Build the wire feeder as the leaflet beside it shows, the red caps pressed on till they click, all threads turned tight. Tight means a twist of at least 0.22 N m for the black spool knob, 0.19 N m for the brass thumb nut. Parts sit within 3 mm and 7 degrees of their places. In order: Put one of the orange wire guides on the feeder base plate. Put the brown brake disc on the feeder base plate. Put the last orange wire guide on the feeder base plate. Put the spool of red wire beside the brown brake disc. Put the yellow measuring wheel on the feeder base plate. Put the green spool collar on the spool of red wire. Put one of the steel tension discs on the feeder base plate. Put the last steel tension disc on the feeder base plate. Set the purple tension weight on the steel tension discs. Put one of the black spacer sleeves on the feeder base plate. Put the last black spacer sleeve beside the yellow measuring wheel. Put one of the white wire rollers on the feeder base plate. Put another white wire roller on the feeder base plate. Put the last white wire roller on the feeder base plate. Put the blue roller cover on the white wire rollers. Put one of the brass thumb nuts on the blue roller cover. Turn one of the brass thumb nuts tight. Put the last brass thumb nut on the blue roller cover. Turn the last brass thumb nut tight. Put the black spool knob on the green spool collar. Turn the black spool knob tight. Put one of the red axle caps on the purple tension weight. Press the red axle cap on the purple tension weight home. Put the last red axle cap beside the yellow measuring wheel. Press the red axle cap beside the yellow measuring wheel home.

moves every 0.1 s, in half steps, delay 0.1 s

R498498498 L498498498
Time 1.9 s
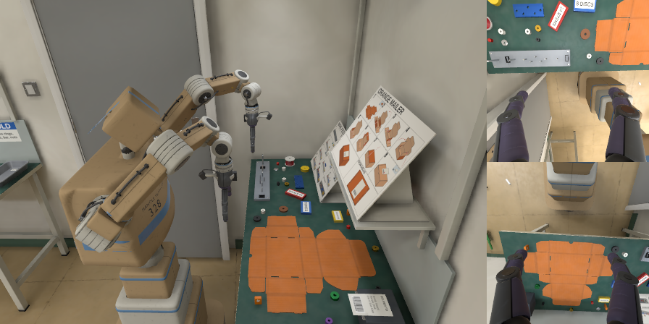C528 R476667480500600500505500600126t500426646i500574647e446590433 L502654580500600500495500400126t500575646i500426647e450584555

R498492498 L496492499
R496478499e512498502 L496478499e512494502
R495462497e520490501 L495460497e518482501
R497448496e519480503 L497446496e517470505
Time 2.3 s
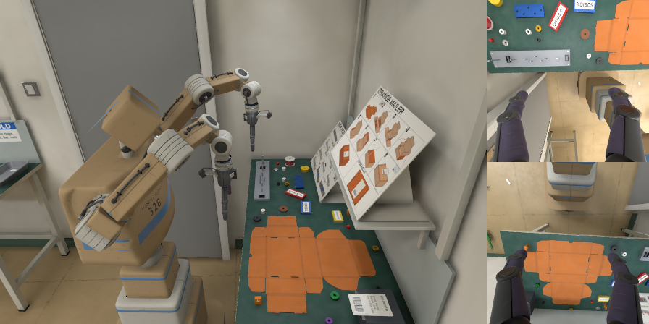C528 R476664481500600500505500600126t500426646i500574647e446589433 L502652580500600500495500400126t500575646i500426647e450584556

R497442496e510472509 L497440496e507462515
R496442499e502462510 L496442499e503458516
R496450499e499460508 L496450499e502460512
R498452498e499458506 L496452499e504458510
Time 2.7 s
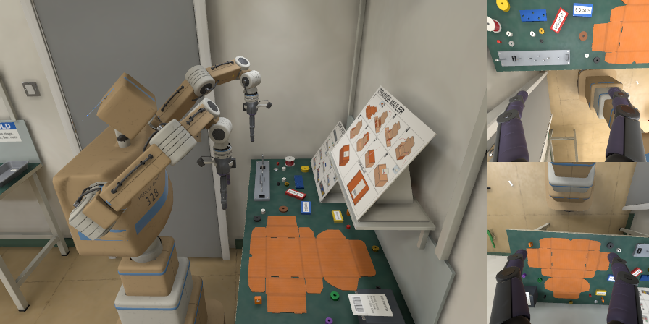C528 R476653481500600500505500600126t500426646i500574647e448583434 L502640580500600500495500400126t500575646i500426647e451575557

R497464496e504462501 L497464496e506462501
R497478496e504476499 L497478496e508476497
hold
L496498499
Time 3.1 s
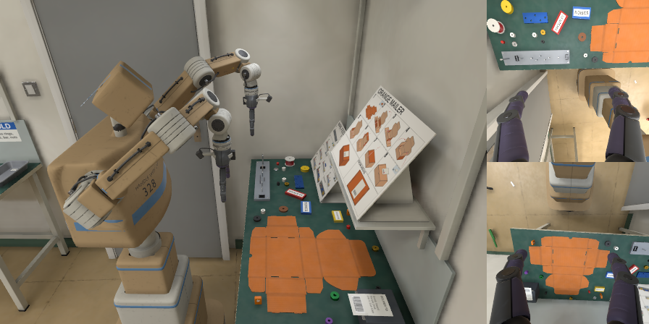C528 R476647480500600500505500600126t500426646i500574647e449575434 L502635580500600500495500400126t500575646i500426647e452567556

hold
hold
hold
hold
hold
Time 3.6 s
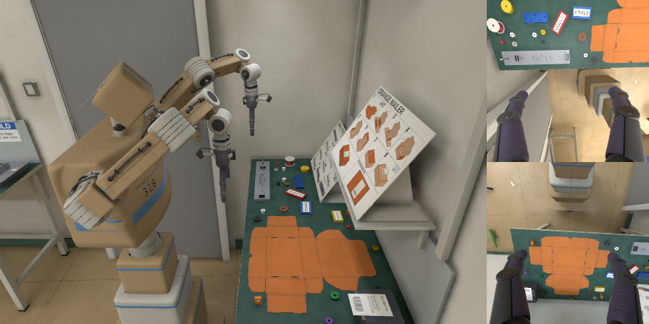C528 R476647480500600500505500600126t500426646i500574647e449575434 L502635580500600500495500400126t500575646i500426647e452567556

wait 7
L498498500
L501502506502496498500
L509506519503492493500
L518512534505488491500e518522509
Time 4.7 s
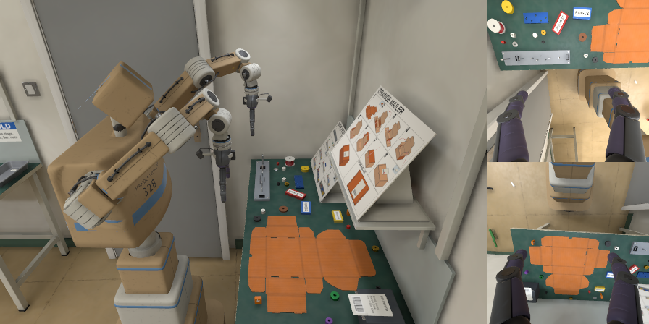C528 R476647480500600500505500600126t500426646i500574647e449575434 L502635581500600500496500400126t500575646i500426647e452568556

L524516549508484489500e526532510
L530518562512480484500e530538507
L536516573517480481500e531542505
L542514582521482478500e535548506
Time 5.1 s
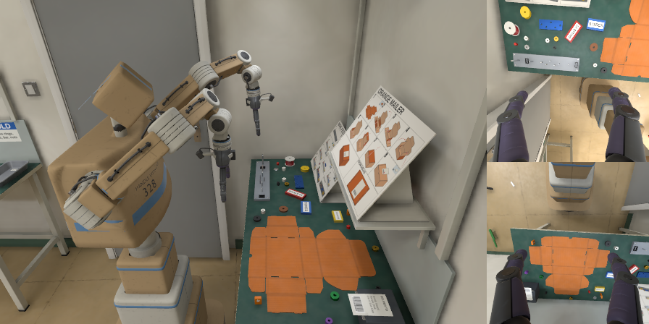C528 R476647481500600500505500600126t500426646i500574647e449575434 L508638591508600505507505400126t500575646i500426647e456573557

L545508590526486475500e539556506
L547504592530490475500e537562504
L551498587535498476500e535568502
L553492574537506478500e532570499
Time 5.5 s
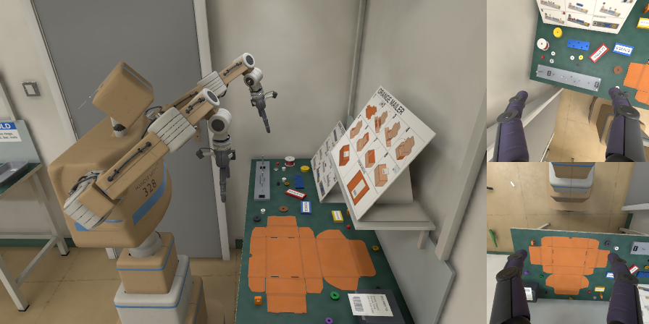C528 R476647480500600500505500600126t500426646i500574647e449575434 L518641610521595523520519404126t500575646i500426647e463583558

L556492556538514482500e530574497
L560496533536524486500e528582499
L562506510535532492500e526584500
L561520486531536501500e516584497
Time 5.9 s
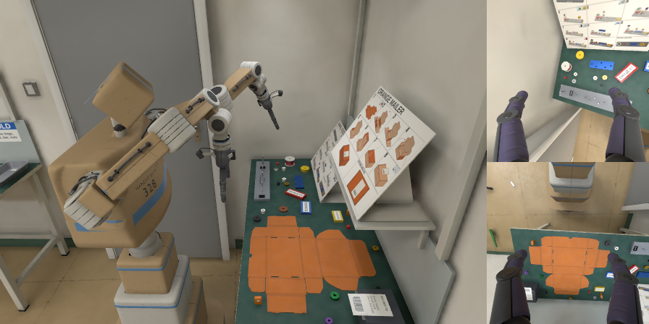C528 R476647480500600500505500600126t500426646i500574647e449575434 L530640623535583543515540410126t500575646i500426647e469598558

L555538467525540506500e514582498
Re499502504 L545554452520542513500e507578495
L533566442517542517500e503576493
L520578436511538520500e499572494
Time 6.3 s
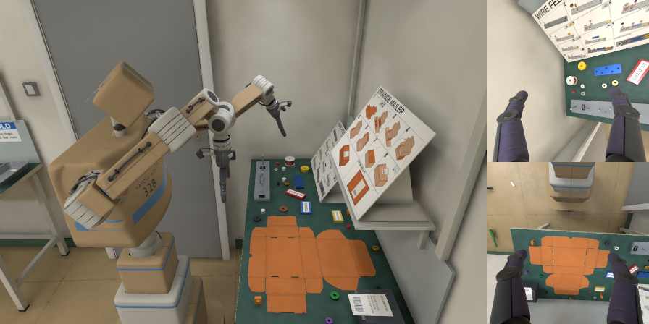C528 R476647480500600500505500600126t500426646i500574647e449575434 L542648618544577547488556418126t500575646i500426647e472614558

L508584436508534523500e497562494
L498582441506530523500e495554495
L490576451504526522500e495544497
L485562460501520520500e494534499
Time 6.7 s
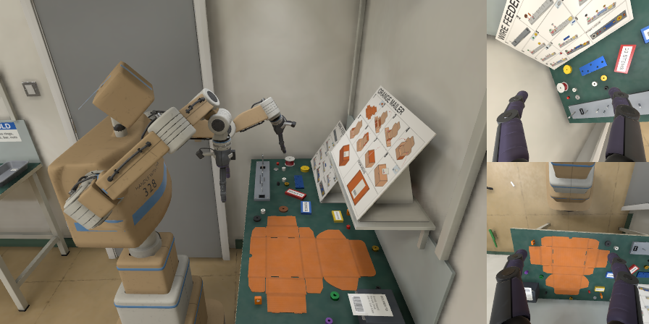C528 R476647480500600500505500600126t500426646i500574647e449575434 L546665605541581542460557428126t500575646i500426647e471627556

L485544470501514516500e494526501
L487528482500508510500e496516503
L490512491e500502500
Le500498500
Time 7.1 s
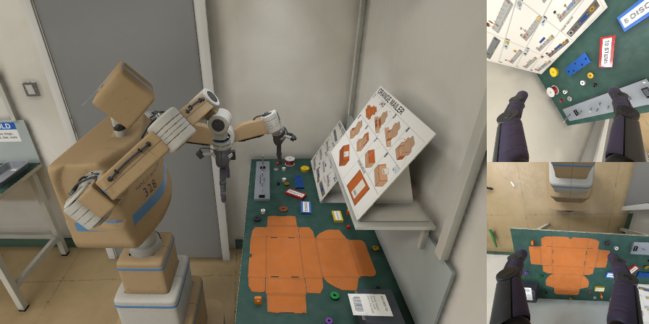C528 R476647480500600500505500600126t500426646i500574647e449575434 L543677599536585538446552434126t500575646i500426647e470634555

hold
hold
hold
hold
hold
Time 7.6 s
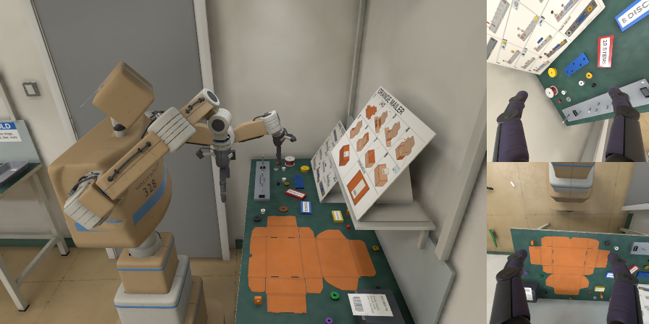C528 R476647480500600500505500600126t500426646i500574647e449575434 L543677599536585538446552434126t500575646i500426647e470634555

L491492497
hold
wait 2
L495494497502502500500
L502488500504504499500
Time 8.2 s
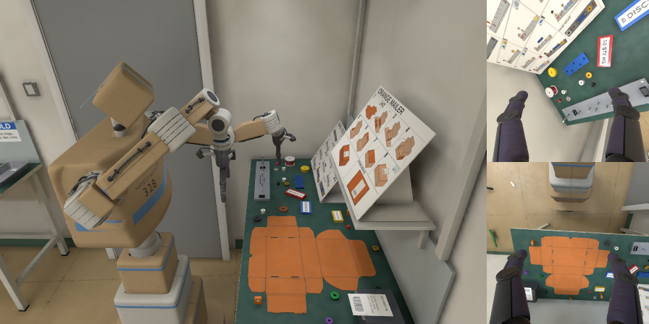C528 R476647480500600500505500600126t500426646i500574647e449575434 L543676599536585538446552434126t500575646i500426647e470634555

L512480500510508498500
L525468502520514497500e500498500
L536458498528520495500e500502500
L545454493534526496500e498508502
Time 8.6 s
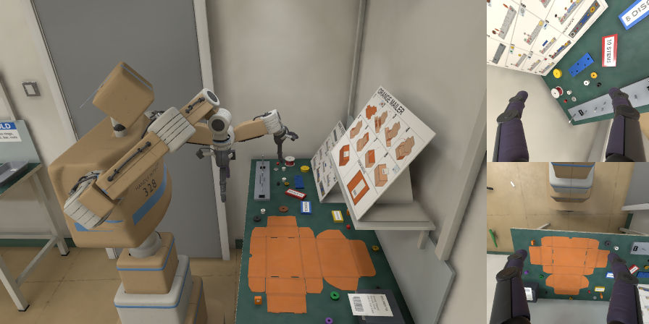C528 R476647480500600500505500600126t500426646i500574647e449575434 L546673599539582542443557441126t500575646i500426647e470634555

L554450481540534497500e500508500
L556454469545538503500e498510500
L555466454548540506500e498512500
L550482445551542512500e496514501
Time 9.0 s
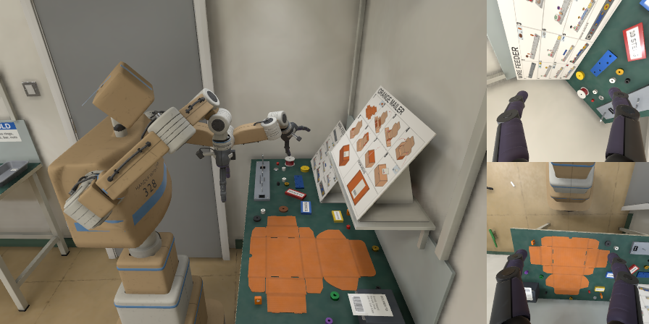C528 R476647480500600500505500600126t500426646i500574647e449575434 L558664597549570553433569472126t500575646i500426647e470635555

L541502439552544520500e496516501
L527522441553542526500e494520503
L514542447554540532500e495522505
L502556461552534534500e495518505
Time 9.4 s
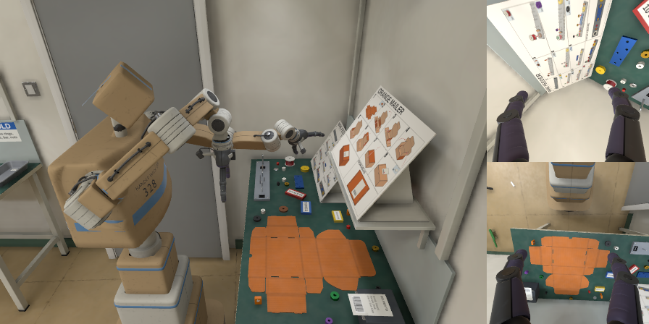C528 R476647480500600500505500600126t500426646i500574647e449575434 L567664586556556560422560517126t500575646i500426647e469638555

L488566476553528536500e495518505
L477566494550522534500e495518505
L471560507548518533500e497518505
L468552517543512529500e494512501
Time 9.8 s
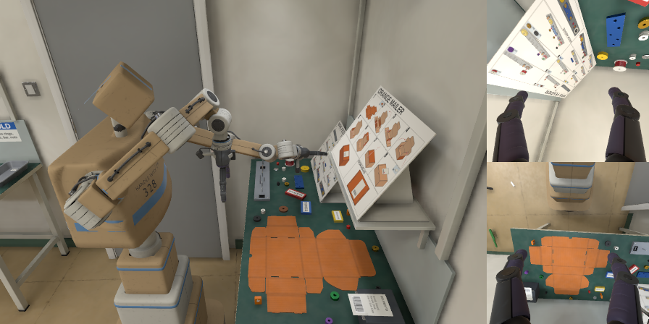C528 R476647480500600500505500600126t500426646i500574647e449575434 L567677581556546569417526550126t500575646i500426647e468642557

L467540524537508526500e496510501
L469528523530506521500e498510500
L477518518521504515500e497506496
L484508511513502508500e501502494
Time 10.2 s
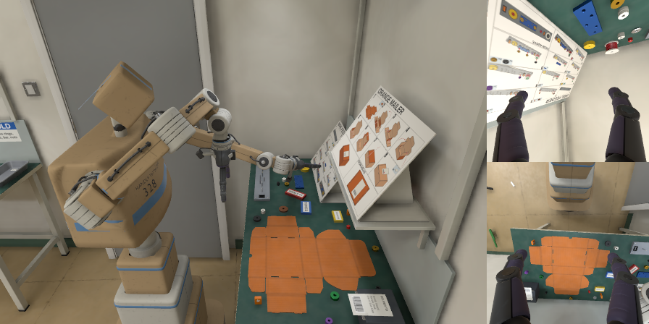C528 R476647480500600500505500600126t500426646i500574647e449575434 L561686585553537576419495559126t500575646i500426647e467645559

L488500504
hold
hold
L494494499
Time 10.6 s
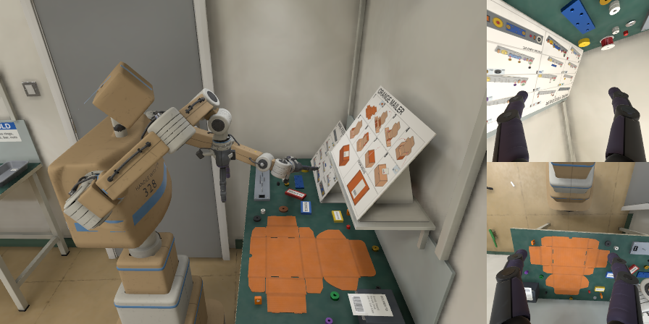C528 R476647480500600500505500600126t500426646i500574647e449575434 L560688587553534578420489559126t500575646i500426647e466646560

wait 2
Le507486481
Le511478478
Le513470467
Le510474460
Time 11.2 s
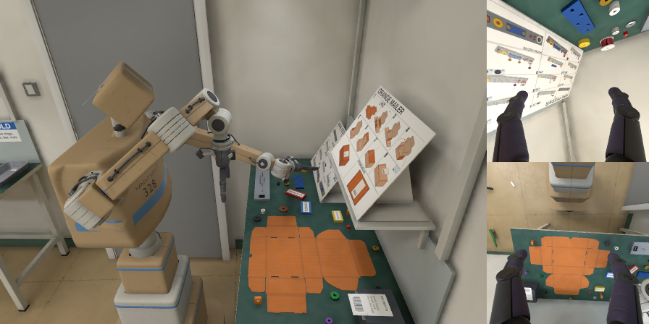C528 R476647481500600500505500600126t500426646i500574647e449575434 L560689587553534578420489559126t500575646i500426647e467645559

Le504484453
Le499492443
R493502497t500507500i500493500 L491492495499500504500t500493500i500507500e497492444
R487518492t500512500i500488500e510506484 L483486485500502512500t500488500i500512500e500482453
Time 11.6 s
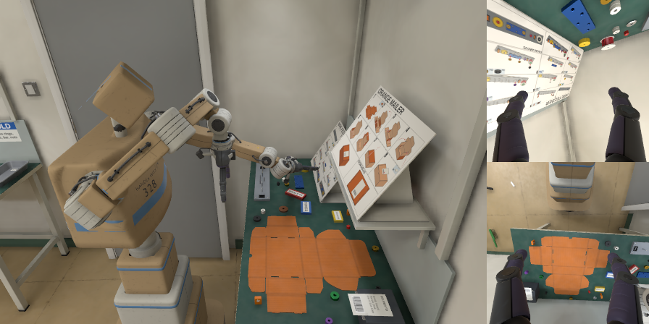C528 R476647480500600500505500600126t500426646i500574647e449575434 L560688587553534578420489559126t500575646i500426647e468640551

R479538483t500511500i500489500e513508469 L470484466500508522500t500488500i500512500e506468475
R468560475t500509499i500490499e516508459 L451498447500514538500t500491500i500511500e509462492
R459576470t500507500i500489500e517512457 L436514433499520553500t500493500i500511500e507466495
R452586467t500506500i500489500e523526458 L429522423498524559500t500495500i500511500
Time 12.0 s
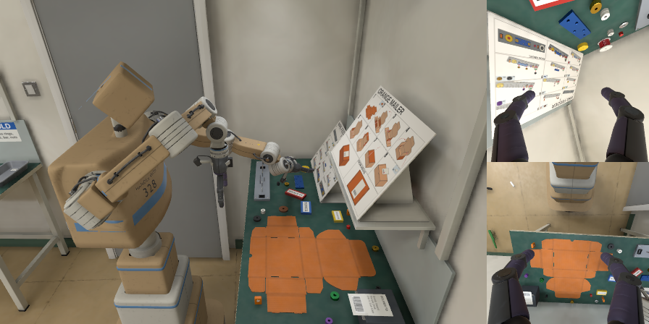C528 R473655478500600500505500600106t500438646i500561647e451576428 L556688581551542575426477563106t500561646i500439647e469635545

R452586465t500506500i500488500e528540463 L426526421498528559500t500495500i500511500
R452588465t500506500i500489500e532550470 L428528419496532560500t500494499i500511498
R454586467t500507500i500489500e529552479 L430528420495536558500t500493500i500511494
R452588467t500507500i500488500e528556483 L433528414491540556500t500492500i500512489e500478486
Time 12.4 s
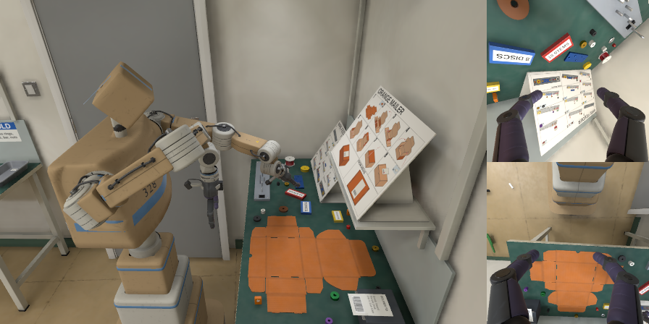C528 R463673471500600500505500600085t500446646i500547647e456583421 L543694564544562565454454576086t500554646i500452647e470629546

R452588467t500508500i500489500e526558488 L433530416491542554500t500492499i500513486e501470480
R454586467t500508500i500495500e523558492 L432528420490542552500t500492496i500511489e499470482
R459582470t500508500i500495500e521562492 L430530420488546551500t500492493i500510494e500474490
R470566479t500508500e517564493 L430532416485550547500t500492490i500503498e501474492
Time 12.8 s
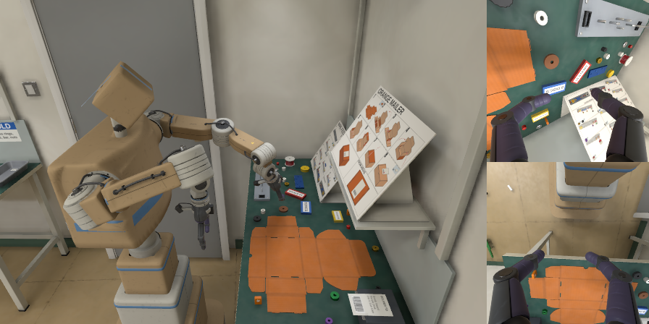C528 R454692464500600500505500600064t500455646i500536647e461594419 L530701547533580550496449586059t500544645i500469633e471624544

R482546489t500501500 L432534418483552545500t500488487i500505499e499480496
R493522495t500510498i500483496 L432532418482552541500t500490490e497480494
Rt500505500i500499500 L431532416480554540500t500492495e499490492
R498498500t500510499i500489498 L432534418478556536500t500495499e500496498
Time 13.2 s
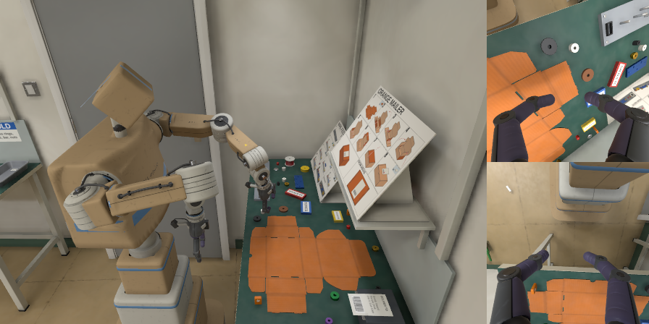C528 R450703461500600500505500600052t500462646i500531646e464604419 L517708530521593531540463584040t500531631i500474631e471619543

Rt500500501i500508502 L433534416475558532500t500502504i500504499e500508502
Ri500506501 L434532420474556529500t500497501i500515494e501518504
L439530427474550525500t500497499i500501500e503528504
L457532448481536517500i500496501
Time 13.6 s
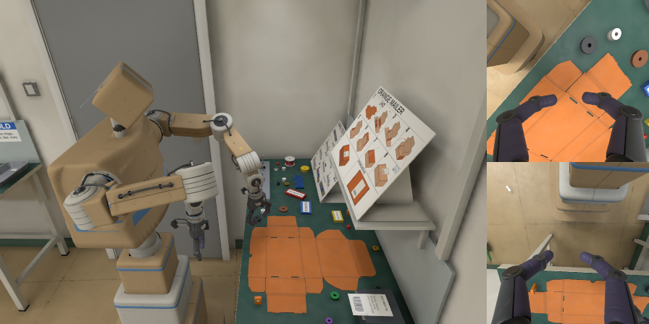C528 R450703461500600500505500600045t500468646i500529647e464604419 L503715513507599511576488564033t500529633i500479629e471620543

L472532468487522510500
R498498500 L488520486492510503500
hold
hold
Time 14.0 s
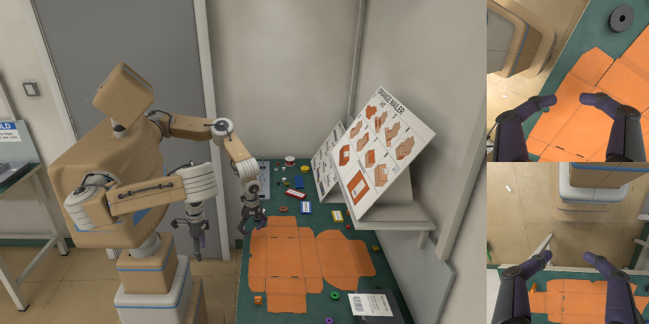C528 R450703461500600500505500600049t500467646i500532647e464604419 L497722504500600500587500549032t500525630i500476630e471624543

hold
hold
hold
R496496501 L499498504
hold
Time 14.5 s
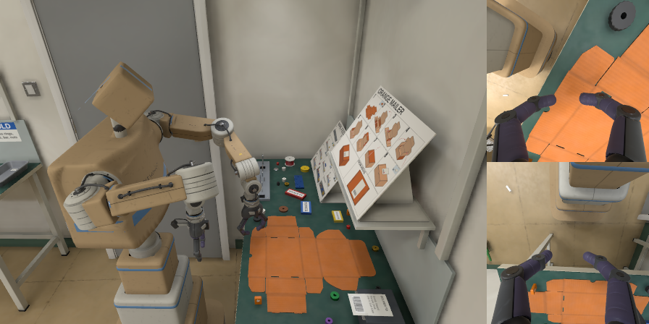C528 R450703461500600500505500600049t500467646i500532647e464604419 L497722504500600499587500549033t500525630i500476630e471624543

hold
hold
B500500499
B501499492
B504496479
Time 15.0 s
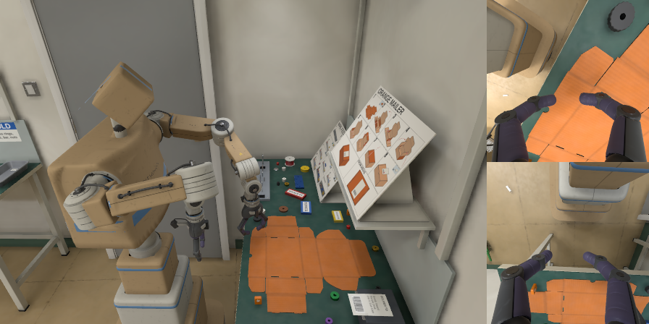C528 R450703461500600500505500600049t500467646i500532647e464604419 L498722505500600499587500549033t500525630i500476630e471624544

B506493464
B508491450
B509489438
B511488431
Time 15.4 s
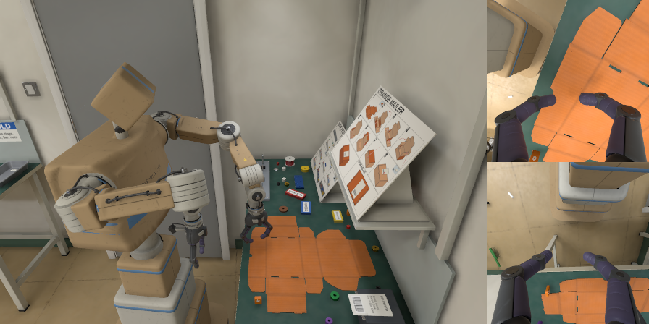C528 R449703452500600500517500599049t500467646i500532647e459604410 L501722489500600499592500539033t500525630i500476630e478625533

B512486426
B512486422
B511486423
B511486425
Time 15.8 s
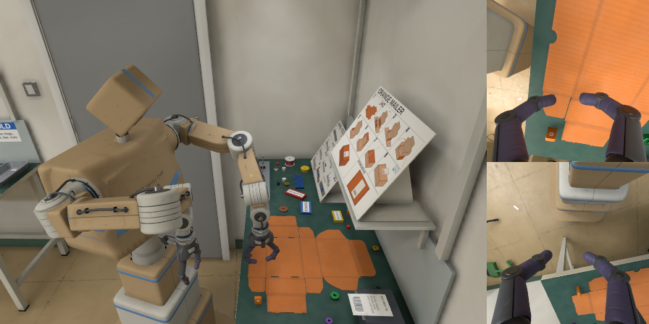C528 R445703434500600500537500593049t500467646i500532647e446604392 L504722460500600500598500519033t500525630i500476630e489624509

B511487433
B509490443
L498498502 B507492455
L499498504500500500500 B505495469
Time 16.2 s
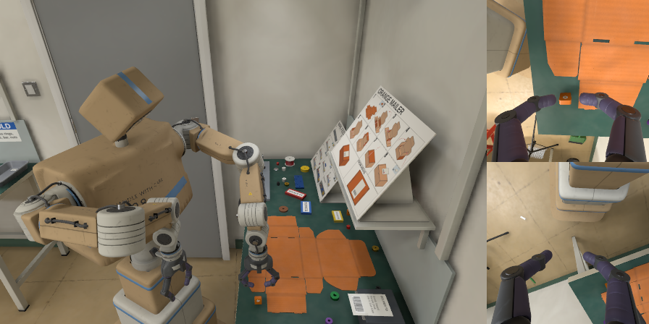C528 R438703419500600500553500585049t500467646i500532647e430604377 L500722434500600500600500501033t500525630i500476630e496624483

B503497485
hold
hold
hold
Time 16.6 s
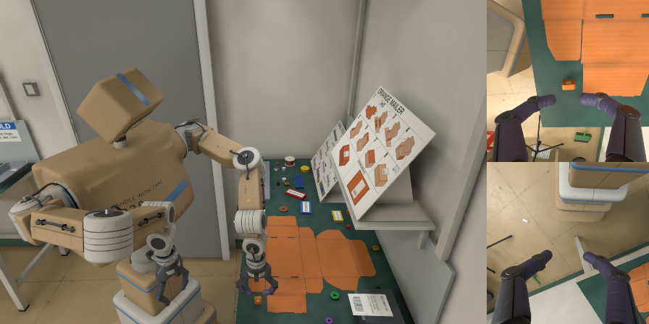C528 R436703416500600500557500582049t500467646i500532647e425604373 L499722428500600500600500496033t500525630i500476630e496625475

hold
hold
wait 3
L499510506500498500500
L499522508
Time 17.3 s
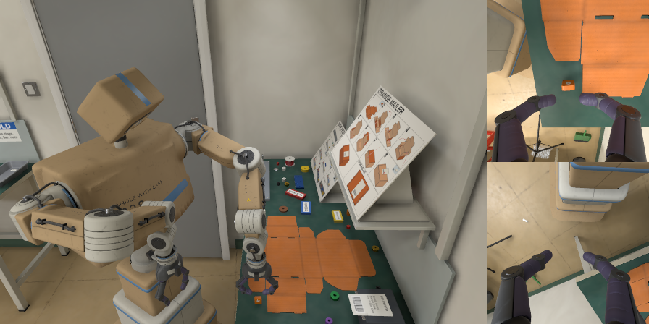C528 R436703416500600500557500582049t500467646i500532647e425604373 L499722429500600500600500497033t500525630i500476630e496625476

L501532508500498498500
L499534504500498498500
L499530504
L498518502
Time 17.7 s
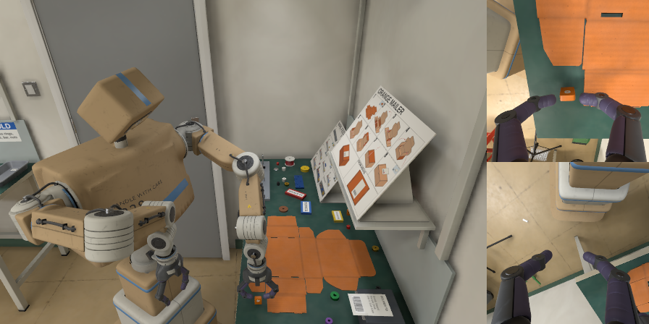C528 R436703416500600500557500582049t500467646i500532647e425604373 L499729430500600500600500498033t500525630i500476630e495629475

L498508500
hold
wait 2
Lt500495500i500504501
L498496502500498500500
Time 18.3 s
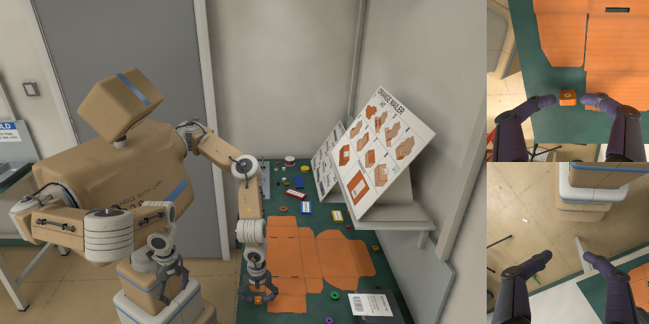C528 R436703416500600500557500582049t500467646i500532647e425604373 L499731430500600500600500498033t500525630i500476630e494631475

Li500505500
Lt500497500i500505500
Li500505500
L498494502t500498500i500505500
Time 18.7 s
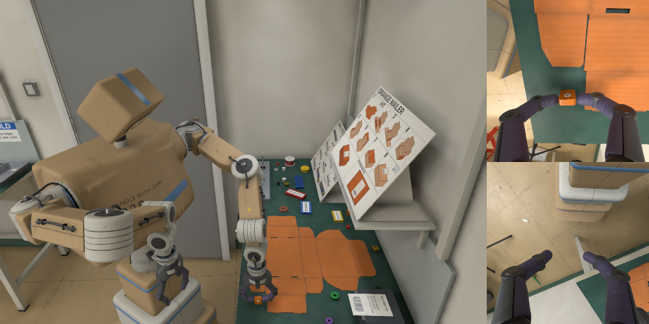C528 R436703416500600500557500582049t500467646i500532647e425604373 L500731430500600500600500499023t500520630i500480631e494631475

L499478504500502500500t500499498i500506497
L502462512t500491493i500518489
L512462538500506500500t500483488i500527480
L527472568500510500500t500482488i500527480
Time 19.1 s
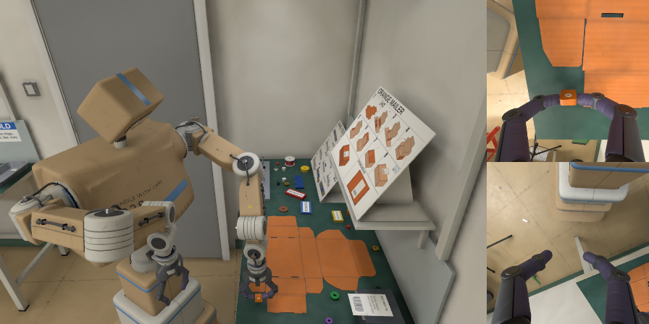C528 R436703416500600500557500582049t500467646i500532647e425604373 L500728430500600500600500498019t500519629i500483630e496629476

L537482587500512500500t500480489i500529480
L538486595500512500500
L538488593500512502500
L538488593500514502500t500481488i500530479e535476579
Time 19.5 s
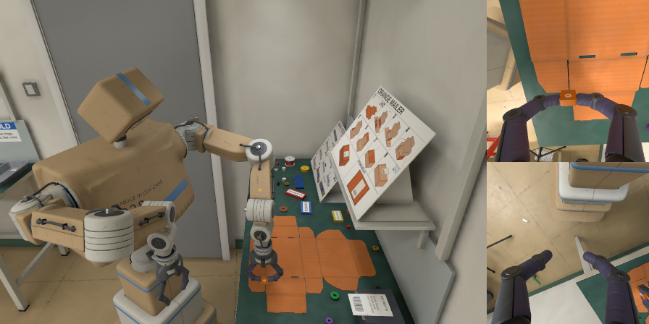C528 R436703417500600500557500582049t500467646i500532647e425604373 L506724446501600500600499491018t500518629i500483630e507624491

L537488591500514500500
L535490588502512500500
L525502563502508500500
L514514538
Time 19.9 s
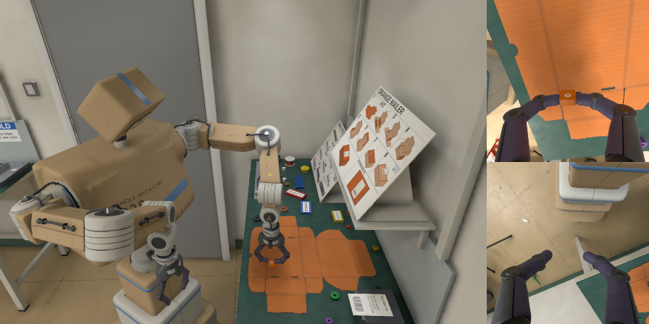C528 R436703417500600500557500582049t500467646i500532647e425604373 L514722465500600499598500482018t500518630i500483631e513619508

L505512515502502500500
hold
hold
hold
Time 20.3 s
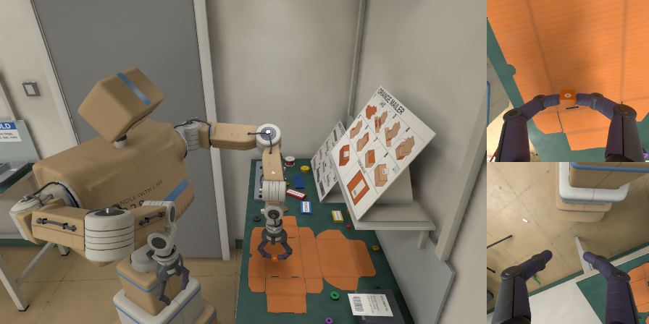C528 R436703417500600500557500582049t500467646i500532647e425604373 L517724470500600500598500479018t500518630i500483631e514620512

hold
hold
L496498499
L495498497
hold
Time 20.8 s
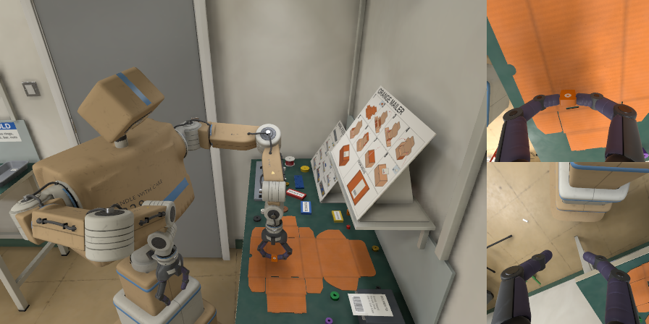C528 R436703417500600500557500582049t500467646i500532647e425604373 L516725470500600500598500479018t500518630i500483631e514620512

hold
hold
B501502503
B502508513
B504516528
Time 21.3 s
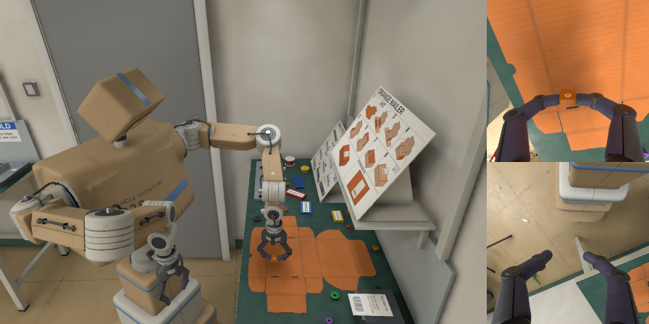C528 R436703417500600500556500583049t500467646i500532647e426604374 L516724470500600500598500480018t500518630i500483631e514620512

L501498504498500500500 B506525543
B508532555
B509539566
B509543573
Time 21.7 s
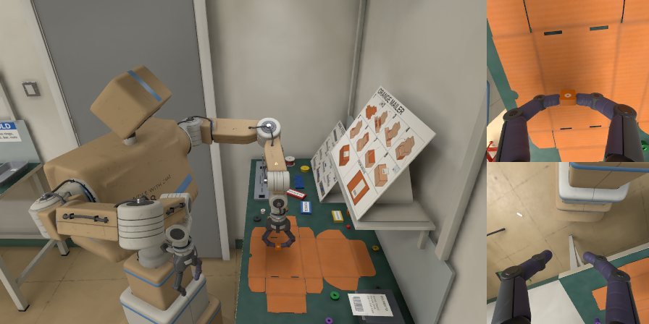C528 R449703427500600500547500588049t500467646i500532647e443604384 L523724489500600500600500490018t500518630i500483631e516620531

B509545576
Li500530477 B509546579
B509543574
B509540569
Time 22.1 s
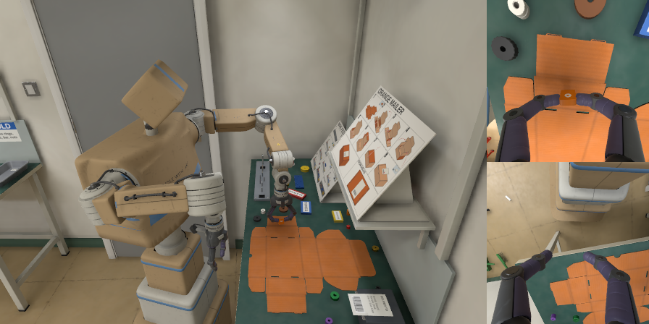C528 R469703453500600500527500596049t500467646i500532647e473604408 L529725528500600500599500512018t500518630i500483631e513620568

L497496496 B508534558
B506527547
B504519532
B503510516
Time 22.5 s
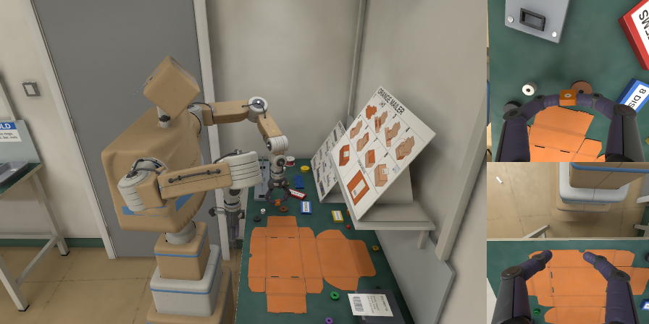C528 R482703476500600500510500599049t500467646i500532647e493604432 L527725560500600500596500529018t500518630i500483630e505620596

hold
hold
hold
hold
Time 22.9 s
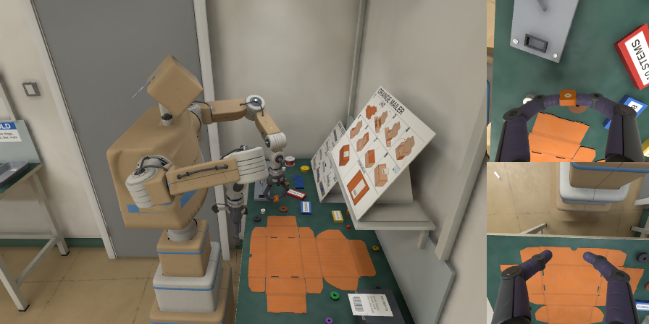C528 R483703479500600500507500600049t500467646i500532647e496604436 L527724565500600500595500531018t500518630i500483630e503620601

L495484519500502500500
L492472538500506500500
L489472571500510500500
L486482598500512500500e460498579
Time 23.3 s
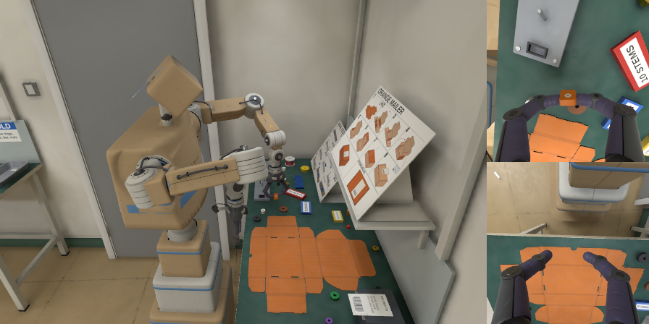C528 R484703480500600500508500600049t500467646i500532647e496604437 L526722569500600500596500529018t500518630i500483630e502618605

L482488614500514500500e449502587
R498498498 L481490617500514500500e443506582
L485486616500514500500e443500572
L483486616502514500500
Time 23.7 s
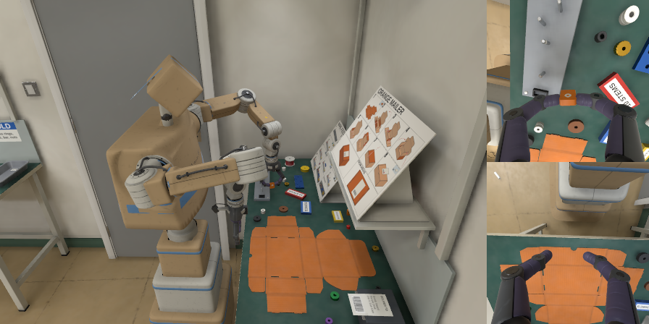C528 R483703480500600500508500600049t500467646i500532647e496604437 L523719591501600499598500520018t500518630i500483630e491618622

L482488614502516500500
L484488612502516500500
L483488616502514500500e448508541
L484486614502514500500
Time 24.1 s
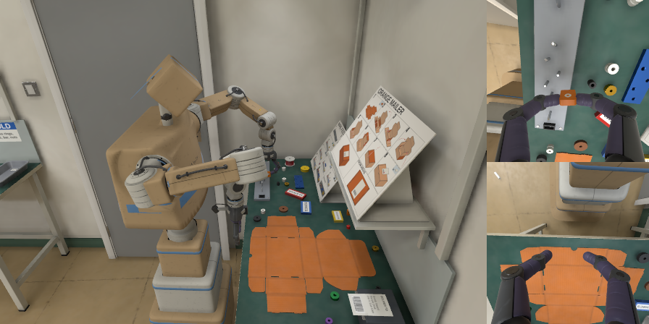C528 R483703480500600500508500600049t500467646i500532647e496604436 L520718615500600500600500510018t500518630i500483630e479617634

L483486616500514500500
L484488614500516500500
L483504608502514500500
L485520596502514500500
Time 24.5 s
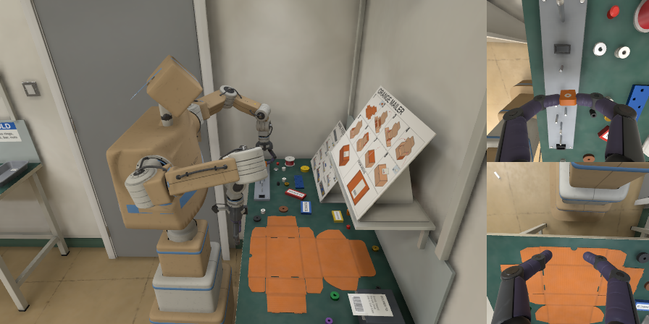C528 R483703480500600500508500600049t500467646i500532647e496604436 L516716639500600499600500500018t500518630i500483630e469618640

L488538565
L494544527502504500500
L499530504
hold
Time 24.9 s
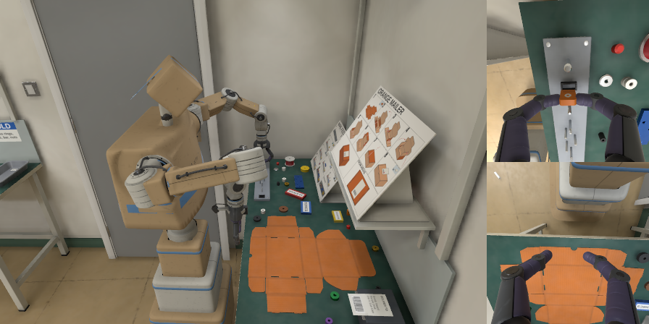C528 R483703480500600500508500600049t500467646i500532647e496604436 L514723653500600499600500493018t500518630i500483630e471622639

hold
L498496498
hold
hold
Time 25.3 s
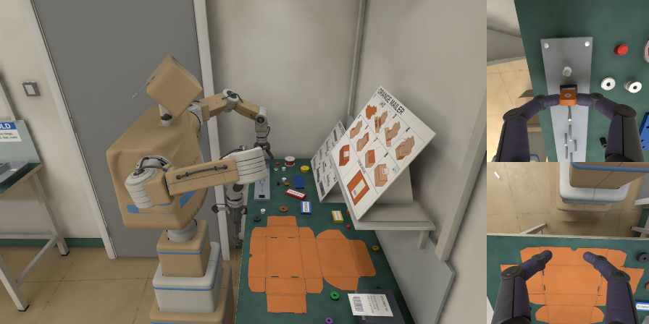C528 R483703480500600500508500600049t500467646i500532647e496604436 L515725654500600500600500493018t500518630i500483630e471622639

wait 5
L496494499
hold
hold
hold
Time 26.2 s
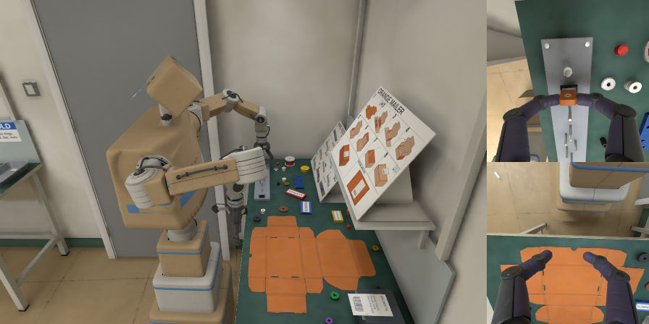C528 R483703480500600500508500600049t500467646i500532647e496604436 L514724654500600500600500493018t500518630i500483630e471622639

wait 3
L500500498500502502500
L502504498501502504500
L501504496
L497502496
L496500499
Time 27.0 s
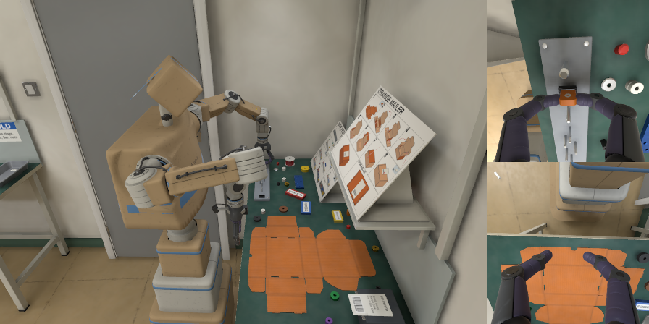C528 R484703480500600500508500600049t500467646i500532647e496604436 L515726653498600500600502492018t500518630i500483630e473623638

hold
L498498498
L498500498
L498502498
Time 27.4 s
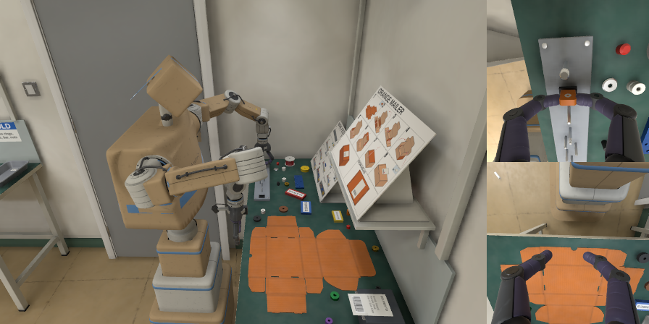C528 R483703480500600500508500600049t500467646i500532647e496604436 L515726654498600500600502492018t500518629i500483630e473623638

Lt500482489i500530476
hold
L498502498
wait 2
L498496498
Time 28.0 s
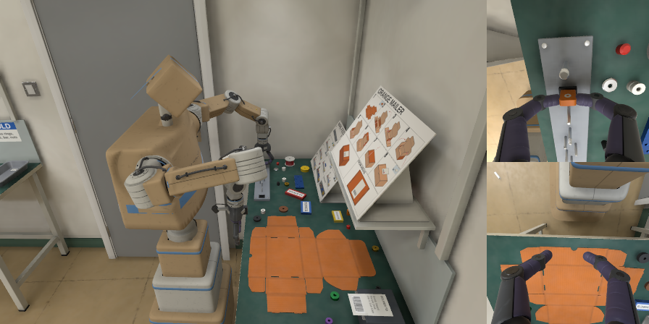C528 R483703480500600500508500600049t500467646i500532647e496604436 L515726653498600500600502493018t500518629i500483630e474624637

L498490498
L498488498
hold
L495494497
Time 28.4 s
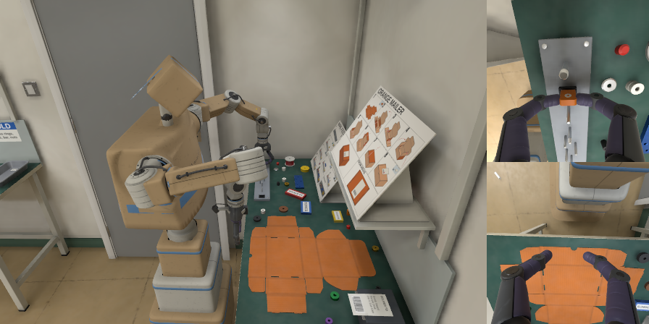C528 R484703480500600500508500600049t500467646i500532647e496604436 L515725654498600500600502493018t500518630i500483630e473623638

hold
hold
hold
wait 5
L497496496499498496500
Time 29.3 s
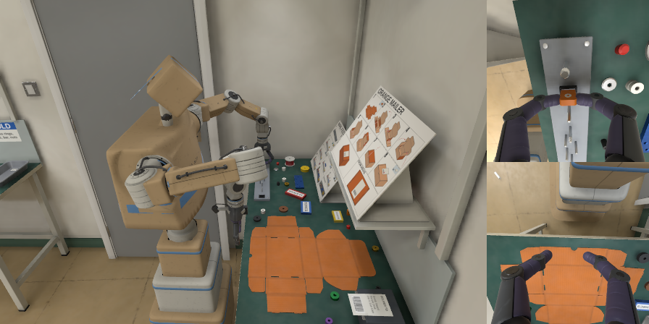C528 R483703480500600500508500600049t500467646i500532647e496604436 L515725654498600500600502492018t500518630i500483630e473623638

L497496496497496494500
L498498498497498494500
L498500498
L497500496
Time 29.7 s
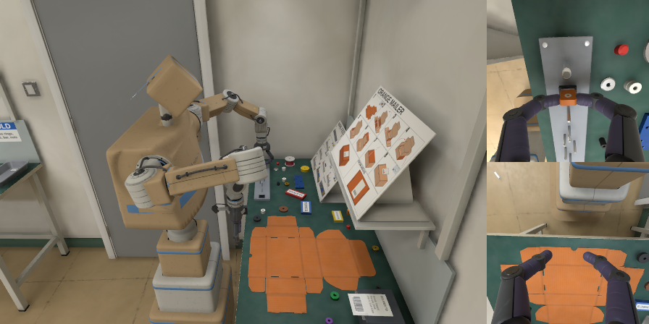C528 R483703480500600500508500600049t500467646i500532647e496604436 L515725653501600498600499494018t500518630i500483630e471623639

L497500496
hold
L498498498
L498500498
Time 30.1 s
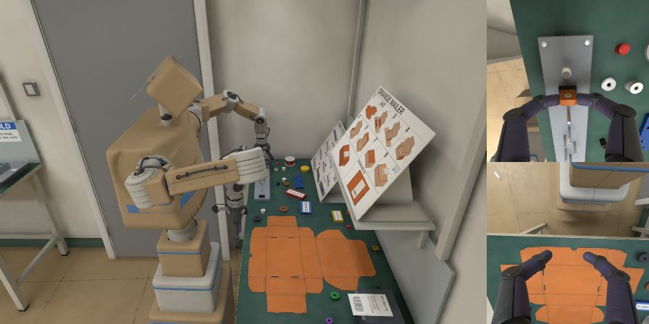C528 R483703480500600500508500600049t500467646i500532647e496604436 L515726653501600498600499494018t500518630i500483630e471623639

L498502498
hold
hold
L498494498
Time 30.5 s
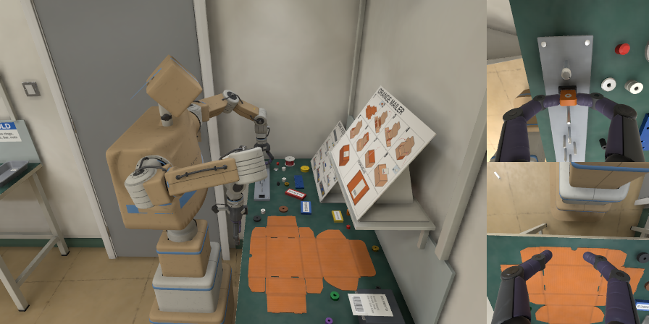C528 R483703480500600500508500600049t500467646i500532647e496604436 L515726653501600498600498494018t500518630i500483630e471624639

L498488498
L498488498
hold
hold
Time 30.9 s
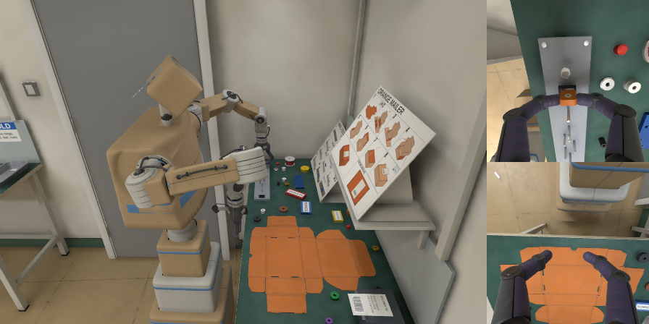C528 R483703480500600500508500600049t500467646i500532647e496604436 L515725653501600498600499494018t500518630i500483630e471623639

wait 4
L496496499502500500500
L496498501502498498500
L496500501
L496500499
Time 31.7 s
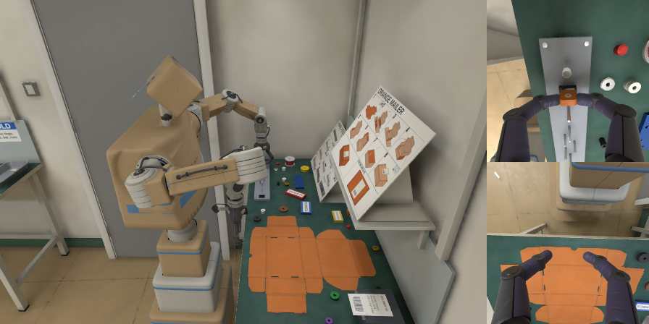C528 R483703480500600500508500600049t500467646i500532647e496604436 L515725654502600499600498494018t500518630i500483630e470623639

L498500498
hold
L498498498
L497498496
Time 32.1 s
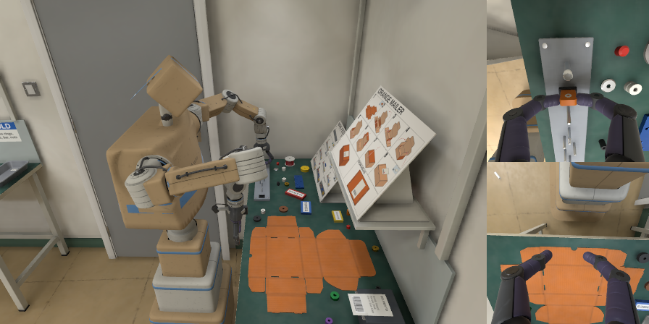C528 R483703480500600500508500600049t500467646i500532647e496604436 L515726654502600499600498495018t500518630i500483630e470623639

L497500496
hold
L496502499
hold
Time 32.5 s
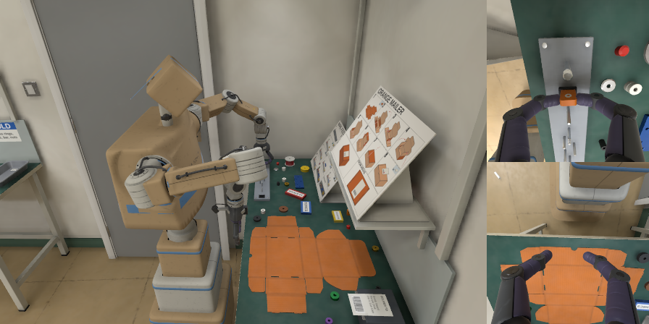C528 R483703480500600500508500600049t500467646i500532647e496604436 L515726654502600499600498495018t500518630i500483630e470623639

hold
L497494496
L497488496
L497488496
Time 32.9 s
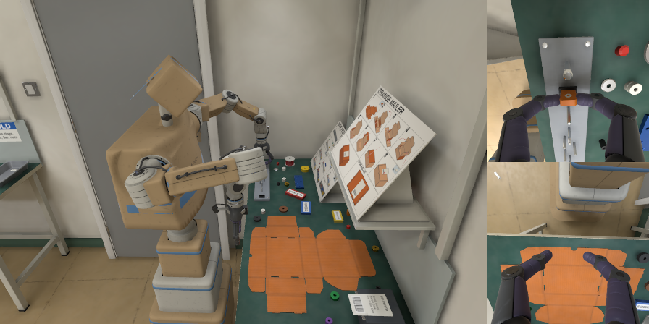C528 R483703480500600500508500600049t500467646i500532647e496604436 L515726654502600499600498495018t500518630i500483630e470623639

hold
hold
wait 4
L497496496500502500500
hold
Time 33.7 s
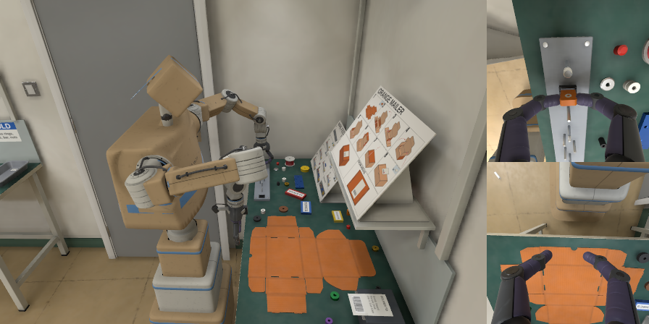C528 R483703480500600500508500600049t500467646i500532647e496604436 L515725653502600499600498495018t500518630i500483630e470623640

L497498496
L498500498500500498500
L498502498
hold
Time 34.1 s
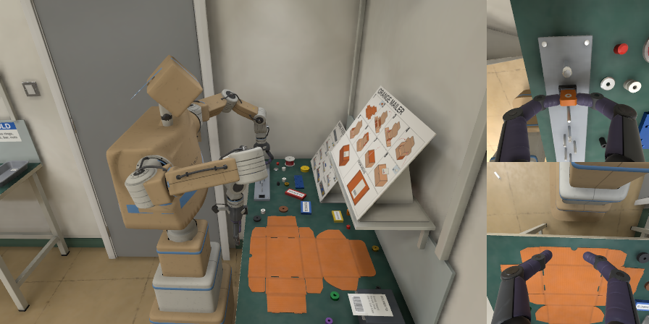C528 R483703480500600500508500600049t500467646i500532647e496604436 L515726653503600499600497494018t500518630i500483630e470623640

L498498498
L498498498
hold
L497500496
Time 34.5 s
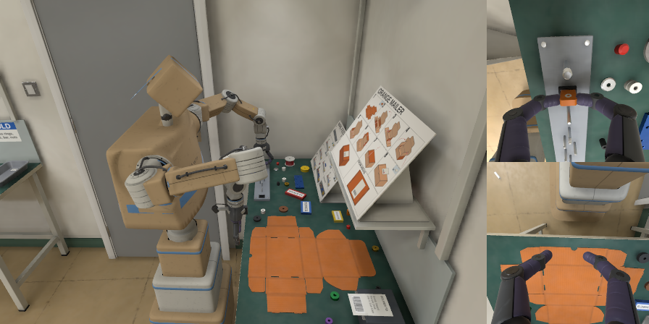C528 R483703480500600500508500600049t500467646i500532647e496604436 L515726653503600499600497494018t500518630i500483630e470623640

hold
L498498498
hold
hold
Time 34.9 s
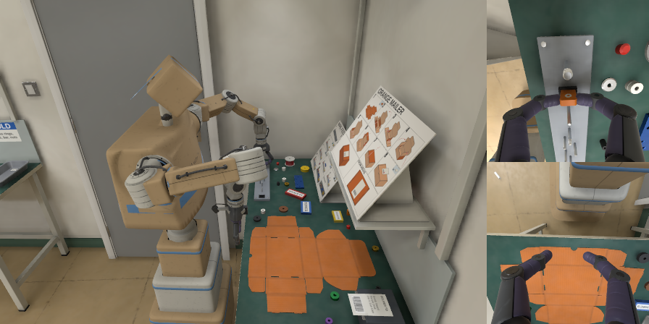C528 R483703480500600500508500600049t500467646i500532647e496604436 L515727653503600499600497494018t500518630i500483630e470624640

L498500498
L498506498
L497508496
L497506496
hold
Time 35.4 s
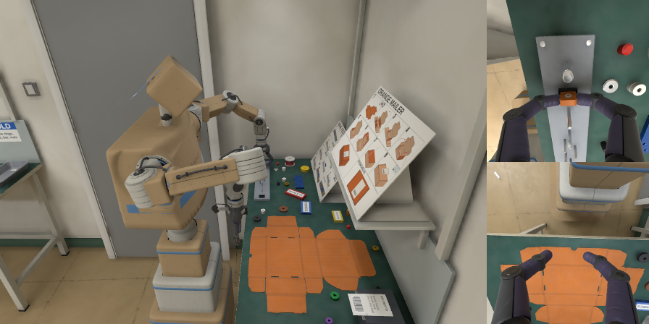C528 R483703480500600500508500600049t500467646i500532647e496604436 L515728653503600499600497494018t500518630i500483630e470624639

hold
Lt500485492i500524485
Lt500495498i500509496
Lt500501500i500500501
L498498498t500503500i500497500
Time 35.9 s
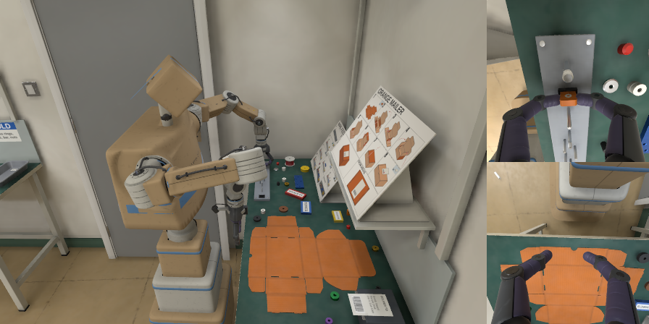C528 R483703480500600500508500600049t500467646i500532647e496604436 L515728653503600499600497494019t500519630i500483630e471625639

L496480499t500505500i500495500
L497456492500500500500t500515502i500483502
L503440467t500515502i500484502
L510440438t500510502i500488502
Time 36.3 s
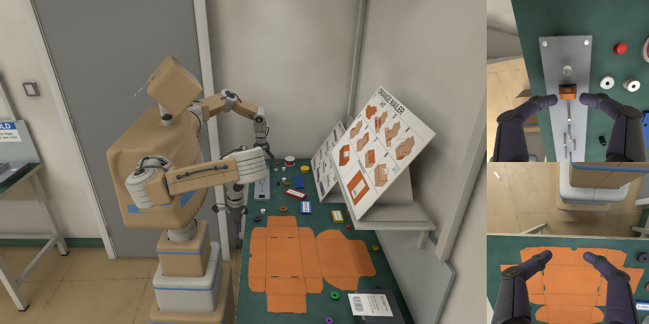C528 R483703480500600500508500600049t500467646i500532647e496604436 L515723652503600498600497494038t500528631i500474631e469623640

L514462413500500502500t500503501i500496501
L516488398t500499500
L517502392
L516504390500500502500
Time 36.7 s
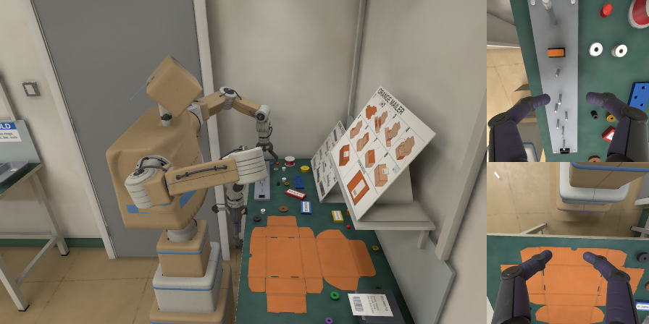C528 R483703480500600500508500600049t500467646i500532647e496604436 L518718635502600499600498494051t500534632i500466632e469619640

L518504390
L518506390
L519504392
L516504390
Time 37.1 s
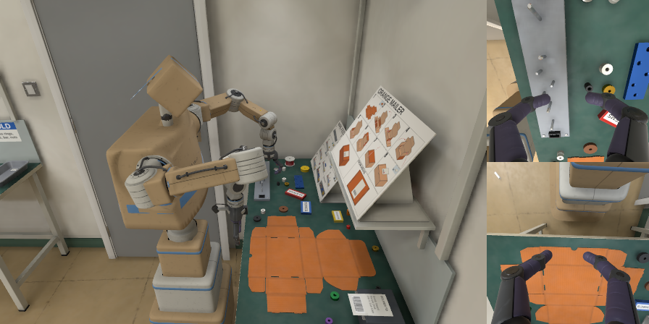C528 R483703480500600500508500600049t500467646i500532647e496604436 L523719613502600499600498494051t500534632i500467632e479621634

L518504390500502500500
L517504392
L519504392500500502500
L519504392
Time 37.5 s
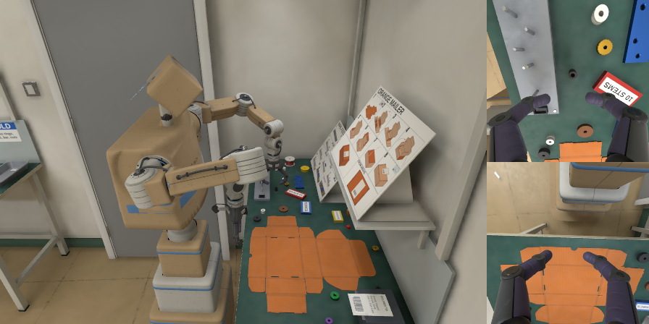C528 R483703480500600500508500600049t500467646i500532647e496604436 L527721590501600500600499493051t500534632i500467632e490623623

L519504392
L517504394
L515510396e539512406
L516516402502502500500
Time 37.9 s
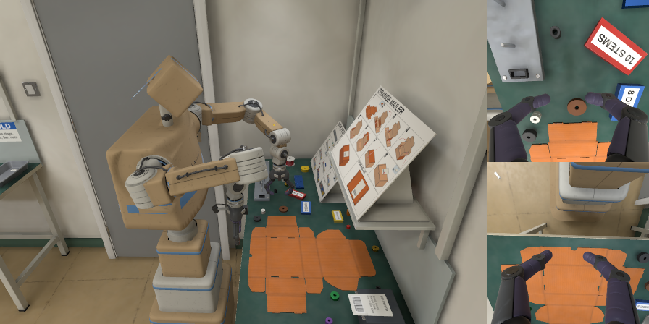C528 R483703480500600500508500600049t500467646i500532647e496604437 L531723569500600500600500493051t500534632i500467632e500626607

L511528431
L504536465
L500524490
hold
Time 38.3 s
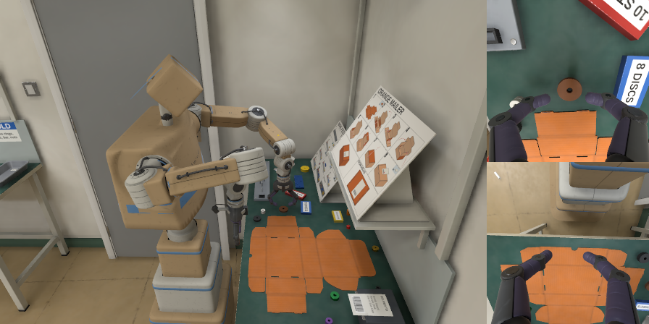C528 R483703479500600500508500600049t500467646i500532647e496604437 L534729557500600501600500493051t500534632i500467632e505630592

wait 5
L498498500
hold
hold
hold
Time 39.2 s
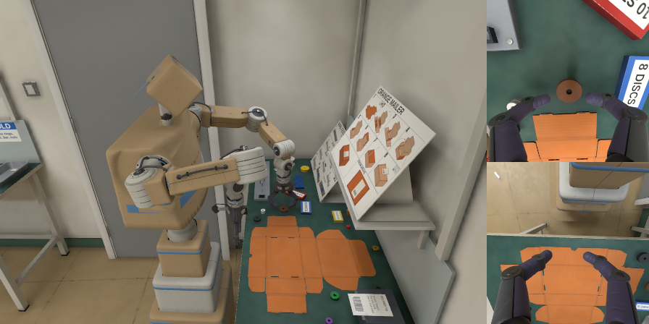C528 R483703480500600500508500600049t500467646i500532647e496604437 L534730557500600501600500493051t500534632i500467632e505631591

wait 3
L500508500
L502522500498500500500
L500524498
L498520500
L498508500
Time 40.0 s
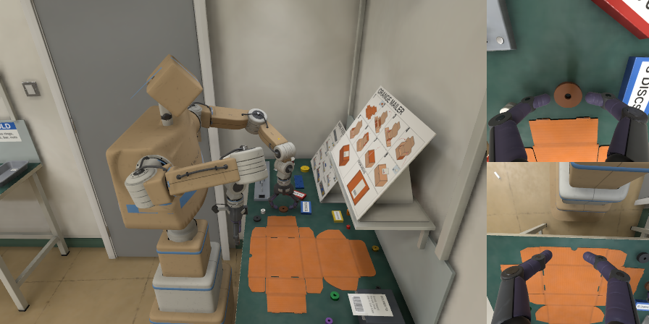C528 R483703480500600500508500600049t500467646i500532647e496604437 L534734557500600500600500493051t500534632i500467632e504633590

hold
hold
Lt500495499i500506499
hold
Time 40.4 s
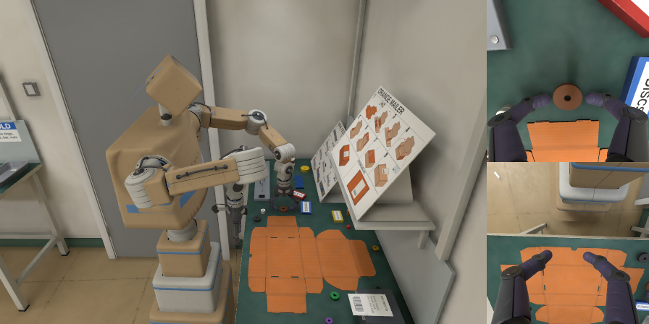C528 R483703480500600500508500600049t500467646i500532647e496604437 L535734557500600500600500493051t500534631i500466632e504634590

hold
Li500506499
Lt500495500i500501500
Lt500494498i500505498
Lt500490497i500510496
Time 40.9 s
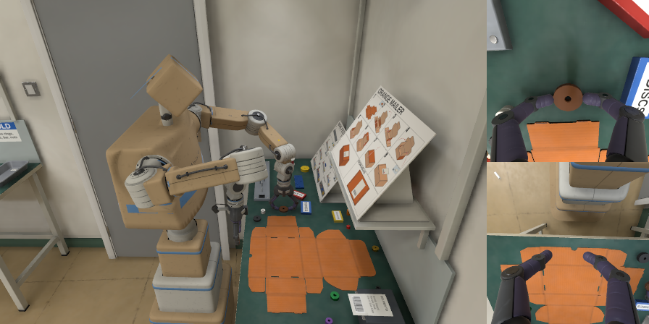C528 R483703480500600500508500600049t500467646i500532647e496604437 L535735557500600500600500493041t500529631i500472631e504634590

Lt500489495i500516493
L496496499t500490496i500515494
L496486499
L496472503
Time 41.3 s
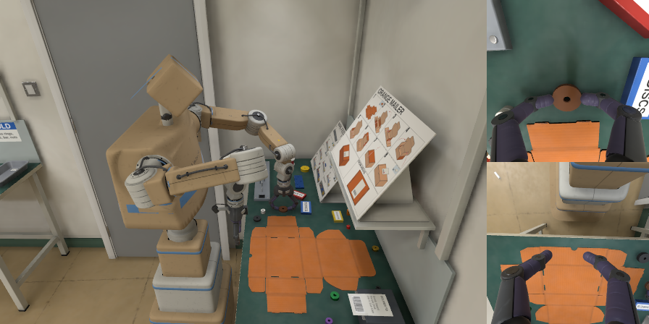C528 R483703480500600500508500600049t500467646i500532647e496604437 L534735557500600500600500493038t500526630i500472630e504634590

L495462521
L491460542
L485468571
L483472594
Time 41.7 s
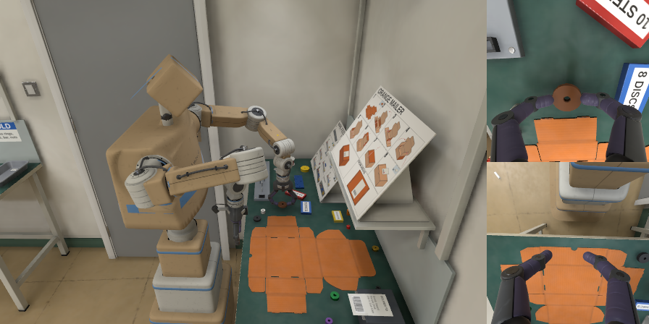C528 R483703480500600500508500600049t500467646i500532647e496604437 L534729561500600500600500493037t500526630i500472630e504630596

L481478606
L479478609
L479478607
L479476605
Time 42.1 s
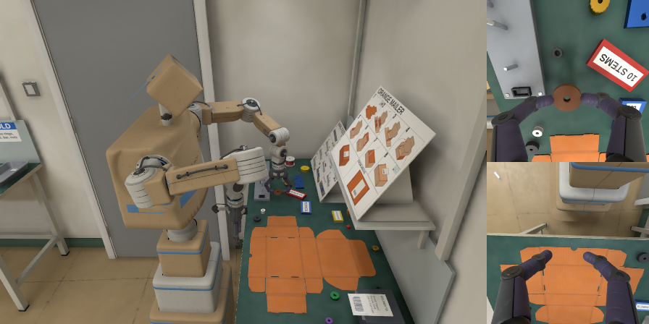C528 R483703480500600500508500600049t500467646i500532647e496604437 L530724582500600499600500493037t500526630i500472630e497626614

L481476605
L479476609
L481478605
L479478607e456480542
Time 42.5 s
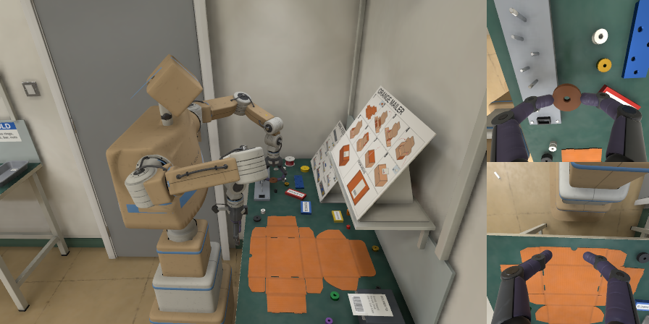C528 R483703480500600500508500600049t500467646i500532647e496604437 L526720604500600499600500492037t500526630i500472630e486622627

L479476605
L481476606
L481476605
L479476607
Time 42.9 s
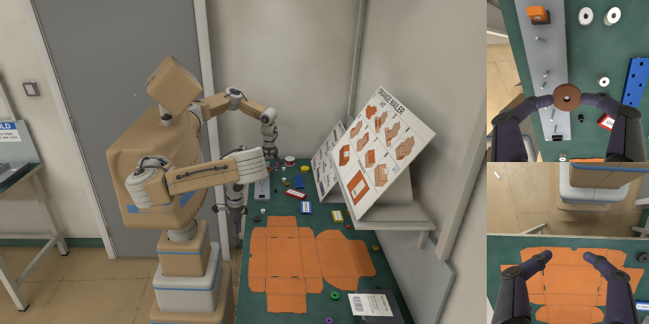C528 R483703480500600500508500600049t500467646i500532647e496604436 L522716626500600499600500492037t500526630i500472630e476619636

L479478605
L479478607502498500500
L480476603
L482478598
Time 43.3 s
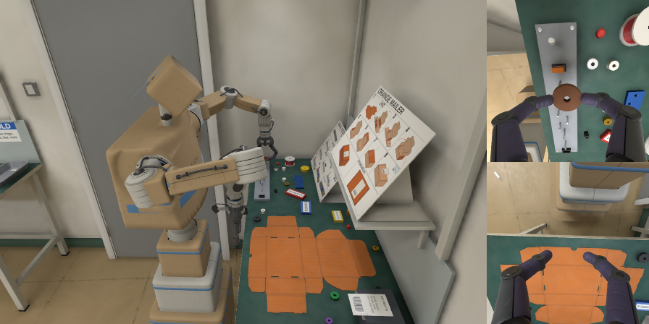C528 R483703480500600500508500600049t500467646i500532647e496604436 L518712648500600499600500493037t500526630i500472630e470618640

L486492575
L491508546
L493510519
L497502505
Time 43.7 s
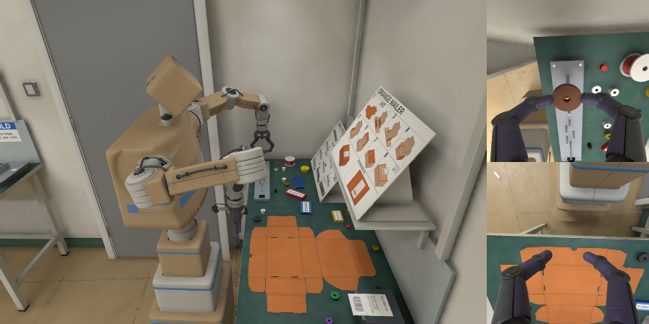C528 R483703480500600500508500600049t500467646i500532647e496604436 L516711664500600499600500493037t500526630i500472630e473619638

hold
hold
hold
hold
L495496495
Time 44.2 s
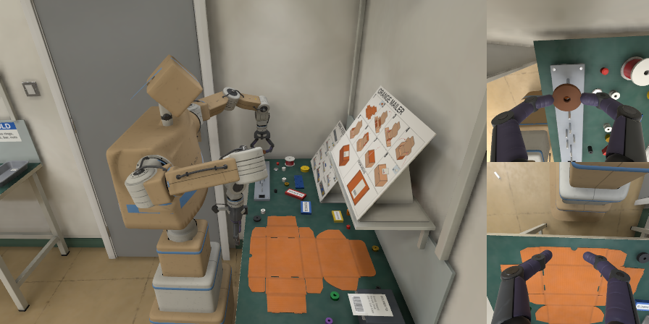C528 R483703480500600500508500600049t500467646i500532647e496604436 L516712665500600500600500493037t500526630i500472630e473620638

hold
L495496495
hold
hold
hold
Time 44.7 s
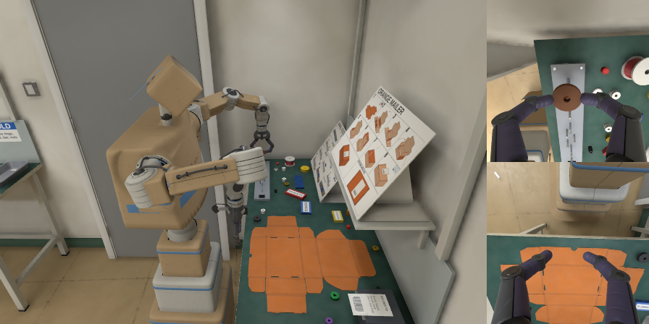C528 R483703480500600500508500600049t500467646i500532647e496604436 L515712665500600500600500493037t500526630i500472630e472620638

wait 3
L498504498
L500512500
L500516500502500498500
L498518498
L495530497
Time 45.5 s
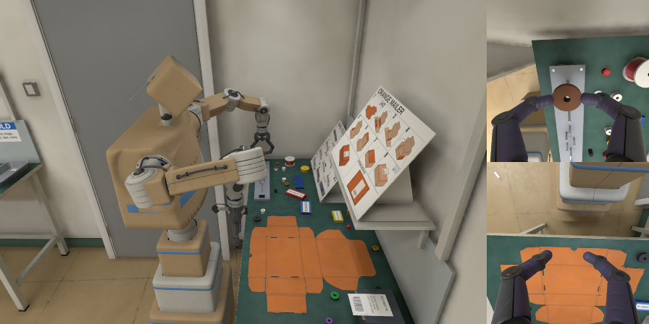C528 R483703480500600500508500600049t500467646i500532647e496604436 L516715665500600500600500493037t500526630i500472630e473621638

L497544496500500500500
L497554496
L497554496
L497544496t500490495i500514496
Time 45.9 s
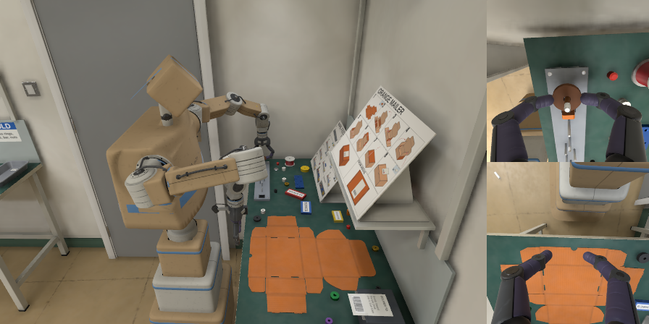C528 R483703480500600500508500600049t500467646i500532647e496604436 L516724665500600500600500493037t500526630i500472630e476627635

L495530497
L495512497
hold
hold
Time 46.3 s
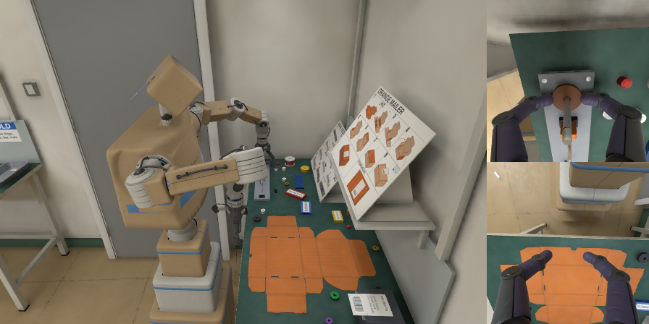C528 R483703480500600500508500600049t500467646i500532647e496604436 L516731665501600500600499493037t500526630i500472630e478632633

Lt500495498i500508498
Lt500499500i500501500
Lt500502500i500498500
L497494496t500504500i500496501
L498482498t500504500i500495502
L498468498t500503500
L497458496t500503501i500498501
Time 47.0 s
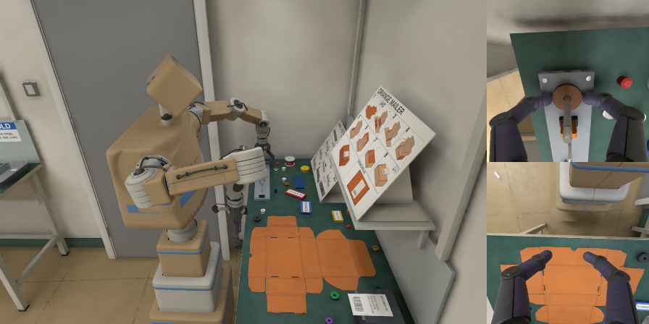C528 R483703480500600500508500600049t500467646i500532647e496604436 L516731665500600500600500493045t500530630i500469631e478631633

L497460496
L495474497t500502501
hold
hold
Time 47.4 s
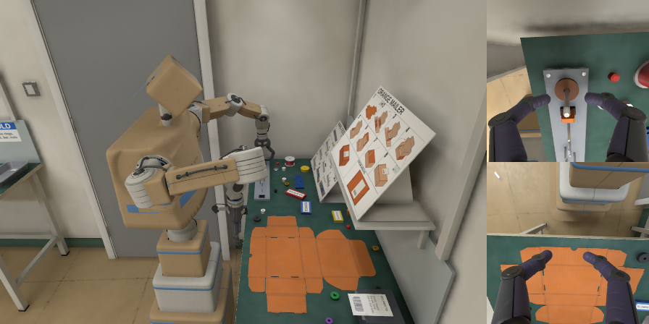C528 R483703480500600500508500600049t500467646i500532647e496604436 L516724665501600500600499493049t500533631i500467632e476627636

hold
Lt500502502i500499502
Lt500510509i500490509
Lt500521514i500475514
Lt500535512i500467512
Lt500527507i500471506
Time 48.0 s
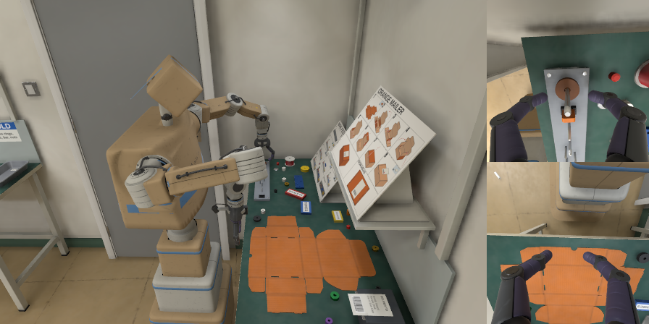C528 R483703480500600500508500600049t500467646i500532647e496604436 L516724665501600500600499493070t500543640i500457641e475627636

Lt500519501i500482501
Lt500508499
hold
hold
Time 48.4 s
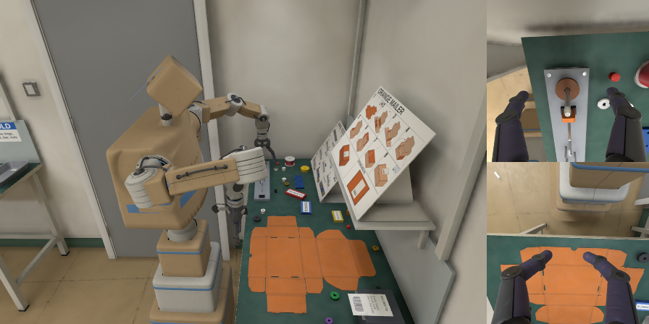C528 R483703480500600500508500600049t500467646i500532647e496604436 L516724665501600500600499493126t500572647i500427646e476627636

Lt500501500
L497482496t500488500i500512500
L497462496t500487500
L497434496i500511500
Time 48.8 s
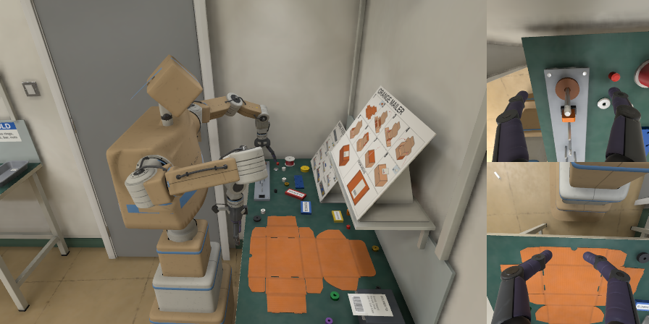C528 R483703480500600500508500600049t500467646i500532647e496604436 L516723665500600500600500493126t500572646i500428647e475626636

L499410494500502500500t500493500i500511500
L510414476501508496500t500494500i500511500
L529444445502518488500t500494500i500511500
L544484422501526484500t500494500i500511500
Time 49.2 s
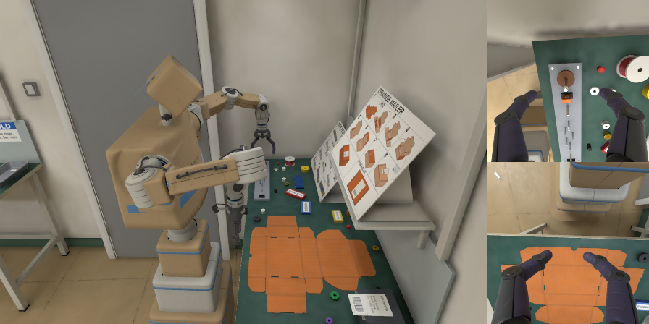C528 R483703480500600500508500600049t500467646i500532647e496604436 L517708664502600501600498491098t500559646i500444647e471618639

L551510413503530481500t500494500i500511500
L554524410505532479500t500493500i500511500
L554528410505532479500t500492500i500512500
L552528410505532479500t500492500i500512500
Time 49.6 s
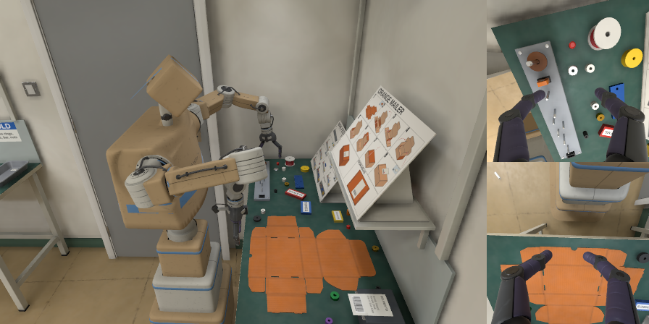C528 R483703480500600500508500600049t500467646i500532647e496604436 L528709647515599502595486471078t500551646i500457647e468618641

L554530410507530479500t500492500i500512500
L544530424507526481500t500492500i500512500
L530532446504518487500t500491500i500512500
L512526474503508493500t500488500i500513500
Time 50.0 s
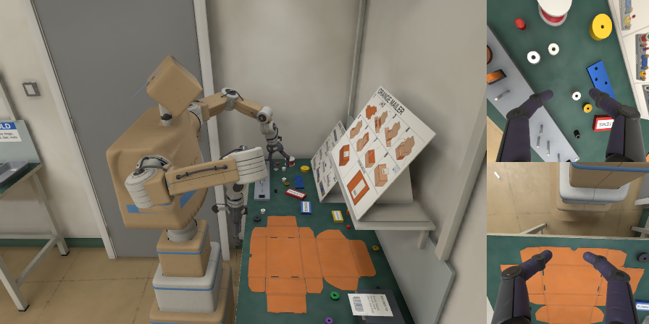C528 R483703480500600500508500600049t500467646i500532647e496604436 L539716630528596502584476451054t500541646i500470647e472621638

L503512491t500488500i500506500
L498500498500500498500t500488500i500506500
Lt500487500
Lt500498499i500505499
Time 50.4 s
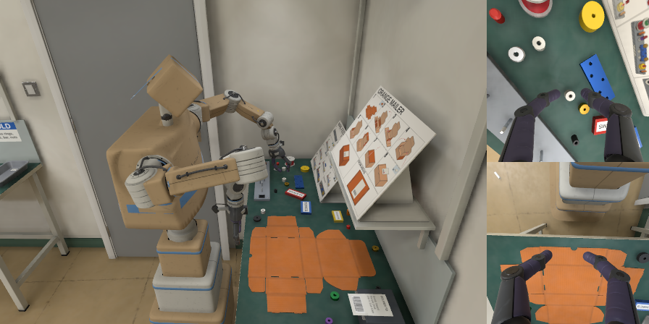C528 R483703480500600500508500600049t500467646i500532647e496604436 L541720627531595502582474448030t500527646i500480647e474623637

Lt500494498i500512496
Lt500497499i500504499 B503499501
Lt500490498i500509497 B511494501
Lt500498501i500494502 B521488501
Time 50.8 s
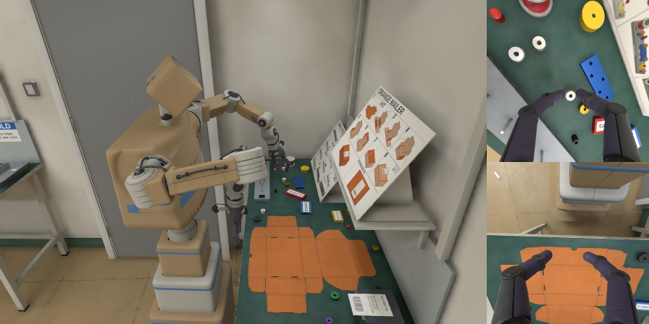C528 R484703480500600500507500600049t500467646i500532647e496604436 L541720627531595502581474448014t500520645i500489645e474623637

B529484502
Li500493502 B530483502
B524486502
B513493501
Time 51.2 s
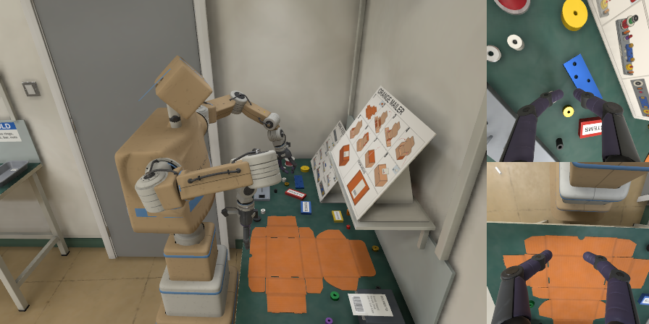C528 R494703473500600500507500600049t500467646i500532647e506604430 L551720621531595502582474448016t500517646i500485646e484623631

hold
hold
L498496498
L503496493
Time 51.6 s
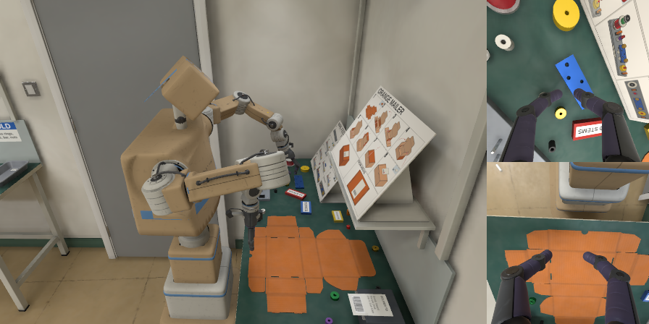C528 R496702472500600500507500600049t500467646i500532647e509604429 L553720620532595502582474449017t500517646i500484647e486623629

hold
hold
hold
L495484483501504496500
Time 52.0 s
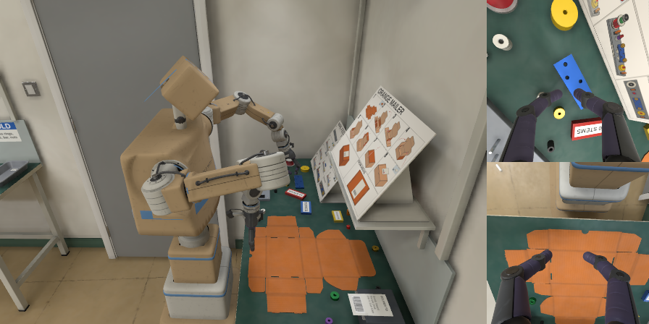C528 R497703471500600500507500600049t500467646i500532647e509604428 L554720619531595502582474449017t500517646i500484647e486623629

L495474458505510493500
L494478424508520487500
L493490398511526482500
L491498382515530479500
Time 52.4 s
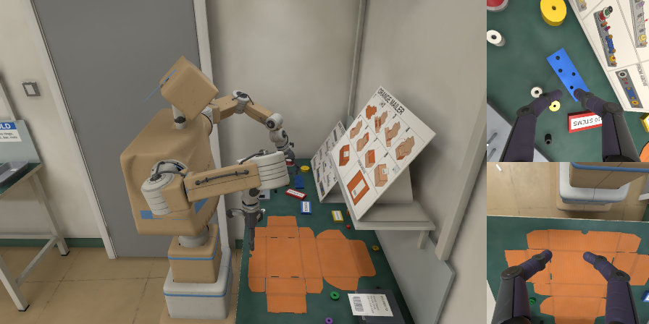C528 R497703472500600500507500600049t500467646i500532647e509604428 L553716612536593503577472442017t500517646i500484647e485622630

L494498379515530479500
L503498382517530479500e552514461
L515498384519530479500e566516443
L534498389521530478500e572518431
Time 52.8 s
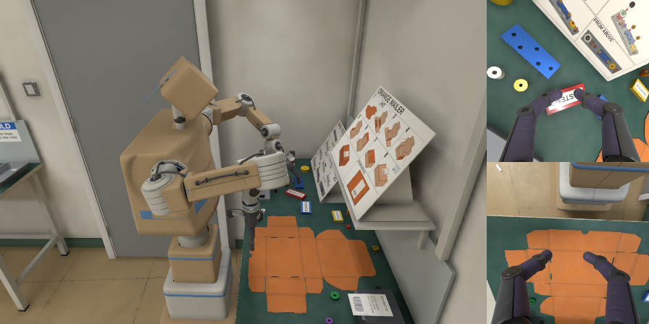C528 R497703472500600500507500600049t500467646i500532647e509604428 L553717588550587504558470425017t500517646i500484647e492625625

L552498396521530478500e568520422
L568500406523528478500e563522417
L580498418521526478500e553518416
R498498498 L590496431521522478500
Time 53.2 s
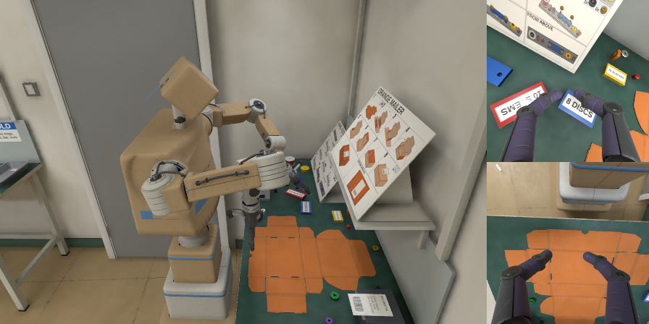C528 R497703472500600500507500600049t500467646i500532647e509604429 L564717567563578504537475410017t500517646i500484647e506629609

L597496437521522480500
L600498443521520482500
L601498449521518482500
L605496450521518482500
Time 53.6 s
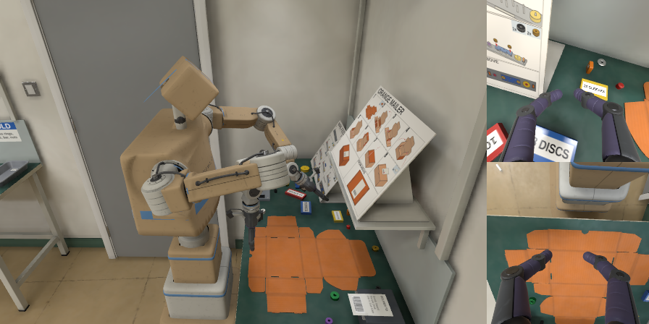C528 R497703472500600500507500600049t500467646i500532647e509604429 L584717554573568505520486403017t500517646i500484647e515632592

L599496451519516483500
L575506463516512485500
L547514476511508490500
L521512491
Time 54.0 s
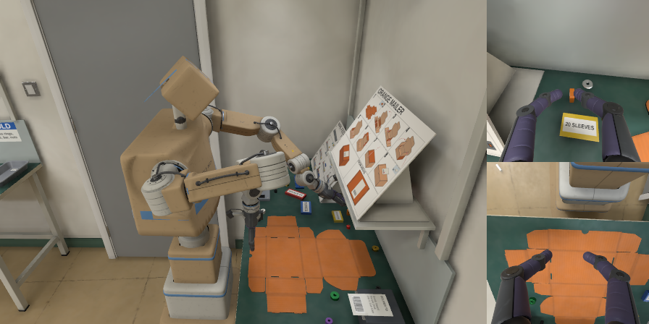C528 R497703471500600500507500600049t500467646i500532647e509604429 L604718544581559505508498400017t500517646i500484647e517638573

L506504499502502498500
hold
hold
L496496503
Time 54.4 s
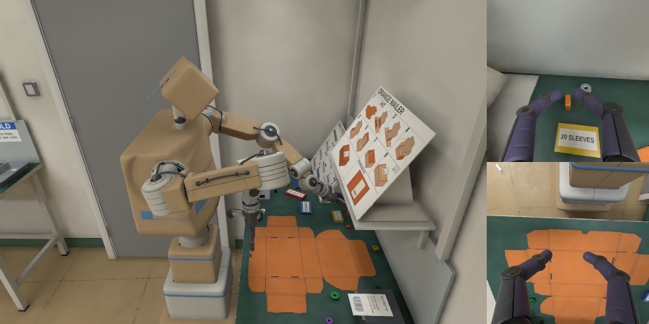C528 R497703471500600500507500600049t500467646i500532647e509604429 L607720543582557505506500400017t500517646i500484647e517641568

hold
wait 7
L496496501
hold
hold
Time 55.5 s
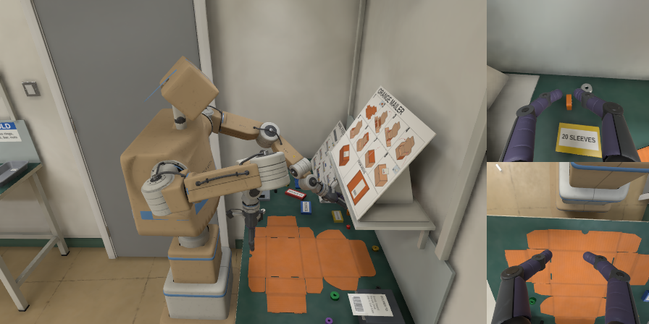C528 R497703471500600500507500600049t500467646i500532647e509604429 L607720543582557505506500400017t500517646i500484647e517641568

L498494500
hold
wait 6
L498516498500498500500
L499536496
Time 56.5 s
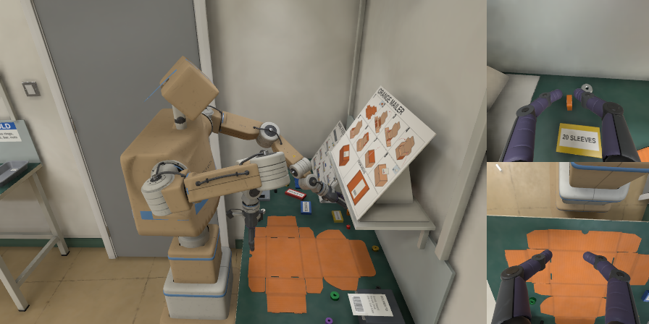C528 R497703471500600500507500600049t500467646i500532647e509604429 L607719543582557505506500400017t500517646i500484647e517641568

L497542496500498500500
L496532499
L494516501
hold
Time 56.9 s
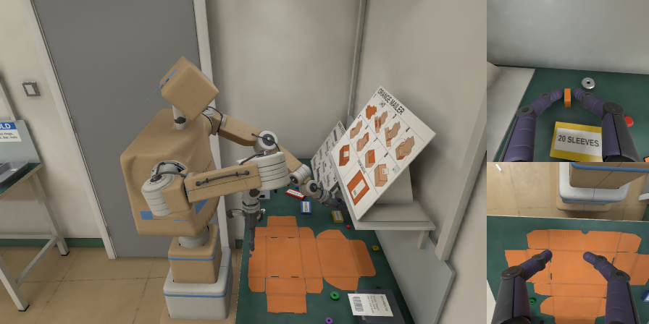C528 R497703471500600500507500600049t500467646i500532647e509604429 L608727543582557506508500400017t500517646i500484647e513649562

L496496501
hold
hold
Lt500495500i500505500
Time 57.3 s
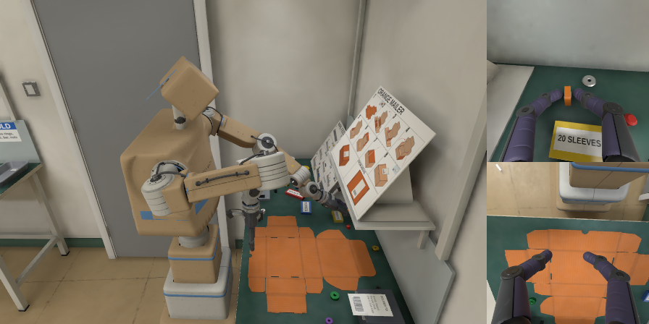C528 R497703471500600500507500600049t500467646i500532647e509604429 L608729543582557506507500400017t500517646i500484647e512650561

L496494501500498500500
Lt500495500i500505500
Lt500495500i500505500
Lt500495500i500505500
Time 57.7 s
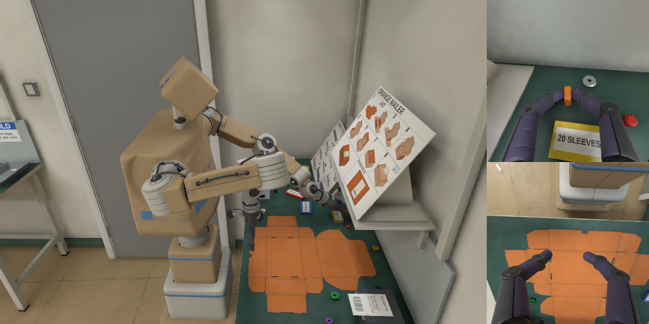C528 R497703471500600500507500600049t500467646i500532647e509604429 L608728543582557507508500400008t500512646i500488647e512651560

L496492501t500494497i500510496
L494474501498500500500t500482490i500528484
L488454504490494500500t500471481i500542468
L472450513463474498500t500469479i500544465
L452458518435456497500t500469480i500544466
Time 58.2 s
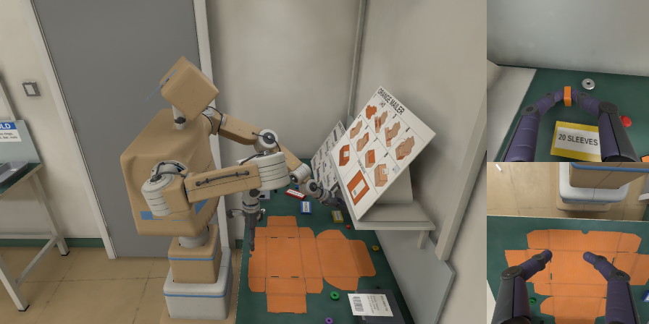C528 R497703471500600500507500600049t500467646i500532647e509604429 L607724543582557506510497401004t500510645i500490646e515645565

L443474522416444496500e486506600
L441486524410440495500t500470481
L441496524412440494500
L441498524410438495500
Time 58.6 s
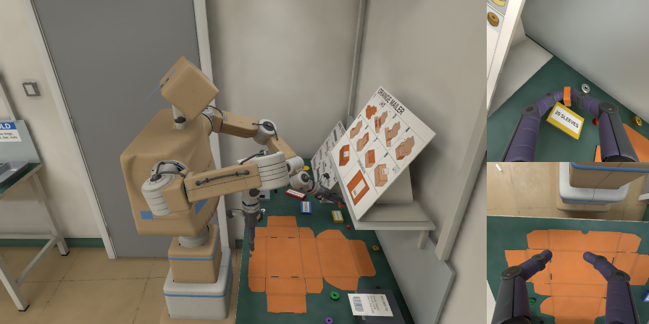C528 R497703472500600500507500600049t500467646i500532647e509604429 L597719547581558505541449424003t500509645i500490646e513644585

L441498522410440496500
L441498522410440496500
L443498522412440496500
L441498524412440496500
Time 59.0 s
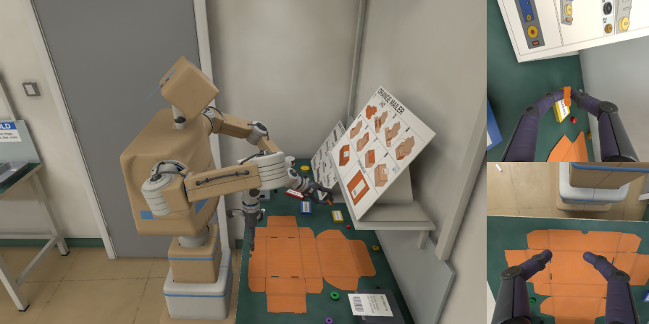C528 R497703472500600500507500600049t500467646i500532647e509604429 L585719552581558503558419491003t500509645i500490646e504652599

L441498522414440496500
L443498522415442498500
L443498522413442498500
L441498522411440498500
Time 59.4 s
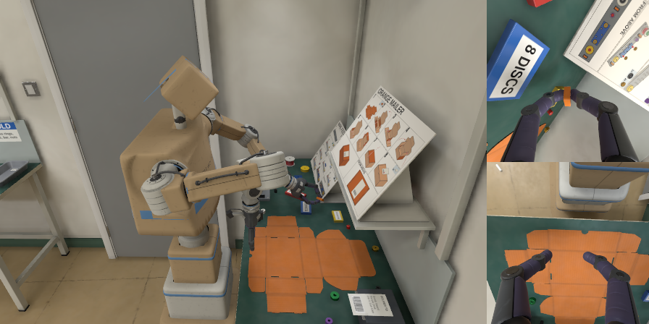C528 R497703472500600500507500600049t500467646i500532647e509604429 L573719556581558502545435561003t500509645i500490646e493658608

L440498520413440498500
L443496522415440498500
L441496522413438498500
L443498522413440500500e447514521
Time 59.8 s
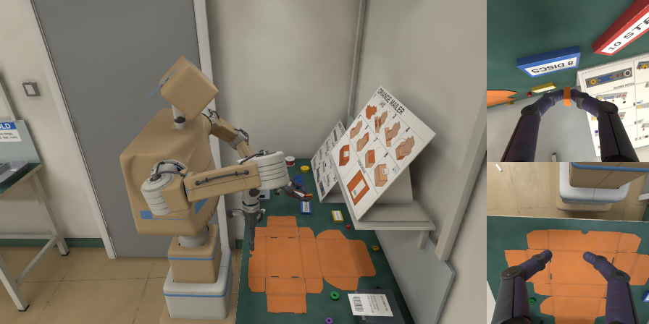C528 R497703472500600500507500600049t500467646i500532647e509604429 L562718561581558501508487599003t500509645i500490646e480664614

L441498522411440500500e447508523
L443496522413440500500e449506521
L441496522411440500500e446504519
L442498520413440500500e448502519
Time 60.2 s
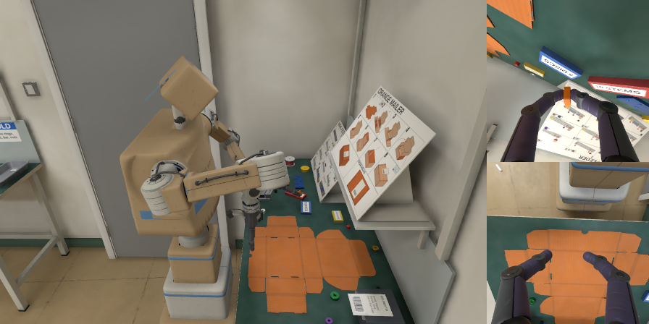C528 R497703472500600500507500600049t500467646i500532647e509604429 L550718566581558499467547582003t500509645i500490646e469666618

L442498520413440502500
L441496522411440502500
L443496522413440502500
L441498522411438502500
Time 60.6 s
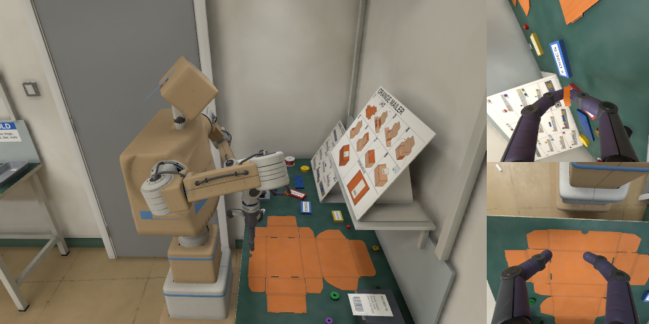C528 R497703472500600500507500600049t500467646i500532647e509604428 L538718570582558497444580521003t500509645i500490646e458665622

L441498522412438504500
L441496522412440504500
L442496520412440504500e473472521
L442498520412440504500
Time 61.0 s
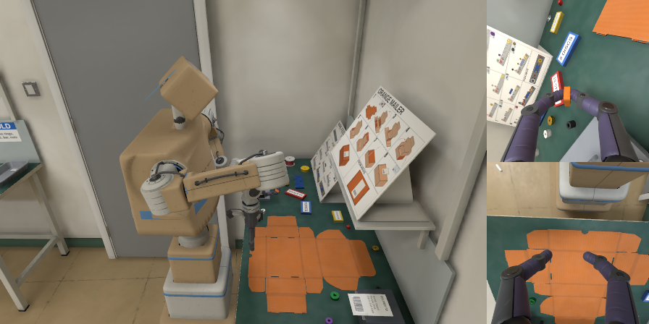C528 R497703472500600500507500600049t500467646i500532647e509604428 L526718575581558496449568448003t500509645i500490646e449661626

L443498522412440504500
L445500521418444505500
L458508515438456504500
L471516509458470503500
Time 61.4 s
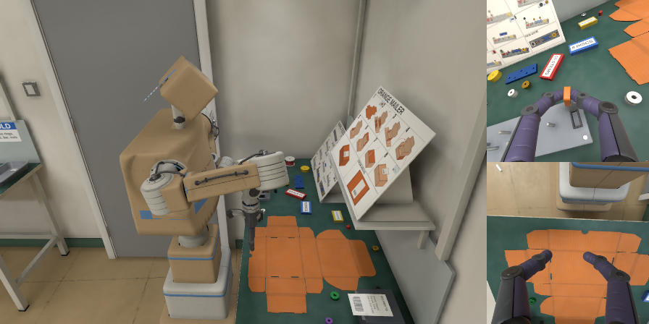C528 R497703472500600500507500600049t500467646i500532647e509604428 L515718579582558494479519404003t500509645i500490646e443655630

L486514502480484501500
hold
L498498498500500500500
hold
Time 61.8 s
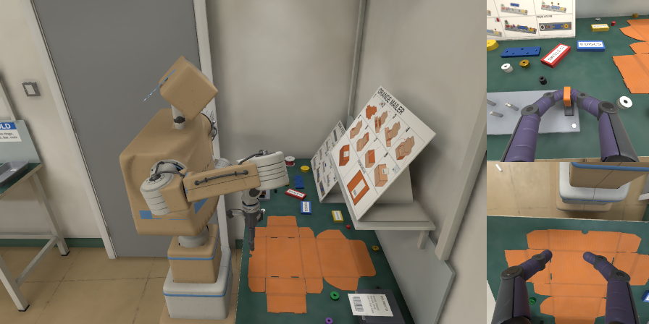C528 R497703472500600500507500600049t500467646i500532647e509604428 L512721581582557495493500400003t500509645i500490646e441656630

hold
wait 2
L499498496
hold
hold
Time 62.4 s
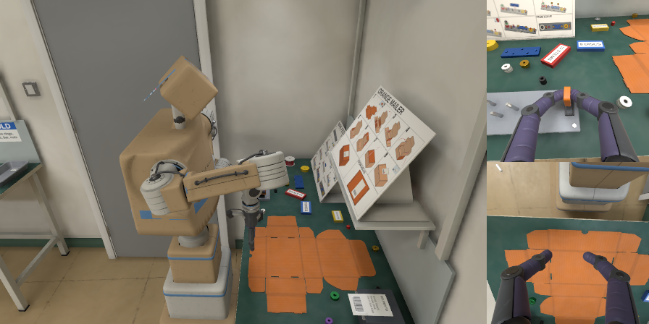C528 R497703472500600500507500600049t500467646i500532647e509604428 L512721581582557494493500400003t500509645i500490646e441655630

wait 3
Lt500471481i500544465
hold
hold
L493500497500496500500
L489502498502494500500
L486504498504492501500
L488504498504492501500
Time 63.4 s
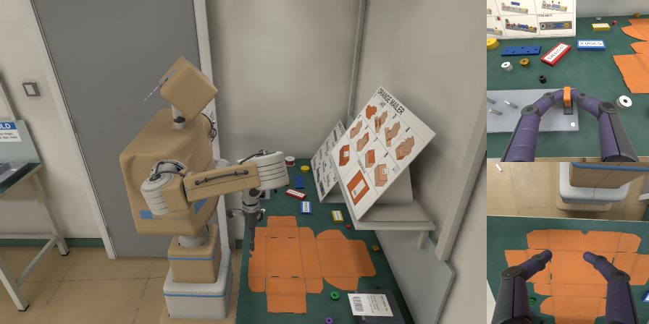C528 R497703472500600500507500600049t500467646i500532647e509604428 L511722580582558496495501400003t500509645i500490646e440657629

L491502497
hold
hold
hold
hold
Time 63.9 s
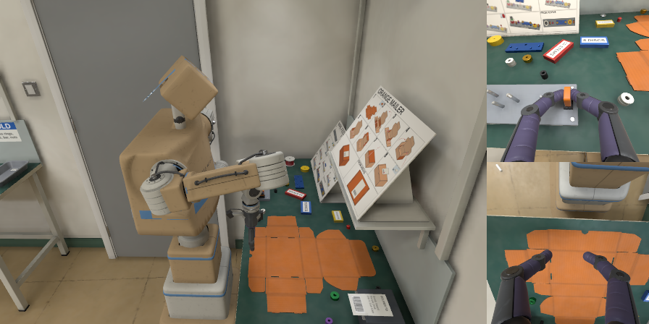C528 R497703472500600500507500600049t500467646i500532647e509604428 L509723580581558500498502400003t500509645i500490646e438660627

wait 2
L500496498
hold
L500498498
L498500498
L498500498
L498500498
L498502498
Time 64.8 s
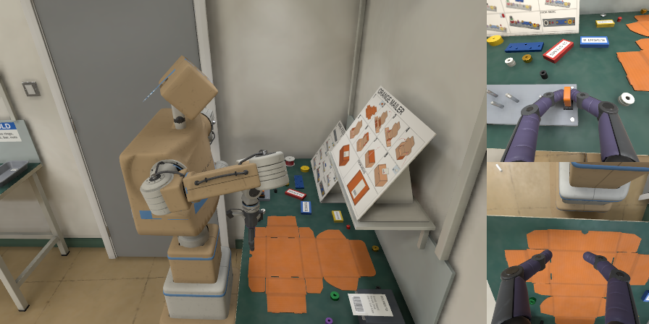C528 R497703472500600500507500600049t500467646i500532647e509604428 L509723580581558500498502400003t500509645i500490646e438660626

hold
hold
hold
L500502498
L500508498
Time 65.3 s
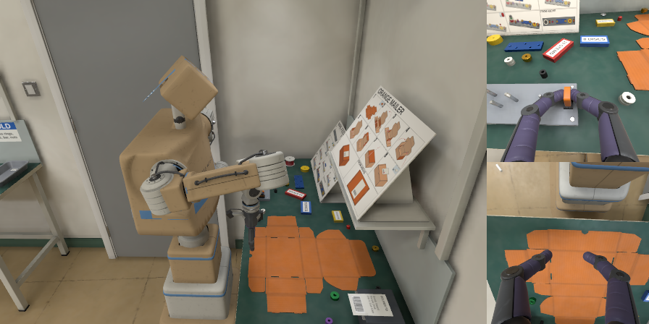C528 R497703472500600500507500600049t500467646i500532647e509604428 L509724580581558500498502400003t500509645i500490646e438660626

hold
L498500498
hold
hold
Lt500484493i500526486
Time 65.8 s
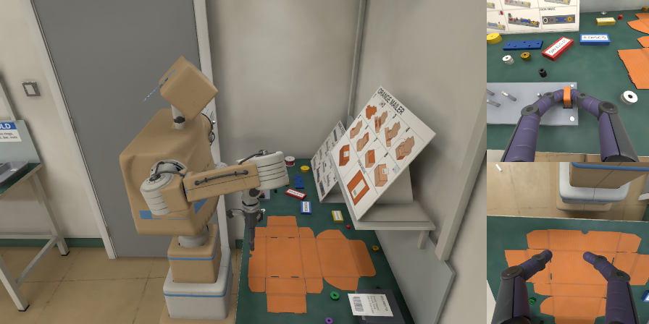C528 R497703472500600500507500600049t500467646i500532647e509604428 L509725580581558500498502400003t500509645i500490646e438661626

Lt500499500i500501500
Lt500502500i500498500
L498496498t500504500i500496500
L500482498t500504499i500496499
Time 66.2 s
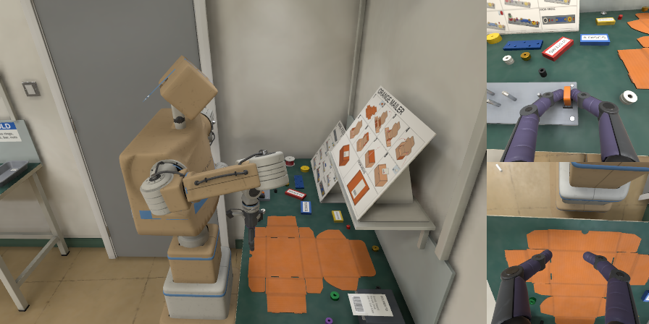C528 R497703472500600500507500600049t500467646i500532647e509604428 L509725580581558500498502400008t500512645i500488647e438661626

L498468498
L498462498t500502500i500497500
L498464498t500502501
L498476498t500502501
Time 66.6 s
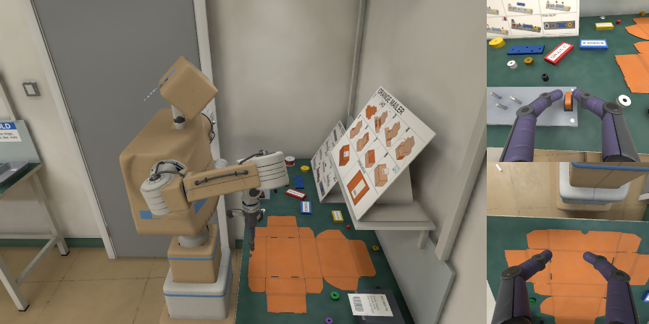C528 R497703472500600500507500600049t500467646i500532647e509604428 L509720580581558500498502400015t500515645i500484646e438659627

Lt500502501
hold
hold
Lt500504501i500496501
Lt500517505i500483505
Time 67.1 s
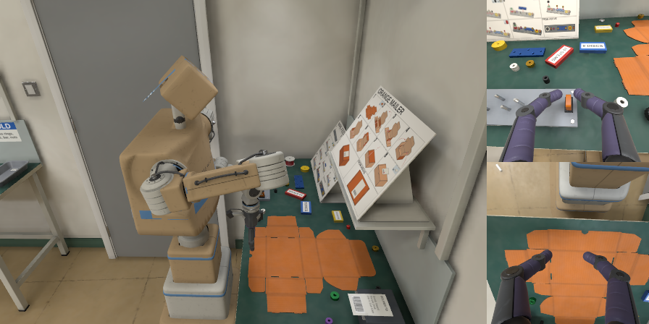C528 R497703472500600500507500600049t500467646i500532647e509604428 L509718580581558500498502400017t500517646i500484646e438658628

Lt500534505i500463505
Lt500548500i500451500
Lt500539496i500457496
Lt500525495
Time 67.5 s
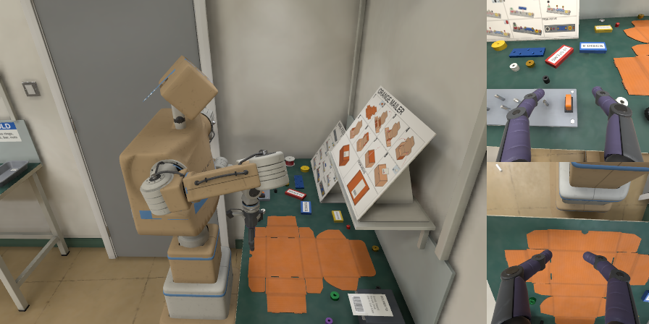C528 R497703472500600500507500600049t500467646i500532647e509604428 L509718580581558500498502400097t500557651i500444651e438658628

Lt500512497
Lt500506498
hold
L500484500504502501500t500487500i500512500
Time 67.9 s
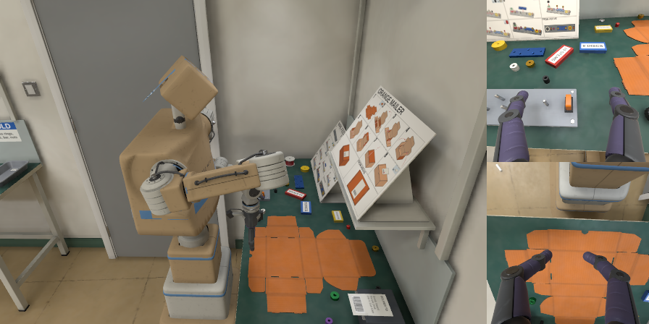C528 R497703472500600500507500600049t500467646i500532647e509604428 L509718580581558500498502400126t500576646i500426647e438658628

L500462502511506502500
L507452507527520506500t500488500
L515456516557540511500t500492499i500509499
L522472523576556516500t500494499i500510499
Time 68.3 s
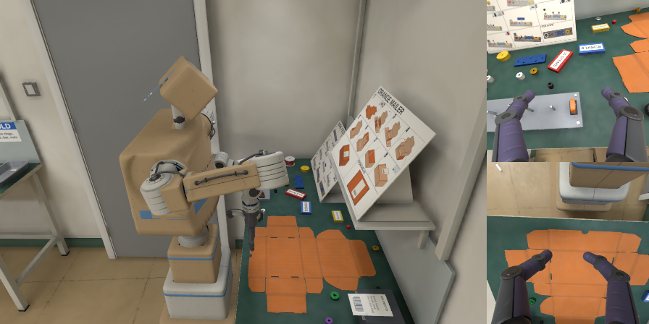C528 R497703472500600500507500600049t500467646i500532647e509604428 L510711582579561500488516402107t500562646i500438647e439656629

L522488525582564517500t500495500i500510500
L522498525580566519500t500494500i500511500
L522502525578570520500t500493500i500512497
L522502521574570520500t500492500
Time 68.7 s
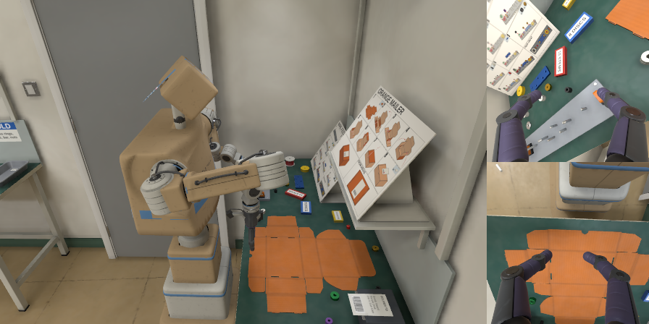C528 R497703472500600500507500600049t500467646i500532647e509604428 L516710587571570504446559440087t500554646i500451647e447647634

L520504521570570521500t500492500
L518504521564568522500t500492498
L514504522558566523500t500499499i500503499
L512506524558568523500t500493500i500518496
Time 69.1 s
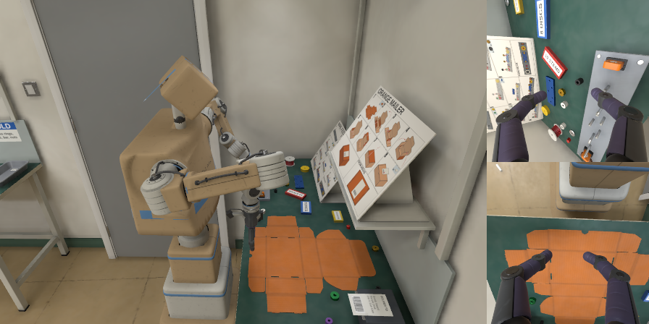C528 R497703472500600500507500600049t500467646i500532647e509604428 L521711592563577507422563505069t500544645i500459644e455632639

L512508526557570525500t500498498i500499500
L517508528559578529500
L519508527560582531500
L521508527558586531500i500496500
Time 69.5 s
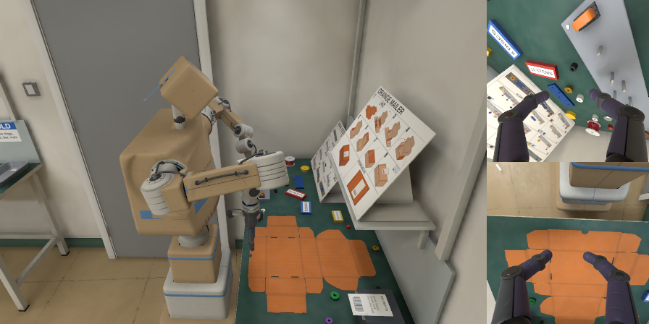C528 R497703472500600500507500600049t500467646i500532647e509604428 L525713598554584510433535566064t500542643i500461643e460631638

L520508525554586532500i500499500
L520508525552588532500
L520508523548588533500
L520508523544586531500
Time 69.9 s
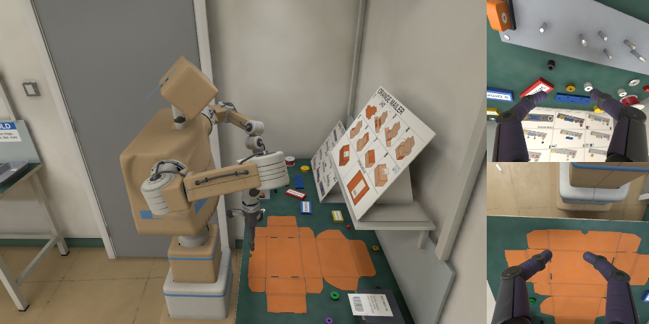C528 R497703472500600500507500600049t500467646i500532647e509604428 L529715604542590514483493598067t500542643i500459643e467636635

L517514517534570525500
L510522513523550518500
L503516506512526510500
hold
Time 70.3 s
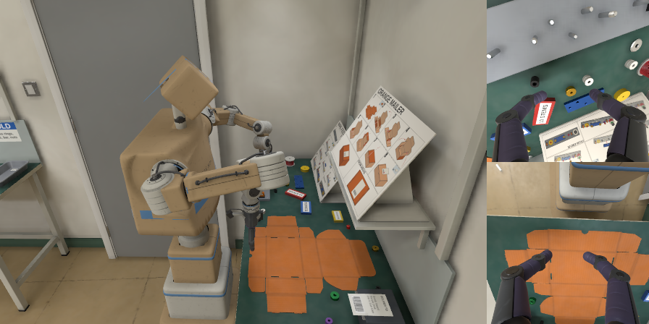C528 R497703472500600500507500600049t500467646i500532647e509604428 L532719608533593516530474592067t500542643i500459643e472640633

hold
hold
B500508500
B500521500
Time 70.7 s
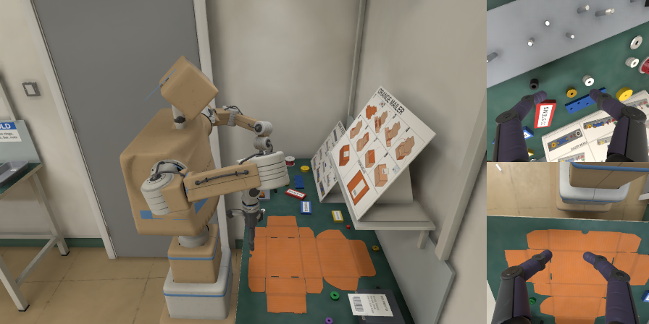C528 R497703472500600500507500600049t500467646i500532647e509604428 L532719608533593516531473591067t500542643i500459643e473640632

B500533500
B500536500
L499500504 B500528500
B500514500
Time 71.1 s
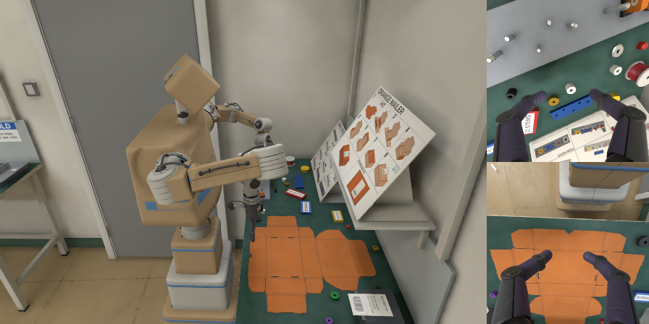C528 R498703485500600500507500600049t500467646i500532647e510604440 L533720621533593516531473591067t500542643i500459643e473640643

hold
hold
hold
hold
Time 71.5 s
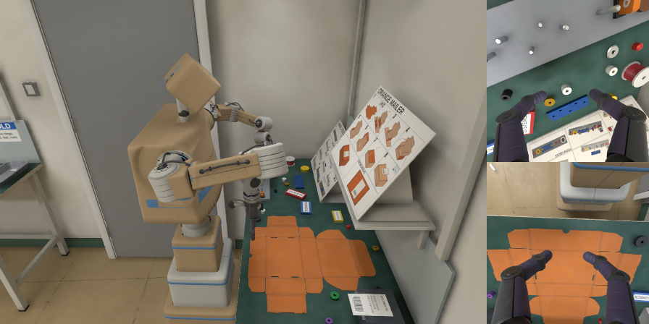C528 R498703485500600500507500600049t500467646i500533647e510604442 L534719621533593516531473591067t500542643i500459643e474641647

hold
hold
hold
hold
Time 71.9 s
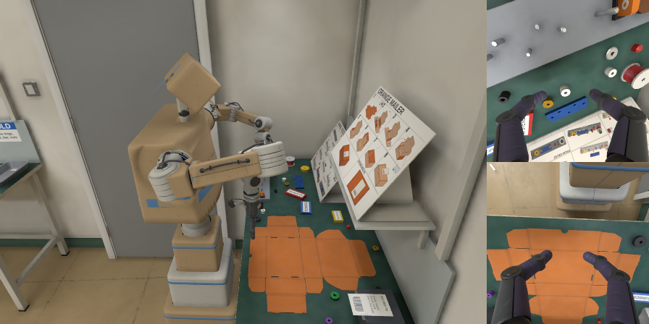C528 R498703486500600500507500600049t500467646i500533647e510604443 L533719622533593516531473591067t500542643i500459643e473640647

hold
L498494502502502500500
L504486513507514503500
L515476528515532508500
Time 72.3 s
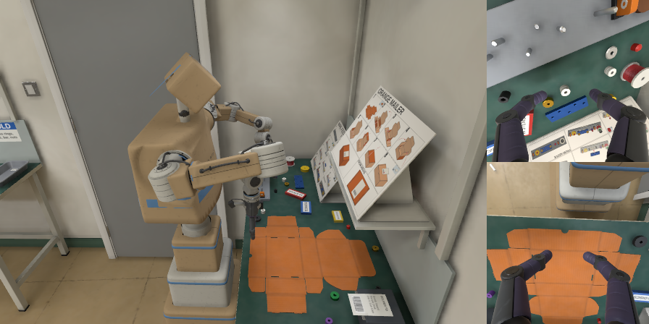C528 R498703486500600500507500600049t500467646i500533647e510604443 L534719623533593517532472590067t500542643i500459643e473640647

L529480554527560516500
L541490576538582522500
L545496592543596527500
L545496592543598529500
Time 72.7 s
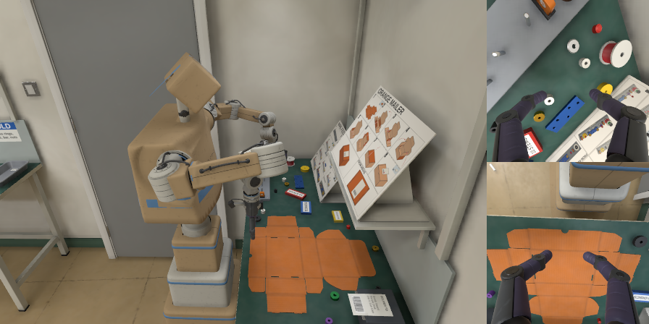C528 R498703486500600500507500600049t500467646i500533647e510604443 L540716636529593521572464560067t500542643i500459643e475638647

L545496592543598529500
L545496590544598531500
L545496592542596534500
L543498586538590534500
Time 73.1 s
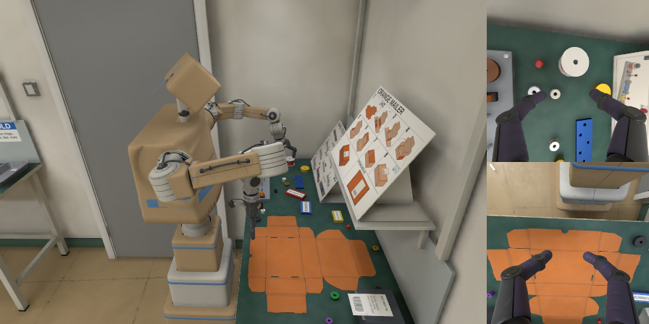C528 R498703486500600500507500600049t500467646i500533647e510604443 L550716655526592529597477489067t500542643i500459643e480637645

L533508567531572527500
L521516543521548519500
L509512519511524508500
hold
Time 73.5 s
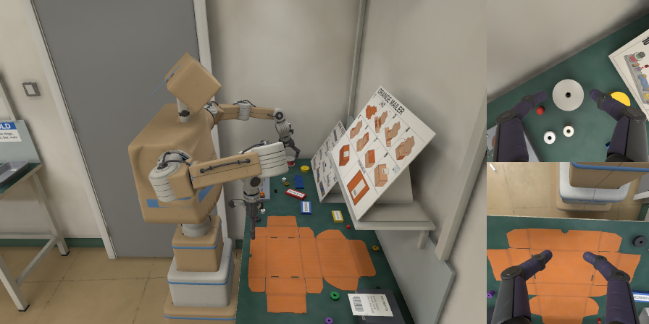C528 R498703486500600500507500600049t500467646i500533647e510604443 L556719668523591535584500446067t500542643i500459643e488637641

hold
hold
L498496498
hold
hold
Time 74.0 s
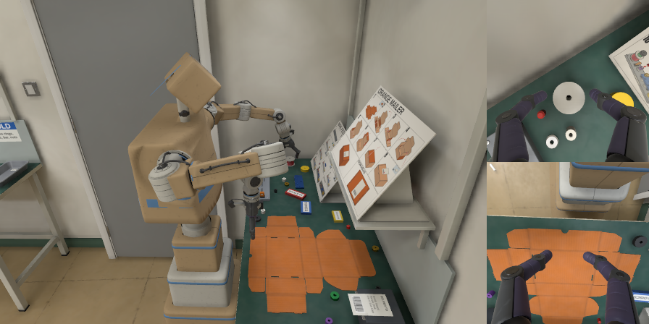C528 R498703486500600500507500600049t500467646i500533647e510604443 L556720668523591535583500444067t500542643i500459643e488637640

hold
hold
hold
hold
L495496497
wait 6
L498510498
L497526496
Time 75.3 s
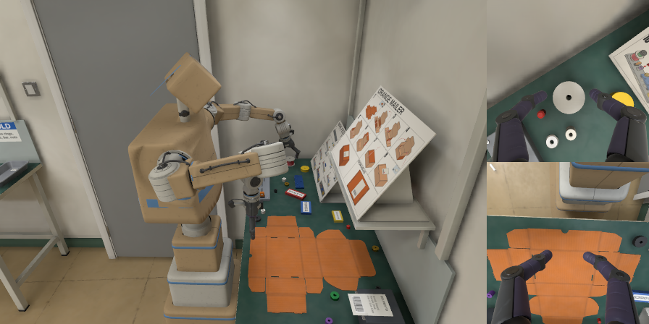C528 R498703486500600500507500600049t500467646i500533647e510604443 L556720668524591535583500444067t500542643i500459643e488637640

L497538496
L498538498
L498532498
L496522499
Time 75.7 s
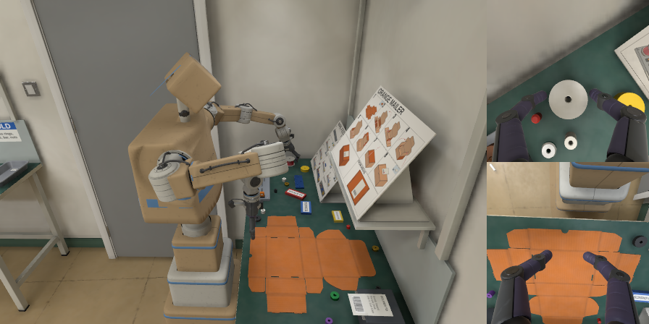C528 R498703486500600500507500600049t500467646i500533647e510604443 L556727668523591535583500444067t500542643i500459643e490641638

L497510496
hold
hold
hold
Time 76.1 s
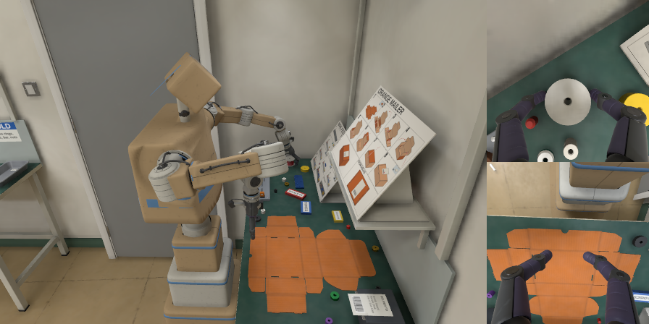C528 R498703486500600500507500600049t500467646i500533647e510604443 L556731668523591535583500444067t500542643i500459643e490643636

Lt500495494i500505493
Lt500495493
Li500504493
Lt500498496i500504493
Lt500498498i500504494
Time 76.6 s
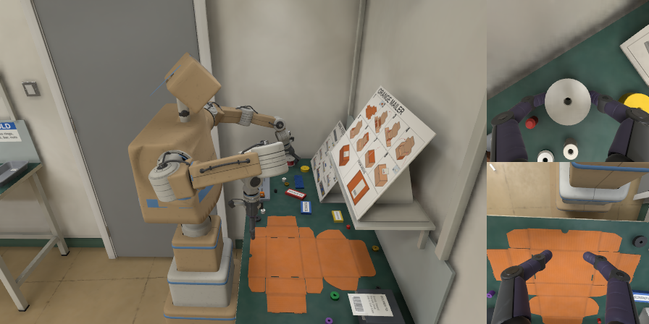C528 R498703486500600500507500600049t500467646i500533647e510604443 L556730668524591535583500444056t500537636i500464636e490643637

Li500505495
Lt500503505i500504498
Lt500505506i500504499
Lt500503504i500501499
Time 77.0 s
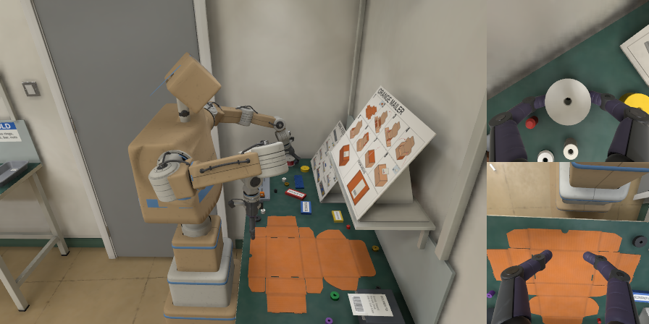C528 R498703486500600500507500600049t500467646i500533647e510604443 L556730668524591535583500444052t500537637i500469631e490643637

Lt500493496i500506498
Lt500486493i500512495
Lt500481492i500519492
Li500518492
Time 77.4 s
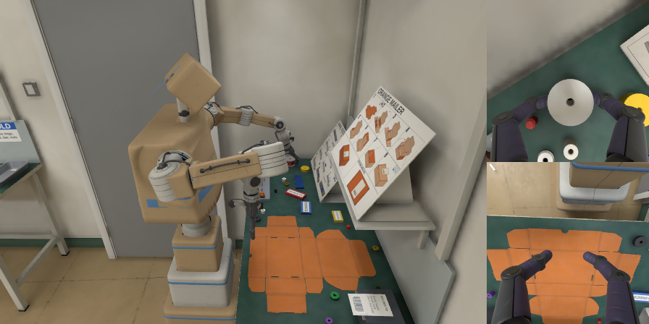C528 R498703486500600500507500600049t500467646i500533647e510604443 L556731668524591535583500444042t500533636i500474629e490643637

Lt500486493i500519492
L496482499500498500500t500486491
L494462499i500518493
L473446496496484501500
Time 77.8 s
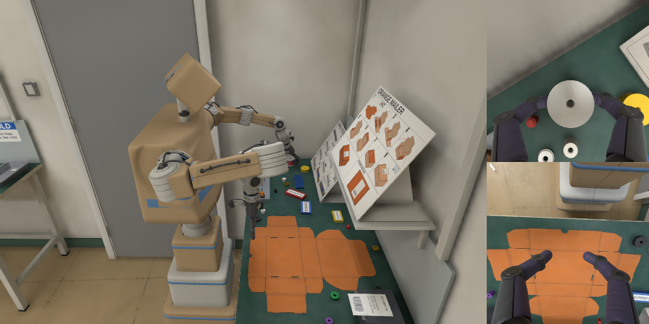C528 R498703486500600500507500600049t500467646i500533647e510604443 L556729668523591535583500445041t500532634i500475629e490642637

L442438493492460501500
L418440493492440503500
L406440495494430503500
L412448494496434503500e490472514
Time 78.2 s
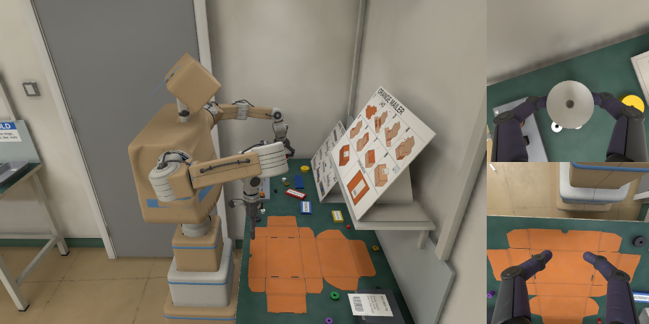C528 R498703486500600500507500600049t500467646i500533647e510604443 L544718667512592537596499472041t500532633i500474629e485637642

L428458494499446504500e500456510
L438464494501456504500e509444507
L442466495501458504500t500487495i500519492e509438505
L437466496503454504500e509436503
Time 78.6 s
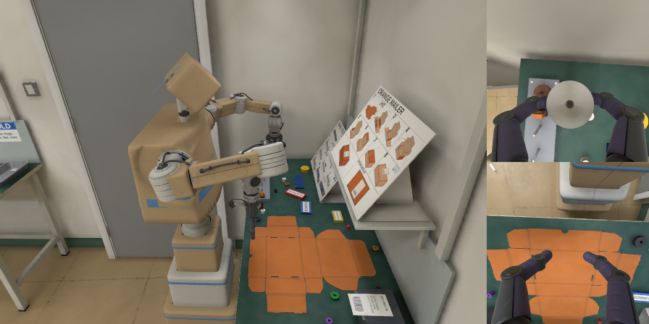C528 R498703486500600500507500600049t500467646i500533647e510604443 L530710666498593538600499507041t500532633i500474629e483629645

Re500500500 L429462498505448503500e508434499
Re500498500 L431472497507450503500e508448497
L449500498507464503500e511476494
L471520499505480503500
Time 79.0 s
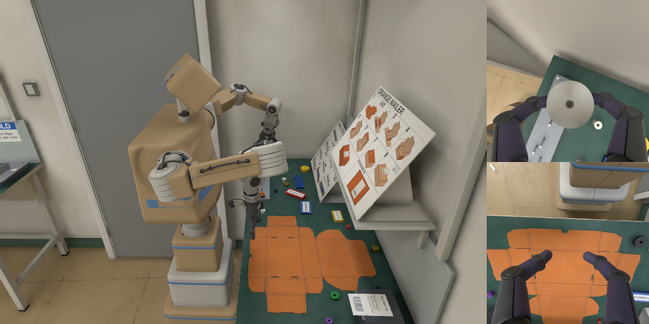C528 R498703486500600500507500600049t500467646i500533647e510604443 L517705666484591538592499539041t500532633i500474629e483616646

L488516498500492502500
hold
hold
hold
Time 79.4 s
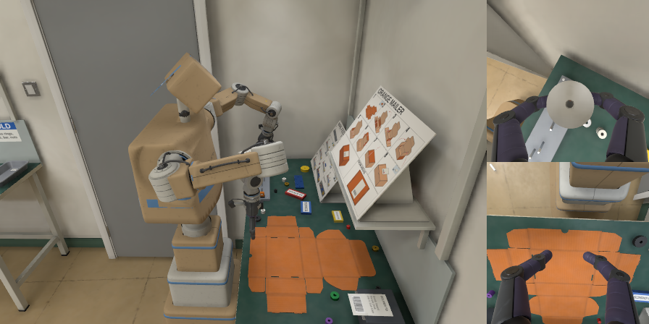C528 R498703486500600500507500600049t500467646i500533647e510604443 L515708666481591537590500544041t500532633i500474629e484617646

Li500520491
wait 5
L494502499496500501500
L492508501492500499500
L492512501492500499500
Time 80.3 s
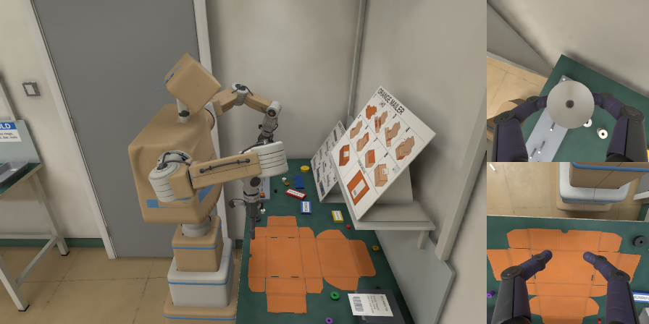C528 R498703486500600500507500600049t500467646i500533647e510604443 L514709666481591536590501544041t500532633i500475629e484617646

L496514501
L498524498
L497536496t500487496i500520490
L497546496
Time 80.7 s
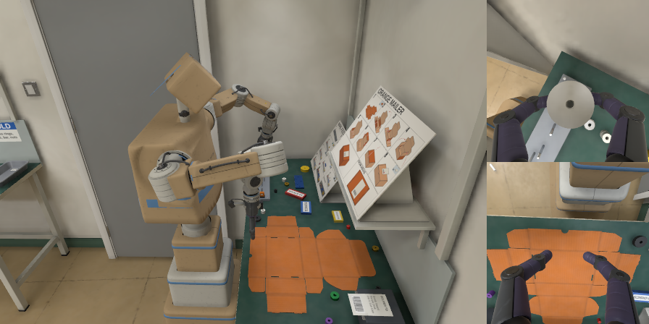C528 R498703486500600500507500600049t500467646i500533647e510604443 L514714666481592533590502544041t500532633i500475629e484618646

L498550498
L498542498
L498530498
L498514498
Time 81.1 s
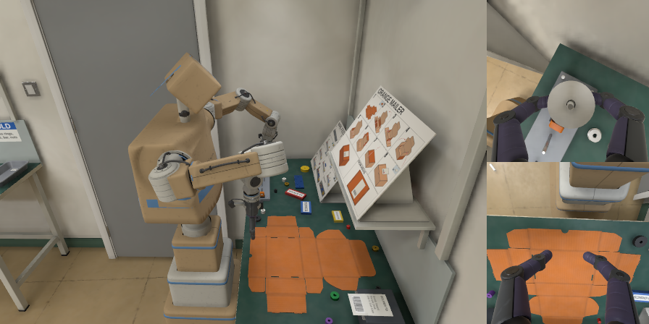C528 R498703486500600500507500600049t500467646i500533647e510604443 L514724666481592533590502544041t500533633i500475628e487623644

hold
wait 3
L498496498t500490497i500515493
Lt500496499i500506498
Lt500501501i500499500
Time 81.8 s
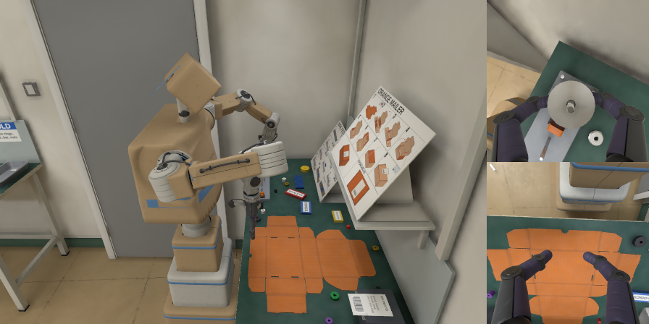C528 R498703486500600500507500600049t500467646i500533647e510604443 L514726666481592533590502544041t500533633i500475628e488624643

L498492498t500503504i500497500
L498474498t500505507i500496501
L498450498t500511512i500488513
L498422498t500507508i500487515
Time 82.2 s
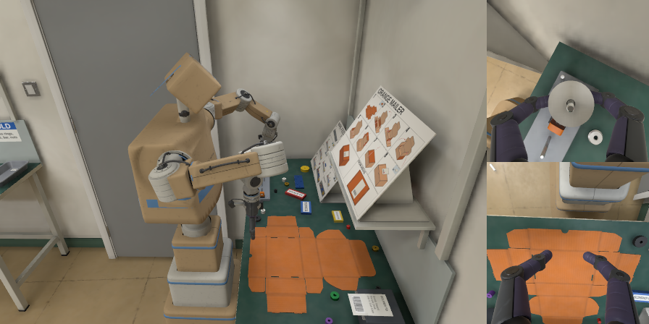C528 R498703486500600500507500600049t500467646i500533647e510604443 L514724666482592533590502544048t500536637i500472629e487623644

L503404495498504500500t500502502i500485514
L526418488494522501500i500495505
L555444479490544500500t500499497i500499500
L581482473489560498500t500500498i500503498
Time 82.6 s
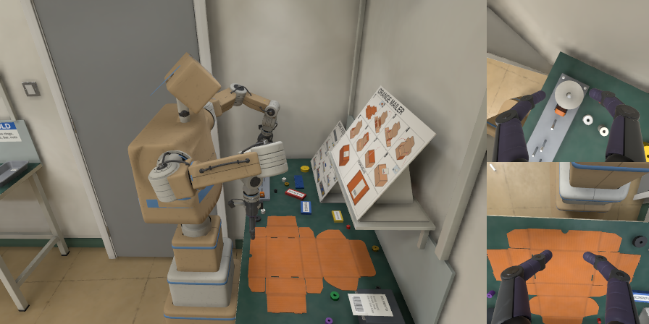C528 R498703486500600500507500600049t500467646i500533647e510604443 L516708666484593533592502539069t500542644i500456645e482617647

L592512471489570496500
L594528468491574495500
L594530468495576495500
L594532468499574492500
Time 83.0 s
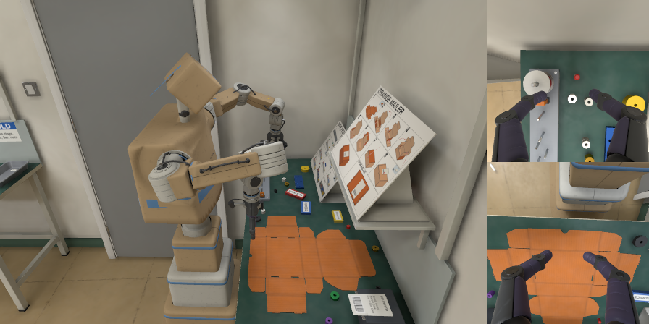C528 R498703486500600500507500600049t500467646i500533647e510604443 L535709660500596529600502493066t500542642i500459643e488616643

L596532468500576490500
L594532468504574489500
L594532468508574489500
L592530471512572488500e535542464
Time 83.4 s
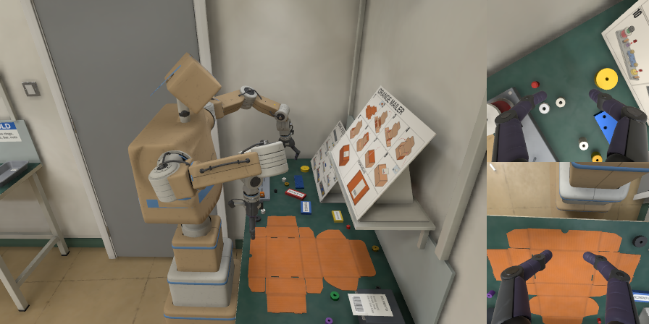C528 R498703486500600500507500600049t500467646i500533647e510604443 L556716654519595524582498443066t500542642i500459643e496620638

L587530472514568488500
L565534479513550490500
L538532486507530493500
L513520494503514495500
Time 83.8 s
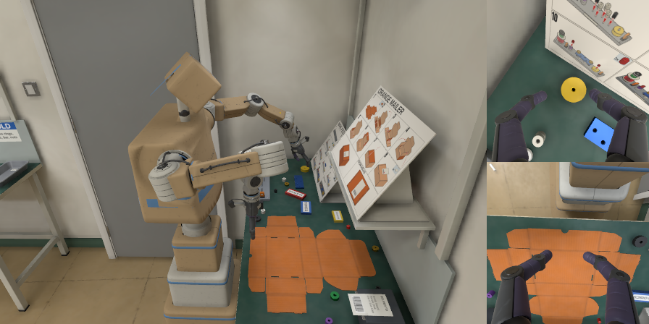C528 R498703486500600500507500600049t500467646i500533647e510604443 L574723649535592520550500413066t500542642i500459643e503628630

L501506496
hold
hold
Lt500498497i500505493
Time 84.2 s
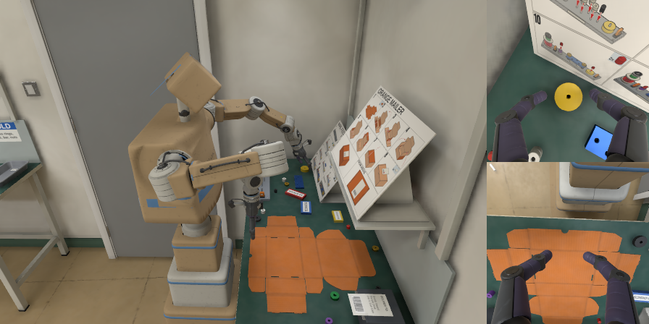C528 R498703486500600500507500600049t500467646i500533647e510604443 L576726648538591519544500410066t500541642i500459643e504630628

Lt500495493
Li500505494
Lt500497497i500501500
Lt500497502i500507499
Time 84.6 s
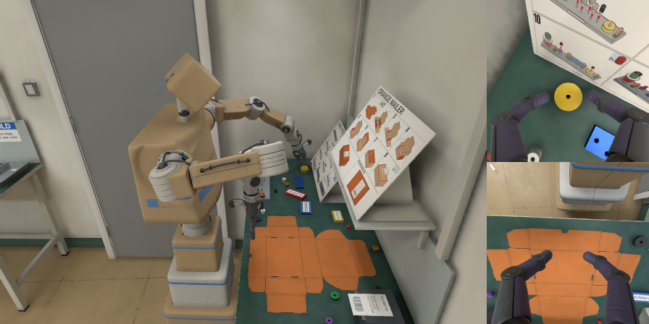C528 R498703486500600500507500600049t500467646i500533647e510604443 L576726648538591519544500410056t500537636i500464636e503630628

Lt500502502i500500499
Lt500499500i500501500
Lt500495499i500507497
Lt500500499i500498500
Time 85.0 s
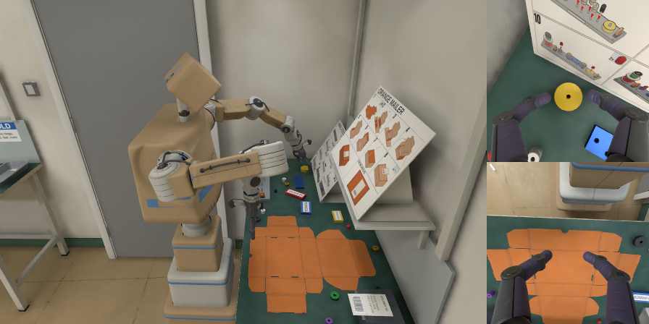C528 R498703486500600500507500600049t500467646i500533647e510604443 L576726648538591519544500410053t500536637i500466636e503630628

Lt500501498i500497499
hold
Li500497500
hold
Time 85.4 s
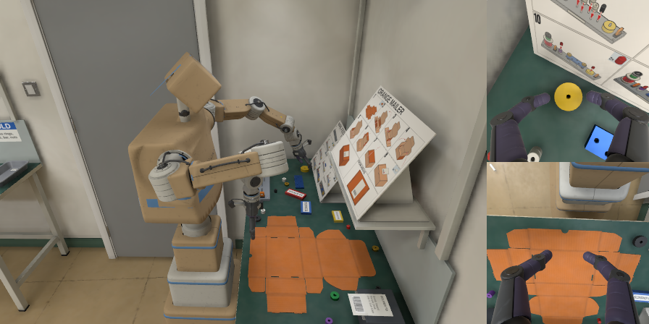C528 R498703486500600500507500600049t500467646i500533647e510604443 L576726648538591519544500410055t500536635i500465635e503630628

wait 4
L498512498
L498528498500500498500
L498534498
L498526498
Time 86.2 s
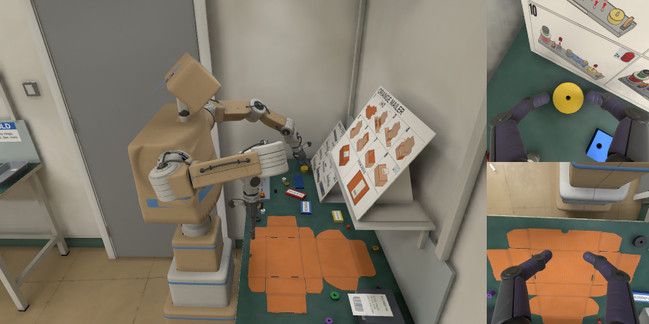C528 R498703486500600500507500600049t500467646i500533647e510604443 L576730648538591519544500410055t500536635i500465635e504633627

L497512496
hold
hold
Lt500497498i500505496
Lt500495495
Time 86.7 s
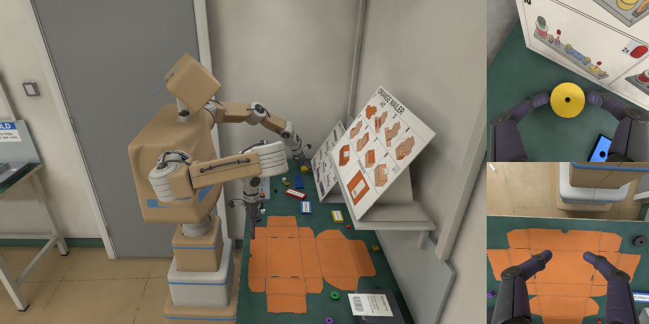C528 R498703486500600500507500600049t500467646i500533647e510604443 L576733648539590519544500410055t500536635i500465635e505636625

L496498499i500505496
Li500504498
Lt500501503i500503500
Lt500497503i500509498
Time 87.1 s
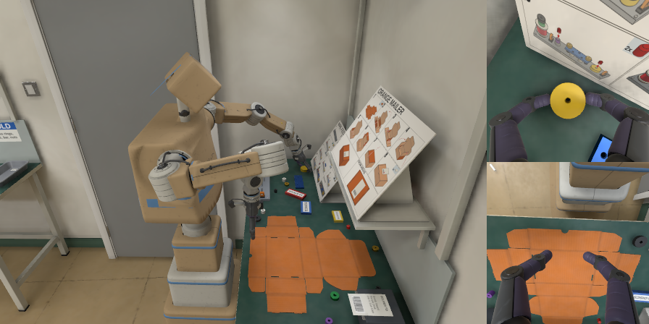C528 R498703486500600500507500600049t500467646i500533647e510604443 L576734648538590519544500410047t500532630i500469631e505636625

Lt500491500i500514495
Lt500489497i500514495
L495492497t500488494i500515493
L493474495500498500500t500488492
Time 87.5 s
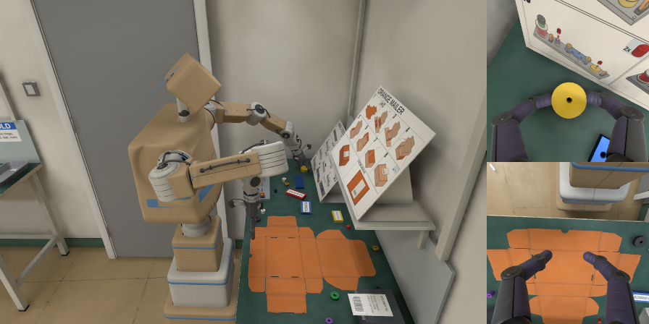C528 R498703486500600500507500600049t500467646i500533647e510604443 L576733648538590519544500410044t500532633i500471631e505636625

L486454488498492502500
L458456466493474505500i500516494
L430470443489454508500t500490496
L415480429489444510500
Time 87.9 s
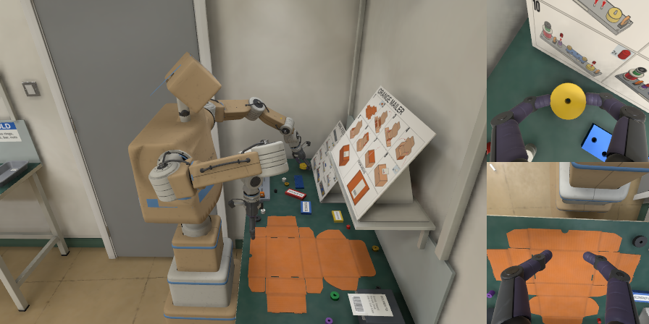C528 R498703486500600500507500600049t500467646i500533647e510604443 L573728645535591520551499414043t500530630i500471631e502630629

L413482425491442510500
L410484424493438509500
L413486425495438509500
L411486425499438508500
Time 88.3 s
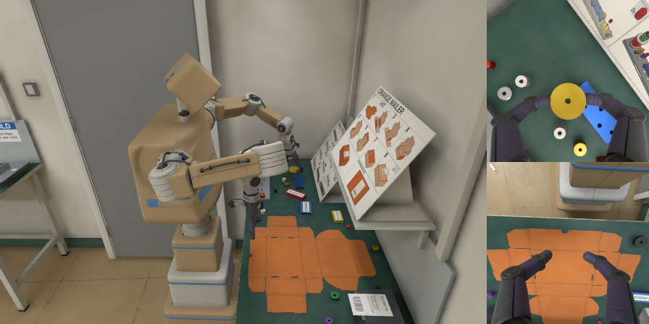C528 R498703486500600500507500600049t500467646i500533647e510604443 L555724631522594525581497441043t500531630i500471631e500627633

L410486424501440506500e531500465
L413488425503440506500e541486453
L413486425505438505500e547476442
L411486425507438505500e548476433
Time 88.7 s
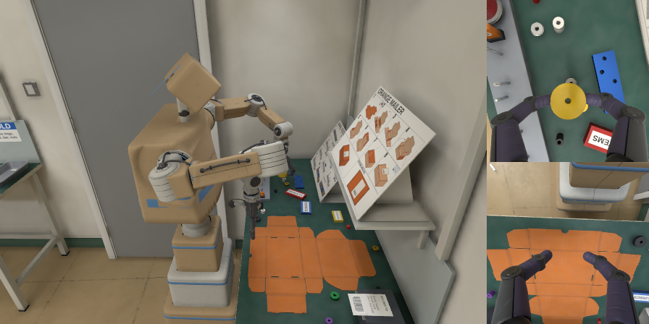C528 R498703486500600500507500600049t500467646i500533647e510604443 L538722616507595530598499480043t500531630i500471631e505626627

L408486424511438504500e550478419
L411488427513440504500e546480411
L416488431515442504500e540480410
L434500446511454502500e528490426
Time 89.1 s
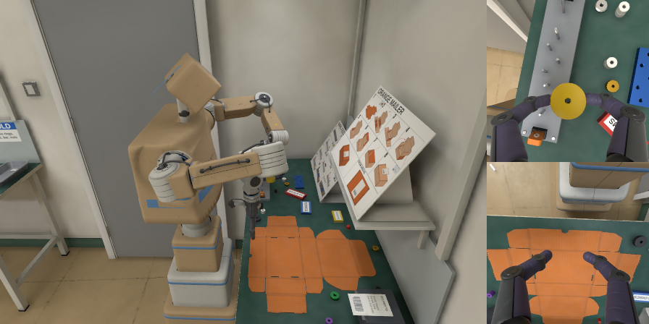C528 R498703486500600500507500600049t500467646i500533647e510604443 L520720601492593536598500522043t500531630i500471631e514621613

L456514465509470503500
L477512482
hold
hold
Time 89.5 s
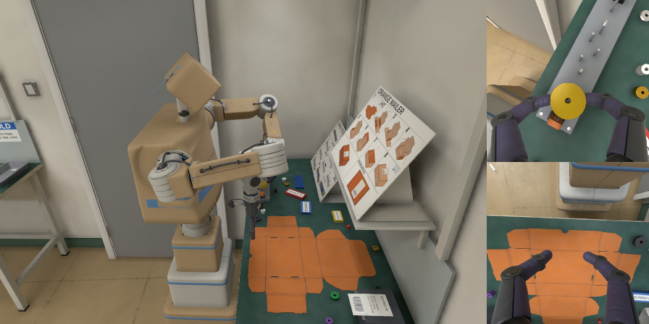C528 R498703486500600500507500600049t500467646i500533647e510604444 L510721593482590539590499544043t500531630i500471631e518621602

hold
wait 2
L500498498
hold
hold
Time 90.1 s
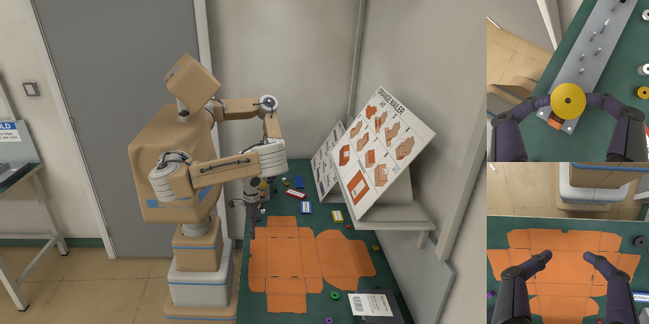C528 R498703486500600500507500600049t500467646i500533647e510604444 L510722593481590539590500544043t500531630i500471631e518621602

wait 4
L496506501
L496512501
L496514501
L498514498
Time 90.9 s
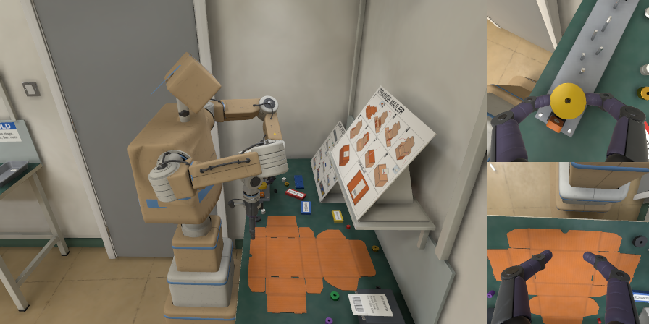C528 R498703486500600500507500600049t500467646i500533647e510604444 L510724593481590539590500544043t500531630i500471631e518622602

L498520498
L498524498
L498524498
L498520500
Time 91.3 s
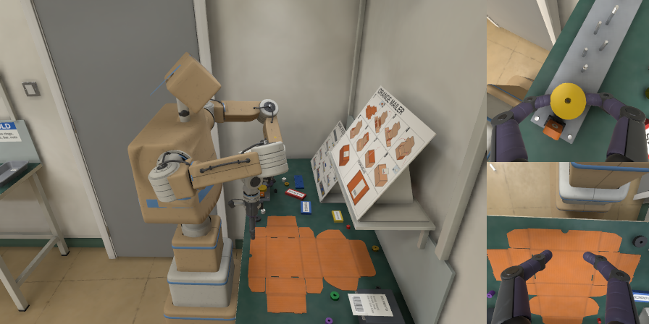C528 R498703486500600500507500600049t500467646i500533647e510604444 L510729593481590539590500544043t500531630i500471631e518626601

L498510498
hold
hold
L498498498500498498500t500493498i500513496
Lt500498499i500505499
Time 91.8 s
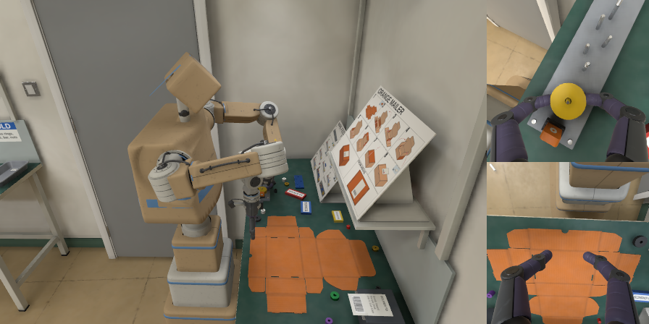C528 R498703486500600500507500600049t500467646i500533647e510604444 L510731593481590539590500544043t500531630i500471630e518628600

Lt500501500i500499500
L498496500500500500500t500503500i500497501
L500480500t500504503i500495504
L504462497500504500500i500495505
L523448492494516501500
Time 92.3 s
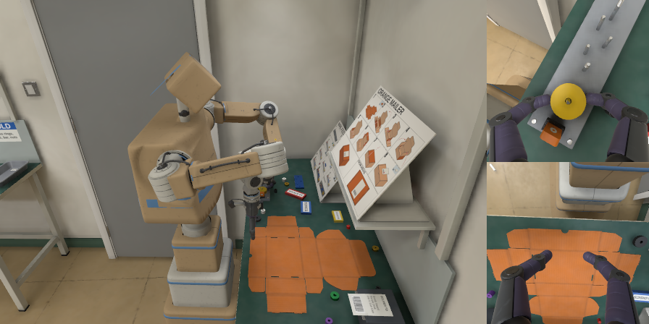C528 R498703486500600500507500600049t500467646i500533647e510604444 L510730593481590538590500544050t500534631i500468632e518627601

L544444487490532502500t500500501i500499501
L565456479486544502500t500499500
L579468477486552500500t500500501
L583474476486556500500
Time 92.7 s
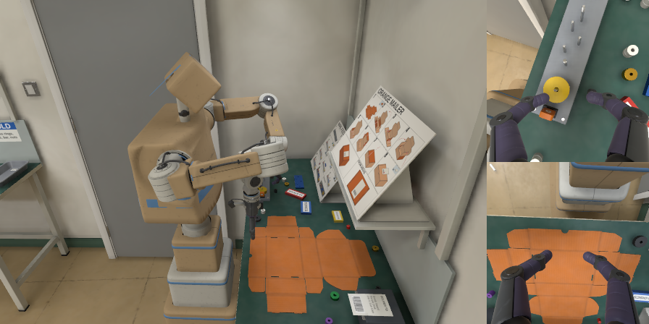C528 R498703486500600500507500600049t500467646i500533647e510604444 L519720591488593536597503526054t500535633i500465635e518619602

L579478477488554498500e502470489
L556494483491540497500
L533508491496524499500
L512510496
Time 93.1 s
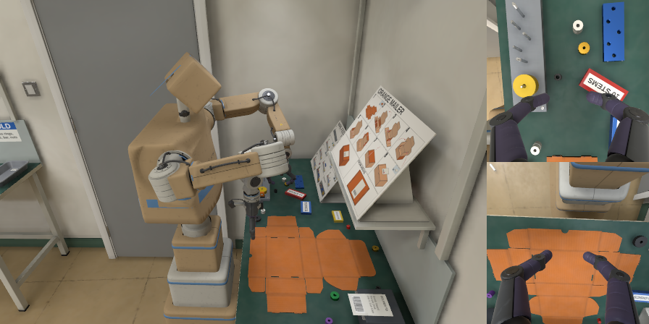C528 R498703486500600500507500600049t500467646i500533647e510604444 L535717587500595530599503491054t500536634i500465635e519613600

L502504498500504498500
hold
hold
hold
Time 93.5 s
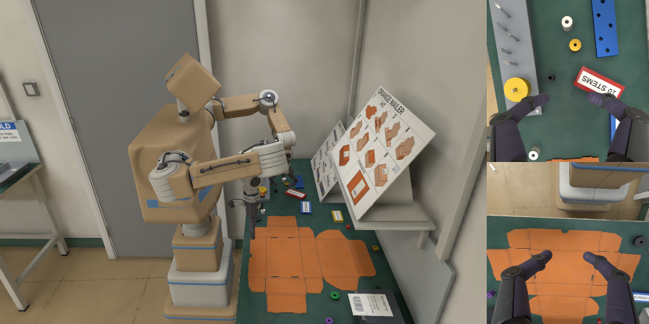C528 R498703486500600500507500600049t500467646i500533647e510604444 L537719586502596529599503485054t500536634i500465635e519614600

B499499494
B498497484
B496494472
B495492460
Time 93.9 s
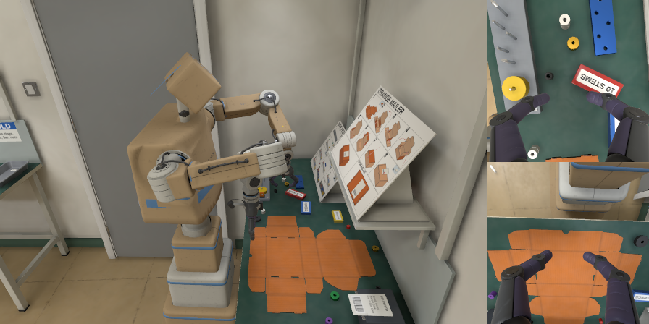C528 R497703485500600500509500600049t500467646i500533647e509604442 L538719584502596529599503484054t500536634i500465635e520614598

B493490450
B492488440
B491486432
B490485424
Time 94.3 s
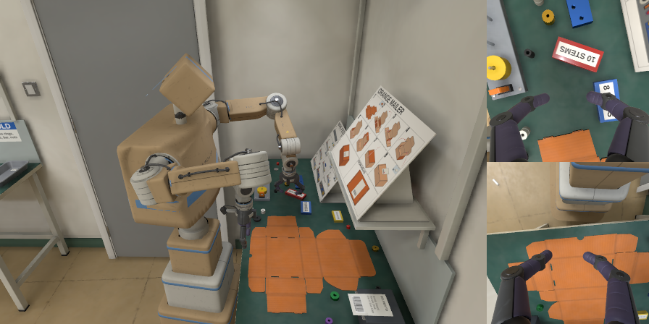C528 R490703473500600500522500598049t500467646i500533647e495604429 L544719566506596529596503471054t500536634i500465635e528614582

B488484420
B488484419
B488484416
B489484417
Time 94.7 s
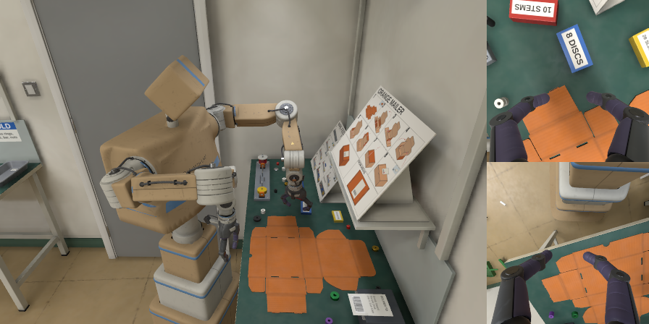C528 R474703457500600500543500590049t500467646i500533647e470604413 L548719536512596527587503450054t500536634i500465635e536614555

B489484420
B489485425
B490487430
B492488439
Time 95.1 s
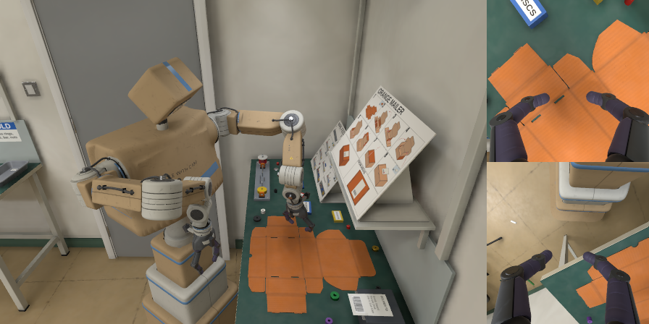C528 R456703444500600500562500578049t500467646i500533647e442604402 L545719504518596523573503432054t500536634i500465635e538614526

B493490449
B494491459
B496494471
B498497483
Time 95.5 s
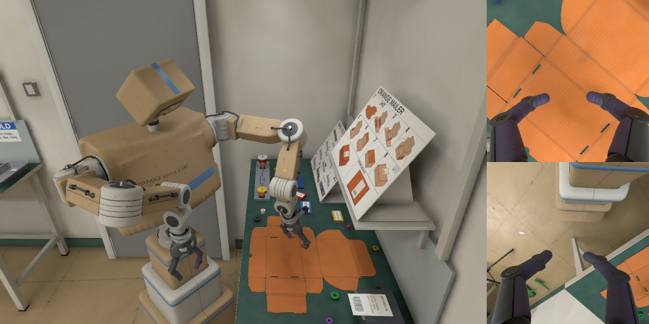C528 R441703438500600500574500568049t500467646i500533647e421604398 L539719484521596520562503421054t500536634i500465635e535614506

hold
L500498502
hold
hold
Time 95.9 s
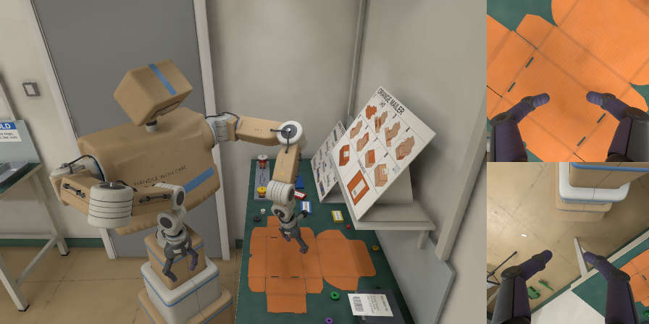C528 R439703437500600500576500565049t500467646i500533647e417604398 L537719480522596519559503420054t500536634i500465635e534614502

hold
L506488485498512500500t500495496i500505496e502502502
L517482467496526501500e503502504
L533492442494546501500e500512498
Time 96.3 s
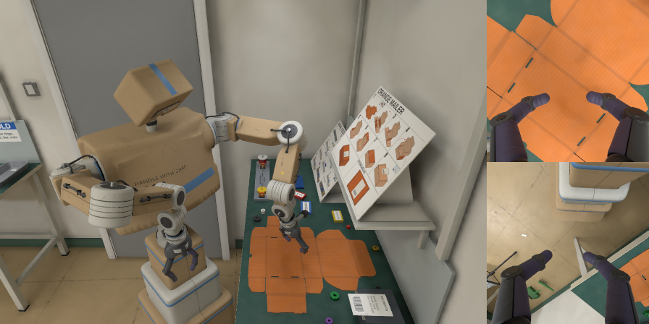C528 R439703437500600500576500566049t500467646i500533647e417604398 L538718479522596518557502418053t500535634i500466634e534614503

Re497500496 L546506420494562499500i500504499e494524491
L552514406493572497500e491534485
L553516404493574493500t500499500e489536482
L555516402494576489500t500501501i500503499e485536480
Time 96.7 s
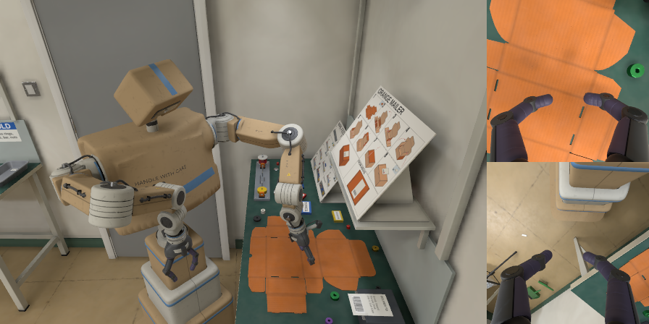C528 R439703437500600500576500566049t500467646i500533647e417604398 L547719464526596505521500402043t500531630i500471631e534618502

L555516402494576487500t500498499i500508497e482542477
L553518404495574483500t500497500i500501500e475544474
L552518408495568481500i500499500e469546471
L539522429495554483500i500496501e469550471
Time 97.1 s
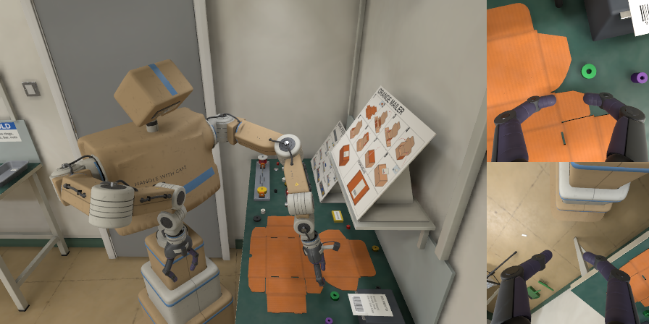C528 R439703437500600500576500566049t500467646i500533647e417604398 L559723444532594487469498405037t500529630i500476629e530626497

L523526454496536488500e472552478
L509516480497516492500
hold
hold
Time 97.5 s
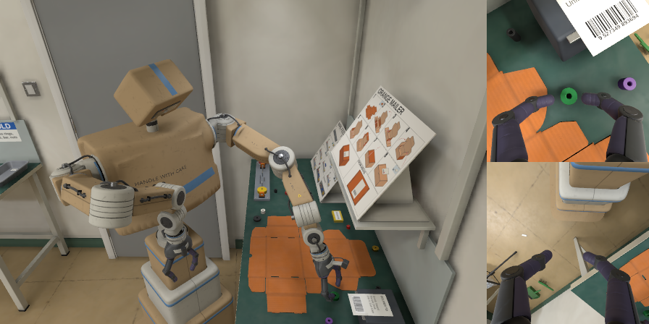C528 R439703437500600500576500566049t500467646i500533647e417604398 L565728433535591477445500417038t500528630i500473630e525634493

hold
L496498503500500500500
hold
L496496501
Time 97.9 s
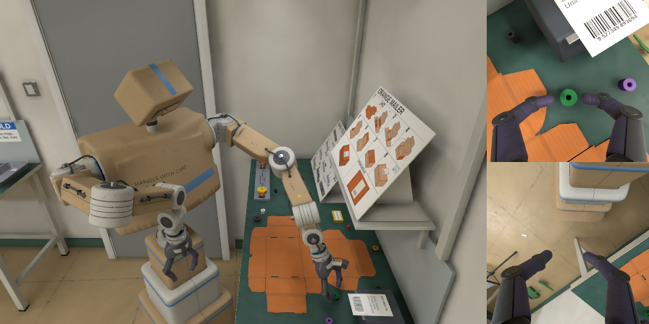C528 R439703437500600500576500566049t500467646i500533647e417604398 L565728433535591476445500417038t500528630i500473630e525634493

hold
hold
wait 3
L497496505
hold
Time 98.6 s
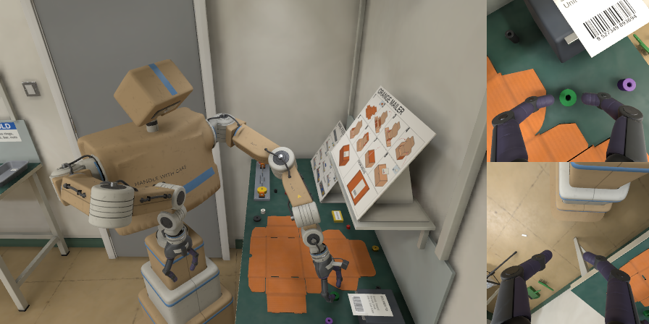C528 R439703437500600500576500566049t500467646i500533647e417604398 L565728432535591476445500417038t500528630i500473630e525634493

hold
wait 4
L496510503
L496524501
L496528501
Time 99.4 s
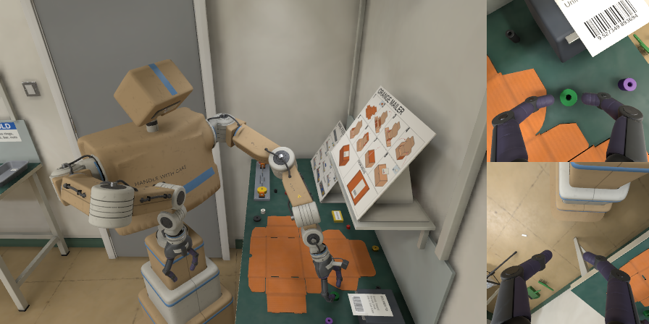C528 R439703437500600500576500566049t500467646i500533647e417604398 L565729433535591477445500417038t500528630i500473630e525635493

L496520501
L496508503
hold
L496496503
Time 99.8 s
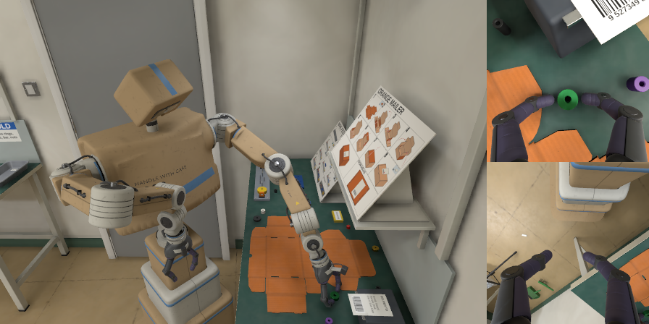C528 R439703437500600500576500566049t500467646i500533647e417604398 L565734432535591477445500417038t500527630i500473630e522639491

hold
Lt500495500i500505501
hold
Lt500495500i500505500
Li500505500
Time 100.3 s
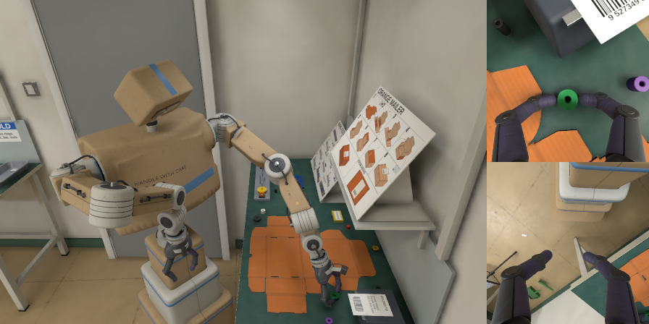C528 R439703437500600500576500566049t500467646i500533647e417604398 L565734432535591477445500417031t500523630i500476631e522639491

L496498503500498500500t500498500i500505500
Li500505500
L497492505500500500500t500501499i500503499
L495474507t500497497i500508496
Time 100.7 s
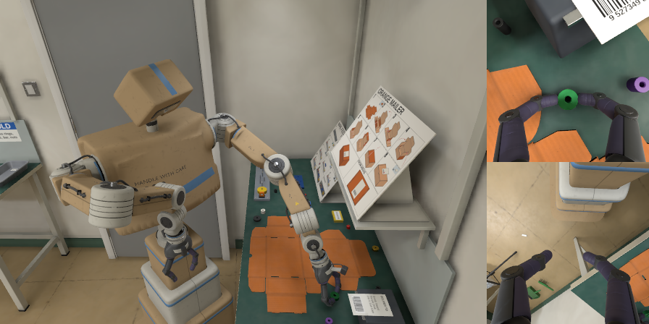C528 R439703437500600500576500566049t500467646i500533647e417604398 L565734432535591477445500416026t500522630i500479631e521640491

L492454515500496502500t500493495i500512493
L477450546500482510500t500496498i500506497
L462452577501468516500t500495499i500507498
L453456595501460518500i500508498
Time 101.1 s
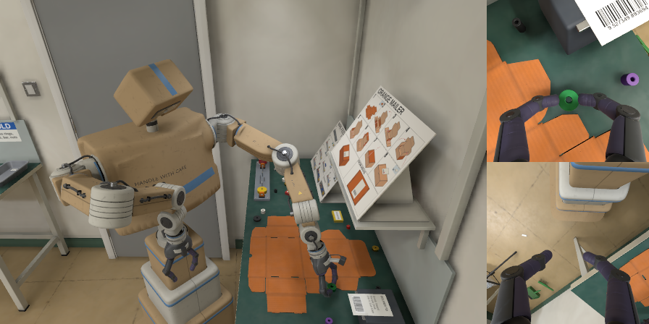C528 R439703437500600500576500566049t500467646i500533647e417604398 L562727438533592479452497412024t500522629i500481629e528632496

L451460597503456520500t500493498i500510496
L451462599503454520500t500493497i500512495
L451460599505454519500t500492496i500513494
L451462599507454517500t500491496i500515493
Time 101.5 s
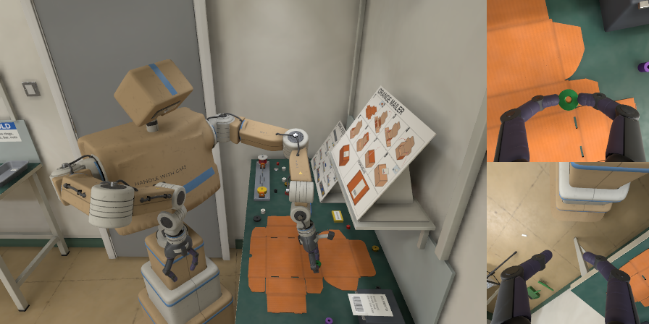C528 R439703437500600500576500566049t500467646i500533647e417604398 L553719458526596488480493402024t500521630i500481630e538625511

L449462600507454517500i500514493e518470546
L451462597509454515500t500490496i500515493e515452540
L454466593510456513500e509454533
L462484575510464511500e506478525
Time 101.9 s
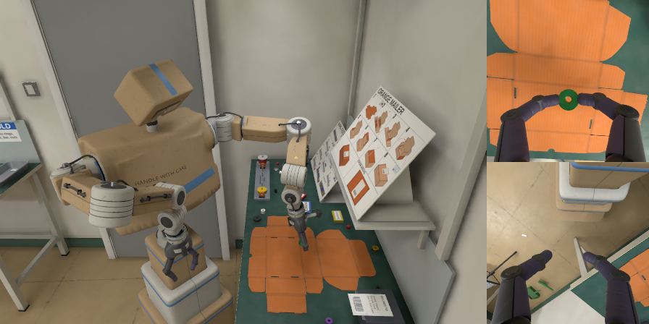C528 R439703437500600500576500566049t500467646i500533647e417604398 L543712477518598498512496401023t500521630i500481630e543619522

L474500549505476507500
L486510525505488503500t500492497i500513494
L493500509t500495498i500509496
Lt500496498i500507497
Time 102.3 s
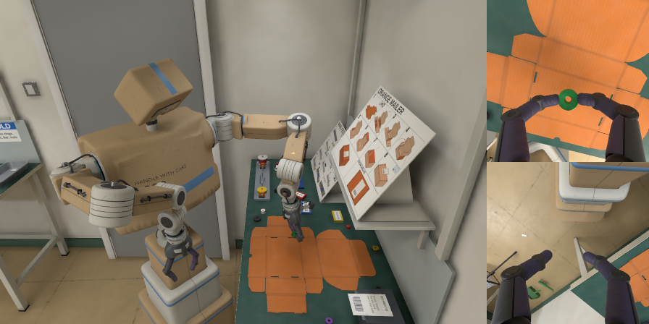C528 R439703437500600500576500566049t500467646i500533647e417604398 L539712486514599504527500404023t500521630i500481630e544617527

hold
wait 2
L498498498
hold
L498498498
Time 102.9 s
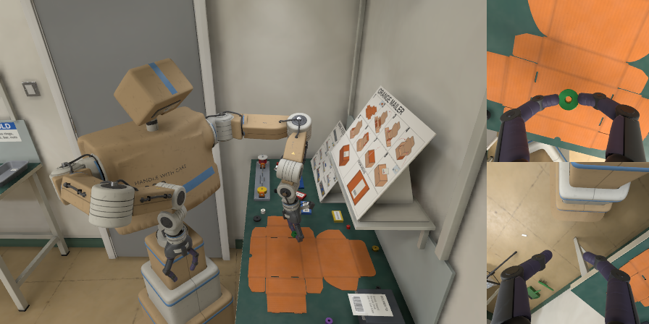C528 R439703437500600500576500566049t500467646i500533647e417604398 L538712486514599504527500404024t500522630i500481630e543617526

hold
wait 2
B500500502
B501501508
B503503517
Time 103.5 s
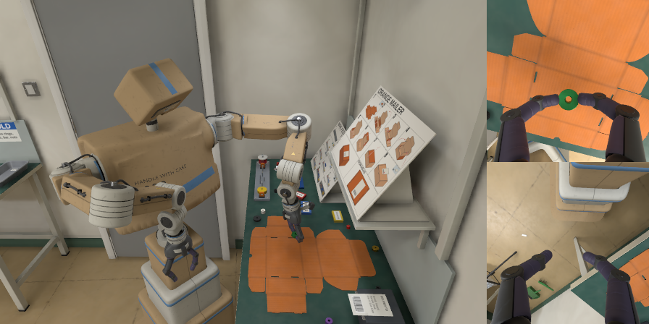C528 R439703437500600500575500566049t500467646i500533647e418604398 L538712486514599504527501404024t500522630i500481630e543617526

B505505528
B506506537
B508507546
B509509554
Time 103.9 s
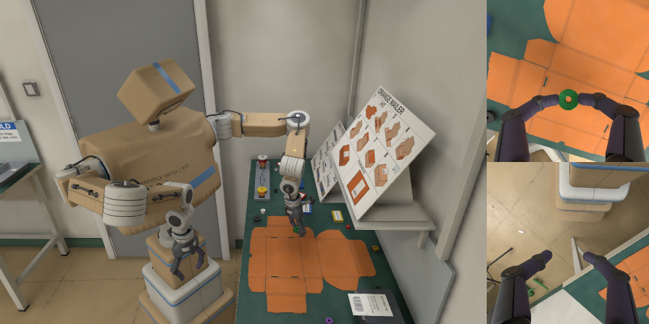C528 R446703439500600500571500571049t500467646i500533647e427604399 L542712495514599505533501406024t500522630i500481630e543617535

B510510561
B511511568
B512512574
B513513579
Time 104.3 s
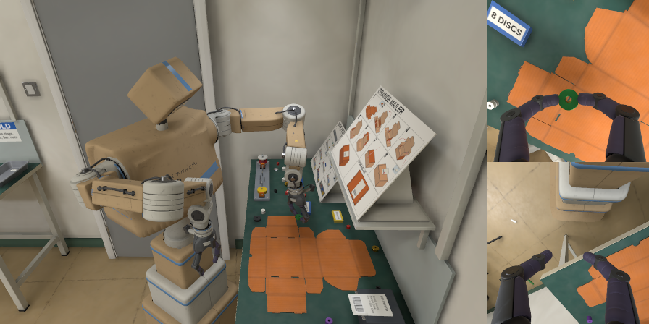C528 R461703445500600500557500582049t500467646i500533647e450604402 L546712516513599508549500413024t500522630i500481630e541617556

B513514582
B513514584
B514514586
B514514585
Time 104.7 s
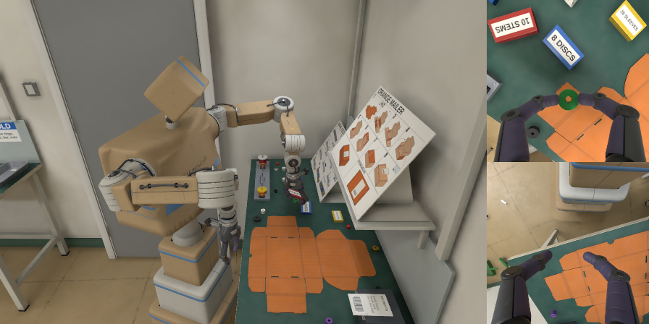C528 R480703457500600500537500593049t500467646i500533647e479604413 L546712546510599510568500427024t500522630i500481630e532617584

B514515584
B513514582
B512513580
B512513576
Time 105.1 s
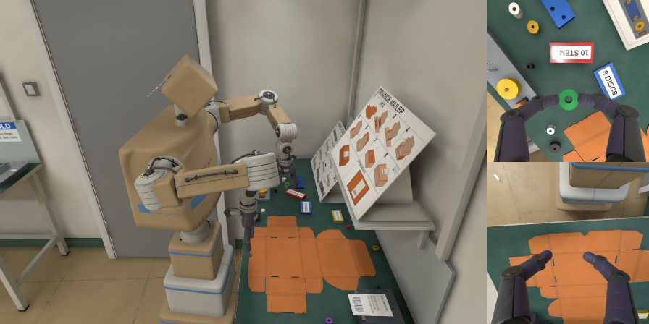C528 R496703474500600500514500599049t500467646i500533647e506604430 L539712576508599512584500445024t500522630i500481630e516617610

B512512571
B511511564
B509509556
B507508547
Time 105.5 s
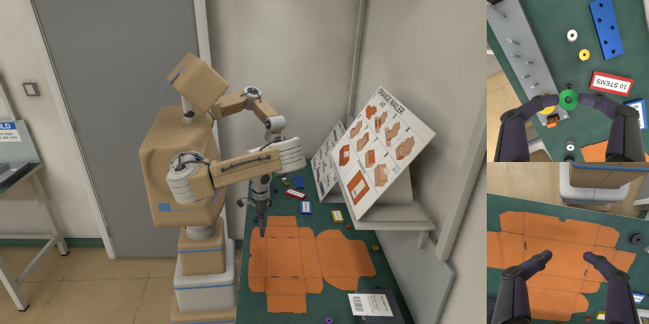C528 R506703491500600500493500600049t500467646i500533647e525604450 L528712600505599514593500463024t500522630i500481630e498617628

B506506539
B505504529
B503503520
B502502510
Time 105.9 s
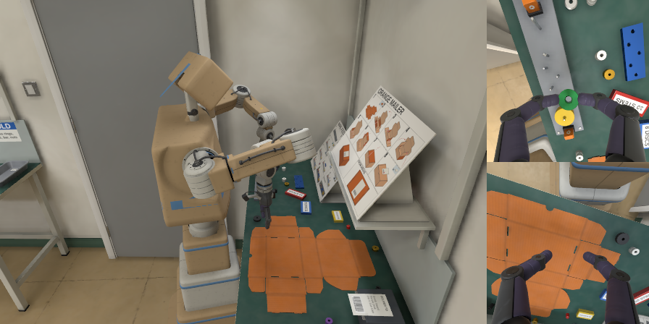C528 R510703501500600500482500598049t500467646i500533647e533604463 L519712612503599514597500474024t500522630i500481630e487617636

hold
hold
L498484512502496500500e500486502
L497476533506492501500e494474503
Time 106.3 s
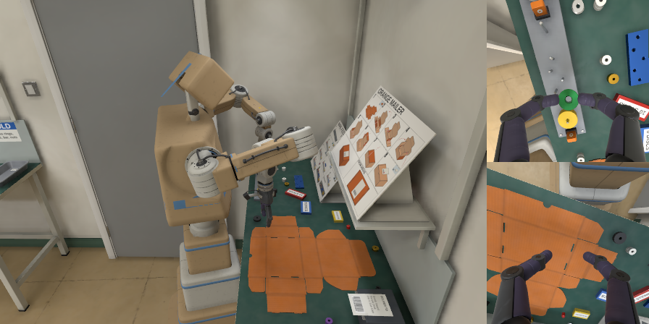C528 R511703503500600500480500598049t500467646i500533647e535604465 L517712613503599514597500476024t500522630i500481630e485617637

L497480565510484500500e487478508
L497490592514478502500e486490510
L497494606516474501500
L497496606518474501500t500495498i500508497
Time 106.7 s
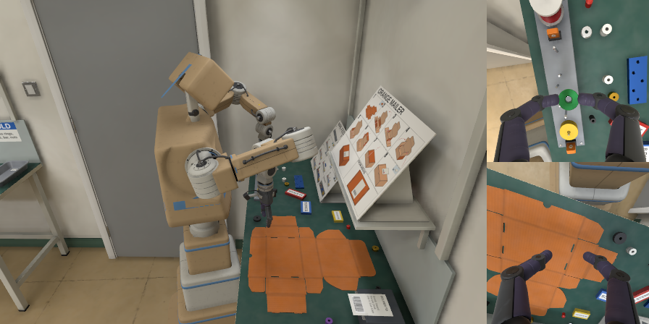C528 R511703503500600500480500598049t500467646i500533647e535604465 L517709626500598521599502486024t500522630i500481630e482613640

L495500608520474499500t500494498i500510496
L497496606520474499500t500493497i500511495
L497496608520474497500t500492496i500513494
L498498602520476497500t500491496i500514493
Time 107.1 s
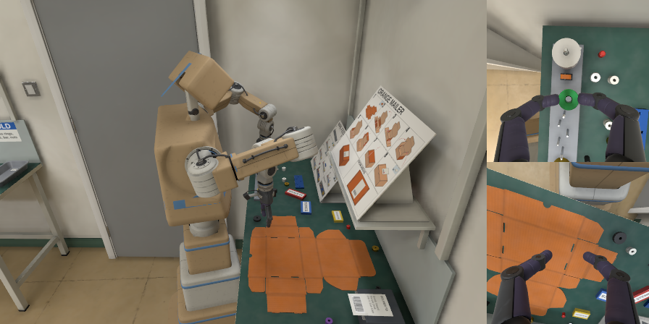C528 R511703503500600500480500598049t500467646i500533647e535604465 L517709649495595532600503505024t500521630i500481630e479613642

L498508577516482497500t500490495i500516492
L498516547512490498500
L499514518
Lt500491496i500513493
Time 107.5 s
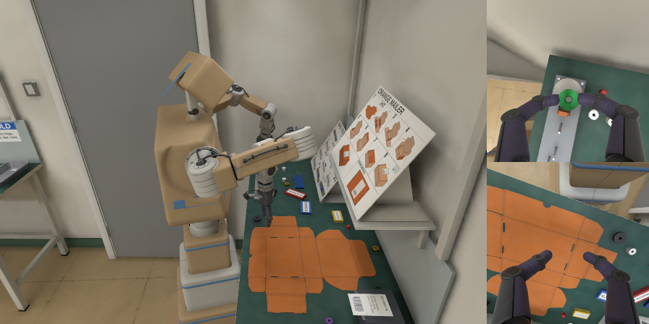C528 R511703503500600500480500598049t500467646i500533647e535604465 L516711666491591540598501519023t500521630i500481630e479616642

Lt500495498i500509496
Li500507497
hold
L498496498t500495498
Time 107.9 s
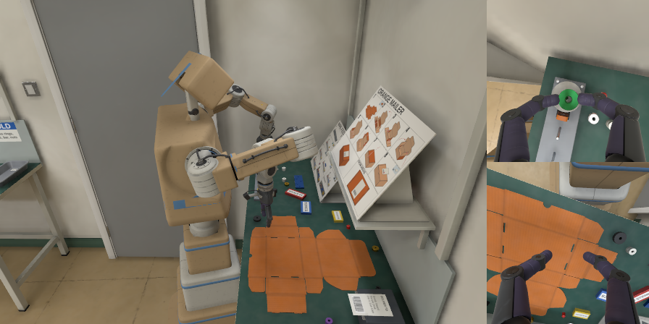C528 R511703503500600500480500598049t500467646i500533647e535604465 L516712666492591542598500519024t500521630i500481630e479617642

hold
L496496499
hold
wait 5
L495502497502498500500
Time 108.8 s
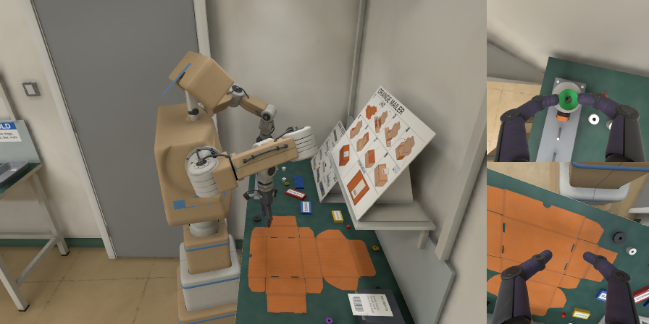C528 R511703503500600500480500598049t500467646i500533647e535604465 L516712667492591542598500519024t500521630i500481630e479617642

L493510497504498499500
L495514497
L497516496
L497520496
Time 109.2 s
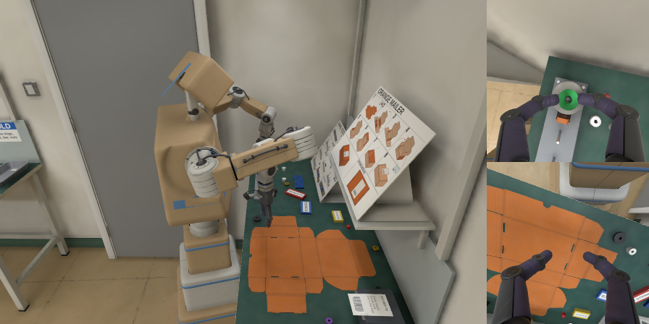C528 R511703503500600500480500598049t500467646i500533647e535604465 L515715666492590543598500520024t500521630i500481630e480618641

L498520498
L498510498
hold
L497496496500502498500
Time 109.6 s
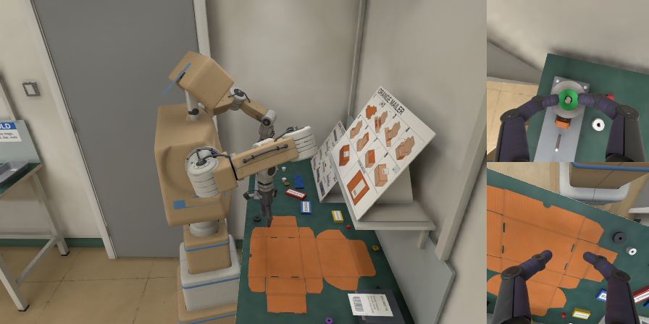C528 R511703503500600500480500598049t500467646i500533647e535604465 L515719666491590543598500520024t500521630i500481630e481621641

hold
hold
L500496498500498500500t500497499i500506498
Lt500499499i500502499
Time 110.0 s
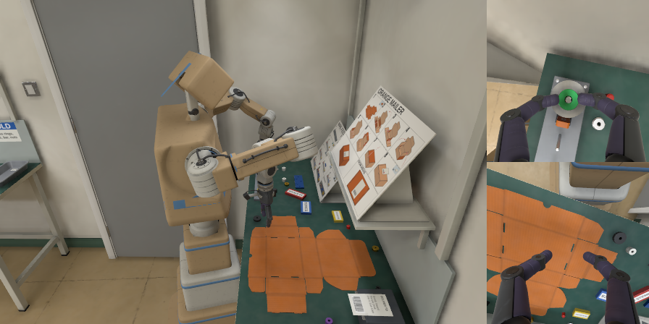C528 R511703503500600500480500598049t500467646i500533647e535604465 L515719666492590543598499519024t500521630i500481630e480621641

Lt500501500i500499500
L498494498t500503500i500497500
L501478496499492496500t500505500i500495500
L507464491496480488500t500507500i500493500
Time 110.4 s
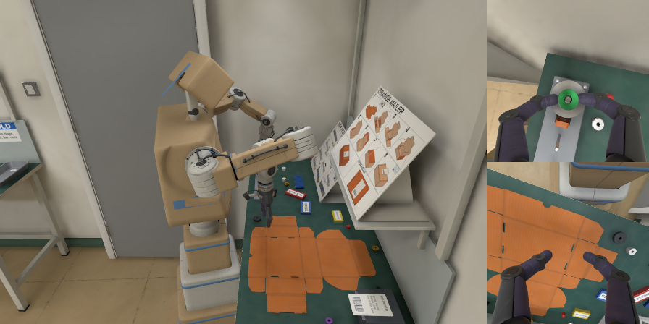C528 R511703503500600500480500598049t500467646i500533647e535604465 L515718666492590543598499520029t500524630i500479631e480621641

L519470481488450476500t500504500
L530492475482422466500t500501500i500497500
L538506471478406465500
L542510469476402467500
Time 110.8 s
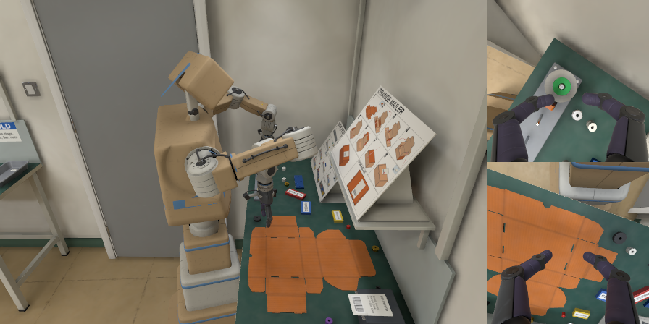C528 R511703503500600500480500598049t500467646i500533647e535604465 L521715663494595531581486557039t500528630i500473631e479620642

L539510467477400471500
L539514467476400476500
L538526470475400482500
L536542472475408486500
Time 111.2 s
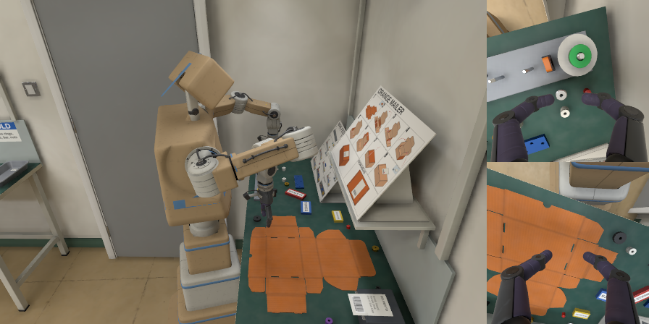C528 R511703503500600500480500598049t500467646i500533647e535604465 L529719656497599511521490597039t500528630i500473631e483625638

L523550478482436491500
L509546490493468495500e534546448
L499528496e522532464
Le512514484
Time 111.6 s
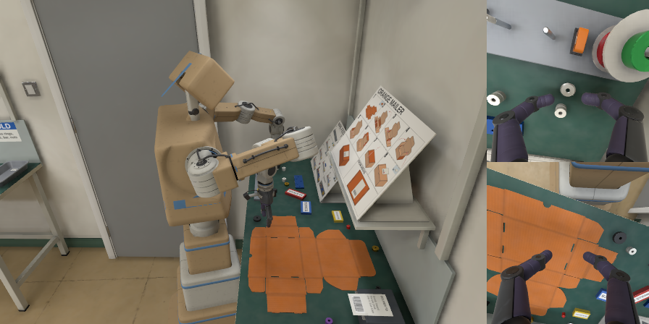C528 R511703503500600500480500598049t500467646i500533647e535604465 L534729653500600500480500598039t500528630i500473631e491635628

L495496497e505502493
L495494497500500500500e503498495
Le503500495
hold
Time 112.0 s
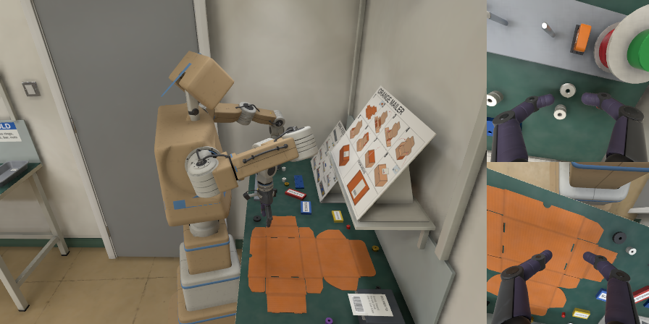C528 R511703503500600500480500598049t500467646i500533647e535604465 L534730653500600500480500598039t500528630i500473631e492636626

hold
hold
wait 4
L491494493
hold
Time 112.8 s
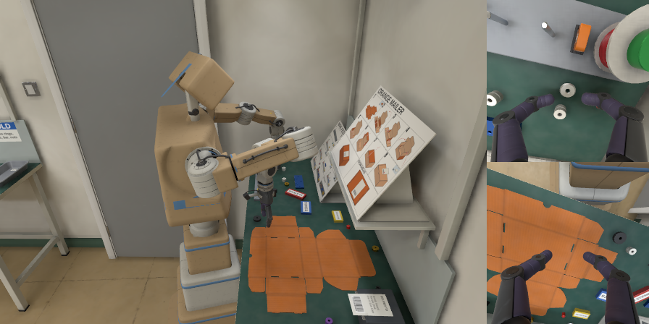C528 R511703503500600500480500598049t500467646i500533647e535604465 L534729653500600500480500598039t500528630i500473631e492636627

hold
hold
hold
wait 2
L495510497t500499500i500501500
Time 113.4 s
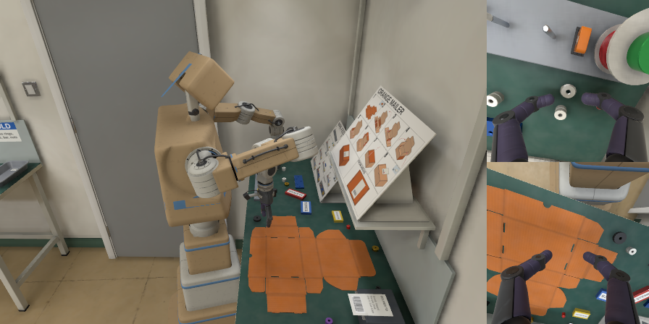C528 R511703503500600500480500598049t500467646i500533647e535604465 L534729653500600500480500598039t500528630i500473631e491635628

L495524497
L495526495
L497518496
hold
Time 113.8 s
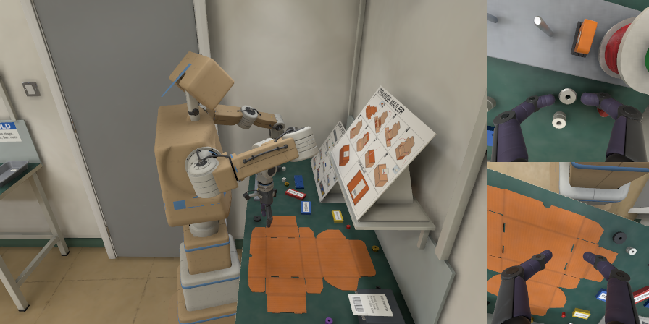C528 R511703503500600500480500598049t500467646i500533647e535604465 L534734653500600500480500598037t500527630i500474631e494640623

hold
L493498495
hold
hold
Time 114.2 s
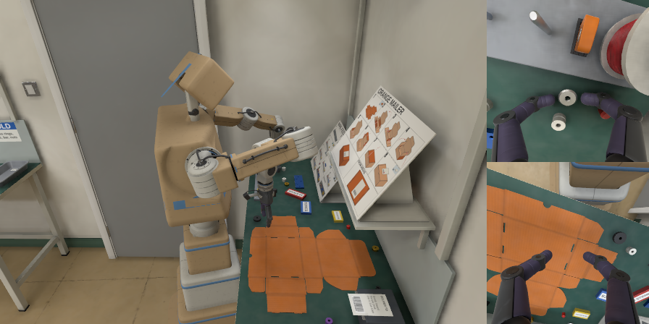C528 R511703503500600500480500598049t500467646i500533647e535604465 L534735653500600500480500598036t500527630i500474630e494641621

Lt500496500i500505500
hold
Lt500496500
Lt500497500i500505500
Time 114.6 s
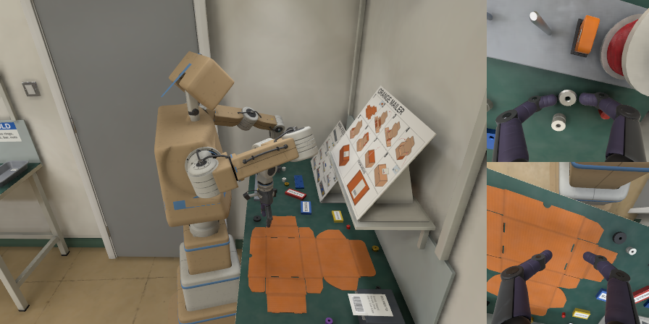C528 R511703503500600500480500598049t500467646i500533647e535604465 L534735653500600500480500598030t500524630i500478630e494641621

L495496495i500504500
Lt500498500i500504500
Lt500497501i500504501
Lt500501500i500500501
Lt500499499i500504498
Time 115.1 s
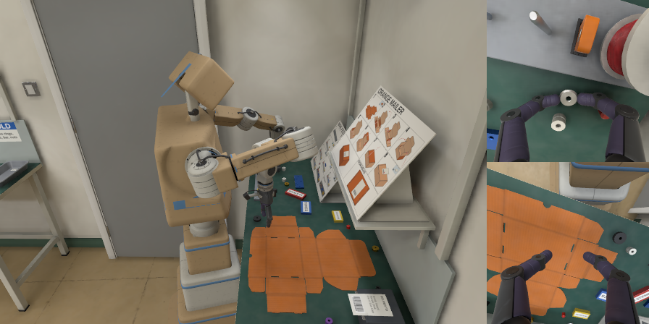C528 R511703503500600500480500598049t500467646i500533647e535604465 L534735653500600500480500598023t500521630i500481631e494641621

Lt500498498
L495494495t500496499i500505498
L493482495
L493468495
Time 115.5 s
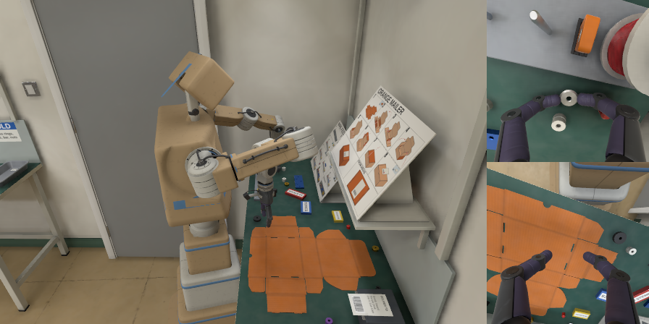C528 R511703503500600500480500598049t500467646i500533647e535604465 L534735653500600500480500598022t500521629i500483630e494641621

L493442495500498500500t500497499i500505498
L489422492500490500500t500496499i500507498
L471418486500456500500t500495498i500507497e440446579
L452432479500422500500i500508497e427452573
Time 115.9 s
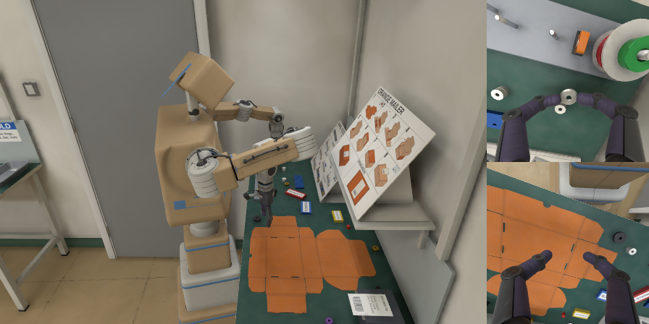C528 R511703503500600500480500598049t500467646i500533647e535604465 L534723652501600500475500597021t500520630i500483630e489633631

L441458473500400500500t500493497i500510496e434464557
L440480469498392500500i500510495e442482540
L438494470496390501500t500492496i500511494e446502531
L443496473498394500500e449508525
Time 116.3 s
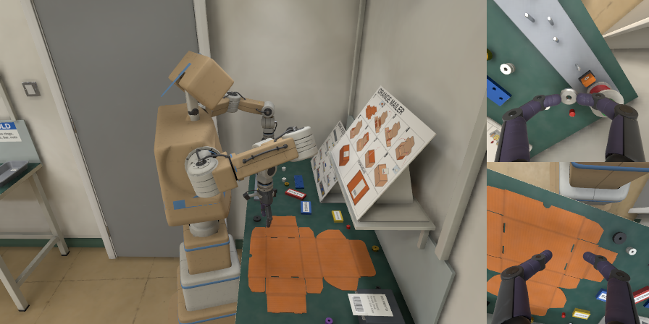C528 R511703503500600500480500598049t500467646i500533647e535604465 L523716648501600501418500558021t500520630i500483631e474626644

L454508479498416500500
L469516483498442500500
L484512490498470500500
L493504495
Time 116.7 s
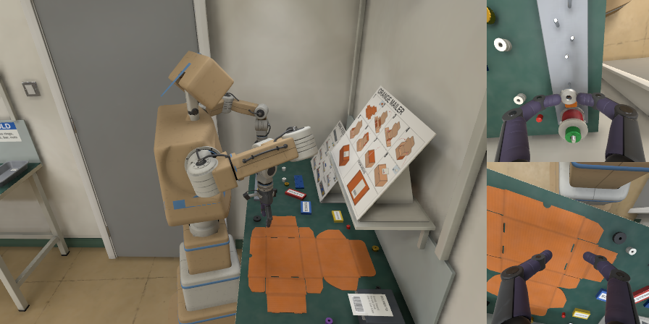C528 R511703503500600500480500598049t500467646i500533647e535604465 L515718644501600501400501509021t500520630i500483631e466628648

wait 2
L498496498500500500500
hold
L500496498
L502496500
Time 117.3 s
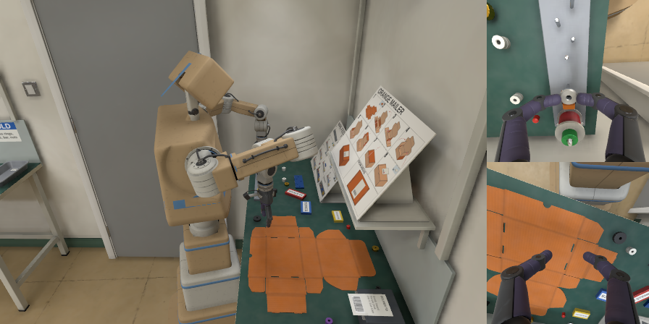C528 R511703503500600500480500598049t500467646i500533647e535604465 L514719644501600500400501507021t500520630i500483631e465628648

hold
hold
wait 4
L498504498504500497500
L496510499506500497500
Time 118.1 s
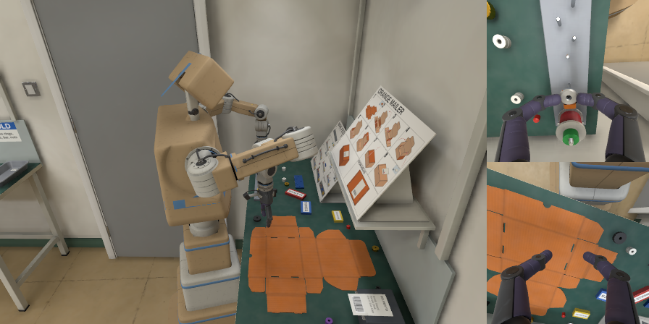C528 R511703503500600500480500598049t500467646i500533647e535604465 L515719645501600500400501507021t500520630i500483631e466628648

L496514499
L498516498
L498528498
L500540498
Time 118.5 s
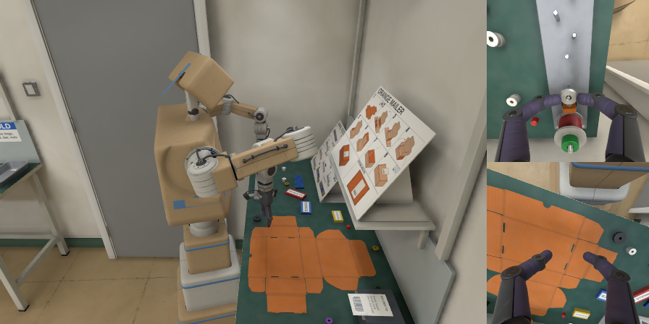C528 R511703503500600500480500598049t500467646i500533647e535604465 L515723645502600503400501507021t500520630i500483631e466630648

L500538498
L498528498
L497512496
hold
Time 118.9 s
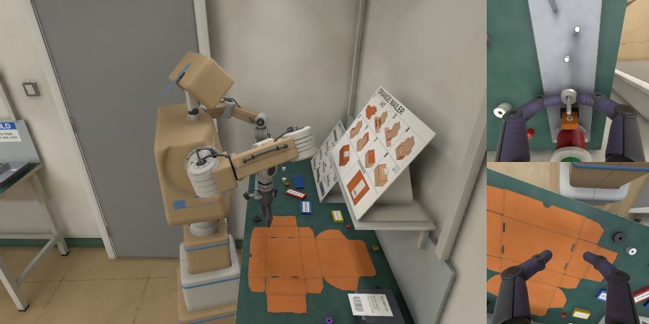C528 R511703503500600500480500598049t500467646i500533647e535604465 L515731645501600503400501507021t500520630i500483631e467634647

hold
L498498498
Lt500494497i500509496
Lt500498499i500503499
Lt500501500i500499500
Lt500504500i500497500
L500494498t500506500i500494500
L500474498t500508500i500490500
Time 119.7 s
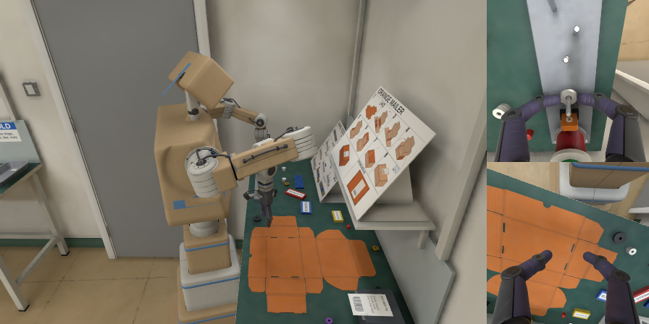C528 R511703503500600500480500598049t500467646i500533647e535604465 L515731645502600503400501507024t500522630i500481631e467634646

L499448496500504498500t500504500i500492500
L505424491502522498500i500496500
L512416486504544497500
L523436478505570495500
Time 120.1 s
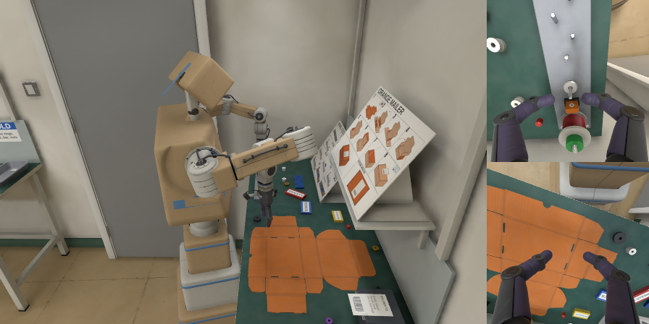C528 R511703503500600500480500598049t500467646i500533647e535604465 L516720644504600503401503517038t500528630i500473631e465630648

L530464473507592493500e510480498
L534488470511604492500e513486496
L532496472513604492500
L532500472515604491500
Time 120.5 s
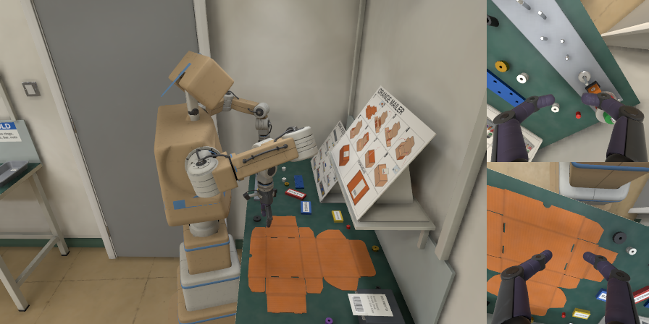C528 R511703503500600500480500598049t500467646i500533647e535604465 L522714639511599505432504573037t500527630i500474631e466625649

L532500470517602491500
L533498468521604492500
L534498470523604492500
L534500470525604492500e519496491
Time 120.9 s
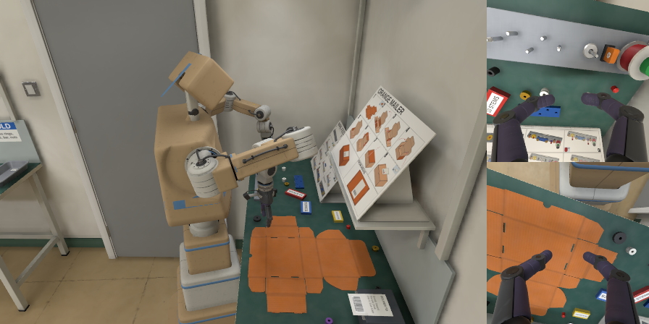C528 R511703503500600500480500598049t500467646i500533647e535604465 L530714634520598506498494600037t500527630i500474631e469625647

L534500472527602493500e521490491
L532498472531600493500
L532498470533600493500
L532500470534600494500
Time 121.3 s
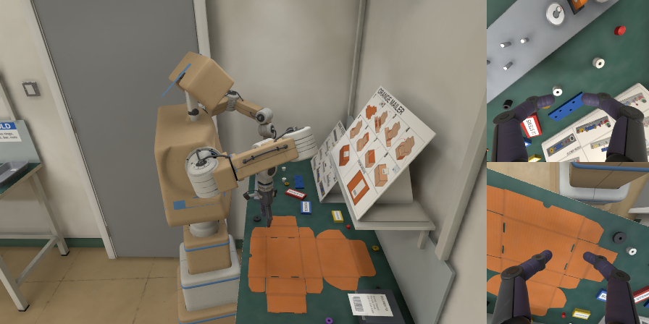C528 R511703503500600500480500598049t500467646i500533647e535604465 L537715629529595508563475574037t500527630i500474631e473624646

L532502472534594496500
L525510480528574495500
L515518483520550497500
L505512491510524498500
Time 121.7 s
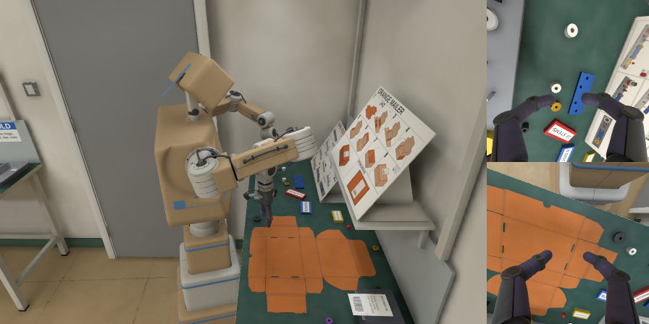C528 R511703503500600500480500598049t500467646i500533647e535604465 L543717624536593508591463520037t500527630i500474631e477624643

L499502496
L498498498502502498500
hold
L498496498500500500500
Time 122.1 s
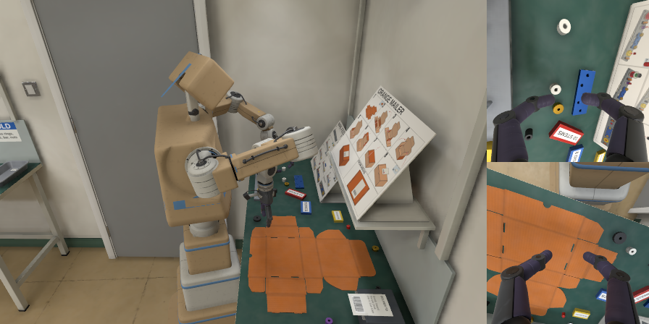C528 R511703503500600500480500598049t500467646i500533647e535604465 L544718623538592508592462512037t500527630i500474631e477625643

hold
hold
hold
B499499493
B498496480
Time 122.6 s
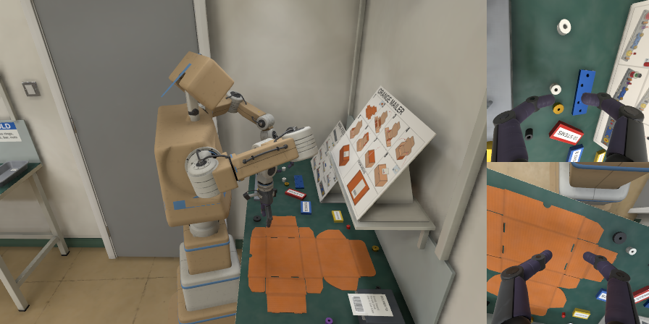C528 R511703503500600500480500598049t500467646i500533647e535604465 L544718624537592508592462512037t500527630i500474631e477625643

B497493465
B496491452
B494489440
B493487429
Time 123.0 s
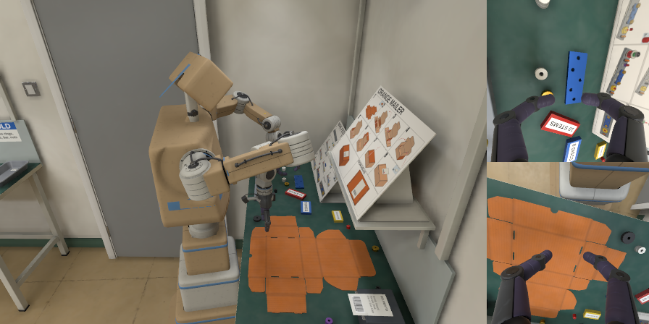C528 R509703494500600500488500599049t500467646i500533647e530604454 L553718612538592505592462504037t500527630i500474631e488625637

B492487426
B492486423
B492486424
B493487425
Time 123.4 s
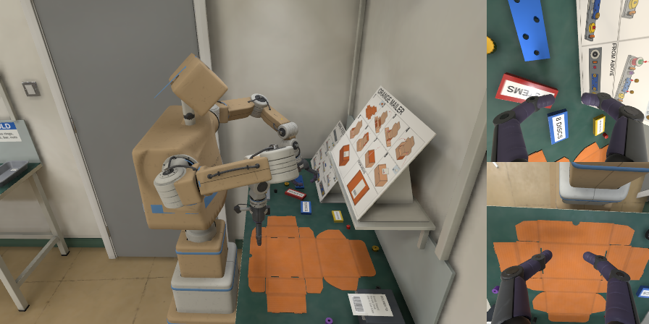C528 R502703476500600500509500600049t500467646i500533647e514604433 L569718582538592497591462485037t500527630i500474631e511625620

B493488433
B495490444
B496491455
B497494469
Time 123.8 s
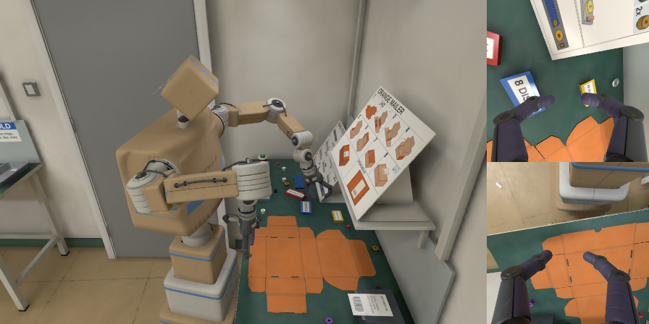C528 R492703460500600500528500596049t500467646i500533647e495604416 L578718552537592490587462468037t500527630i500474631e528625600

B498497485
hold
hold
hold
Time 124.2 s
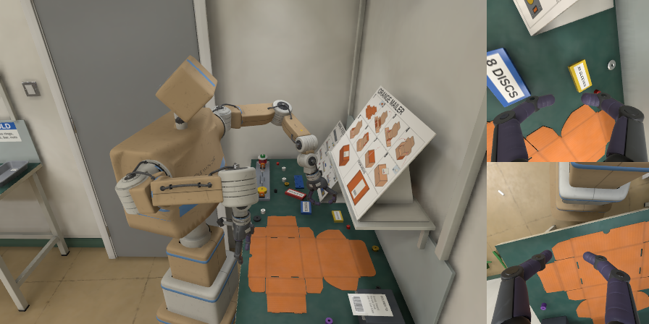C528 R489703456500600500534500594049t500467646i500533647e489604412 L580718542536592488585462463037t500527630i500474631e533625593

hold
hold
L489488492505516493500
L477484485512534484500
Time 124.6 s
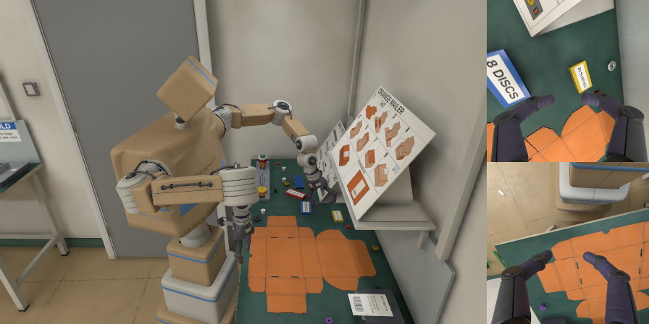C528 R489703456500600500533500594049t500467646i500533647e489604412 L580718543536592488585462463037t500527630i500474631e533625593

L466496475521560470500
L465512469530578463500
L497520468538584457500
L540522471541582455500e510516474
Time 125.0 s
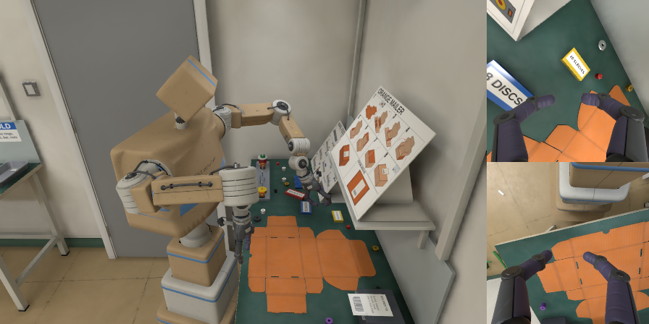C528 R489703456500600500533500594049t500467646i500533647e489604412 L575718538547587485557457430037t500527630i500474631e532626595

L582518478538570459500e511520468
L603514485533556466500e511522466
L610510492530546471500e511528458
L614508493528540471500e509532454
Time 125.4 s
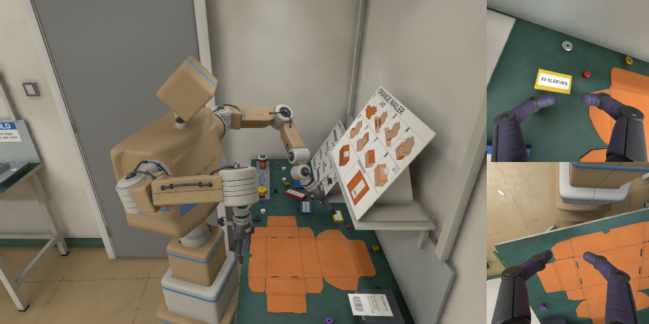C528 R489703456500600500534500594049t500467646i500533647e490604412 L589723534560577480504472404037t500527630i500474631e534630589

L615508495526536473500
L609510496524534476500
L583514497519526481500
L548518496512514486500
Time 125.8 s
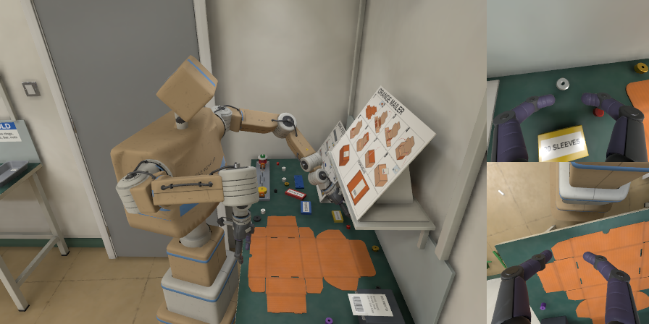C528 R489703456500600500533500594049t500467646i500533647e489604412 L613726533568570477475493404037t500527630i500474631e536636578

L520512499507506493500
L506502499
L500496500500500498500
hold
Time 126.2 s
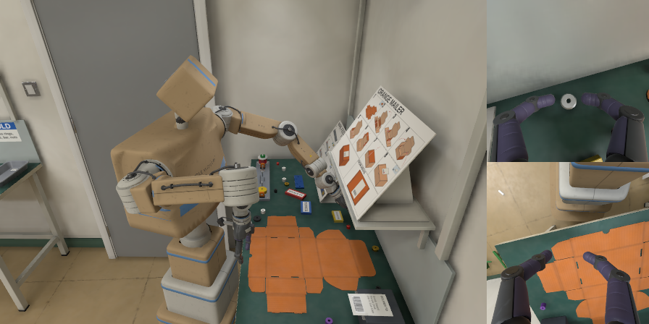C528 R489703456500600500533500594049t500467646i500533647e490604412 L619729532570567476468501405037t500527630i500474631e535641571

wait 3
L496494499
L495494497
hold
hold
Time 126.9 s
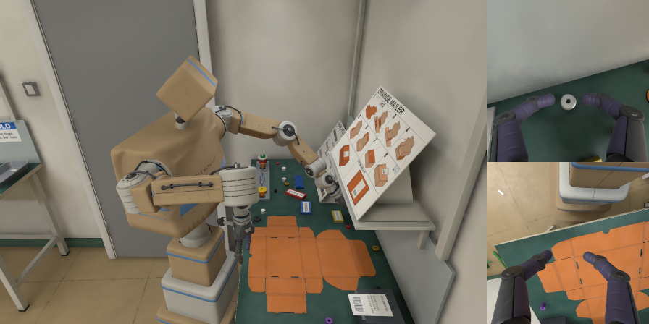C528 R489703456500600500533500594049t500467646i500533647e490604412 L619729532571567476468500405037t500527630i500474631e535642571

hold
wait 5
L496510501
L496522501
L496526501
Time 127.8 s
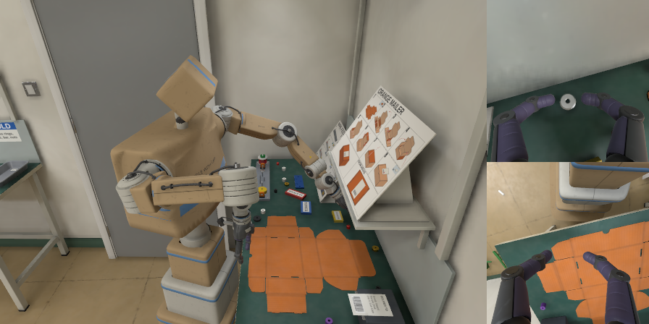C528 R489703456500600500533500594049t500467646i500533647e490604412 L619730532571567476468500405037t500527630i500474631e535642571

L498518498
L496510499
L496500499
hold
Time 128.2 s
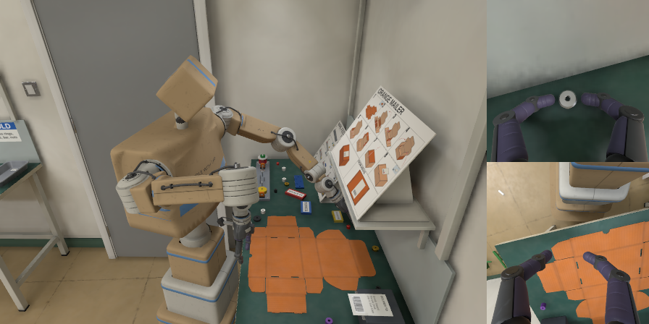C528 R489703456500600500533500594049t500467646i500533647e490604412 L620734532571567476468500405037t500527630i500474630e534647568

hold
Lt500493500i500505500
hold
hold
Li500505500
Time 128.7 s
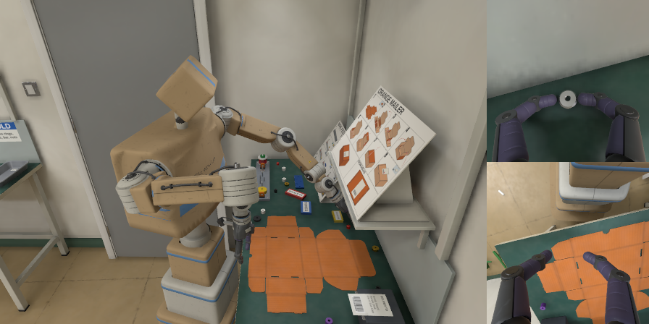C528 R489703456500600500533500594049t500467646i500533647e490604412 L620734532571567476468500405028t500521630i500477630e534647568

Li500505500
Lt500504500
Li500502500
Lt500500499i500503499
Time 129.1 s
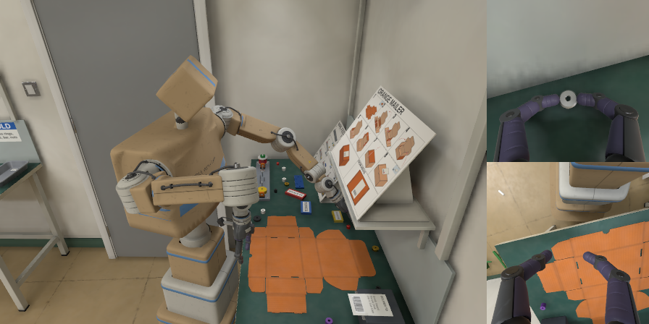C528 R489703456500600500533500594049t500467646i500533647e490604412 L620734532571567476468500405024t500522629i500481630e534647568

Lt500494499i500507497
Lt500492498i500510496
L494490499i500509496
L496480501t500494498
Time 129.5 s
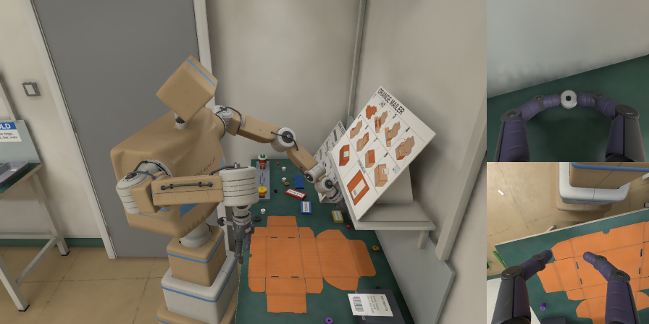C528 R489703456500600500533500594049t500467646i500533647e490604412 L619734532571567476468500405021t500520629i500482630e534647568

L487468504499496504500i500508497
L465460512497490509500t500496498i500505498
L439464522496482515500t500497498i500504498
L414472532495474521500t500496498i500506498
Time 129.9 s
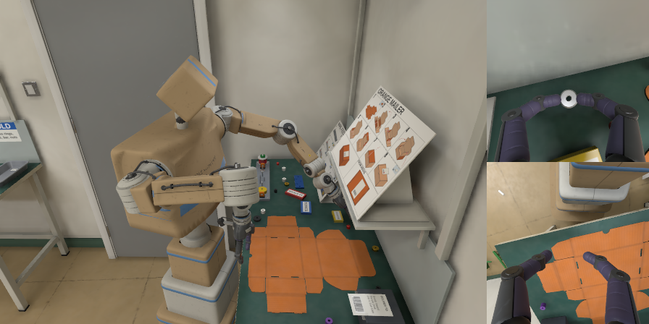C528 R489703456500600500533500594049t500467646i500533647e490604412 L615729534569569479472498404021t500520630i500483630e535641573

L399478537494468523500i500507497
L393478538496466523500t500495498i500508497
L393480540496464523500t500494497i500509496
L400482545498462523500i500510495
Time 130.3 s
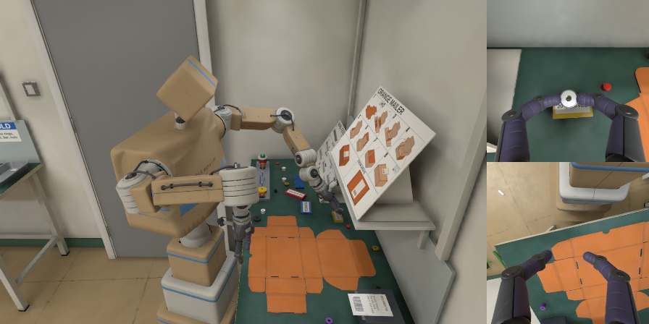C528 R489703456500600500533500594049t500467646i500533647e489604412 L595725541561579490495491401021t500520630i500483630e534632587

L406482554499458520500
L412480567499456520500t500492497i500511495
L422480580501454520500
L438480591503452520500
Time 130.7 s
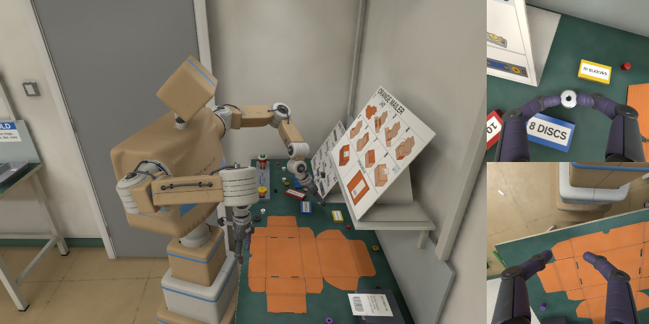C528 R489703456500600500533500594049t500467646i500533647e489604412 L576722554550586504524490404021t500520630i500483630e531629595

L453482599505452515500e490478524
L467482607506452513500e486478529
L479482609508456511500
L492484611508458511500
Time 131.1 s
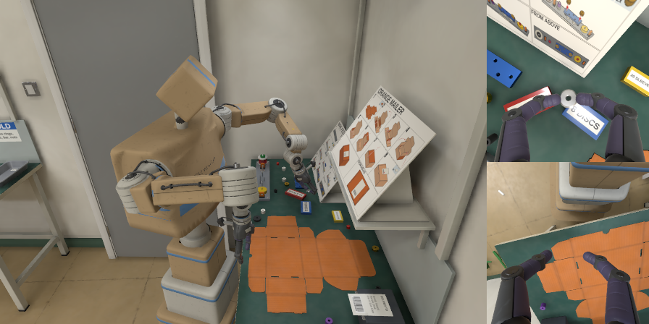C528 R489703456500600500533500594049t500467646i500533647e489604412 L567719574537591520554496416021t500520631i500482631e528625602

L500484611509460507500
L502484611509462505500t500495497i500508496
L504482609511462504500t500496497i500507497
L504482611511462504500t500497498i500506498
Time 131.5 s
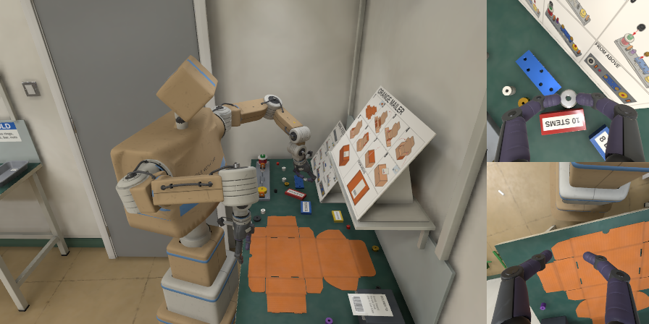C528 R489703456500600500533500594049t500467646i500533647e489604412 L567716598525591533575503434021t500520630i500482631e523623609

L503492593510468500500t500496498
L501506565508478499500
L499512533506488499500i500506497
L498506511t500497498
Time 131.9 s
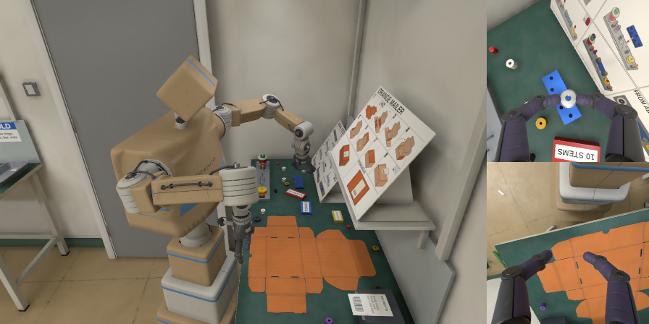C528 R489703456500600500533500594049t500467646i500533647e489604412 L567716615516589543587508451021t500520630i500482631e521623611

L498498500
hold
hold
B497497500
B489488501
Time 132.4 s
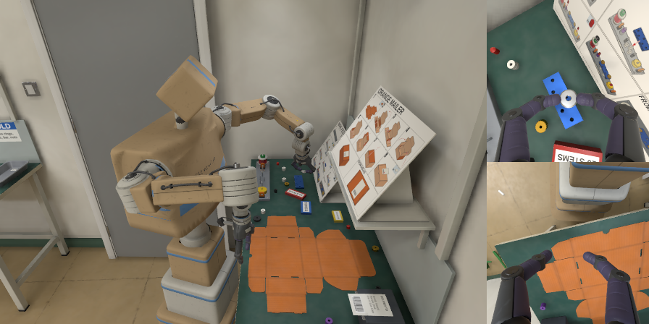C528 R489703456500600500533500594049t500467646i500533647e489604412 L568717616516588544587508452021t500520630i500483631e521624611

B478475502
B469465502
B465461502
B467463503
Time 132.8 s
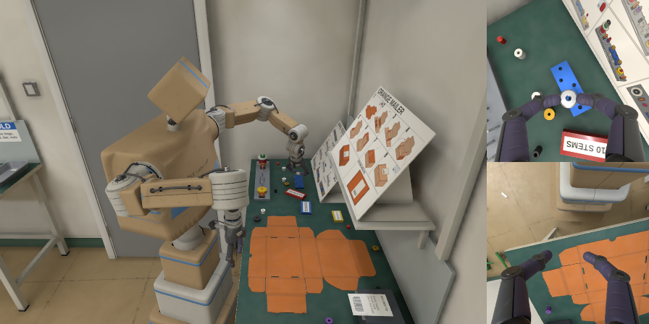C528 R479703451500600500533500594049t500467646i500533647e479604406 L557717611516588544587508452021t500520630i500483631e510623606

B472469503
B482480501
hold
hold
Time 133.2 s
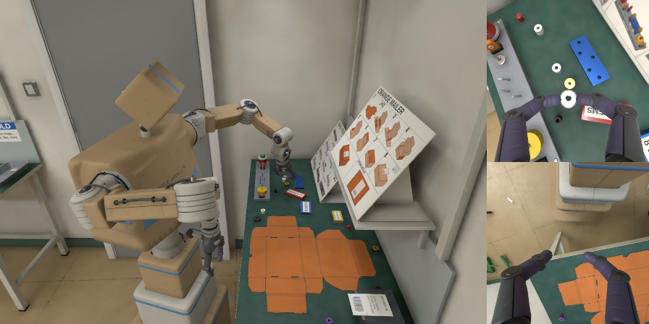C528 R464703443500600500533500595049t500467646i500533647e465604399 L541716603516588544588508453021t500520630i500483631e495624597

hold
hold
hold
hold
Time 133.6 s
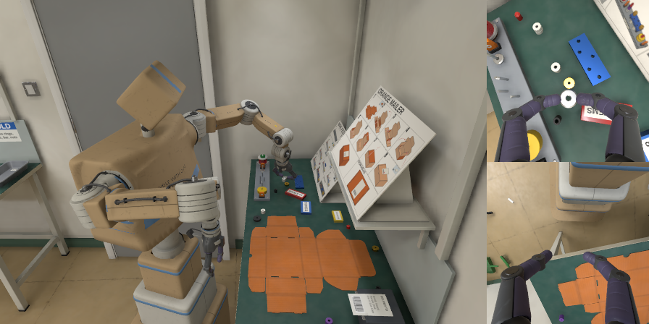C528 R465703443500600500533500595049t500467646i500533647e465604398 L542717603516588544588508453021t500520630i500483631e495624597

hold
hold
hold
hold
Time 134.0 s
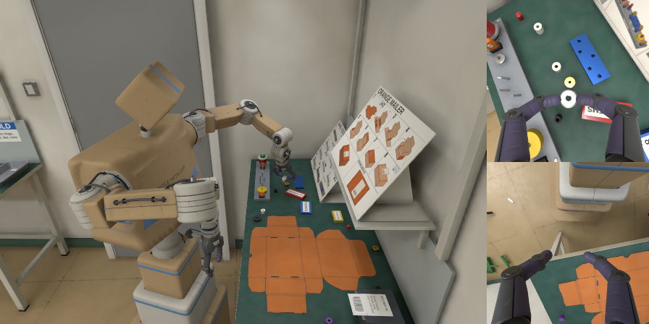C528 R464703443500600500533500595049t500467646i500533647e465604398 L541717603516588544588508453021t500520630i500483631e495624597

L489484510502494500500
L480474526506486499500
L464480553510474498500
L451492575516464497500
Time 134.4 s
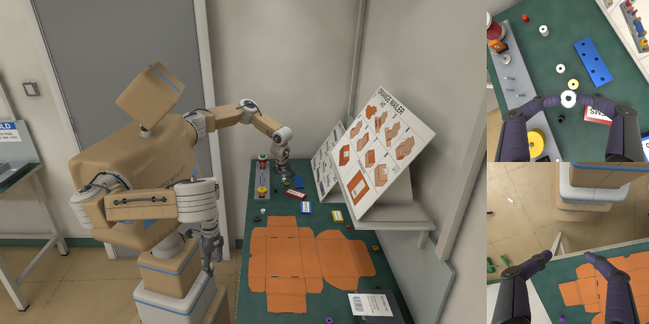C528 R464703443500600500533500595049t500467646i500533647e465604398 L540715606514588546590508456021t500520630i500483631e494623598

L444498588520458497500
L442498591521458494500
L440498591523458492500
L440500591525458492500
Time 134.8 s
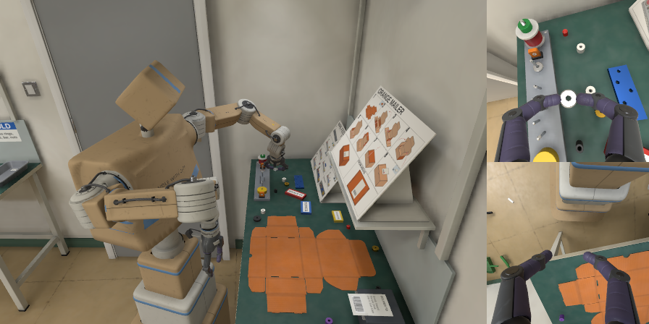C528 R464703443500600500533500595049t500467646i500533647e465604398 L529714622502581558598510483021t500520630i500483631e492624601

L440500589527460490500
L445500582525466490500t500496498
L457510562519476491500
L474518537513484494500
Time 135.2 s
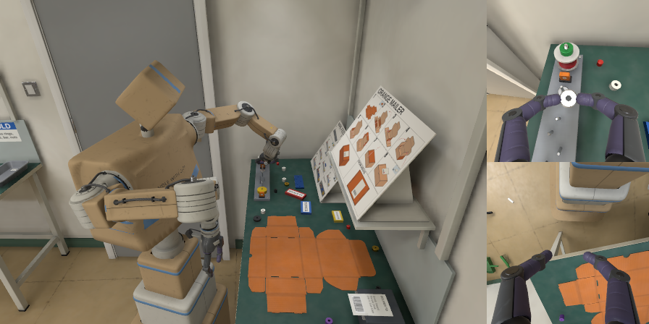C528 R464703443500600500533500595049t500467646i500533647e465604398 L517715641489570570599503512021t500520630i500483631e490628602

L488514516
L496502503t500495498i500507497
Lt500496498i500506497
hold
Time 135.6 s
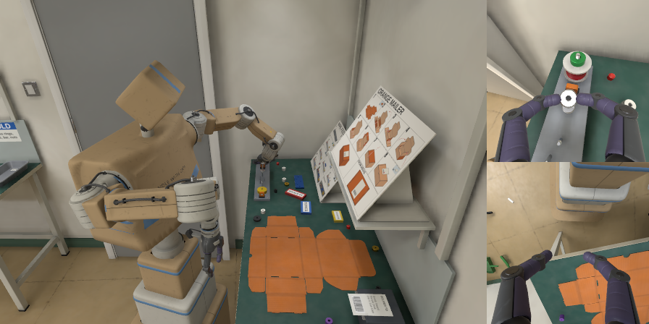C528 R464703443500600500533500595049t500467646i500533647e465604398 L514718646486567573598500519021t500520630i500482631e490631601

hold
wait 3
L496498499492500499500
L496500499483500497500
L498500498477500496500
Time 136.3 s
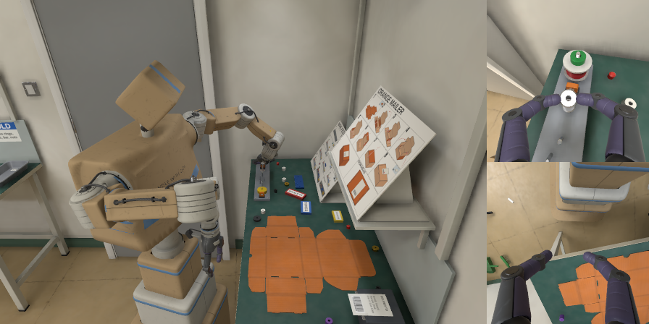C528 R464703443500600500533500595049t500467646i500533647e465604398 L514718646486569571598501519021t500520630i500482631e490630602

L498502498475500496500
L497506496481500497500
L498510498489500498500
L498520498
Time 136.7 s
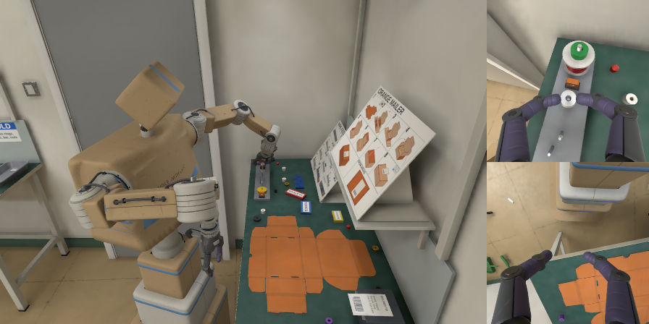C528 R464703443500600500533500595049t500467646i500533647e465604398 L514720646488579560598501519021t500520630i500482631e485627606

L498530498
L496534499
L496528499
L496514499
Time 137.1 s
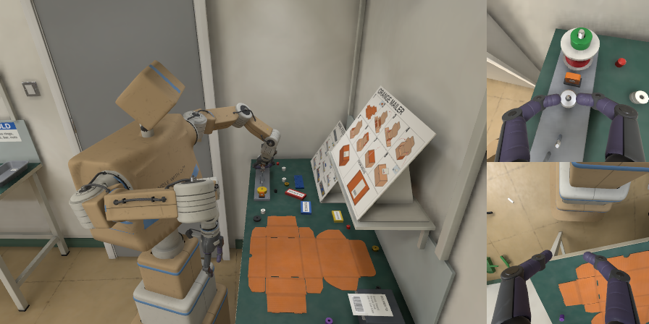C528 R464703443500600500533500595049t500467646i500533647e465604398 L514727646488579560598501519021t500520630i500482631e487630604

L498502498
hold
hold
Lt500498499i500503498
Lt500501500i500501500
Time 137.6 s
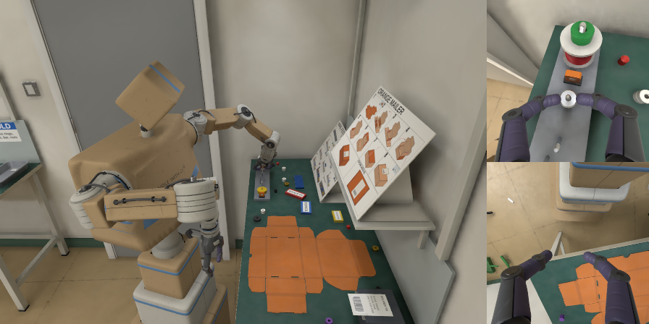C528 R464703443500600500533500595049t500467646i500533647e465604398 L514728646488579559598501519021t500520630i500482631e487631604

Lt500502500i500498500
L498492498t500505500i500495500
L497474496t500506500i500491500
L498456488498502500500
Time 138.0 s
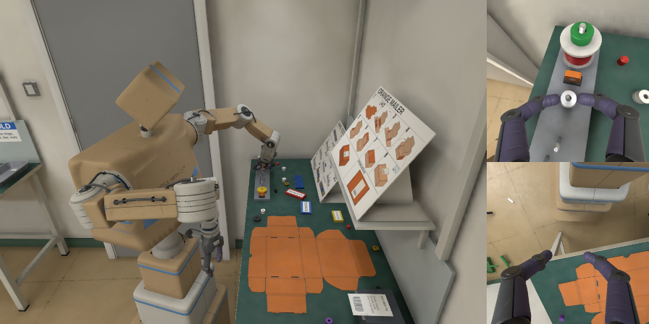C528 R464703443500600500533500595049t500467646i500533647e465604398 L514728646488579560598501519027t500523630i500480631e487631604

L505452457492510503500
L511464421489520506500
L518480400485526509500e516486489
L519494392486528510500
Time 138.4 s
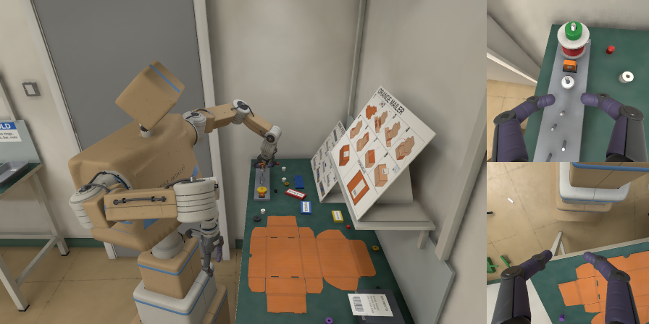C528 R464703443500600500533500595049t500467646i500533647e465604398 L516720635491582556599504509036t500527630i500474631e485626607

L520500389485528509500
L518502390485528509500
L517500392483528507500
L516500390485530507500e535498466
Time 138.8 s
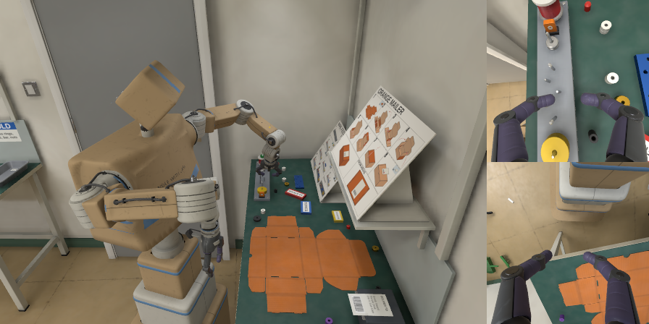C528 R464703443500600500533500595049t500467646i500533647e465604398 L521721612497588548599510488036t500527630i500474631e490625603

L518500390485530507500e540494459
L519500392487530504500e541490455
L518500390487530504500e541492451
L518500390487530504500e538494449
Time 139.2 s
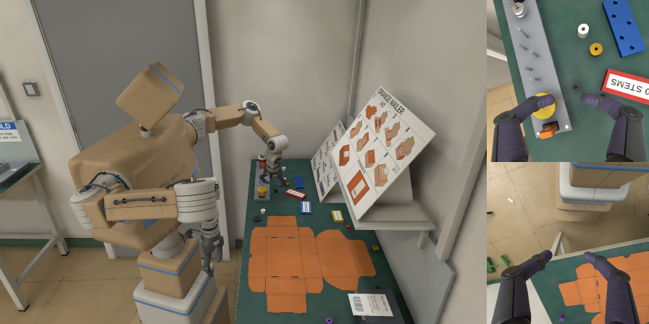C528 R464703443500600500533500595049t500467646i500533647e465604398 L525722590503592539594511466036t500527630i500474631e497624595

L518500390486532502500e534498450
L519500392488532502500
L519500392490532500500
L519500392490530500500
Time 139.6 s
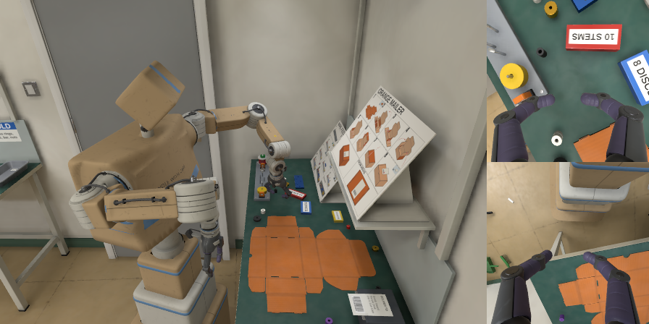C528 R464703443500600500533500595049t500467646i500533647e465604398 L530722567509595530583509446036t500527630i500474631e504624585

L517500392490532500500
L516502398489530498500
L512512423491522497500
L506520452496514499500
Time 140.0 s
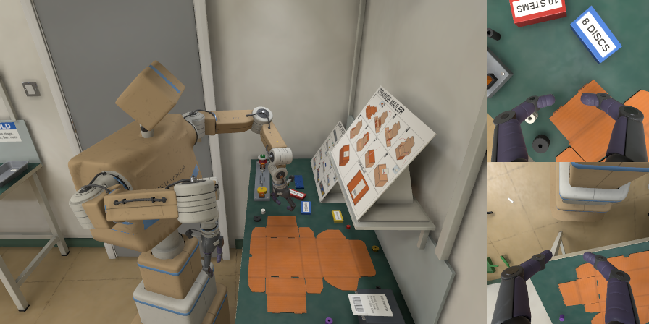C528 R464703443500600500533500595049t500467646i500533647e465604398 L534724546515597521570504429036t500527630i500474631e510625573

L502514477
hold
hold
hold
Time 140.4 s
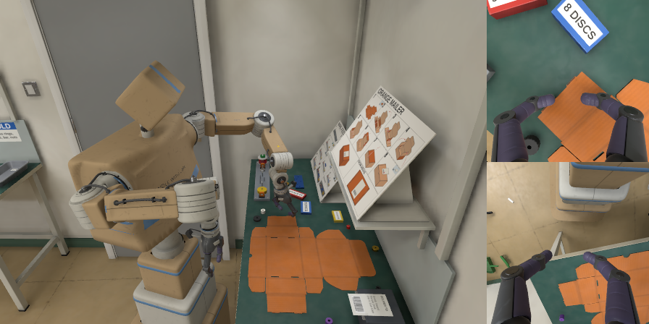C528 R464703443500600500533500595049t500467646i500533647e465604398 L535726542516597520567504426036t500527630i500474631e511627569

B500499497
B501498487
B503495472
B504492456
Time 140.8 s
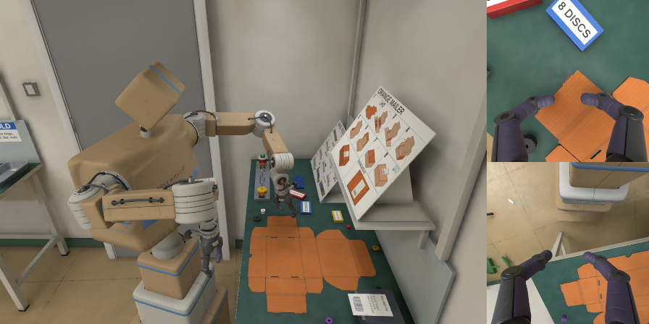C528 R463703441500600500535500594049t500467646i500533647e464604397 L537726539517597519565503424036t500527630i500474631e512627567

B505490443
B506489434
B507487427
B507486423
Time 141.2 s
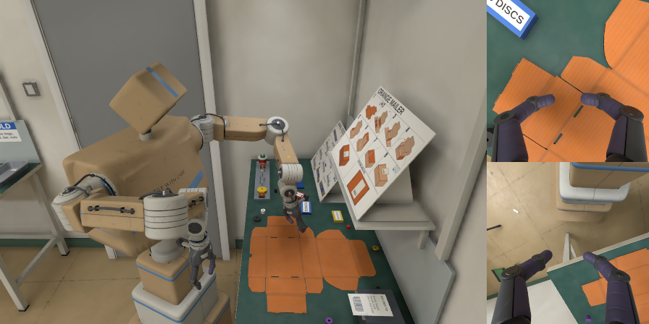C528 R456703429500600500550500587049t500467646i500533647e451604386 L545726512520597516552504414036t500527630i500474631e524627547

B507486423
B507487427
B506488434
B505490444
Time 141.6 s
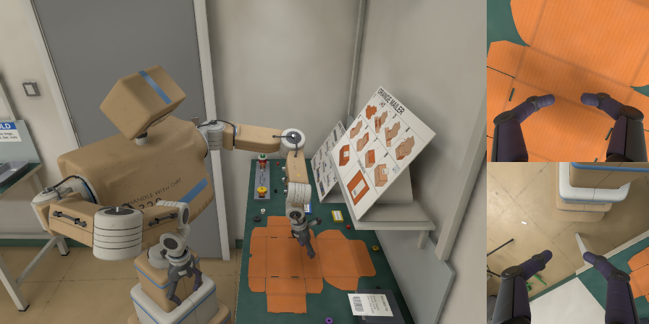C528 R444703414500600500567500574049t500467646i500533647e429604374 L548726477523597511532504405036t500527630i500474631e535627515

B504492456
B503494469
B502497484
hold
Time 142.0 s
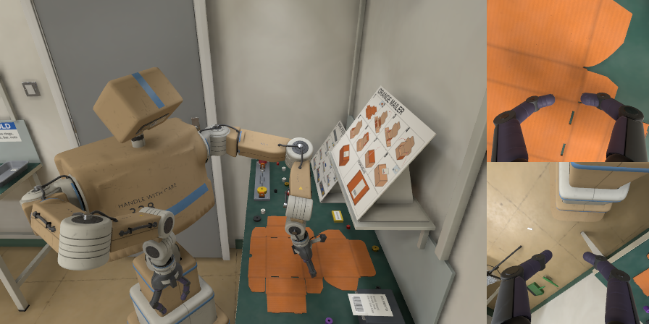C528 R436703408500600500575500566049t500467646i500533647e415604369 L547726458524597509521504402036t500527630i500474631e539627495

hold
hold
hold
hold
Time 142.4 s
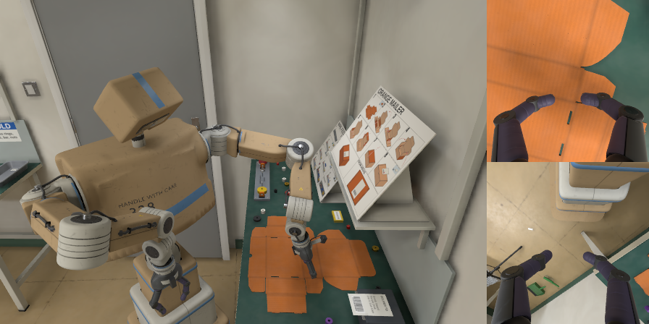C528 R436703408500600500575500566049t500467646i500533647e414604369 L547726458524597509521503402036t500527630i500474631e539627494

L500484486500504498500t500497500i500502499
L503476469497510496500t500494499i500505498
L506480440497520494500t500497499i500502499
L508490416497528492500t500497499i500504499
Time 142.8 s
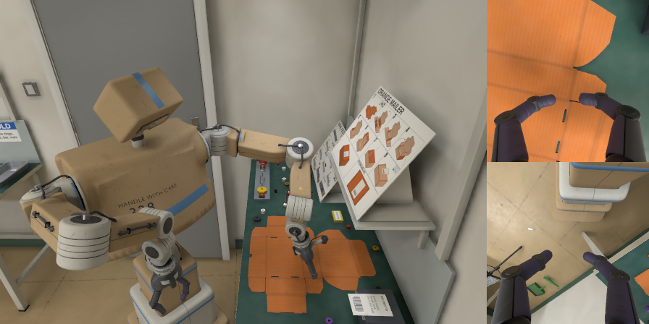C528 R436703408500600500575500566049t500467646i500533647e414604369 L548724454526596507516502401030t500523630i500476630e539626492

L511496397496532490500t500496499i500506498
L513498394496534488500t500496498i500507497
L514498398496534488500t500503501i500498501
L513496396496534487500
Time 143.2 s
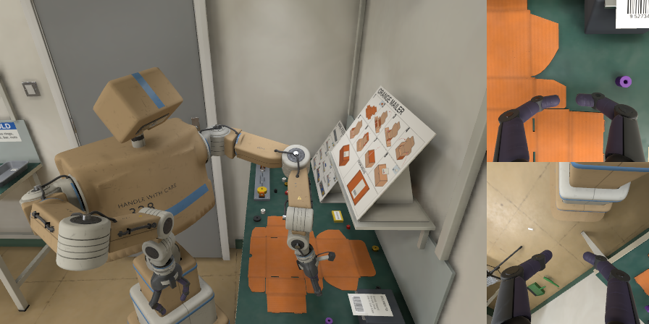C528 R436703408500600500575500566049t500467646i500533647e414604369 L551724433532595498494500400021t500519628i500482628e534627480

L512498399496534487500i500495503
L511500405496532487500
L507508430496522488500
L503516459499514492500
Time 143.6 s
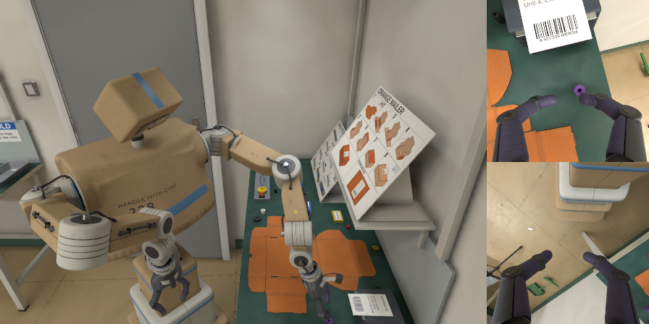C528 R436703408500600500575500566049t500467646i500533647e415604369 L554724413538592489472500404031t500524630i500477631e526629467

L501514482
hold
L498498502498500498500
hold
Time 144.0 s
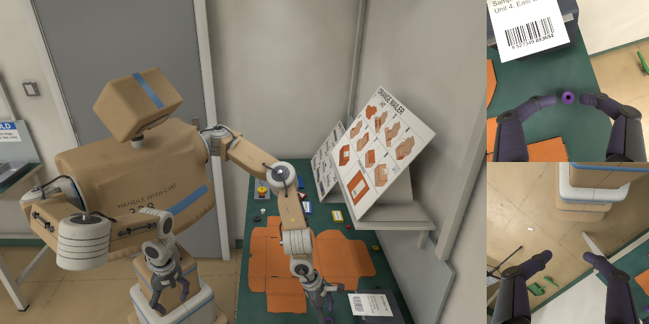C528 R436703408500600500575500566049t500467646i500533647e415604369 L555727409540591487468501405031t500524630i500477631e522632462

hold
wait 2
L498498502
hold
hold
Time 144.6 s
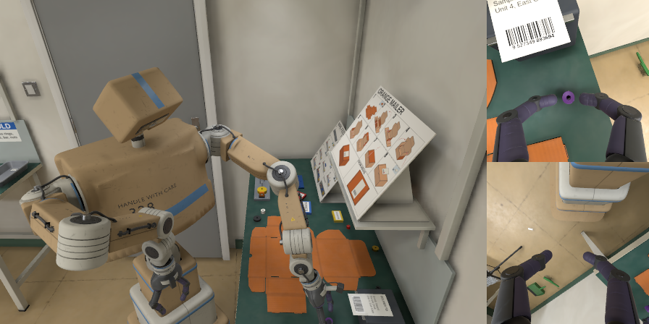C528 R436703408500600500575500566049t500467646i500533647e414604369 L555727409540590486468500405031t500524630i500477631e522632463

L498496502
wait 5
L496514503
L496528501
L496534501
L496526501
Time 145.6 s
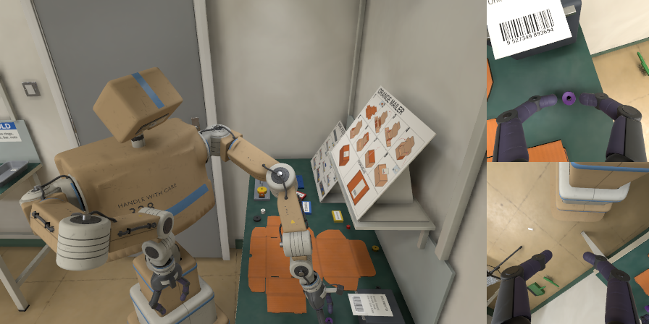C528 R436703408500600500575500566049t500467646i500533647e414604369 L555730409540591486468500405031t500524630i500477631e521634462

L496512503500500500500
hold
L498496502
hold
Lt500494500i500505500
hold
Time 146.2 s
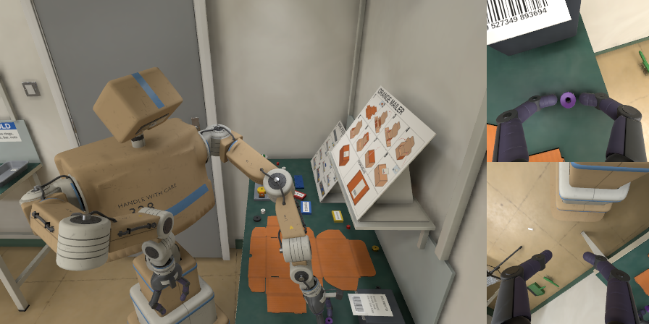C528 R436703408500600500575500566049t500467646i500533647e415604369 L555734409540591487468500405031t500524630i500477631e519637462

Li500505500
L496496503500498500500t500497500i500505500
Li500505500
Lt500502500i500501500
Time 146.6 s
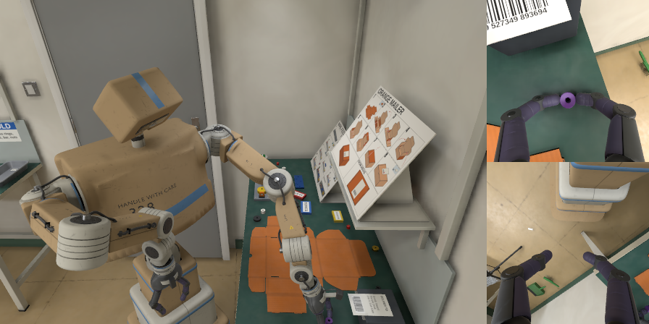C528 R436703408500600500575500566049t500467646i500533647e414604369 L555734409540591487468500405020t500519630i500482631e519637461

L498494502t500499498i500506497
L497476505t500495496i500511493
L496456515500498502500t500491495i500514492
L494450548499486508500i500512493
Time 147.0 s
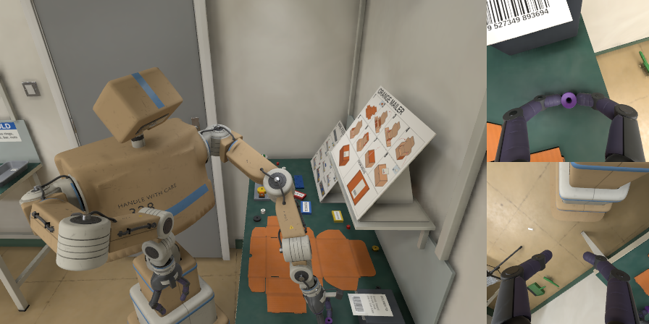C528 R436703408500600500575500566049t500467646i500533647e415604369 L555733409540591487469500405018t500519629i500485630e520636462

L489456583496472515500t500490496i500513494
L489464605497464517500t500491496
L488466609499462518500
L486466610501460518500i500514493
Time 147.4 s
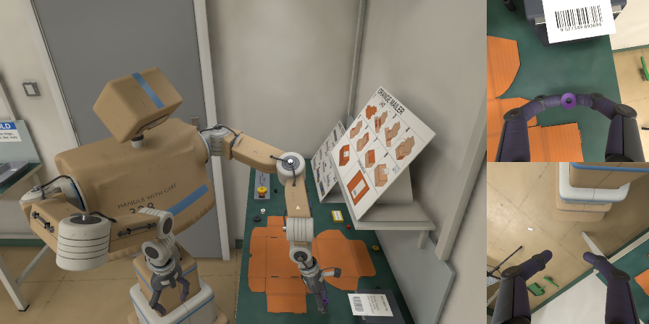C528 R436703408500600500575500566049t500467646i500533647e414604369 L553724423535593491484496401016t500517629i500485630e531628474

L486468610501460516500e535474575
L487470607503460516500
L486474602505462515500
L489488579504470512500
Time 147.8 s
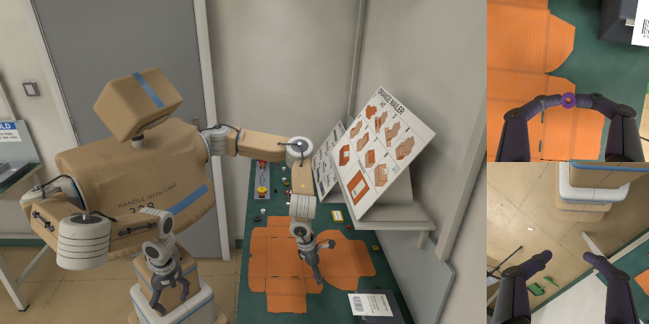C528 R436703408500600500575500566049t500467646i500533647e414604369 L551718445526597498511495401016t500517629i500485630e539623491

L493504554503480508500
L494508525503490504500
hold
hold
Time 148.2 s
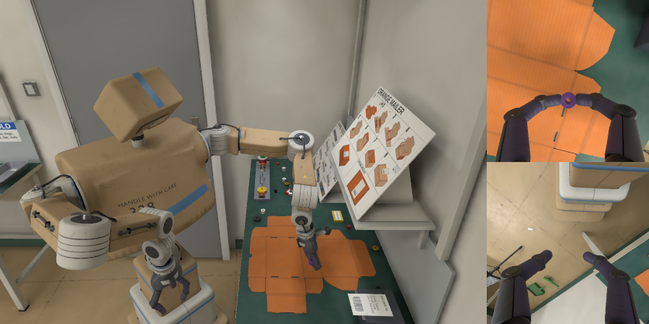C528 R436703408500600500575500566049t500467646i500533647e414604369 L549718457520598503527498404016t500518629i500485630e541623500

hold
hold
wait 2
L498496498
hold
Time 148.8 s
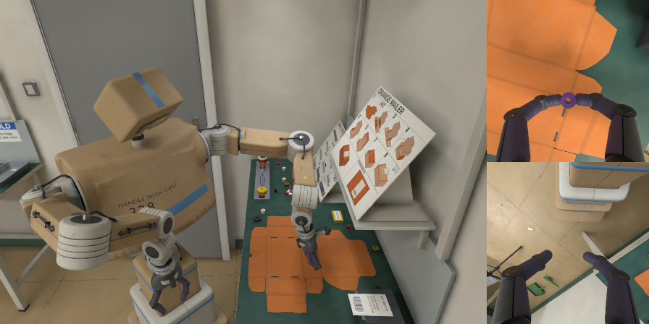C528 R436703408500600500575500566049t500467646i500533647e414604369 L549718457520598504527498404016t500518629i500485630e541623499

hold
hold
B499500503
B497502513
B495504528
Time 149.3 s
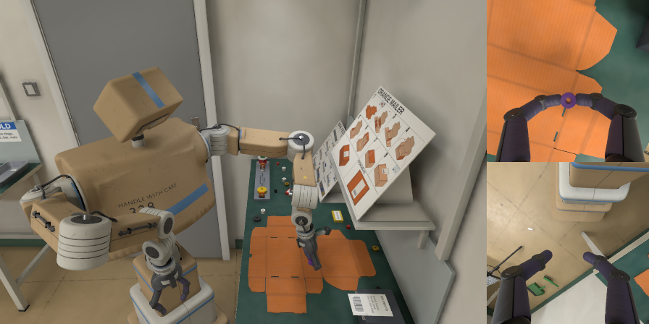C528 R436703408500600500575500566049t500467646i500533647e415604369 L549718457520598504528498404016t500518629i500485630e540623500

B492505543
B489506557
B486508567
B485509573
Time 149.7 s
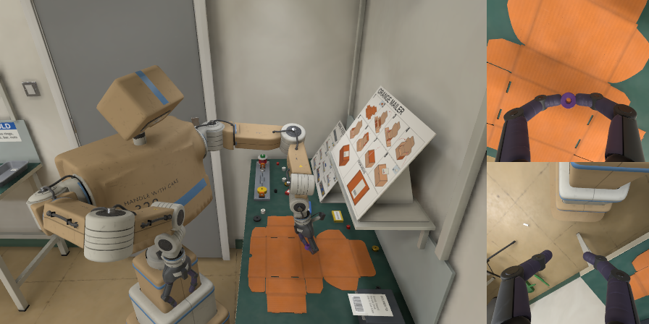C528 R443703416500600500566500575049t500467646i500533647e425604373 L549718480519598506540498408016t500518629i500485630e536623517

B484509577
B485508575
B486508572
B487508565
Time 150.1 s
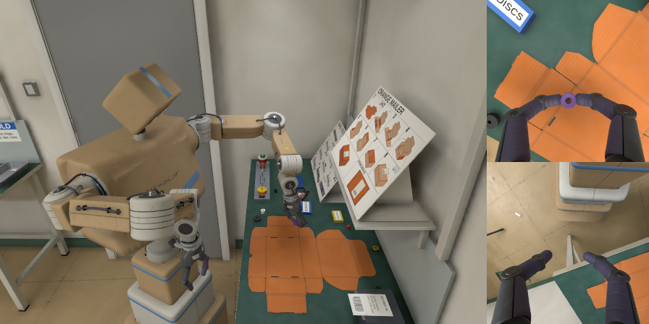C528 R452703431500600500548500588049t500467646i500533647e443604385 L541718516517598510559498419016t500518629i500485630e521623550

B488507557
B491505543
B494503529
B498502513
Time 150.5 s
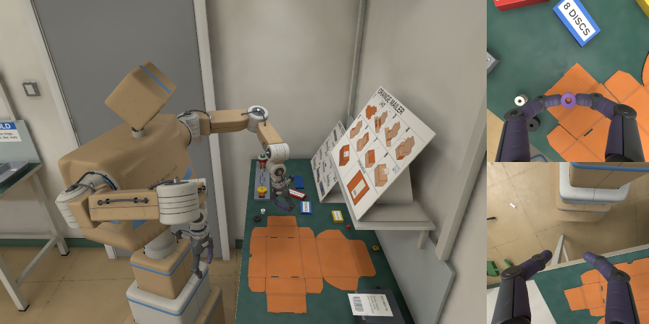C528 R456703443500600500535500594049t500467646i500533647e455604397 L532718540516598512570498429016t500517629i500485630e505623571

hold
hold
hold
hold
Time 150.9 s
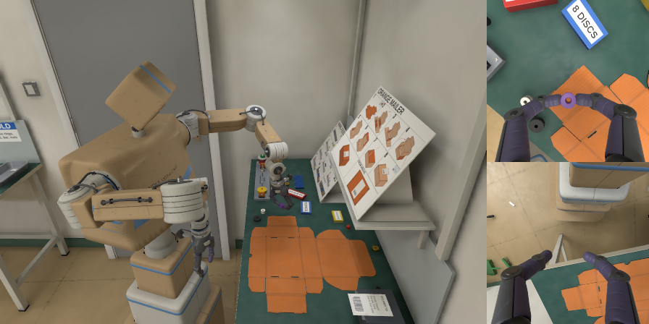C528 R457703443500600500533500594049t500467646i500533647e457604399 L531718541515598513571498430016t500518629i500485630e503623574

hold
hold
L495484517500494500500
L492474538500486502500e492482524
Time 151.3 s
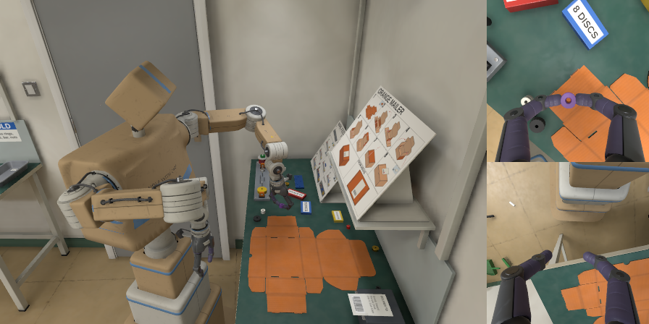C528 R457703443500600500533500594049t500467646i500533647e457604399 L531718541515598513571498430016t500518629i500485630e503623574

L486478573503474504500e483476543
L484490598505466503500e476484553
L480498613505462505500e468494562
L480498615505460505500e465502558
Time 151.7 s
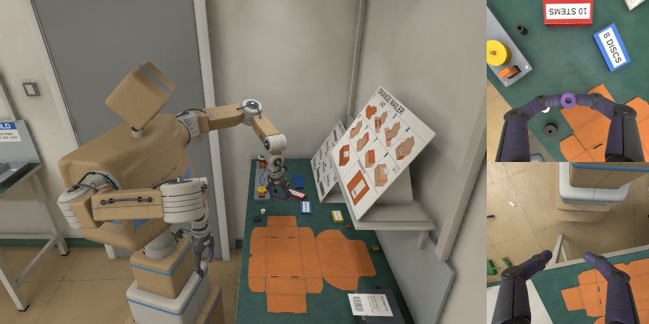C528 R457703443500600500533500594049t500467646i500533647e457604399 L529715558511598517583501445016t500518629i500485630e499619583

L480496615507460503500e468500550
L480496615509460503500
L480496615509460503500
L481496617508458501500
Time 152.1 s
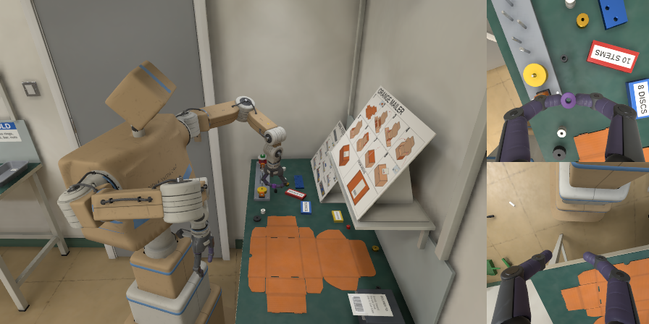C528 R457703443500600500533500594049t500467646i500533647e457604399 L525715582502597523595505471016t500518629i500485630e491619595

L480498615510460500500
L479496617512460500500
L480496615512462500500
L480496615514460498500
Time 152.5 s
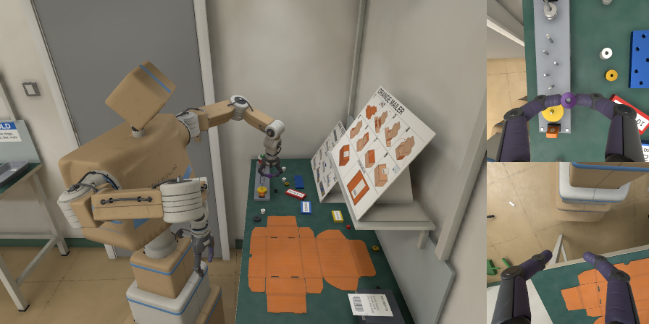C528 R457703443500600500533500594049t500467646i500533647e457604398 L521715606494596528600507500016t500518629i500485630e484620602

L482496612514462498500
L481496617516462497500
L480498615516462497500
L483498606515464495500
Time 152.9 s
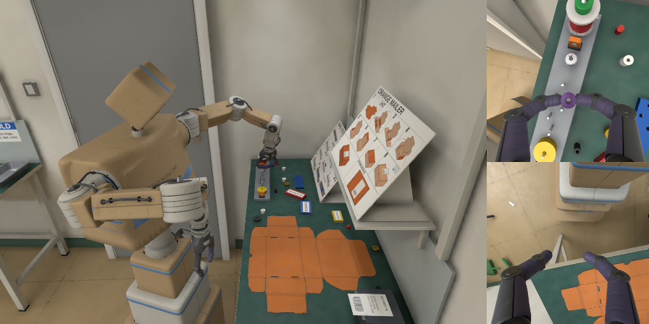C528 R457703443500600500533500594049t500467646i500533647e457604398 L517716630486593534596505527016t500518629i500485630e482621605

L487508581512474496500
L490516550510484496500
L496512523
Li500515492
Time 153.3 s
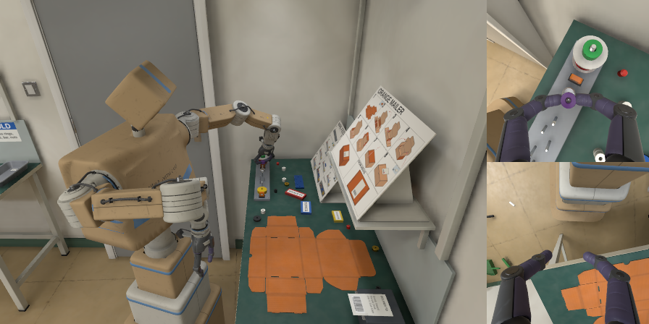C528 R457703443500600500533500594049t500467646i500533647e457604398 L514718646481591538590500544016t500518629i500485630e485626601

hold
hold
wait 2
L493496497
hold
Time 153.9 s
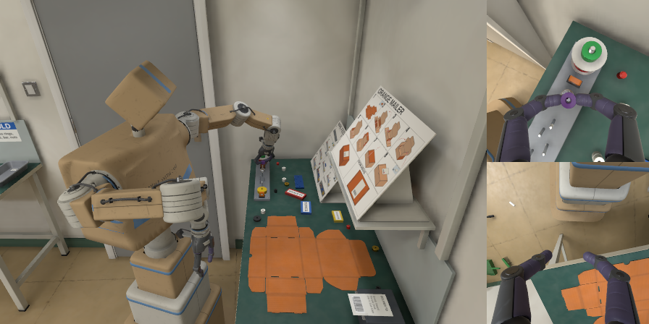C528 R457703443500600500533500594049t500467646i500533647e457604398 L514719646482591538590500544016t500518629i500485630e485627601

hold
hold
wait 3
L493504497500500502500
L491512495502500502500
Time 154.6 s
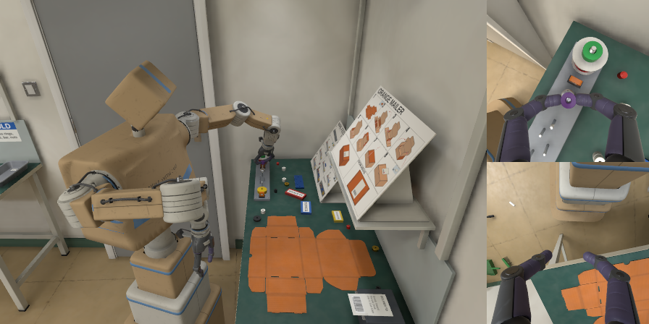C528 R457703443500600500533500594049t500467646i500533647e457604398 L514719646482591538590500544016t500518629i500485630e485627601

L493520497502500502500
L496522499
L496526499
L495524497
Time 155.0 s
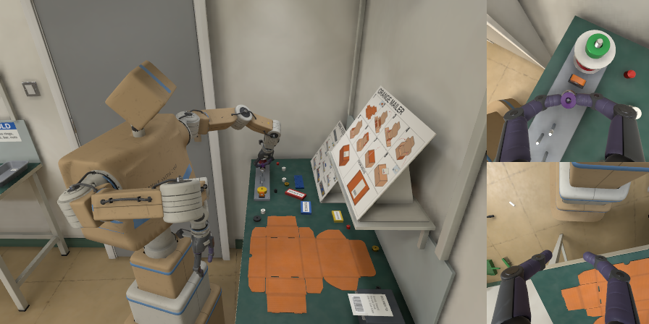C528 R457703443500600500533500594049t500467646i500533647e457604398 L514724646480590539590501544016t500518629i500485630e487630599

L495516497
hold
hold
hold
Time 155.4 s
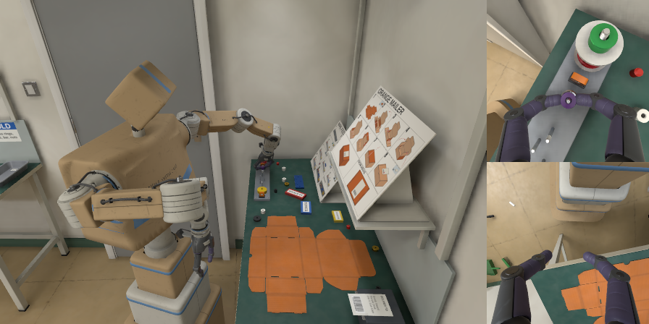C528 R457703443500600500533500594049t500467646i500533647e457604398 L514727646480590539590501544016t500518629i500485630e488634597

Lt500494497i500511494
L496496499500498500500t500498499i500504498
Lt500501500i500499500
L495492497t500503500i500497500
L495472495500502500500t500505500i500495500
L495450485500504500500t500506500i500493500
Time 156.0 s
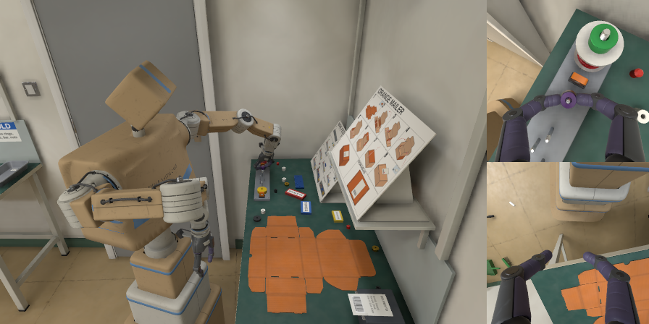C528 R457703443500600500533500594049t500467646i500533647e457604398 L514727646480590539589501545020t500519629i500483630e488634596

L494450450494510499500t500503500
L496466412488518500500t500501501i500497500
L496484389486524498500
L496494379484526499500
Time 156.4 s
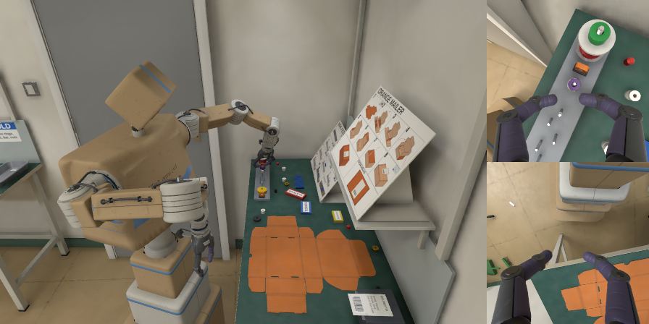C528 R456703443500600500533500594049t500467646i500533647e457604398 L514719637483592536592502538031t500524629i500477630e482625604

L495500381484526499500
L497502381484526499500e509492494
L495502381484526499500
L495502381484524499500
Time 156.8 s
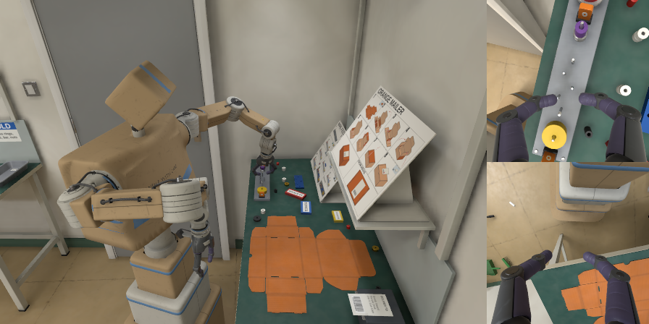C528 R457703443500600500533500594049t500467646i500533647e457604398 L514719612491595529598503519030t500524630i500477630e479622606

L496502379486526498500
L496502379485526496500
L497502381485526496500
L494502379487528496500
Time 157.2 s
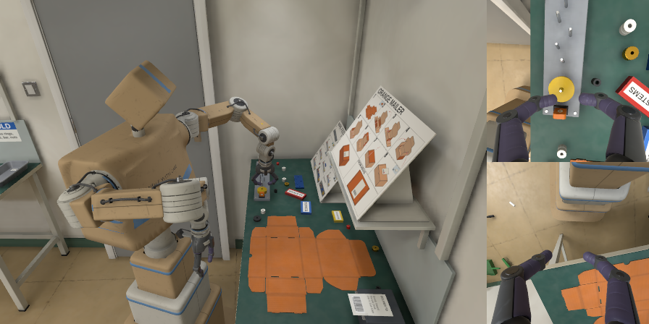C528 R457703443500600500533500594049t500467646i500533647e457604398 L514720588498598521600502501030t500524630i500477630e484622603

L497500385489526494500
L496502391489526494500e537506455
L496512415491520495500e532504460
L497520444493512497500e521512470
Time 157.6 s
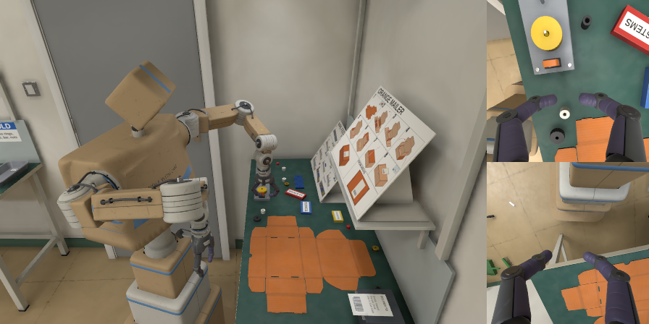C528 R457703443500600500533500594049t500467646i500533647e457604399 L514721564505599513598497482030t500524630i500477630e491624595

L498514474
L497504492498502500500
hold
hold
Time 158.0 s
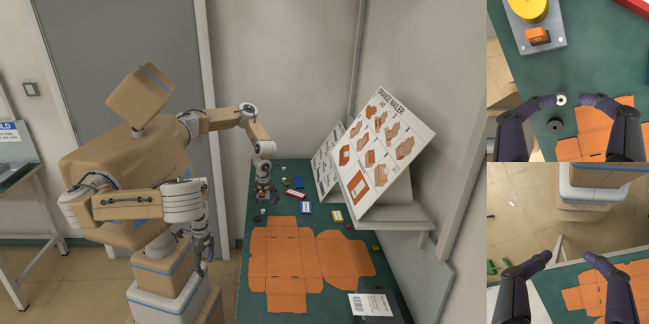C528 R457703443500600500533500594049t500467646i500533647e457604399 L514725557507599510597496477030t500524630i500477630e494625591

L498496498
hold
hold
L500496500
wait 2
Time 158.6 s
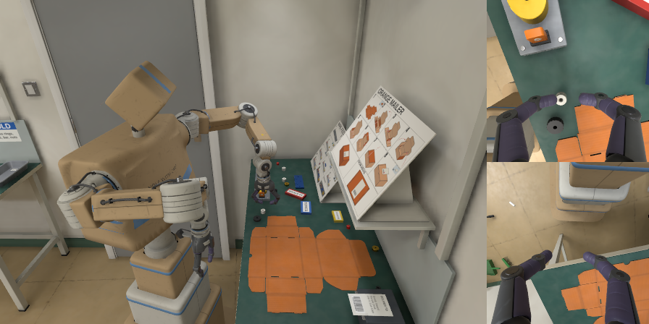C528 R457703443500600500533500594049t500467646i500533647e457604399 L514725557507599510597496476030t500524630i500477630e494625591

hold
B500500497
B501501487
B503501472
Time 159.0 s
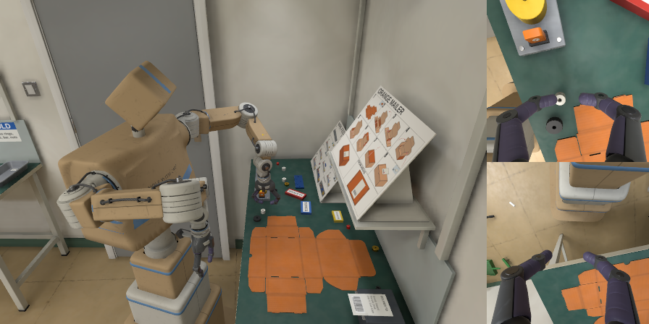C528 R456703443500600500534500594049t500467646i500533647e457604398 L515724556507599510597496476030t500524630i500477630e494625591

B505502457
B506503444
B507503434
B508503426
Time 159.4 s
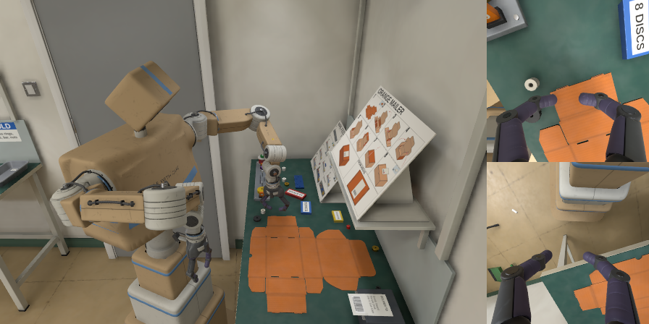C528 R453703437500600500546500589049t500467646i500533647e449604393 L526725541508599509593496463030t500524630i500477630e507625581

B508503425
B508503424
B508503426
B507503434
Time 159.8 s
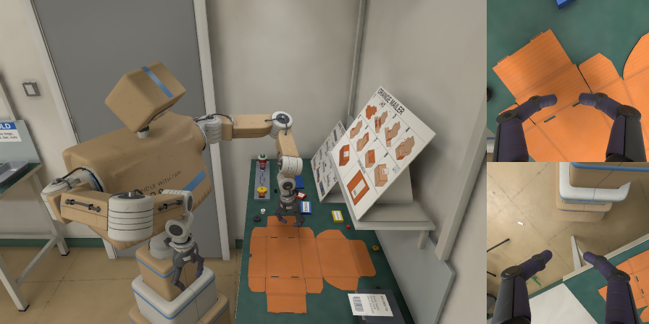C528 R445703428500600500564500577049t500467646i500533647e432604386 L539724514510599507583496444030t500524630i500477630e529625557

B506502444
B505502457
B503501471
B501501486
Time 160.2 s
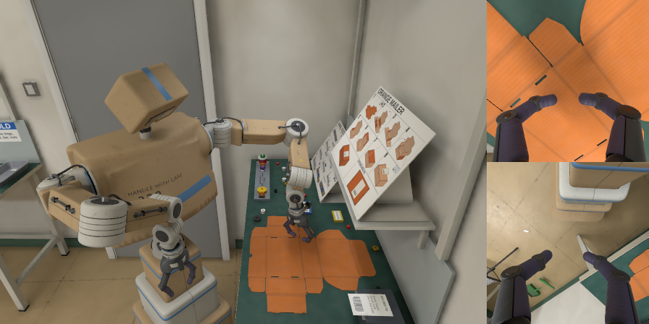C528 R438703423500600500575500566049t500467646i500533647e418604383 L544724494511599505574496432030t500524630i500477630e541625536

hold
hold
hold
hold
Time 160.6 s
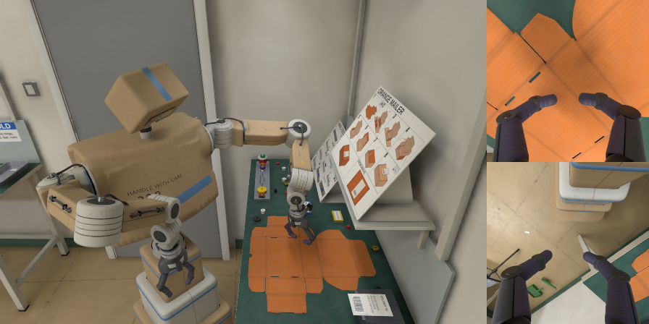C528 R438703422500600500576500565049t500467646i500533647e416604383 L544724492511599505573496431030t500524630i500477630e543625532

L514500484496510490500t500497500i500503500
L531502465491522479500t500496499i500504499
L552502445488546465500t500498500i500502500
L566502432490566451500t500497499i500504499
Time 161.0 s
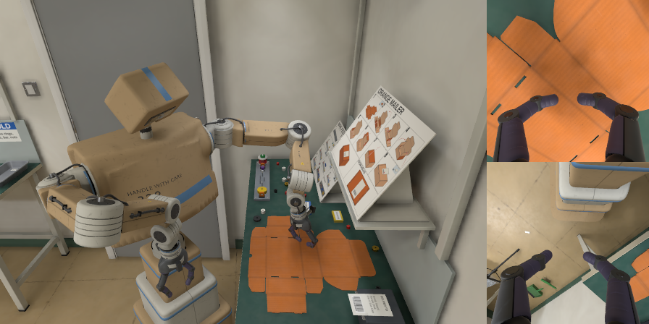C528 R438703422500600500576500565049t500467646i500533647e416604383 L549725487520598500564487424025t500521630i500479630e543626531

L577502425496580440500t500502500i500500501
L576500423503580433500t500499499i500504499e501516480
L575500425510576427500t500501501i500499501e498524476
L577500425514572425500e493536471
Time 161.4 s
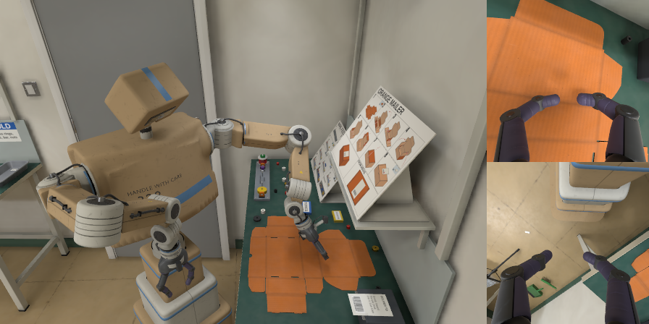C528 R438703422500600500576500565049t500467646i500533647e416604383 L566726471552583479507472404023t500521629i500482630e543629528

L579500428520562424500e488550462
L581496426522554425500e481556446
L581492424521542442500i500499500e480548438
L580488422516534461500e481532436
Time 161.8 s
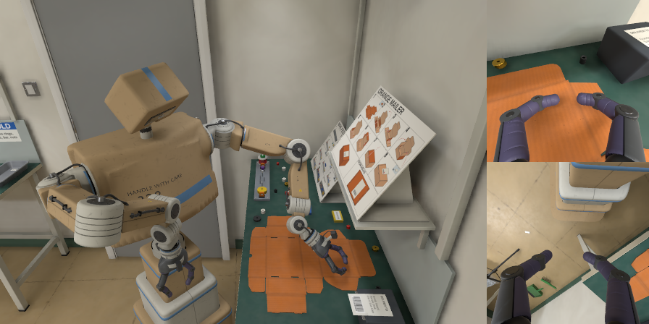C528 R438703422500600500576500565049t500467646i500533647e416604383 L583726456575555464459496409024t500521630i500480631e541638520

L584482417508524489500e485514446
L580478422502514512500
L564490443499508520500
L543506463499504516500
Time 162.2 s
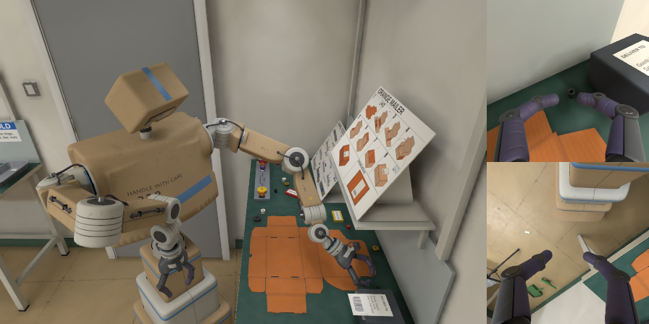C528 R438703422500600500576500565049t500467646i500533647e416604383 L600724440572553456446503416025t500521630i500480631e538642509

L518508485499502508500
L503500495
hold
hold
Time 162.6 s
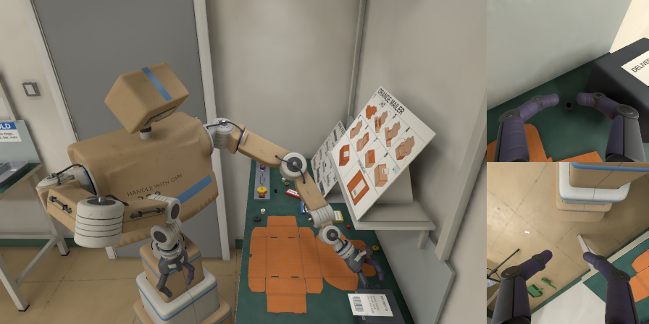C528 R438703422500600500576500565049t500467646i500533647e416604383 L604725437568557454444500417025t500521630i500480631e535644504

hold
hold
hold
L494494501
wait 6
L496514501
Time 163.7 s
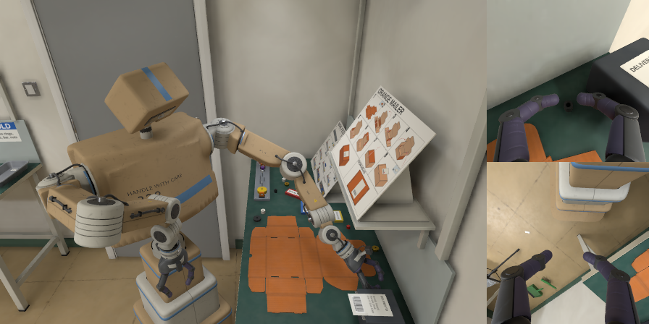C528 R438703422500600500576500565049t500467646i500533647e416604383 L604725437568557454444500417025t500521630i500480631e535644504

L498530500502500502500
L498534500
L496526501
L494514503
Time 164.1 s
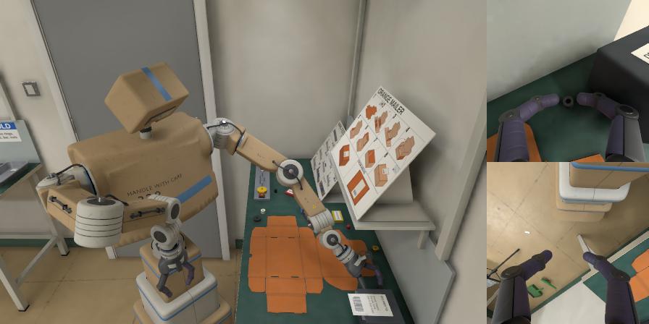C528 R438703422500600500576500565049t500467646i500533647e416604383 L604732436568558455444500417025t500521630i500480631e532649500

L496502503
hold
hold
Lt500494500i500505500
hold
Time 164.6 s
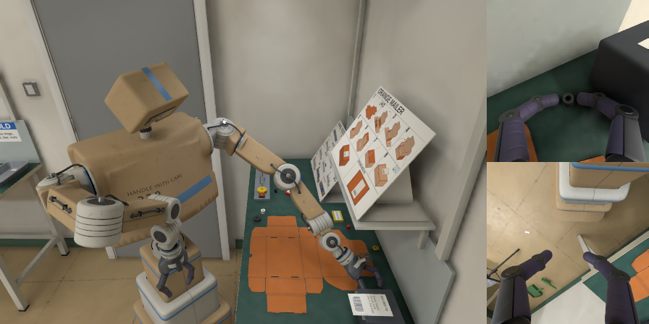C528 R438703422500600500576500565049t500467646i500533647e416604383 L604733436568558455444500417025t500521630i500480631e529652499

L494494501498498500500i500505500
Lt500497500i500505500
L496494503t500498500i500505500
L495494505500500498500t500502499i500501499
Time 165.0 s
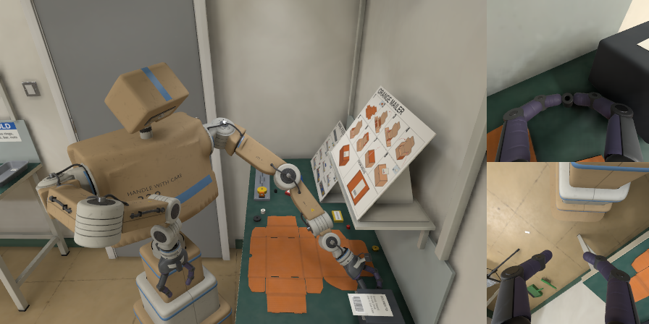C528 R438703422500600500576500565049t500467646i500533647e416604383 L604733436568558455445499416014t500515631i500485631e529652499

L480486515491494493500t500498497i500505496
L462476530482484491500t500494495i500510493
L439464547467472495500t500491494i500513492
L420456556454464504500t500492496i500512494
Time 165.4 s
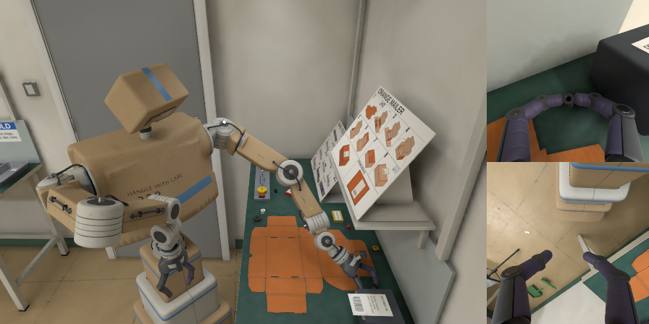C528 R438703422500600500576500565049t500467646i500533647e416604383 L601732439572553455449496414012t500515629i500487629e533650504

L410456559449460521500t500492497i500512495
L406460556445458537500
L404466546444456556500i500513494
L399468541443452570500t500492496
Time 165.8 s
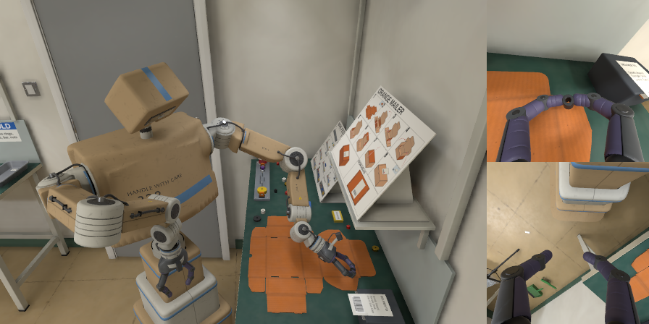C528 R438703422500600500576500565049t500467646i500533647e416604383 L584724451577548459477462410010t500514629i500488629e538646521

L404470530450450577500
L411472525456450578500t500494498i500509496e497492557
L419476525464448577500t500502504i500497505
L433482523476454565500t500499504i500500505
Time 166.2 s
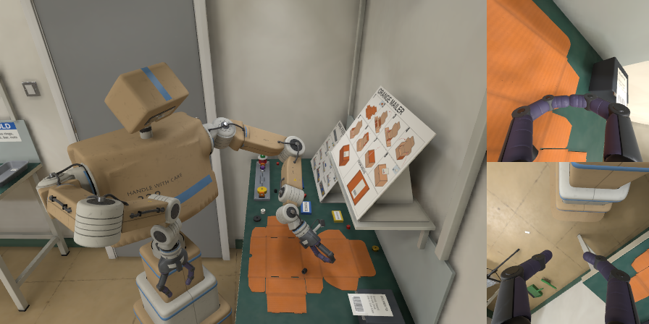C528 R438703422500600500576500565049t500467646i500533647e416604383 L564719457560570462533434432000t500509627i500496626e538644537

L462490514490472538500t500498502
L487496506498490514500t500495500
Lt500497498i500505497
Lt500497498
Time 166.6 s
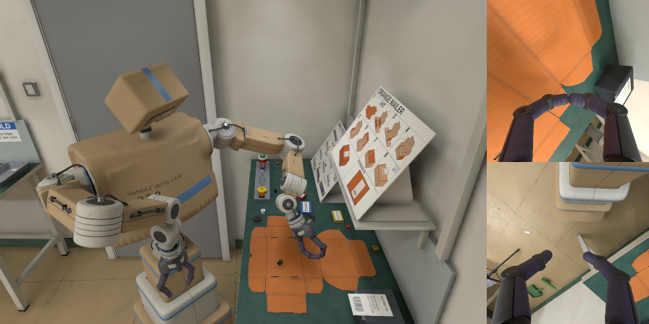C528 R438703422500600500576500565049t500467646i500533647e416604383 L555717460546581464564442450000t500508631i500494631e538643538

L498496500500500500500t500498498i500505497
Li500504498
hold
Li500503498
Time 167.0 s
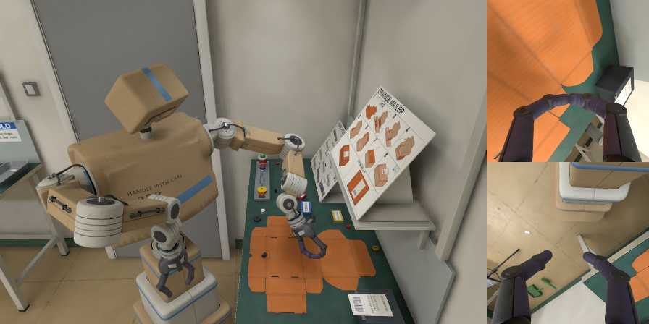C528 R438703422500600500576500565049t500467646i500533647e416604383 L555717460546581464564442450000t500508630i500495630e538643538

Lt500499498
hold
Lt500499499
hold
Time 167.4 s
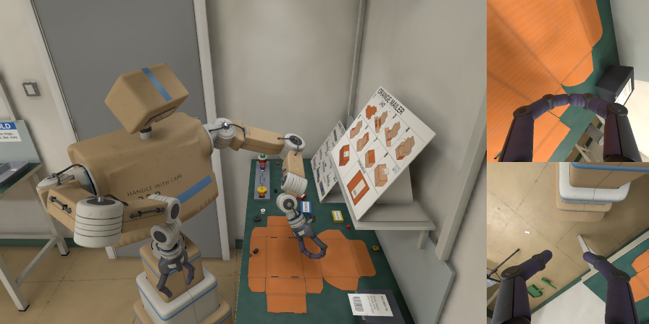C528 R438703422500600500576500565049t500467646i500533647e416604383 L555717460546581464564442450000t500508630i500495630e538643538

hold
hold
Li500502499
hold
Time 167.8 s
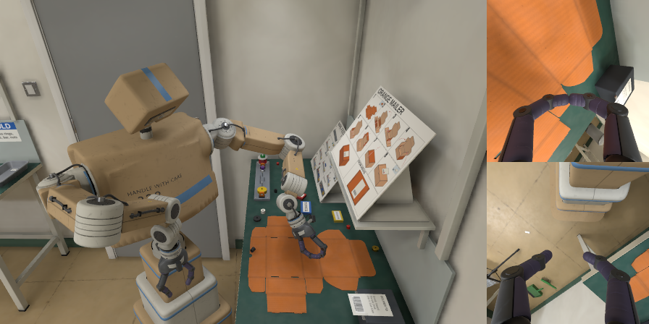C528 R438703422500600500576500565049t500467646i500533647e416604383 L555717460546581464564442450000t500509630i500495630e538643538

L494494501498498502500
L484486501494490511500t500502500i500497500
L471476499486476525500t500509500i500489500
L451480496475456545500t500513501i500484500
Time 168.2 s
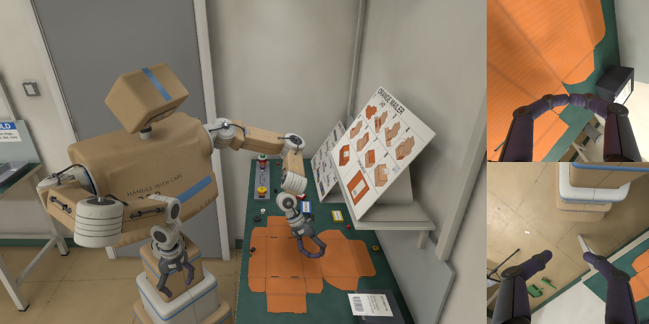C528 R438703422500600500576500565049t500467646i500533647e416604383 L553716460543583464569444455000t500509630i500494630e538642538

L432492495468440564500
L424498494468430574500t500506500
L422498495473426580500
L420500493477424583500
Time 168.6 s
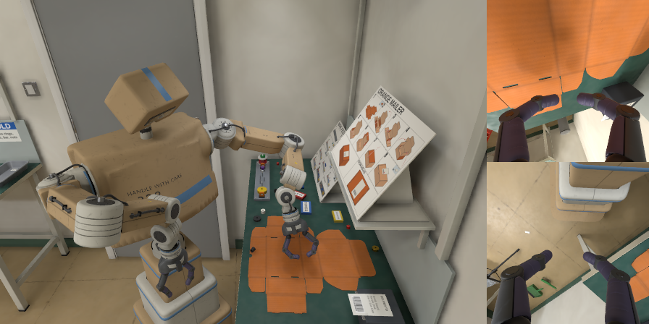C528 R438703422500600500576500565049t500467646i500533647e416604383 L540715459521588459597477501025t500521630i500479630e538642540

L420500493483424584500t500499500i500500501
L420500493492424584500t500499500i500501500
L422500495498426585500
L422500495504428585500
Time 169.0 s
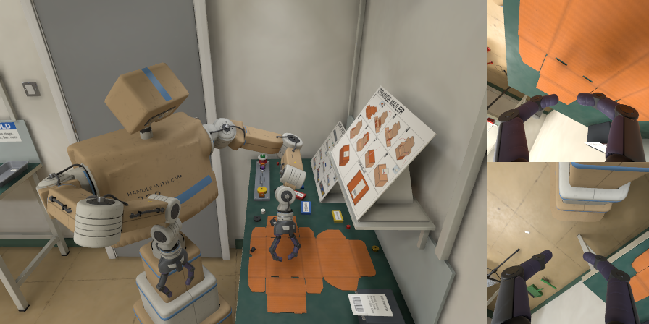C528 R438703422500600500576500565049t500467646i500533647e416604383 L523715457492588453578535551025t500521630i500479631e537644543

L426502494509434580500e493514507
L439512496511448565500
L463520498507468541500
L482516499504484522500
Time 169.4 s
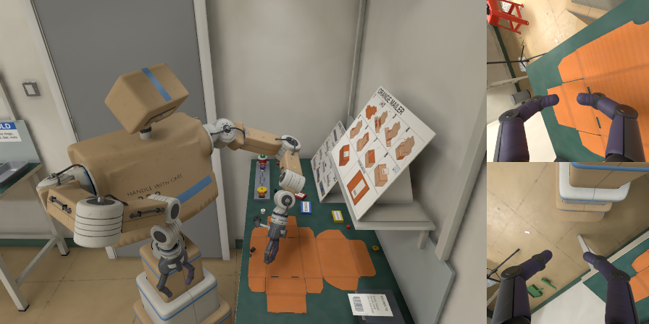C528 R438703422500600500576500565049t500467646i500533647e416604383 L509717456470581449527558577025t500521630i500480630e535647544

hold
hold
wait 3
L498498500
hold
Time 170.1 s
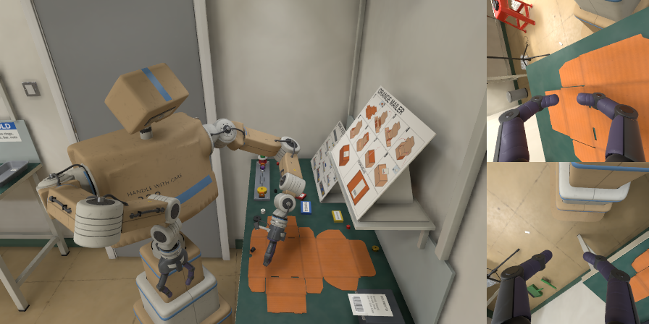C528 R438703422500600500576500565049t500467646i500533647e416604383 L508719456467579449520559578025t500521630i500480630e534648545

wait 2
B499502505
B497508518
L498498502 B495515536
B492522553
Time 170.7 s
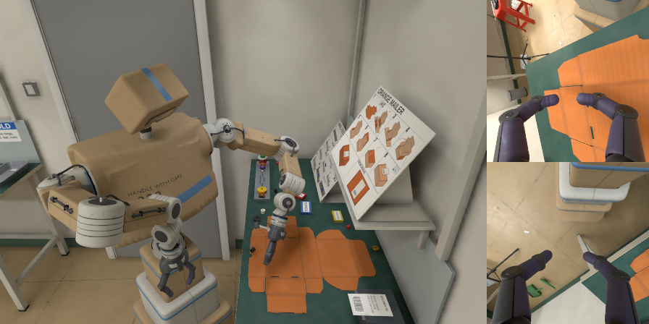C528 R439703423500600500574500567049t500467646i500533647e418604384 L509719458468579448519559579025t500521630i500480630e533648548

B490526562
B489527564
B490524559
B493518546
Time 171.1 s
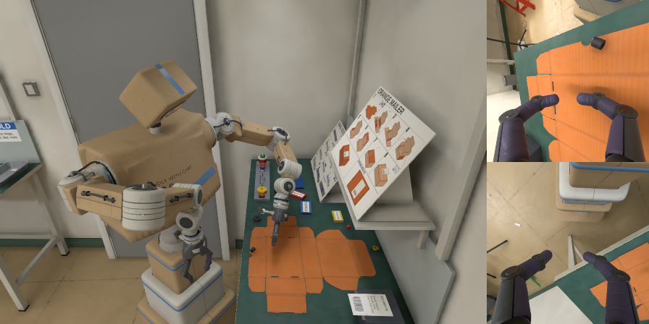C528 R454703439500600500562500578049t500467646i500533647e439604396 L517719485477579443505559581025t500521630i500480630e526648576

L495496495 B496512529
hold
hold
hold
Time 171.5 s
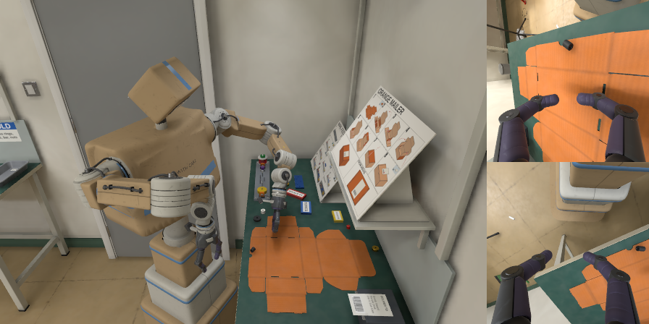C528 R460703447500600500555500584049t500467646i500533647e450604403 L519719499483579441498559581025t500521630i500480630e520649591

hold
hold
hold
hold
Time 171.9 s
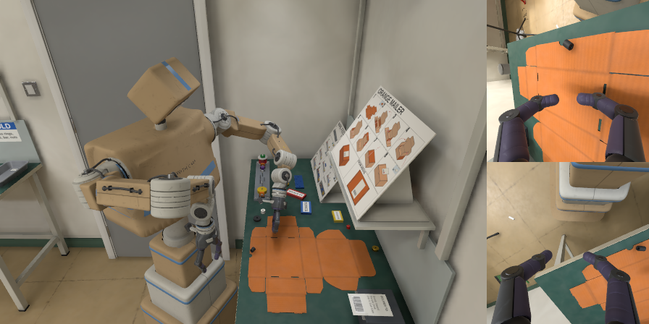C528 R460703447500600500555500583049t500467646i500533647e450604404 L519719499482579442498559581025t500521630i500480630e520648591

hold
L489488496500494510500
L479482493500484522500
L461490486501470544500
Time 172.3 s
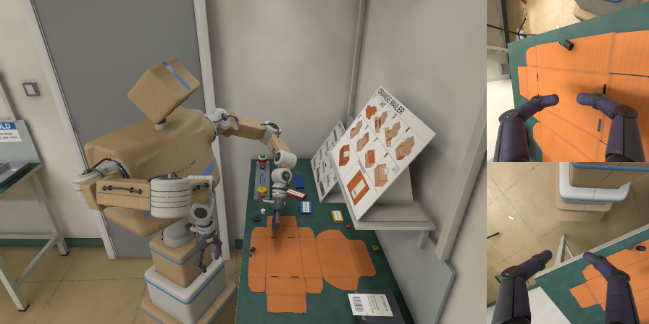C528 R460703447500600500555500583049t500467646i500533647e450604403 L518718498481579441496559581025t500521630i500480630e520648591

L446506478504458564500
L437516474508452576500
L437518474511454579500
L435520474513456581500
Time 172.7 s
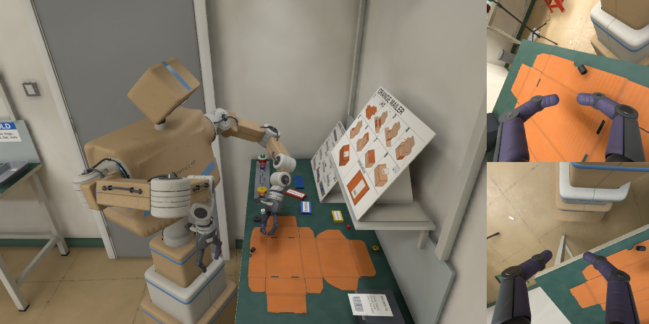C528 R460703447500600500555500583049t500467646i500533647e450604403 L509719494468570436453546575025t500521630i500480630e518653590

L439520476514462575500
L455522483513474555500
L474526490507486533500
L487518496504494513500
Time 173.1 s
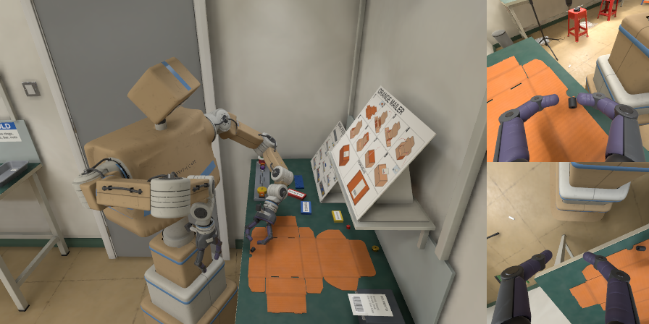C528 R460703447500600500555500583049t500467646i500533647e450604403 L497723489452555431420506560025t500521630i500480630e514662585

hold
hold
hold
L500496500500500500500
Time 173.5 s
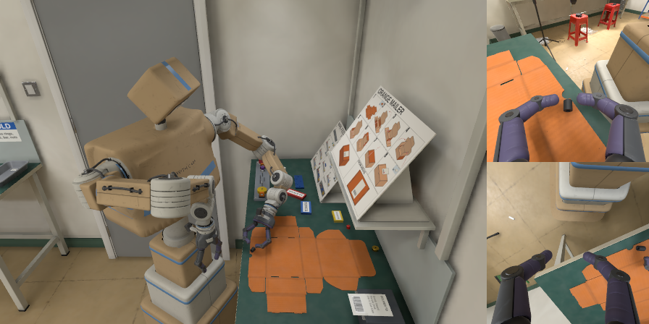C528 R460703447500600500555500583049t500467646i500533647e450604404 L495726489451553431419500558025t500521630i500480630e513664584

hold
hold
hold
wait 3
L496516499
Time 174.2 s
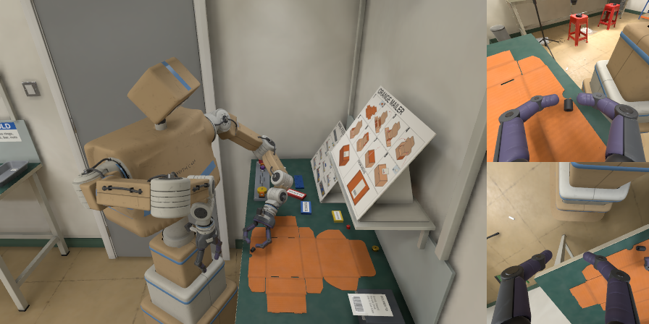C528 R460703447500600500555500583049t500467646i500533647e450604404 L496726489451553431419500558025t500521630i500480630e513664584

L496532499
L496534499
L498528500500500498500
L498516500
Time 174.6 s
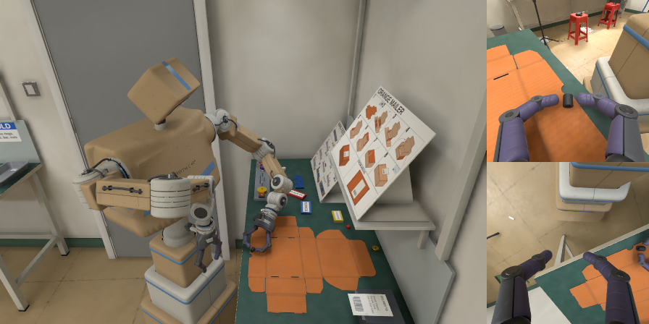C528 R460703447500600500555500583049t500467646i500533647e450604404 L496731489451553431419500558025t500521630i500480630e512666582

hold
hold
Lt500495500i500505500
hold
Lt500499500
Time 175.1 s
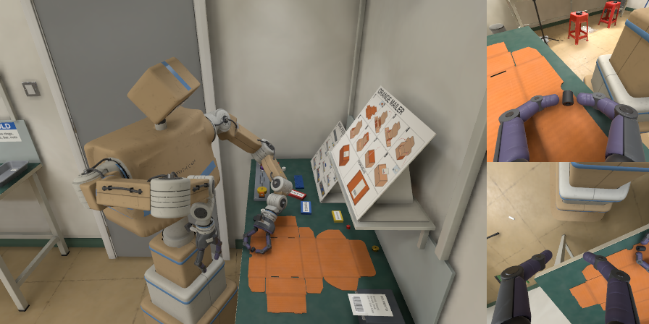C528 R460703447500600500555500583049t500467646i500533647e450604404 L496733489451553431419500558023t500520630i500480630e512667581

Lt500502499i500505500
Li500505500
hold
Lt500501500i500505500
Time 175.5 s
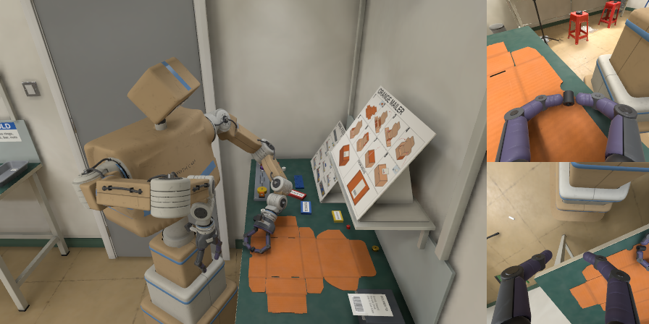C528 R460703447500600500555500583049t500467646i500533647e450604404 L496733489451553431419500558017t500520630i500486630e512667581

Li500505500
hold
Lt500497500i500501500
Lt500494498i500504497
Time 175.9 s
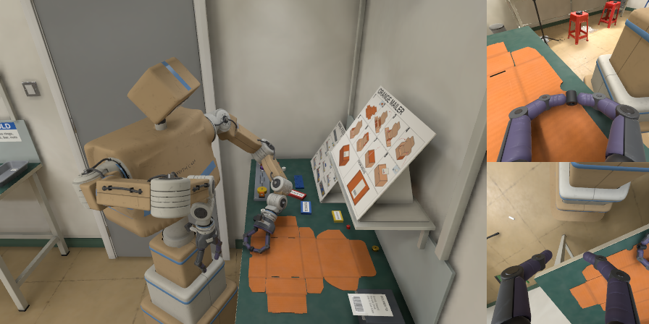C528 R460703447500600500555500583049t500467646i500533647e450604404 L496733489451553431419500558014t500521630i500491631e512667581

Lt500491496i500508494
L496496501t500492496i500510493
L498486498t500496499i500506497
L498474498
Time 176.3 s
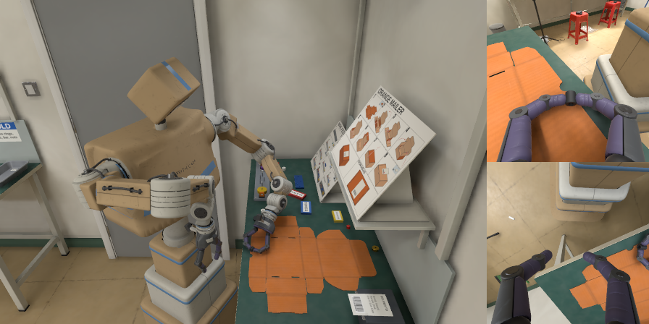C528 R460703447500600500555500583049t500467646i500533647e450604404 L495733489451553431419500558011t500518629i500491630e512667582

L498466498
L498464500498502498500t500496498
L503462508494508491500
L509458517491518479500
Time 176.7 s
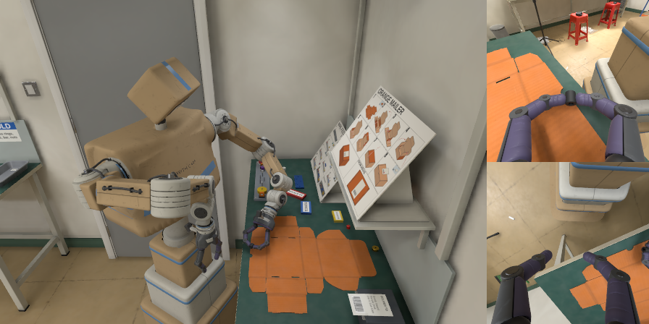C528 R460703447500600500555500583049t500467646i500533647e450604404 L495728489451553431419501558011t500518630i500490630e512665584

L518464534479534461500
L528470550471550444500
L534474559465560435500
L534474559465564435500t500495498i500508496
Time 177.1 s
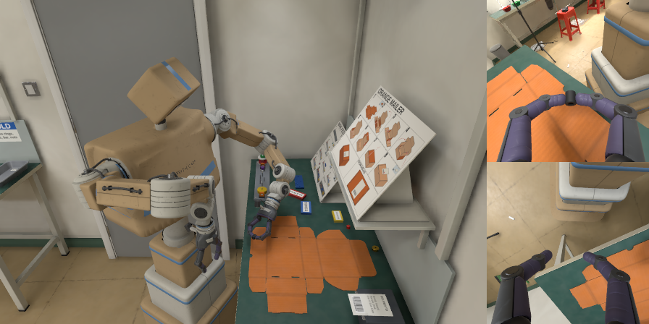C528 R460703447500600500555500583049t500467646i500533647e450604404 L500721495451558435437529572011t500518630i500490630e516657588

L534476559465568435500t500494497i500509494
L536476559465568437500t500493497i500511494
L534474559464570441500t500493496i500512492
L534474559464572443500t500492496i500513492
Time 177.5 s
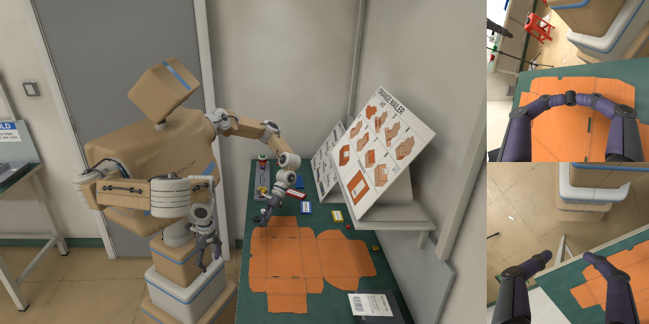C528 R460703447500600500555500583049t500467646i500533647e450604403 L507717508451566443496564577011t500518629i500491630e519647593

L534474559467574445500i500514491
L536474559465576445500t500490496i500516491
L536476559465578447500
L533478555468576453500
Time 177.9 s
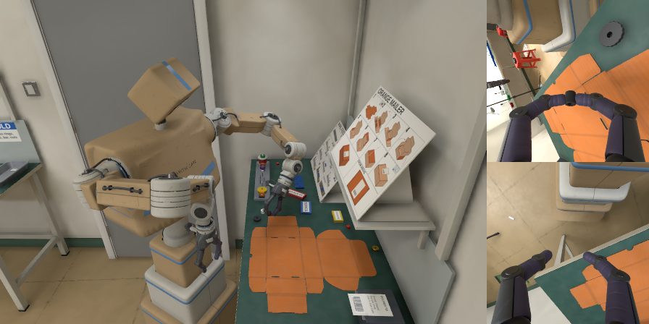C528 R460703447500600500555500583049t500467646i500533647e450604403 L515712521451572451556569546010t500517629i500491630e521638597

L523492543476560465500
L515506528484540478500
L504510513492520489500
Lt500492496i500514491
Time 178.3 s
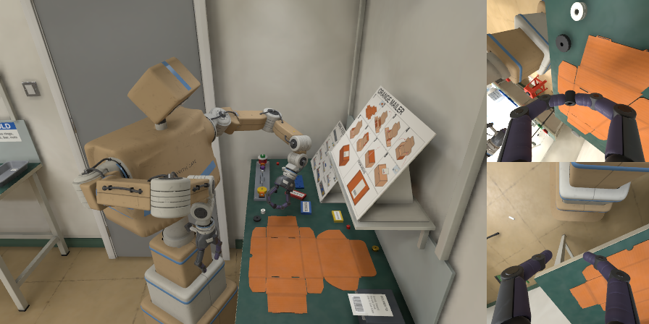C528 R460703447500600500555500583049t500467646i500533647e450604403 L521711530451577458583555504010t500517630i500491631e522635597

Lt500495498i500510495
Lt500496498i500508495
B500501501
B501504508
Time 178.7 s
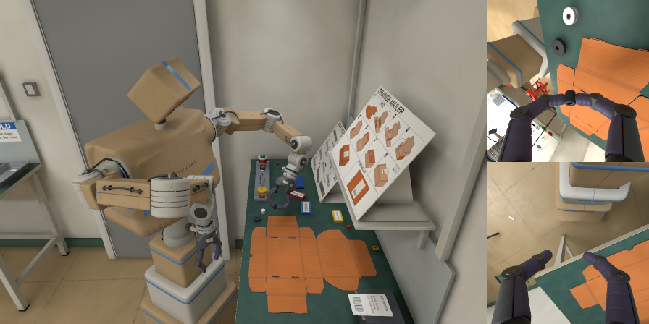C528 R460703447500600500555500583049t500467646i500533647e450604403 L521711531451577459584554501010t500517630i500491631e522635597

B502509521
B504516536
B505522549
B507528562
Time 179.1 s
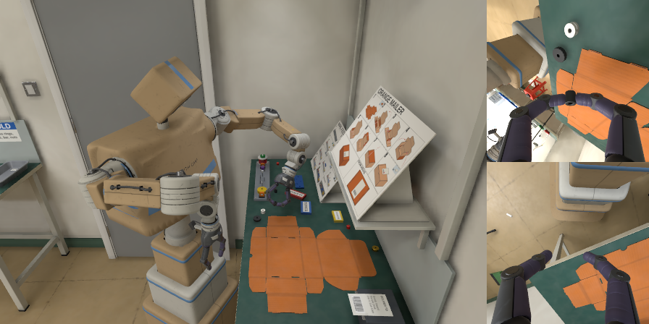C528 R465703451500600500551500586049t500467646i500533647e458604408 L521711538453577457584554506011t500518630i500491631e519635604

B507531569
B507535576
B507535577
B507534574
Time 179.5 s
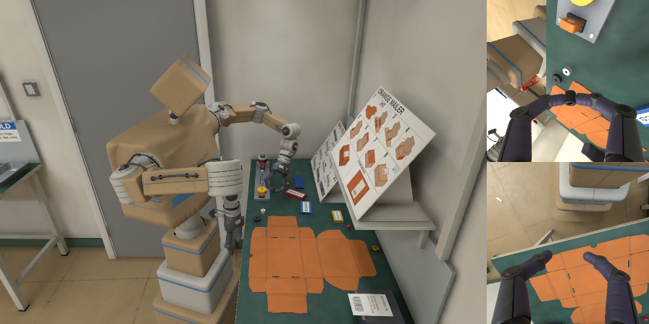C528 R483703470500600500533500594049t500467646i500533647e483604426 L521711566463577448581554521011t500518630i500491631e506635631

B507532570
B506527560
B505522550
B504517536
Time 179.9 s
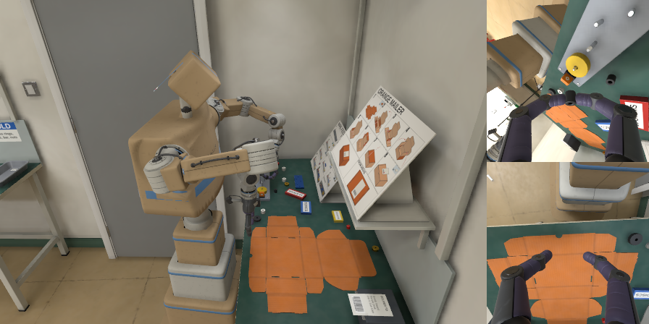C528 R496703493500600500514500599049t500467646i500533647e506604449 L515712595473577442576554537011t500518630i500491631e488635654

B502509520
hold
hold
hold
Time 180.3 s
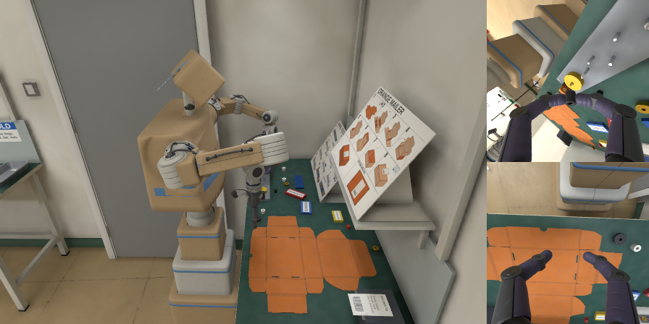C528 R500703501500600500507500600049t500467646i500533647e513604458 L512712604478577440573554542011t500518630i500491631e480635662

hold
hold
L497490509499512492500
R497498496 L499484520497526482500
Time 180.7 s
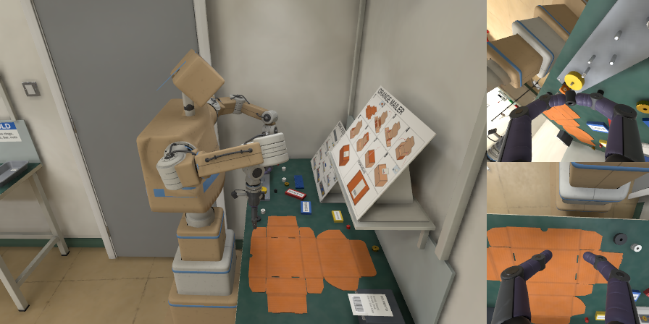C528 R500703501500600500507500600049t500467646i500533647e512604458 L512711604478577440573554542011t500518630i500491631e480635662

L501492540495548468500
L501510557493566459500e522480496
L502520564491578455500t500495498i500509495e529474491
L503522566489580455500t500494497i500510494e531476489
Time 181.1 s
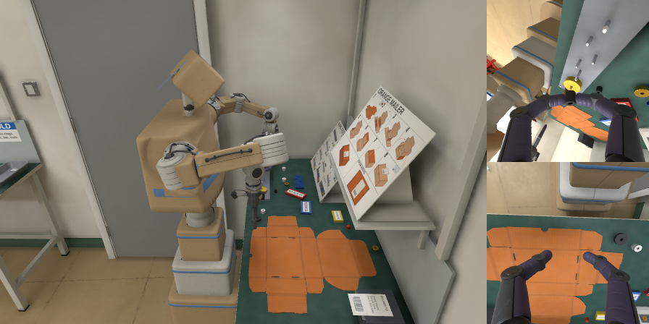C528 R500703501500600500507500600049t500467646i500533647e512604458 L512711612475580445591539515011t500518630i500491631e481632662

L501522567489582457500t500492497i500512493e528480485
L502522564489580459500t500492496i500513492e528486483
L502526546491558471500t500491496i500514491e528498483
L499528529495538481500t500490495i500516490
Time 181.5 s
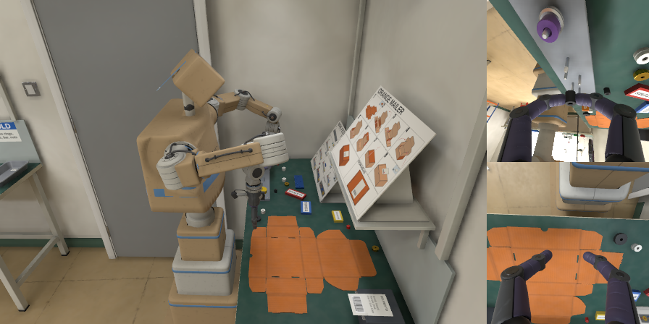C528 R500703501500600500507500600049t500467646i500533647e512604458 L513717626471583453591509460010t500517630i500491631e487628660

L498518512498518490500
Lt500493497i500512493
Lt500496498i500508495
hold
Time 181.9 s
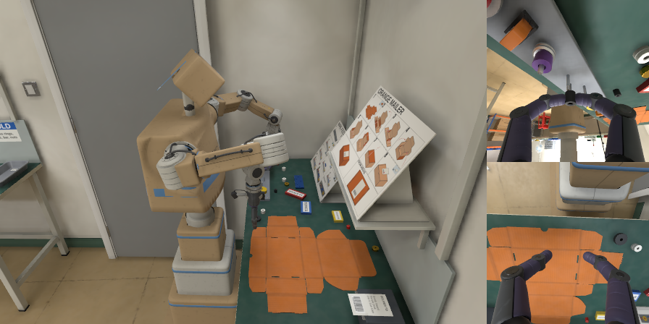C528 R500703501500600500507500600049t500467646i500533647e512604458 L513721630470585456583500445010t500517630i500491631e489629658

hold
hold
hold
L498498498500502500500
hold
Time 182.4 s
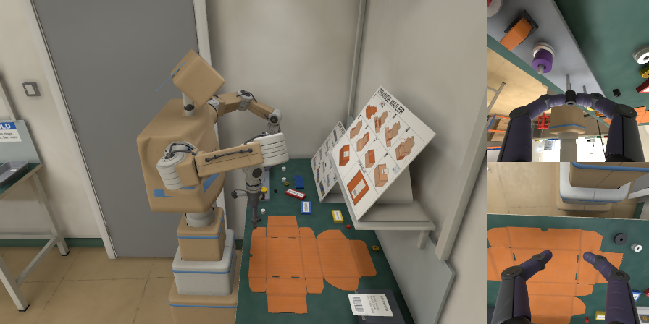C528 R500703501500600500507500600049t500467646i500533647e512604458 L513721630471585456583500445011t500518630i500491631e489629658

L497496496500500500500
hold
hold
hold
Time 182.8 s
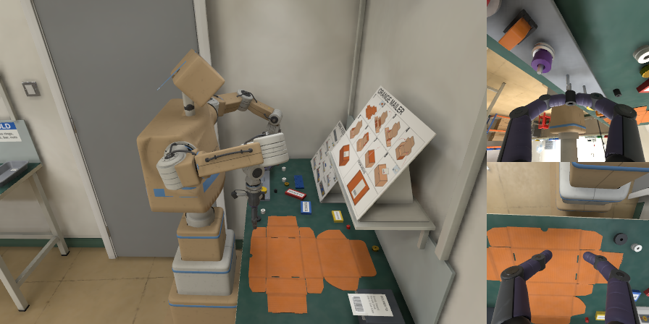C528 R500703501500600500507500600049t500467646i500533647e512604458 L513721630470585456583500444011t500518630i500491631e489629658

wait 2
L493502497502500500500
L489508498
L491512497
L495514497
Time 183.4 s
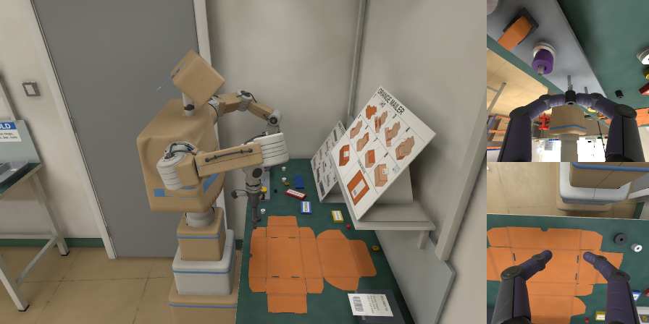C528 R500703501500600500507500600049t500467646i500533647e512604458 L512722630470585457583501444011t500518630i500491631e489629658

L497522496
L498532498
L498530498
L498522498
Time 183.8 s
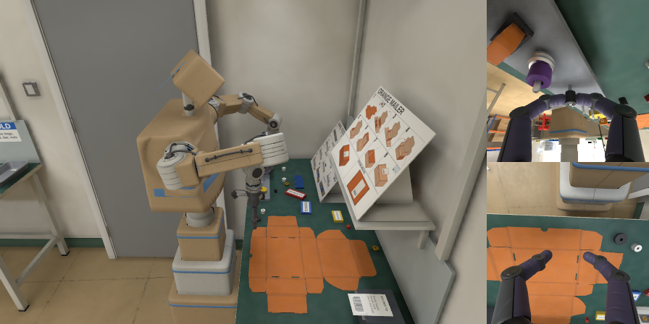C528 R500703501500600500507500600049t500467646i500533647e512604458 L512728630470585456583501444011t500518630i500491631e490632657

L496510499502500500500
L496502499
hold
hold
Lt500498499i500504498
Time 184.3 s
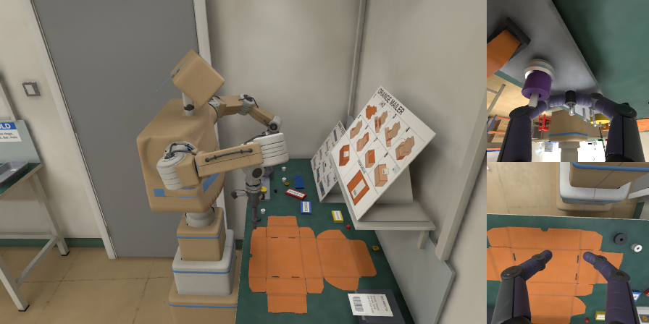C528 R500703501500600500507500600049t500467646i500533647e512604458 L512730630470585457583501444011t500518630i500491630e491634656

Lt500500501i500501500
Lt500502500i500498500
L498494498t500504500i500496500
L498478498t500507500i500489499
L501458494502504498500t500506500i500489500
L517444479506518485500t500500499i500493500
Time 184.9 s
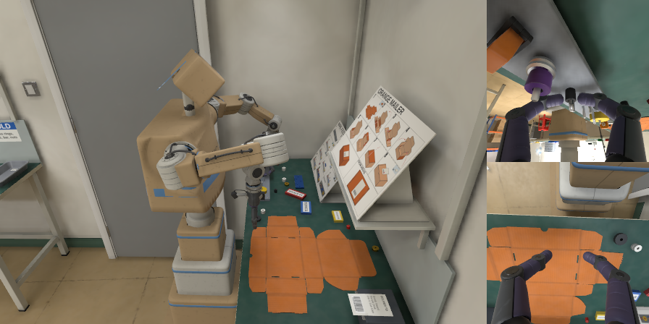C528 R500703501500600500507500600049t500467646i500533647e512604458 L512728630470585457583501444023t500523630i500484630e491633656

L535444464511536470500t500497500
L552466447519554456500t500496500
L563494437526568451500
L568510434531574454500
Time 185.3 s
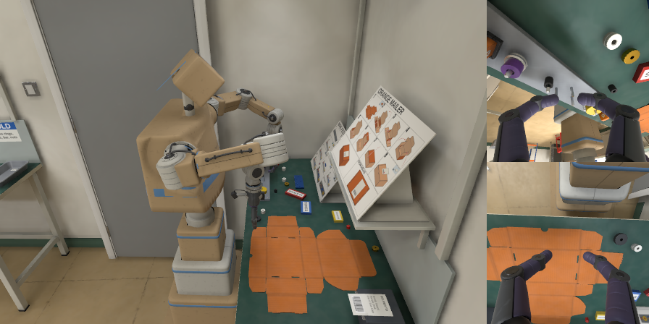C528 R500703501500600500507500600049t500467646i500533647e512604458 L520720623481595474563491422026t500522630i500479630e489627658

L563514439532570460500
L545520454526552471500
L524524474515530483500
L508518489507512493500
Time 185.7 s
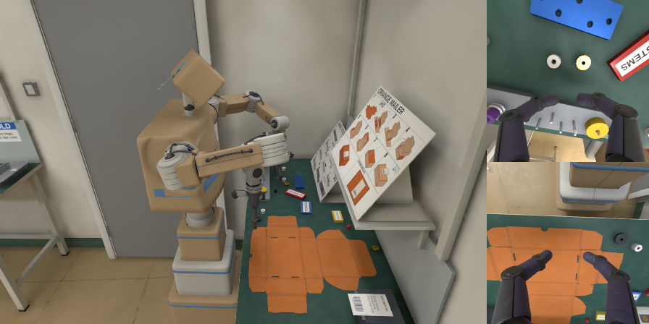C528 R500703501500600500507500600049t500467646i500533647e512604458 L532725613498600498522498403025t500521630i500479630e501628649

hold
hold
L498496498500500500500
hold
hold
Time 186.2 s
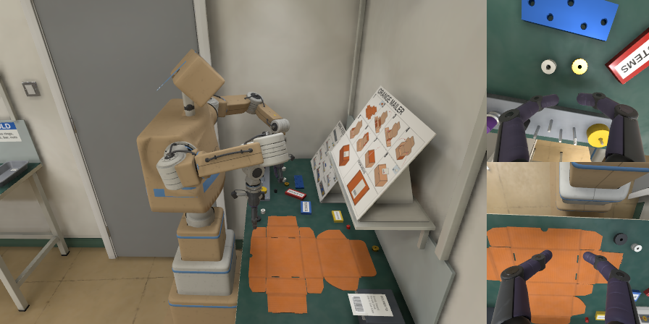C528 R500703501500600500507500600049t500467646i500533647e512604458 L533727612500600500519500402025t500521630i500479630e503630647

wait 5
L493486485500506500500
L487476468500514500500
L480478438500526500500
L474490417500536500500
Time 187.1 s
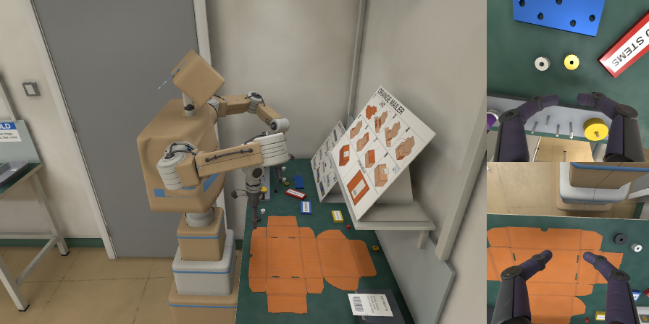C528 R500703501500600500507500600049t500467646i500533647e512604458 L532724608500600500513500401025t500521630i500479630e504629646

L476508427502532500500
L482518454500520500500
L491514479500510500500
hold
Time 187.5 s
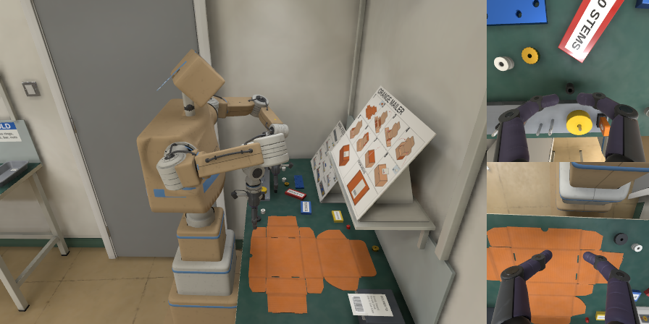C528 R500703501500600500507500600049t500467646i500533647e512604458 L528726595500600500494500400025t500521630i500479630e509631638

hold
hold
hold
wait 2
L500514498e505504491
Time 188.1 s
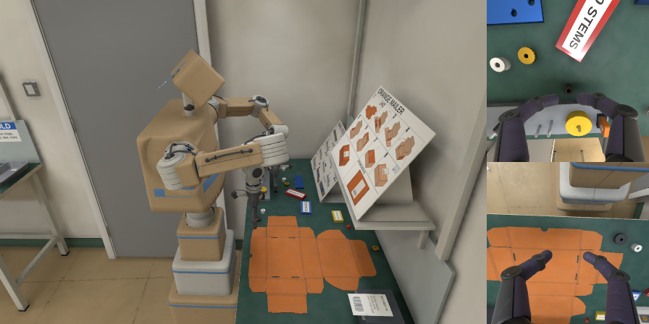C528 R500703501500600500507500600049t500467646i500533647e512604458 L528726595500600500493500400025t500521630i500479630e510632638

L501532496
L499536496
L498528498
L498514500
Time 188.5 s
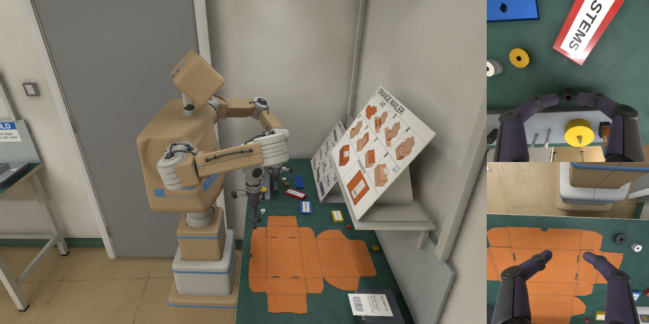C528 R500703501500600500507500600049t500467646i500533647e512604458 L529732595500600500493500400025t500521630i500479630e510634636

hold
hold
hold
Lt500496500i500505500
L498496498500498500500
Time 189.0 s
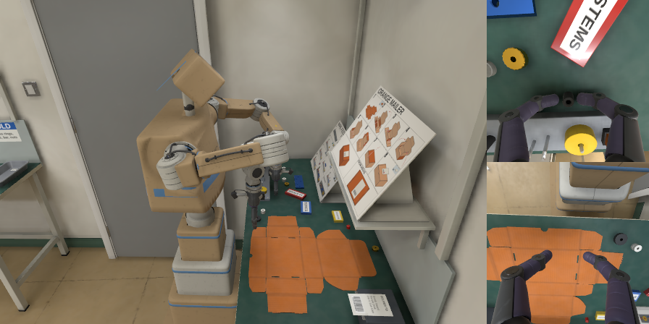C528 R500703501500600500507500600049t500467646i500533647e512604458 L529734595500600500493500400025t500521630i500479630e510635636

Li500505500
Lt500497500i500505500
Lt500497500i500505500
L498494498t500497500i500505500
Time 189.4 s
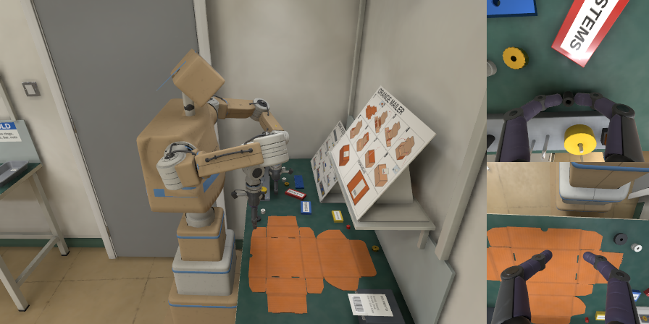C528 R500703501500600500507500600049t500467646i500533647e512604458 L529734595500600500494500400016t500517630i500485631e510635636

L498478498t500500499i500502499
L496458499500492500500t500497497i500507496
L485446507500462500500t500493495i500512492
L476446512500430500500t500491495i500514492
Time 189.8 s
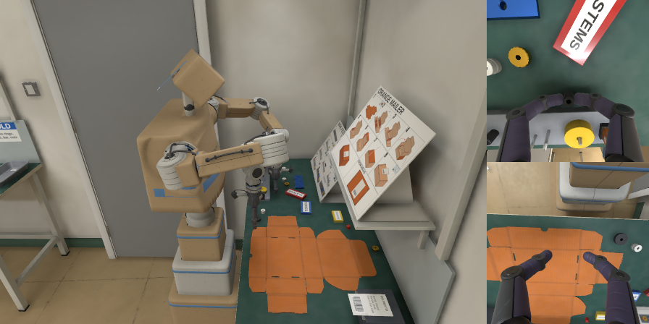C528 R500703501500600500507500600049t500467646i500533647e512604458 L528730595500600500495500400013t500516630i500487631e510633637

L468462517500412500500t500490495i500514492
L468476517500404500500t500491496i500514493e485486523
L466484518500400502500e489482518
L466484518500400502500i500514492e487486518
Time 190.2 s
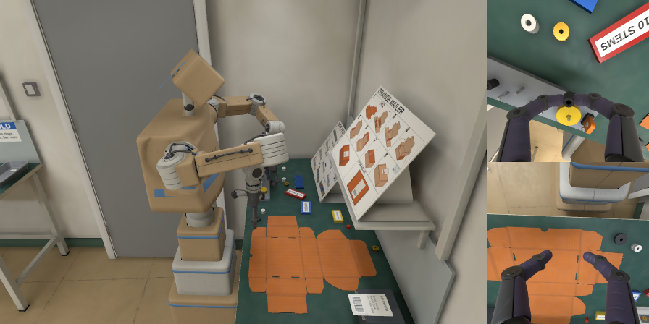C528 R500703501500600500507500600049t500467646i500533647e512604458 L523722598501600500550499413010t500515629i500488630e506630643

L466484518500402502500e482492523
L466484518500402502500e483490521
L466486518500404500500e485486517
L468490517502410500500e485488519
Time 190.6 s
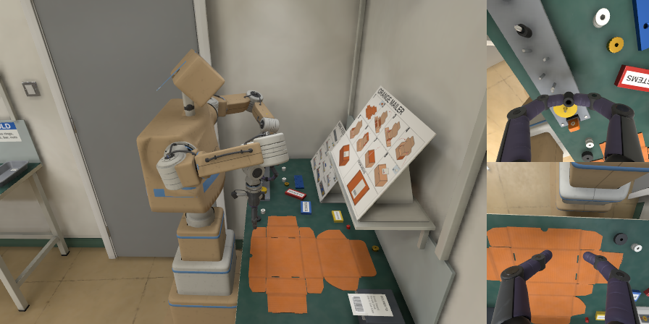C528 R500703501500600500507500600049t500467646i500533647e512604458 L517720602500600499594500466010t500515629i500488630e502627648

L476500512500430502500
L485510507500454502500
L492510501500476500500
hold
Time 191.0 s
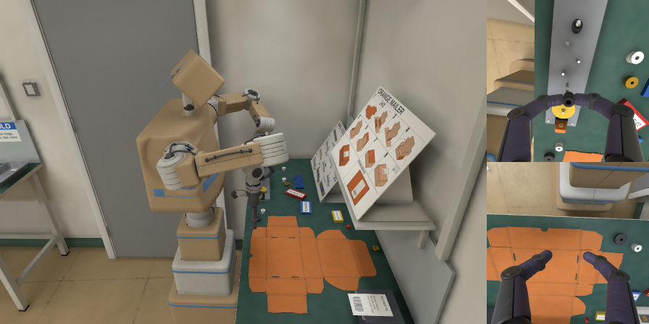C528 R500703501500600500507500600049t500467646i500533647e512604458 L512720605500600500599500516010t500515629i500488630e499627651

hold
hold
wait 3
L498502500503500504500
L496510501503500506500
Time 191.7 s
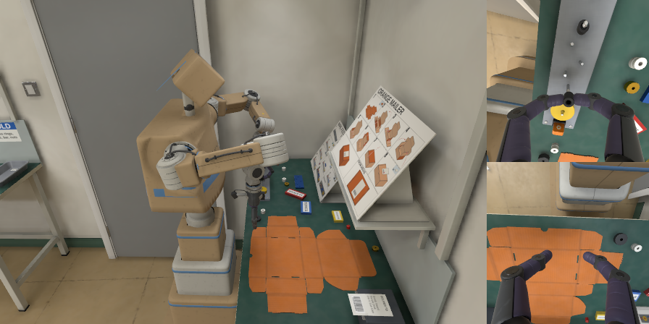C528 R500703501500600500507500600049t500467646i500533647e512604458 L512721605500600500598500519010t500515629i500488630e499627651

L496512499
L498514498
L498524498
L498534498
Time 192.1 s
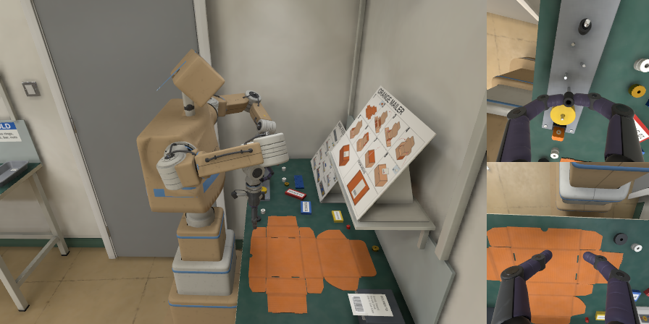C528 R500703501500600500507500600049t500467646i500533647e512604458 L511724606497600501598502519010t500515629i500488630e500629649

L498532500
L498522498
L498510498
hold
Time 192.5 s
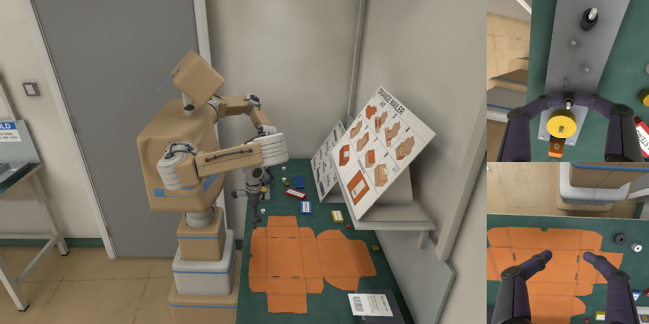C528 R500703501500600500507500600049t500467646i500533647e512604458 L511730606497600501598503519010t500515629i500488630e500632648

hold
Lt500493497i500511494
Lt500498499i500504498
Lt500501500i500499500
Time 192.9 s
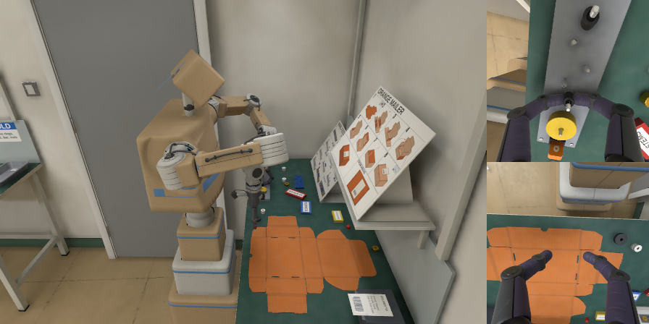C528 R500703501500600500507500600049t500467646i500533647e512604458 L511731606498600501598502519010t500515629i500488630e500633648

L498494498t500503500i500497500
L498476498t500505500i500495500
L503454504t500511501i500489500
L518440523t500507500
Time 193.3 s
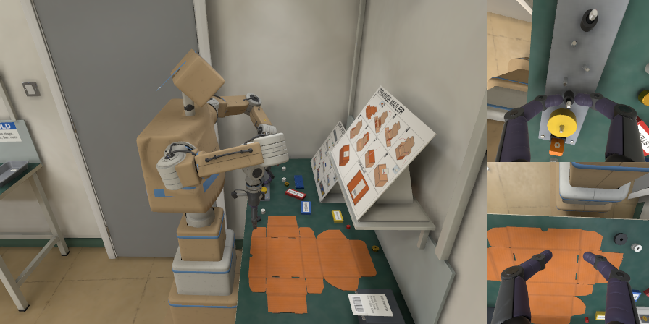C528 R500703501500600500507500600049t500467646i500533647e512604458 L511728606497600501598502519018t500519630i500484630e500632649

L536444547t500504500i500493500
L552468569i500498500
L560492581500500500500t500499500
L565506589500500498500
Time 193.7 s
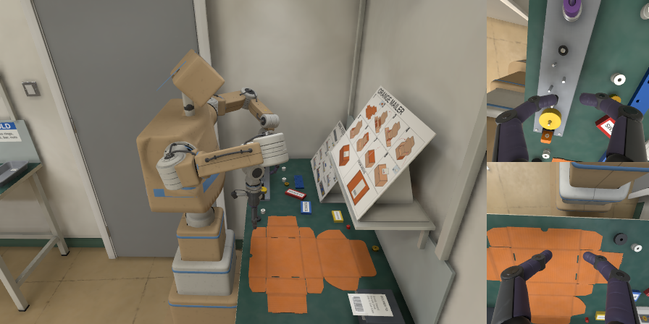C528 R500703501500600500507500600049t500467646i500533647e512604458 L519720616497600500598502519032t500525630i500476630e496625654

L565508589
L563508585501500496500
L565508587e514496490
L563508585
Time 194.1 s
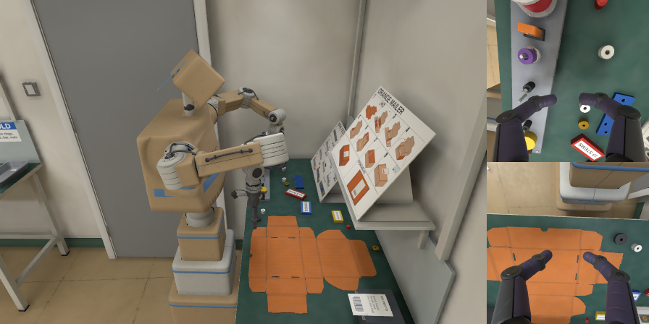C528 R500703501500600500507500600049t500467646i500533647e512604458 L533722635498600500598502519031t500524630i500477630e493625656

L562508581
L544516560502502498500
L526522536
L510514514502500498500
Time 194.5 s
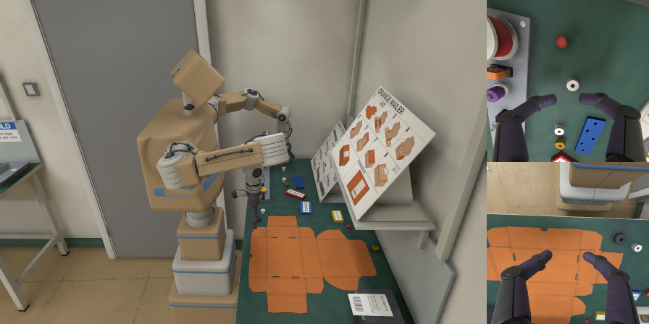C528 R500703501500600500507500600049t500467646i500533647e512604458 L544725650499600500598501519031t500524630i500477630e498626652

L501504504
hold
hold
hold
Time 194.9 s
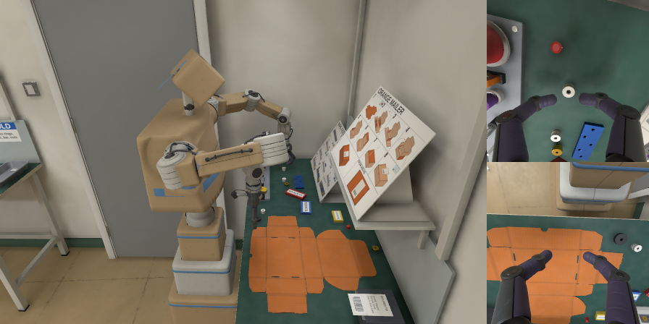C528 R500703501500600500507500600049t500467646i500533647e512604458 L545727651500600500598500519031t500524630i500477630e499627651

hold
hold
L498496498
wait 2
L500514498
L500530498500500498500
L499534496
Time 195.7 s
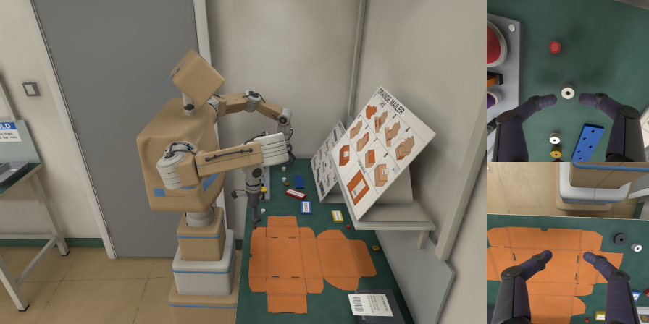C528 R500703501500600500507500600049t500467646i500533647e512604458 L545729651500600500598500519031t500524630i500477630e500628650

L498524498
L498512498
hold
hold
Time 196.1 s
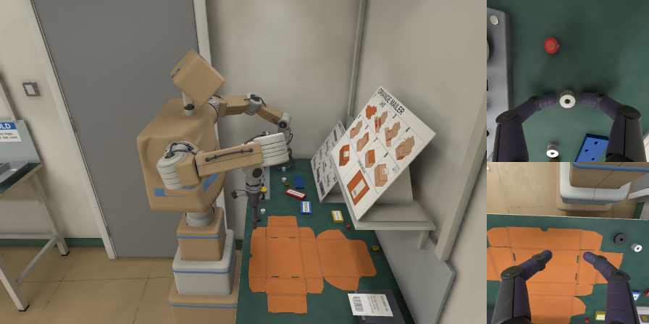C528 R500703501500600500507500600049t500467646i500533647e512604458 L545734651500600500598500519031t500524630i500477630e501631648

L496496499
Lt500495500i500505500
hold
Li500505500
L498496498500498500500t500498500i500505500
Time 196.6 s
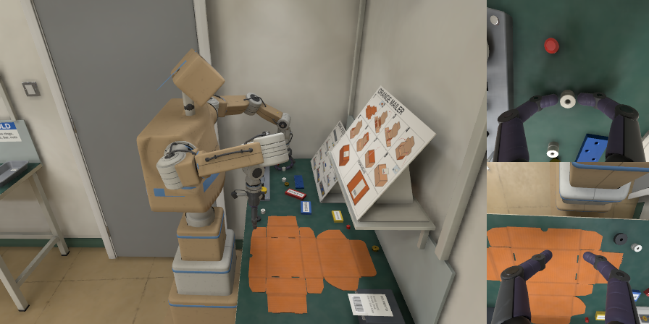C528 R500703501500600500507500600049t500467646i500533647e512604458 L545734651500600500598500519025t500521630i500479631e500631649

Lt500498500i500505500
Lt500498500i500505500
L497492496t500500499i500503498
L495476497500502500500t500496497i500508495
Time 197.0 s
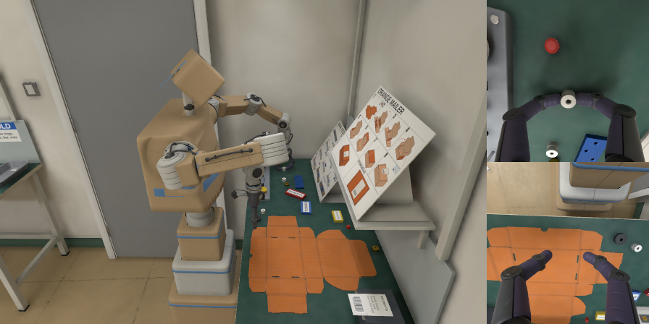C528 R500703501500600500507500600049t500467646i500533647e512604458 L545734651500600500598500520019t500519630i500483631e501632648

L489458492t500493495i500513492
L463452472t500492495
L435458452t500490496i500514494
L417464439
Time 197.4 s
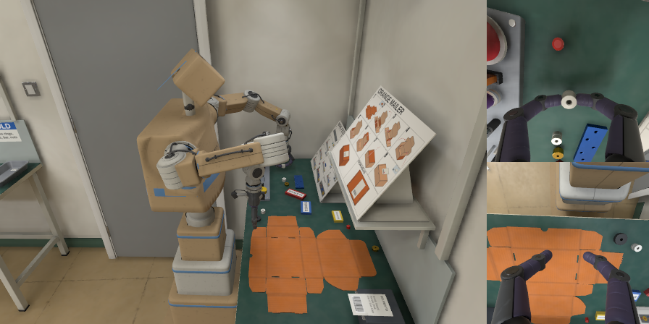C528 R500703501500600500507500600049t500467646i500533647e512604458 L543728649500600500598500519017t500518629i500485629e497627653

L412468435
L412470433i500514493
L416472435
L417476437
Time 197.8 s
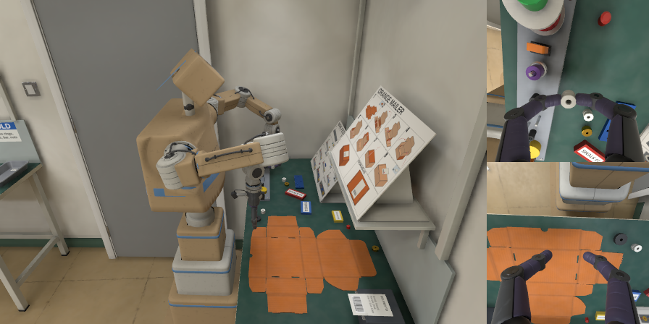C528 R500703501500600500507500600049t500467646i500533647e512604458 L526722636501600500598499519016t500517629i500485630e486624660

L419484438
L444506456
L468526477
L486524490e510504496
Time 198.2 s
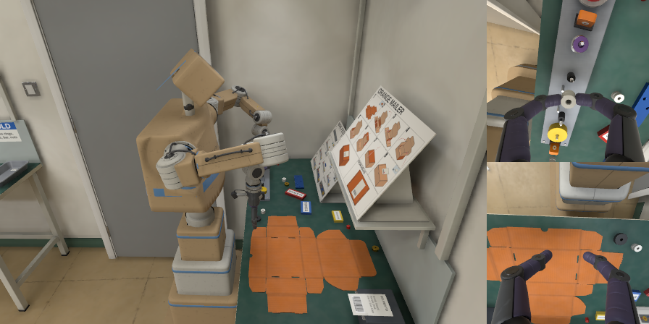C528 R500703501500600500507500600049t500467646i500533647e512604458 L511720625501600500598499519016t500517629i500485630e483624662

L493510497500500500500
hold
L498496498
hold
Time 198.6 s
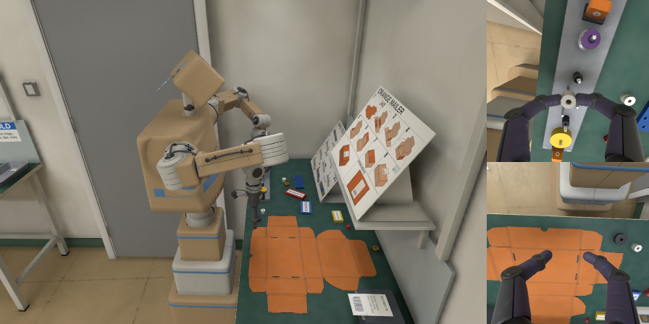C528 R500703501500600500507500600049t500467646i500533647e512604458 L510723624501600500598499519016t500517629i500485630e484625662

hold
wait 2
L498504498500500502500
L498512500502500502500
L498520500
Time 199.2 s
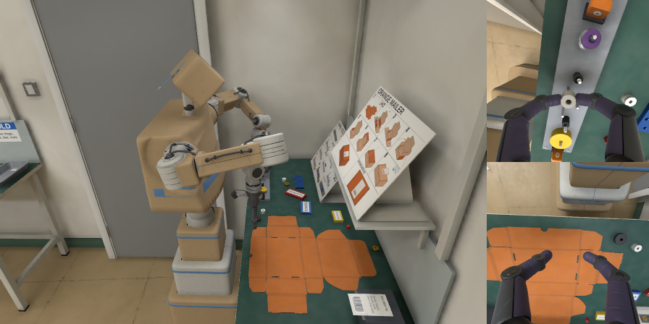C528 R500703501500600500507500600049t500467646i500533647e512604458 L510724624500600500598500519016t500517629i500485630e485625661

L498522500
L498524498500500500500
L498524498
L498514498
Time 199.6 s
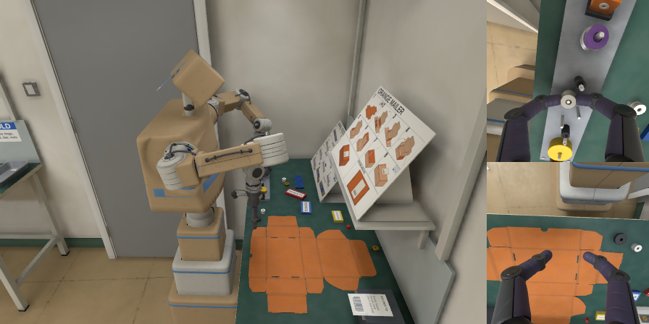C528 R500703501500600500507500600049t500467646i500533647e512604458 L510729624499600501598500519016t500517629i500485630e486628660

hold
hold
Lt500494497i500511494
Lt500498499i500504498
Lt500501500i500499500
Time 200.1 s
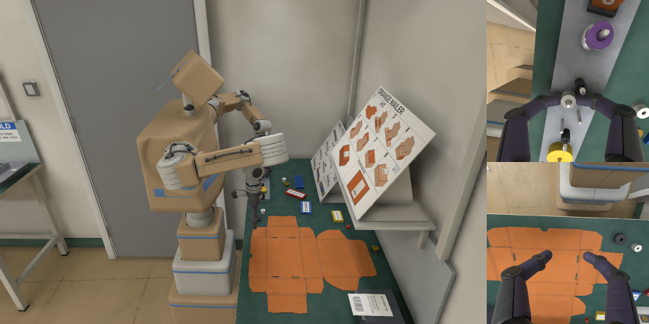C528 R500703501500600500507500600049t500467646i500533647e512604458 L510731624499600501598500519016t500517629i500485630e486629660

L500494498t500503500i500497500
L500476498t500505500i500495500
L508458497500496500500t500507500i500492500
L536452494500482500500t500504500i500494500
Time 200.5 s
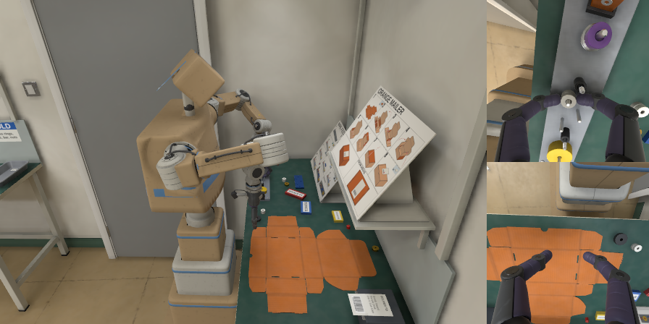C528 R500703501500600500507500600049t500467646i500533647e512604458 L510729624500600501598500519022t500521630i500482631e486628660

L569458491500466500500
L591472489500456500500i500499500
L599486488500452500500t500499500
L603498485500452498500
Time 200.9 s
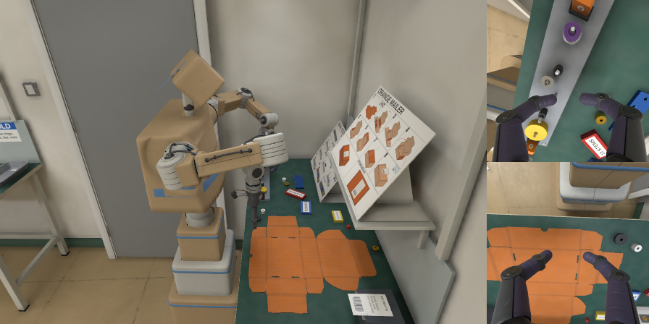C528 R500703501500600500507500600049t500467646i500533647e512604458 L522722623499600500592501538032t500525630i500476631e492625657

L591506487500456498500
L562520492500470498500
L530530495502486498500
L508524499
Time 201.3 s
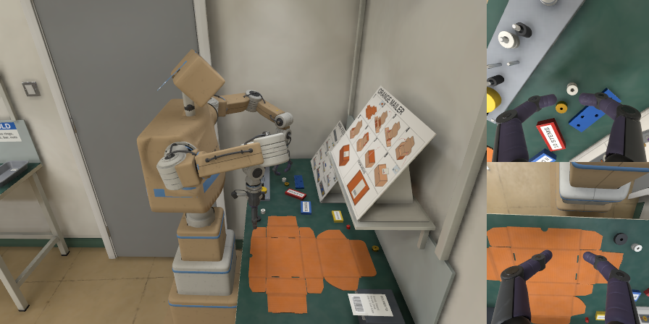C528 R500703501500600500507500600049t500467646i500533647e512604458 L541724621499600499577501564031t500524630i500476631e502628648

L500508498502498498500
hold
L498496498
hold
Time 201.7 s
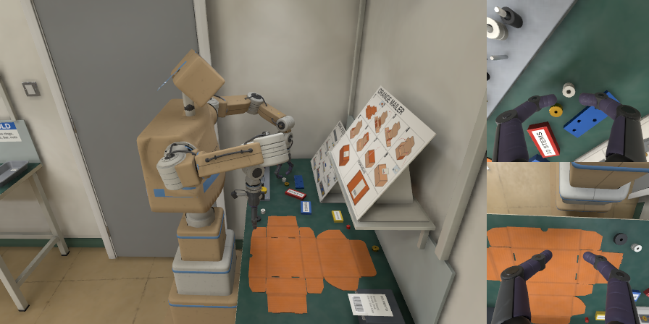C528 R500703501500600500507500600049t500467646i500533647e512604458 L542727621500600500575500566031t500524630i500476631e503630646

hold
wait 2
L498512500e509502490
L500528500
L500532500
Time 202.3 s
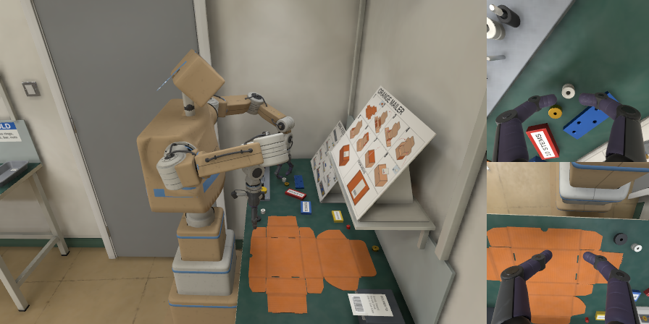C528 R500703501500600500507500600049t500467646i500533647e512604458 L542729621500600500575500566031t500524630i500476631e504630646

L498526498
L498514498
hold
hold
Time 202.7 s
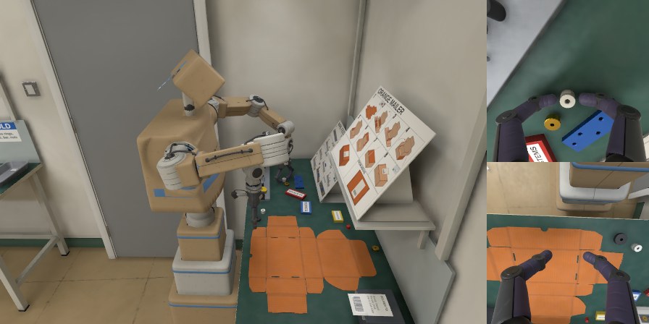C528 R500703501500600500507500600049t500467646i500533647e512604458 L543734621500600500575500566031t500524630i500476631e505633644

hold
Lt500496500i500505500
hold
Lt500496500i500505500
L498496498500498500500t500497500i500505500
Li500505500
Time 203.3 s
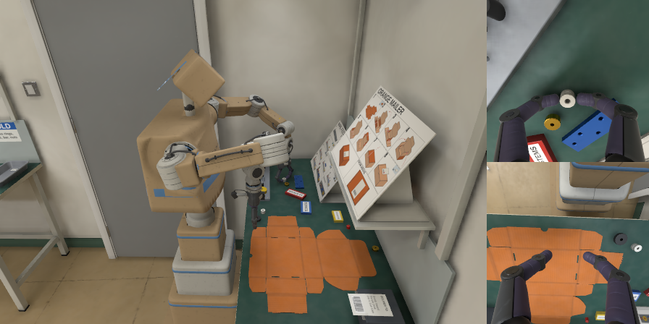C528 R500703501500600500507500600049t500467646i500533647e512604458 L543734621500600500575500566023t500520630i500481631e505633644

L498492498500500500500t500498500i500505500
L493474497500506500500t500500499i500503498
L483454497500514500500t500497497i500508495
L446448495500542500500t500493496i500513492
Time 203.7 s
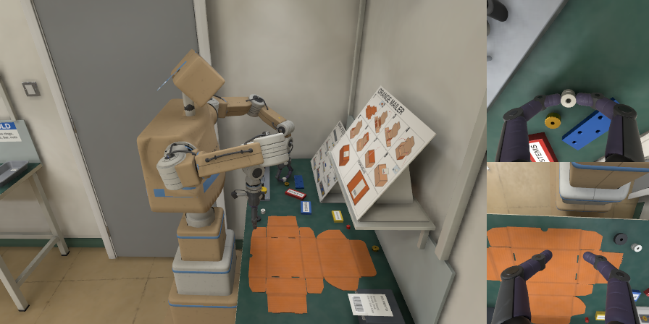C528 R500703501500600500507500600049t500467646i500533647e512604458 L542733621500600500576500565019t500519630i500484631e504632645

L411454488500570500500t500492496i500513493
L389462488500586500500t500490496i500513494
L391468488500586500500
L417486489500568502500i500514493
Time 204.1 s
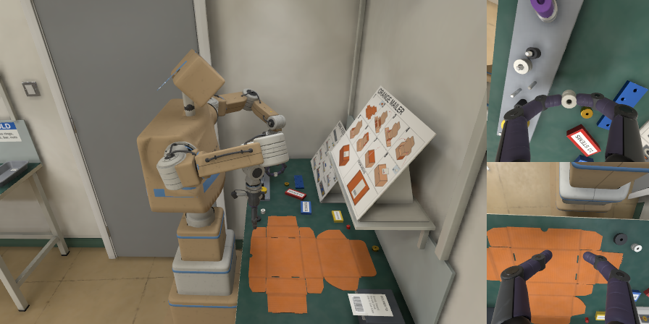C528 R500703501500600500507500600049t500467646i500533647e512604458 L527723619501600500596499529016t500518629i500485630e496626654

L444502491500546502500
L471506495500522502500
hold
hold
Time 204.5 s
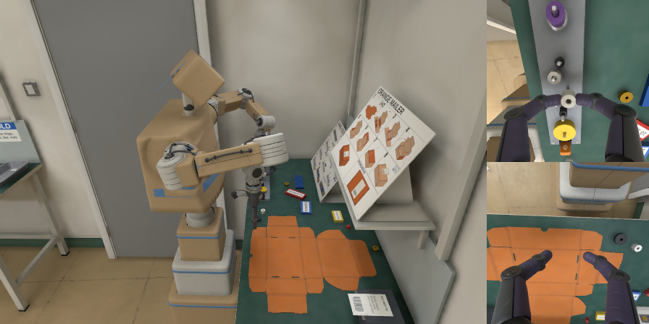C528 R500703501500600500507500600049t500467646i500533647e512604458 L515723618501600500600499493016t500518629i500485630e491626657

hold
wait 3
L500506498
L500514498500500502500
L500520498
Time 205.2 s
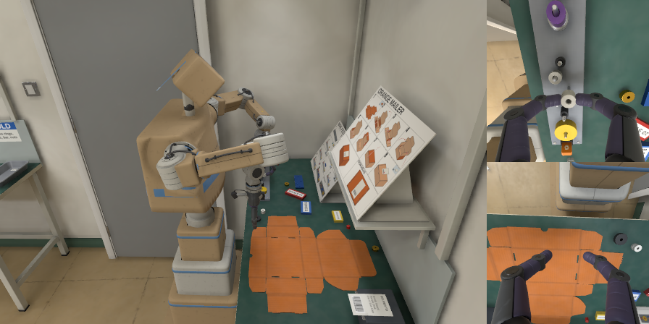C528 R500703501500600500507500600049t500467646i500533647e512604458 L515723618500600500600500493016t500518629i500485630e491626657

L498522498
L498526500
L498524498
L498514498
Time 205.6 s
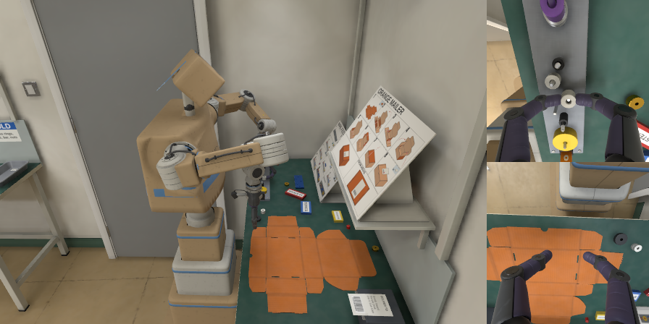C528 R500703501500600500507500600049t500467646i500533647e512604458 L515729618499600500600501493016t500518629i500485630e493629656

L498504498
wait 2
Lt500496498i500508497
Lt500499500i500501500
Lt500502500i500498500
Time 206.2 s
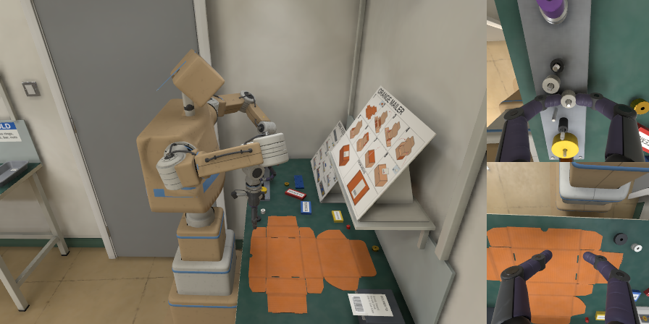C528 R500703501500600500507500600049t500467646i500533647e512604458 L515731618499600500600501493016t500518629i500485630e493630655

L498494498t500504500i500496500e506492497
L498476498t500507501i500493500
L497454492t500507501i500492500
L494440466500504500500t500503500i500495500
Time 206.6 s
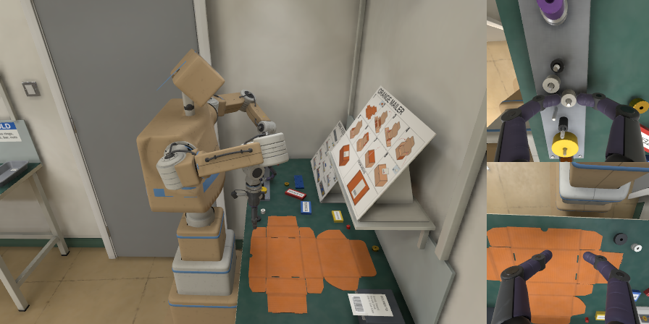C528 R500703501500600500507500600049t500467646i500533647e512604458 L515729618499600500600501493024t500522629i500481631e493628656

L492440438500508500500i500498500
L492460412502510500500
L489486398502512500500t500499500
L488500389500514500500e579510412
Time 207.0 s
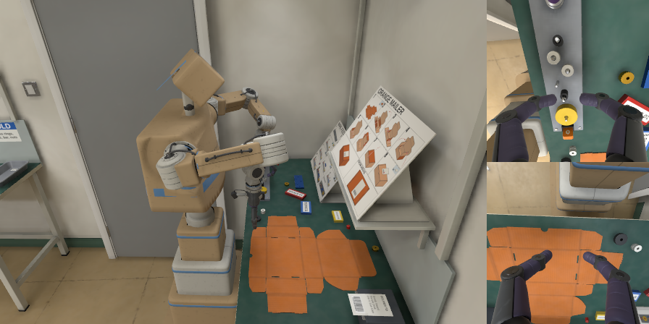C528 R500703501500600500507500600049t500467646i500533647e512604458 L514719607500600500599500489032t500525630i500476631e499625651

L486502389498512500500e575500399
L486500389500512500500e569498391
L486500389500512500500e558500383
L488500389500514500500e547494381
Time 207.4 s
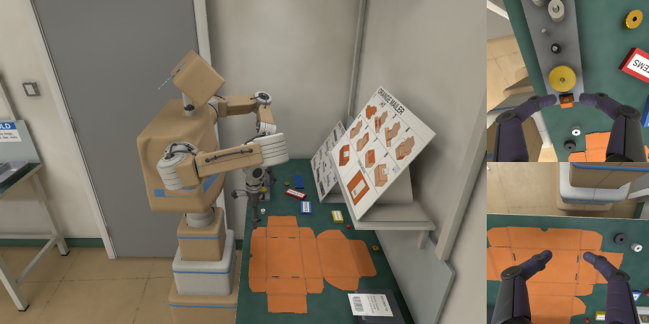C528 R500703501500600500507500600049t500467646i500533647e512604458 L512720585500600500598500480032t500524630i500476631e515626631

L488502389498514500500e535492379
L488508390498512500500e522504387
L488514401498510500500e508520401
L491526431500508500500
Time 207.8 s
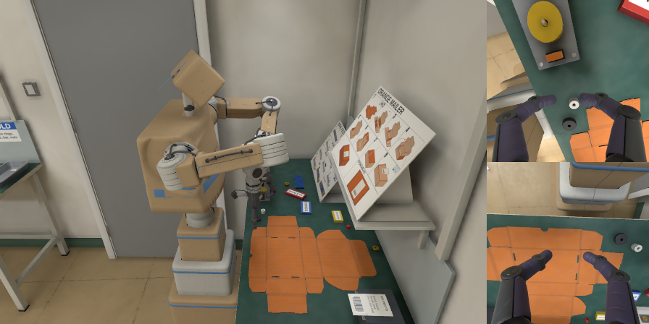C528 R500703501500600500507500600049t500467646i500533647e512604458 L510721562500600500596500471032t500524630i500476631e523626606

L495534468
L496526490
hold
hold
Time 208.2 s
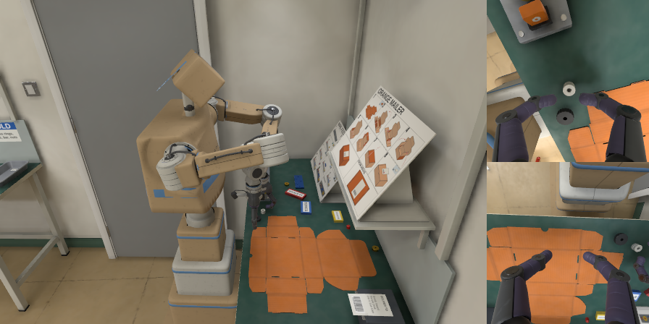C528 R500703501500600500507500600049t500467646i500533647e512604458 L509727553500600501595501468032t500524630i500476631e522631596

hold
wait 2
L498496502
hold
hold
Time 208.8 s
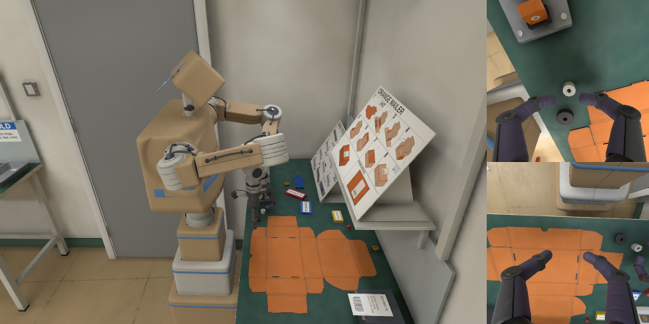C528 R500703501500600500507500600049t500467646i500533647e512604458 L509727553500600500595500468032t500524630i500476631e522631597

hold
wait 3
L500516500
L502532500
L502536500500500498500
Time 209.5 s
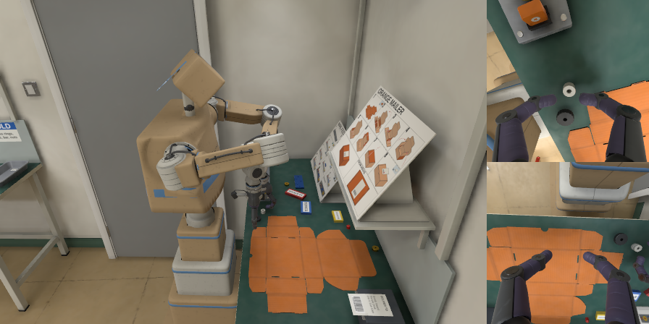C528 R500703501500600500507500600049t500467646i500533647e512604458 L509728553500600500595500468032t500524630i500476631e522632597

L500526500
L498514500
hold
hold
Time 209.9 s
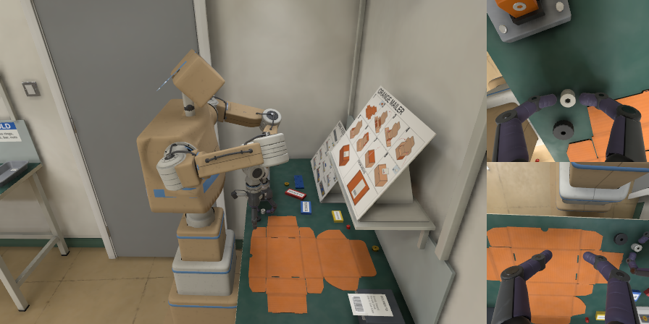C528 R500703501500600500507500600049t500467646i500533647e512604458 L510734553500600500595500468032t500524630i500476631e521636596

hold
Lt500496500i500505500
hold
Lt500496500i500505500
L498498498500498500500t500497500i500505500
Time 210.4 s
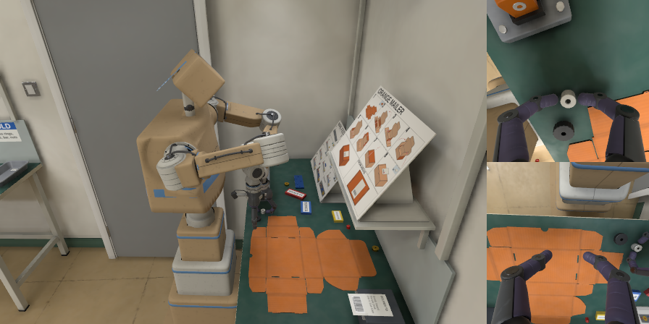C528 R500703501500600500507500600049t500467646i500533647e512604458 L510734553501600500595500468026t500521630i500479631e521636596

Li500505500
L498494498500500500500t500503500i500505500
L498472500500502500500t500501500i500501499
L499448506t500497498i500505497
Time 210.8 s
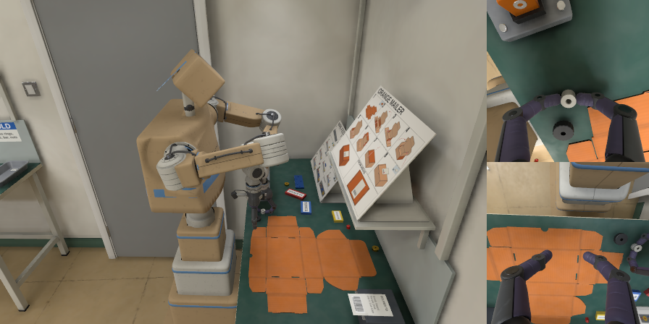C528 R500703501500600500507500600049t500467646i500533647e512604458 L510734553500600500595500468020t500520630i500484631e521636596

L498432535t500492497i500510494
L497432567t500490495i500514492
L497454594t500492496i500513493
L498476612t500491496i500514493
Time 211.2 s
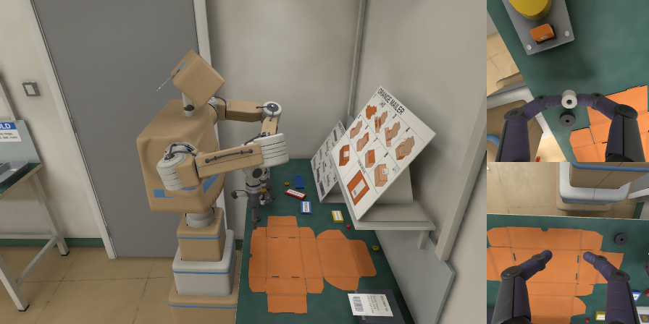C528 R500703501500600500507500600049t500467646i500533647e512604458 L510723559501600500595499468017t500519629i500486629e523628604

L497488618e469478619
L497490618
L499490616
L499490616
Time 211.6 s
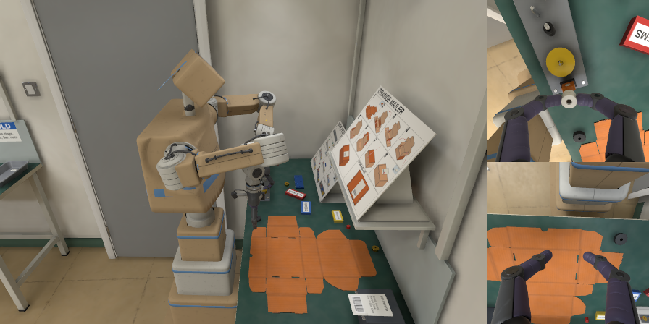C528 R500703501500600500507500600049t500467646i500533647e512604458 L510719583501600500595499468016t500518629i500486630e516623629

L499492616
L496500610
L498518575
L499532541
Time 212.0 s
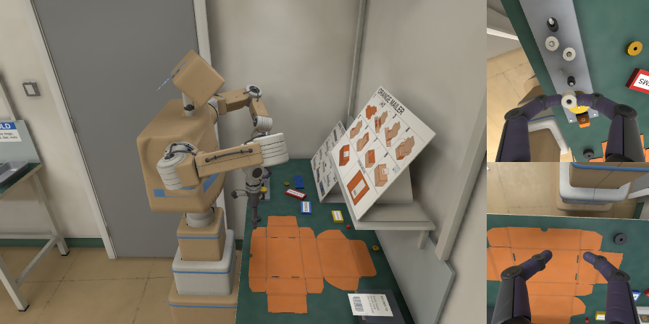C528 R500703501500600500507500600049t500467646i500533647e512604458 L509718607500600499595499468016t500518629i500486630e499621651

L498526514
hold
L498498498
L497496496500500498500
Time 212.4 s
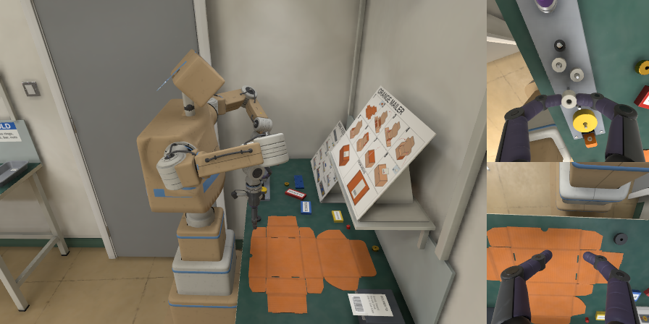C528 R500703501500600500507500600049t500467646i500533647e512604458 L509723612500600500595500468016t500518629i500486630e495623655

hold
hold
hold
hold
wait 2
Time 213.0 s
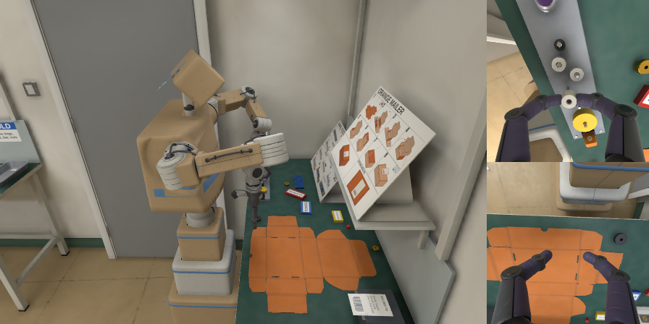C528 R500703501500600500507500600049t500467646i500533647e512604458 L509723612501600500595499468016t500518629i500486630e495624655

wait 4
L498504498502500500500
L496512499504500499500e516502485
L496518499504500499500e516506485
L498522498
L498526498
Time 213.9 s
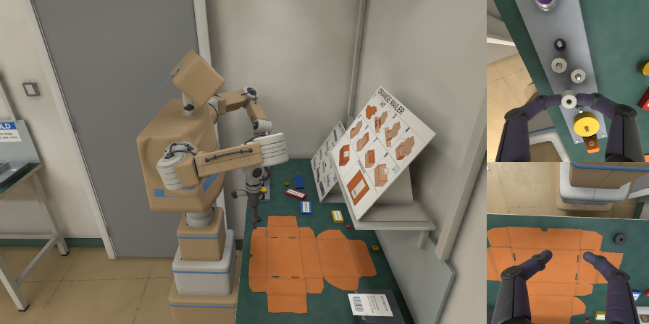C528 R500703501500600500507500600049t500467646i500533647e512604458 L509726612501600502595500468016t500518629i500486630e497624653

L498524498
L498514498
hold
hold
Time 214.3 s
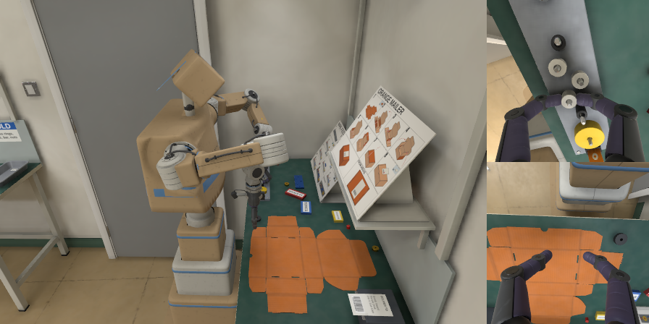C528 R500703501500600500507500600049t500467646i500533647e512604458 L509731612501600502595500468016t500518629i500486630e498627652

Lt500493497i500511494
Lt500498499i500504498
Lt500501500i500499500
L498494498t500503500i500497500
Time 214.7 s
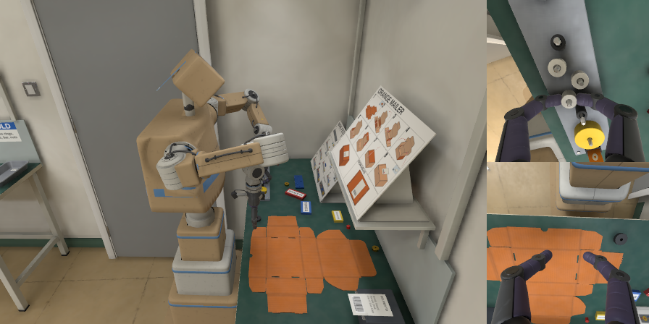C528 R500703501500600500507500600049t500467646i500533647e512604458 L509731612501600502595500468017t500519629i500485630e498627652

L498476498t500505500i500495500
L504456499t500516502i500482500
L526444500500496500500t500514502i500484501
L553446501500492500500t500508501i500488501
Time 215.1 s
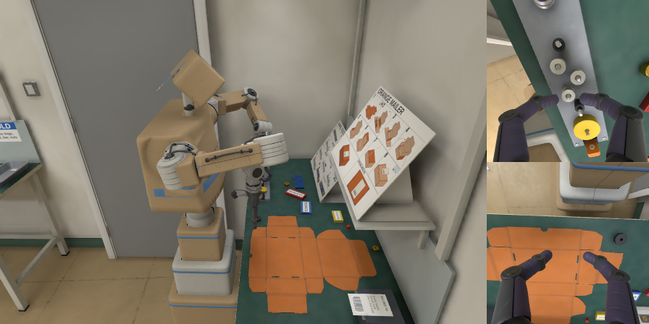C528 R500703501500600500507500600049t500467646i500533647e512604458 L510726612501600502595499468037t500529631i500475631e497625653

L580470503500488502500
L596494503500486502500
L604508503500486500500
L600512504500486498500e541502455
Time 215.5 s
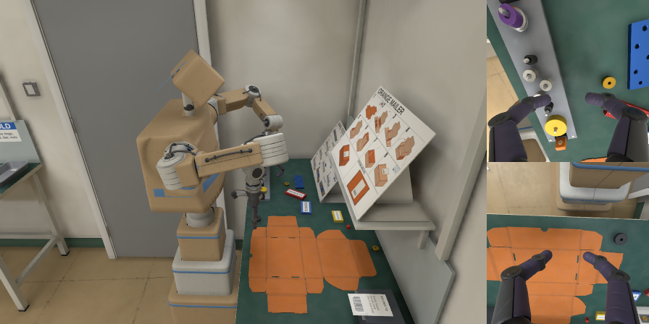C528 R500703501500600500507500600049t500467646i500533647e512604458 L527721613500600501597501476049t500533631i500468631e501621650

L600512504500486498500
L602512506500486498500
L602512506500484498500
L594512505500486498500
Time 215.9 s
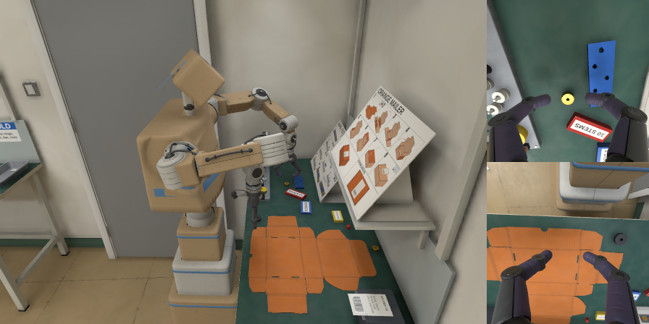C528 R500703501500600500507500600049t500467646i500533647e512604458 L548725615499600500599501486049t500533631i500468631e510622639

L569518503500490498500
L541522501500494498500
L514516502
hold
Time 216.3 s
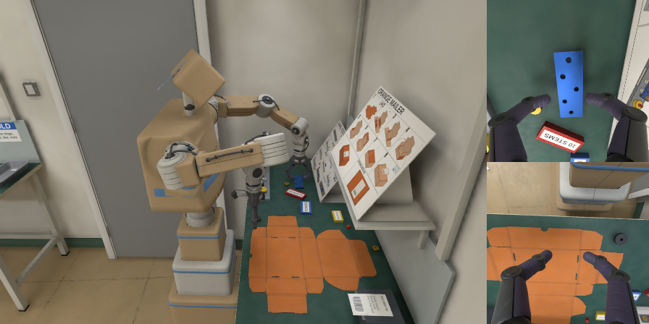C528 R500703501500600500507500600049t500467646i500533647e512604458 L561729616499600499600501492049t500533631i500468631e516628627

hold
L498496498
hold
hold
hold
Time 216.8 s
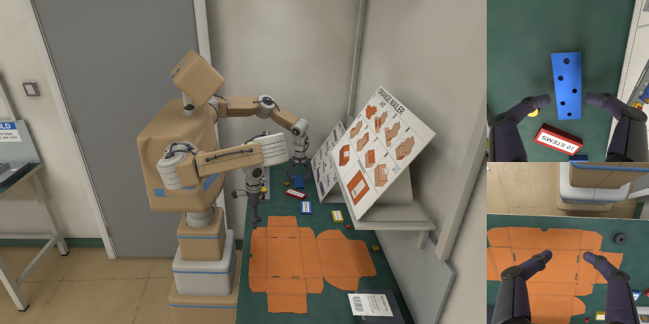C528 R500703501500600500507500600049t500467646i500533647e512604458 L562729616500600500600500493049t500533631i500468631e517628626

hold
L496496501
hold
hold
L496496499
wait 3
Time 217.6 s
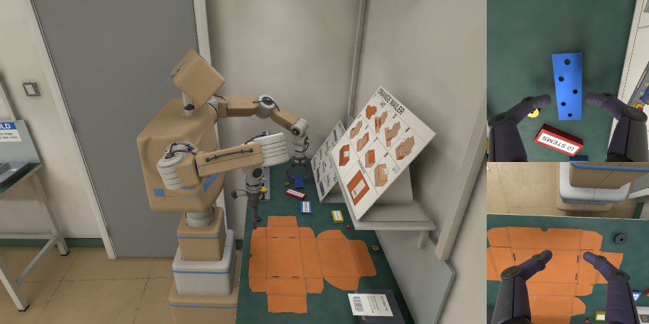C528 R500703501500600500507500600049t500467646i500533647e512604458 L561729616500600500600500493049t500533631i500468631e517628627

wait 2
L498510498t500501501i500499501
L500522498502498500500
L500524498i500499501
L498518498
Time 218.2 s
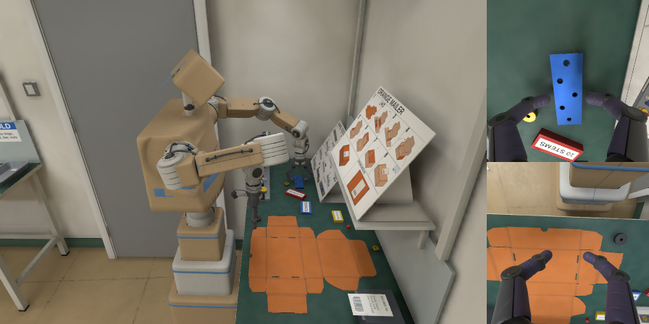C528 R500703501500600500507500600049t500467646i500533647e512604458 L562733616500600500600500493050t500534632i500467632e517630625

L496508499
hold
L496500499
Lt500500501i500500501
Lt500495499i500506499
hold
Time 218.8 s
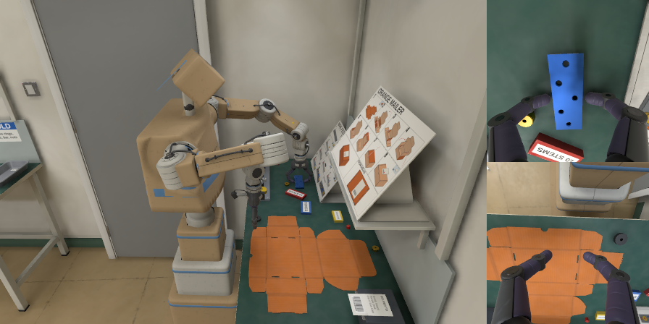C528 R500703501500600500507500600049t500467646i500533647e512604458 L562734616500600500600500493051t500534632i500467632e517632623

Li500505499
Lt500498499i500506499
Lt500494500i500501500
Lt500493498i500506498
Lt500490497i500511496
Lt500489495i500516493
L496494499t500490496
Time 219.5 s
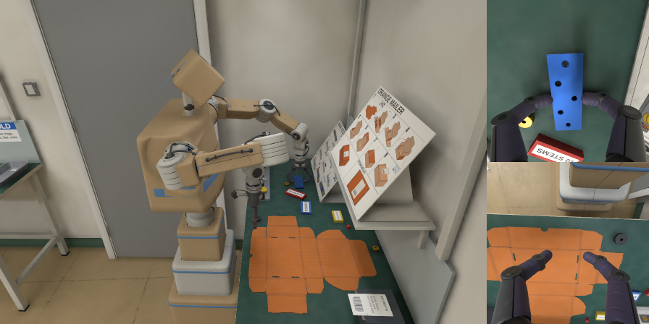C528 R500703501500600500507500600049t500467646i500533647e512604458 L562735616500600500600500493039t500527630i500471630e517633623

L496484499
L494472499i500515494
L480464499
L462460500
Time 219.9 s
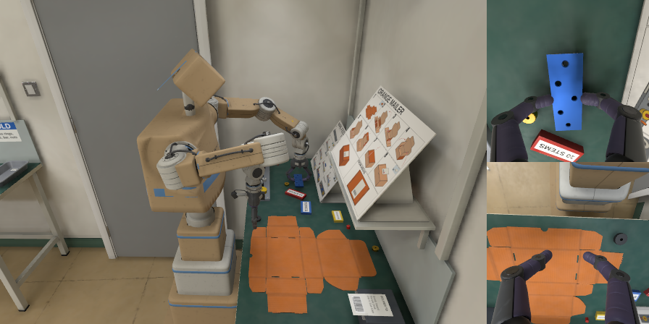C528 R500703501500600500507500600049t500467646i500533647e512604458 L561732616500600501600500493038t500526630i500472630e517631625

L431464501
L409468503
L397472503
L395472501e453480562
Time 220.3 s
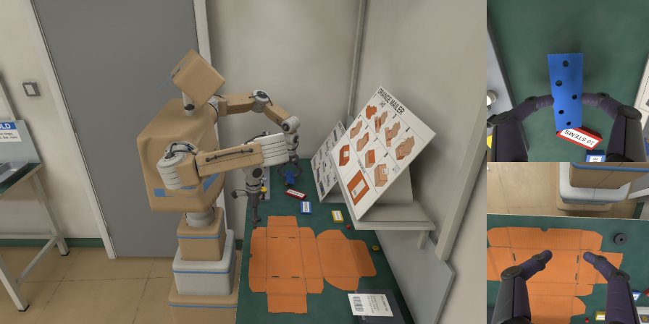C528 R500703501500600500507500600049t500467646i500533647e512604458 L547726617501600501600499493038t500527631i500472630e510625638

L392474499e454482554
L393474501e452486551
L393474503e449494547
L399478502e452498540
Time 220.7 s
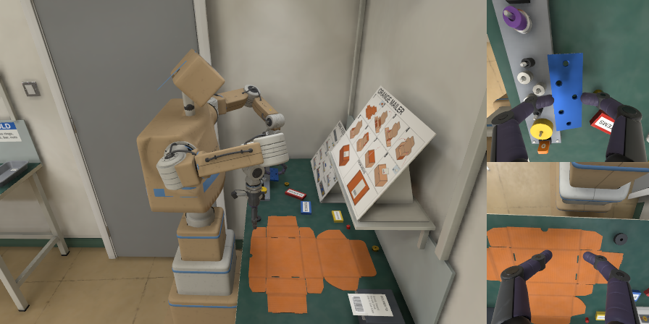C528 R500703501500600500507500600049t500467646i500533647e512604458 L526721617501600501600499494038t500527631i500473630e500621651

L425494500e471504521
L453508500e486508510
L478510500e496504503
Lt500490495i500514496
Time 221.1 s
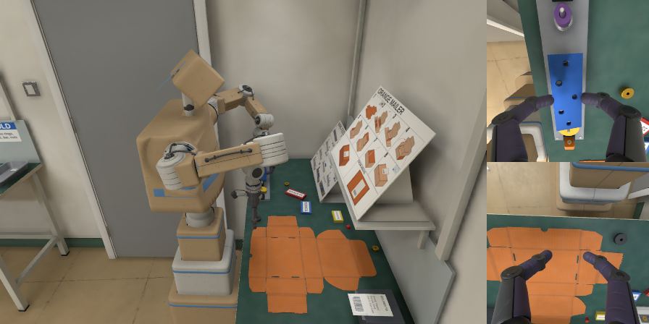C528 R500703501500600500507500600049t500467646i500533647e512604458 L512721617501600501600499493038t500527631i500473630e492622657

hold
hold
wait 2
L499496496
hold
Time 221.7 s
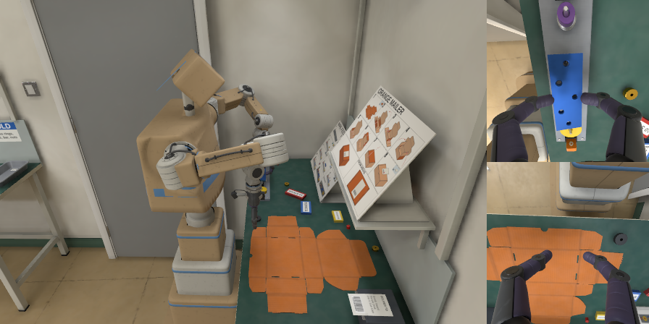C528 R500703501500600500507500600049t500467646i500533647e512604458 L512721618500600500600500493037t500527631i500473630e492622657

hold
L500496498
hold
hold
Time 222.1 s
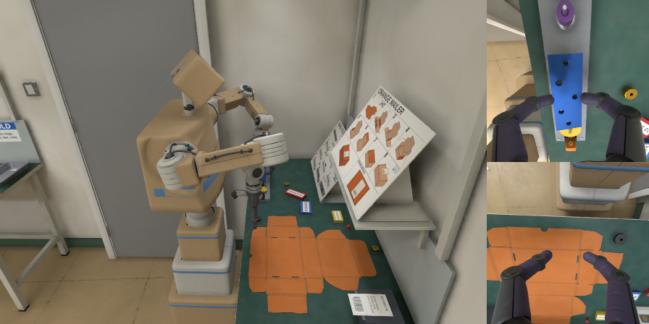C528 R500703501500600500507500600049t500467646i500533647e512604458 L512721617500600501600500493037t500527631i500473630e492622657

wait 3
L498500498501500492500
L498500500499500484500
L496502503499500480500
L498502500499500480500
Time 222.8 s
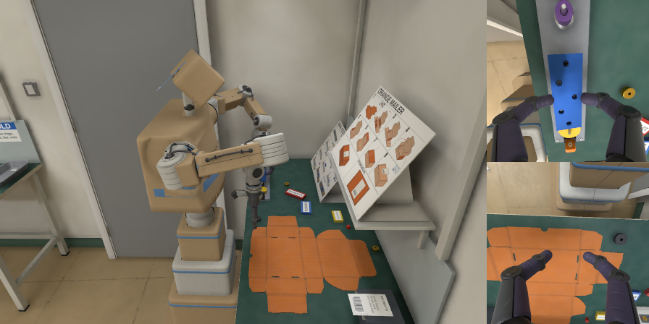C528 R500703501500600500507500600049t500467646i500533647e512604458 L513721617505600501600495493037t500527631i500473630e490622658

L498506498500500486500
L498510498
L498516498
L498518498
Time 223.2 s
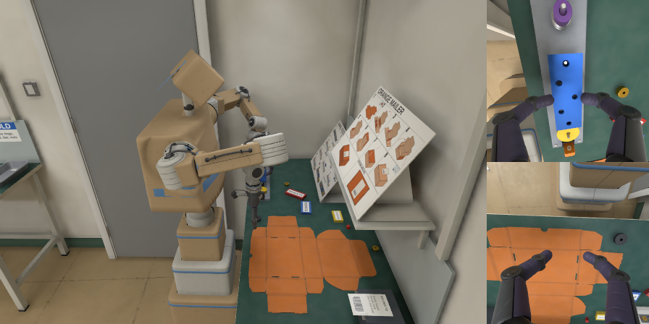C528 R500703501500600500507500600049t500467646i500533647e512604458 L513723618515599500599485493037t500527631i500473630e487624660

L498510498
hold
hold
L498498498t500492496i500510497
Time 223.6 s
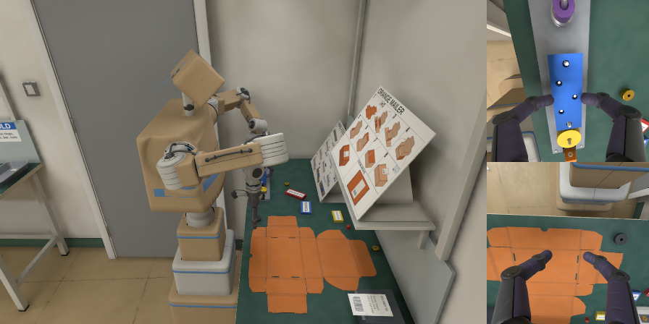C528 R500703501500600500507500600049t500467646i500533647e512604458 L513726618515599500599485493038t500527631i500473630e487625660

Lt500497498i500504499
Lt500501500i500499500
L498496498t500503500i500497500
L500482498t500506501i500495502
L500468498t500507501i500494503
L498460498t500504501i500497502
L498464498i500499500
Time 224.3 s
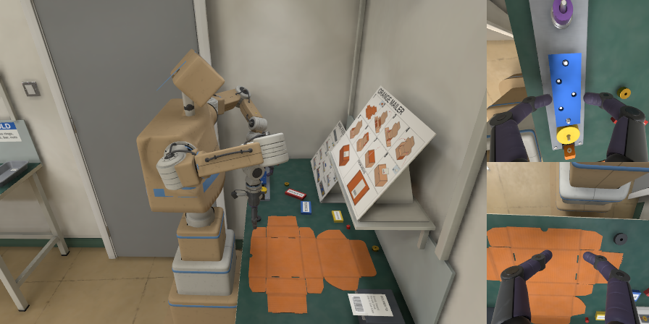C528 R500703501500600500507500600049t500467646i500533647e512604458 L513723618515599500599485494047t500532631i500468632e486624660

L498476498
hold
hold
hold
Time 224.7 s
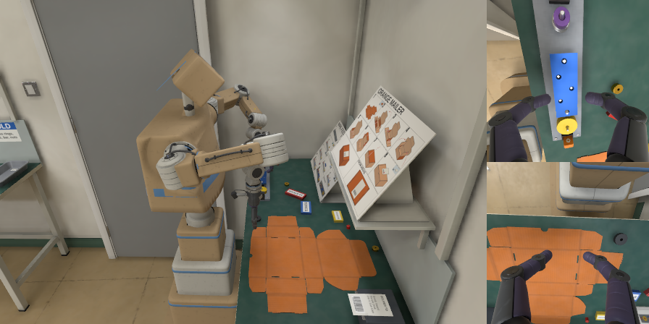C528 R500703501500600500507500600049t500467646i500533647e512604458 L513719618515599500599485494050t500534632i500467632e486622661

Lt500501502i500498502
L498496498t500510509i500489509
Lt500521513i500474514
Lt500535512i500467513
Lt500527506i500471506
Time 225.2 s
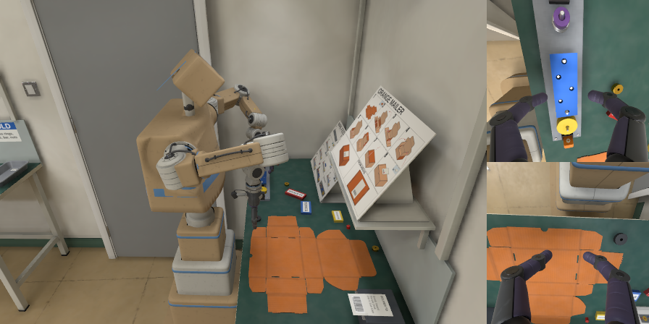C528 R500703501500600500507500600049t500467646i500533647e512604458 L513719618515599500599485493070t500543640i500456641e486622661

Lt500519501i500482501
Lt500509499
Lt500505499
hold
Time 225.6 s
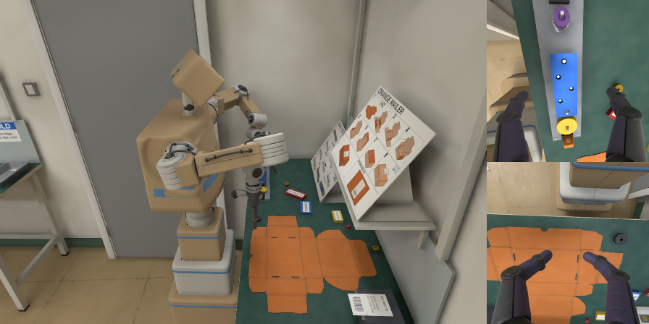C528 R500703501500600500507500600049t500467646i500533647e512604458 L513719618515599500599485494126t500573646i500426647e486622661

L506490501502504498500t500488500i500512500
L519480507503514495500t500487500
L543478515508530489500t500488500i500511500
L571486527515548481500t500492499i500510499
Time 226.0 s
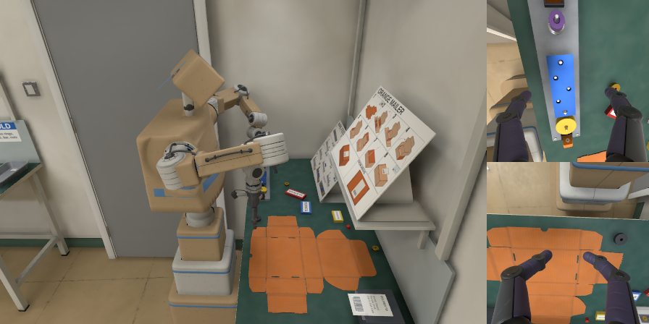C528 R500703501500600500507500600049t500467646i500533647e512604458 L515717618516599500598484489114t500565647i500435647e485622661

L591494534521558478500t500494500i500511500
L598496539525562478500t500495500i500511500e506496497
L600496538529564477500t500495500i500512500
L600496538531564477500t500494500i500512500
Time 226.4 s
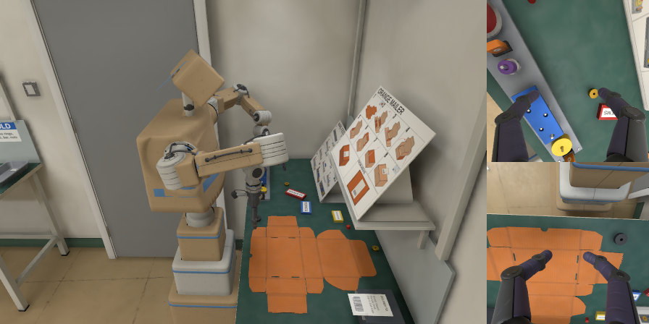C528 R500703501500600500507500600049t500467646i500533647e512604458 L532716625530595504584476452093t500557646i500447647e485621661

L582504531527552479500t500493500i500511500
L556514521520534485500t500492500i500512500
L530516511513520492500t500492500i500512500
Lt500492500i500512500
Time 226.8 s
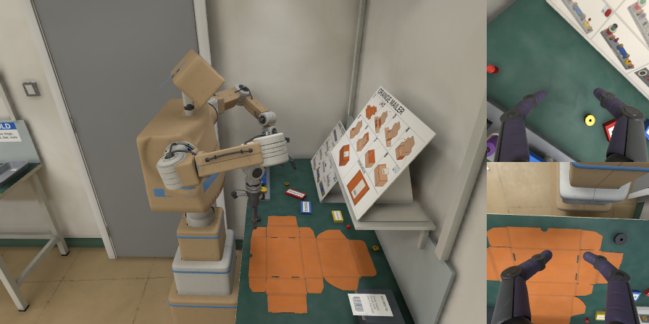C528 R500703501500600500507500600049t500467646i500533647e512604458 L550717632544590508558479421073t500549646i500460647e487622660

Lt500492500i500511500
L498498498t500491500i500505500
L498498498t500488500i500505500
Lt500488500
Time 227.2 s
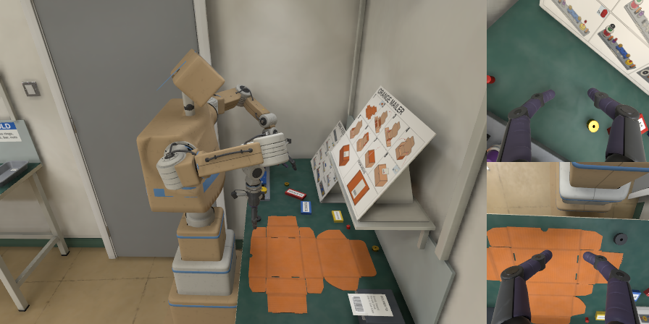C528 R500703501500600500507500600049t500467646i500533647e512604458 L551719633545589508554480419050t500539646i500472647e488623660

Lt500499500i500505499
Lt500496500i500501500 B500499498
Lt500495499i500506498 B499496490
Lt500488497i500513496 B497491478
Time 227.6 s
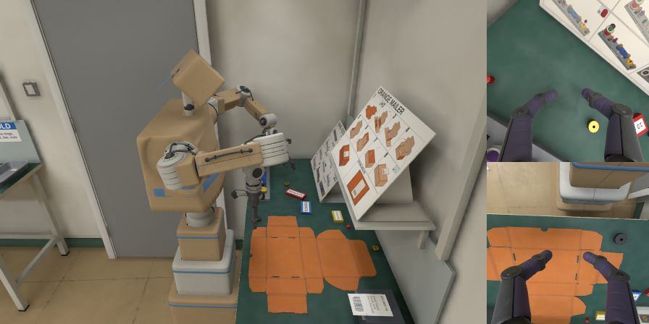C528 R500703501500600500507500600049t500467646i500533647e512604458 L551719633545589508554480419039t500531646i500476646e488623660

Lt500498500i500502500 B495485465
Li500495502 B493480454
Li500491502 B491476443
Li500494501 B490473434
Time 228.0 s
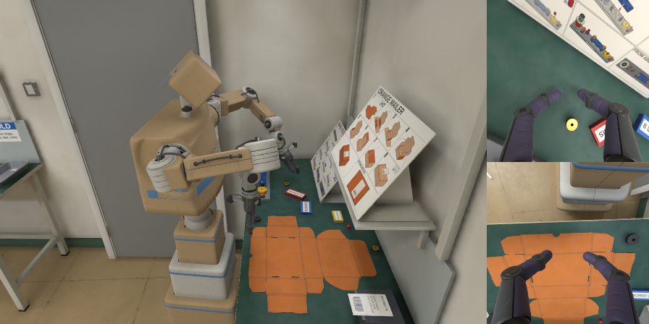C528 R495703490500600500516500599049t500467646i500533647e504604446 L558719617546589504547480414028t500525645i500480646e497623649

B489470428
B488467422
B487465417
B486465416
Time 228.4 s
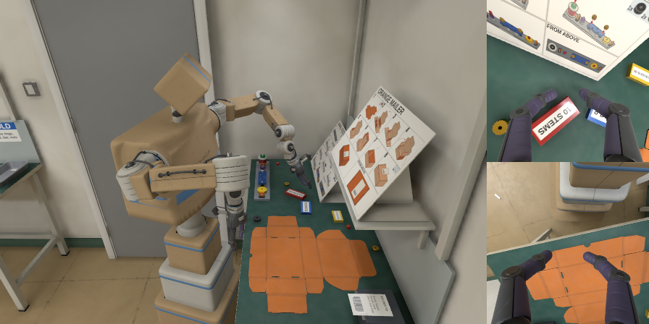C528 R481703469500600500535500594049t500467646i500533647e480604424 L568719580546589495529480406035t500526646i500475647e515623624

B487466418
B487467420
B488469424
B489471430
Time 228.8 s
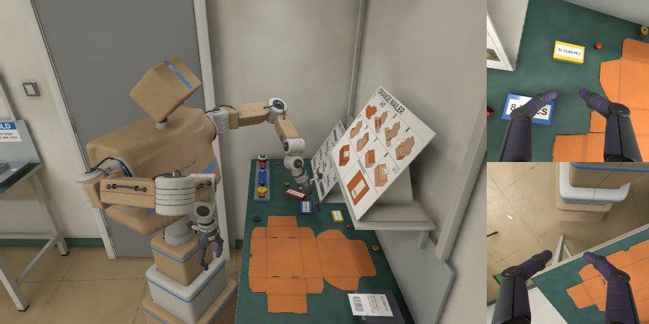C528 R459703447500600500556500583049t500467646i500533647e448604404 L569719536543589485506480402035t500526646i500475647e528623591

B490473437
B492478447
B494483458
B496487469
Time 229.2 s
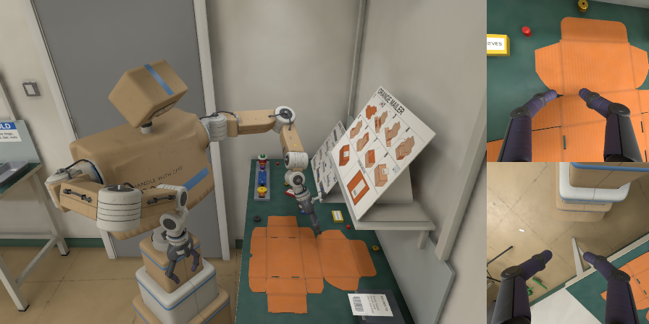C528 R439703435500600500570500571049t500467646i500533647e421604394 L563719501540589477489480403035t500526646i500475647e533623563

B497492483
hold
hold
hold
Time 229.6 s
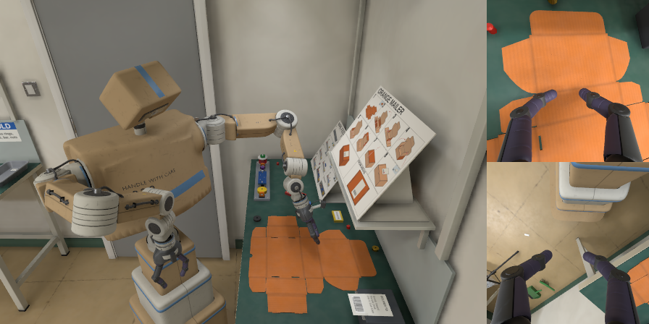C528 R432703431500600500574500567049t500467646i500533647e411604392 L560719490538589475483480404035t500526646i500475647e533623554

hold
hold
hold
hold
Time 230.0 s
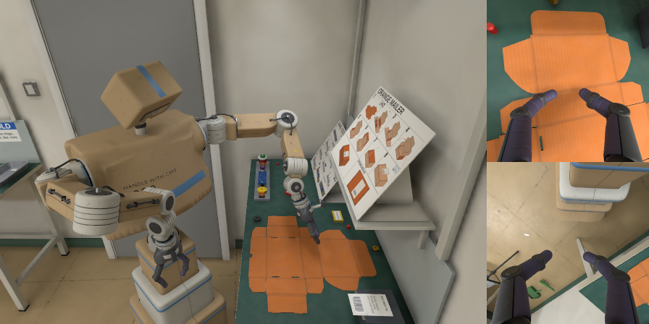C528 R432703432500600500574500567049t500467646i500533647e411604392 L560719491538589475483480404035t500526646i500475647e533623554

hold
L487488492499506492500
L477484482497512484500
L480498467497524468500
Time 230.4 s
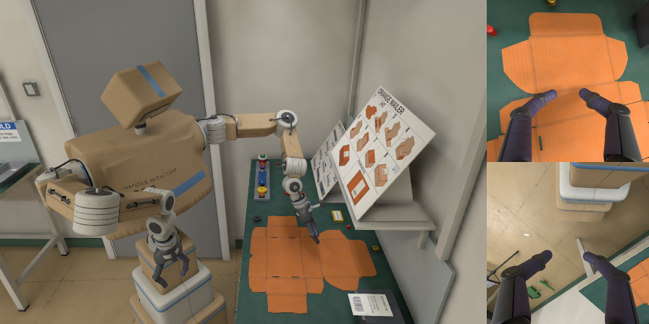C528 R432703432500600500574500567049t500467646i500533647e411604392 L559718490540587473480480404035t500526646i500475647e533623555

L497514460495532456500
L538518473497526458500
L578512491497518468500e494530503
L601508500498514476500
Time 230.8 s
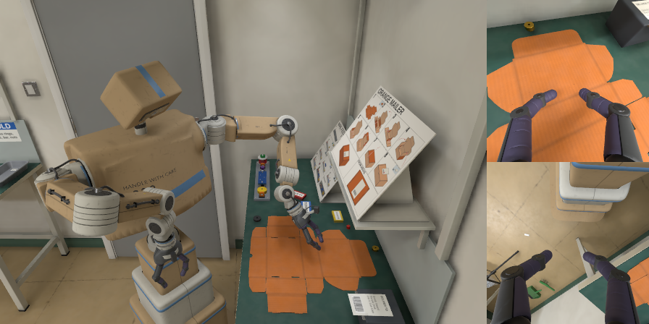C528 R432703432500600500574500567049t500467646i500533647e411604392 L563720483556574463459487410035t500526646i500475647e533628553

L602506506499512480500
L602504506499510482500
L603502507499508484500
L605502507499508484500
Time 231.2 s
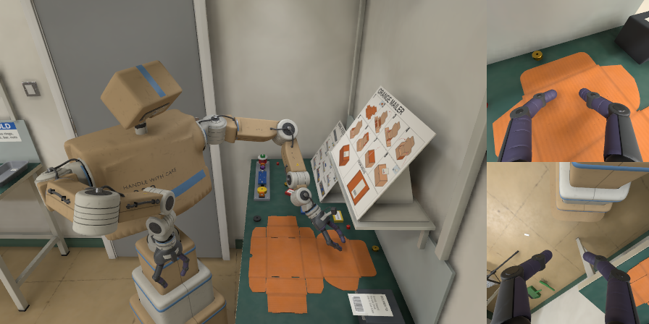C528 R432703432500600500574500567049t500467646i500533647e411604392 L585722484562567459451492413035t500526646i500475647e533631552

L601502508500506486500
L603502507500506486500
L597502508500506486500
L578500505500504488500
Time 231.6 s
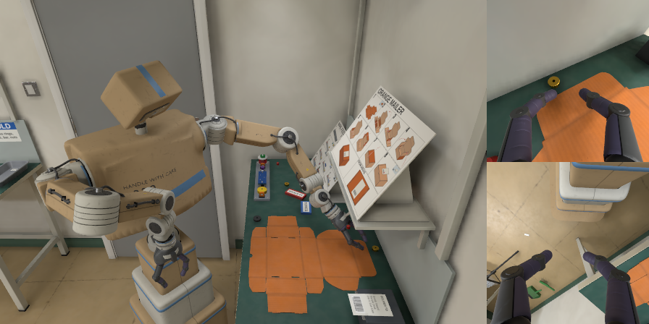C528 R432703432500600500574500567049t500467646i500533647e411604392 L606723485566561456446497416035t500526646i500475647e533637545

L554498505501502492500
L525496504
L507494503500500498500
hold
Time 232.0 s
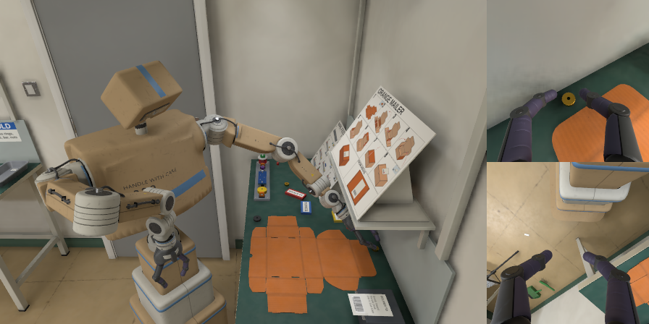C528 R432703432500600500574500567049t500467646i500533647e411604392 L616724486568558455444500417035t500526646i500475647e531644537

hold
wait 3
L494494499
hold
hold
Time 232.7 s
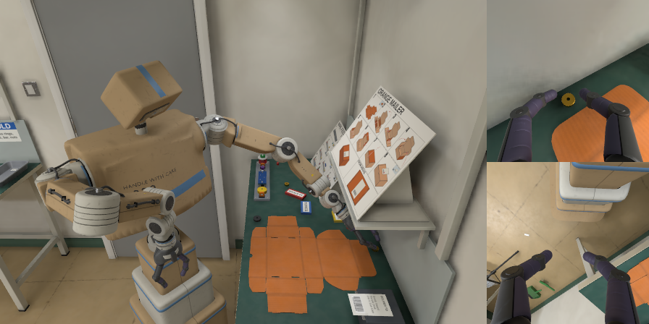C528 R432703432500600500574500567049t500467646i500533647e411604392 L616724486568558454444500417035t500526646i500475647e531644537

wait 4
L498510500
L500526500
L498532500
L494524501
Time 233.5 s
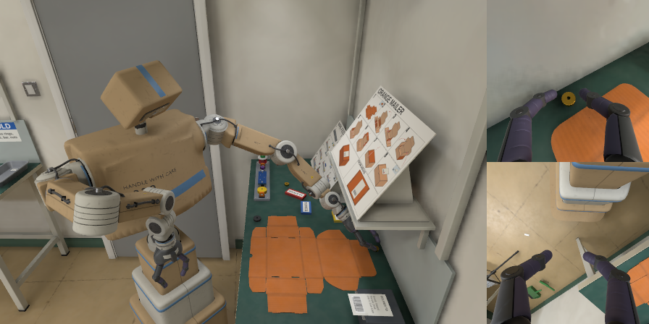C528 R432703432500600500574500567049t500467646i500533647e411604392 L616727486568558454444500417035t500526646i500475647e530648534

L492512501
hold
hold
hold
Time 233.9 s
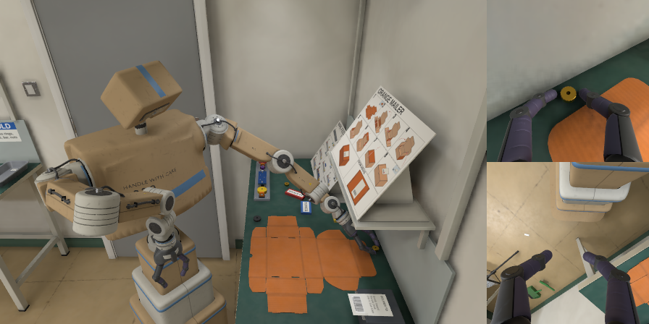C528 R432703432500600500574500567049t500467646i500533647e411604392 L616731486568558454444500417035t500526646i500475647e526654531

hold
hold
hold
L494492501
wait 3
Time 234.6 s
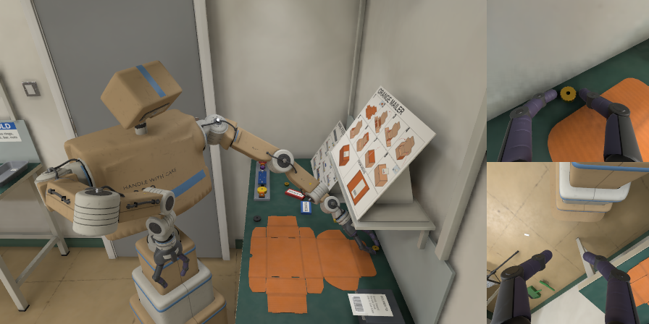C528 R432703432500600500574500567049t500467646i500533647e411604392 L616731486568557454444500417035t500526646i500475647e527653531

Lt500495500i500505500
hold
Lt500495500i500505500
Lt500495500i500505500
Lt500495500i500505500
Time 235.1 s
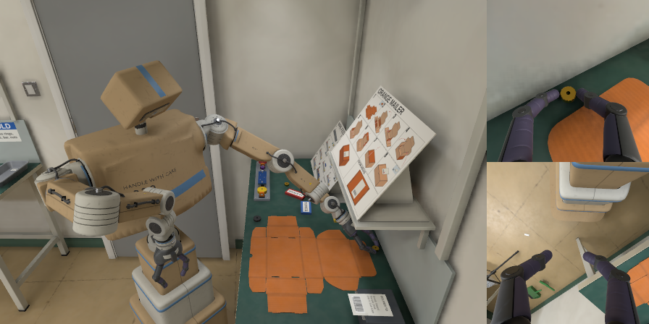C528 R432703432500600500574500567049t500467646i500533647e411604392 L616731486568557454444500417026t500522646i500479647e527653531

L494490499t500499500i500502500
L492472499t500491496i500515494
L484454499498496502500t500481491i500529486
L449456498490488514500t500474487i500538479
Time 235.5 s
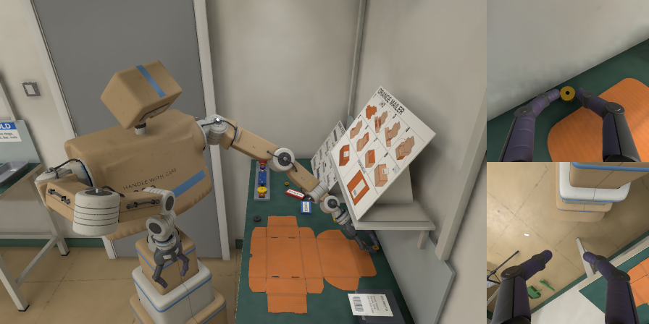C528 R432703432500600500574500567049t500467646i500533647e411604392 L616729486568557455445500417022t500520646i500481647e528650533

L410470493480482526500i500536480
L389482488477478532500t500475488i500536480
L384486487477476534500t500484492i500522487
L386486486477474534500
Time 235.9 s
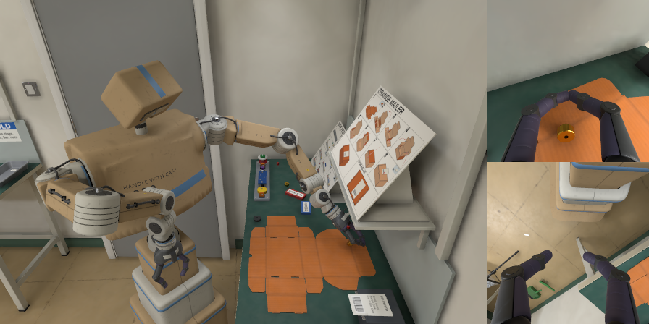C528 R432703432500600500574500567049t500467646i500533647e411604392 L601723485565562456456483412000t500507641i500497640e533637547

L391488488477474532500t500505505i500493507e499480529
L428492492485482521500t500505505i500494506
Lt500503504i500496505
Lt500498501i500501502
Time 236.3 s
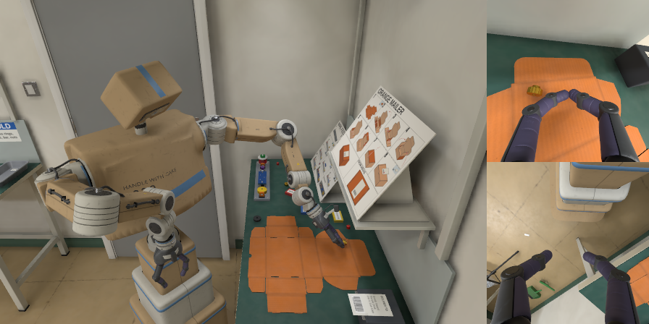C528 R432703432500600500574500567049t500467646i500533647e411604392 L581721482559568457476463410000t500510645i500493645e532632553

Lt500495500i500504500
Lt500494500
L497492496t500508500i500491500
L495480483501504496500t500518500i500481500
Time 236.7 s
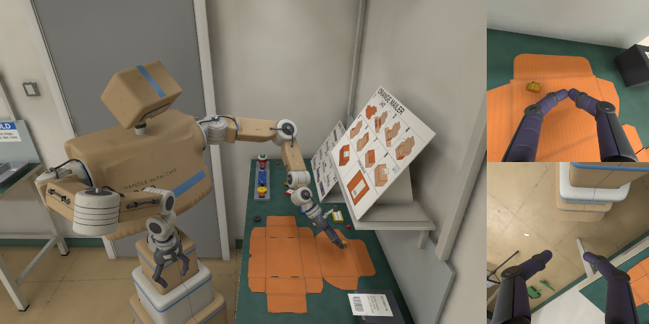C528 R432703432500600500574500567049t500467646i500533647e411604392 L581722482559569457477463410000t500508646i500493647e532632553

L495472458504510489500
L492474426509518480500
L491482398514524475500
L490488390516524473500
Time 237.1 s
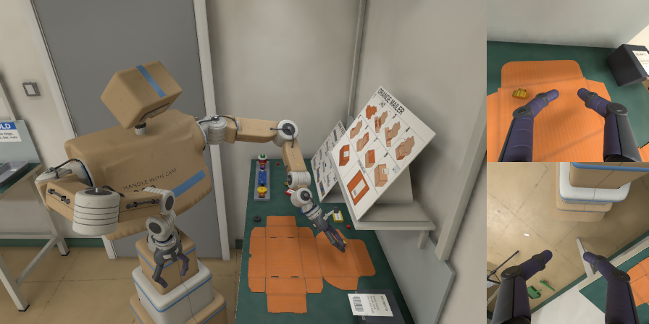C528 R432703432500600500574500567049t500467646i500533647e411604392 L580718474560566455469468411032t500525647i500477647e533632549

L489492398514522473500
L492504426509516480500
L493512457504510487500
L495508481
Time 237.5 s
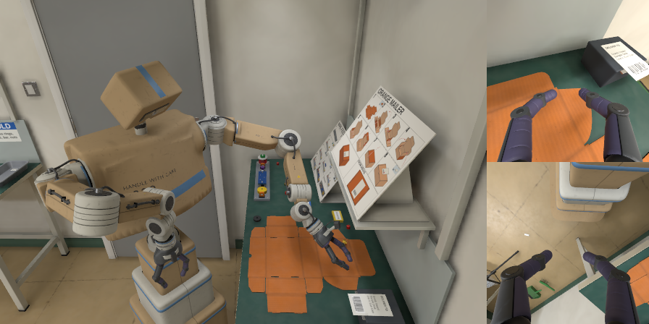C528 R432703431500600500574500567049t500467646i500533647e411604392 L579717454564560452451483414035t500526646i500475647e534636532

L497500496502502498500
hold
hold
hold
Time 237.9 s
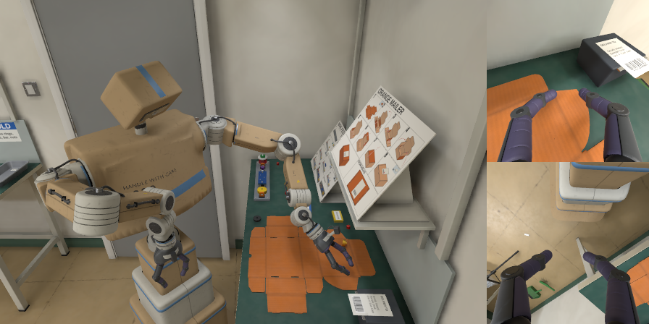C528 R432703432500600500574500567049t500467646i500533647e411604392 L579719451564559451449485415035t500526646i500475647e533637529

hold
L498498502
L500500502
hold
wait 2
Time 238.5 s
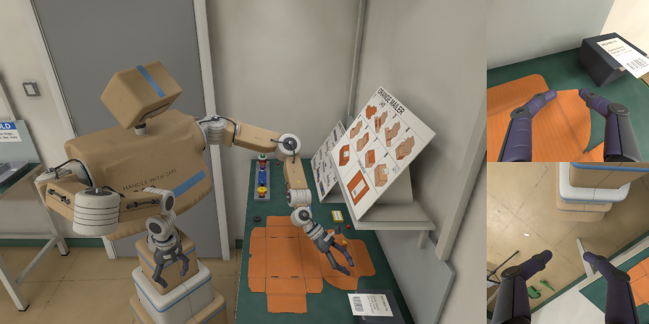C528 R432703432500600500574500567049t500467646i500533647e411604392 L580719452564559451449485415035t500526646i500475647e533638529

B498502506
B495506520
B490512539
B485516554
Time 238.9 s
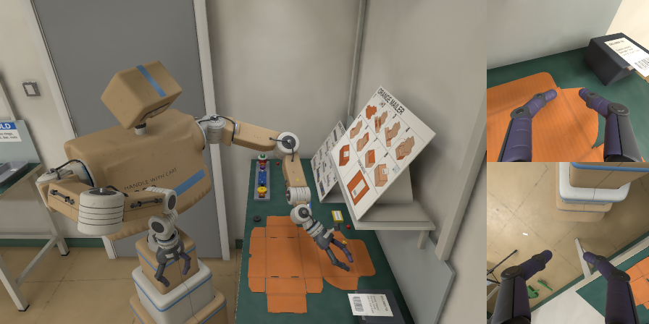C528 R434703434500600500572500569049t500467646i500533647e414604394 L581719459566559454452486413035t500526646i500475647e532638534

B482519562
B482519562
B485516553
B490511536
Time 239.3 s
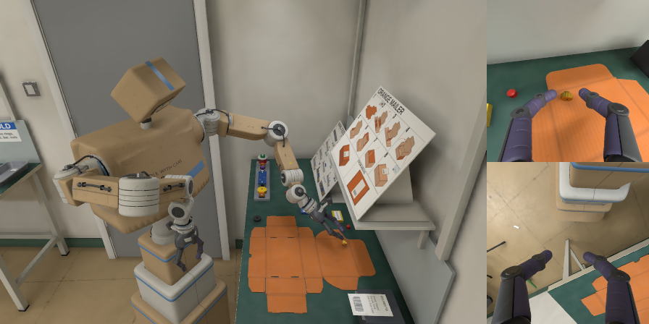C528 R444703451500600500559500581049t500467646i500533647e430604406 L585719501573559465467485407035t500526646i500475647e525638564

B495505517
hold
hold
hold
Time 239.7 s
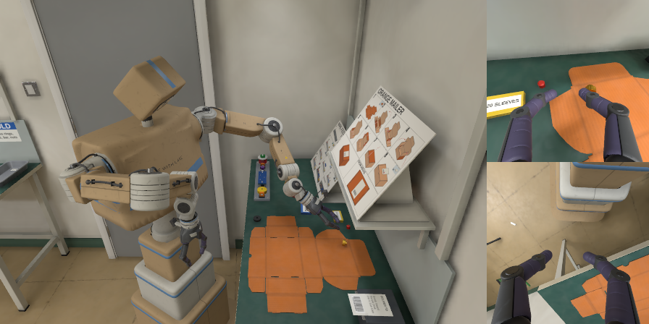C528 R446703454500600500555500583049t500467646i500533647e436604411 L584719510575559468471485405035t500526646i500475647e520638574

hold
hold
hold
hold
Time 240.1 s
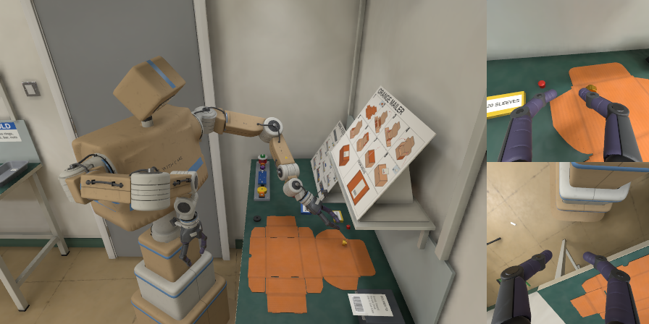C528 R446703455500600500555500583049t500467646i500533647e436604411 L585719511575559468471485405035t500526646i500475647e520638574

L500488486504502497500
L503482469507506493500
L508490440512512486500
L509508421515516481500
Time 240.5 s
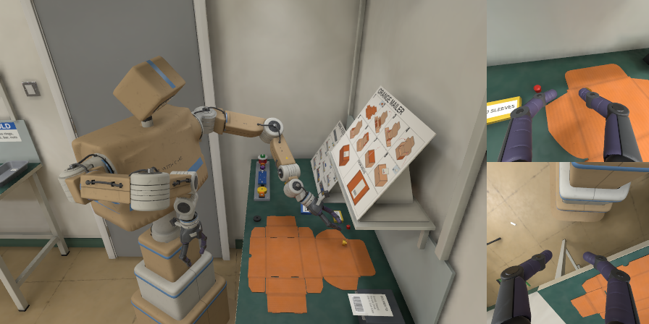C528 R446703454500600500555500583049t500467646i500533647e436604411 L586717506575557468468489406035t500526646i500475647e521637572

L505522430512512486500
L503524457507508491500
L499516484503504495500
L497504496
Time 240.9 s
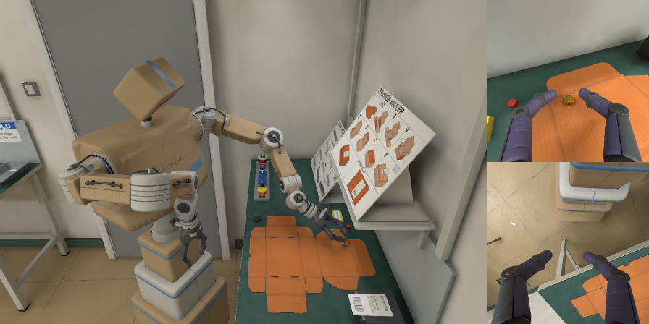C528 R446703454500600500555500583049t500467646i500533647e436604411 L588722494578553466460499408035t500526646i500475647e519643559

L496498499
hold
hold
hold
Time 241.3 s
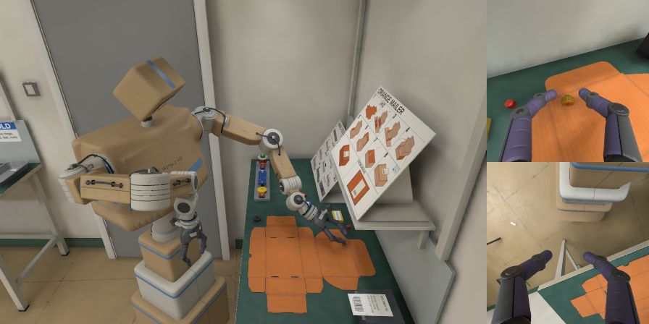C528 R446703454500600500555500583049t500467646i500533647e436604411 L587723494578553466460500408035t500526646i500475647e519644557

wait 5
L496512503
L496528503
L496532503502502500500
L496524501
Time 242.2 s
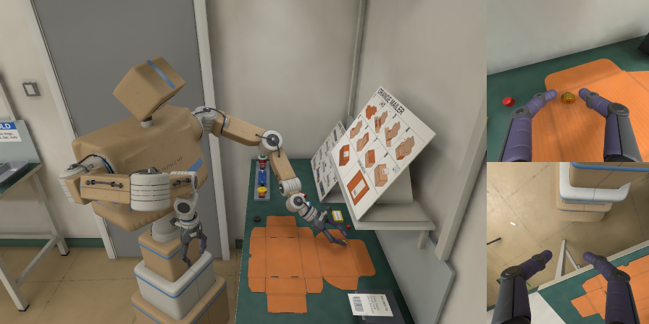C528 R446703454500600500555500583049t500467646i500533647e436604411 L587726494578553466460500408035t500526646i500475647e518646556

L496510501
hold
hold
hold
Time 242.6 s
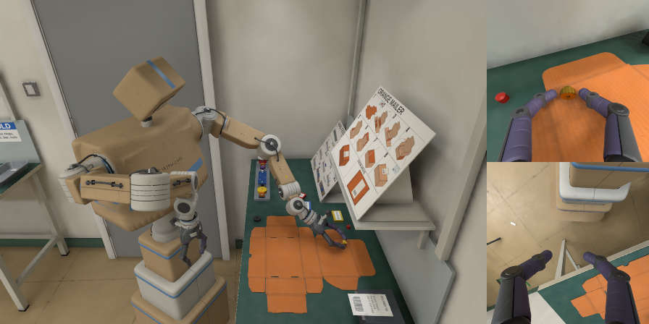C528 R446703454500600500555500583049t500467646i500533647e436604411 L587730494577553466459500409035t500526646i500475647e517649554

L496496499t500494500i500506500
L494496499
Lt500494500i500506500
Lt500494500i500506500
L496496501t500496500i500506500
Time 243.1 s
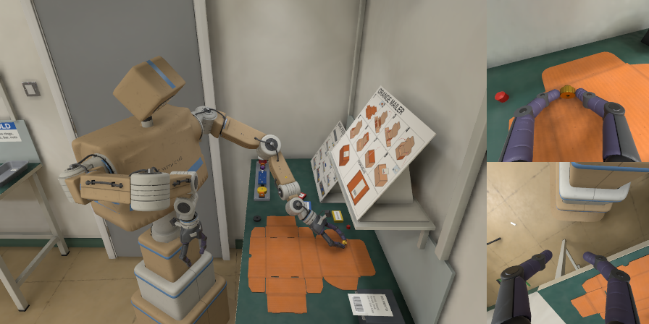C528 R446703454500600500555500583049t500467646i500533647e436604411 L587730494577553466459500409024t500520647i500480647e517649554

Lt500496498i500506498
Lt500490496i500515494
Lt500484493i500523489
Lt500483493i500524489
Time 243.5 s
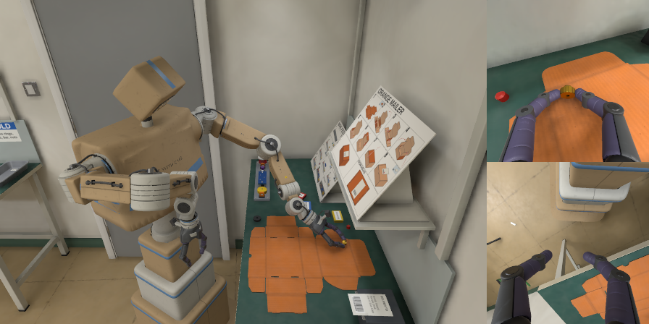C528 R446703454500600500555500583049t500467646i500533647e436604411 L587730494577553466459500409020t500519646i500482647e517649555

Lt500482492i500524489
L498492500
L498482500
L498470500t500483493
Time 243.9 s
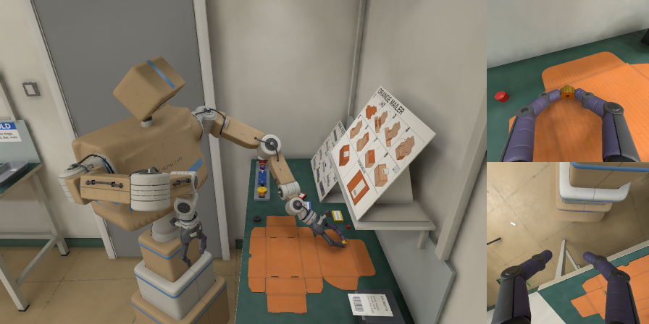C528 R446703454500600500555500583049t500467646i500533647e436604411 L587729494577553466459500409019t500518646i500482646e517649555

L496464501
L496460503498498502500
L484460513494496513500
L470458527488492528500
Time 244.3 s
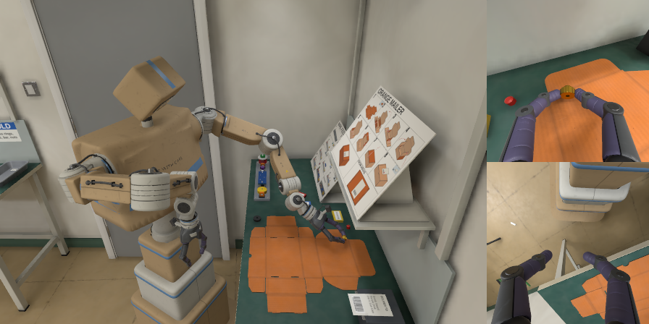C528 R446703454500600500555500583049t500467646i500533647e436604411 L586723495577554466460499408019t500518646i500482646e519644558

L447464549478484552500
L428470569474478573500
L418474578473472585500
L416474581478466589500
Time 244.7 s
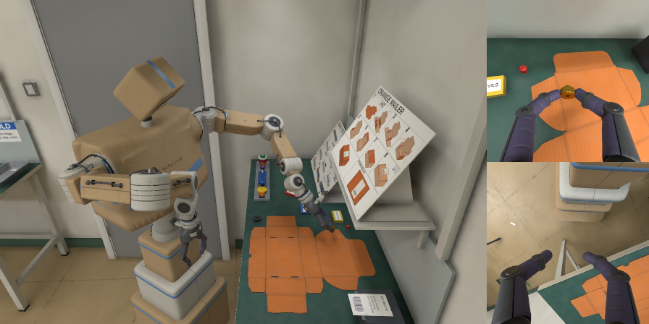C528 R446703454500600500555500583049t500467646i500533647e436604411 L575717506556575464477472407019t500518646i500482646e521635574

L418478578484462590500
L421482574488464585500
L437494559493470568500
L458508539497480545500
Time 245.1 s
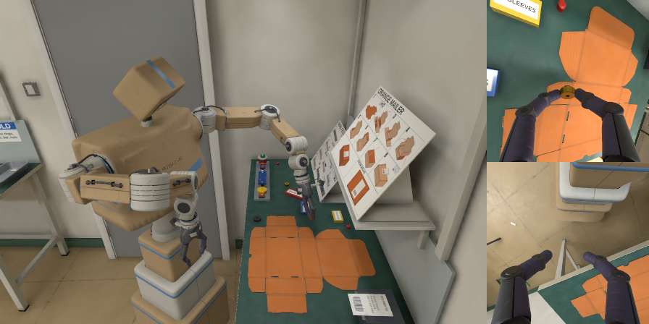C528 R446703454500600500555500583049t500467646i500533647e436604411 L558714521515591462521460411019t500518646i500482646e519627588

L479510518502490524500
L491504506
L496496499500500502500
L496496501
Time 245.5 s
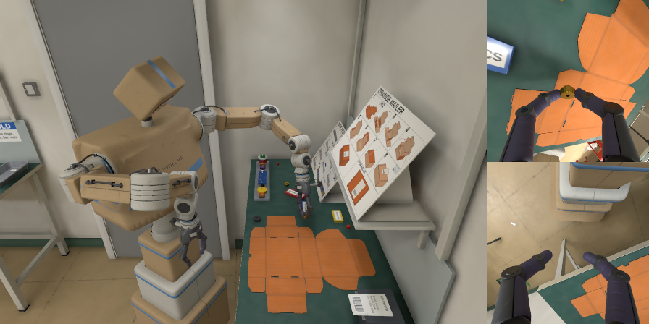C528 R446703454500600500555500583049t500467646i500533647e436604411 L554716524504593463532464413019t500518646i500482646e519628588

hold
hold
hold
B500501504
B501502514
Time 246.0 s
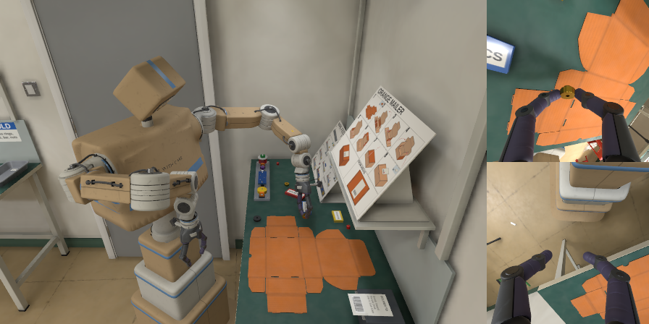C528 R446703454500600500555500583049t500467646i500533647e436604411 L554716524504593463532463413019t500518646i500482646e518628588

B502503528
B503505543
B504507556
B505509567
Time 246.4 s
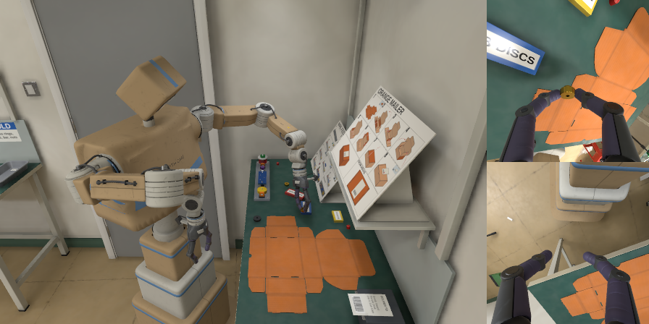C528 R453703459500600500548500588049t500467646i500533647e444604414 L553716538507593463540464416019t500518646i500482646e514628597

B505510573
B505510576
B505510576
B505510571
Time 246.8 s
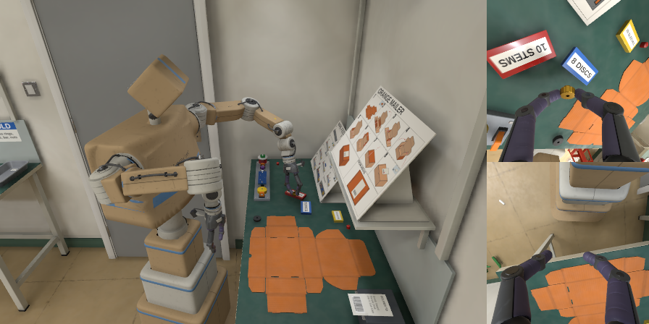C528 R466703472500600500528500596049t500467646i500533647e466604426 L548716571515593465557463426019t500518646i500482646e497628619

B504509565
B503507554
B503505541
B502503526
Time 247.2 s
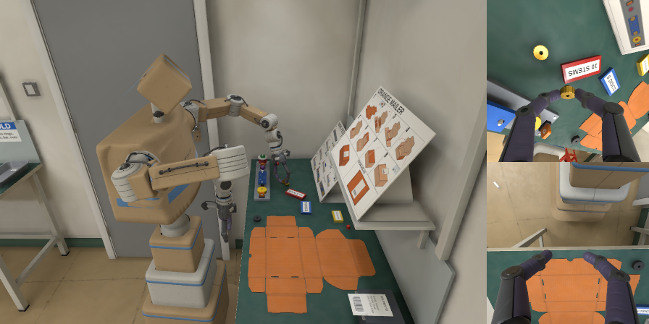C528 R474703485500600500511500599049t500467646i500533647e483604440 L538716596520593468569463437019t500518646i500482646e478628636

B501502512
hold
hold
L496494499
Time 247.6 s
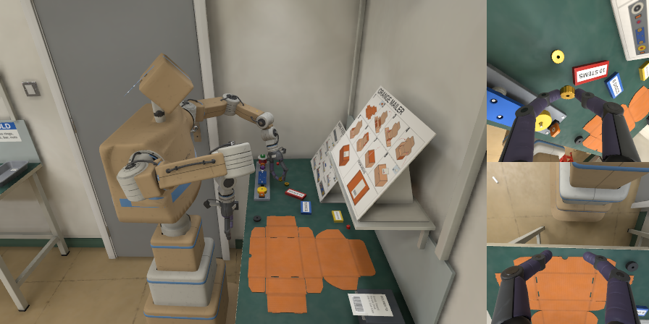C528 R475703487500600500508500600049t500467646i500533647e487604444 L535716600522593469571463440019t500518646i500482646e473628639

L488484502497496507500
L475476506492492515500
L450482514483482533500
L426494520478474550500
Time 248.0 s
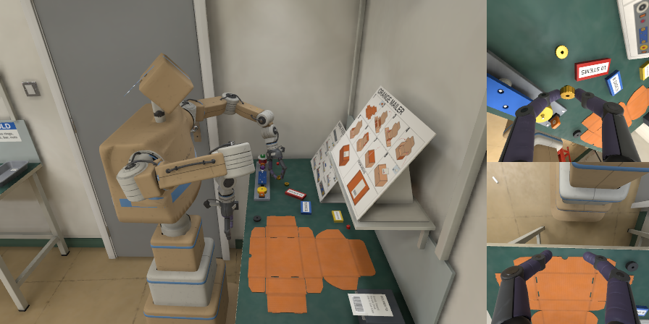C528 R475703487500600500508500600049t500467646i500533647e487604444 L532714601516593466576467444019t500518646i500482646e473627640

L417500524477470560500
L416504522479472560500
L437510514485480545500
L463518508492488528500
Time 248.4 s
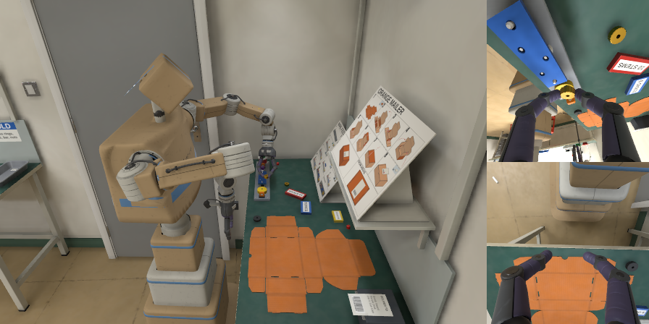C528 R475703487500600500508500600049t500467646i500533647e487604444 L516714605488587452593493464019t500518646i500482646e474627639

L482514503
L492504499499498504500
hold
hold
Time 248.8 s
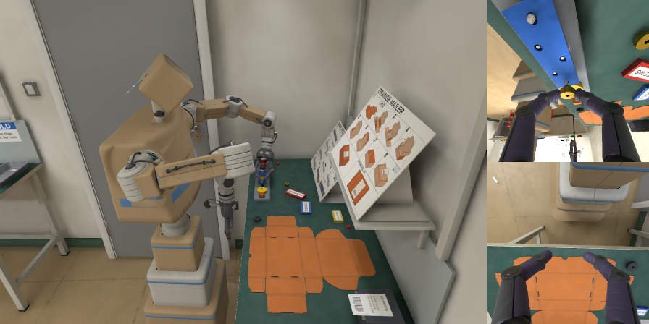C528 R475703487500600500508500600049t500467646i500533647e487604444 L513717606483584449595500468019t500518646i500482646e476630636

hold
hold
L495496497
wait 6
L495502497
L493508495502500500500
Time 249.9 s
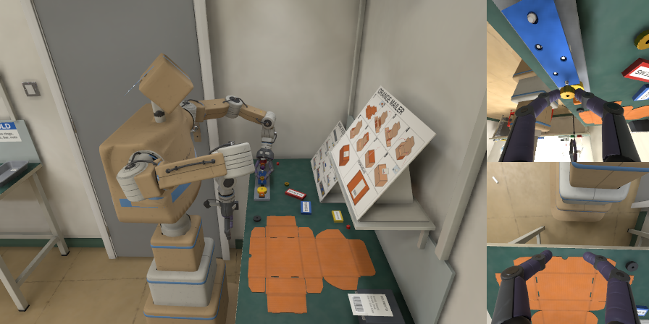C528 R475703487500600500508500600049t500467646i500533647e487604444 L512717606483584449595500468019t500518646i500482646e476630636

L493508495
L495506497500502500500
L497502496500512500500
L497500496500524500500
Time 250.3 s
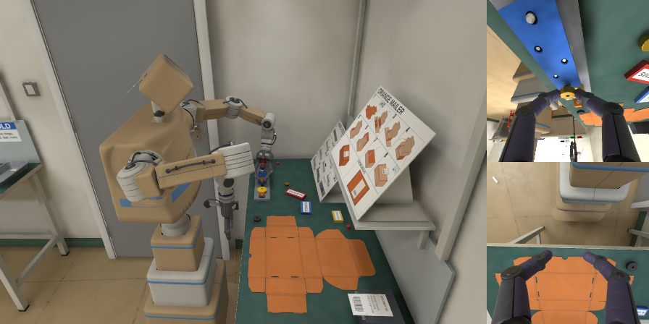C528 R475703487500600500508500600049t500467646i500533647e487604444 L512719606483585450595500467019t500518646i500482646e476631636

L497498496500532500500
L497498494500534500500
L499498494502534500500e543492440
L497498496502534500500
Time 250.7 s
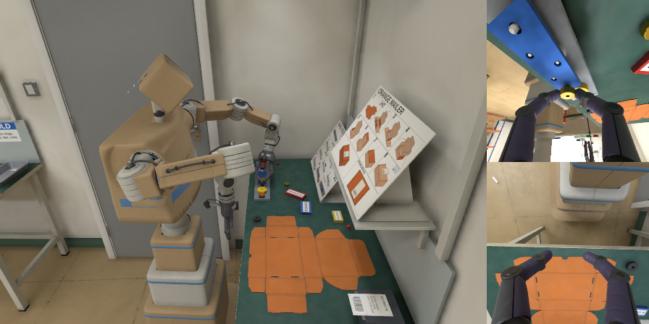C528 R475703487500600500508500600049t500467646i500533647e487604444 L512719606473585454587500450019t500518646i500482646e484630627

L497498496502522500500
hold
hold
hold
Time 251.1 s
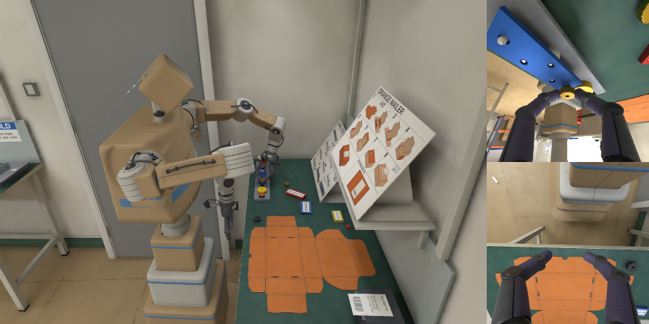C528 R475703487500600500508500600049t500467646i500533647e487604444 L512719606466585459578500437019t500518646i500482646e489629620

Lt500491497i500513496
Lt500499500i500501500
Lt500502500i500498500
L493498497502500498500t500504500i500496500
L489498496514500490500t500507500i500495500
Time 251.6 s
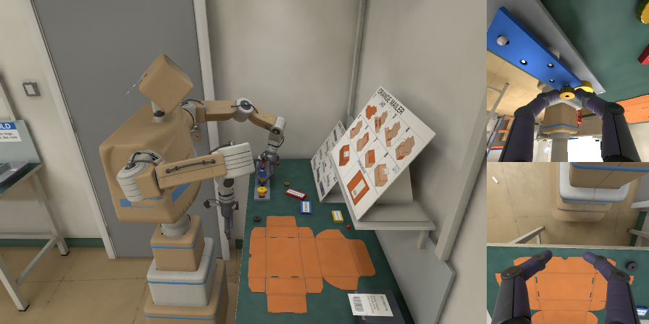C528 R475703487500600500508500600049t500467646i500533647e487604444 L512719606467585459578500437023t500519646i500480647e489629620

L491494495529500477500t500507500i500495500e451470575
L493490495543492467500t500504500i500497500e444466578
L492492491556482458500e453472556
L494492489556464460500
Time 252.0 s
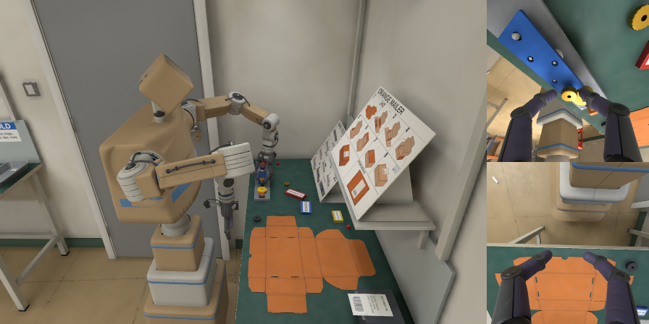C528 R475703487500600500508500600049t500467646i500533647e487604444 L511720606483596480580502440035t500526646i500475647e481624633

L498492490537434476500
L499496494516404489500
L498498500506392497500
L496498501502388500500
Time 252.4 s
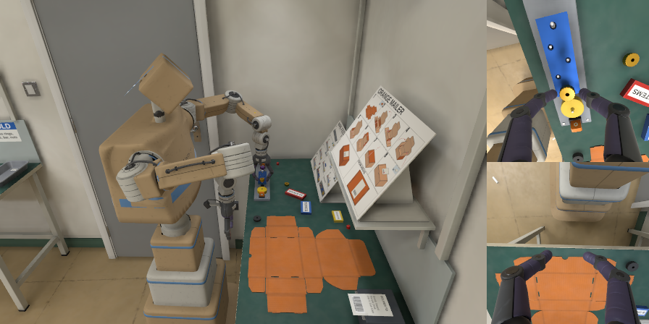C528 R475703487500600500508500600049t500467646i500533647e487604444 L512719605501600500599499487035t500526646i500475647e477623637

L496496499500388500500
L497496496498390500500
L498496498498388500500e502504498
L498498498500390500500
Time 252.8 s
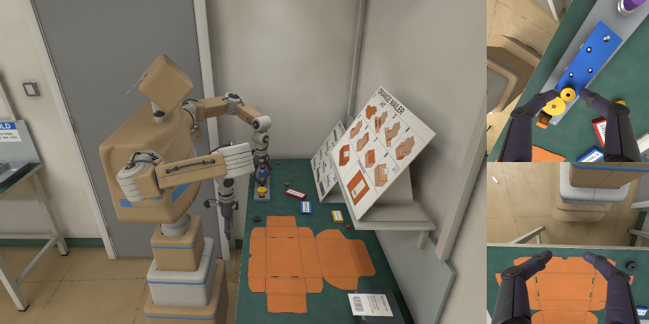C528 R475703487500600500508500600049t500467646i500533647e487604444 L512719605500600500579500561035t500526646i500475647e476626637

L498496498500388500500
L498496498500386500500
L498496498500388500500
L498498498500388500500
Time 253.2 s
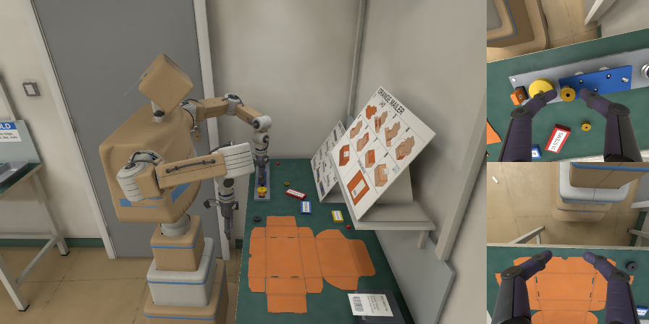C528 R475703487500600500508500600049t500467646i500533647e487604444 L512719605500600500512500599035t500526646i500475647e476627637

L498498498500390500500
L498498498500390500500e504496497
L498496498500390500500
L498496498500388500500e504496497
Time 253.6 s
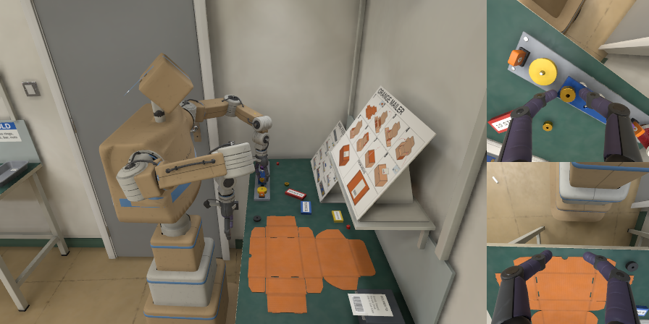C528 R475703487500600500508500600049t500467646i500533647e487604444 L512719605500600500439500579035t500526646i500475647e475629637

L498496498500388500500
L498496498500388498500e504498497
L498496498500390498500
L498496498500398500500
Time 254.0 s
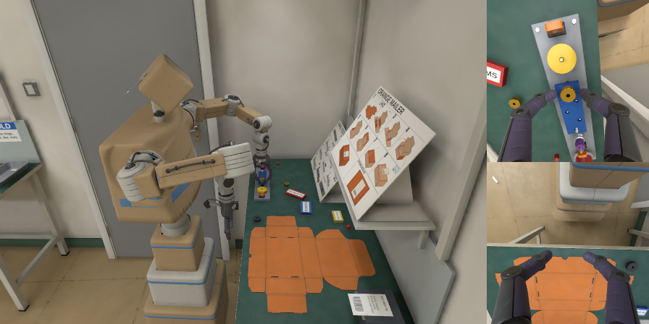C528 R475703487500600500508500600049t500467646i500533647e487604444 L512719605500600500401500513035t500526646i500475647e476628637

L498496498500416500500e505502495
L498498498500444500500
L498496498500472500500
L498496498500490500500
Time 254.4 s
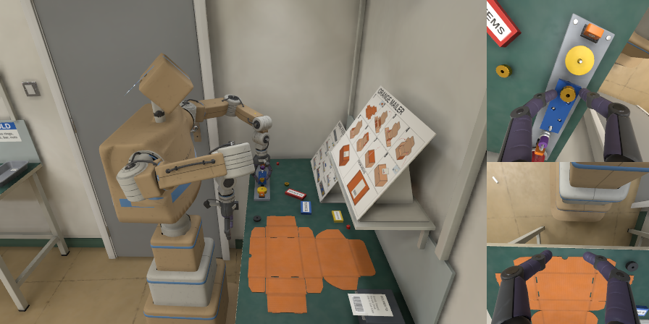C528 R475703487500600500508500600049t500467646i500533647e487604444 L512719605500600500408500462035t500526646i500475647e476628637

hold
hold
Lt500495500i500505500
L498498500500504500500
L500498500500514500500t500495500i500505500
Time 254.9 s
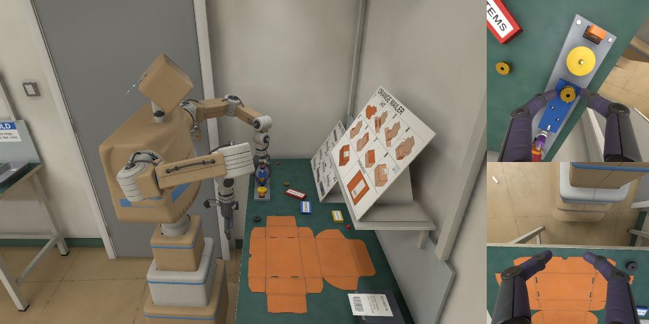C528 R475703487500600500508500600049t500467646i500533647e487604444 L512719605500600500408500460033t500525646i500476647e476628637

L498496498500530500500t500495500i500505500
L497496496500566500500t500499500i500505500
L498496498500600500500i500505500
L500496498500620498500t500493497i500510496
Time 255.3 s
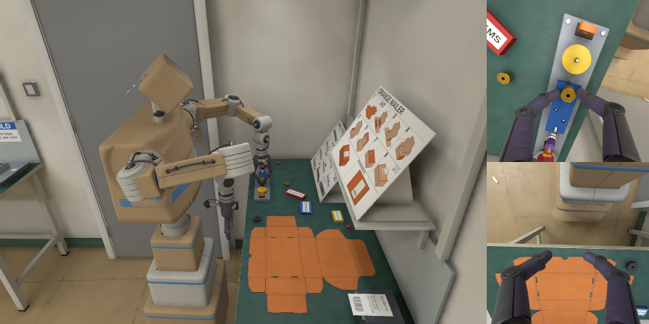C528 R475703487500600500508500600049t500467646i500533647e487604444 L512719605500600500401500483023t500520646i500481647e476628637

L498496498500626498500t500479491i500528486e506488497
L498498498500626500500t500467483i500541473
L498496498502626500500t500466481i500544469
L498496498502624500500t500466481
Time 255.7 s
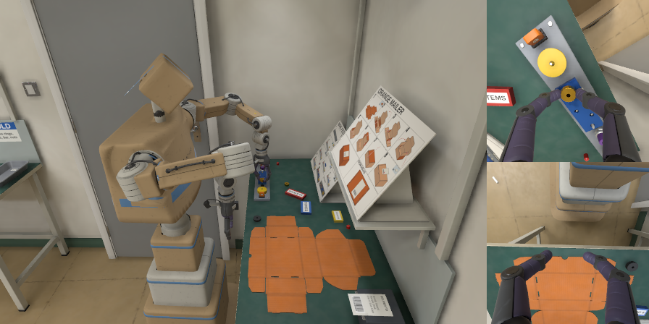C528 R475703487500600500508500600049t500467646i500533647e487604444 L512719605500600500423500564019t500519645i500483646e476626637

L498496498500624500500i500544470e507488495
L498494498500622500500
L500494498500624500500
L498496498500624500500
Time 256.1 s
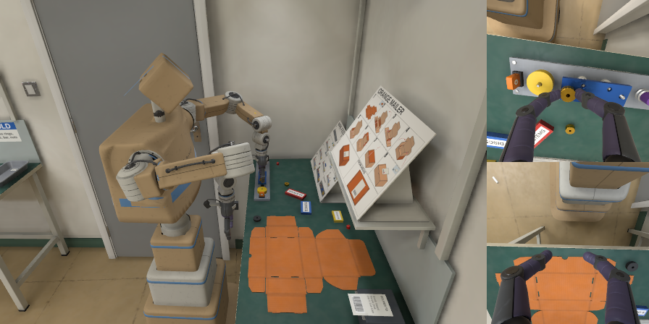C528 R475703487500600500508500600049t500467646i500533647e487604444 L512719605500600500500500600018t500518645i500483646e477624637

L498496498500626500500
L498496498502626498500e507484495
L498496498502624498500
L498494498500624500500
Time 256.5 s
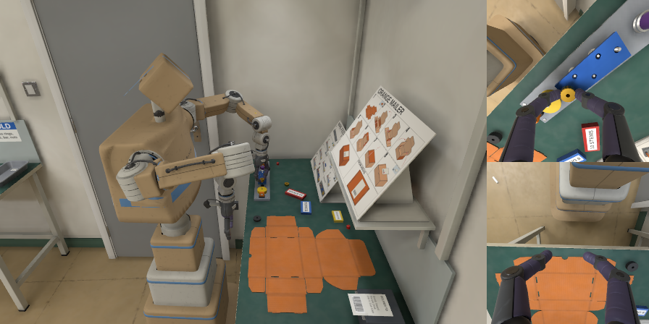C528 R475703487500600500508500600049t500467646i500533647e487604444 L512719605500600500577500564018t500518645i500483646e477622636

L500496498500624500500
L498496498500624500500
L498494498502624500500e507488493
L498496498502624500500
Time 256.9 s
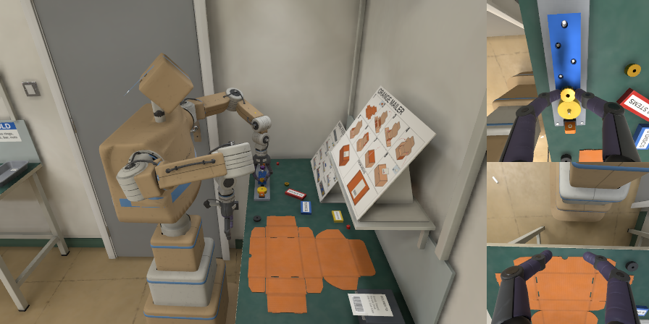C528 R475703487500600500508500600049t500467646i500533647e487604444 L512719605500600500598500482018t500518645i500483646e478620636

L498496498500624500500
L498496498500624500500
L498496498500626500500
Re500498500 L500496498500624500500e502500500
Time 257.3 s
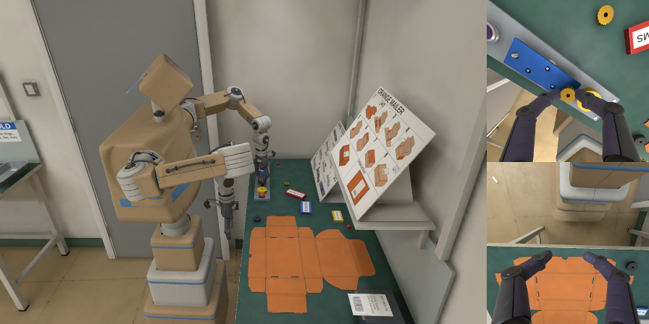C528 R475703487500600500508500600049t500467646i500533647e487604444 L512720605500600500548500412018t500518645i500483646e479618635

L500496498500624500500
L498496498500624500500
L498496498500616500500
L498496498500576500500
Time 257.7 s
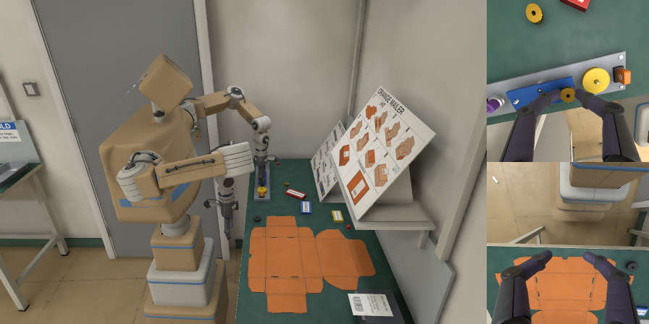C528 R475703487500600500508500600049t500467646i500533647e487603444 L512720605500600500464500407018t500518645i500483646e480617634

L498496498500532500500
Lt500470484i500542473
Lt500475488i500536480
Lt500483493i500525488
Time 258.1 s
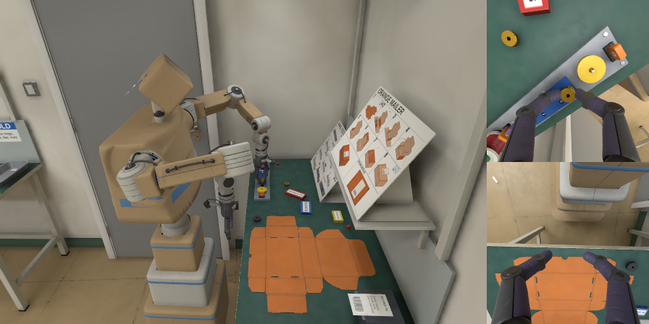C528 R475703487500600500508500600049t500467646i500533647e487603444 L512720605500600500434500425019t500518645i500483646e480616634

Lt500494498i500509497
L498496498500496500500t500501500i500499500
L498496498500482500500t500503500i500498500
L498496498500464500500t500503500i500497500
L498496500500430500500
L498496500500400498500
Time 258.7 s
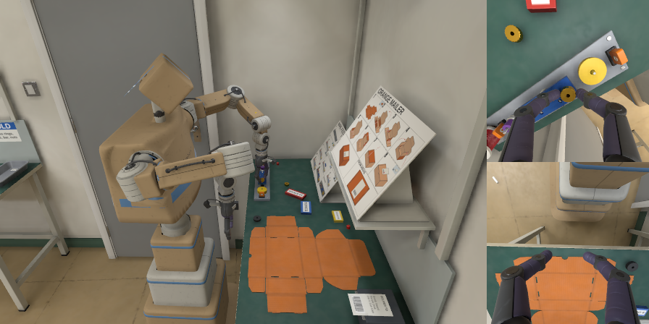C528 R475703487500600500508500600049t500467646i500533647e487603444 L512719605500600500444500417025t500521646i500480646e480617634

L498498498500386498500i500498500
L498498498500380500500t500501500i500498500
L498496498500382500500i500498500
L498496498500382500500t500501500
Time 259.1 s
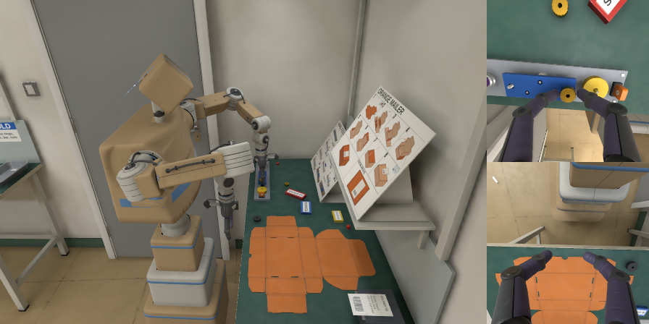C528 R475703487500600500508500600049t500467646i500533647e487603444 L512720606500600500517500401028t500522646i500478646e478620636

L496496499500380500500t500501500
L498496498500380500500e502508498
L498498498500380500500
L497498496500382500500
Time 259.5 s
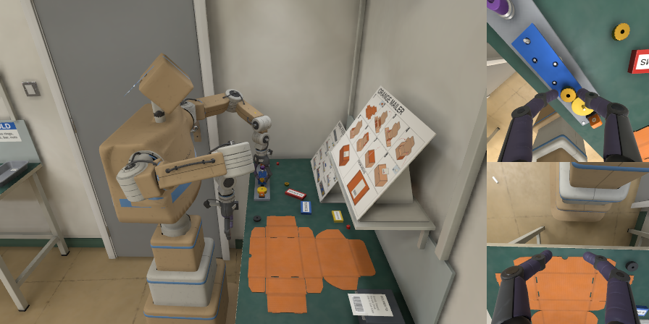C528 R475703487500600500508500600049t500467646i500533647e487603444 L512719606500600500585500447030t500524646i500477647e477622636

L495498497500380500500
L498496498500380500500
L498496498500380500500
L498496498500380500500e502508498
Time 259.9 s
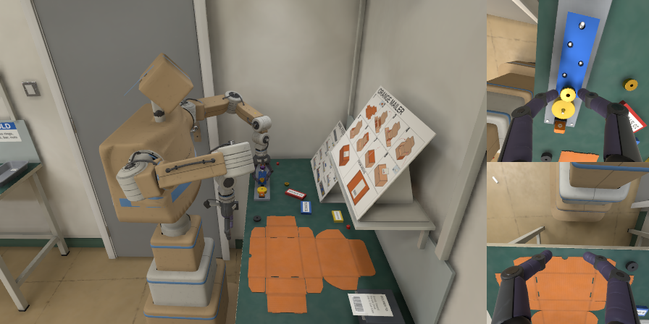C528 R475703487500600500508500600049t500467646i500533647e487603444 L512719605500600500596500527030t500524646i500477647e477624637

L498496498500382500500
L498496498500382500500
L498498498500380500500
L500496498500380500500e502504498
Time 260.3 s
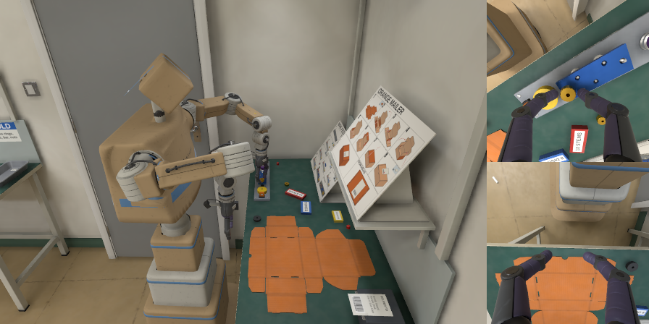C528 R475703487500600500508500600049t500467646i500533647e487603444 L512719605500600500545500590030t500524646i500477647e476626637

L500496498500380500500
L498496498500380500500
L498498498500380500500
L498498498500380500500
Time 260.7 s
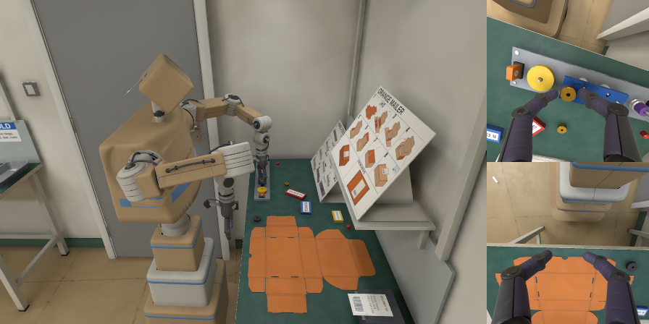C528 R475703487500600500508500600049t500467646i500533647e487603444 L512719605500600500463500593030t500524646i500477647e476628637

L498496498500380500500e504496497
L498496498500380500500
L500496498500382500500
L498496498500380500500
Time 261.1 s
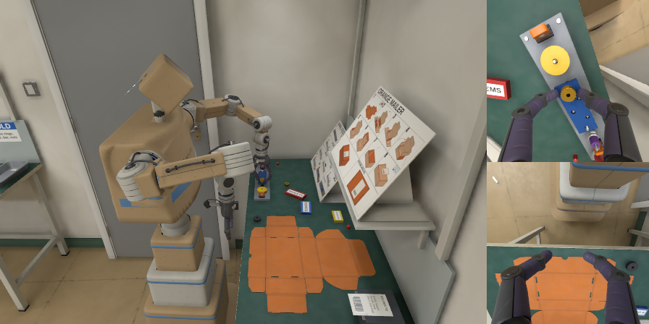C528 R475703487500600500508500600049t500467646i500533647e487603444 L512719605500600500406500534030t500524646i500477647e476628637

L496496499500382500500e498506500
L498496498500388498500
L498498498500430500500
L498498498500470500500
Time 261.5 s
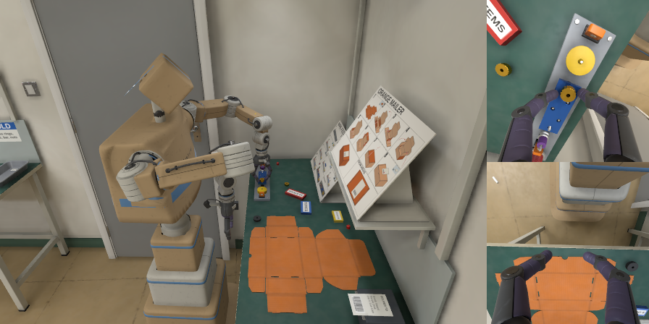C528 R475703487500600500508500600049t500467646i500533647e487603444 L512719605500600500411500454030t500524646i500477647e475630637

L498496498
hold
Lt500496500i500505500
hold
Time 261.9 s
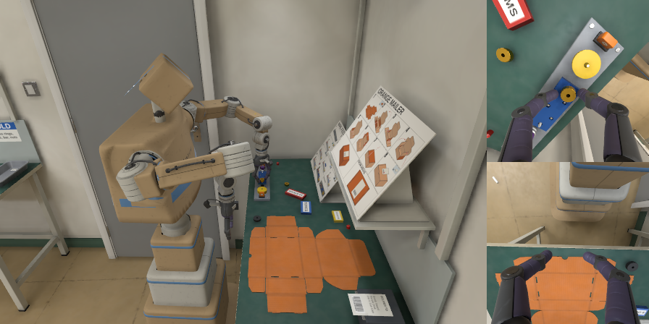C528 R475703487500600500508500600049t500467646i500533647e487603444 L512719605500600500418500443030t500524646i500477647e475630637

L500494498502504500500t500496500
L500494498502512500500t500501500i500505500
L498496498500528500500t500494498i500509497
L498496498500564500500t500480492i500527487
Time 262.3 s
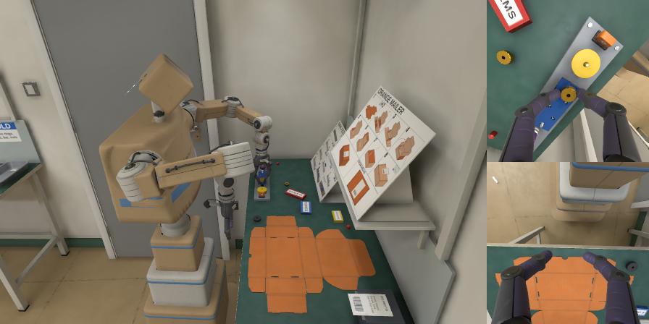C528 R475703487500600500508500600049t500467646i500533647e487603444 L512719605500600500415500448024t500522646i500482647e475630637

L498496498500598500500t500469484i500541474
L498496498500616500500t500467482i500544470e509488494
L498496498500620500500t500467481i500544470
L498496498500618500500t500468482
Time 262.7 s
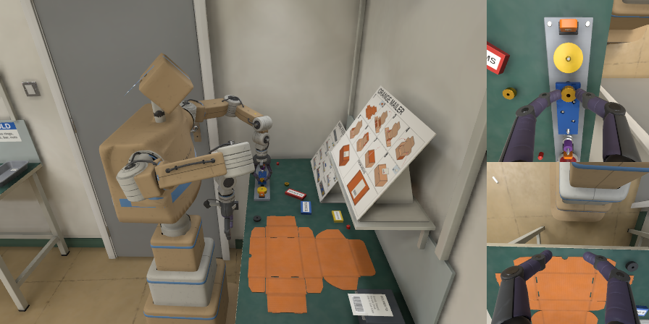C528 R475703487500600500508500600049t500467646i500533647e487603444 L512719605500600500401500513018t500519645i500484646e475629637

L498496498500618500500
L500496498500618500500
L500496498500618500500e507488495
L500496498502620500500
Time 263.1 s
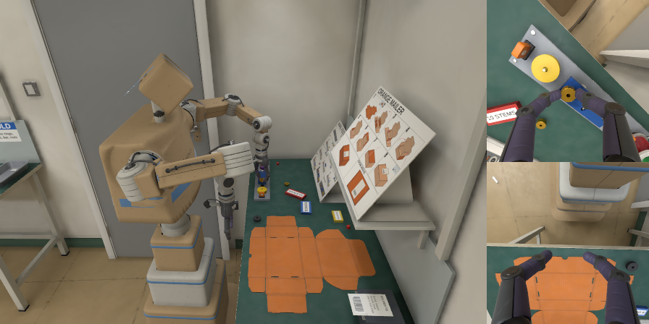C528 R475703487500600500508500600049t500467646i500533647e487603444 L512720605500600500443500582018t500518645i500484646e476627637

L500494498502622500500
L500494500500620500500
L500496500500620500500
L500496498500618500500e507486495
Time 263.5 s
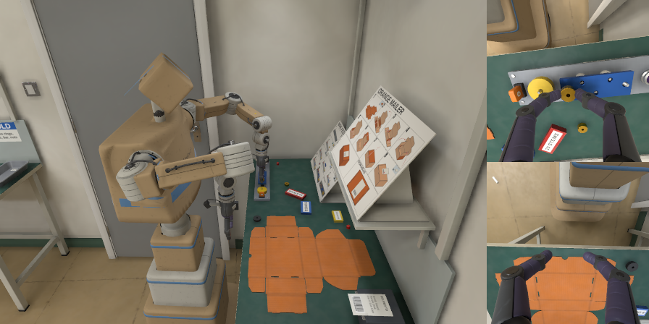C528 R475703487500600500508500600049t500467646i500533647e487603444 L512720605500600500524500597018t500518645i500483646e477625637

L500496498500620498500
L500496498500620498500
L500496498502618500500
L500496498502622500500
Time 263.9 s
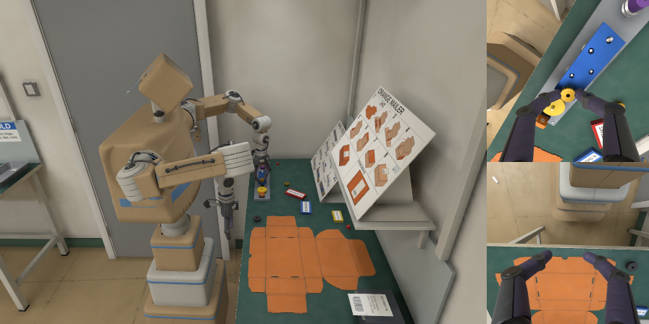C528 R475703487500600500508500600049t500467646i500533647e487603444 L512720605500600500588500547018t500518645i500483646e477623637

L500494498500618500500e505482495
L500496498500620500500
L500496498500620498500
L500496498500622498500
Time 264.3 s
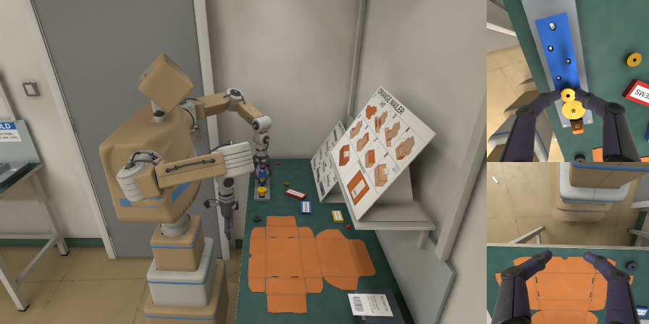C528 R475703487500600500508500600049t500467646i500533647e487603444 L512720606500600500594501465018t500518645i500483646e478620635

L500496498500618500500
L500496498500620500500
L500496498500622500500
L498496498500618500500
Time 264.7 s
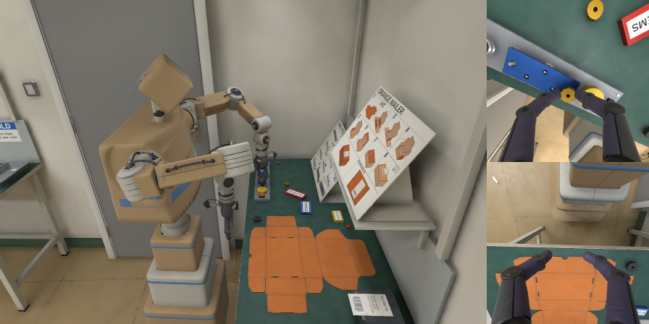C528 R475703487500600500508500600049t500467646i500533647e487603444 L512720606500600500535500406018t500518645i500483646e479619635

L498496498500618500500
L498496498500620500500
L498496498500612500500
L498496498500572500500
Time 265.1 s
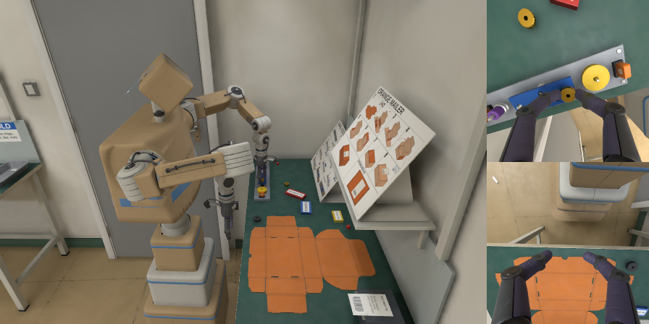C528 R475703487500600500508500600049t500467646i500533647e487603444 L512720605500600501454501411018t500518645i500484646e480617634

hold
hold
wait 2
Lt500475489i500536480
L498496500500496500500t500491497i500514495
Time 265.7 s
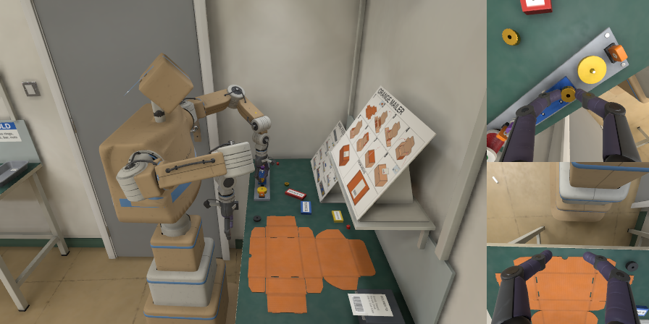C528 R475703487500600500508500600049t500467646i500533647e487603444 L512720605500600501436500423018t500518645i500484646e480616634

L498496500500484500500t500501500i500499500
L498496498500464500500t500503500i500497500
L498496498500430500500i500497500
L498496498500400498500
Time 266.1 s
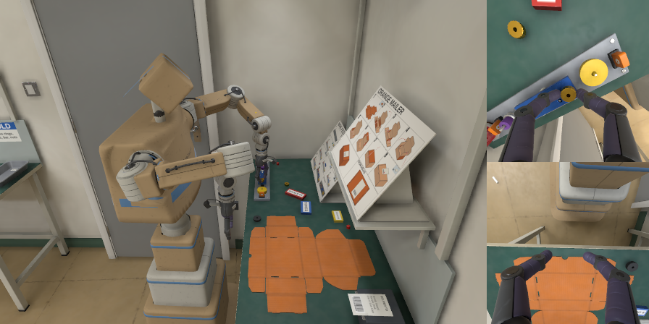C528 R475703487500600500508500600049t500467646i500533647e487603444 L512720606500600500451500413024t500521645i500481646e480616634

L498496498500386498500
L496498499500380500500t500499500i500498500
L498498498500380500500t500499500
L498496498500382500500t500500501i500498500
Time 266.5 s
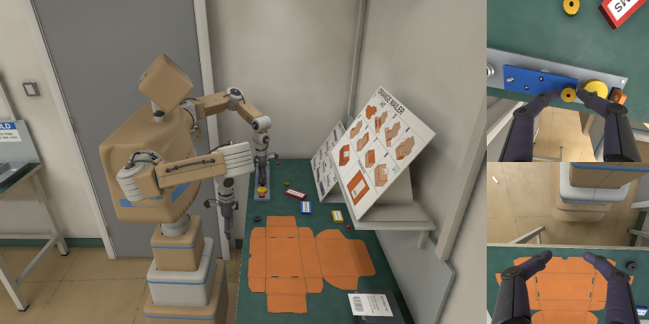C528 R475703487500600500508500600049t500467646i500533647e487603444 L512720606500600500529500404026t500522645i500479646e478619635

L498496498500382500500t500501500e500508500
L498496498500382500500
L497496496500380500500t500501500i500499500
L498496498502382500500t500501500
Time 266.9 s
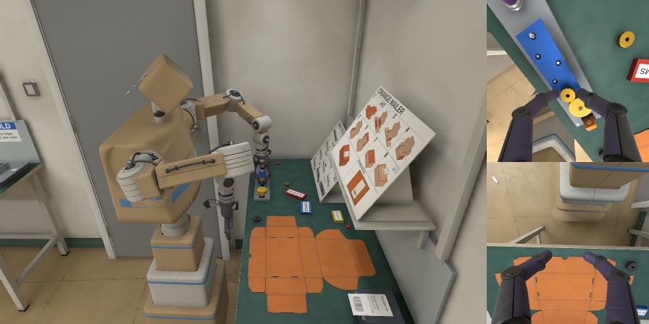C528 R475703487500600500508500600049t500467646i500533647e487603444 L512720606500600500590500456028t500522645i500478646e478621636

L498498498502380500500
L497498496500382500500t500501500e502508498
L497496496500382498500
L498496498500380498500i500499500
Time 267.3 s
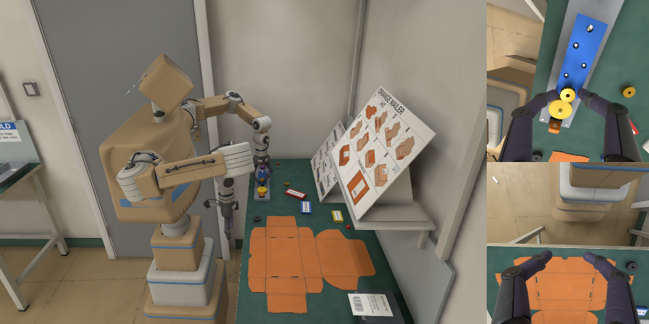C528 R475703487500600500508500600049t500467646i500533647e487603444 L512720605500600500592500538030t500523646i500477646e477624636

L498496498500382500500
L498498498500382500500
L500496498500380500500
L498496498500382500500e502504498
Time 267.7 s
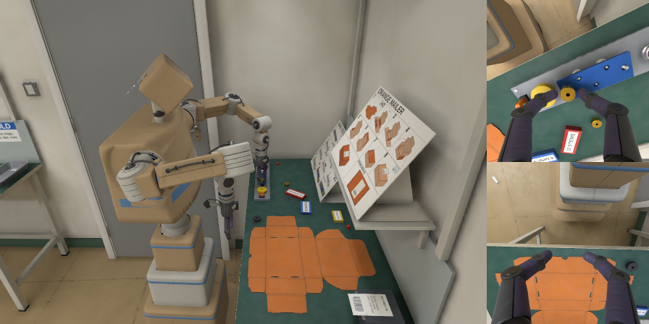C528 R475703487500600500508500600049t500467646i500533647e487603444 L512720605500600500533500594031t500523646i500476646e476626637

L498496498500382500500
L498496498500382500500
L498498498500380500500
L498498498500380500500
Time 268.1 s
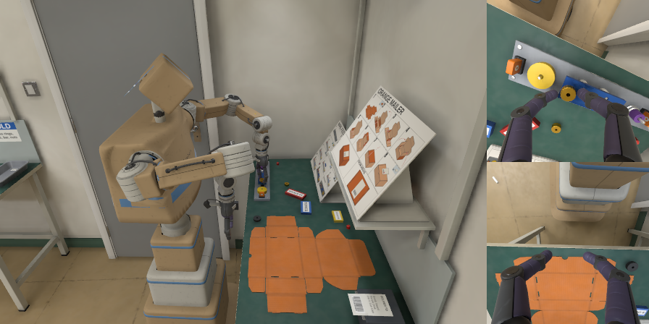C528 R475703487500600500508500600049t500467646i500533647e487603444 L512719605500600500452500588031t500523646i500476646e476627637

L498498498500382500500e502504498
L498496500500384500500e504494497
L500496498500384498500
L498496498500382498500
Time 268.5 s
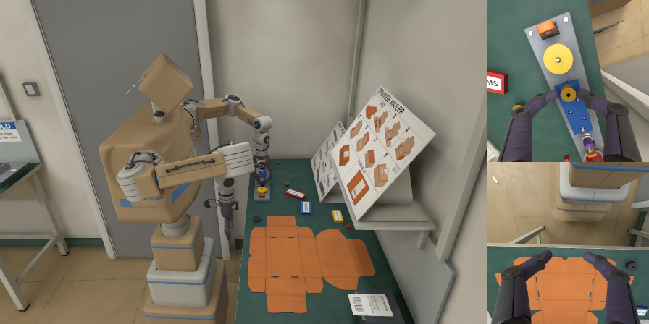C528 R475703487500600500508500600049t500467646i500533647e487603444 L512720606500600500403500524031t500523646i500476646e476628637

L496498499500380500500
L498496500500388500500e502504498
L498496498500428500500
hold
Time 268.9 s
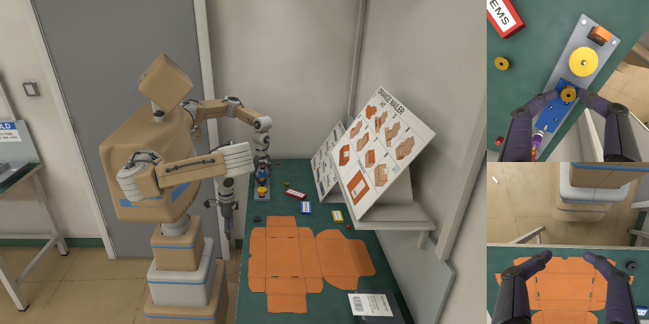C528 R475703487500600500508500600049t500467646i500533647e487603444 L512720606500600500415500448031t500523646i500476646e475630637

L498496498500494500500
hold
Lt500496500i500504500
hold
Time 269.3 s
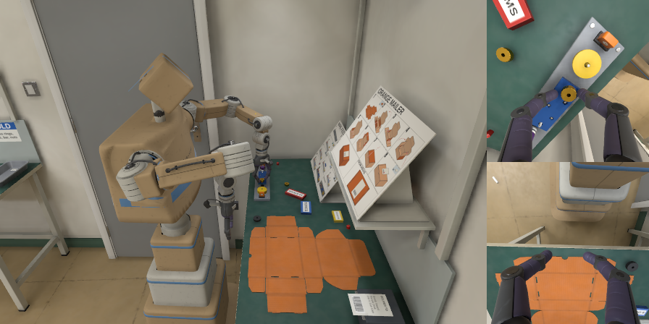C528 R475703487500600500508500600049t500467646i500533647e487603444 L512720606500600500418500443031t500523646i500476646e475630637

L498496498502504498500i500504500
L498496498502514498500t500502500i500504500
L498498498500530500500t500502500i500504500
L500498498500564502500i500504500
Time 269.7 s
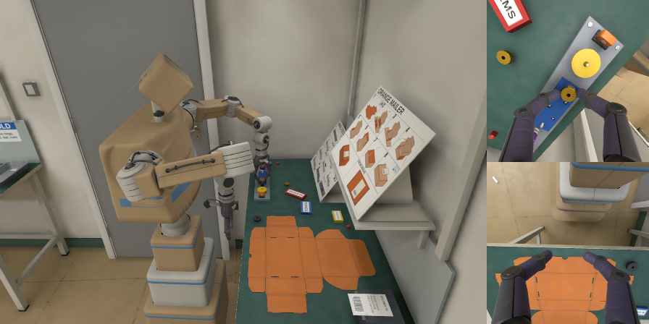C528 R475703487500600500508500600049t500467646i500533647e487603444 L512719606501600501414501448025t500522646i500481646e475630637

L499496496500596500500t500499500i500501500
L497496496500614500500t500486496i500518493
L496496499500618500500t500474489i500534481e506490497
L498496498500620500500t500467482i500545469
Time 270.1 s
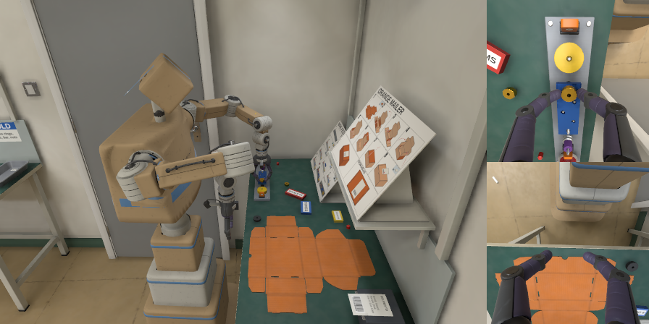C528 R475703487500600500508500600049t500467646i500533647e487603444 L512720605500600500401500513020t500520646i500483646e475629637

L498496498500618500500
L498496498500622500500t500468483i500545469
L498496498502622500500e506486497
L498496498502618500500
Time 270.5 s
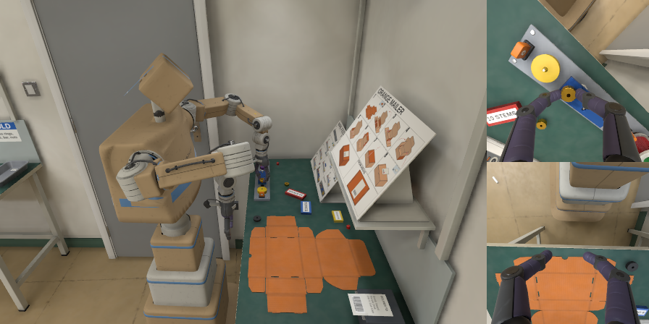C528 R475703487500600500508500600049t500467646i500533647e487603444 L512720605500600500444500583018t500519645i500484646e476627637

L498496498500620500500
L498496500500618500500
L498496500500620500500
L500496500502622500500e509488492
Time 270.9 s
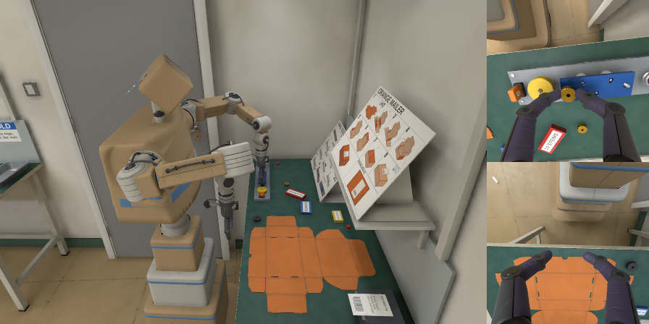C528 R475703487500600500508500600049t500467646i500533647e487603444 L512720605500600500524500597018t500518645i500484646e477625637

L500496500502620500500
L500496500502620500500
L500496500500620500500
L500496500500620500500e509486492
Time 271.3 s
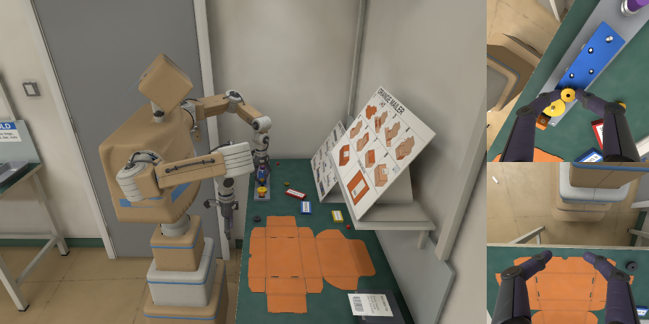C528 R475703487500600500508500600049t500467646i500533647e487603444 L512720605500600500589500546018t500518645i500484646e477623636

L500496498500620498500
L500496498502620498500
L500496498500618498500
L500496498500620500500
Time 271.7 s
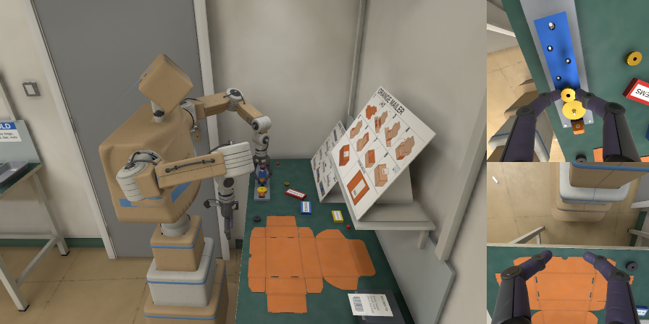C528 R475703487500600500508500600049t500467646i500533647e487603444 L512720605500600500594500465018t500518645i500484646e478620636

L500496498500620500500e507486493
L500496498500620500500
L500496498500618498500e504500497
L500496498500620498500
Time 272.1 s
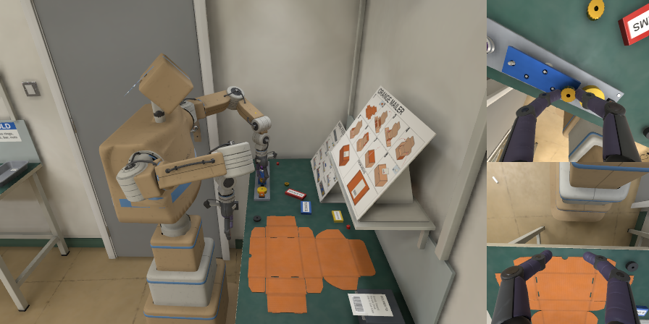C528 R475703487500600500508500600049t500467646i500533647e487603444 L512720606500600500535500406018t500518645i500484646e479618635

L500496498500618500500
L500496498500618500500
L500496498500610500500
L500496498500574500500
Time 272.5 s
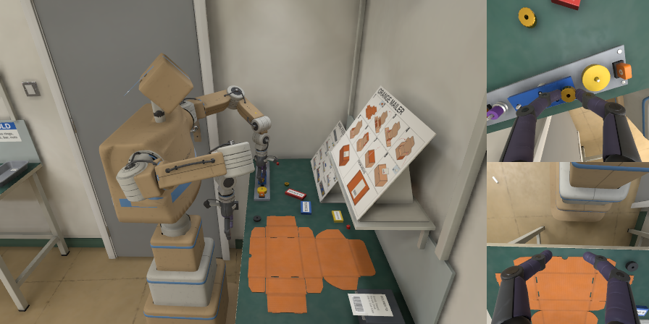C528 R475703487500600500508500600049t500467646i500533647e487603444 L512720606500600500455500411018t500518645i500484646e480617634

L500496498500530500500
hold
hold
Lt500476489i500536479
L498496498500494500500t500491497i500514495
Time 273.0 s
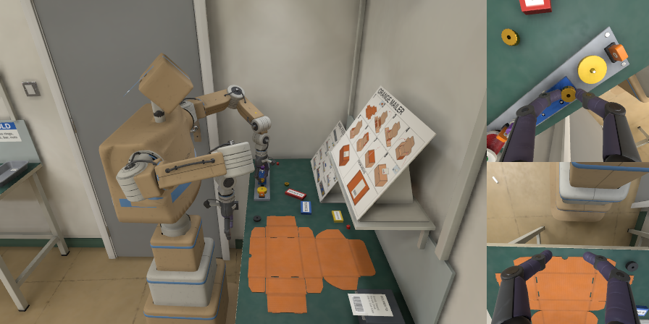C528 R475703487500600500508500600049t500467646i500533647e487603444 L512720606500600500436500424018t500519645i500484646e480616634

L498496498500482500500t500501500i500499500
L498496498500464500500t500503500i500497500
L498496498500430500500t500503500i500497500e498502500
L498498498500400498500
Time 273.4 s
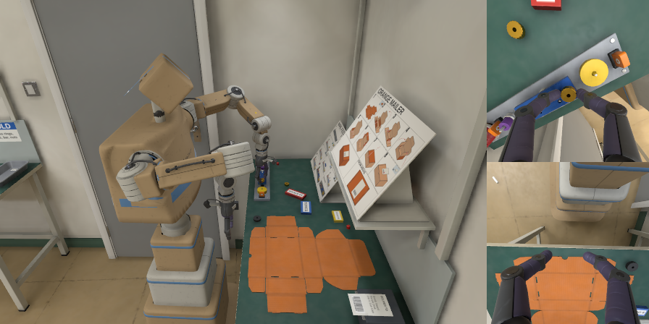C528 R475703487500600500508500600049t500467646i500533647e487603444 L512720606500600500450500413024t500522645i500481646e480617634

L498498498500384498500
L496498499500384500500t500499500i500497500
L496496499500380500500i500498500
L496496499500382500500i500498500
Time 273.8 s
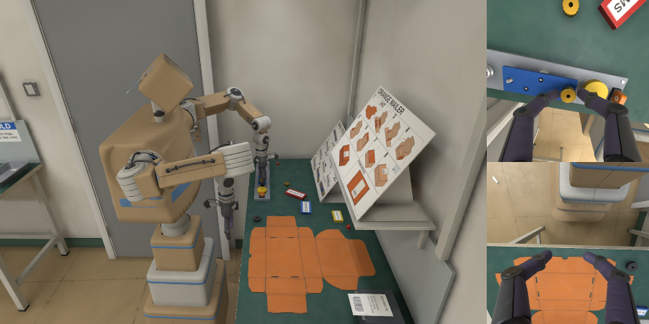C528 R475703487500600500508500600049t500467646i500533647e487603444 L512720606500600500528500404027t500522645i500479646e479619635

L498496498500380500500t500501500e504510497
L498496498500382500500i500499500
L498496498500382500500i500499500
L498496498500382500500t500501500
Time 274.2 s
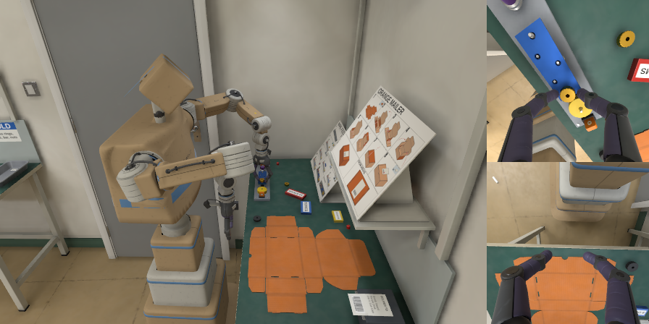C528 R475703487500600500508500600049t500467646i500533647e487604444 L512720605500600500590500457029t500523645i500478646e478621636

L498498498500382500500
L497498496500380500500e502508498
L497496496500380500500
L497496496500382500500
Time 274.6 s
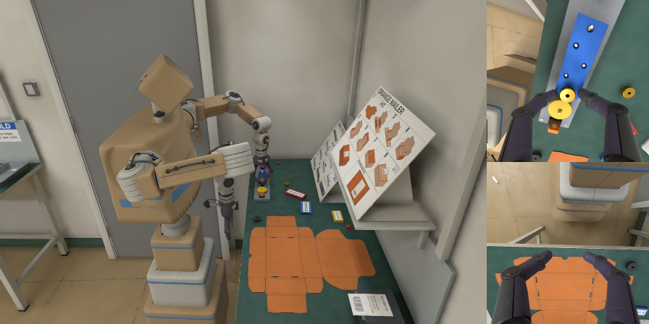C528 R475703487500600500508500600049t500467646i500533647e487603444 L512720605500600500592500538030t500523645i500477646e477624637

L498496498500380500500
L498496498500382500500
L498498498500382500500
L498498498500380500500e503508495
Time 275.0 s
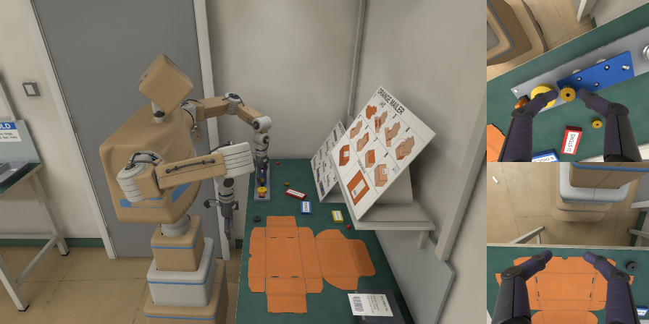C528 R475703487500600500508500600049t500467646i500533647e487604444 L512720605500600500534500594030t500523645i500477646e476626637

L500496500500378500500
L500496498500382500500
L498498498500384500500
L498496498500382500500
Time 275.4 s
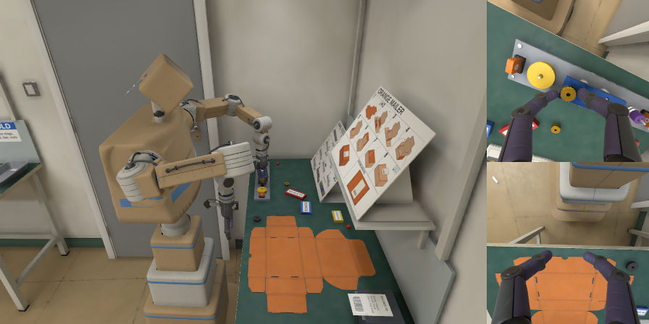C528 R475703487500600500508500600049t500467646i500533647e487603444 L512720605500600500452500588030t500523645i500477646e476628637

L498496498500380500500e502504498
L498496498500382500500
L498496498500382498500e504496497
L496498501500380500500
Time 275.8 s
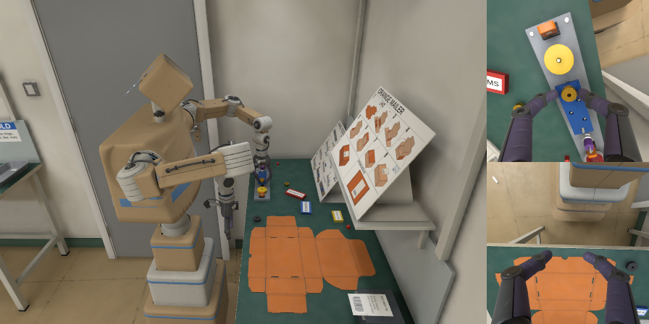C528 R475703487500600500508500600049t500467646i500533647e487603444 L512720605500600500403500523030t500523645i500477646e476629637

L498496500500380500500
L498496498500386500500
L498496498502428500500
hold
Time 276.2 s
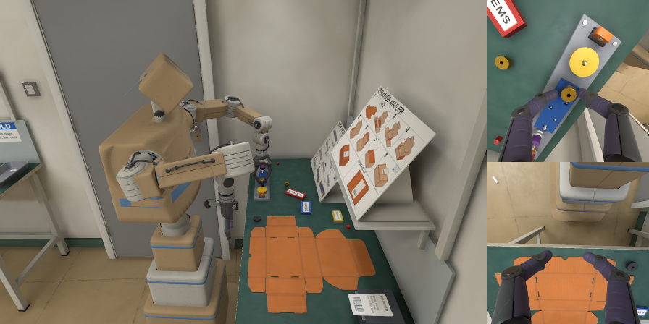C528 R475703487500600500508500600049t500467646i500533647e487603444 L512720606500600500416500446030t500523645i500477646e475630637

hold
hold
Lt500496500i500504500
L500496498498504498500
L500496498498514498500i500504500
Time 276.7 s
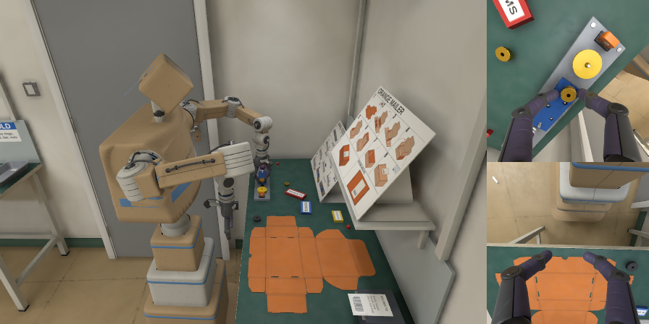C528 R475703487500600500508500600049t500467646i500533647e487603444 L512720606500600500418500442027t500522645i500478646e475630637

L498496498500528500500t500502500i500504500
L498496498502564500500i500504500e506490497
L500496498500598500500i500505500
L500496498500614500500t500493498i500509497
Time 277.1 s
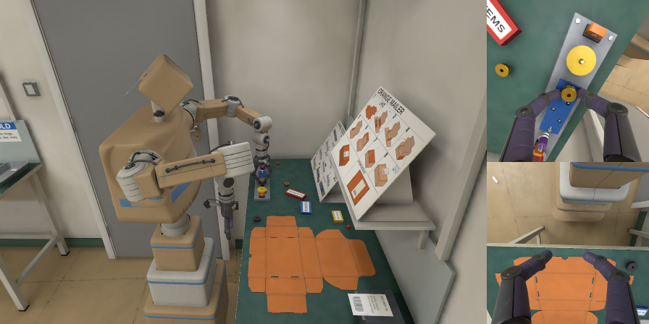C528 R475703487500600500508500600049t500467646i500533647e487603444 L512720606500600500404500471025t500523646i500482647e475629637

L497496496500618500500t500479493i500527487
L495498497500622500500t500468484i500540473e506488497
L497496496500620500500t500467482i500543469
L498496498502618500500t500467482i500544469
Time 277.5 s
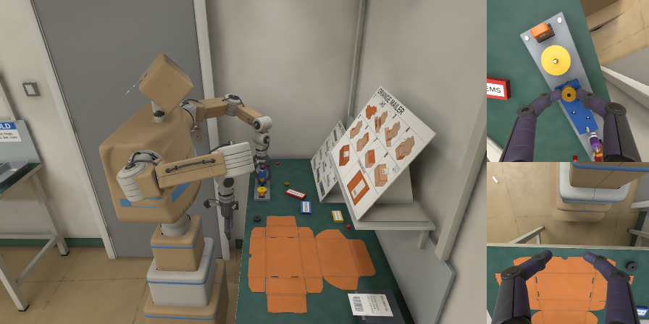C528 R475703487500600500508500600049t500467646i500533647e487603444 L512720605500600500415500552018t500519645i500484646e476627637

L498496498500618498500t500468483
L498496498500618500500
L498496498502618500500e507486495
L498496498502622500500
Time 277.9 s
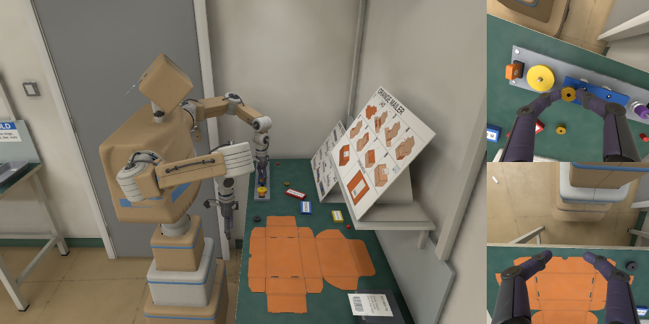C528 R475703487500600500508500600049t500467646i500533647e487603444 L512720605500600500482500598018t500519645i500484646e476626637

L498496500500620500500
L498496500500622500500
L498496500500620500500
L500496500502620498500e509486492
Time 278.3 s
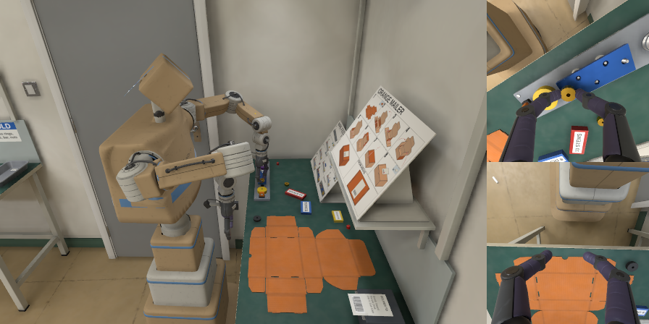C528 R475703487500600500508500600049t500467646i500533647e487603444 L512720605500600500561500579018t500518645i500484646e477624636

L500496500502620498500
L500496500502618498500
L500496500500618500500
L500496500500620500500
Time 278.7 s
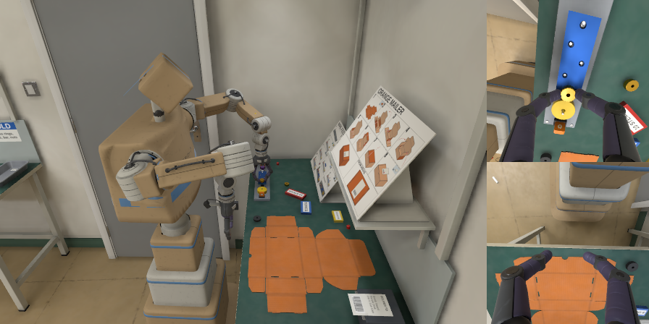C528 R475703487500600500508500600049t500467646i500533647e487603444 L512720605500600500600500506018t500518645i500484646e478621636

L500496500500620498500
L500496500502620498500e509486492
L502496500502620498500
L502496498500620500500e507496493
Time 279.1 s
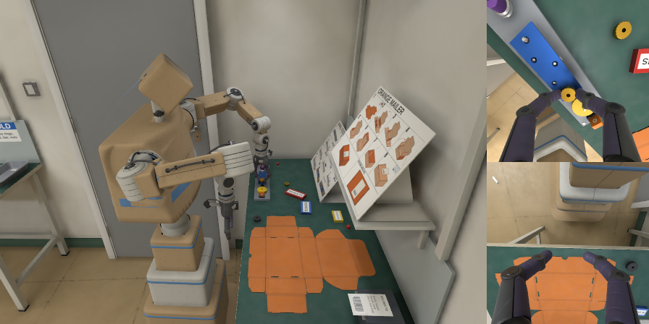C528 R475703487500600500508500600049t500467646i500533647e487603444 L512720605500600500570500429018t500518645i500484646e479619635

L502496498500618500500
L502496498500618498500
L502496498500622498500
L502496498500618500500
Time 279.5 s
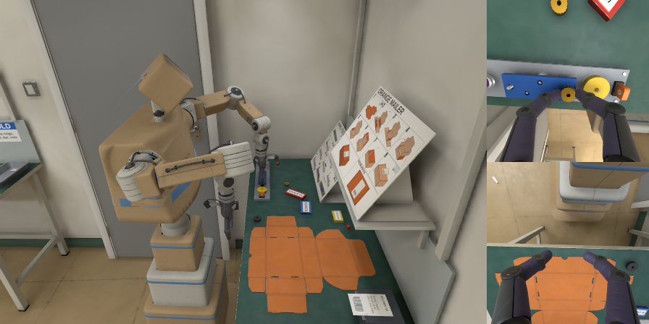C528 R475703487500600500508500600049t500467646i500533647e487603444 L512720606500600500494500400018t500518645i500484646e479618634

L502496498500610500500
L502496498500572498500
L500496498500530498500
hold
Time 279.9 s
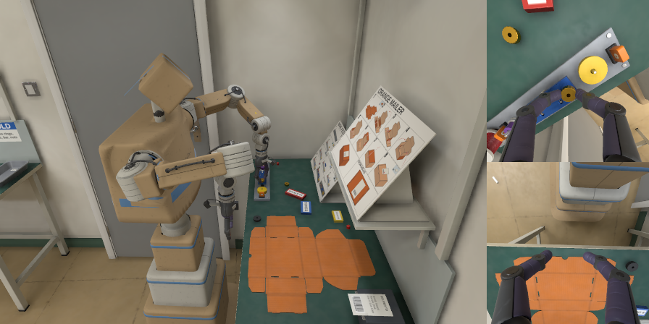C528 R475703487500600500508500600049t500467646i500533647e487603444 L512720606500600500436500423018t500519645i500484646e480616634

hold
L499496496500496500500t500476488i500536479
L499496496500494500500t500491497i500514495
L500496498500482500500t500501500i500499500
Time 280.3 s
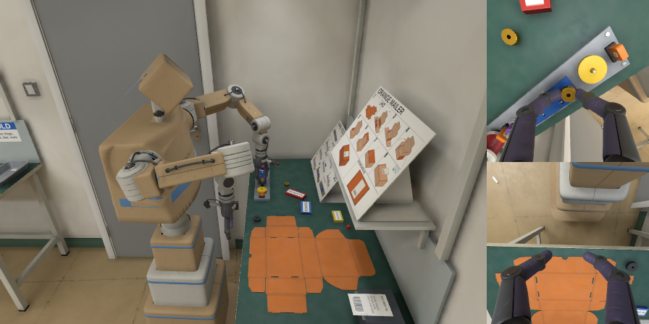C528 R475703487500600500508500600049t500467646i500533647e487603444 L512720606500600500436500423018t500519645i500484646e480616634

L499496496500464500500t500503500i500497500
L499496496500430500500t500503500i500497500
L498498498500398500500e496510503
L496498501500382500500t500500499
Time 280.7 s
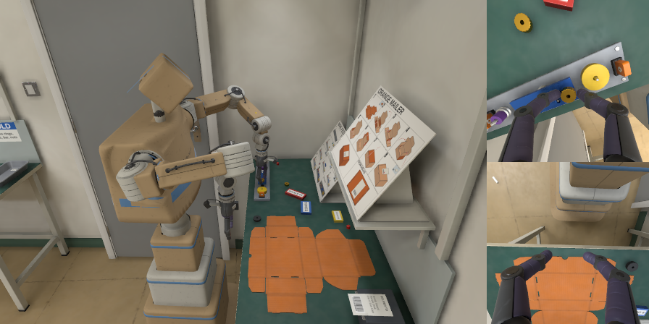C528 R475703487500600500508500600049t500467646i500533647e487603444 L512720605500600500466500406026t500522645i500480646e480617634

L496496499500378500500t500498500i500499500
L498496498500380500500t500499500i500497500
L497496496500382498500t500500501e498512502
L497496496500382500500t500501501
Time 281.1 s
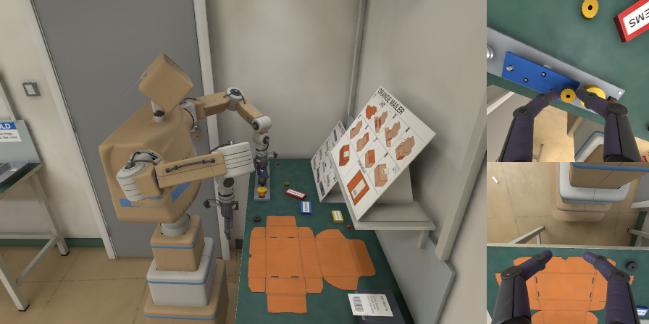C528 R475703487500600500508500600049t500467646i500533647e487603444 L512720606500600500549500413026t500522645i500479646e479620635

L498496498500382500500t500502501
L498498498500380500500i500499500
L498498498500378500500e498508500
L498496498500380500500
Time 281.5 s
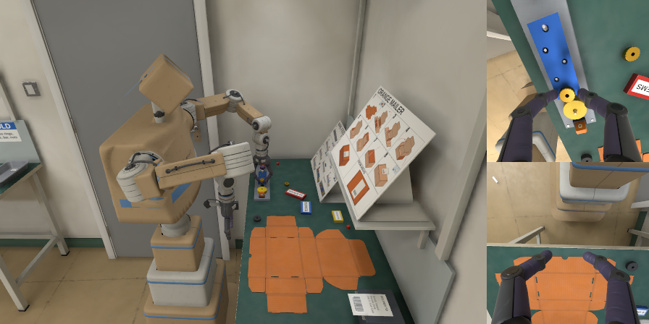C528 R475703487500600500508500600049t500467646i500533647e487603444 L512720605500600500598500478030t500523646i500477646e478622636

L498496498500380500500
L495498497500382500500
L497496496500380500500
L500496498500380500500e502506498
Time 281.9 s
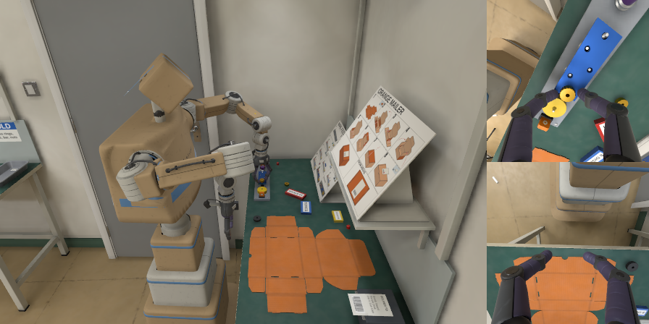C528 R475703487500600500508500600049t500467646i500533647e487603444 L512720605501600500581500558030t500524646i500477646e477624637

L498498498500378500500
L498496498500382500500
L498496498500380500500
L500496498500380500500
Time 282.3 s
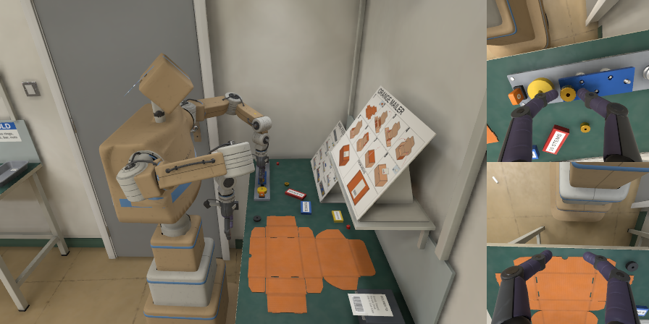C528 R475703487500600500508500600049t500467646i500533647e487603444 L512720605500600500509500600030t500524646i500477646e476626637

L498496498500380500500
L498498498500380500500e498506500
L498498498500380500500
L500496498500382500500
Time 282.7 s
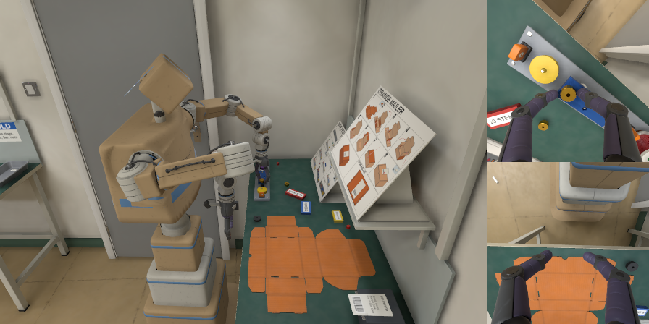C528 R475703487500600500508500600049t500467646i500533647e487603444 L512720605500600500431500573030t500524646i500477646e476628637

L498496498500382500500
L498496500500380500500
L498496500500388498500e498506500
L498498498500428498500
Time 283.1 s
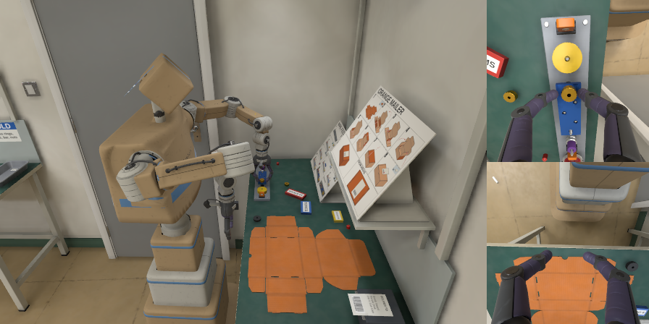C528 R475703487500600500508500600049t500467646i500533647e487603444 L512720605500600500400500498030t500524646i500477646e475630637

L498496498500468500500
hold
hold
Lt500495500i500504500
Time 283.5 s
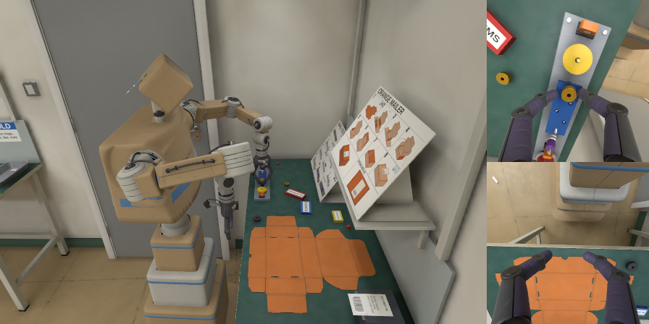C528 R475703487500600500508500600049t500467646i500533647e487603444 L512720605500600500403500475030t500524646i500477646e475630637

L498496498500504498500
L498496498500514498500t500495500
L498496498500530500500t500501500i500504501
L498496498500562500500i500504500
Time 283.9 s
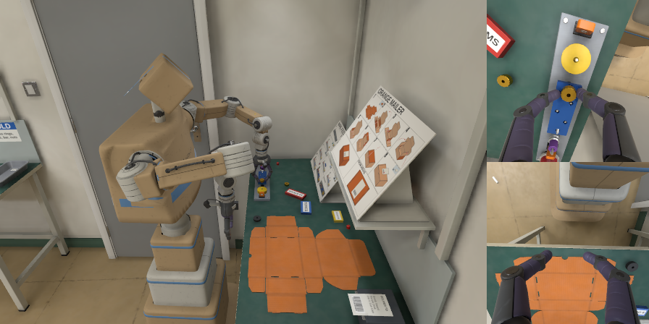C528 R475703487500600500508500600049t500467646i500533647e487603444 L512720605501600500402501482024t500521647i500480646e475630637

L500498498502592500500i500505500
L498498498502610500500t500491498i500509497e506488497
L497496496500614500500t500478492i500527487
L496496499500614500500t500467483i500541473
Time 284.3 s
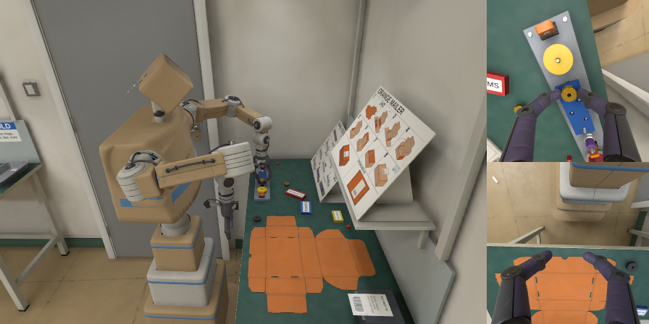C528 R475703487500600500508500600049t500467646i500533647e487603444 L512720605500600500411500545021t500521646i500483647e475629637

L498496498500614500500t500466480i500545468
L497496496500616500500t500466481i500546468
L497494496500614500500
L497494496502616500500e507488495
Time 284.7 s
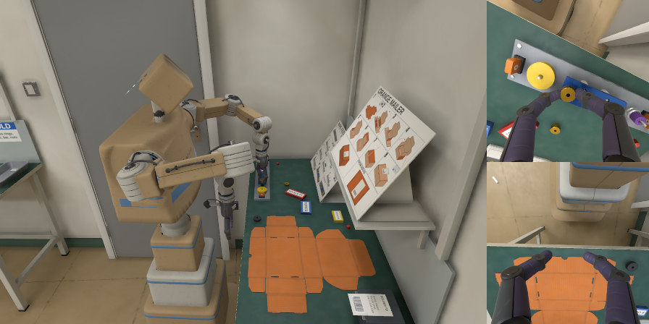C528 R475703487500600500508500600049t500467646i500533647e487603444 L512720605500600500470500595018t500518645i500484646e476628637

L498494498502616500500
L498494498500614500500
L498494498500608500500
L498494498500570498500
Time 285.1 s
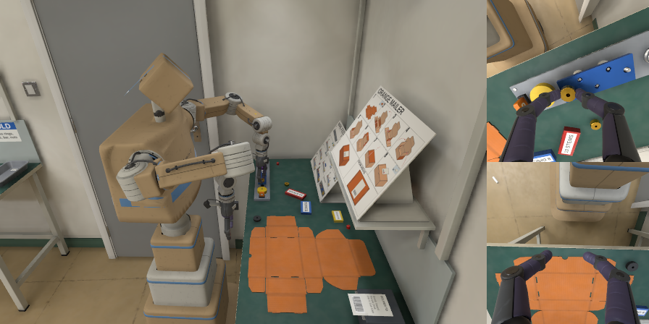C528 R475703487500600500508500600049t500467646i500533647e487603444 L512720605500600500548500588018t500518645i500483646e477626637

L498494498502530498500
hold
hold
hold
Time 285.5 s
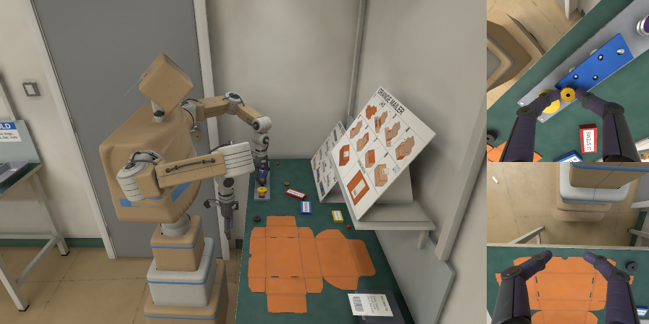C528 R475703487500600500508500600049t500467646i500533647e487603444 L512720605501600500566500575018t500518645i500483646e477625637

L498494498500500500500
L498494498500522500500e507490495
L498494498500560500500
L500494498500590500500
L500494498500600500500
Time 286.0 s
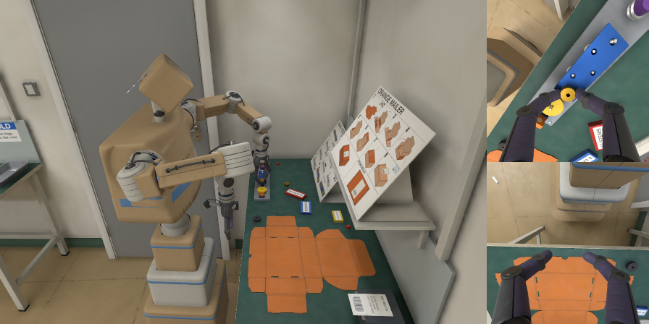C528 R475703487500600500508500600049t500467646i500533647e487603444 L512720605500600500584500554018t500518645i500483646e477624636

L498494498502580498500
L500494498502544498500
hold
L500494500500502500500
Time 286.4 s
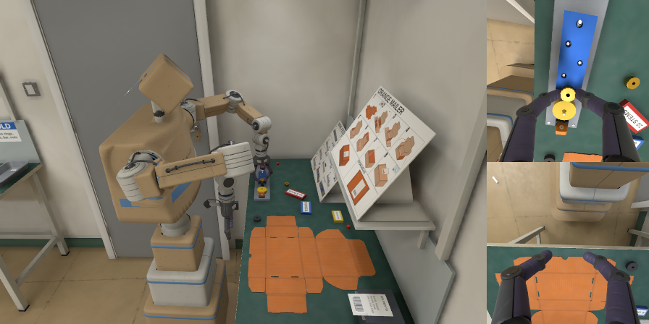C528 R475703487500600500508500600049t500467646i500533647e487603444 L512720605500600500599500512018t500518645i500483646e477623636

hold
hold
hold
L500494498500540498500
L500494498500580498500
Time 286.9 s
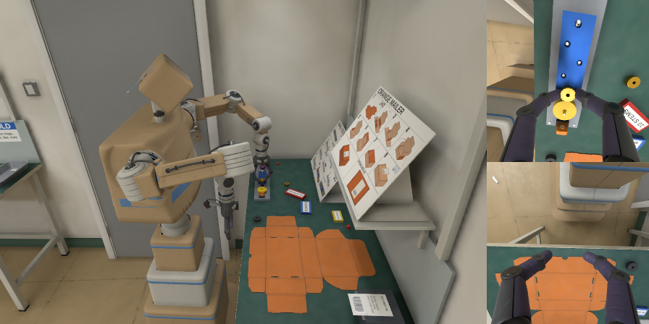C528 R475703487500600500508500600049t500467646i500533647e487603444 L512720605500600500599500511018t500518645i500483646e478623636

L500494500500600498500e507486495
L500494500500598500500
L500494498500564500500
hold
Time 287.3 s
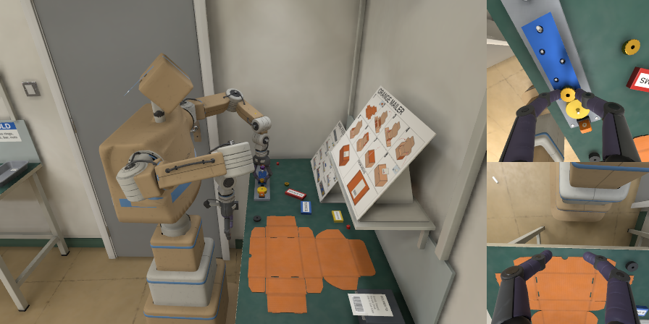C528 R475703487500600500508500600049t500467646i500533647e487603444 L512720605500600500588500452018t500518645i500483646e478621636

L500494498500504498500
hold
hold
L500494498500540498500
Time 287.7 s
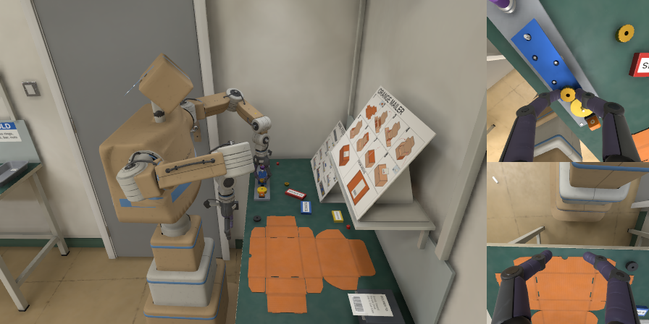C528 R475703487500600500508500600049t500467646i500533647e487603444 L512720605500600500581500442018t500518645i500483646e478621636

L500494498500580498500
L500494498502602500500
L500494498502598500500
L500494498500564500500
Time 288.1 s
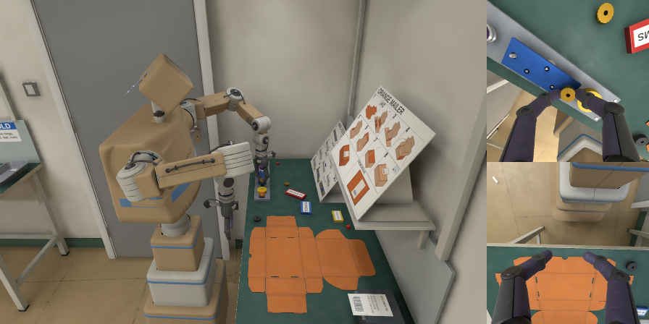C528 R475703487500600500508500600049t500467646i500533647e487603444 L512720605500600500548500412018t500518645i500483646e479620635

hold
hold
L500494498500500498500
hold
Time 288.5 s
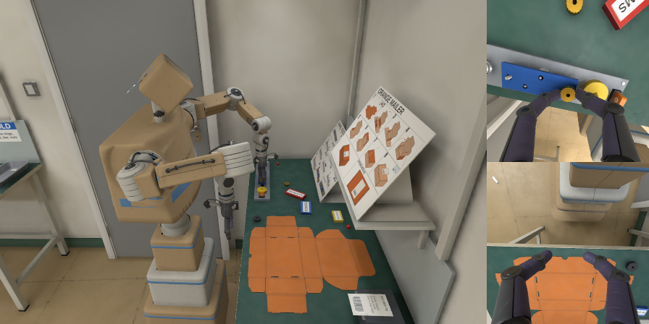C528 R475703487500600500508500600049t500467646i500533647e487603444 L512720605500600500522500402018t500518645i500483646e479619635

hold
L500494498500532500500
L502494498500564500500
L502494498500580500500e505488493
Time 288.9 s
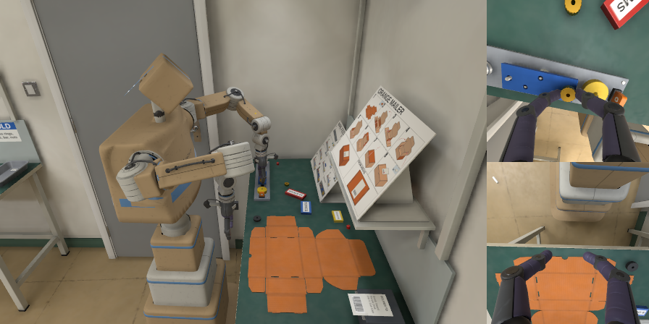C528 R475703487500600500508500600049t500467646i500533647e487603444 L512720605500600500515500401018t500518645i500483646e479619635

L500494498500576498500
L500494498500550498500
L500494498500522500500
hold
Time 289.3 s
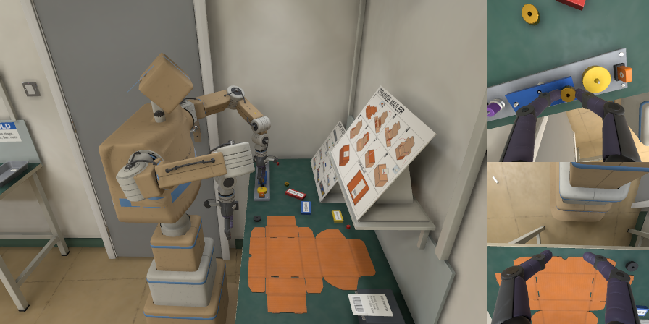C528 R475703487500600500508500600049t500467646i500533647e487603444 L512720606501600500468500405018t500518645i500483646e479617634

hold
Lt500475488i500537479
Lt500491497i500514495
Lt500501500i500499500
L502490498500498500500t500503500i500497500
L504474497500492500500t500504500i500496500
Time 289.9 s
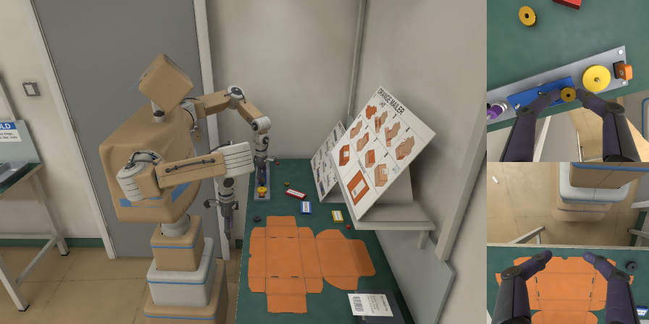C528 R475703487500600500508500600049t500467646i500533647e487603444 L512720606500600500465500406021t500520646i500482647e480617634

L508460499500480500500t500507500i500493500
L525470502500446500500t500505500
L543490503500414500500t500502500
L553502503500398500500
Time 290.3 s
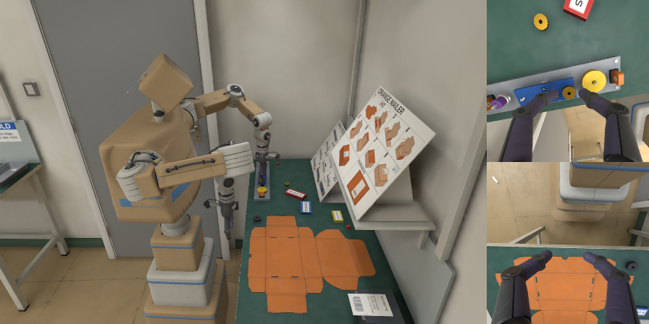C528 R475703487500600500508500600049t500467646i500533647e487603444 L515715606500600500483500401034t500526646i500476647e480615634

L553506503500396500500e525518468
L553508503500392498500e529518465
L553506503500392498500
L553506503502392500500
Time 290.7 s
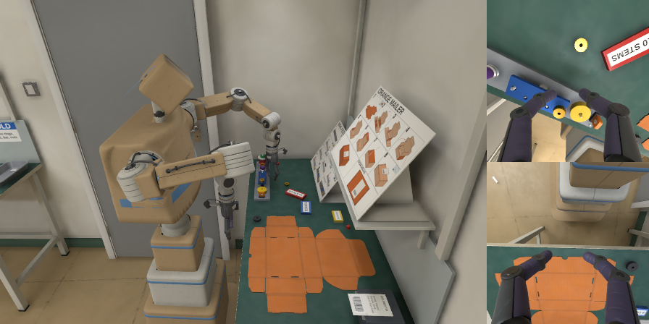C528 R475703487500600500508500600049t500467646i500533647e487604444 L526717607500600500554500416035t500526646i500474647e485619628

L554506505502394500500
L555506503502394498500
L553508503500398498500
L537516502500422498500
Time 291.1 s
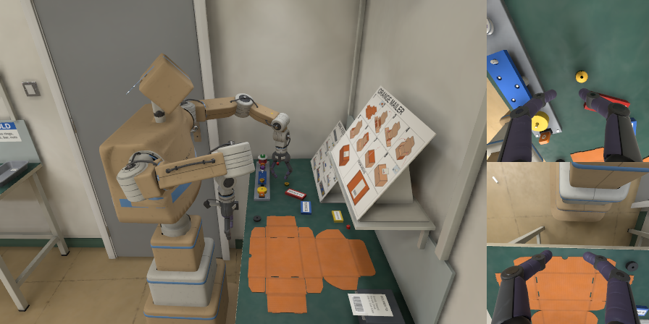C528 R475703487500600500508500600049t500467646i500533647e487603444 L538719608500600500597500477035t500526646i500474647e491624618

L524520500502448498500
L510514500502472498500
L502504500
hold
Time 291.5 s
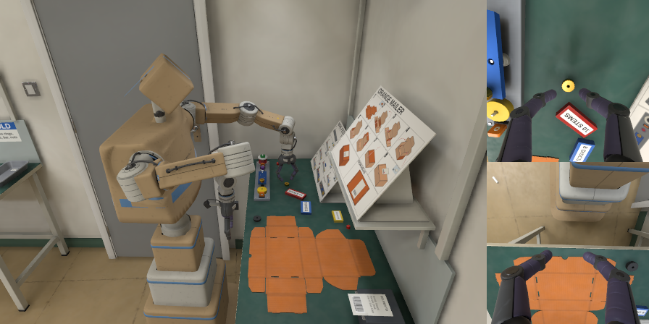C528 R475703487500600500508500600049t500467646i500533647e487603444 L544723609500600500598500518035t500526646i500474647e495630608

hold
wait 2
L494494499
hold
hold
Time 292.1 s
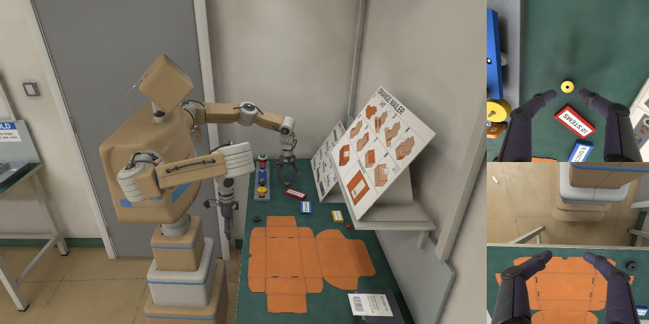C528 R475703487500600500508500600049t500467646i500533647e487603444 L545723609501600500598499519035t500526646i500474647e494630609

hold
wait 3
L494512499
L494528501500500502500
L496532499
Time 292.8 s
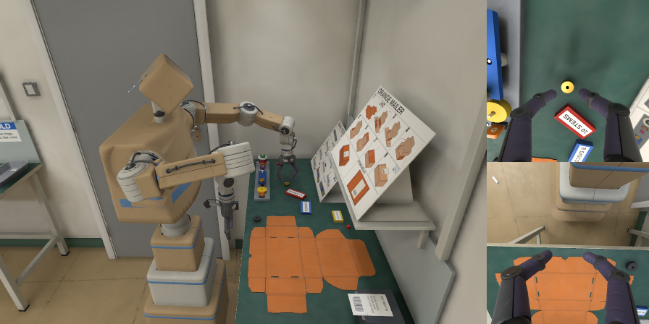C528 R475703487500600500508500600049t500467646i500533647e487603444 L544724609501600500598499519035t500526646i500474647e494631608

L497526496
hold
L494502499
hold
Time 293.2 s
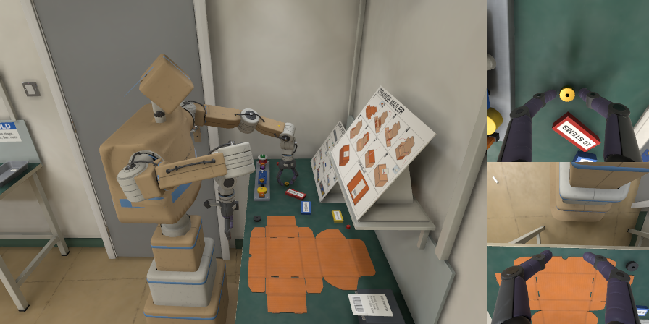C528 R475703487500600500508500600049t500467646i500533647e487603444 L545730609499600500598501519035t500526646i500474647e495636601

hold
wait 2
L491494497
hold
L491494497
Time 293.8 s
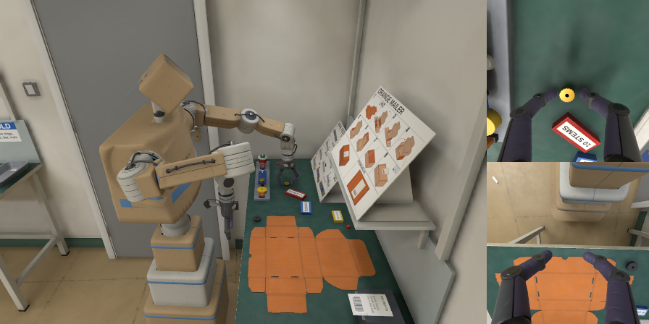C528 R475703487500600500508500600049t500467646i500533647e487603444 L545730609500600500598500519035t500526646i500474647e495636601

hold
hold
Lt500495500i500506500
hold
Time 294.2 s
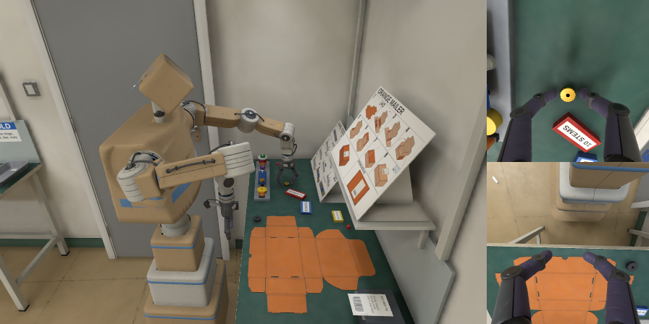C528 R475703487500600500508500600049t500467646i500533647e487603444 L544730609500600500598500519035t500526646i500474647e495636602

L493494497500498500500t500495500
Lt500495500i500506500
Lt500495500i500506500
L492492499t500499500i500506500
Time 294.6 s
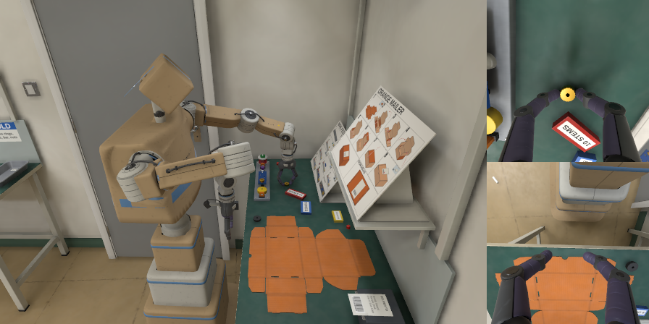C528 R475703487500600500508500600049t500467646i500533647e487603444 L544730609500600500598501520023t500520646i500480647e495636602

L490474500500492500500t500491496i500514494
L486456502500478498500t500481491i500528486
L477458510500446498500t500472486i500537478
L468470517500414500500t500474487
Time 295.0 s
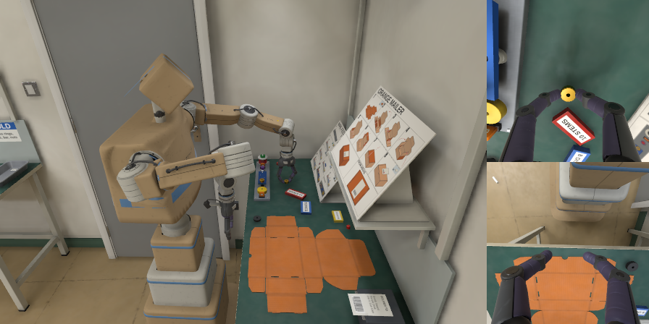C528 R475703487500600500508500600049t500467646i500533647e487603444 L543725610500600500595500530019t500519646i500483646e494633607

L463480520500394502500t500473487
L464484518500392502500t500474487e478494540
L465486520500390500500e479488542
L465484520500388500500e476484540
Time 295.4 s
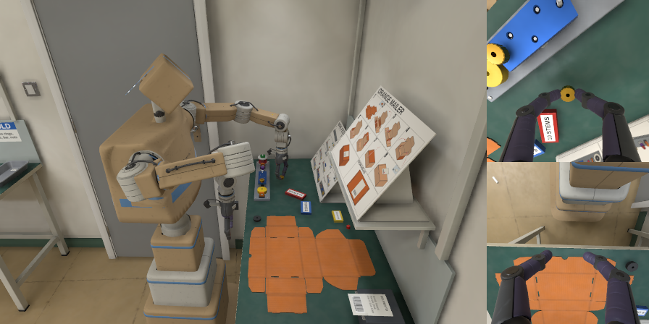C528 R475703487500600500508500600049t500467646i500533647e487603444 L537721614500600500552500586018t500518645i500483646e489631620

L463486520500388500500e478494536
L465486520498388500500e477504532
L465486520498388500500e477506530
L465486520500388500500e477496530
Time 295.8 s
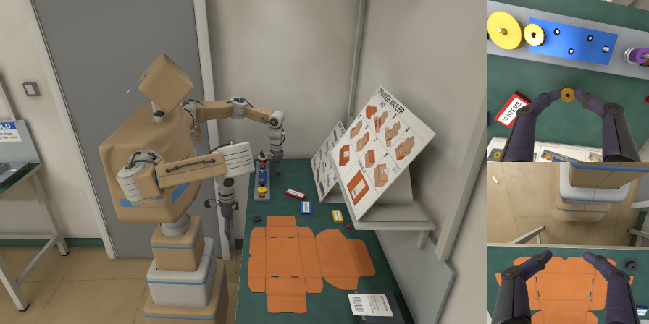C528 R475703487500600500508500600049t500467646i500533647e487603444 L531719619500600500476500597018t500518645i500483646e483629629

L467486520500390500500e478486528
L467486520500390500500e476486526
L465484520500388500500e474488527
L465486520500390500500e476494524
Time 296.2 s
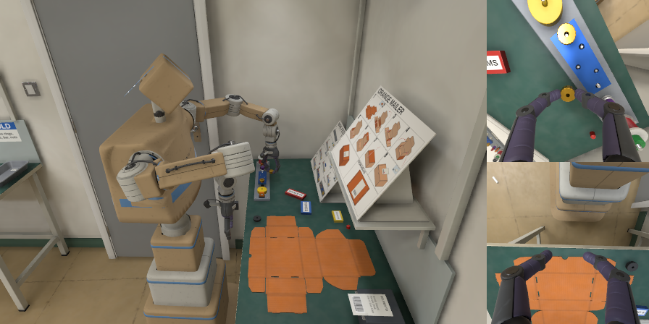C528 R475703487500600500508500600049t500467646i500533647e487603444 L524717623501600501415500553018t500518645i500483646e477627636

L467486520498388500500e475496522
L467486520498388500500e473492523
L465486520500388500500e477494520
L467488520500394500500e473498521
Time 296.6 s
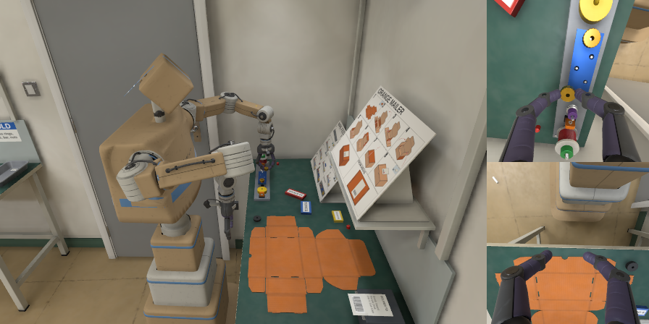C528 R475703487500600500508500600049t500467646i500533647e487603444 L517715627500600500403500477018t500518645i500483646e471626641

L476500514500418500500e484502511
L481512509500444500500
L490510504500470500500
hold
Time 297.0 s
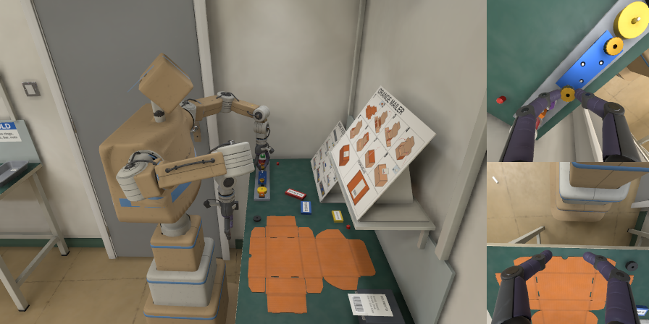C528 R475703487500600500508500600049t500467646i500533647e487603444 L513716630500600500428500431018t500518645i500483646e467626644

hold
hold
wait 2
L502496500
hold
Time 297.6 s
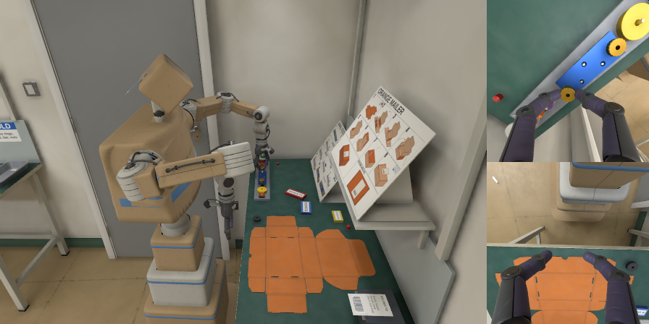C528 R475703487500600500508500600049t500467646i500533647e487603444 L513717631500600500429500430018t500518645i500483646e466626645

hold
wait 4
L495502497502500498500
L493508495
L493510495502500498500
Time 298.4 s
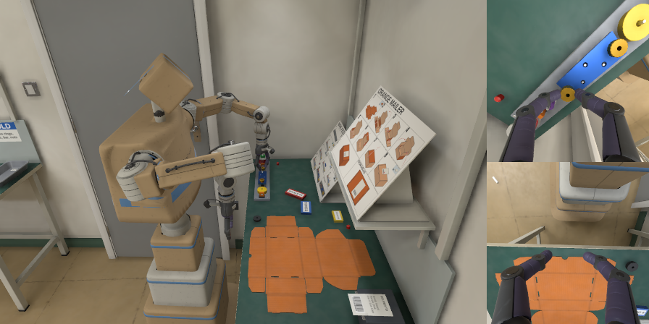C528 R475703487500600500508500600049t500467646i500533647e487603444 L514717631501600500429501430018t500518645i500483646e467626644

L497508496
L498504498500508498500
L498500498500518500500
L498498498500534500500
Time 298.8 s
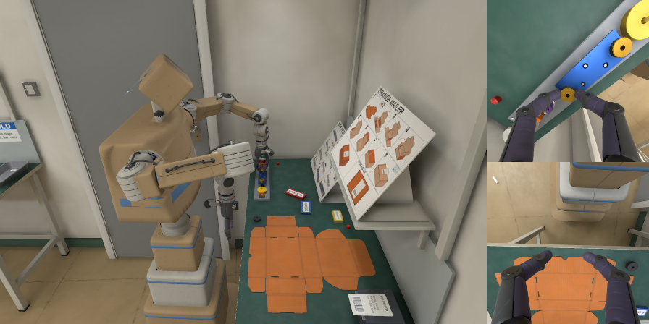C528 R475703487500600500508500600049t500467646i500533647e487603444 L513719630502600501427502431018t500518645i500483646e466627645

L498498498500554500500
L498498498500582500500
L498498498500604500500
L498498498500616500500
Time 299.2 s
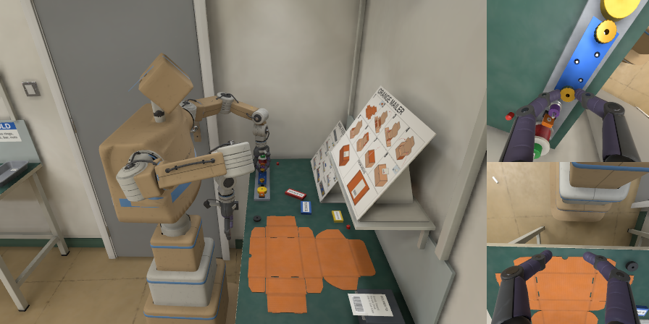C528 R475703487500600500508500600049t500467646i500533647e487603444 L513719630502600500407502463018t500518645i500483646e466627645

L498498498500620500500
L498498498500620500500e506490497
L497498496500618500500
L497498496500620500500
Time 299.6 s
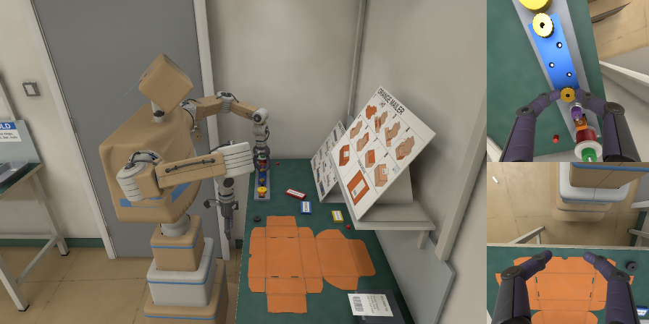C528 R475703487500600500508500600049t500467646i500533647e487604444 L513719630502600499410502543018t500518645i500483646e466626645

L497498496500618500500
L498498498500620500500
L497498496500620500500e513490492
L497498496500622500500
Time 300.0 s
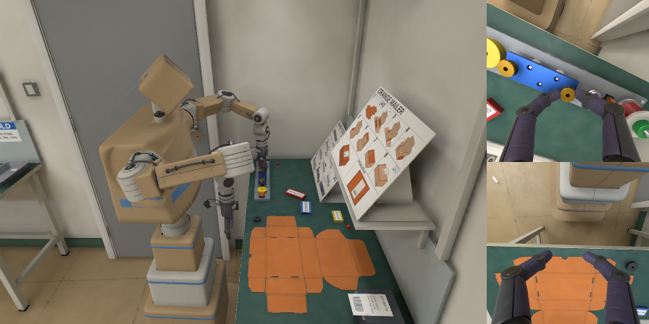C528 R475703487500600500508500600049t500467646i500533647e487604444 L513719630500600498471502596018t500518645i500483646e467624644

L497498496500618500500
L497498496500620500500
L495498497500622500500e514486490
L495498497500620500500
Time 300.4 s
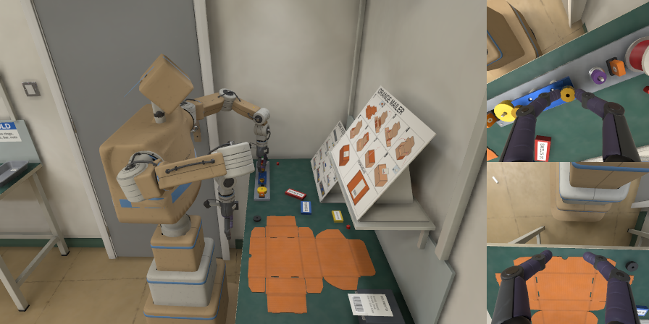C528 R475703487500600500508500600049t500467646i500533647e487604444 L513719630499600498553502585018t500518645i500483646e469622643

L496498499502620500500
L496498499502620500500
L496498499500622500500
L496498499500622500500
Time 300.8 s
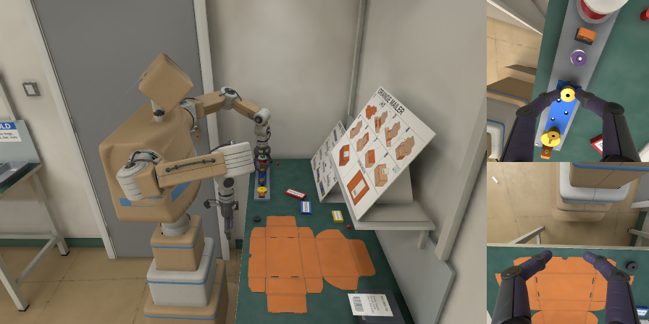C528 R475703487500600500508500600049t500467646i500533647e487603444 L513719630498600500599502517018t500518645i500483646e471620642

L496498499500622500500
L496498499500618500500
L496498499500620500500
L498498498500622500500e502506500
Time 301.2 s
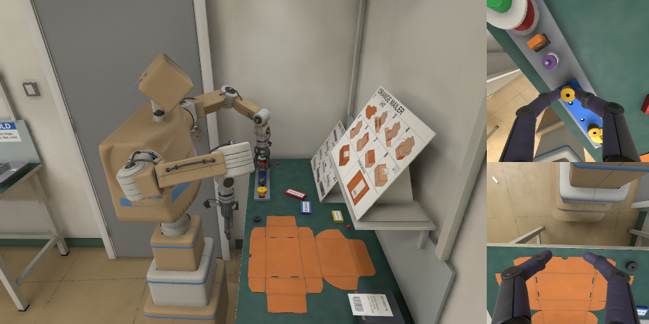C528 R475703487500600500508500600049t500467646i500533647e487603444 L513719630499600502578502437018t500518645i500483646e471618642

L498498498500622500500
L496498499500618500500
L498498498500612500500
L498498498500574500500
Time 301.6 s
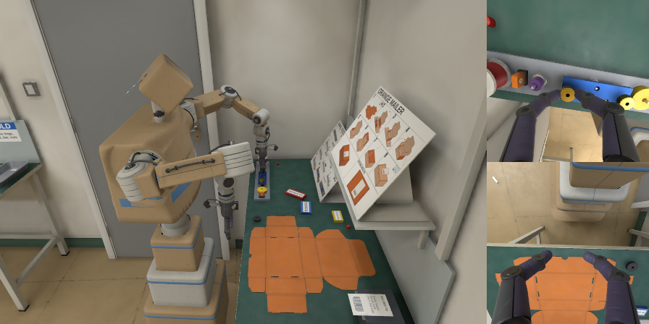C528 R475703487500600500508500600049t500467646i500533647e487603444 L513719630500600502504502400018t500518645i500483646e471618642

hold
hold
hold
L498498498498498500500t500487495i500520491
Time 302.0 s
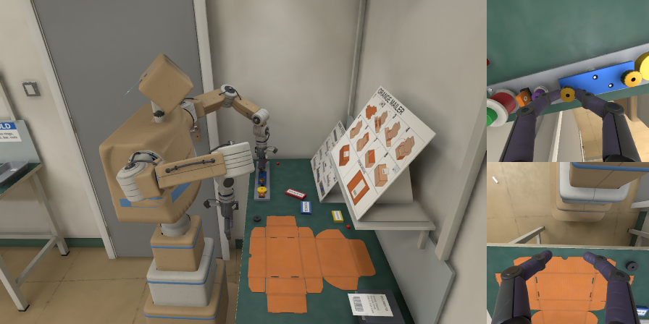C528 R475703487500600500508500600049t500467646i500533647e487603444 L513719630501600502471502404018t500518645i500483646e471617642

L498496498496496501500t500499500i500501500
L498496498498482500500t500502500i500498500
L498498498498462500500t500504500i500497500
L498498498500430500500i500497500
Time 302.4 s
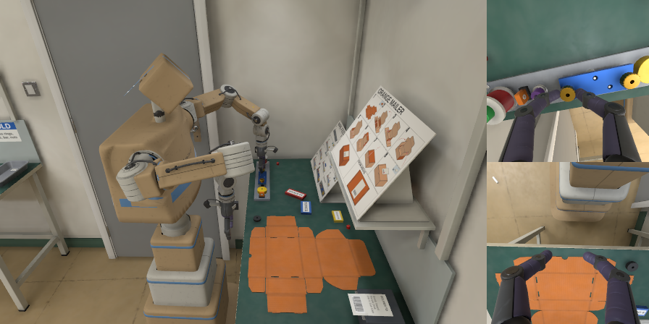C528 R475703487500600500508500600049t500467646i500533647e487603444 L513719630500600500479500402023t500520646i500480647e470618643

L498496498500402500500
L496496499500386500500
L498496498500382500500i500498500
L498496498500380500500t500501500e502504498
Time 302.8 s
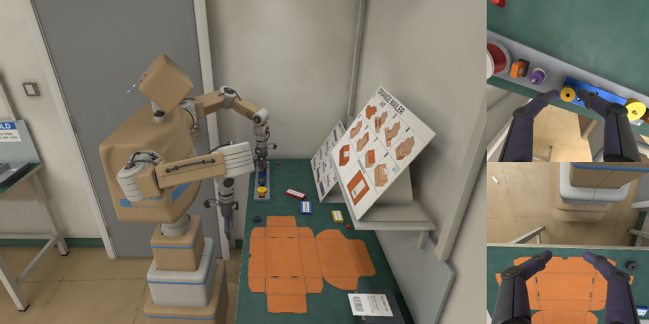C528 R475703487500600500508500600049t500467646i500533647e487603444 L513720630500600500546500411028t500522645i500478647e469620643

L498496498500382500500
L497496496500384500500t500501501
L496498499502382500500t500501501
L498496498502382500500
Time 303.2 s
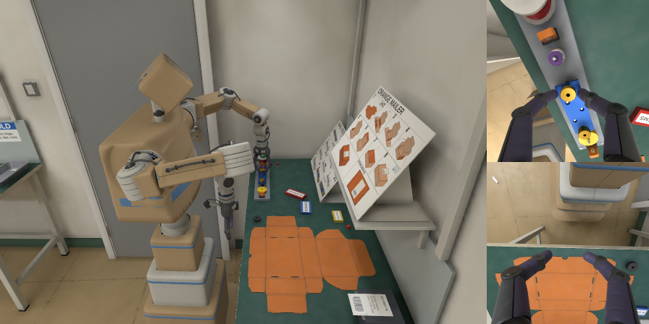C528 R475703487500600500508500600049t500467646i500533647e487603444 L513720630500600500597500474030t500523646i500477647e469621643

L497496496500382500500
L497496496500382500500
L498496498500382500500
L498496498500382500500
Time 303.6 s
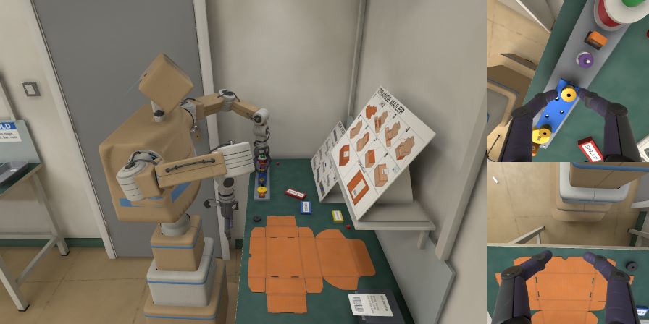C528 R475703487500600500508500600049t500467646i500533647e487603444 L513719630500600500585500553031t500524646i500477647e468623644

L500496498500382500500e502506498
L498498498500382500500
L497496496500382500500
L498496498500384500500
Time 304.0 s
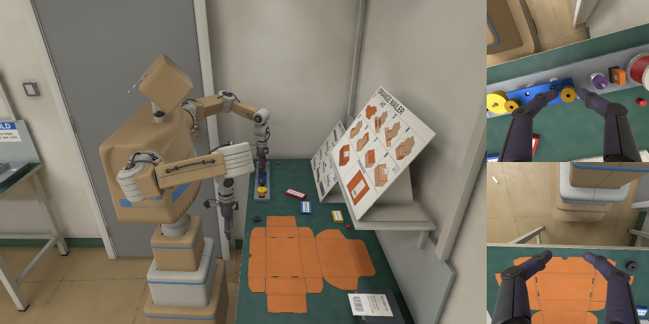C528 R475703487500600500508500600049t500467646i500533647e487604444 L513720630500600500516500599031t500524646i500477647e468625644

L498496498500384500500
L498496498500384500500e502504498
L498496498500384500500
L500498498500384500500
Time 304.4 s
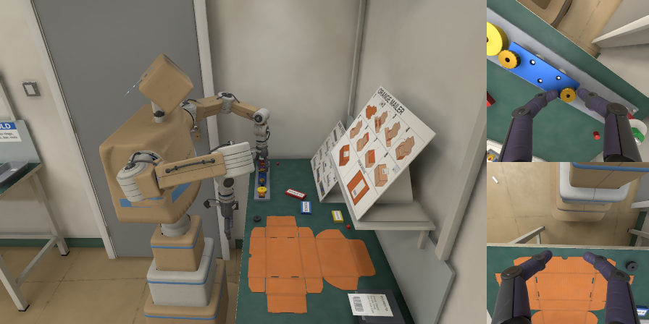C528 R475703487500600500508500600049t500467646i500533647e487603444 L513719630500600500439500579031t500524646i500477647e467627644

L498498498500384500500
L498496498502382500500
L498496498502380500500
L498496498500380500500e502502498
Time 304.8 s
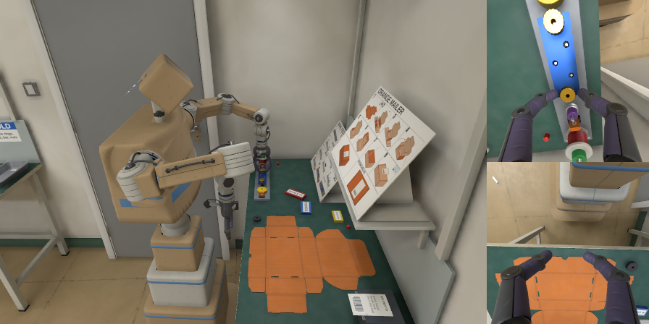C528 R475703487500600500508500600049t500467646i500533647e487603444 L513719630500600500400500509031t500524646i500477647e467628644

L498496500500382498500
L498496498500384498500
L496496499500390500500
L498496498500426500500
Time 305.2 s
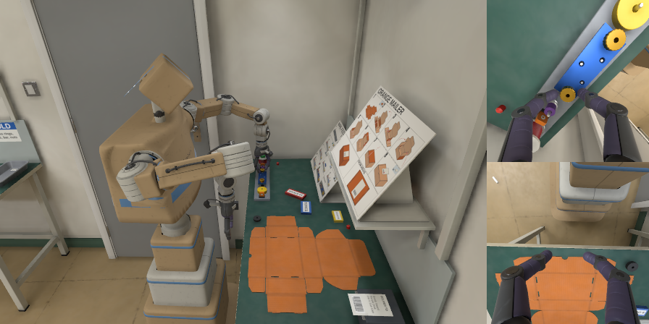C528 R475703487500600500508500600049t500467646i500533647e487603444 L513719630500600500427500432031t500524646i500477647e466629644

hold
hold
hold
L496496499t500494500i500505500
L496496499500504500500
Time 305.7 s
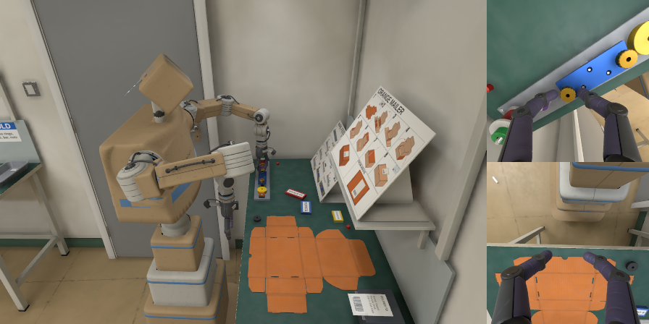C528 R475703487500600500508500600049t500467646i500533647e487603444 L513719630500600500443500418031t500524646i500477647e466630644

L498496498500514500500t500494500i500505500
L498496498500528500500t500499500i500502500
L498498498500562500500t500486495i500519493
L498498498500596500500t500474487i500536481
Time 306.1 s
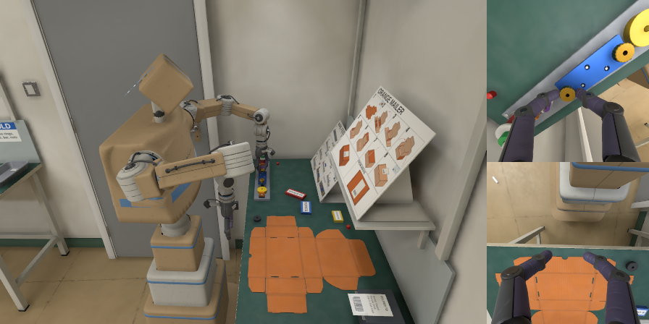C528 R475703487500600500508500600049t500467646i500533647e487603444 L513719630500600500431500427023t500519647i500480647e466630644

L498496498500614500500t500466479i500546468
L498496498500618500500t500467480i500545469e508488497
L500496498500620500500t500467481i500546469
L500494498500618500500
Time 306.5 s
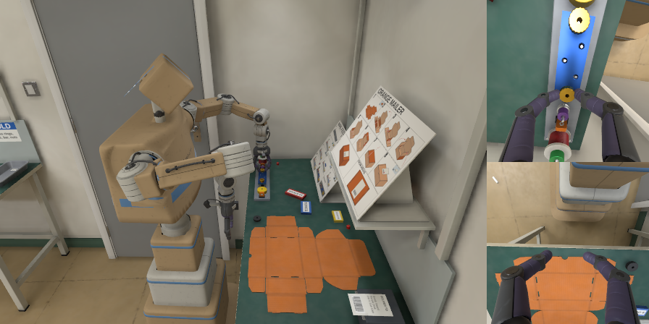C528 R475703487500600500508500600049t500467646i500533647e487603444 L513720630500600500400500498018t500516645i500482646e467629644

L499494496500620500500
L499494496500618500500
L497494496500618500500
L497494496500620500500
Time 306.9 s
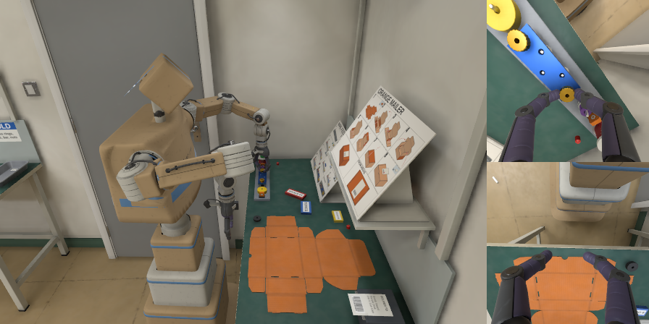C528 R475703487500600500508500600049t500467646i500533647e487603444 L513720631500600500432500573018t500516645i500482646e467627644

L497496496500618500500e506488497
L497496494500620500500
L497494494500620500500
L495494495500618500500
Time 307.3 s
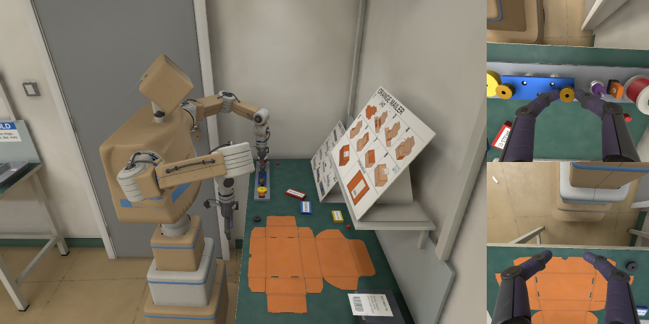C528 R475703487500600500508500600049t500467646i500533647e487604444 L513720631500600500509500600018t500517645i500482646e468625644

L495496495500618500500
L495496497500618500500
L493496497500620500500e511486494
L493496497500620500500
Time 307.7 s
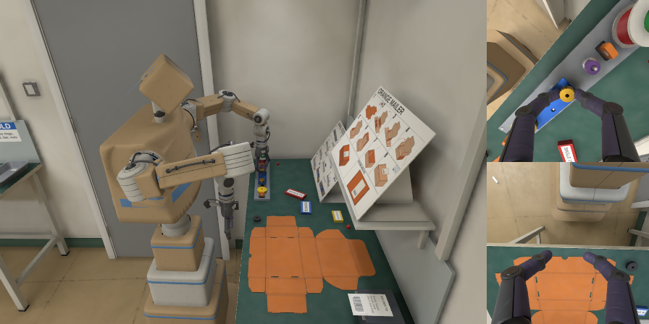C528 R475703487500600500508500600049t500467646i500533647e487604444 L514720630500600500579500561018t500516645i500482646e468624644

L493496497500620502500
L493496497500620502500
L494496499500618500500
L494496499500620500500
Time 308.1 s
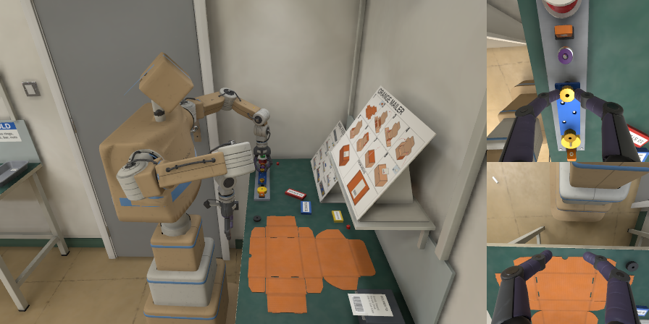C528 R475703487500600500508500600049t500467646i500533647e487603444 L514720630500600500598500481018t500517645i500482646e469622643

L494496499500618500500
L494496501500620500500
L494496501500620500500
L494496501502618500500
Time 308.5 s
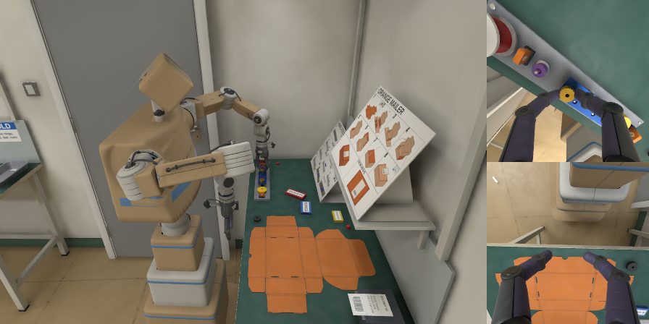C528 R475703487500600500508500600049t500467646i500533647e487603444 L513720630500600500551500414018t500517645i500482646e469620643

L496496501502618500500e509484492
L496496501500612500500
L496496501500572500500
hold
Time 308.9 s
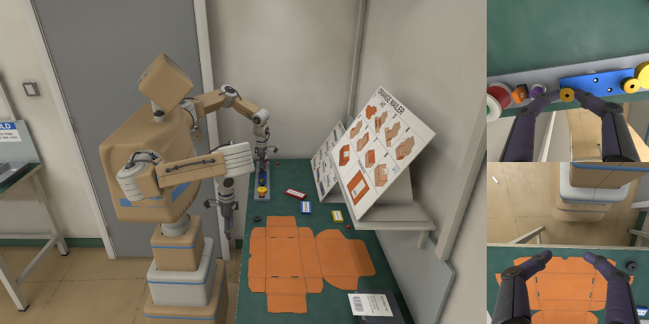C528 R475703487500600500508500600049t500467646i500533647e487603444 L513720630500600500476500403018t500516645i500482646e470618642

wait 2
Lt500482492i500526488
L498496500500496500500t500501500i500501500
L498496500500482500500t500502500i500498500
L496496501500464500500t500503500i500496500
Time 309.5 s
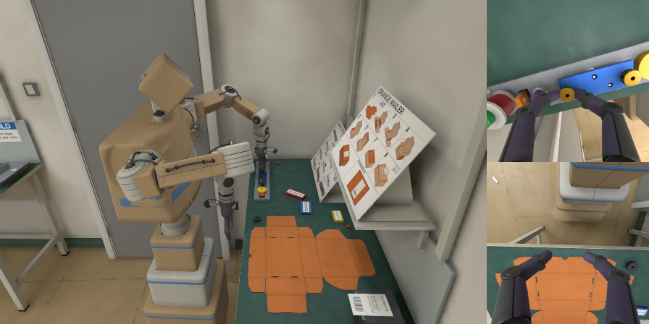C528 R475703487500600500508500600049t500467646i500533647e487603444 L513720630500600500471500404020t500518646i500482646e470617642

L496496499500430500500t500503500i500496500
L498496498500402500500
L498496498500386500500t500501499i500499500
L498496498500384500500t500501500
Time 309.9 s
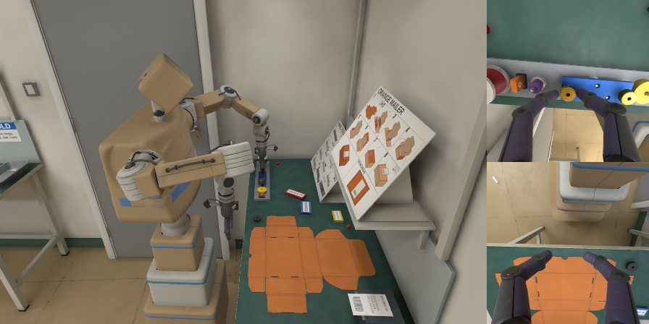C528 R475703487500600500508500600049t500467646i500533647e487603444 L513720630500600500516500401028t500522646i500478646e470619643

L497496496500384500500t500501500
L495498497500382502500i500499500
L498496498500382500500t500501500
L498496498502382500500e504504497
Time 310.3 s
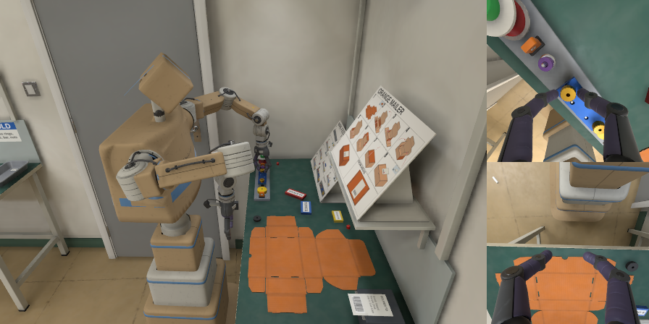C528 R475703487500600500508500600049t500467646i500533647e487603444 L513720630500600500583500445029t500523646i500477646e469621643

L498496498502382500500
L497496496500382500500
L497496496500382500500
L498496498500384500500
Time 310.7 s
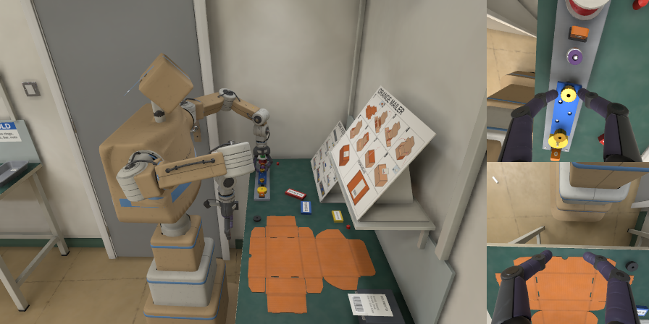C528 R475703487500600500508500600049t500467646i500533647e487603444 L513720630500600500597500525031t500524646i500476646e468623644

L498496498500382500500
L498498498500380500500
L498498498500382500500e504504497
L498496498500380500500
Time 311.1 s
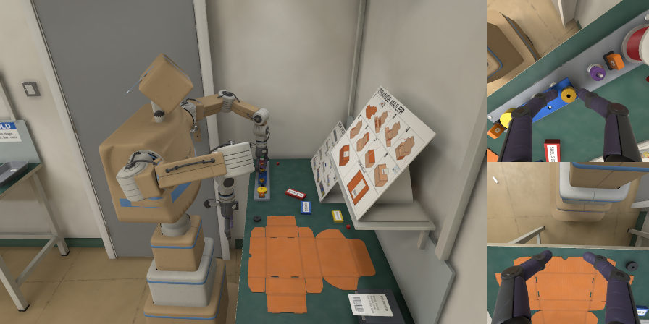C528 R475703487500600500508500600049t500467646i500533647e487603444 L513720630500600500547500588031t500524646i500476646e468625644

L497496496500384500500
L498496498500384500500
L498496498500382500500
L498496498500384500500
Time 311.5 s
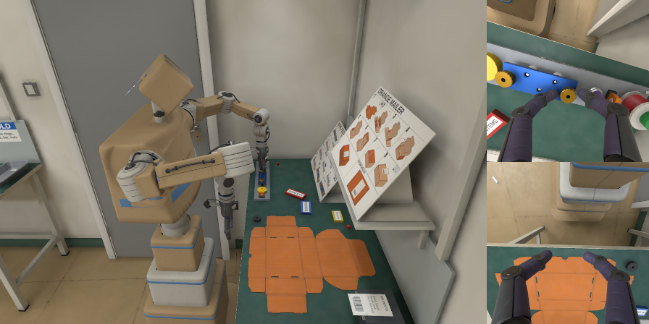C528 R475703487500600500508500600049t500467646i500533647e487603444 L513720630500600500465500594031t500524646i500476646e467626644

L498496498500384500500
L498498498500382500500
L498498498502382500500e507506495
L500496498502384500500
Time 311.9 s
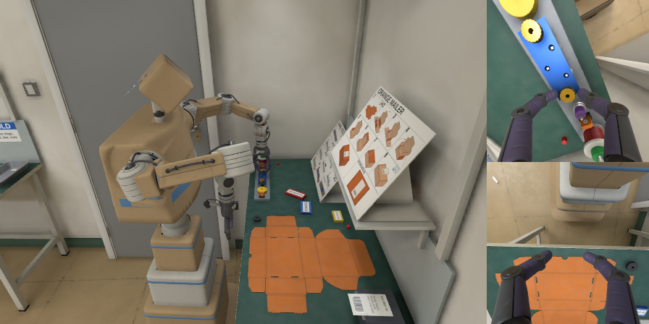C528 R475703487500600500508500600049t500467646i500533647e487603444 L513720630500600500407500537031t500524646i500476646e467628644

L498496498500380500500
L496496499500382500500
L498496500500382500500
L498496498500390498500
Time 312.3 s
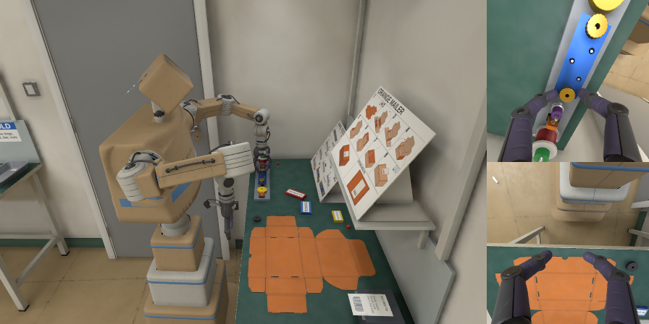C528 R475703487500600500508500600049t500467646i500533647e487603444 L513720630499600500410500457031t500524646i500476646e467629644

L498498498500430500500
L498496498500472500500
hold
hold
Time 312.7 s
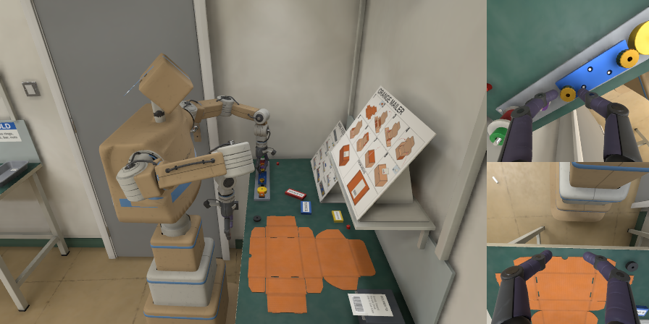C528 R475703487500600500508500600049t500467646i500533647e487603444 L513720630500600500444500417031t500524646i500476646e466631644

Lt500496500i500505500
L498496498502504500500
L498496498502514500500t500496500
L498496498500530498500t500496500i500505500e504492499
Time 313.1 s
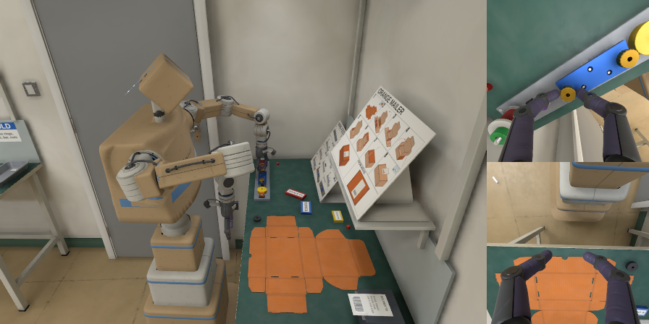C528 R475703487500600500508500600049t500467646i500533647e487603444 L513720631500600500443500418024t500521646i500480646e466631644

L498496498500564498500t500495498i500508497
L498496498500596500500t500482493i500527488
L498496498500614500500t500471484i500541474
L498496498500618500500t500468482i500545470
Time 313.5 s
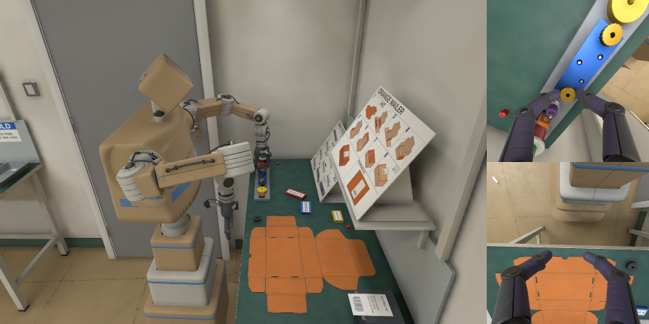C528 R475703487500600500508500600049t500467646i500533647e487603444 L513720630500600500410500456019t500518645i500482646e466629644

L497496496502618500500t500468482
L497494496502620500500
L497494496500620500500e510488496
L498496498500622500500
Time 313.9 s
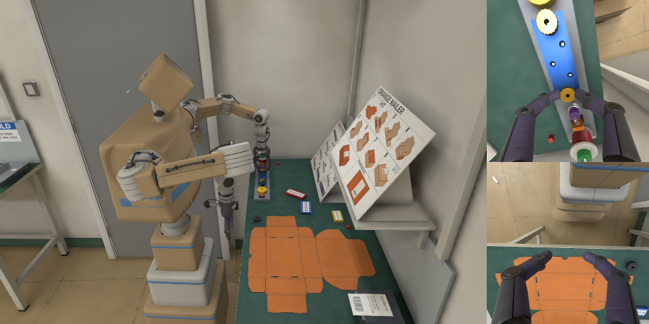C528 R475703487500600500508500600049t500467646i500533647e487603444 L513720630500600500407500537018t500517645i500483646e467628644

L497494496500618500500
L495494497500618500500
L495496497502620502500
L495496497502620502500
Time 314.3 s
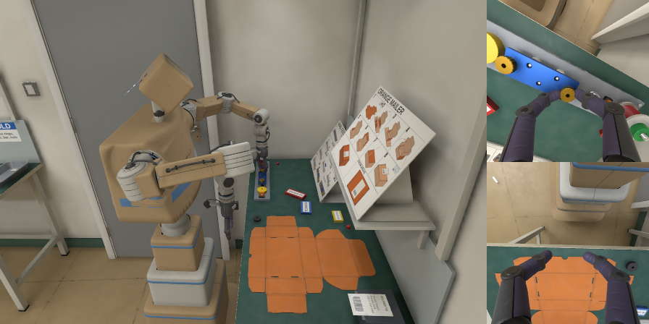C528 R475703487500600500508500600049t500467646i500533647e487603444 L513720630501600500465500594018t500517645i500483646e467626644

L495494497500620500500
L495496497500618500500e508488497
L496496499500618500500
L496494499502622500500
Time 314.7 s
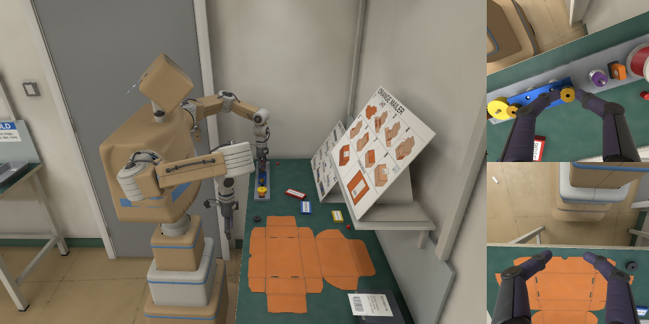C528 R475703487500600500508500600049t500467646i500533647e487603444 L513720630501600500547500589018t500518645i500483645e467625644

L496496499502620500500
L496496499502618500500
L496496499500618502500
L496496499500616502500
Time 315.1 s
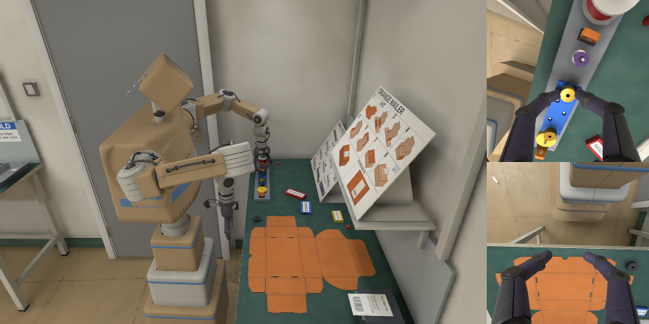C528 R475703487500600500508500600049t500467646i500533647e487603444 L513720630501600500597499524018t500518645i500483645e468623644

L496496499500620500500e511486494
L496496499500620500500
L496496501502620500500
L496496501502620500500
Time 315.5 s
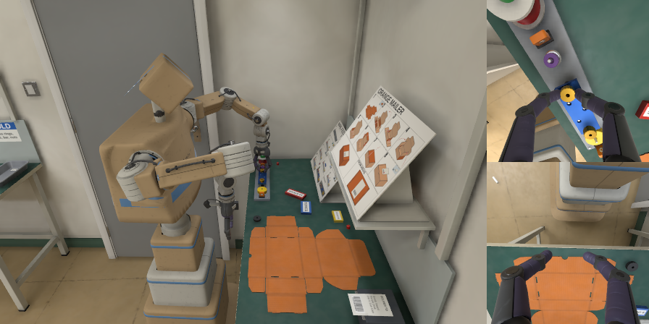C528 R475703487500600500508500600049t500467646i500533647e487603444 L513720630500600500583500444018t500518645i500483645e469621643

L496496501500618500500
L496496501500620500500
L496496501500618500500
L498496498500612500500
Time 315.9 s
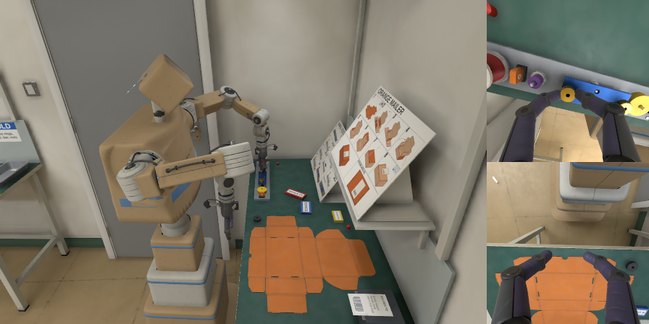C528 R475703487500600500508500600049t500467646i500533647e487603444 L513720630500600500514500401018t500518645i500483646e470619643

L498496498500572500500
L498496500500530500500
hold
hold
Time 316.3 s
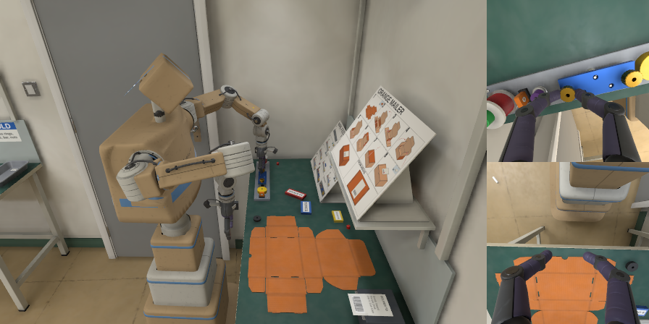C528 R475703487500600500508500600049t500467646i500533647e487603444 L513720630500600500471500404018t500518645i500483645e470618643

Lt500475488i500536480
L496496499500494500500t500491497i500513495
L496496499500482500500t500501500i500499500
L496496499500464500500t500503500i500497500
L498496498500430500500t500503500e502504498
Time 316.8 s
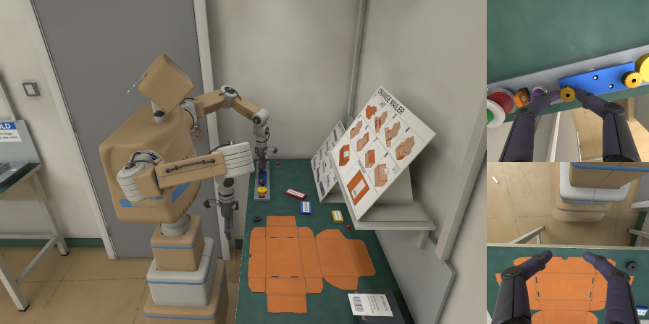C528 R475703487500600500508500600049t500467646i500533647e487603444 L513720630500600500476500403020t500519645i500482646e470618643

L498496498502400500500
L500496498502386500500i500499500
L498496498500382500500
L496496499500380498500
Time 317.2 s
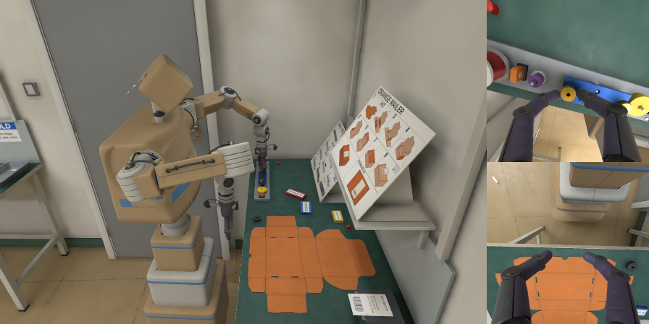C528 R475703487500600500508500600049t500467646i500533647e487603444 L513720631500600501536501407025t500522645i500480646e470620643

L496496499500380498500e502504500
L498496498500382500500
L498496498500382500500
L498498498500382500500
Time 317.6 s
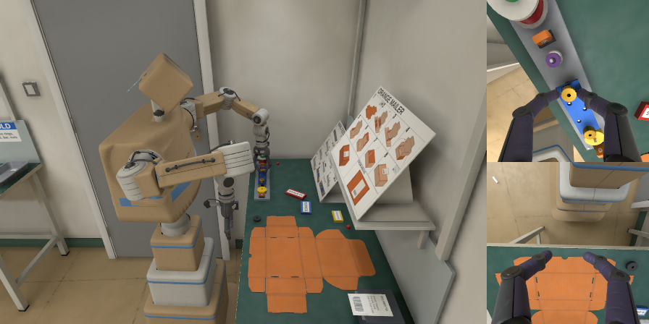C528 R475703487500600500508500600049t500467646i500533647e487603444 L513720630500600500594500465026t500522645i500479646e469621643

L498496498500384500500
L497496496500382500500
L497496496500380500500
L497496496500382500500
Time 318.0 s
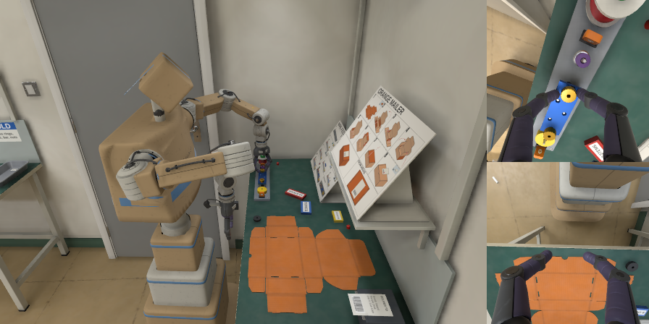C528 R475703487500600500508500600049t500467646i500533647e487603444 L513720630500600500589500545026t500522645i500479646e468623644

L498496498500380500500
L498496498500384500500
L498498498500382500500e506504497
L498498498500382500500t500501500i500498500
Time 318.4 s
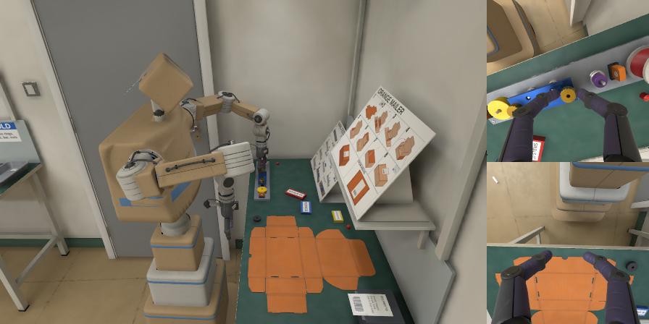C528 R475703487500600500508500600049t500467646i500533647e487603444 L513720630500600500526500597026t500522645i500479646e467626644

L500496498502380500500
L498494498500380500500i500498501
L497496496500382498500t500501501
L498496498500384498500
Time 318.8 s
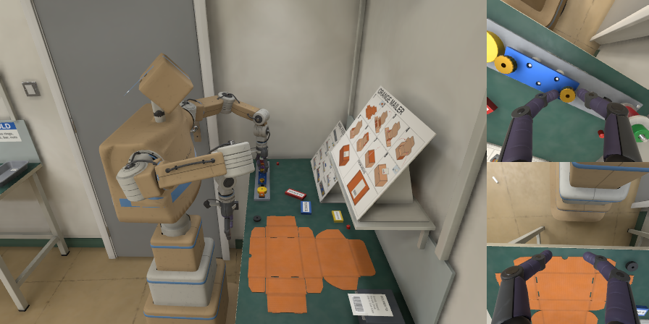C528 R475703487500600500508500600049t500467646i500533647e487603444 L513720630500600500445500584029t500523645i500478646e467627644

L500496498500384500500
L498496500500380500500
L498498498500384500500e502502498
L498496498500382500500
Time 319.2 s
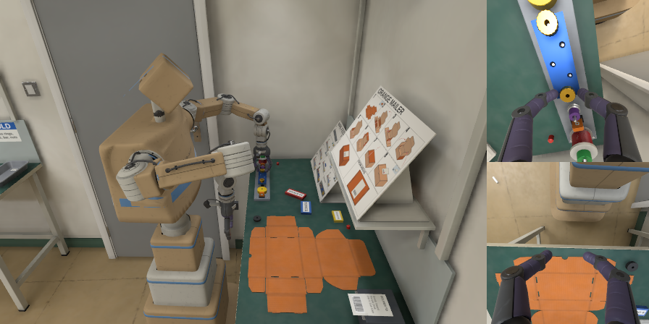C528 R475703487500600500508500600049t500467646i500533647e487603444 L513720630500600500401500516030t500524646i500477647e467629644

L498496498500380500500
L498496498500380500500
L496498499500388500500
L498496498500428498500
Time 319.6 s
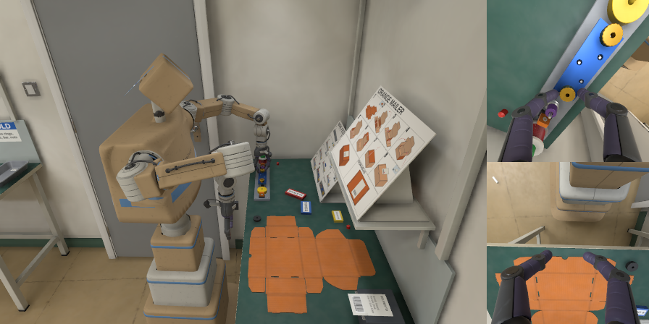C528 R475703487500600500508500600049t500467646i500533647e487603444 L513720630500600500422500438030t500524646i500477647e466630644

L498496498502472498500
hold
hold
L498496498500502500500t500494500i500505500
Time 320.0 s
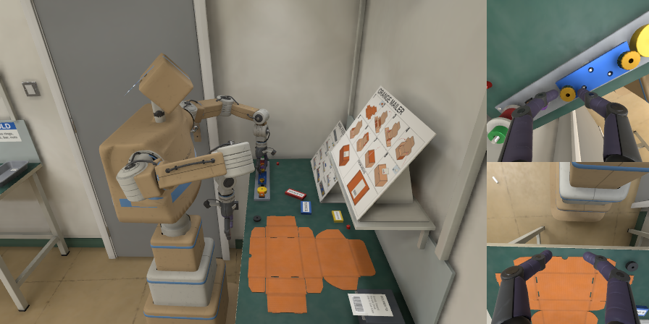C528 R475703487500600500508500600049t500467646i500533647e487603444 L513720630501600501446501416030t500524646i500477647e466631644

L498496498498504502500
L498496498498514502500t500494500i500506500
L498496498500530500500t500499500i500502500
L498496498500564498500t500486494i500519492
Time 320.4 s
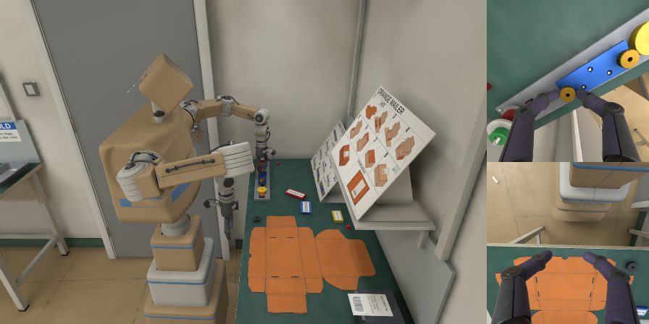C528 R475703487500600500508500600049t500467646i500533647e487603444 L513720630499600500442499418023t500520647i500480647e466630644

L498496498500596500500t500474487i500536480
L498496498500616500500t500465479i500546468e510488496
L500496498500620500500t500467481
L500494498500618498500
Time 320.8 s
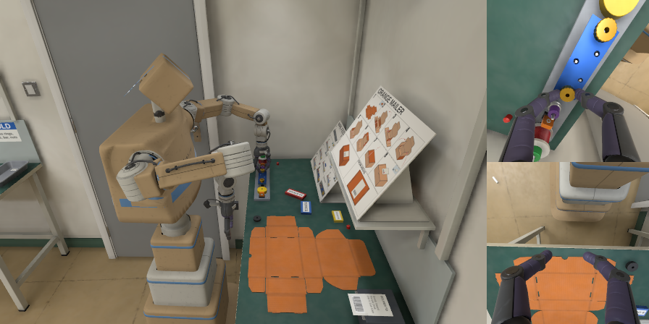C528 R475703487500600500508500600049t500467646i500533647e487603444 L513720631500600500406500465018t500517645i500482646e467629644

L499494496500620500500i500545470
L497494496500618500500
L497494496500620500500
L497494496500620500500
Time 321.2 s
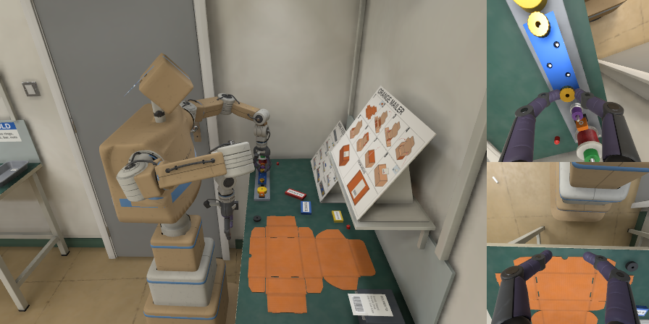C528 R475703487500600500508500600049t500467646i500533647e487603444 L513720631500600500411500546018t500517645i500482646e467628644

L497494496500620500500e506488497
L497494496500620500500
L495494497500622500500
L495496497500620500500
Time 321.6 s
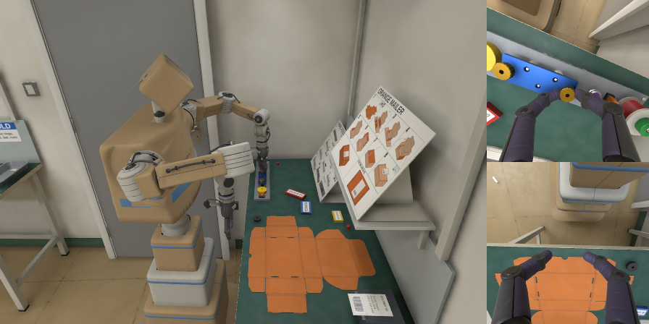C528 R475703487500600500508500600049t500467646i500533647e487604444 L513720631500600500475500597018t500517645i500482646e468626644

L495496497500618500500
L495494497500618500500
L493494497500620500500e508488497
L493496497500620500500
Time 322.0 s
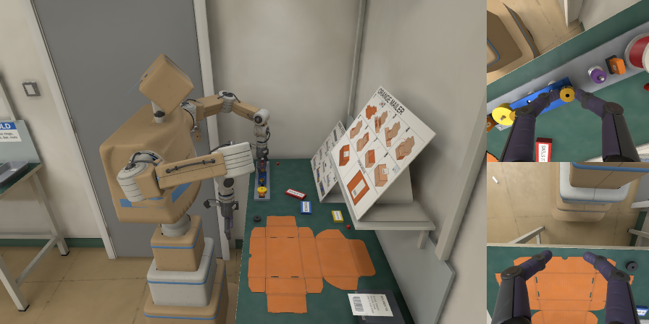C528 R475703487500600500508500600049t500467646i500533647e487604444 L514720630500600500556500583018t500517645i500482646e468625644

L494494499500620500500
L494494499500622500500
L494496499502618500500
L494496499502620500500
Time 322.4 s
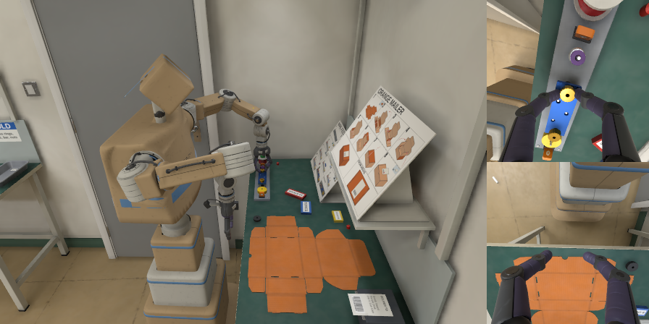C528 R475703487500600500508500600049t500467646i500533647e487604444 L513720630500600499599500514018t500517645i500483646e468623644

L494496501500620500500e511488494
L496496501500618502500
L496494501502620500500
L496494501500620500500
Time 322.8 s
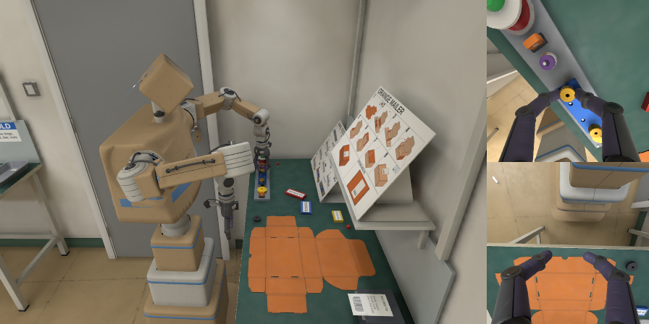C528 R475703487500600500508500600049t500467646i500533647e487603444 L513720630500600500576500435018t500517645i500483646e470621643

L496496501500620500500
L496496501500618500500
L498494500500612500500e513486492
L498494500500572500500
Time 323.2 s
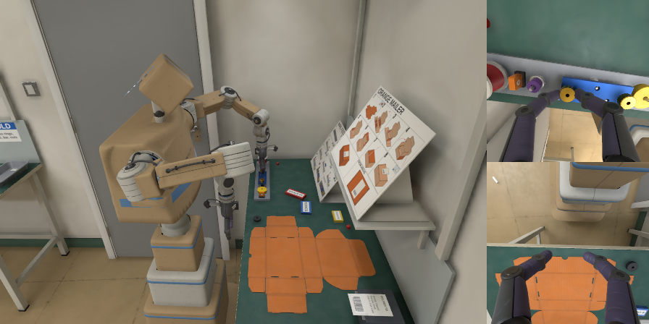C528 R475703487500600500508500600049t500467646i500533647e487603444 L513720630500600500502500400018t500517645i500483646e470619643

hold
Lt500470484i500542474
L498496500502500500500t500467481i500545470
hold
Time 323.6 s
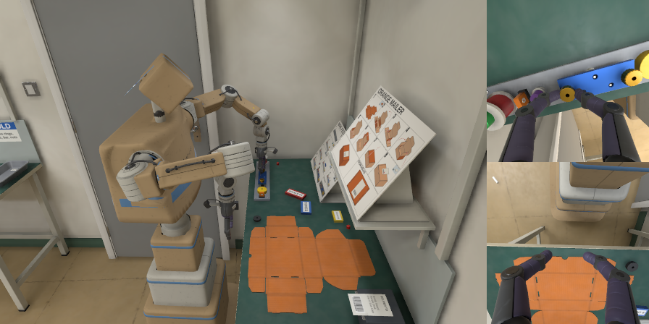C528 R475703487500600500508500600049t500467646i500533647e487603444 L513720630500600500470500405018t500517645i500483646e471618642

hold
L498494500500498500500t500474487i500536480
L498494500500496500500t500491496i500514495
L498496500500482500500t500501500i500499500
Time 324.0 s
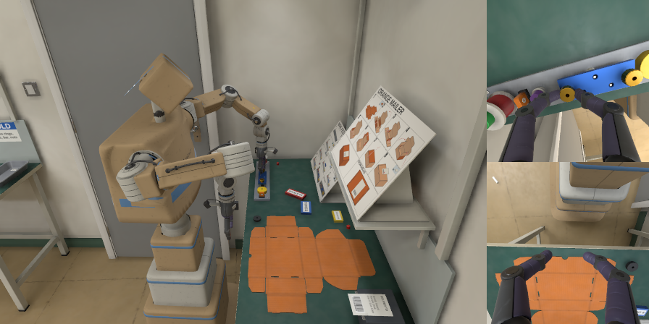C528 R475703487500600500508500600049t500467646i500533647e487603444 L513720630500600500470500405018t500517645i500482646e471618642

L498496500500462500500t500503500i500497500
L498496498500428500500t500503500i500496500
L498496498502396500500
L496496499502378500500
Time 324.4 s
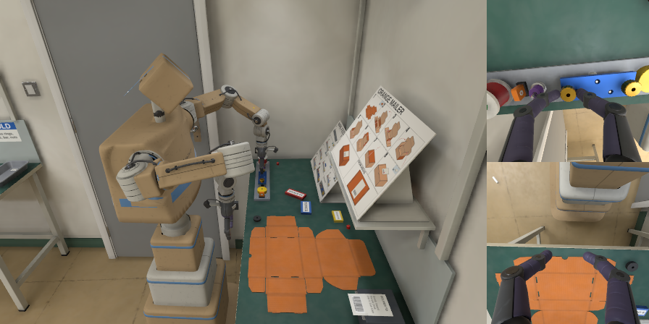C528 R475703487500600500508500600049t500467646i500533647e487603444 L513720631500600500497500400025t500521646i500480646e471618642

L496496499500376500500
L498496498500378498500
L498496498500376500500
L497496496500372500500e506504497
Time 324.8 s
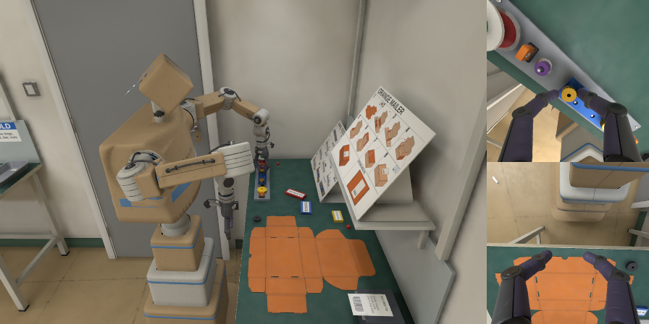C528 R475703487500600500508500600049t500467646i500533647e487603444 L513720631500600500573500432028t500522646i500478646e469621643

L497496496502372500500
L497496496502374500500
L496498499500376500500t500501500i500499500
L498498498500374500500
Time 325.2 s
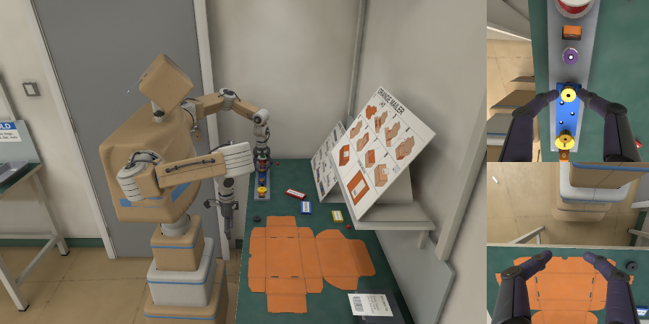C528 R475703487500600500508500600049t500467646i500533647e487603444 L513720630500600500599500514028t500522646i500478646e469622643

L498496498500376500500
L497496496500376500500
L497496496500376500500t500501500
L500496498500376500500i500499500
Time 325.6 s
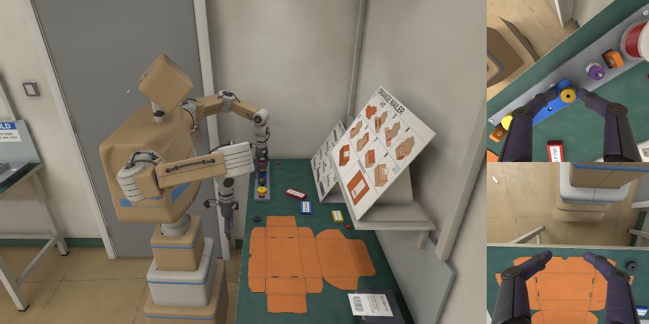C528 R475703487500600500508500600049t500467646i500533647e487603444 L513720630500600500551500586029t500523646i500477646e468625644

L498496498500374500500e504504497
L498498498500376500500
L500496498500376500500
L498496498500374500500
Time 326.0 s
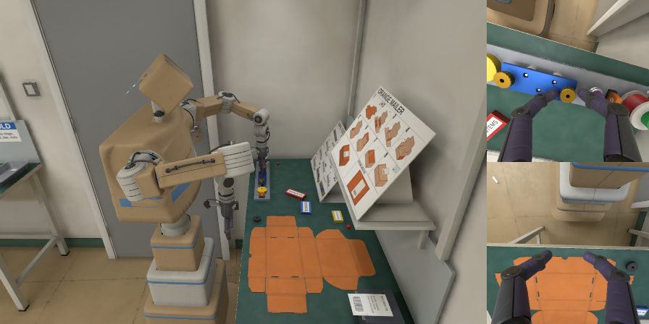C528 R475703487500600500508500600049t500467646i500533647e487603444 L513720630500600500466500594031t500524646i500477646e467626644

L498496498500374500500
L498496498500374500500
L498496498500376500500
L498496498502374500500e502502498
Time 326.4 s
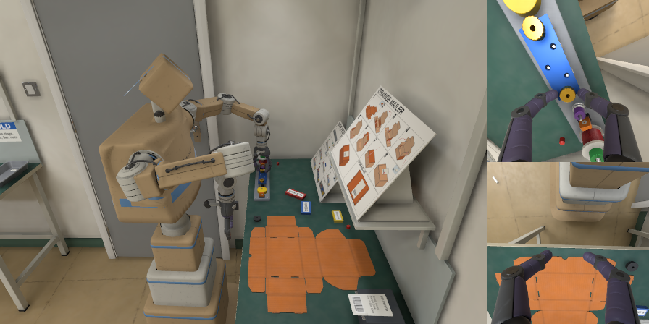C528 R475703487500600500508500600049t500467646i500533647e487603444 L513720630500600500406500533031t500524646i500476646e467628644

L498496498502376500500
L498496498500376500500
L498498498500384500500
L496498501500422500500
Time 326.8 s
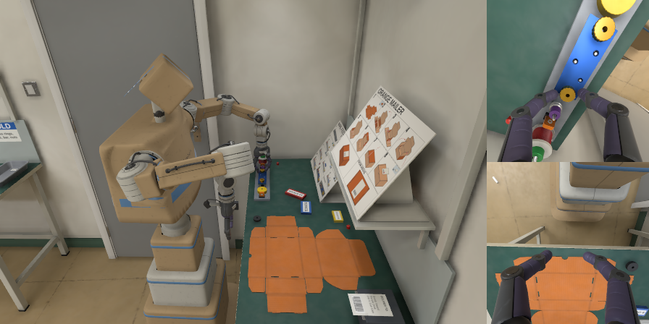C528 R475703487500600500508500600049t500467646i500533647e487603444 L513720630500600500414500449031t500524646i500476646e467629644

L498496498
hold
hold
Lt500496500i500504500
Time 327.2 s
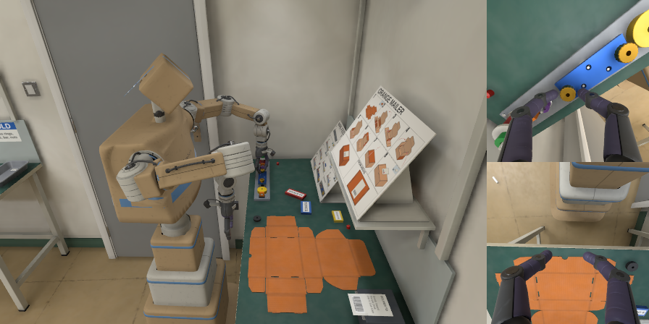C528 R475703487500600500508500600049t500467646i500533647e487603444 L513720631500600500436500423031t500524646i500476646e466630644

L500494498500504500500
L500494498500512500500t500496500i500504500
L498496498500528498500t500496500i500504500
L498498498500560498500t500501500i500504500
L498498498502590500500t500501500i500504500
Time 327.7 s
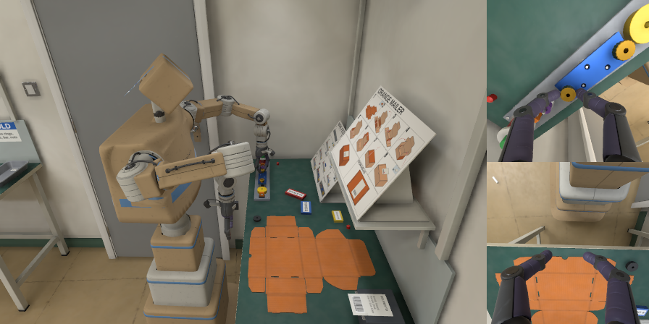C528 R475703487500600500508500600049t500467646i500533647e487604444 L513720630500600500430500429024t500520646i500480646e466630644

L498496498502606500500t500487495i500517493
L497496496500608500500t500474488i500534481
L497496496500610500500t500466481i500545469e508488497
L497496496500608500500
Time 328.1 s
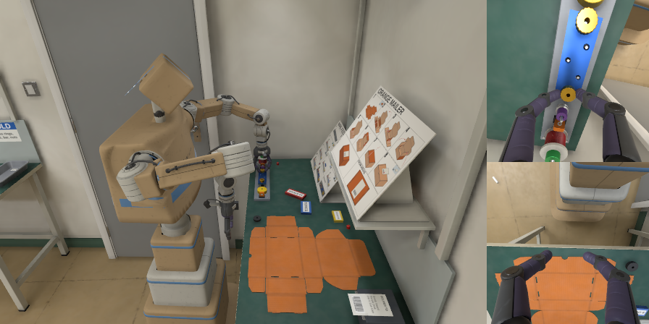C528 R475703487500600500508500600049t500467646i500533647e487604444 L513720630500600500400500490019t500519645i500483646e466629644

L497494496500610500500t500468482
L497494496500612500500
L497494496500610500500
L497494496500608500500
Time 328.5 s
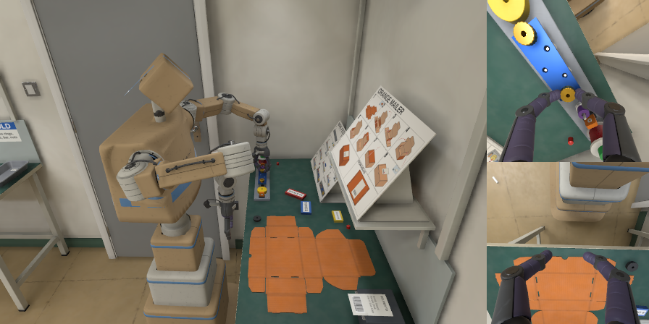C528 R475703487500600500508500600049t500467646i500533647e487603444 L513720630500600500423500563018t500518645i500483646e467627644

L497494496500610500500
L495494497502608500500
L495494497502610500500e508488497
L496494499500602500500
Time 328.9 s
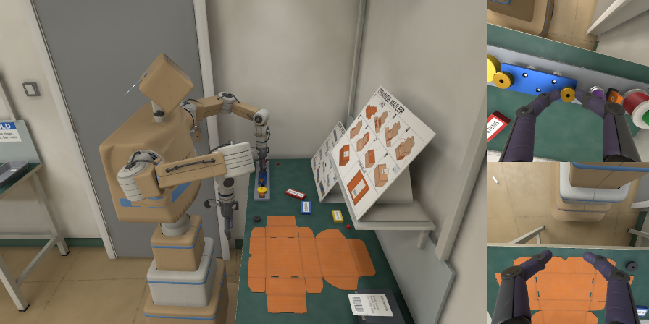C528 R475703487500600500508500600049t500467646i500533647e487603444 L513720630500600500488500599018t500518645i500483646e467626644

L496494499500568500500
hold
hold
hold
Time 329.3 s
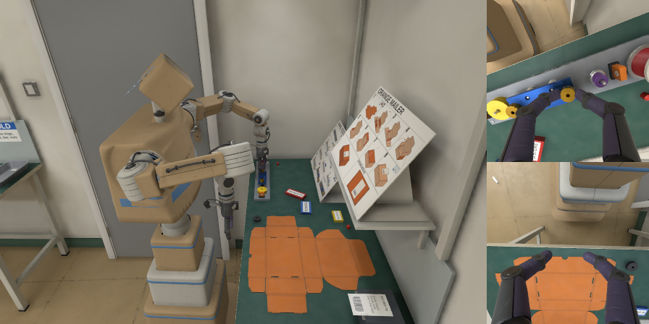C528 R475703487500600500508500600049t500467646i500533647e487603444 L513720630500600500536500593018t500518645i500483646e468625644

L498494498500540500500
L496494499500580500500
L496494499502602500500
L496494499502598500500
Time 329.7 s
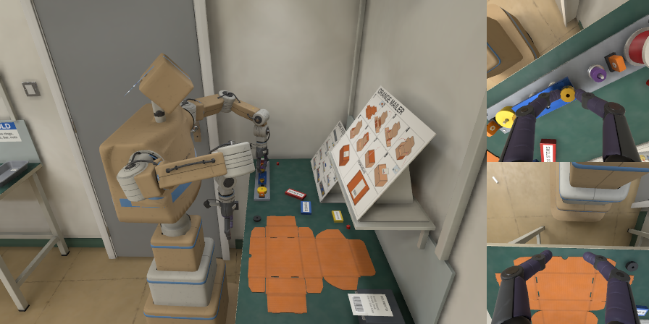C528 R475703487500600500508500600049t500467646i500533647e487603444 L513720630500600500559500581018t500518645i500483646e468625644

L496494499500564500500
hold
hold
L496494499502500500500
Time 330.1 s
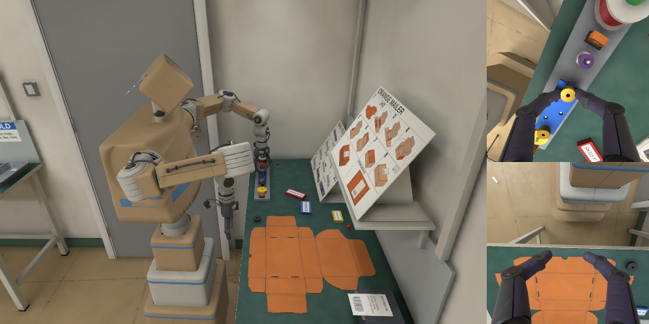C528 R475703487500600500508500600049t500467646i500533647e487603444 L513720630500600499589500545018t500518645i500483646e468624644

hold
hold
L496494499500540500500
L496494499500580500500e511486494
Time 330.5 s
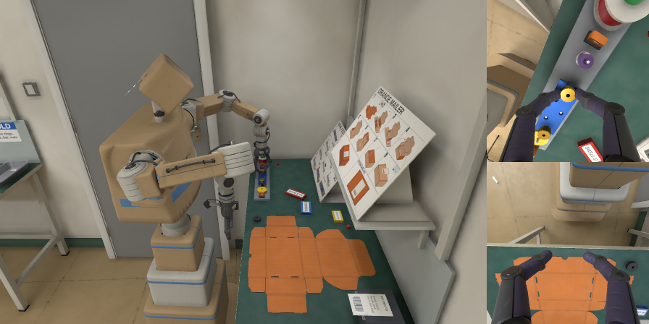C528 R475703487500600500508500600049t500467646i500533647e487603444 L513720630500600500589500545018t500518645i500483646e468624644

L496494499500602500500
L498494498502598500500
L498494498502564500500
hold
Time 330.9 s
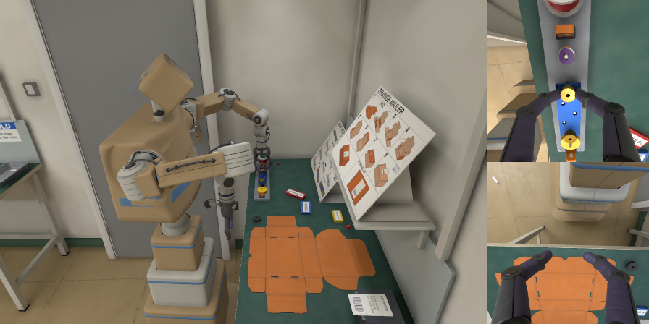C528 R475703487500600500508500600049t500467646i500533647e487603444 L513720630500600500599500486018t500518645i500483646e469622643

L496494499500506500500
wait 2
Lt500475488i500536480
L498494498500500500500t500491497i500513495
Lt500501500i500499500
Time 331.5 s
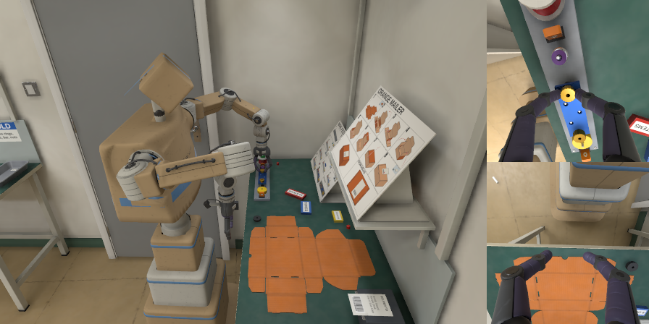C528 R475703487500600500508500600049t500467646i500533647e487603444 L513720630500600500597500474018t500518645i500483646e469621643

L498490498t500503500i500497500
L497472496t500505500i500496500
L496456490500496500500t500512500i500488500
L493454459500476500500
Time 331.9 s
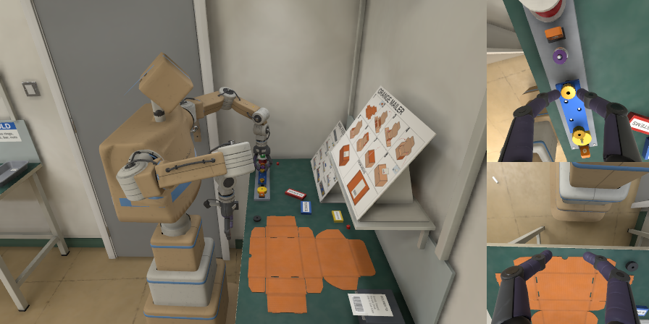C528 R475703487500600500508500600049t500467646i500533647e487603444 L513717630500600500597500475027t500523645i500480646e469621643

L487466423500454500500t500506500
L485486399500438500500i500497500
L484500391500432500500
L486506389500430500500
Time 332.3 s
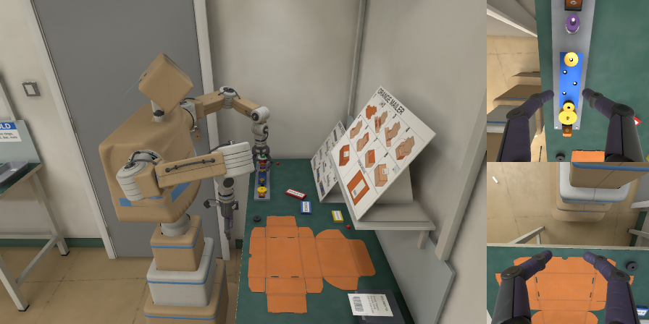C528 R475703487500600500508500600049t500467646i500533647e487603444 L511712615500600500600500508045t500531645i500470646e470619642

L484508389500430500500
L482508391498430500500e555512442
L484508389498428500500e558500434
L484508391498428500500e555504428
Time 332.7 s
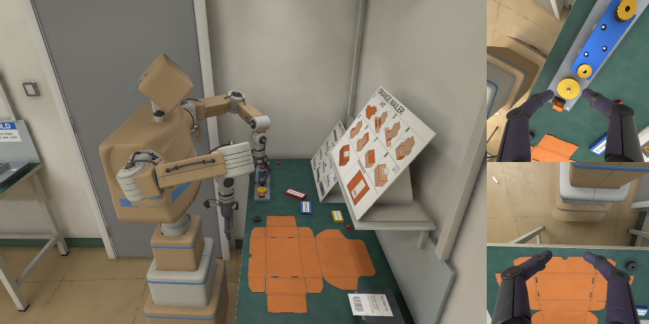C528 R475703487500600500508500600049t500467646i500533647e487603444 L509715592500600501584499554045t500531645i500470646e481622633

L484506389500428500500e555506416
L484508391500430500500e549508413
L484508391500430500500e542510410
L484508389498428500500e537508403
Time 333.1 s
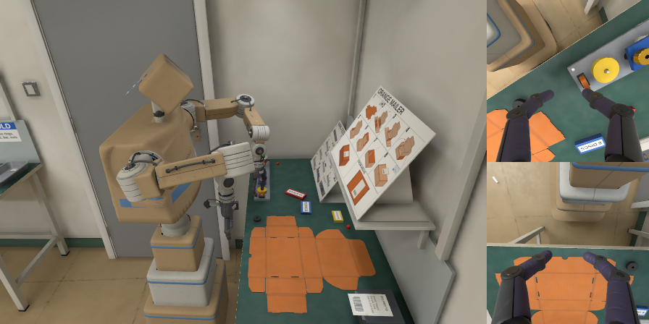C528 R475703487500600500508500600049t500467646i500533647e487603444 L506717570500600501548499588045t500531645i500470646e492623617

L484506389498428500500e530508400
L484506393500432500500e521516403
L485508397500434498500e514510402
L488516425500450498500e506510426
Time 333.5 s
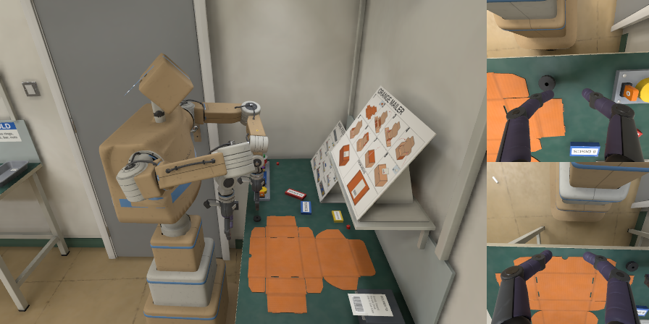C528 R475703487500600500508500600049t500467646i500533647e487603444 L503719547499600501501499600045t500531645i500470646e498625596

L493522455498470498500e501514455
L495516481498486500500
hold
L498498500
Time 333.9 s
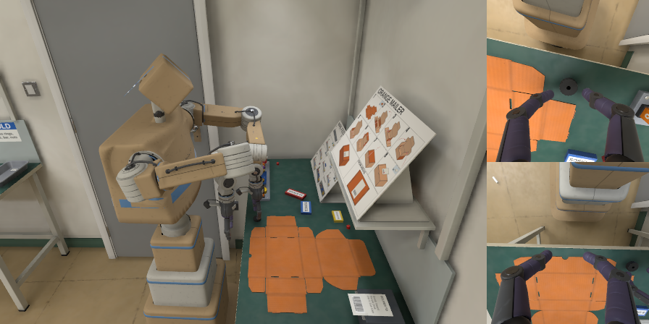C528 R475703487500600500508500600049t500467646i500533647e487603444 L502723539500600500481500598045t500531645i500470646e499628585

hold
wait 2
L498498502
hold
hold
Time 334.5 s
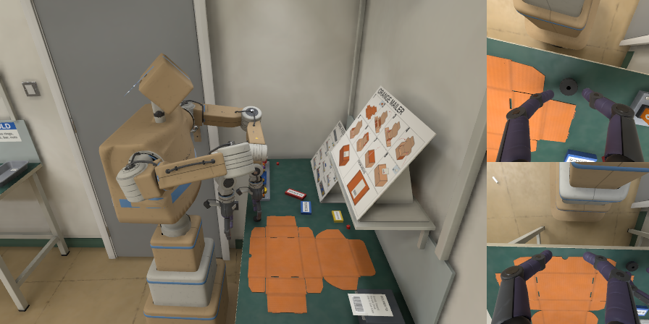C528 R475703487500600500508500600049t500467646i500533647e487603444 L502723539500600500481500598045t500531645i500470646e499628585

L498498500
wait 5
L498514500
L500528500
L498534502
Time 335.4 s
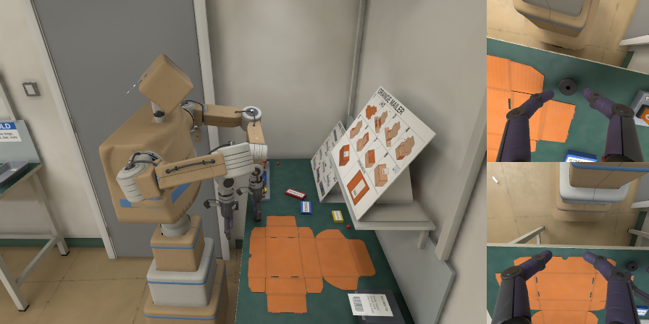C528 R475703487500600500508500600049t500467646i500533647e487603444 L503724539500600500481500598045t500531645i500470646e499629585

L498526500
L498514500
hold
hold
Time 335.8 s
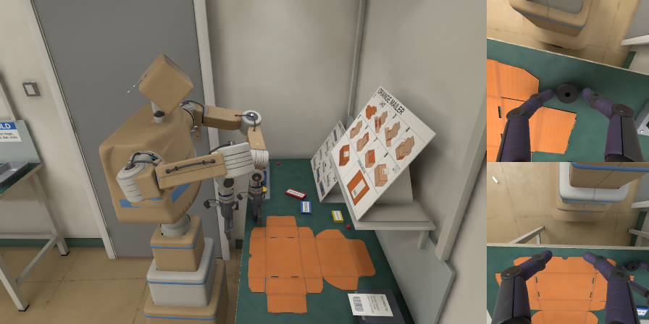C528 R475703487500600500508500600049t500467646i500533647e487603444 L503730539500600500481500598045t500531645i500470646e498633584

hold
Lt500496500i500504500
hold
L498498500502498498500i500504500
Lt500496500i500504500
L498498500500500500500t500496501i500504501
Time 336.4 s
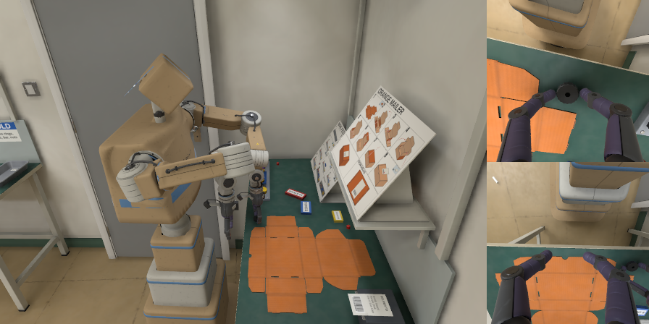C528 R475703487500600500508500600049t500467646i500533647e487603444 L503730539500600500480500598038t500527645i500473646e498633584

L498492500i500504501
L498474500t500501500i500501500
L497452505500498500500t500491497i500516495
L501434528500482500500t500480492i500529487
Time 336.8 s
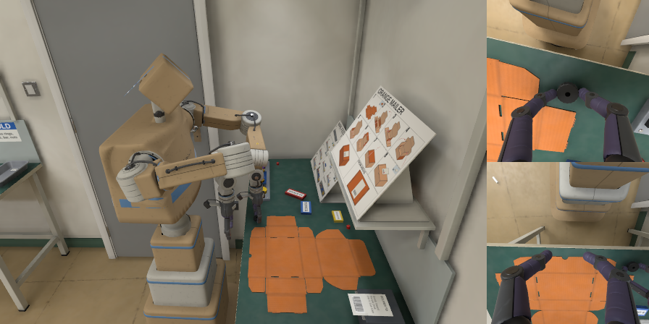C528 R475703487500600500508500600049t500467646i500533647e487603444 L503728539500600500480500598033t500525647i500475647e499632585

L505428556500464500500t500473488i500537481e503446556
L508448586500446500500i500535482e495446582
L509472604500436500500t500473489i500536482e485468594
L511484614500428500500t500474489i500537482
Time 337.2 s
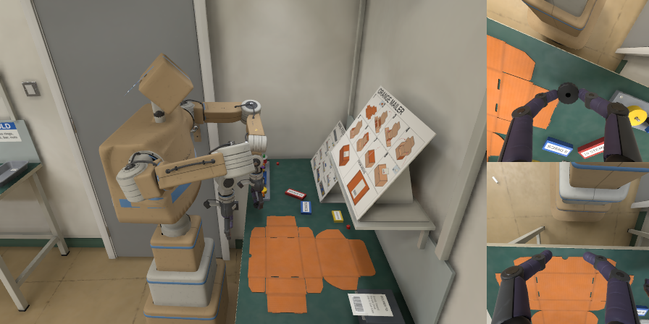C528 R475703487500600500508500600049t500467646i500533647e487603444 L504716549501600500459500591029t500523645i500478646e499622596

L510488612500428502500
L510488612500428502500
L510486612502428500500
L510486610502428500500
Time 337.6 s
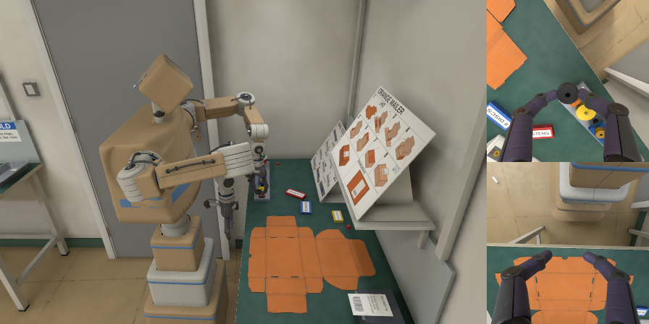C528 R475703487500600500508500600049t500467646i500533647e487603444 L506714573500600500419500559028t500523645i500478646e491620618

L510486610500428500500e447490574
L512486611500428500500e446486566
L512486608502430500500
L510486612502428500500
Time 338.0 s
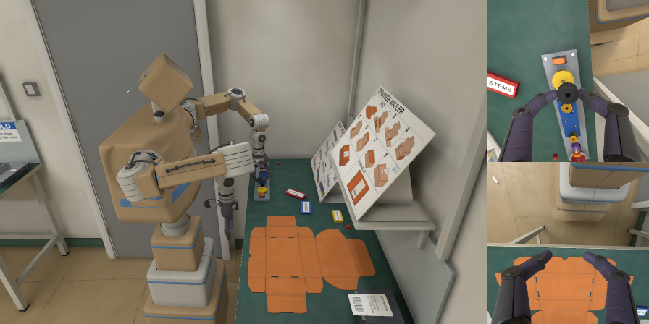C528 R475703487500600500508500600049t500467646i500533647e487603444 L509712596500600499401500512028t500523645i500478646e480618634

L510486608502430498500
L510484612502428498500
L510486610502428500500
L512486610500426500500
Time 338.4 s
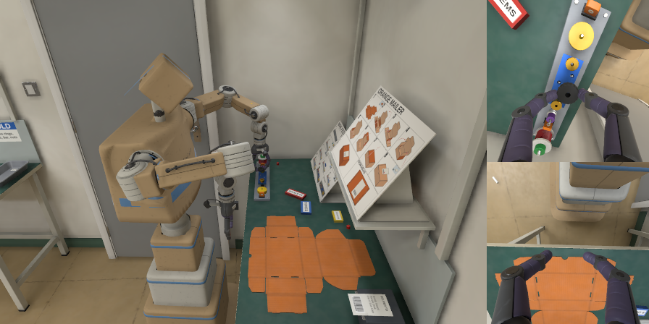C528 R475703487500600500508500600049t500467646i500533647e487603444 L511709619501600500407500462028t500523645i500478646e469618644

L512486611500428500500
L510484610502430500500
L510484610502428500500
L511486606502430500500
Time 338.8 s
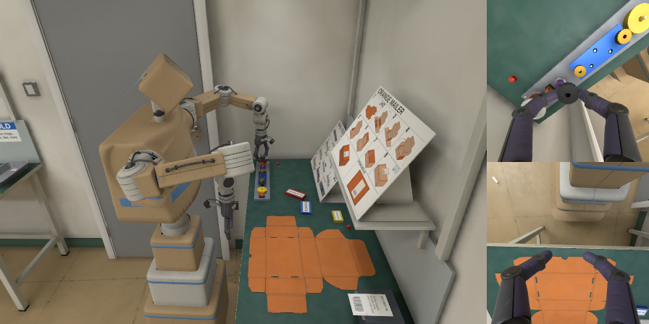C528 R475703487500600500508500600049t500467646i500533647e487603444 L513707642500600499439499421028t500523645i500478646e464618647

L511488602502434500500
L506500576504450499500
L504512548504468499500
L502510522504486497500
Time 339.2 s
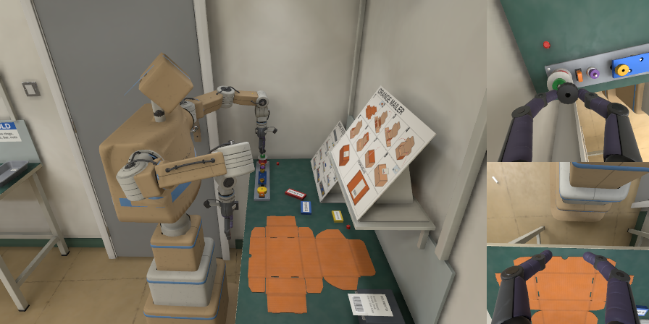C528 R475703487500600500508500600049t500467646i500533647e487603444 L515706663500600499480499402028t500523645i500478646e468619644

hold
L497496496502500500500
L497496496
hold
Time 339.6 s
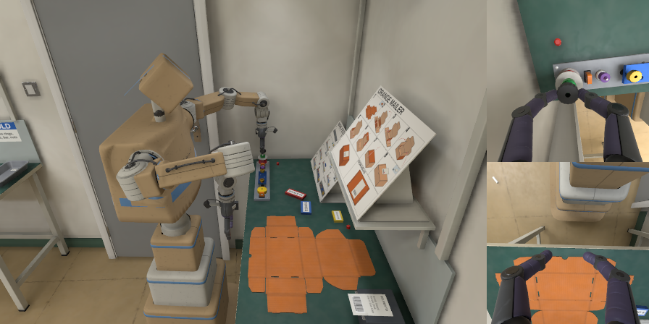C528 R475703487500600500508500600049t500467646i500533647e487603444 L516708666501600500486500401028t500523645i500478646e470620643

hold
hold
hold
L495496495
L495496493
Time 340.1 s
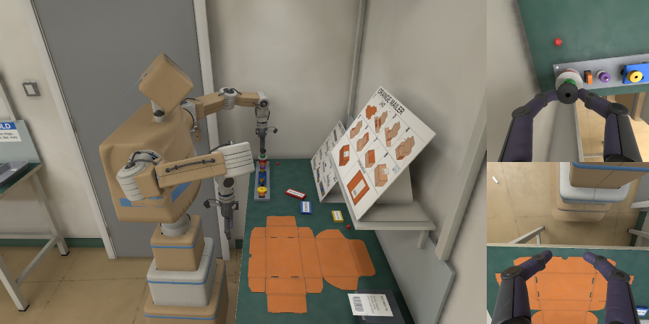C528 R475703487500600500508500600049t500467646i500533647e487603444 L516708666500600501486501401028t500523645i500478646e470621642

L493496493
hold
L495496497
hold
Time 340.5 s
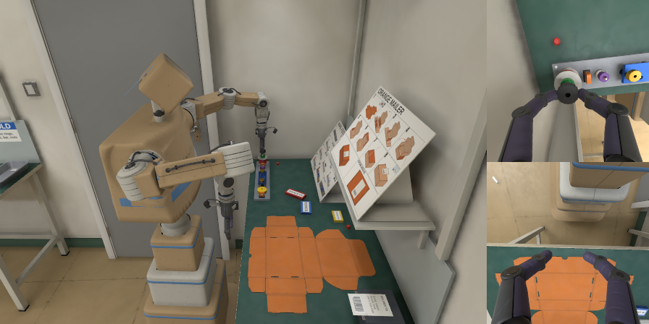C528 R475703487500600500508500600049t500467646i500533647e487603444 L516708665500600501486501401028t500523645i500478646e469620643

hold
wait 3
L495502497498500498500
L493508497497500496500e499502504
L493510497e498502502
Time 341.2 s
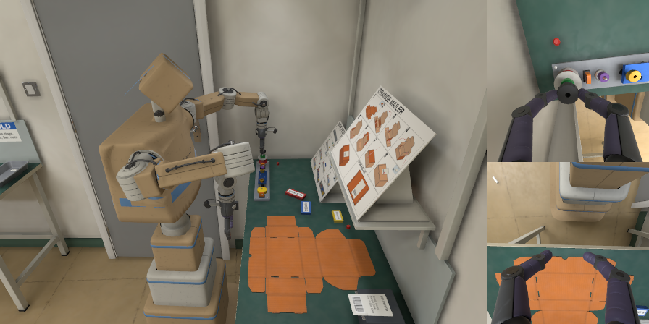C528 R475703487500600500508500600049t500467646i500533647e487603444 L516708665501600500486500401028t500523645i500478646e469621643

L495508497
L497502496500508500500
L497498496500518500500
L497496496500534500500
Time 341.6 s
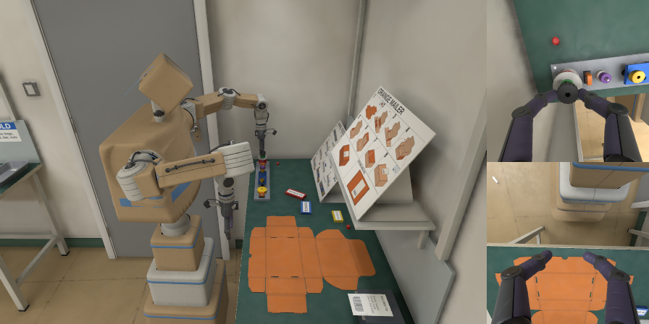C528 R475703487500600500508500600049t500467646i500533647e487603444 L515711665501600499484500401028t500522645i500478646e469621644

L497496496500554498500
L497496496500582498500
L497496496500606500500
L499496496500618500500
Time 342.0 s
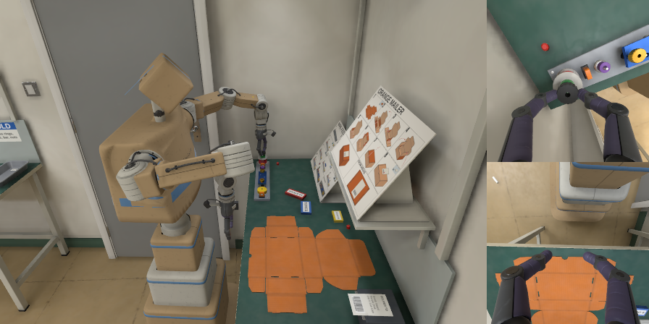C528 R475703487500600500508500600049t500467646i500533647e487603444 L515711665502600499449500414028t500522645i500478646e469620644

L499496494500622500500
L497496494500620500500
L497496494500622500500
L497496494500620500500e513502490
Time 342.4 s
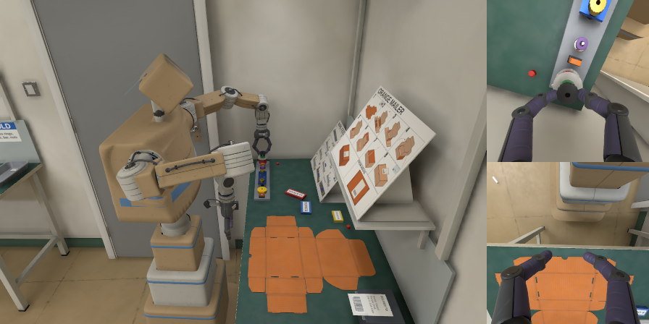C528 R475703487500600500508500600049t500467646i500533647e487603444 L516711666500600498402500481028t500522645i500478646e471619642

L497496492500624498500
L497496492500624500500e511506490
L497496492500622500500e511504490
L497496492500622500500e509506490
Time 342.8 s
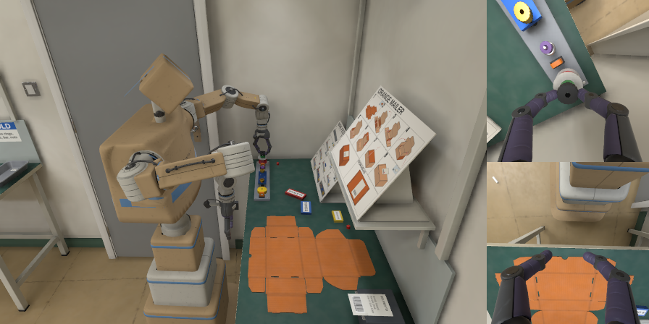C528 R475703487500600500508500600049t500467646i500533647e487603444 L516711666499600499421500561028t500523645i500478646e471618642

L495496493500620500500e507508495
L495496493500624500500e505504495
L495496493500624500500e503500495
L493496495500622500500
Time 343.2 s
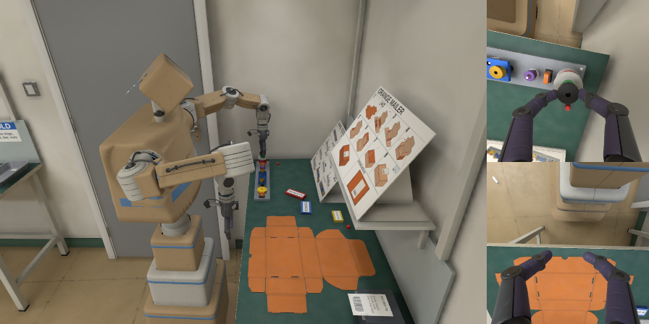C528 R475703487500600500508500600049t500467646i500533647e487603444 L516711665499600500495500600028t500523645i500478646e472619641

L493496495502624500500e498502502
L493496495502622500500
L493496495500622500500e498504500
L493496497500620500500
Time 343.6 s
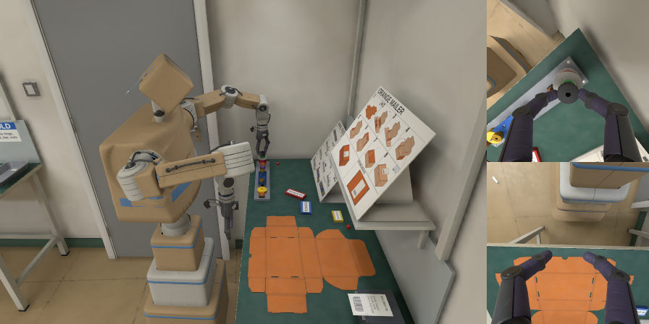C528 R475703487500600500508500600049t500467646i500533647e487603444 L516711665499600501573499569028t500523645i500478646e471618642

L493496497500618500500e498506500
L493496497500622500500
L495496497500622500500
L495496497500620500500e502502498
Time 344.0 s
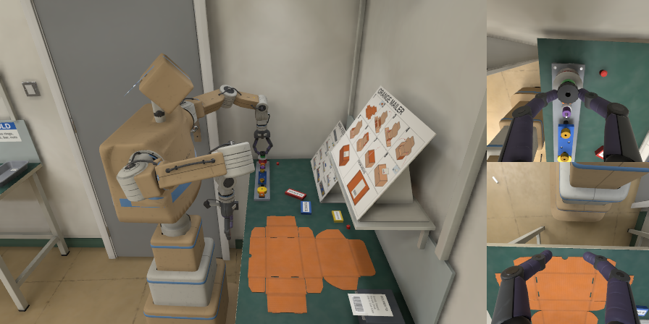C528 R475703487500600500508500600049t500467646i500533647e487604444 L516711665500600501600500491028t500523645i500478646e469618643

L496496499500620498500
L496496499500622498500
L495496497500614500500
L497496496502576500500
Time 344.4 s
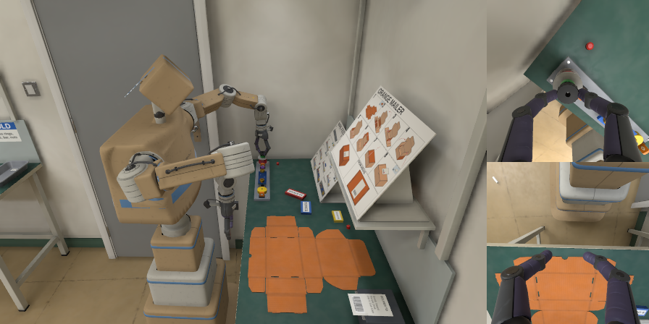C528 R475703487500600500508500600049t500467646i500533647e487604444 L515711665502600500559499419028t500523645i500478646e468617644

hold
hold
hold
L497494496498500502500t500487496i500521493
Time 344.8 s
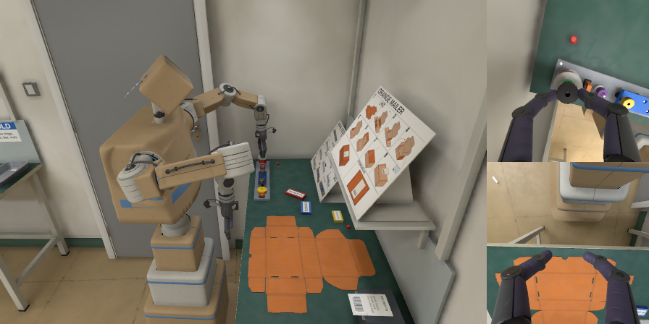C528 R475703487500600500508500600049t500467646i500533647e487604444 L515711665502600501529500404028t500522645i500478646e468616644

L499494496498496502500t500501500i500501500
L499494496500482502500t500502500i500498500
L497494496500464500500t500504500i500496500
L496496499500430500500
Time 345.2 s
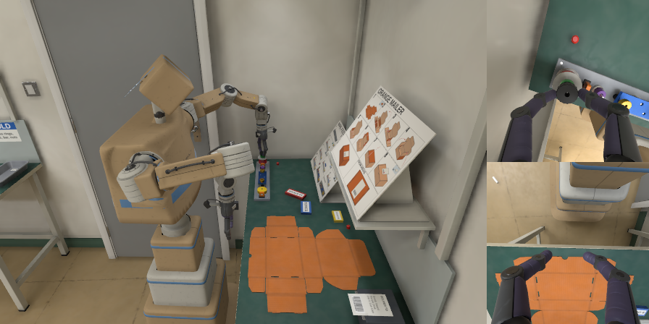C528 R475703487500600500508500600049t500467646i500533647e487604444 L516711665500600500536500407034t500524645i500474647e470616643

L496496499500396500500
L495496497500380500500i500499500
L495496497500376500500t500501500i500499500
L495496497500374500500t500502501
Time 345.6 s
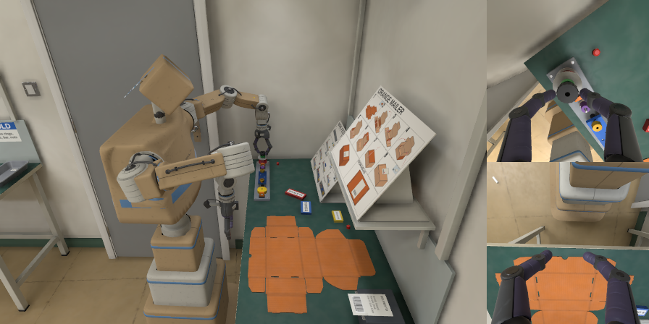C528 R475703487500600500508500600049t500467646i500533647e487604444 L516710665500600500589500454038t500527645i500473647e470619643

L496496499500376500500i500499500
L496496499500378500500
L497498496500374500500
L497496494500374500500
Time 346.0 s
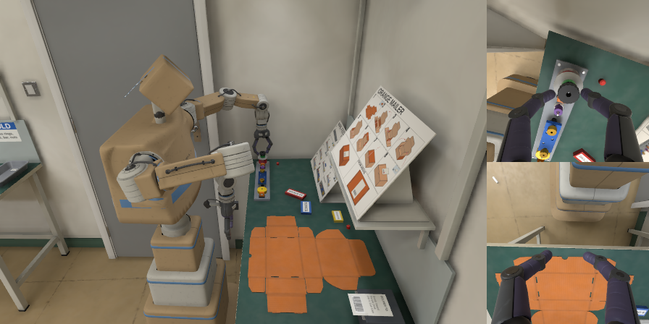C528 R475703487500600500508500600049t500467646i500533647e487604444 L515710665500600500592500539041t500529646i500472647e469621643

L497496496500374500500
L495496497500374500500
L497498496500376500500e509500492
L495496497500378500500
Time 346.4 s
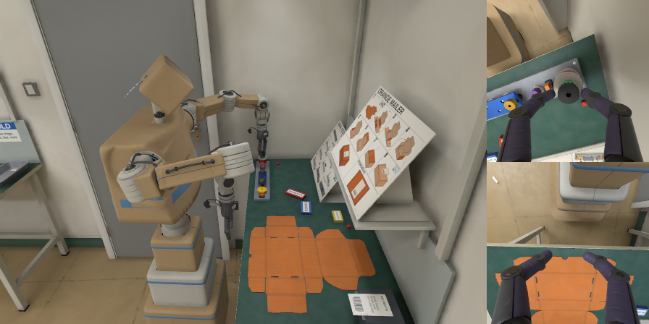C528 R475703487500600500508500600049t500467646i500533647e487604444 L516711665500600500528500596041t500529646i500472647e470624643

L497494496500376500500
L495496497498374500500e509502492
L497496496498376500500
L497496496500374500500
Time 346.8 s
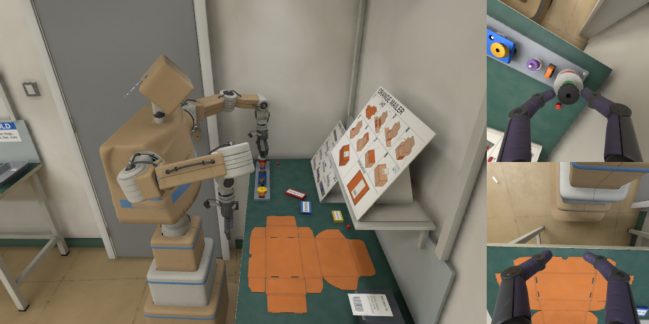C528 R475703487500600500508500600049t500467646i500533647e487604444 L516711665500600500444500583041t500529646i500472647e470623642

L495496497500376500500e504500497
L495496497500378500500
L495496497500376500500e508500497
L495498497500376500500
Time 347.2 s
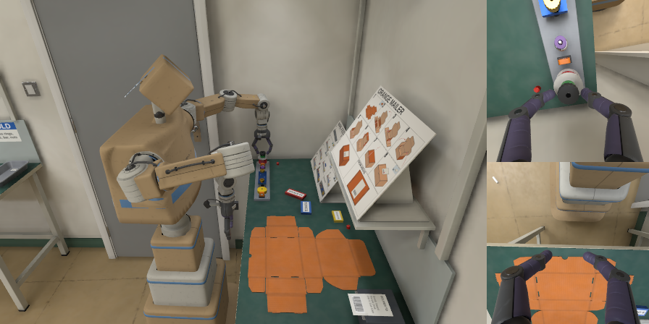C528 R475703487500600500508500600049t500467646i500533647e487604444 L516710665500600499401500510041t500529646i500472647e470623642

L498496498500374500500e507500495
L495496497500374500500
L495494497500376500500
L493496497500376500500
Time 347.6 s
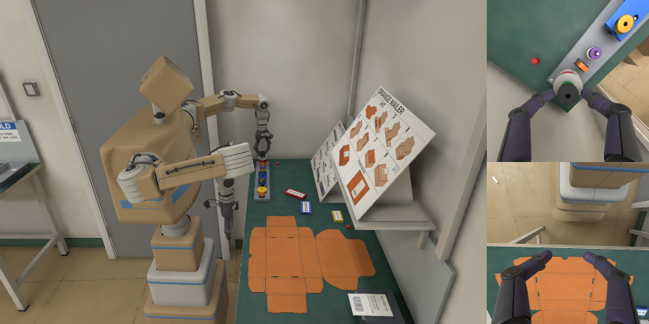C528 R475703487500600500508500600049t500467646i500533647e487604444 L516711665500600500429500430041t500529646i500472647e470624642

L495496497500382500500
L495496497500422500500
L497496496500468500500
hold
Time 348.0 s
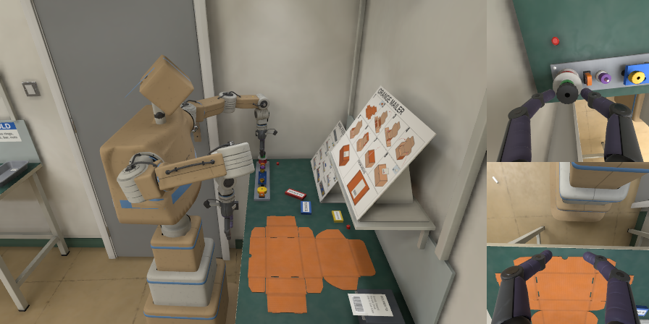C528 R475703487500600500508500600049t500467646i500533647e487604444 L516711665500600499488500401041t500529646i500472647e470626642

hold
L495496497502502500500t500494500i500505500
L496496499502504500500
L496496499500514500500t500494500i500505500
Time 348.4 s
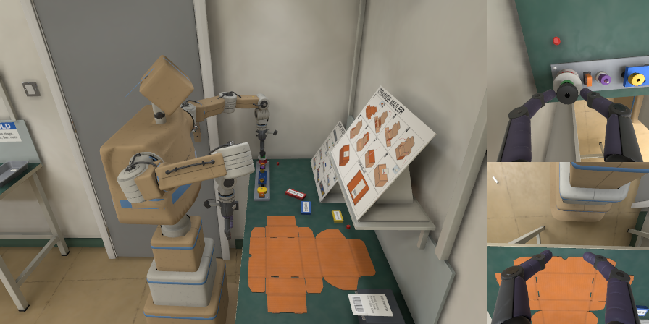C528 R475703487500600500508500600049t500467646i500533647e487604444 L516711665500600500488500401036t500526646i500473647e470626642

L495496497500530500500t500499500i500505500e507492495
L495498497500566500500t500486495i500518494
L495496497500602500500t500473488i500536483
L497496496500618500500t500464481i500547470e505486495
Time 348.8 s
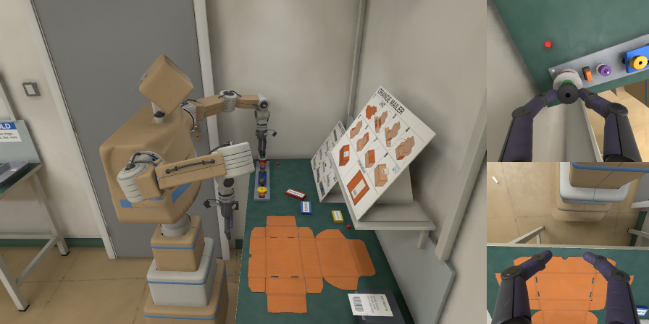C528 R475703487500600500508500600049t500467646i500533647e487604444 L516711665500600500457500410030t500523646i500477647e470624642

L497496496500624500500t500466482i500546471
L497494496500622500500t500466482i500546471
L497494496500624500500
L497494496500626498500
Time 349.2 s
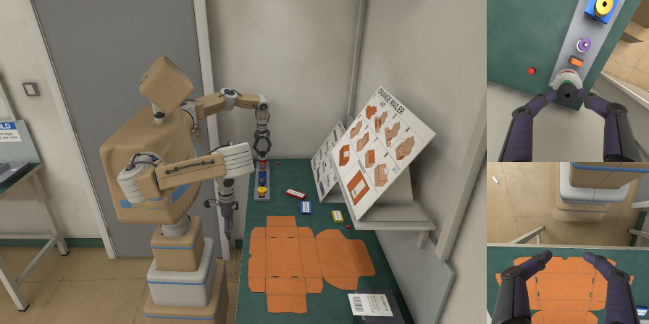C528 R475703487500600500508500600049t500467646i500533647e487604444 L516711665500600500403500474028t500522645i500478646e470622642

L497494496500626498500
L497494494500622500500
L497494494500624500500
L497494494500626500500
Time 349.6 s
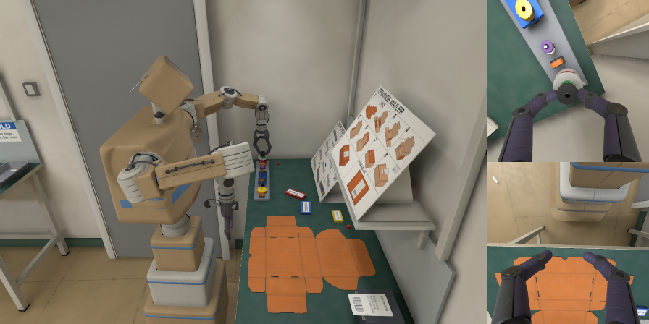C528 R475703487500600500508500600049t500467646i500533647e487604444 L516711665500600500419500558028t500522645i500478646e470620643

L497494494500624500500e507502493
L495494495502624500500
L495496495500624500500
L495494495500624500500e507504495
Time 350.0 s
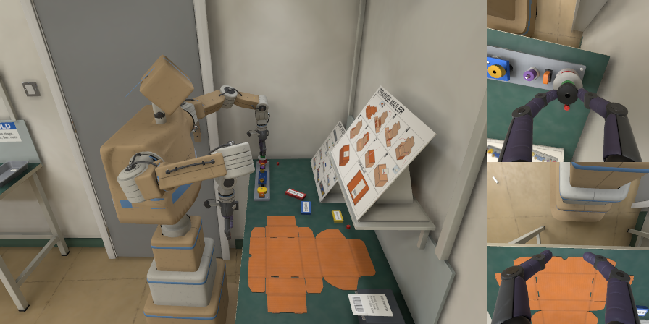C528 R475703487500600500508500600049t500467646i500533647e487604444 L516711665500600500493500600028t500522645i500478646e470619643

L495494495500624500500
L495496495500626500500e507506495
L495494495500626500500
L495494495500622500500e507506495
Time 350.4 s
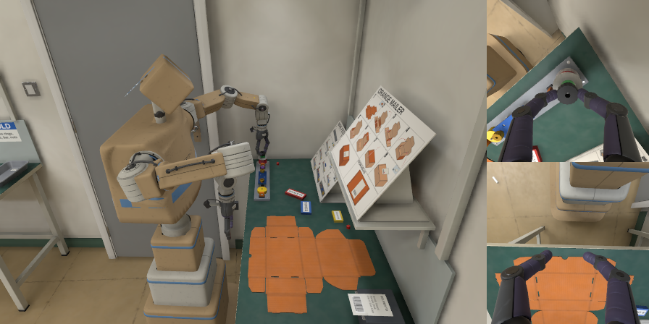C528 R475703487500600500508500600049t500467646i500533647e487604444 L516711665500600500572500569028t500522645i500478646e470618643

L493494495502624500500
L493496495502624500500e502506500
L493494497500624500500
L493494497500626502500e509506492
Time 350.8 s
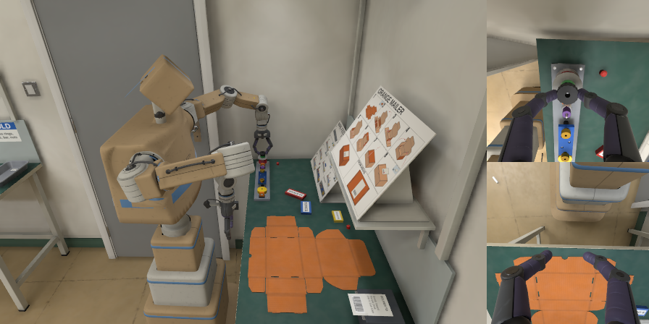C528 R475703487500600500508500600049t500467646i500533647e487604444 L516711665500600500599500489028t500522645i500478646e469618643

L495496497500624500500
L495496497500624500500
L495494497500616500500
L495494497500576500500
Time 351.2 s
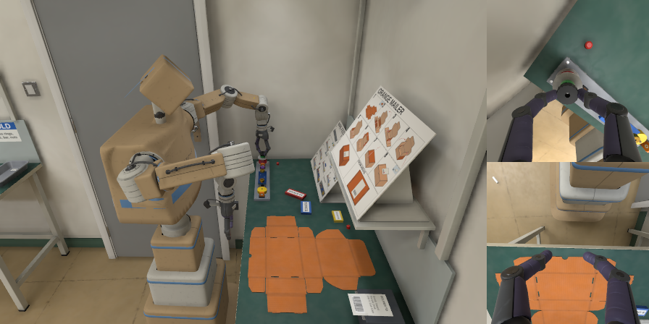C528 R475703487500600500508500600049t500467646i500533647e487604444 L516711665500600500556500417028t500522645i500478646e470618643

hold
hold
hold
Lt500482493i500527489
L496494499500496500500t500499500i500501500
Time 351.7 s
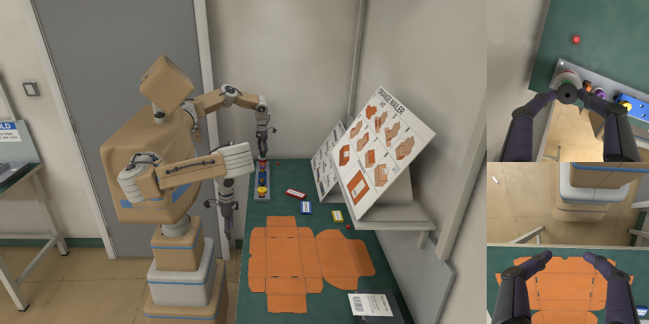C528 R475703487500600500508500600049t500467646i500533647e487604444 L516711665500600500535500406028t500522645i500478646e470617643

L495494497500484500500t500502500i500498500
L495496497500464500500t500504500i500496500
L495496497500428500500i500497500
L496496499500396500500
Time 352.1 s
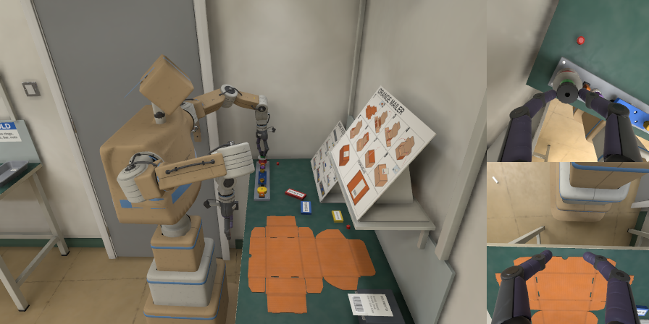C528 R475703487500600500508500600049t500467646i500533647e487604444 L515711665500600500551500414035t500525646i500474646e470617643

L496496499502380500500t500501500
L495496497502376500500t500502500i500499500
L497496496500376500500
L497496496500378500500i500499500
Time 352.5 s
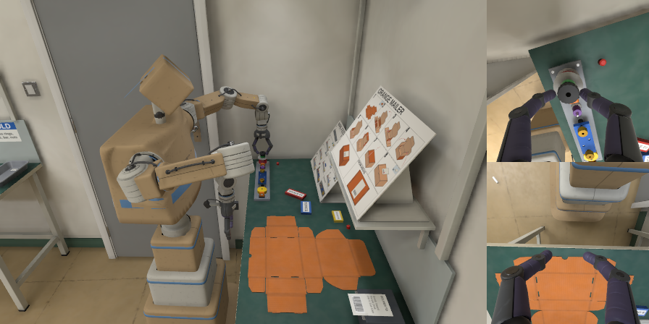C528 R475703487500600500508500600049t500467646i500533647e487604444 L515711665500600500598500480038t500528646i500473646e470620643

L497496496500376500500
L495496497500376500500i500499500
L495496497500376500500
L497496496500376500500
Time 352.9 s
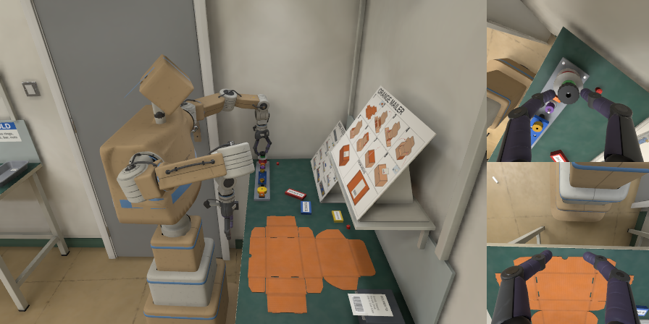C528 R475703487500600500508500600049t500467646i500533647e487604444 L515711665500600500578500563040t500528646i500472646e470623643

L497496496500376500500t500501500e507502493
L495496495500376500500
L495496497502376500500e506496497
L495496497500374500500
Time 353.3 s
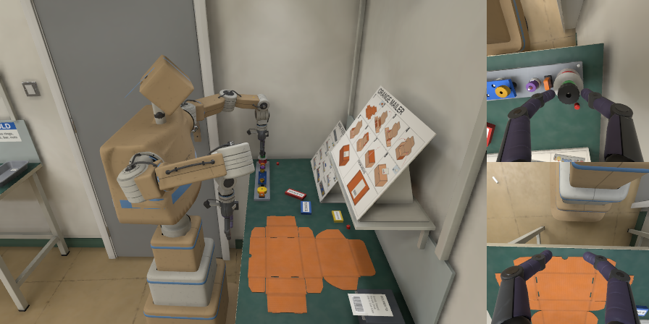C528 R475703487500600500508500600049t500467646i500533647e487604444 L516711665500600500501500600041t500529646i500472647e470623643

L497496496500378498500
L497498496500376500500e507502493
L495496497500376500500
L497494496500374500500
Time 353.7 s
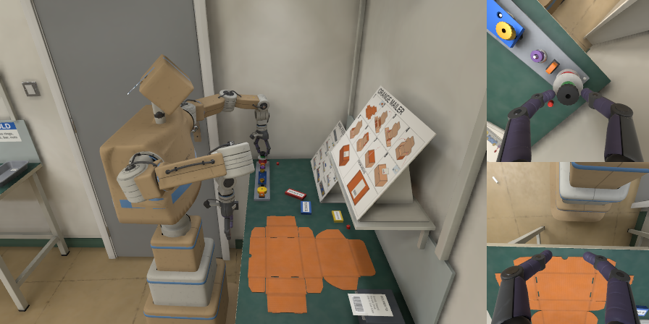C528 R475703487500600500508500600049t500467646i500533647e487604444 L516711665500600500425500566041t500529646i500472647e470624643

L496496499500376500500e509502492
L496498499500376500500
L497494496500376500500e507498493
L495496497500374500500
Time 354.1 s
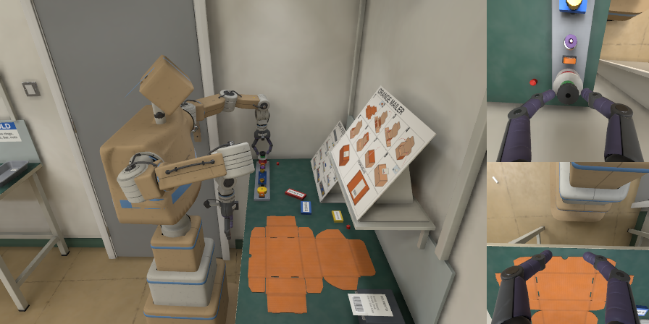C528 R475703487500600500508500600049t500467646i500533647e487604444 L516711665500600500401500484041t500529646i500472647e470624642

L495496497502378500500e503500495
L495496497502374500500
L497494496500376498500
L495496497500382498500
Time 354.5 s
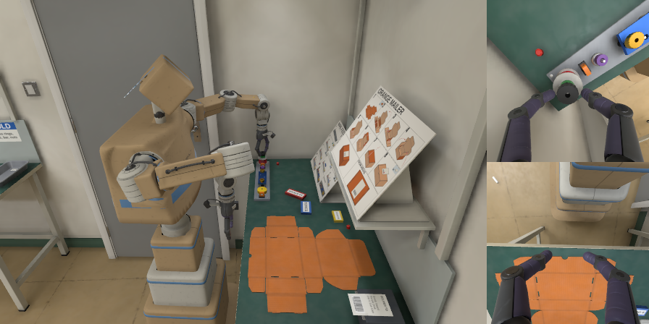C528 R475703487500600500508500600049t500467646i500533647e487604444 L516711665500600500449500414041t500529646i500472647e470624642

L494498499500426500500
L495498497500470500500
L497496496
hold
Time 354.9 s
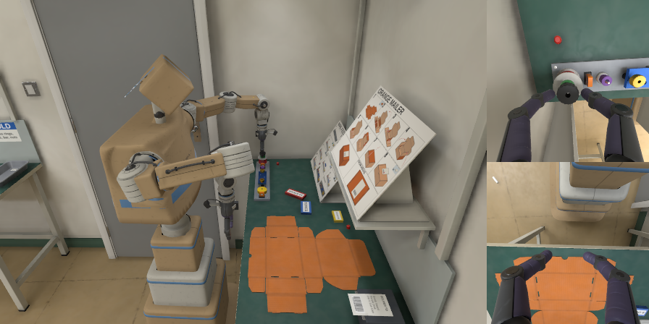C528 R475703487500600500508500600049t500467646i500533647e487604444 L516711665500600500492500400041t500529646i500472647e470625642

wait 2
L497496496500502500500t500496500i500505500
L497494496500504500500
L495494497500514500500t500496500
L495496497500530500500t500496500i500505500
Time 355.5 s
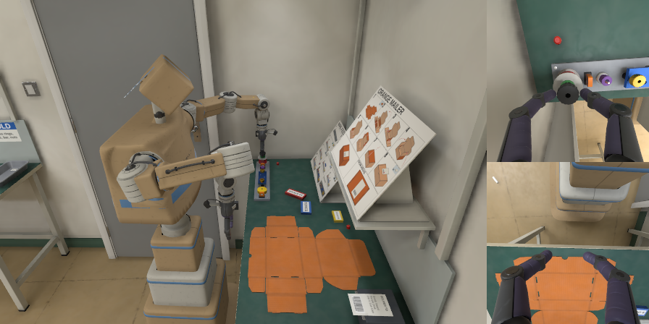C528 R475703487500600500508500600049t500467646i500533647e487604444 L516711665500600500490500401036t500527646i500475647e471625642

L495496497500566500500t500496500i500505500
L497496494500600500500t500499500i500501500
L495496495500620500500t500487496i500520493
L495496497500624500500t500475489i500537481
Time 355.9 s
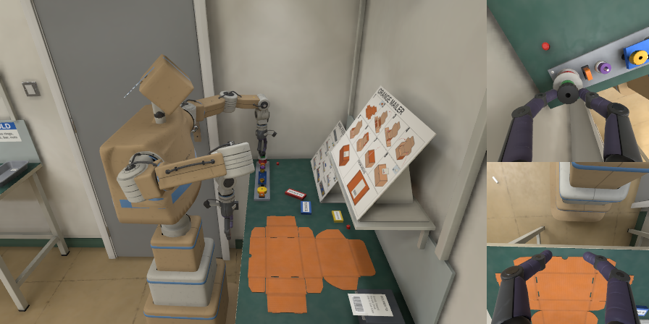C528 R475703487500600500508500600049t500467646i500533647e487604444 L516711665500600500450500414032t500525646i500476647e471624642

L497496496500626500500t500467483i500548470e505486495
L497496496500626500500
L497494496500628500500t500467483i500547471
L497494494500626500500
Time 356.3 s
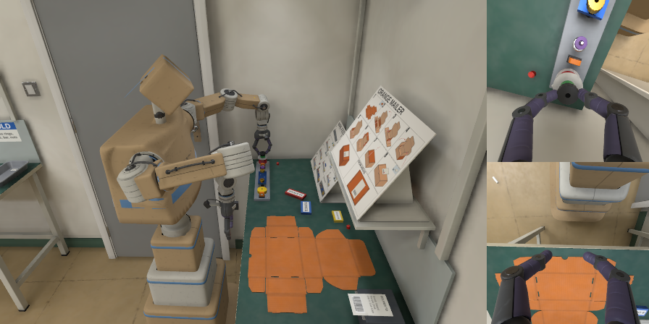C528 R475703487500600500508500600049t500467646i500533647e487604444 L516711665500600500401500484028t500523645i500478646e471622642

L497496494500626500500
L497494496500622500500
L497494494500624500500
L497496494500628500500
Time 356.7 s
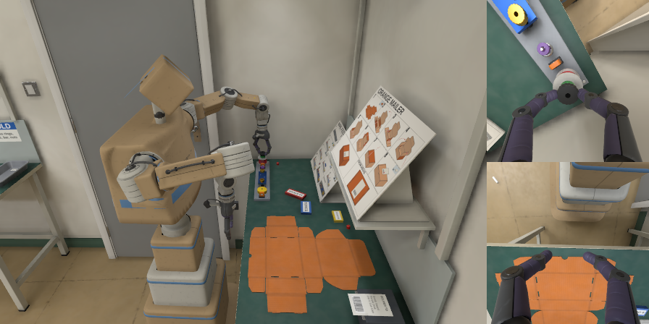C528 R475703487500600500508500600049t500467646i500533647e487604444 L516711665500600500424500565028t500522645i500478646e470620642

L495494495500624500500
L495494495500626500500e506504499
L495496495500626500500
L495496495500624500500
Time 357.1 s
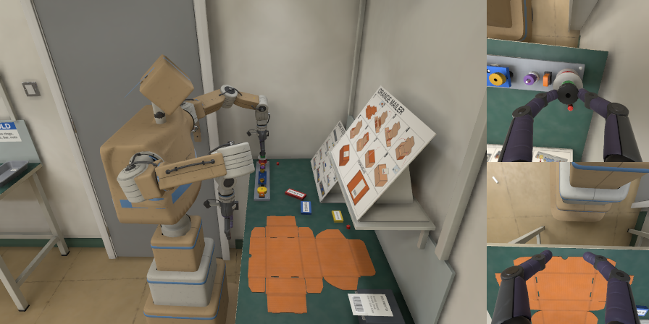C528 R475703487500600500508500600049t500467646i500533647e487604444 L516711665500600500504500600028t500523645i500478646e470618643

L495494495500626500500e506506497
L495494495500624500500
L495496497500624500500e508508497
L495496497500624500500
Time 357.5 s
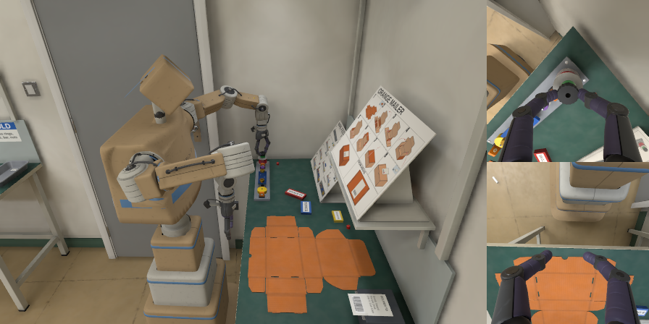C528 R475703487500600500508500600049t500467646i500533647e487604444 L516711665500600500580500560028t500523645i500478646e470619643

L495496495500626500500e507506495
L495494497500624500500
L495496497500624500500e507506495
L495496497500626500500
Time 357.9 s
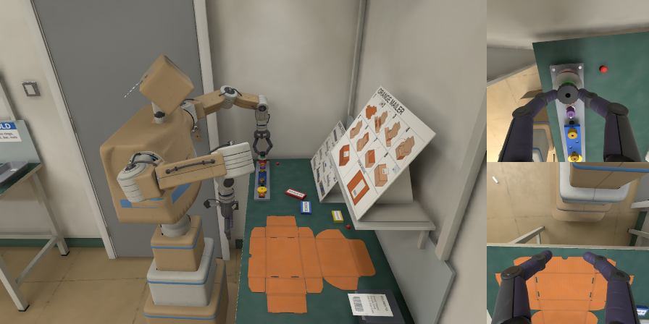C528 R475703487500600500508500600049t500467646i500533647e487604444 L516711665500600500598500478028t500522645i500478646e470619643

L495494497500628500500
L495494497500618500500
L495496497500578500500
L495494497500530500500
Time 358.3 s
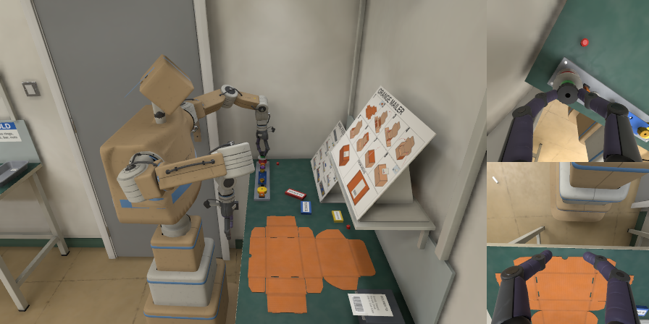C528 R475703487500600500508500600049t500467646i500533647e487604444 L516711665500600500546500411028t500522645i500478646e470618642

hold
hold
Lt500475489i500538481
L495496497502494500500t500491497i500514496
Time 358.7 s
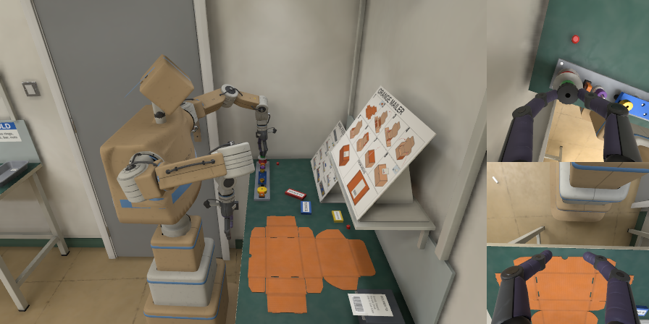C528 R475703487500600500508500600049t500467646i500533647e487604444 L516711665500600500533500406028t500522645i500478646e470617642

L495496497500482500500t500501500i500499500
L495496497500464500500t500503500i500497500
L495496497500430500500t500504500i500496500
L495496497500396500500
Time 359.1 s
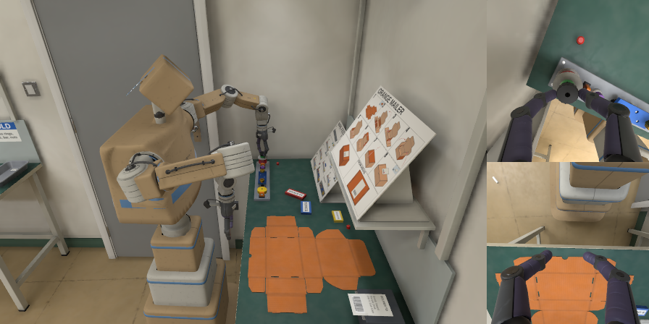C528 R475703487500600500508500600049t500467646i500533647e487604444 L516711665500600500550500413034t500525645i500475647e470618642

L496496499500380500500t500501500
L495496497502376500500i500499500
L497496496502376500500t500501501i500499500
L497496496500378500500
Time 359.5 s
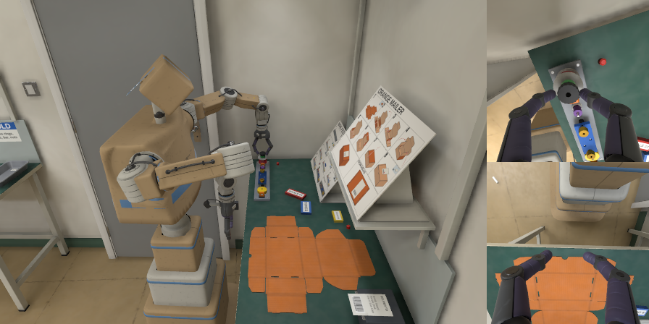C528 R475703487500600500508500600049t500467646i500533647e487604444 L515711665500600500598500479038t500527645i500473647e470620643

L497496496500376498500
L495496497500374500500t500501500i500499500
L495496497500374500500
L497496496500378500500
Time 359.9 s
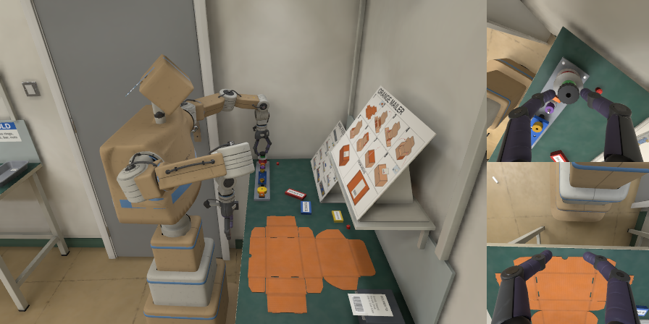C528 R475703487500600500508500600049t500467646i500533647e487604444 L515711665500600500578500562040t500528646i500472647e470623643

L497496496500376500500e507500493
L495496495500378500500
L495496497500376500500
L495496497500374500500e507504495
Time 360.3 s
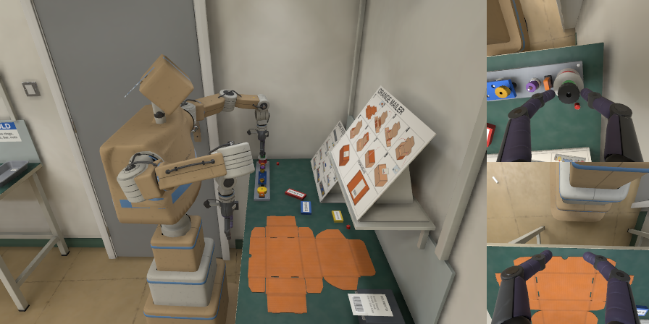C528 R475703487500600500508500600049t500467646i500533647e487604444 L516711665500600500502500600041t500529646i500472647e470623643

L497496496500376500500
L497496496500376500500e507498493
L495496497500376500500
L497496496500376500500e507500493
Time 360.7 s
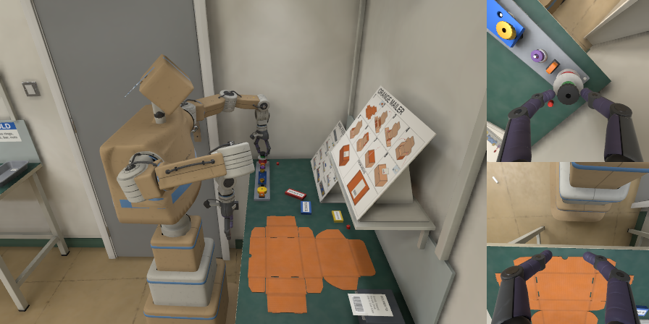C528 R475703487500600500508500600049t500467646i500533647e487604444 L516711665500600500425500566041t500529646i500472647e470624642

L495496497500376500500
L497496496500376500500e507502493
L496496499500372500500
L495496497502374500500e506498497
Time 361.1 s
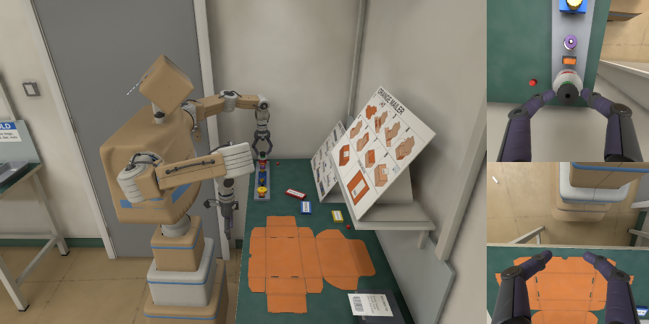C528 R475703487500600500508500600049t500467646i500533647e487604444 L516711665500600500401500484041t500529646i500472647e470624642

L495496497502378500500
L495496497500376500500
L495496497500374498500
L495496497500384498500
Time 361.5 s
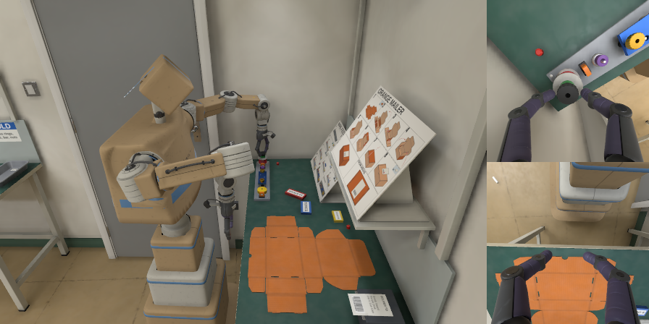C528 R475703487500600500508500600049t500467646i500533647e487604444 L516711665500600500449500414041t500529646i500472647e471624642

L493496497500422500500
hold
L497496496
hold
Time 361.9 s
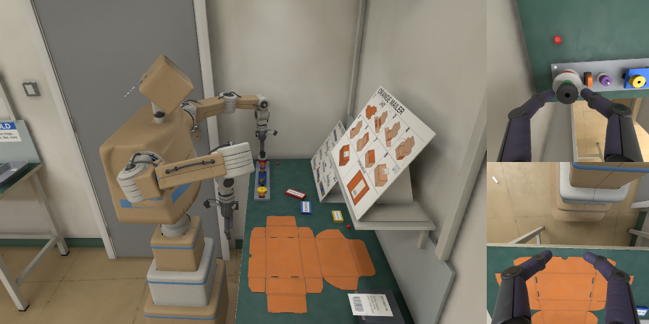C528 R475703487500600500508500600049t500467646i500533647e487604444 L516711665500600500492500400041t500529646i500472647e471626642

hold
Lt500495500i500505500
L495496497502504500500
L495496497502514500500t500495500i500505500
L495496497500528500500t500495500i500505500
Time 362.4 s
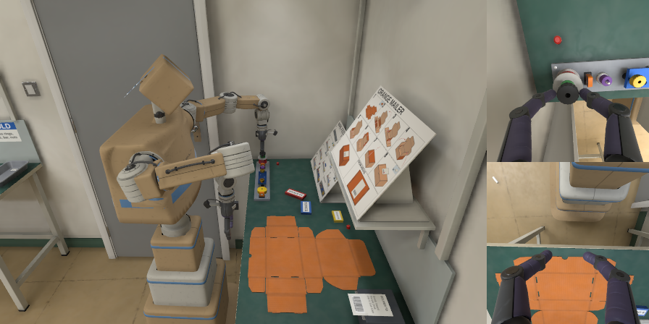C528 R475703487500600500508500600049t500467646i500533647e487604444 L516711665500600500490500400034t500525646i500474647e471626642

L495496497500564500500t500494498i500509497
L497496496500600500500t500481493i500528489e506484497
L497496496500620500500t500470485i500543476
L497494496500626500500t500466482i500547471
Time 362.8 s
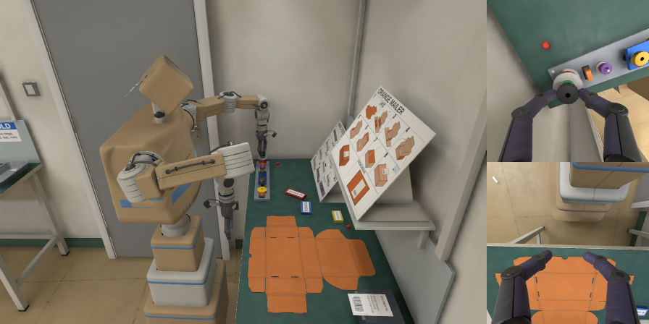C528 R475703487500600500508500600049t500467646i500533647e487604444 L516711665500600501451500413030t500523646i500477646e470624642

L497494496500624500500t500466482i500547471
L497494496500626500500
L497494496500624500500
L497494496500624500500
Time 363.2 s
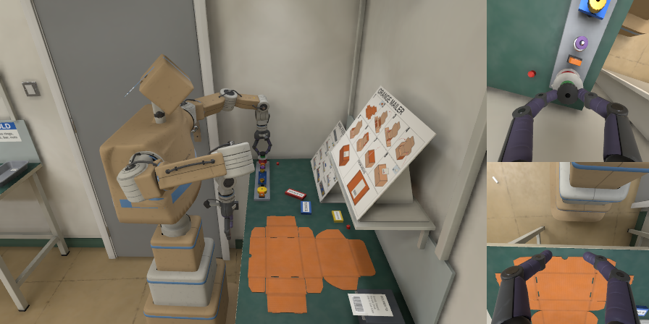C528 R475703487500600500508500600049t500467646i500533647e487604444 L516712665500600501401500483028t500522645i500478646e470622643

L497494494500622500500
L497494494500626500500
L497494494500624500500
L497494494500626500500
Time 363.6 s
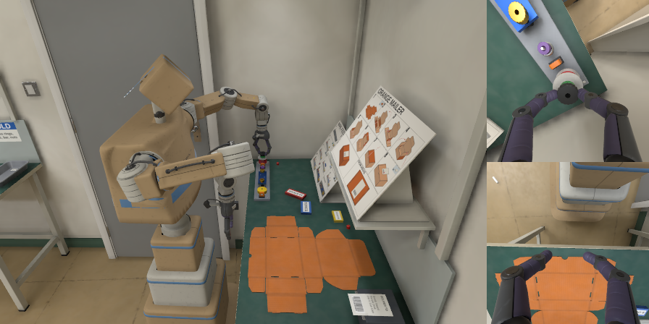C528 R475703487500600500508500600049t500467646i500533647e487604444 L516712665500600500423500564028t500522645i500478646e470620643

L495494495500624502500
L495494495500626502500e509504492
L495494495500624500500
L495494495500626500500e505506495
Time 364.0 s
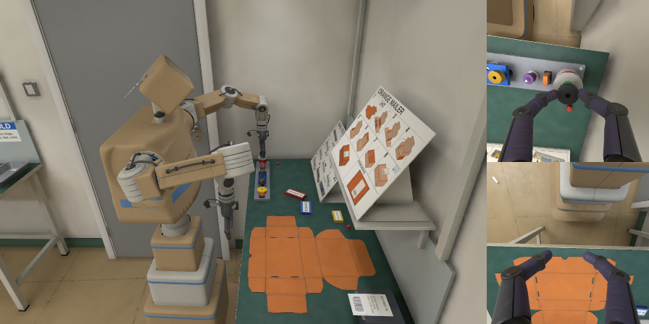C528 R475703487500600500508500600049t500467646i500533647e487604444 L516712665500600500500500600028t500523645i500478646e470619643

L495494495500624500500
L495494495500624500500e507506493
L495494495502626500500
L495494497502622500500
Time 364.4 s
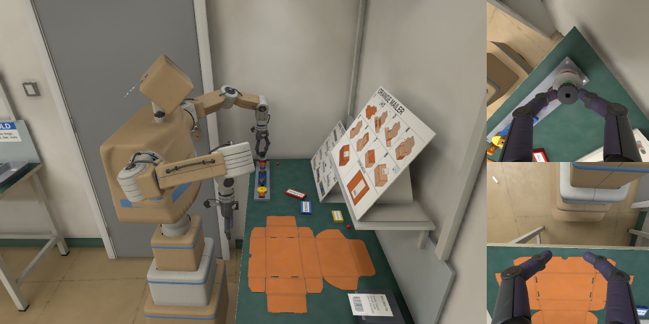C528 R475703487500600500508500600049t500467646i500533647e487604444 L516712665500600500578500562028t500523645i500478646e470619643

L495494497500624500500e505506493
L495494497500624500500
L495494497500624500500
L495494497500622500500e507502495
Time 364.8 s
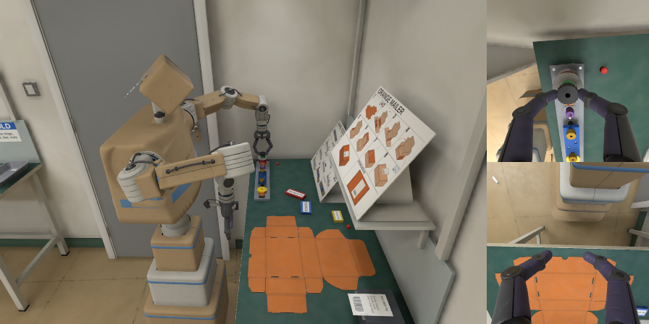C528 R475703487500600500508500600049t500467646i500533647e487604444 L516712665500600500598500480028t500522645i500478646e470619643

L495494497500626500500
L495494497500618500500
L495494497500578500500
hold
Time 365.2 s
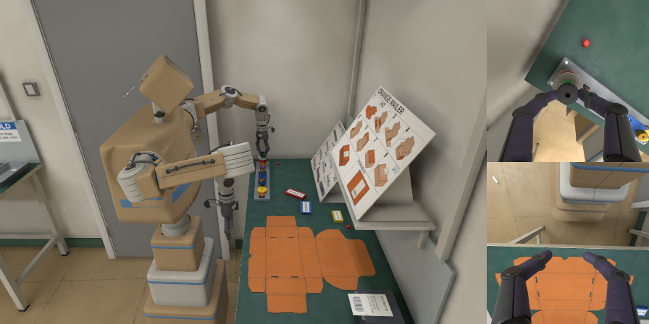C528 R475703487500600500508500600049t500467646i500533647e487604444 L516712665500600500549500413028t500522645i500478646e470618643

hold
hold
Lt500482493i500527489
L495494497500496500500t500499500i500501500
L495494497500484500500t500502500i500498500
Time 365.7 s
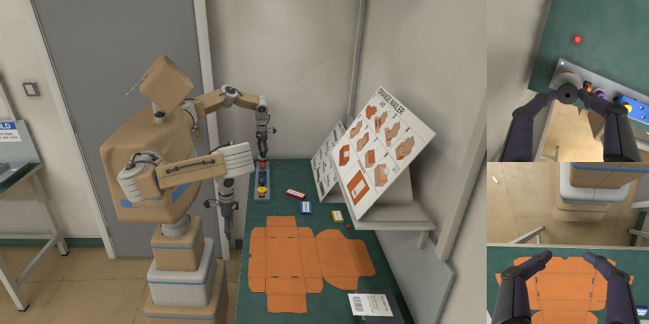C528 R475703487500600500508500600049t500467646i500533647e487604444 L516712665500600500537500407028t500522645i500478646e470618643

L495494497500464500500t500504500i500497500
L496496499500428500500t500504500i500497500
L496496499500396498500
L495498497500382500500t500501500i500498500
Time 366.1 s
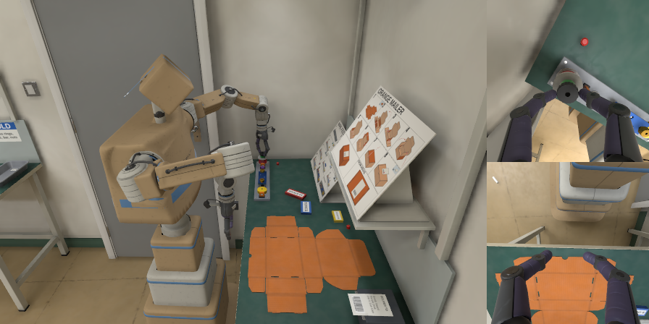C528 R475703487500600500508500600049t500467646i500533647e487604444 L515711665500600500561500421036t500526646i500474647e470619642

L495496497500378500500t500501500i500498500
L497496496500378500500
L497496496502376500500t500501500
L497496496500376500500
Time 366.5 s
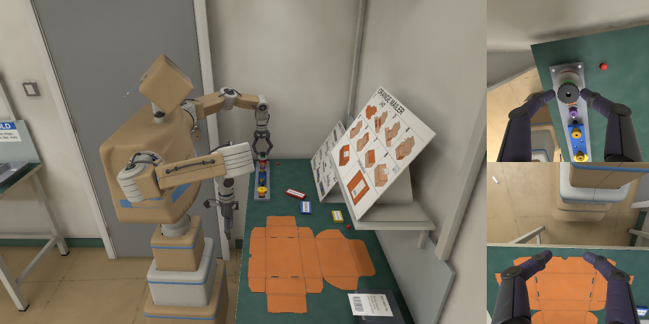C528 R475703487500600500508500600049t500467646i500533647e487604444 L515711665500600500600500493039t500528646i500472647e470621643

L495496497500374500500
L495496497500376500500
L495496497500378500500t500501500
L497496494500378500500e505500493
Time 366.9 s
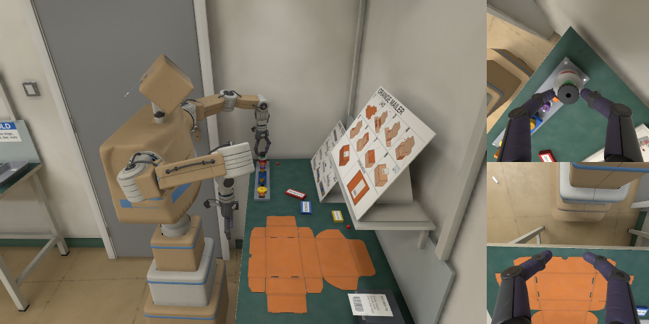C528 R475703487500600500508500600049t500467646i500533647e487604444 L515712665500600500569500573040t500528646i500472647e470624642

L497496494500374500500
L497494496500378500500e507498493
L495496497500376500500
L497496496500376500500
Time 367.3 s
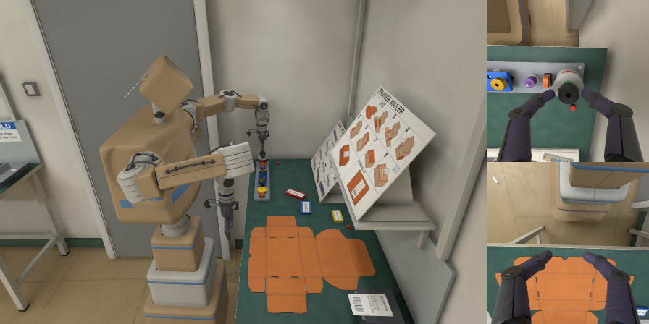C528 R475703487500600500508500600049t500467646i500533647e487604444 L516711665500600500490500599041t500529646i500472647e470624642

L497496496500378500500e507500493
L495496497500378500500
L495496497502374500500
L495498497500376500500e505500495
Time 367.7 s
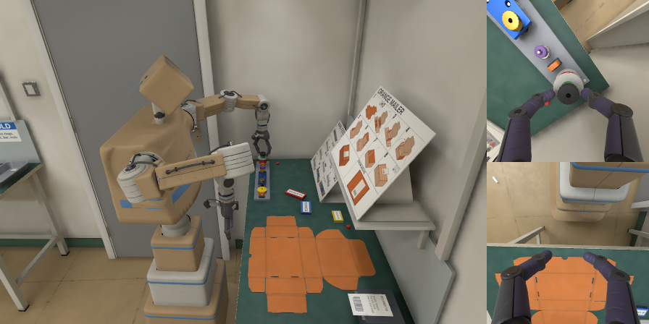C528 R475703487500600500508500600049t500467646i500533647e487604444 L516711665500600500417500555041t500529646i500472647e470624642

L495496497500376498500
L496494499500376498500
L496496499500378500500e509504490
L495498497500374500500
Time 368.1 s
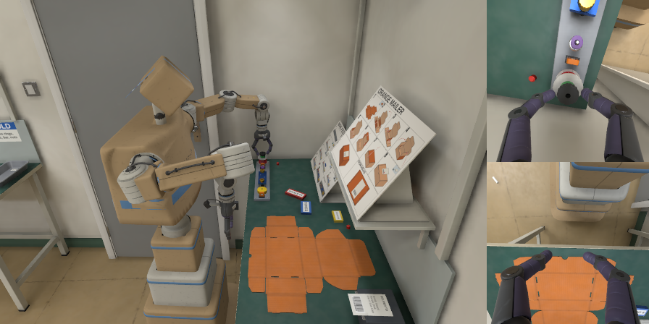C528 R475703487500600500508500600049t500467646i500533647e487604444 L516711665501600500404501473041t500529646i500472647e470624643

L497496496500374500500
L494496499500376500500
L495496497500386500500e507504493
L495496497500428500500
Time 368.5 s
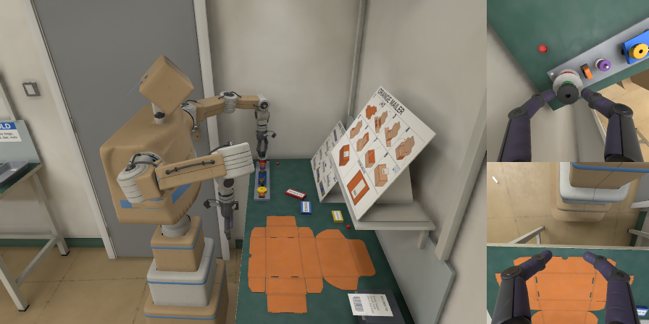C528 R475703487500600500508500600049t500467646i500533647e487604444 L516712665500600500461500408041t500529646i500472647e471626642

L497496496502470500500
hold
L495496497
Lt500496500i500505500
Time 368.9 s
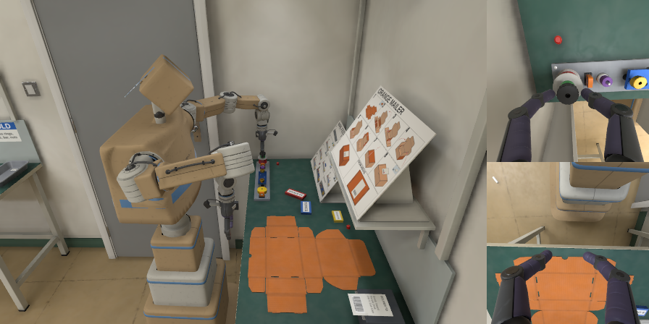C528 R475703487500600500508500600049t500467646i500533647e487604444 L516712665500600500492500400041t500529646i500472647e471625642

hold
L495494497500504498500t500496500i500505500
L495494497500512498500t500496500i500505500
L495496497500528500500t500496501i500501500
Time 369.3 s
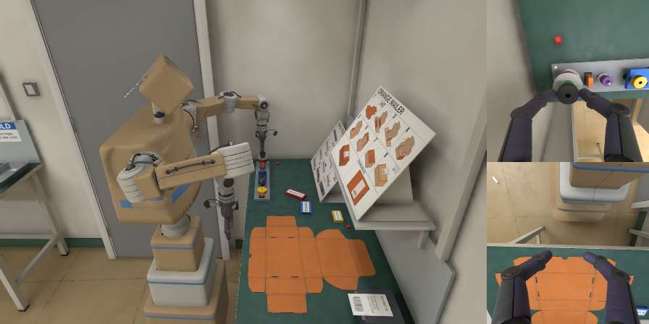C528 R475703487500600500508500600049t500467646i500533647e487604444 L516711665500600500491500400034t500526646i500475647e470625642

L495496497500560500500t500494499i500510497
L497496496500590500500t500481493i500529488
L497496496500606500500t500470485i500545474
L497496496500610500500t500468483i500548470
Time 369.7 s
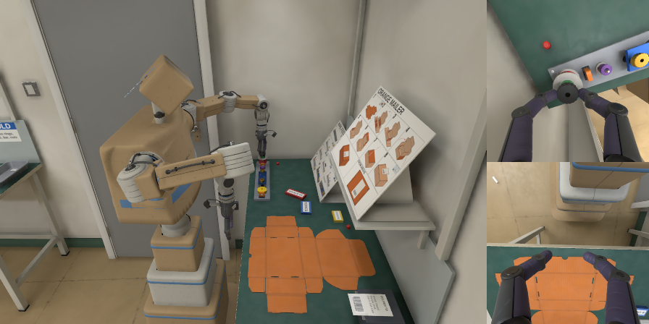C528 R475703487500600500508500600049t500467646i500533647e487604444 L516711665500600500454500411030t500523646i500477647e470625643

L497496496500610500500t500466482i500548470
L497496496500612500500
L497494496500612500500t500467483
L497494494500608500500
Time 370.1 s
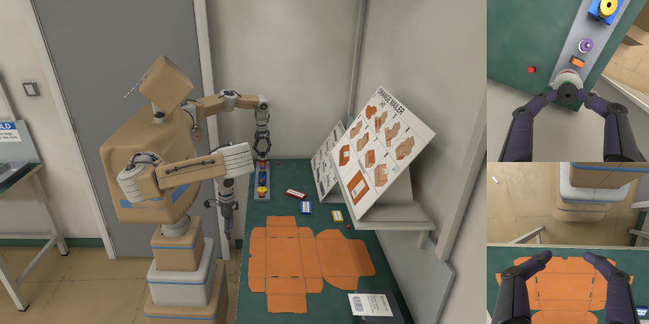C528 R475703487500600500508500600049t500467646i500533647e487604444 L516712665500600500405500470028t500522645i500478646e470623642

L497496494500610500500e505486495
L497496494500610500500
L497494494500612500500
L495494495500612500500
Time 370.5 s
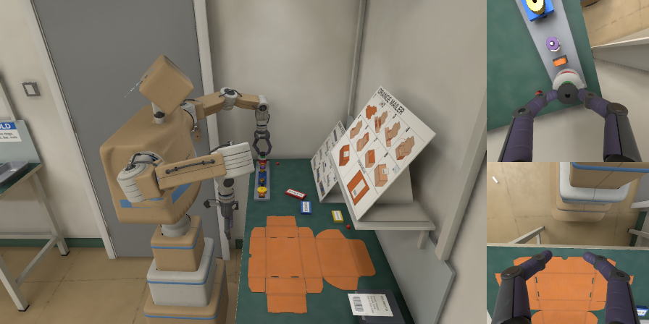C528 R475703487500600500508500600049t500467646i500533647e487604444 L516712665500600500410500544028t500522645i500478646e470621642

L495496495500610500500
L495494495500612500500e505502495
L495494495500612500500
L495496495500604500500
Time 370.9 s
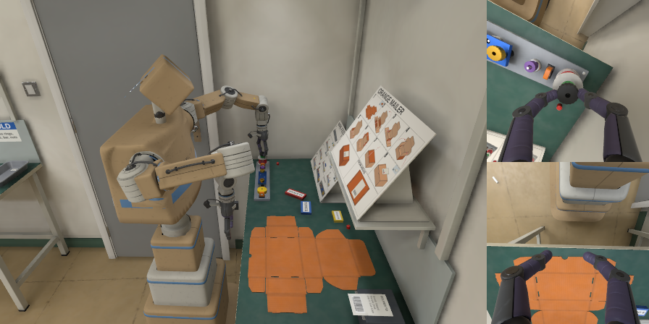C528 R475703487500600500508500600049t500467646i500533647e487604444 L516712665500600500468500595028t500522645i500478646e470619643

L495494495502568500500
L495494495500528500500
L495494495500506500500
hold
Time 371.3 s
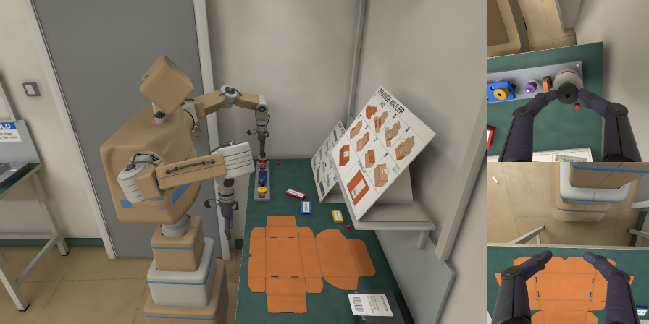C528 R475703487500600500508500600049t500467646i500533647e487604444 L516712665500600500517500599028t500522645i500478646e470619643

hold
L495494495500530500500e507510495
L495494495500562500500
L495496495500580500500
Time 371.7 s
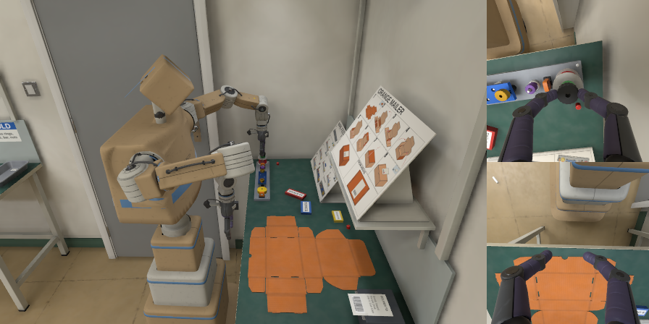C528 R475703487500600500508500600049t500467646i500533647e487604444 L516712665500600500524500597028t500522645i500478646e470619643

L495494495500578500500e507504495
L495494495500550500500
hold
hold
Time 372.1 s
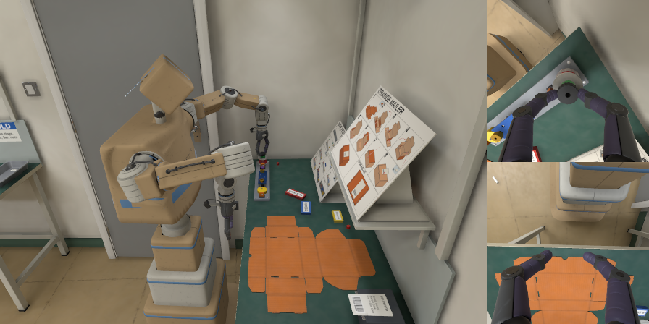C528 R475703487500600500508500600049t500467646i500533647e487604444 L516712665500600500566500575028t500523645i500478646e470619643

hold
Lt500482493i500527489
Lt500501500i500501500
Lt500502500i500498500
L495492497t500503500i500496500
L497474496502506500500t500505500i500493500
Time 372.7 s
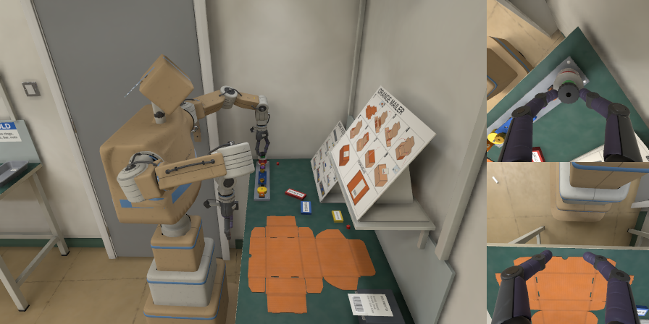C528 R475703487500600500508500600049t500467646i500533647e487604444 L516711665500600500567500574033t500526646i500476647e470619643

L502454498504514497500t500505500i500493500
L514456500509544492500i500495500
L528472499516576489500t500501500i500498500
L538490500522596488500
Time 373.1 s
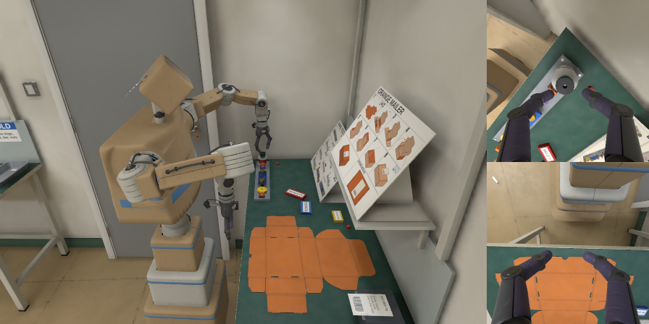C528 R475703487500600500508500600049t500467646i500533647e487604444 L518705665504600504581495559045t500531646i500470647e468616644

L541502501527600490500e495506507
L541508501531598491500e495516505
L541510501534598494500e499516504
Re500502502 L540514499536598498500e504516499
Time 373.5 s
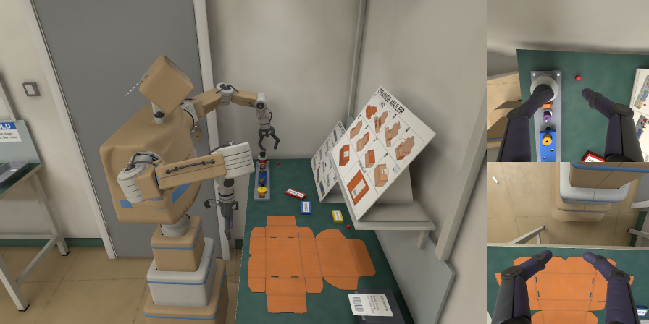C528 R475703487500600500508500600049t500467646i500533647e487604444 L527706666517597516598484491045t500531646i500470647e466616645

L538524500538594500500
L535546500536580500500
L527570502533566501500e522542484
L514570500520538501500e519546483
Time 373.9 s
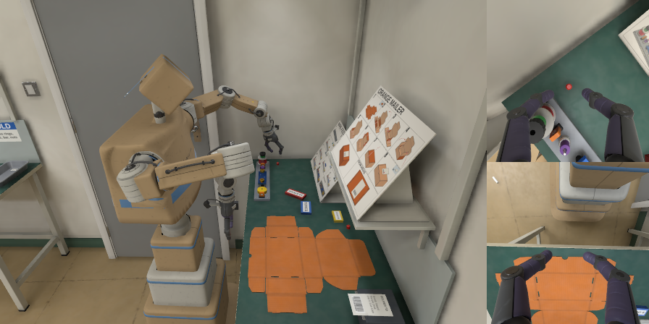C528 R475703487500600500508500600049t500467646i500533647e487604444 L536714667529592526574496433045t500531646i500470647e467619645

L504554497
L498530498
hold
hold
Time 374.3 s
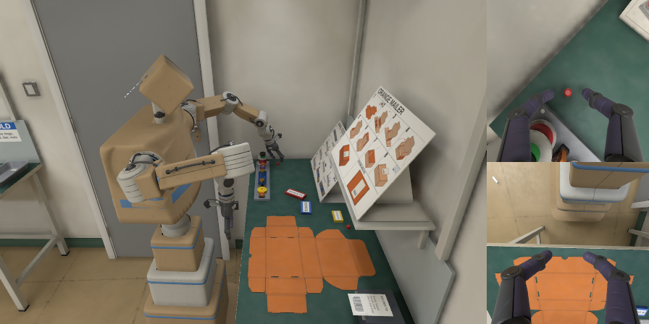C528 R475703487500600500508500600049t500467646i500533647e487604444 L537724667532591528566500425045t500531646i500470647e470626642

hold
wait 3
L498494500
hold
hold
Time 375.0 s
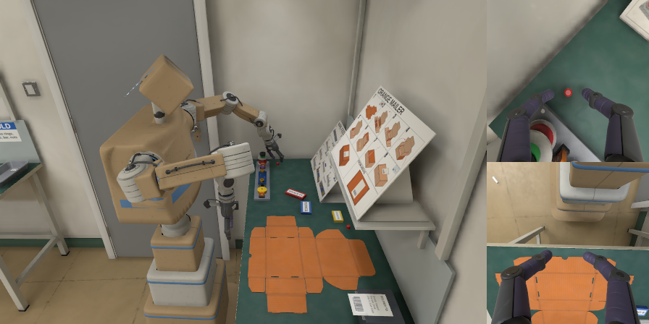C528 R475703487500600500508500600049t500467646i500533647e487604444 L537724667532591528566500425045t500531646i500470647e470626642

hold
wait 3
L498514498t500490500i500505500
L498528498
L498532498t500495500i500505500
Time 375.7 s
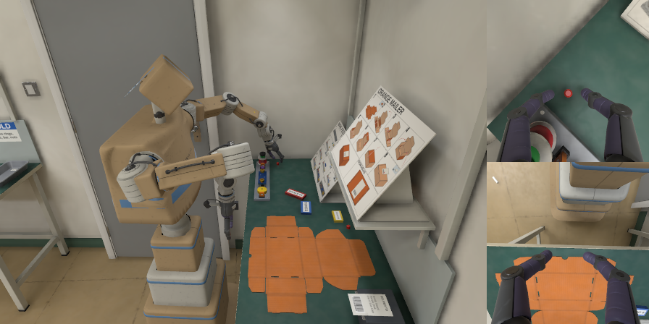C528 R475703487500600500508500600049t500467646i500533647e487604444 L537726668532591528566500425038t500526646i500472647e471627642

L497524496t500497500i500505500
L497514496i500505500
Lt500497499i500504499
Lt500490497i500513496
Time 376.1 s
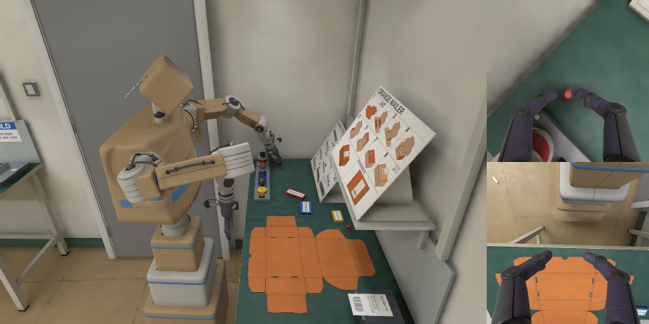C528 R475703487500600500508500600049t500467646i500533647e487604444 L538730668532590528566500425028t500521646i500477647e472631640

Lt500485495i500522492
Lt500488496i500517494
hold
Lt500497500i500502500
hold
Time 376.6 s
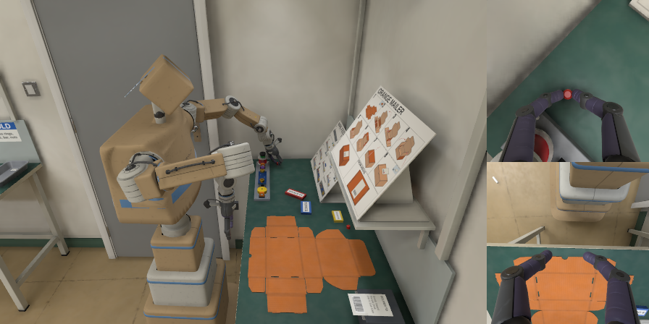C528 R475703487500600500508500600049t500467646i500533647e487604444 L538731668532591528566500425011t500514644i500486644e473631639

Lt500496499i500504499
Lt500495498i500506498
L498492498i500507498
L498474498t500495499
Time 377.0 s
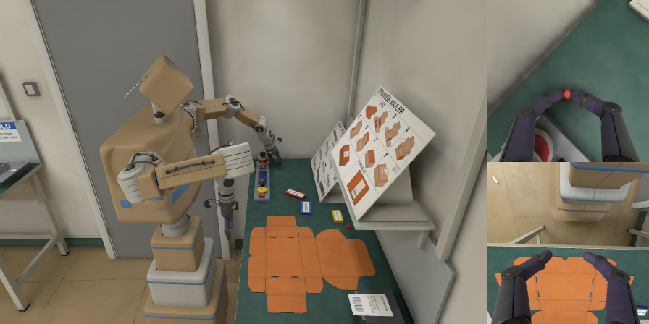C528 R475703487500600500508500600049t500467646i500533647e487604444 L538731668532591528566500425012t500514644i500485645e473631639

L498448498
L495418497
L493402495500496500500t500495498i500508498
L476410476496480503500t500493497i500510496
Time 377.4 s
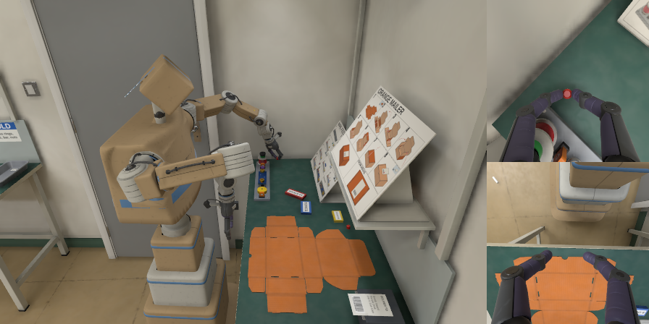C528 R475703487500600500508500600049t500467646i500533647e487604444 L537719667532590528566500425012t500513645i500485645e470625643

L456432453495460505500t500491496i500513495
L437468435497440505500t500490496i500515494
L425498425499428504500t500489495i500517493
L420514422502426502500t500487495i500519492e543504469
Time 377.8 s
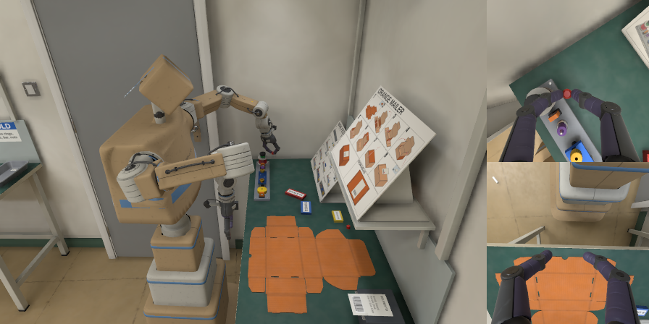C528 R475703487500600500508500600049t500467646i500533647e487604444 L528709658521592534586499449011t500513645i500486645e466619645

L425518425504430501500t500486494i500520491
L442522443506446501500i500520491
L464528463504466501500e539508467
L481520481502482500500
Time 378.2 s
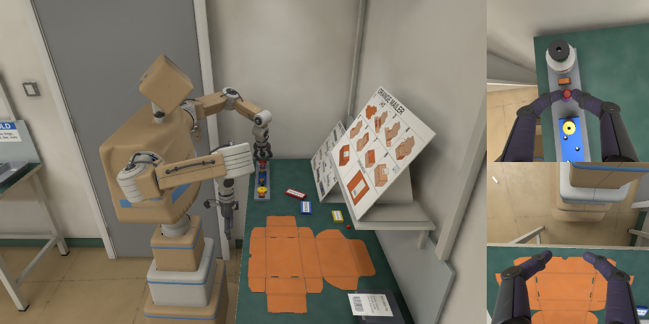C528 R475703487500600500508500600049t500467646i500533647e487604444 L515713645506591542599500488010t500512645i500486645e473620640

Lt500491496i500514495
Lt500495498i500508497
hold
hold
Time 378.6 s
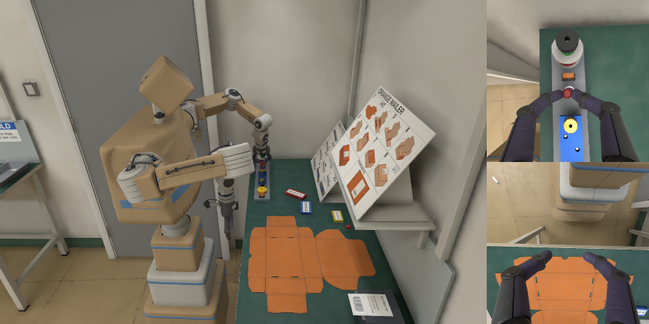C528 R475703487500600500508500600049t500467646i500533647e487604444 L514715644504590543600499493011t500513645i500485645e476620638

hold
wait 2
L500504500500500502500
L504510499498500502500
L504512497
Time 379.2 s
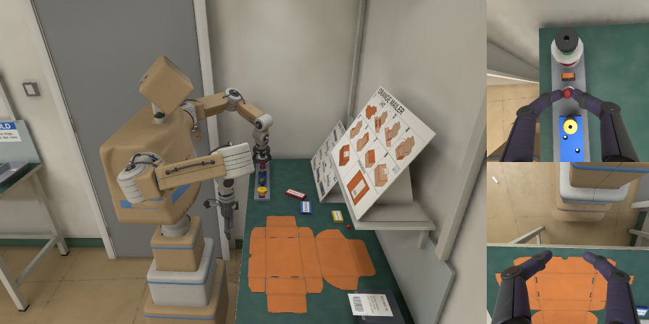C528 R475703487500600500508500600049t500467646i500533647e487604444 L514716644503590543600500493011t500513645i500485645e476621637

L502512498
L498506498
hold
hold
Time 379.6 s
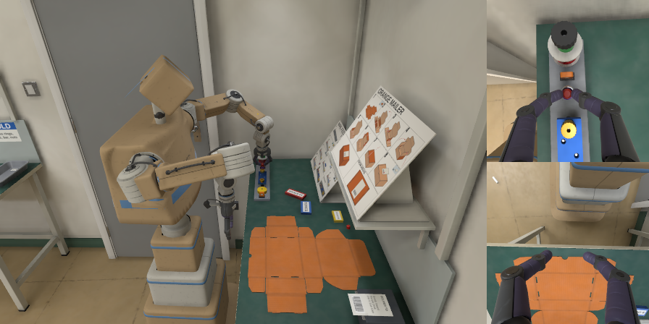C528 R475703487500600500508500600049t500467646i500533647e487604444 L515719644502591542600501493011t500513645i500485645e477622636

hold
Lt500497499i500504499
Lt500501500i500501500
Lt500502500i500498500
Lt500504500i500496500
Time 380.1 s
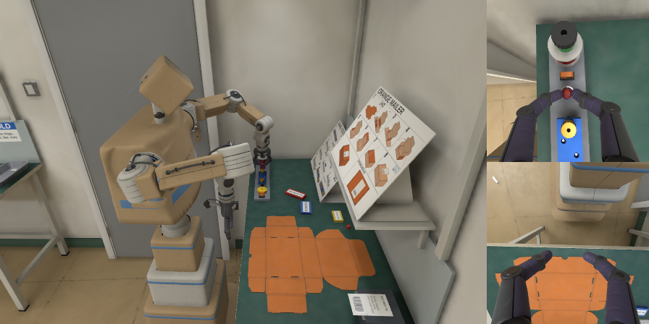C528 R475703487500600500508500600049t500467646i500533647e487604444 L515719644502591542600501493013t500514645i500485646e477622636

hold
Lt500503500
Lt500503500
Lt500503501i500499501
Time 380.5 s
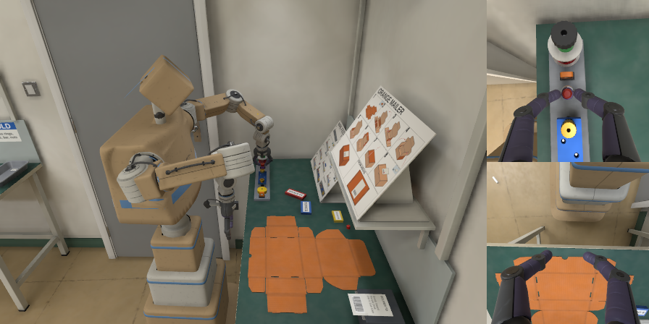C528 R475703487500600500508500600049t500467646i500533647e487604444 L515719644502591542600501493021t500518645i500481646e477622636

L498490498i500499501
L498478498498500500500i500499501
L496474501490500502500t500501500i500499500
L496480503480500501500
L497488505472500501500
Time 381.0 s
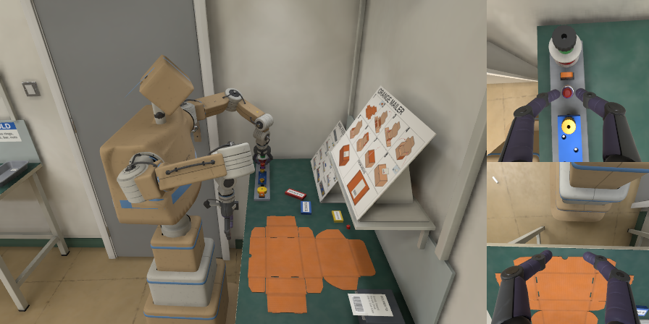C528 R475703487500600500508500600049t500467646i500533647e487604444 L514716644502592539600501493024t500521646i500480647e476621638

L497492505466500502500
L499492504464500504500
L498492502464500502500
L498494502470500501500
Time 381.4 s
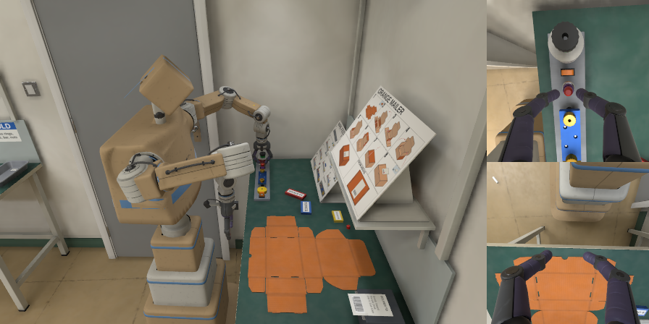C528 R475703487500600500508500600049t500467646i500533647e487604444 L514715645501598518600501493025t500521646i500479646e469620644

L498494502478500502500
L498494500486500500500
hold
hold
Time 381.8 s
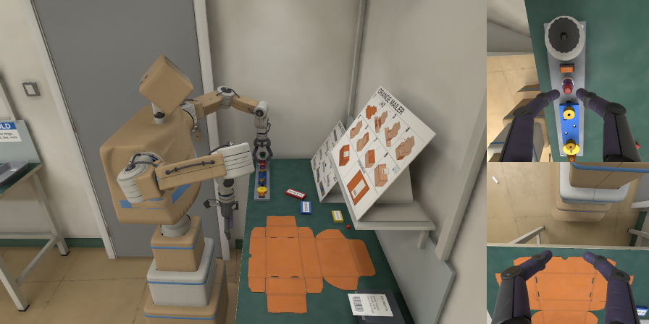C528 R475703487500600500508500600049t500467646i500533647e487604444 L514714645500600501600500493025t500521646i500479646e466620645

hold
Lt500495500i500505500
hold
Lt500495500
Lt500495500i500505500
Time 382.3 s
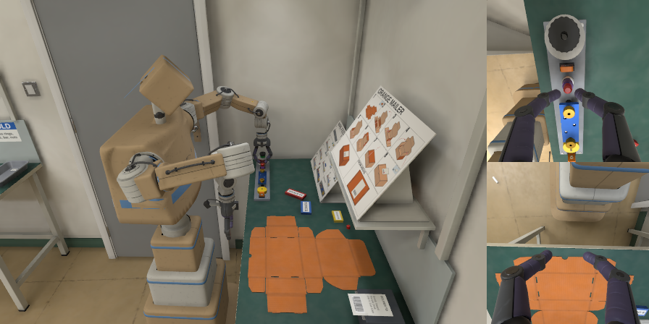C528 R475703487500600500508500600049t500467646i500533647e487604444 L514714645500600500600500493019t500518646i500482646e466620645

Lt500495500i500505500
Lt500495500
Lt500495500i500505500
Lt500495500i500505500
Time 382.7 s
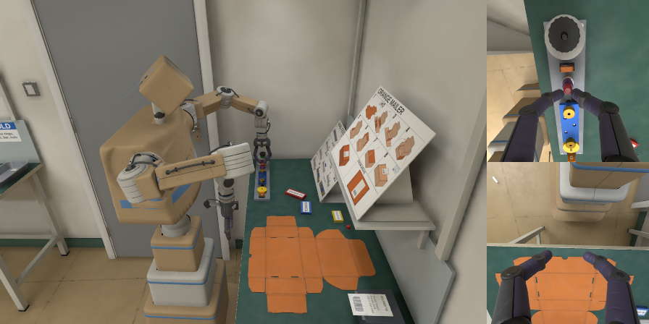C528 R475703487500600500508500600049t500467646i500533647e487604444 L514714645500600500600500493008t500512646i500487646e466620645

Lt500495500i500505500
Lt500495500i500505500
L498500498t500499500i500503500
L498508498t500491496i500513494
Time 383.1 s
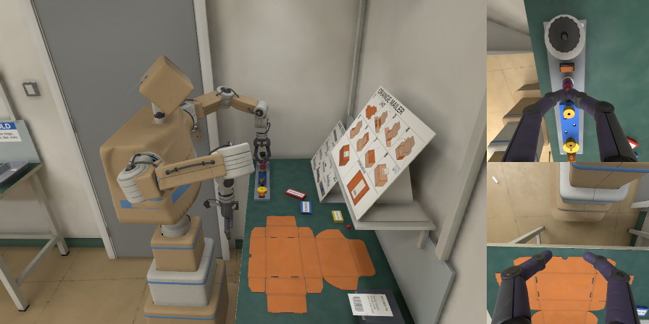C528 R475703487500600500508500600049t500467646i500533647e487604444 L514714645500600500600500493000t500507646i500492647e466620645

L498514498t500486493i500520490
L498514498t500493497i500509496
L498520498
L498524498
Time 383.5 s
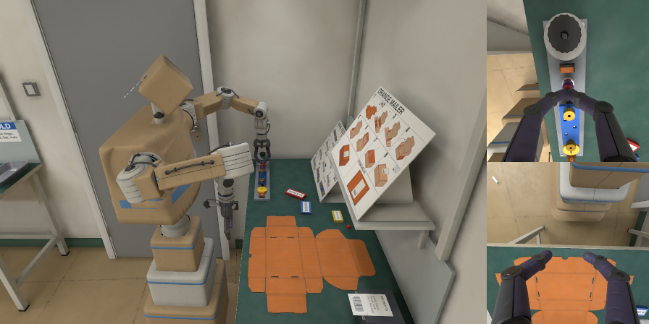C528 R475703487500600500508500600049t500467646i500533647e487604444 L514716645500600500600500493000t500505646i500493646e467621645

L498526498
hold
L496526499
hold
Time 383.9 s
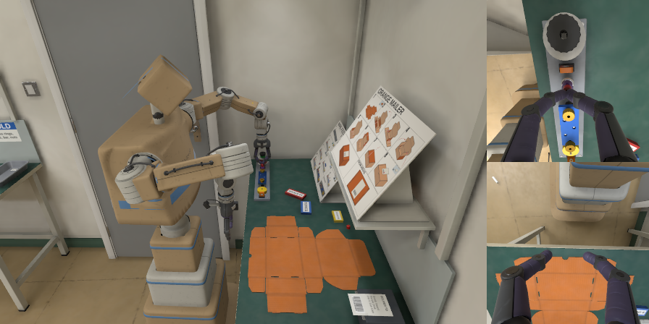C528 R475703487500600500508500600049t500467646i500533647e487604444 L515716645500600500600500493000t500504645i500491645e467621645

L496526499
L496518499t500498499i500509498
L496504499t500506501i500501500
L496486499t500515501i500491501
L498462498t500517501i500487501
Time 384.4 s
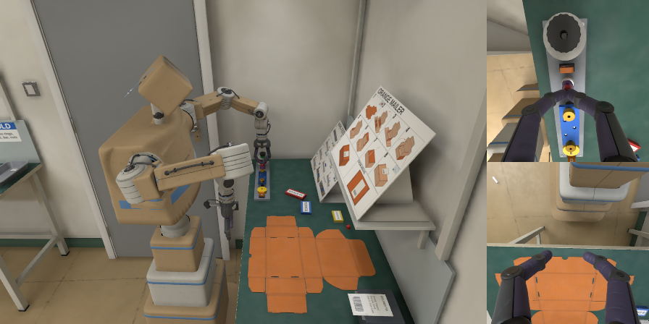C528 R475703487500600500508500600049t500467646i500533647e487604444 L514716645500600500600500493000t500507645i500491646e467621645

L495448497i500487501
L493450495i500493500
L495466497i500497500
L498482498
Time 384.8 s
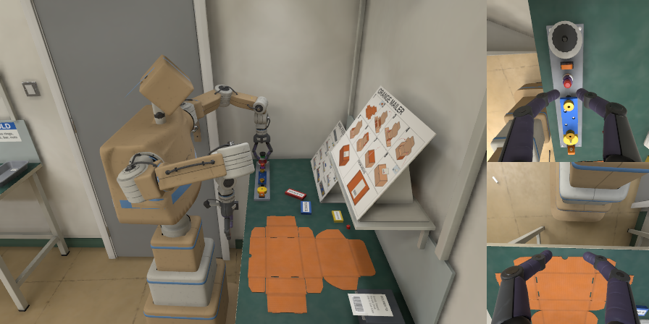C528 R475703487500600500508500600049t500467646i500533647e487604444 L514708645500600500600500493026t500522646i500479646e465618646

hold
hold
hold
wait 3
L502490486500508498500t500498499i500503499
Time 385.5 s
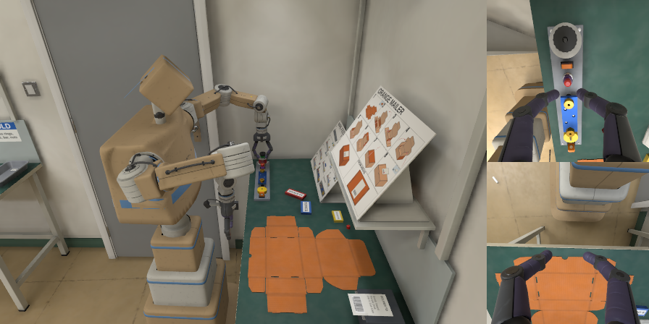C528 R475703487500600500508500600049t500467646i500533647e487604444 L514707645500600500600500493027t500522646i500479646e465617646

L509484468499520494500t500495499i500508498
L519494442500538488500t500498500i500503500
L525510419501554484500t500495499i500507498e511498492
L531522406505564479500t500502501i500496501
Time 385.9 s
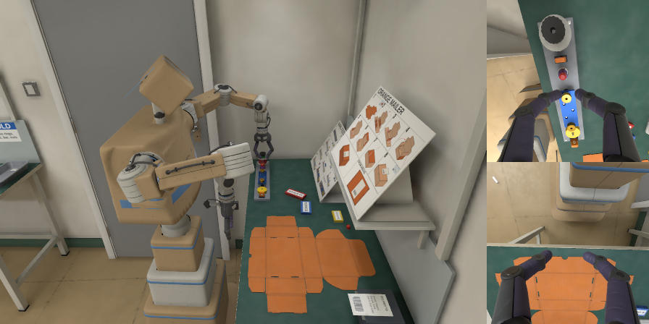C528 R475703487500600500508500600049t500467646i500533647e487604444 L517705639504600500598496479019t500519645i500483645e464617646

L533524403505564479500i500496501
L532526401507564479500
L532524401509564478500
L531522404513564478500t500501500
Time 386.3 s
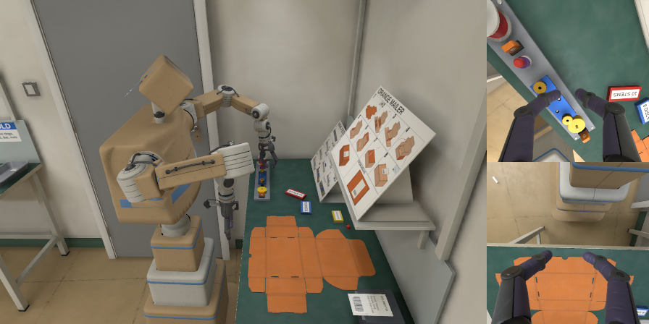C528 R475703487500600500508500600049t500467646i500533647e487604444 L524711620517598499578486439023t500520646i500481646e469618643

L528522412513558480500
L522526434510544484500
L512528462505524491500
L504518485501510496500
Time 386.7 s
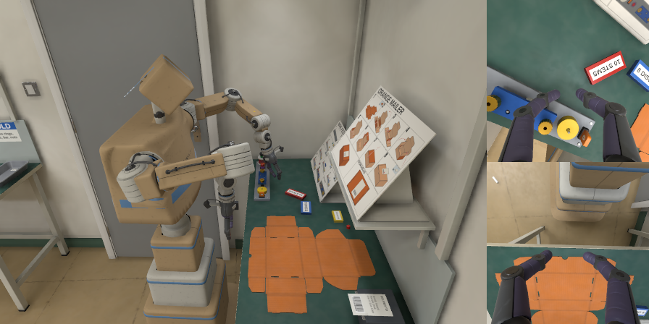C528 R475703487500600500508500600049t500467646i500533647e487604444 L531716603530596498546484412025t500521646i500480646e477621637

hold
hold
hold
hold
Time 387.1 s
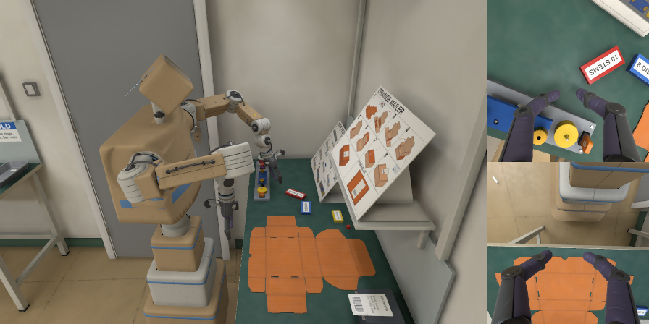C528 R475703487500600500508500600049t500467646i500533647e487604444 L532719601531595497541484410025t500521646i500480646e478623636

hold
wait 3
B500501498
B499505490
B499511478
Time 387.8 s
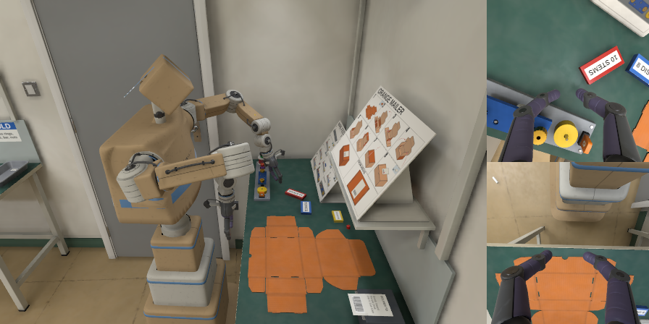C528 R475703487500600500509500600049t500467646i500533647e487604444 L532719601531595497541484410025t500521646i500480646e478623636

L498498500 B499518466
B498523455
L500498500 B498529443
B498532436
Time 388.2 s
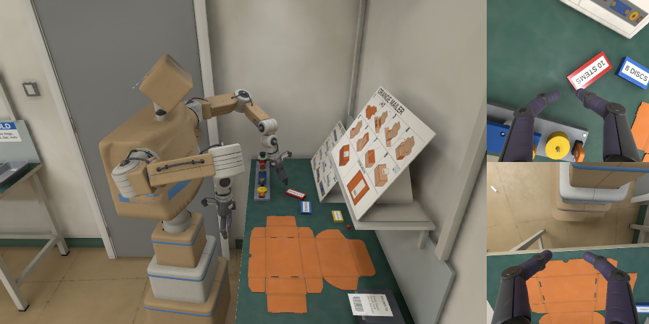C528 R472703489500600500519500598049t500467646i500533647e481604445 L541719596531595494531484406025t500521646i500480646e488623637

B498537427
B498539421
B498541419
B498541419
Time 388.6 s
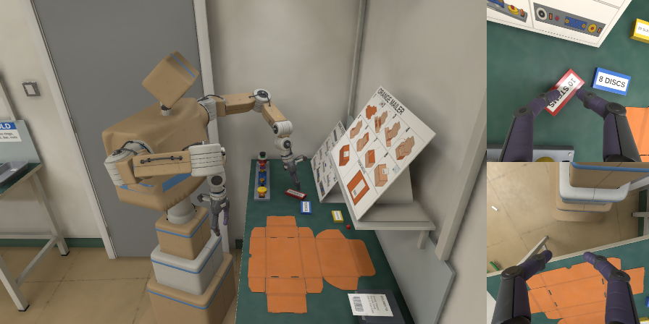C528 R466703493500600500539500592049t500467646i500533647e466604447 L556719583529595487511484402025t500521646i500480646e512623634

B498541419
B498540421
B498538424
B498534431
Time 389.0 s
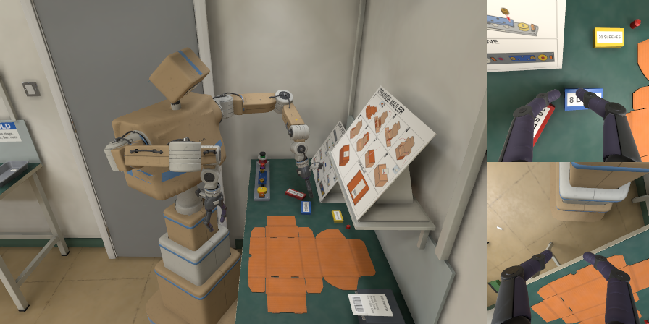C528 R461703498500600500559500581049t500467646i500533647e450604454 L570719565525595481488484402025t500521646i500480646e539623625

B498531439
B498527447
B499522457
B499515468
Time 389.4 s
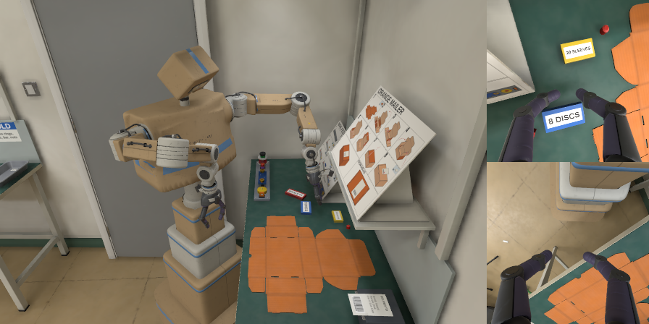C528 R458703503500600500572500569049t500467646i500533647e439604462 L577719551521595477472484405025t500521646i500480646e557623614

B499509481
hold
hold
hold
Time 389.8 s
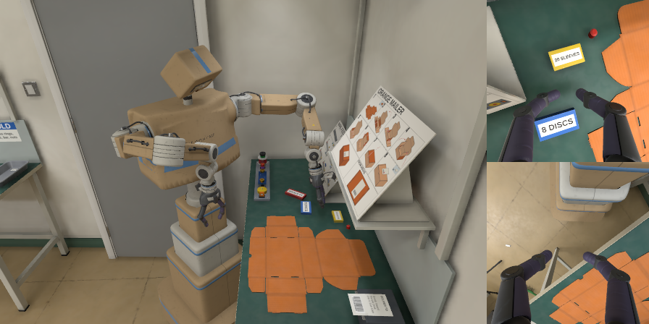C528 R458703504500600500575500566049t500467646i500533647e436604465 L578719546520595476467484407025t500521646i500480646e563623609

hold
L505488493497504496500
L515480481496512490500
L532486460493524481500
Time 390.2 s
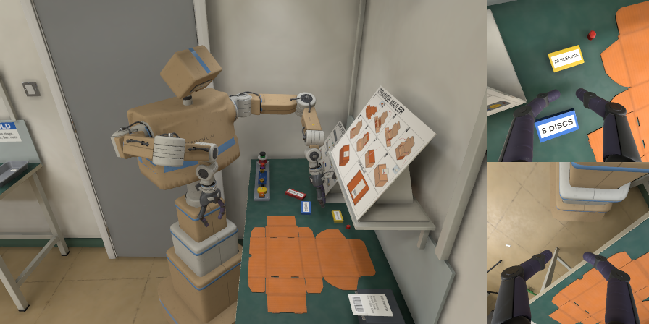C528 R458703504500600500575500566049t500467646i500533647e436604465 L579718546521594475465483408025t500521646i500480646e563623610

L545502442490532473500
L556510432491538467500
L559512429490540461500
L558512432490538461500
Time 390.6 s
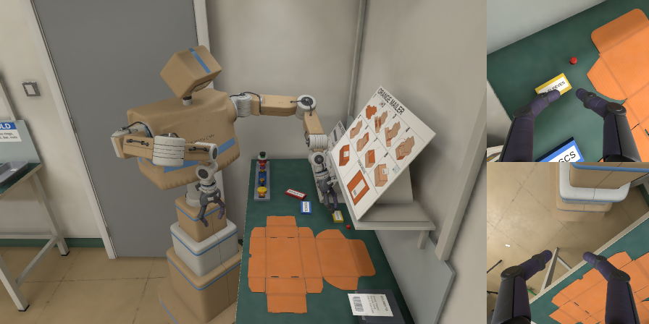C528 R458703504500600500575500566049t500467646i500533647e436604465 L589719533532588464442488419025t500521646i500480646e563624606

L554514436492534463500
L537516453493524473500
L522522472495514481500
L506516489
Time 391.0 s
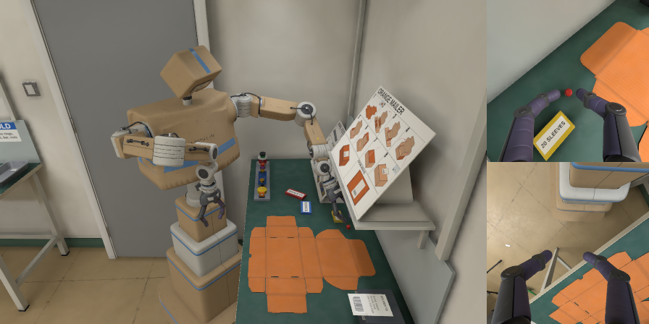C528 R458703504500600500575500566049t500467646i500533647e436604465 L600722522541578453426498433025t500521646i500480646e562630599

L500504498
hold
hold
hold
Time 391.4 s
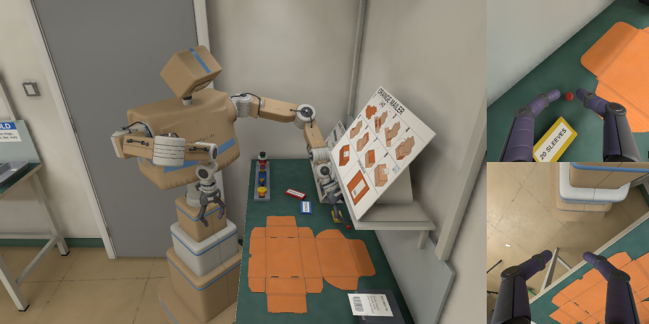C528 R458703504500600500575500566049t500467646i500533647e436604465 L600724521542576451425500434025t500521646i500480646e561633597

hold
L496496499
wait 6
L498512500
L498528500502500500500
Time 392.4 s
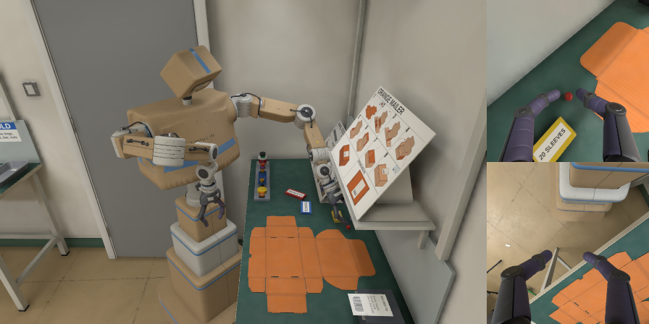C528 R458703504500600500575500566049t500467646i500533647e436604465 L600724521542576451425500434025t500521646i500480646e561633597

L496532501
L496522501
L496512501
L496502501
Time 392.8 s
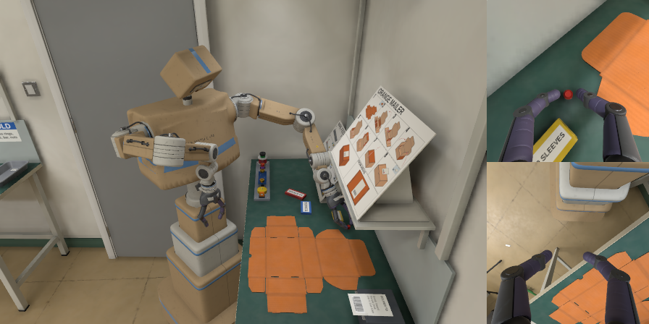C528 R458703504500600500575500566049t500467646i500533647e436604465 L600730521542577452425500434025t500521646i500480646e560637595

hold
hold
Lt500496500i500504500
hold
L498498500500498500500t500496500i500504500
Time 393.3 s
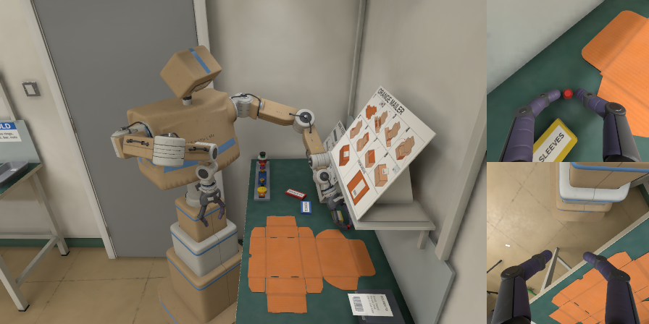C528 R458703504500600500575500566049t500467646i500533647e436604465 L600731521542577452425500434022t500520646i500481646e560637594

Lt500495500i500504500
Li500504500
L498494502t500495500i500504500
L496476503500500500500t500499500i500501500
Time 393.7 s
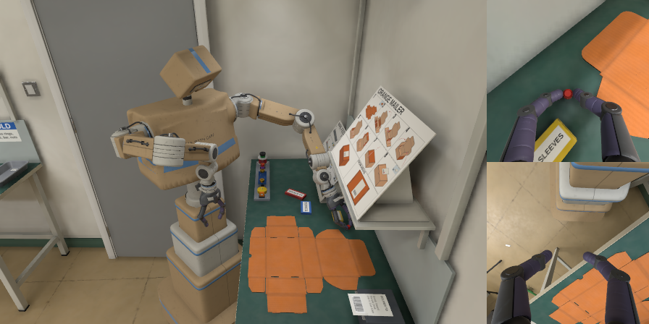C528 R458703504500600500575500566049t500467646i500533647e436604465 L600731521542577452425500433014t500516646i500485647e560637594

L492454503497494507500t500496498i500506497
L480446511486470529500t500495497i500510496
L463452524476446553500t500495498i500508497e510472539
L456468529472430565500t500494498i500509497
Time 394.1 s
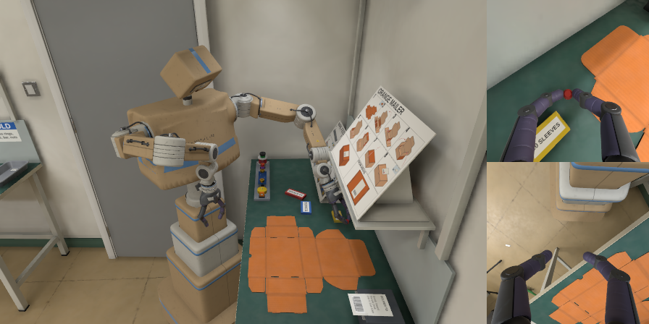C528 R458703504500600500575500566049t500467646i500533647e436604465 L598723523539579453436486424012t500514646i500486646e561633598

L452480530475424569500t500493497i500510496
L452490530479422568500t500492497i500512496
L452490530481420568500t500491497i500513495
L454490530485420567500t500490496i500515494
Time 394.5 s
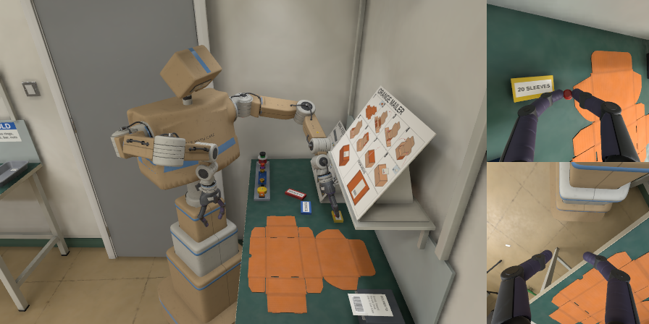C528 R458703504500600500575500566049t500467646i500533647e436604465 L588720529524586455497454411011t500514645i500486646e562631607

L453490532489418569500
L453490532495418568500i500516494
L453492532499414567500
L454492528502416564500
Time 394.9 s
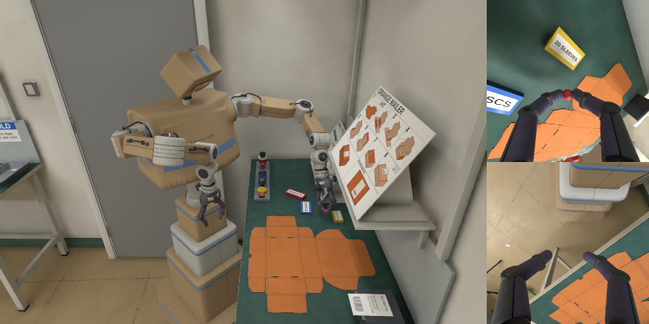C528 R458703504500600500575500566049t500467646i500533647e436604465 L578719535507590457566463434011t500514645i500486646e562632613

L454492530504416564500e500502510
L452490530509412565500e500500510
L452490530512414563500e498504512
L454492530518416560500e496504513
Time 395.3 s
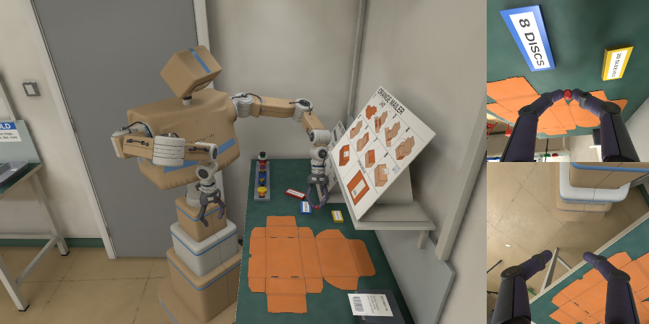C528 R458703504500600500575500566049t500467646i500533647e436604465 L569718541491591460599504487011t500514645i500486646e561632617

L458494527519422556500e497504509
L465504522517440544500
L476514514513460530500
L487512508507480515500t500492497i500513495
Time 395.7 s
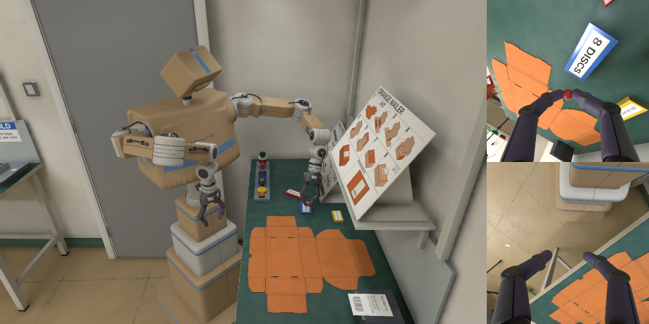C528 R458703504500600500575500566049t500467646i500533647e436604465 L561718546478590463586536536011t500514645i500486646e561633620

L494504503503492506500t500495499i500508497
Lt500496499i500507498
hold
hold
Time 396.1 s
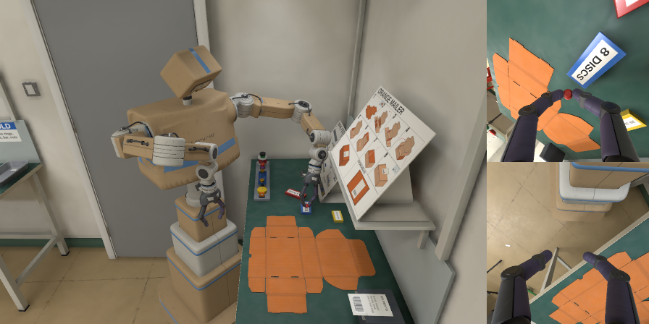C528 R458703504500600500575500566049t500467646i500533647e436604465 L560720547476590464582539542012t500515646i500486647e560634620

Li500507497 B500497507
B500493520
B500487536
B500482550
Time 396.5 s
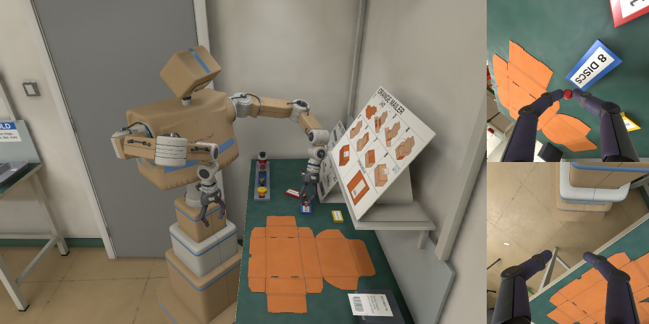C528 R459703504500600500573500569049t500467646i500533647e438604464 L559720550477590463580539545012t500515646i500486646e558634622

B500478561
B500475571
B500473575
B500472578
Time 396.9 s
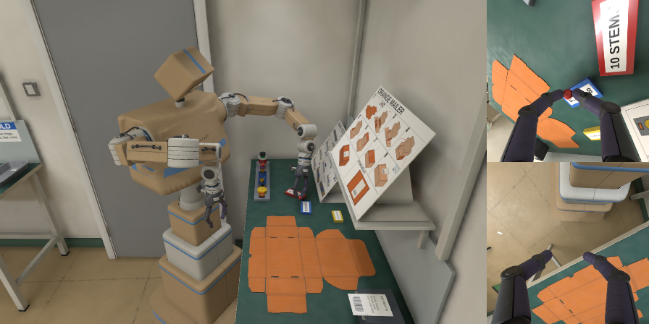C528 R462703503500600500559500581049t500467646i500533647e448604460 L553720567484590459571539559012t500515646i500486646e541634636

B500474574
B501475571
B500477563
B500482550
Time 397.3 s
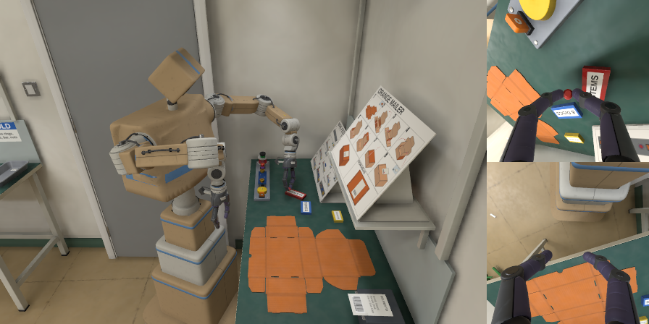C528 R467703503500600500541500591049t500467646i500533647e462604458 L542720584493590457557539572012t500515646i500486646e516634650

B500486538
B500492523
hold
hold
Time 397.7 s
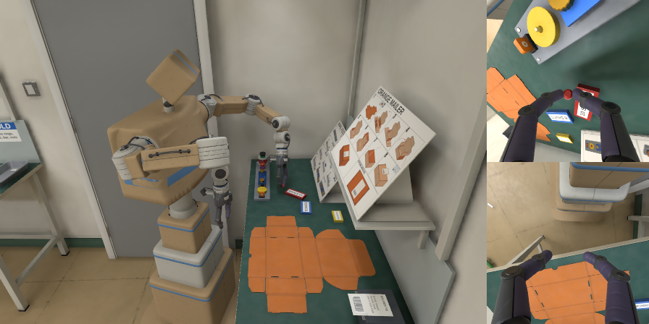C528 R469703503500600500532500595049t500467646i500533647e470604458 L537720591497590456550539577012t500515646i500486646e501634654

hold
hold
hold
L492478499501492506500
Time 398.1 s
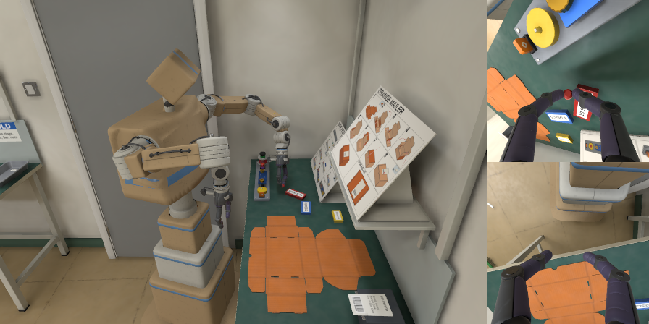C528 R469703503500600500532500595049t500467646i500533647e470604458 L537720591497590456550539577012t500515646i500486646e501634655

L484464501501480516500
L470468503500458535500
L454482502500436551500
L446494503504424562500
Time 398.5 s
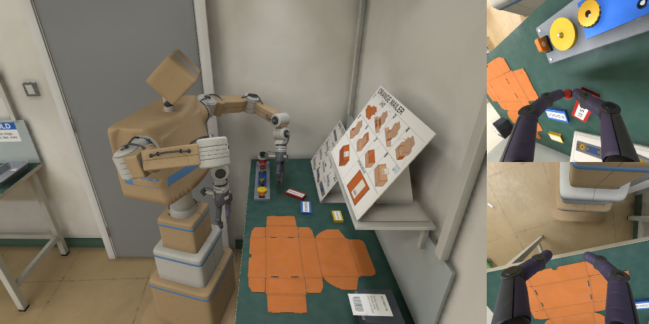C528 R469703503500600500532500595049t500467646i500533647e470604458 L533715591491589455526546585012t500515646i500486646e500633656

L446500503507422566500t500493497i500509497
L446502503509424567500t500492497i500511496
L446504503513426569500t500491496i500512495
L446504503517428568500t500490496i500514494
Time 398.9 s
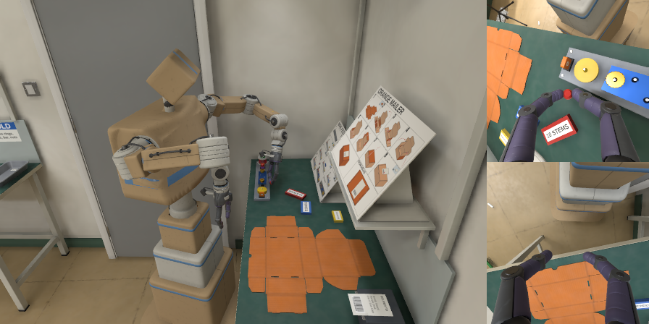C528 R469703503500600500532500595049t500467646i500533647e470604458 L521715592477584451459537583011t500514646i500486646e498635657

L448506503519434564500i500516493
L460514503514450548500t500490496
L472520501509466533500
L486514500505484515500t500491497i500513495
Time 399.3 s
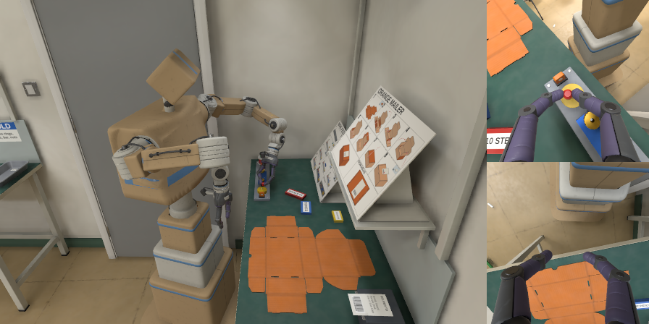C528 R469703503500600500532500595049t500467646i500533647e470604458 L512718593466578447420505559011t500514646i500486646e496638658

L494504499t500495498i500508497
Lt500496499i500506498
Lt500496498
hold
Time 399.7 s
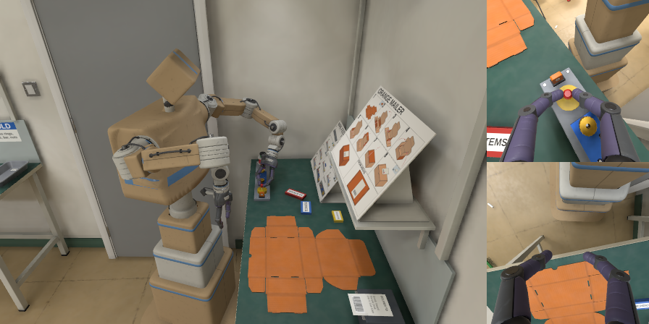C528 R469703503500600500532500595049t500467646i500533647e470604458 L511719593464577447417500556012t500514646i500486646e496640658

hold
hold
hold
L498504500
L496512501500500502500
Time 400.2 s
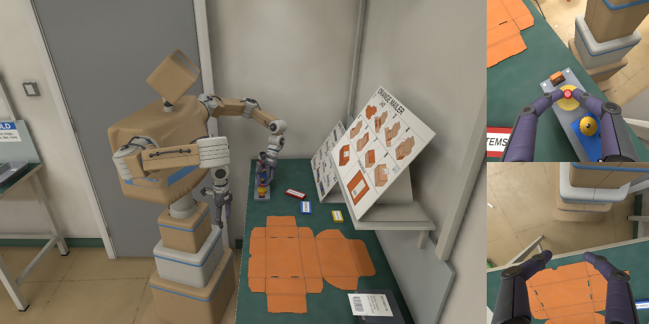C528 R469703503500600500532500595049t500467646i500533647e470604458 L512719593464577447417500556012t500514646i500486646e496639658

L496516499
L496514499
hold
hold
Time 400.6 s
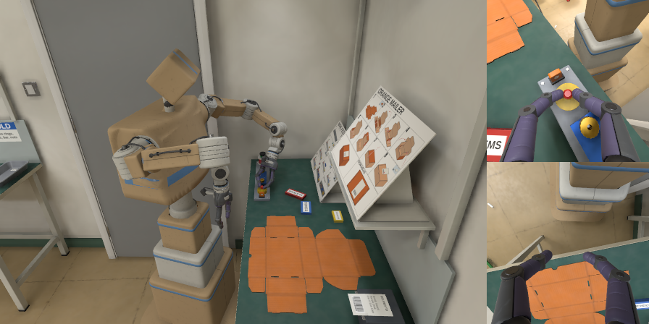C528 R469703503500600500532500595049t500467646i500533647e470604458 L511722593464576447417499556012t500514646i500486646e497641656

hold
Lt500498499i500503499
Lt500501500i500501500
Lt500502500i500498500
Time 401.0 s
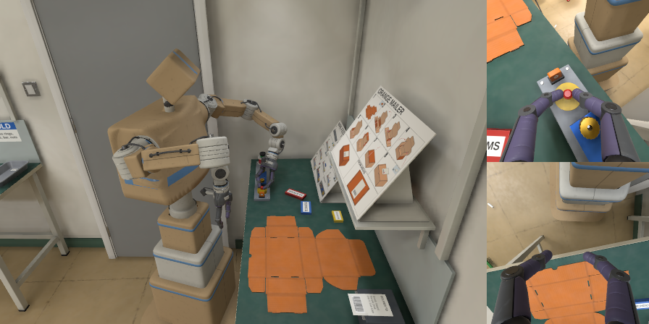C528 R469703503500600500532500595049t500467646i500533647e470604458 L511723593464576447417500556012t500515646i500486646e497641656

Lt500504500i500496500
hold
Lt500502500
Lt500501500i500498500
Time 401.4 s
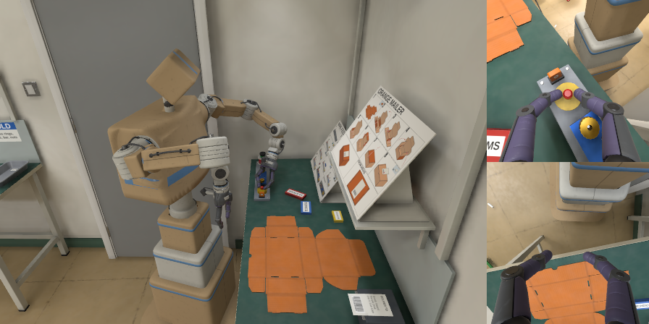C528 R469703503500600500532500595049t500467646i500533647e470604458 L511723593464576447417500556019t500518646i500483647e497641656

hold
L498490498500502498500
L498478498501502496500
L498474498505506491500
L495480497507514483500
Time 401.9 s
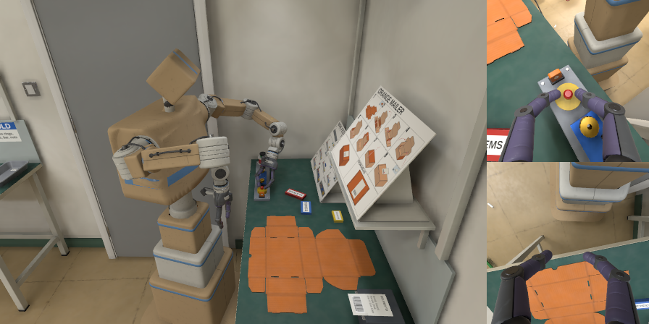C528 R469703503500600500532500595049t500467646i500533647e470604458 L511721593464577447417501556022t500519646i500481647e497640657

L495488497510520476500e506482501
L497492496512522474500
L495494497512522474500
L495494495514524475500
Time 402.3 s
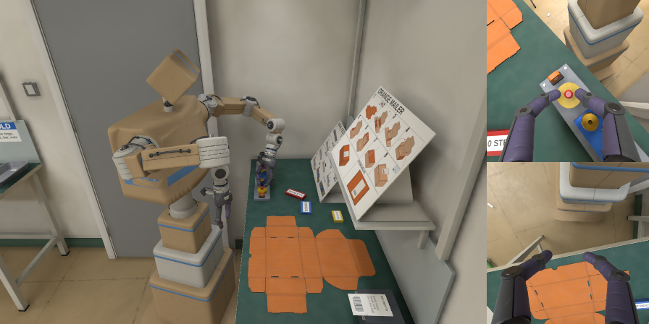C528 R469703503500600500532500595049t500467646i500533647e470604458 L511719593471585457426508566022t500519646i500481647e497637658

L495494495516526475500
L495496495516526475500
L495496497516526477500
L493494497517526479500
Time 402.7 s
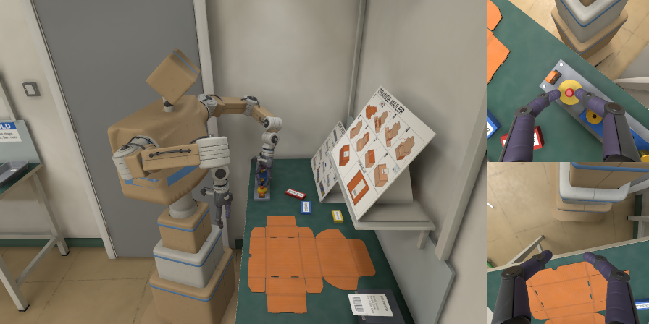C528 R469703503500600500532500595049t500467646i500533647e470604458 L511719592480593470440512579022t500519646i500481647e499636656

L495494497519528479500e527490469
L495496495519528481500
L495494497519528481500e534482458
L495494497519526483500e534480458
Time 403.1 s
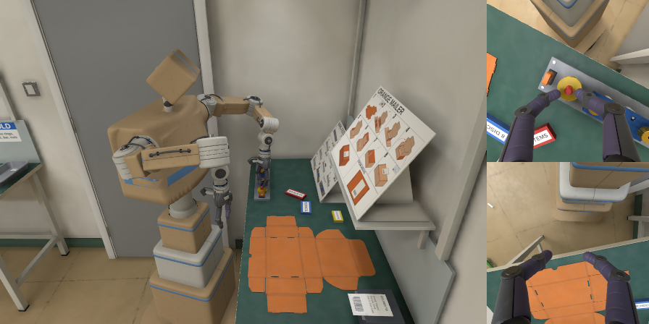C528 R469703503500600500532500595049t500467646i500533647e470604458 L511718592490598485459509591022t500519646i500481647e504635650

L495494497518524485500
L495496497514520490500e526486459
L496496499509512494500
L498496498506506497500
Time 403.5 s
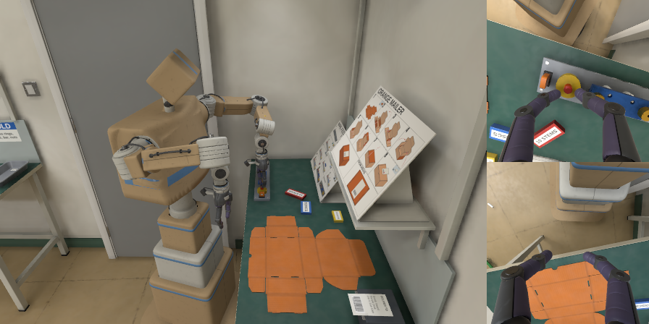C528 R469703503500600500532500595049t500467646i500533647e470604458 L511718592499600498475502597022t500519646i500481647e510632642

hold
hold
L498498500
Lt500496500i500505500
hold
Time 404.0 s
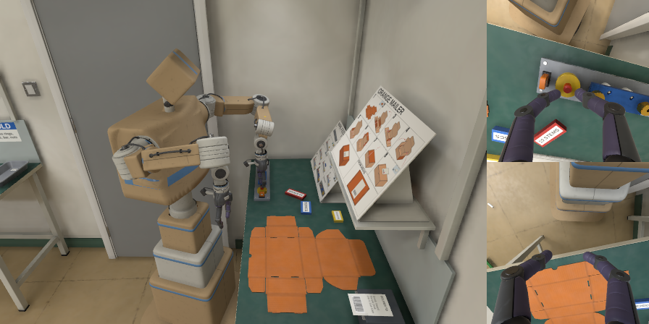C528 R469703503500600500532500595049t500467646i500533647e470604458 L511718592500600500478500598022t500519646i500481647e511631640

Lt500496500i500505500
Lt500496500i500505500
Lt500496500i500505500
Lt500496500i500505500
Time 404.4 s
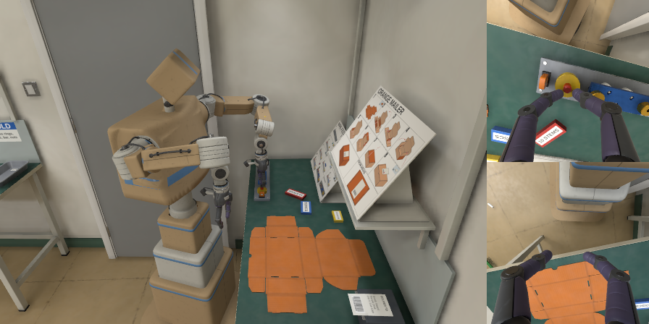C528 R469703503500600500532500595049t500467646i500533647e470604458 L511718592500600500478500597012t500515646i500486647e511631640

Lt500496500i500505500
Lt500496500i500505500
Lt500496500i500505500
Lt500496500i500504500
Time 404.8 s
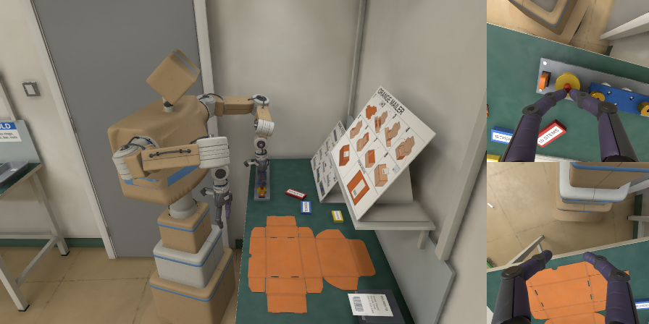C528 R469703503500600500532500595049t500467646i500533647e470604458 L511718592500600500478500597001t500510646i500492647e511631640

L498500498t500497499i500505498
L498508498t500486493i500521488
L496514499t500482491i500527484e502502498
L496516499t500489495i500517492e503496495
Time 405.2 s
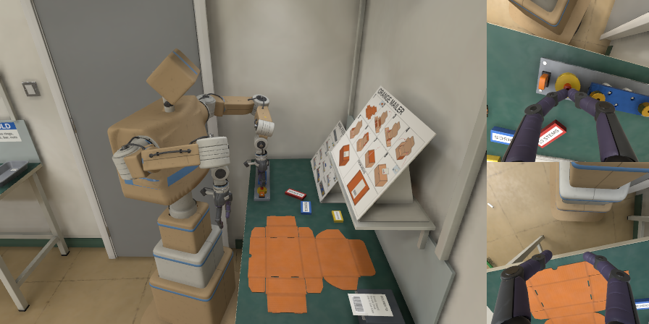C528 R469703503500600500532500595049t500467646i500533647e470604458 L511719592500600500478500597000t500507646i500495646e511632640

L496520503t500497498i500506498e503498493
L496526503t500496498i500507498e503504493
L497526505t500495498e501508496
L495526505
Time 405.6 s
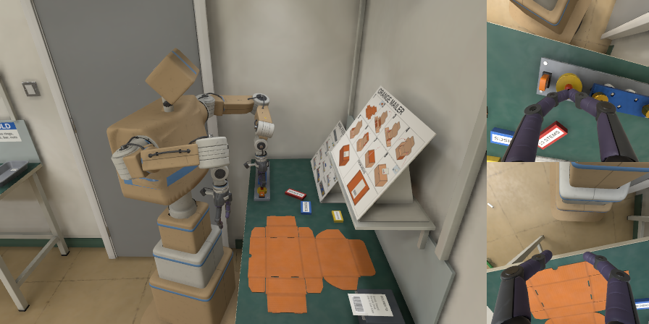C528 R469703503500600500532500595049t500467646i500533647e470604458 L511720591500600500478500598000t500508645i500496644e511630639

hold
hold
L495510505t500496500i500505500e502498498
L495494505t500503501i500496502e504482499
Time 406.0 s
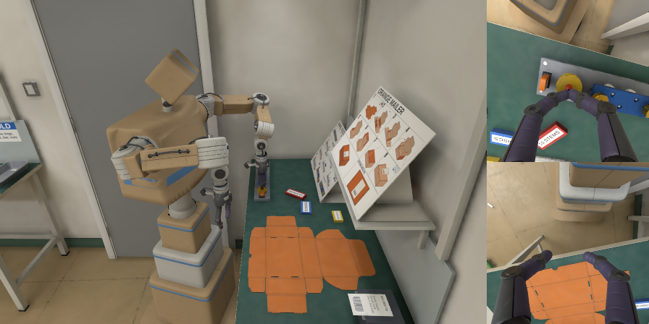C528 R469703503500600500533500595049t500467646i500533647e470604458 L511720591500600500478500597000t500508645i500496644e512629639

L496474503t500512501i500486502e506466499
L496456501t500514500i500483501e506450499
L496450499i500486501e505448495
L496458499e503456495
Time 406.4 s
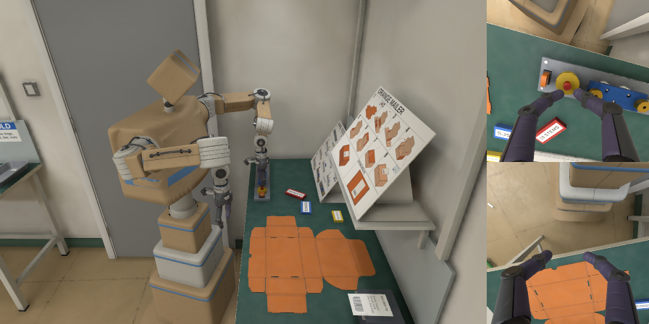C528 R469703503500600500532500595049t500467646i500533647e470604458 L511714592500600500478500597019t500519646i500484646e513623639

L496476499e503476493
L498488498
hold
hold
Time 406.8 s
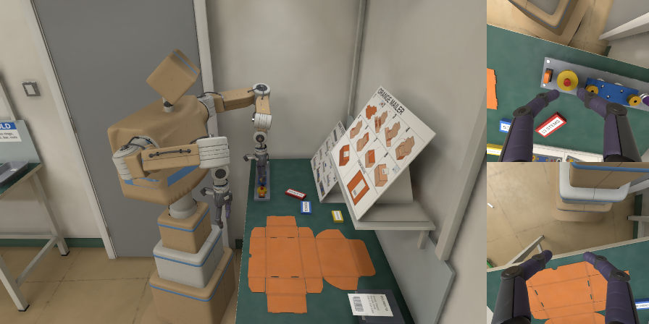C528 R469703503500600500532500595049t500467646i500533647e470604458 L511710592500600500478500597027t500522646i500479647e513617639

hold
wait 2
L496480490t500512500i500488500
L494462479t500521500i500478500e507468481
L493446455e513452455
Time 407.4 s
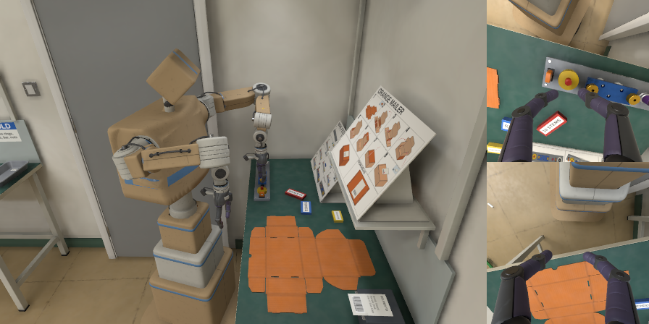C528 R469703503500600500532500595049t500467646i500533647e470604458 L511708591500600500478500598037t500528646i500474647e513616638

L489440433e517444432
L487438421t500504500e513436419
L488436417e507436418
L488436417e502448423
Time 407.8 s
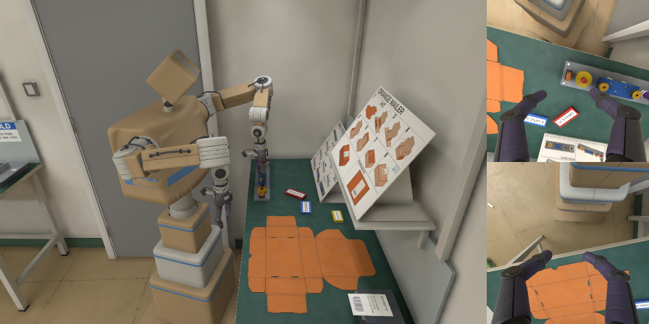C528 R469703503500600500532500595049t500467646i500533647e470604458 L509697578500600501478500598069t500543646i500458647e516605626

L487440421e497460430
L488466441e497478446
L492490461
L495500483
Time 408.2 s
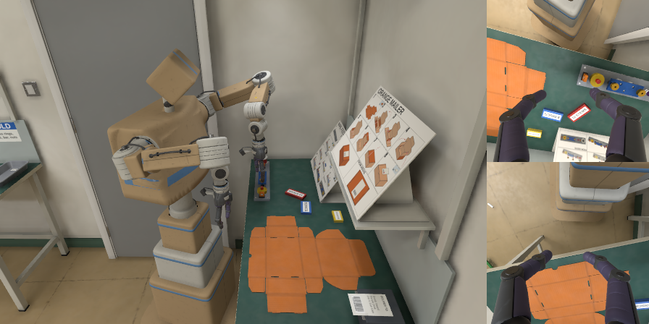C528 R469703503500600500532500595049t500467646i500533647e470604459 L507688564500600501478499597070t500543646i500457647e516596612

L497500494
L498498500
hold
hold
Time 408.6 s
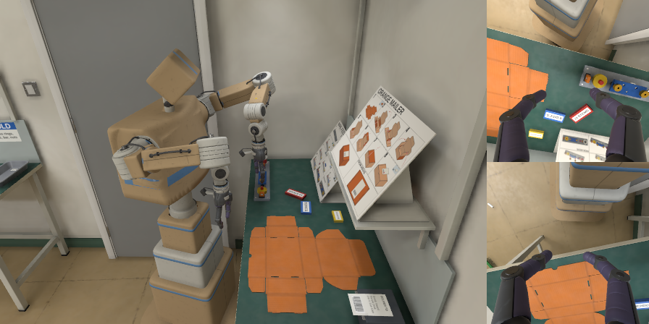C528 R469703503500600500532500595049t500467646i500533647e470604458 L507688562500600500478500597070t500543646i500457647e516596609

hold
L498498500
hold
hold
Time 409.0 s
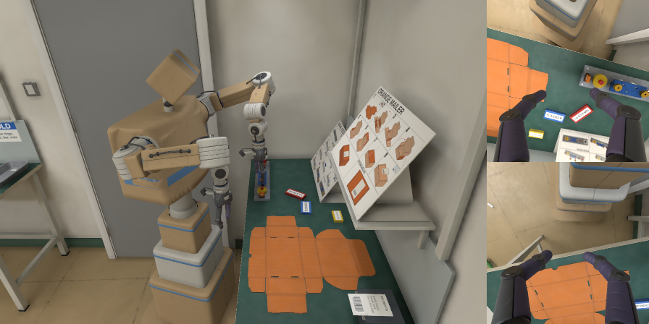C528 R469703503500600500532500595049t500467646i500533647e470604458 L507688562500600500478500598070t500543646i500457647e516596610

L498498500
hold
hold
hold
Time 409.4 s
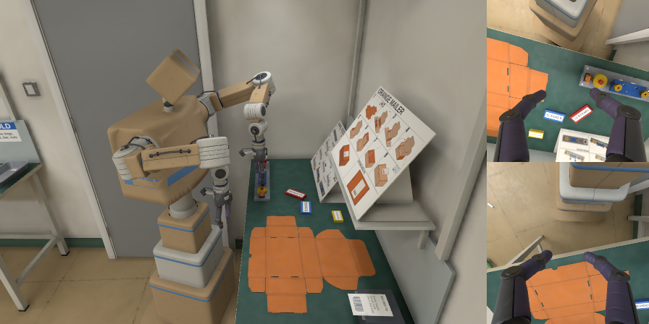C528 R469703503500600500532500595049t500467646i500533647e470604458 L507688562500600500478500598070t500543646i500457647e516596610

done
